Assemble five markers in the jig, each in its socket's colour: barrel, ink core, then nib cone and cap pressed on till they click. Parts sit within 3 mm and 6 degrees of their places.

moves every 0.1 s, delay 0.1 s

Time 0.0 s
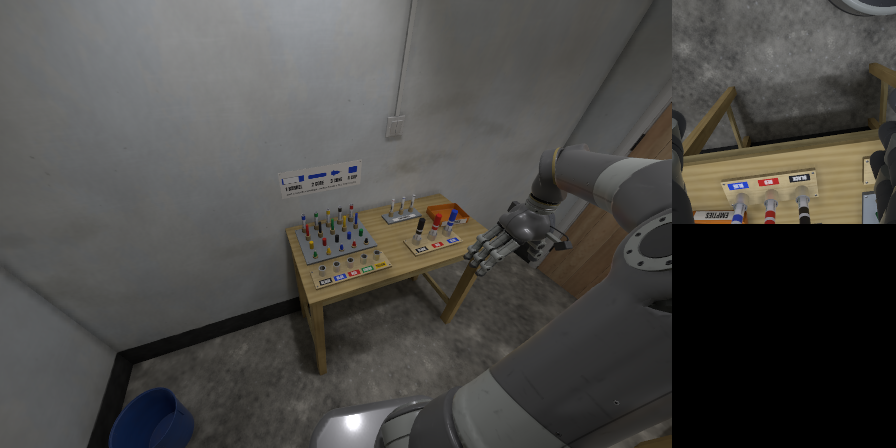C540 R619627366500600500401500486152t500408676i530590678m500590678r470590678e576537279

hold
B504500500
B515500500
B530500500
B544500500
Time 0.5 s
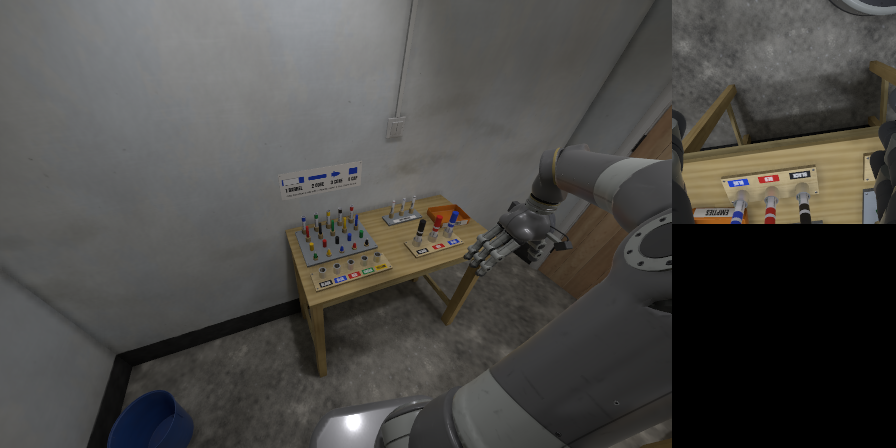C539 R619627366500600501401500486152t500408676i530590678m500590678r470590678e576537278

B553500501
B557500501
B557500501
B554500500
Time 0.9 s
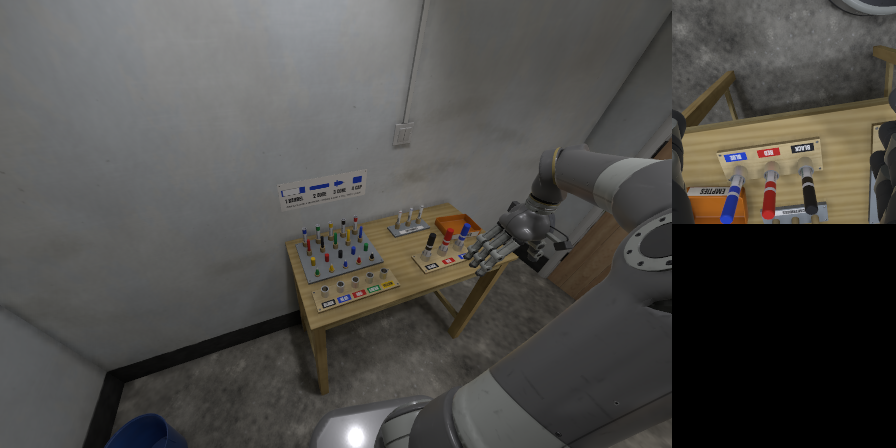C540 R619627366500600500401500486152t500408676i530590678m500590678r470590678e576537276

B545500500
B533500500
B519500500
hold
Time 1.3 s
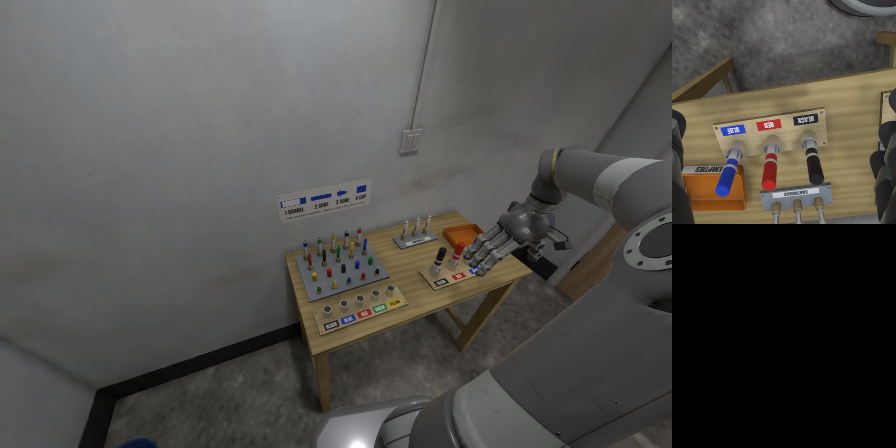C540 R619627365500600500401500486152t500408676i530590678m500590678r470590678e576537278

hold
hold
hold
hold
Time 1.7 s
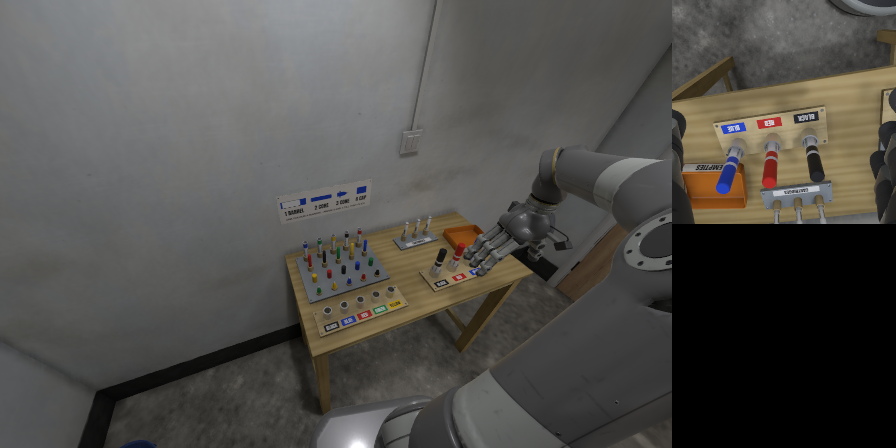C540 R619627366500600500401500486152t500408676i530590678m500590678r470590678e576537279

hold
hold
Ri500505498r500505498
Ri500516492r500516492
Ri500522488r500522488
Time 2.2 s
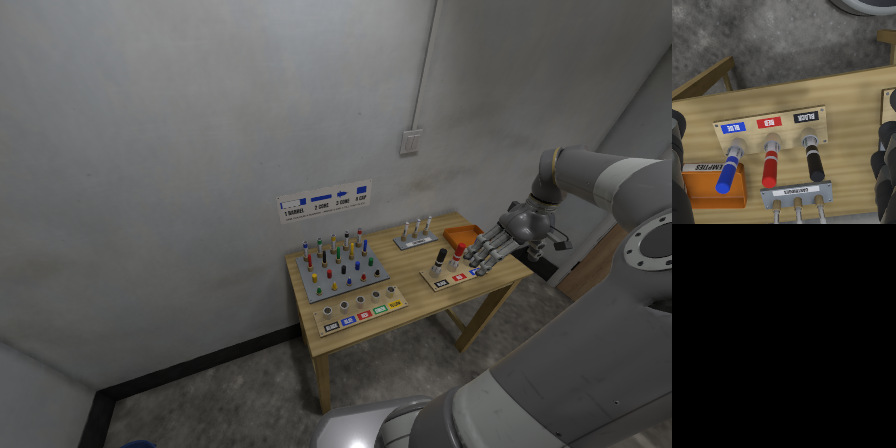C540 R619627366500600500401500486152t500408676i530592677m500590678r470592677e576537279

Ri500523486r500523486
Ri500516489r500516489
Ri500513490r500513490
Ri500509493r500509493
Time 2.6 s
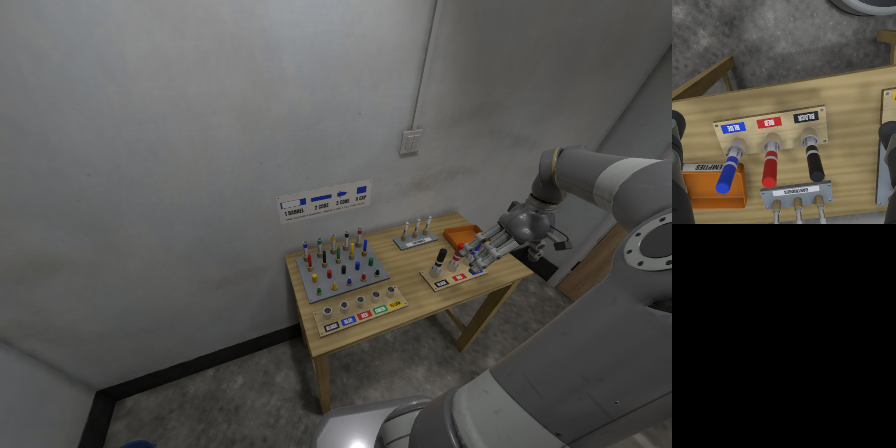C540 R619627366500600500401500486152t500407676i530617663m500590678r470617663e576537279

hold
R499500501t500504500i500503497m500497500r500503497
R493501505501499501500t500512500i500501499m500489500r500501499
R485502511501498501500m500488500
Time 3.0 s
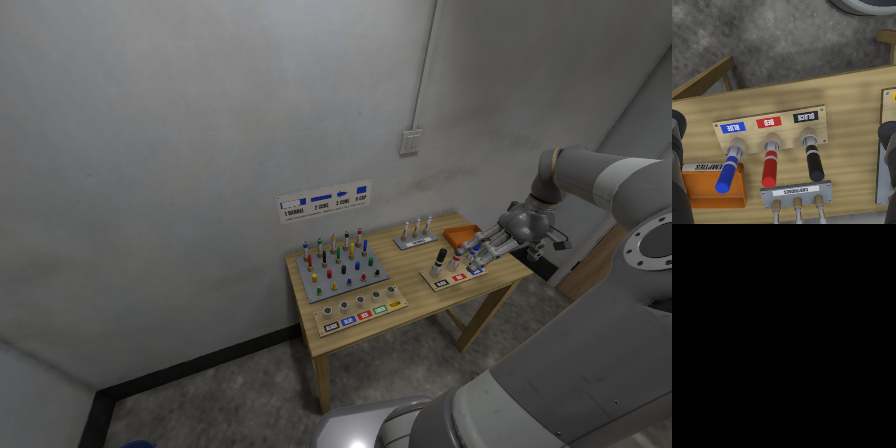C540 R618627366500600500401500486152t500409676i530624658m500588678r470624658e576537279

R474504519502497501500t500510499m500489499
R465505527502497502500t500508499m500490499
R460505530502497502500t500508500m500489500
R459506531502497501500t500507500m500488500
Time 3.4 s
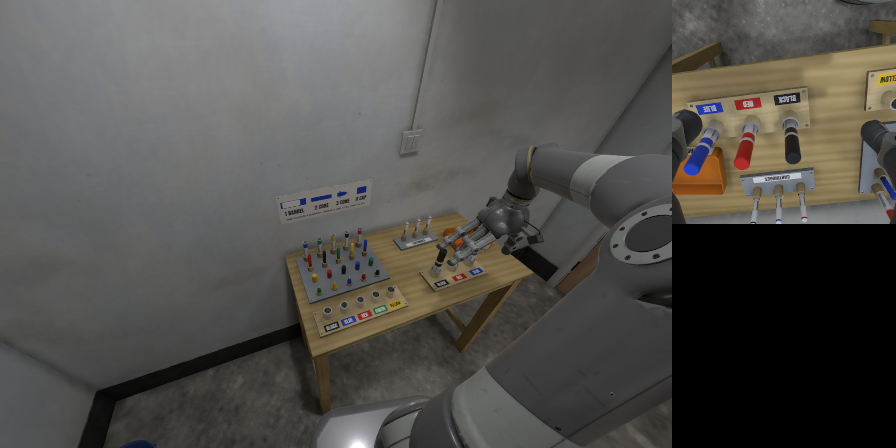C540 R606629375497600503402498482128t500422676i530625657m500573678r470625657e575538282

R459506530502498501500t500507500m500488500
R460506531503498502500t500507500m500488500
R460506531503497502500t500507500m500488500
R459506530502497502500t500508500m500488500
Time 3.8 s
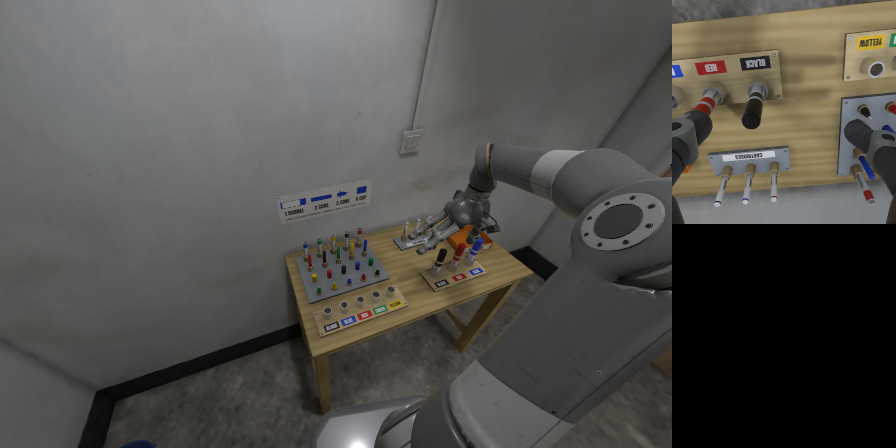C540 R588631389495600505402497479106t500430676i530625657m500559678r470625657e575539289

R459505531502497501500t500509500m500488500e502509521
R459505531503497501500t500509500m500488500
R459506530503497502500t500510500m500488500
R459506530503497502500t500510500m500488500
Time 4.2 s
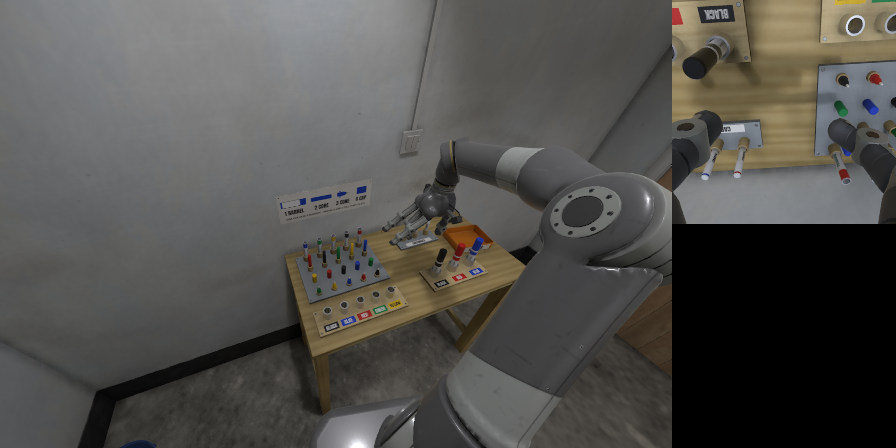C540 R570634403493599508404496474083t500439676i530625657m500545678r470625657e575543299

R460506531503497502500t500510500m500488500
R460505531503497501500t500509500m500488500
R459506531503498501500t500511500m500489500
R459506530503498502500t500512500m500495500
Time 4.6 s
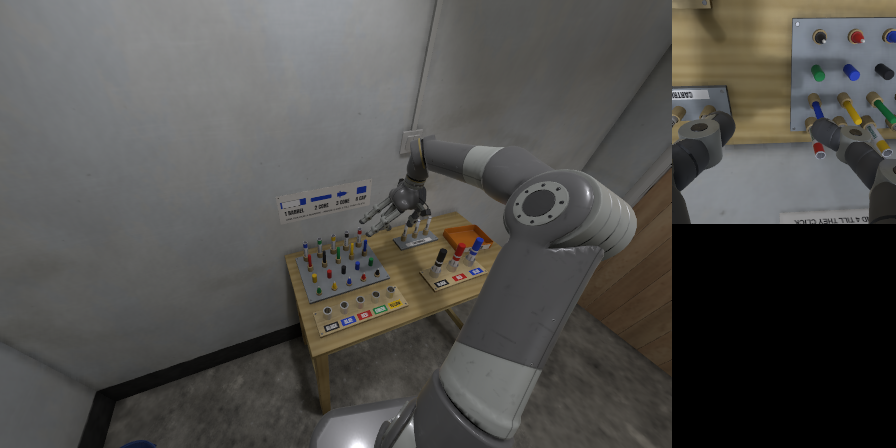C540 R552636416491599511405494470059t500449676i530625657m500531678r470625657e573548311

R460506530503497502500t500512500m500495500
R462505529503497501500t500512500
R469504523503497501500t500513499m500498500
R479503516503498501500t500509500
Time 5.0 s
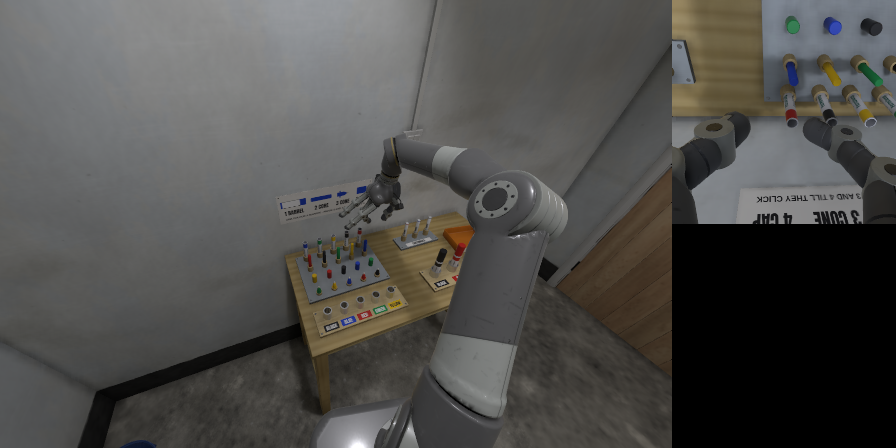C540 R535639429488598513406494466040t500462676i530625657m500525678r470625657e567555324

R491501508502499501500t500509497i500498502m500486495r500498502
R497500502t500503500i500501500m500499500r500501500
Rt500507498i500499501m500491497r500499501
Rt500518494i500494505m500479491r500494505
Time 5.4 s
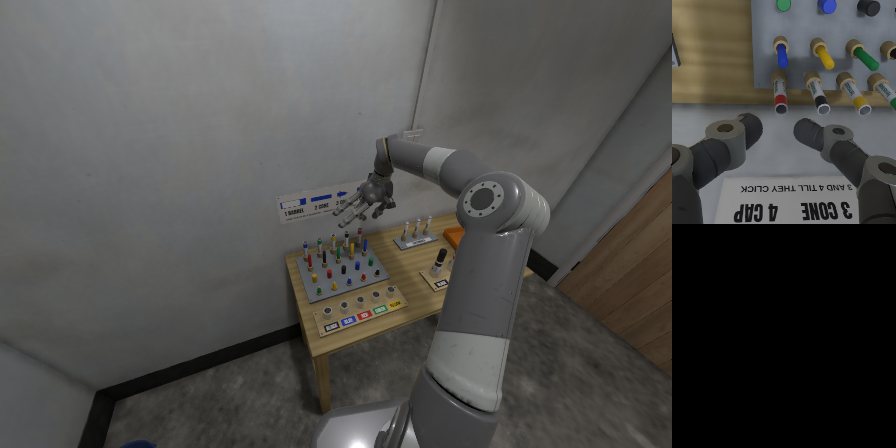C540 R530640432487598515407493464025t500470675i530625657m500519676r470625657e565557328

R500500501t500501500i500499500m500502501r500499500
R499506503t500498502i500505496m500511504r500505496
R498513505i500503497r500503497e504508506
R495523509i500503497r500503497
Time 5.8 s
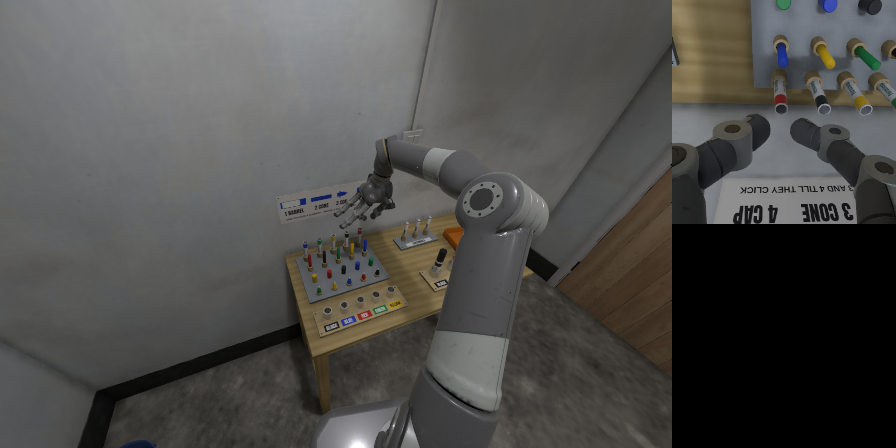C540 R530641433487598515407493465021t500475675i530620661m500519677r470620661e565558328

R493531514i500505496r500505496
R491534517i500505496m500501500r500505496
R490532518
R493525515501500500500i500505496r500505496
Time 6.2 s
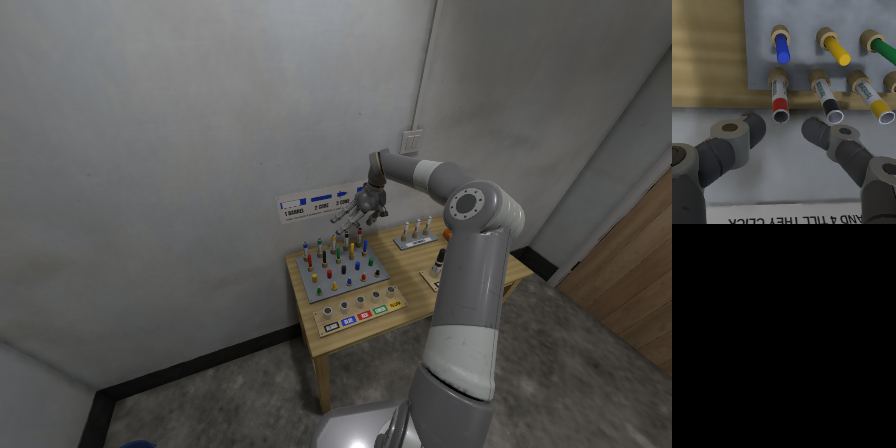C540 R527655439487598515407493465028t500473676i530621660m500525678r470621660e565566335

R495516510
R498507505
R499502502
hold
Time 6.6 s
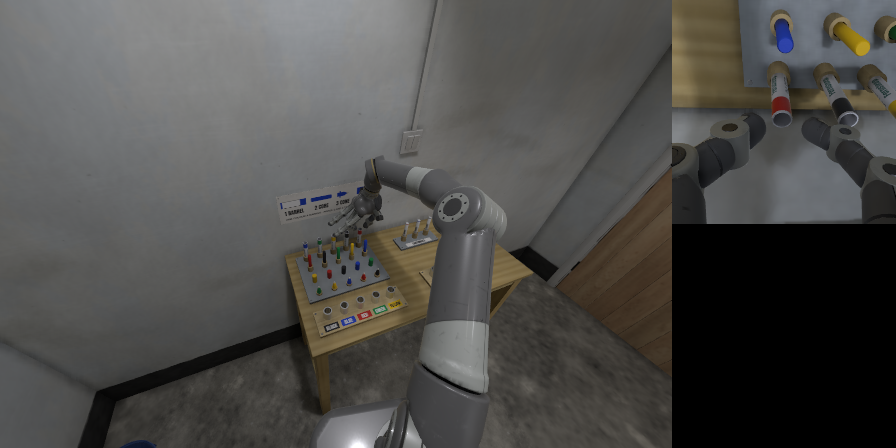C540 R525661443487598515407493464028t500473676i530623659m500525678r470623659e562571341

R500500499
Rt500504500m500496500
R500505500t500505500m500495500
R500512501t500505500m500495500
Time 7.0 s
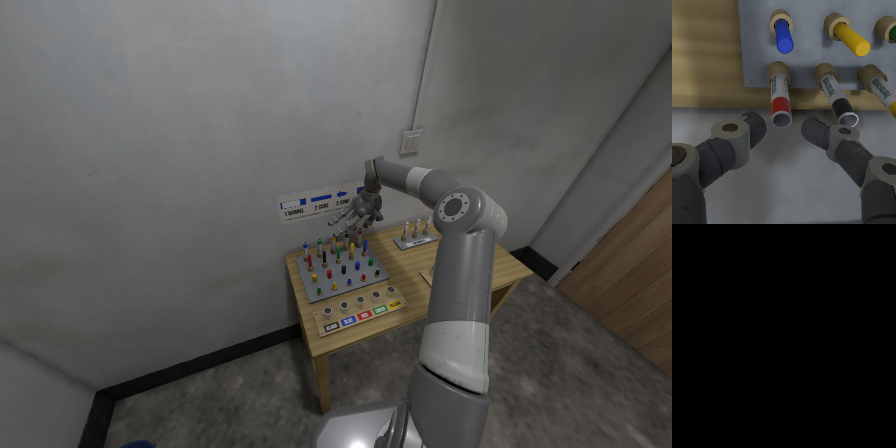C540 R525661443487598516407493464026t500474676i530623659m500523678r470623659e562571341

R500512501t500505500m500494500
R500507500t500505500m500494500
R500503499t500505500m500494500
Rt500501499m500498499
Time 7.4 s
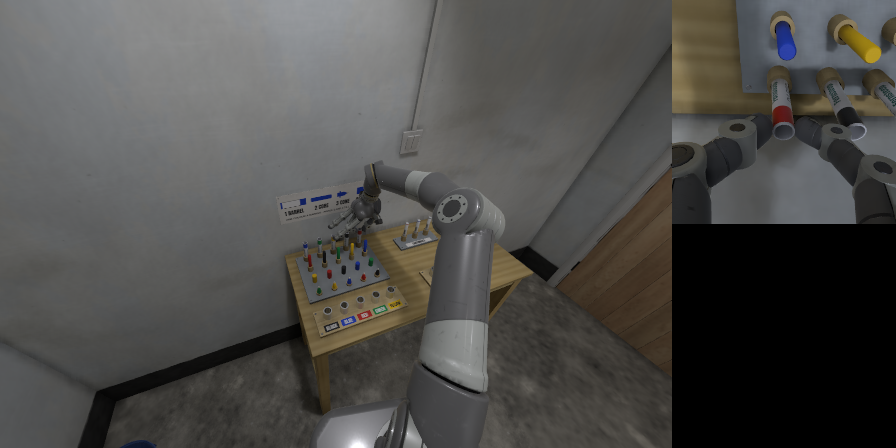C540 R525665443487598516407493464015t500479676i530623659m500518679r470623659e563573342

R500494500t500503498i500500499m500493497r500500499
R500483500t500506497i500496503m500489495r500496503
R500468500t500508497i500492506m500488495r500492506
R500456498i500493506r500493506
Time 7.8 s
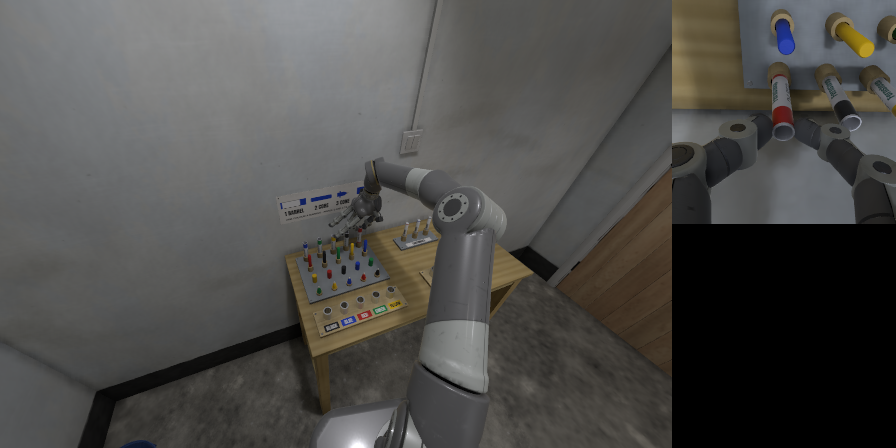C540 R525660443487598516407493464014t500480675i530617663m500517678r470617663e563572341

R499454490i500495504r500495504e500482486
R499459479i500498502r500498502e504476479
R499474466i500497502r500497502
R497489455
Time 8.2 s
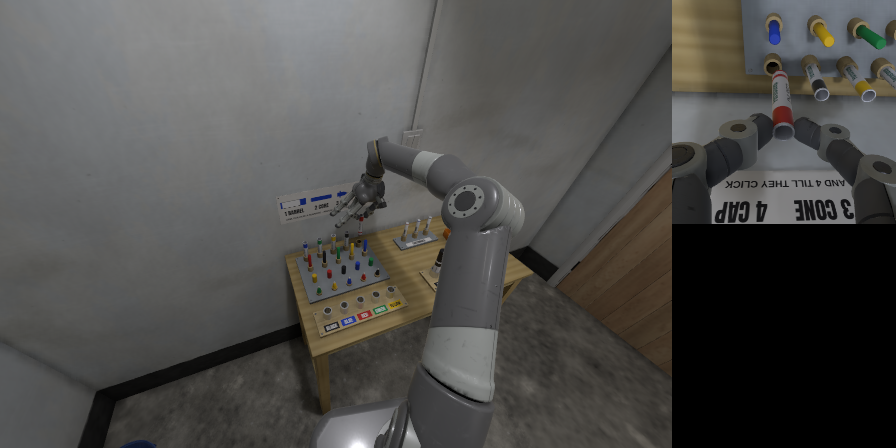C540 R525642437487598516407494464013t500480675i530610669m500517678r470610669e562563334

R497500450t500506498m500490496
R498505449t500507498m500489496
R498508450
R497509450
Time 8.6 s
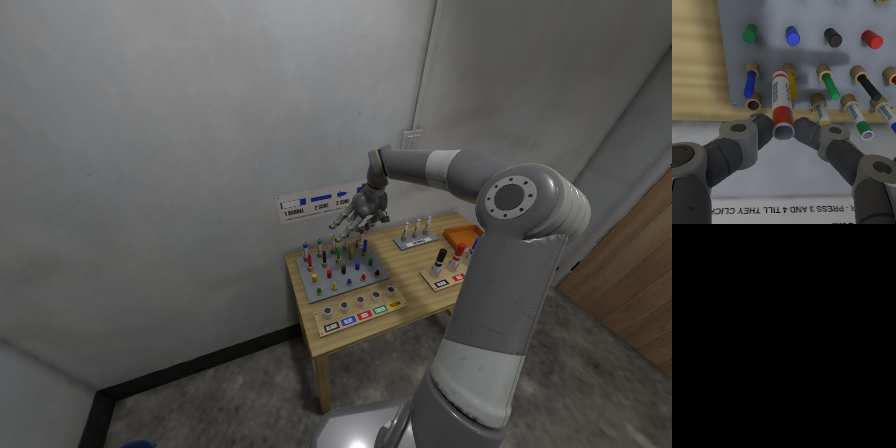C540 R523642415487598516407494464013t500480675i530606671m500517678r470606671e565549317

R497511450e501481465
R498512451
R498513451
R497513451
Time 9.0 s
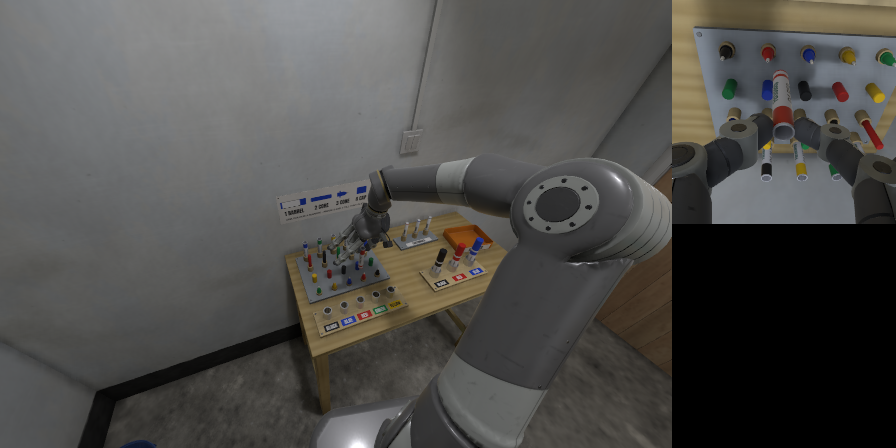C540 R522647394487598516407494465013t500480676i530606672m500517678r470606672e565539301

R497512453
R498511456t500506498i500501499m500491497r500501499
R498510464i500502499r500502499
R499507474m500490497
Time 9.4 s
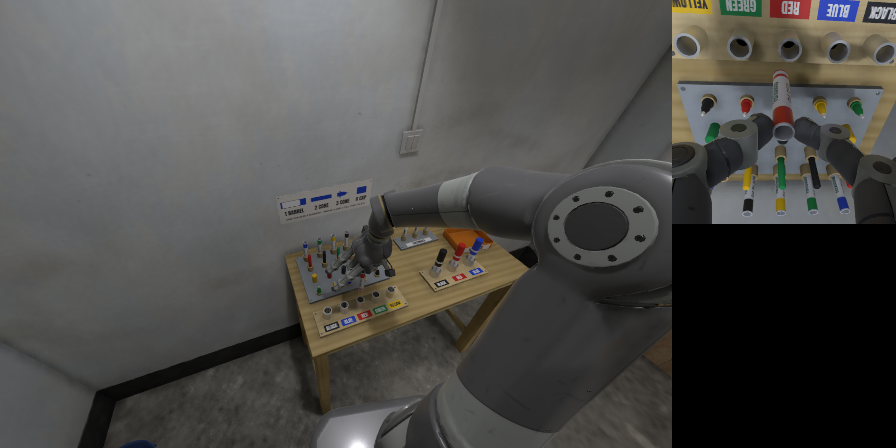C540 R521653373487598516407494465013t500480676i530605672m500517678r470605672e558532285

R500504486m500491497
R500501495t500505498m500492497
Rt500503499i500504497m500495498r500504497
Ri500506496r500506496
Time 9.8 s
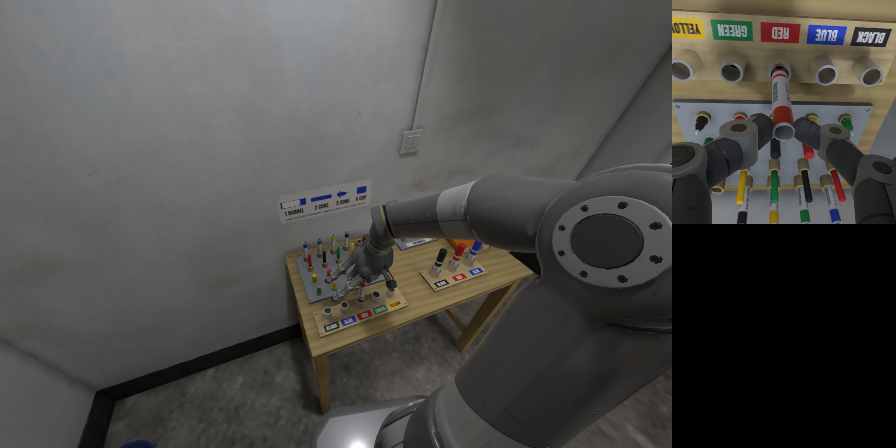C540 R521654368487598516407494464014t500480676i530606672m500517678r470606672e555530280

Ri500507495r500507495
Ri500507495r500507495
R500501500
R500504501
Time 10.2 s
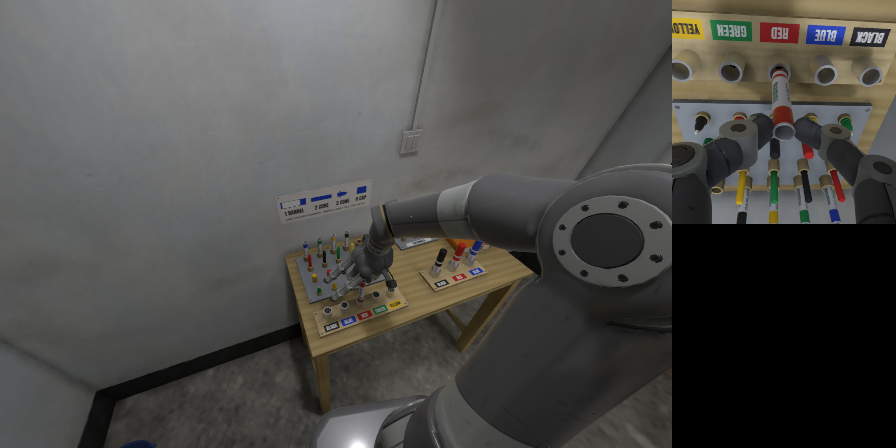C540 R521654368487598516407493464014t500480676i530610669m500517678r470610669e555530280

R500509501i500505496r500505496
R500514501
R499516500
R500517500
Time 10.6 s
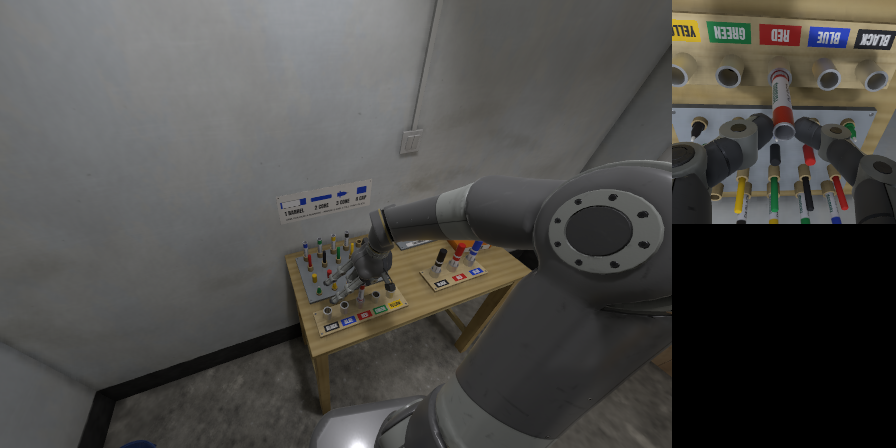C540 R521659369487598515407493464014t500480676i530610669m500517678r470610669e557531283

R500516501i500504497m500494498r500504497
R500512500
R500507500
hold
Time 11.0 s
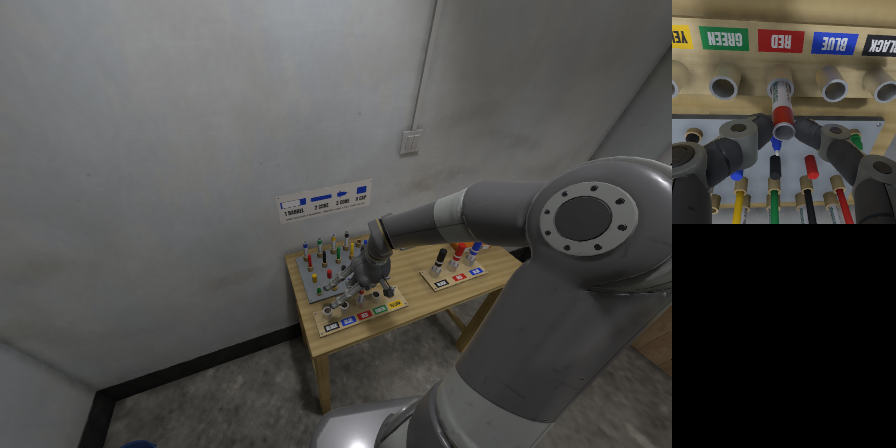C540 R521665368487598515407493464014t500480676i530611668m500517678r470611668e559533288

hold
R500499500i500503498m500495498r500503498
R500497500t500501499i500501499m500498499r500501499
R500489500t500499500i500501500m500501500r500501500
R499482502t500498500i500499501m500502500r500499501
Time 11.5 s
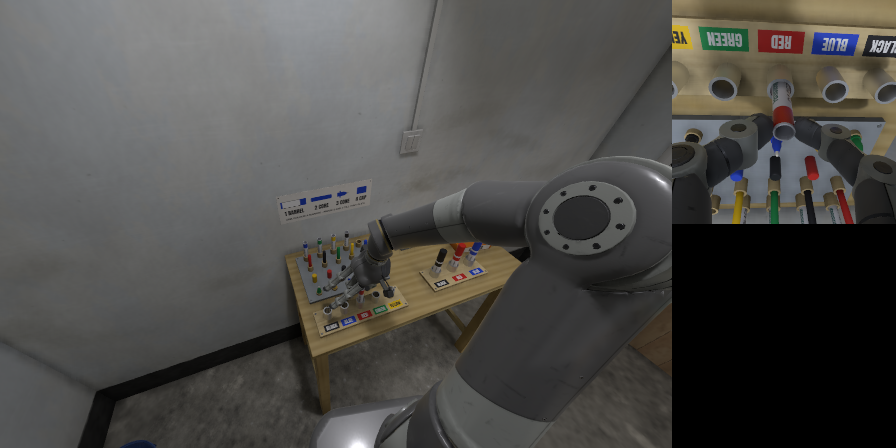C540 R521665369487598516407493464015t500480676i530612668m500518678r470612668e559533289

R494479515t500497500m500503500
R488481532t500496500m500504500
R485490542t500495500i500505496m500506500r500505496e515515535
R484497545i500509493r500509493
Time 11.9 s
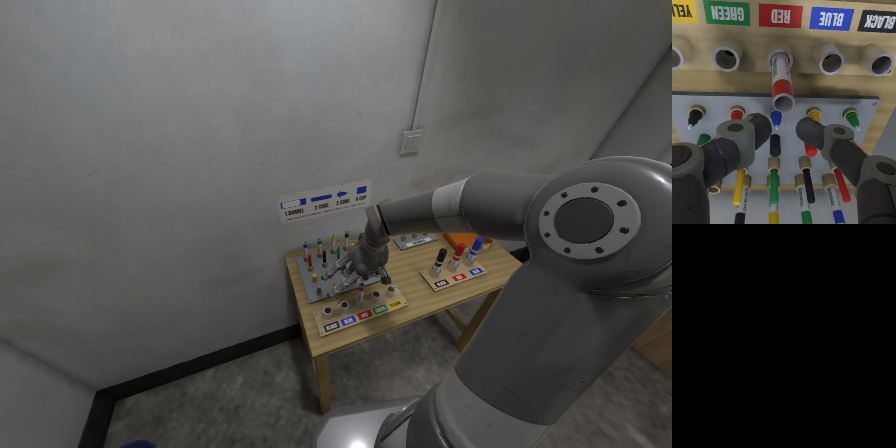C540 R518656376487598516407493464020t500477676i530611668m500521678r470611668e559533290

R483500547i500509493m500503500r500509493
R481499548i500509492r500509492
R481499549t500499500
R482499549i500505496r500505496
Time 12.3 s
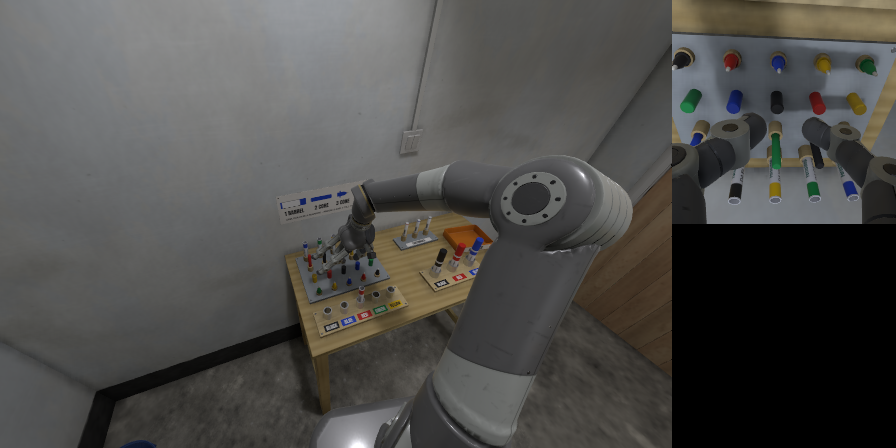C540 R511656396487598515407493464028t500473676i530620661m500525678r470620661e562542309

R482500549
R482500548
R483502547
R484505545
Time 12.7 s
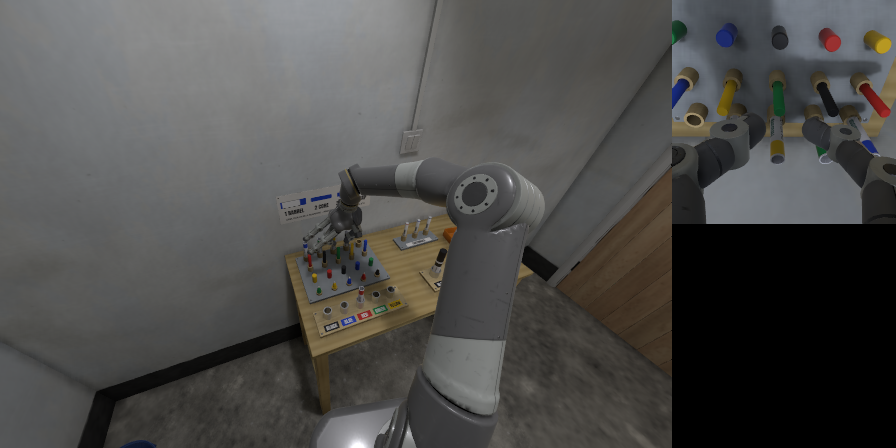C540 R503656417487598515407493464029t500473676i530625657m500525678r470625657e557553327

R487510534
R492513521
R497508510
hold
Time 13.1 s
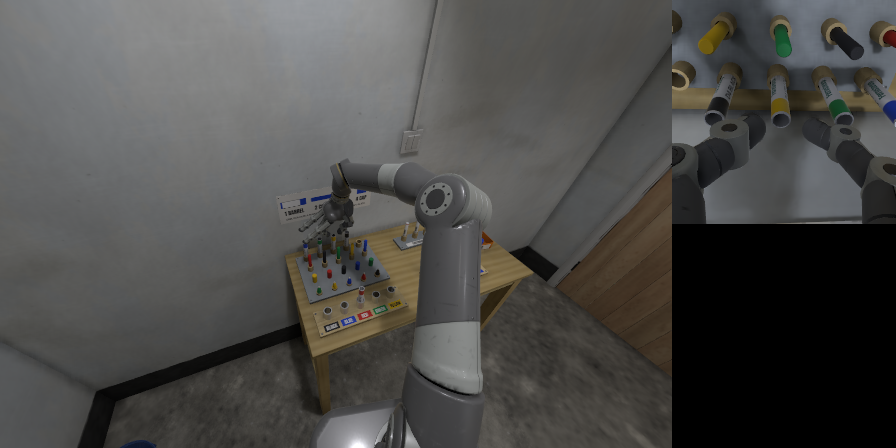C540 R497660432487598514407493464029t500473676i530625657m500525678r470625657e551564339

hold
hold
R500507500t500503500m500496500
R500514500t500505500m500494500e505506504
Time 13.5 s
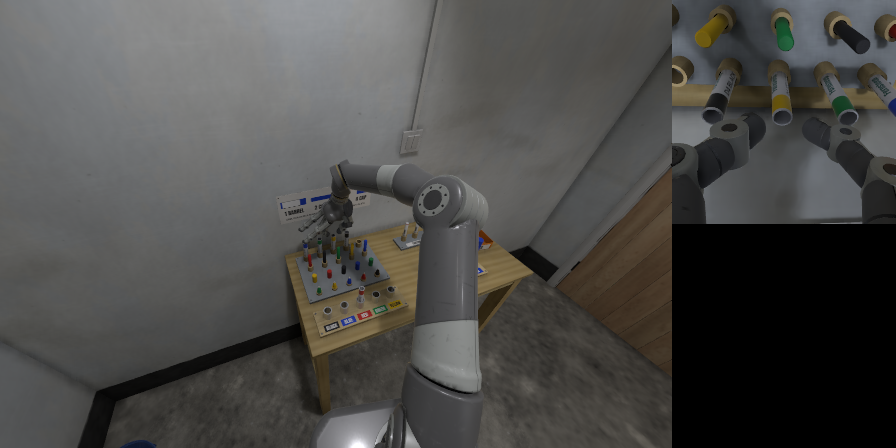C540 R497660433487598515407493464029t500473676i530625657m500525678r470625657e551565339

R500513499
R501508500t500505500m500494500
R500503500t500505500m500494500
R500500500t500505500m500494500
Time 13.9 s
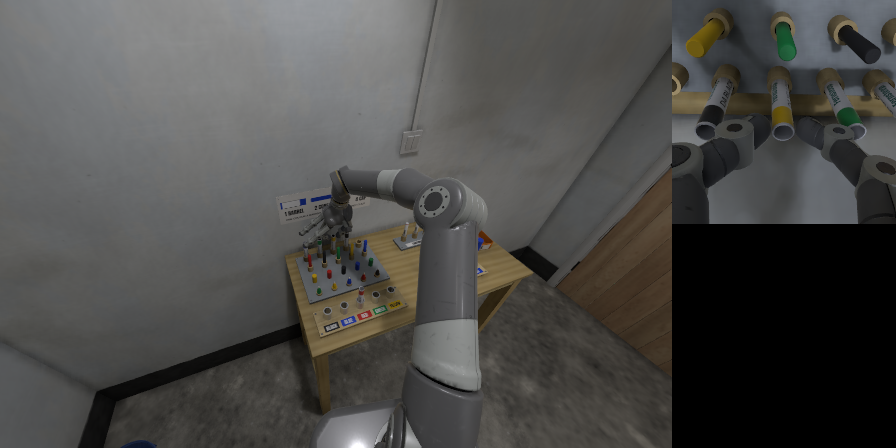C540 R497665433487598515407493464019t500477676i530625657m500519678r470625657e552567341

R500491500t500501500m500498499
R500481500t500503499i500498502m500494497r500498502
R500467500t500505497i500494505m500489495r500494505
R502457498t500507497i500493506m500488495r500493506
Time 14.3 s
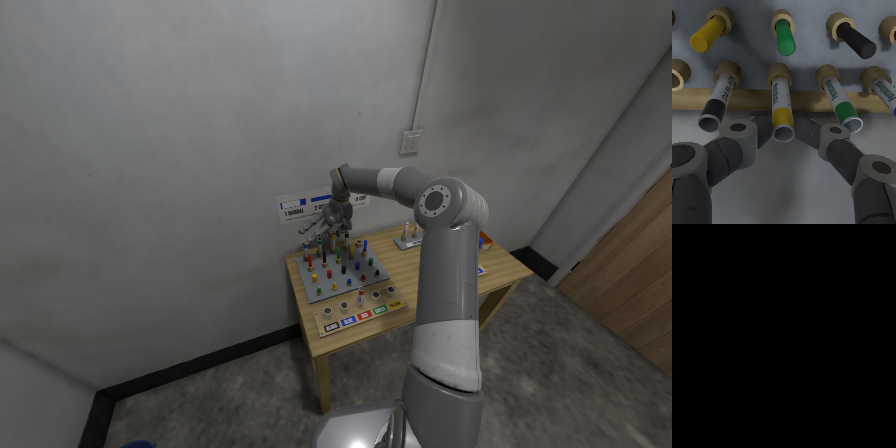C540 R497662433487598516407493464015t500479676i530624657m500517678r470624657e552565339

R508454492i500492506r500492506
R516460484t500508498i500492506m500488496r500492506
R524476474i500492506r500492506
R532491467i500492505r500492505
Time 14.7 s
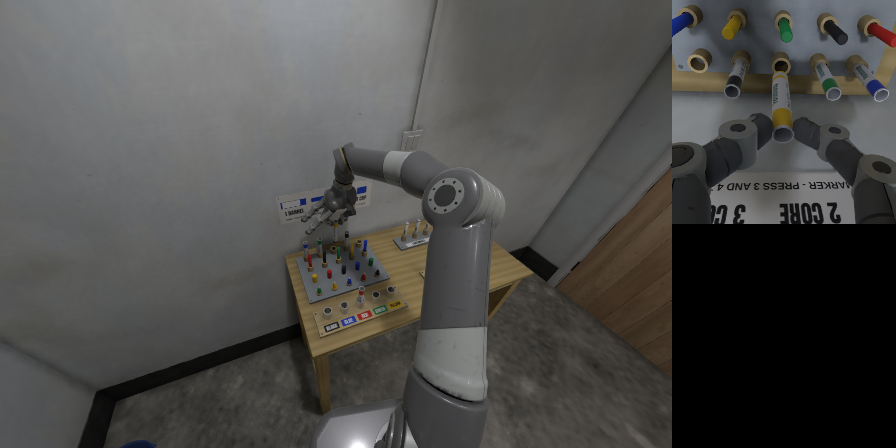C540 R500643430487598516407493464013t500480676i530616664m500516678r470616664e553557332

R535501464i500492505r500492505e524480465
R535505463t500507497i500492505r500492505
R535508464i500492505r500492505
R534510464i500492505r500492505
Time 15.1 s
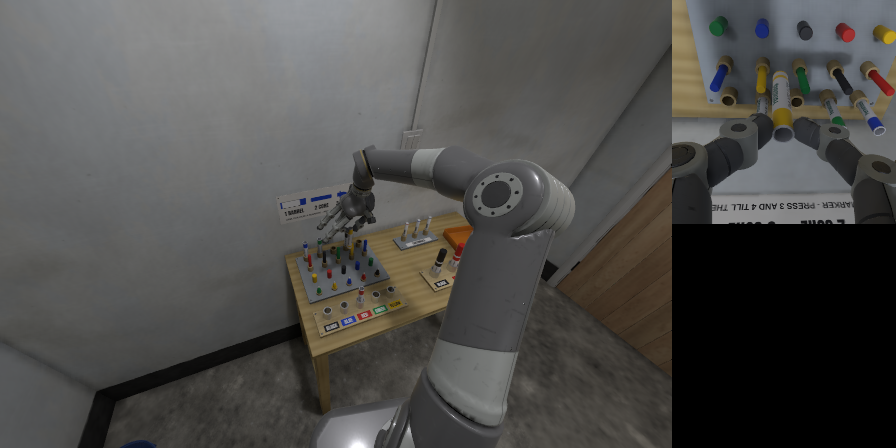C540 R515642414487598516407494464013t500480676i530606671m500516678r470606671e562547316

R534512464
R534512465
R534513465
R534513465
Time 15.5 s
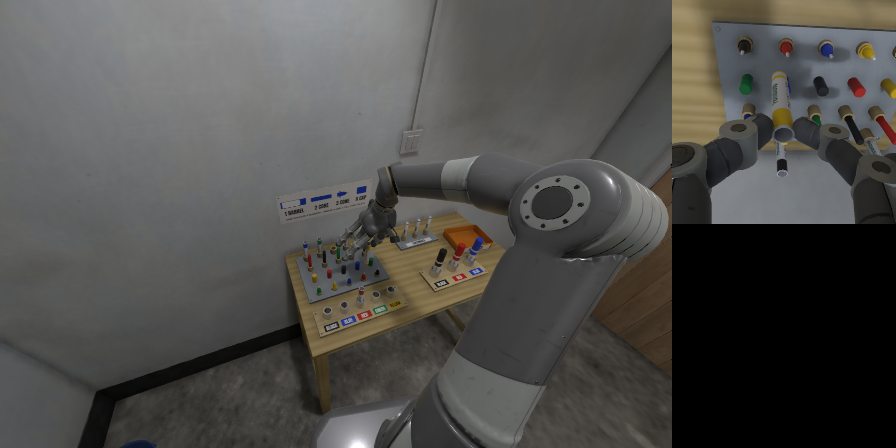C540 R530647399487598516407494464013t500480676i530599675m500516678r470599675e566540301

R533513465
R531512467e507494473
R525509474e506497480
R517506483e502498487
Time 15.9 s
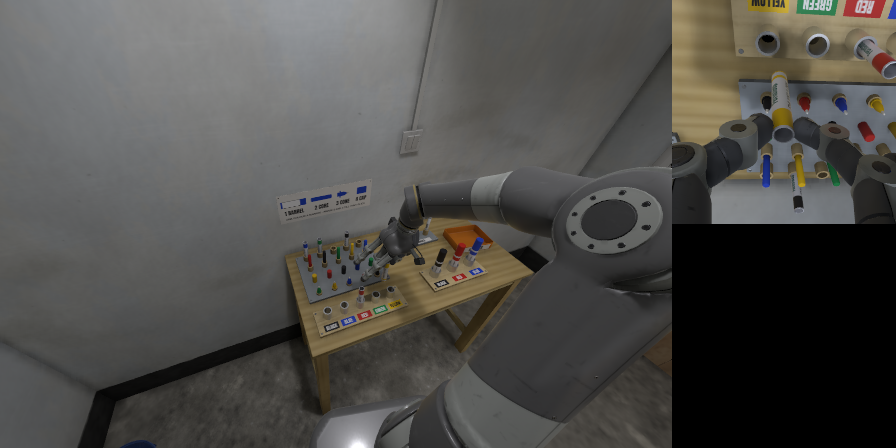C540 R544652383487598516407494464013t500480676i530598675m500516678r470598675e569536288

R508504492e500499495
hold
R500500500
hold
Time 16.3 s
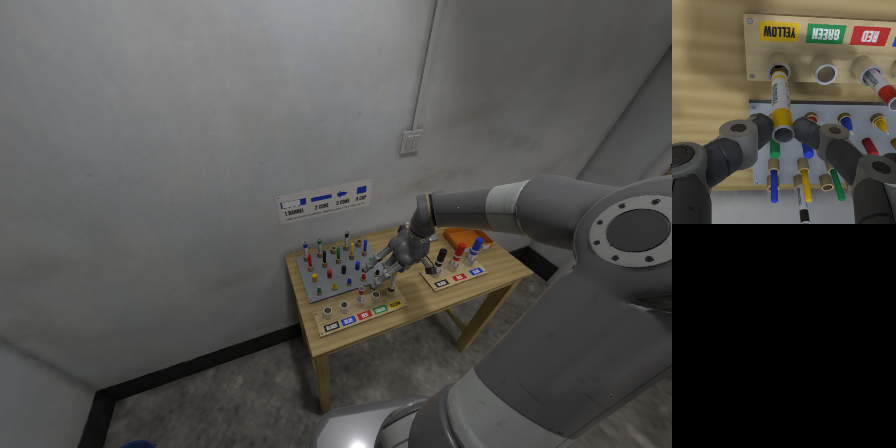C540 R549654379487598516407493464013t500480676i530598675m500516678r470598675e569535284

hold
R500504500
R500508499
R500513499
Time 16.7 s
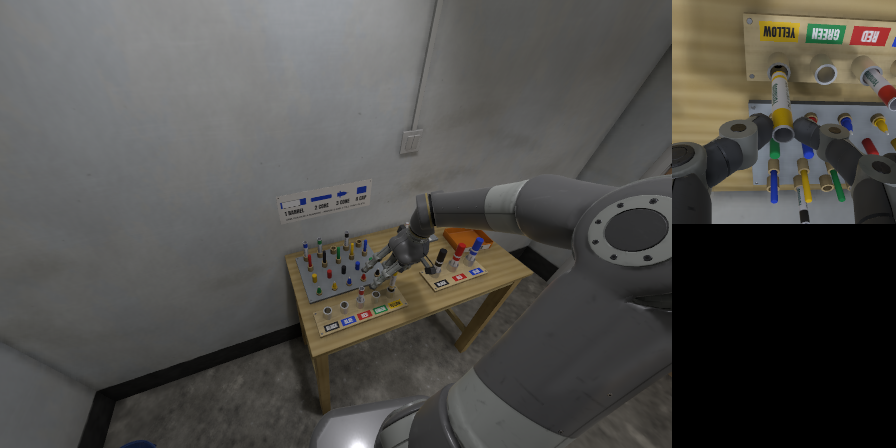C540 R549655379487598516407493464013t500480676i530598675m500516678r470598675e569535285

R500516500
R500518501
R500517500
R500513499
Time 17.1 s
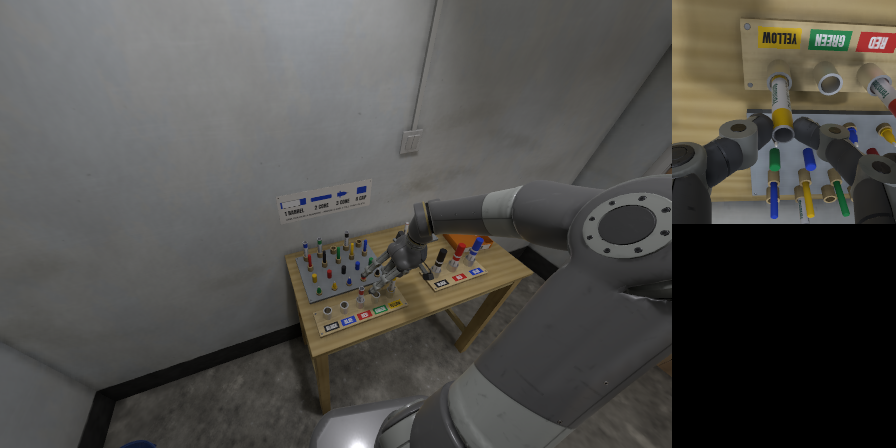C540 R549662379487598515407493464013t500480676i530598675m500516678r470598675e572537288

R499508500
R500503500
hold
hold
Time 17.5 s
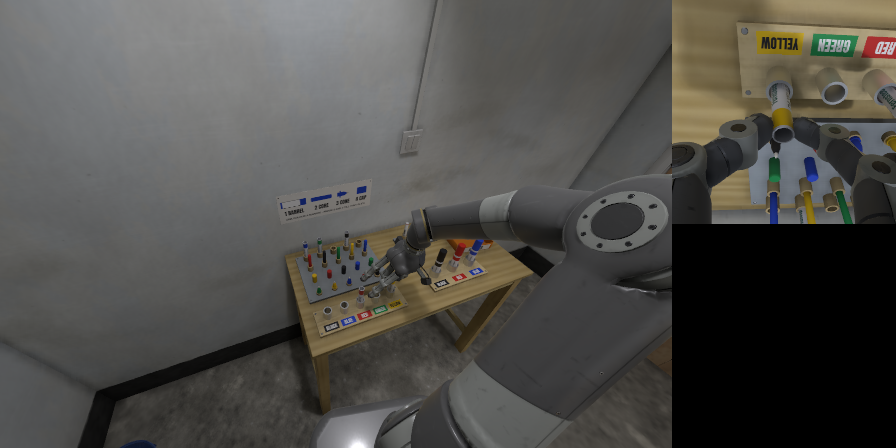C540 R549666379487598515407493464013t500480676i530598675m500516678r470598675e573539290

hold
Rt500505498i500501499m500491497r500501499
R500497500t500502499i500500499m500497499r500500499
R500489500t500499500i500501500m500501500r500501500
R498481502t500498500i500500501m500502500r500500501
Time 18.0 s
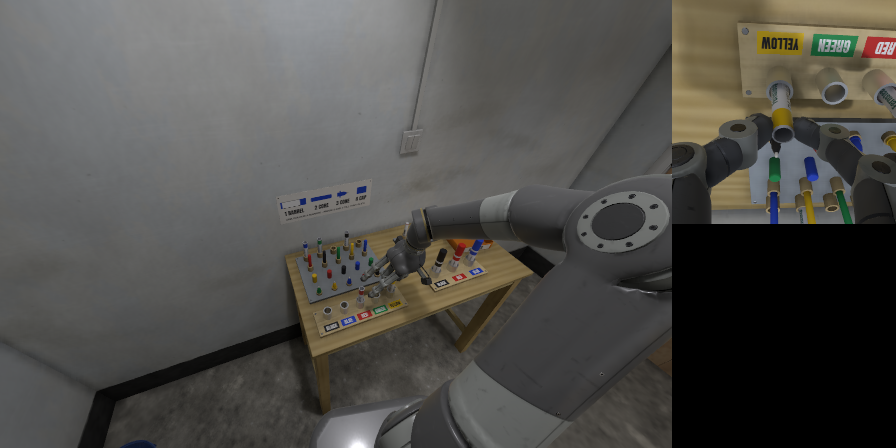C540 R549665379487598516407493464014t500480676i530598675m500517678r470598675e573538290

R491479515t500497500i500500501m500503500r500500501
R482482529t500496500m500504500
R475490539t500494500i500512492m500507500r500512492
R472496543t500496500m500505500
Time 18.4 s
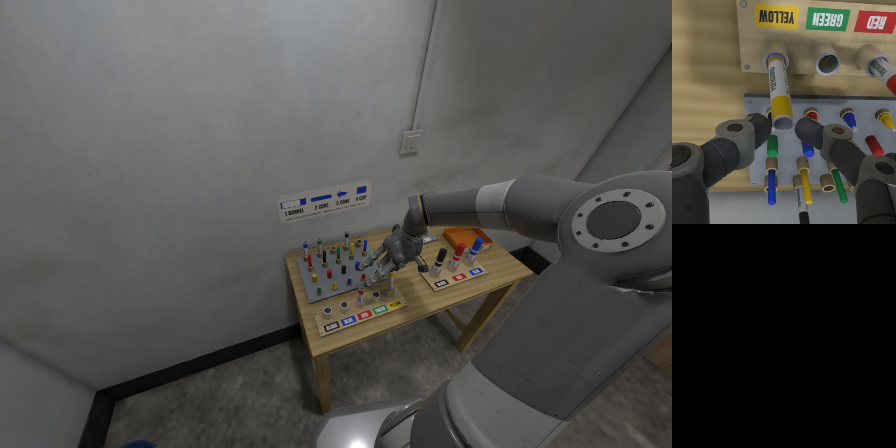C540 R545657385487598516407493464020t500477676i530599676m500520678r470599676e571538292

R471499544i500520486r500520486
R471500545i500516488r500516488
R471499545i500512490r500512490
R472499545i500507494r500507494
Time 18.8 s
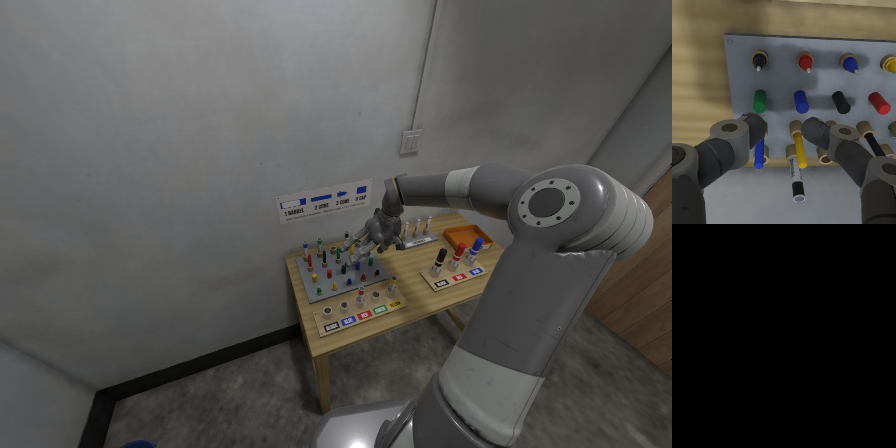C540 R532656404487598515407493464028t500473676i530617663m500525678r470617663e570546310

R472499544
R471500544
R472502544
R474506541
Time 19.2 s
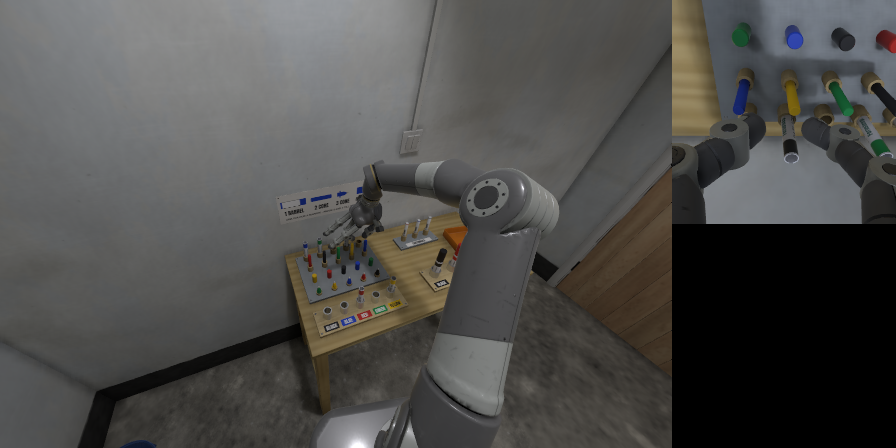C540 R520655424487598515407493464028t500473676i530624657m500525678r470624657e563556327

R481511530
R489513518
R496508508
hold
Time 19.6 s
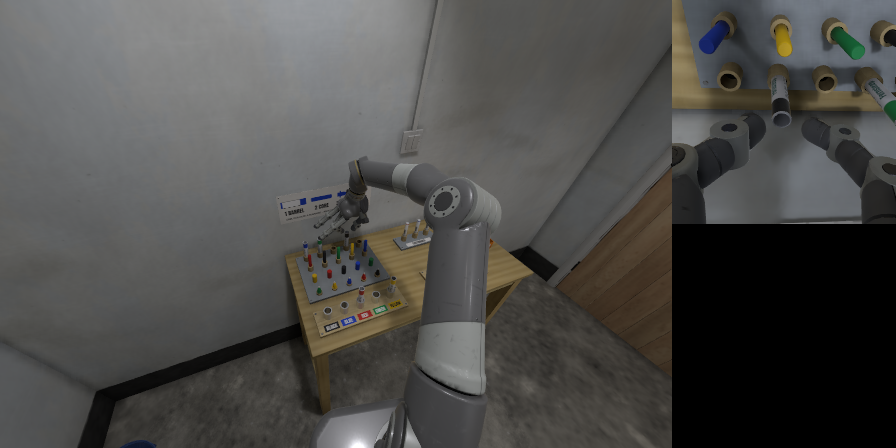C540 R511660437487598515407493464028t500473676i530624657m500525678r470624657e556566339

hold
hold
R500500500
R499501500t500504500m500495500
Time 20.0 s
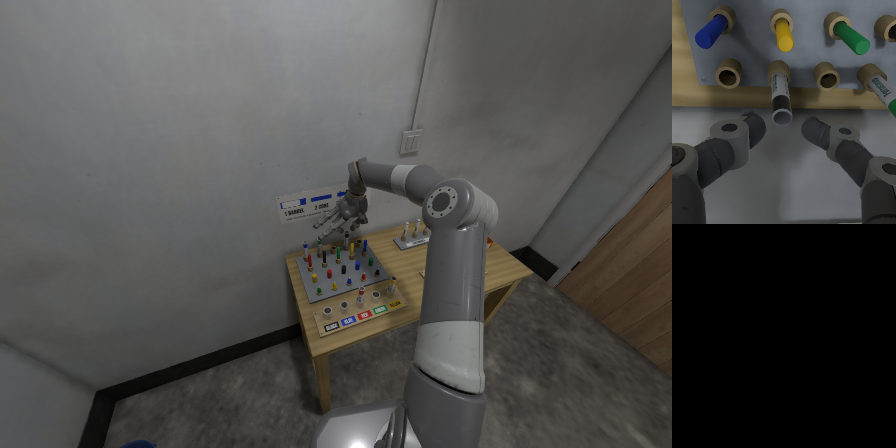C540 R511660438487598515407493464028t500473676i530624657m500525678r470624657e556566339

R500507500t500505500m500494500
R500513500e505507504
R500512500t500505500m500494499e505507503
R500507500t500505500m500494500e502503502
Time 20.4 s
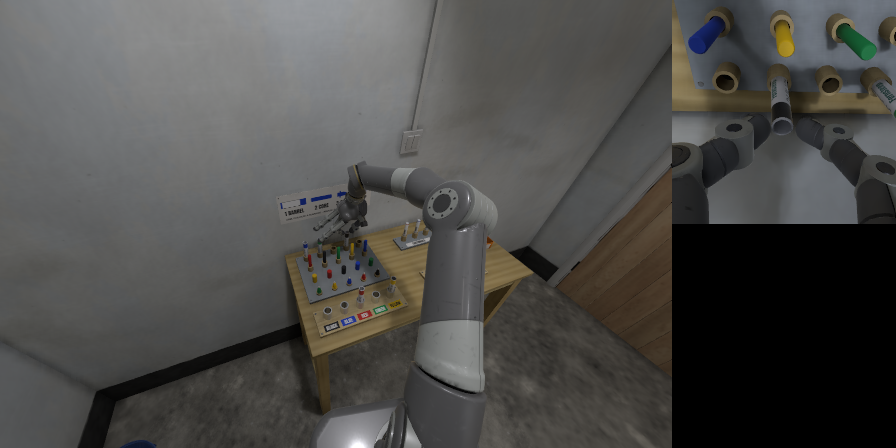C540 R511664438487598515407493464019t500477676i530624657m500519678r470624657e556568340

R500504500m500494500e501501501
R501501500t500501500m500497499e501500500
R501491500t500503498i500497502m500493496r500497502e500497497
R500478500t500506497i500493506m500489494r500493506e498492494
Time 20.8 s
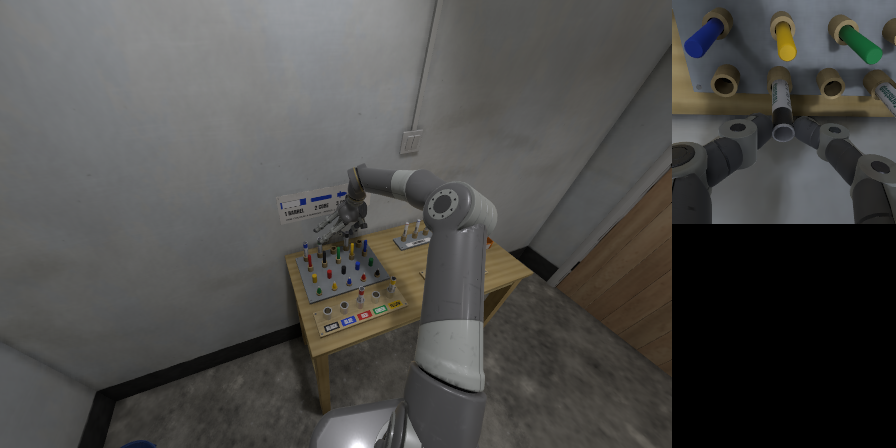C540 R511665438487598515407493464015t500479676i530624657m500517679r470624657e557569341

R500463500t500507497i500493506m500489495r500493506
R499454497t500508497i500492506m500489496r500492506
R496454485i500492506r500492506
R494462472i500492506r500492506
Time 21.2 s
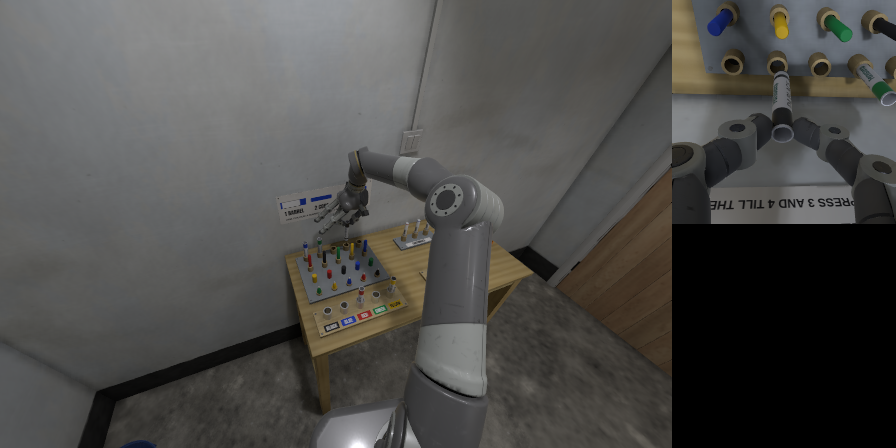C540 R510649437487598516407493464013t500479675i530616664m500516677r470616664e556563337

R491479459t500507498i500492505r500492505
R489494451i500492505r500492505
R488502448i500492505r500492505
R488505447i500492505r500492505
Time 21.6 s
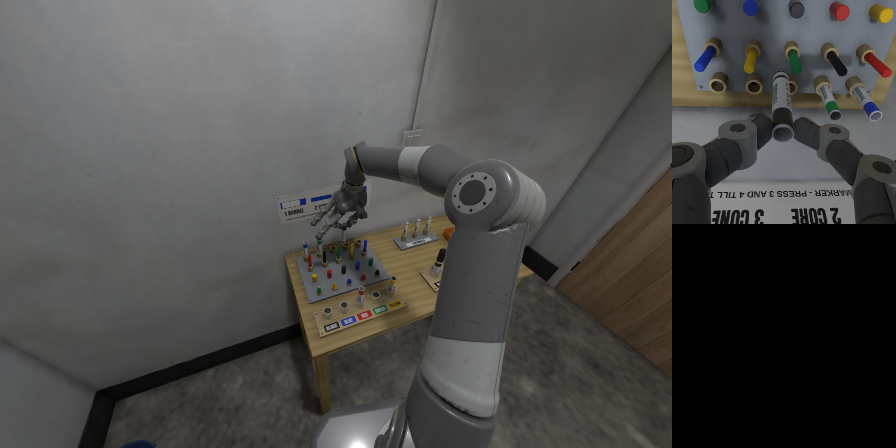C540 R506641419487598516407494464013t500479675i530606671m500516677r470606671e556550323

R488508447e500479466
R488510448
R489511449
R488512449
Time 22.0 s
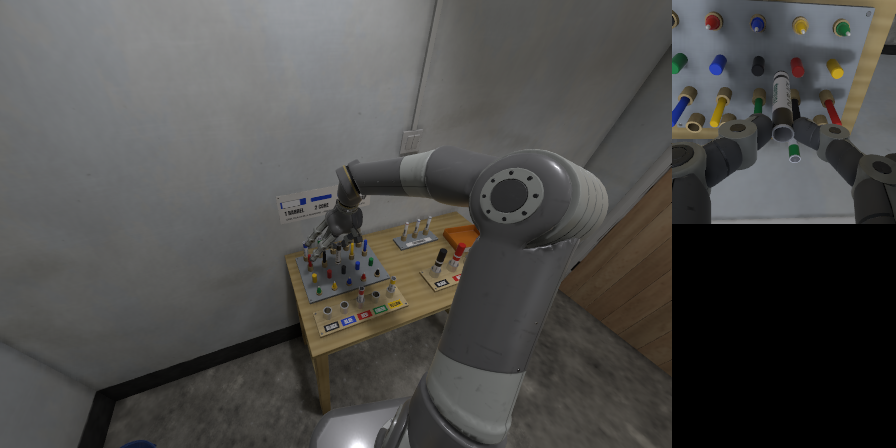C540 R501645395487598516407494465013t500480675i530600675m500516677r470600675e555539307

R488512449
R489512450499499501500
R489512450
R489511452
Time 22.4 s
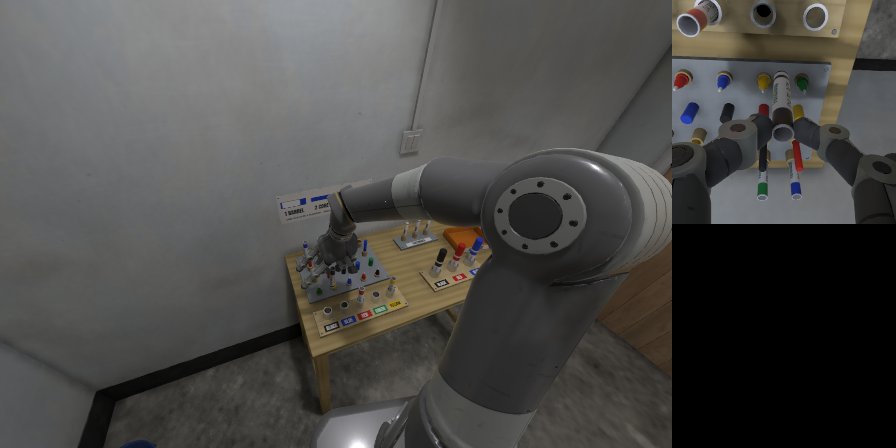C540 R496650373487598516407493464013t500480675i530599675m500516677r470599675e549531291

R491509462
R494507474
R497503487e486497487
Re497499497
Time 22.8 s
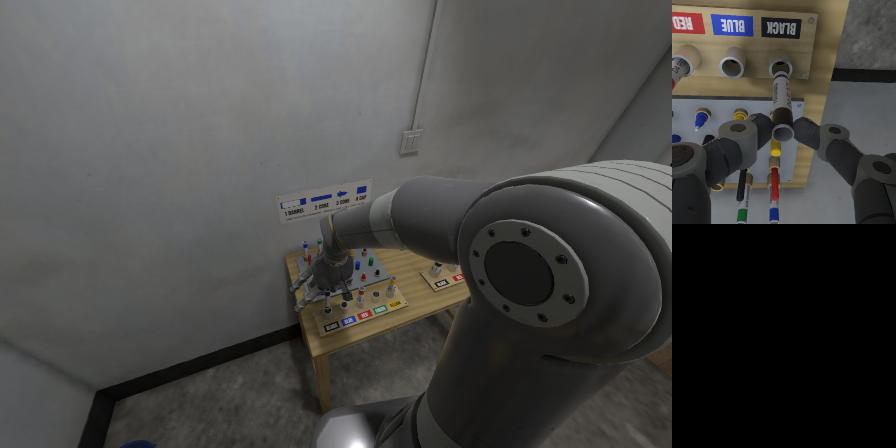C540 R493654358487598516407493464013t500480675i530599675m500516677r470599675e536527276

hold
hold
R500500500
hold
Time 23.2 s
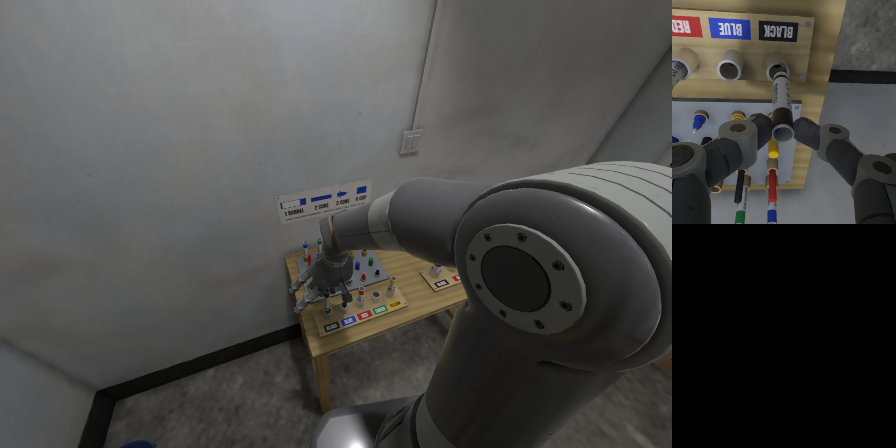C540 R493654358486598515407493464013t500480675i530599675m500516677r470599675e535527275

R502502501
R503506501
R502511501
R500515500
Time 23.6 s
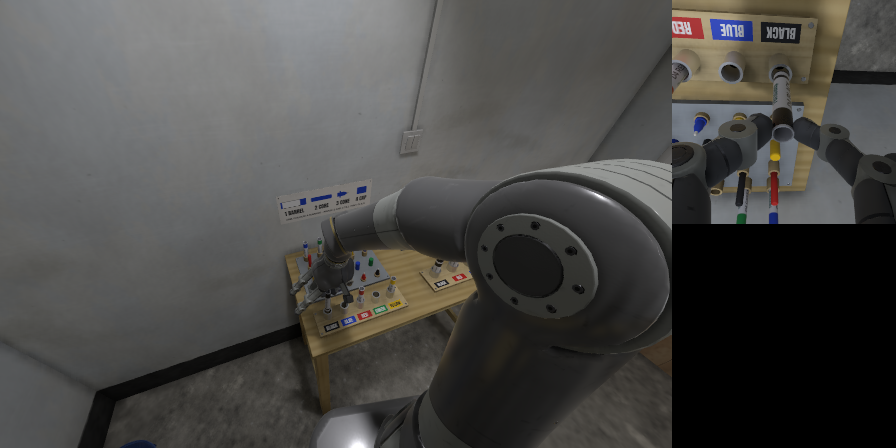C540 R493656358486598515407493464013t500480675i530599675m500516677r470599675e538527277

R499518500
R498519499
R498516499
R498510500
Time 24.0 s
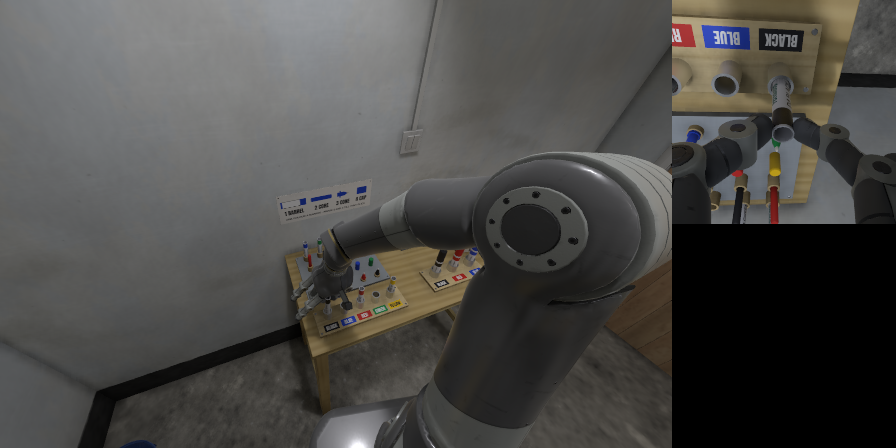C540 R493664358486598515407493464013t500480675i530599675m500516677r470599675e544529286

R499505500
hold
hold
hold
R500499500t500504499m500495499
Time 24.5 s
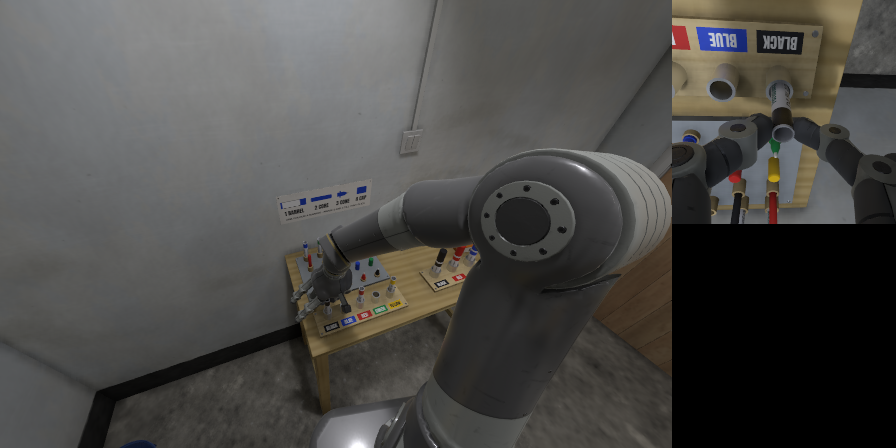C540 R492666358486598515407493464013t500480675i530599675m500516678r470599675e544530289

R500497500t500501500m500499500
R500489500t500498500m500501500
R500481503t500497500m500502499
R495478515t500496500m500503499
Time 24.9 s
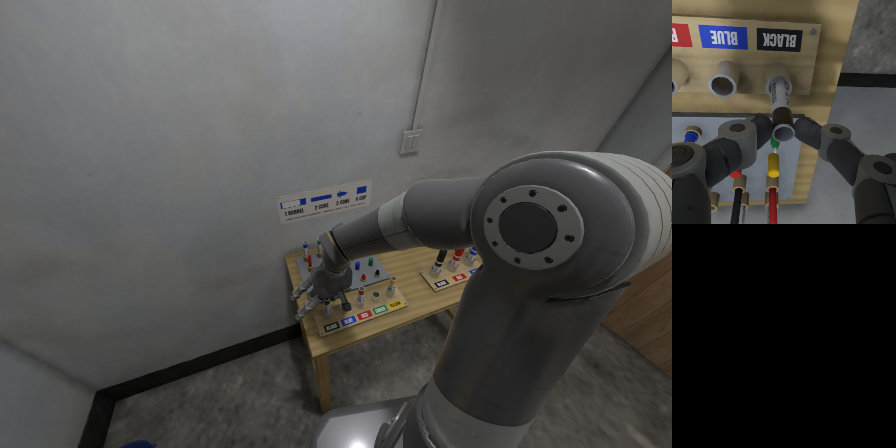C540 R492662358486598516407493464016t500478676i530599675m500518678r470599675e544530287

R489481530t500494500i500507496m500507500r500507496
R485489540t500496500i500514491r500514491
R484496544i500515491r500515491
R483500546i500514490r500514490
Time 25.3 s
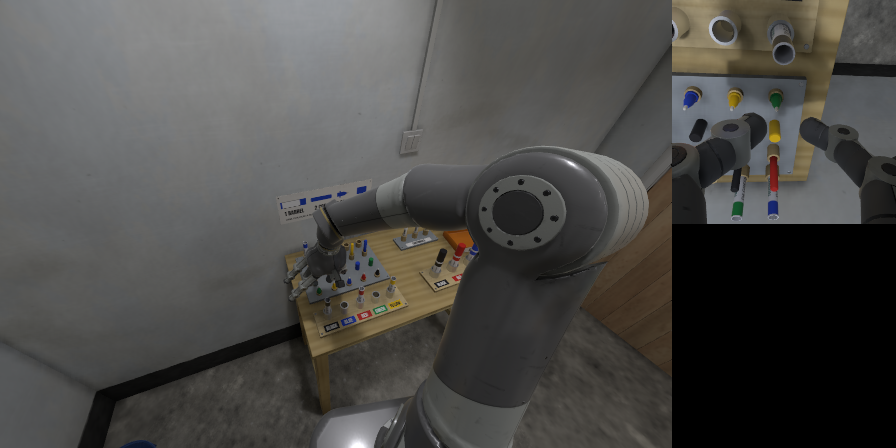C540 R487656372486598515407492464027t500474676i530607670m500524678r470607670e546532293

R483500548i500513490r500513490
R482499549501501500500i500510492r500510492
R482499549i500507494r500507494
R482500549
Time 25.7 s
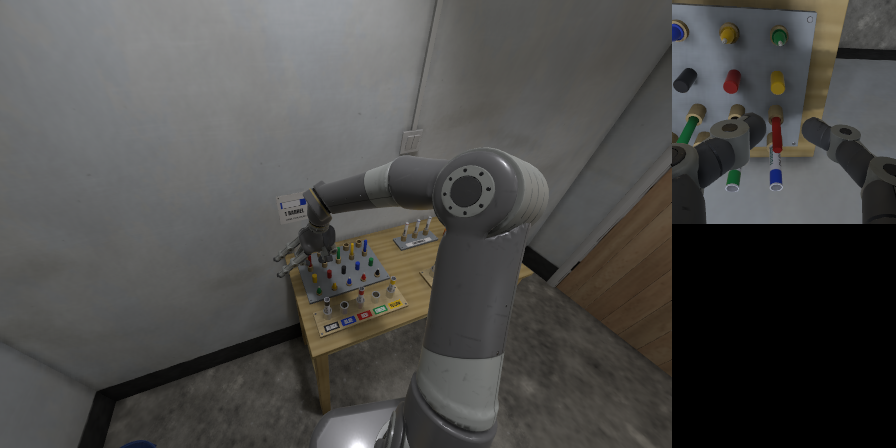C540 R480656393487598515407493465028t500473676i530623659m500525678r470623659e546541314

R482499549i500501499r500501499
R482501548i500503497r500503497e487529535
R483504546e486530533
R488510536i500503497r500503497e487526526
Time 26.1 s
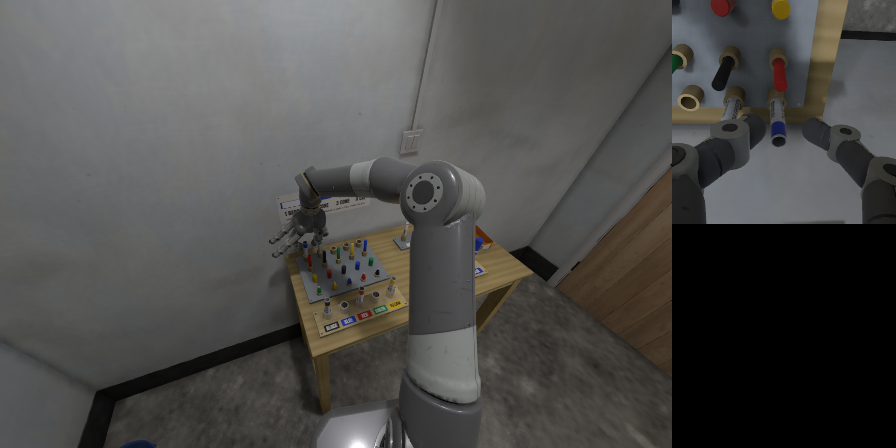C540 R472656414487598515407493465028t500473676i530622659m500525678r470622659e541553330

R492513522i500503497r500503497e491518517
R496509510
hold
R500499500501500500500
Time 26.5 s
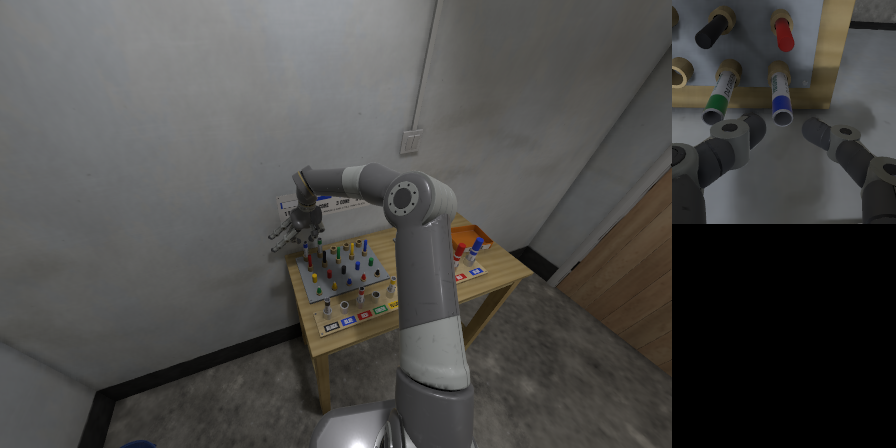C540 R469661423487598515407493465028t500473676i530622659m500525678r470622659e537562339

hold
hold
hold
R500507500t500502500i500503498m500498500r500503498
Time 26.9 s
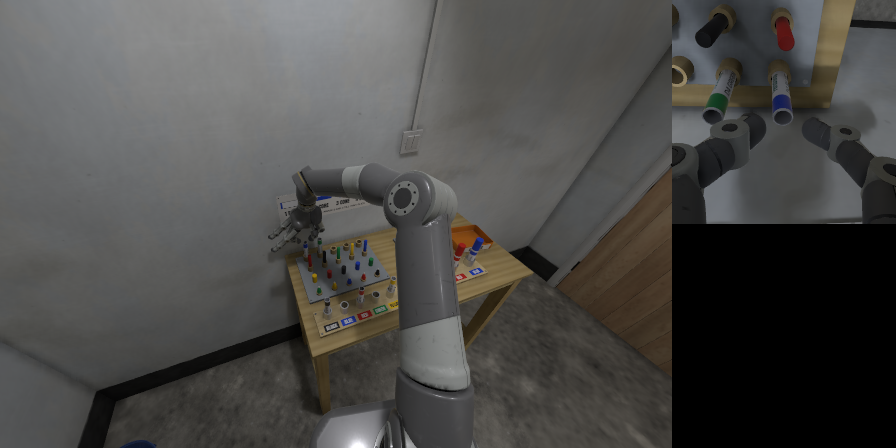C540 R469660423487598516407493465028t500473676i530622659m500525678r470622659e537562339

R500513500t500505500m500495500
R500513500
R500507499t500505500m500495500
R500504499t500505500m500495500
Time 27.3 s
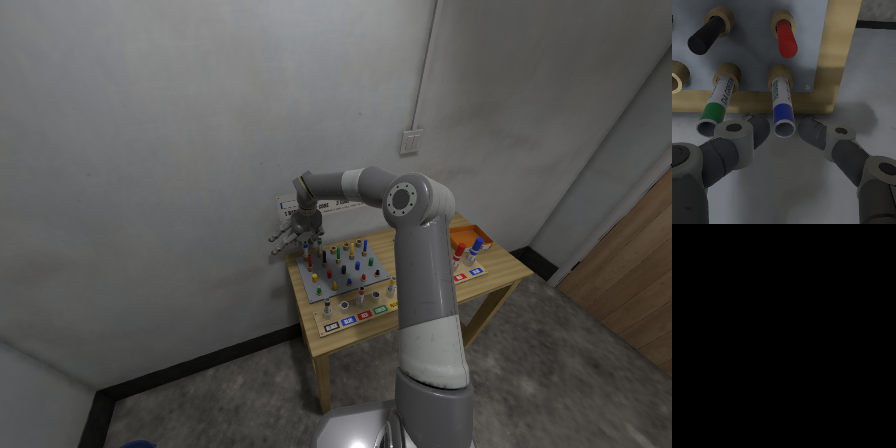C540 R469665423487598516407493465021t500477676i530624657m500521678r470624657e536563340

R500501500t500505500m500495500
R500491500t500505500m500495500
R500478499t500502499i500499501m500496498r500499501
R501463499t500504498i500495505m500491496r500495505
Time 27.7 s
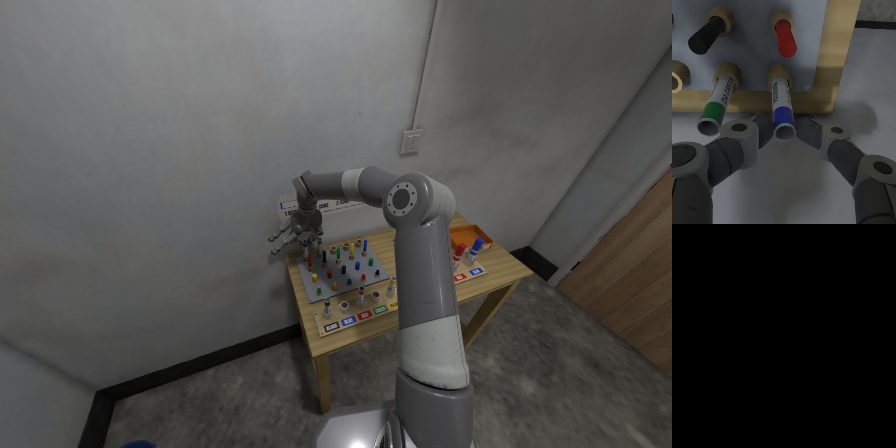C540 R469663423487598516407493465015t500480676i530624657m500519679r470624657e536563340

R502453498t500506497i500493506m500487494r500493506
R508454488i500493506m500489495r500493506
R515463475t500508497i500492506m500489496r500492506
R523480464i500492506r500492506
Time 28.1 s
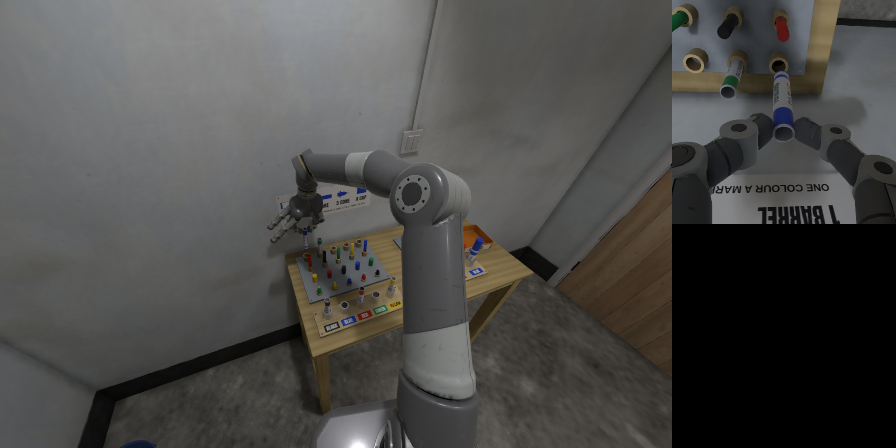C540 R471644419487598516407493464013t500480676i530618663m500517677r470618663e538555333

R527495457i500492506r500492506e523473463
R529505455i500492505r500492505
R530508455i500492505r500492505
R529511455i500493504r500493504
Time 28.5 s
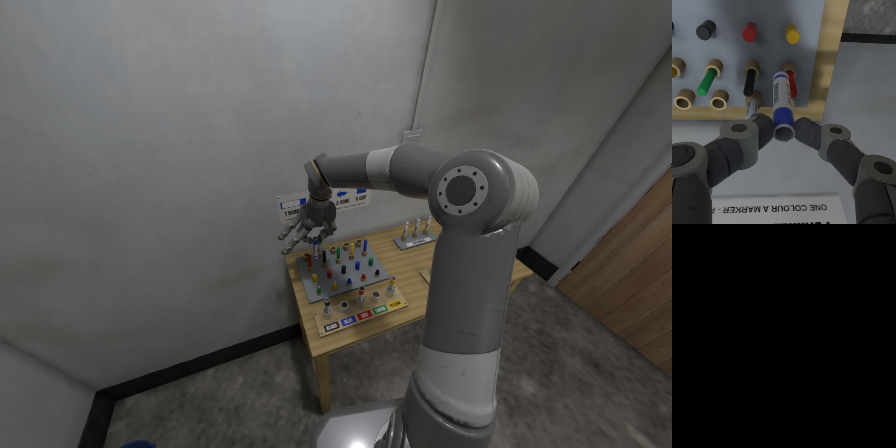C540 R483642401487598516407493464013t500480676i530608670m500517677r470608670e546543316

R528513455i500493504r500492504
R528514456
R528515456i500495503r500494503
R527515458i500496502r500494503
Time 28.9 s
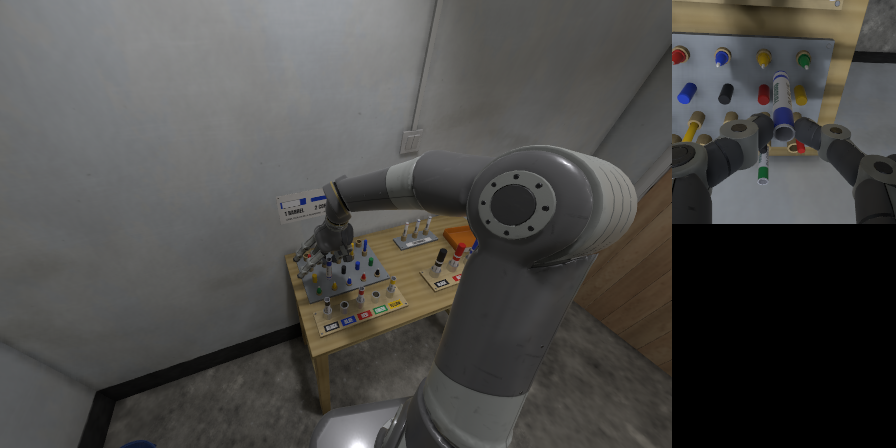C540 R495648381487598516407493465013t500480676i530601674m500517677r470600674e548533297

R526513460e478487458
R521511468e472490465
R514508477e474494475
R508504488i500498500e485497487
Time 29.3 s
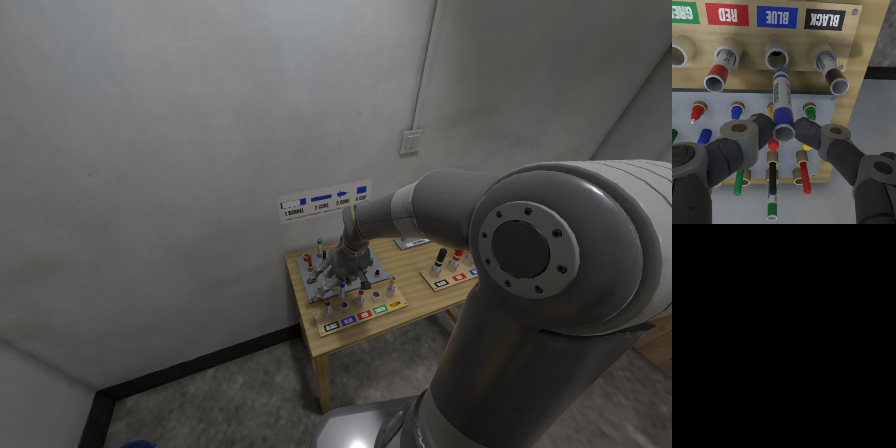C540 R506653366487598516407493465013t500480676i530598675m500517677r470595676e540528280

hold
hold
Ri500499501
hold
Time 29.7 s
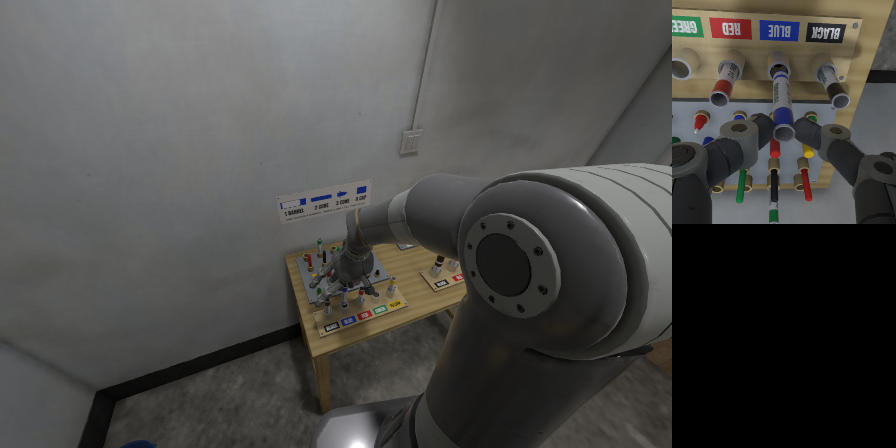C540 R507654363487598516407493465013t500480676i530595676m500517677r470595676e535527276

R501503500
R502508500
R502513500
R500516500
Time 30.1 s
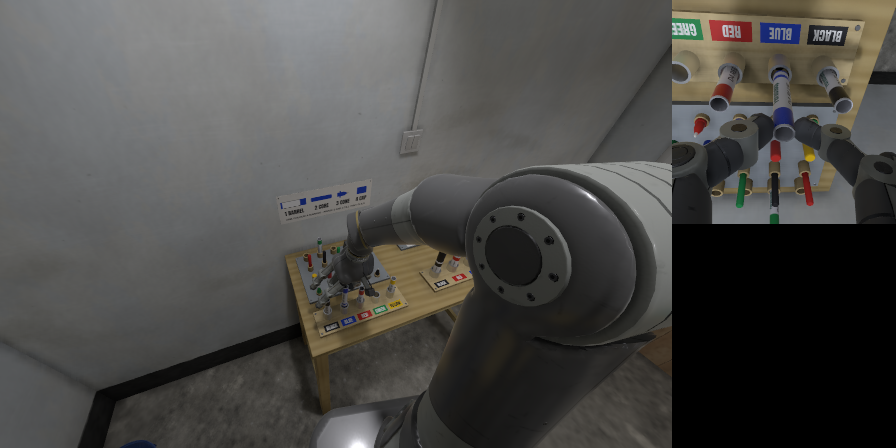C540 R507656363487598516407493465013t500480676i530595677m500517677r470595676e538527278

R499517500
R499517500
R499514500
R499509500
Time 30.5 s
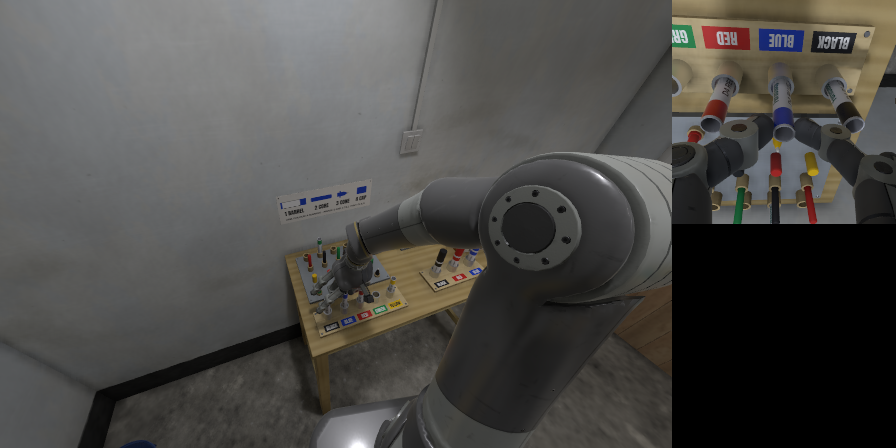C540 R507664363487598515407493465013t500480676i530595677m500517678r470595676e544529285

hold
R500501500
R500500500
hold
Rt500506498m500491497
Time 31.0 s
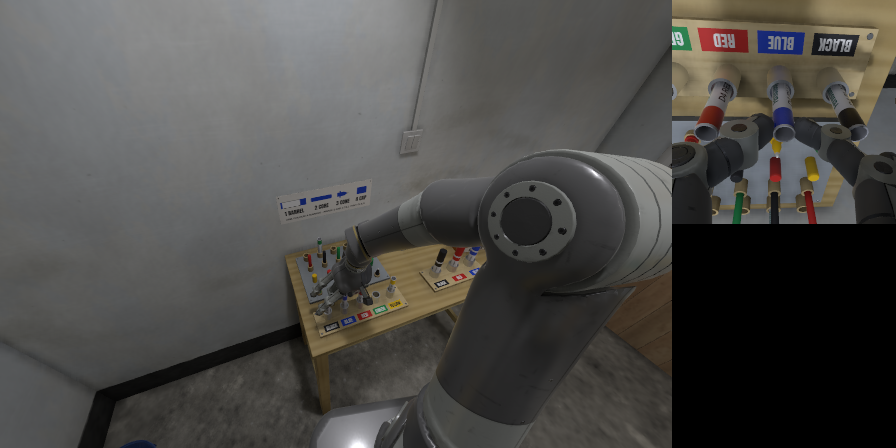C540 R507666363487598516407493465013t500480675i530595677m500517678r470595676e546530287

R500499500t500502499m500497499
R500498500t500499500m500501500
R500490500t500498500m500502500
R500482502t500497500m500503500
R495479514t500496500m500504500
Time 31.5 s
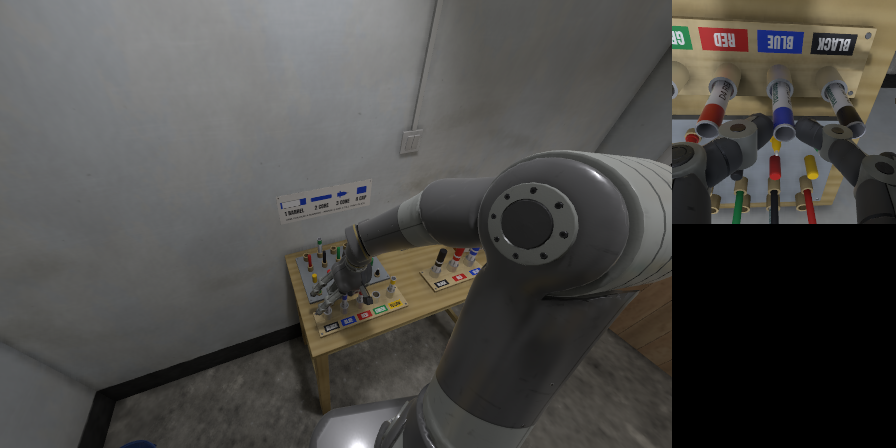C540 R507664363487598516407493465017t500479676i530595677m500519678r470595676e545529285

R489481529t500495500i500514493m500505500r500513493
R485488541i500520488r500519490
R483495547t500497500i500521487r500523486
R482500549t500498500i500517488r500516489
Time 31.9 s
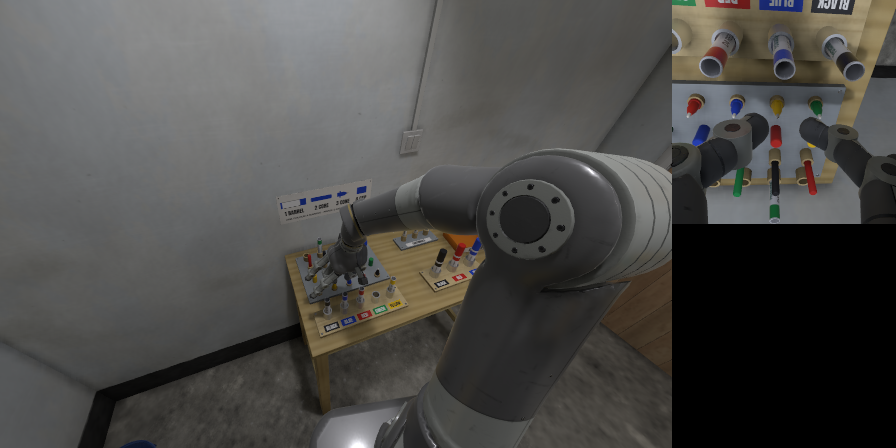C540 R503656374487598515407493465025t500475676i530605672m500524678r470605672e547531291

R482501549i500512491r500509492
R482500548i500507494r500506495
R481499548i500504496r500505496
R482499549i500502498r500508493
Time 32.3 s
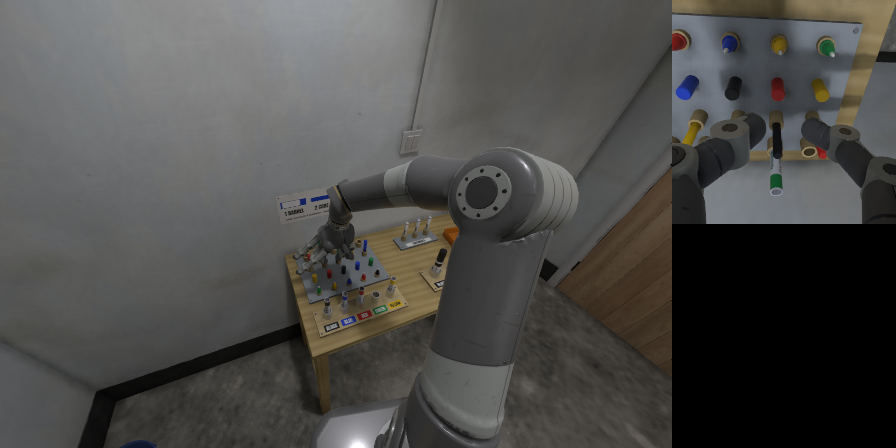C540 R495656396487598515407493465028t500473676i530623659m500525678r470618663e550541312

R482499549i500504496r500504496e492528538
R482502548e490529537
R483505545e486529534
R487510534i500503497r500501499
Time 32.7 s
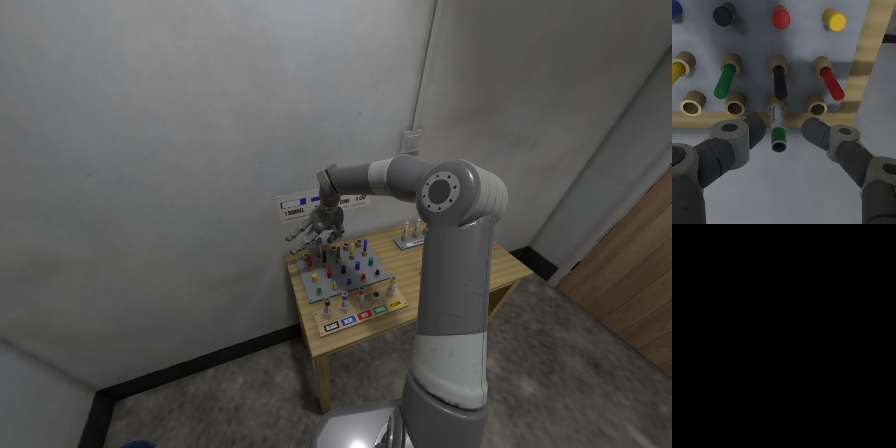C540 R487656417487598515407493465028t500473676i530621660m500525678r470624658e546553330

R492513521
R497508510
hold
Ri500503497
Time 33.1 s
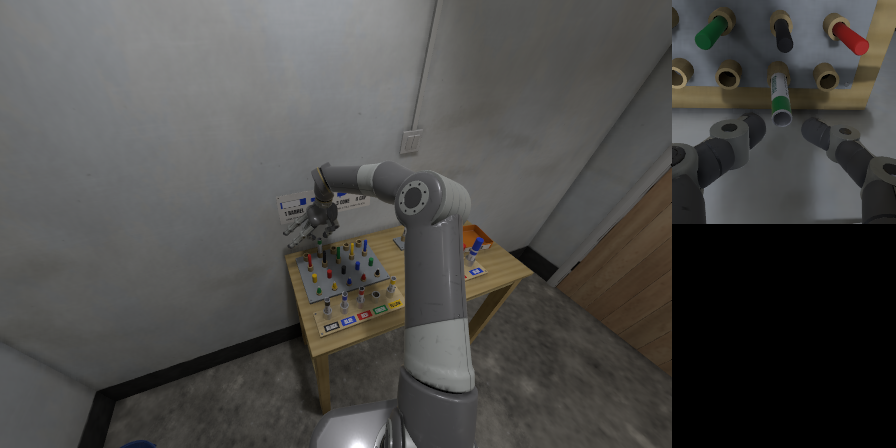C540 R483661428487598515407493465028t500473676i530620661m500525678r470625657e542561338

hold
R500501500t500503500i500505496m500497500
R500506500t500505500m500495500
R500512499
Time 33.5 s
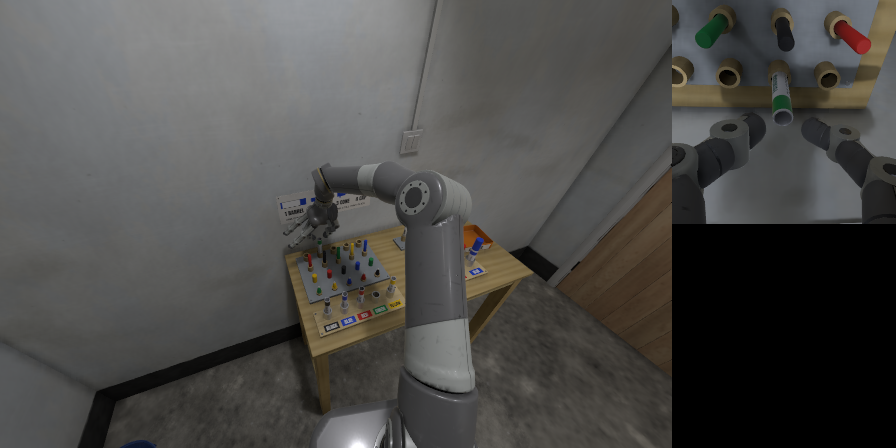C540 R483661428487598516407493465028t500473676i530619662m500524678r470625657e542561338

R499512500t500505500m500495500
R499508500t500505500m500495500
R500504500t500505500m500495500
Rt500499500m500499500
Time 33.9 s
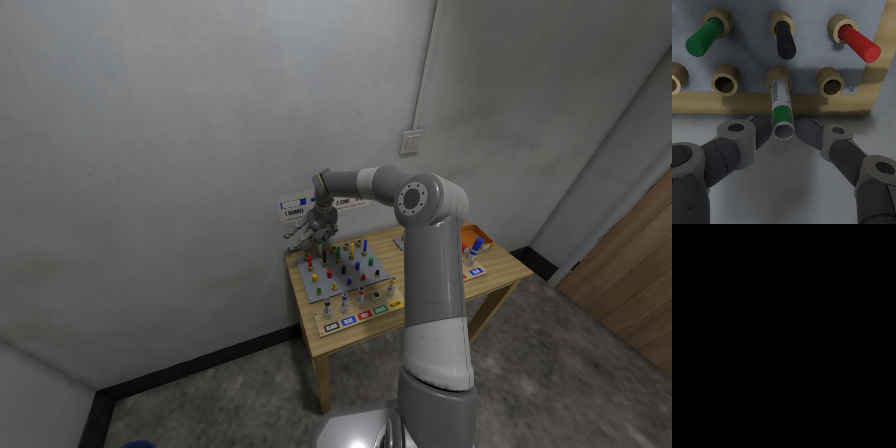C540 R483665428487598515407493465017t500479676i530623659m500519678r470625657e542563339

R500493500t500502499i500501499m500495498r500498502
R500482500t500505498i500498502m500490496r500493506
R500467500t500508497i500493506m500488495r500493506
R501457499i500491507r500492506
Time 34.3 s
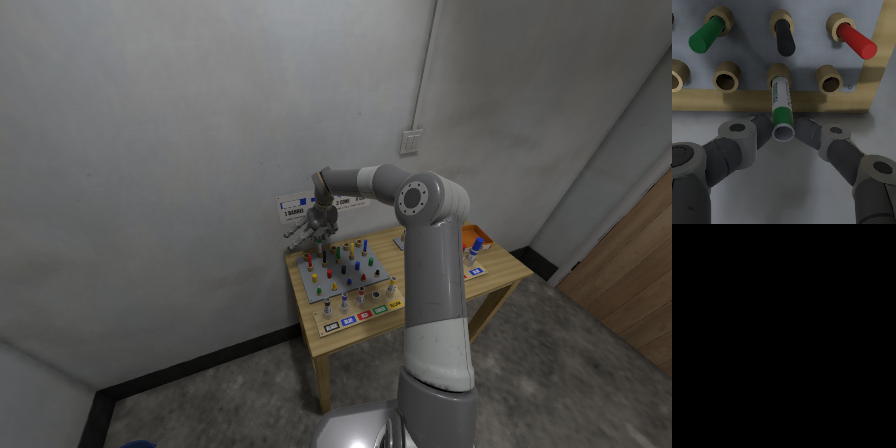C540 R483662428487598516407493464015t500479676i530622659m500517678r470623658e542561338

R507455492t500508497i500490507r500492506
R515460484i500492506r500492506
R524474475i500492505r500492505
R531489468i500492505r500492505
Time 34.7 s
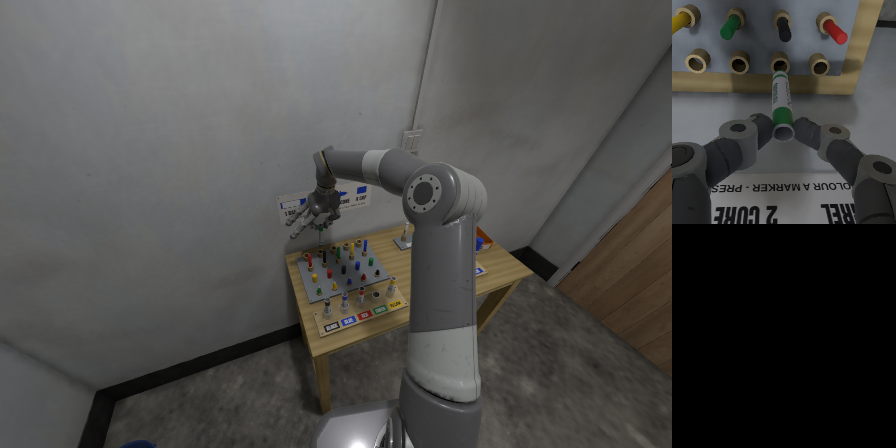C540 R486644425487598516407493464013t500480675i530611668m500517678r470613666e543553330

R535500465i500496503r500492505e522478466
R535505463i500495503r500492505
R535508463i500497502r500492505
R534509464i500501499r500493504
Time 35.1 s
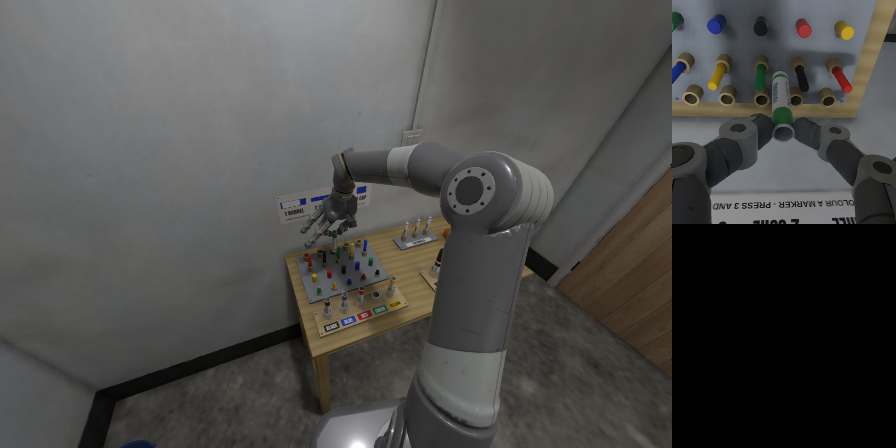C540 R500642410487598516407493465013t500480675i530606671m500517678r470604672e551543315

R534511465
R535512465
R534513465
R534513465
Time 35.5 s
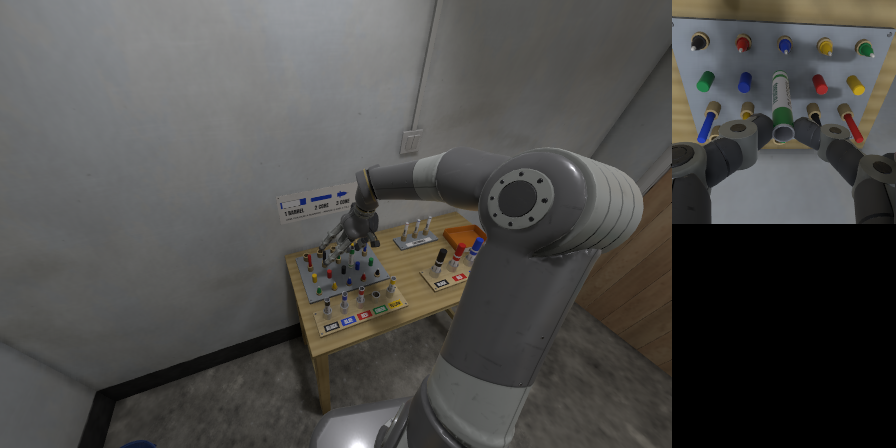C540 R515646394487598516407493465013t500480675i530602674m500517678r470598675e555535299

R533513466
R531512467
R525509473
R518506481
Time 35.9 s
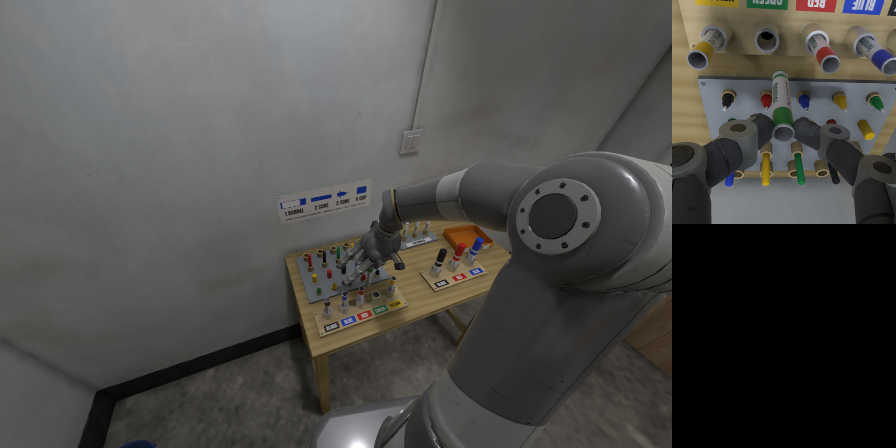C540 R530652379487598516407493465013t500480675i530602674m500517678r470598676e553531286

R509504491
R503501497
hold
hold
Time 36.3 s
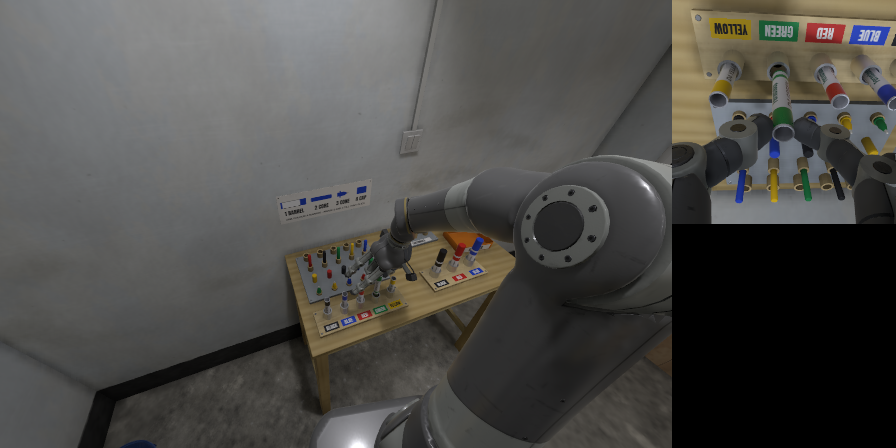C540 R535654374487598516407493465013t500480675i530602674m500517678r470598676e551530282

R501504501
R501509501
R501514500
R500516500
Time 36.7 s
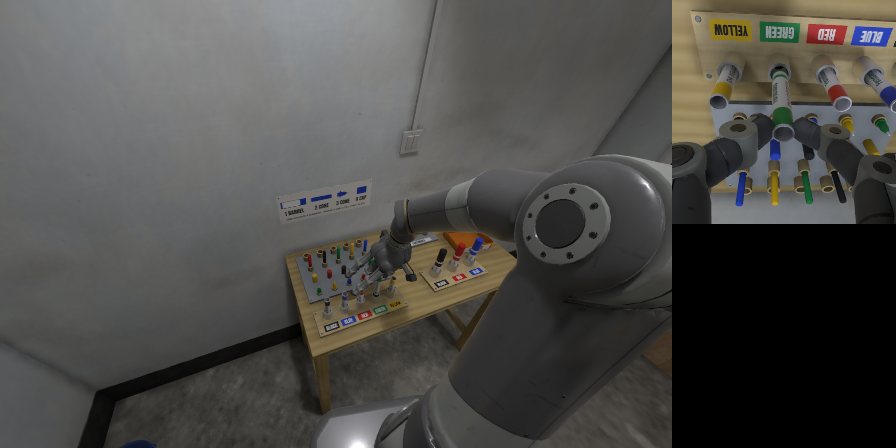C540 R535656374487598516407493465013t500480675i530602674m500517678r470598676e552530283

R499518500
R499517500
R499513500
R499507500
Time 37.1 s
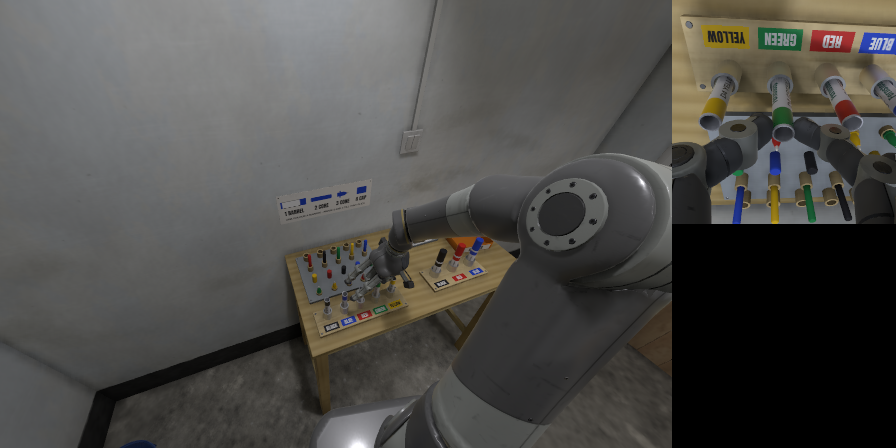C540 R535663374487598515407493465013t500480675i530602674m500517678r470598676e557532288

R500503500
hold
hold
Rt500506498i500504497m500492497
R500498500t500502499i500502499m500497499
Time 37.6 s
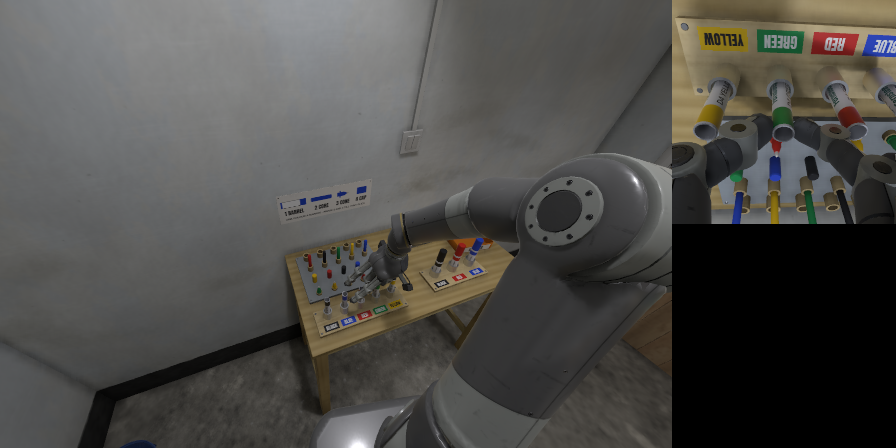C540 R535665374487598516407493465013t500480675i530602674m500517678r470598676e558533290

R500490499t500499500i500501500m500501500
R499482502t500498500m500502500
R495480514t500496500m500503500
R490482529t500496500i500499500m500503500
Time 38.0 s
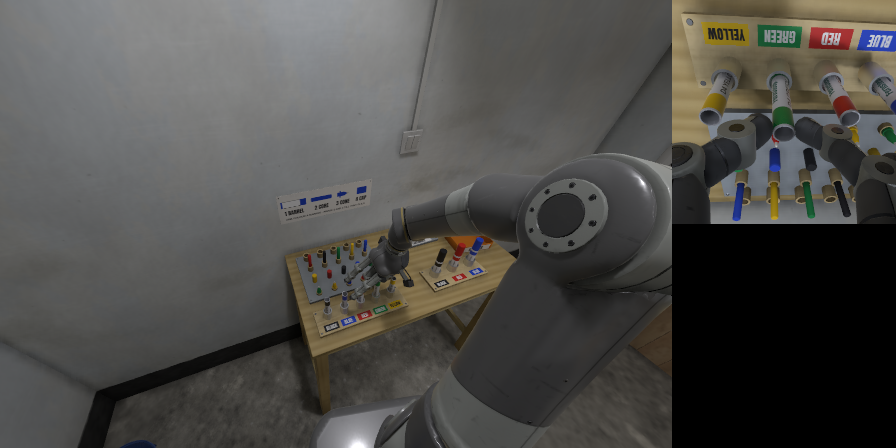C540 R534660375487598516407493465017t500478675i530602674m500519678r470598676e556532287

R486491540i500504498m500503500r500505497
R483498545i500513491m500503500r500515491
R482502547i500515490r500516490
R482502547m500502500r500516489
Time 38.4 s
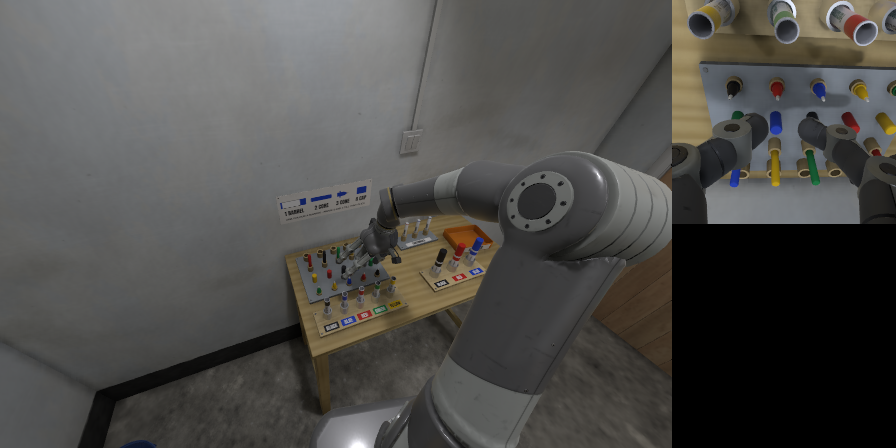C540 R528657392487598515407493465024t500475676i530609670m500522678r470606671e559536298

R483502546i500511491r500514489
R483503546t500499500i500508493r500511491
R483506545i500507494r500508494
R484510541501499500500e497527536
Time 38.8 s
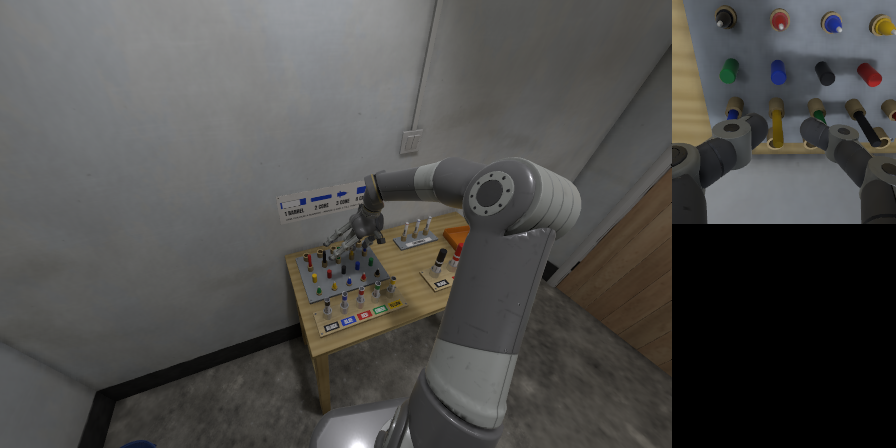C540 R520658413487598515407493465026t500475676i530621660m500523678r470622659e560546317

R489514529i500502498
R494515516501500500500
R498508507
R500502502i500501499
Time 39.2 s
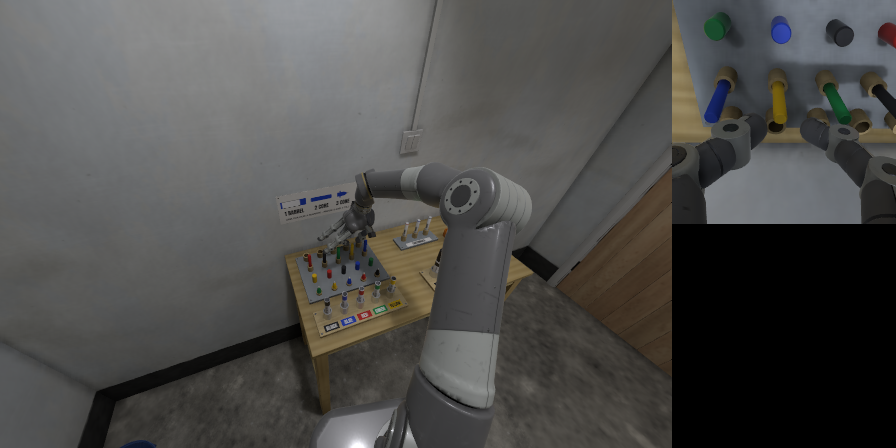C540 R516664424487598514407493464026t500474676i530624658m500524678r470625657e558556329

hold
hold
hold
R500506500t500504500m500496500
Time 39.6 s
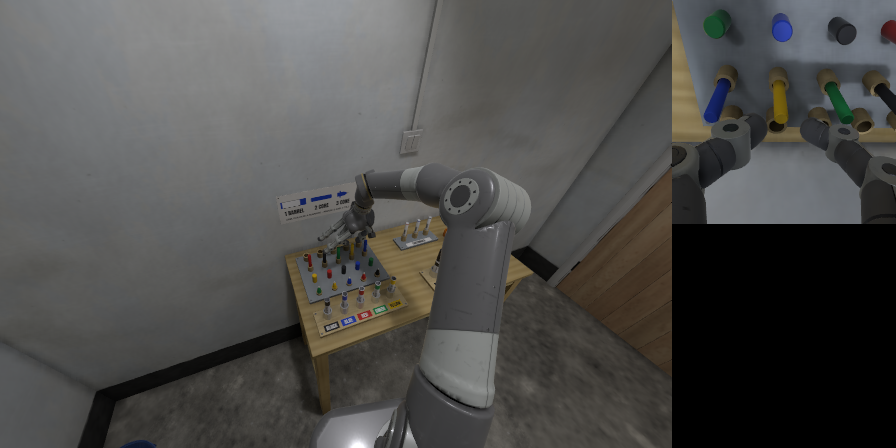C540 R516664424487598515407493464026t500474676i530625657m500524678r470625657e558556330

R501511500m500495500
R500511501t500504500
R500507500t500504500m500495500
R500504500t500504500m500495500
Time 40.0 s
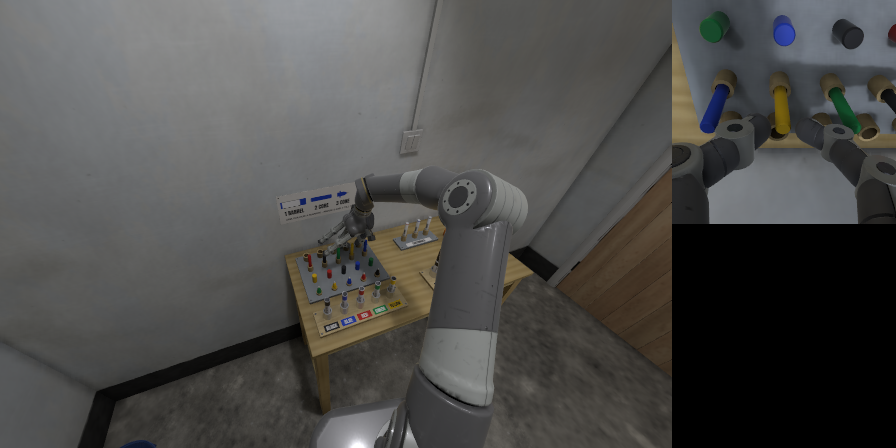C540 R516668424487598515407493464018t500478676i530625657m500519678r470625657e558558331

R500500500t500504500m500495500
R500492500t500504500m500495500
R500481499t500504500m500495500
R501468499t500501500m500497499
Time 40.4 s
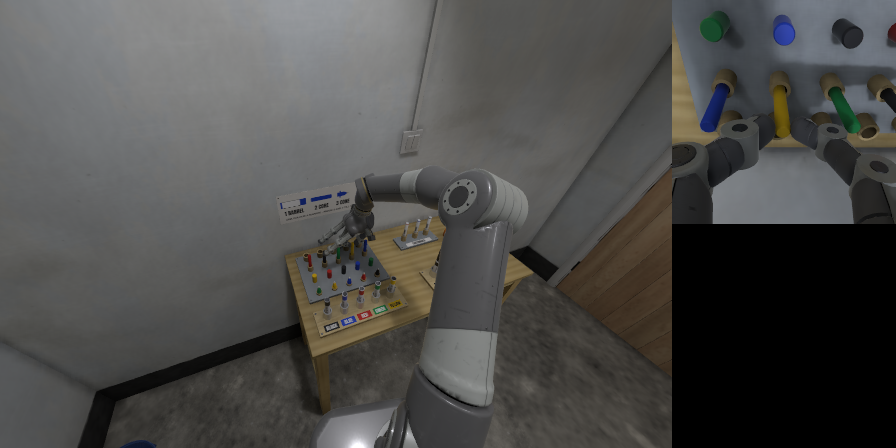C540 R516666424487598515407493464010t500481676i530625657m500515678r470625657e558557331

R503459496t500503499i500496503m500493497r500498502
R510460486t500506497i500493506m500489495r500494505
R518468474t500507497i500493506m500489495r500491508
R524478466t500508497i500492506m500488495r500491507
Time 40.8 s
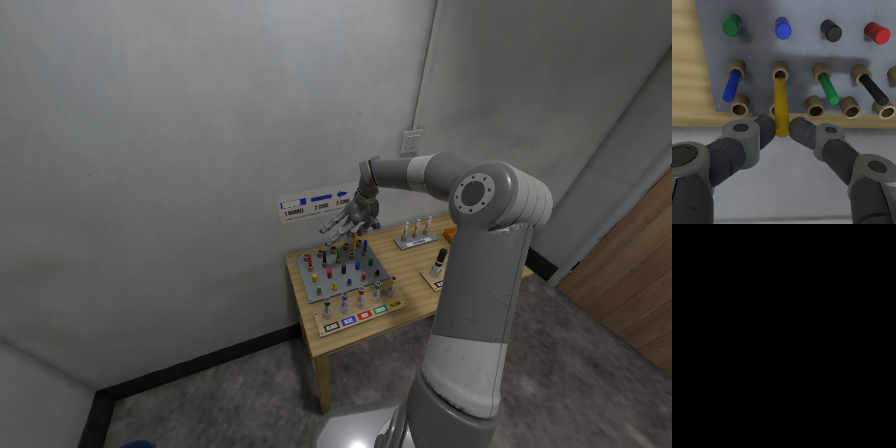C540 R519650420487598516407493464008t500482676i530620660m500513678r470621660e558550323

R528486462i500492506r500492506
R529490461i500492506r500492506
R529491460i500492505r500492505
R528492460i500492505r500492505
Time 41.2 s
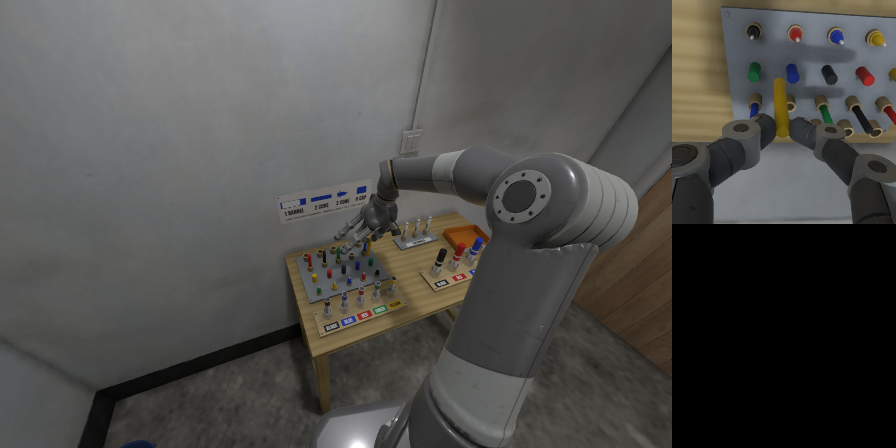C540 R531644404487598516407493464008t500482675i530612667m500513678r470612668e560540305

R529492460i500492505r500495503
R529495461i500492505r500494503
R527498463i500492504r500494503
R521500471
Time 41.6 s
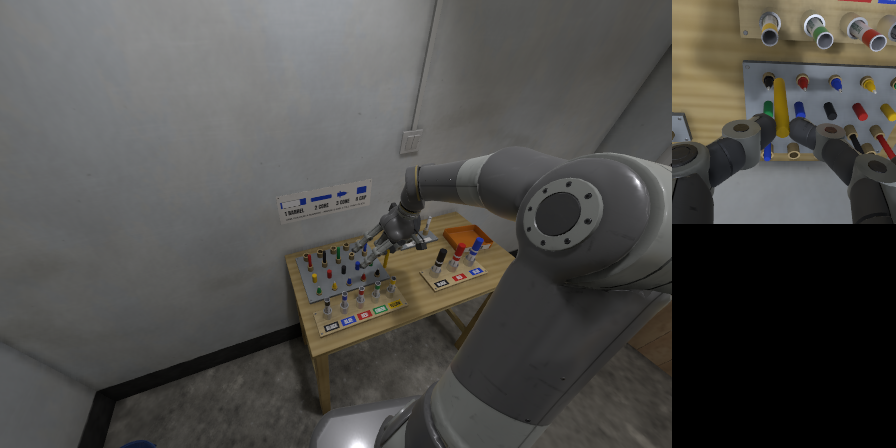C540 R544641386487598516407493464008t500482675i530602673m500513678r470603672e555532288

R514501480i500496502r500495502
R507502490i500496502r500495502
hold
Rr500497501
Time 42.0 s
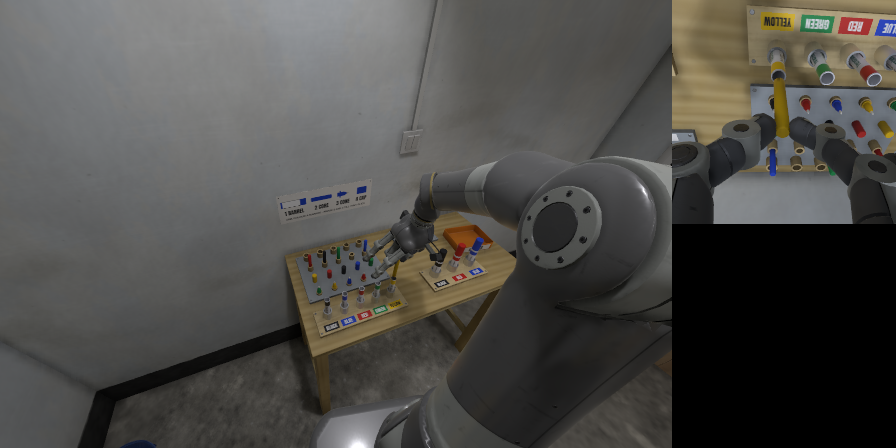C540 R549641379487598516407493464008t500482675i530596676m500513678r470597675e550529280

hold
hold
R500503499
R500507499
R500509499e509502503
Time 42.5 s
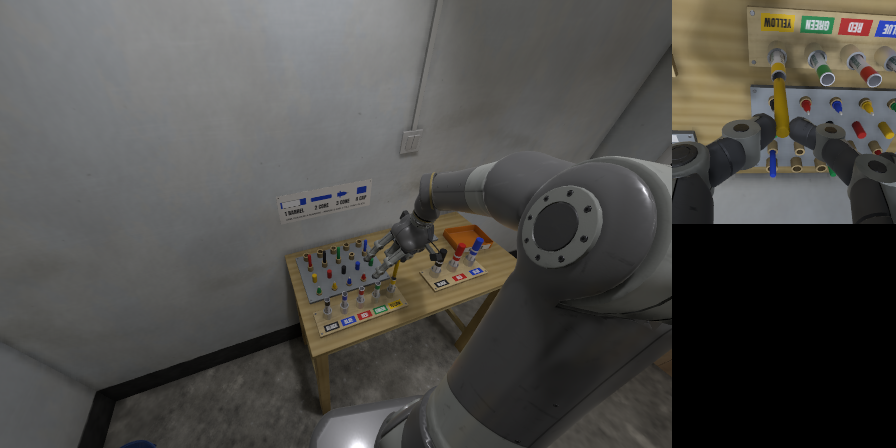C540 R549642379487598515407493464008t500482675i530595677m500513678r470595676e550529280

R500511500
R501518500
R499525500
R500529500
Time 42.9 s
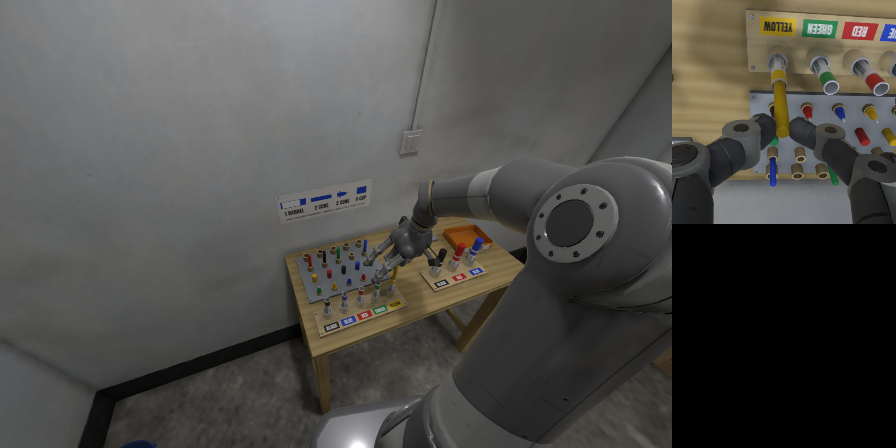C540 R549648379487598515407493464008t500482675i530595677m500513678r470595676e555530283

R500529500
R500524500
R500516500
R500508500
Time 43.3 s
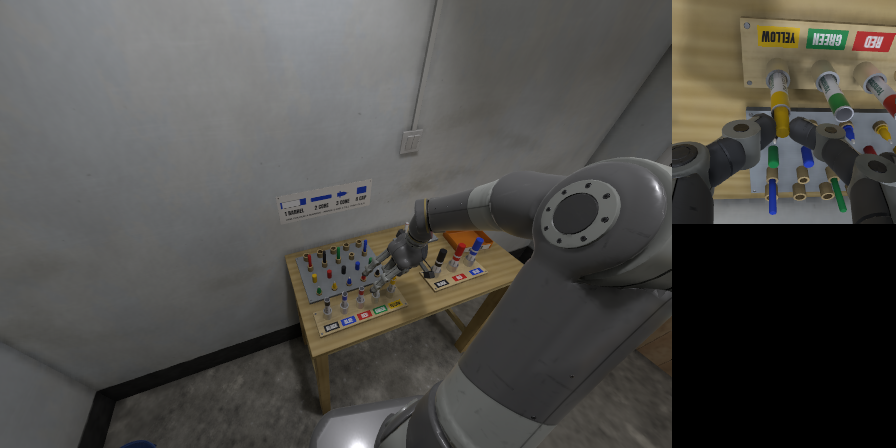C540 R549660379487598515407493464008t500482675i530595677m500513678r470595676e561534288

hold
hold
hold
R500499500t500504499m500494498
R500497500t500499500m500499500
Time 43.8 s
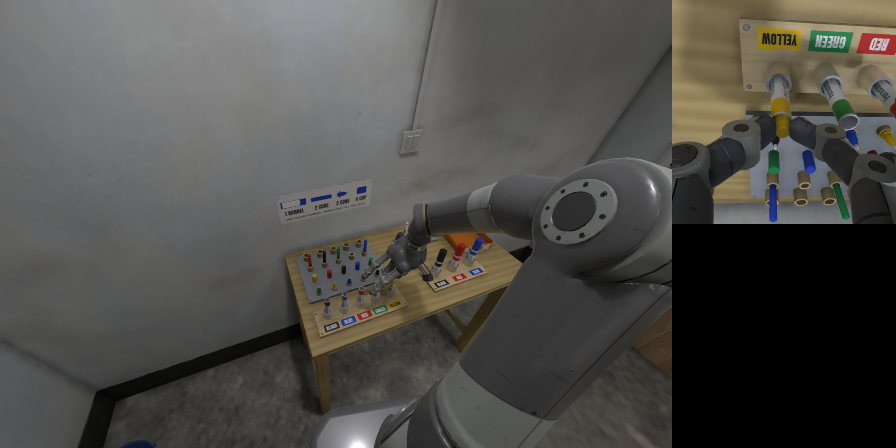C540 R549662379487598515407493464008t500482675i530595677m500513678r470595676e562534290

R499489504t500498500m500502500
R496483510t500497500m500503500
R490488527t500496500m500504500
R484496544t500493500i500509496m500508500r500509496
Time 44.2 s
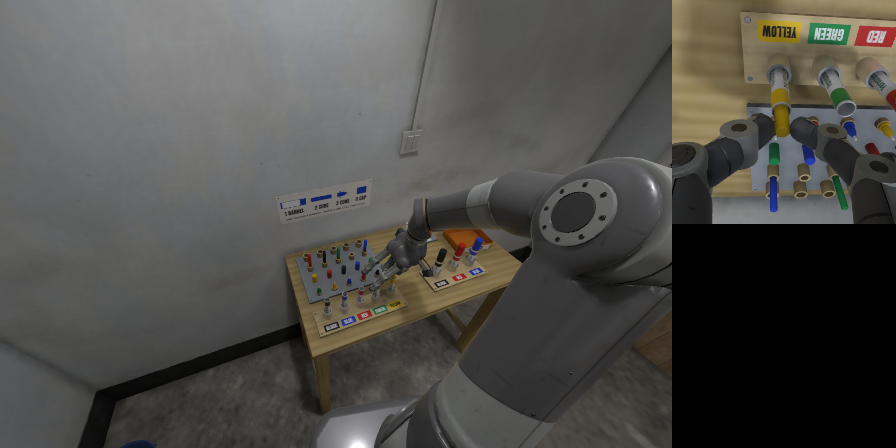C540 R548657381487598515407493464012t500480676i530595677m500515678r470595676e561534289

R481502552t500495500i500517491r500519490
R481502552i500517490r500520489
R481501552i500515490r500518488
R481503553i500513491r500513490
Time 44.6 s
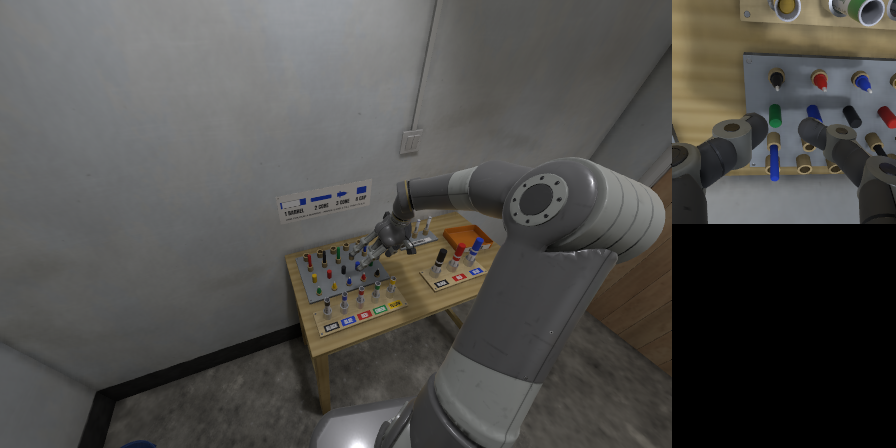C540 R540657401487598515407493464024t500475676i530608670m500522678r470610668e565542306

R481506552i500512490r500509492
R482509547i500509493r500506495
R487514535
R493516521
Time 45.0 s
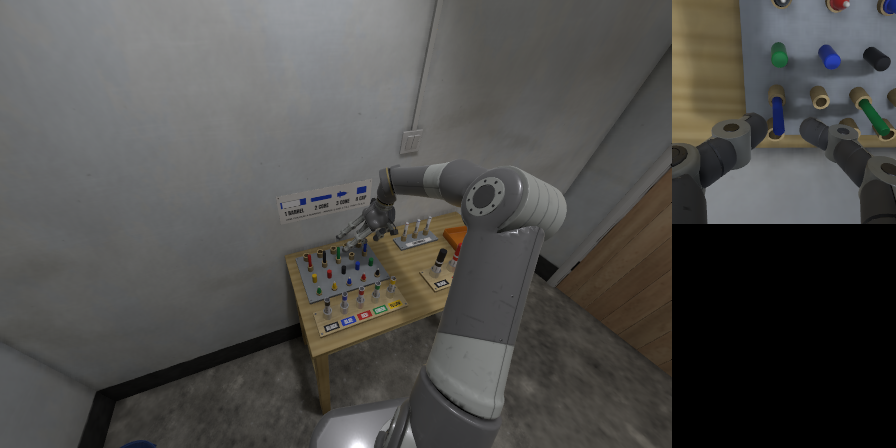C540 R532659424487598514407493464025t500474676i530622659m500523678r470623658e563554325

R497510509
hold
hold
hold
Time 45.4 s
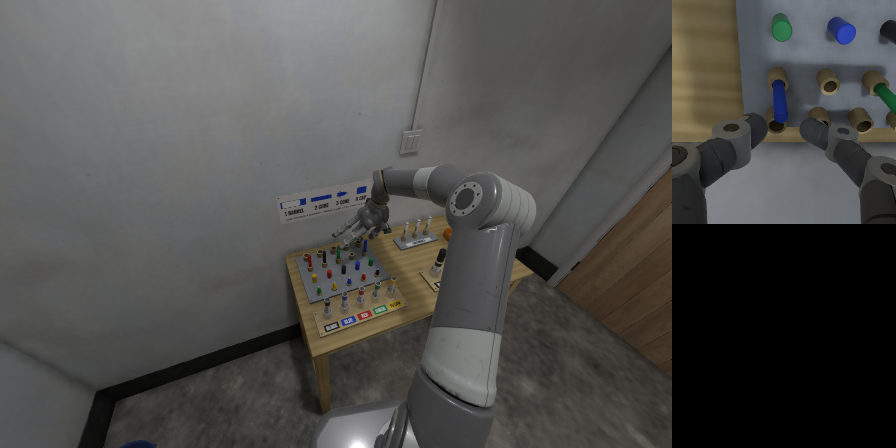C540 R530664429487598515407493464025t500474676i530625657m500523678r470625657e562559331

hold
hold
R501506500t500505500m500495500
R501512501
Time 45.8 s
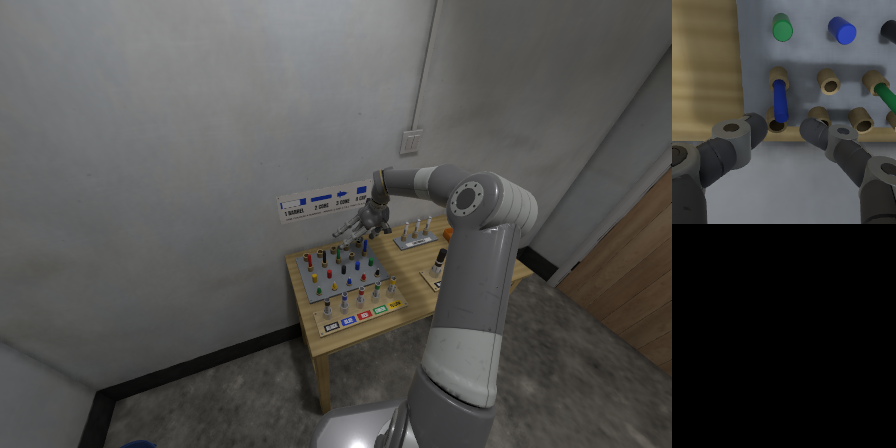C540 R530664429487598515407493464025t500474676i530625657m500523678r470625657e562558330

R500513501t500505500m500495500
R500508500t500505500m500495500
R500504499t500505500m500495500
R500500500t500505500m500495500
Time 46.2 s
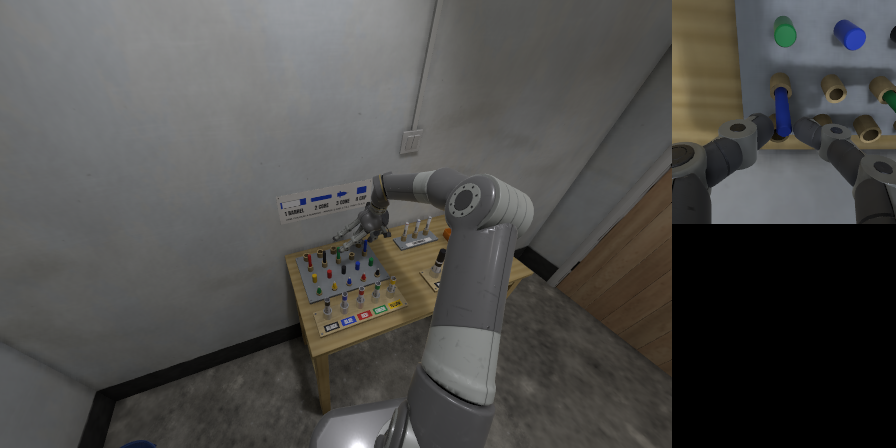C540 R530669429487598515407493464014t500480676i530624657m500517678r470624657e562560332

R500491500t500505500m500495500
R500480500t500501499m500496498
R499466498t500504498i500498502m500492496r500498502
R498458495t500506497i500493506m500488494r500493506
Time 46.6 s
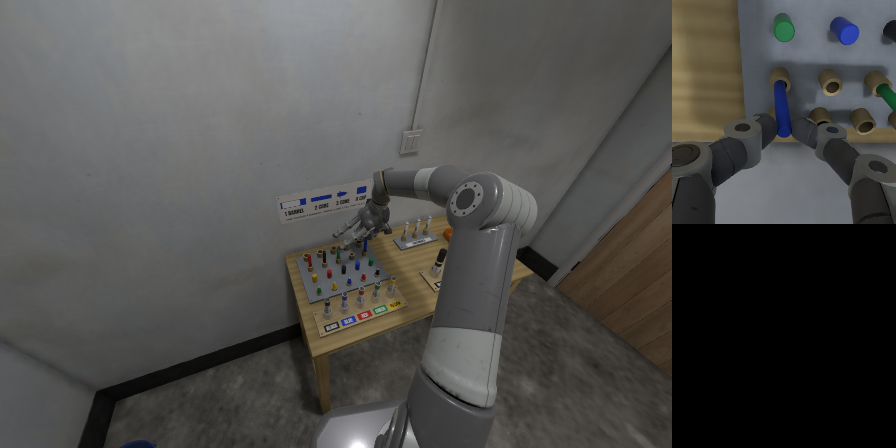C540 R530663429487598515407493464010t500482676i530624657m500515679r470624657e562559330

R494461482t500507497i500492507r500491508
R488470467t500508497i500492507m500489496r500491507
R484481457i500492506r500492506e495472464
R483489454i500492506r500493505
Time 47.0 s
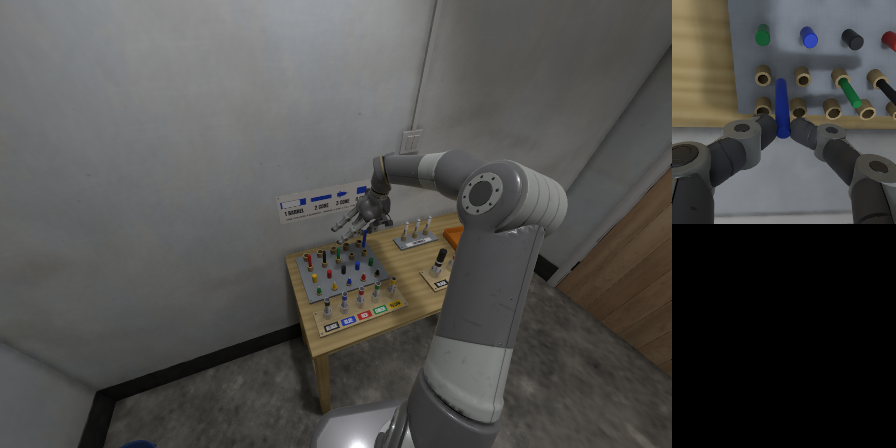C540 R527648419487598516407493464008t500483676i530616664m500514678r470614666e559549320

R484493453i500493505r500497502
R483492452i500494504
R483492452i500497502r500501499
R483492452
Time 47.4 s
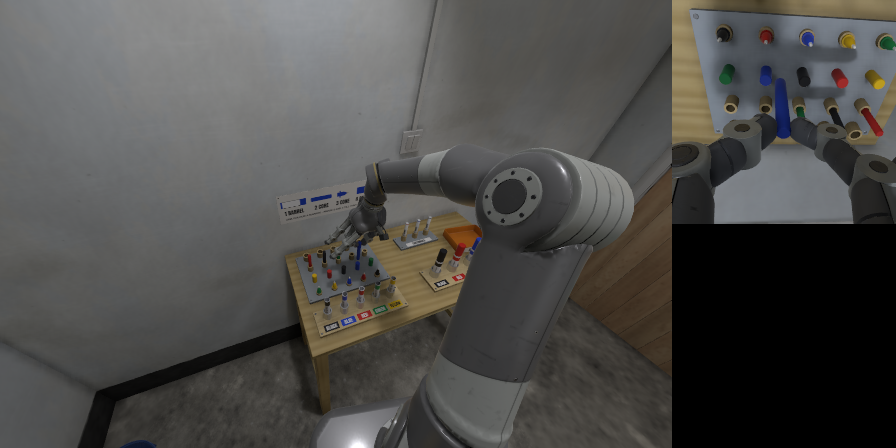C540 R519644398487598516407494464008t500483675i530608670m500514678r470606672e555537303

R483493452i500498501
R483493452
R483496454
R484499457i500497502
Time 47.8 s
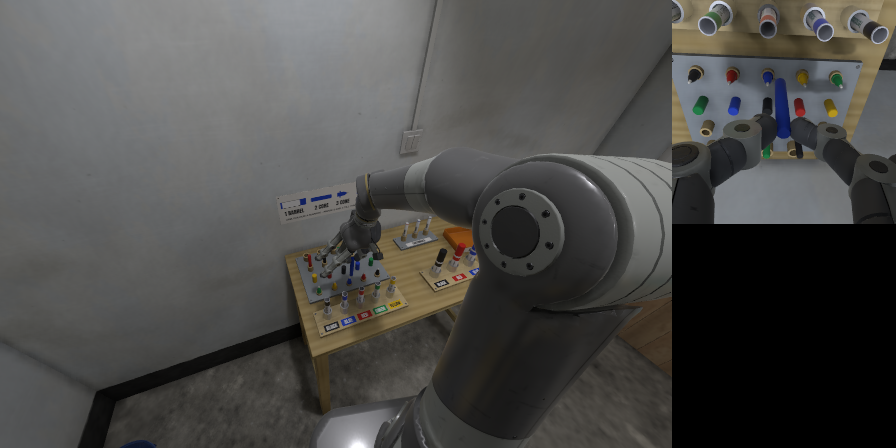C540 R512641377487598516407494464008t500483675i530606672m500514678r470603673e542529283

R487500465
R491500475
R495500487
Ri500501499r500505497
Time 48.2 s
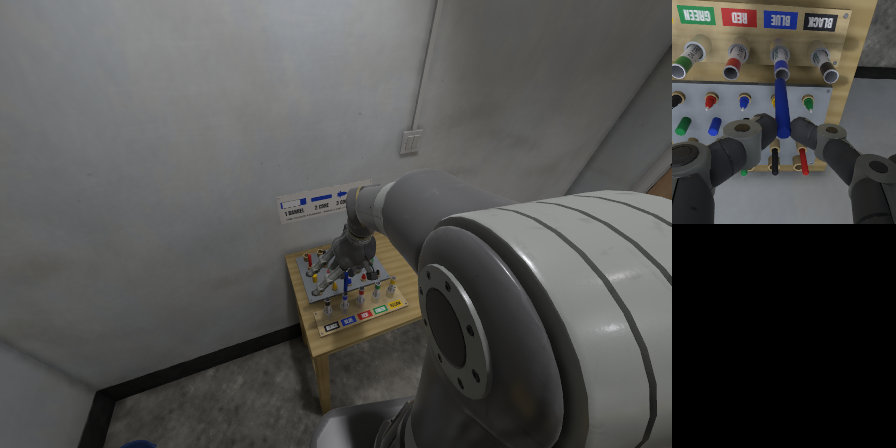C540 R507641364487598516407494464008t500483675i530603673m500514678r470603673e525527267

hold
hold
R501504500i500498501
R501508500
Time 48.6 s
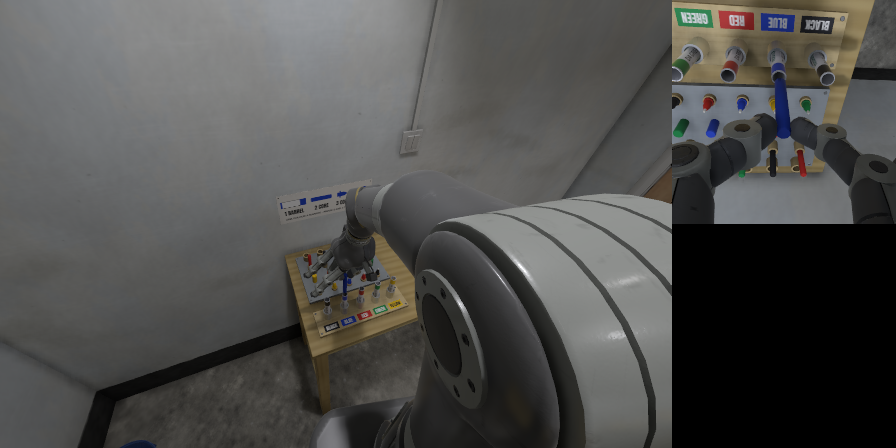C540 R507641363487598515407493464008t500483675i530604672m500514678r470607671e524527266

R501510500
R500512500i500497501
R500518500
R500525500
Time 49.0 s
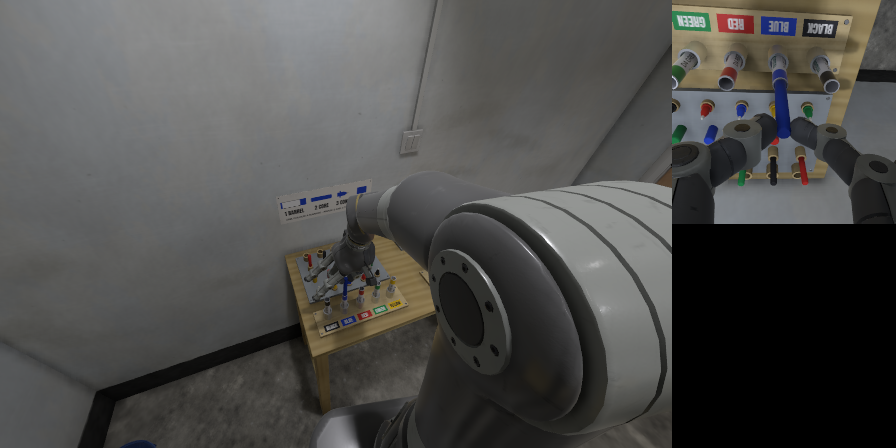C540 R507646363487598515407493464008t500483675i530600674m500514678r470608670e527527269

R500528500i500496502
R499528500
R499523500
R500517500
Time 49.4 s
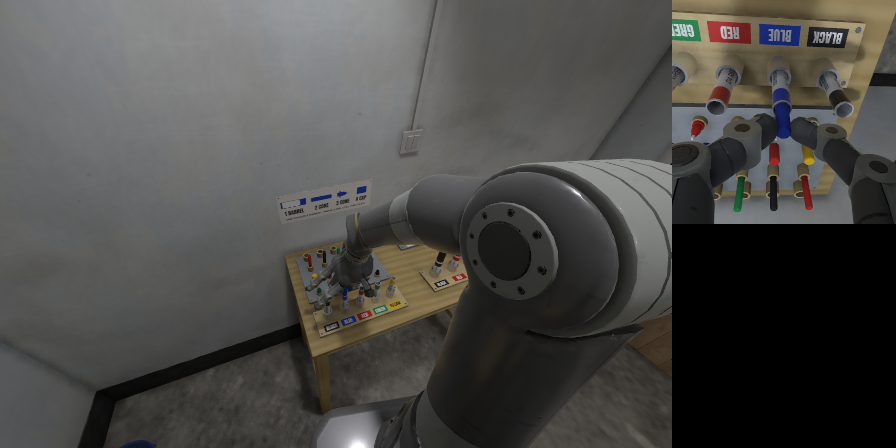C540 R507659363487598515407493464008t500483675i530597676m500514678r470608670e537528279

R500508500
hold
hold
Rt500505498i500499500m500492497
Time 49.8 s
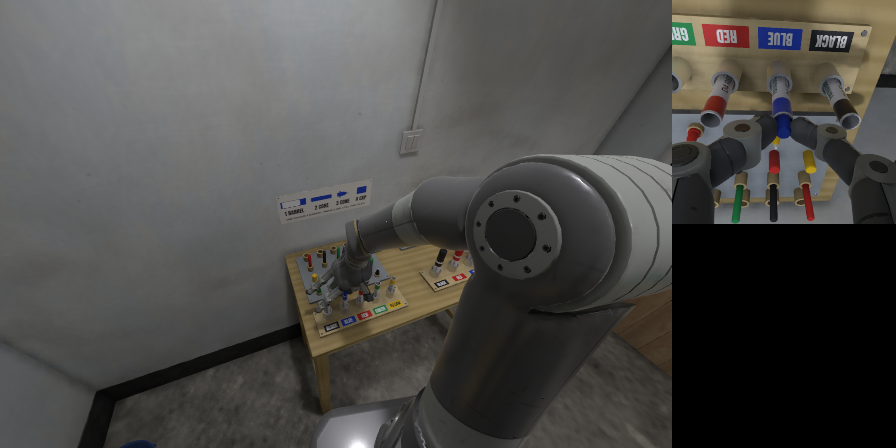C540 R507662363487598515407493464008t500483675i530596676m500514678r470608670e541528283

R500497500t500502499m500497499
R499490503t500499500i500501500m500501500
R496483510t500498500i500501500m500502500
R490487527t500497500m500503500
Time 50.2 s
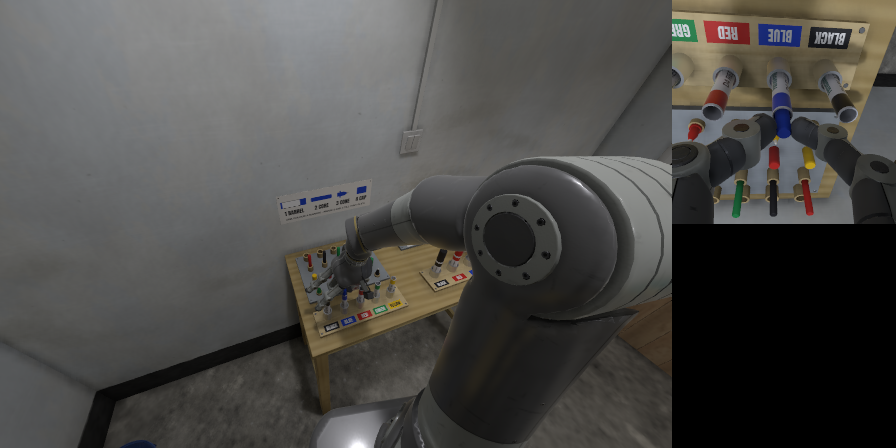C540 R506659364487598515407493464010t500482676i530596676m500516678r470608670e539528282

R485496542t500495500m500504500
R483502551t500494500i500513492m500507500r500508494
R481502552t500495500i500521487r500507495
R480502551t500496500i500520487r500513490
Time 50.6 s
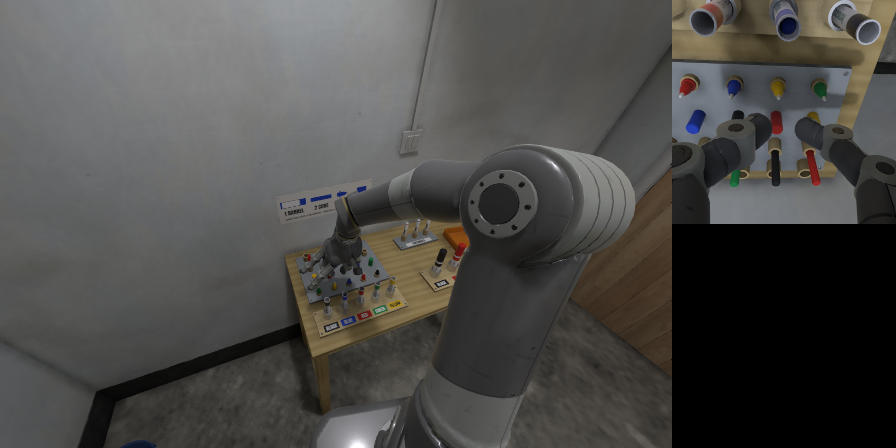C540 R500657383487598515407493464020t500477676i530602673m500520678r470610669e546533297

R481502552i500516489m500502500
R481505552i500510492r500509493
R482509549i500507494r500505495
R487513537r500504496
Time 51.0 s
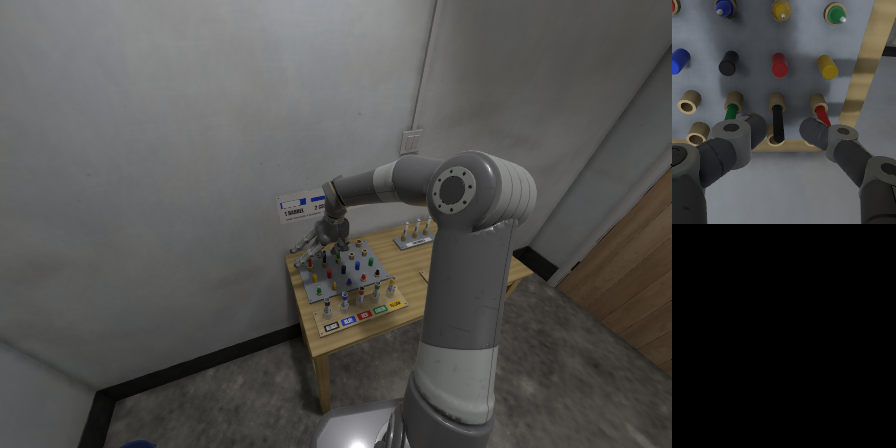C540 R491659405487598514407493464025t500474676i530622659m500523678r470621661e546544318

R492516522i500504496r500505496
R496510509r500503497
R499503503r500505496
hold
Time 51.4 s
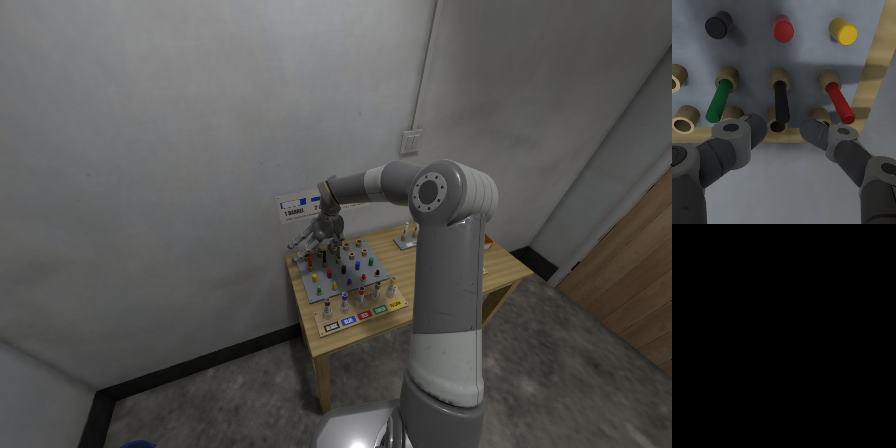C540 R488664414487598515407493464026t500474676i530621660m500523678r470623659e544552329

hold
R500506500t500503500i500503497m500497500
R500512500t500505500m500495500
R500512500
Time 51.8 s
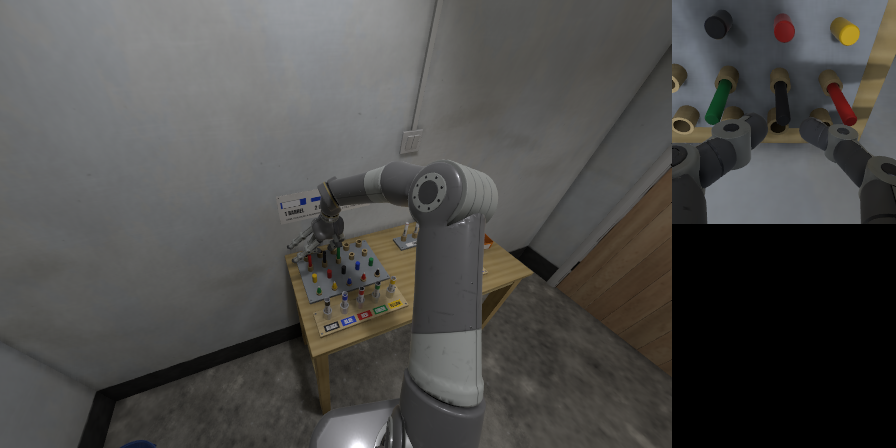C540 R488666414487598515407493464024t500475676i530621660m500522678r470625657e544552329

R500507500t500505500m500495500
R500504500t500505500m500495500
R500501500m500495500
R500492500t500505500m500495500
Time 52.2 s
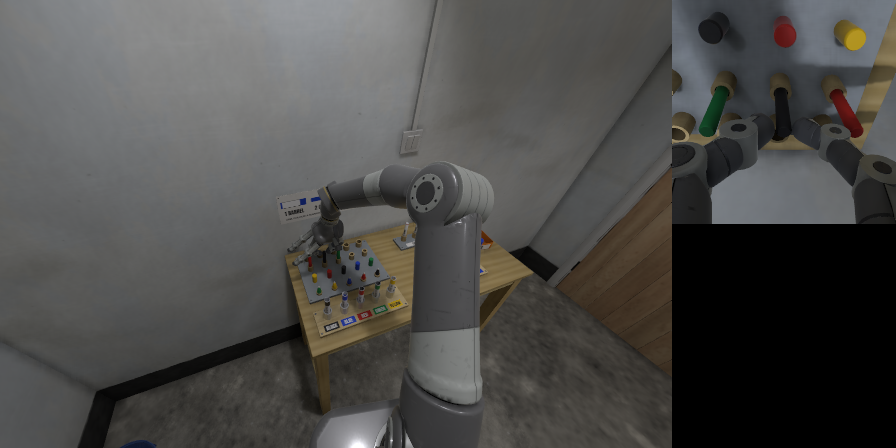C540 R488669414487598515407493464012t500481676i530621661m500516678r470625657e544553330

R501481499t500500501m500499500
R501467498t500502499i500503497m500495498r500498501
R500458496500501500500t500505498i500500499m500491496r500494505
R501460483t500508497i500496504m500488495r500493506
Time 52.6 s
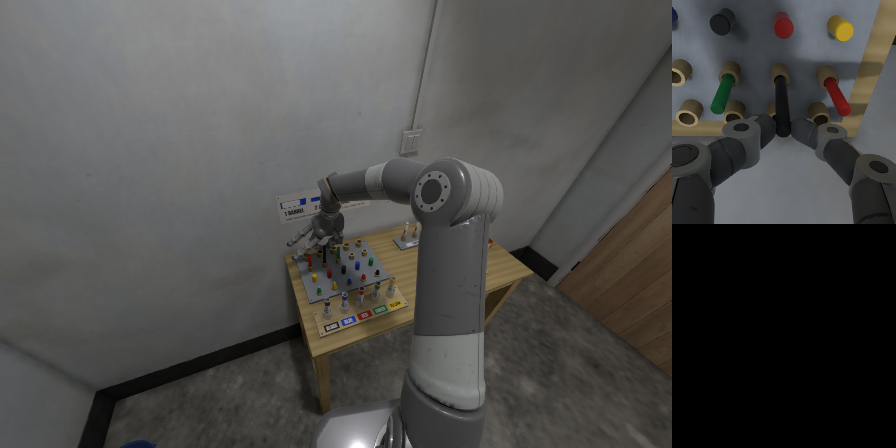C540 R488658413487598516407493464010t500482676i530620661m500515678r470623658e544550327

R503468469t500507497i500493505r500492506
R503478458t500508497i500494505m500489496r500492506
R503486453i500493505r500492506
R504490451i500492505r500492505
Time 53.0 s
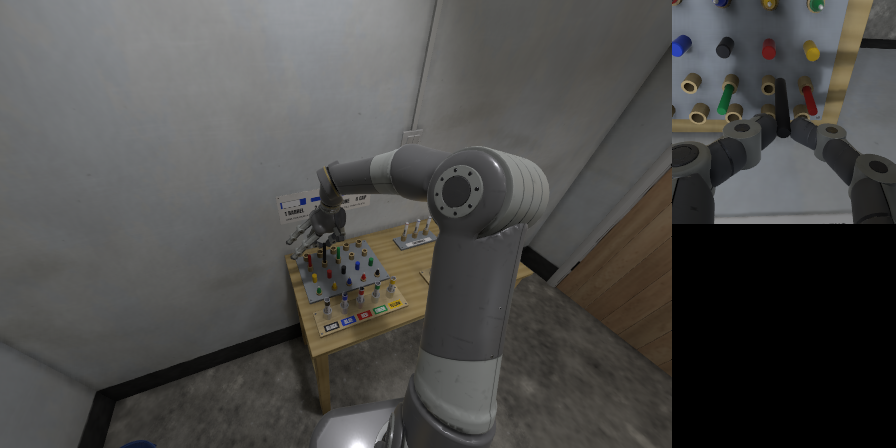C540 R489646399487598516407493465008t500483676i530613667m500514678r470614665e544540312

R504491451i500494504r500492505
R504491451i500495503r500492505
R504492451i500495503r500492505
R504495452i500496502r500492505
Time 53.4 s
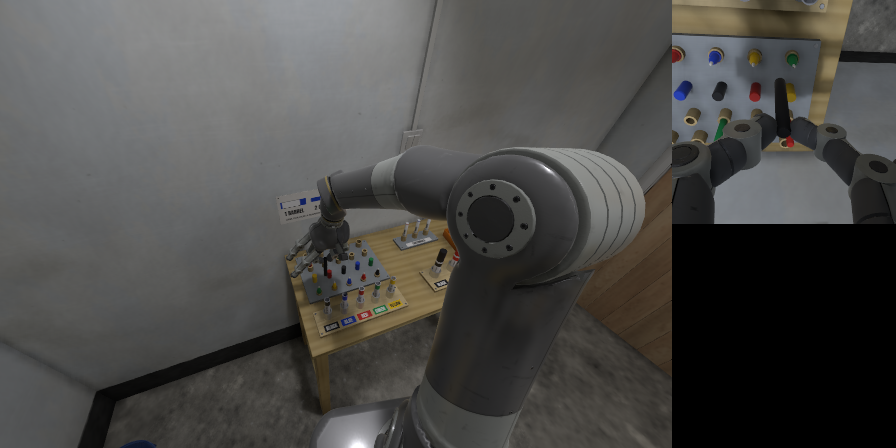C540 R491642378487598516407493465008t500483676i530606672m500514678r470605671e540530290

R503499455r500492504
R502501464i500498501
R502501474i500497501
R502501487r500497501
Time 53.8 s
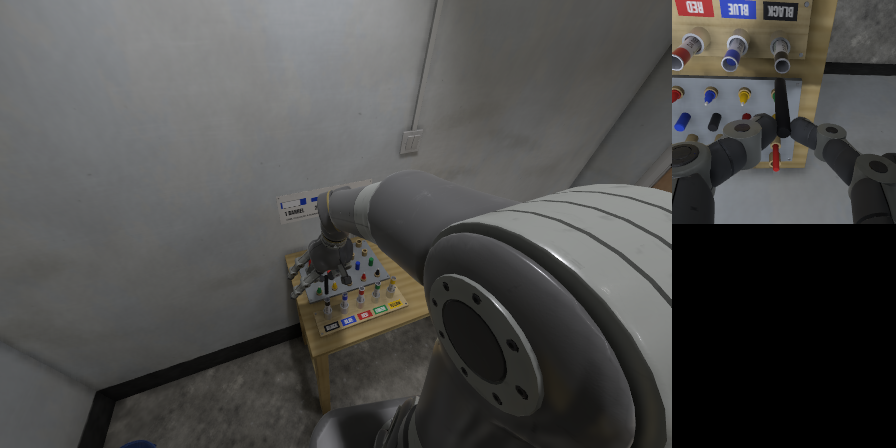C540 R492641360487598516407494465008t500483676i530602674m500514678r470597676e527527267

R500500496
R500500500i500496502
hold
hold
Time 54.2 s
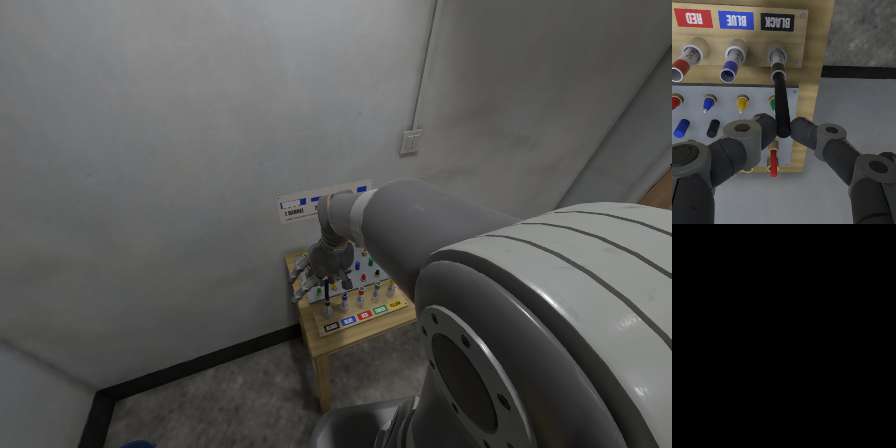C540 R493641358487598516407493465008t500483676i530598675m500514678r470594676e524527263

R500503500
R501507499
R501509499
R500511500
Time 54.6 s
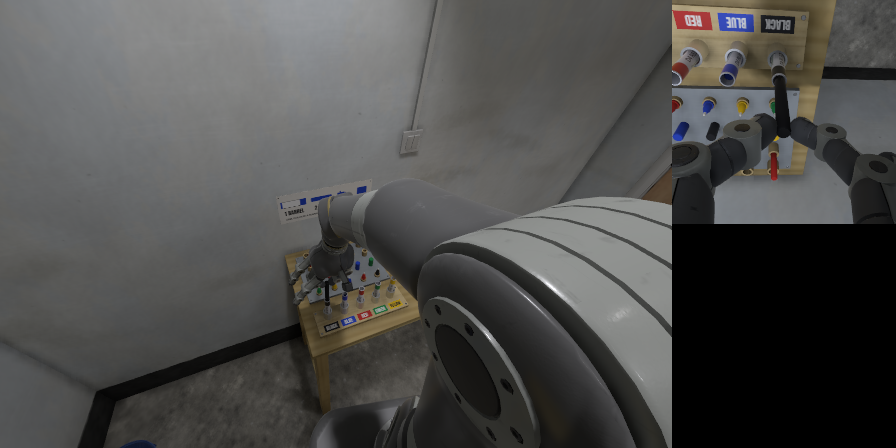C540 R493643358487598516407493465008t500483676i530596676m500514678r470594676e525527264

R500518501
R500525500
R500528500
R500528500
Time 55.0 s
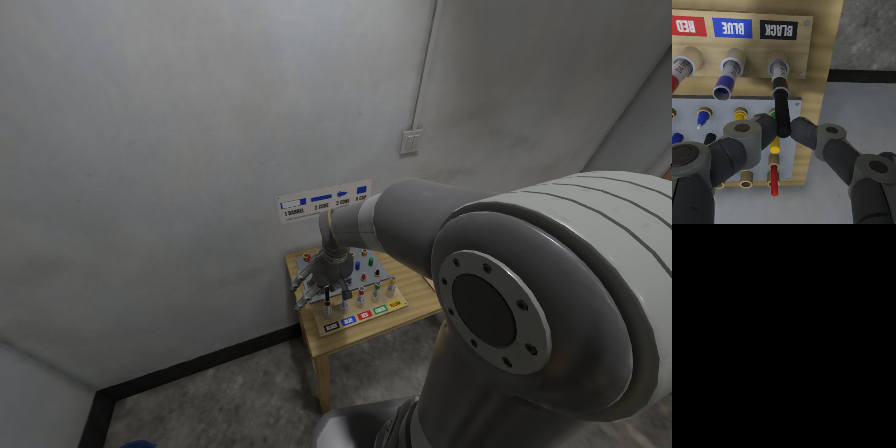C540 R493652358487598515407493465008t500483676i530596676m500514678r470594676e529527271

R500524500
R500517500
R500509499
hold
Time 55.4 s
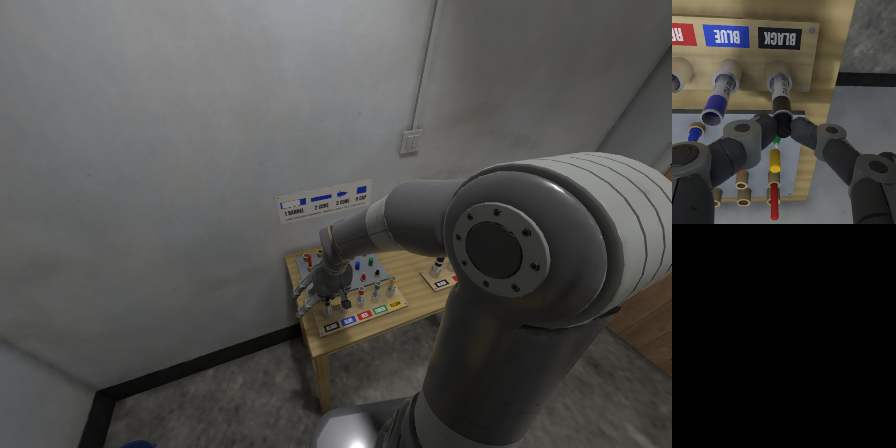C540 R493661358487598515407493465008t500483676i530596676m500514678r470594676e535528281

R500500500
hold
Rt500506498i500499500m500491497
R500499500t500502499m500497499
R500498500t500499500i500501500m500501500
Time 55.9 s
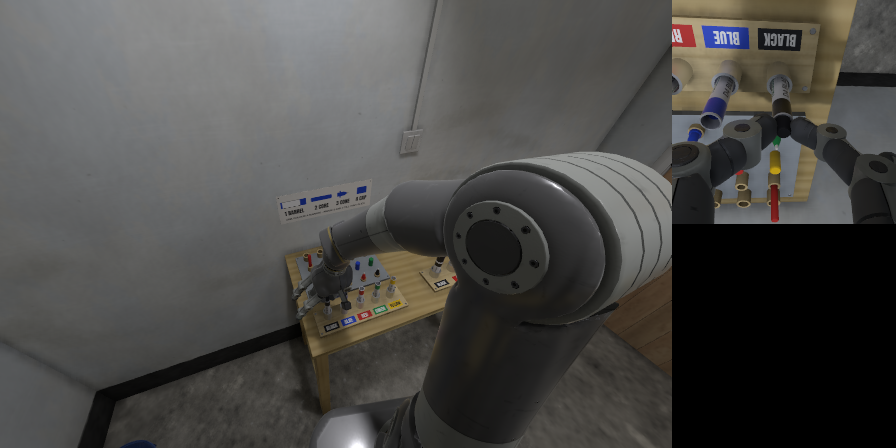C540 R493662358487598516407493465008t500483676i530595676m500514678r470594676e535528282

R499492502t500498500i500501500m500502500
R498486506t500497500m500503500
R494487519t500496500m500504500
R488493533t500493500i500513493m500507500r500514493
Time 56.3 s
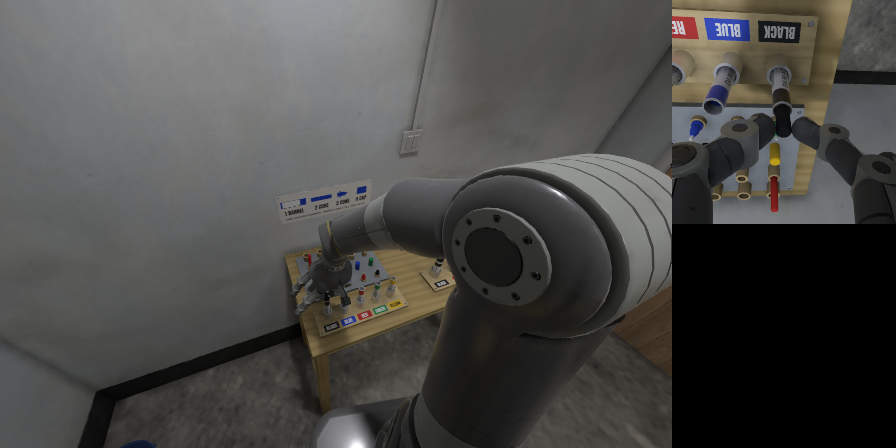C540 R492658360487598516407493465013t500480676i530596676m500517678r470594676e534528280

R485499543i500517490r500517491
R483501544t500496500i500517490r500517490
R483501544i500514490r500516489
R483501545i500513490r500514489
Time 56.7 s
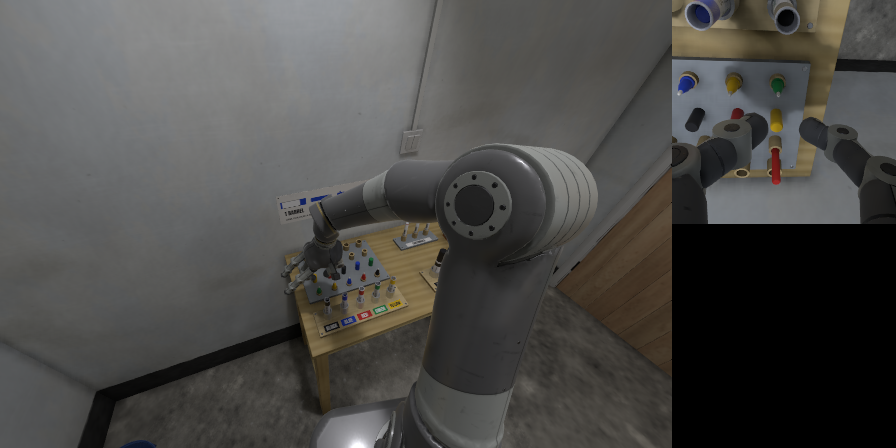C540 R485657378487598515407493465025t500475676i530612667m500523678r470611668e540533298

R483502545i500510492r500511491
R484502544i500507494r500507495
R484506542
R485511539
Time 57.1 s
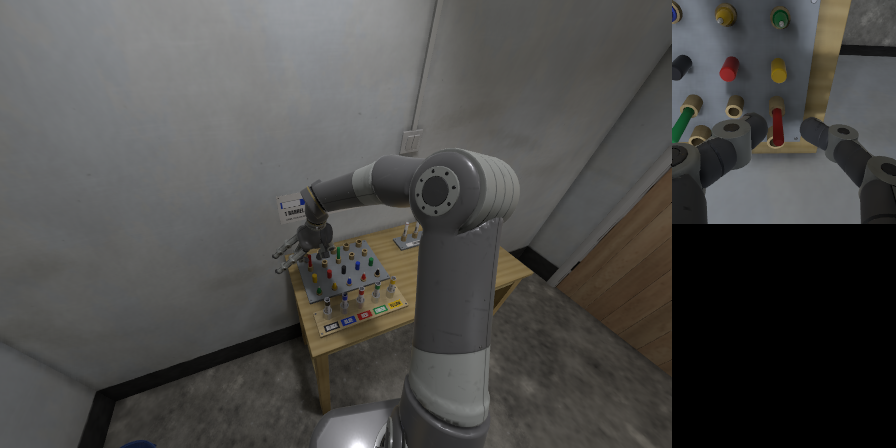C540 R478658398487598515407493465026t500474676i530624658m500523678r470624657e539542316

R489514529i500502498
R494514517i500503497
R498508506
hold
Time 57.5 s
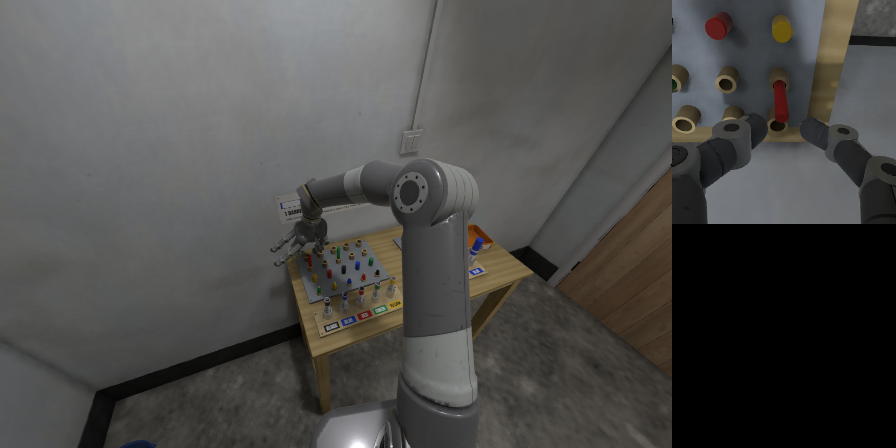C540 R474664409487598515407493465026t500474676i530622659m500523678r470624657e536551328

R500500499501499500500i500504496
hold
R500500500
hold
R500500500t500503500i500503497m500496500
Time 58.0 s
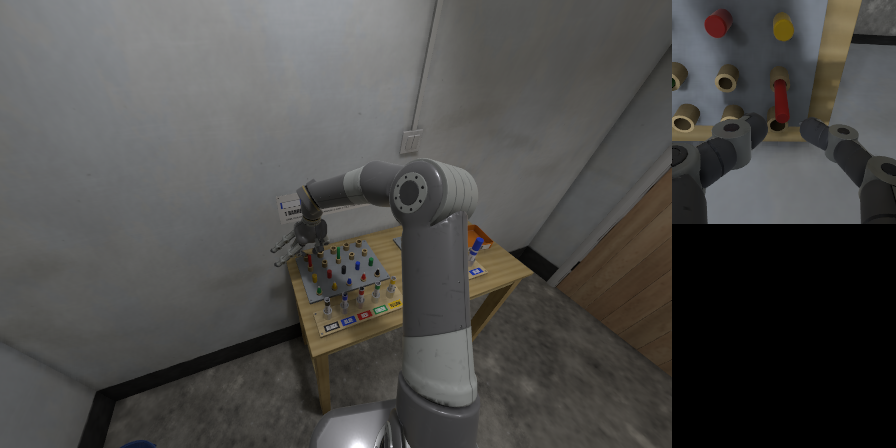C540 R474664409487598516407493464026t500474676i530622659m500523678r470624657e536551328

R500505500t500505500m500495500
R500511500m500495500
R500512500t500505500i500503497m500494500
R500508500t500505500m500495500
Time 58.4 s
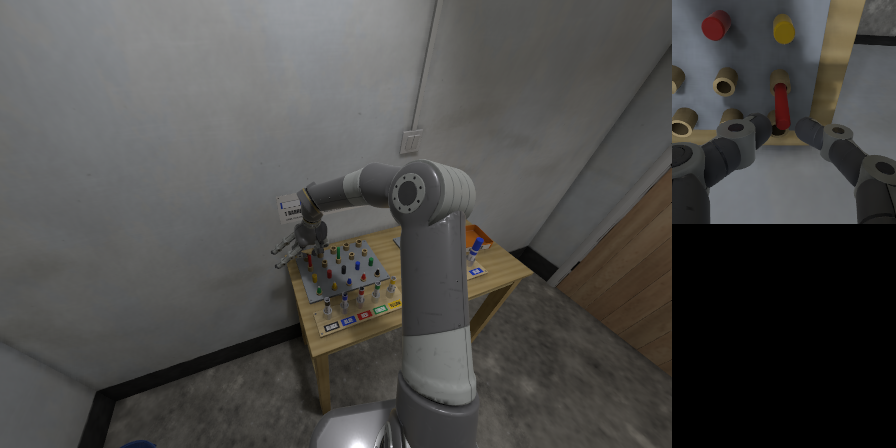C540 R474667409487598515407493464017t500478676i530621660m500519678r470624657e536552329

R500504500t500505500m500494500
R500501500t500505500m500494500
R500492500t500501500m500497499
R501481499t500503499i500503498m500493497r500498502
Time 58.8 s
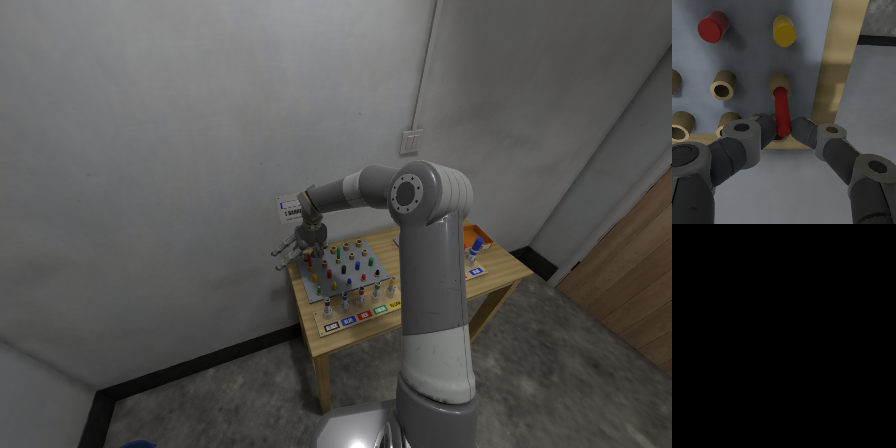C540 R474668409487598515407493464009t500482676i530621661m500515679r470624657e536552330

R502466498t500506497i500499501m500489495r500493506
R504456496t500508496i500494505m500488494
R515459487t500509497i500492506m500487495r500492506
R528470477i500491507r500492506
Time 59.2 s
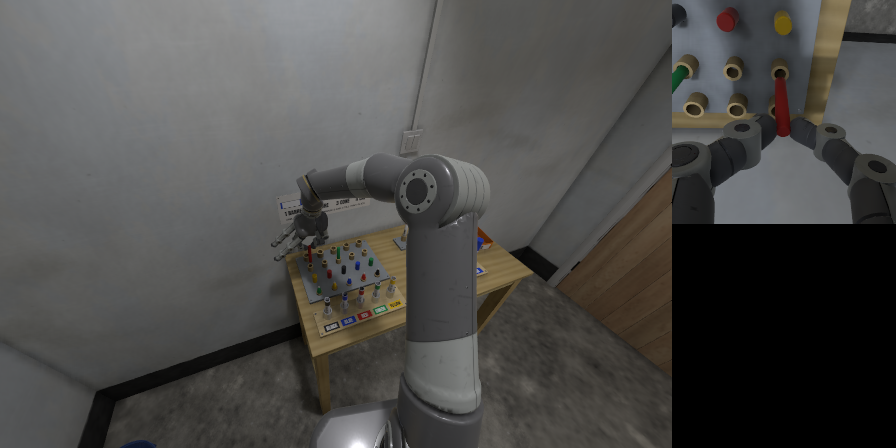C540 R475653407487598516407493464008t500483676i530619662m500514678r470619662e537547324

R536480470i500492505r500492506
R538487467i500492505r500492505
R540491466i500493504r500492505
R541492466i500492505r500492505
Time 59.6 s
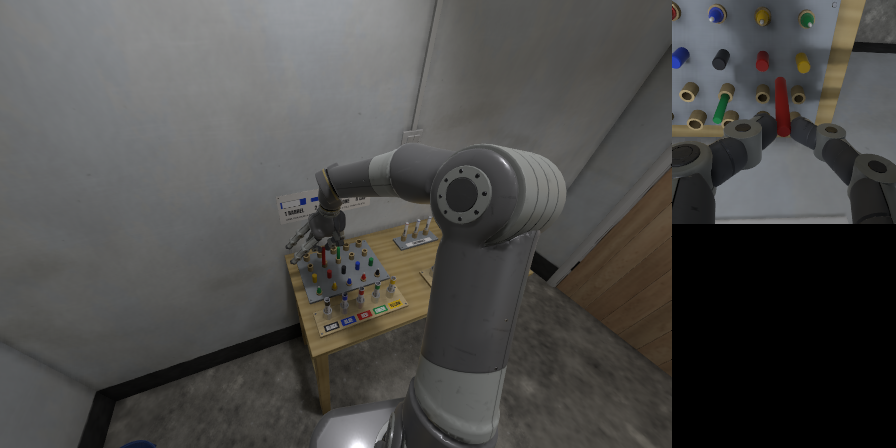C540 R491645394487598516407494464008t500483676i530608670m500514678r470609669e542537306

R540492465i500492504r500492505
R540492465
R540495466
R538498467i500495502
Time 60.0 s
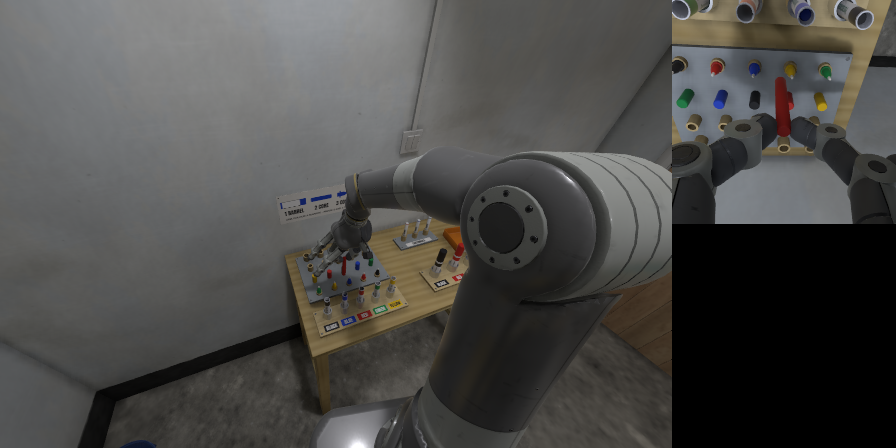C540 R508641379487598517407494464008t500483676i530599674m500514678r470601674e540529285

R531500473
R522501481
R512501491
R504501497499500500500
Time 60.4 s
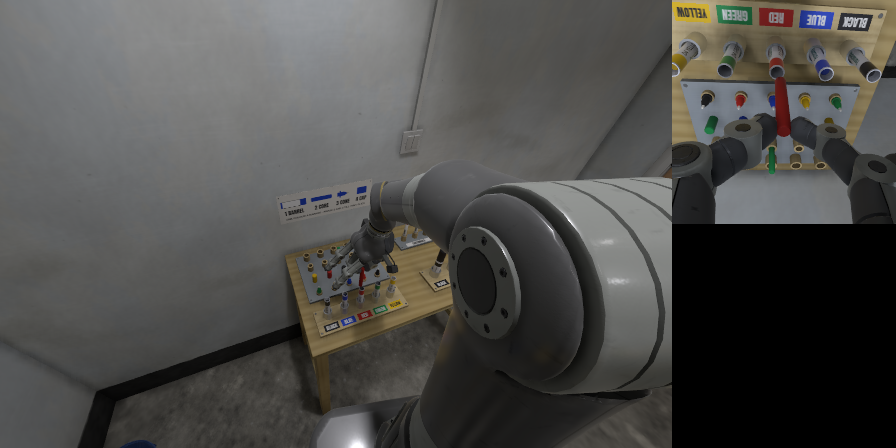C540 R520641369487598516407493464008t500483676i530595676m500514678r470600675e531527271

hold
hold
R501503500
R502507500
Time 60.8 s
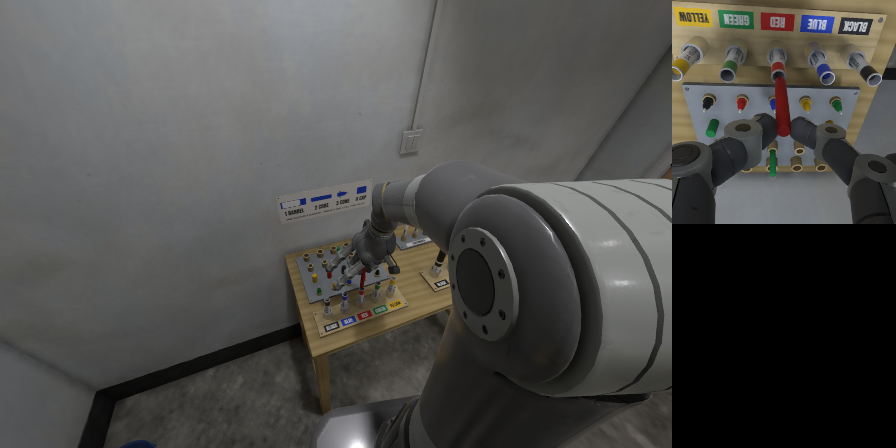C540 R521641369487598516407493464008t500483676i530595676m500514678r470600675e531527271

R501509500
R500511500
R500518500
R500526500
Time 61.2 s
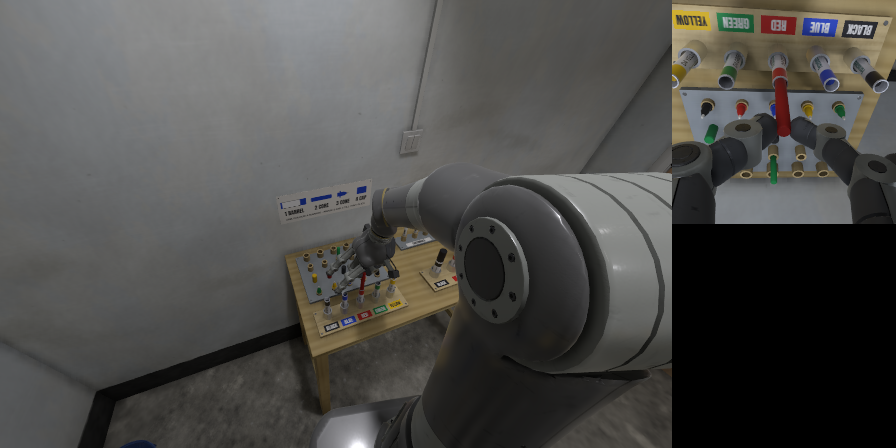C540 R521646369487598515407493464008t500483676i530595676m500514678r470600675e533527273

R500529500
R500529500
R499524500
R500517500
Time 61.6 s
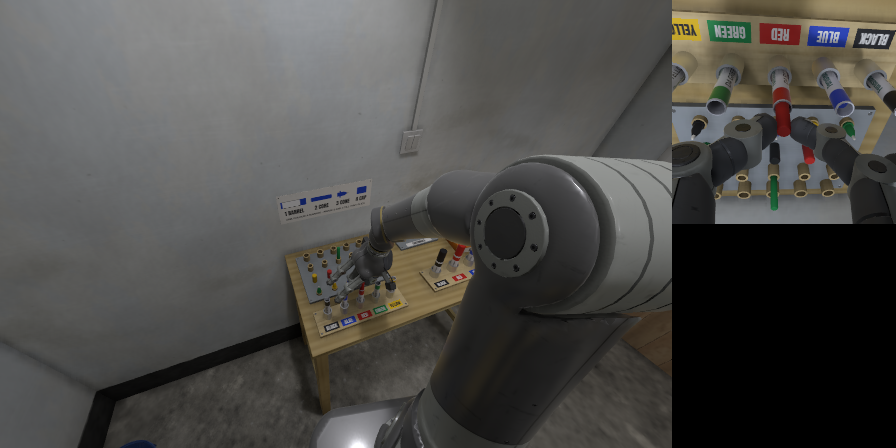C540 R521659369487598515407493464008t500483676i530595676m500514678r470600675e540528281

R500508500
hold
hold
hold
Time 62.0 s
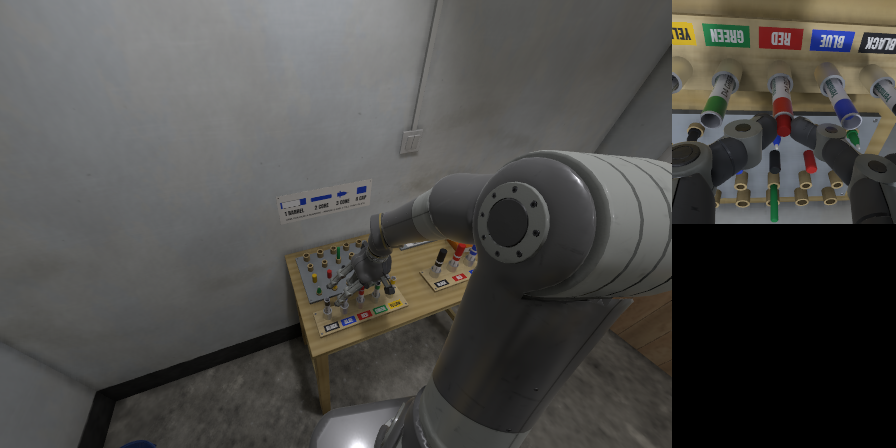C540 R521662369487598515407493464008t500483676i530595676m500514678r470600675e543529285

hold
R500499500t500504499m500494498
R500497500t500499500m500499500
R498489503t500498500m500501500
R496483510t500497500m500503500
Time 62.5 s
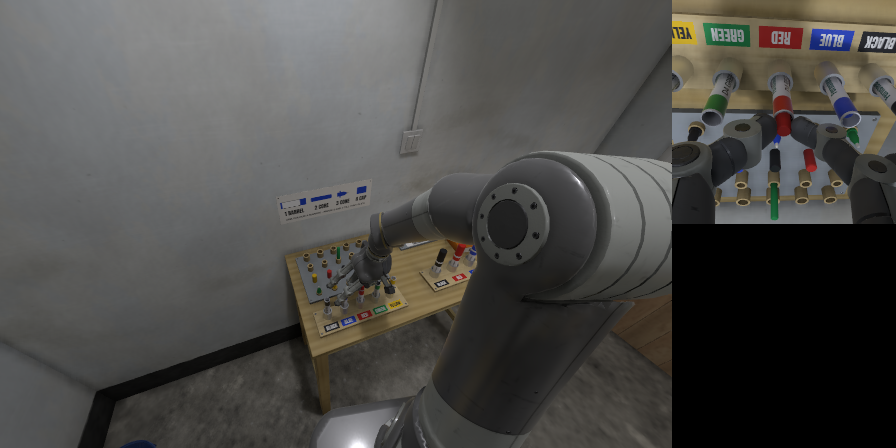C540 R521661369487598516407493464009t500482676i530595676m500515679r470600675e542529284

R490488527t500497500m500504500
R484496544t500493500i500508496m500508500r500507496
R482501552i500516491r500514491
R481502552i500517491m500505499r500519487e515521549
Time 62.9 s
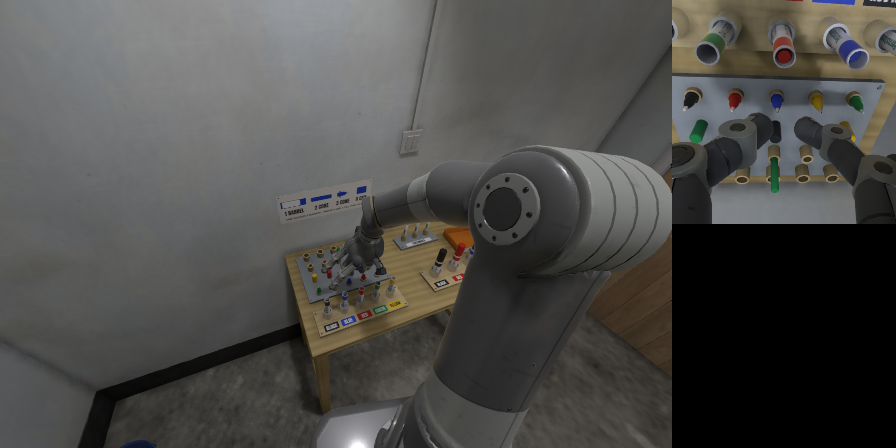C540 R516656383487598515407493464019t500478676i530598674m500520679r470603673e545531291

R480502552i500516490r500517488
R481503553i500514490r500512491
R481506551i500511491r500507494
R482509547i500508493
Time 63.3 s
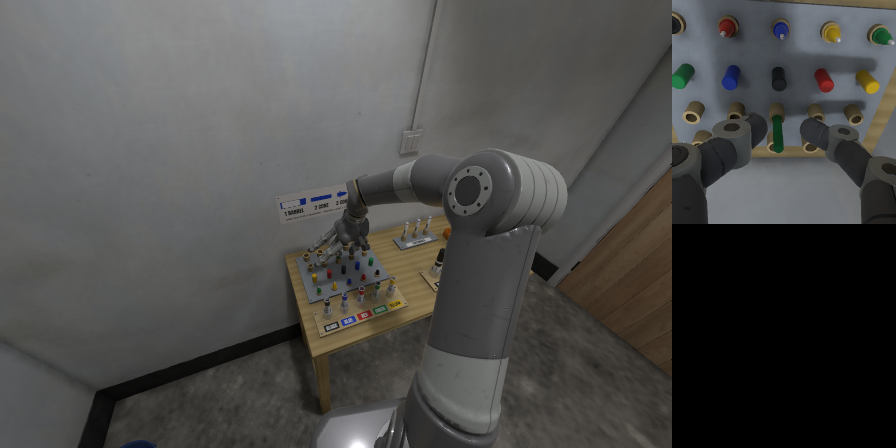C540 R507658406487598514407493464026t500474676i530618662m500523678r470622659e550541313

R487514535r500502498
R492516521r500504497
R497510508i500501499
R500503502r500502498
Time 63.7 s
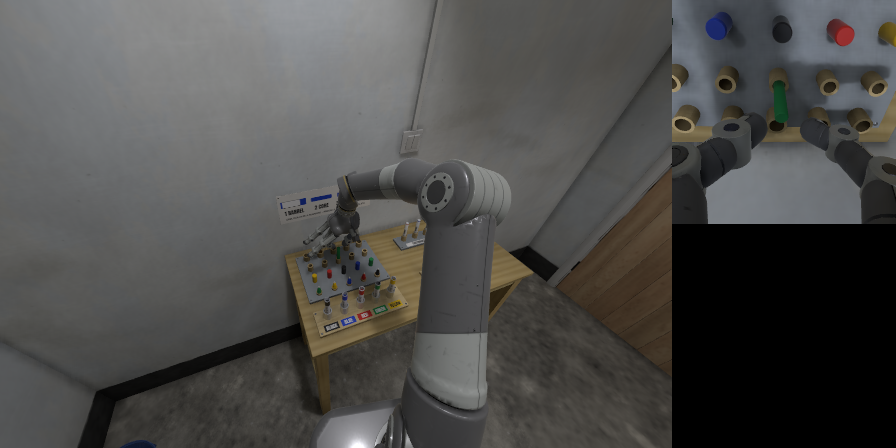C540 R502664419487598515407493464026t500474676i530624657m500524678r470623658e547551327

Rr500501499
Ri500501500
R500501500t500505499m500497500
R500506500t500506499m500496500
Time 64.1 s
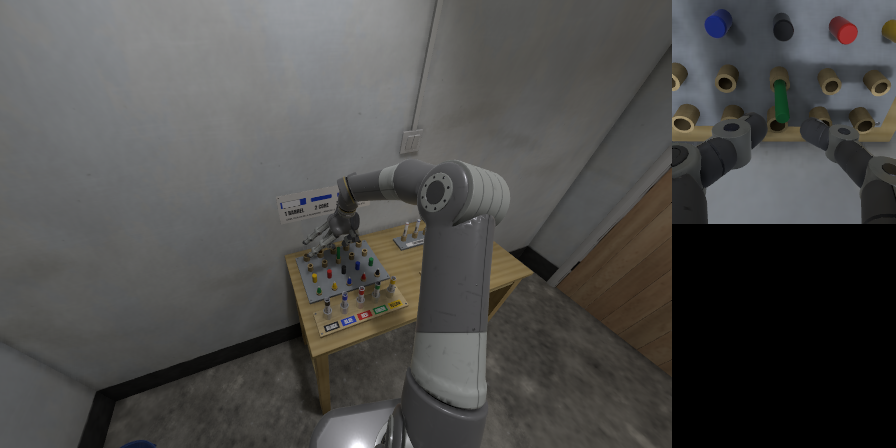C540 R502664419487598515407493464026t500474676i530625656m500524678r470625657e547552328

R500511500m500496500
R500511500t500505500m500496500
R500507500t500504500m500496500
R500504500t500504500m500496500
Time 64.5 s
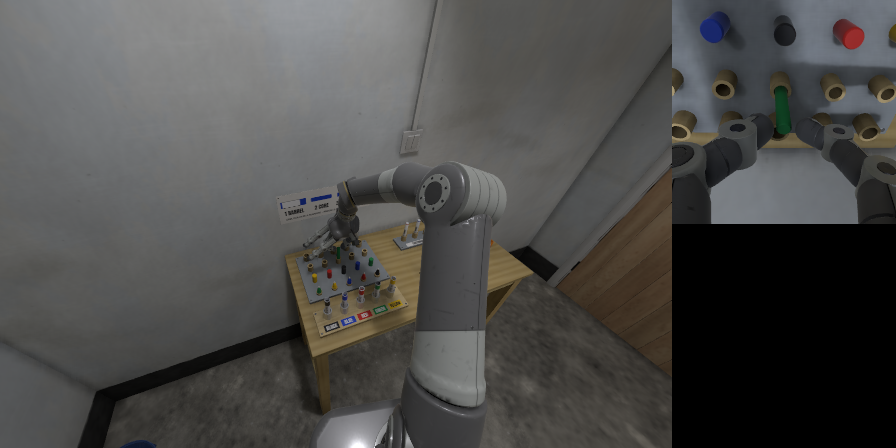C540 R502668419487598515407493464016t500480676i530625657m500519678r470625657e547553329

R500501500t500505500m500496500
R500492500m500496500
R500481499t500501500m500498500
R500467499t500503498i500498502m500494497r500497503
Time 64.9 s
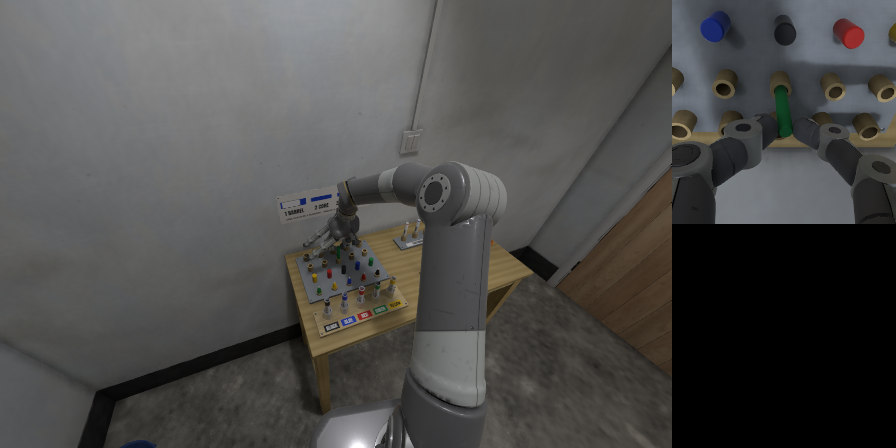C540 R502666419487598515407493464010t500483676i530625657m500517679r470625657e547553329

R503458497t500505497i500494506m500489495r500493506
R510460486t500506497i500492506m500488495
R518468474t500507497i500492507r500493506
R525479466i500492506r500492506
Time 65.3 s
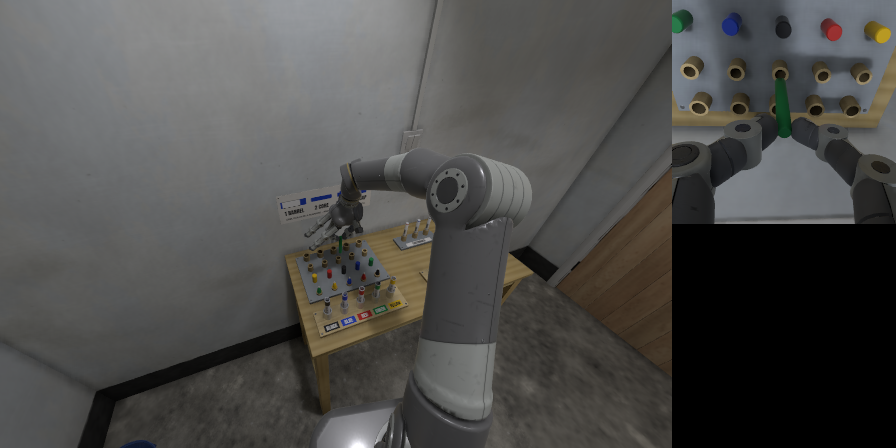C540 R505650415487598516407493464008t500483675i530618662m500515677r470619662e548546321

R527487462i500492506r500492506
R528490460i500492506r500492506
R529490460i500492505r500492505
R529491460i500493504
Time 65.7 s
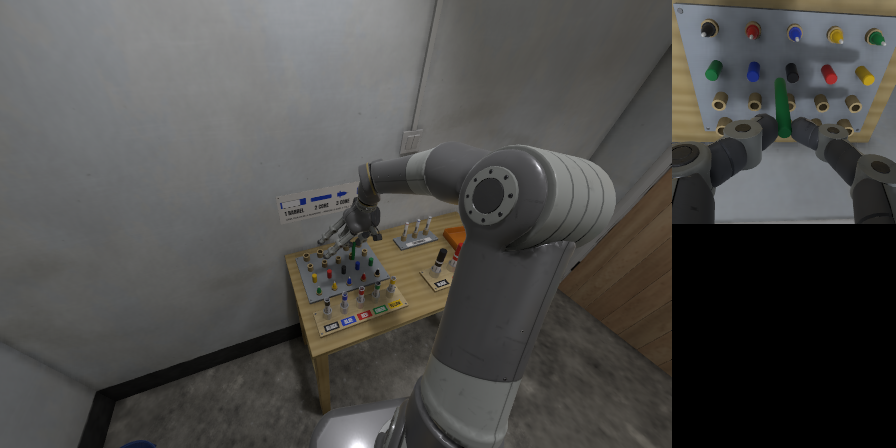C540 R517644398487598516407493464008t500484675i530610669m500515677r470611668e549536303

R529492460i500497502r500497502
R528495460i500496502r500496502
R527498462i500495502r500495502
R522501471i500497501r500497502
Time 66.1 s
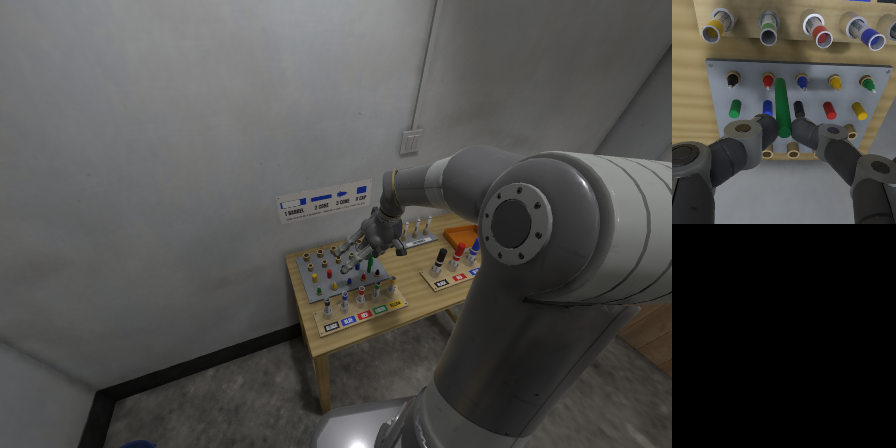C540 R529641381487598516407493464008t500484675i530604672m500515677r470605672e543529284

R515502480i500496502r500496502
R508501490i500495502r500495502
Rr500498501
Rr500498501
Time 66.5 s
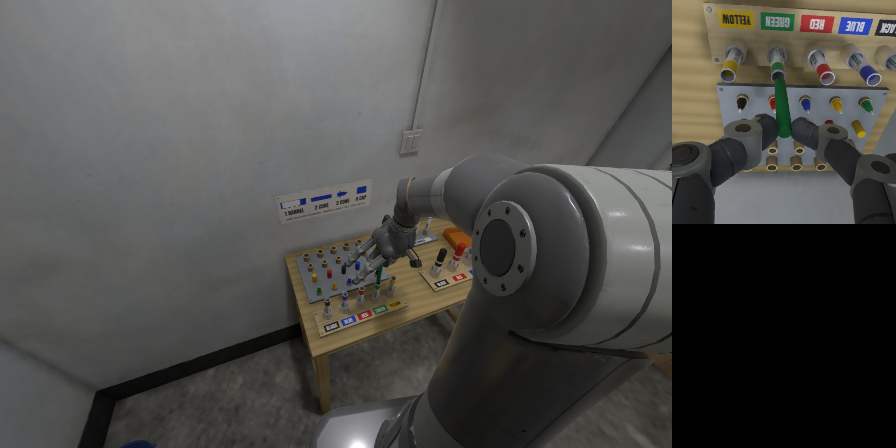C540 R535641374487598516407493464008t500484675i530598675m500515677r470598675e537527276

Ri500498501r500497501
R500501500r500498501
R500504500
R500508500r500498500
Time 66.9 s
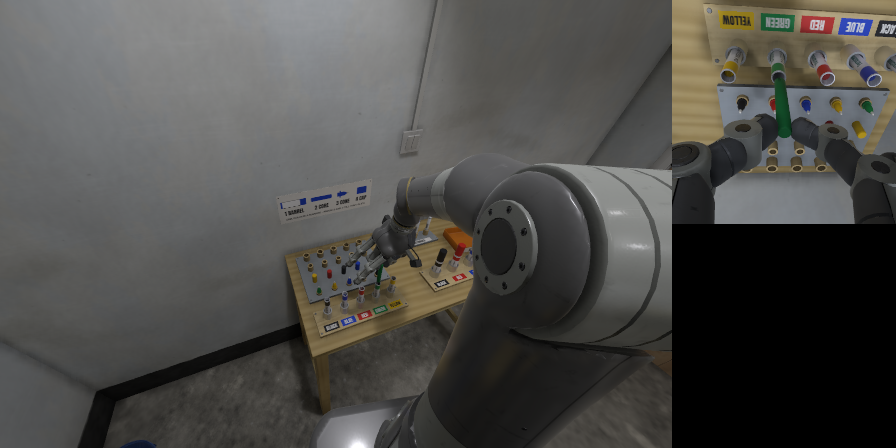C540 R535641374487598516407493464008t500484675i530595676m500515677r470597676e537527276

R501510500r500498500
R501512500
R500518500
R500524500
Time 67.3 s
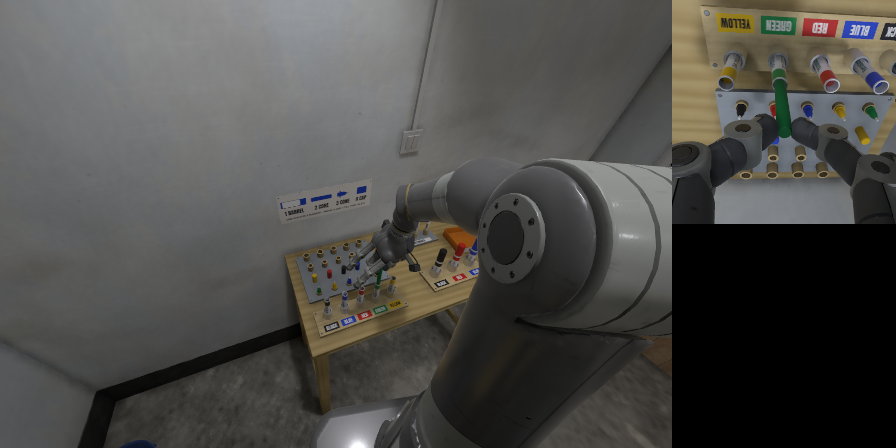C540 R535646374487598515407493464008t500484675i530595676m500515677r470595676e540528278

R500528500
R500529500
R500523500
R500516500
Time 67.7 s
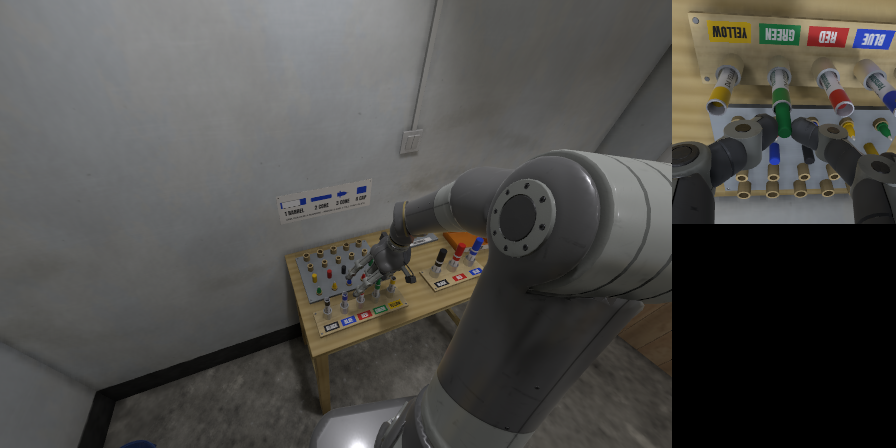C540 R535659374487598515407493464008t500484675i530595676m500515677r470595676e546529285

R500508500
hold
hold
hold
Rt500503499m500495498
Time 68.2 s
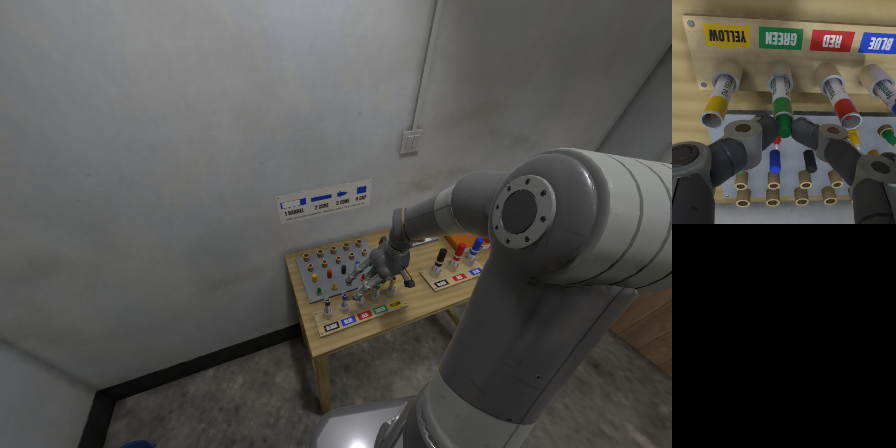C540 R535662374487598516407493464008t500484675i530595676m500515677r470595676e548530288

R500498500t500499500m500499500
R499491502t500498500m500502500
R497486508t500497500m500503500
R491490523497500499500t500496500m500504500
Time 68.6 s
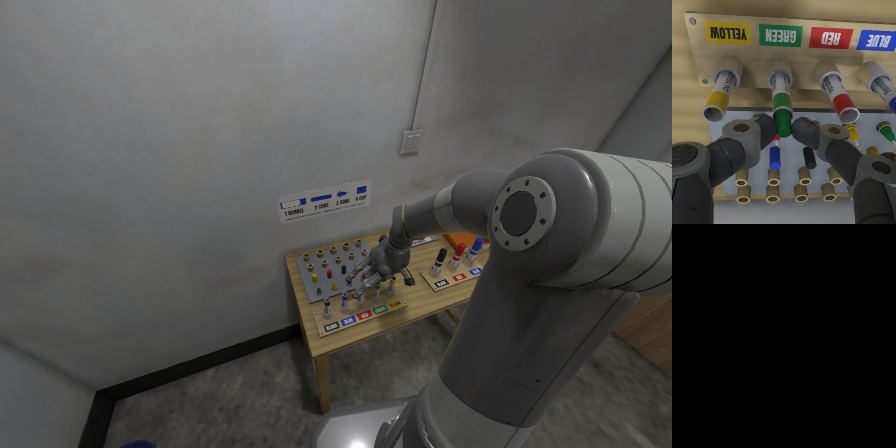C540 R535659375487598516407493464011t500482675i530595676m500516678r470595676e547530287

R486498537495500498500t500492500i500509496m500507500r500508496
R484507544494500498500i500517491r500516491
R484515541494500498500t500494500i500520488m500505500r500522487
R488527530495500497500i500520486r500519488e510527549
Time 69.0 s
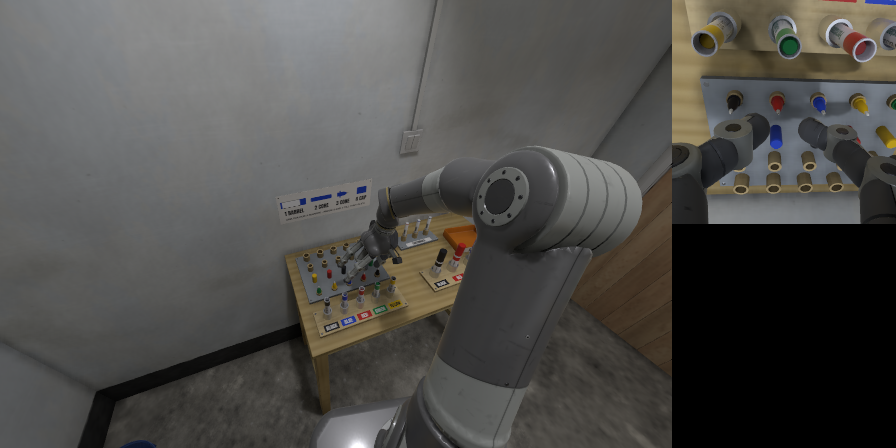C540 R529659390489599508407493465024t500475675i530606671m500523678r470605671e552535300

R493537518495500497500r500515490e506526542
R497532508495500498500i500510492r500509493
R499523503495500498500
R500511500i500503497
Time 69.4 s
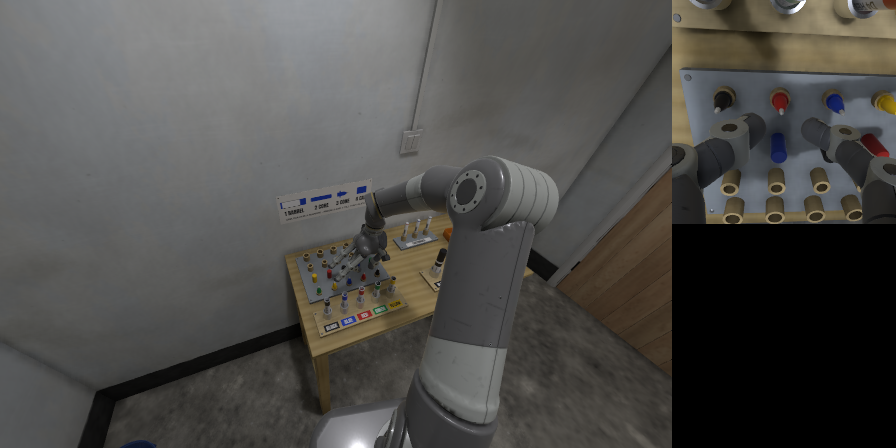C540 R526673397493600499407493465028t500473676i530622659m500524678r470623659e555546319

hold
R500499499i500501499r500501499
hold
R500501500t500503500m500497500
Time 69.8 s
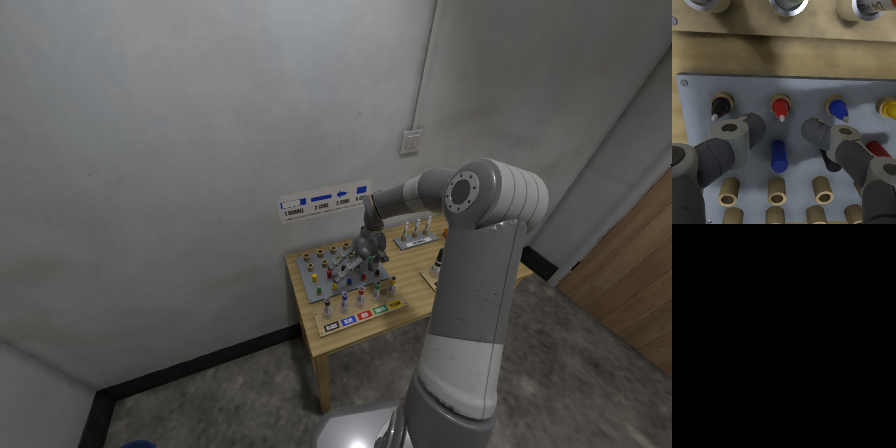C540 R526675397494600498406493465028t500473675i530624657m500524678r470624657e554548322

R500508500t500504500m500496500
R499515500
R499517500t500504500m500496500
R500515500t500504500m500496500
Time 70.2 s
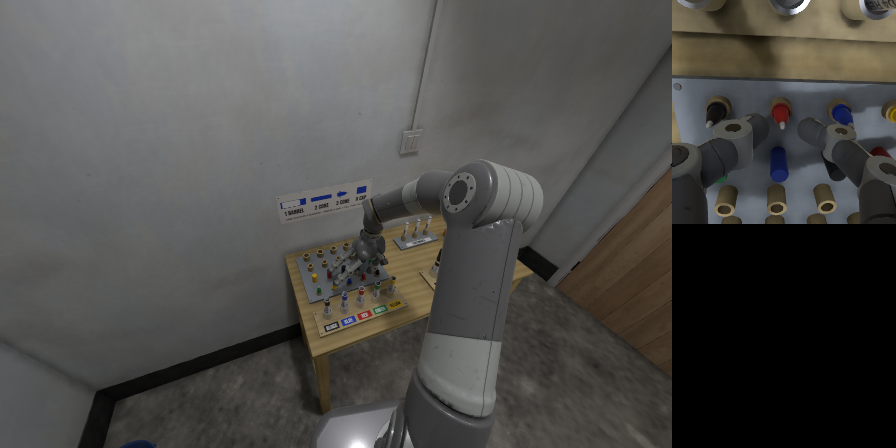C540 R526679397493600497406493465021t500476675i530625657m500521678r470625657e555550323

R501512500t500504500m500496500
R500509500t500504500m500496500
R500505499t500504500m500496500
R500500499t500504500m500496500
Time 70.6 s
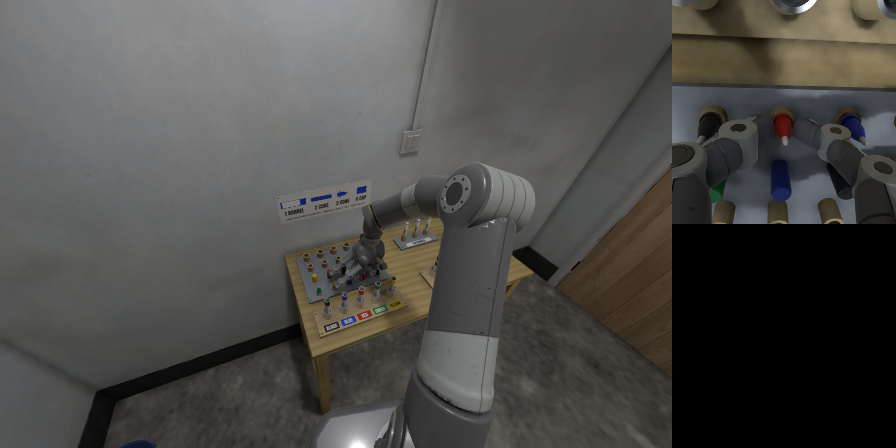C540 R526684397493600497406493465013t500481675i530625657m500517678r470625657e555552326

R500491500t500499500m500499500
R500481500t500509496i500497503m500484493r500496503
R500467500t500519491i500493506m500470484r500493506
R500456500t500527487i500493506m500461477r500493506
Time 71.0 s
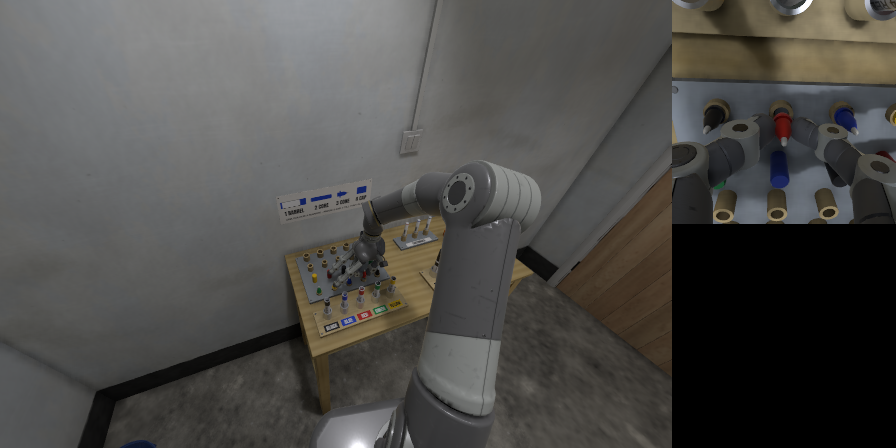C540 R526678397494600498406493465009t500482675i530624658m500514677r470623658e555550324

R500450500i500492506m500463478r500492506
R499450497i500492506r500492506
R497456485i500492506r500492506
R494465472i500492505r500492505
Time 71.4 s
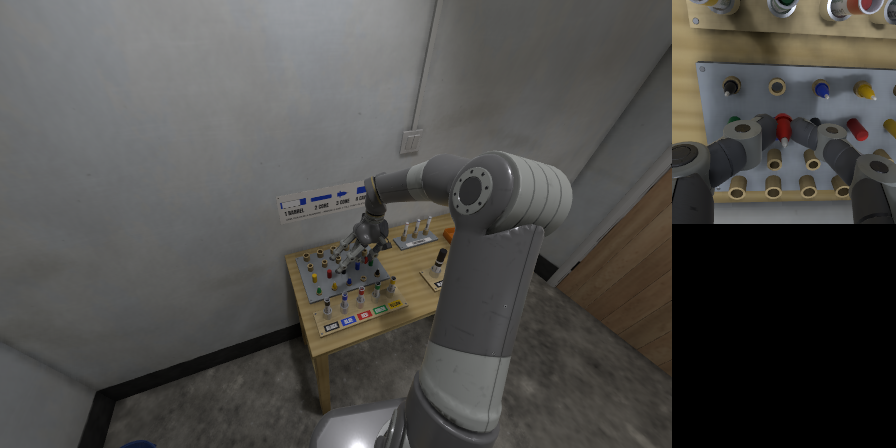C540 R526657396493600498406493465007t500484675i530614665m500513677r470614666e552542314

R492479460i500492505r500492505
R491493454i500492505r500492505
R491505454i500492505r500492505
R492511459i500492505r500492504
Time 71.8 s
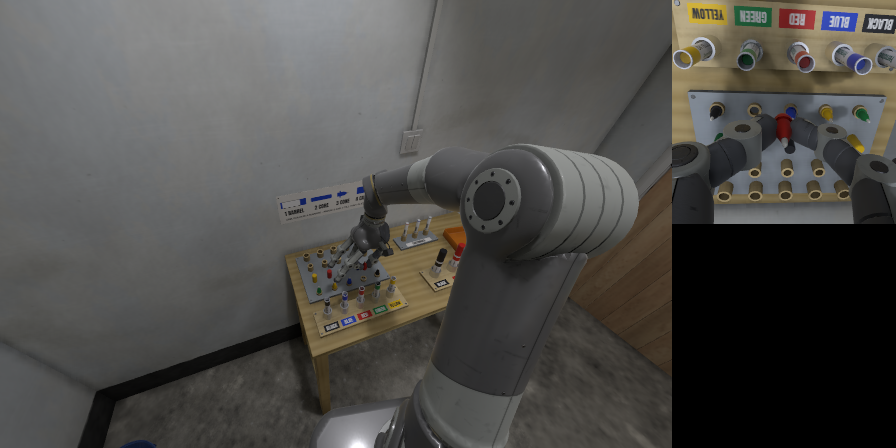C540 R522650378494600499406494465007t500484675i530605671m500514677r470605672e546533297

R495517475
R498519491
R500513499i500499500r500496502
hold
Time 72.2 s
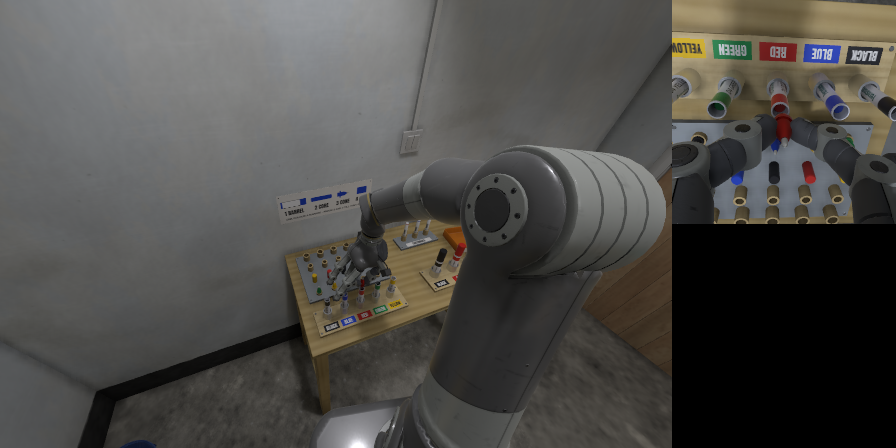C540 R520657369494600498406493465007t500484675i530598675m500514677r470597675e543531291

hold
Ri500498500
hold
Ri500497501
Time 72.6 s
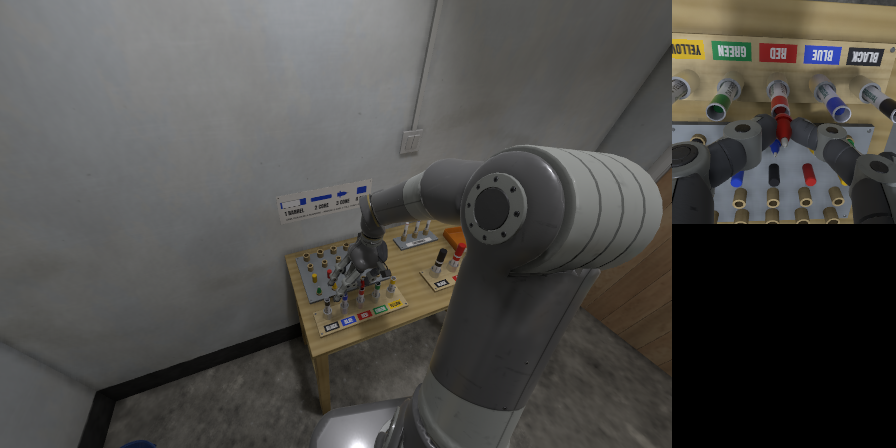C540 R520657369494600498406493465007t500484675i530596675m500514677r470594677e544531292

R500502500
R501506500
R501508500
R500508500
R500507500
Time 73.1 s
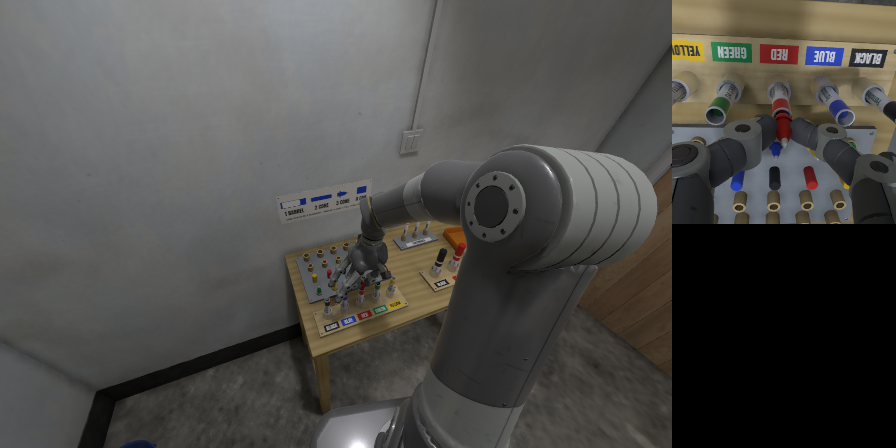C540 R521659369494600498406493465007t500484675i530595676m500514677r470594677e544531293

R500506500
R500506500
R499507500
R499509500
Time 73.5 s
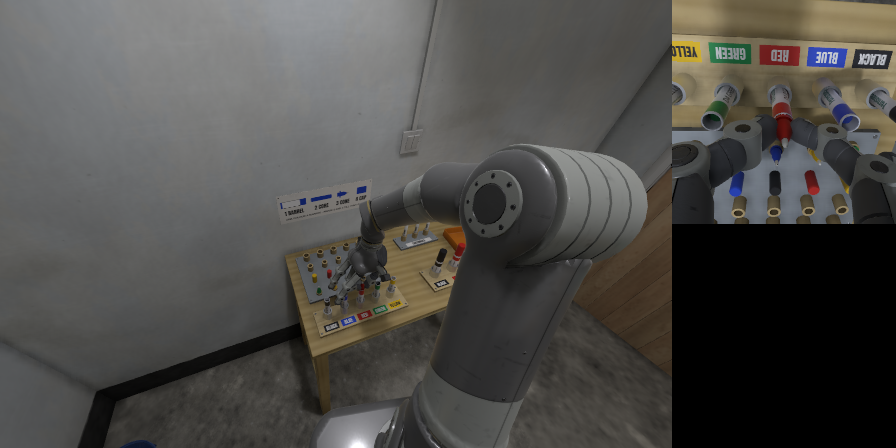C540 R521661369494600498406493465007t500484675i530595676m500514677r470594677e545532295

R500511500
R500511499
R500510499
hold
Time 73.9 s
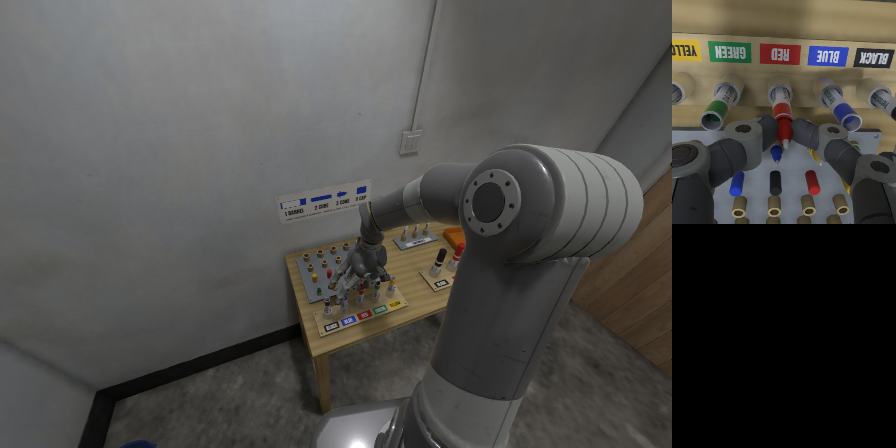C540 R521662370494600498406493465006t500484674i530595676m500514676r470594677e545532296

hold
R500504499t500512495m500479491
R500499499t500499500m500499500
R500498499t500499500m500501500
R500497499t500498500m500502500
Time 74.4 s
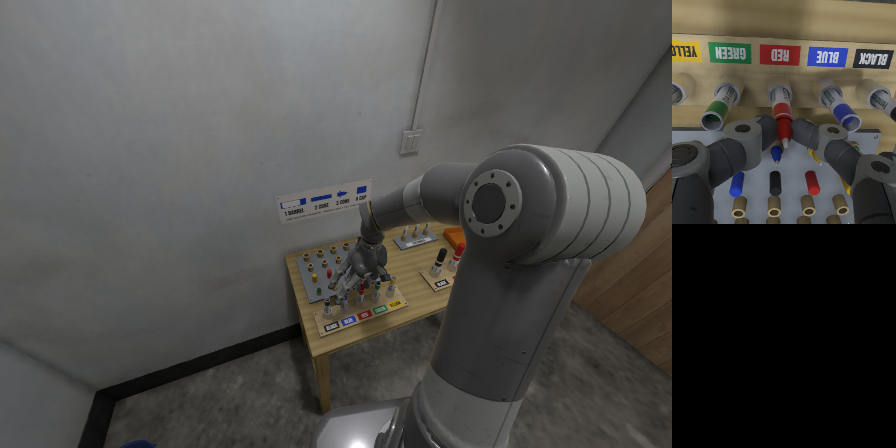C540 R521661369494600498406493465008t500483674i530595676m500515677r470594677e545532295

R499489500t500497500m500503500
R499480502t500493500i500509496m500506500r500509496
R496473510t500491500i500517491m500508500r500517491
R493473521t500493501i500517491m500506501r500517490
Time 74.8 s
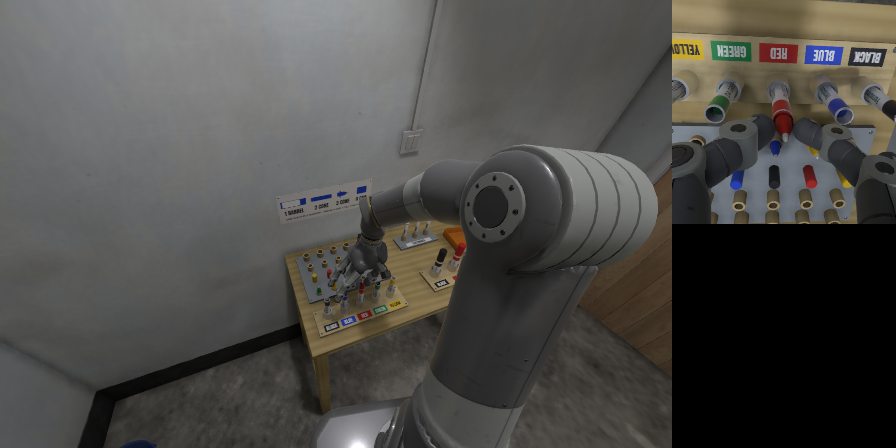C540 R520657369494600498406493465015t500480675i530596676m500518677r470596676e544531292

R488485535t500496501i500516489r500515490
R484501543i500514489r500513490
R485520542i500512491m500501500r500512490
R488534532r500509493
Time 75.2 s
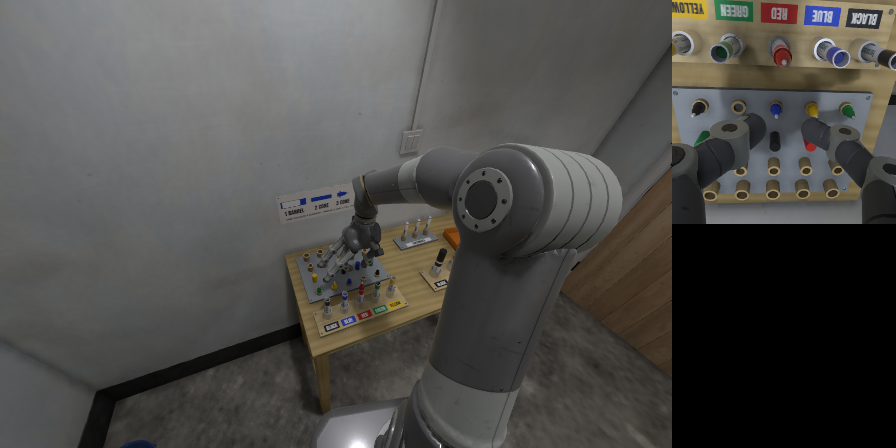C540 R516650383494600497406493465028t500473675i530616664m500525678r470615665e545535301

R493543518i500504497
R497547507i500501499
R500540501
R500527499
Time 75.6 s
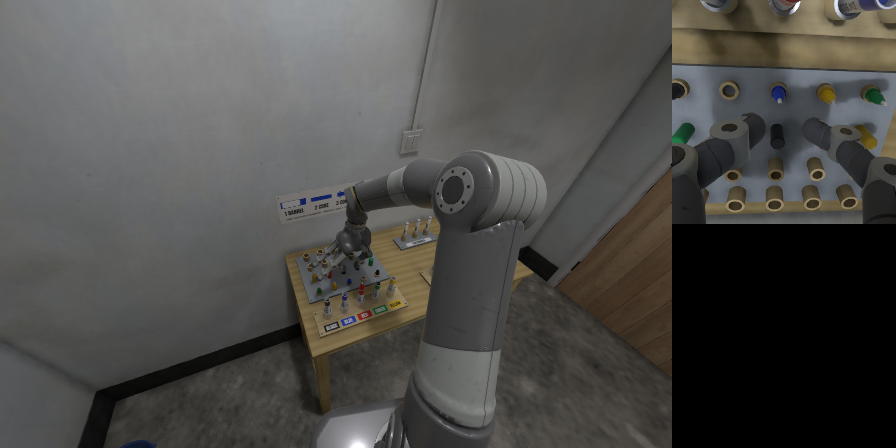C540 R512667392494600497406493465029t500473676i530624657m500525678r470625657e548544318

R500513499r500500499
hold
Rr500501499
R500500499r500505496
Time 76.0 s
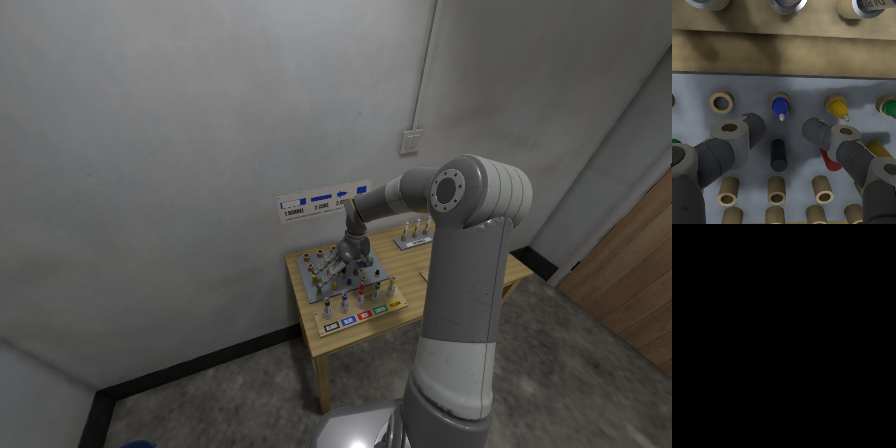C540 R512675392494600497406493465029t500473676i530624657m500525678r470622660e548546321

Rr500505496
Rr500503497
R500504500t500504500m500495500
R501512500e504506507
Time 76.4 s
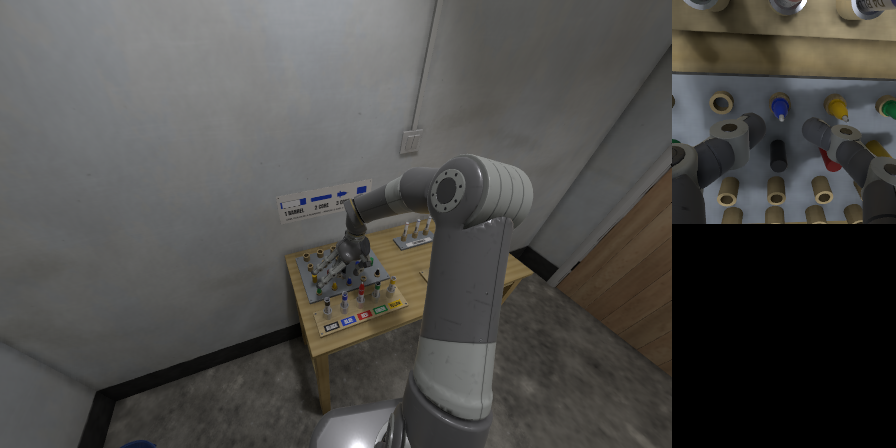C540 R512675392493600498406493465029t500473676i530624657m500525678r470625657e548546321

R501517500t500504500
R500517500t500504500m500495500
R499513499t500504500m500495500
R500510500t500504500
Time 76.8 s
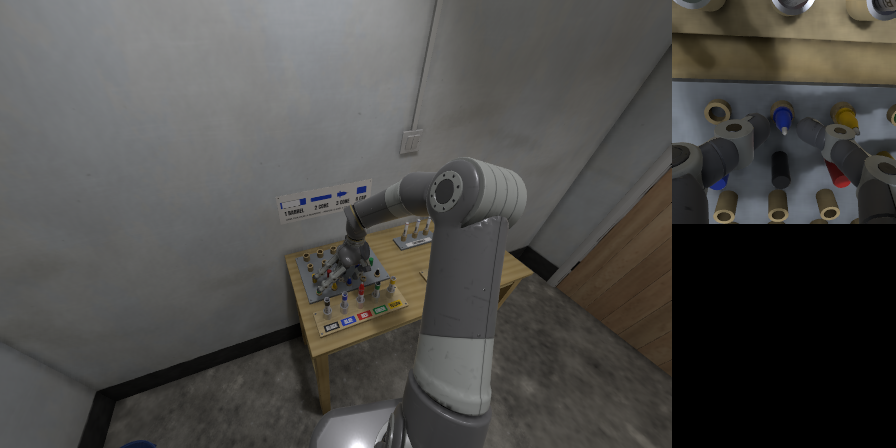C540 R512681392493600497406493465020t500477676i530624657m500520678r470622660e549549324

R501506500t500504500m500495500
R500503500t500504500m500495500
R500496500t500504500m500495500
R500487500t500504499i500499501m500492497r500502498
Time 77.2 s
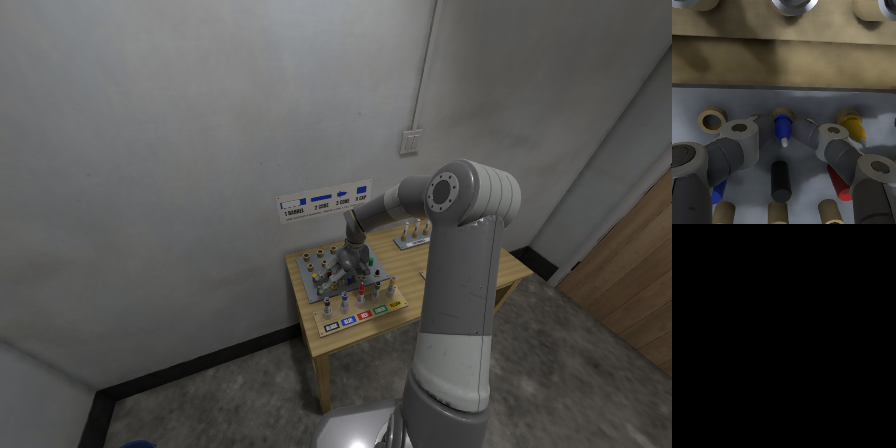C540 R512684392493600498406493465011t500481676i530624657m500515678r470622660e549550326

R500474500t500514493i500494505m500477488r500499501
R500461500t500524488i500493506m500463478r500496504
R500452500t500526486i500492506m500462476r500493506
R500450499t500526487i500492506m500461477r500491507
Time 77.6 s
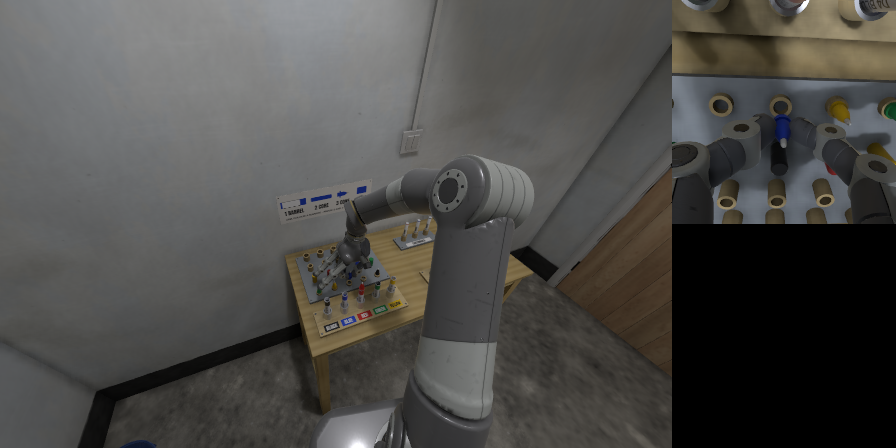C540 R512673392493600498406493465007t500483675i530620661m500513677r470620661e549546320

R498453492i500492506r500492506
R495459479i500492505r500494505
R493472466i500492505
R491487456i500492505r500497502
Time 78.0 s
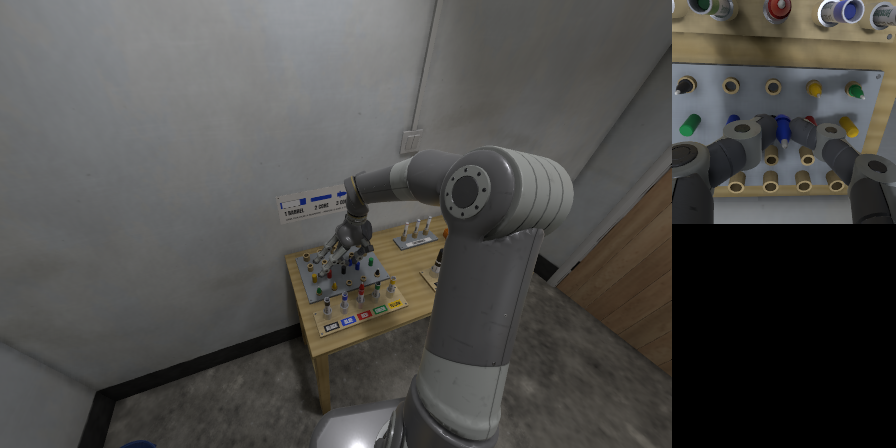C540 R511653387493600498406493465006t500483675i530611667m500513677r470611668e546537307

R491500453i500492505
R491508455i500492505
R493514466i500493504
R496518483
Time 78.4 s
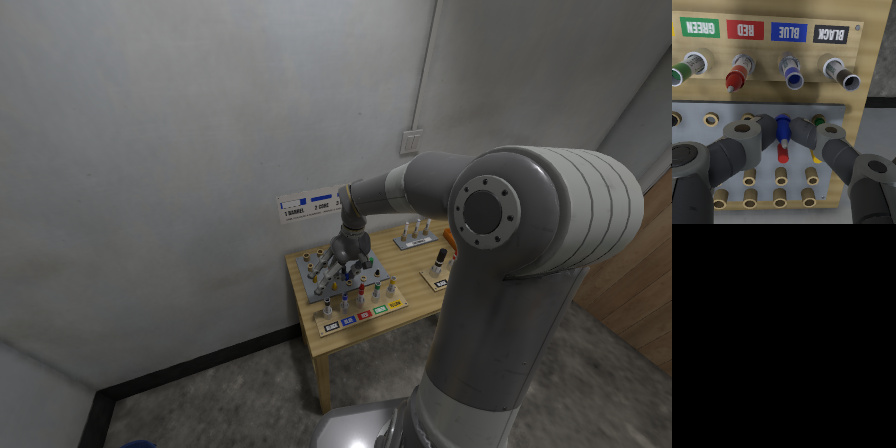C540 R507651368494600498406494465006t500483675i530602673m500513677r470606672e540530290

R499516496
hold
R500501500
hold
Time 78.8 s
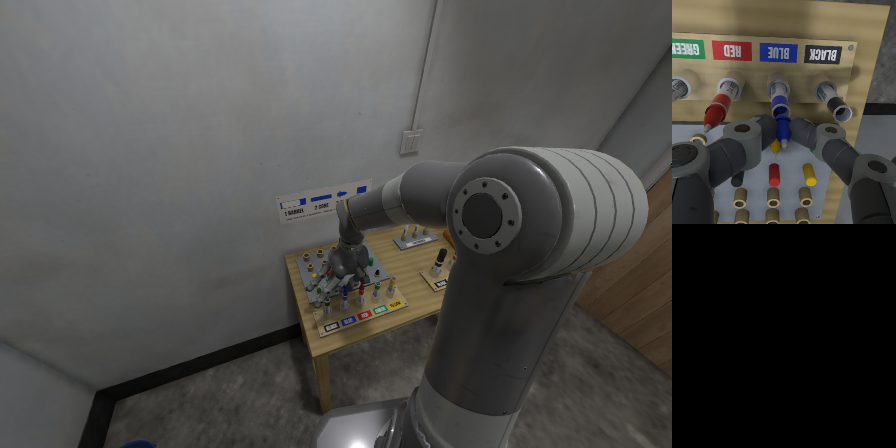C540 R506657364494600498406493465006t500483675i530598675m500513677r470606672e539530290

hold
R501504500
R501508499
R500509499
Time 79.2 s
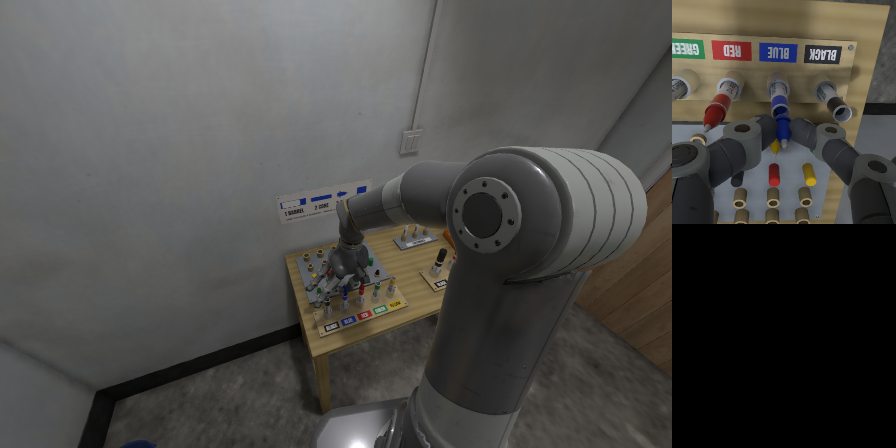C540 R506658364494600498406493465006t500483675i530598676m500513677r470606672e540530291

R500507499
R500506500
R500507500
R500507500
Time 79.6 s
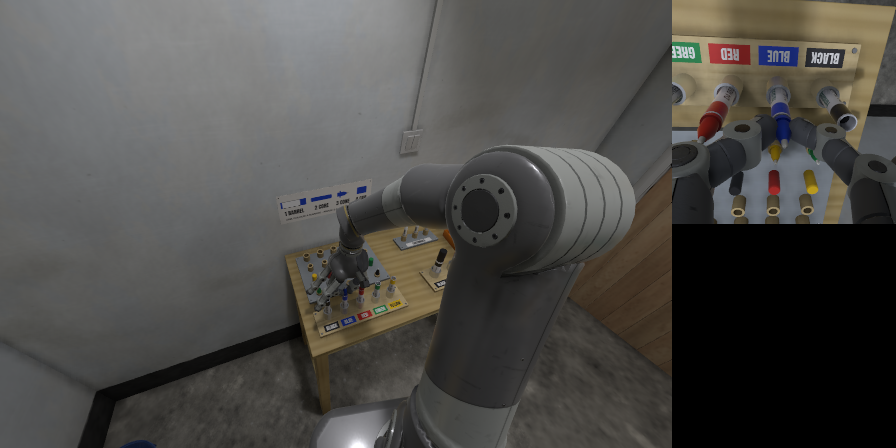C540 R506661363494600498406493465006t500483675i530598676m500513677r470606672e541531293

R500508499
R500510499
R501511499
R501511499
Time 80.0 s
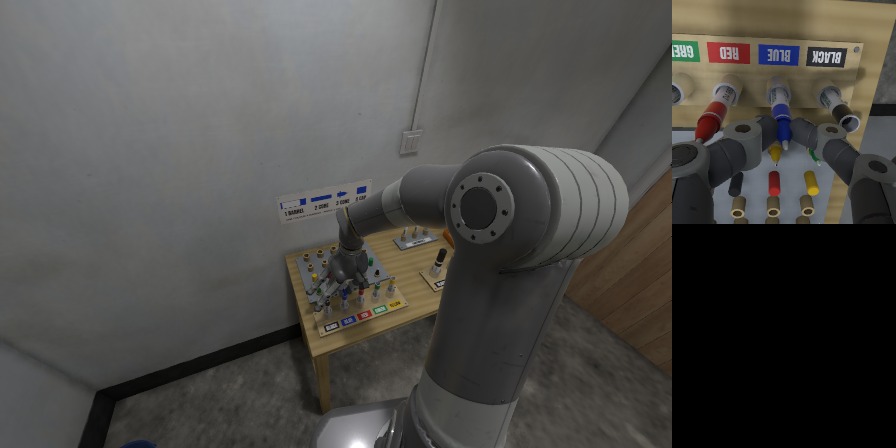C540 R506662364493600498406493465006t500484674i530598676m500513677r470606672e541531294

hold
hold
R500504499t500513495m500479491r500501499
R500499499t500499500m500499500r500501500
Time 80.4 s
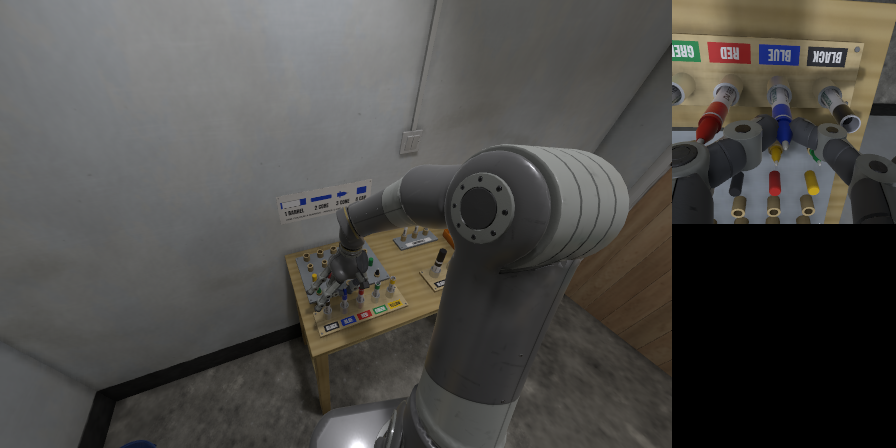C539 R506662364493600498406493465006t500484674i530598676m500513677r470606672e541531294

R500498499t500499500m500501500
R500496499t500498500m500502500r500502499
R500488500t500497499m500503499
R499480502t500492500i500508496m500508500r500506496
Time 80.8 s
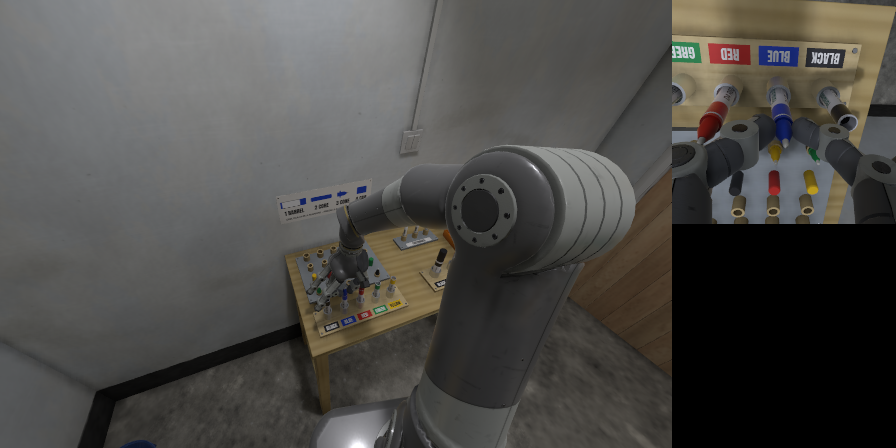C540 R506660363493600498406493465012t500481675i530598676m500516678r470606672e540531293

R496474511t500490500i500516491m500509500r500511492
R492474522t500494501i500516490m500507501r500509493
R488486536t500497501i500512492r500510493
R485502544i500506495r500510492
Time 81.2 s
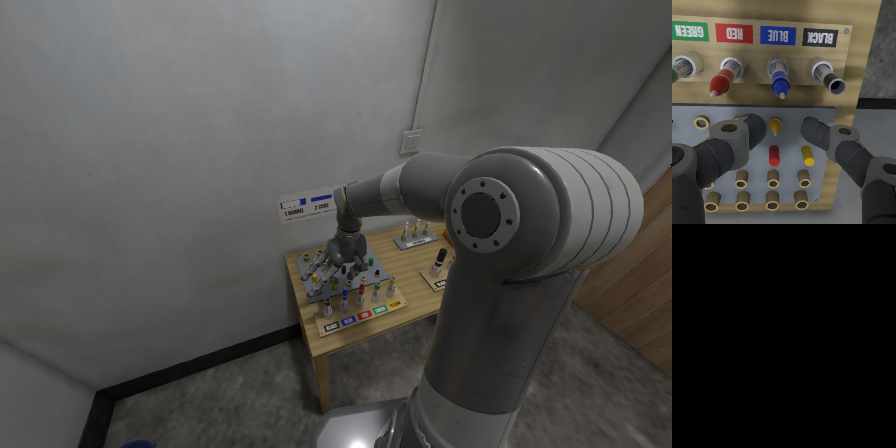C540 R504650370494600498406493465028t500473675i530612667m500524678r470615665e539530291

R485520542i500507494
R488533532500501500500i500505496r500506495
R493543518i500506495e505521537
R497547506e505518529
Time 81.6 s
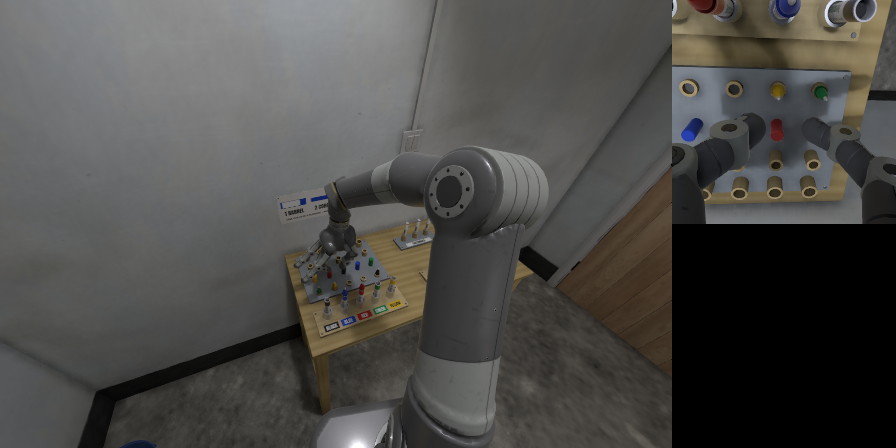C540 R498660386494600496406493466028t500473675i530614666m500525678r470624658e542539311

R500539500
R500527499i500505496
R500513499
Ri500505496
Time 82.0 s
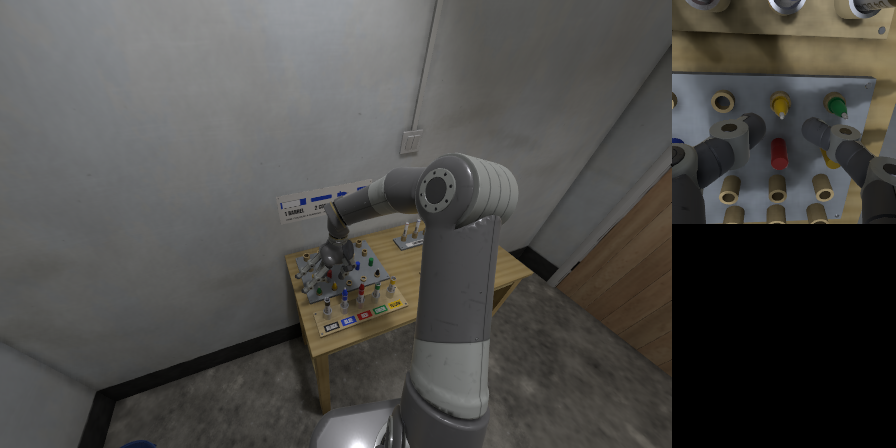C540 R498675387494600497406493466028t500473676i530617664m500525678r470624657e544546321

Ri500505496
R500500500i500505496
R500502500t500503500i500505496m500496500
R500508500t500504500m500495500
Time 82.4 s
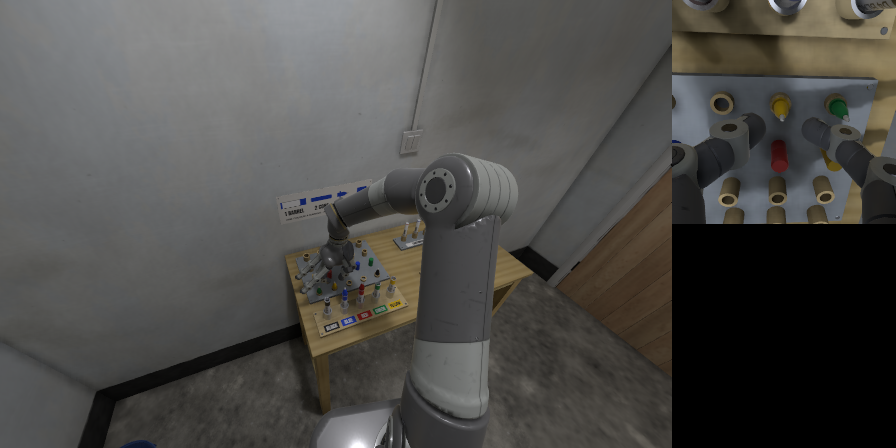C540 R498675387494600497406493466028t500473675i530622659m500525678r470624657e544546322

R500515500m500495500
R500517500t500504500m500495500
R500516500t500504500m500495500
R500512500t500504500m500495500
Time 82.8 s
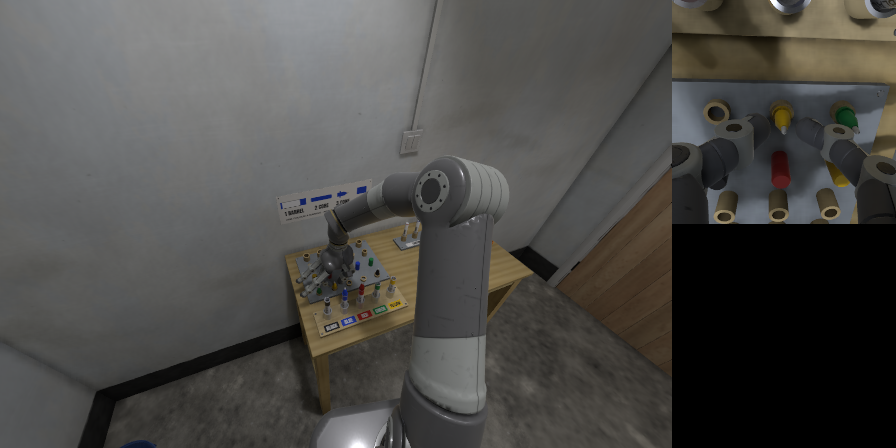C540 R498681387494600497406493466019t500477675i530623659m500519678r470624657e543548324

R500508500t500504500m500495500
R500505500t500504500m500495500
R500501500t500504500m500495500
R500492500t500508497i500500499m500485494r500499501
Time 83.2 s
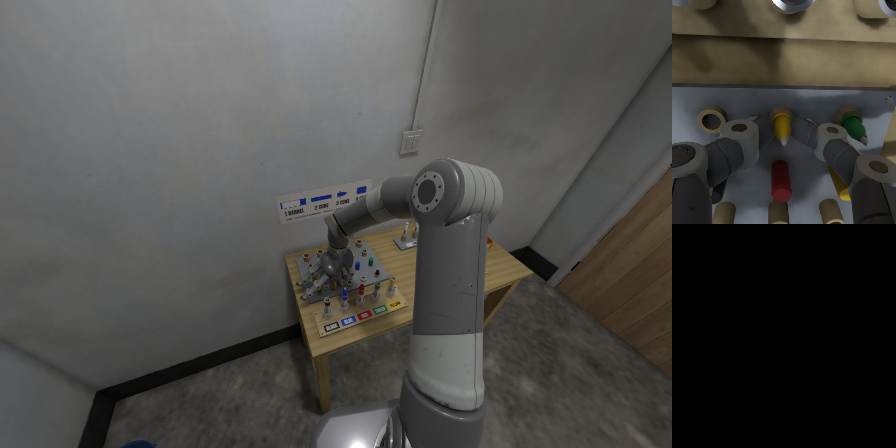C540 R498684387494600497406493466011t500481676i530623659m500515679r470624657e543550327

R500481500t500518492i500497503m500471484r500495504
R500466499t500526486i500493505m500460474r500491507
R500455500i500492506m500462476r500492507
R501450500t500526487i500492506m500461476r500492506
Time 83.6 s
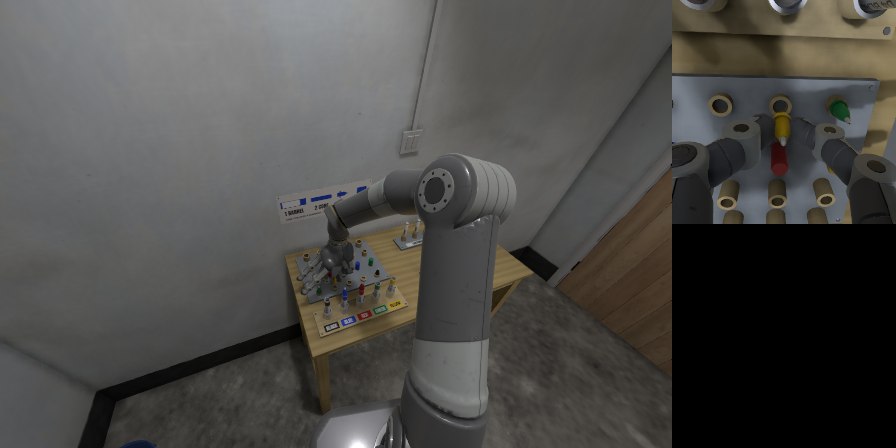C540 R498673387493600498406493466007t500483675i530617664m500512677r470618662e543546322

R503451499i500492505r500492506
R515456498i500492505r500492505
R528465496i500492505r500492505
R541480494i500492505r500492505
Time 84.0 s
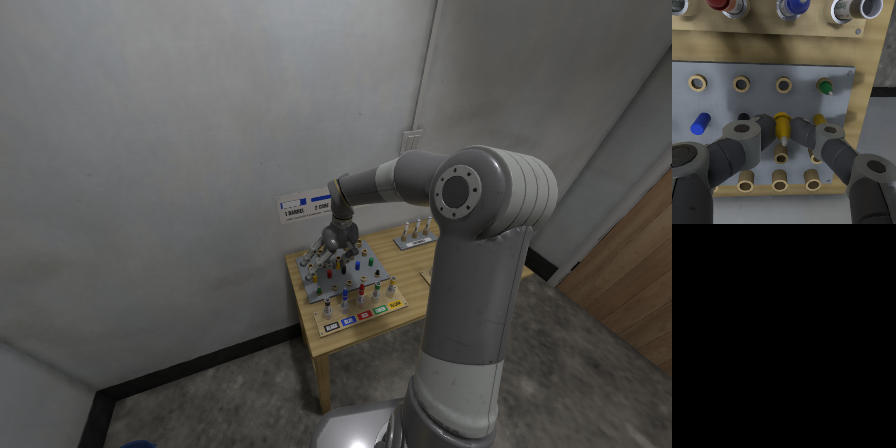C540 R503653386493600498406493466006t500483675i530607670m500513677r470609669e544539310

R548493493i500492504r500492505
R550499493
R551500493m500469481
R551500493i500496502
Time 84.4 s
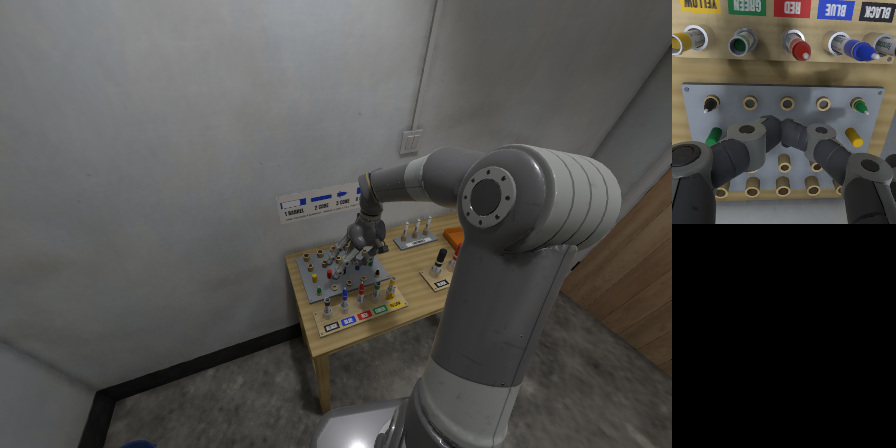C540 R523650383493600498406493466000t500488673i530599675m500504674r470601674e547535301

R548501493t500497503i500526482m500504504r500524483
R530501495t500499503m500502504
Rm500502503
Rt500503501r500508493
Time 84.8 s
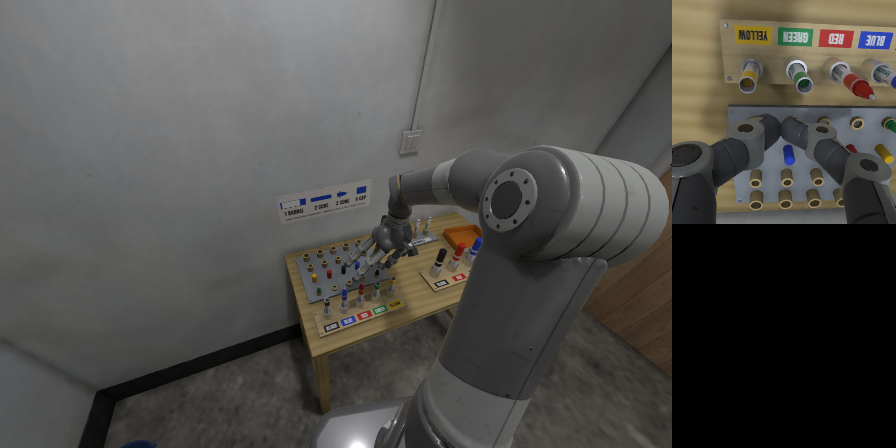C540 R539650381493600498406493466000t500485675i530619661m500507678r470620661e551533296

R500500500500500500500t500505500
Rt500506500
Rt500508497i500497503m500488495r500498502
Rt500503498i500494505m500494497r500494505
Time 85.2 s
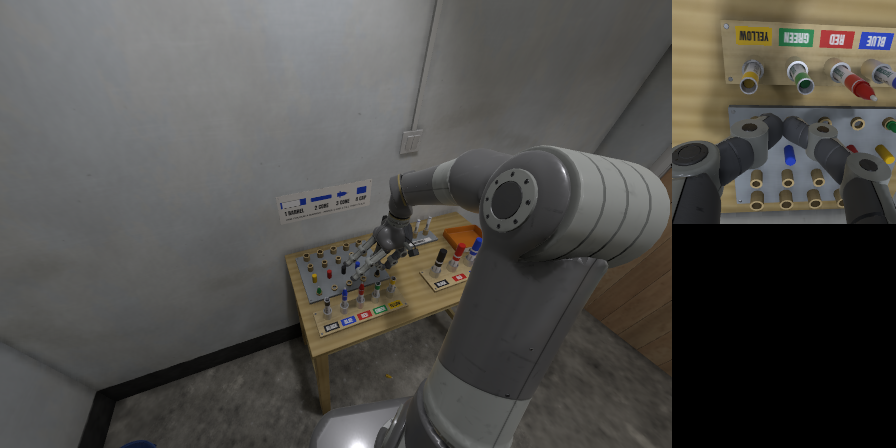C540 R539650381493600498406493466000t500488677i530624657m500508679r470623659e551533296

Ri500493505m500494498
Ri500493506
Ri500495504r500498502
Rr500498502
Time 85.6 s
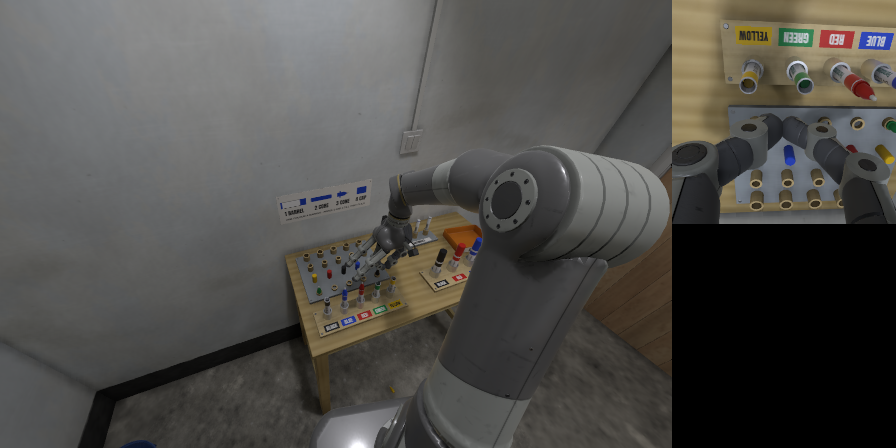C540 R539650381493600498406493466000t500487676i530617663m500507678r470617663e551533296

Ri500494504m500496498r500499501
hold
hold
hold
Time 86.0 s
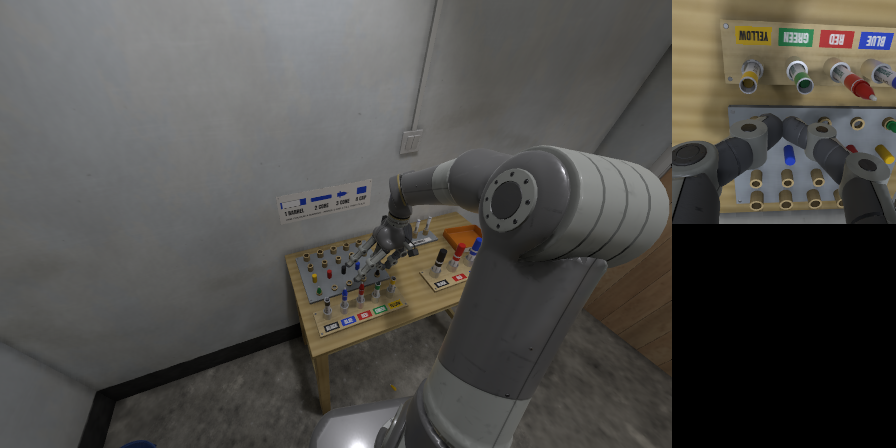C540 R539650381493600498406493466000t500487676i530611667m500507678r470616664e551533296

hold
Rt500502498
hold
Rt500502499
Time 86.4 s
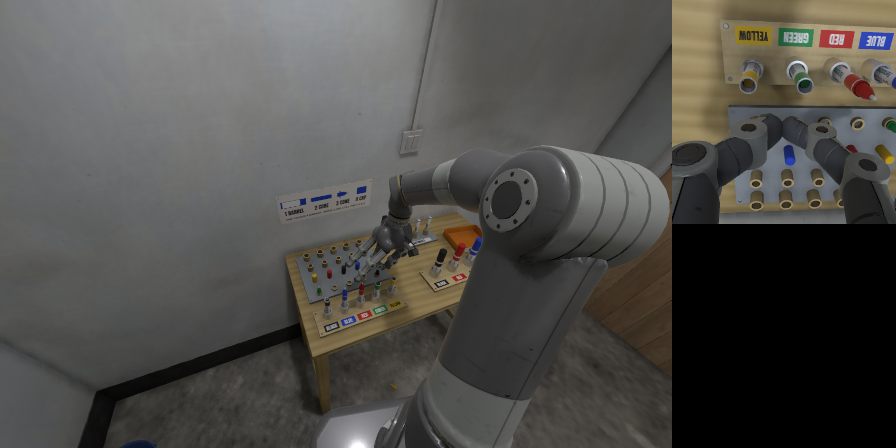C540 R539650381493600498406493466000t500487676i530611667m500507678r470616664e551533296

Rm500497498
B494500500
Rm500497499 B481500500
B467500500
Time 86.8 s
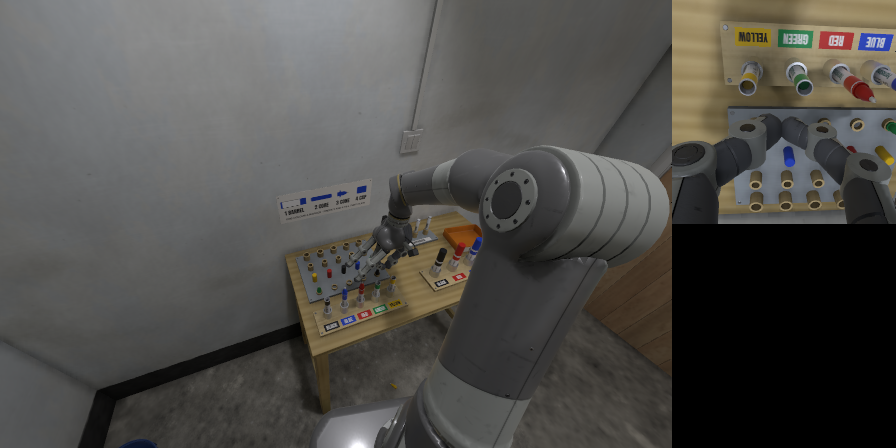C540 R539650380493600497406492466000t500487676i530611667m500507677r470616664e551533296

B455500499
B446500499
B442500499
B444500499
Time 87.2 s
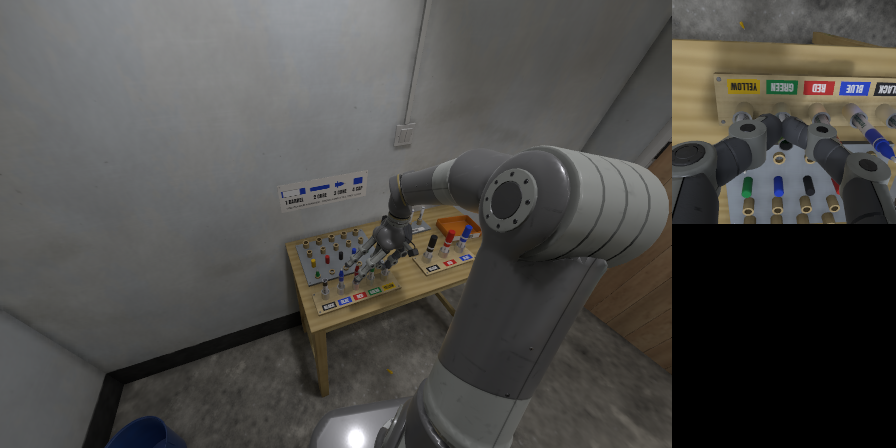C540 R539650381493600497406493466000t500487676i530611667m500507678r470616664e551533299

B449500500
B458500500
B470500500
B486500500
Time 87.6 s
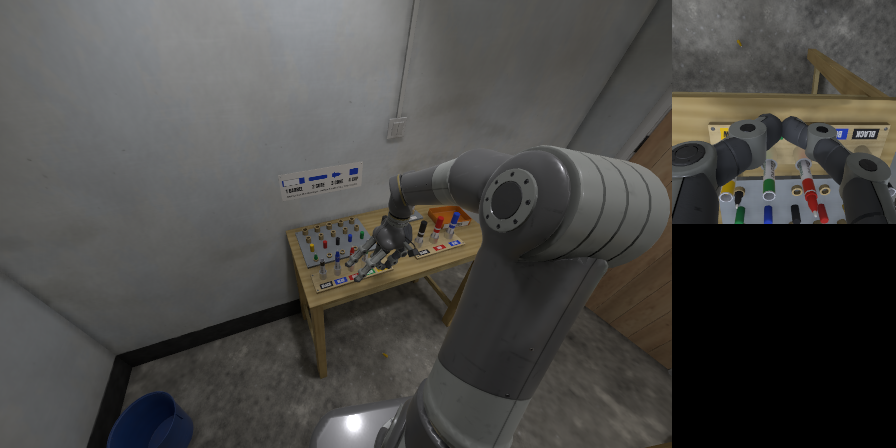C539 R539650381493600498406493466000t500487676i530611667m500507678r470616664e551533298

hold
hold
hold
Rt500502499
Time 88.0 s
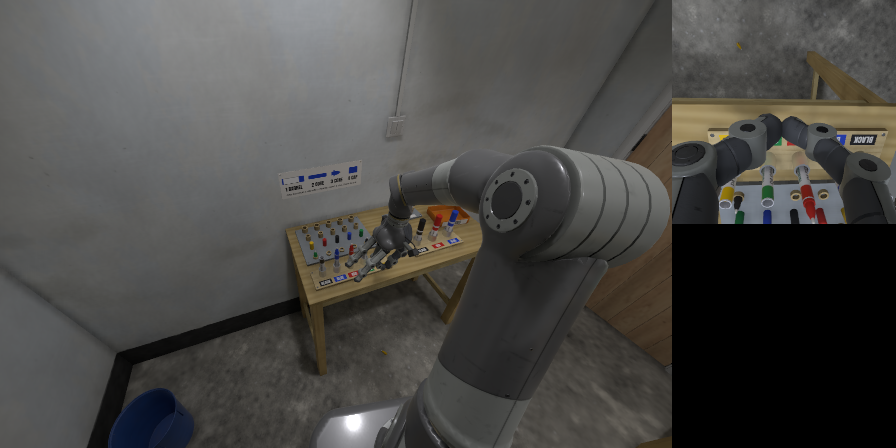C540 R539650380493600498406493466000t500487676i530611667m500507678r470616664e551533296

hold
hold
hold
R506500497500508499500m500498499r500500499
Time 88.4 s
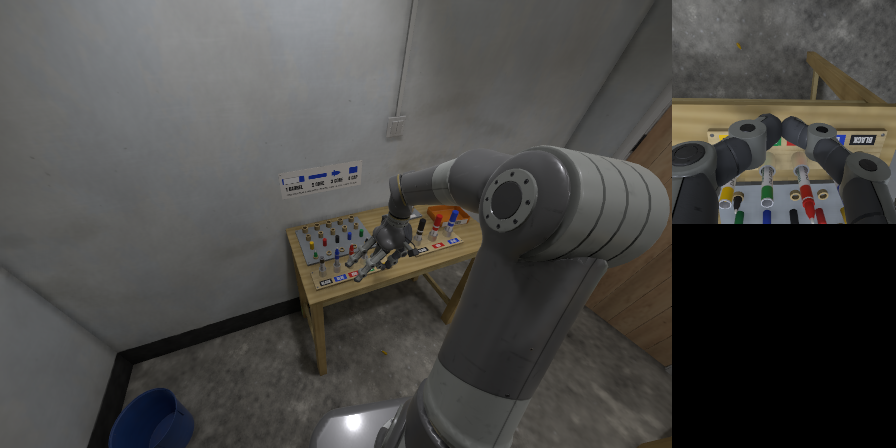C540 R539650381493600498406493466000t500487676i530611667m500507678r470616664e551533296

R515499494499516499500t500497500i500505497m500504500r500503497
R525499489499518499500t500489500i500510493m500513500r500505496
R533499485499518498500t500486500i500512491m500518500r500511491
R538498483500519498500i500510492
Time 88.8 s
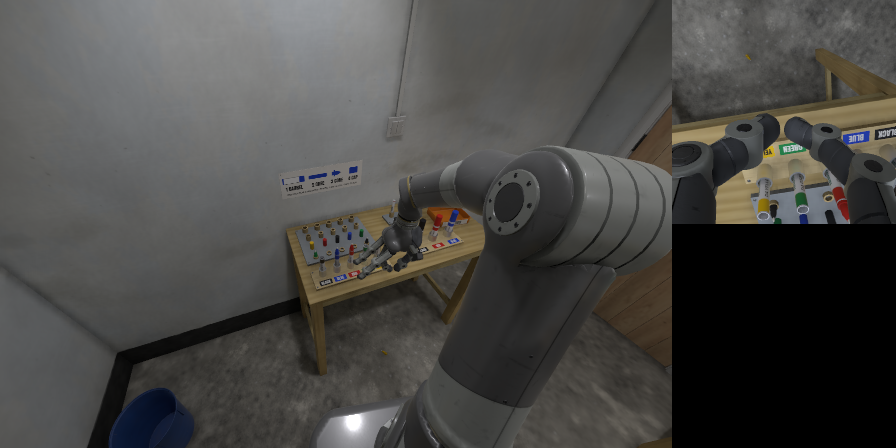C540 R547650377494600498401494488008t500482676i530617663m500513678r470616665e550532293

R540498483500519498500t500493500m500508500r500505496
R541499483499518498500r500502498
R540499482499518498500t500499500r500501499
R540499482500518498500
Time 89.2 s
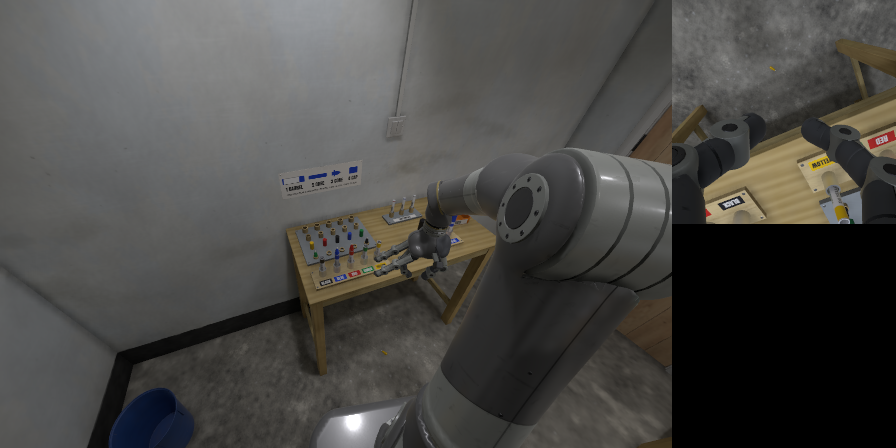C540 R565649369496600499401497516028t500473676i530625657m500524678r470623658e549530287

R540498483500518498500t500501500
R539498483500519499500m500499500
R536499484500519499500
R527499488499518498500
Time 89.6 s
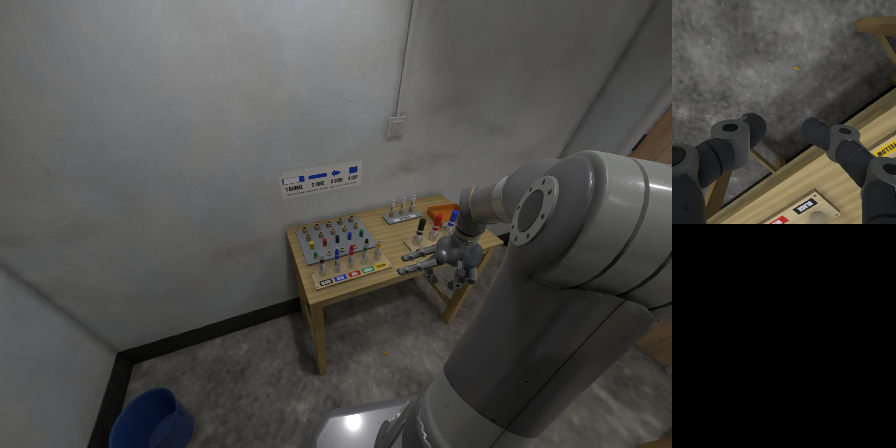C540 R582648362498600500410498544027t500474676i530625657m500524678r470624657e550530284

R518500493499517498500
R509500497500510498500
R502500499500503499500
hold
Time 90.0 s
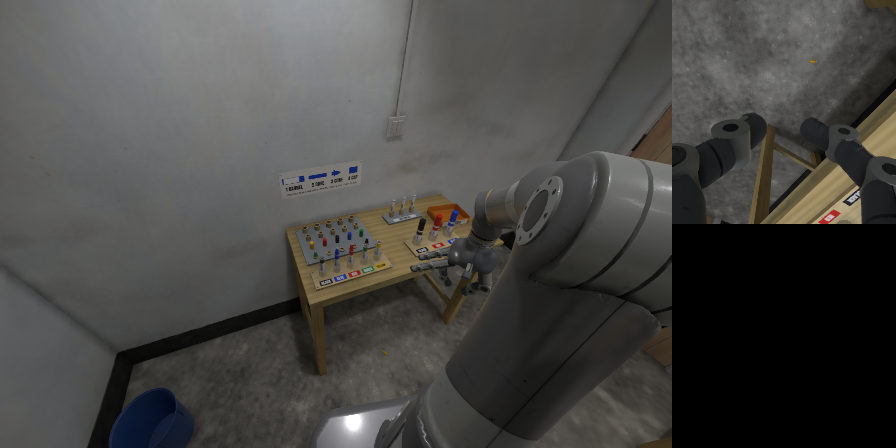C540 R589648359500600500421500561026t500474676i530625657m500523678r470624657e551530283

R500500500
hold
R500501500
R500504500e501505499
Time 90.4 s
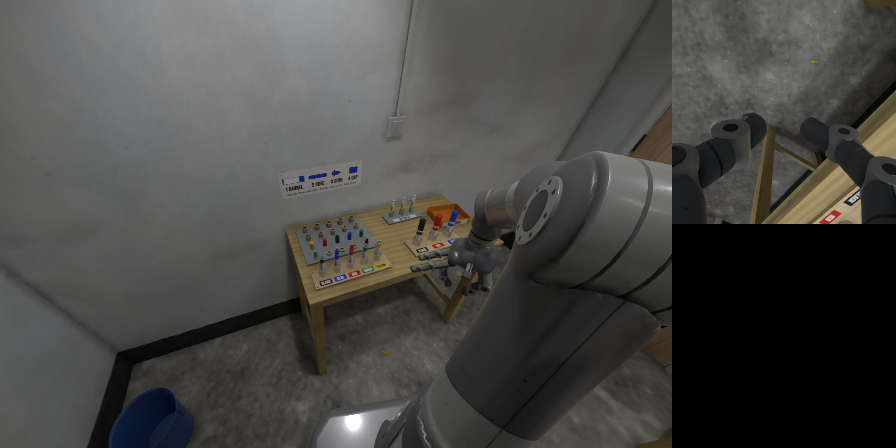C540 R589648359500600500421500561026t500474676i530625657m500523678r470624657e551530283

R500508500e501509499
R500511500e500512499
R499514500e499514500
R500517500e499518500
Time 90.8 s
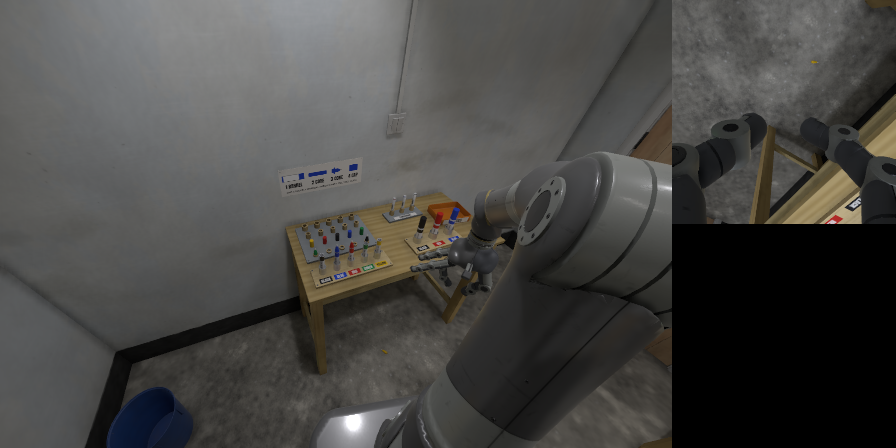C540 R589648359500600500420500561026t500474676i530625657m500523678r470624657e551529283

R500520500e500520499
R500523500e501521500
R500525500e502521502
R500525500e502521502
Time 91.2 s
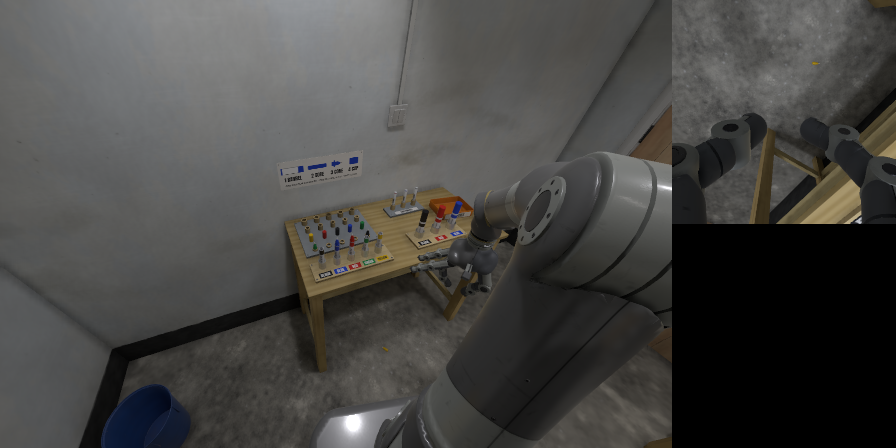C540 R589649359500600500420500561026t500474676i530625657m500523678r470624657e551529283

R500522500e500520500
R500519500e499520499
R500520500e499520499
R500521500e500521500
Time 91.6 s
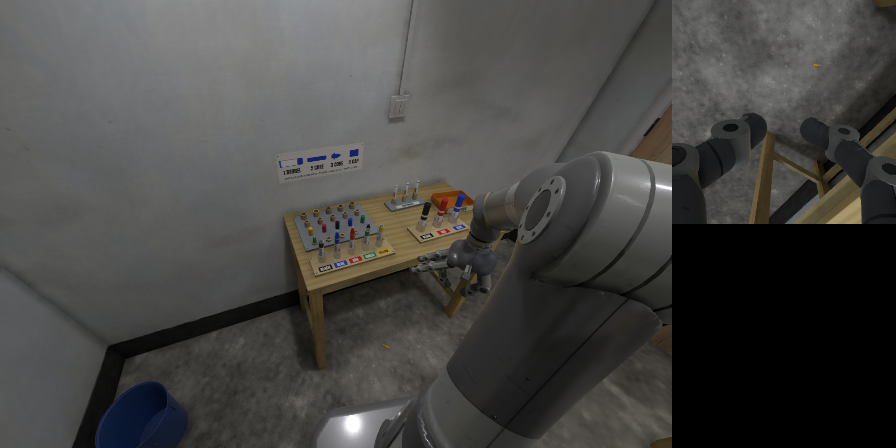C540 R589650359500600500420500561026t500474676i530625657m500523678r470624657e552529283

R500521500e500521499
R500521500e500521499
R500520500e499521499
R500520500e499521499
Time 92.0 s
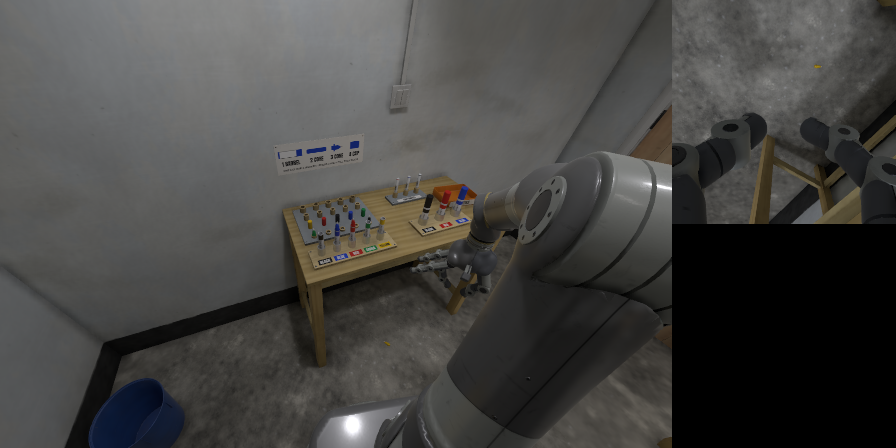C540 R589650359500600500420500561026t500474676i530625657m500523678r470624657e552529283

R500521500e500521500
R500521500e500520500
R500520500e499520499
R500521499e500521499
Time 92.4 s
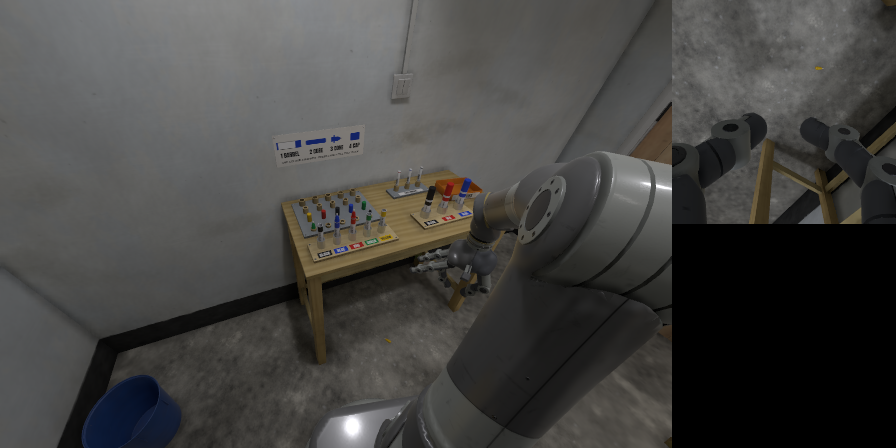C540 R589650359500600500420500561026t500474676i530625657m500523678r470624657e552529283

R500521500e500521499
R500522500e500521500
R499521500e499521500
R500521500e500521500
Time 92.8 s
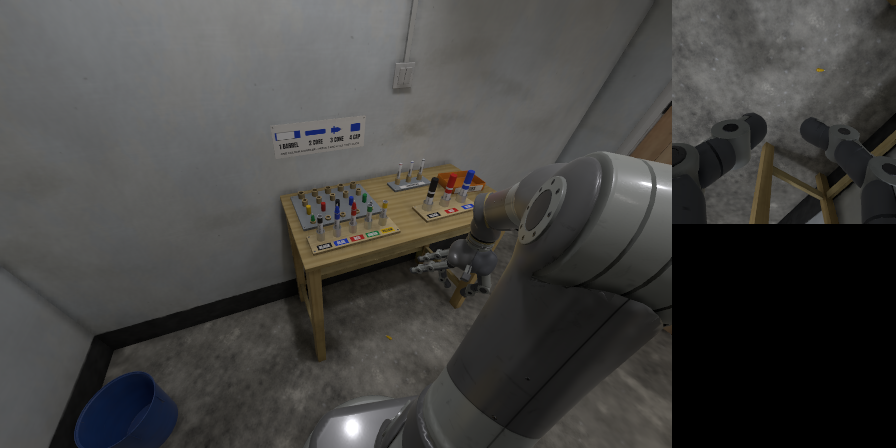C540 R589650359500600500420500561026t500474676i530625657m500523678r470624657e552529283

R500520500e500520500
R500520500e500520500
R500519500e499520499
R500520500e500521499
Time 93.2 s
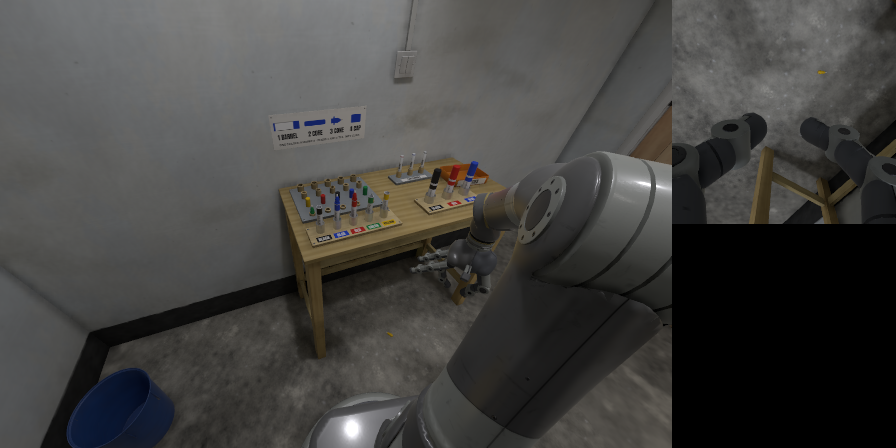C540 R589650359500600500420500561026t500474676i530625657m500523678r470624657e552529283

R500522500e500521500
R500521500e499521500
R500520500e499521499
R500521500e500521500
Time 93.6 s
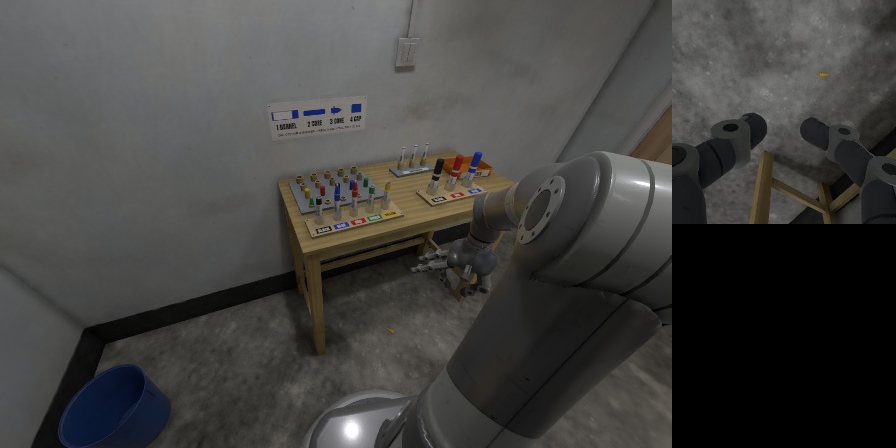C540 R589650359500600500420500561026t500474676i530625657m500523678r470624657e551529283

R500522500e501521500
R500521500e500521500
R500521500e499521500
R500521500e499521499
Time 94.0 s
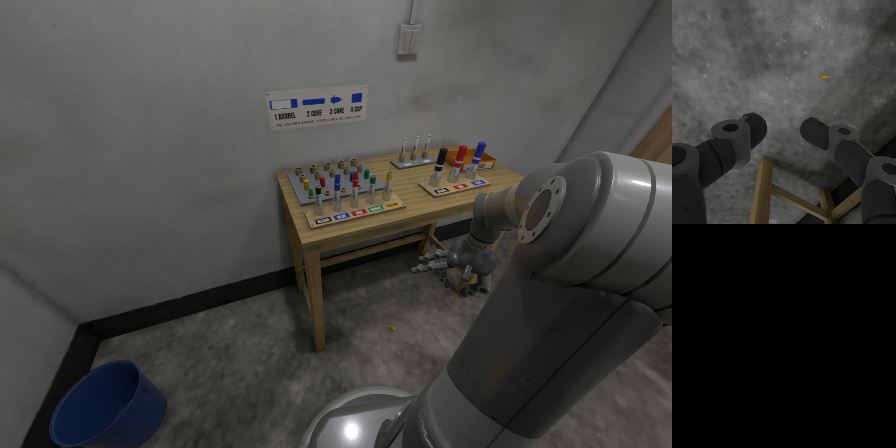C540 R589650359500600500420500561026t500474676i530625657m500523678r470624657e552529283

R500521500e500521499
R500520500e500521499
R500521500e500521499
R500521500e500521500
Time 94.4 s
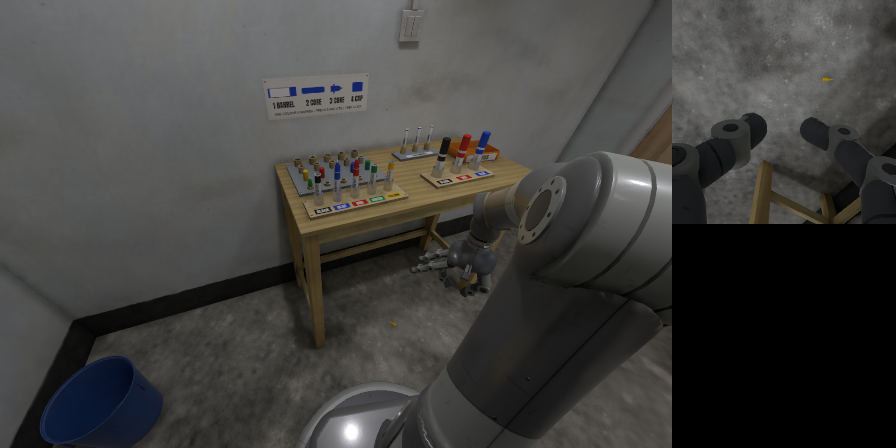C540 R589650359500600500420500561026t500474676i530625657m500523678r470624657e552529283

R500520500e499520500
R500518500e498520499
R500515500e497520497
R500511500e498515498
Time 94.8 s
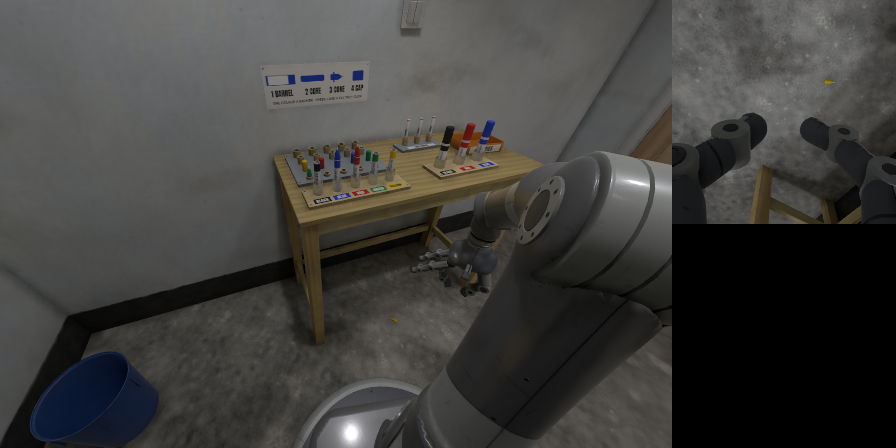C540 R589649359500600500420500561026t500474676i530625657m500523678r470624657e551529283

R500508500e500508499
R500505500e501504500
hold
hold
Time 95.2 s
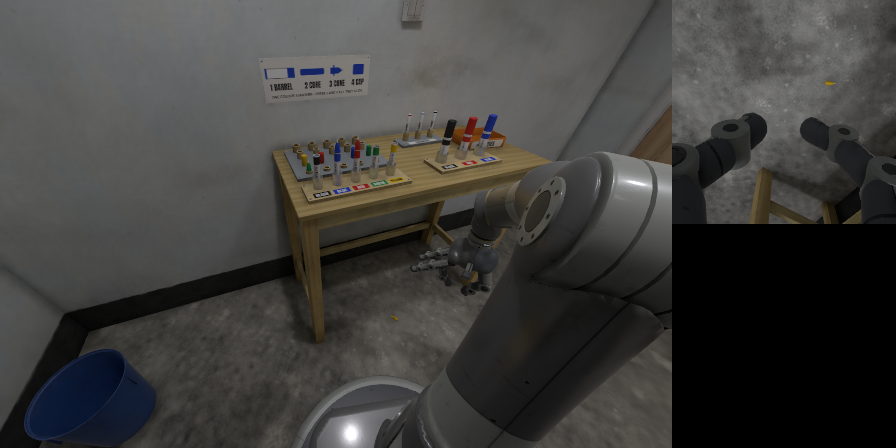C540 R589648359500600500420500561026t500474676i530625657m500523678r470624657e551530283

hold
R500503500
R500507500e500506500
R500513500e499513499
R500518500e499519499
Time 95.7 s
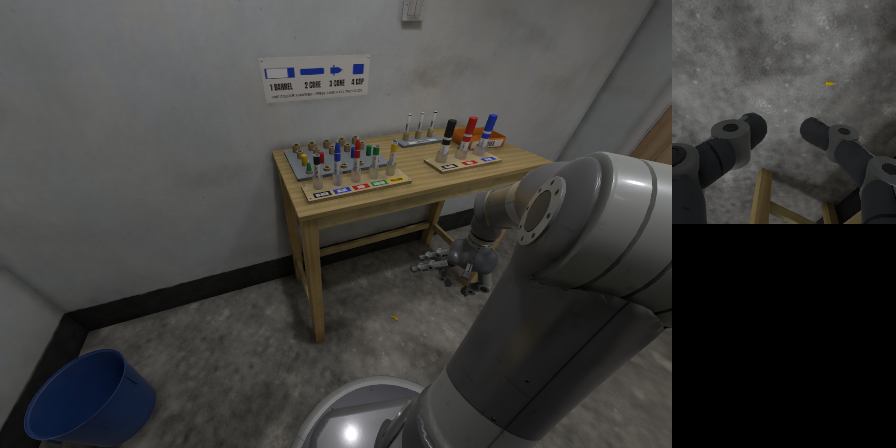C540 R589649359500600500420500561026t500474676i530625657m500523678r470624657e551530283

R500522500e500521500
R500526500e502522502
R500526500e502521502
R500521500e500520500
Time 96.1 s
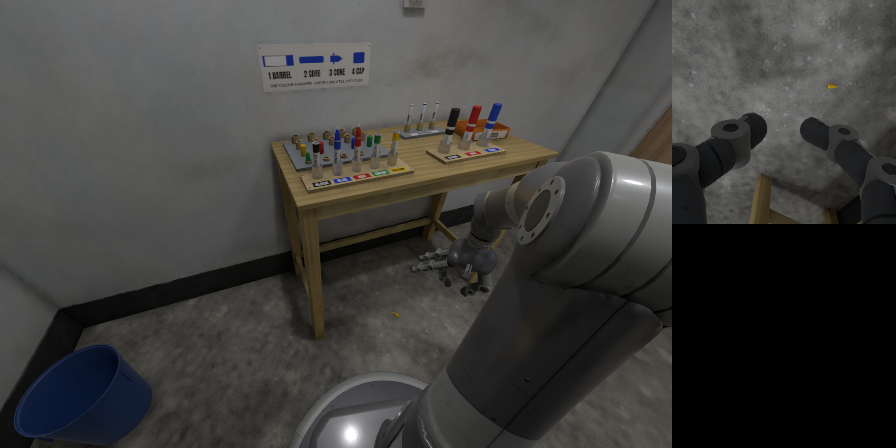C540 R589650359500600500420500561026t500474676i530625657m500523678r470624657e551530283

R500519500e499520499
R500520500e500520499
R500521500e500520500
R500521500e500520500
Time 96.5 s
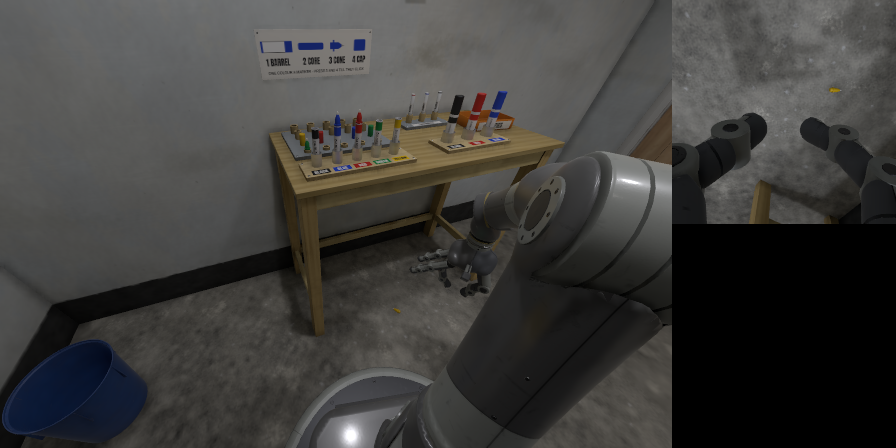C540 R589650359500600500420500561026t500474676i530625657m500523678r470624657e552530283

R500519500e499520499
R500519500e499520499
R500521500e500520500
R500521500e500520500
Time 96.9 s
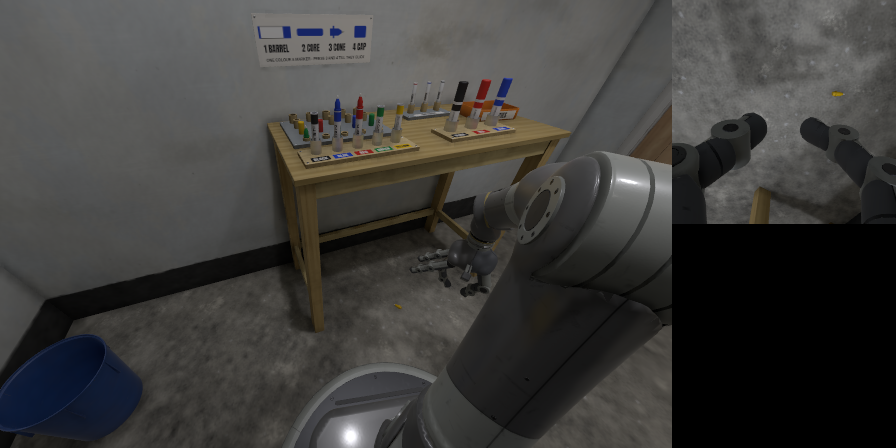C540 R589650359500600500420500561026t500474676i530625657m500523678r470624657e551530283

R500520500e500520499
R500520500e500520499
R500520500e500520499
R500518500e499520499
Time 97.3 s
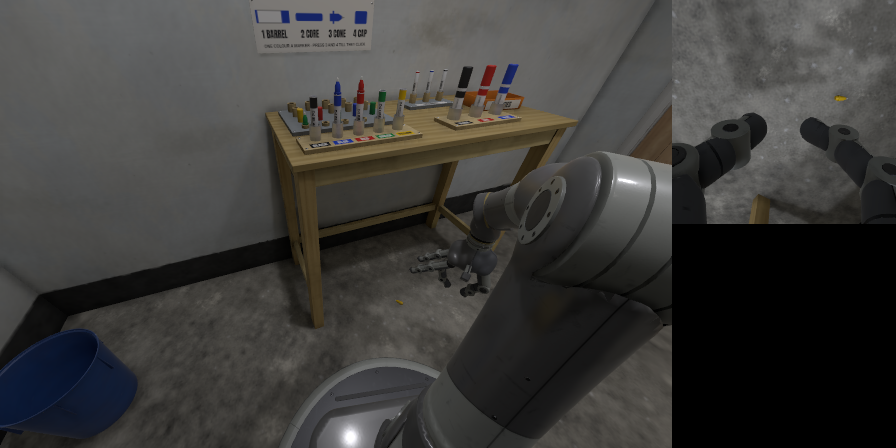C540 R589650359500600500420500561026t500474676i530625657m500523678r470624657e552530283

R500515500e497519498
R500509500e497514498
R500503500
hold
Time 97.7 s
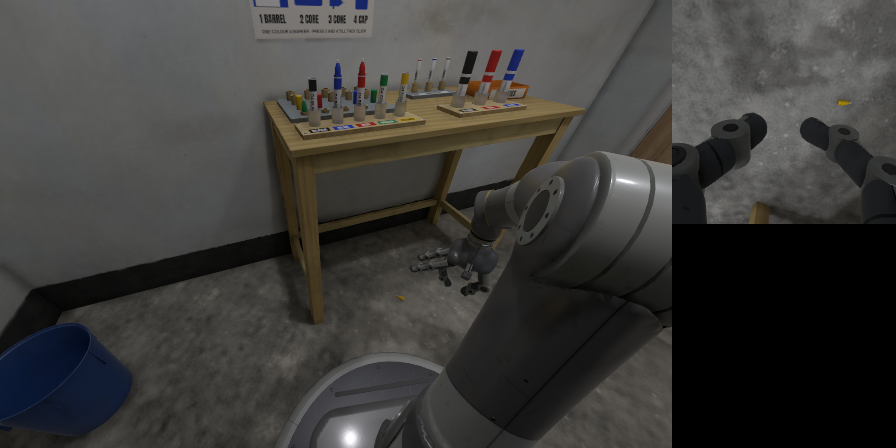C540 R589648359500600500420500561026t500474676i530625657m500523678r470624657e551530283

R500501500
hold
hold
R499505502499507497500
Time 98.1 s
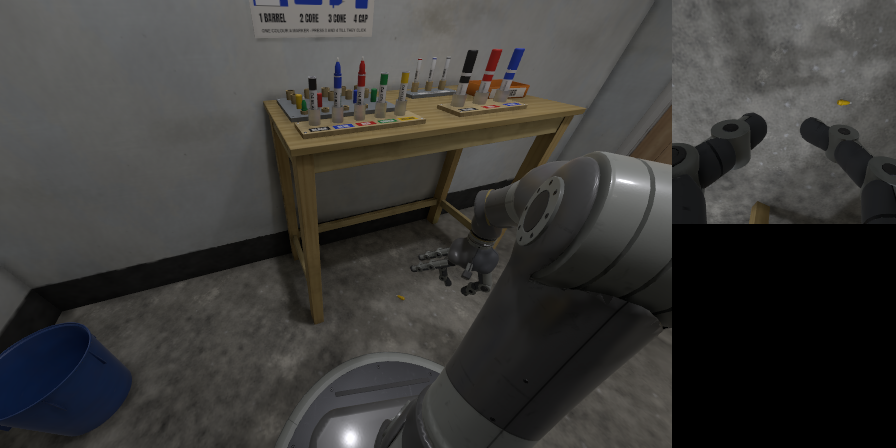C540 R589648359500600500420500561026t500474676i530625657m500523678r470624657e551530283

R498512504497514495500
R497520507496516494500
R497527508496516493500
R496532510497516493500
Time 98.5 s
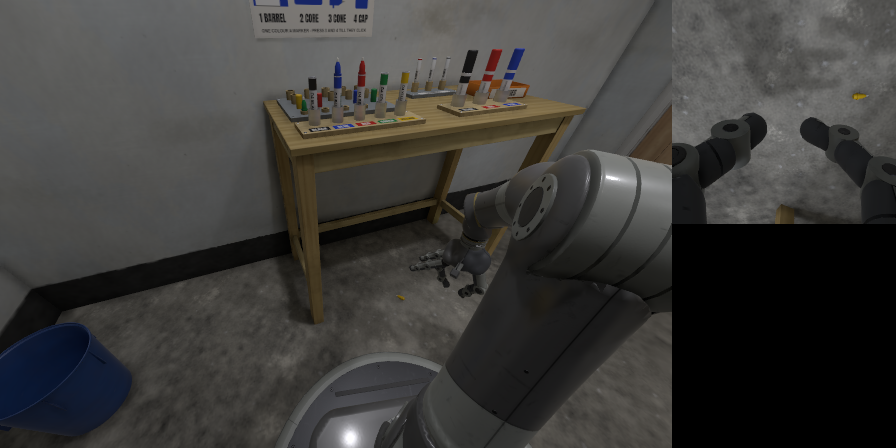C540 R589653361505600496432507573026t500474676i530625657m500523678r470624657e552531287

R496535511497516493500
R495535512498515492500
R495535512499515492500
R495535513499516492500
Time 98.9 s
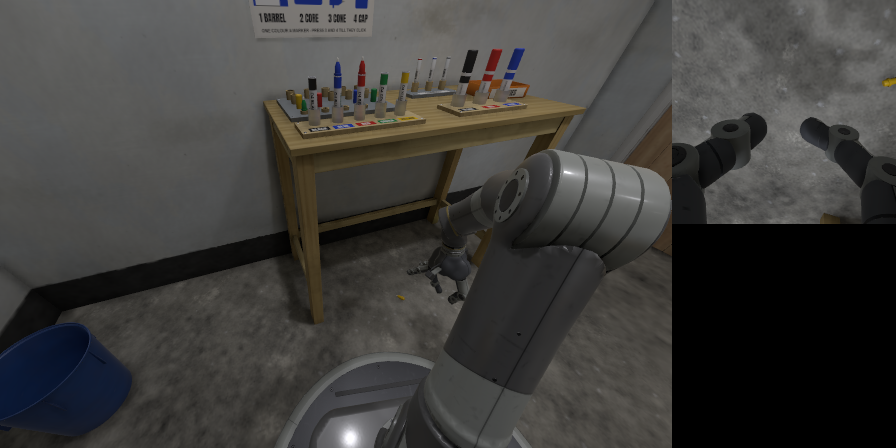C540 R587668365514598488453517586026t500474676i530625657m500523678r470624657e557536301

R494535514499516492500
R493533516499515491500
R493532517500515491500
R493532519500515491500e494526536
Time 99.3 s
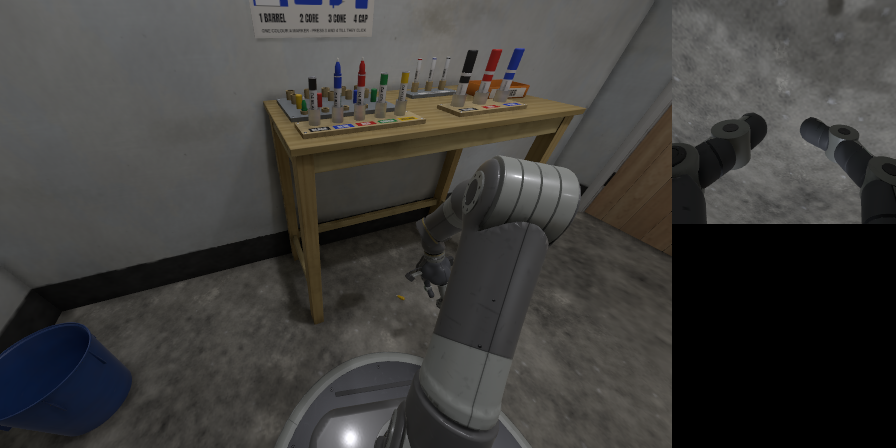C540 R585683371523596481478524594026t500474676i530625657m500523678r470624657e556546317

R493531520501515491500
R491530521501514490500
R491528523501514490500
R490528525501514490500
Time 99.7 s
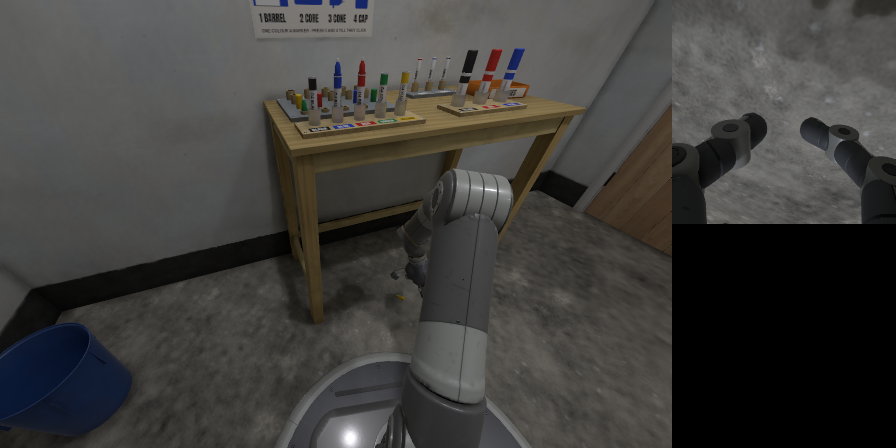C540 R582697380531592475503525597026t500474676i530625657m500523678r470624657e552558333

R490527525502514490500
R489525526502513489500
R489523528502513489500
R488522529503513489500
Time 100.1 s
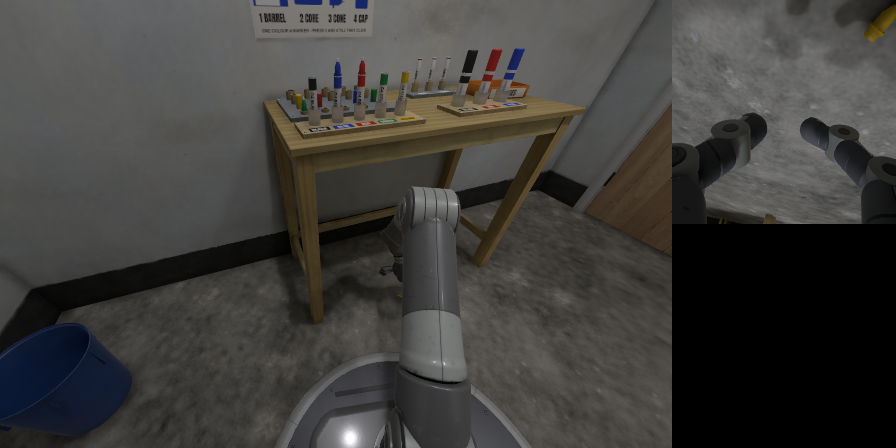C540 R578708391539587469528521594026t500474676i530625657m500523678r470624657e544575347

R490521529503513489500
R489519528503513489500
R490517525504512488500
R493513519504512488500
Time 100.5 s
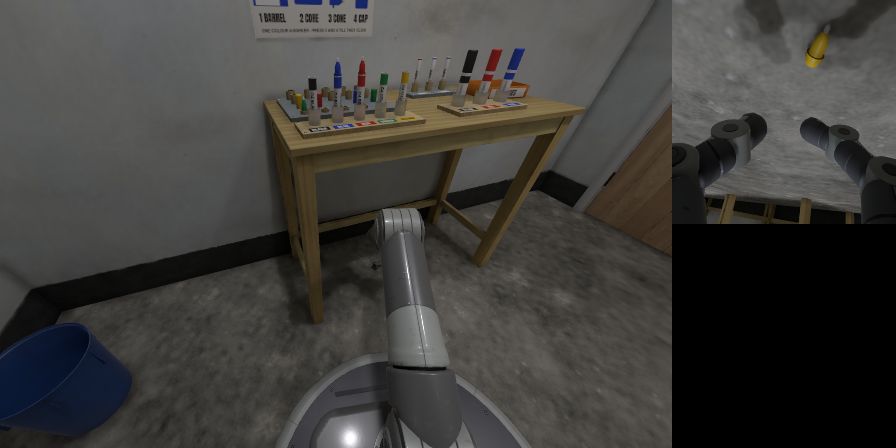C540 R573717403545581462550512586026t500474676i530625657m500523678r470624657e535595357

R495509512504511489500
R497504506502506493500
hold
hold
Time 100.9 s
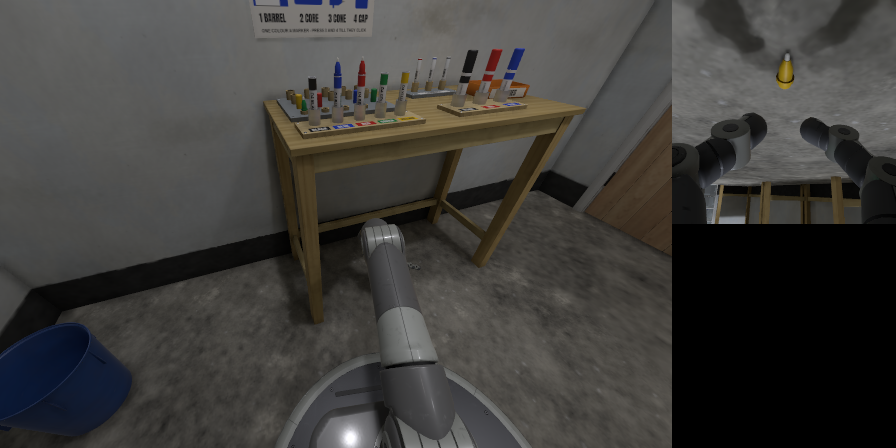C540 R571721409551575459564499577026t500474676i530625657m500523678r470624657e529609360

hold
R501507500500500500500
R501513499500501499500
R501518499
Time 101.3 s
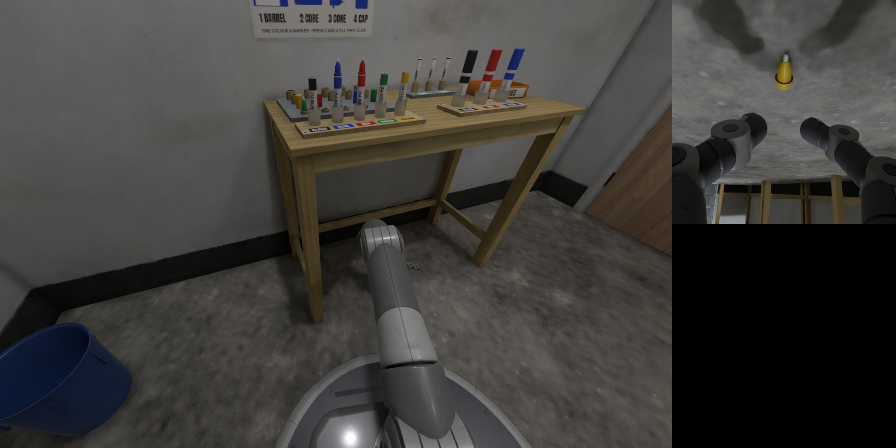C540 R571722409552575459564499577026t500474676i530625657m500523678r470624657e529610360

R500517500
R500516500
R500513500
R500512500
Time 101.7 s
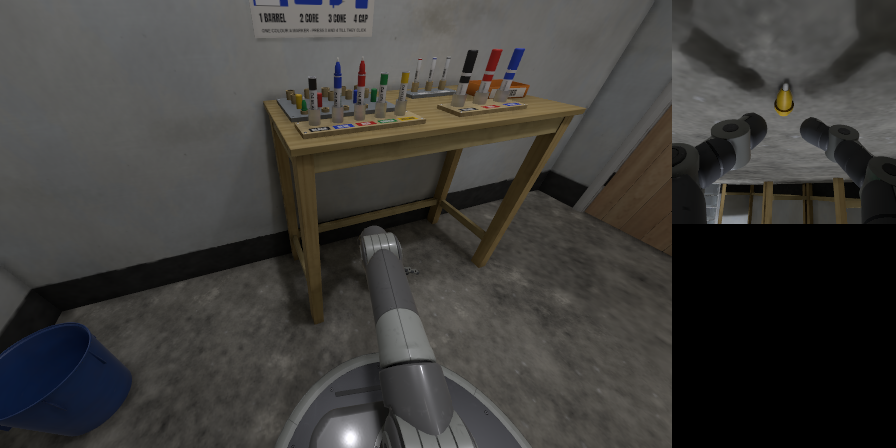C540 R571730409552574458564498577026t500474676i530625657m500523678r470624657e529617361

R500509501
R500506500
R500503500
R500501500
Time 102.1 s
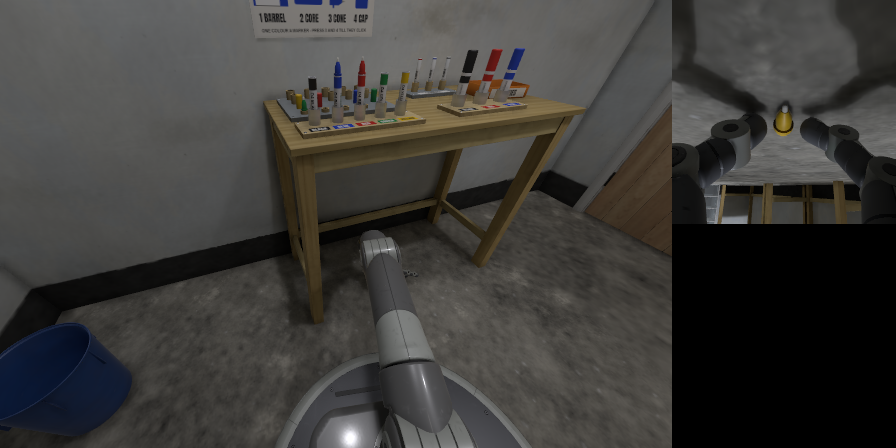C540 R571734409552574458564499577026t500474676i530625657m500523678r470624657e529621361

R500501500
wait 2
Rt500505500m500496500
R500500500
Rm500496500
Rt500505500m500496500
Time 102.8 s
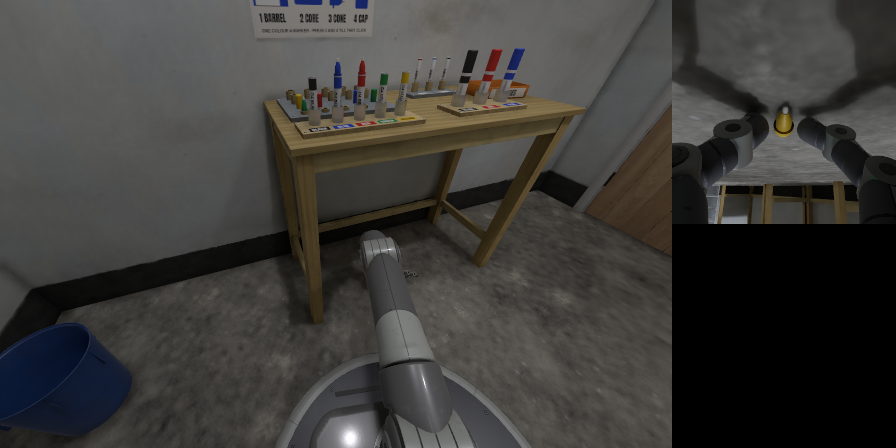C540 R571734409552575458564499577021t500476676i530625657m500520678r470624657e529621361

R500498500t500505500m500496500
R500496500t500505500m500496500
R500493500t500505500m500496500
R500492500t500505500m500496500
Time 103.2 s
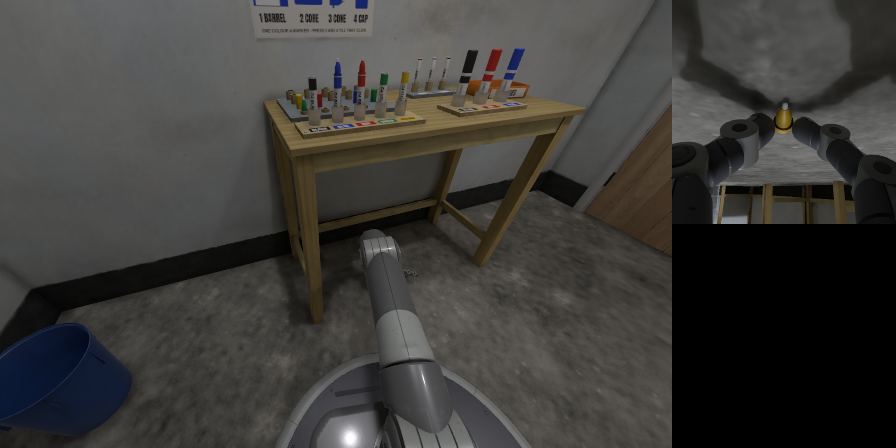C540 R571733409552575458564498577012t500481676i530625657m500516678r470624657e529620361

R500491500t500505500m500496500
R500491500t500505500m500496500e504492500
Rt500505500m500496500e503494499
Rt500505500m500496500
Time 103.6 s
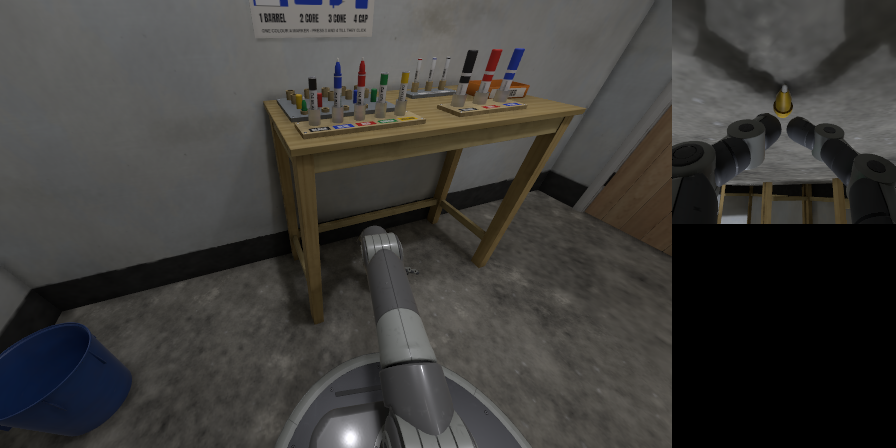C540 R571729409552575458564498577002t500486676i530625657m500512678r470624657e529617361

R500500500t500504500m500496500
Rt500502499i500499501m500497499r500499500
Rt500503498i500498502m500496498r500498502
Rt500499499m500500499
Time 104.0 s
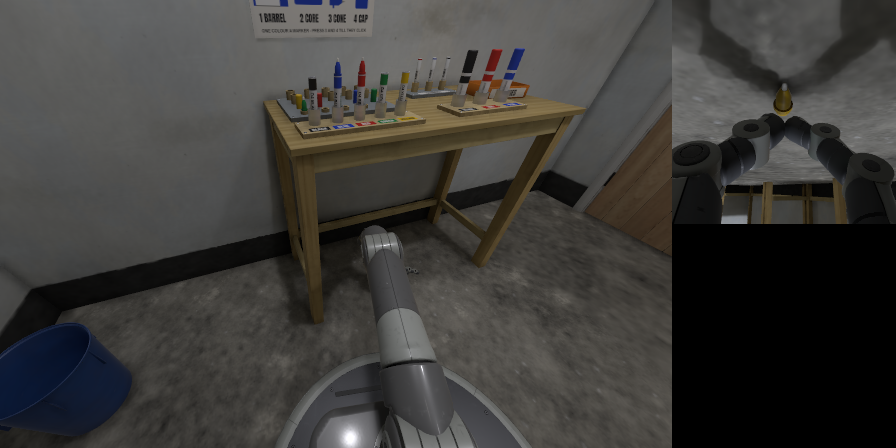C540 R571729409552575458564498577000t500489676i530625657m500510678r470623658e529616361

Rt500491500i500499500m500508500r500501500
Rt500486500i500501499m500513500r500501499
Rt500487500i500502498m500513500
Rt500491500i500505496r500502498
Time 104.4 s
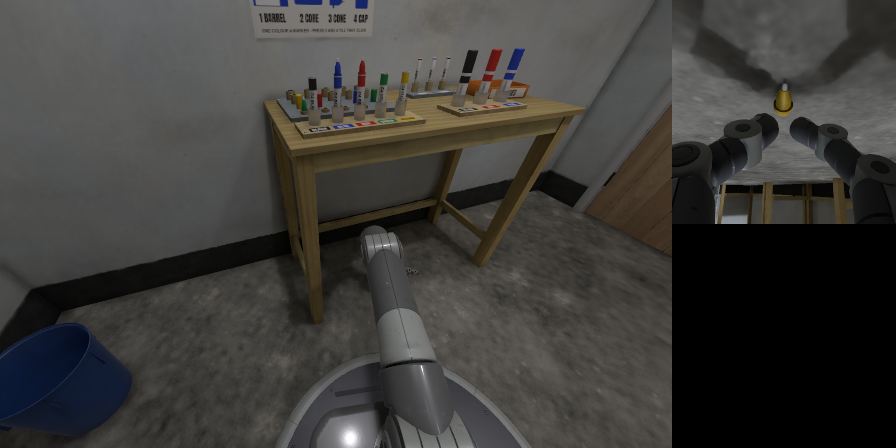C540 R571729409552575458564498577013t500481676i530621660m500517678r470623659e529616361

hold
Ri500502498r500503497
hold
R500500500499500499500
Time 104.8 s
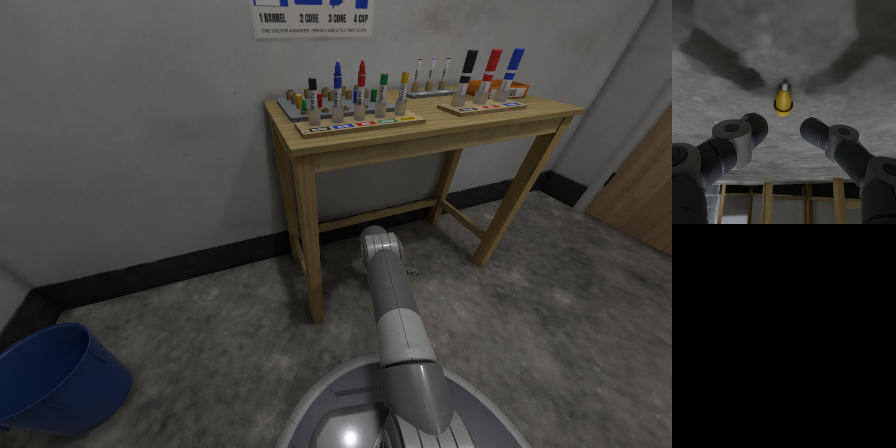C540 R571729409552575458564498577026t500475676i530625657m500524678r470622659e529616361

R499501500498500498500
R499503500
R500504501
R501506500
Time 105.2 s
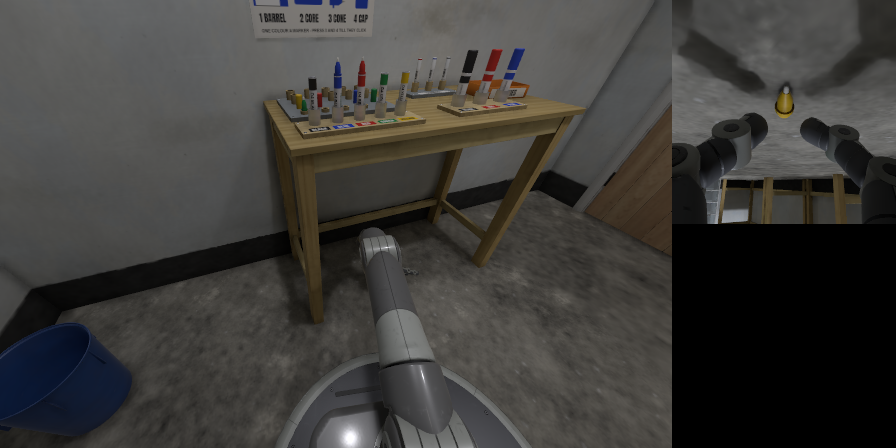C540 R571730409553573457564499577026t500475676i530625657m500524678r470622659e529619361

R500507500
R500507500
R500506500
R500505500
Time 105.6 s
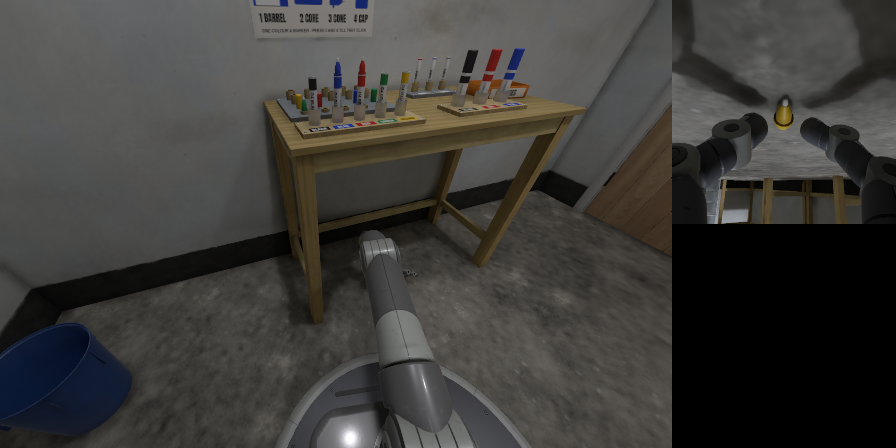C540 R571733409553573457564499577026t500475676i530625657m500524678r470622659e529622361

R500504500
hold
hold
Rt500504500m500497500r500503498
Rt500505500m500496500
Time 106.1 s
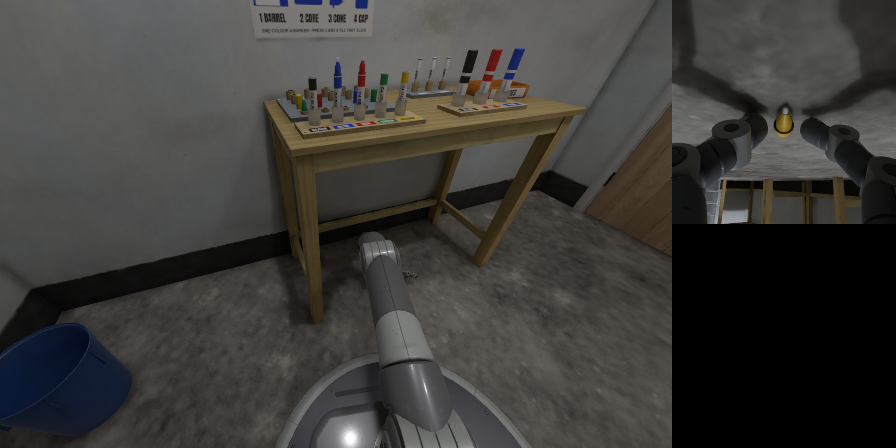C540 R571734409553573457564499577026t500474676i530625657m500524678r470622659e529623361

hold
Rt500505500m500496500
Rt500505500m500496500
Rt500505500m500496500
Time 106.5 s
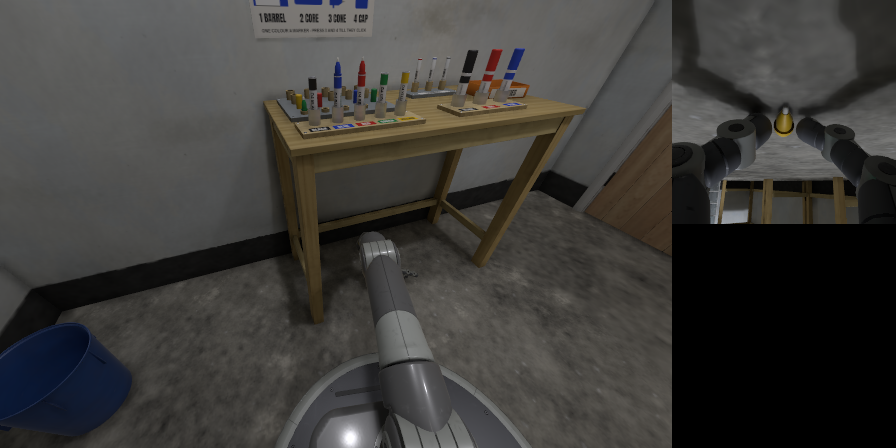C540 R571734409553573457564499577018t500478676i530625657m500520678r470624657e529623361

Rt500505500m500496501
Rt500505500m500496501
Rt500506500m500495500
Rt500506500m500494500
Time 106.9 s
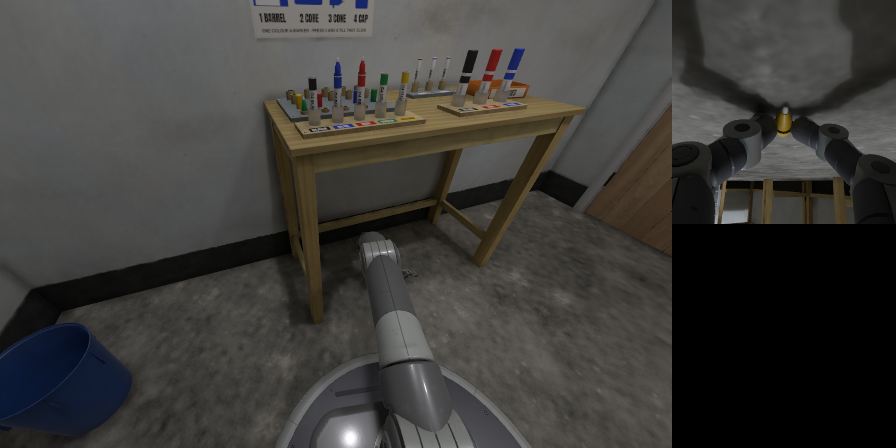C540 R571734409553573457564499577009t500483676i530625657m500515678r470625657e529623361

Rt500502499m500497499
Rt500503498i500496503m500494497r500496503
Ri500493506r500494506
Rt500506498i500493506m500493498r500493506
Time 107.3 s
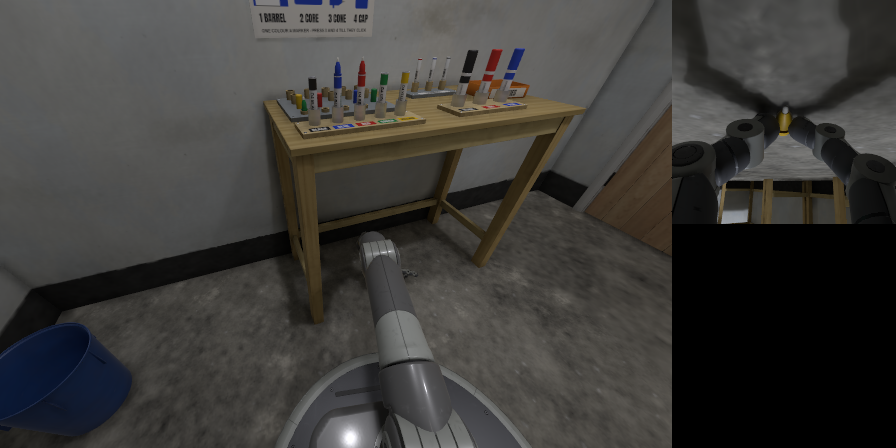C540 R571734409553573457564499577006t500484677i530624658m500514679r470624657e529623361

Ri500492506r500493505
Ri500493506r500494505
Ri500493505r500494504
hold
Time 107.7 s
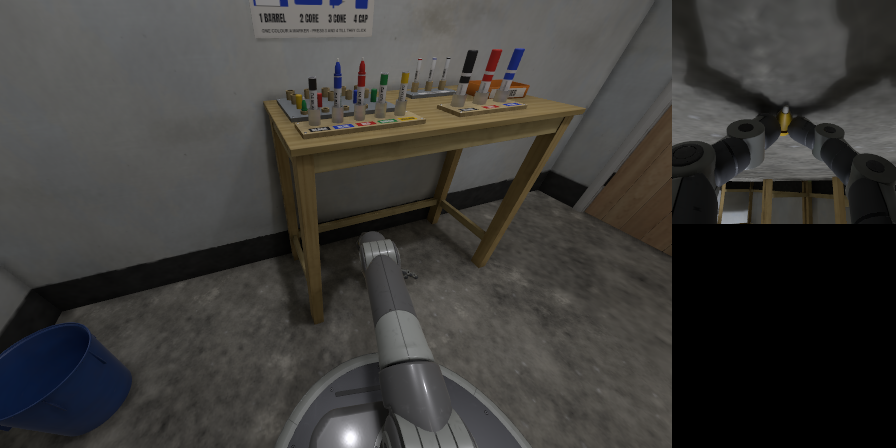C540 R571734409553573457564498577005t500485676i530619662m500513679r470616664e529623361

Ri500497502m500493497r500497502
Rt500503499m500495498r500499501
Rt500501500i500499501m500498500r500501500
Rt500499500i500500501m500501500r500501499
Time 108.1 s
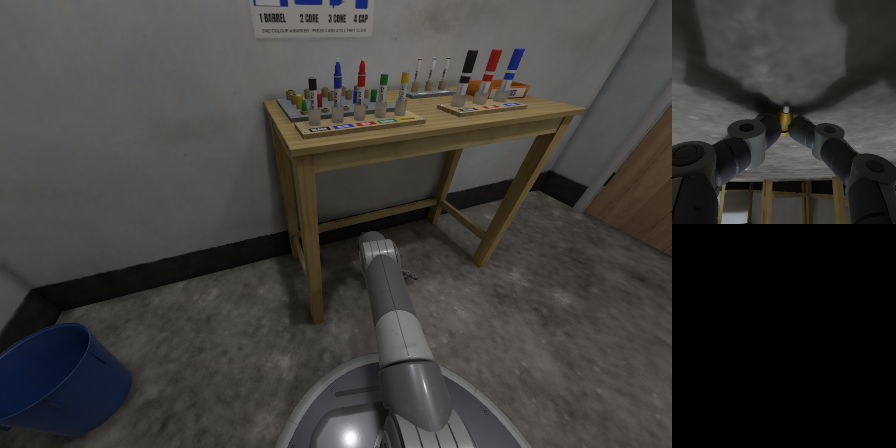C540 R571734409554573458564498577004t500486676i530617663m500513679r470612667e529623361

Rt500498500m500502500
Rt500496500m500504500
Rt500495500i500502499m500505500
Rt500488499i500505495m500511499r500506496
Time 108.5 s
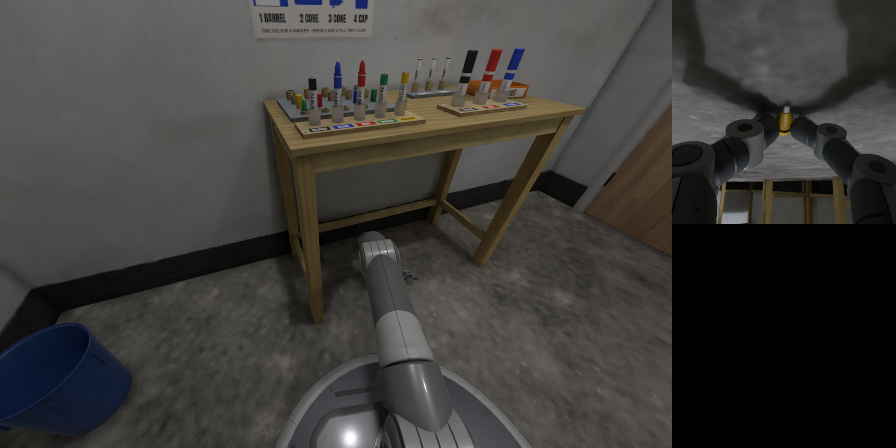C540 R571734409554573458564498577008t500484676i530618663m500516679r470612666e529623361

Rt500490500m500509499r500509494
R500501500i500505496m500506499r500509493
Rt500495500i500504496r500506495
Rr500504496
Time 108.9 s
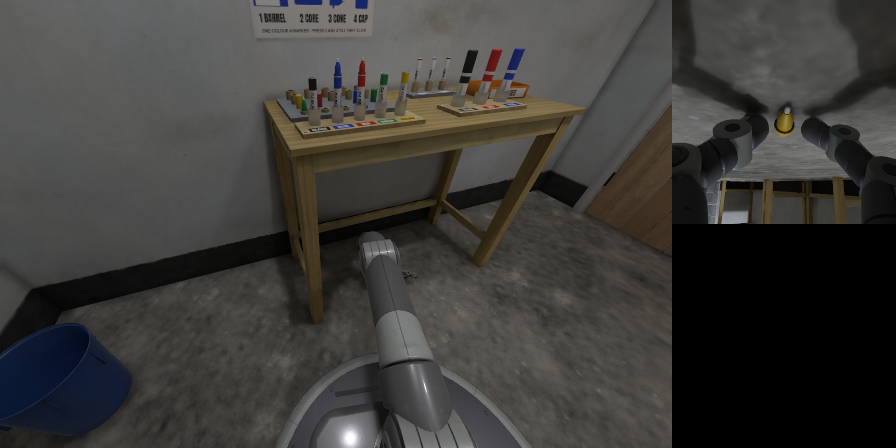C540 R571734409553573457564498577027t500475676i530622659m500525678r470620661e529623361

R502499499500502500500t500496500
R504497498500504500500i500502498
R505498497t500499500i500504496r500501499
R504500498t500501500i500503497
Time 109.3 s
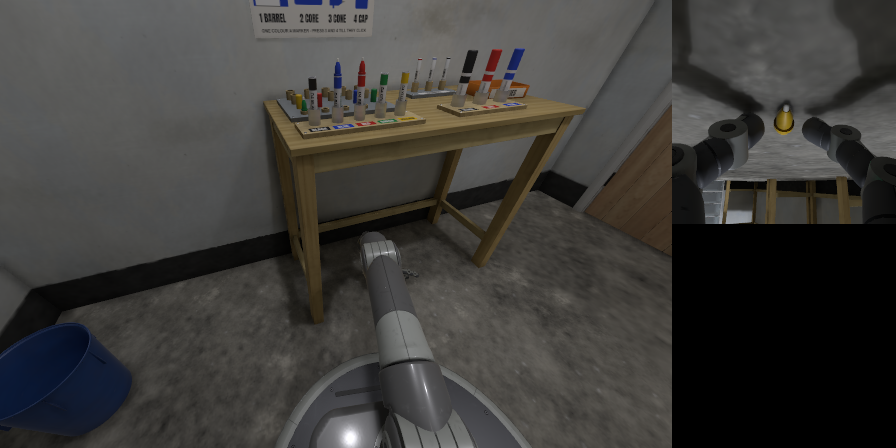C540 R572734409552573456566498575030t500471676i530620661m500525678r470624657e530624361

R502501499
R501502499i500503497
Rt500501500i500503497
R500501500i500504497
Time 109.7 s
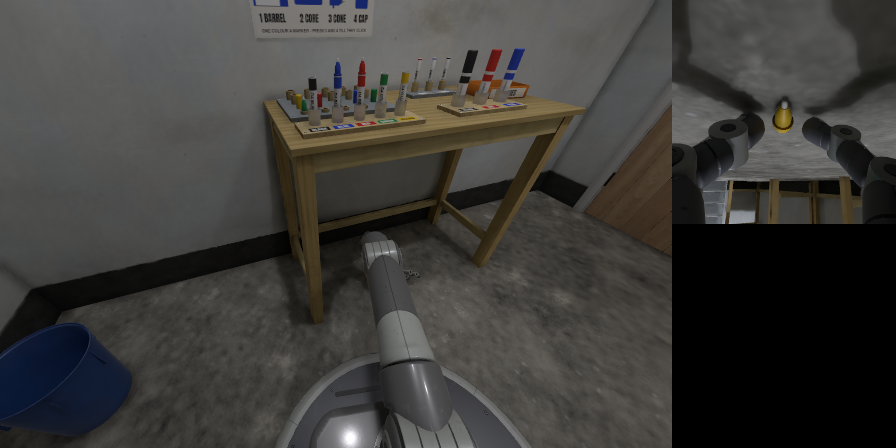C540 R573734408552573455567498575030t500472676i530620661m500525678r470624657e530624361

R500501500i500504496
Ri500505496
Rt500504500i500506495m500496500
Rt500505500i500505496m500495500
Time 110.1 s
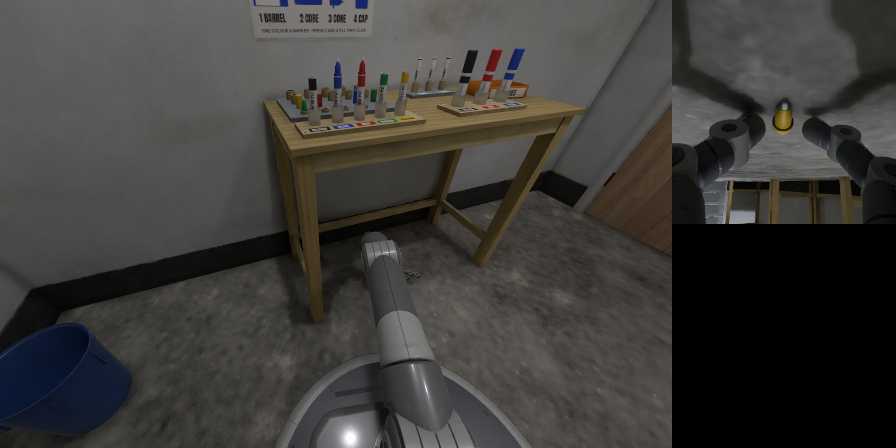C540 R573734408552573455567498574029t500473676i530620661m500525678r470624657e530624361

Rm500495500
Rt500505500m500495500
Rt500506500m500495500
Ri500501499m500495500
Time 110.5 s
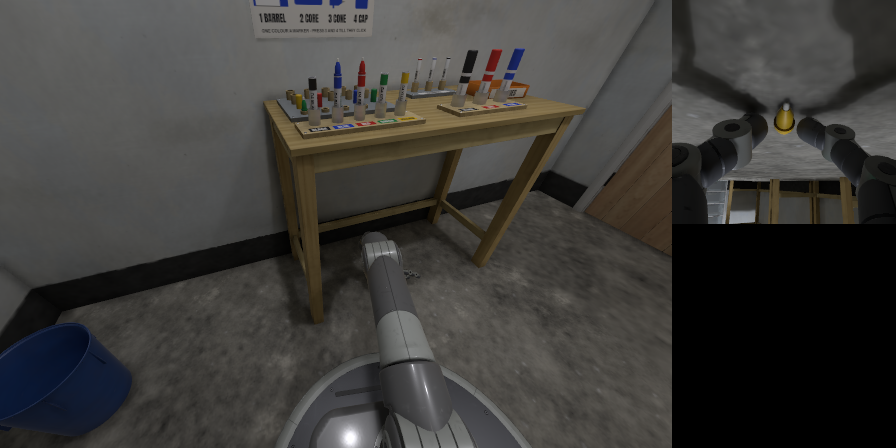C540 R572734408552573455567499574022t500475676i530624658m500520678r470624657e530624361

Rt500506499m500495500
Rt500507499m500495500
Rt500507499m500495500
Rt500502499m500499499
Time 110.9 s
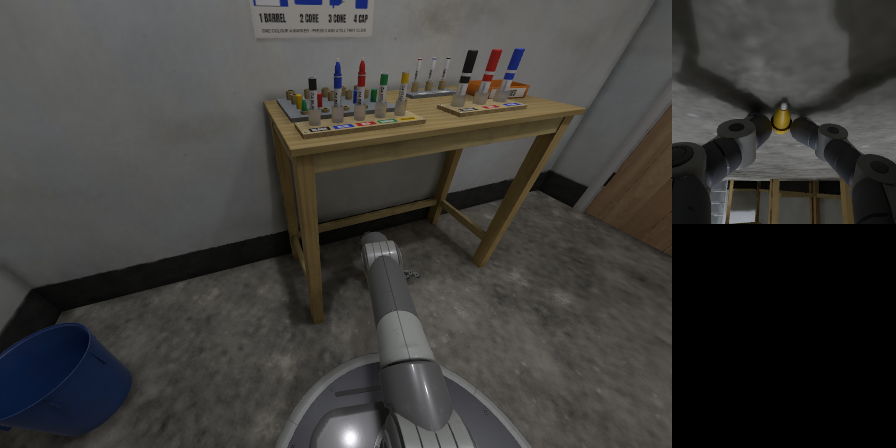C540 R572734408551573455567499574014t500478677i530623658m500515678r470624657e530624361

Rt500504498i500499500m500495497r500497503
Ri500497502r500495504
Ri500496503m500494498r500493505
Rt500505499i500497503r500492506
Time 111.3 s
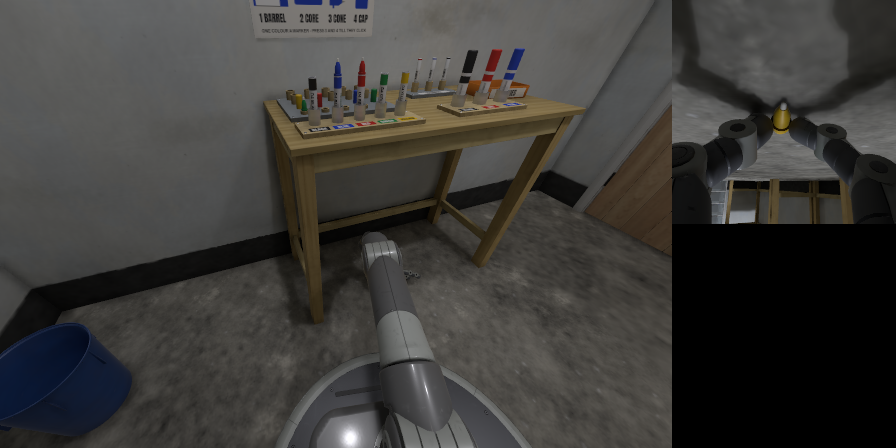C540 R573734408552573455567499575011t500479676i530621660m500514678r470622659e530624361

Rt500504499
Ri500498501
Rr500496503
Rr500496503
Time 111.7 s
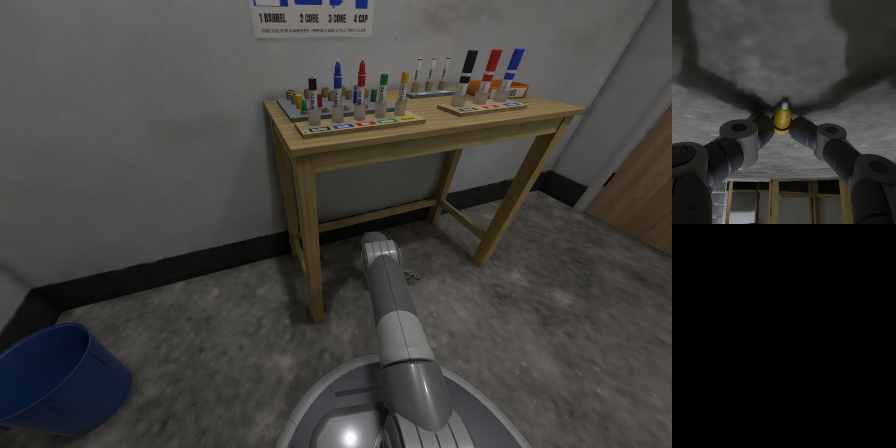C540 R573734409552573456567498575011t500480676i530619662m500514678r470615664e530624361

hold
hold
R500500498
R500497498
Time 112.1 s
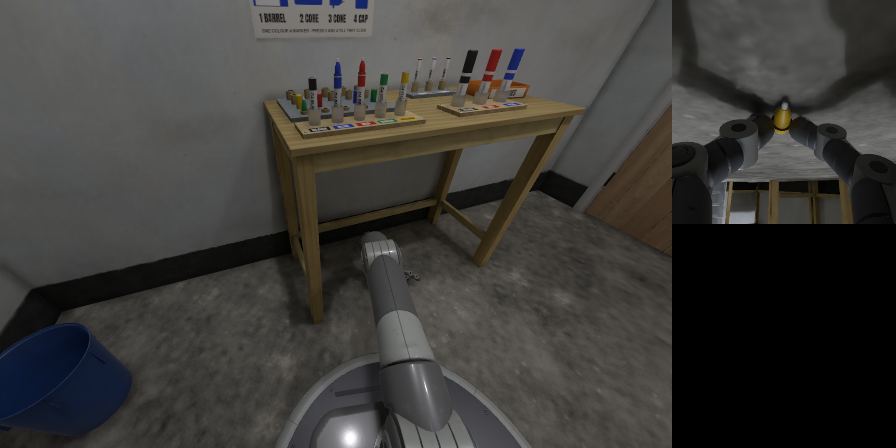C540 R573734409552573456567497575011t500480676i530616664m500514678r470611667e530623361

R500494499
R500492499
R500490500
R500489500
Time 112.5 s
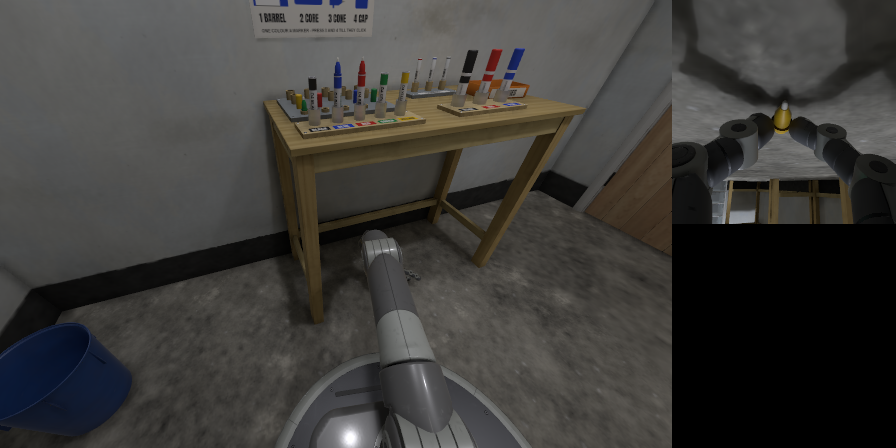C540 R573732408552573455567498574011t500480676i530612668m500514678r470611667e530621361

R500493500
hold
hold
R501497497499500501500
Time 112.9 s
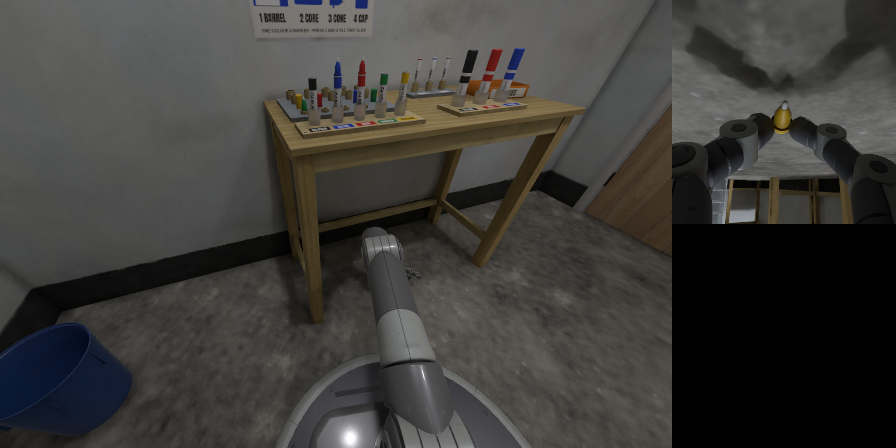C540 R573729408552573455567499574011t500480676i530611668m500514678r470611667e530619361

R502493492499500504500
R504487487499498510500
R505483482498496515500
R505480478498495517500
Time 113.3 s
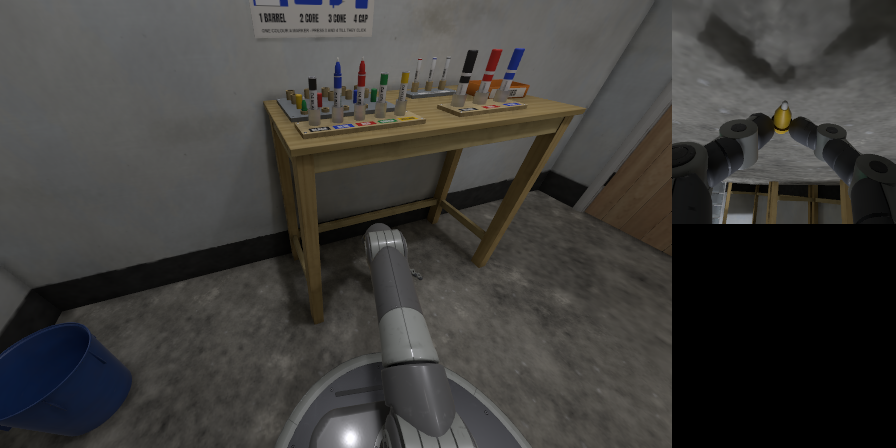C540 R573726405547576455565504575011t500480676i530611668m500514678r470611667e533611360

R506478476499495517500
R506475475499495517500
R506475475499495517500e534459480
R506474477499495517500
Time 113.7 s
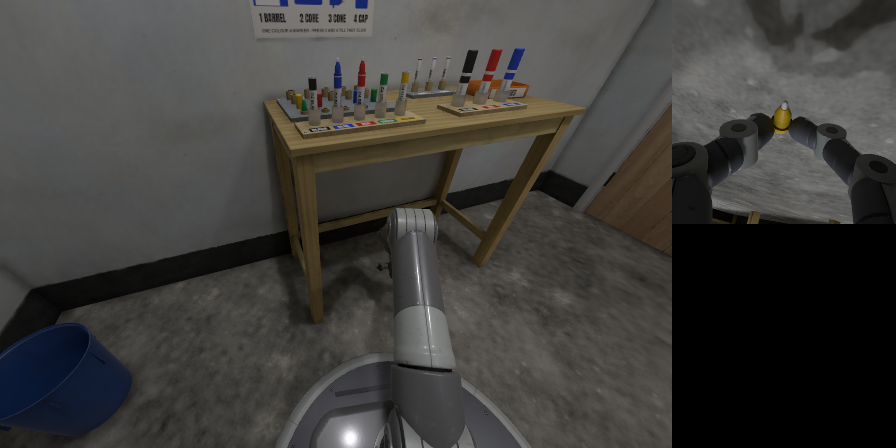C540 R575717395530585457555521580011t500480676i530611668m500514678r470611667e544589354

R506473478499495517500
R504472480500495517500
R504471481500495517500
R504470483500495517500
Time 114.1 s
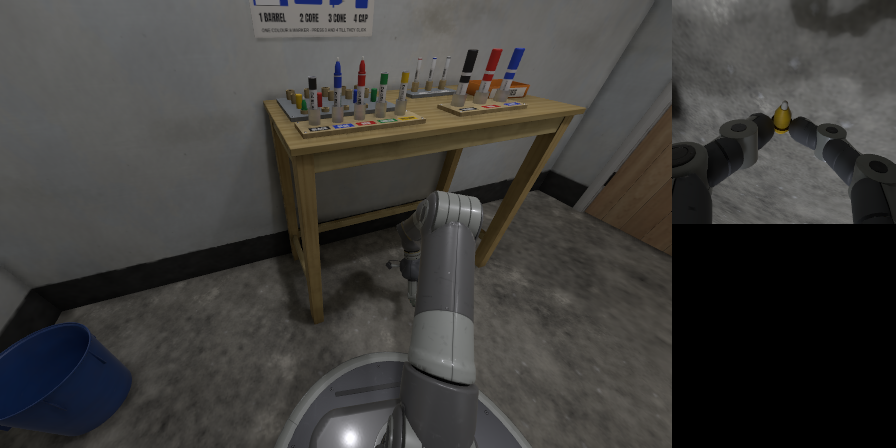C540 R577705385512590458541534585011t500480676i530611668m500514678r470611667e558574344

R504470484501495517500
R503469486501495517500
R502468487501495517500
R501468489502495517500
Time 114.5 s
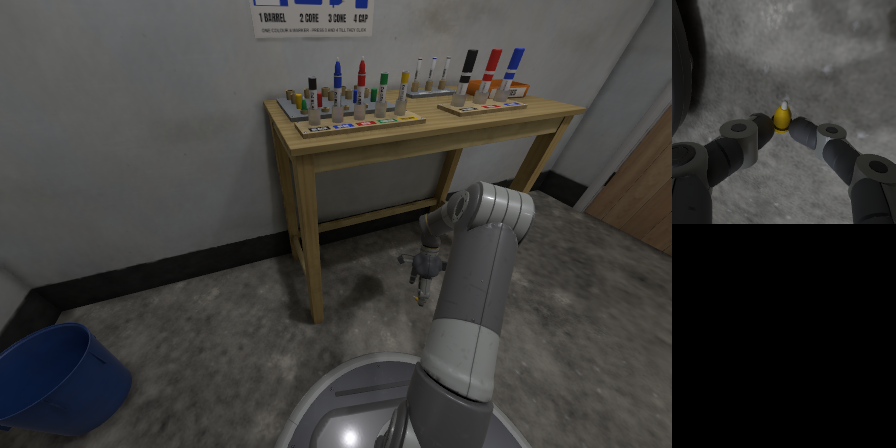C540 R578692378492592461524540588011t500480676i530611668m500514678r470611667e568563332

R501468491503494517500
R500468492503494517500
R500467493503495517500
R500467493503495517500
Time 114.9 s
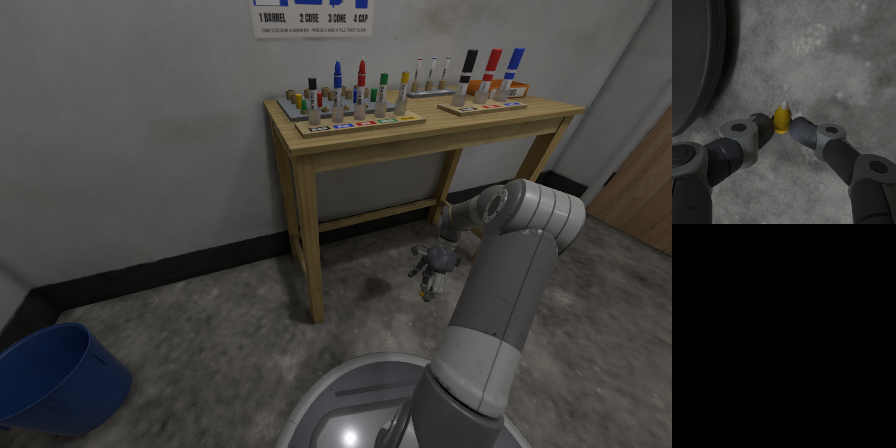C540 R578677373473589463505539592011t500480676i530611668m500514678r470611667e574557322

R500468492504495517500e517496482
R500469490505495517500
R500470487505495516500
R498472484505496516500
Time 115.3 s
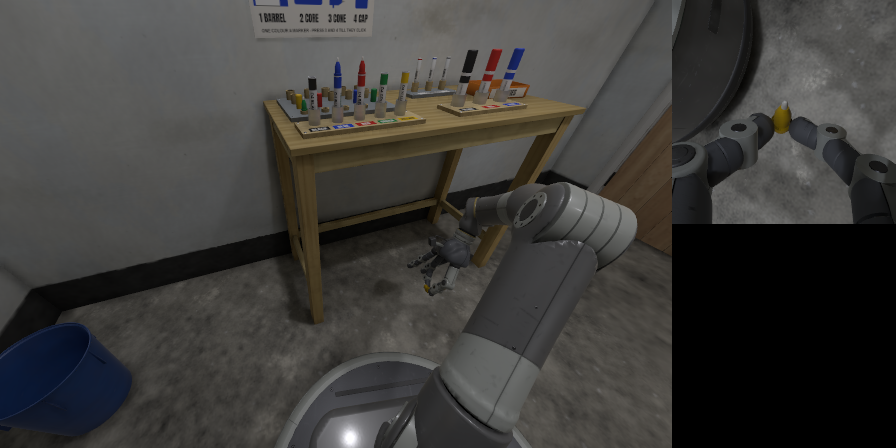C540 R577663370454583467488532594011t500480676i530611668m500514678r470611667e580554313

R498474481505496516500
R498475479506496516500
R498478477506496517500
R498482476506496517500
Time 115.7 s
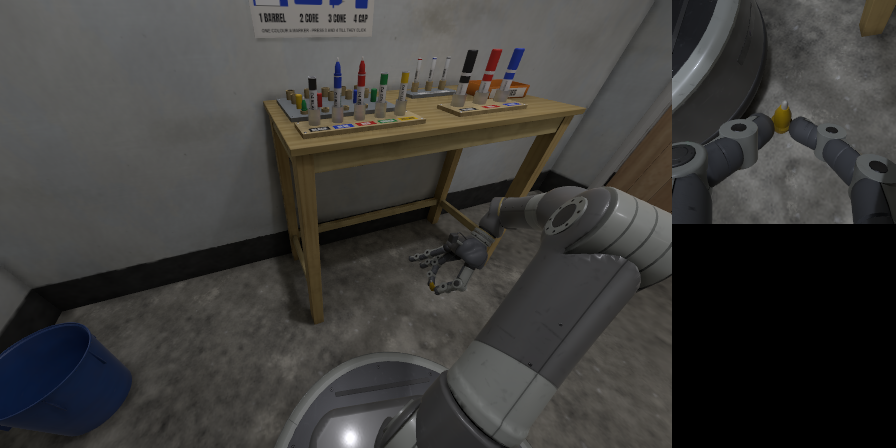C540 R576651362438573470476518595011t500480676i530611668m500514678r470611667e584551304

R498486479507496516500
R499491484507496516500
R500495489506497515500
R500498494504499509500
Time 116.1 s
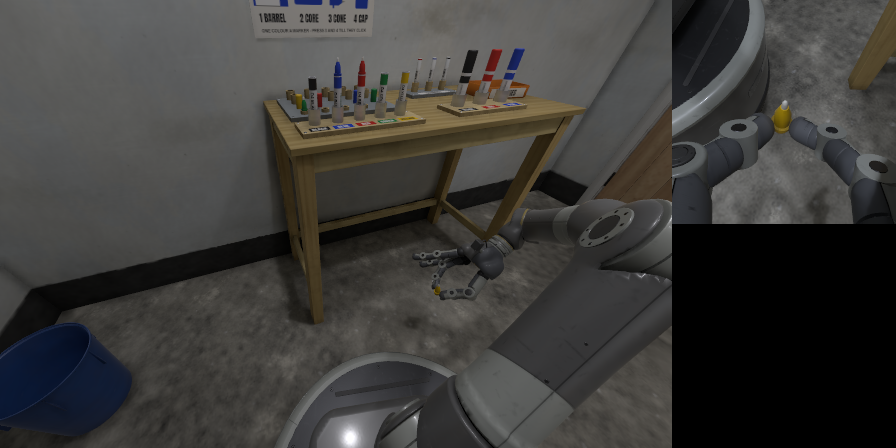C540 R575644353424559474467500595011t500480676i530611668m500514678r470611667e589551296

hold
R500500500
hold
hold
R500498500
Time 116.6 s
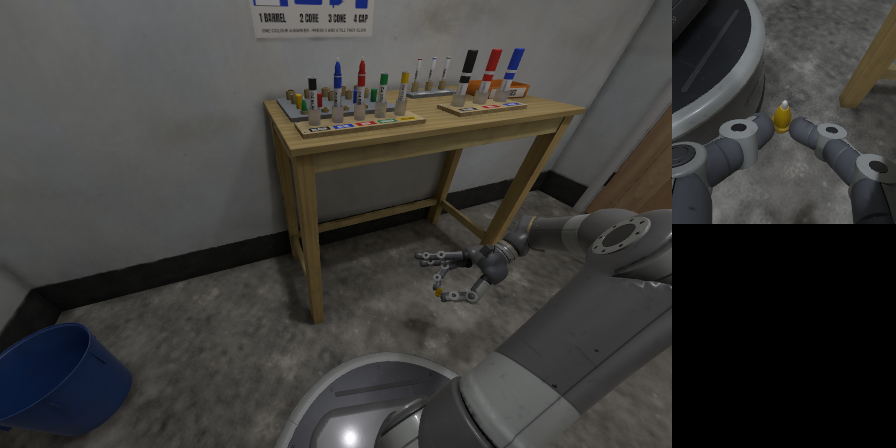C540 R575643351420554475467494594011t500480676i530611668m500514678r470611667e592552295

R500495500e502497500
R500492500e502493500
R500490500e501489501
R500486500e501486501
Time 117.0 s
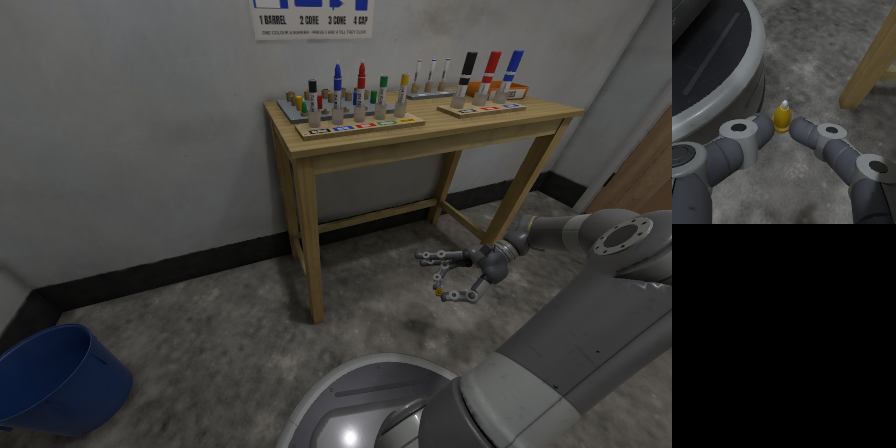C540 R575643351420554475467494594011t500480676i530611668m500514678r470611667e592552295

R500482500e501483501
R500480500e500481500
R500478500e499480500
R500476500e499479499
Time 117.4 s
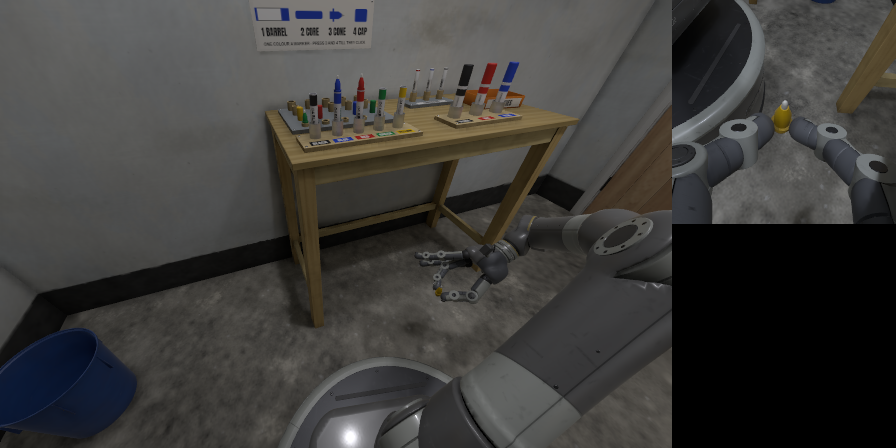C540 R575643351420554475467494594011t500480676i530611668m500514678r470611667e592552295

R500477500e500479500
R500479500e500479501
R500479500e500480501
R500479500e500480500
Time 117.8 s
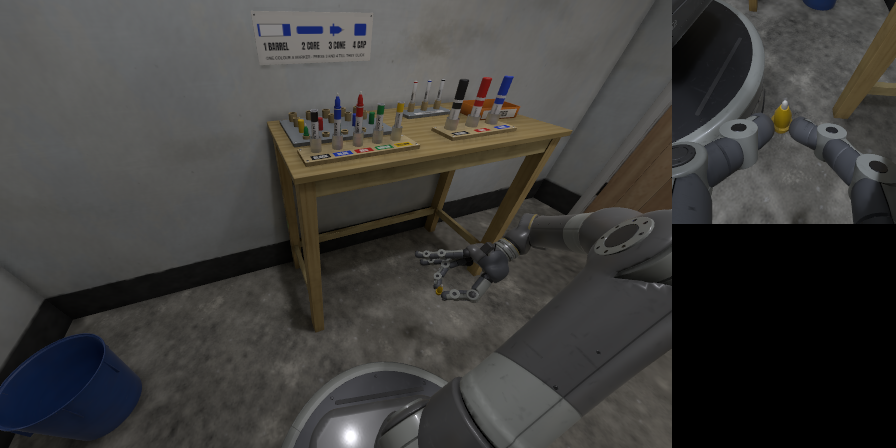C540 R575642351420554475467494594011t500480676i530611668m500514678r470611667e592552294

R500479500e500480500
R500481500e501481501
R500481500e501481501
R500481500e501481501
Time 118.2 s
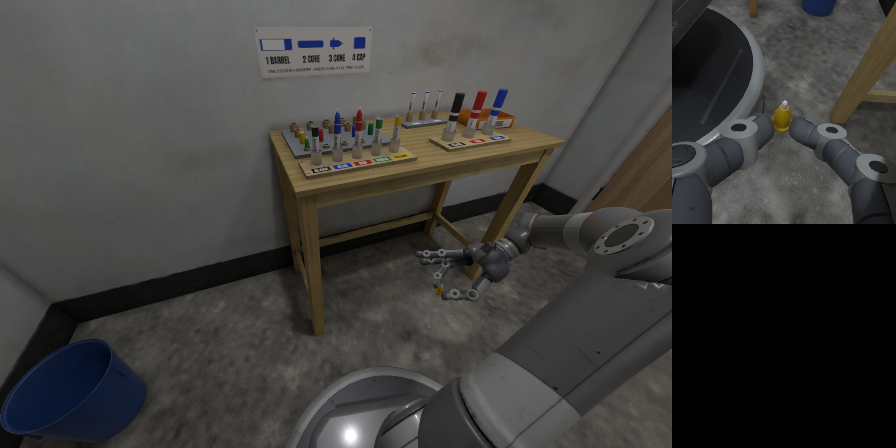C540 R575641351420554475467494594011t500480676i530611668m500514678r470611667e592552294

R500479500e500480500
R500480500e500480500
R500481500e501481501
R500479500e500480500
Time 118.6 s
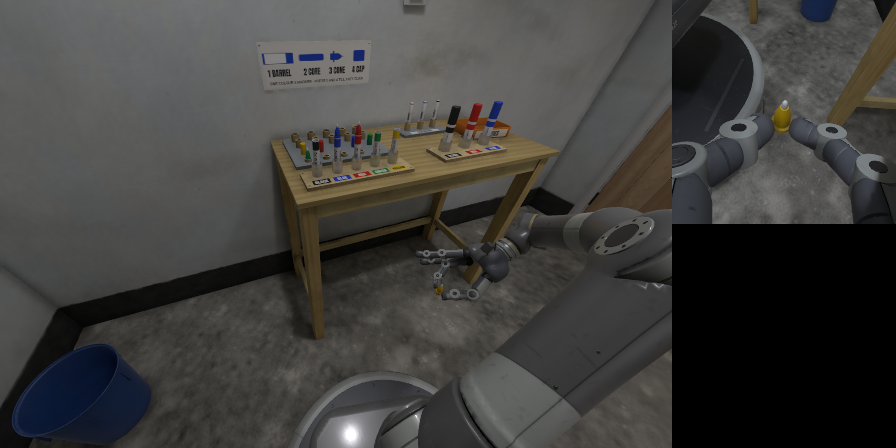C540 R575641351420554475467494594011t500480676i530611668m500514678r470611667e592552294

R500479500e500480500
R500480499e500480500
R500481500e501481501
R500480500e501481501
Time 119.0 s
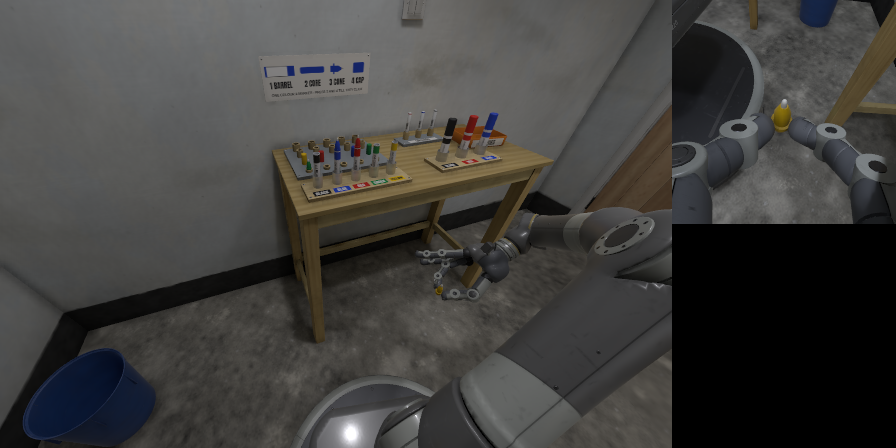C540 R575641351420554475467494594010t500480676i530611668m500514678r470611667e592552294

R499481500e500481501
R499480500e500481501
R500480500e500481501
R500481500e501481501
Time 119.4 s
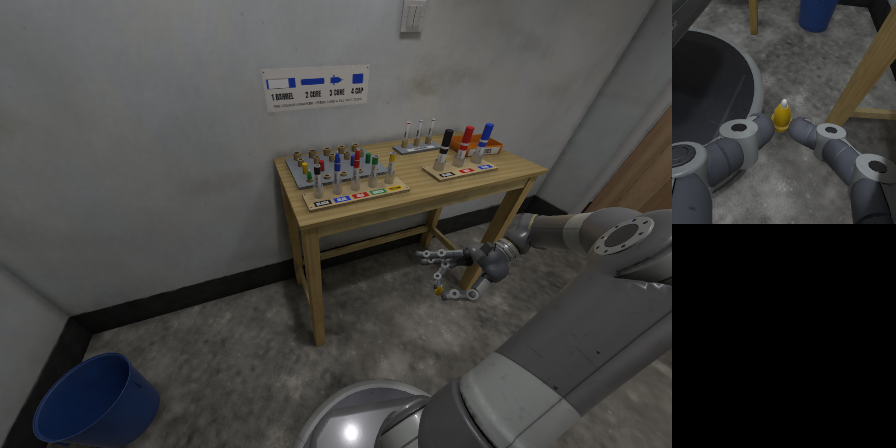C540 R575641351420554475467494594010t500480676i530611668m500514678r470611667e592552294

R500480500e501480500
R500479500e501480500
R500479500e500480500
R500480500e500480501
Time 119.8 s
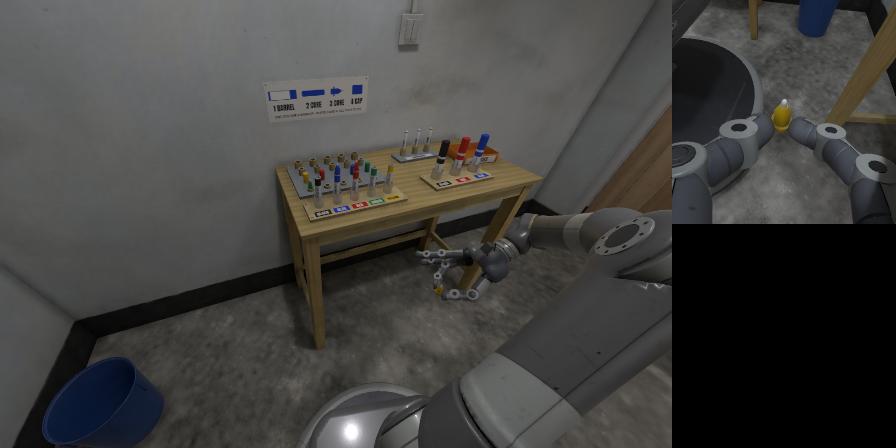C540 R575641351420554475467494594010t500480676i530611668m500514678r470611667e592552294

R500479499e500480501
R500481500e500481501
R500481500e500481501
R500480500e501481501
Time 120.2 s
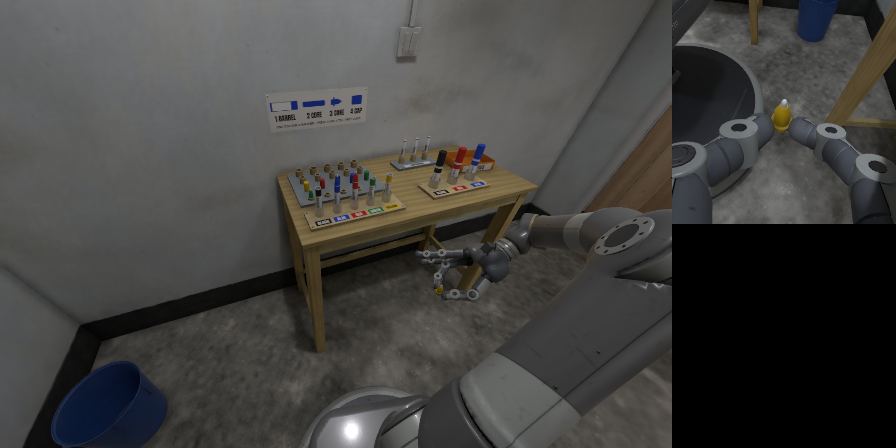C540 R575641351420554475467494594010t500480676i530611668m500514678r470611667e592552294

R500480500e501480500
R500480500e501480501
R500478500e500479500
R500479500e500480500
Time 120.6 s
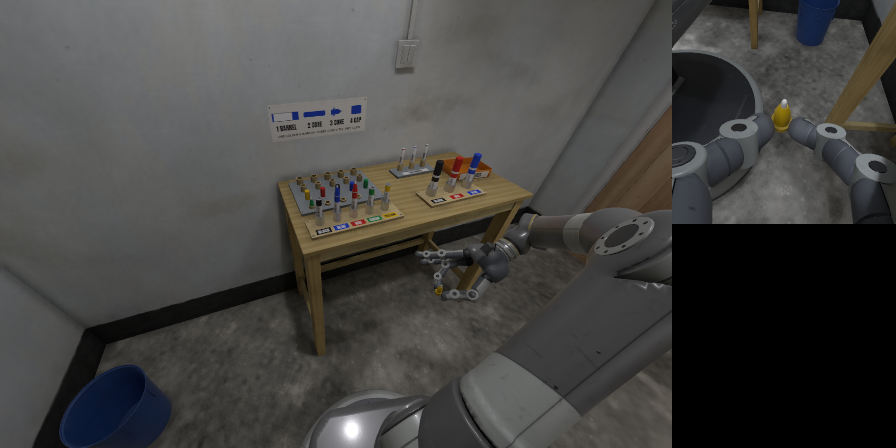C540 R575642351420554475467494594010t500480676i530611668m500514678r470611667e592552294

R500480500e500480500
R500480500e500480501
R500479500e500480501
R500481500e501481501
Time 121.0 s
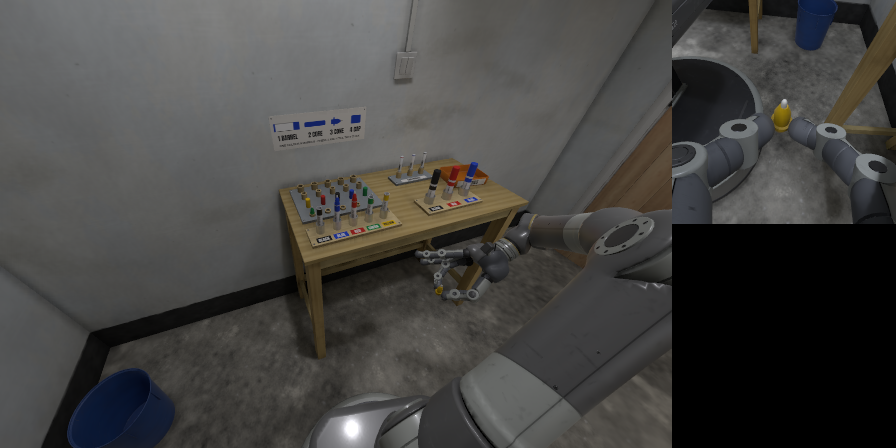C540 R575642351420554475467494594010t500480676i530611668m500514678r470611667e592552294

R500484500e502482501
R499487499e502483502
R499490499e501488501
R500493500e501494501
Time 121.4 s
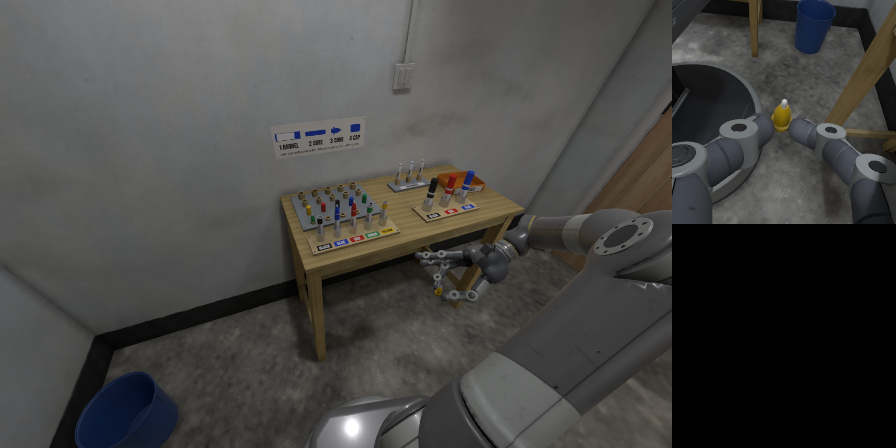C540 R575643351420554475467494594010t500480676i530611668m500514678r470611667e592552295

hold
R500498500
hold
hold
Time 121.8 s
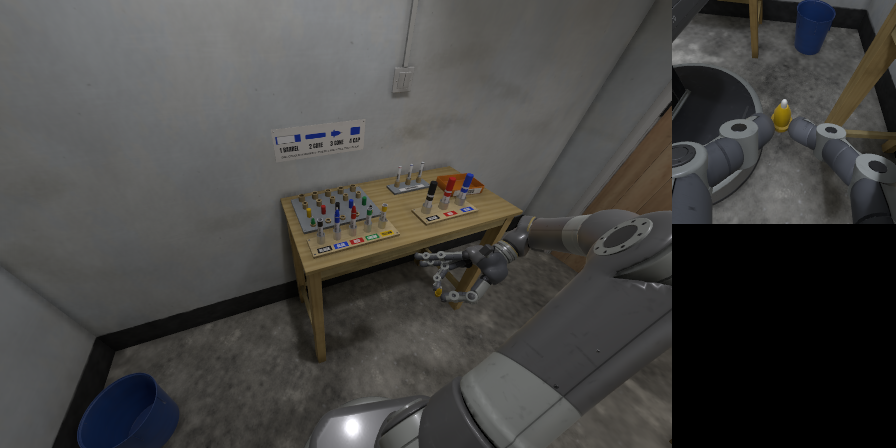C540 R575643351420554475467494594010t500480676i530611668m500514678r470611667e593552295

hold
R500499500
R500495500e500496501
R500490500e500490501
R500485500e501485501
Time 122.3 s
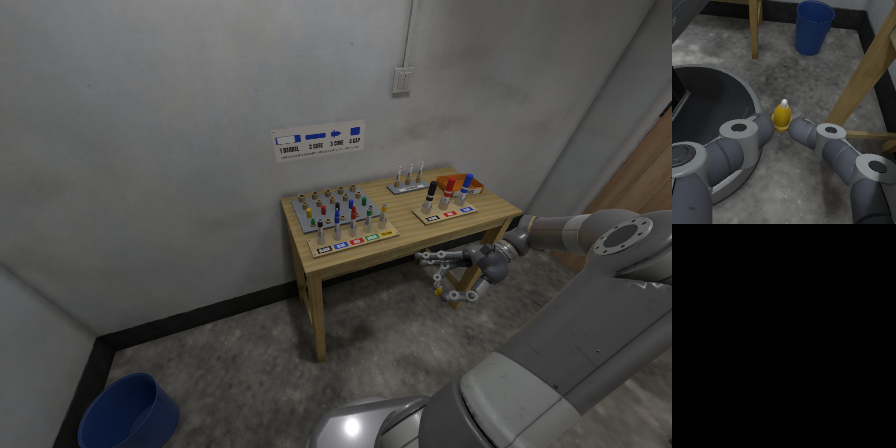C540 R575643351420554475467494594010t500480676i530611668m500514678r470611667e592553295

R500480500e500481500
R500475500e499478499
R500474500e498477499
R500477500e499479500
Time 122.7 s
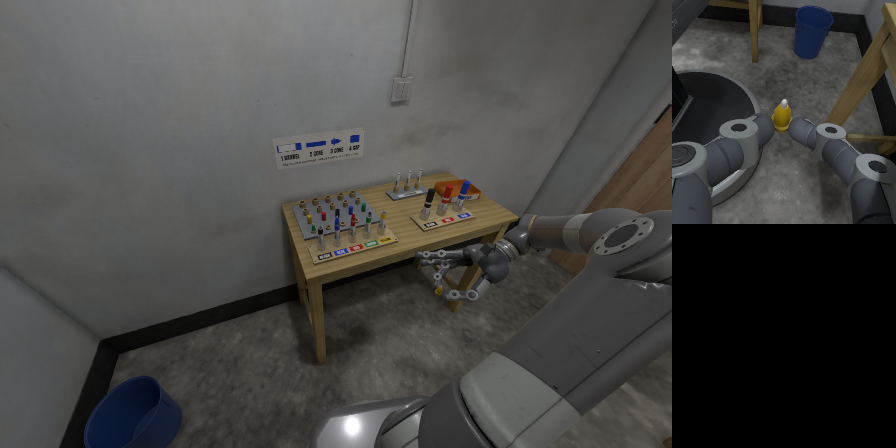C540 R575642351420554475467494594010t500480676i530611668m500514678r470611667e592553295

R500479500e500481500
R500481500e501482501
R500481500e501481501
R499480500e501480501
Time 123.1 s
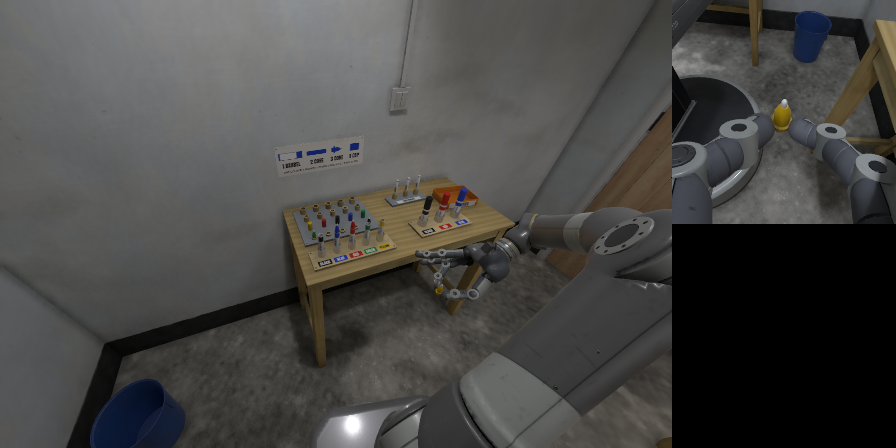C540 R575641351420554475467494594010t500480676i530611668m500514678r470611667e592553294

R499479500e500479500
R500480500e501480501
R500479500e501480501
R500480500e500480501
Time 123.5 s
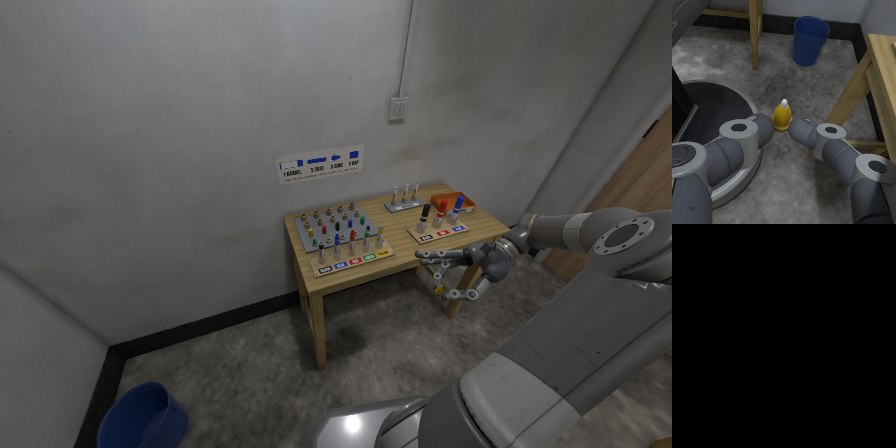C540 R575642351420554475467494594010t500480676i530611668m500514678r470611667e592553294

R500479499e500480500
R500480500e500480500
R500480500e501480501
R500480500e501480501
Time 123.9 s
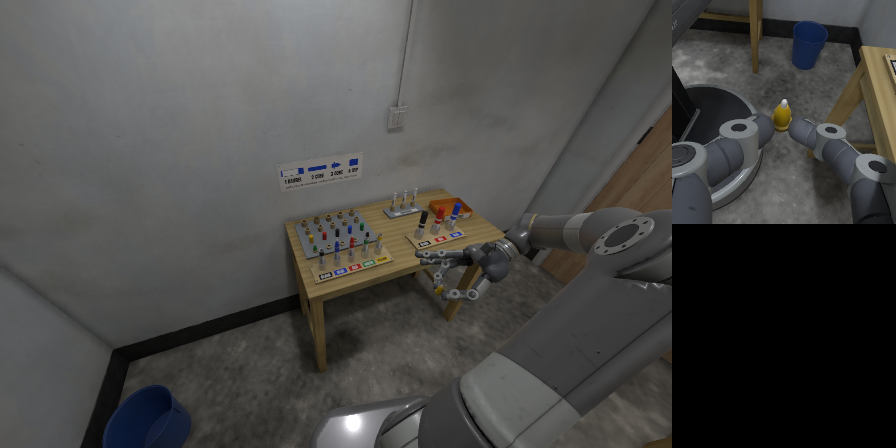C540 R575642351420554475467494594010t500480676i530611668m500514678r470611667e592553294

R500482500e501481501
R500487500e502484502
R500493500e502491502
hold
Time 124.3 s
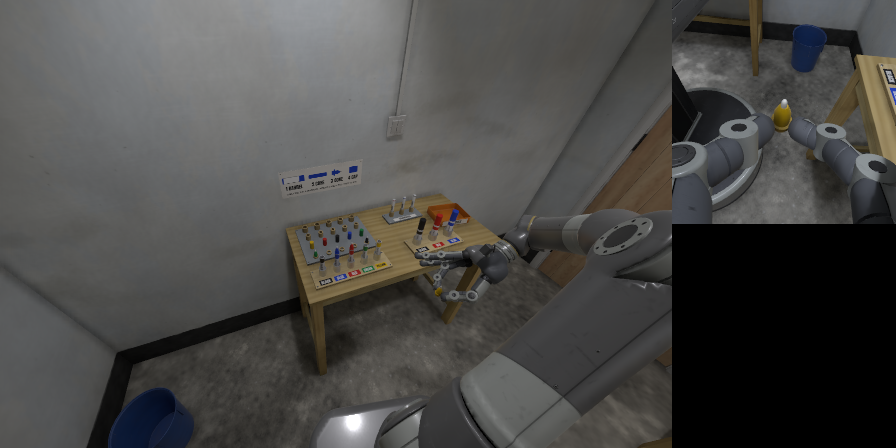C540 R575643351420554475467494594010t500480676i530611668m500514678r470611667e592553295

hold
B501500500
B508500500
B521500500
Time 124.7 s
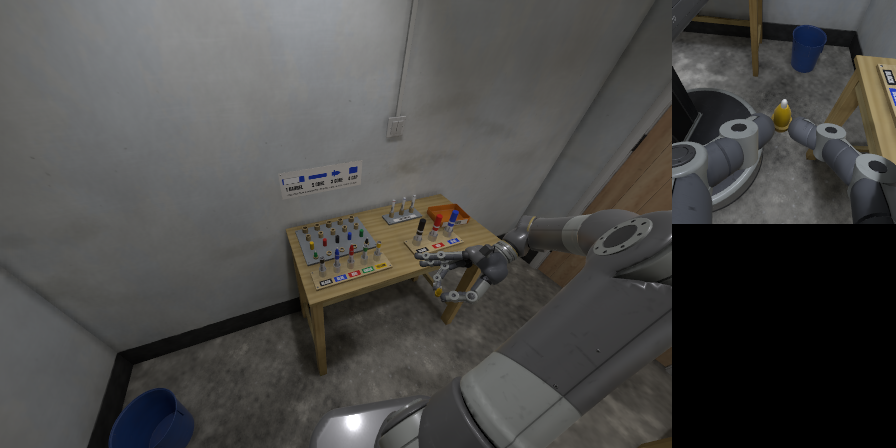C540 R575643351420554475467494594010t500480676i530611668m500514678r470611667e593553295

B536500500
B547500500
B555500500
B557500500
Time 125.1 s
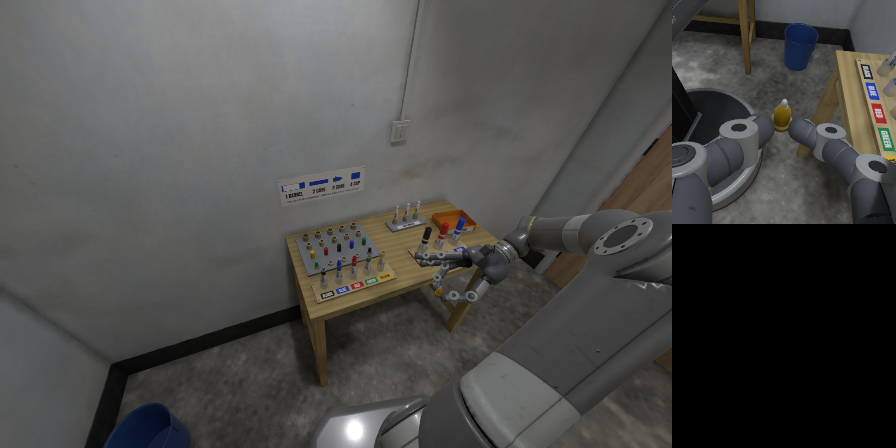C540 R575643351420554475467494594010t500480676i530611668m500514678r470611667e593552292

B555500500
B549500500
B540500500
B527500500
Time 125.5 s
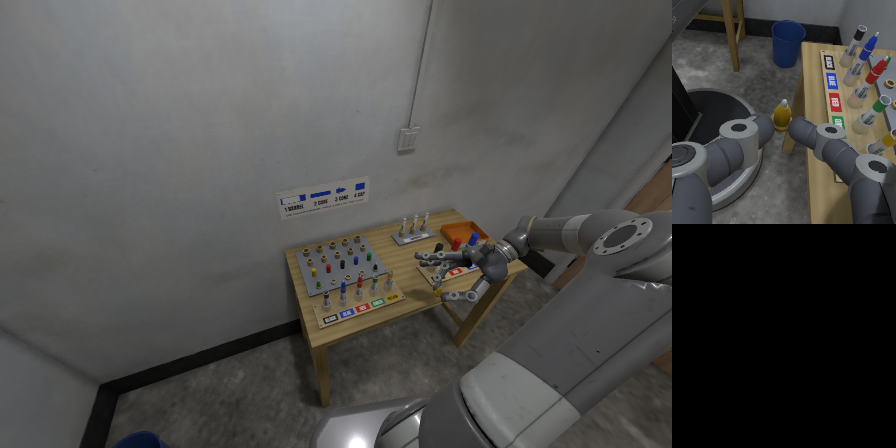C540 R575643351420554475467494594010t500480676i530611668m500514678r470611667e593553292

B512500500
hold
R500499498
hold
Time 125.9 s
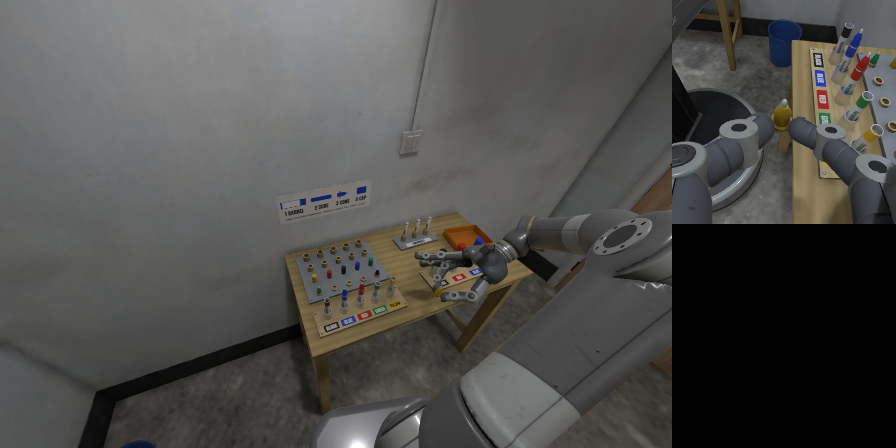C540 R575643351420554475467494594010t500480676i530611668m500514678r470611667e593553295

hold
hold
R494502508
R487504517
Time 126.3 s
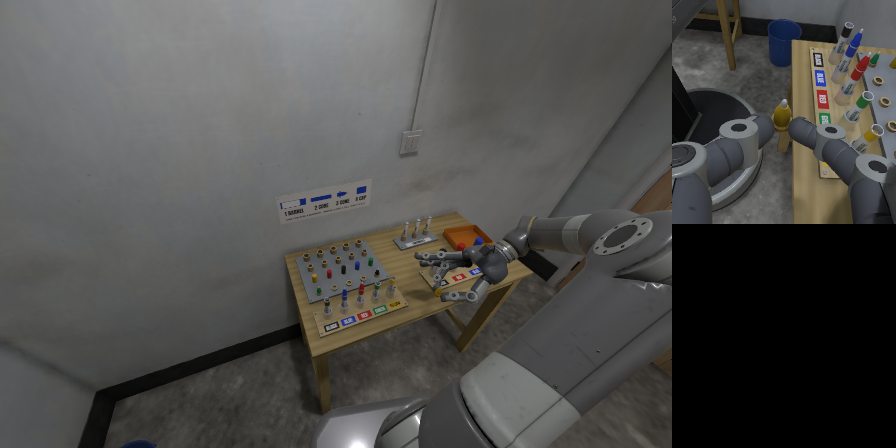C540 R575643352420554475467494594010t500480676i530611668m500514678r470611667e592552295

R478507528
R472509536
R469511541
R468512541
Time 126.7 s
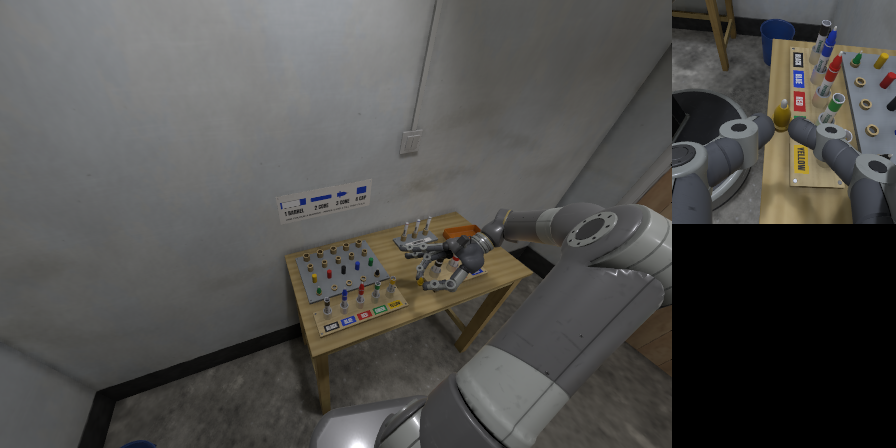C540 R564647365420554474466494594010t500480676i530611668m500514678r470611667e592556303

R470516538500501499500
R475522533
R485524520
R495522507
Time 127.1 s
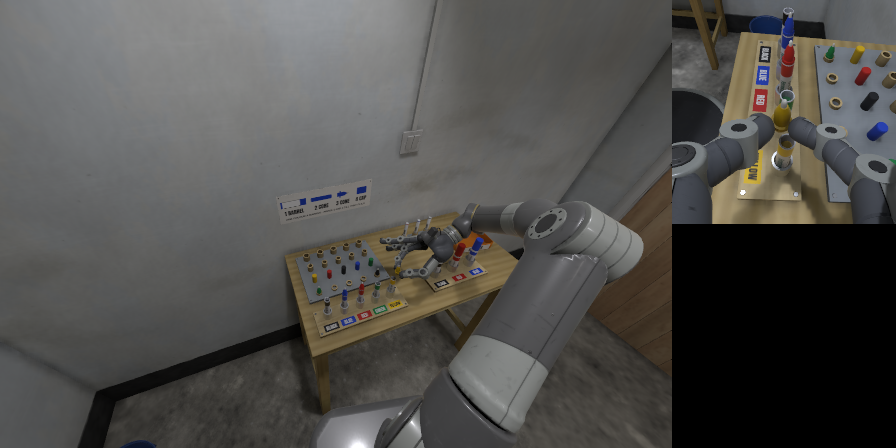C540 R553655380420554474466496594010t500480676i530611668m500514678r470611667e590563316

R500513500
R500504500
hold
R500500500500500500500
hold
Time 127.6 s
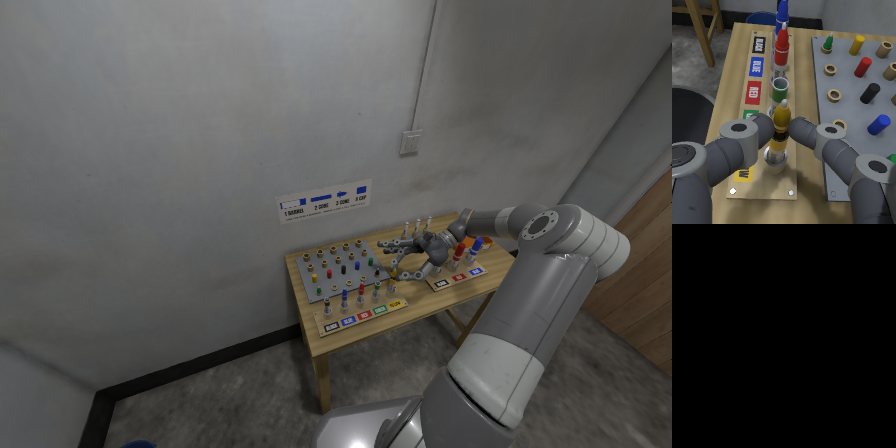C540 R552660381420554475467495594010t500480676i530611668m500514678r470611667e591567318

R500501500
R501504500
R501507500
R501507501
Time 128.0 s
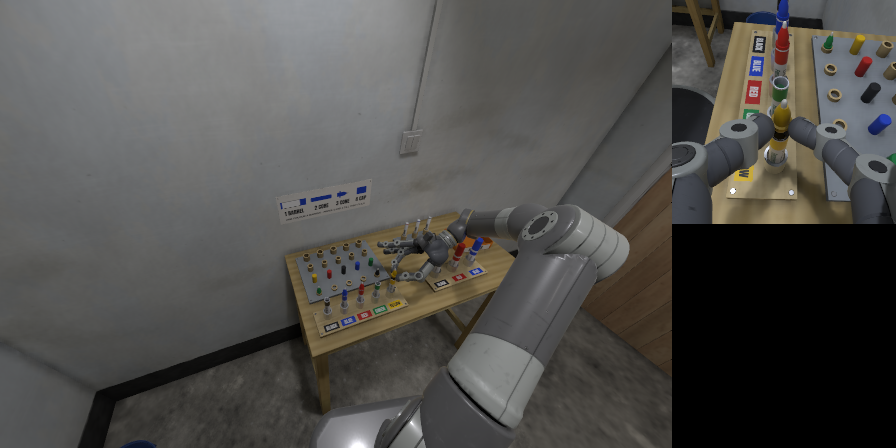C540 R552660381420554475467495594010t500480676i530611668m500514678r470611667e591567319

R500506500
R500505500
R500503500
R500502500
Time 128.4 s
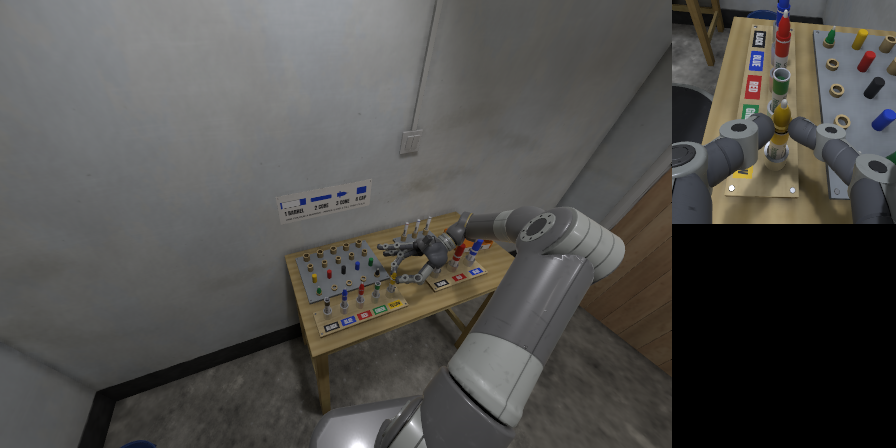C540 R552663381420554474467495594010t500480676i530611668m500514678r470611667e592569320

hold
hold
hold
R500499500t500502500i500503498m500497499
R500498500t500499500i500501500m500499500
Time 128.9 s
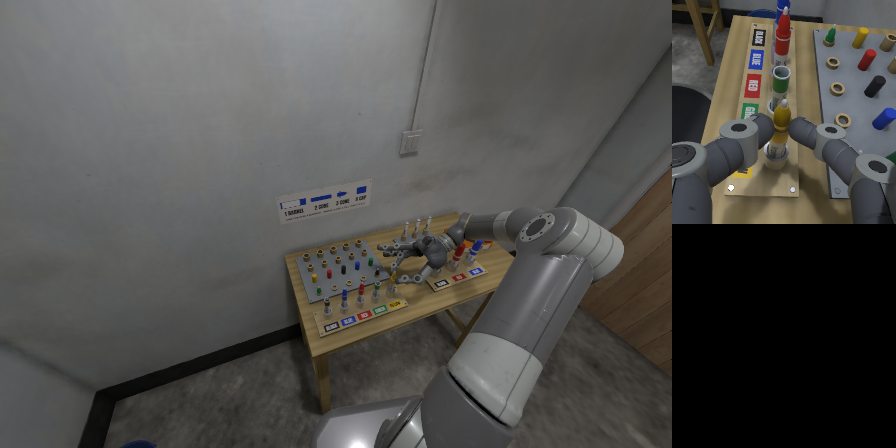C540 R552664381420554475467495594010t500480676i530611668m500514678r470611667e592569320

R500497500t500498500m500502500
R500494500t500497500m500503500
R500487500t500496500i500499501m500504500
R500482500t500493500i500503498m500510500r500504497
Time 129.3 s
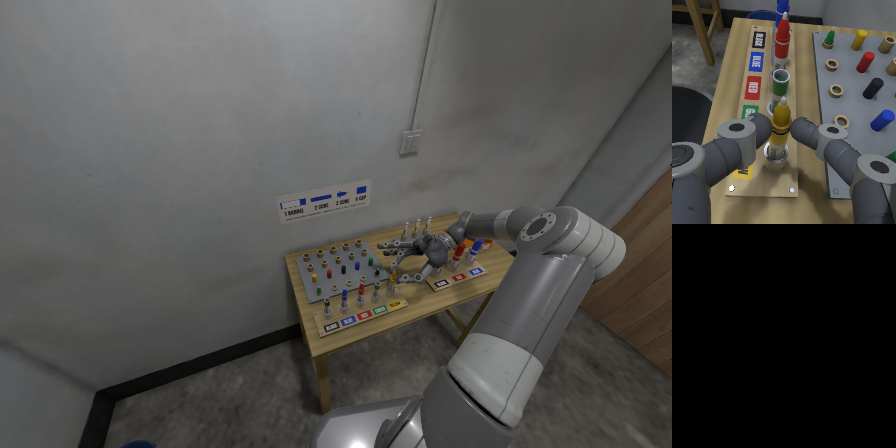C540 R552662381420554475467495594015t500478676i530612668m500516678r470611667e591568319

R500487500t500495500i500508494r500509494
R500494500i500509493r500511492
R500497500502499500500r500509493
R499496500505497499500i500506495
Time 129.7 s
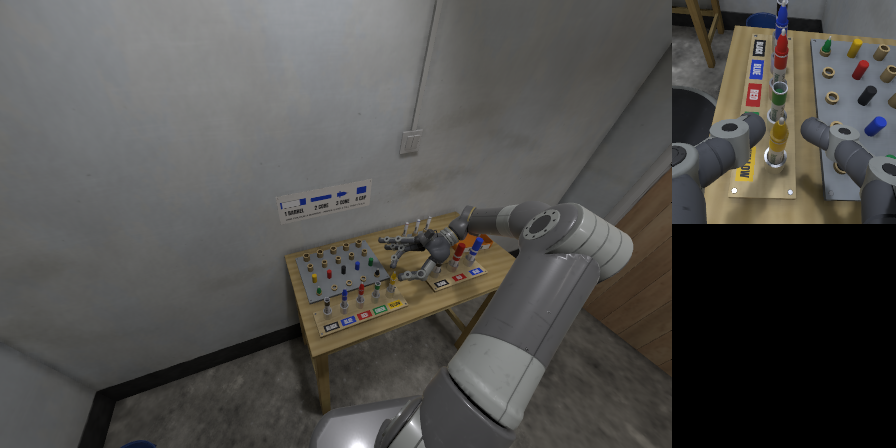C540 R553657381420554475467495594029t500473676i530619662m500524678r470620661e590566318

R499495499509494497500i500505496r500503497
R499494499513492495500r500502498
R499493500514491495500
R499492500514490495500i500502498
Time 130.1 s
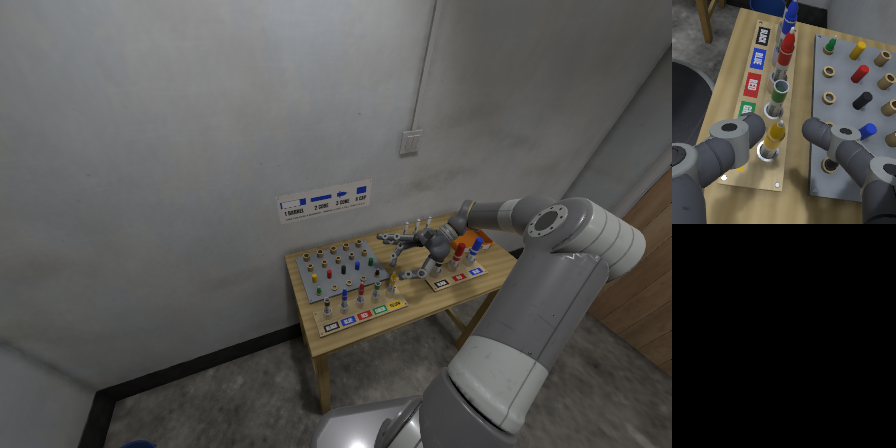C540 R552655381425562476457482589029t500472676i530623659m500525678r470624658e588561315

R499492500514489494500
R499490499514489494500
R498489499514488494500i500503497
R499488500513488494500
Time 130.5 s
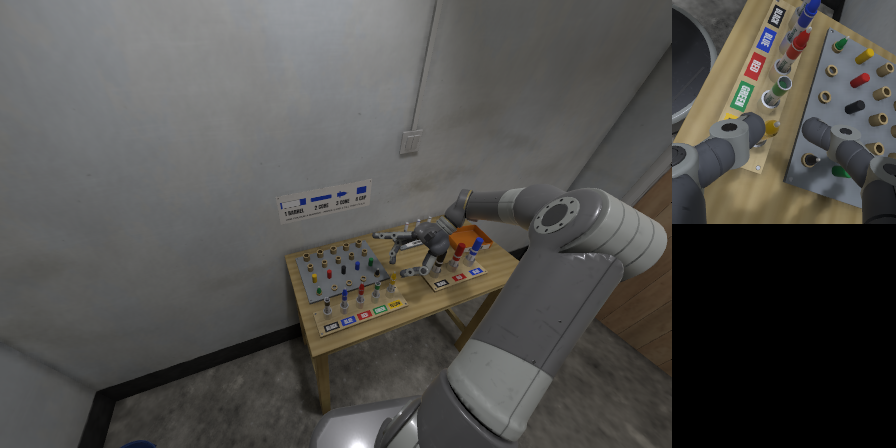C540 R552651381435573479442469575029t500472676i530622659m500525678r470624657e584554310

R499488500512488494500
R499488500512488494500
R499488499511487494500i500504496
R498488499511487493500
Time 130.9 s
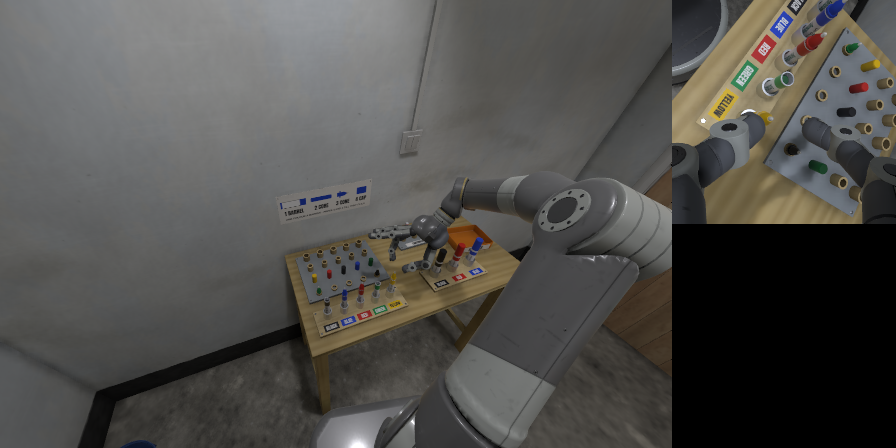C540 R552646381446582483426462556029t500472676i530622659m500525678r470624657e579548305

R497488499511487493500
R497488498510486494500
R496493498509486493500
R495500497509486493500
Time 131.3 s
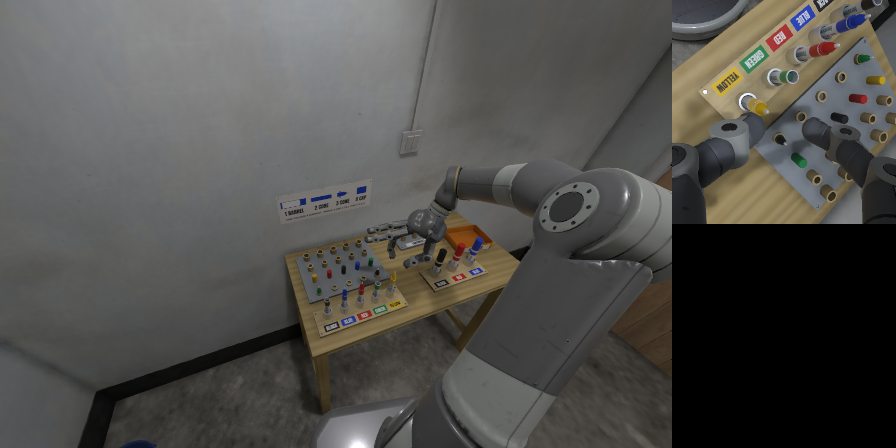C540 R551641380458590487413463532029t500472676i530622659m500525678r470624657e573542300

R494505497509485493500
R497508498508485493500
R498510500507485492500
R498510500507485492500
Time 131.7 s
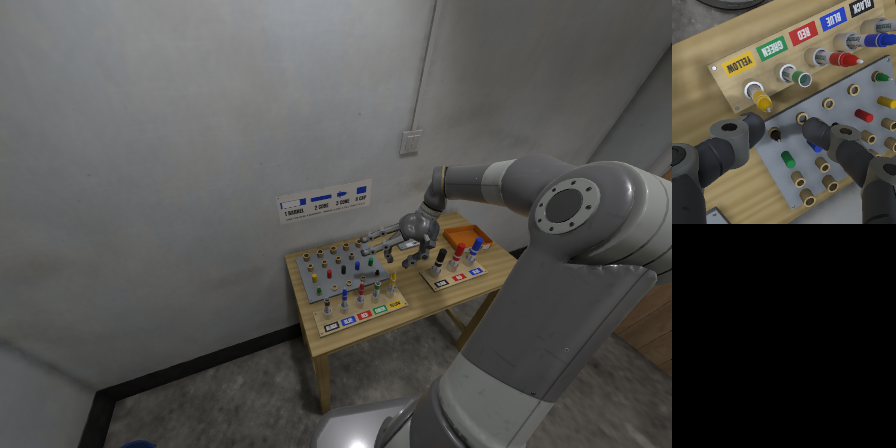C540 R550644380470595490405471507029t500472676i530622659m500525678r470624657e567538296

R498509499507485492500
R498508499506485492500
R499507499506484492500
R499506500505485492500
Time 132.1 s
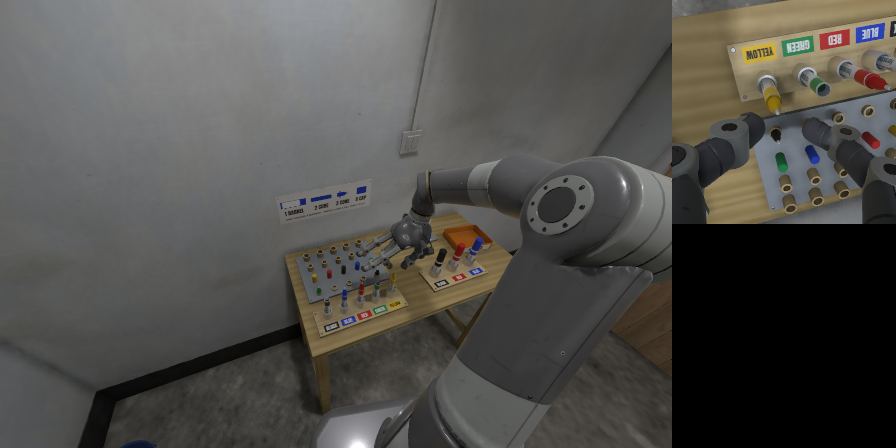C540 R549648380484599494403483482029t500472676i530622659m500525678r470624657e563536295

R499506499504488493500
R499505500502492495500
R499504500501496498500
R500504500
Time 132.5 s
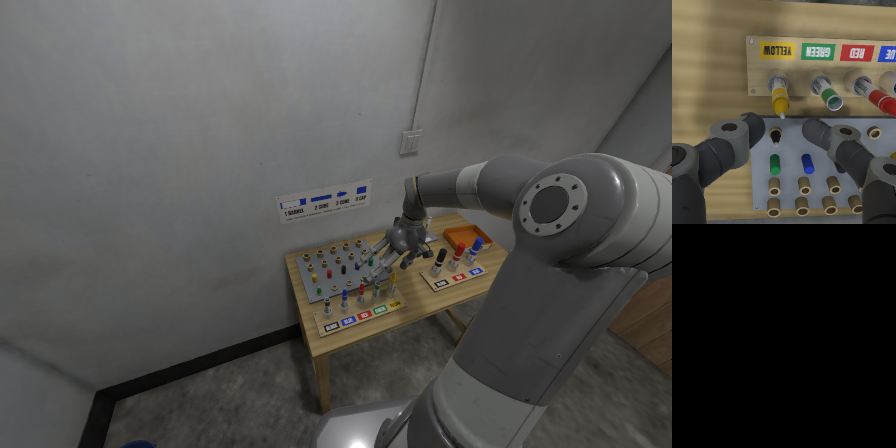C540 R549651379493600497406493466029t500472676i530622659m500525678r470624657e560535294

hold
R500502500
hold
hold
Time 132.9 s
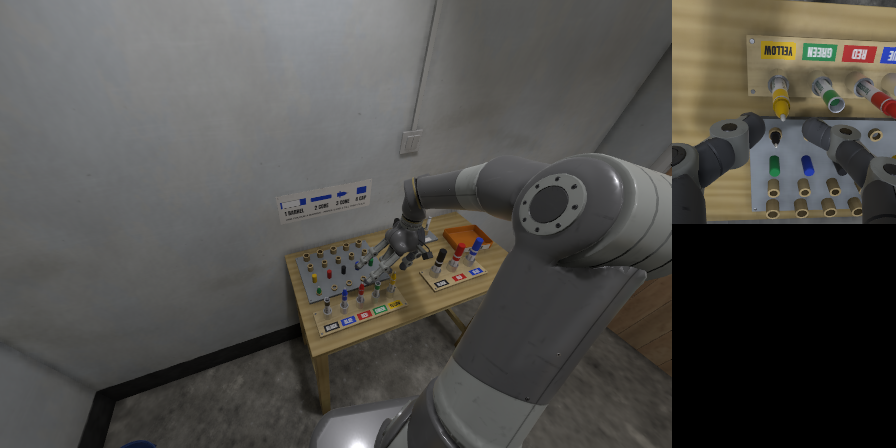C540 R549652379493600498406493465029t500472676i530622659m500525678r470624657e560535295

hold
R500508499t500506500i500502498m500495500
R499515499
R499517500t500506500m500495500e509506507
R500515500t500506500i500503497m500495500
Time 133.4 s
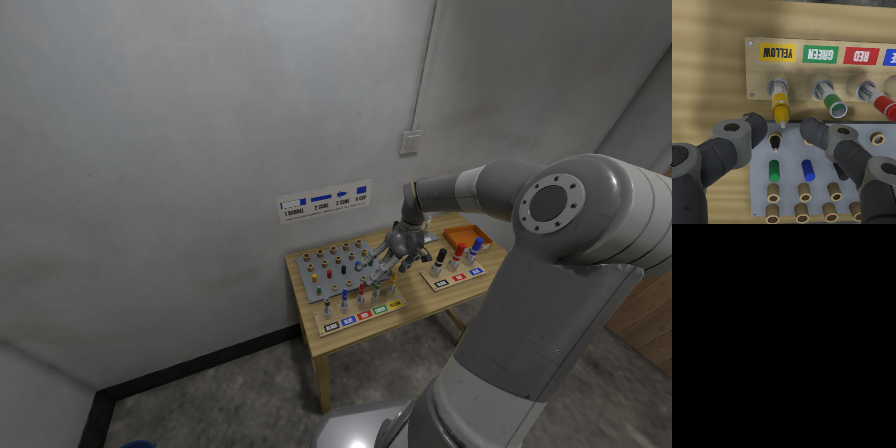C540 R549655379493600497406493465023t500476676i530621660m500522678r470624657e561536296

R501512500t500506500m500495500
R500508500t500506500m500495500
R499505500t500506500m500495500
R500503500t500502500m500499500
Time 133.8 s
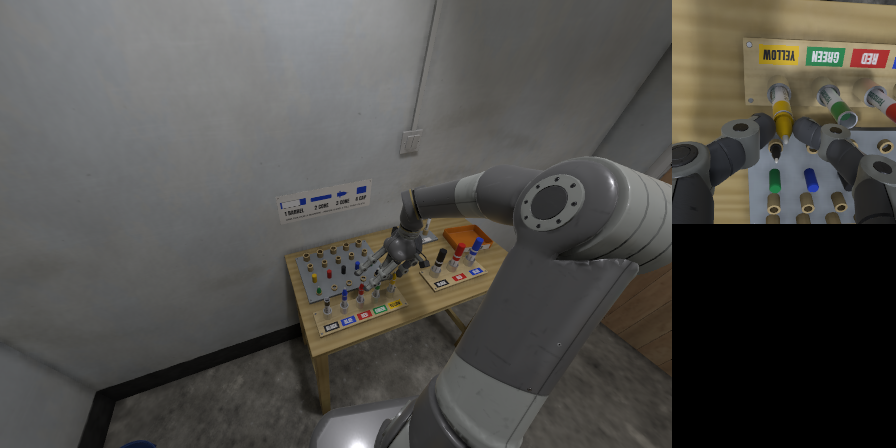C540 R549661379493600497406493465012t500482676i530621661m500517678r470624657e564538299

Rt500510495i500502498m500484493r500497502
R501502500t500519490i500499501m500468483r500493506
R500503500t500527485i500495504m500458475r500492506
R500504500i500493505m500460476r500492506
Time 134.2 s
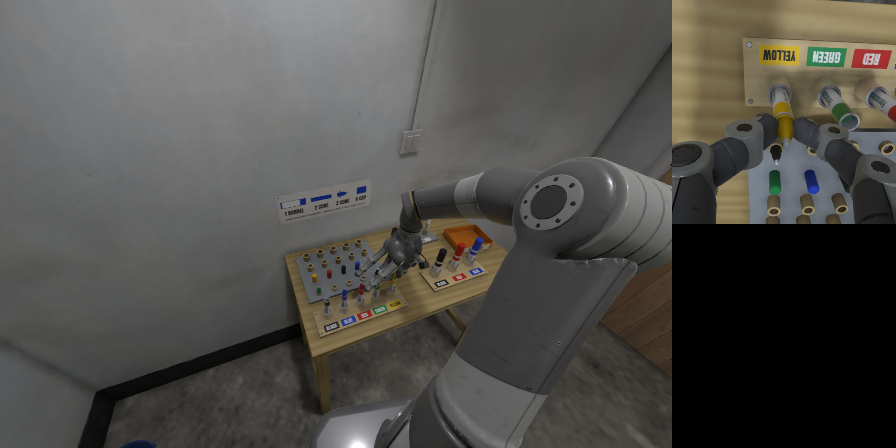C540 R549661379493600498406493465008t500485675i530619662m500516678r470622659e565538299

R500506500t500525487i500492506r500492506
R500508500i500492505m500460477r500492505
R500509499i500492505r500492505
R500511499r500492505
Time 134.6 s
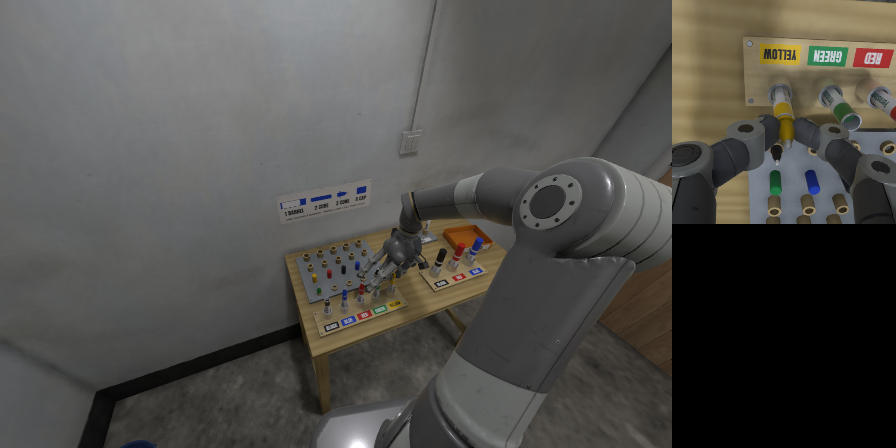C540 R549662380493600498406493465006t500486674i530611668m500515677r470612666e565539300

Ri500493504r500492505
Ri500493504r500492504
Rr500492504
Ri500495502r500493504
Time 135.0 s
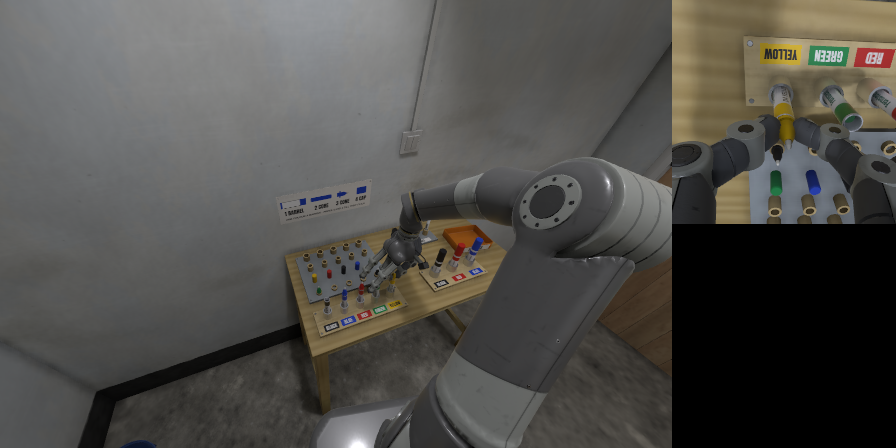C539 R549662380493600498406493465006t500486674i530603673m500516677r470602672e565539300

hold
hold
Ri500497501r500498501
hold
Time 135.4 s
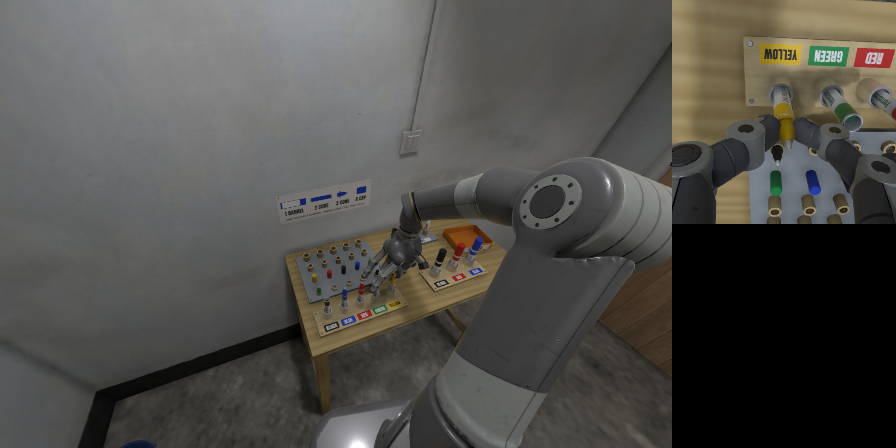C539 R549662380493600498406493465006t500486674i530598675m500516677r470596676e565539300

hold
hold
hold
R500505499t500520490m500467483
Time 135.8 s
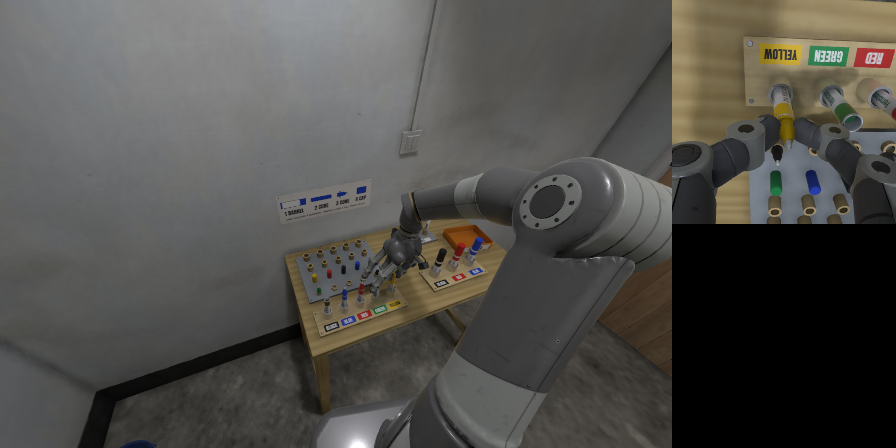C539 R549662380493600498406493465006t500486674i530595676m500516677r470595676e565539300

R500500499t500508497m500486495
R499498499t500499500m500500501
R499497499t500498500m500502500
R500489500t500497499m500503499
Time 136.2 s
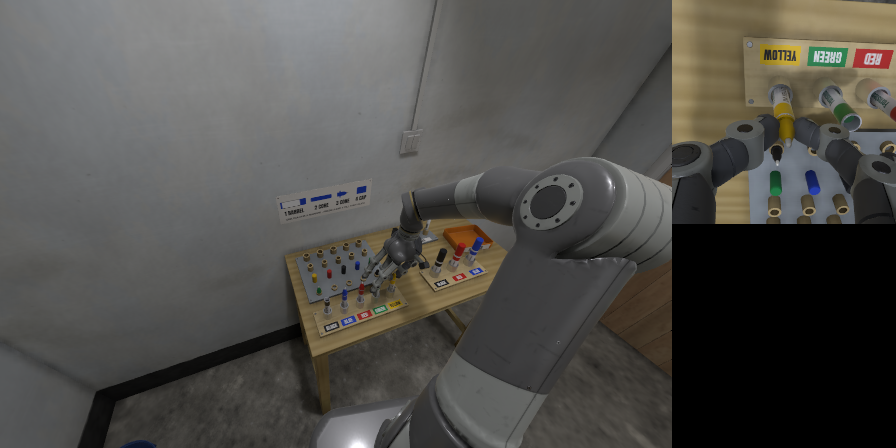C540 R549661379493600498406493465008t500485675i530595676m500517678r470595676e564538299

R500480502t500497500m500503499
R496473510t500490500i500513493m500507499r500513493
R492472521t500490501i500517491m500506500r500517491
R487485534t500492501i500517490r500520488
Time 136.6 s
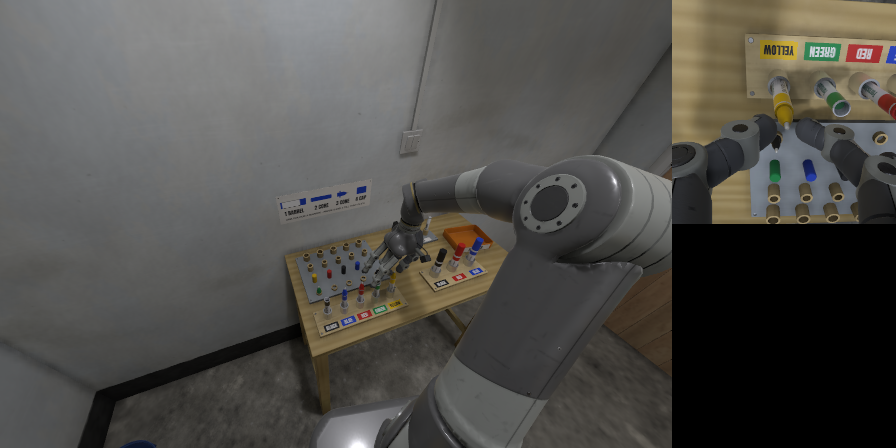C540 R548654381493600498406493465016t500481675i530597675m500521677r470597675e562537297

R484501543i500515489m500502501r500516489
R485520541i500513490r500513490
R488534532r500509492
R493543518i500507495r500506495
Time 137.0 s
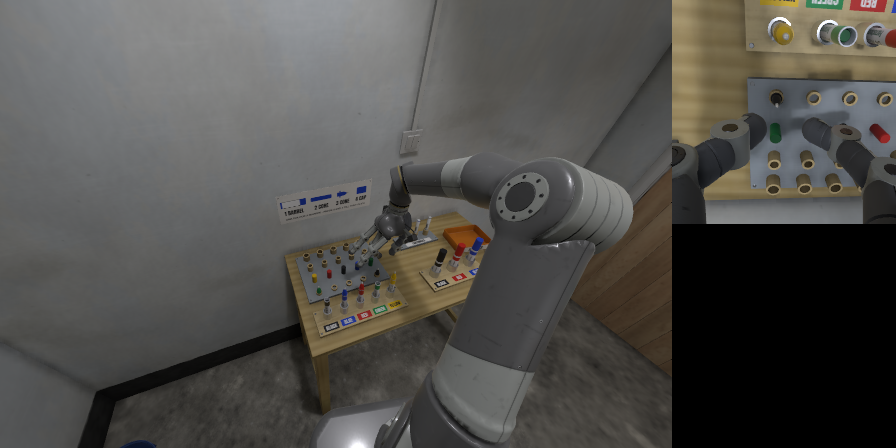C540 R542653397493600497406493465028t500474675i530617662m500525678r470619662e564544311

R497547507
R500539501
R500527499
R500514499
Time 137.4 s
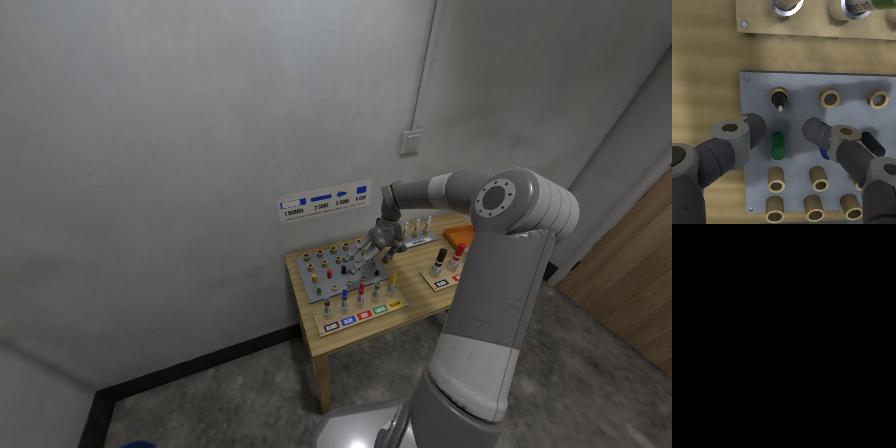C540 R540671402493600497406493465029t500473675i530625657m500525678r470625657e567553322

hold
hold
hold
R500508499t500503500m500496500
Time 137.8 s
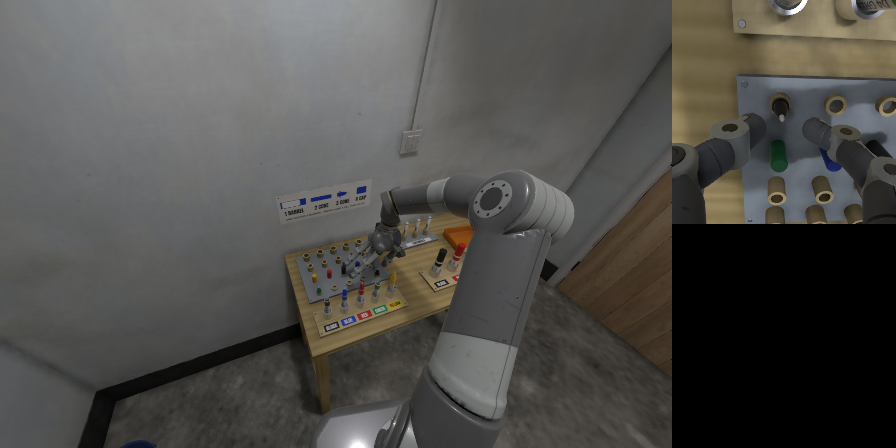C540 R540675402493600497406493465029t500473675i530624657m500525678r470625657e567554323

R500515499t500504500m500495500e505507506
R500518500m500495500e506509507
R501516500t500504500m500495500
R500512500t500504500m500495500
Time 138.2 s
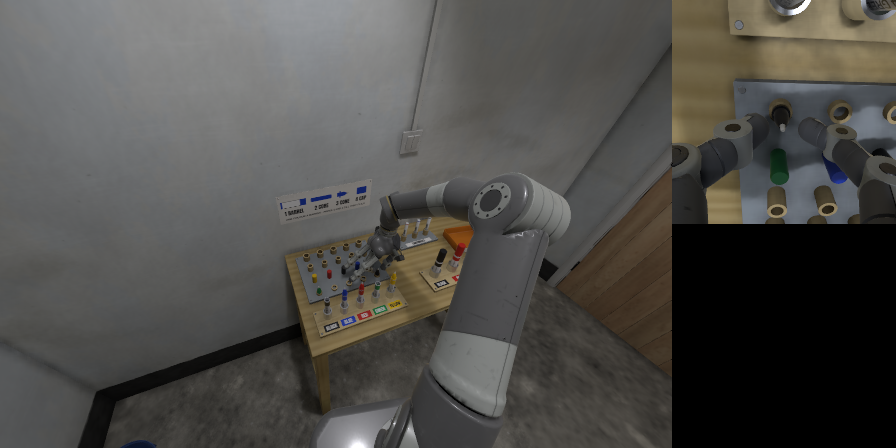C540 R540680402493600497406493465022t500476675i530624657m500521678r470625657e569557325

R500509500t500504500m500495500
R500505500t500504501m500495500
R500500500t500504501m500495500
R500491500t500499500m500499500
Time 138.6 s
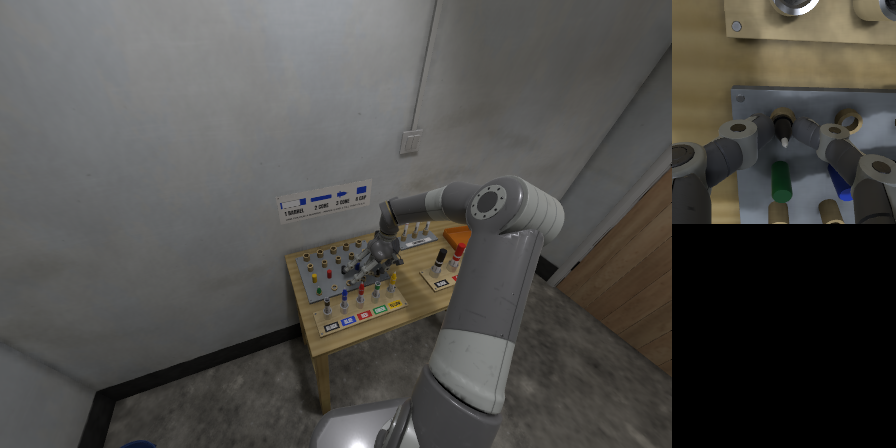C540 R540684402493600497406493465013t500480676i530624657m500516678r470625657e569558327

R500480500t500509496i500498501m500484493r500497503
R500465500t500519491i500495504m500470484r500493506
R500455499t500527486i500493506m500460476r500493506
R499449499i500492506m500462477r500492506
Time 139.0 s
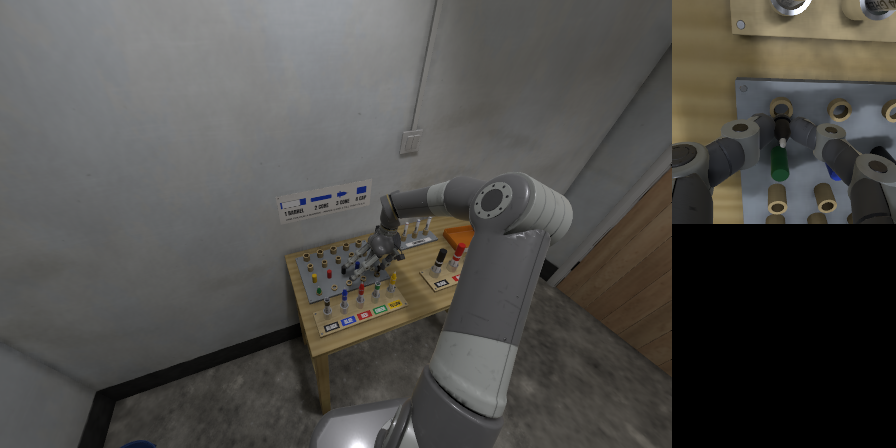C540 R540676402493600498406493465008t500482675i530622659m500513677r470622659e568554323

R496450497t500526487i500492506m500462477r500492506
R487457489i500492506r500492506
R477467479i500492505r500492505
R468481471i500492505r500492505
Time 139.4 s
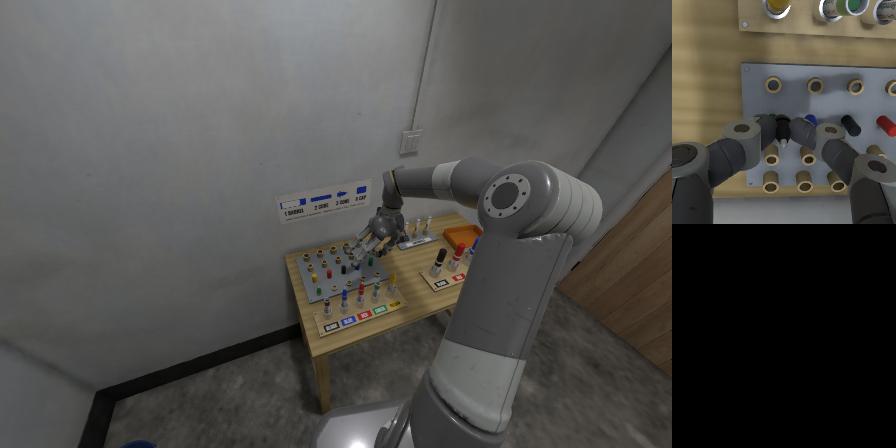C540 R538655400493600498406493465007t500483675i530613666m500513677r470613667e563545313

R463493467i500492505r500492505
R462500466t500524489i500492505m500464480r500492505
R462500465t500519492i500492505m500472486r500492505
R461500465t500517493i500492504m500474488r500494503e484488481
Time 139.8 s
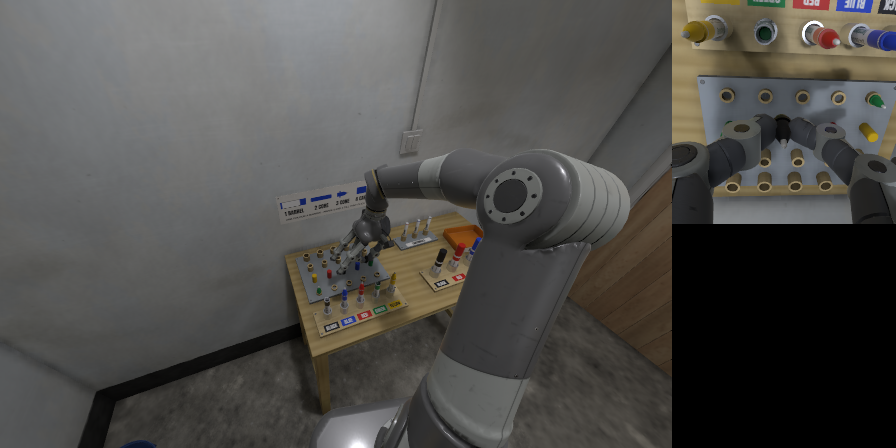C540 R523650386494600498406493466007t500483675i530604672m500513677r470604672e555537303

R462500465t500519491i500495502m500470484r500498501e484490481
R462500465t500521490m500468483e482490481
R462501465t500524489i500497501m500465480r500499500
R464505467t500525488m500463479r500499500
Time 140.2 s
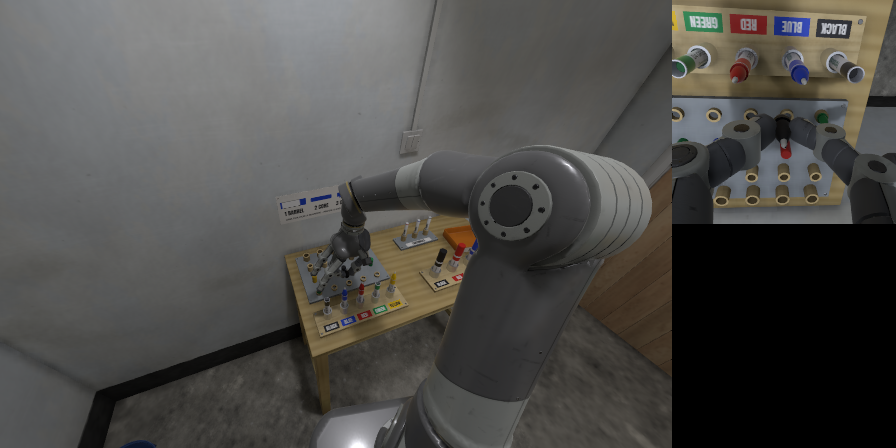C540 R506650371494600498406493465007t500483675i530596676m500513677r470598675e547532294

R468510471t500526487m500462477
R480516483r500498500
R493519494r500497501
R500513499
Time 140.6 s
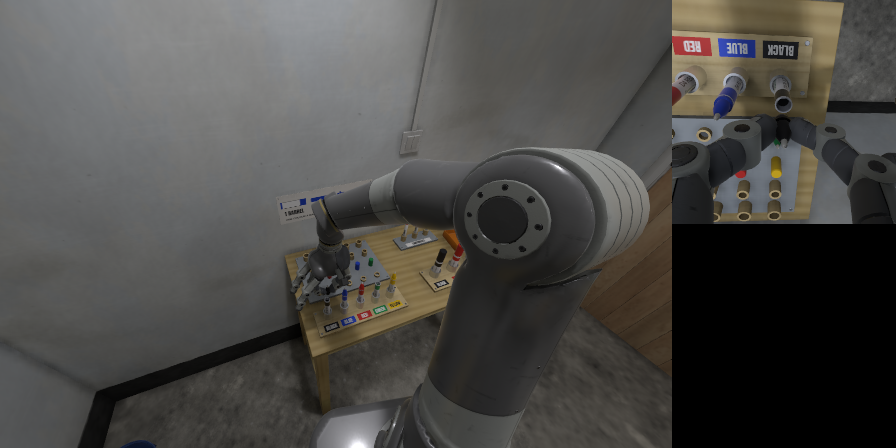C540 R493654359494600498406494465007t500483675i530594676m500513677r470597675e542530291

Rt500521490i500499501m500468482r500497501
Rt500517493i500498501m500473487
Rt500512496i500497501m500481492r500497501
Rt500511495i500499500m500482492r500499500
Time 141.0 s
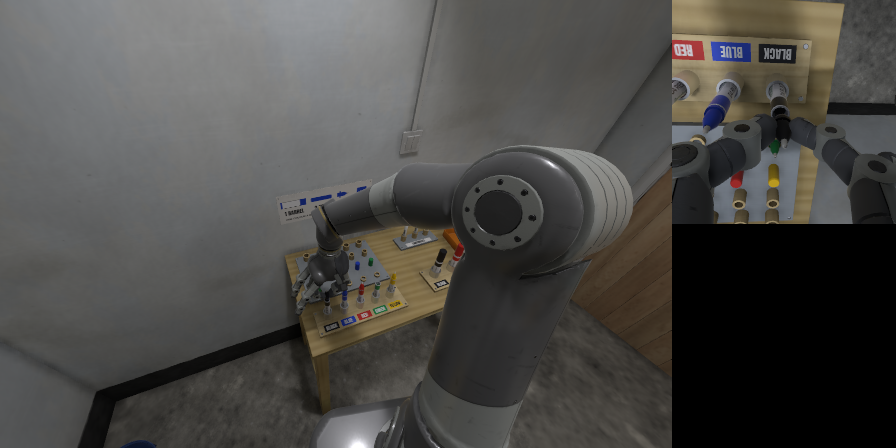C540 R492657358493600498406493465007t500483675i530594677m500513677r470593677e542531294

Rt500512495r500501500
R500502500i500502499
R500506500
R500508500
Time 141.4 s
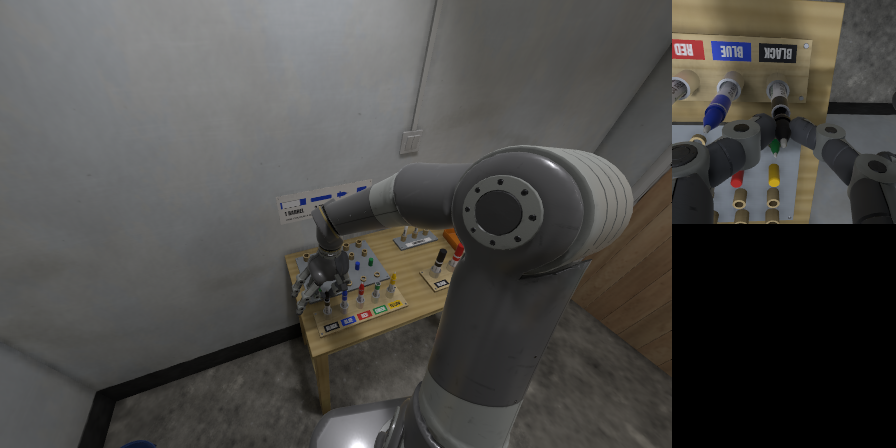C540 R492658358493600498406493465008t500482675i530593677m500513678r470593677e542531294

R500507499
R500506499
R500507500
R500507500
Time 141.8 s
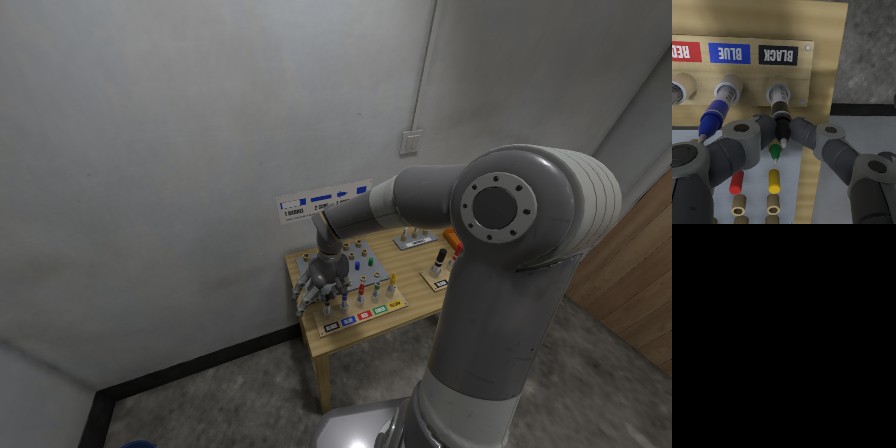C540 R492661358493600497406493465008t500482675i530593677m500513678r470593677e543532296

R501507500
R501509500t500514494i500501500m500478490r500501499
R500511500t500516493m500473487
R500511499t500519492m500469484
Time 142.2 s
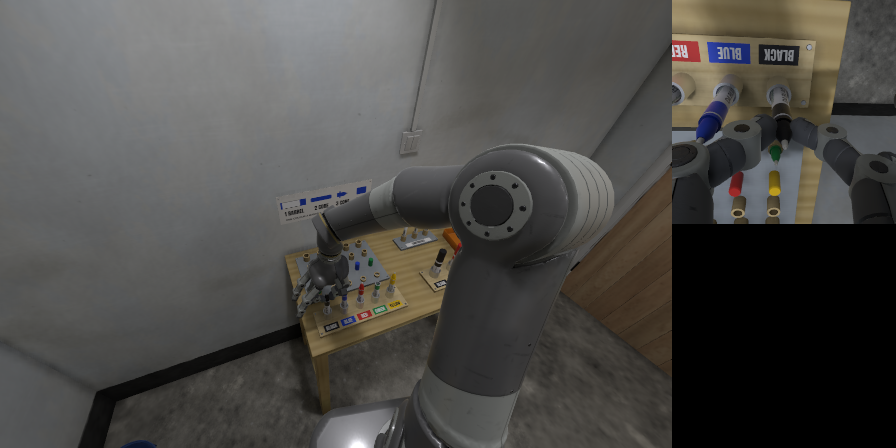C540 R492662359493600498406493465007t500483675i530594677m500514677r470593677e543533298

Rt500521491m500466482r500501500
Rt500524489m500462479
Rt500525488m500461477
hold
R500507500t500513495m500479491
R500501499t500499500m500499500
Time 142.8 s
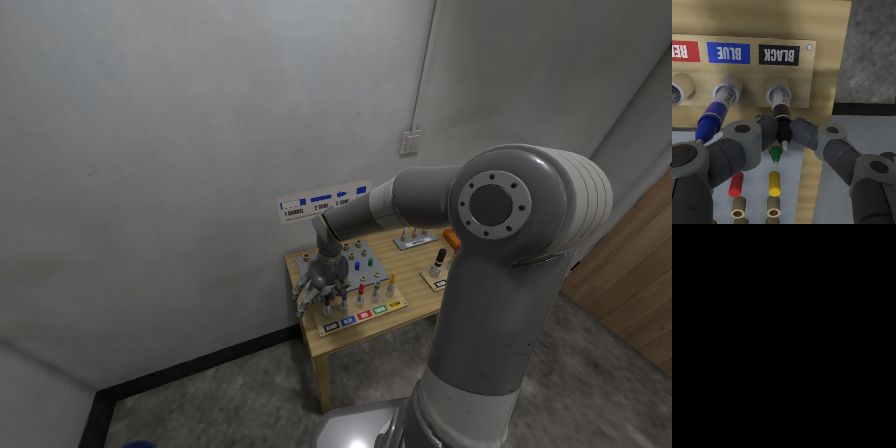C539 R492662359493600498406493465006t500484674i530594677m500514676r470595676e543533298

R500498499t500498500m500501500
R500498500t500497500m500502500
R500493500t500497500m500503500
R500484500t500493500i500509496m500507500r500509496
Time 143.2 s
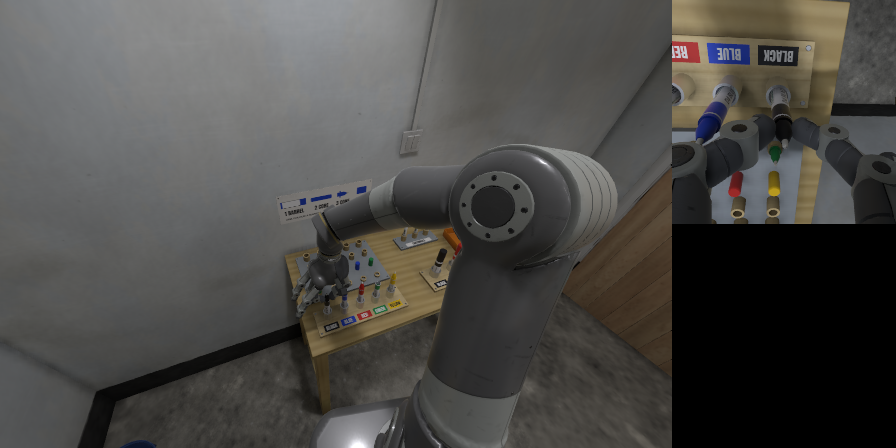C540 R492661358493600498406493465012t500481674i530594677m500516677r470595676e543532297

R498476505t500492501i500517491m500508501r500517491
R495472515t500494501i500521487r500519489
R490478529i500519487r500516490
R486492541i500513490r500513490
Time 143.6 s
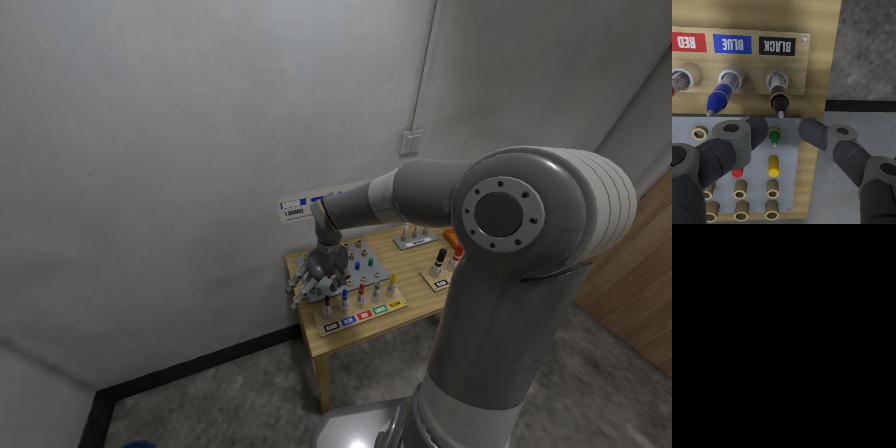C540 R491652361493600498406493465025t500474675i530609669m500523678r470609669e542531293

R485511544i500510492m500501500r500510491
R486528538r500507494
R490539525r500505496
R495546512e501522533
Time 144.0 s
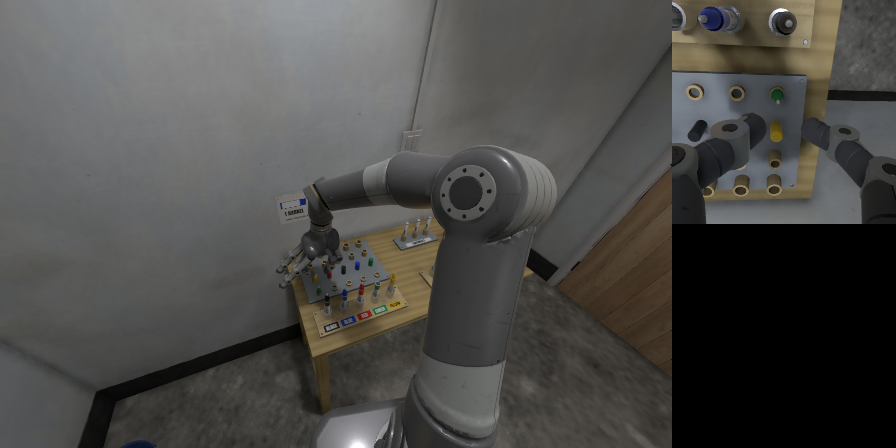C540 R485655378493600497406493466028t500473675i530623658m500524678r470622659e544540312

R499544503i500501499e501517524
R500534499e500512515
R500520499e500506508
R501508499501500500500e500502503
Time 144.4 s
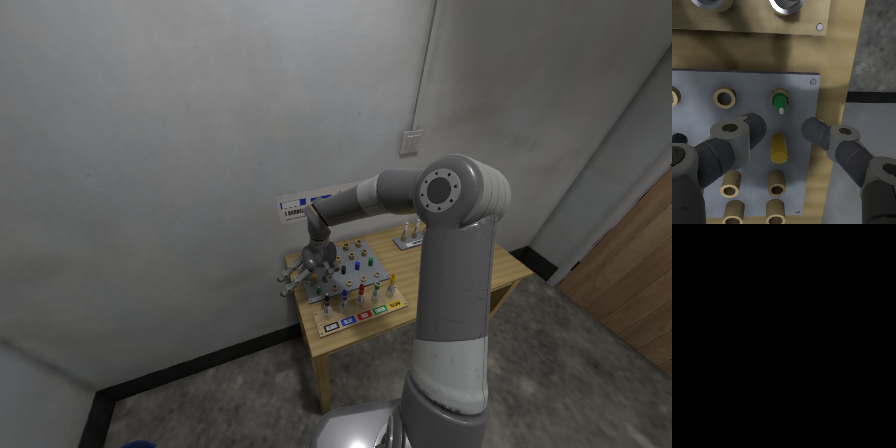C540 R484673382493600497406493466028t500473675i530624657m500525678r470625657e544548324

hold
hold
hold
R499507500t500504500m500495500
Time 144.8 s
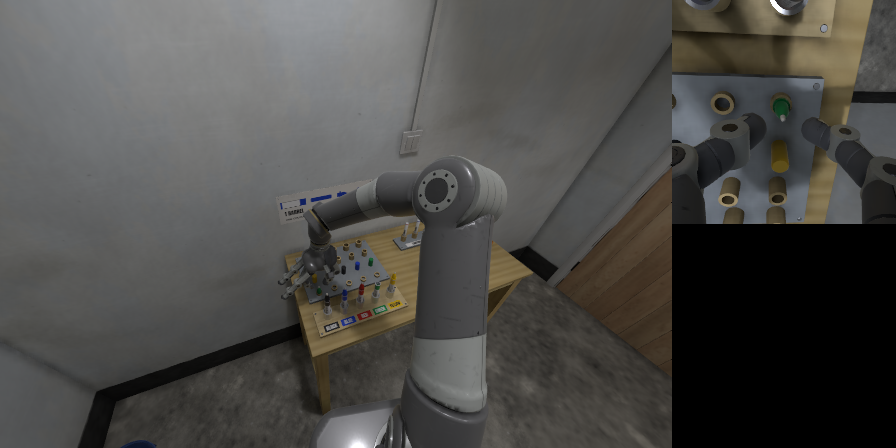C540 R484675382494600498406493466028t500473675i530625657m500525678r470625657e544549325

R499515500
R500518500m500495500
R501516500t500504501m500495500
R501512499t500504501m500495500
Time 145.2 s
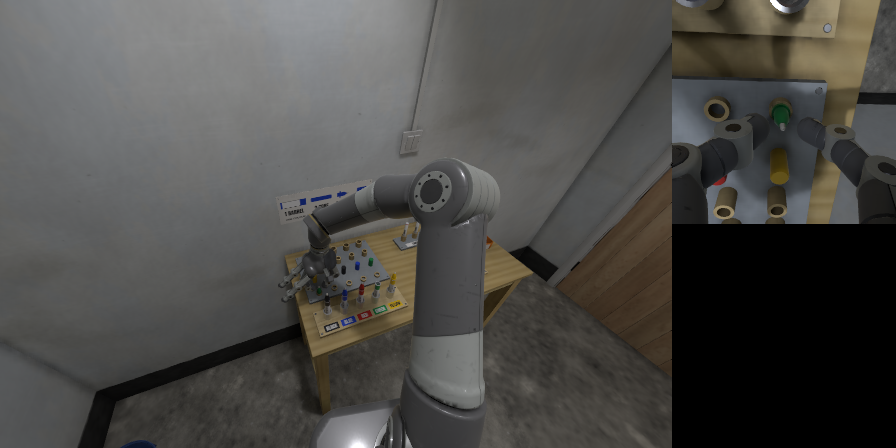C540 R484680382494600497406493466020t500477675i530625657m500520678r470625657e543551328

R499508500t500504500m500495500
R499505500t500505500m500495500
R500501500t500506500m500495500
R501491500t500501499m500498499
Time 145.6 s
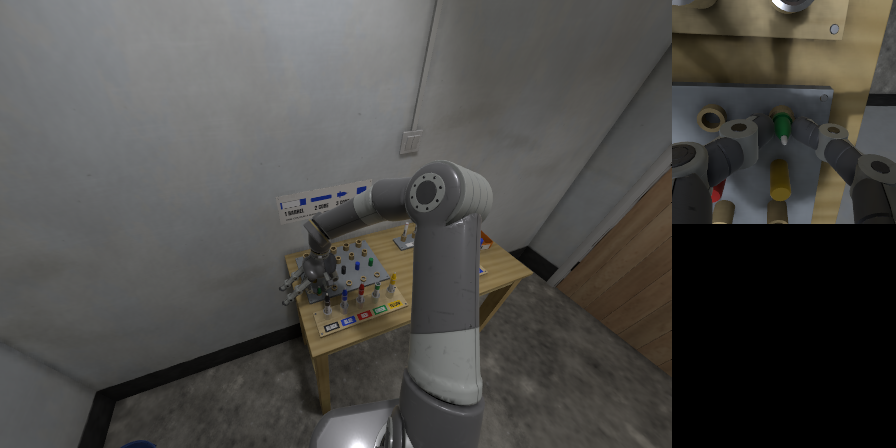C540 R484684382494600498406493466012t500480676i530625657m500515678r470625657e543553330

R501481499t500510495i500496503m500483492r500498502
R500467499t500520490i500493506m500468482r500494505
R500455500t500527486i500493506m500460475r500491508
R501450500i500492506m500461477r500491507
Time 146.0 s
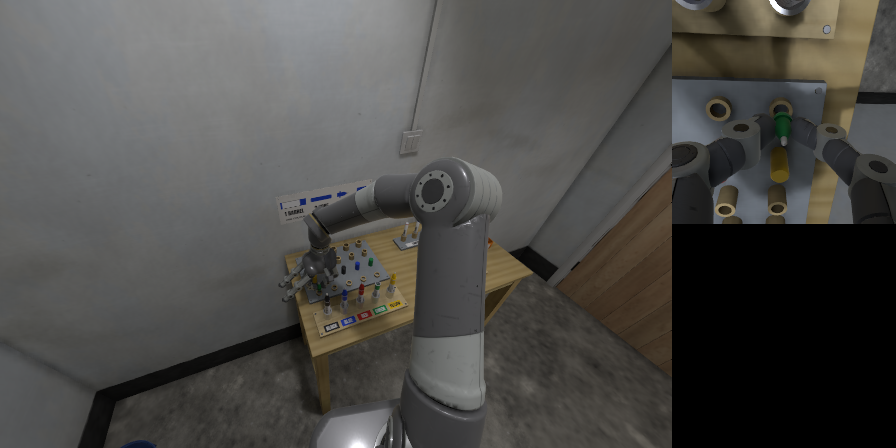C540 R484676381493600498406493465008t500482675i530621659m500513677r470623659e544549325

R503451500i500492506r500492506
R514456498i500492506r500492506
R528464496i500492505r500492505
R541479494i500492505r500492505
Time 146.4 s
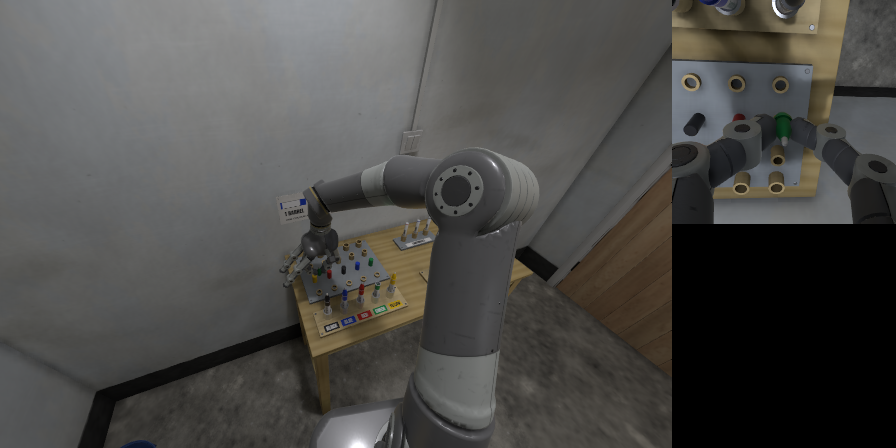C540 R487655381493600498406493465006t500483675i530613667m500513677r470613667e545540313

R547493494i500492505
R550500493i500492505r500493504e514493479
R551500492i500492504m500461477r500494503
R551500493
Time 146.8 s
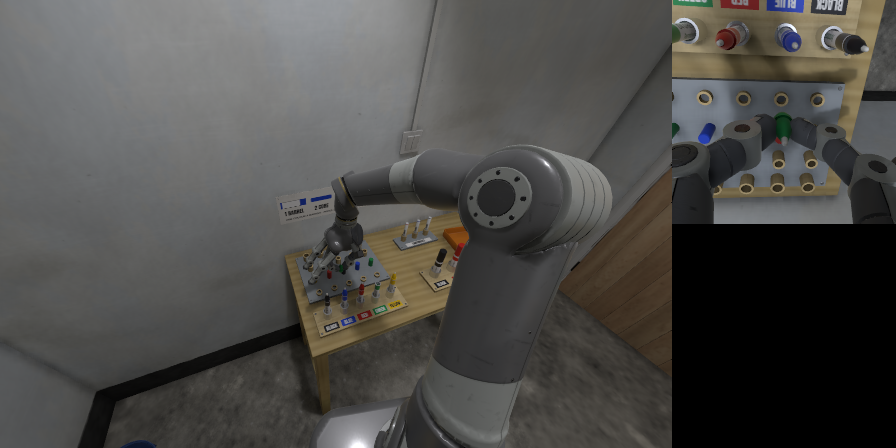C540 R506650378493600498406493465006t500483675i530603672m500513677r470605672e550535301

R550501493r500496502
R547506493i500496501r500496502
R542511494
R526516496
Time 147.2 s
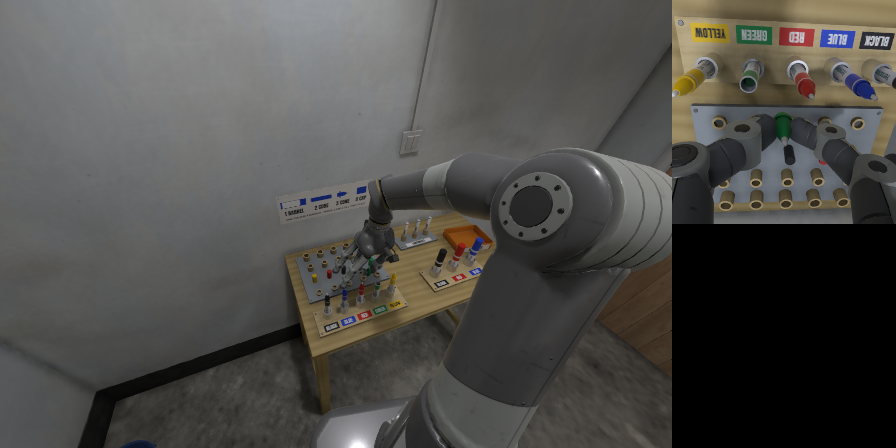C540 R528651375493600498406493465006t500483675i530597675m500513677r470599675e553533293

R509518499
R500512500r500498500
hold
hold
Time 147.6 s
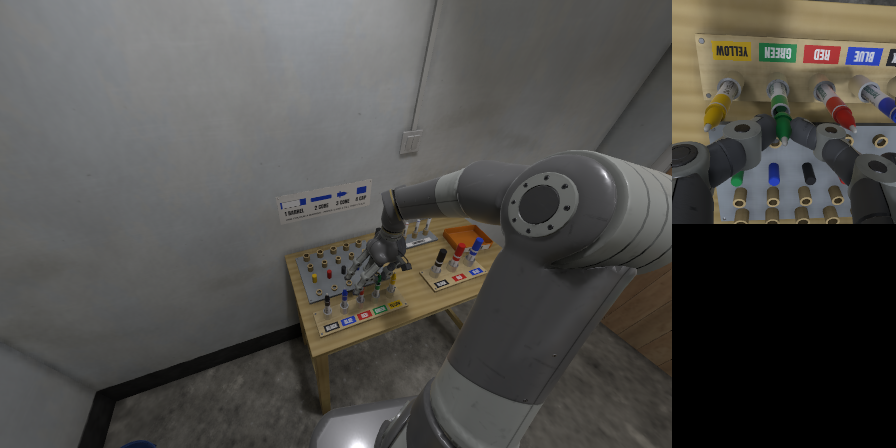C540 R534657374493600498406493465006t500483675i530594676m500513677r470596676e557534295

R500500500
R500501500
R500504500
R500508500
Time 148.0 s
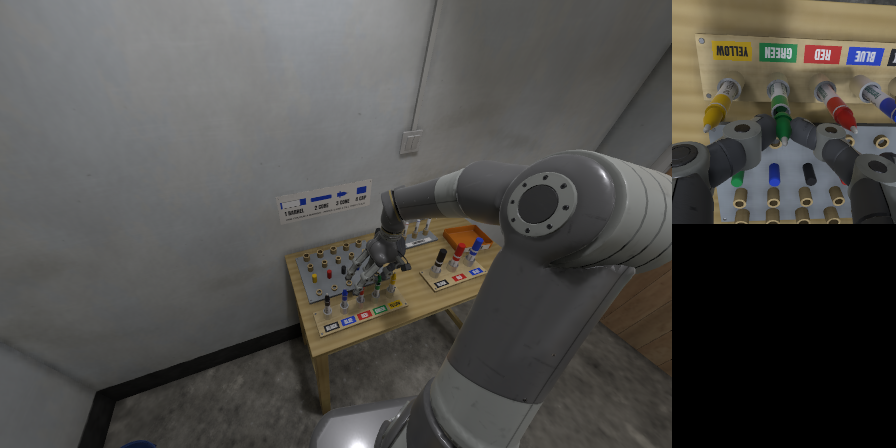C540 R534657374494600498406493466006t500483675i530594676m500513677r470595676e557534295

R500508501
R500507501
R500506500
R500507500
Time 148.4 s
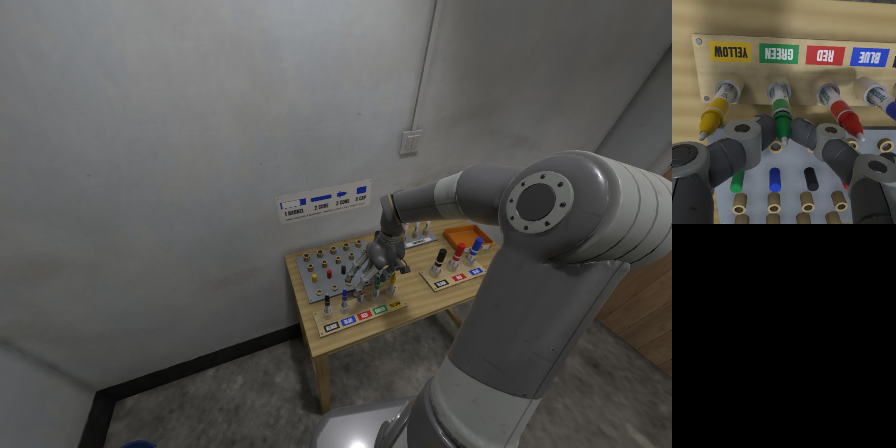C540 R534661374494600498406493466006t500483675i530594676m500513677r470595676e558535297

R500507500
R500508499
R500510500
R500511499
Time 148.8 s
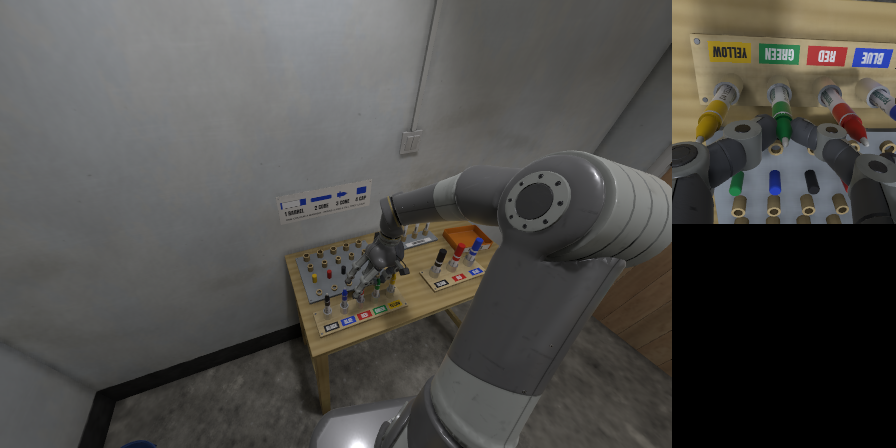C540 R534662375494600498406493465006t500484674i530594676m500513677r470595676e558536298

R500510499
hold
hold
R500505499t500513495m500479491
R500500499t500499500m500499500
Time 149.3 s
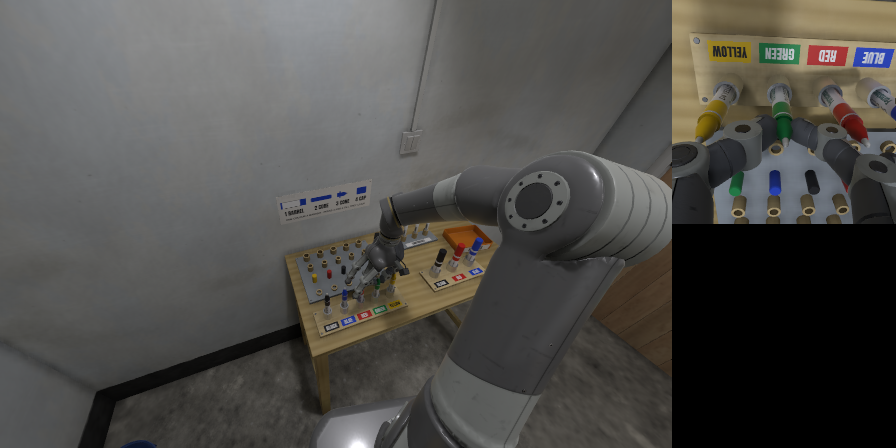C539 R534662375494600498406493465006t500484674i530594676m500513677r470595676e558536299

R500498499t500499500m500501500
R500497499t500498500m500502500
R500489500t500497499m500503499
R500480502t500492500i500509496m500508500r500509496
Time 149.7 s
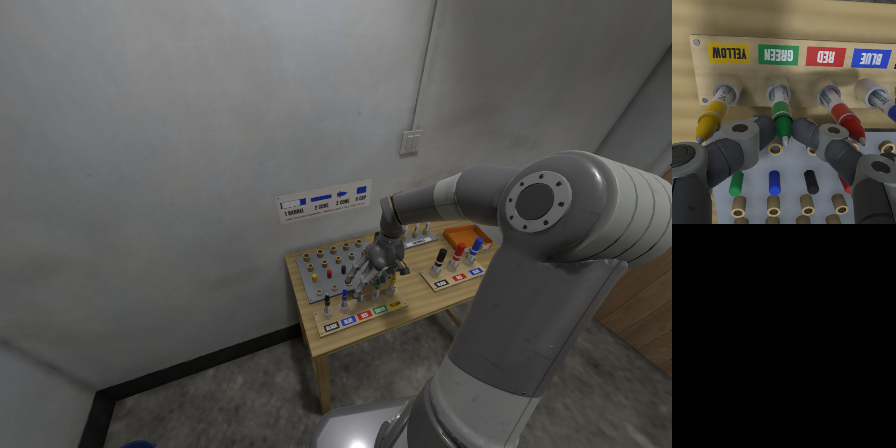C540 R534661374494600498406493466011t500482675i530594676m500516678r470595676e558535297

R496473511t500489501i500519490m500510500r500516492
R491472522t500493501i500518490m500508501r500521488
R487483536i500516490r500519488
R484496546i500513491r500514489
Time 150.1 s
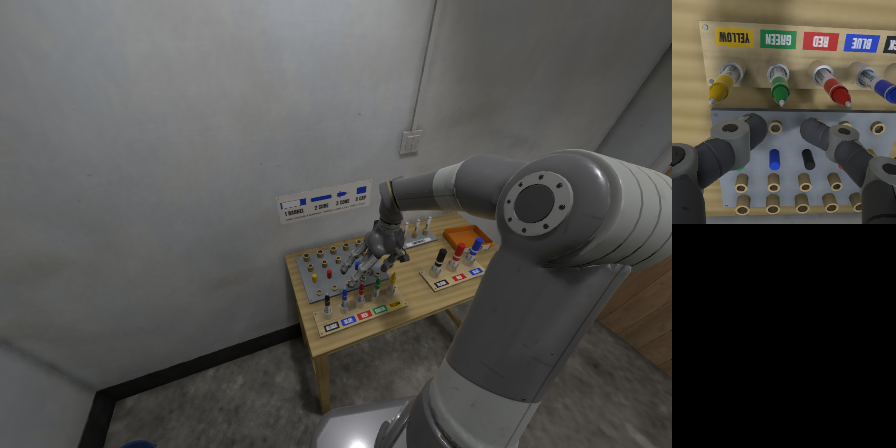C540 R533651379493600498406493466028t500473675i530609669m500525678r470609669e556534296

R482506550i500511492r500509493e511527548
R482512548i500507494r500505495
R484523542i500503497r500503497
R487534534t500500501i500502498
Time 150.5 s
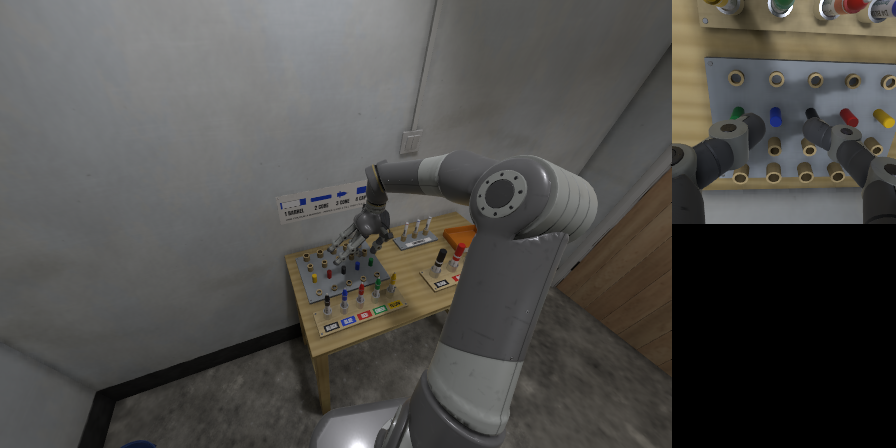C540 R525652399493600497406493466030t500473675i530623659m500526678r470624658e559545315

R492544523i500505496
R496547512r500503497
R499539505i500503497r500503497
R500527501r500503497
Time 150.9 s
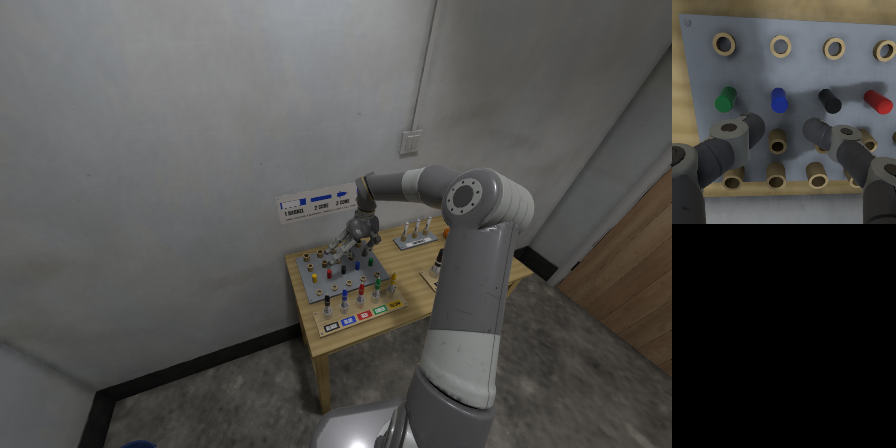C540 R521669410494600497406493466030t500472676i530624657m500526678r470619662e559557330

R500513499r500503497
R500504499r500503497
hold
Rr500505496
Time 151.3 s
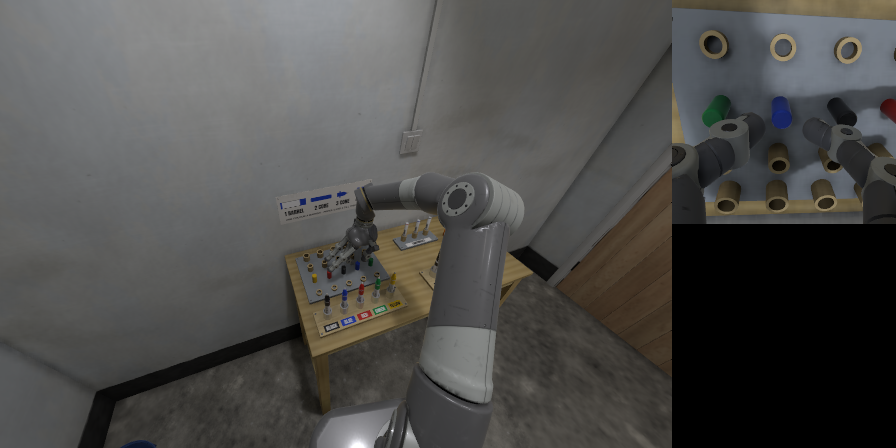C540 R521677411494600497406493466030t500473676i530625657m500526678r470616664e559560333

R500502500t500505500m500496500r500509492
R500508500t500506500m500495500
R501514500
R501513500t500506500m500495500
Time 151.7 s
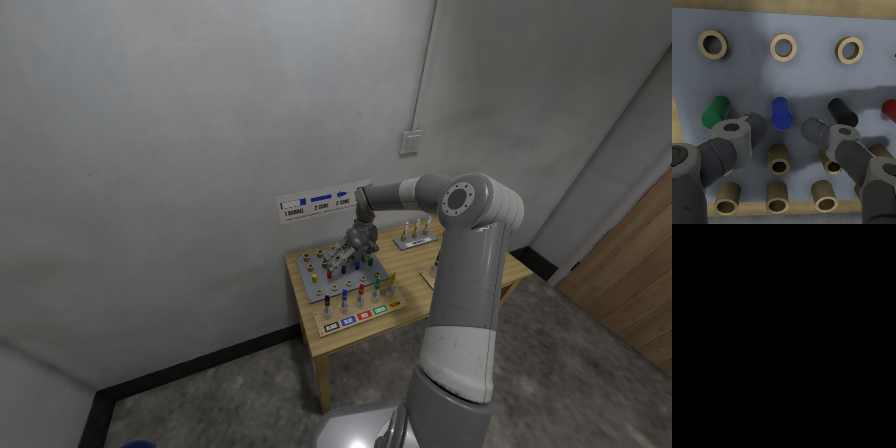C540 R521678411494600498406493466025t500475676i530625657m500523678r470620661e560561333

R500508500t500506500m500495500
R499504500t500506500m500495500
R499500500t500502499m500498499
R500491500t500503498i500497503m500493497r500503497
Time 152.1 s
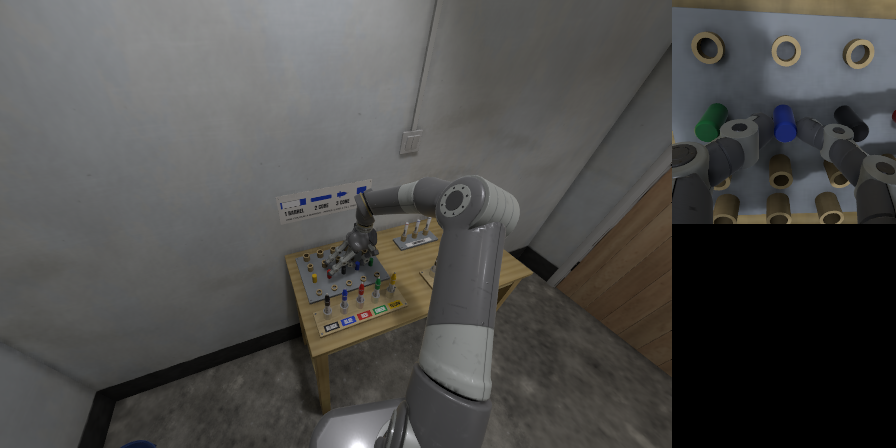C540 R521682411494600498406493466016t500481676i530625657m500520679r470620661e560562335

R500480500t500506497i500493506m500488495r500499501
R500466500t500507497m500488495r500495504
R500455499t500508497i500493506m500488496r500493505
R499449496i500492506r500492506e498481481
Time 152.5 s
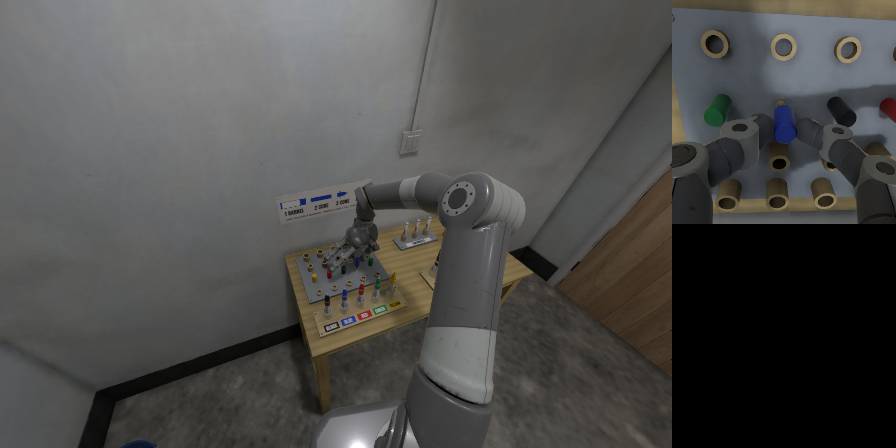C540 R521674411493600498406493465014t500481676i530620661m500519678r470618663e559558331

R497450491i500492506r500493505
R494457479i500492506r500492505
R490465467i500492505r500496503
R487477458i500493505r500497502
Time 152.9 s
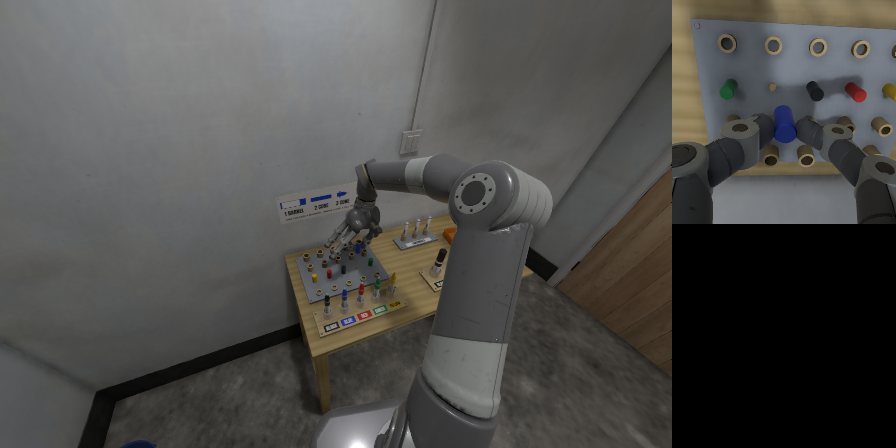C540 R520653406493600498406493466014t500481676i530612668m500519678r470609670e557548321

R485488453i500497502r500497502
R485494451i500497502r500500499
R484497451i500501499
R484500451
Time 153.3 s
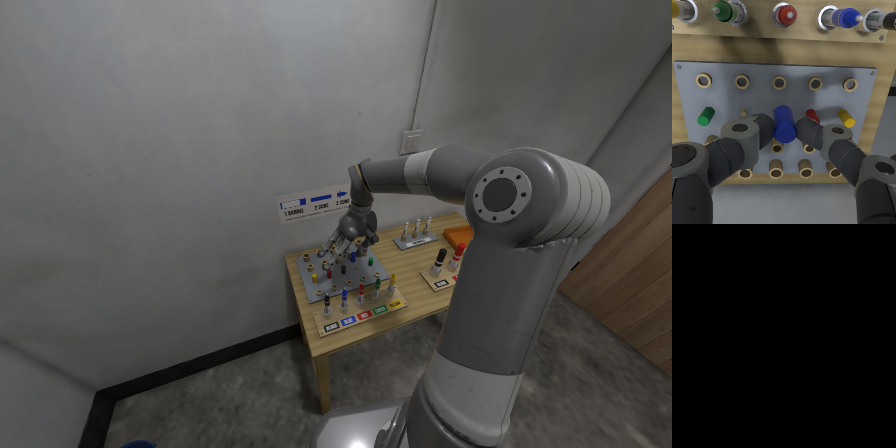C540 R514645386494600499406494465014t500481676i530605672m500519678r470602674e552537303

R486502453
R489504463
R493504476
R497503489
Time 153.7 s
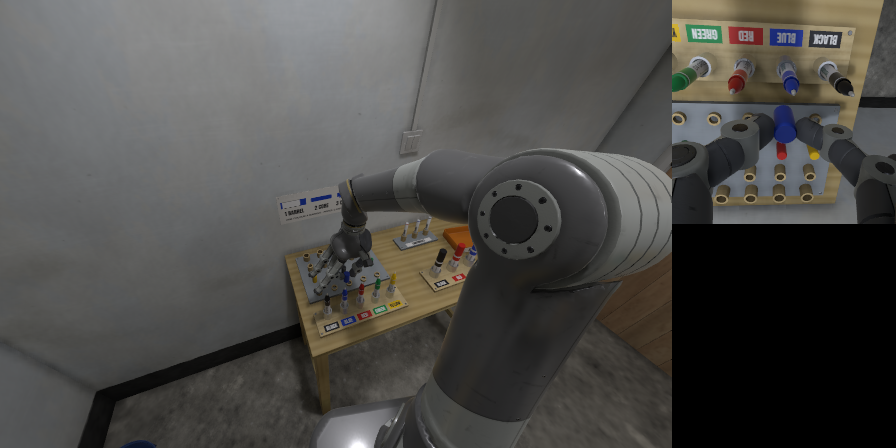C540 R507646367494600499406494466014t500481676i530603674m500519678r470602674e543530288

hold
hold
hold
R500504500
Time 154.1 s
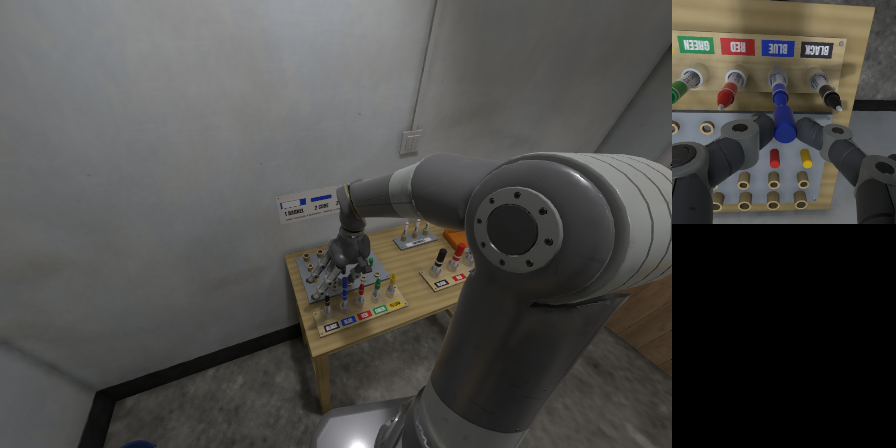C540 R507647364494600498406493466014t500481676i530603674m500518678r470602674e541529285

R500508499
R501513500
R501515500
R500514500
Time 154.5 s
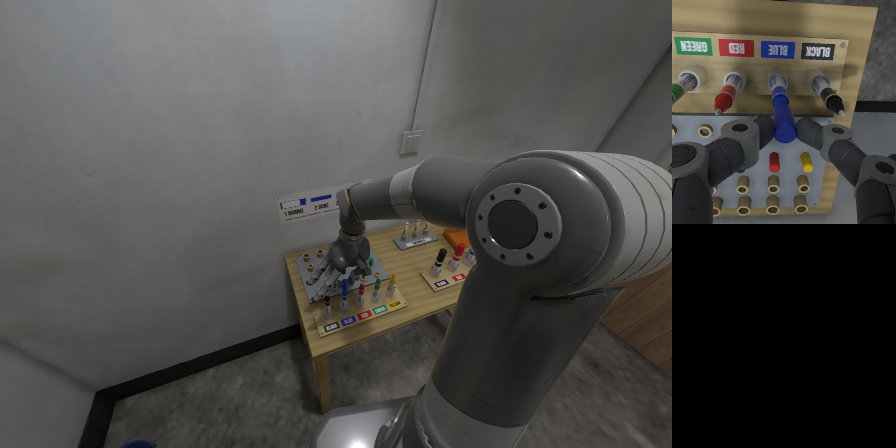C540 R507650364494600498406493465014t500481676i530603674m500518678r470602674e543530287

R499511500
R500507500
R500504500
hold
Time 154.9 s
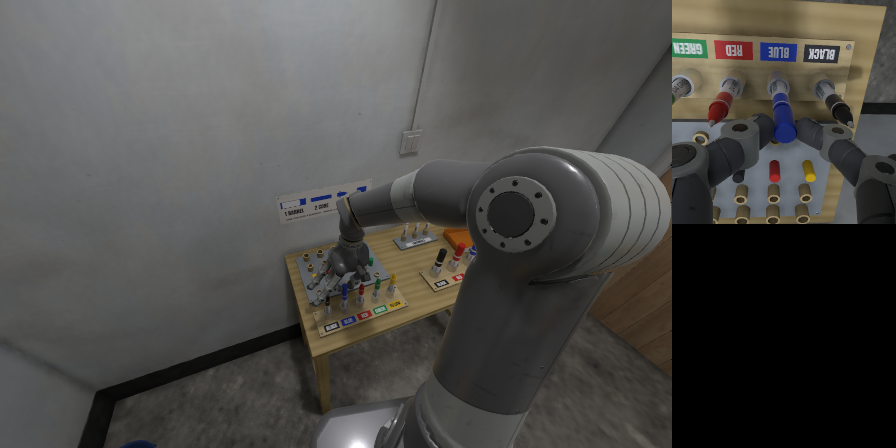C540 R507655364494600498406493465014t500481676i530603674m500518678r470602674e545531291

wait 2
Rt500504499i500503498m500494498r500503498
R500499500t500501500i500501500m500499500r500501500
R500496500t500498500m500501500
R500494500t500497500m500503500
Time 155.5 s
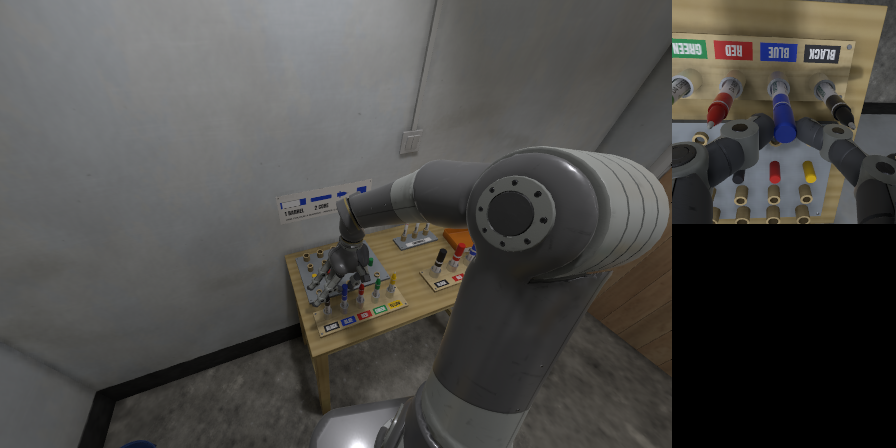C540 R507655364494600498406493466015t500481676i530602674m500519678r470601675e545531291

R500492499t500496500m500504500
R501491499t500495500
R500494500i500510494m500502500r500510493
Ri500513491r500516489
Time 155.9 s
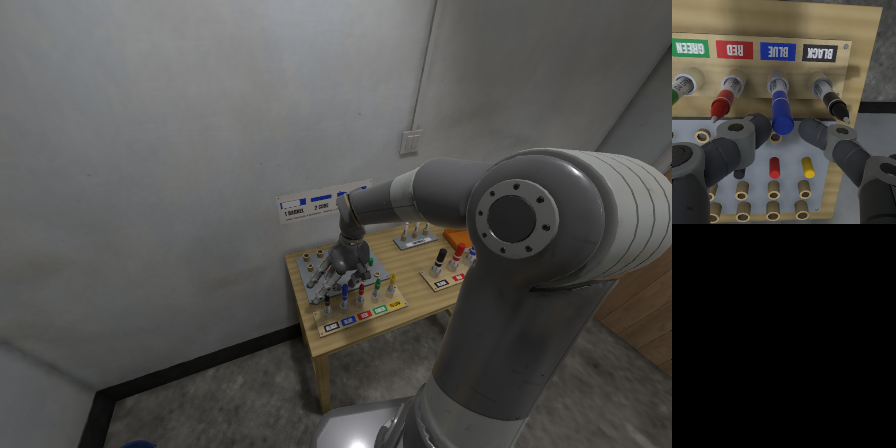C540 R507652364494600498406493466023t500477676i530603673m500523678r470602674e543530288

Rr500516489
Ri500511492r500512491
R500499500t500505500i500511491m500496500r500509492
R500497500m500495500
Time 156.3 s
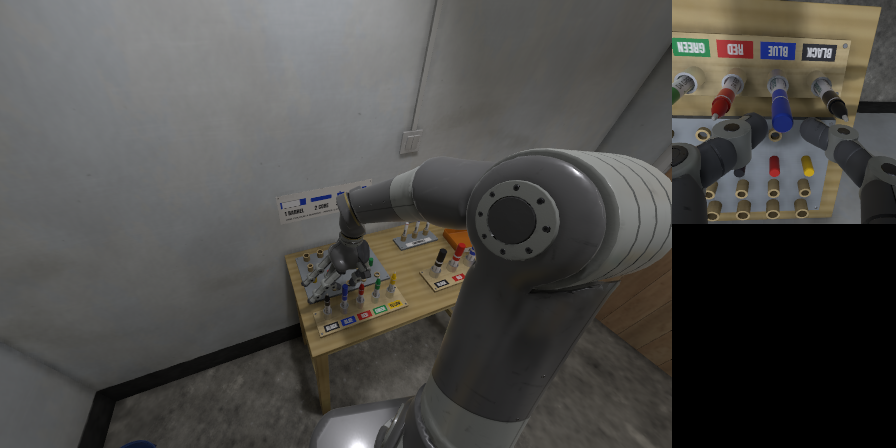C540 R506652364494600498406493466026t500474676i530616664m500523678r470618663e543530288

R499496499t500505500
R499496499t500505500m500495500
Rt500505500m500495500
R500500500t500505500m500495500
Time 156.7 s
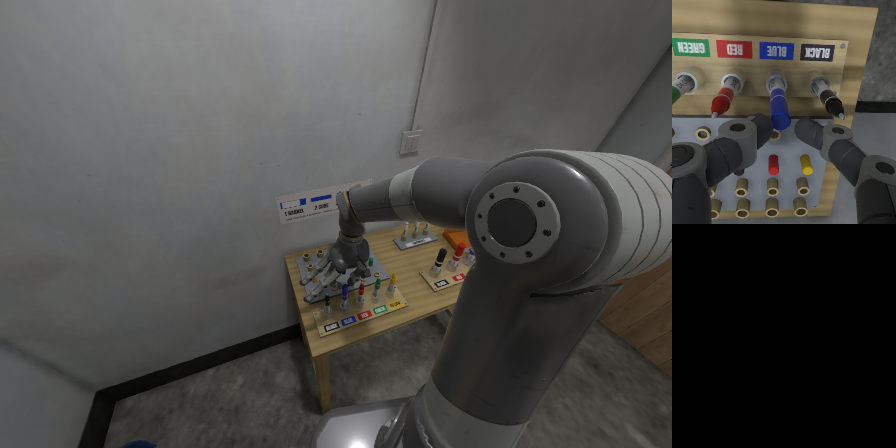C540 R506650363494600498406493466016t500479676i530624658m500518678r470621660e543530287

Rt500505500m500495500
R500501500t500505500m500495500
R500502500t500505500m500495500e505501503
R500505500t500505500m500495500
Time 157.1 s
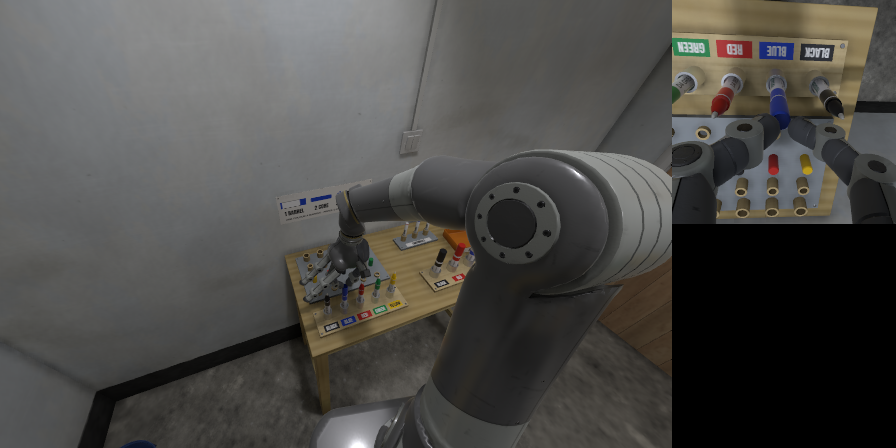C540 R506650363494600498406493466004t500485676i530624657m500513678r470621660e543530287

R500506500t500501499m500498499
R499507499t500504498i500499501m500493497r500502498
R500509499t500509496i500496504m500485493r500499501
R501510499t500513494i500492507m500477489r500495504
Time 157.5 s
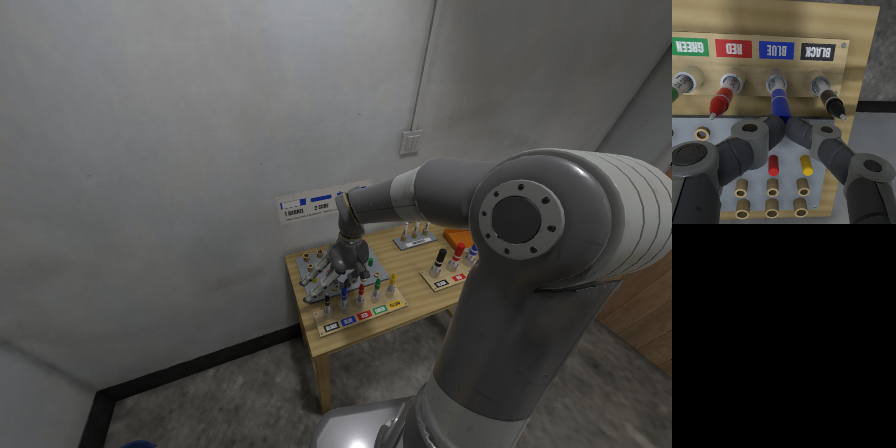C540 R506652364494600498406493466000t500489675i530624657m500511678r470621661e544530289

R501512499i500491507r500493506
R500511499i500492506r500492506
Ri500492506r500493505
Ri500492505r500495504
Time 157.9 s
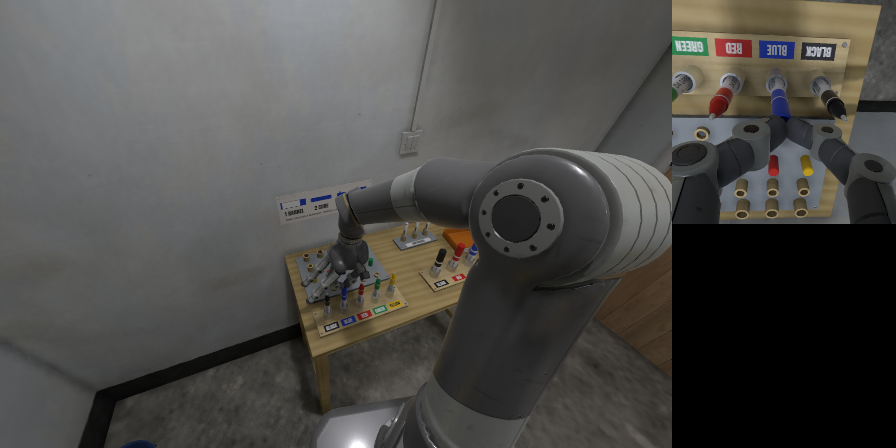C539 R506652364493600498406493465000t500490674i530615665m500511678r470614666e544530290

Ri500492505
R501509499t500511496i500494504m500478490
R501501499t500504498i500502499m500486494r500505497
R499492502t500492501i500512491m500502499r500511491
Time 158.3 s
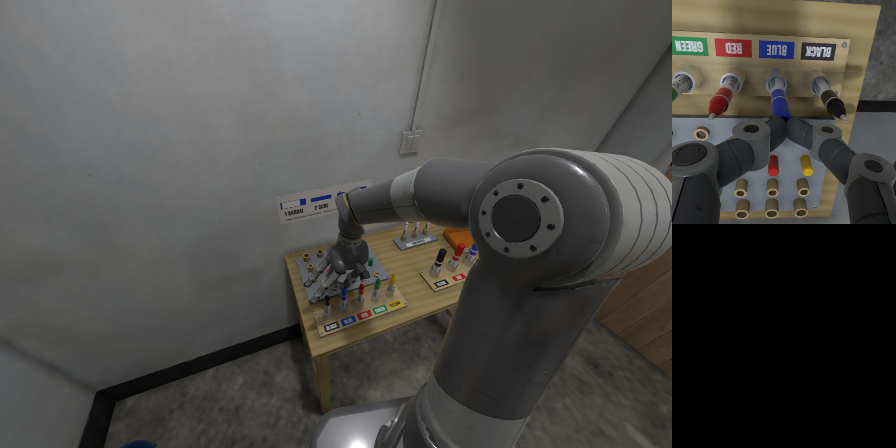C540 R506652364494600498406493465000t500490674i530606671m500511678r470608670e544530289

R493487517t500483501i500513491m500514500r500511492
R488486533t500483501i500512491m500517501
R485494545t500487501i500510492r500508494
R483501549r500505496
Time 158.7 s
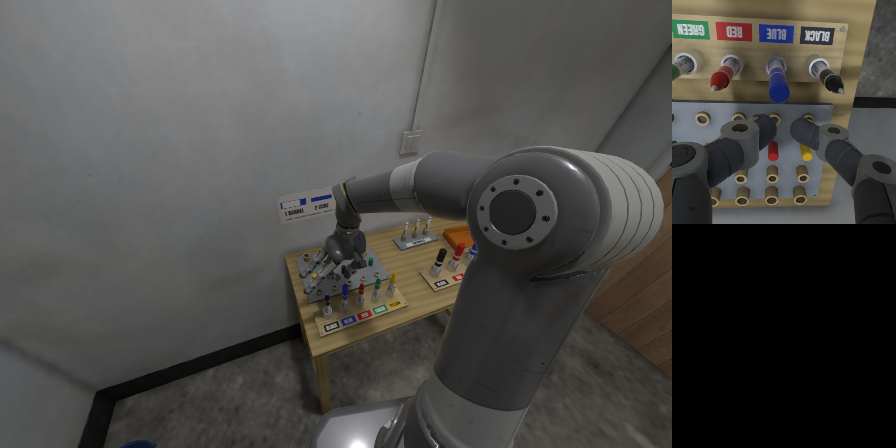C540 R503647371494600498406493465017t500479675i530619662m500519677r470616665e546532294

R483508548r500505496
R484515545r500505495
R487527538
R490539529
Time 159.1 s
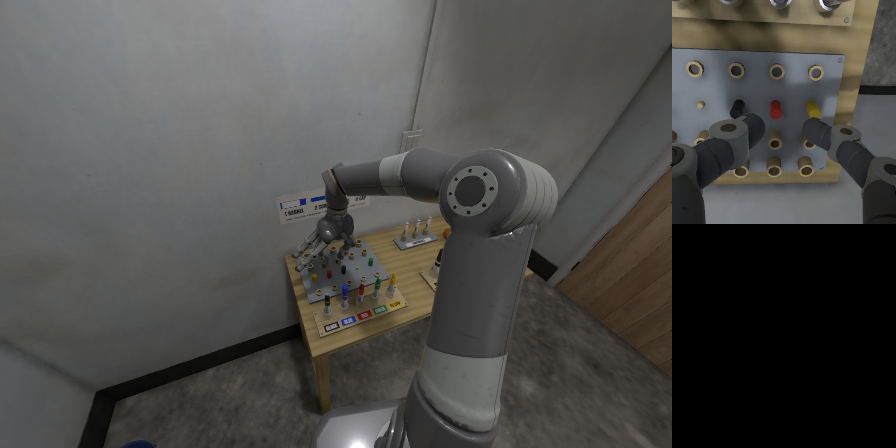C540 R496651391494600497406493466030t500472676i530624657m500525678r470622660e549543316

R494546517r500505496
R497547508
R499538502
R501526500
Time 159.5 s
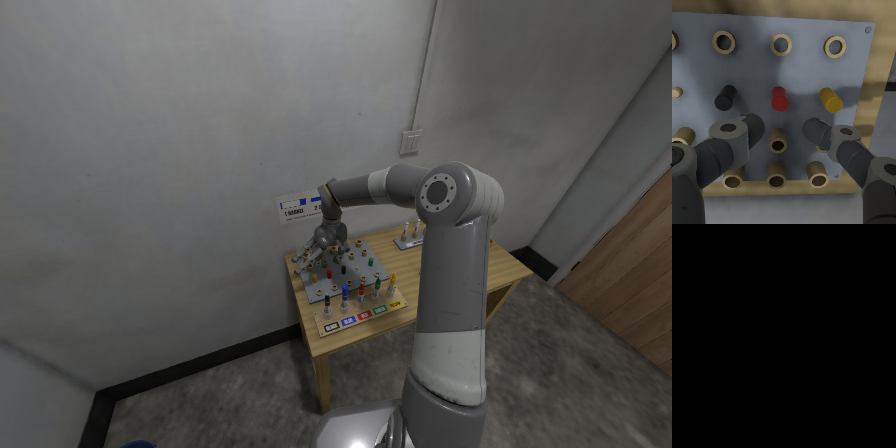C540 R493669400494600497406493466030t500472676i530624657m500525678r470622660e547554331

R501513499
hold
hold
hold
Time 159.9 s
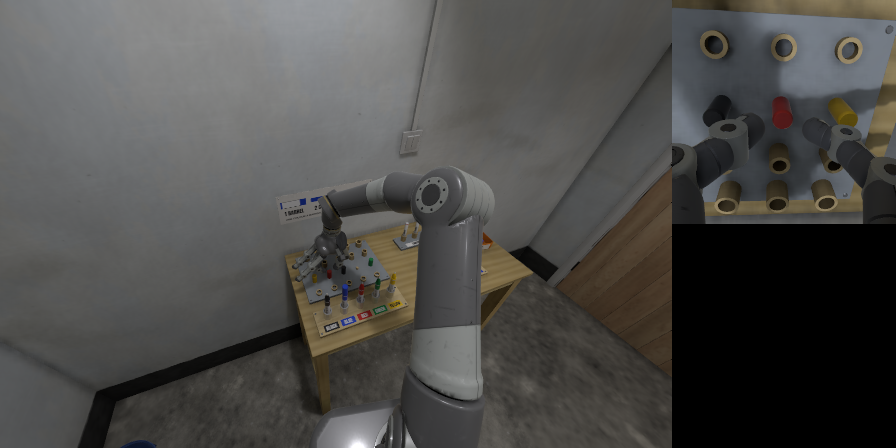C540 R493677400494600497406493466030t500472676i530624657m500525678r470623658e547557333

R500508500t500504500m500495500r500501499e504505504
R500515500
R500514500t500504500
R500507499t500504500m500495500
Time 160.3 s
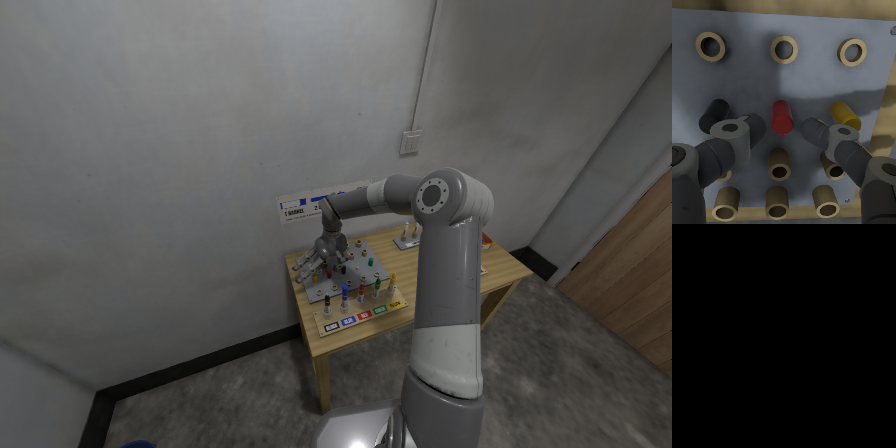C540 R493680400494600498406493466025t500474676i530624657m500522678r470623659e548559335

R500503499t500504500m500495500
R501500500t500504500m500495500
R500491500t500504500m500495500
R500478500t500501500m500497499
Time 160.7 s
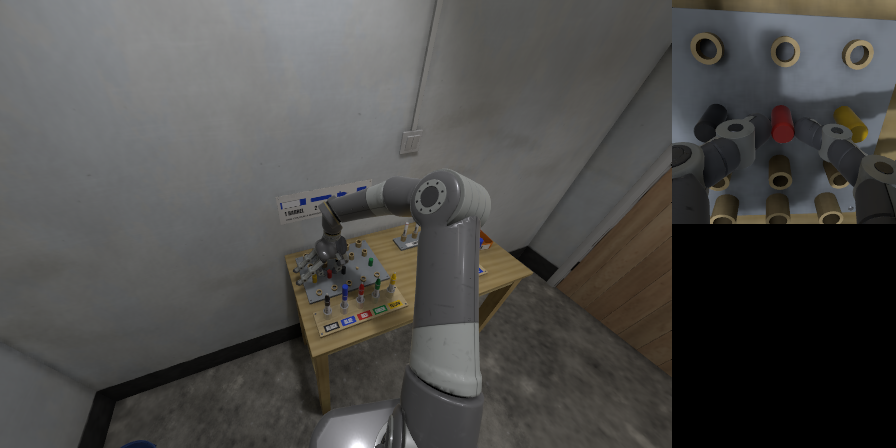C540 R493682400494600498406493466017t500478676i530624657m500518678r470623659e548560336

R500462500t500504498i500497502m500492496r500499501
R501451500t500507497i500493506m500488495r500495504
R503447496i500492507r500491507
R508448491t500508497i500492506r500491507
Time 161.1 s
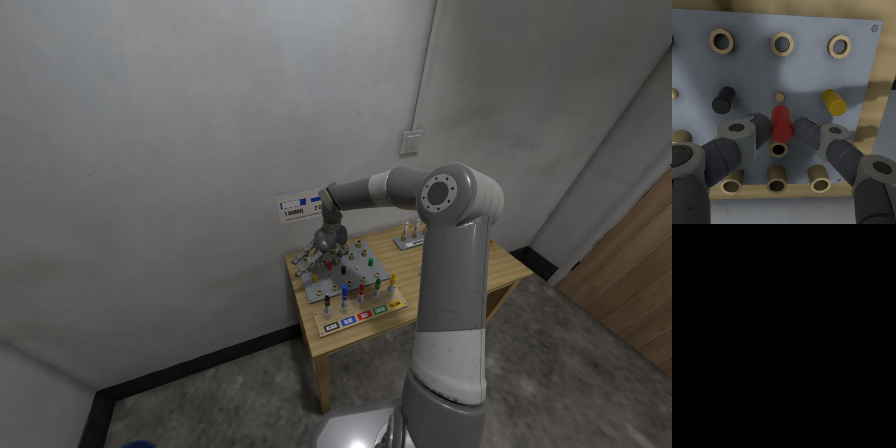C540 R493667400493600498406493465015t500478676i530621660m500516678r470621660e548553329

R517457480i500492506r500492506
R526468470i500492506r500492505
R533480463t500507498i500492505r500492505
R535490460i500492505r500493504
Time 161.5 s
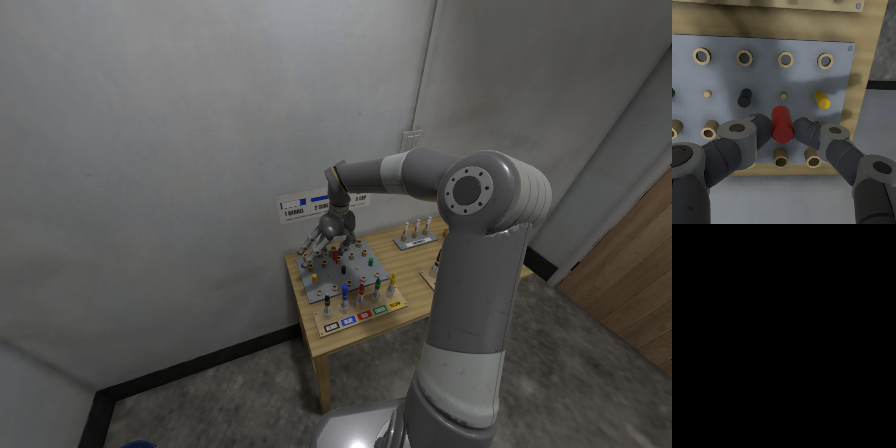C540 R500648392493600498406493465014t500479675i530612667m500516678r470611668e550541313

R536498459i500496503r500493504
R535502461i500495503r500493504
R528504469
R519505478i500501499r500496502
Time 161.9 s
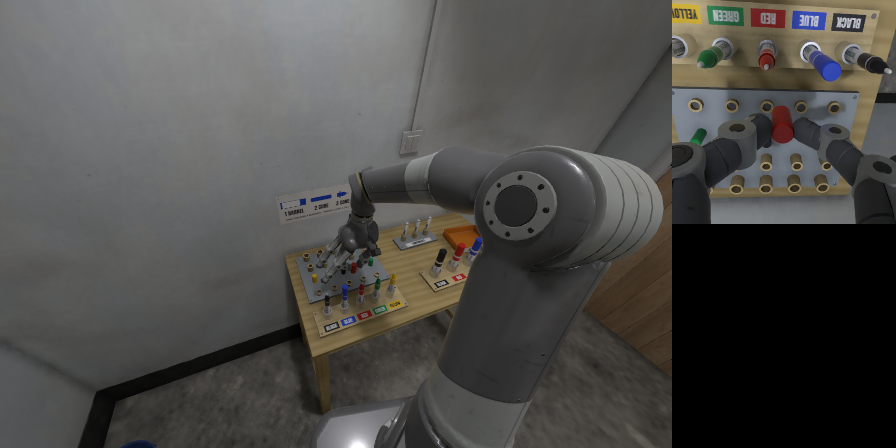C540 R515645375493600499406493465014t500479675i530607671m500516678r470602673e549532293

R509503489
R503501497
Rr500498501
hold
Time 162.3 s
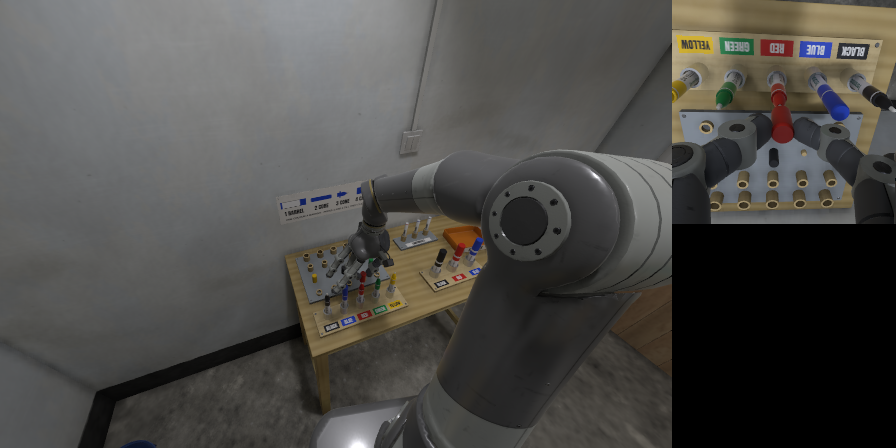C540 R520647369493600498406493465014t500479675i530602674m500516678r470598675e546530286

hold
R500504499
R500508499e507502504
R500512499
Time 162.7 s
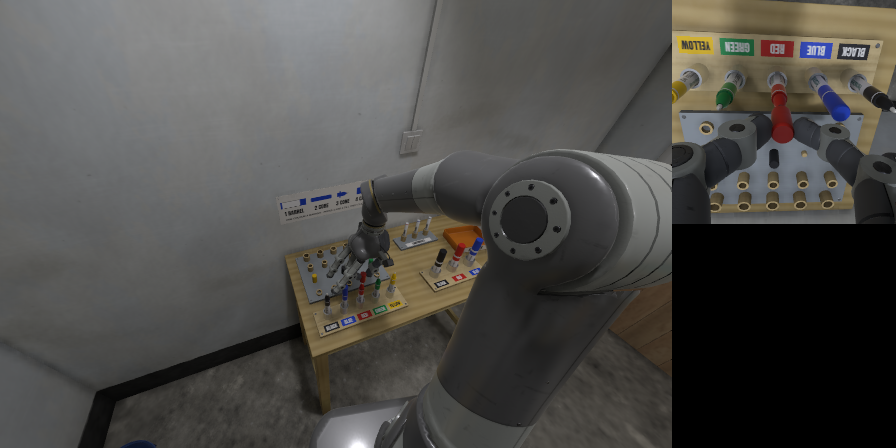C540 R520647369494600498406493466014t500479675i530603673m500516678r470597676e546530287

R500515499
R500514500
R500511500
R500507500
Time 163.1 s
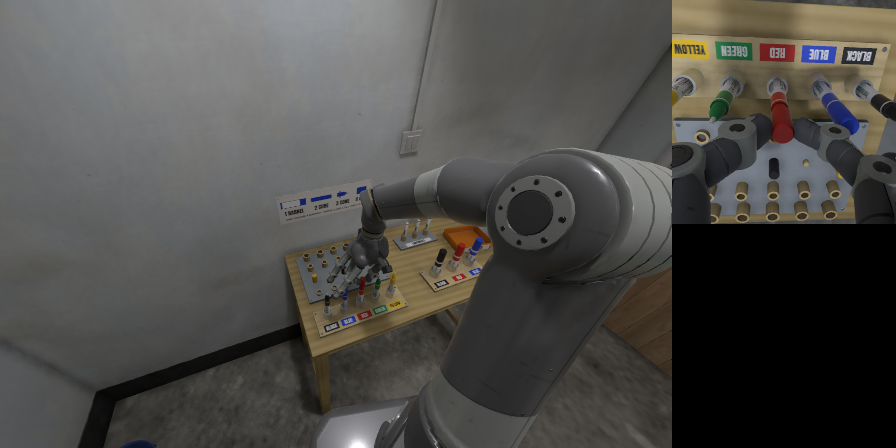C540 R520653368494600497406493466014t500479675i530603673m500516678r470597676e550531290

R500504500
R500502500
hold
hold
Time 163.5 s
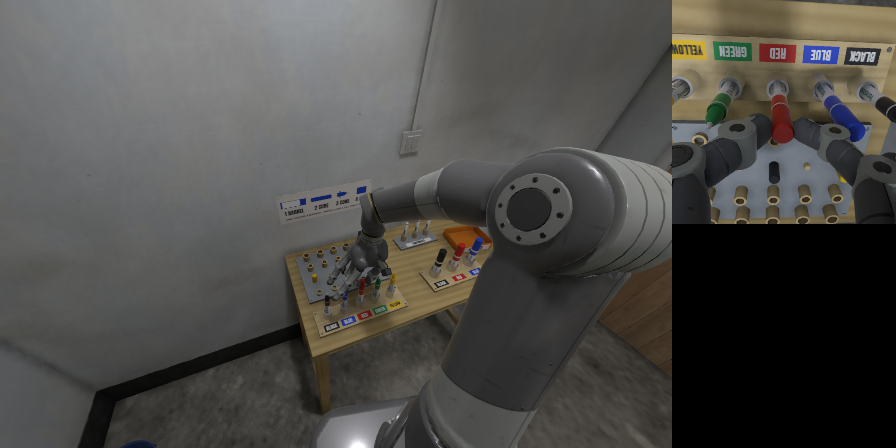C540 R520656369494600498406493466014t500479675i530603673m500516678r470597676e551532292

hold
R500499500t500504499i500503498m500495498
R500498500t500499500i500501500m500499500
R500496500t500498500m500502500
R500494500t500497500m500503500
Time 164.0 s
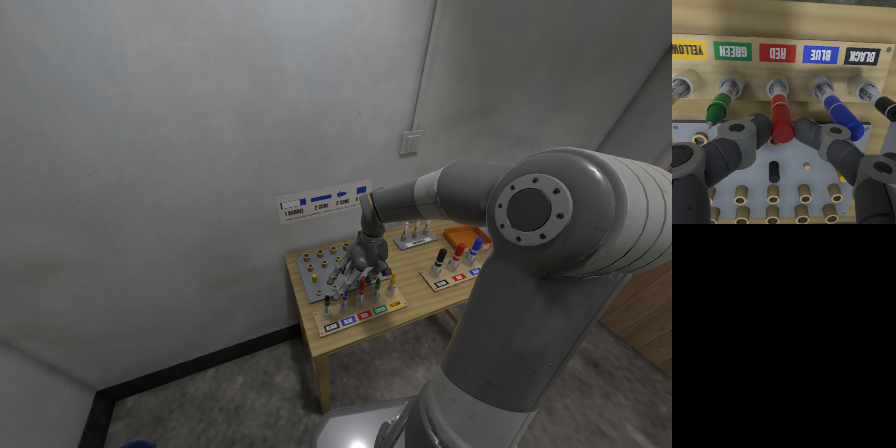C540 R520655369494600498406493466016t500478676i530603674m500517678r470597676e550532292

R500493500t500496500m500504500
R500492500m500504500r500502499
Rt500498500i500510493m500504500r500513492
R500498500i500513491r500520488
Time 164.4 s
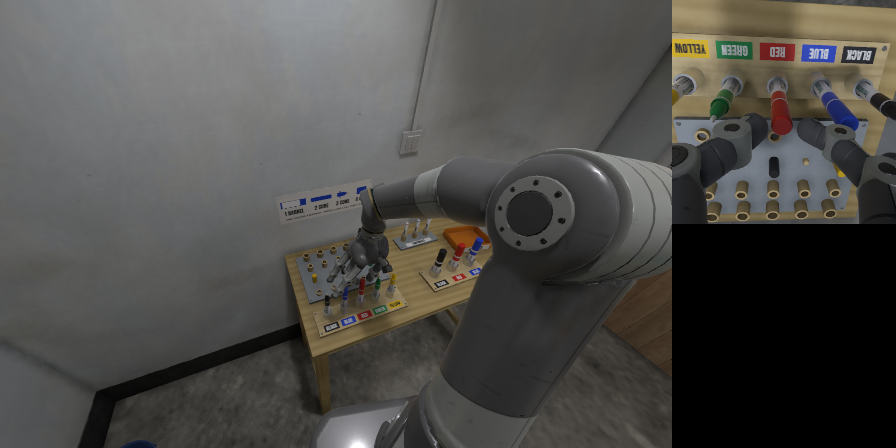C540 R520652369494600498406493466024t500475676i530604673m500521678r470598675e549531290

Ri500512491r500520487
Ri500512491r500515489
Rt500504500i500511491m500496500r500510492
R500498500t500505500
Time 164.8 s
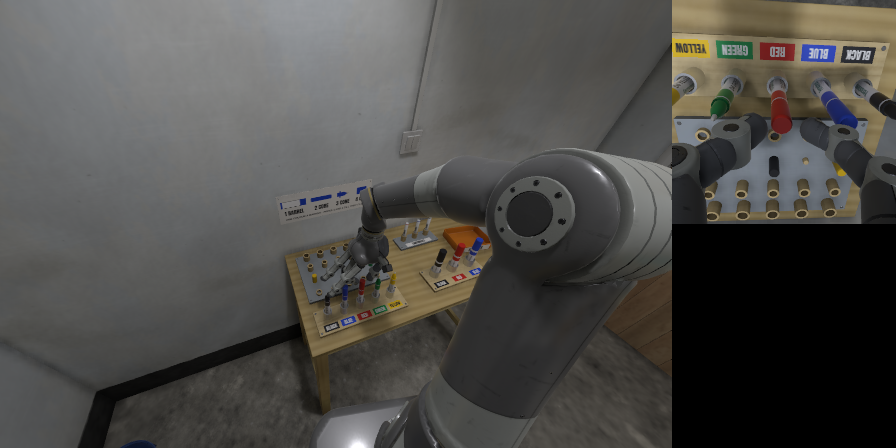C540 R520652369494600498406493466026t500474676i530619662m500523678r470617663e549531289

R499496500m500495500
R499496500t500505500m500495500
R499498500t500505500m500495500
Rt500505500m500495500
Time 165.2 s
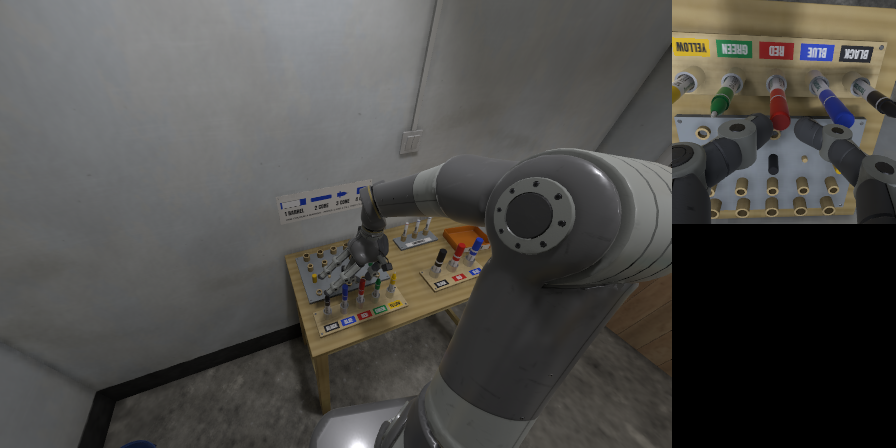C540 R520650369494600498406493466015t500480676i530625657m500518678r470625657e548531289

R500501500t500505500m500495500
Rt500505500m500495500
R500502500t500505500m500495500
R500504500t500505500m500495500
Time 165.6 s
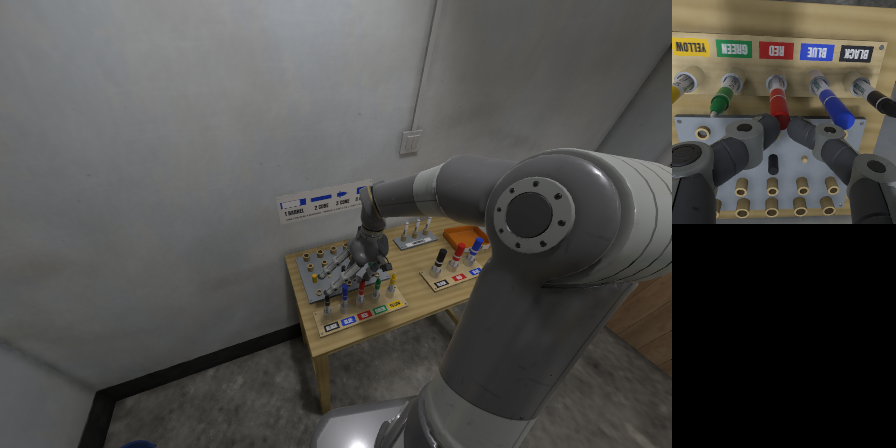C540 R520651369494600498406493466004t500485676i530625657m500512678r470625657e548531289

R500506500t500505500m500495500
R500507500t500501500m500498499
R500509500t500505498i500498502m500490496r500496503
R500510500t500510495i500494505m500482491r500493506
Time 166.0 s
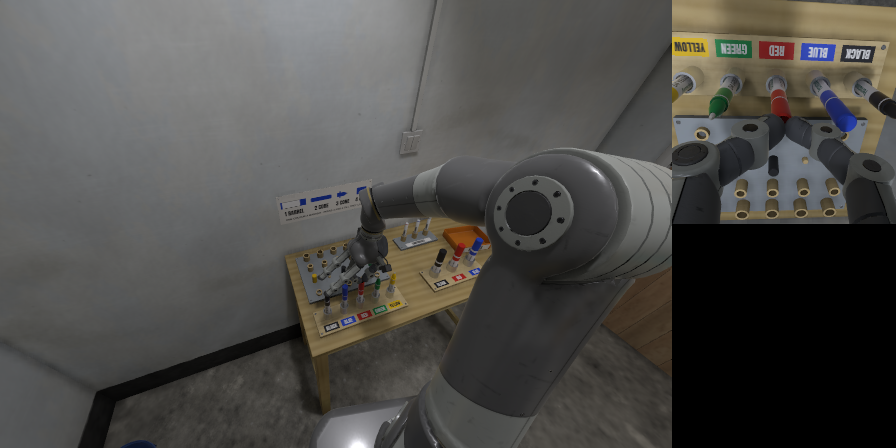C540 R520652369494600498406493466000t500489676i530625657m500511678r470625657e549531290

R500511499t500512494i500491508m500477489r500493506
R500511499i500491507r500492506
Ri500492506r500492506
Ri500492506r500492506
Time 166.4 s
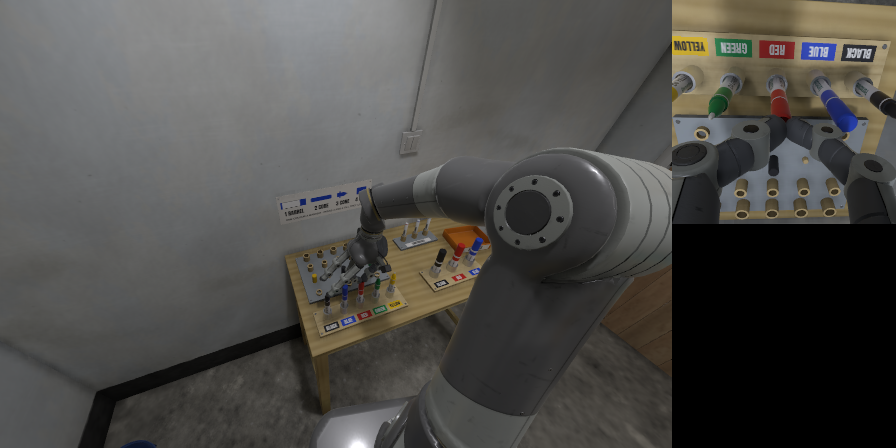C539 R520652369494600498406494465000t500490674i530616665m500510677r470616664e549531291

Ri500492505r500492505
R501509499i500493504m500478490r500493504
R501501499t500504498i500500499m500487494r500500499
R499492502t500492501i500512492m500503499r500511492
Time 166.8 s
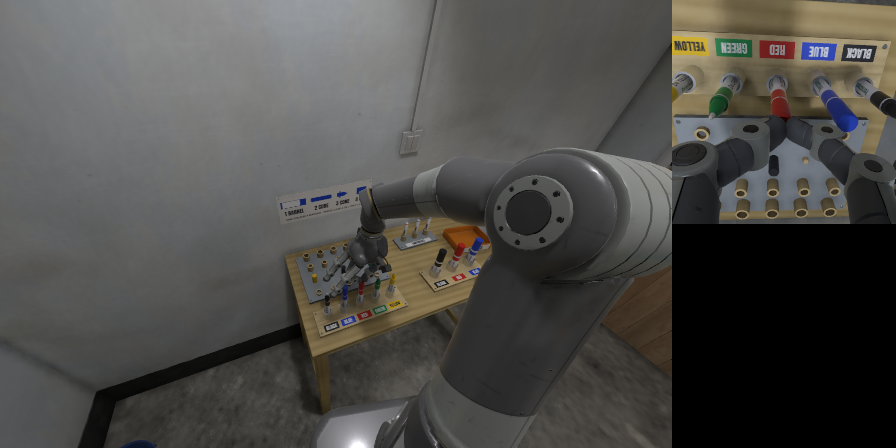C540 R520652369494600498406493465000t500490674i530606671m500510677r470606670e549531291

R493487517t500484501i500516489m500514500r500515489
R488486533t500483502i500514489m500517502
R485493545m500514502r500508494
R483500549i500504496r500505496
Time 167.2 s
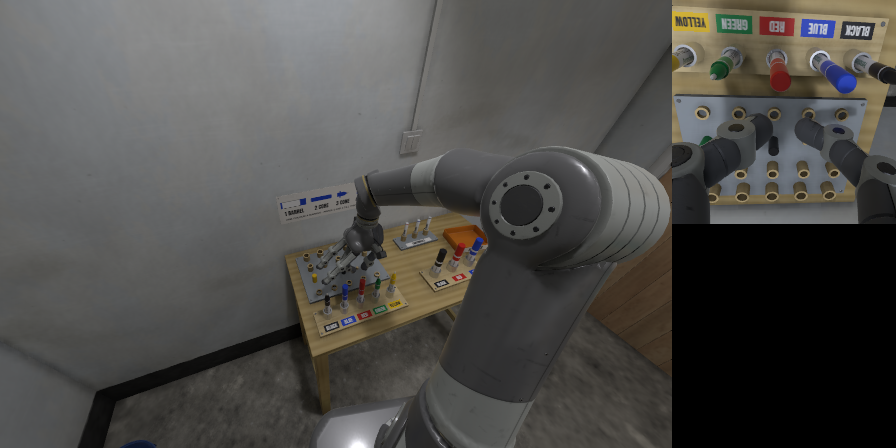C540 R517647379494600498406493466022t500477675i530622660m500521678r470620660e551533295

R483508548t500497500
R484516545
R487528538
R490539529
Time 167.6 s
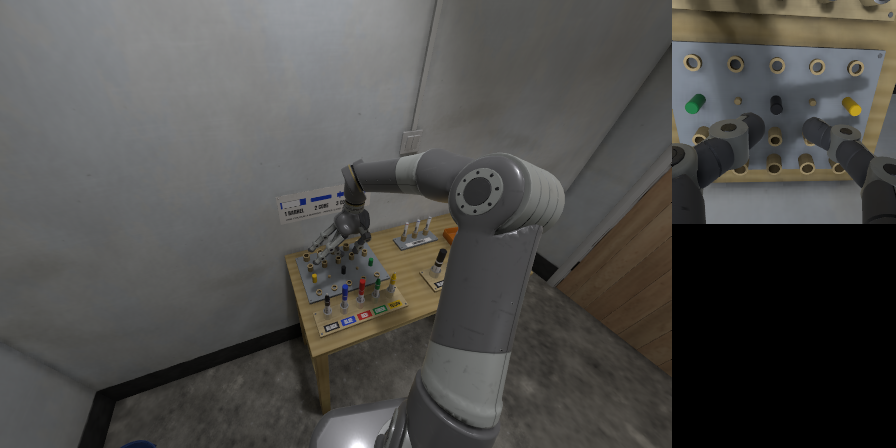C540 R509652399494600497406493466030t500472676i530624657m500525678r470624657e554544316

R493546517
R497547508e505522522
R500538502
R501526500
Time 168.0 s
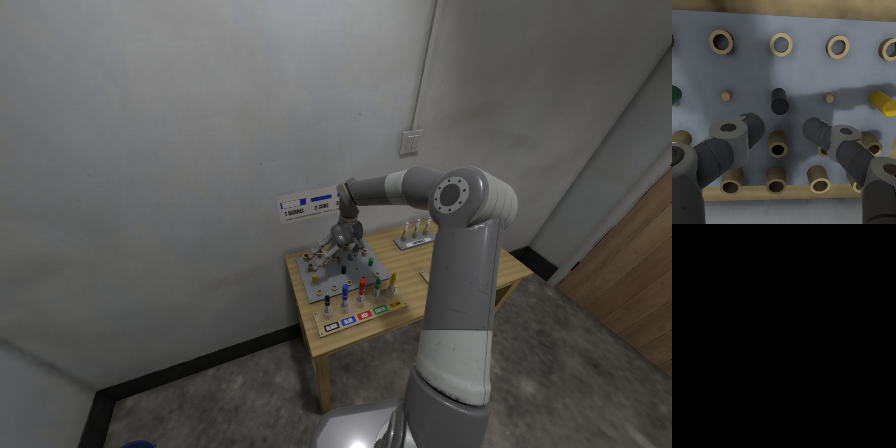C540 R507672406494600497406493466030t500472676i530624657m500525678r470624657e554556331

R500513499
hold
hold
hold
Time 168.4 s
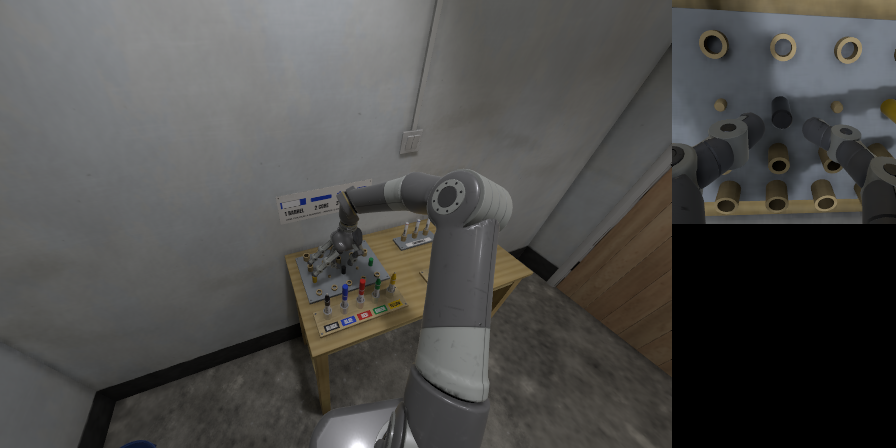C540 R507677405494600498406493466030t500472676i530624657m500525678r470624657e554559333

R500508500t500504500m500495500
R500515500t500505500m500494500
R500514500
R500507500t500505500m500494500
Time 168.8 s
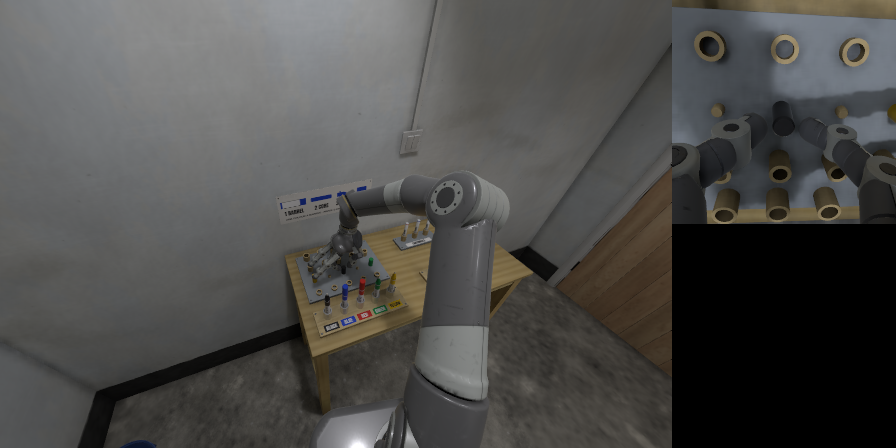C540 R507681405494600497406493466023t500475676i530624657m500521678r470624657e555560334

R500503499t500505500m500494500
R500500500t500505500m500494500
R500491500t500501500m500497499
R500480500t500503499i500498502m500493497r500498502
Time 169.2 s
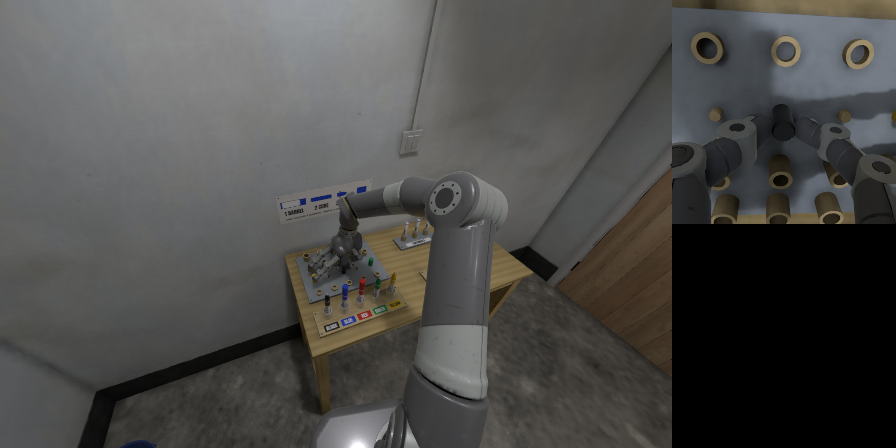C540 R507681405494600498406493466016t500479676i530624657m500518679r470624657e555561335

R500466500t500506498i500493505m500489495r500494505
R500455499t500507497i500493506m500488495r500493506
R499449496t500509497i500492506m500487496r500492506
R497450491i500492506m500488496r500492506
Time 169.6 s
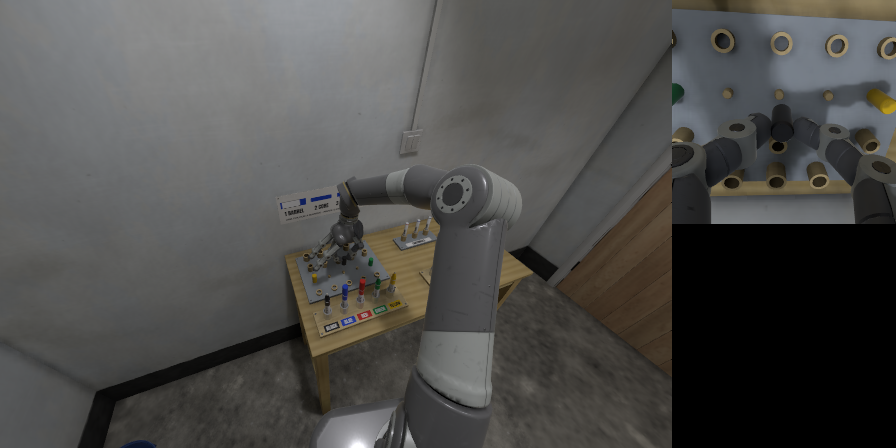C540 R507665405493600498406493465014t500479676i530619662m500516678r470619662e554555329

R493457480i500492506r500492506
R490466468i500492505r500492505
R487477458i500492505r500492505
R485487453i500492505r500492505e494478464
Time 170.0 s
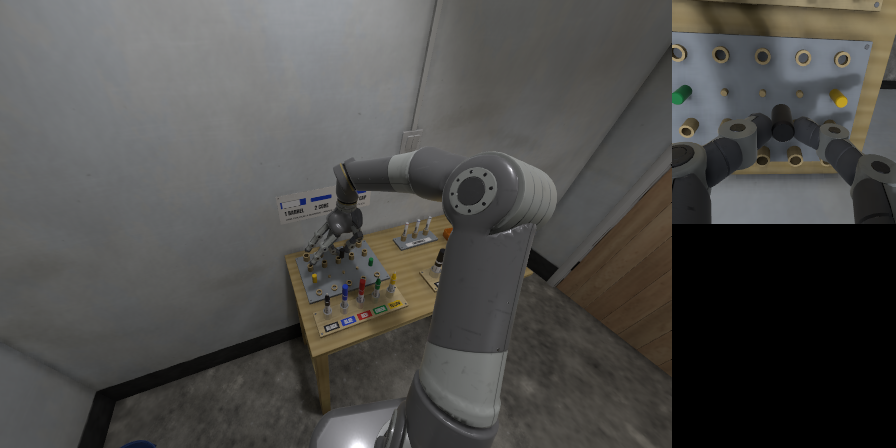C540 R504648395493600498406493465014t500479676i530609668m500516678r470609668e551544317

R485494451i500492505r500492505
R485497450i500492504r500492505
R484499451i500492504r500492504
R485502454i500493503
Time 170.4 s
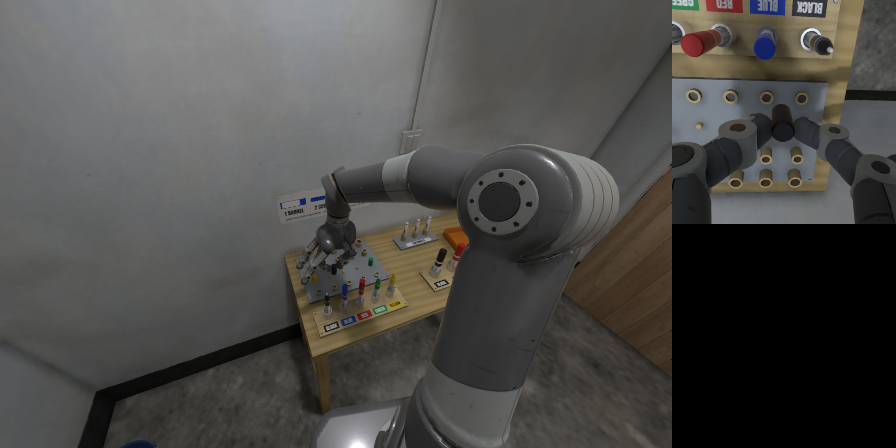C540 R497645373494600499406494466014t500479676i530600674m500516678r470600674e547534299

R489504464
R493504475r500497501
R497503488
R499501497
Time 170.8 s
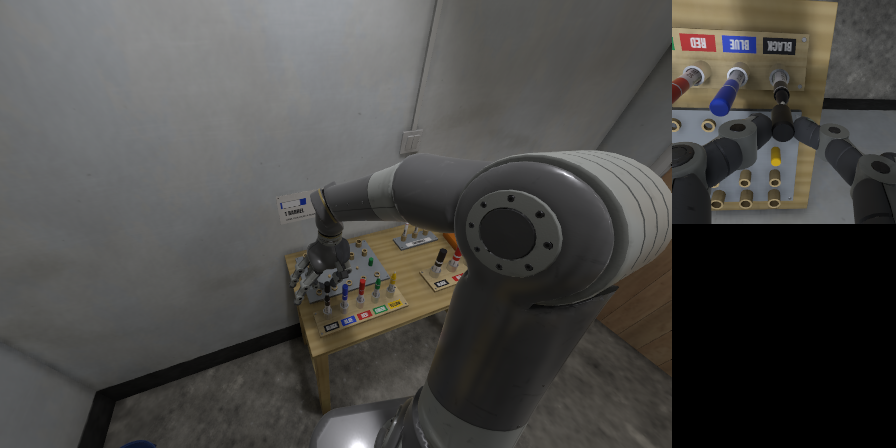C540 R492646359494600498406494466014t500479676i530595676m500516678r470595676e539529286

hold
hold
R500504500
R500508500
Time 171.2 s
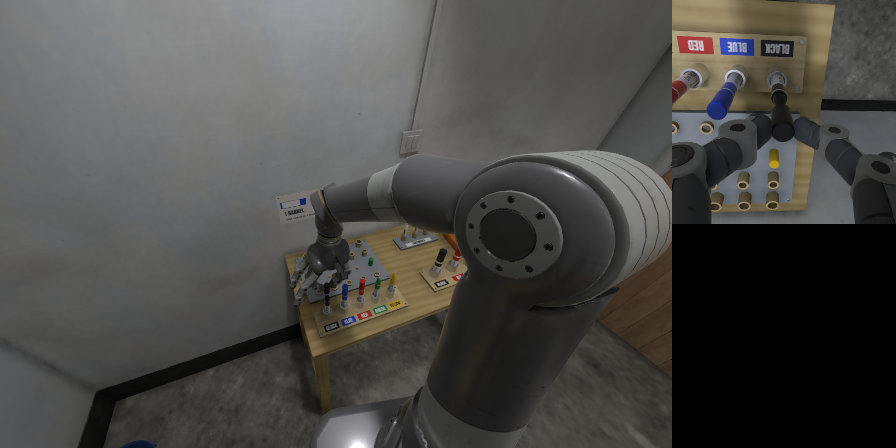C540 R492647359494600498406493466014t500479676i530595676m500516678r470594676e539529285

R500512500
R500515500
R500514500
R500511500
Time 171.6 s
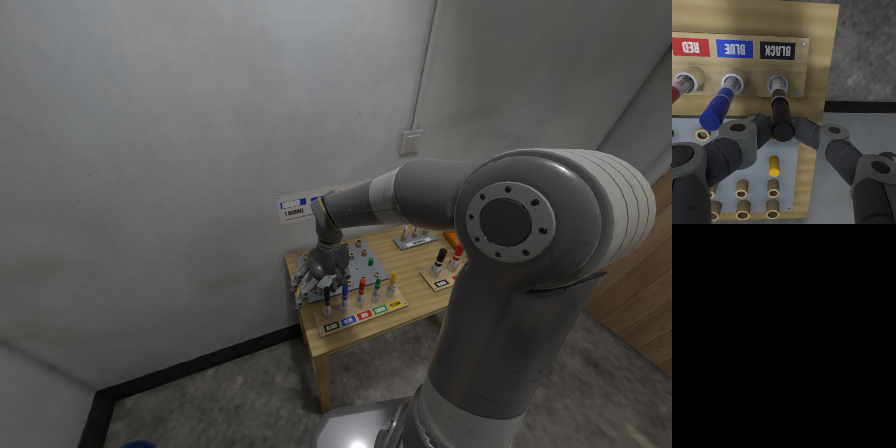C540 R492652359494600497406493466014t500479676i530595676m500516678r470594676e541530289

R499507500
R500504500
hold
hold
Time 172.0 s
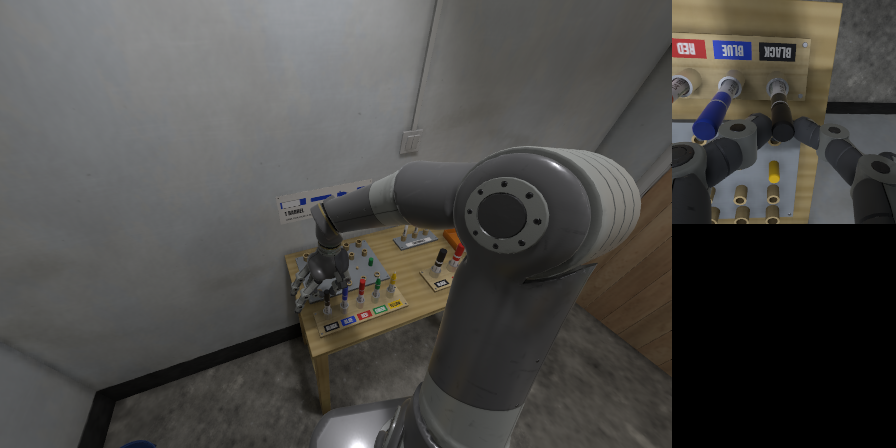C540 R492655358494600498406493466014t500479676i530595676m500516678r470594676e542531292

R500500500
hold
Rt500506498m500491497
R500499500t500502499m500497499
R500498500t500499500m500501500
R500496500t500498500m500502500
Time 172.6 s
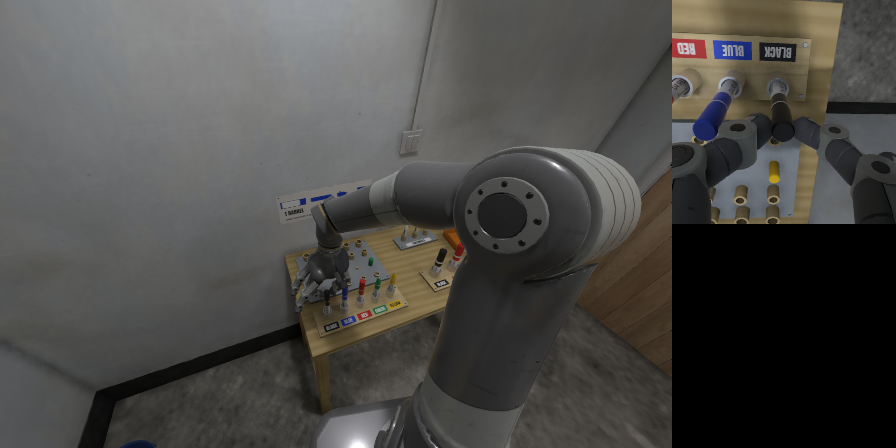C540 R492655358494600498406493466015t500479676i530595676m500517679r470594676e542531292

R500494500t500496500m500503500
R500493500t500495500m500504500
R500493500t500495500i500514493m500505500r500514493
R500495500t500498500i500517491m500504499r500520489
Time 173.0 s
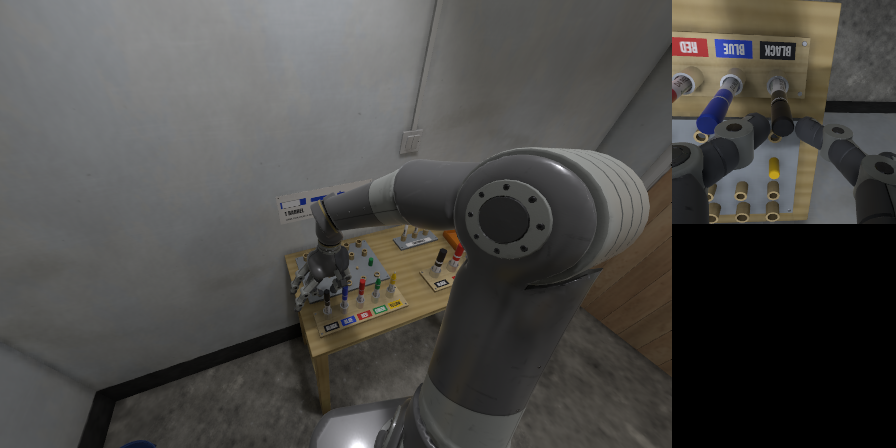C540 R492653359494600498406493466021t500476676i530595676m500520679r470594676e541530290

Ri500521488r500522486
Ri500518488r500516489
Ri500513490r500512491
Rt500505500i500509493m500496500r500509493
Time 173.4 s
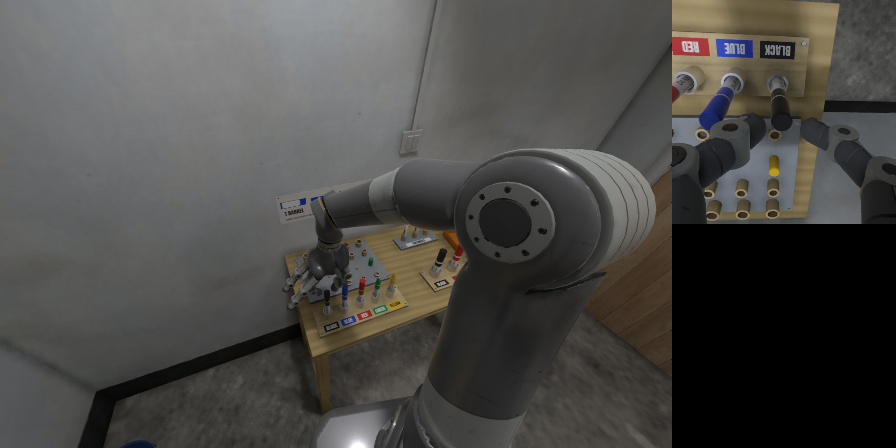C540 R492652359494600498406493466027t500473676i530616664m500524678r470616664e541530289

R500498499
R500496499t500505500m500496500
R499496499t500505500m500495500
Rt500505500
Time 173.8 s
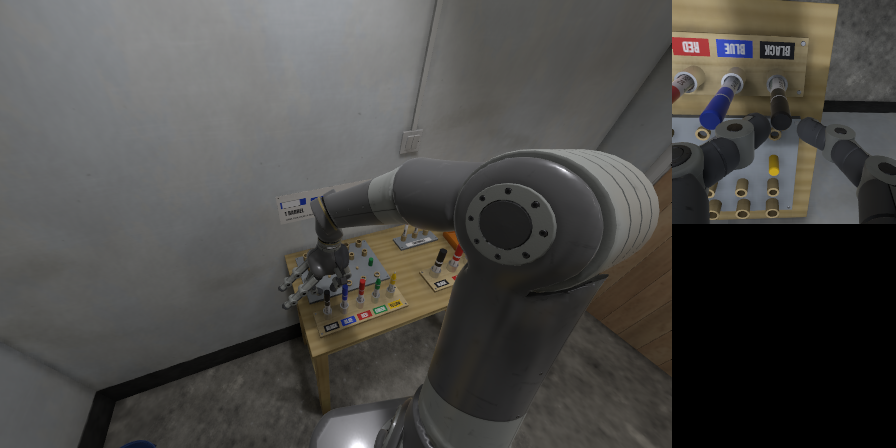C540 R492651358494600498406493466020t500477676i530623658m500520678r470624657e540530288

Rt500505500m500496500
Rt500505500m500495500
R500501500t500505500
R500503500t500505500m500495500
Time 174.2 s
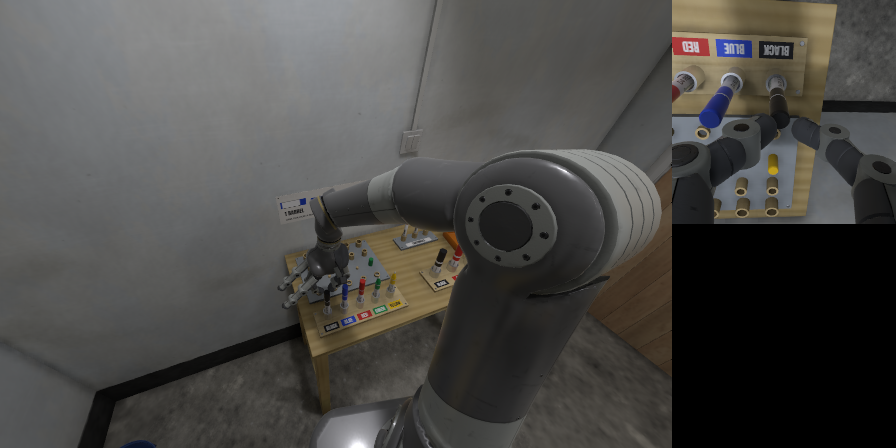C540 R492650358494600498406493466010t500483676i530623659m500516678r470625657e540530288

R500505500t500505500m500495500
R500506500t500505500m500495500
R500507499t500504500m500495500
R500509499t500502499m500494498r500499500
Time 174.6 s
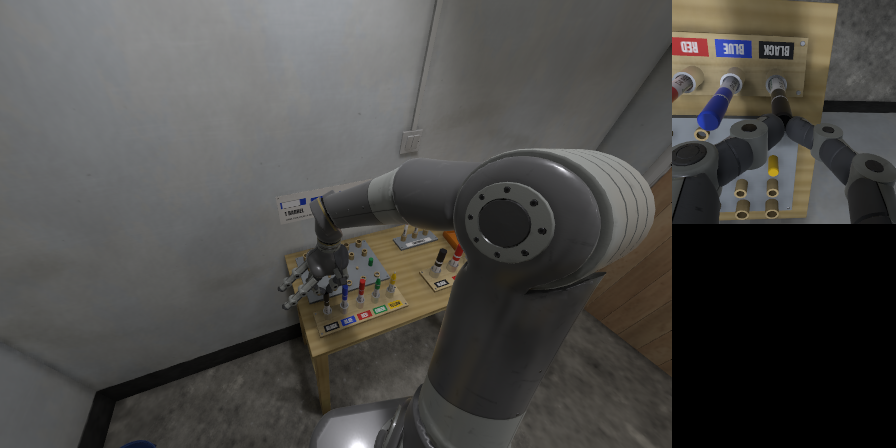C540 R492652359494600498406493466000t500488676i530623659m500512678r470625657e541530289

R501510499t500507497i500498501m500485494r500495504
R501511500t500513494i500494505m500478489r500493506
R501511499t500514494i500491507m500476489r500492506
Ri500493505r500492506
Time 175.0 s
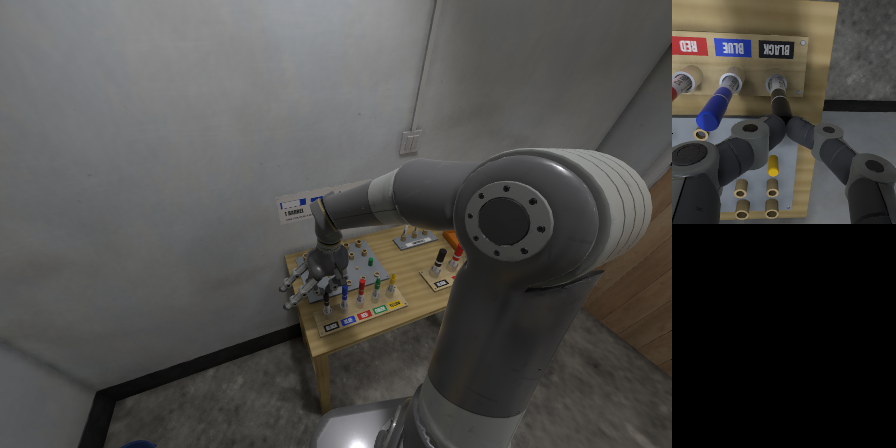C539 R492652359493600498406493466000t500489675i530618663m500512678r470621660e541530290

Ri500495504r500492506
Ri500498501r500492505
R501509499t500511495i500502499m500478490r500493504
R500501499t500504498i500504497m500486494r500499500
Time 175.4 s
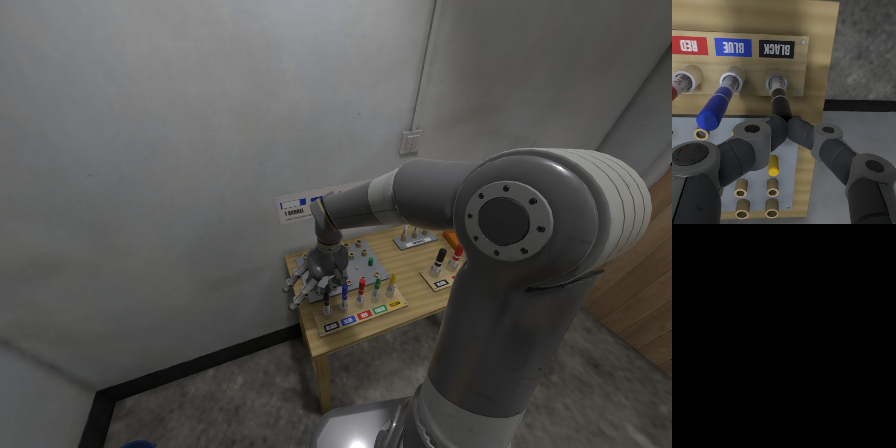C539 R492652359493600498406493466000t500491674i530608670m500511677r470611667e541530290

R499492502t500491501i500510492m500502499r500510493
R494487517t500483501i500513489m500514500r500512492
R488486533t500482501i500511492m500517501r500511493
R485493545t500487501i500509493m500514502r500508494
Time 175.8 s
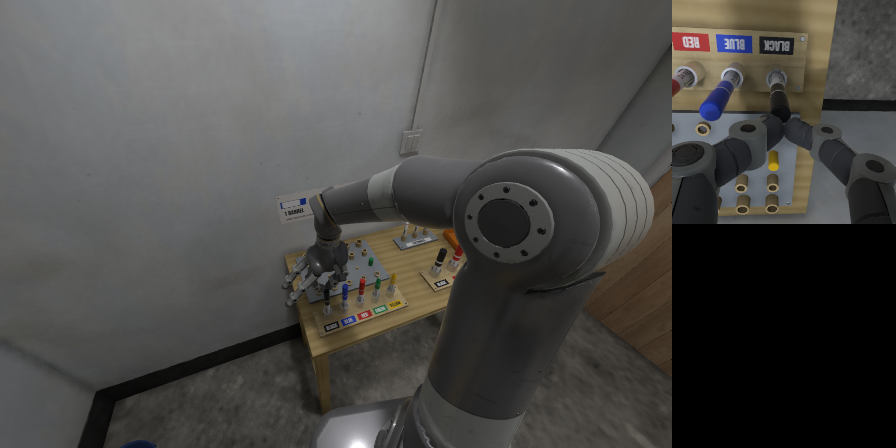C539 R491649362494600498406493465004t500485675i530616664m500512676r470616664e541530291

R483500548m500506501r500506495
R482508548
R483516546r500504496
R487528538
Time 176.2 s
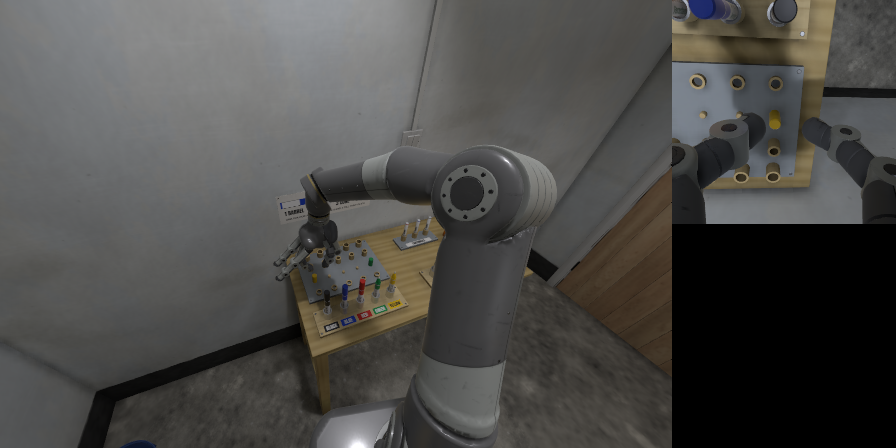C540 R484648382494600497406493466029t500473676i530625657m500525678r470622660e544540312

R490539528e498528538
R494546517e499525530
R497547508501500501500
R499538501
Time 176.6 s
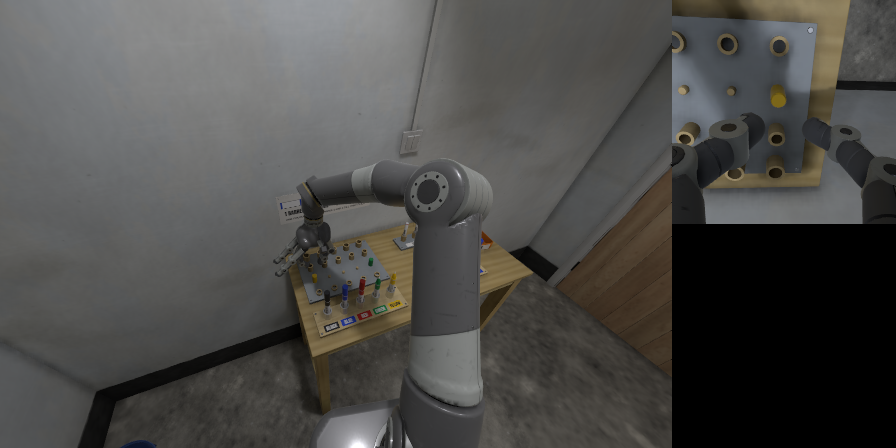C540 R479664394494600496406493466030t500472676i530625657m500525678r470622659e542553330

R500526499
R501512500
hold
hold
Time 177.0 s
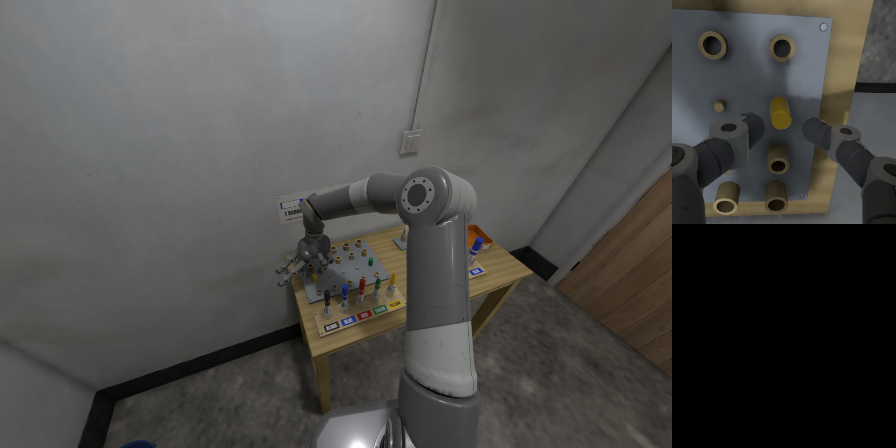C540 R479677395493600497406493466030t500472676i530625657m500525678r470622659e541558335

R500500499
R500502500t500504500m500496500r500503498
R500508500t500505500m500495500
R500513500m500495500
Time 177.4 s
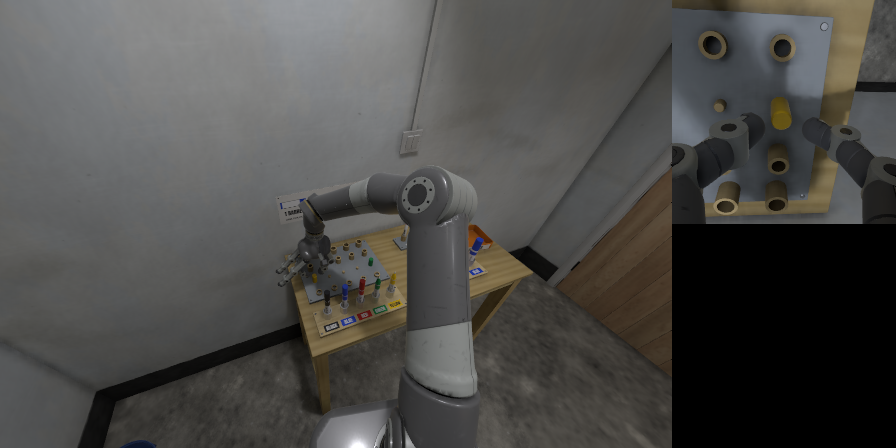C540 R479677395493600497406493466029t500473676i530625657m500525678r470622659e541557335

R500512500t500505500m500495500
R500508499t500505500m500495500
R500504499t500505500m500495500
R500501500t500501500m500499500
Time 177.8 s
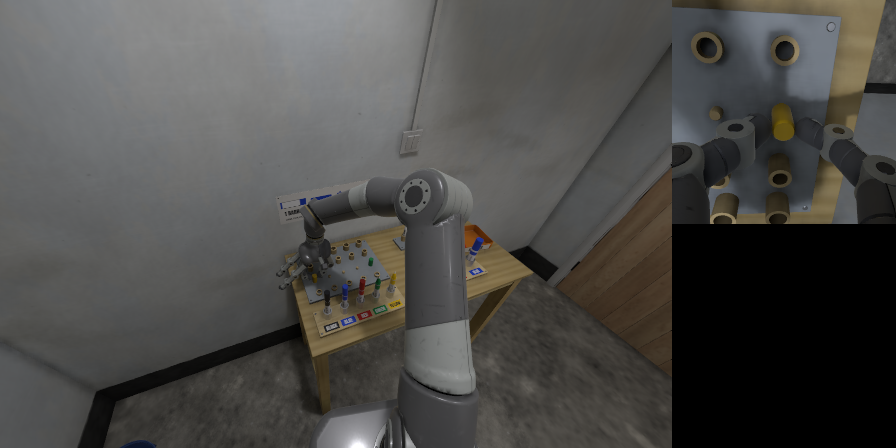C540 R479682395493600497406493466017t500478676i530625657m500519678r470624657e541559336

R500492500t500502499i500499501m500494498r500498502
R500480500t500505498i500495504m500490496r500493506
R500466500t500507497i500492507m500487495
R501455500i500492507m500489495r500492506
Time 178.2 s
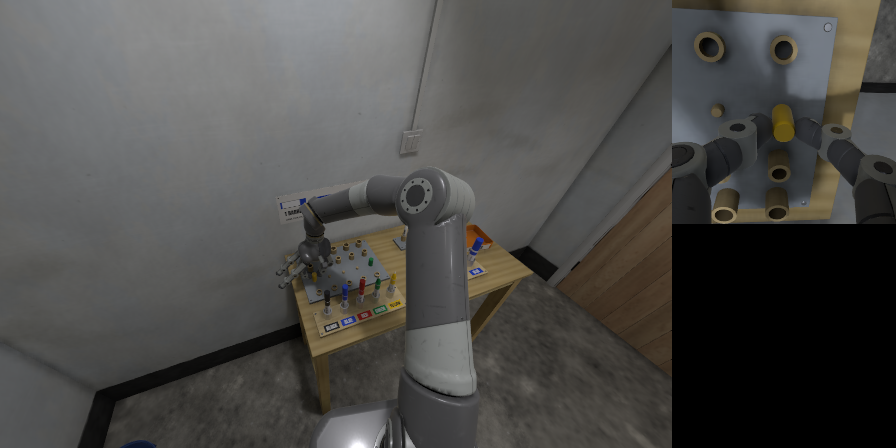C540 R479678395493600497406493466015t500479676i530624658m500518678r470623659e541558335

R504450499t500508497i500492506m500488496r500492506
R509451498i500492506r500492506
R521457496i500492505r500492505e512482477
R533466493i500492505r500492505
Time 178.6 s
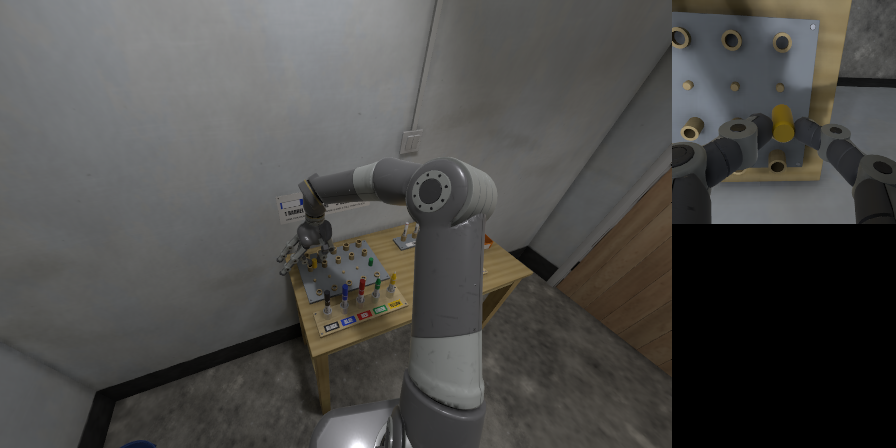C540 R481657395493600498406493465014t500480676i530613666m500517678r470613666e543549325

R543479490i500492505r500492505
R548489489i500492505r500492505
R550495489i500493504r500492505
R551497489
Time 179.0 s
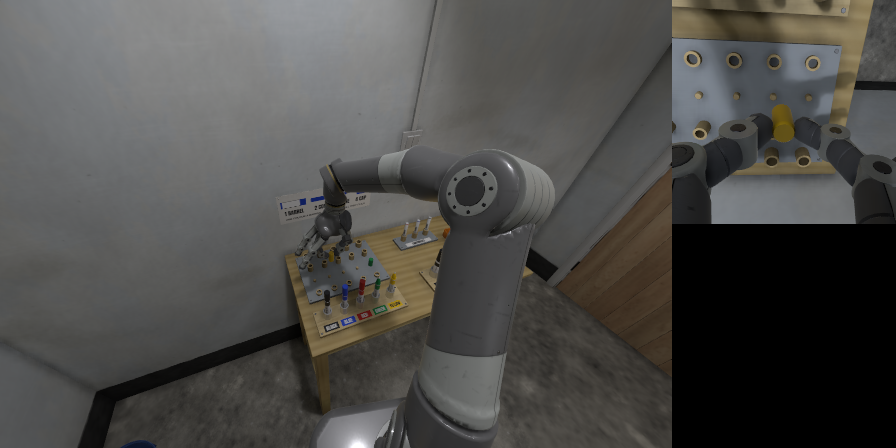C540 R498647391493600498406493465014t500480676i530605672m500517678r470604672e550541313

R551498489
R550498488i500497501r500498501
R550498488
R550498489
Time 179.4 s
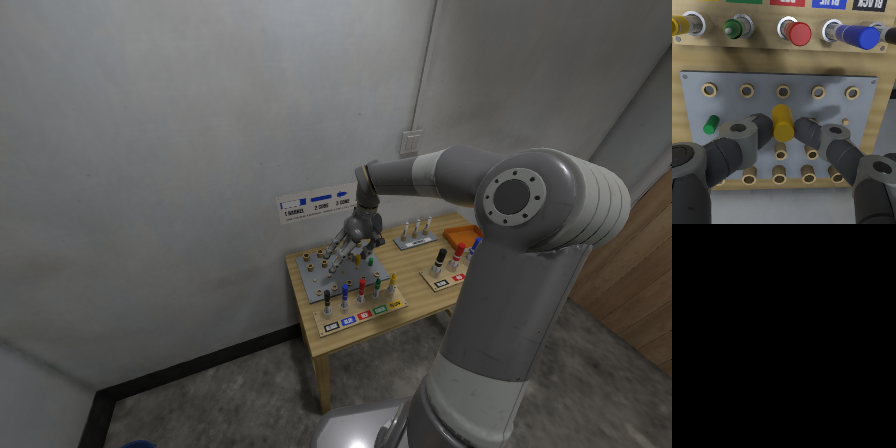C540 R520646386493600498406492465014t500480676i530600674m500517678r470598675e555537302

R549501489i500497501r500499500
R547503489e511498487
R537504492
R525504495i500499501r500498501
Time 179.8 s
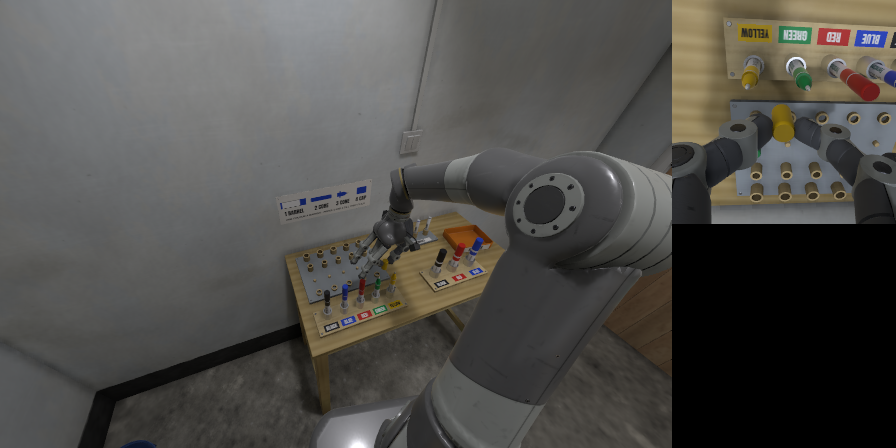C540 R542646381493600498406492465014t500480676i530596676m500517678r470597676e559534294

R512503497
R503501499
hold
hold
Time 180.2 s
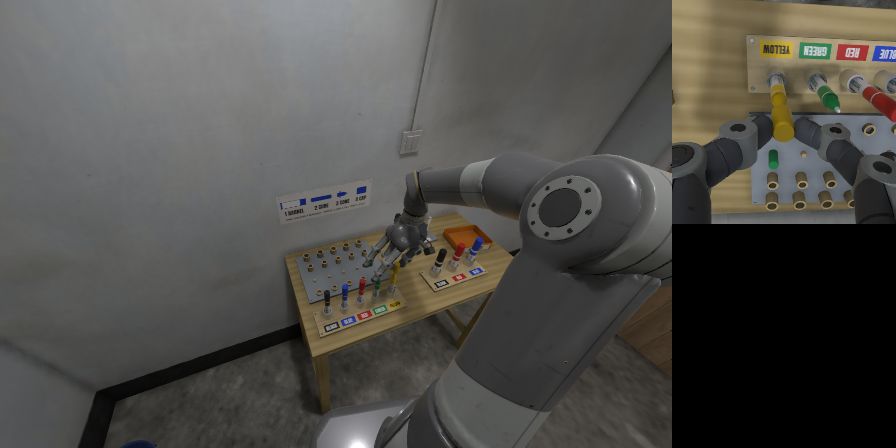C540 R549647379493600497406492465014t500480676i530595676m500517678r470595676e561535293

R500504500
R500508501
R500512501
R500515500
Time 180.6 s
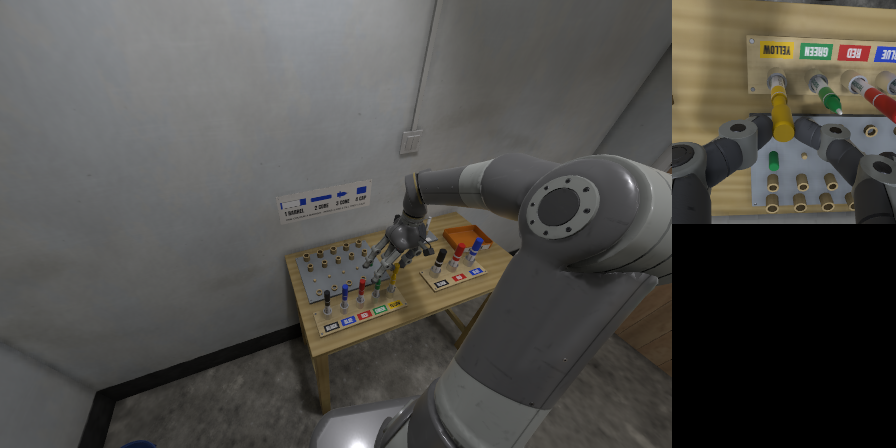C540 R549649379493600497406493466014t500480676i530595677m500517678r470595677e561535294

R499514500
R499511500
R500507500
R500504500
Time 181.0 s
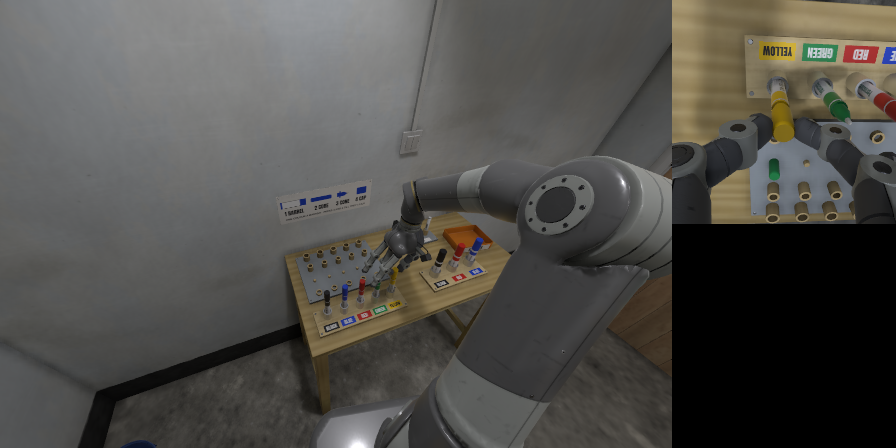C540 R548655379493600497406493466014t500480676i530595677m500517678r470595677e563537296

hold
hold
hold
Rt500504499m500494498
R500498500t500501500m500499500
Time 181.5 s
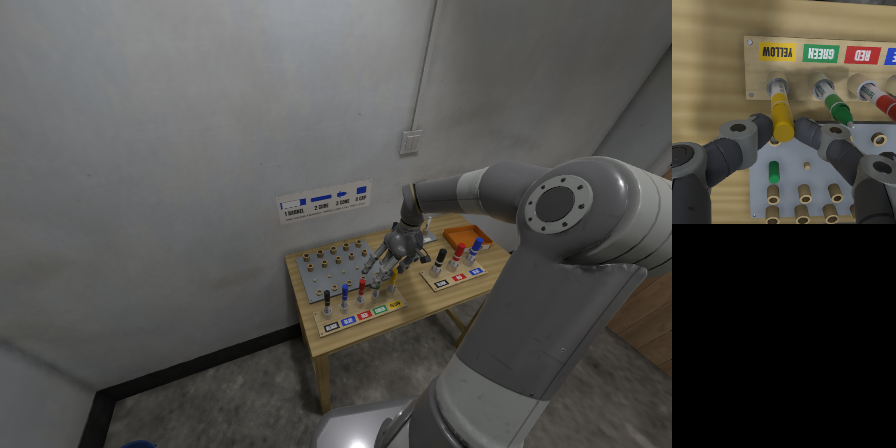C540 R548656380493600497406493466014t500480676i530595677m500517678r470595677e564537297

R500496500t500498500m500501500
R500494500t500497500m500503500
R500492500t500496500m500504500
R500492500t500496500
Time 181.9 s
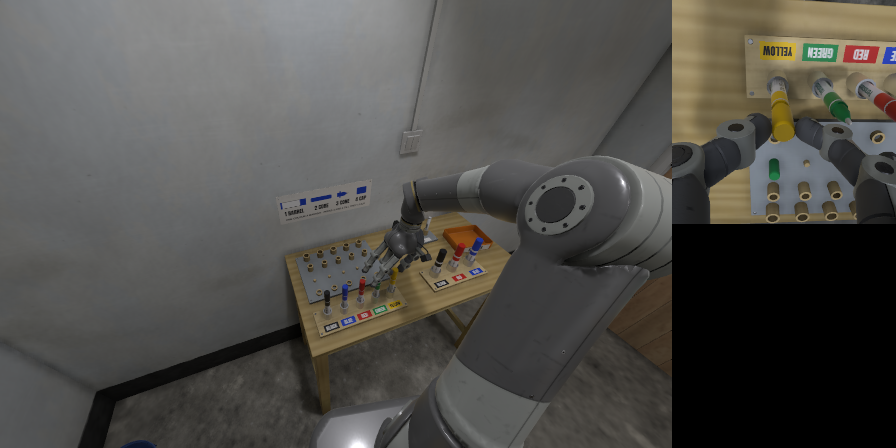C540 R548654380493600497406493466019t500477676i530595677m500520678r470595677e563536296

R500495499t500498500i500510495m500504500r500510495
Rt500499500i500517491r500517491
Rt500499500i500521487r500517490
Ri500518487r500515490
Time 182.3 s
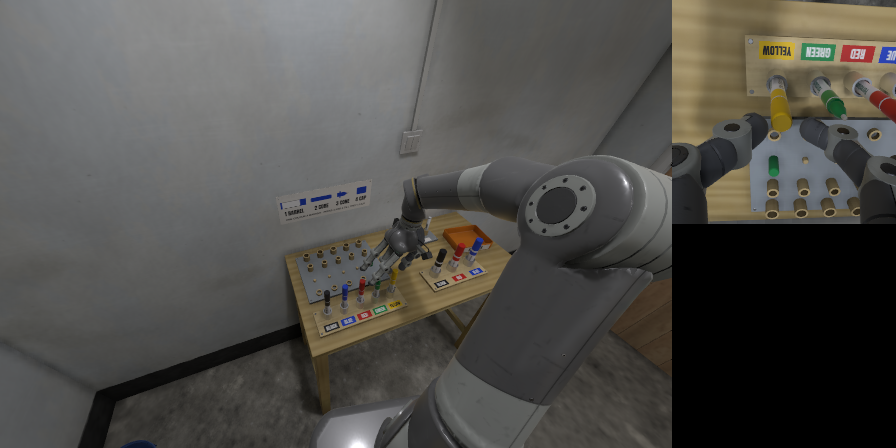C540 R548652379493600497406493466025t500475676i530607671m500524678r470607671e562536295

Rt500504500i500514488m500495500r500516487
R500497500t500505500m500494500
R500495500t500505500r500508493
R499496499t500505500i500507494m500494500
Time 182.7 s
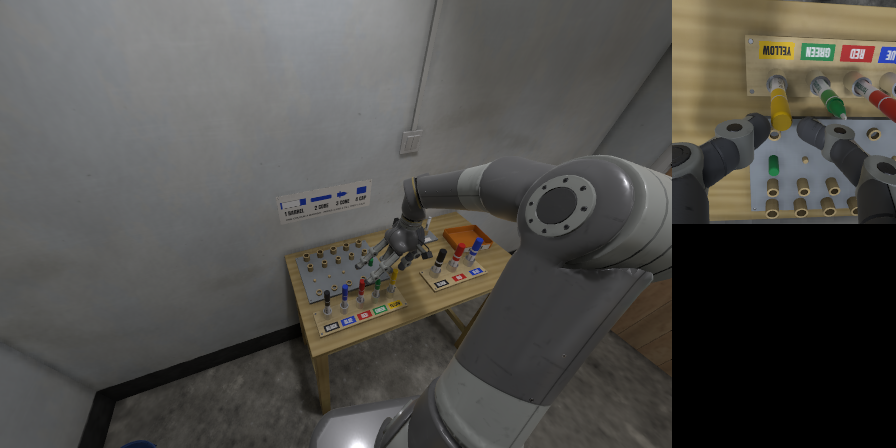C540 R548651379493600497406493466019t500478676i530618662m500520679r470623658e562536295

Rt500505500m500494500
Rt500505500m500494500
R500501500t500505500m500494500
Rt500505500m500494500
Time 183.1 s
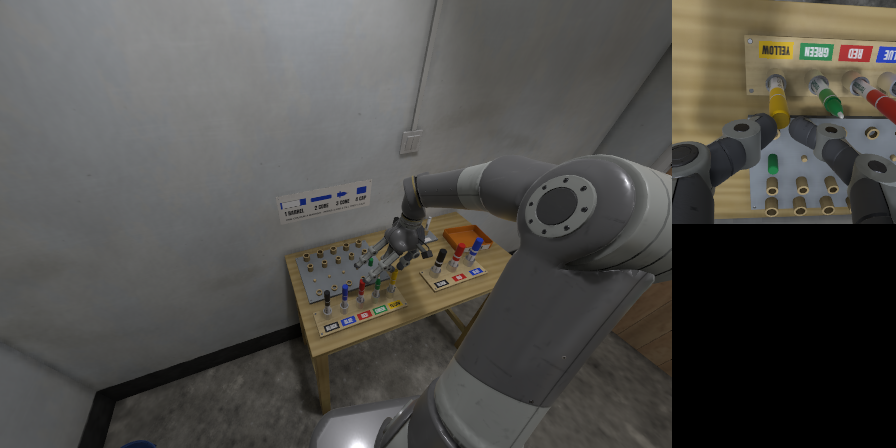C540 R548650379493600497406493466007t500483676i530623658m500513679r470625657e561535294

R500502500t500505500m500494500
R500505500t500505500
R500507500t500505500m500497499
R500507499t500503499m500493497r500499501
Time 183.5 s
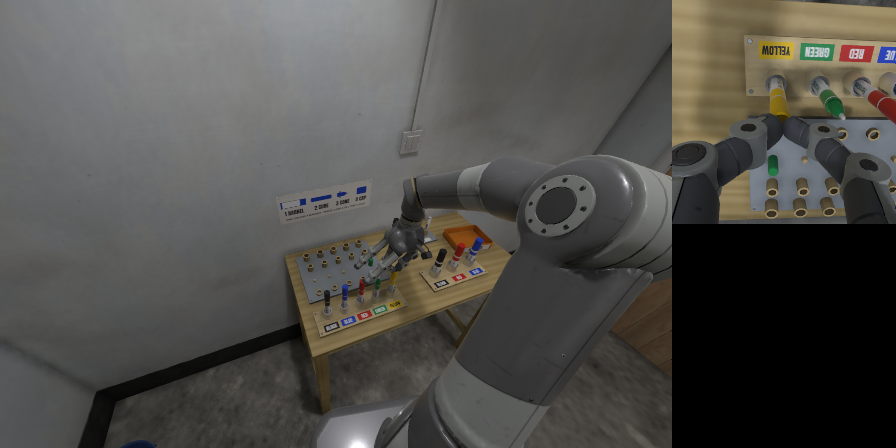C540 R548651379493600497406493466000t500488676i530624658m500509679r470625657e562536295

R500510499t500508496i500497503m500484492r500493506
R500512499t500512494i500493506m500476488
R500513499t500513494i500490508m500475488r500492506
Ri500491507m500476489r500492506
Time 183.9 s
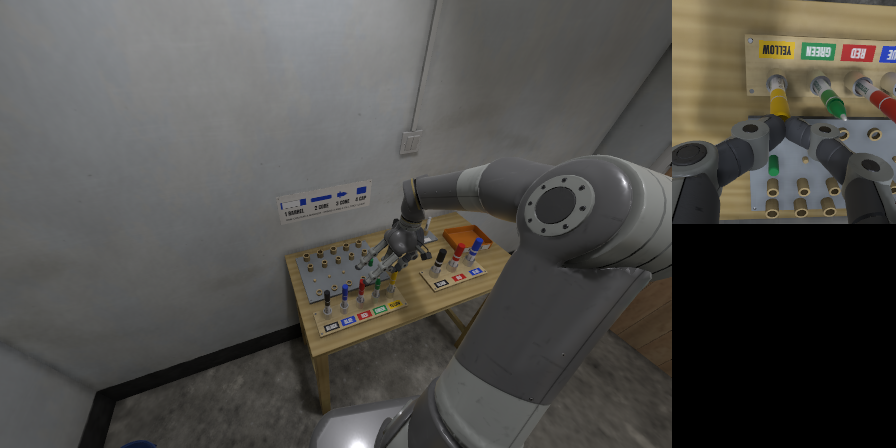C539 R548652380493600498406493466000t500489675i530620661m500509678r470619662e562536295

Ri500492506r500492506
Ri500492505r500492505
Ri500492505r500492505
R500510499t500511495m500477489r500493504
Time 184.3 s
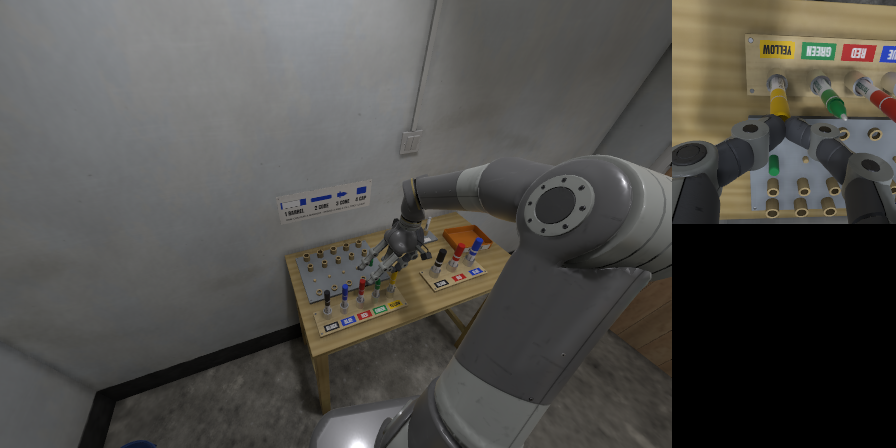C539 R548652380494600498406493466000t500489675i530609669m500509678r470610668e562536296

R500502499t500505497i500503498m500486493r500501500
R499493502t500492500i500512491m500503498r500511493
R493487517t500484501i500518487m500515500r500518487
R487486534t500484501m500518501
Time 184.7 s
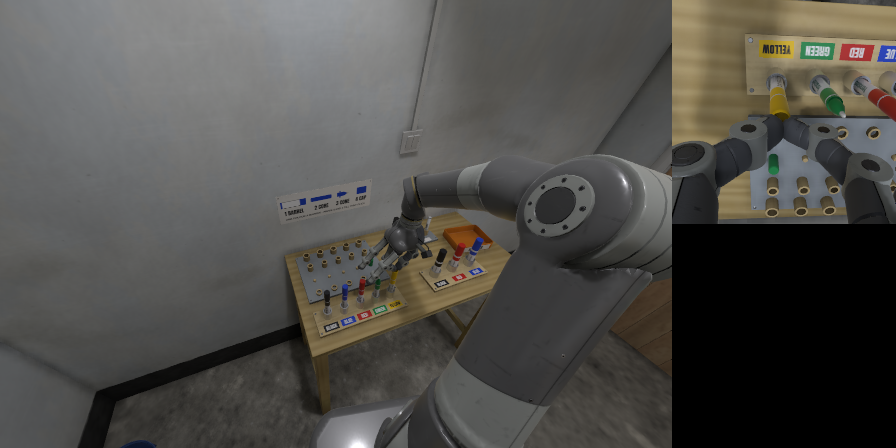C540 R548650381493600497406493466000t500487674i530613666m500508676r470612667e561536295

R484494545i500509493r500509492
R483501548
R483508547
R484515545
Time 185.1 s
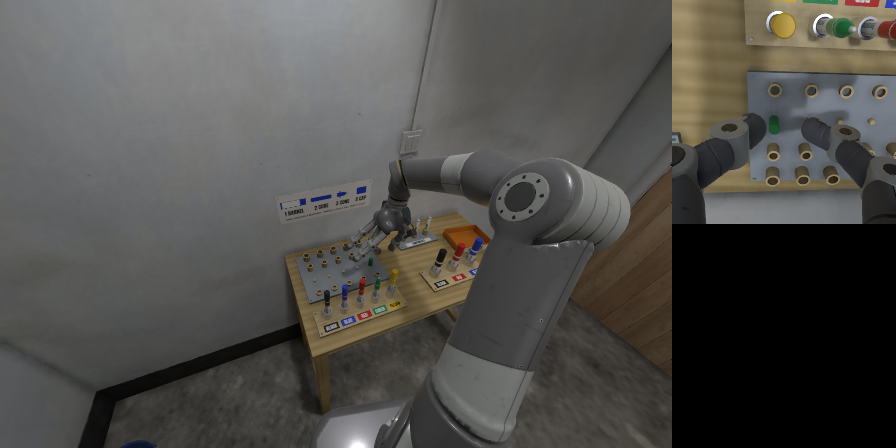C540 R541648400493600497406492466029t500473675i530625657m500525678r470624657e564543309

R487528538
R490539529e503529533
R494546517e505526525
R497547508e505521517
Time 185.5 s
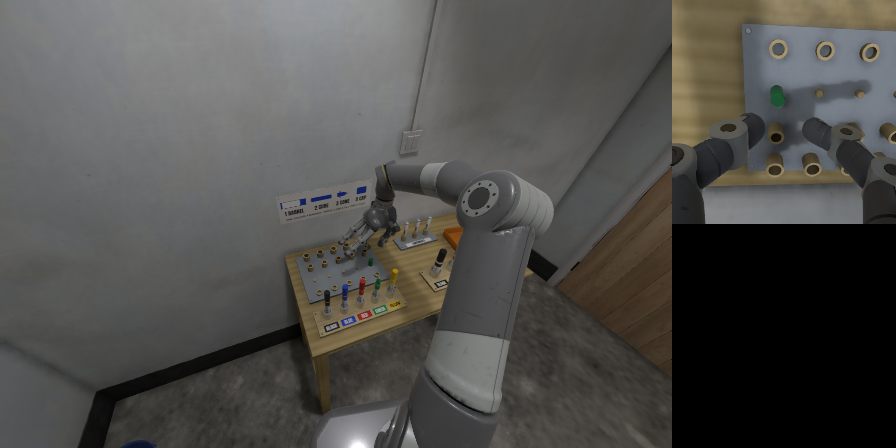C540 R535662415493600496406492466030t500472675i530625657m500525678r470624657e564556327

R499538502e505514511
R500526500e504508506
R501513499e503504502
hold
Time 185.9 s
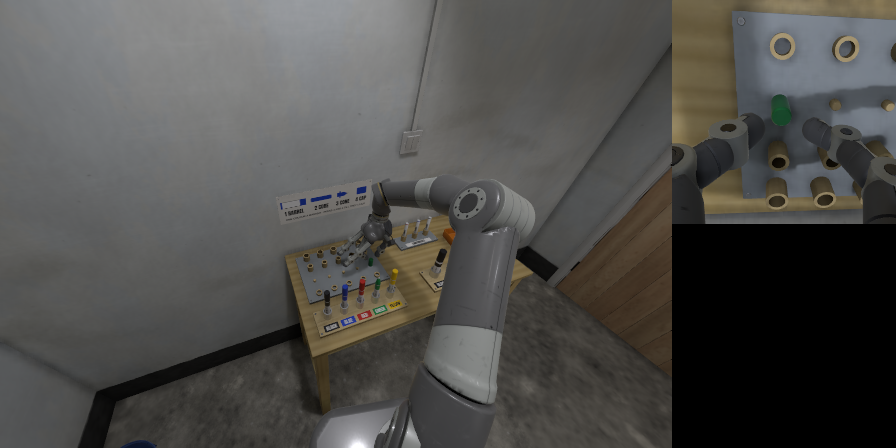C540 R535676416493600497406493466030t500472675i530625657m500525678r470624657e566564333

hold
hold
R500508500t500503500m500496500
R500515500t500504500m500495500
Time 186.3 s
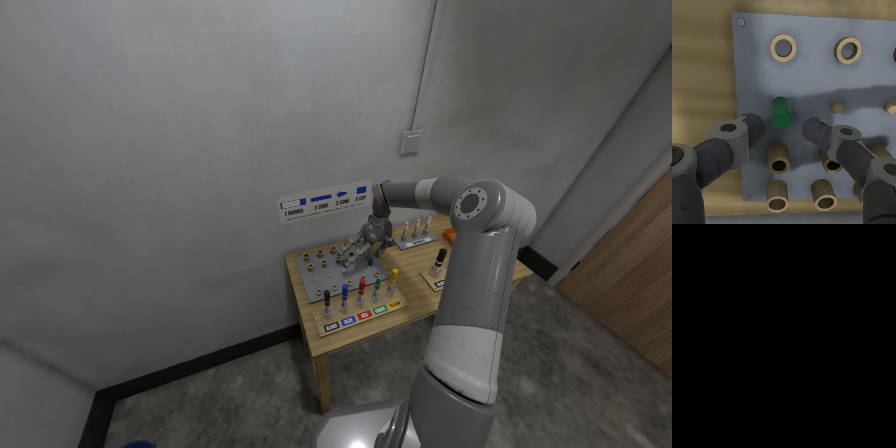C540 R535677416493600497406493466030t500472675i530625657m500525678r470624657e566564333

R500514500
R500507500t500504500m500495500
R500503500t500504500m500495500
Rm500495500
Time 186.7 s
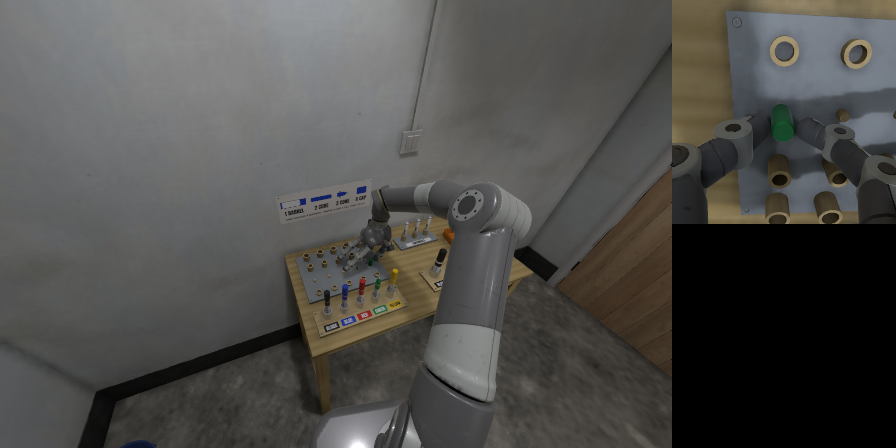C540 R535682416493600497406493466020t500477675i530625657m500520678r470624657e566566335

R500491500t500504500m500495500
R500477500t500501500m500497499r500500501
R500462500t500503499i500497502m500493497r500497503
R500451499t500506498i500493506m500489495r500493506
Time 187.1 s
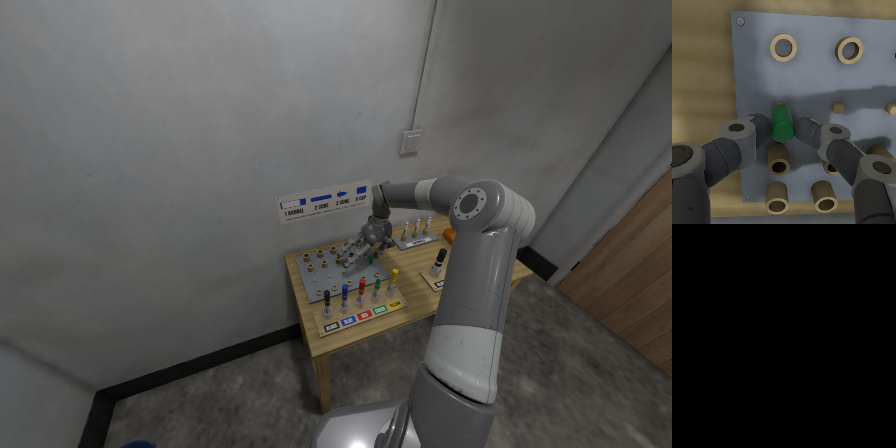C540 R535675416493600498406493465016t500478676i530625657m500518679r470625657e566564333

R500447494t500507497i500492507r500493506
R500448487t500508497i500492506m500489496r500492506
R500457474i500492506r500492506
R499468461i500492506r500492506e498470461
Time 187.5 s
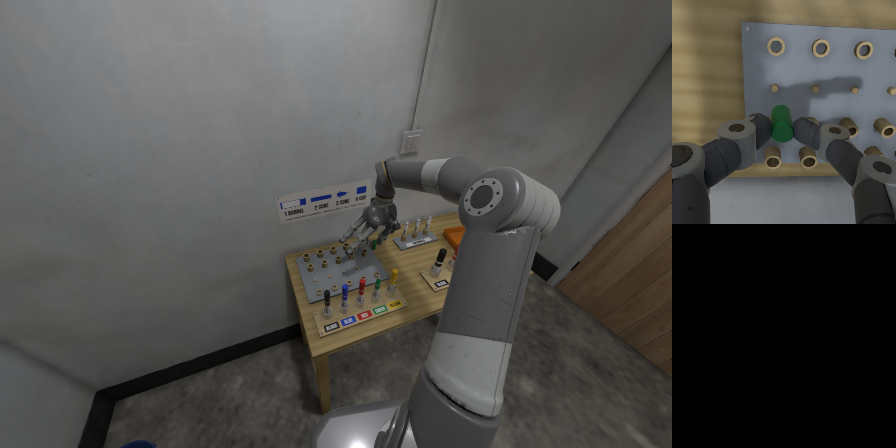C540 R535653412493600498406493466014t500479675i530616665m500516677r470616664e563553324

R499480451i500492505r500492505e497470457
R499490447i500492505r500492505e492471455
R499498446r500492505e487474455
R499502447499500500500i500493504r500492505e484477457
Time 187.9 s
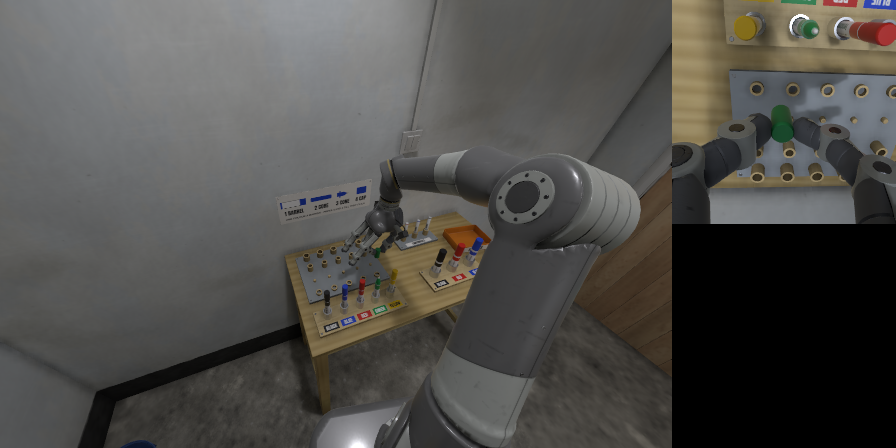C540 R535645391493600498406493465014t500479675i530606671m500516678r470607670e561540305

R500504458i500494503r500492505
R500504471
R500504486i500496502
Ri500496502r500499500
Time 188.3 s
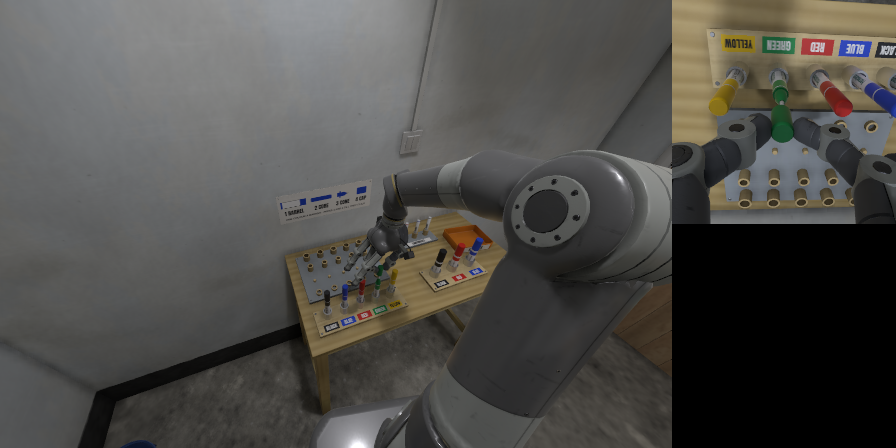C540 R535647374494600498406493466014t500479675i530600674m500516678r470599675e554532290

hold
R500500500
Ri500498501r500498501
R500503500
R500508500
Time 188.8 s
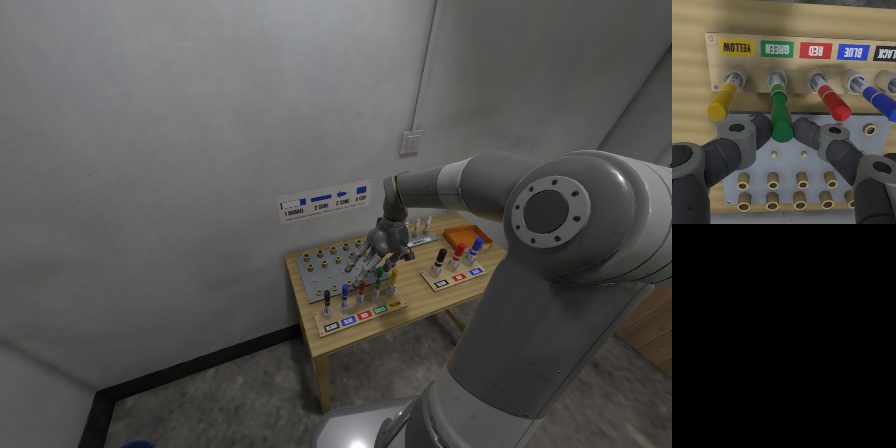C540 R535647374493600498406493466014t500479675i530596676m500516678r470598675e554532290

R500513500
R500515500
R500514500
R499511500
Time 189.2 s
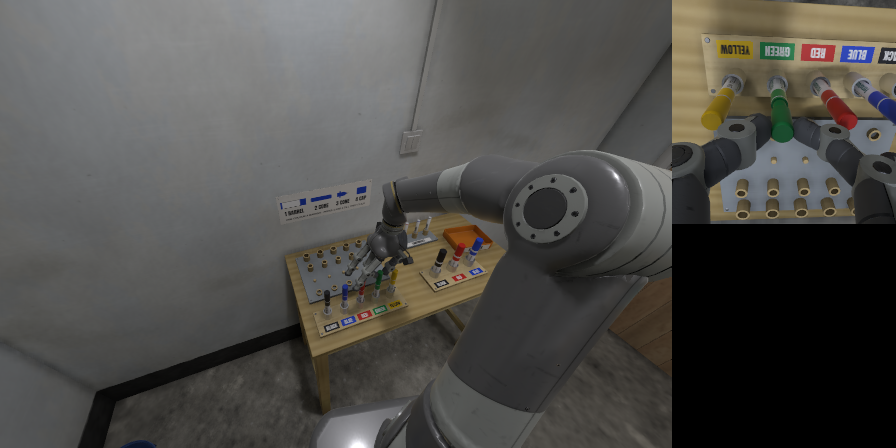C540 R535652374493600497406493466014t500479675i530596676m500516678r470596676e556533292

R499507500
R500504500
hold
hold
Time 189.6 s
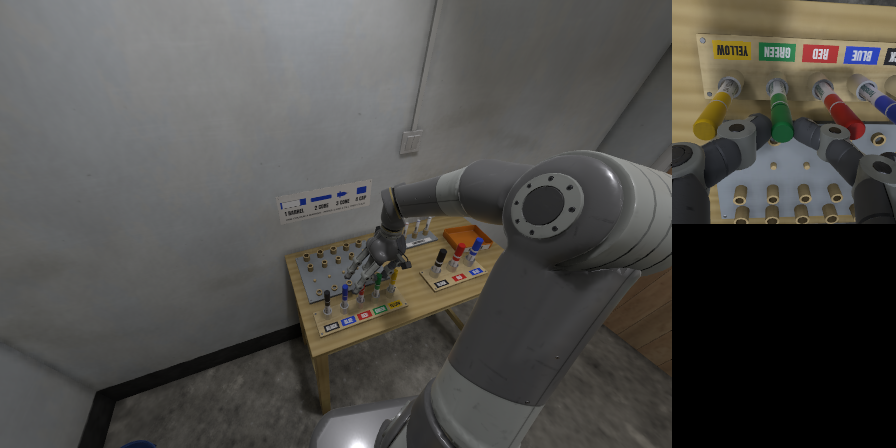C540 R534655374493600497406493466014t500479675i530596676m500516678r470596676e557534294

hold
Rt500504499m500495499
R500499500t500499500m500499500
R500496500t500498500m500501500
R500494500t500497500m500502499
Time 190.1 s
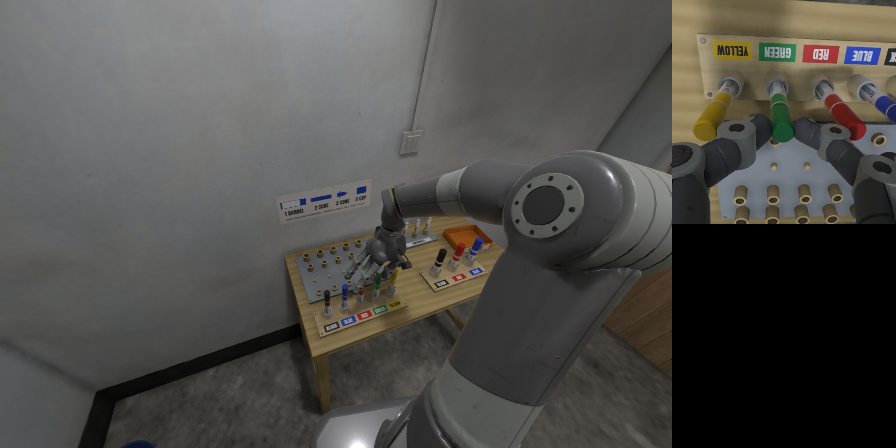C540 R534655374493600497406493466015t500479675i530596676m500517678r470596676e557534294

R500492499t500496500m500504500
R500492500m500503500
R500494500t500498500i500507497m500504500r500507497
Ri500517491m500503500r500516491
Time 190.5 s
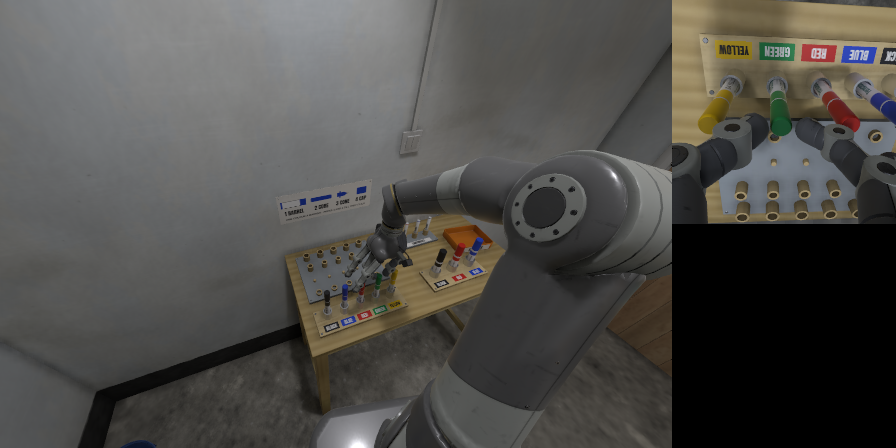C540 R534652374493600498406493466022t500475676i530596676m500520678r470596676e556533292

Ri500517490r500517490
Ri500513492m500502500r500514491
Rt500504500i500515488m500496500r500516487
R500498500r500512490
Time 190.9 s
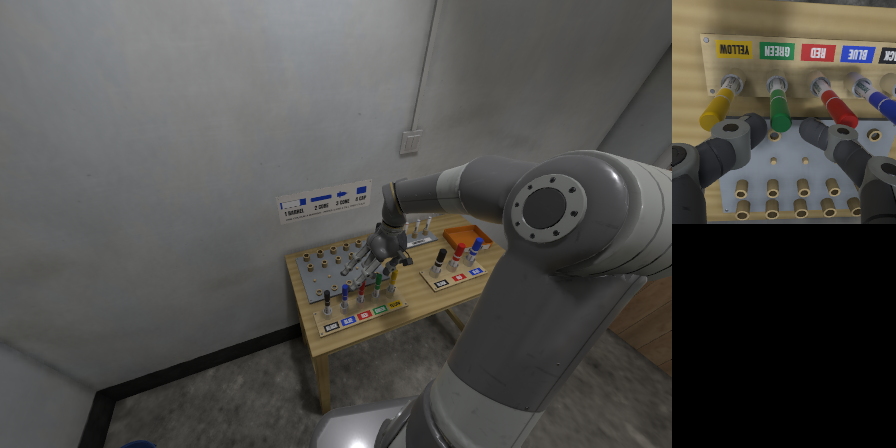C540 R534652374493600497406493466026t500474676i530611668m500523678r470613667e555533292

R500496500t500504500
R499496500t500504500m500496500
Rt500504500m500496500
Rt500504500m500496500
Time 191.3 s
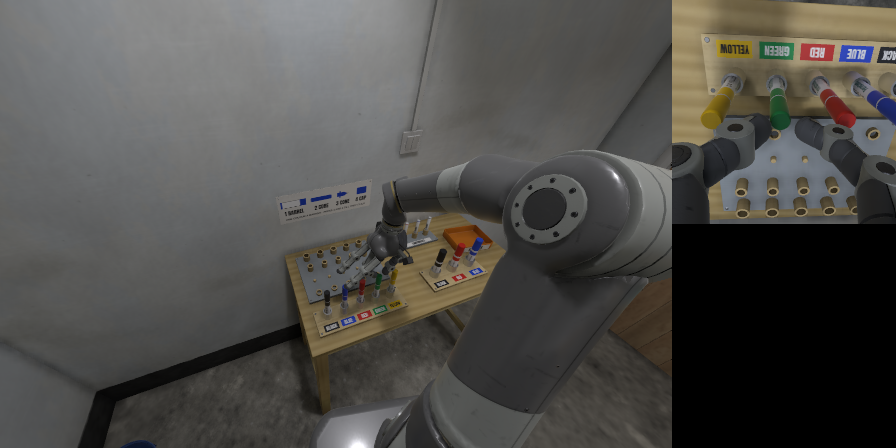C540 R534651374493600497406493466017t500478676i530624658m500519678r470624657e555533291

R500501500t500504500m500495500
R500502500t500504500m500496500
R500502500t500504500m500495500
R500504500t500504500m500495500
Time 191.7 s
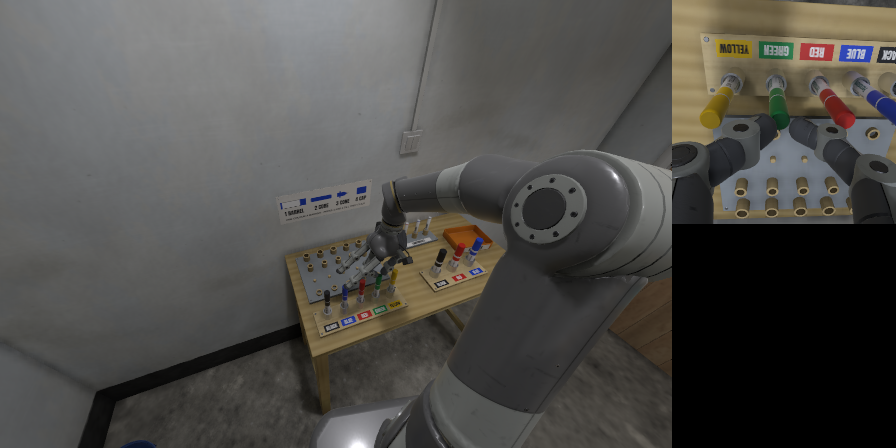C540 R534651374493600497406493466008t500482676i530624657m500514678r470624657e555533292

R500506500t500504500m500495500
R500507500t500504500m500495500
R500508500t500504501m500500499
R501510499
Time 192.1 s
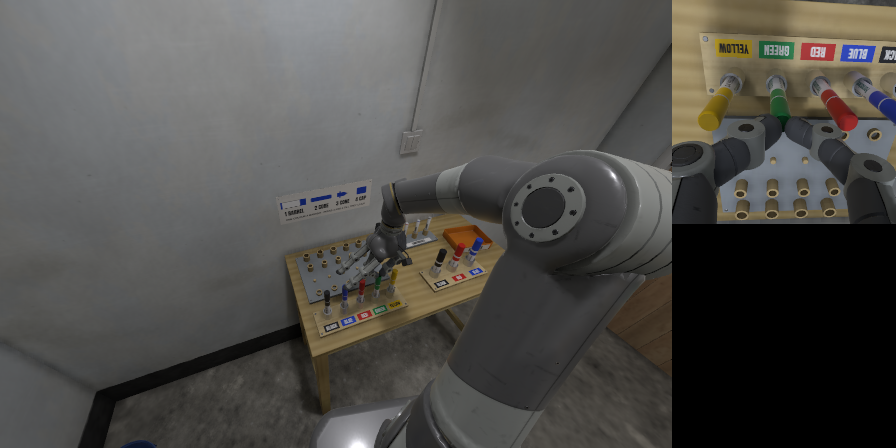C540 R534652374493600498406493466001t500486675i530624657m500511678r470624657e555533293

R501511499t500504500m500499499
R500511499t500501499m500492498
Rt500505497i500497503m500483494r500494505
Rt500510495i500493506m500476490r500493506
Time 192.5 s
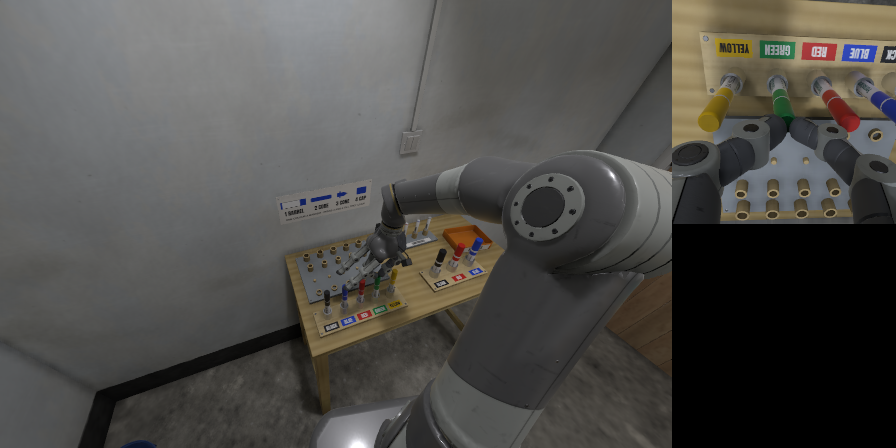C539 R534653375494600498406493465002t500490675i530624657m500515678r470624657e556533293

Rt500509496i500491508m500480492r500493506
R501508499r500494505
R501501499t500499499i500498501m500491496r500499501
R500490498t500482501i500505496m500512500r500504496
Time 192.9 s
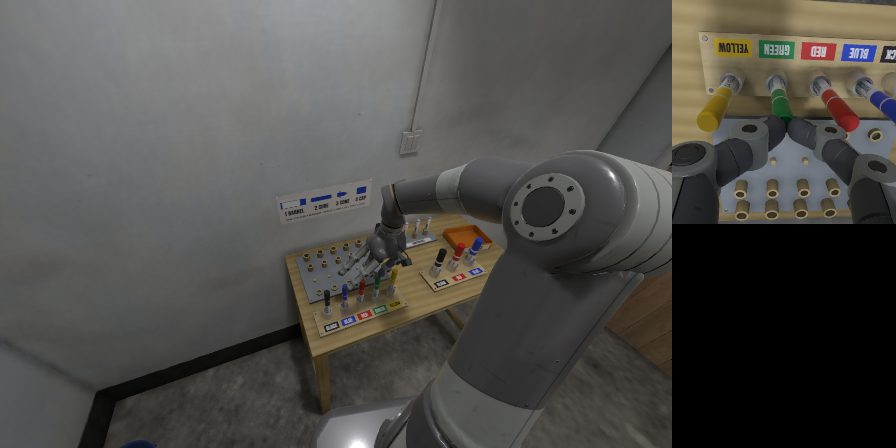C540 R534653375493600498406493465001t500489674i530617664m500513677r470617663e556533293

R497474495t500469502i500506495m500528501r500508493
R494459490t500470502i500507494m500531502
R488458483i500505495m500521501r500505496
R485464478i500505495
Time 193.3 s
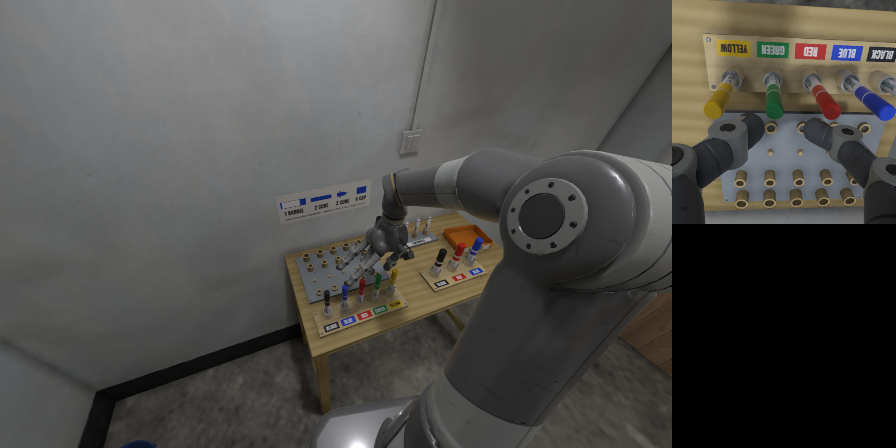C540 R533642372493600498406493466041t500467676i530619662m500531678r470622659e549530285

R486473480
R490482485
R496492493
R499498498
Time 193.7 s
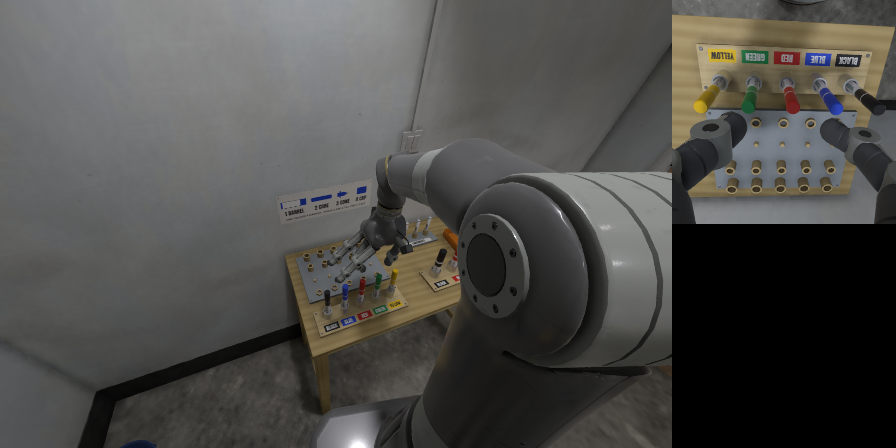C540 R528630364494600498406493466059t500457676i530624657m500540678r470625657e533527273

hold
hold
hold
hold
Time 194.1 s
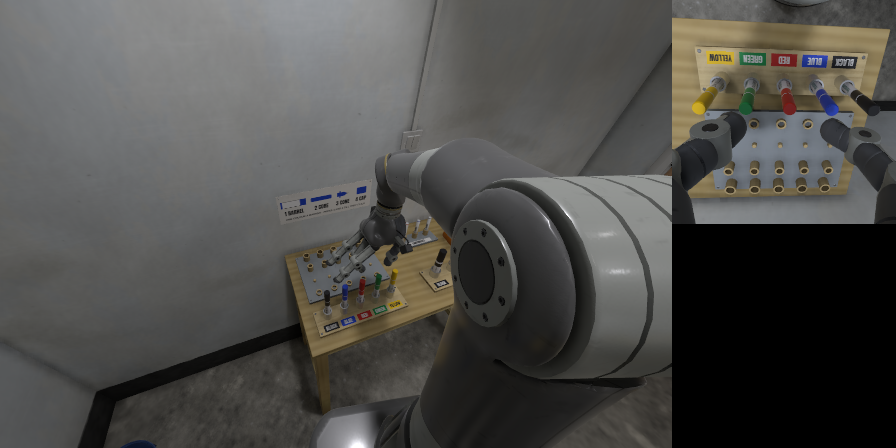C540 R527629363493600498406493466060t500457676i530624657m500540678r470625657e532527272

hold
hold
hold
hold
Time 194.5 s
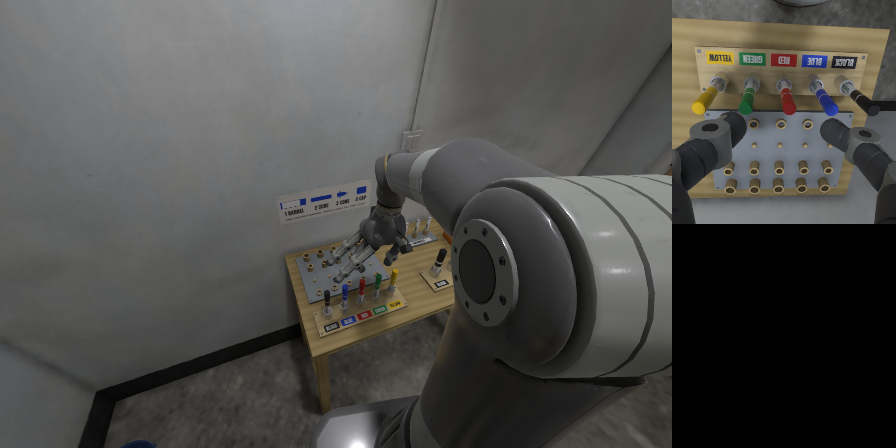C540 R527629364493600497406493466060t500457676i530624657m500540678r470625657e532527272

hold
hold
hold
hold
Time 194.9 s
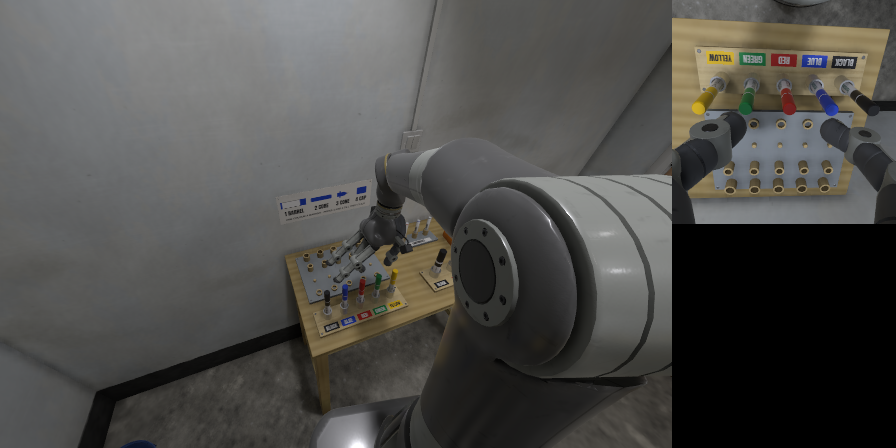C540 R527629364493600497406493466060t500457676i530624657m500540678r470625657e532527272

done
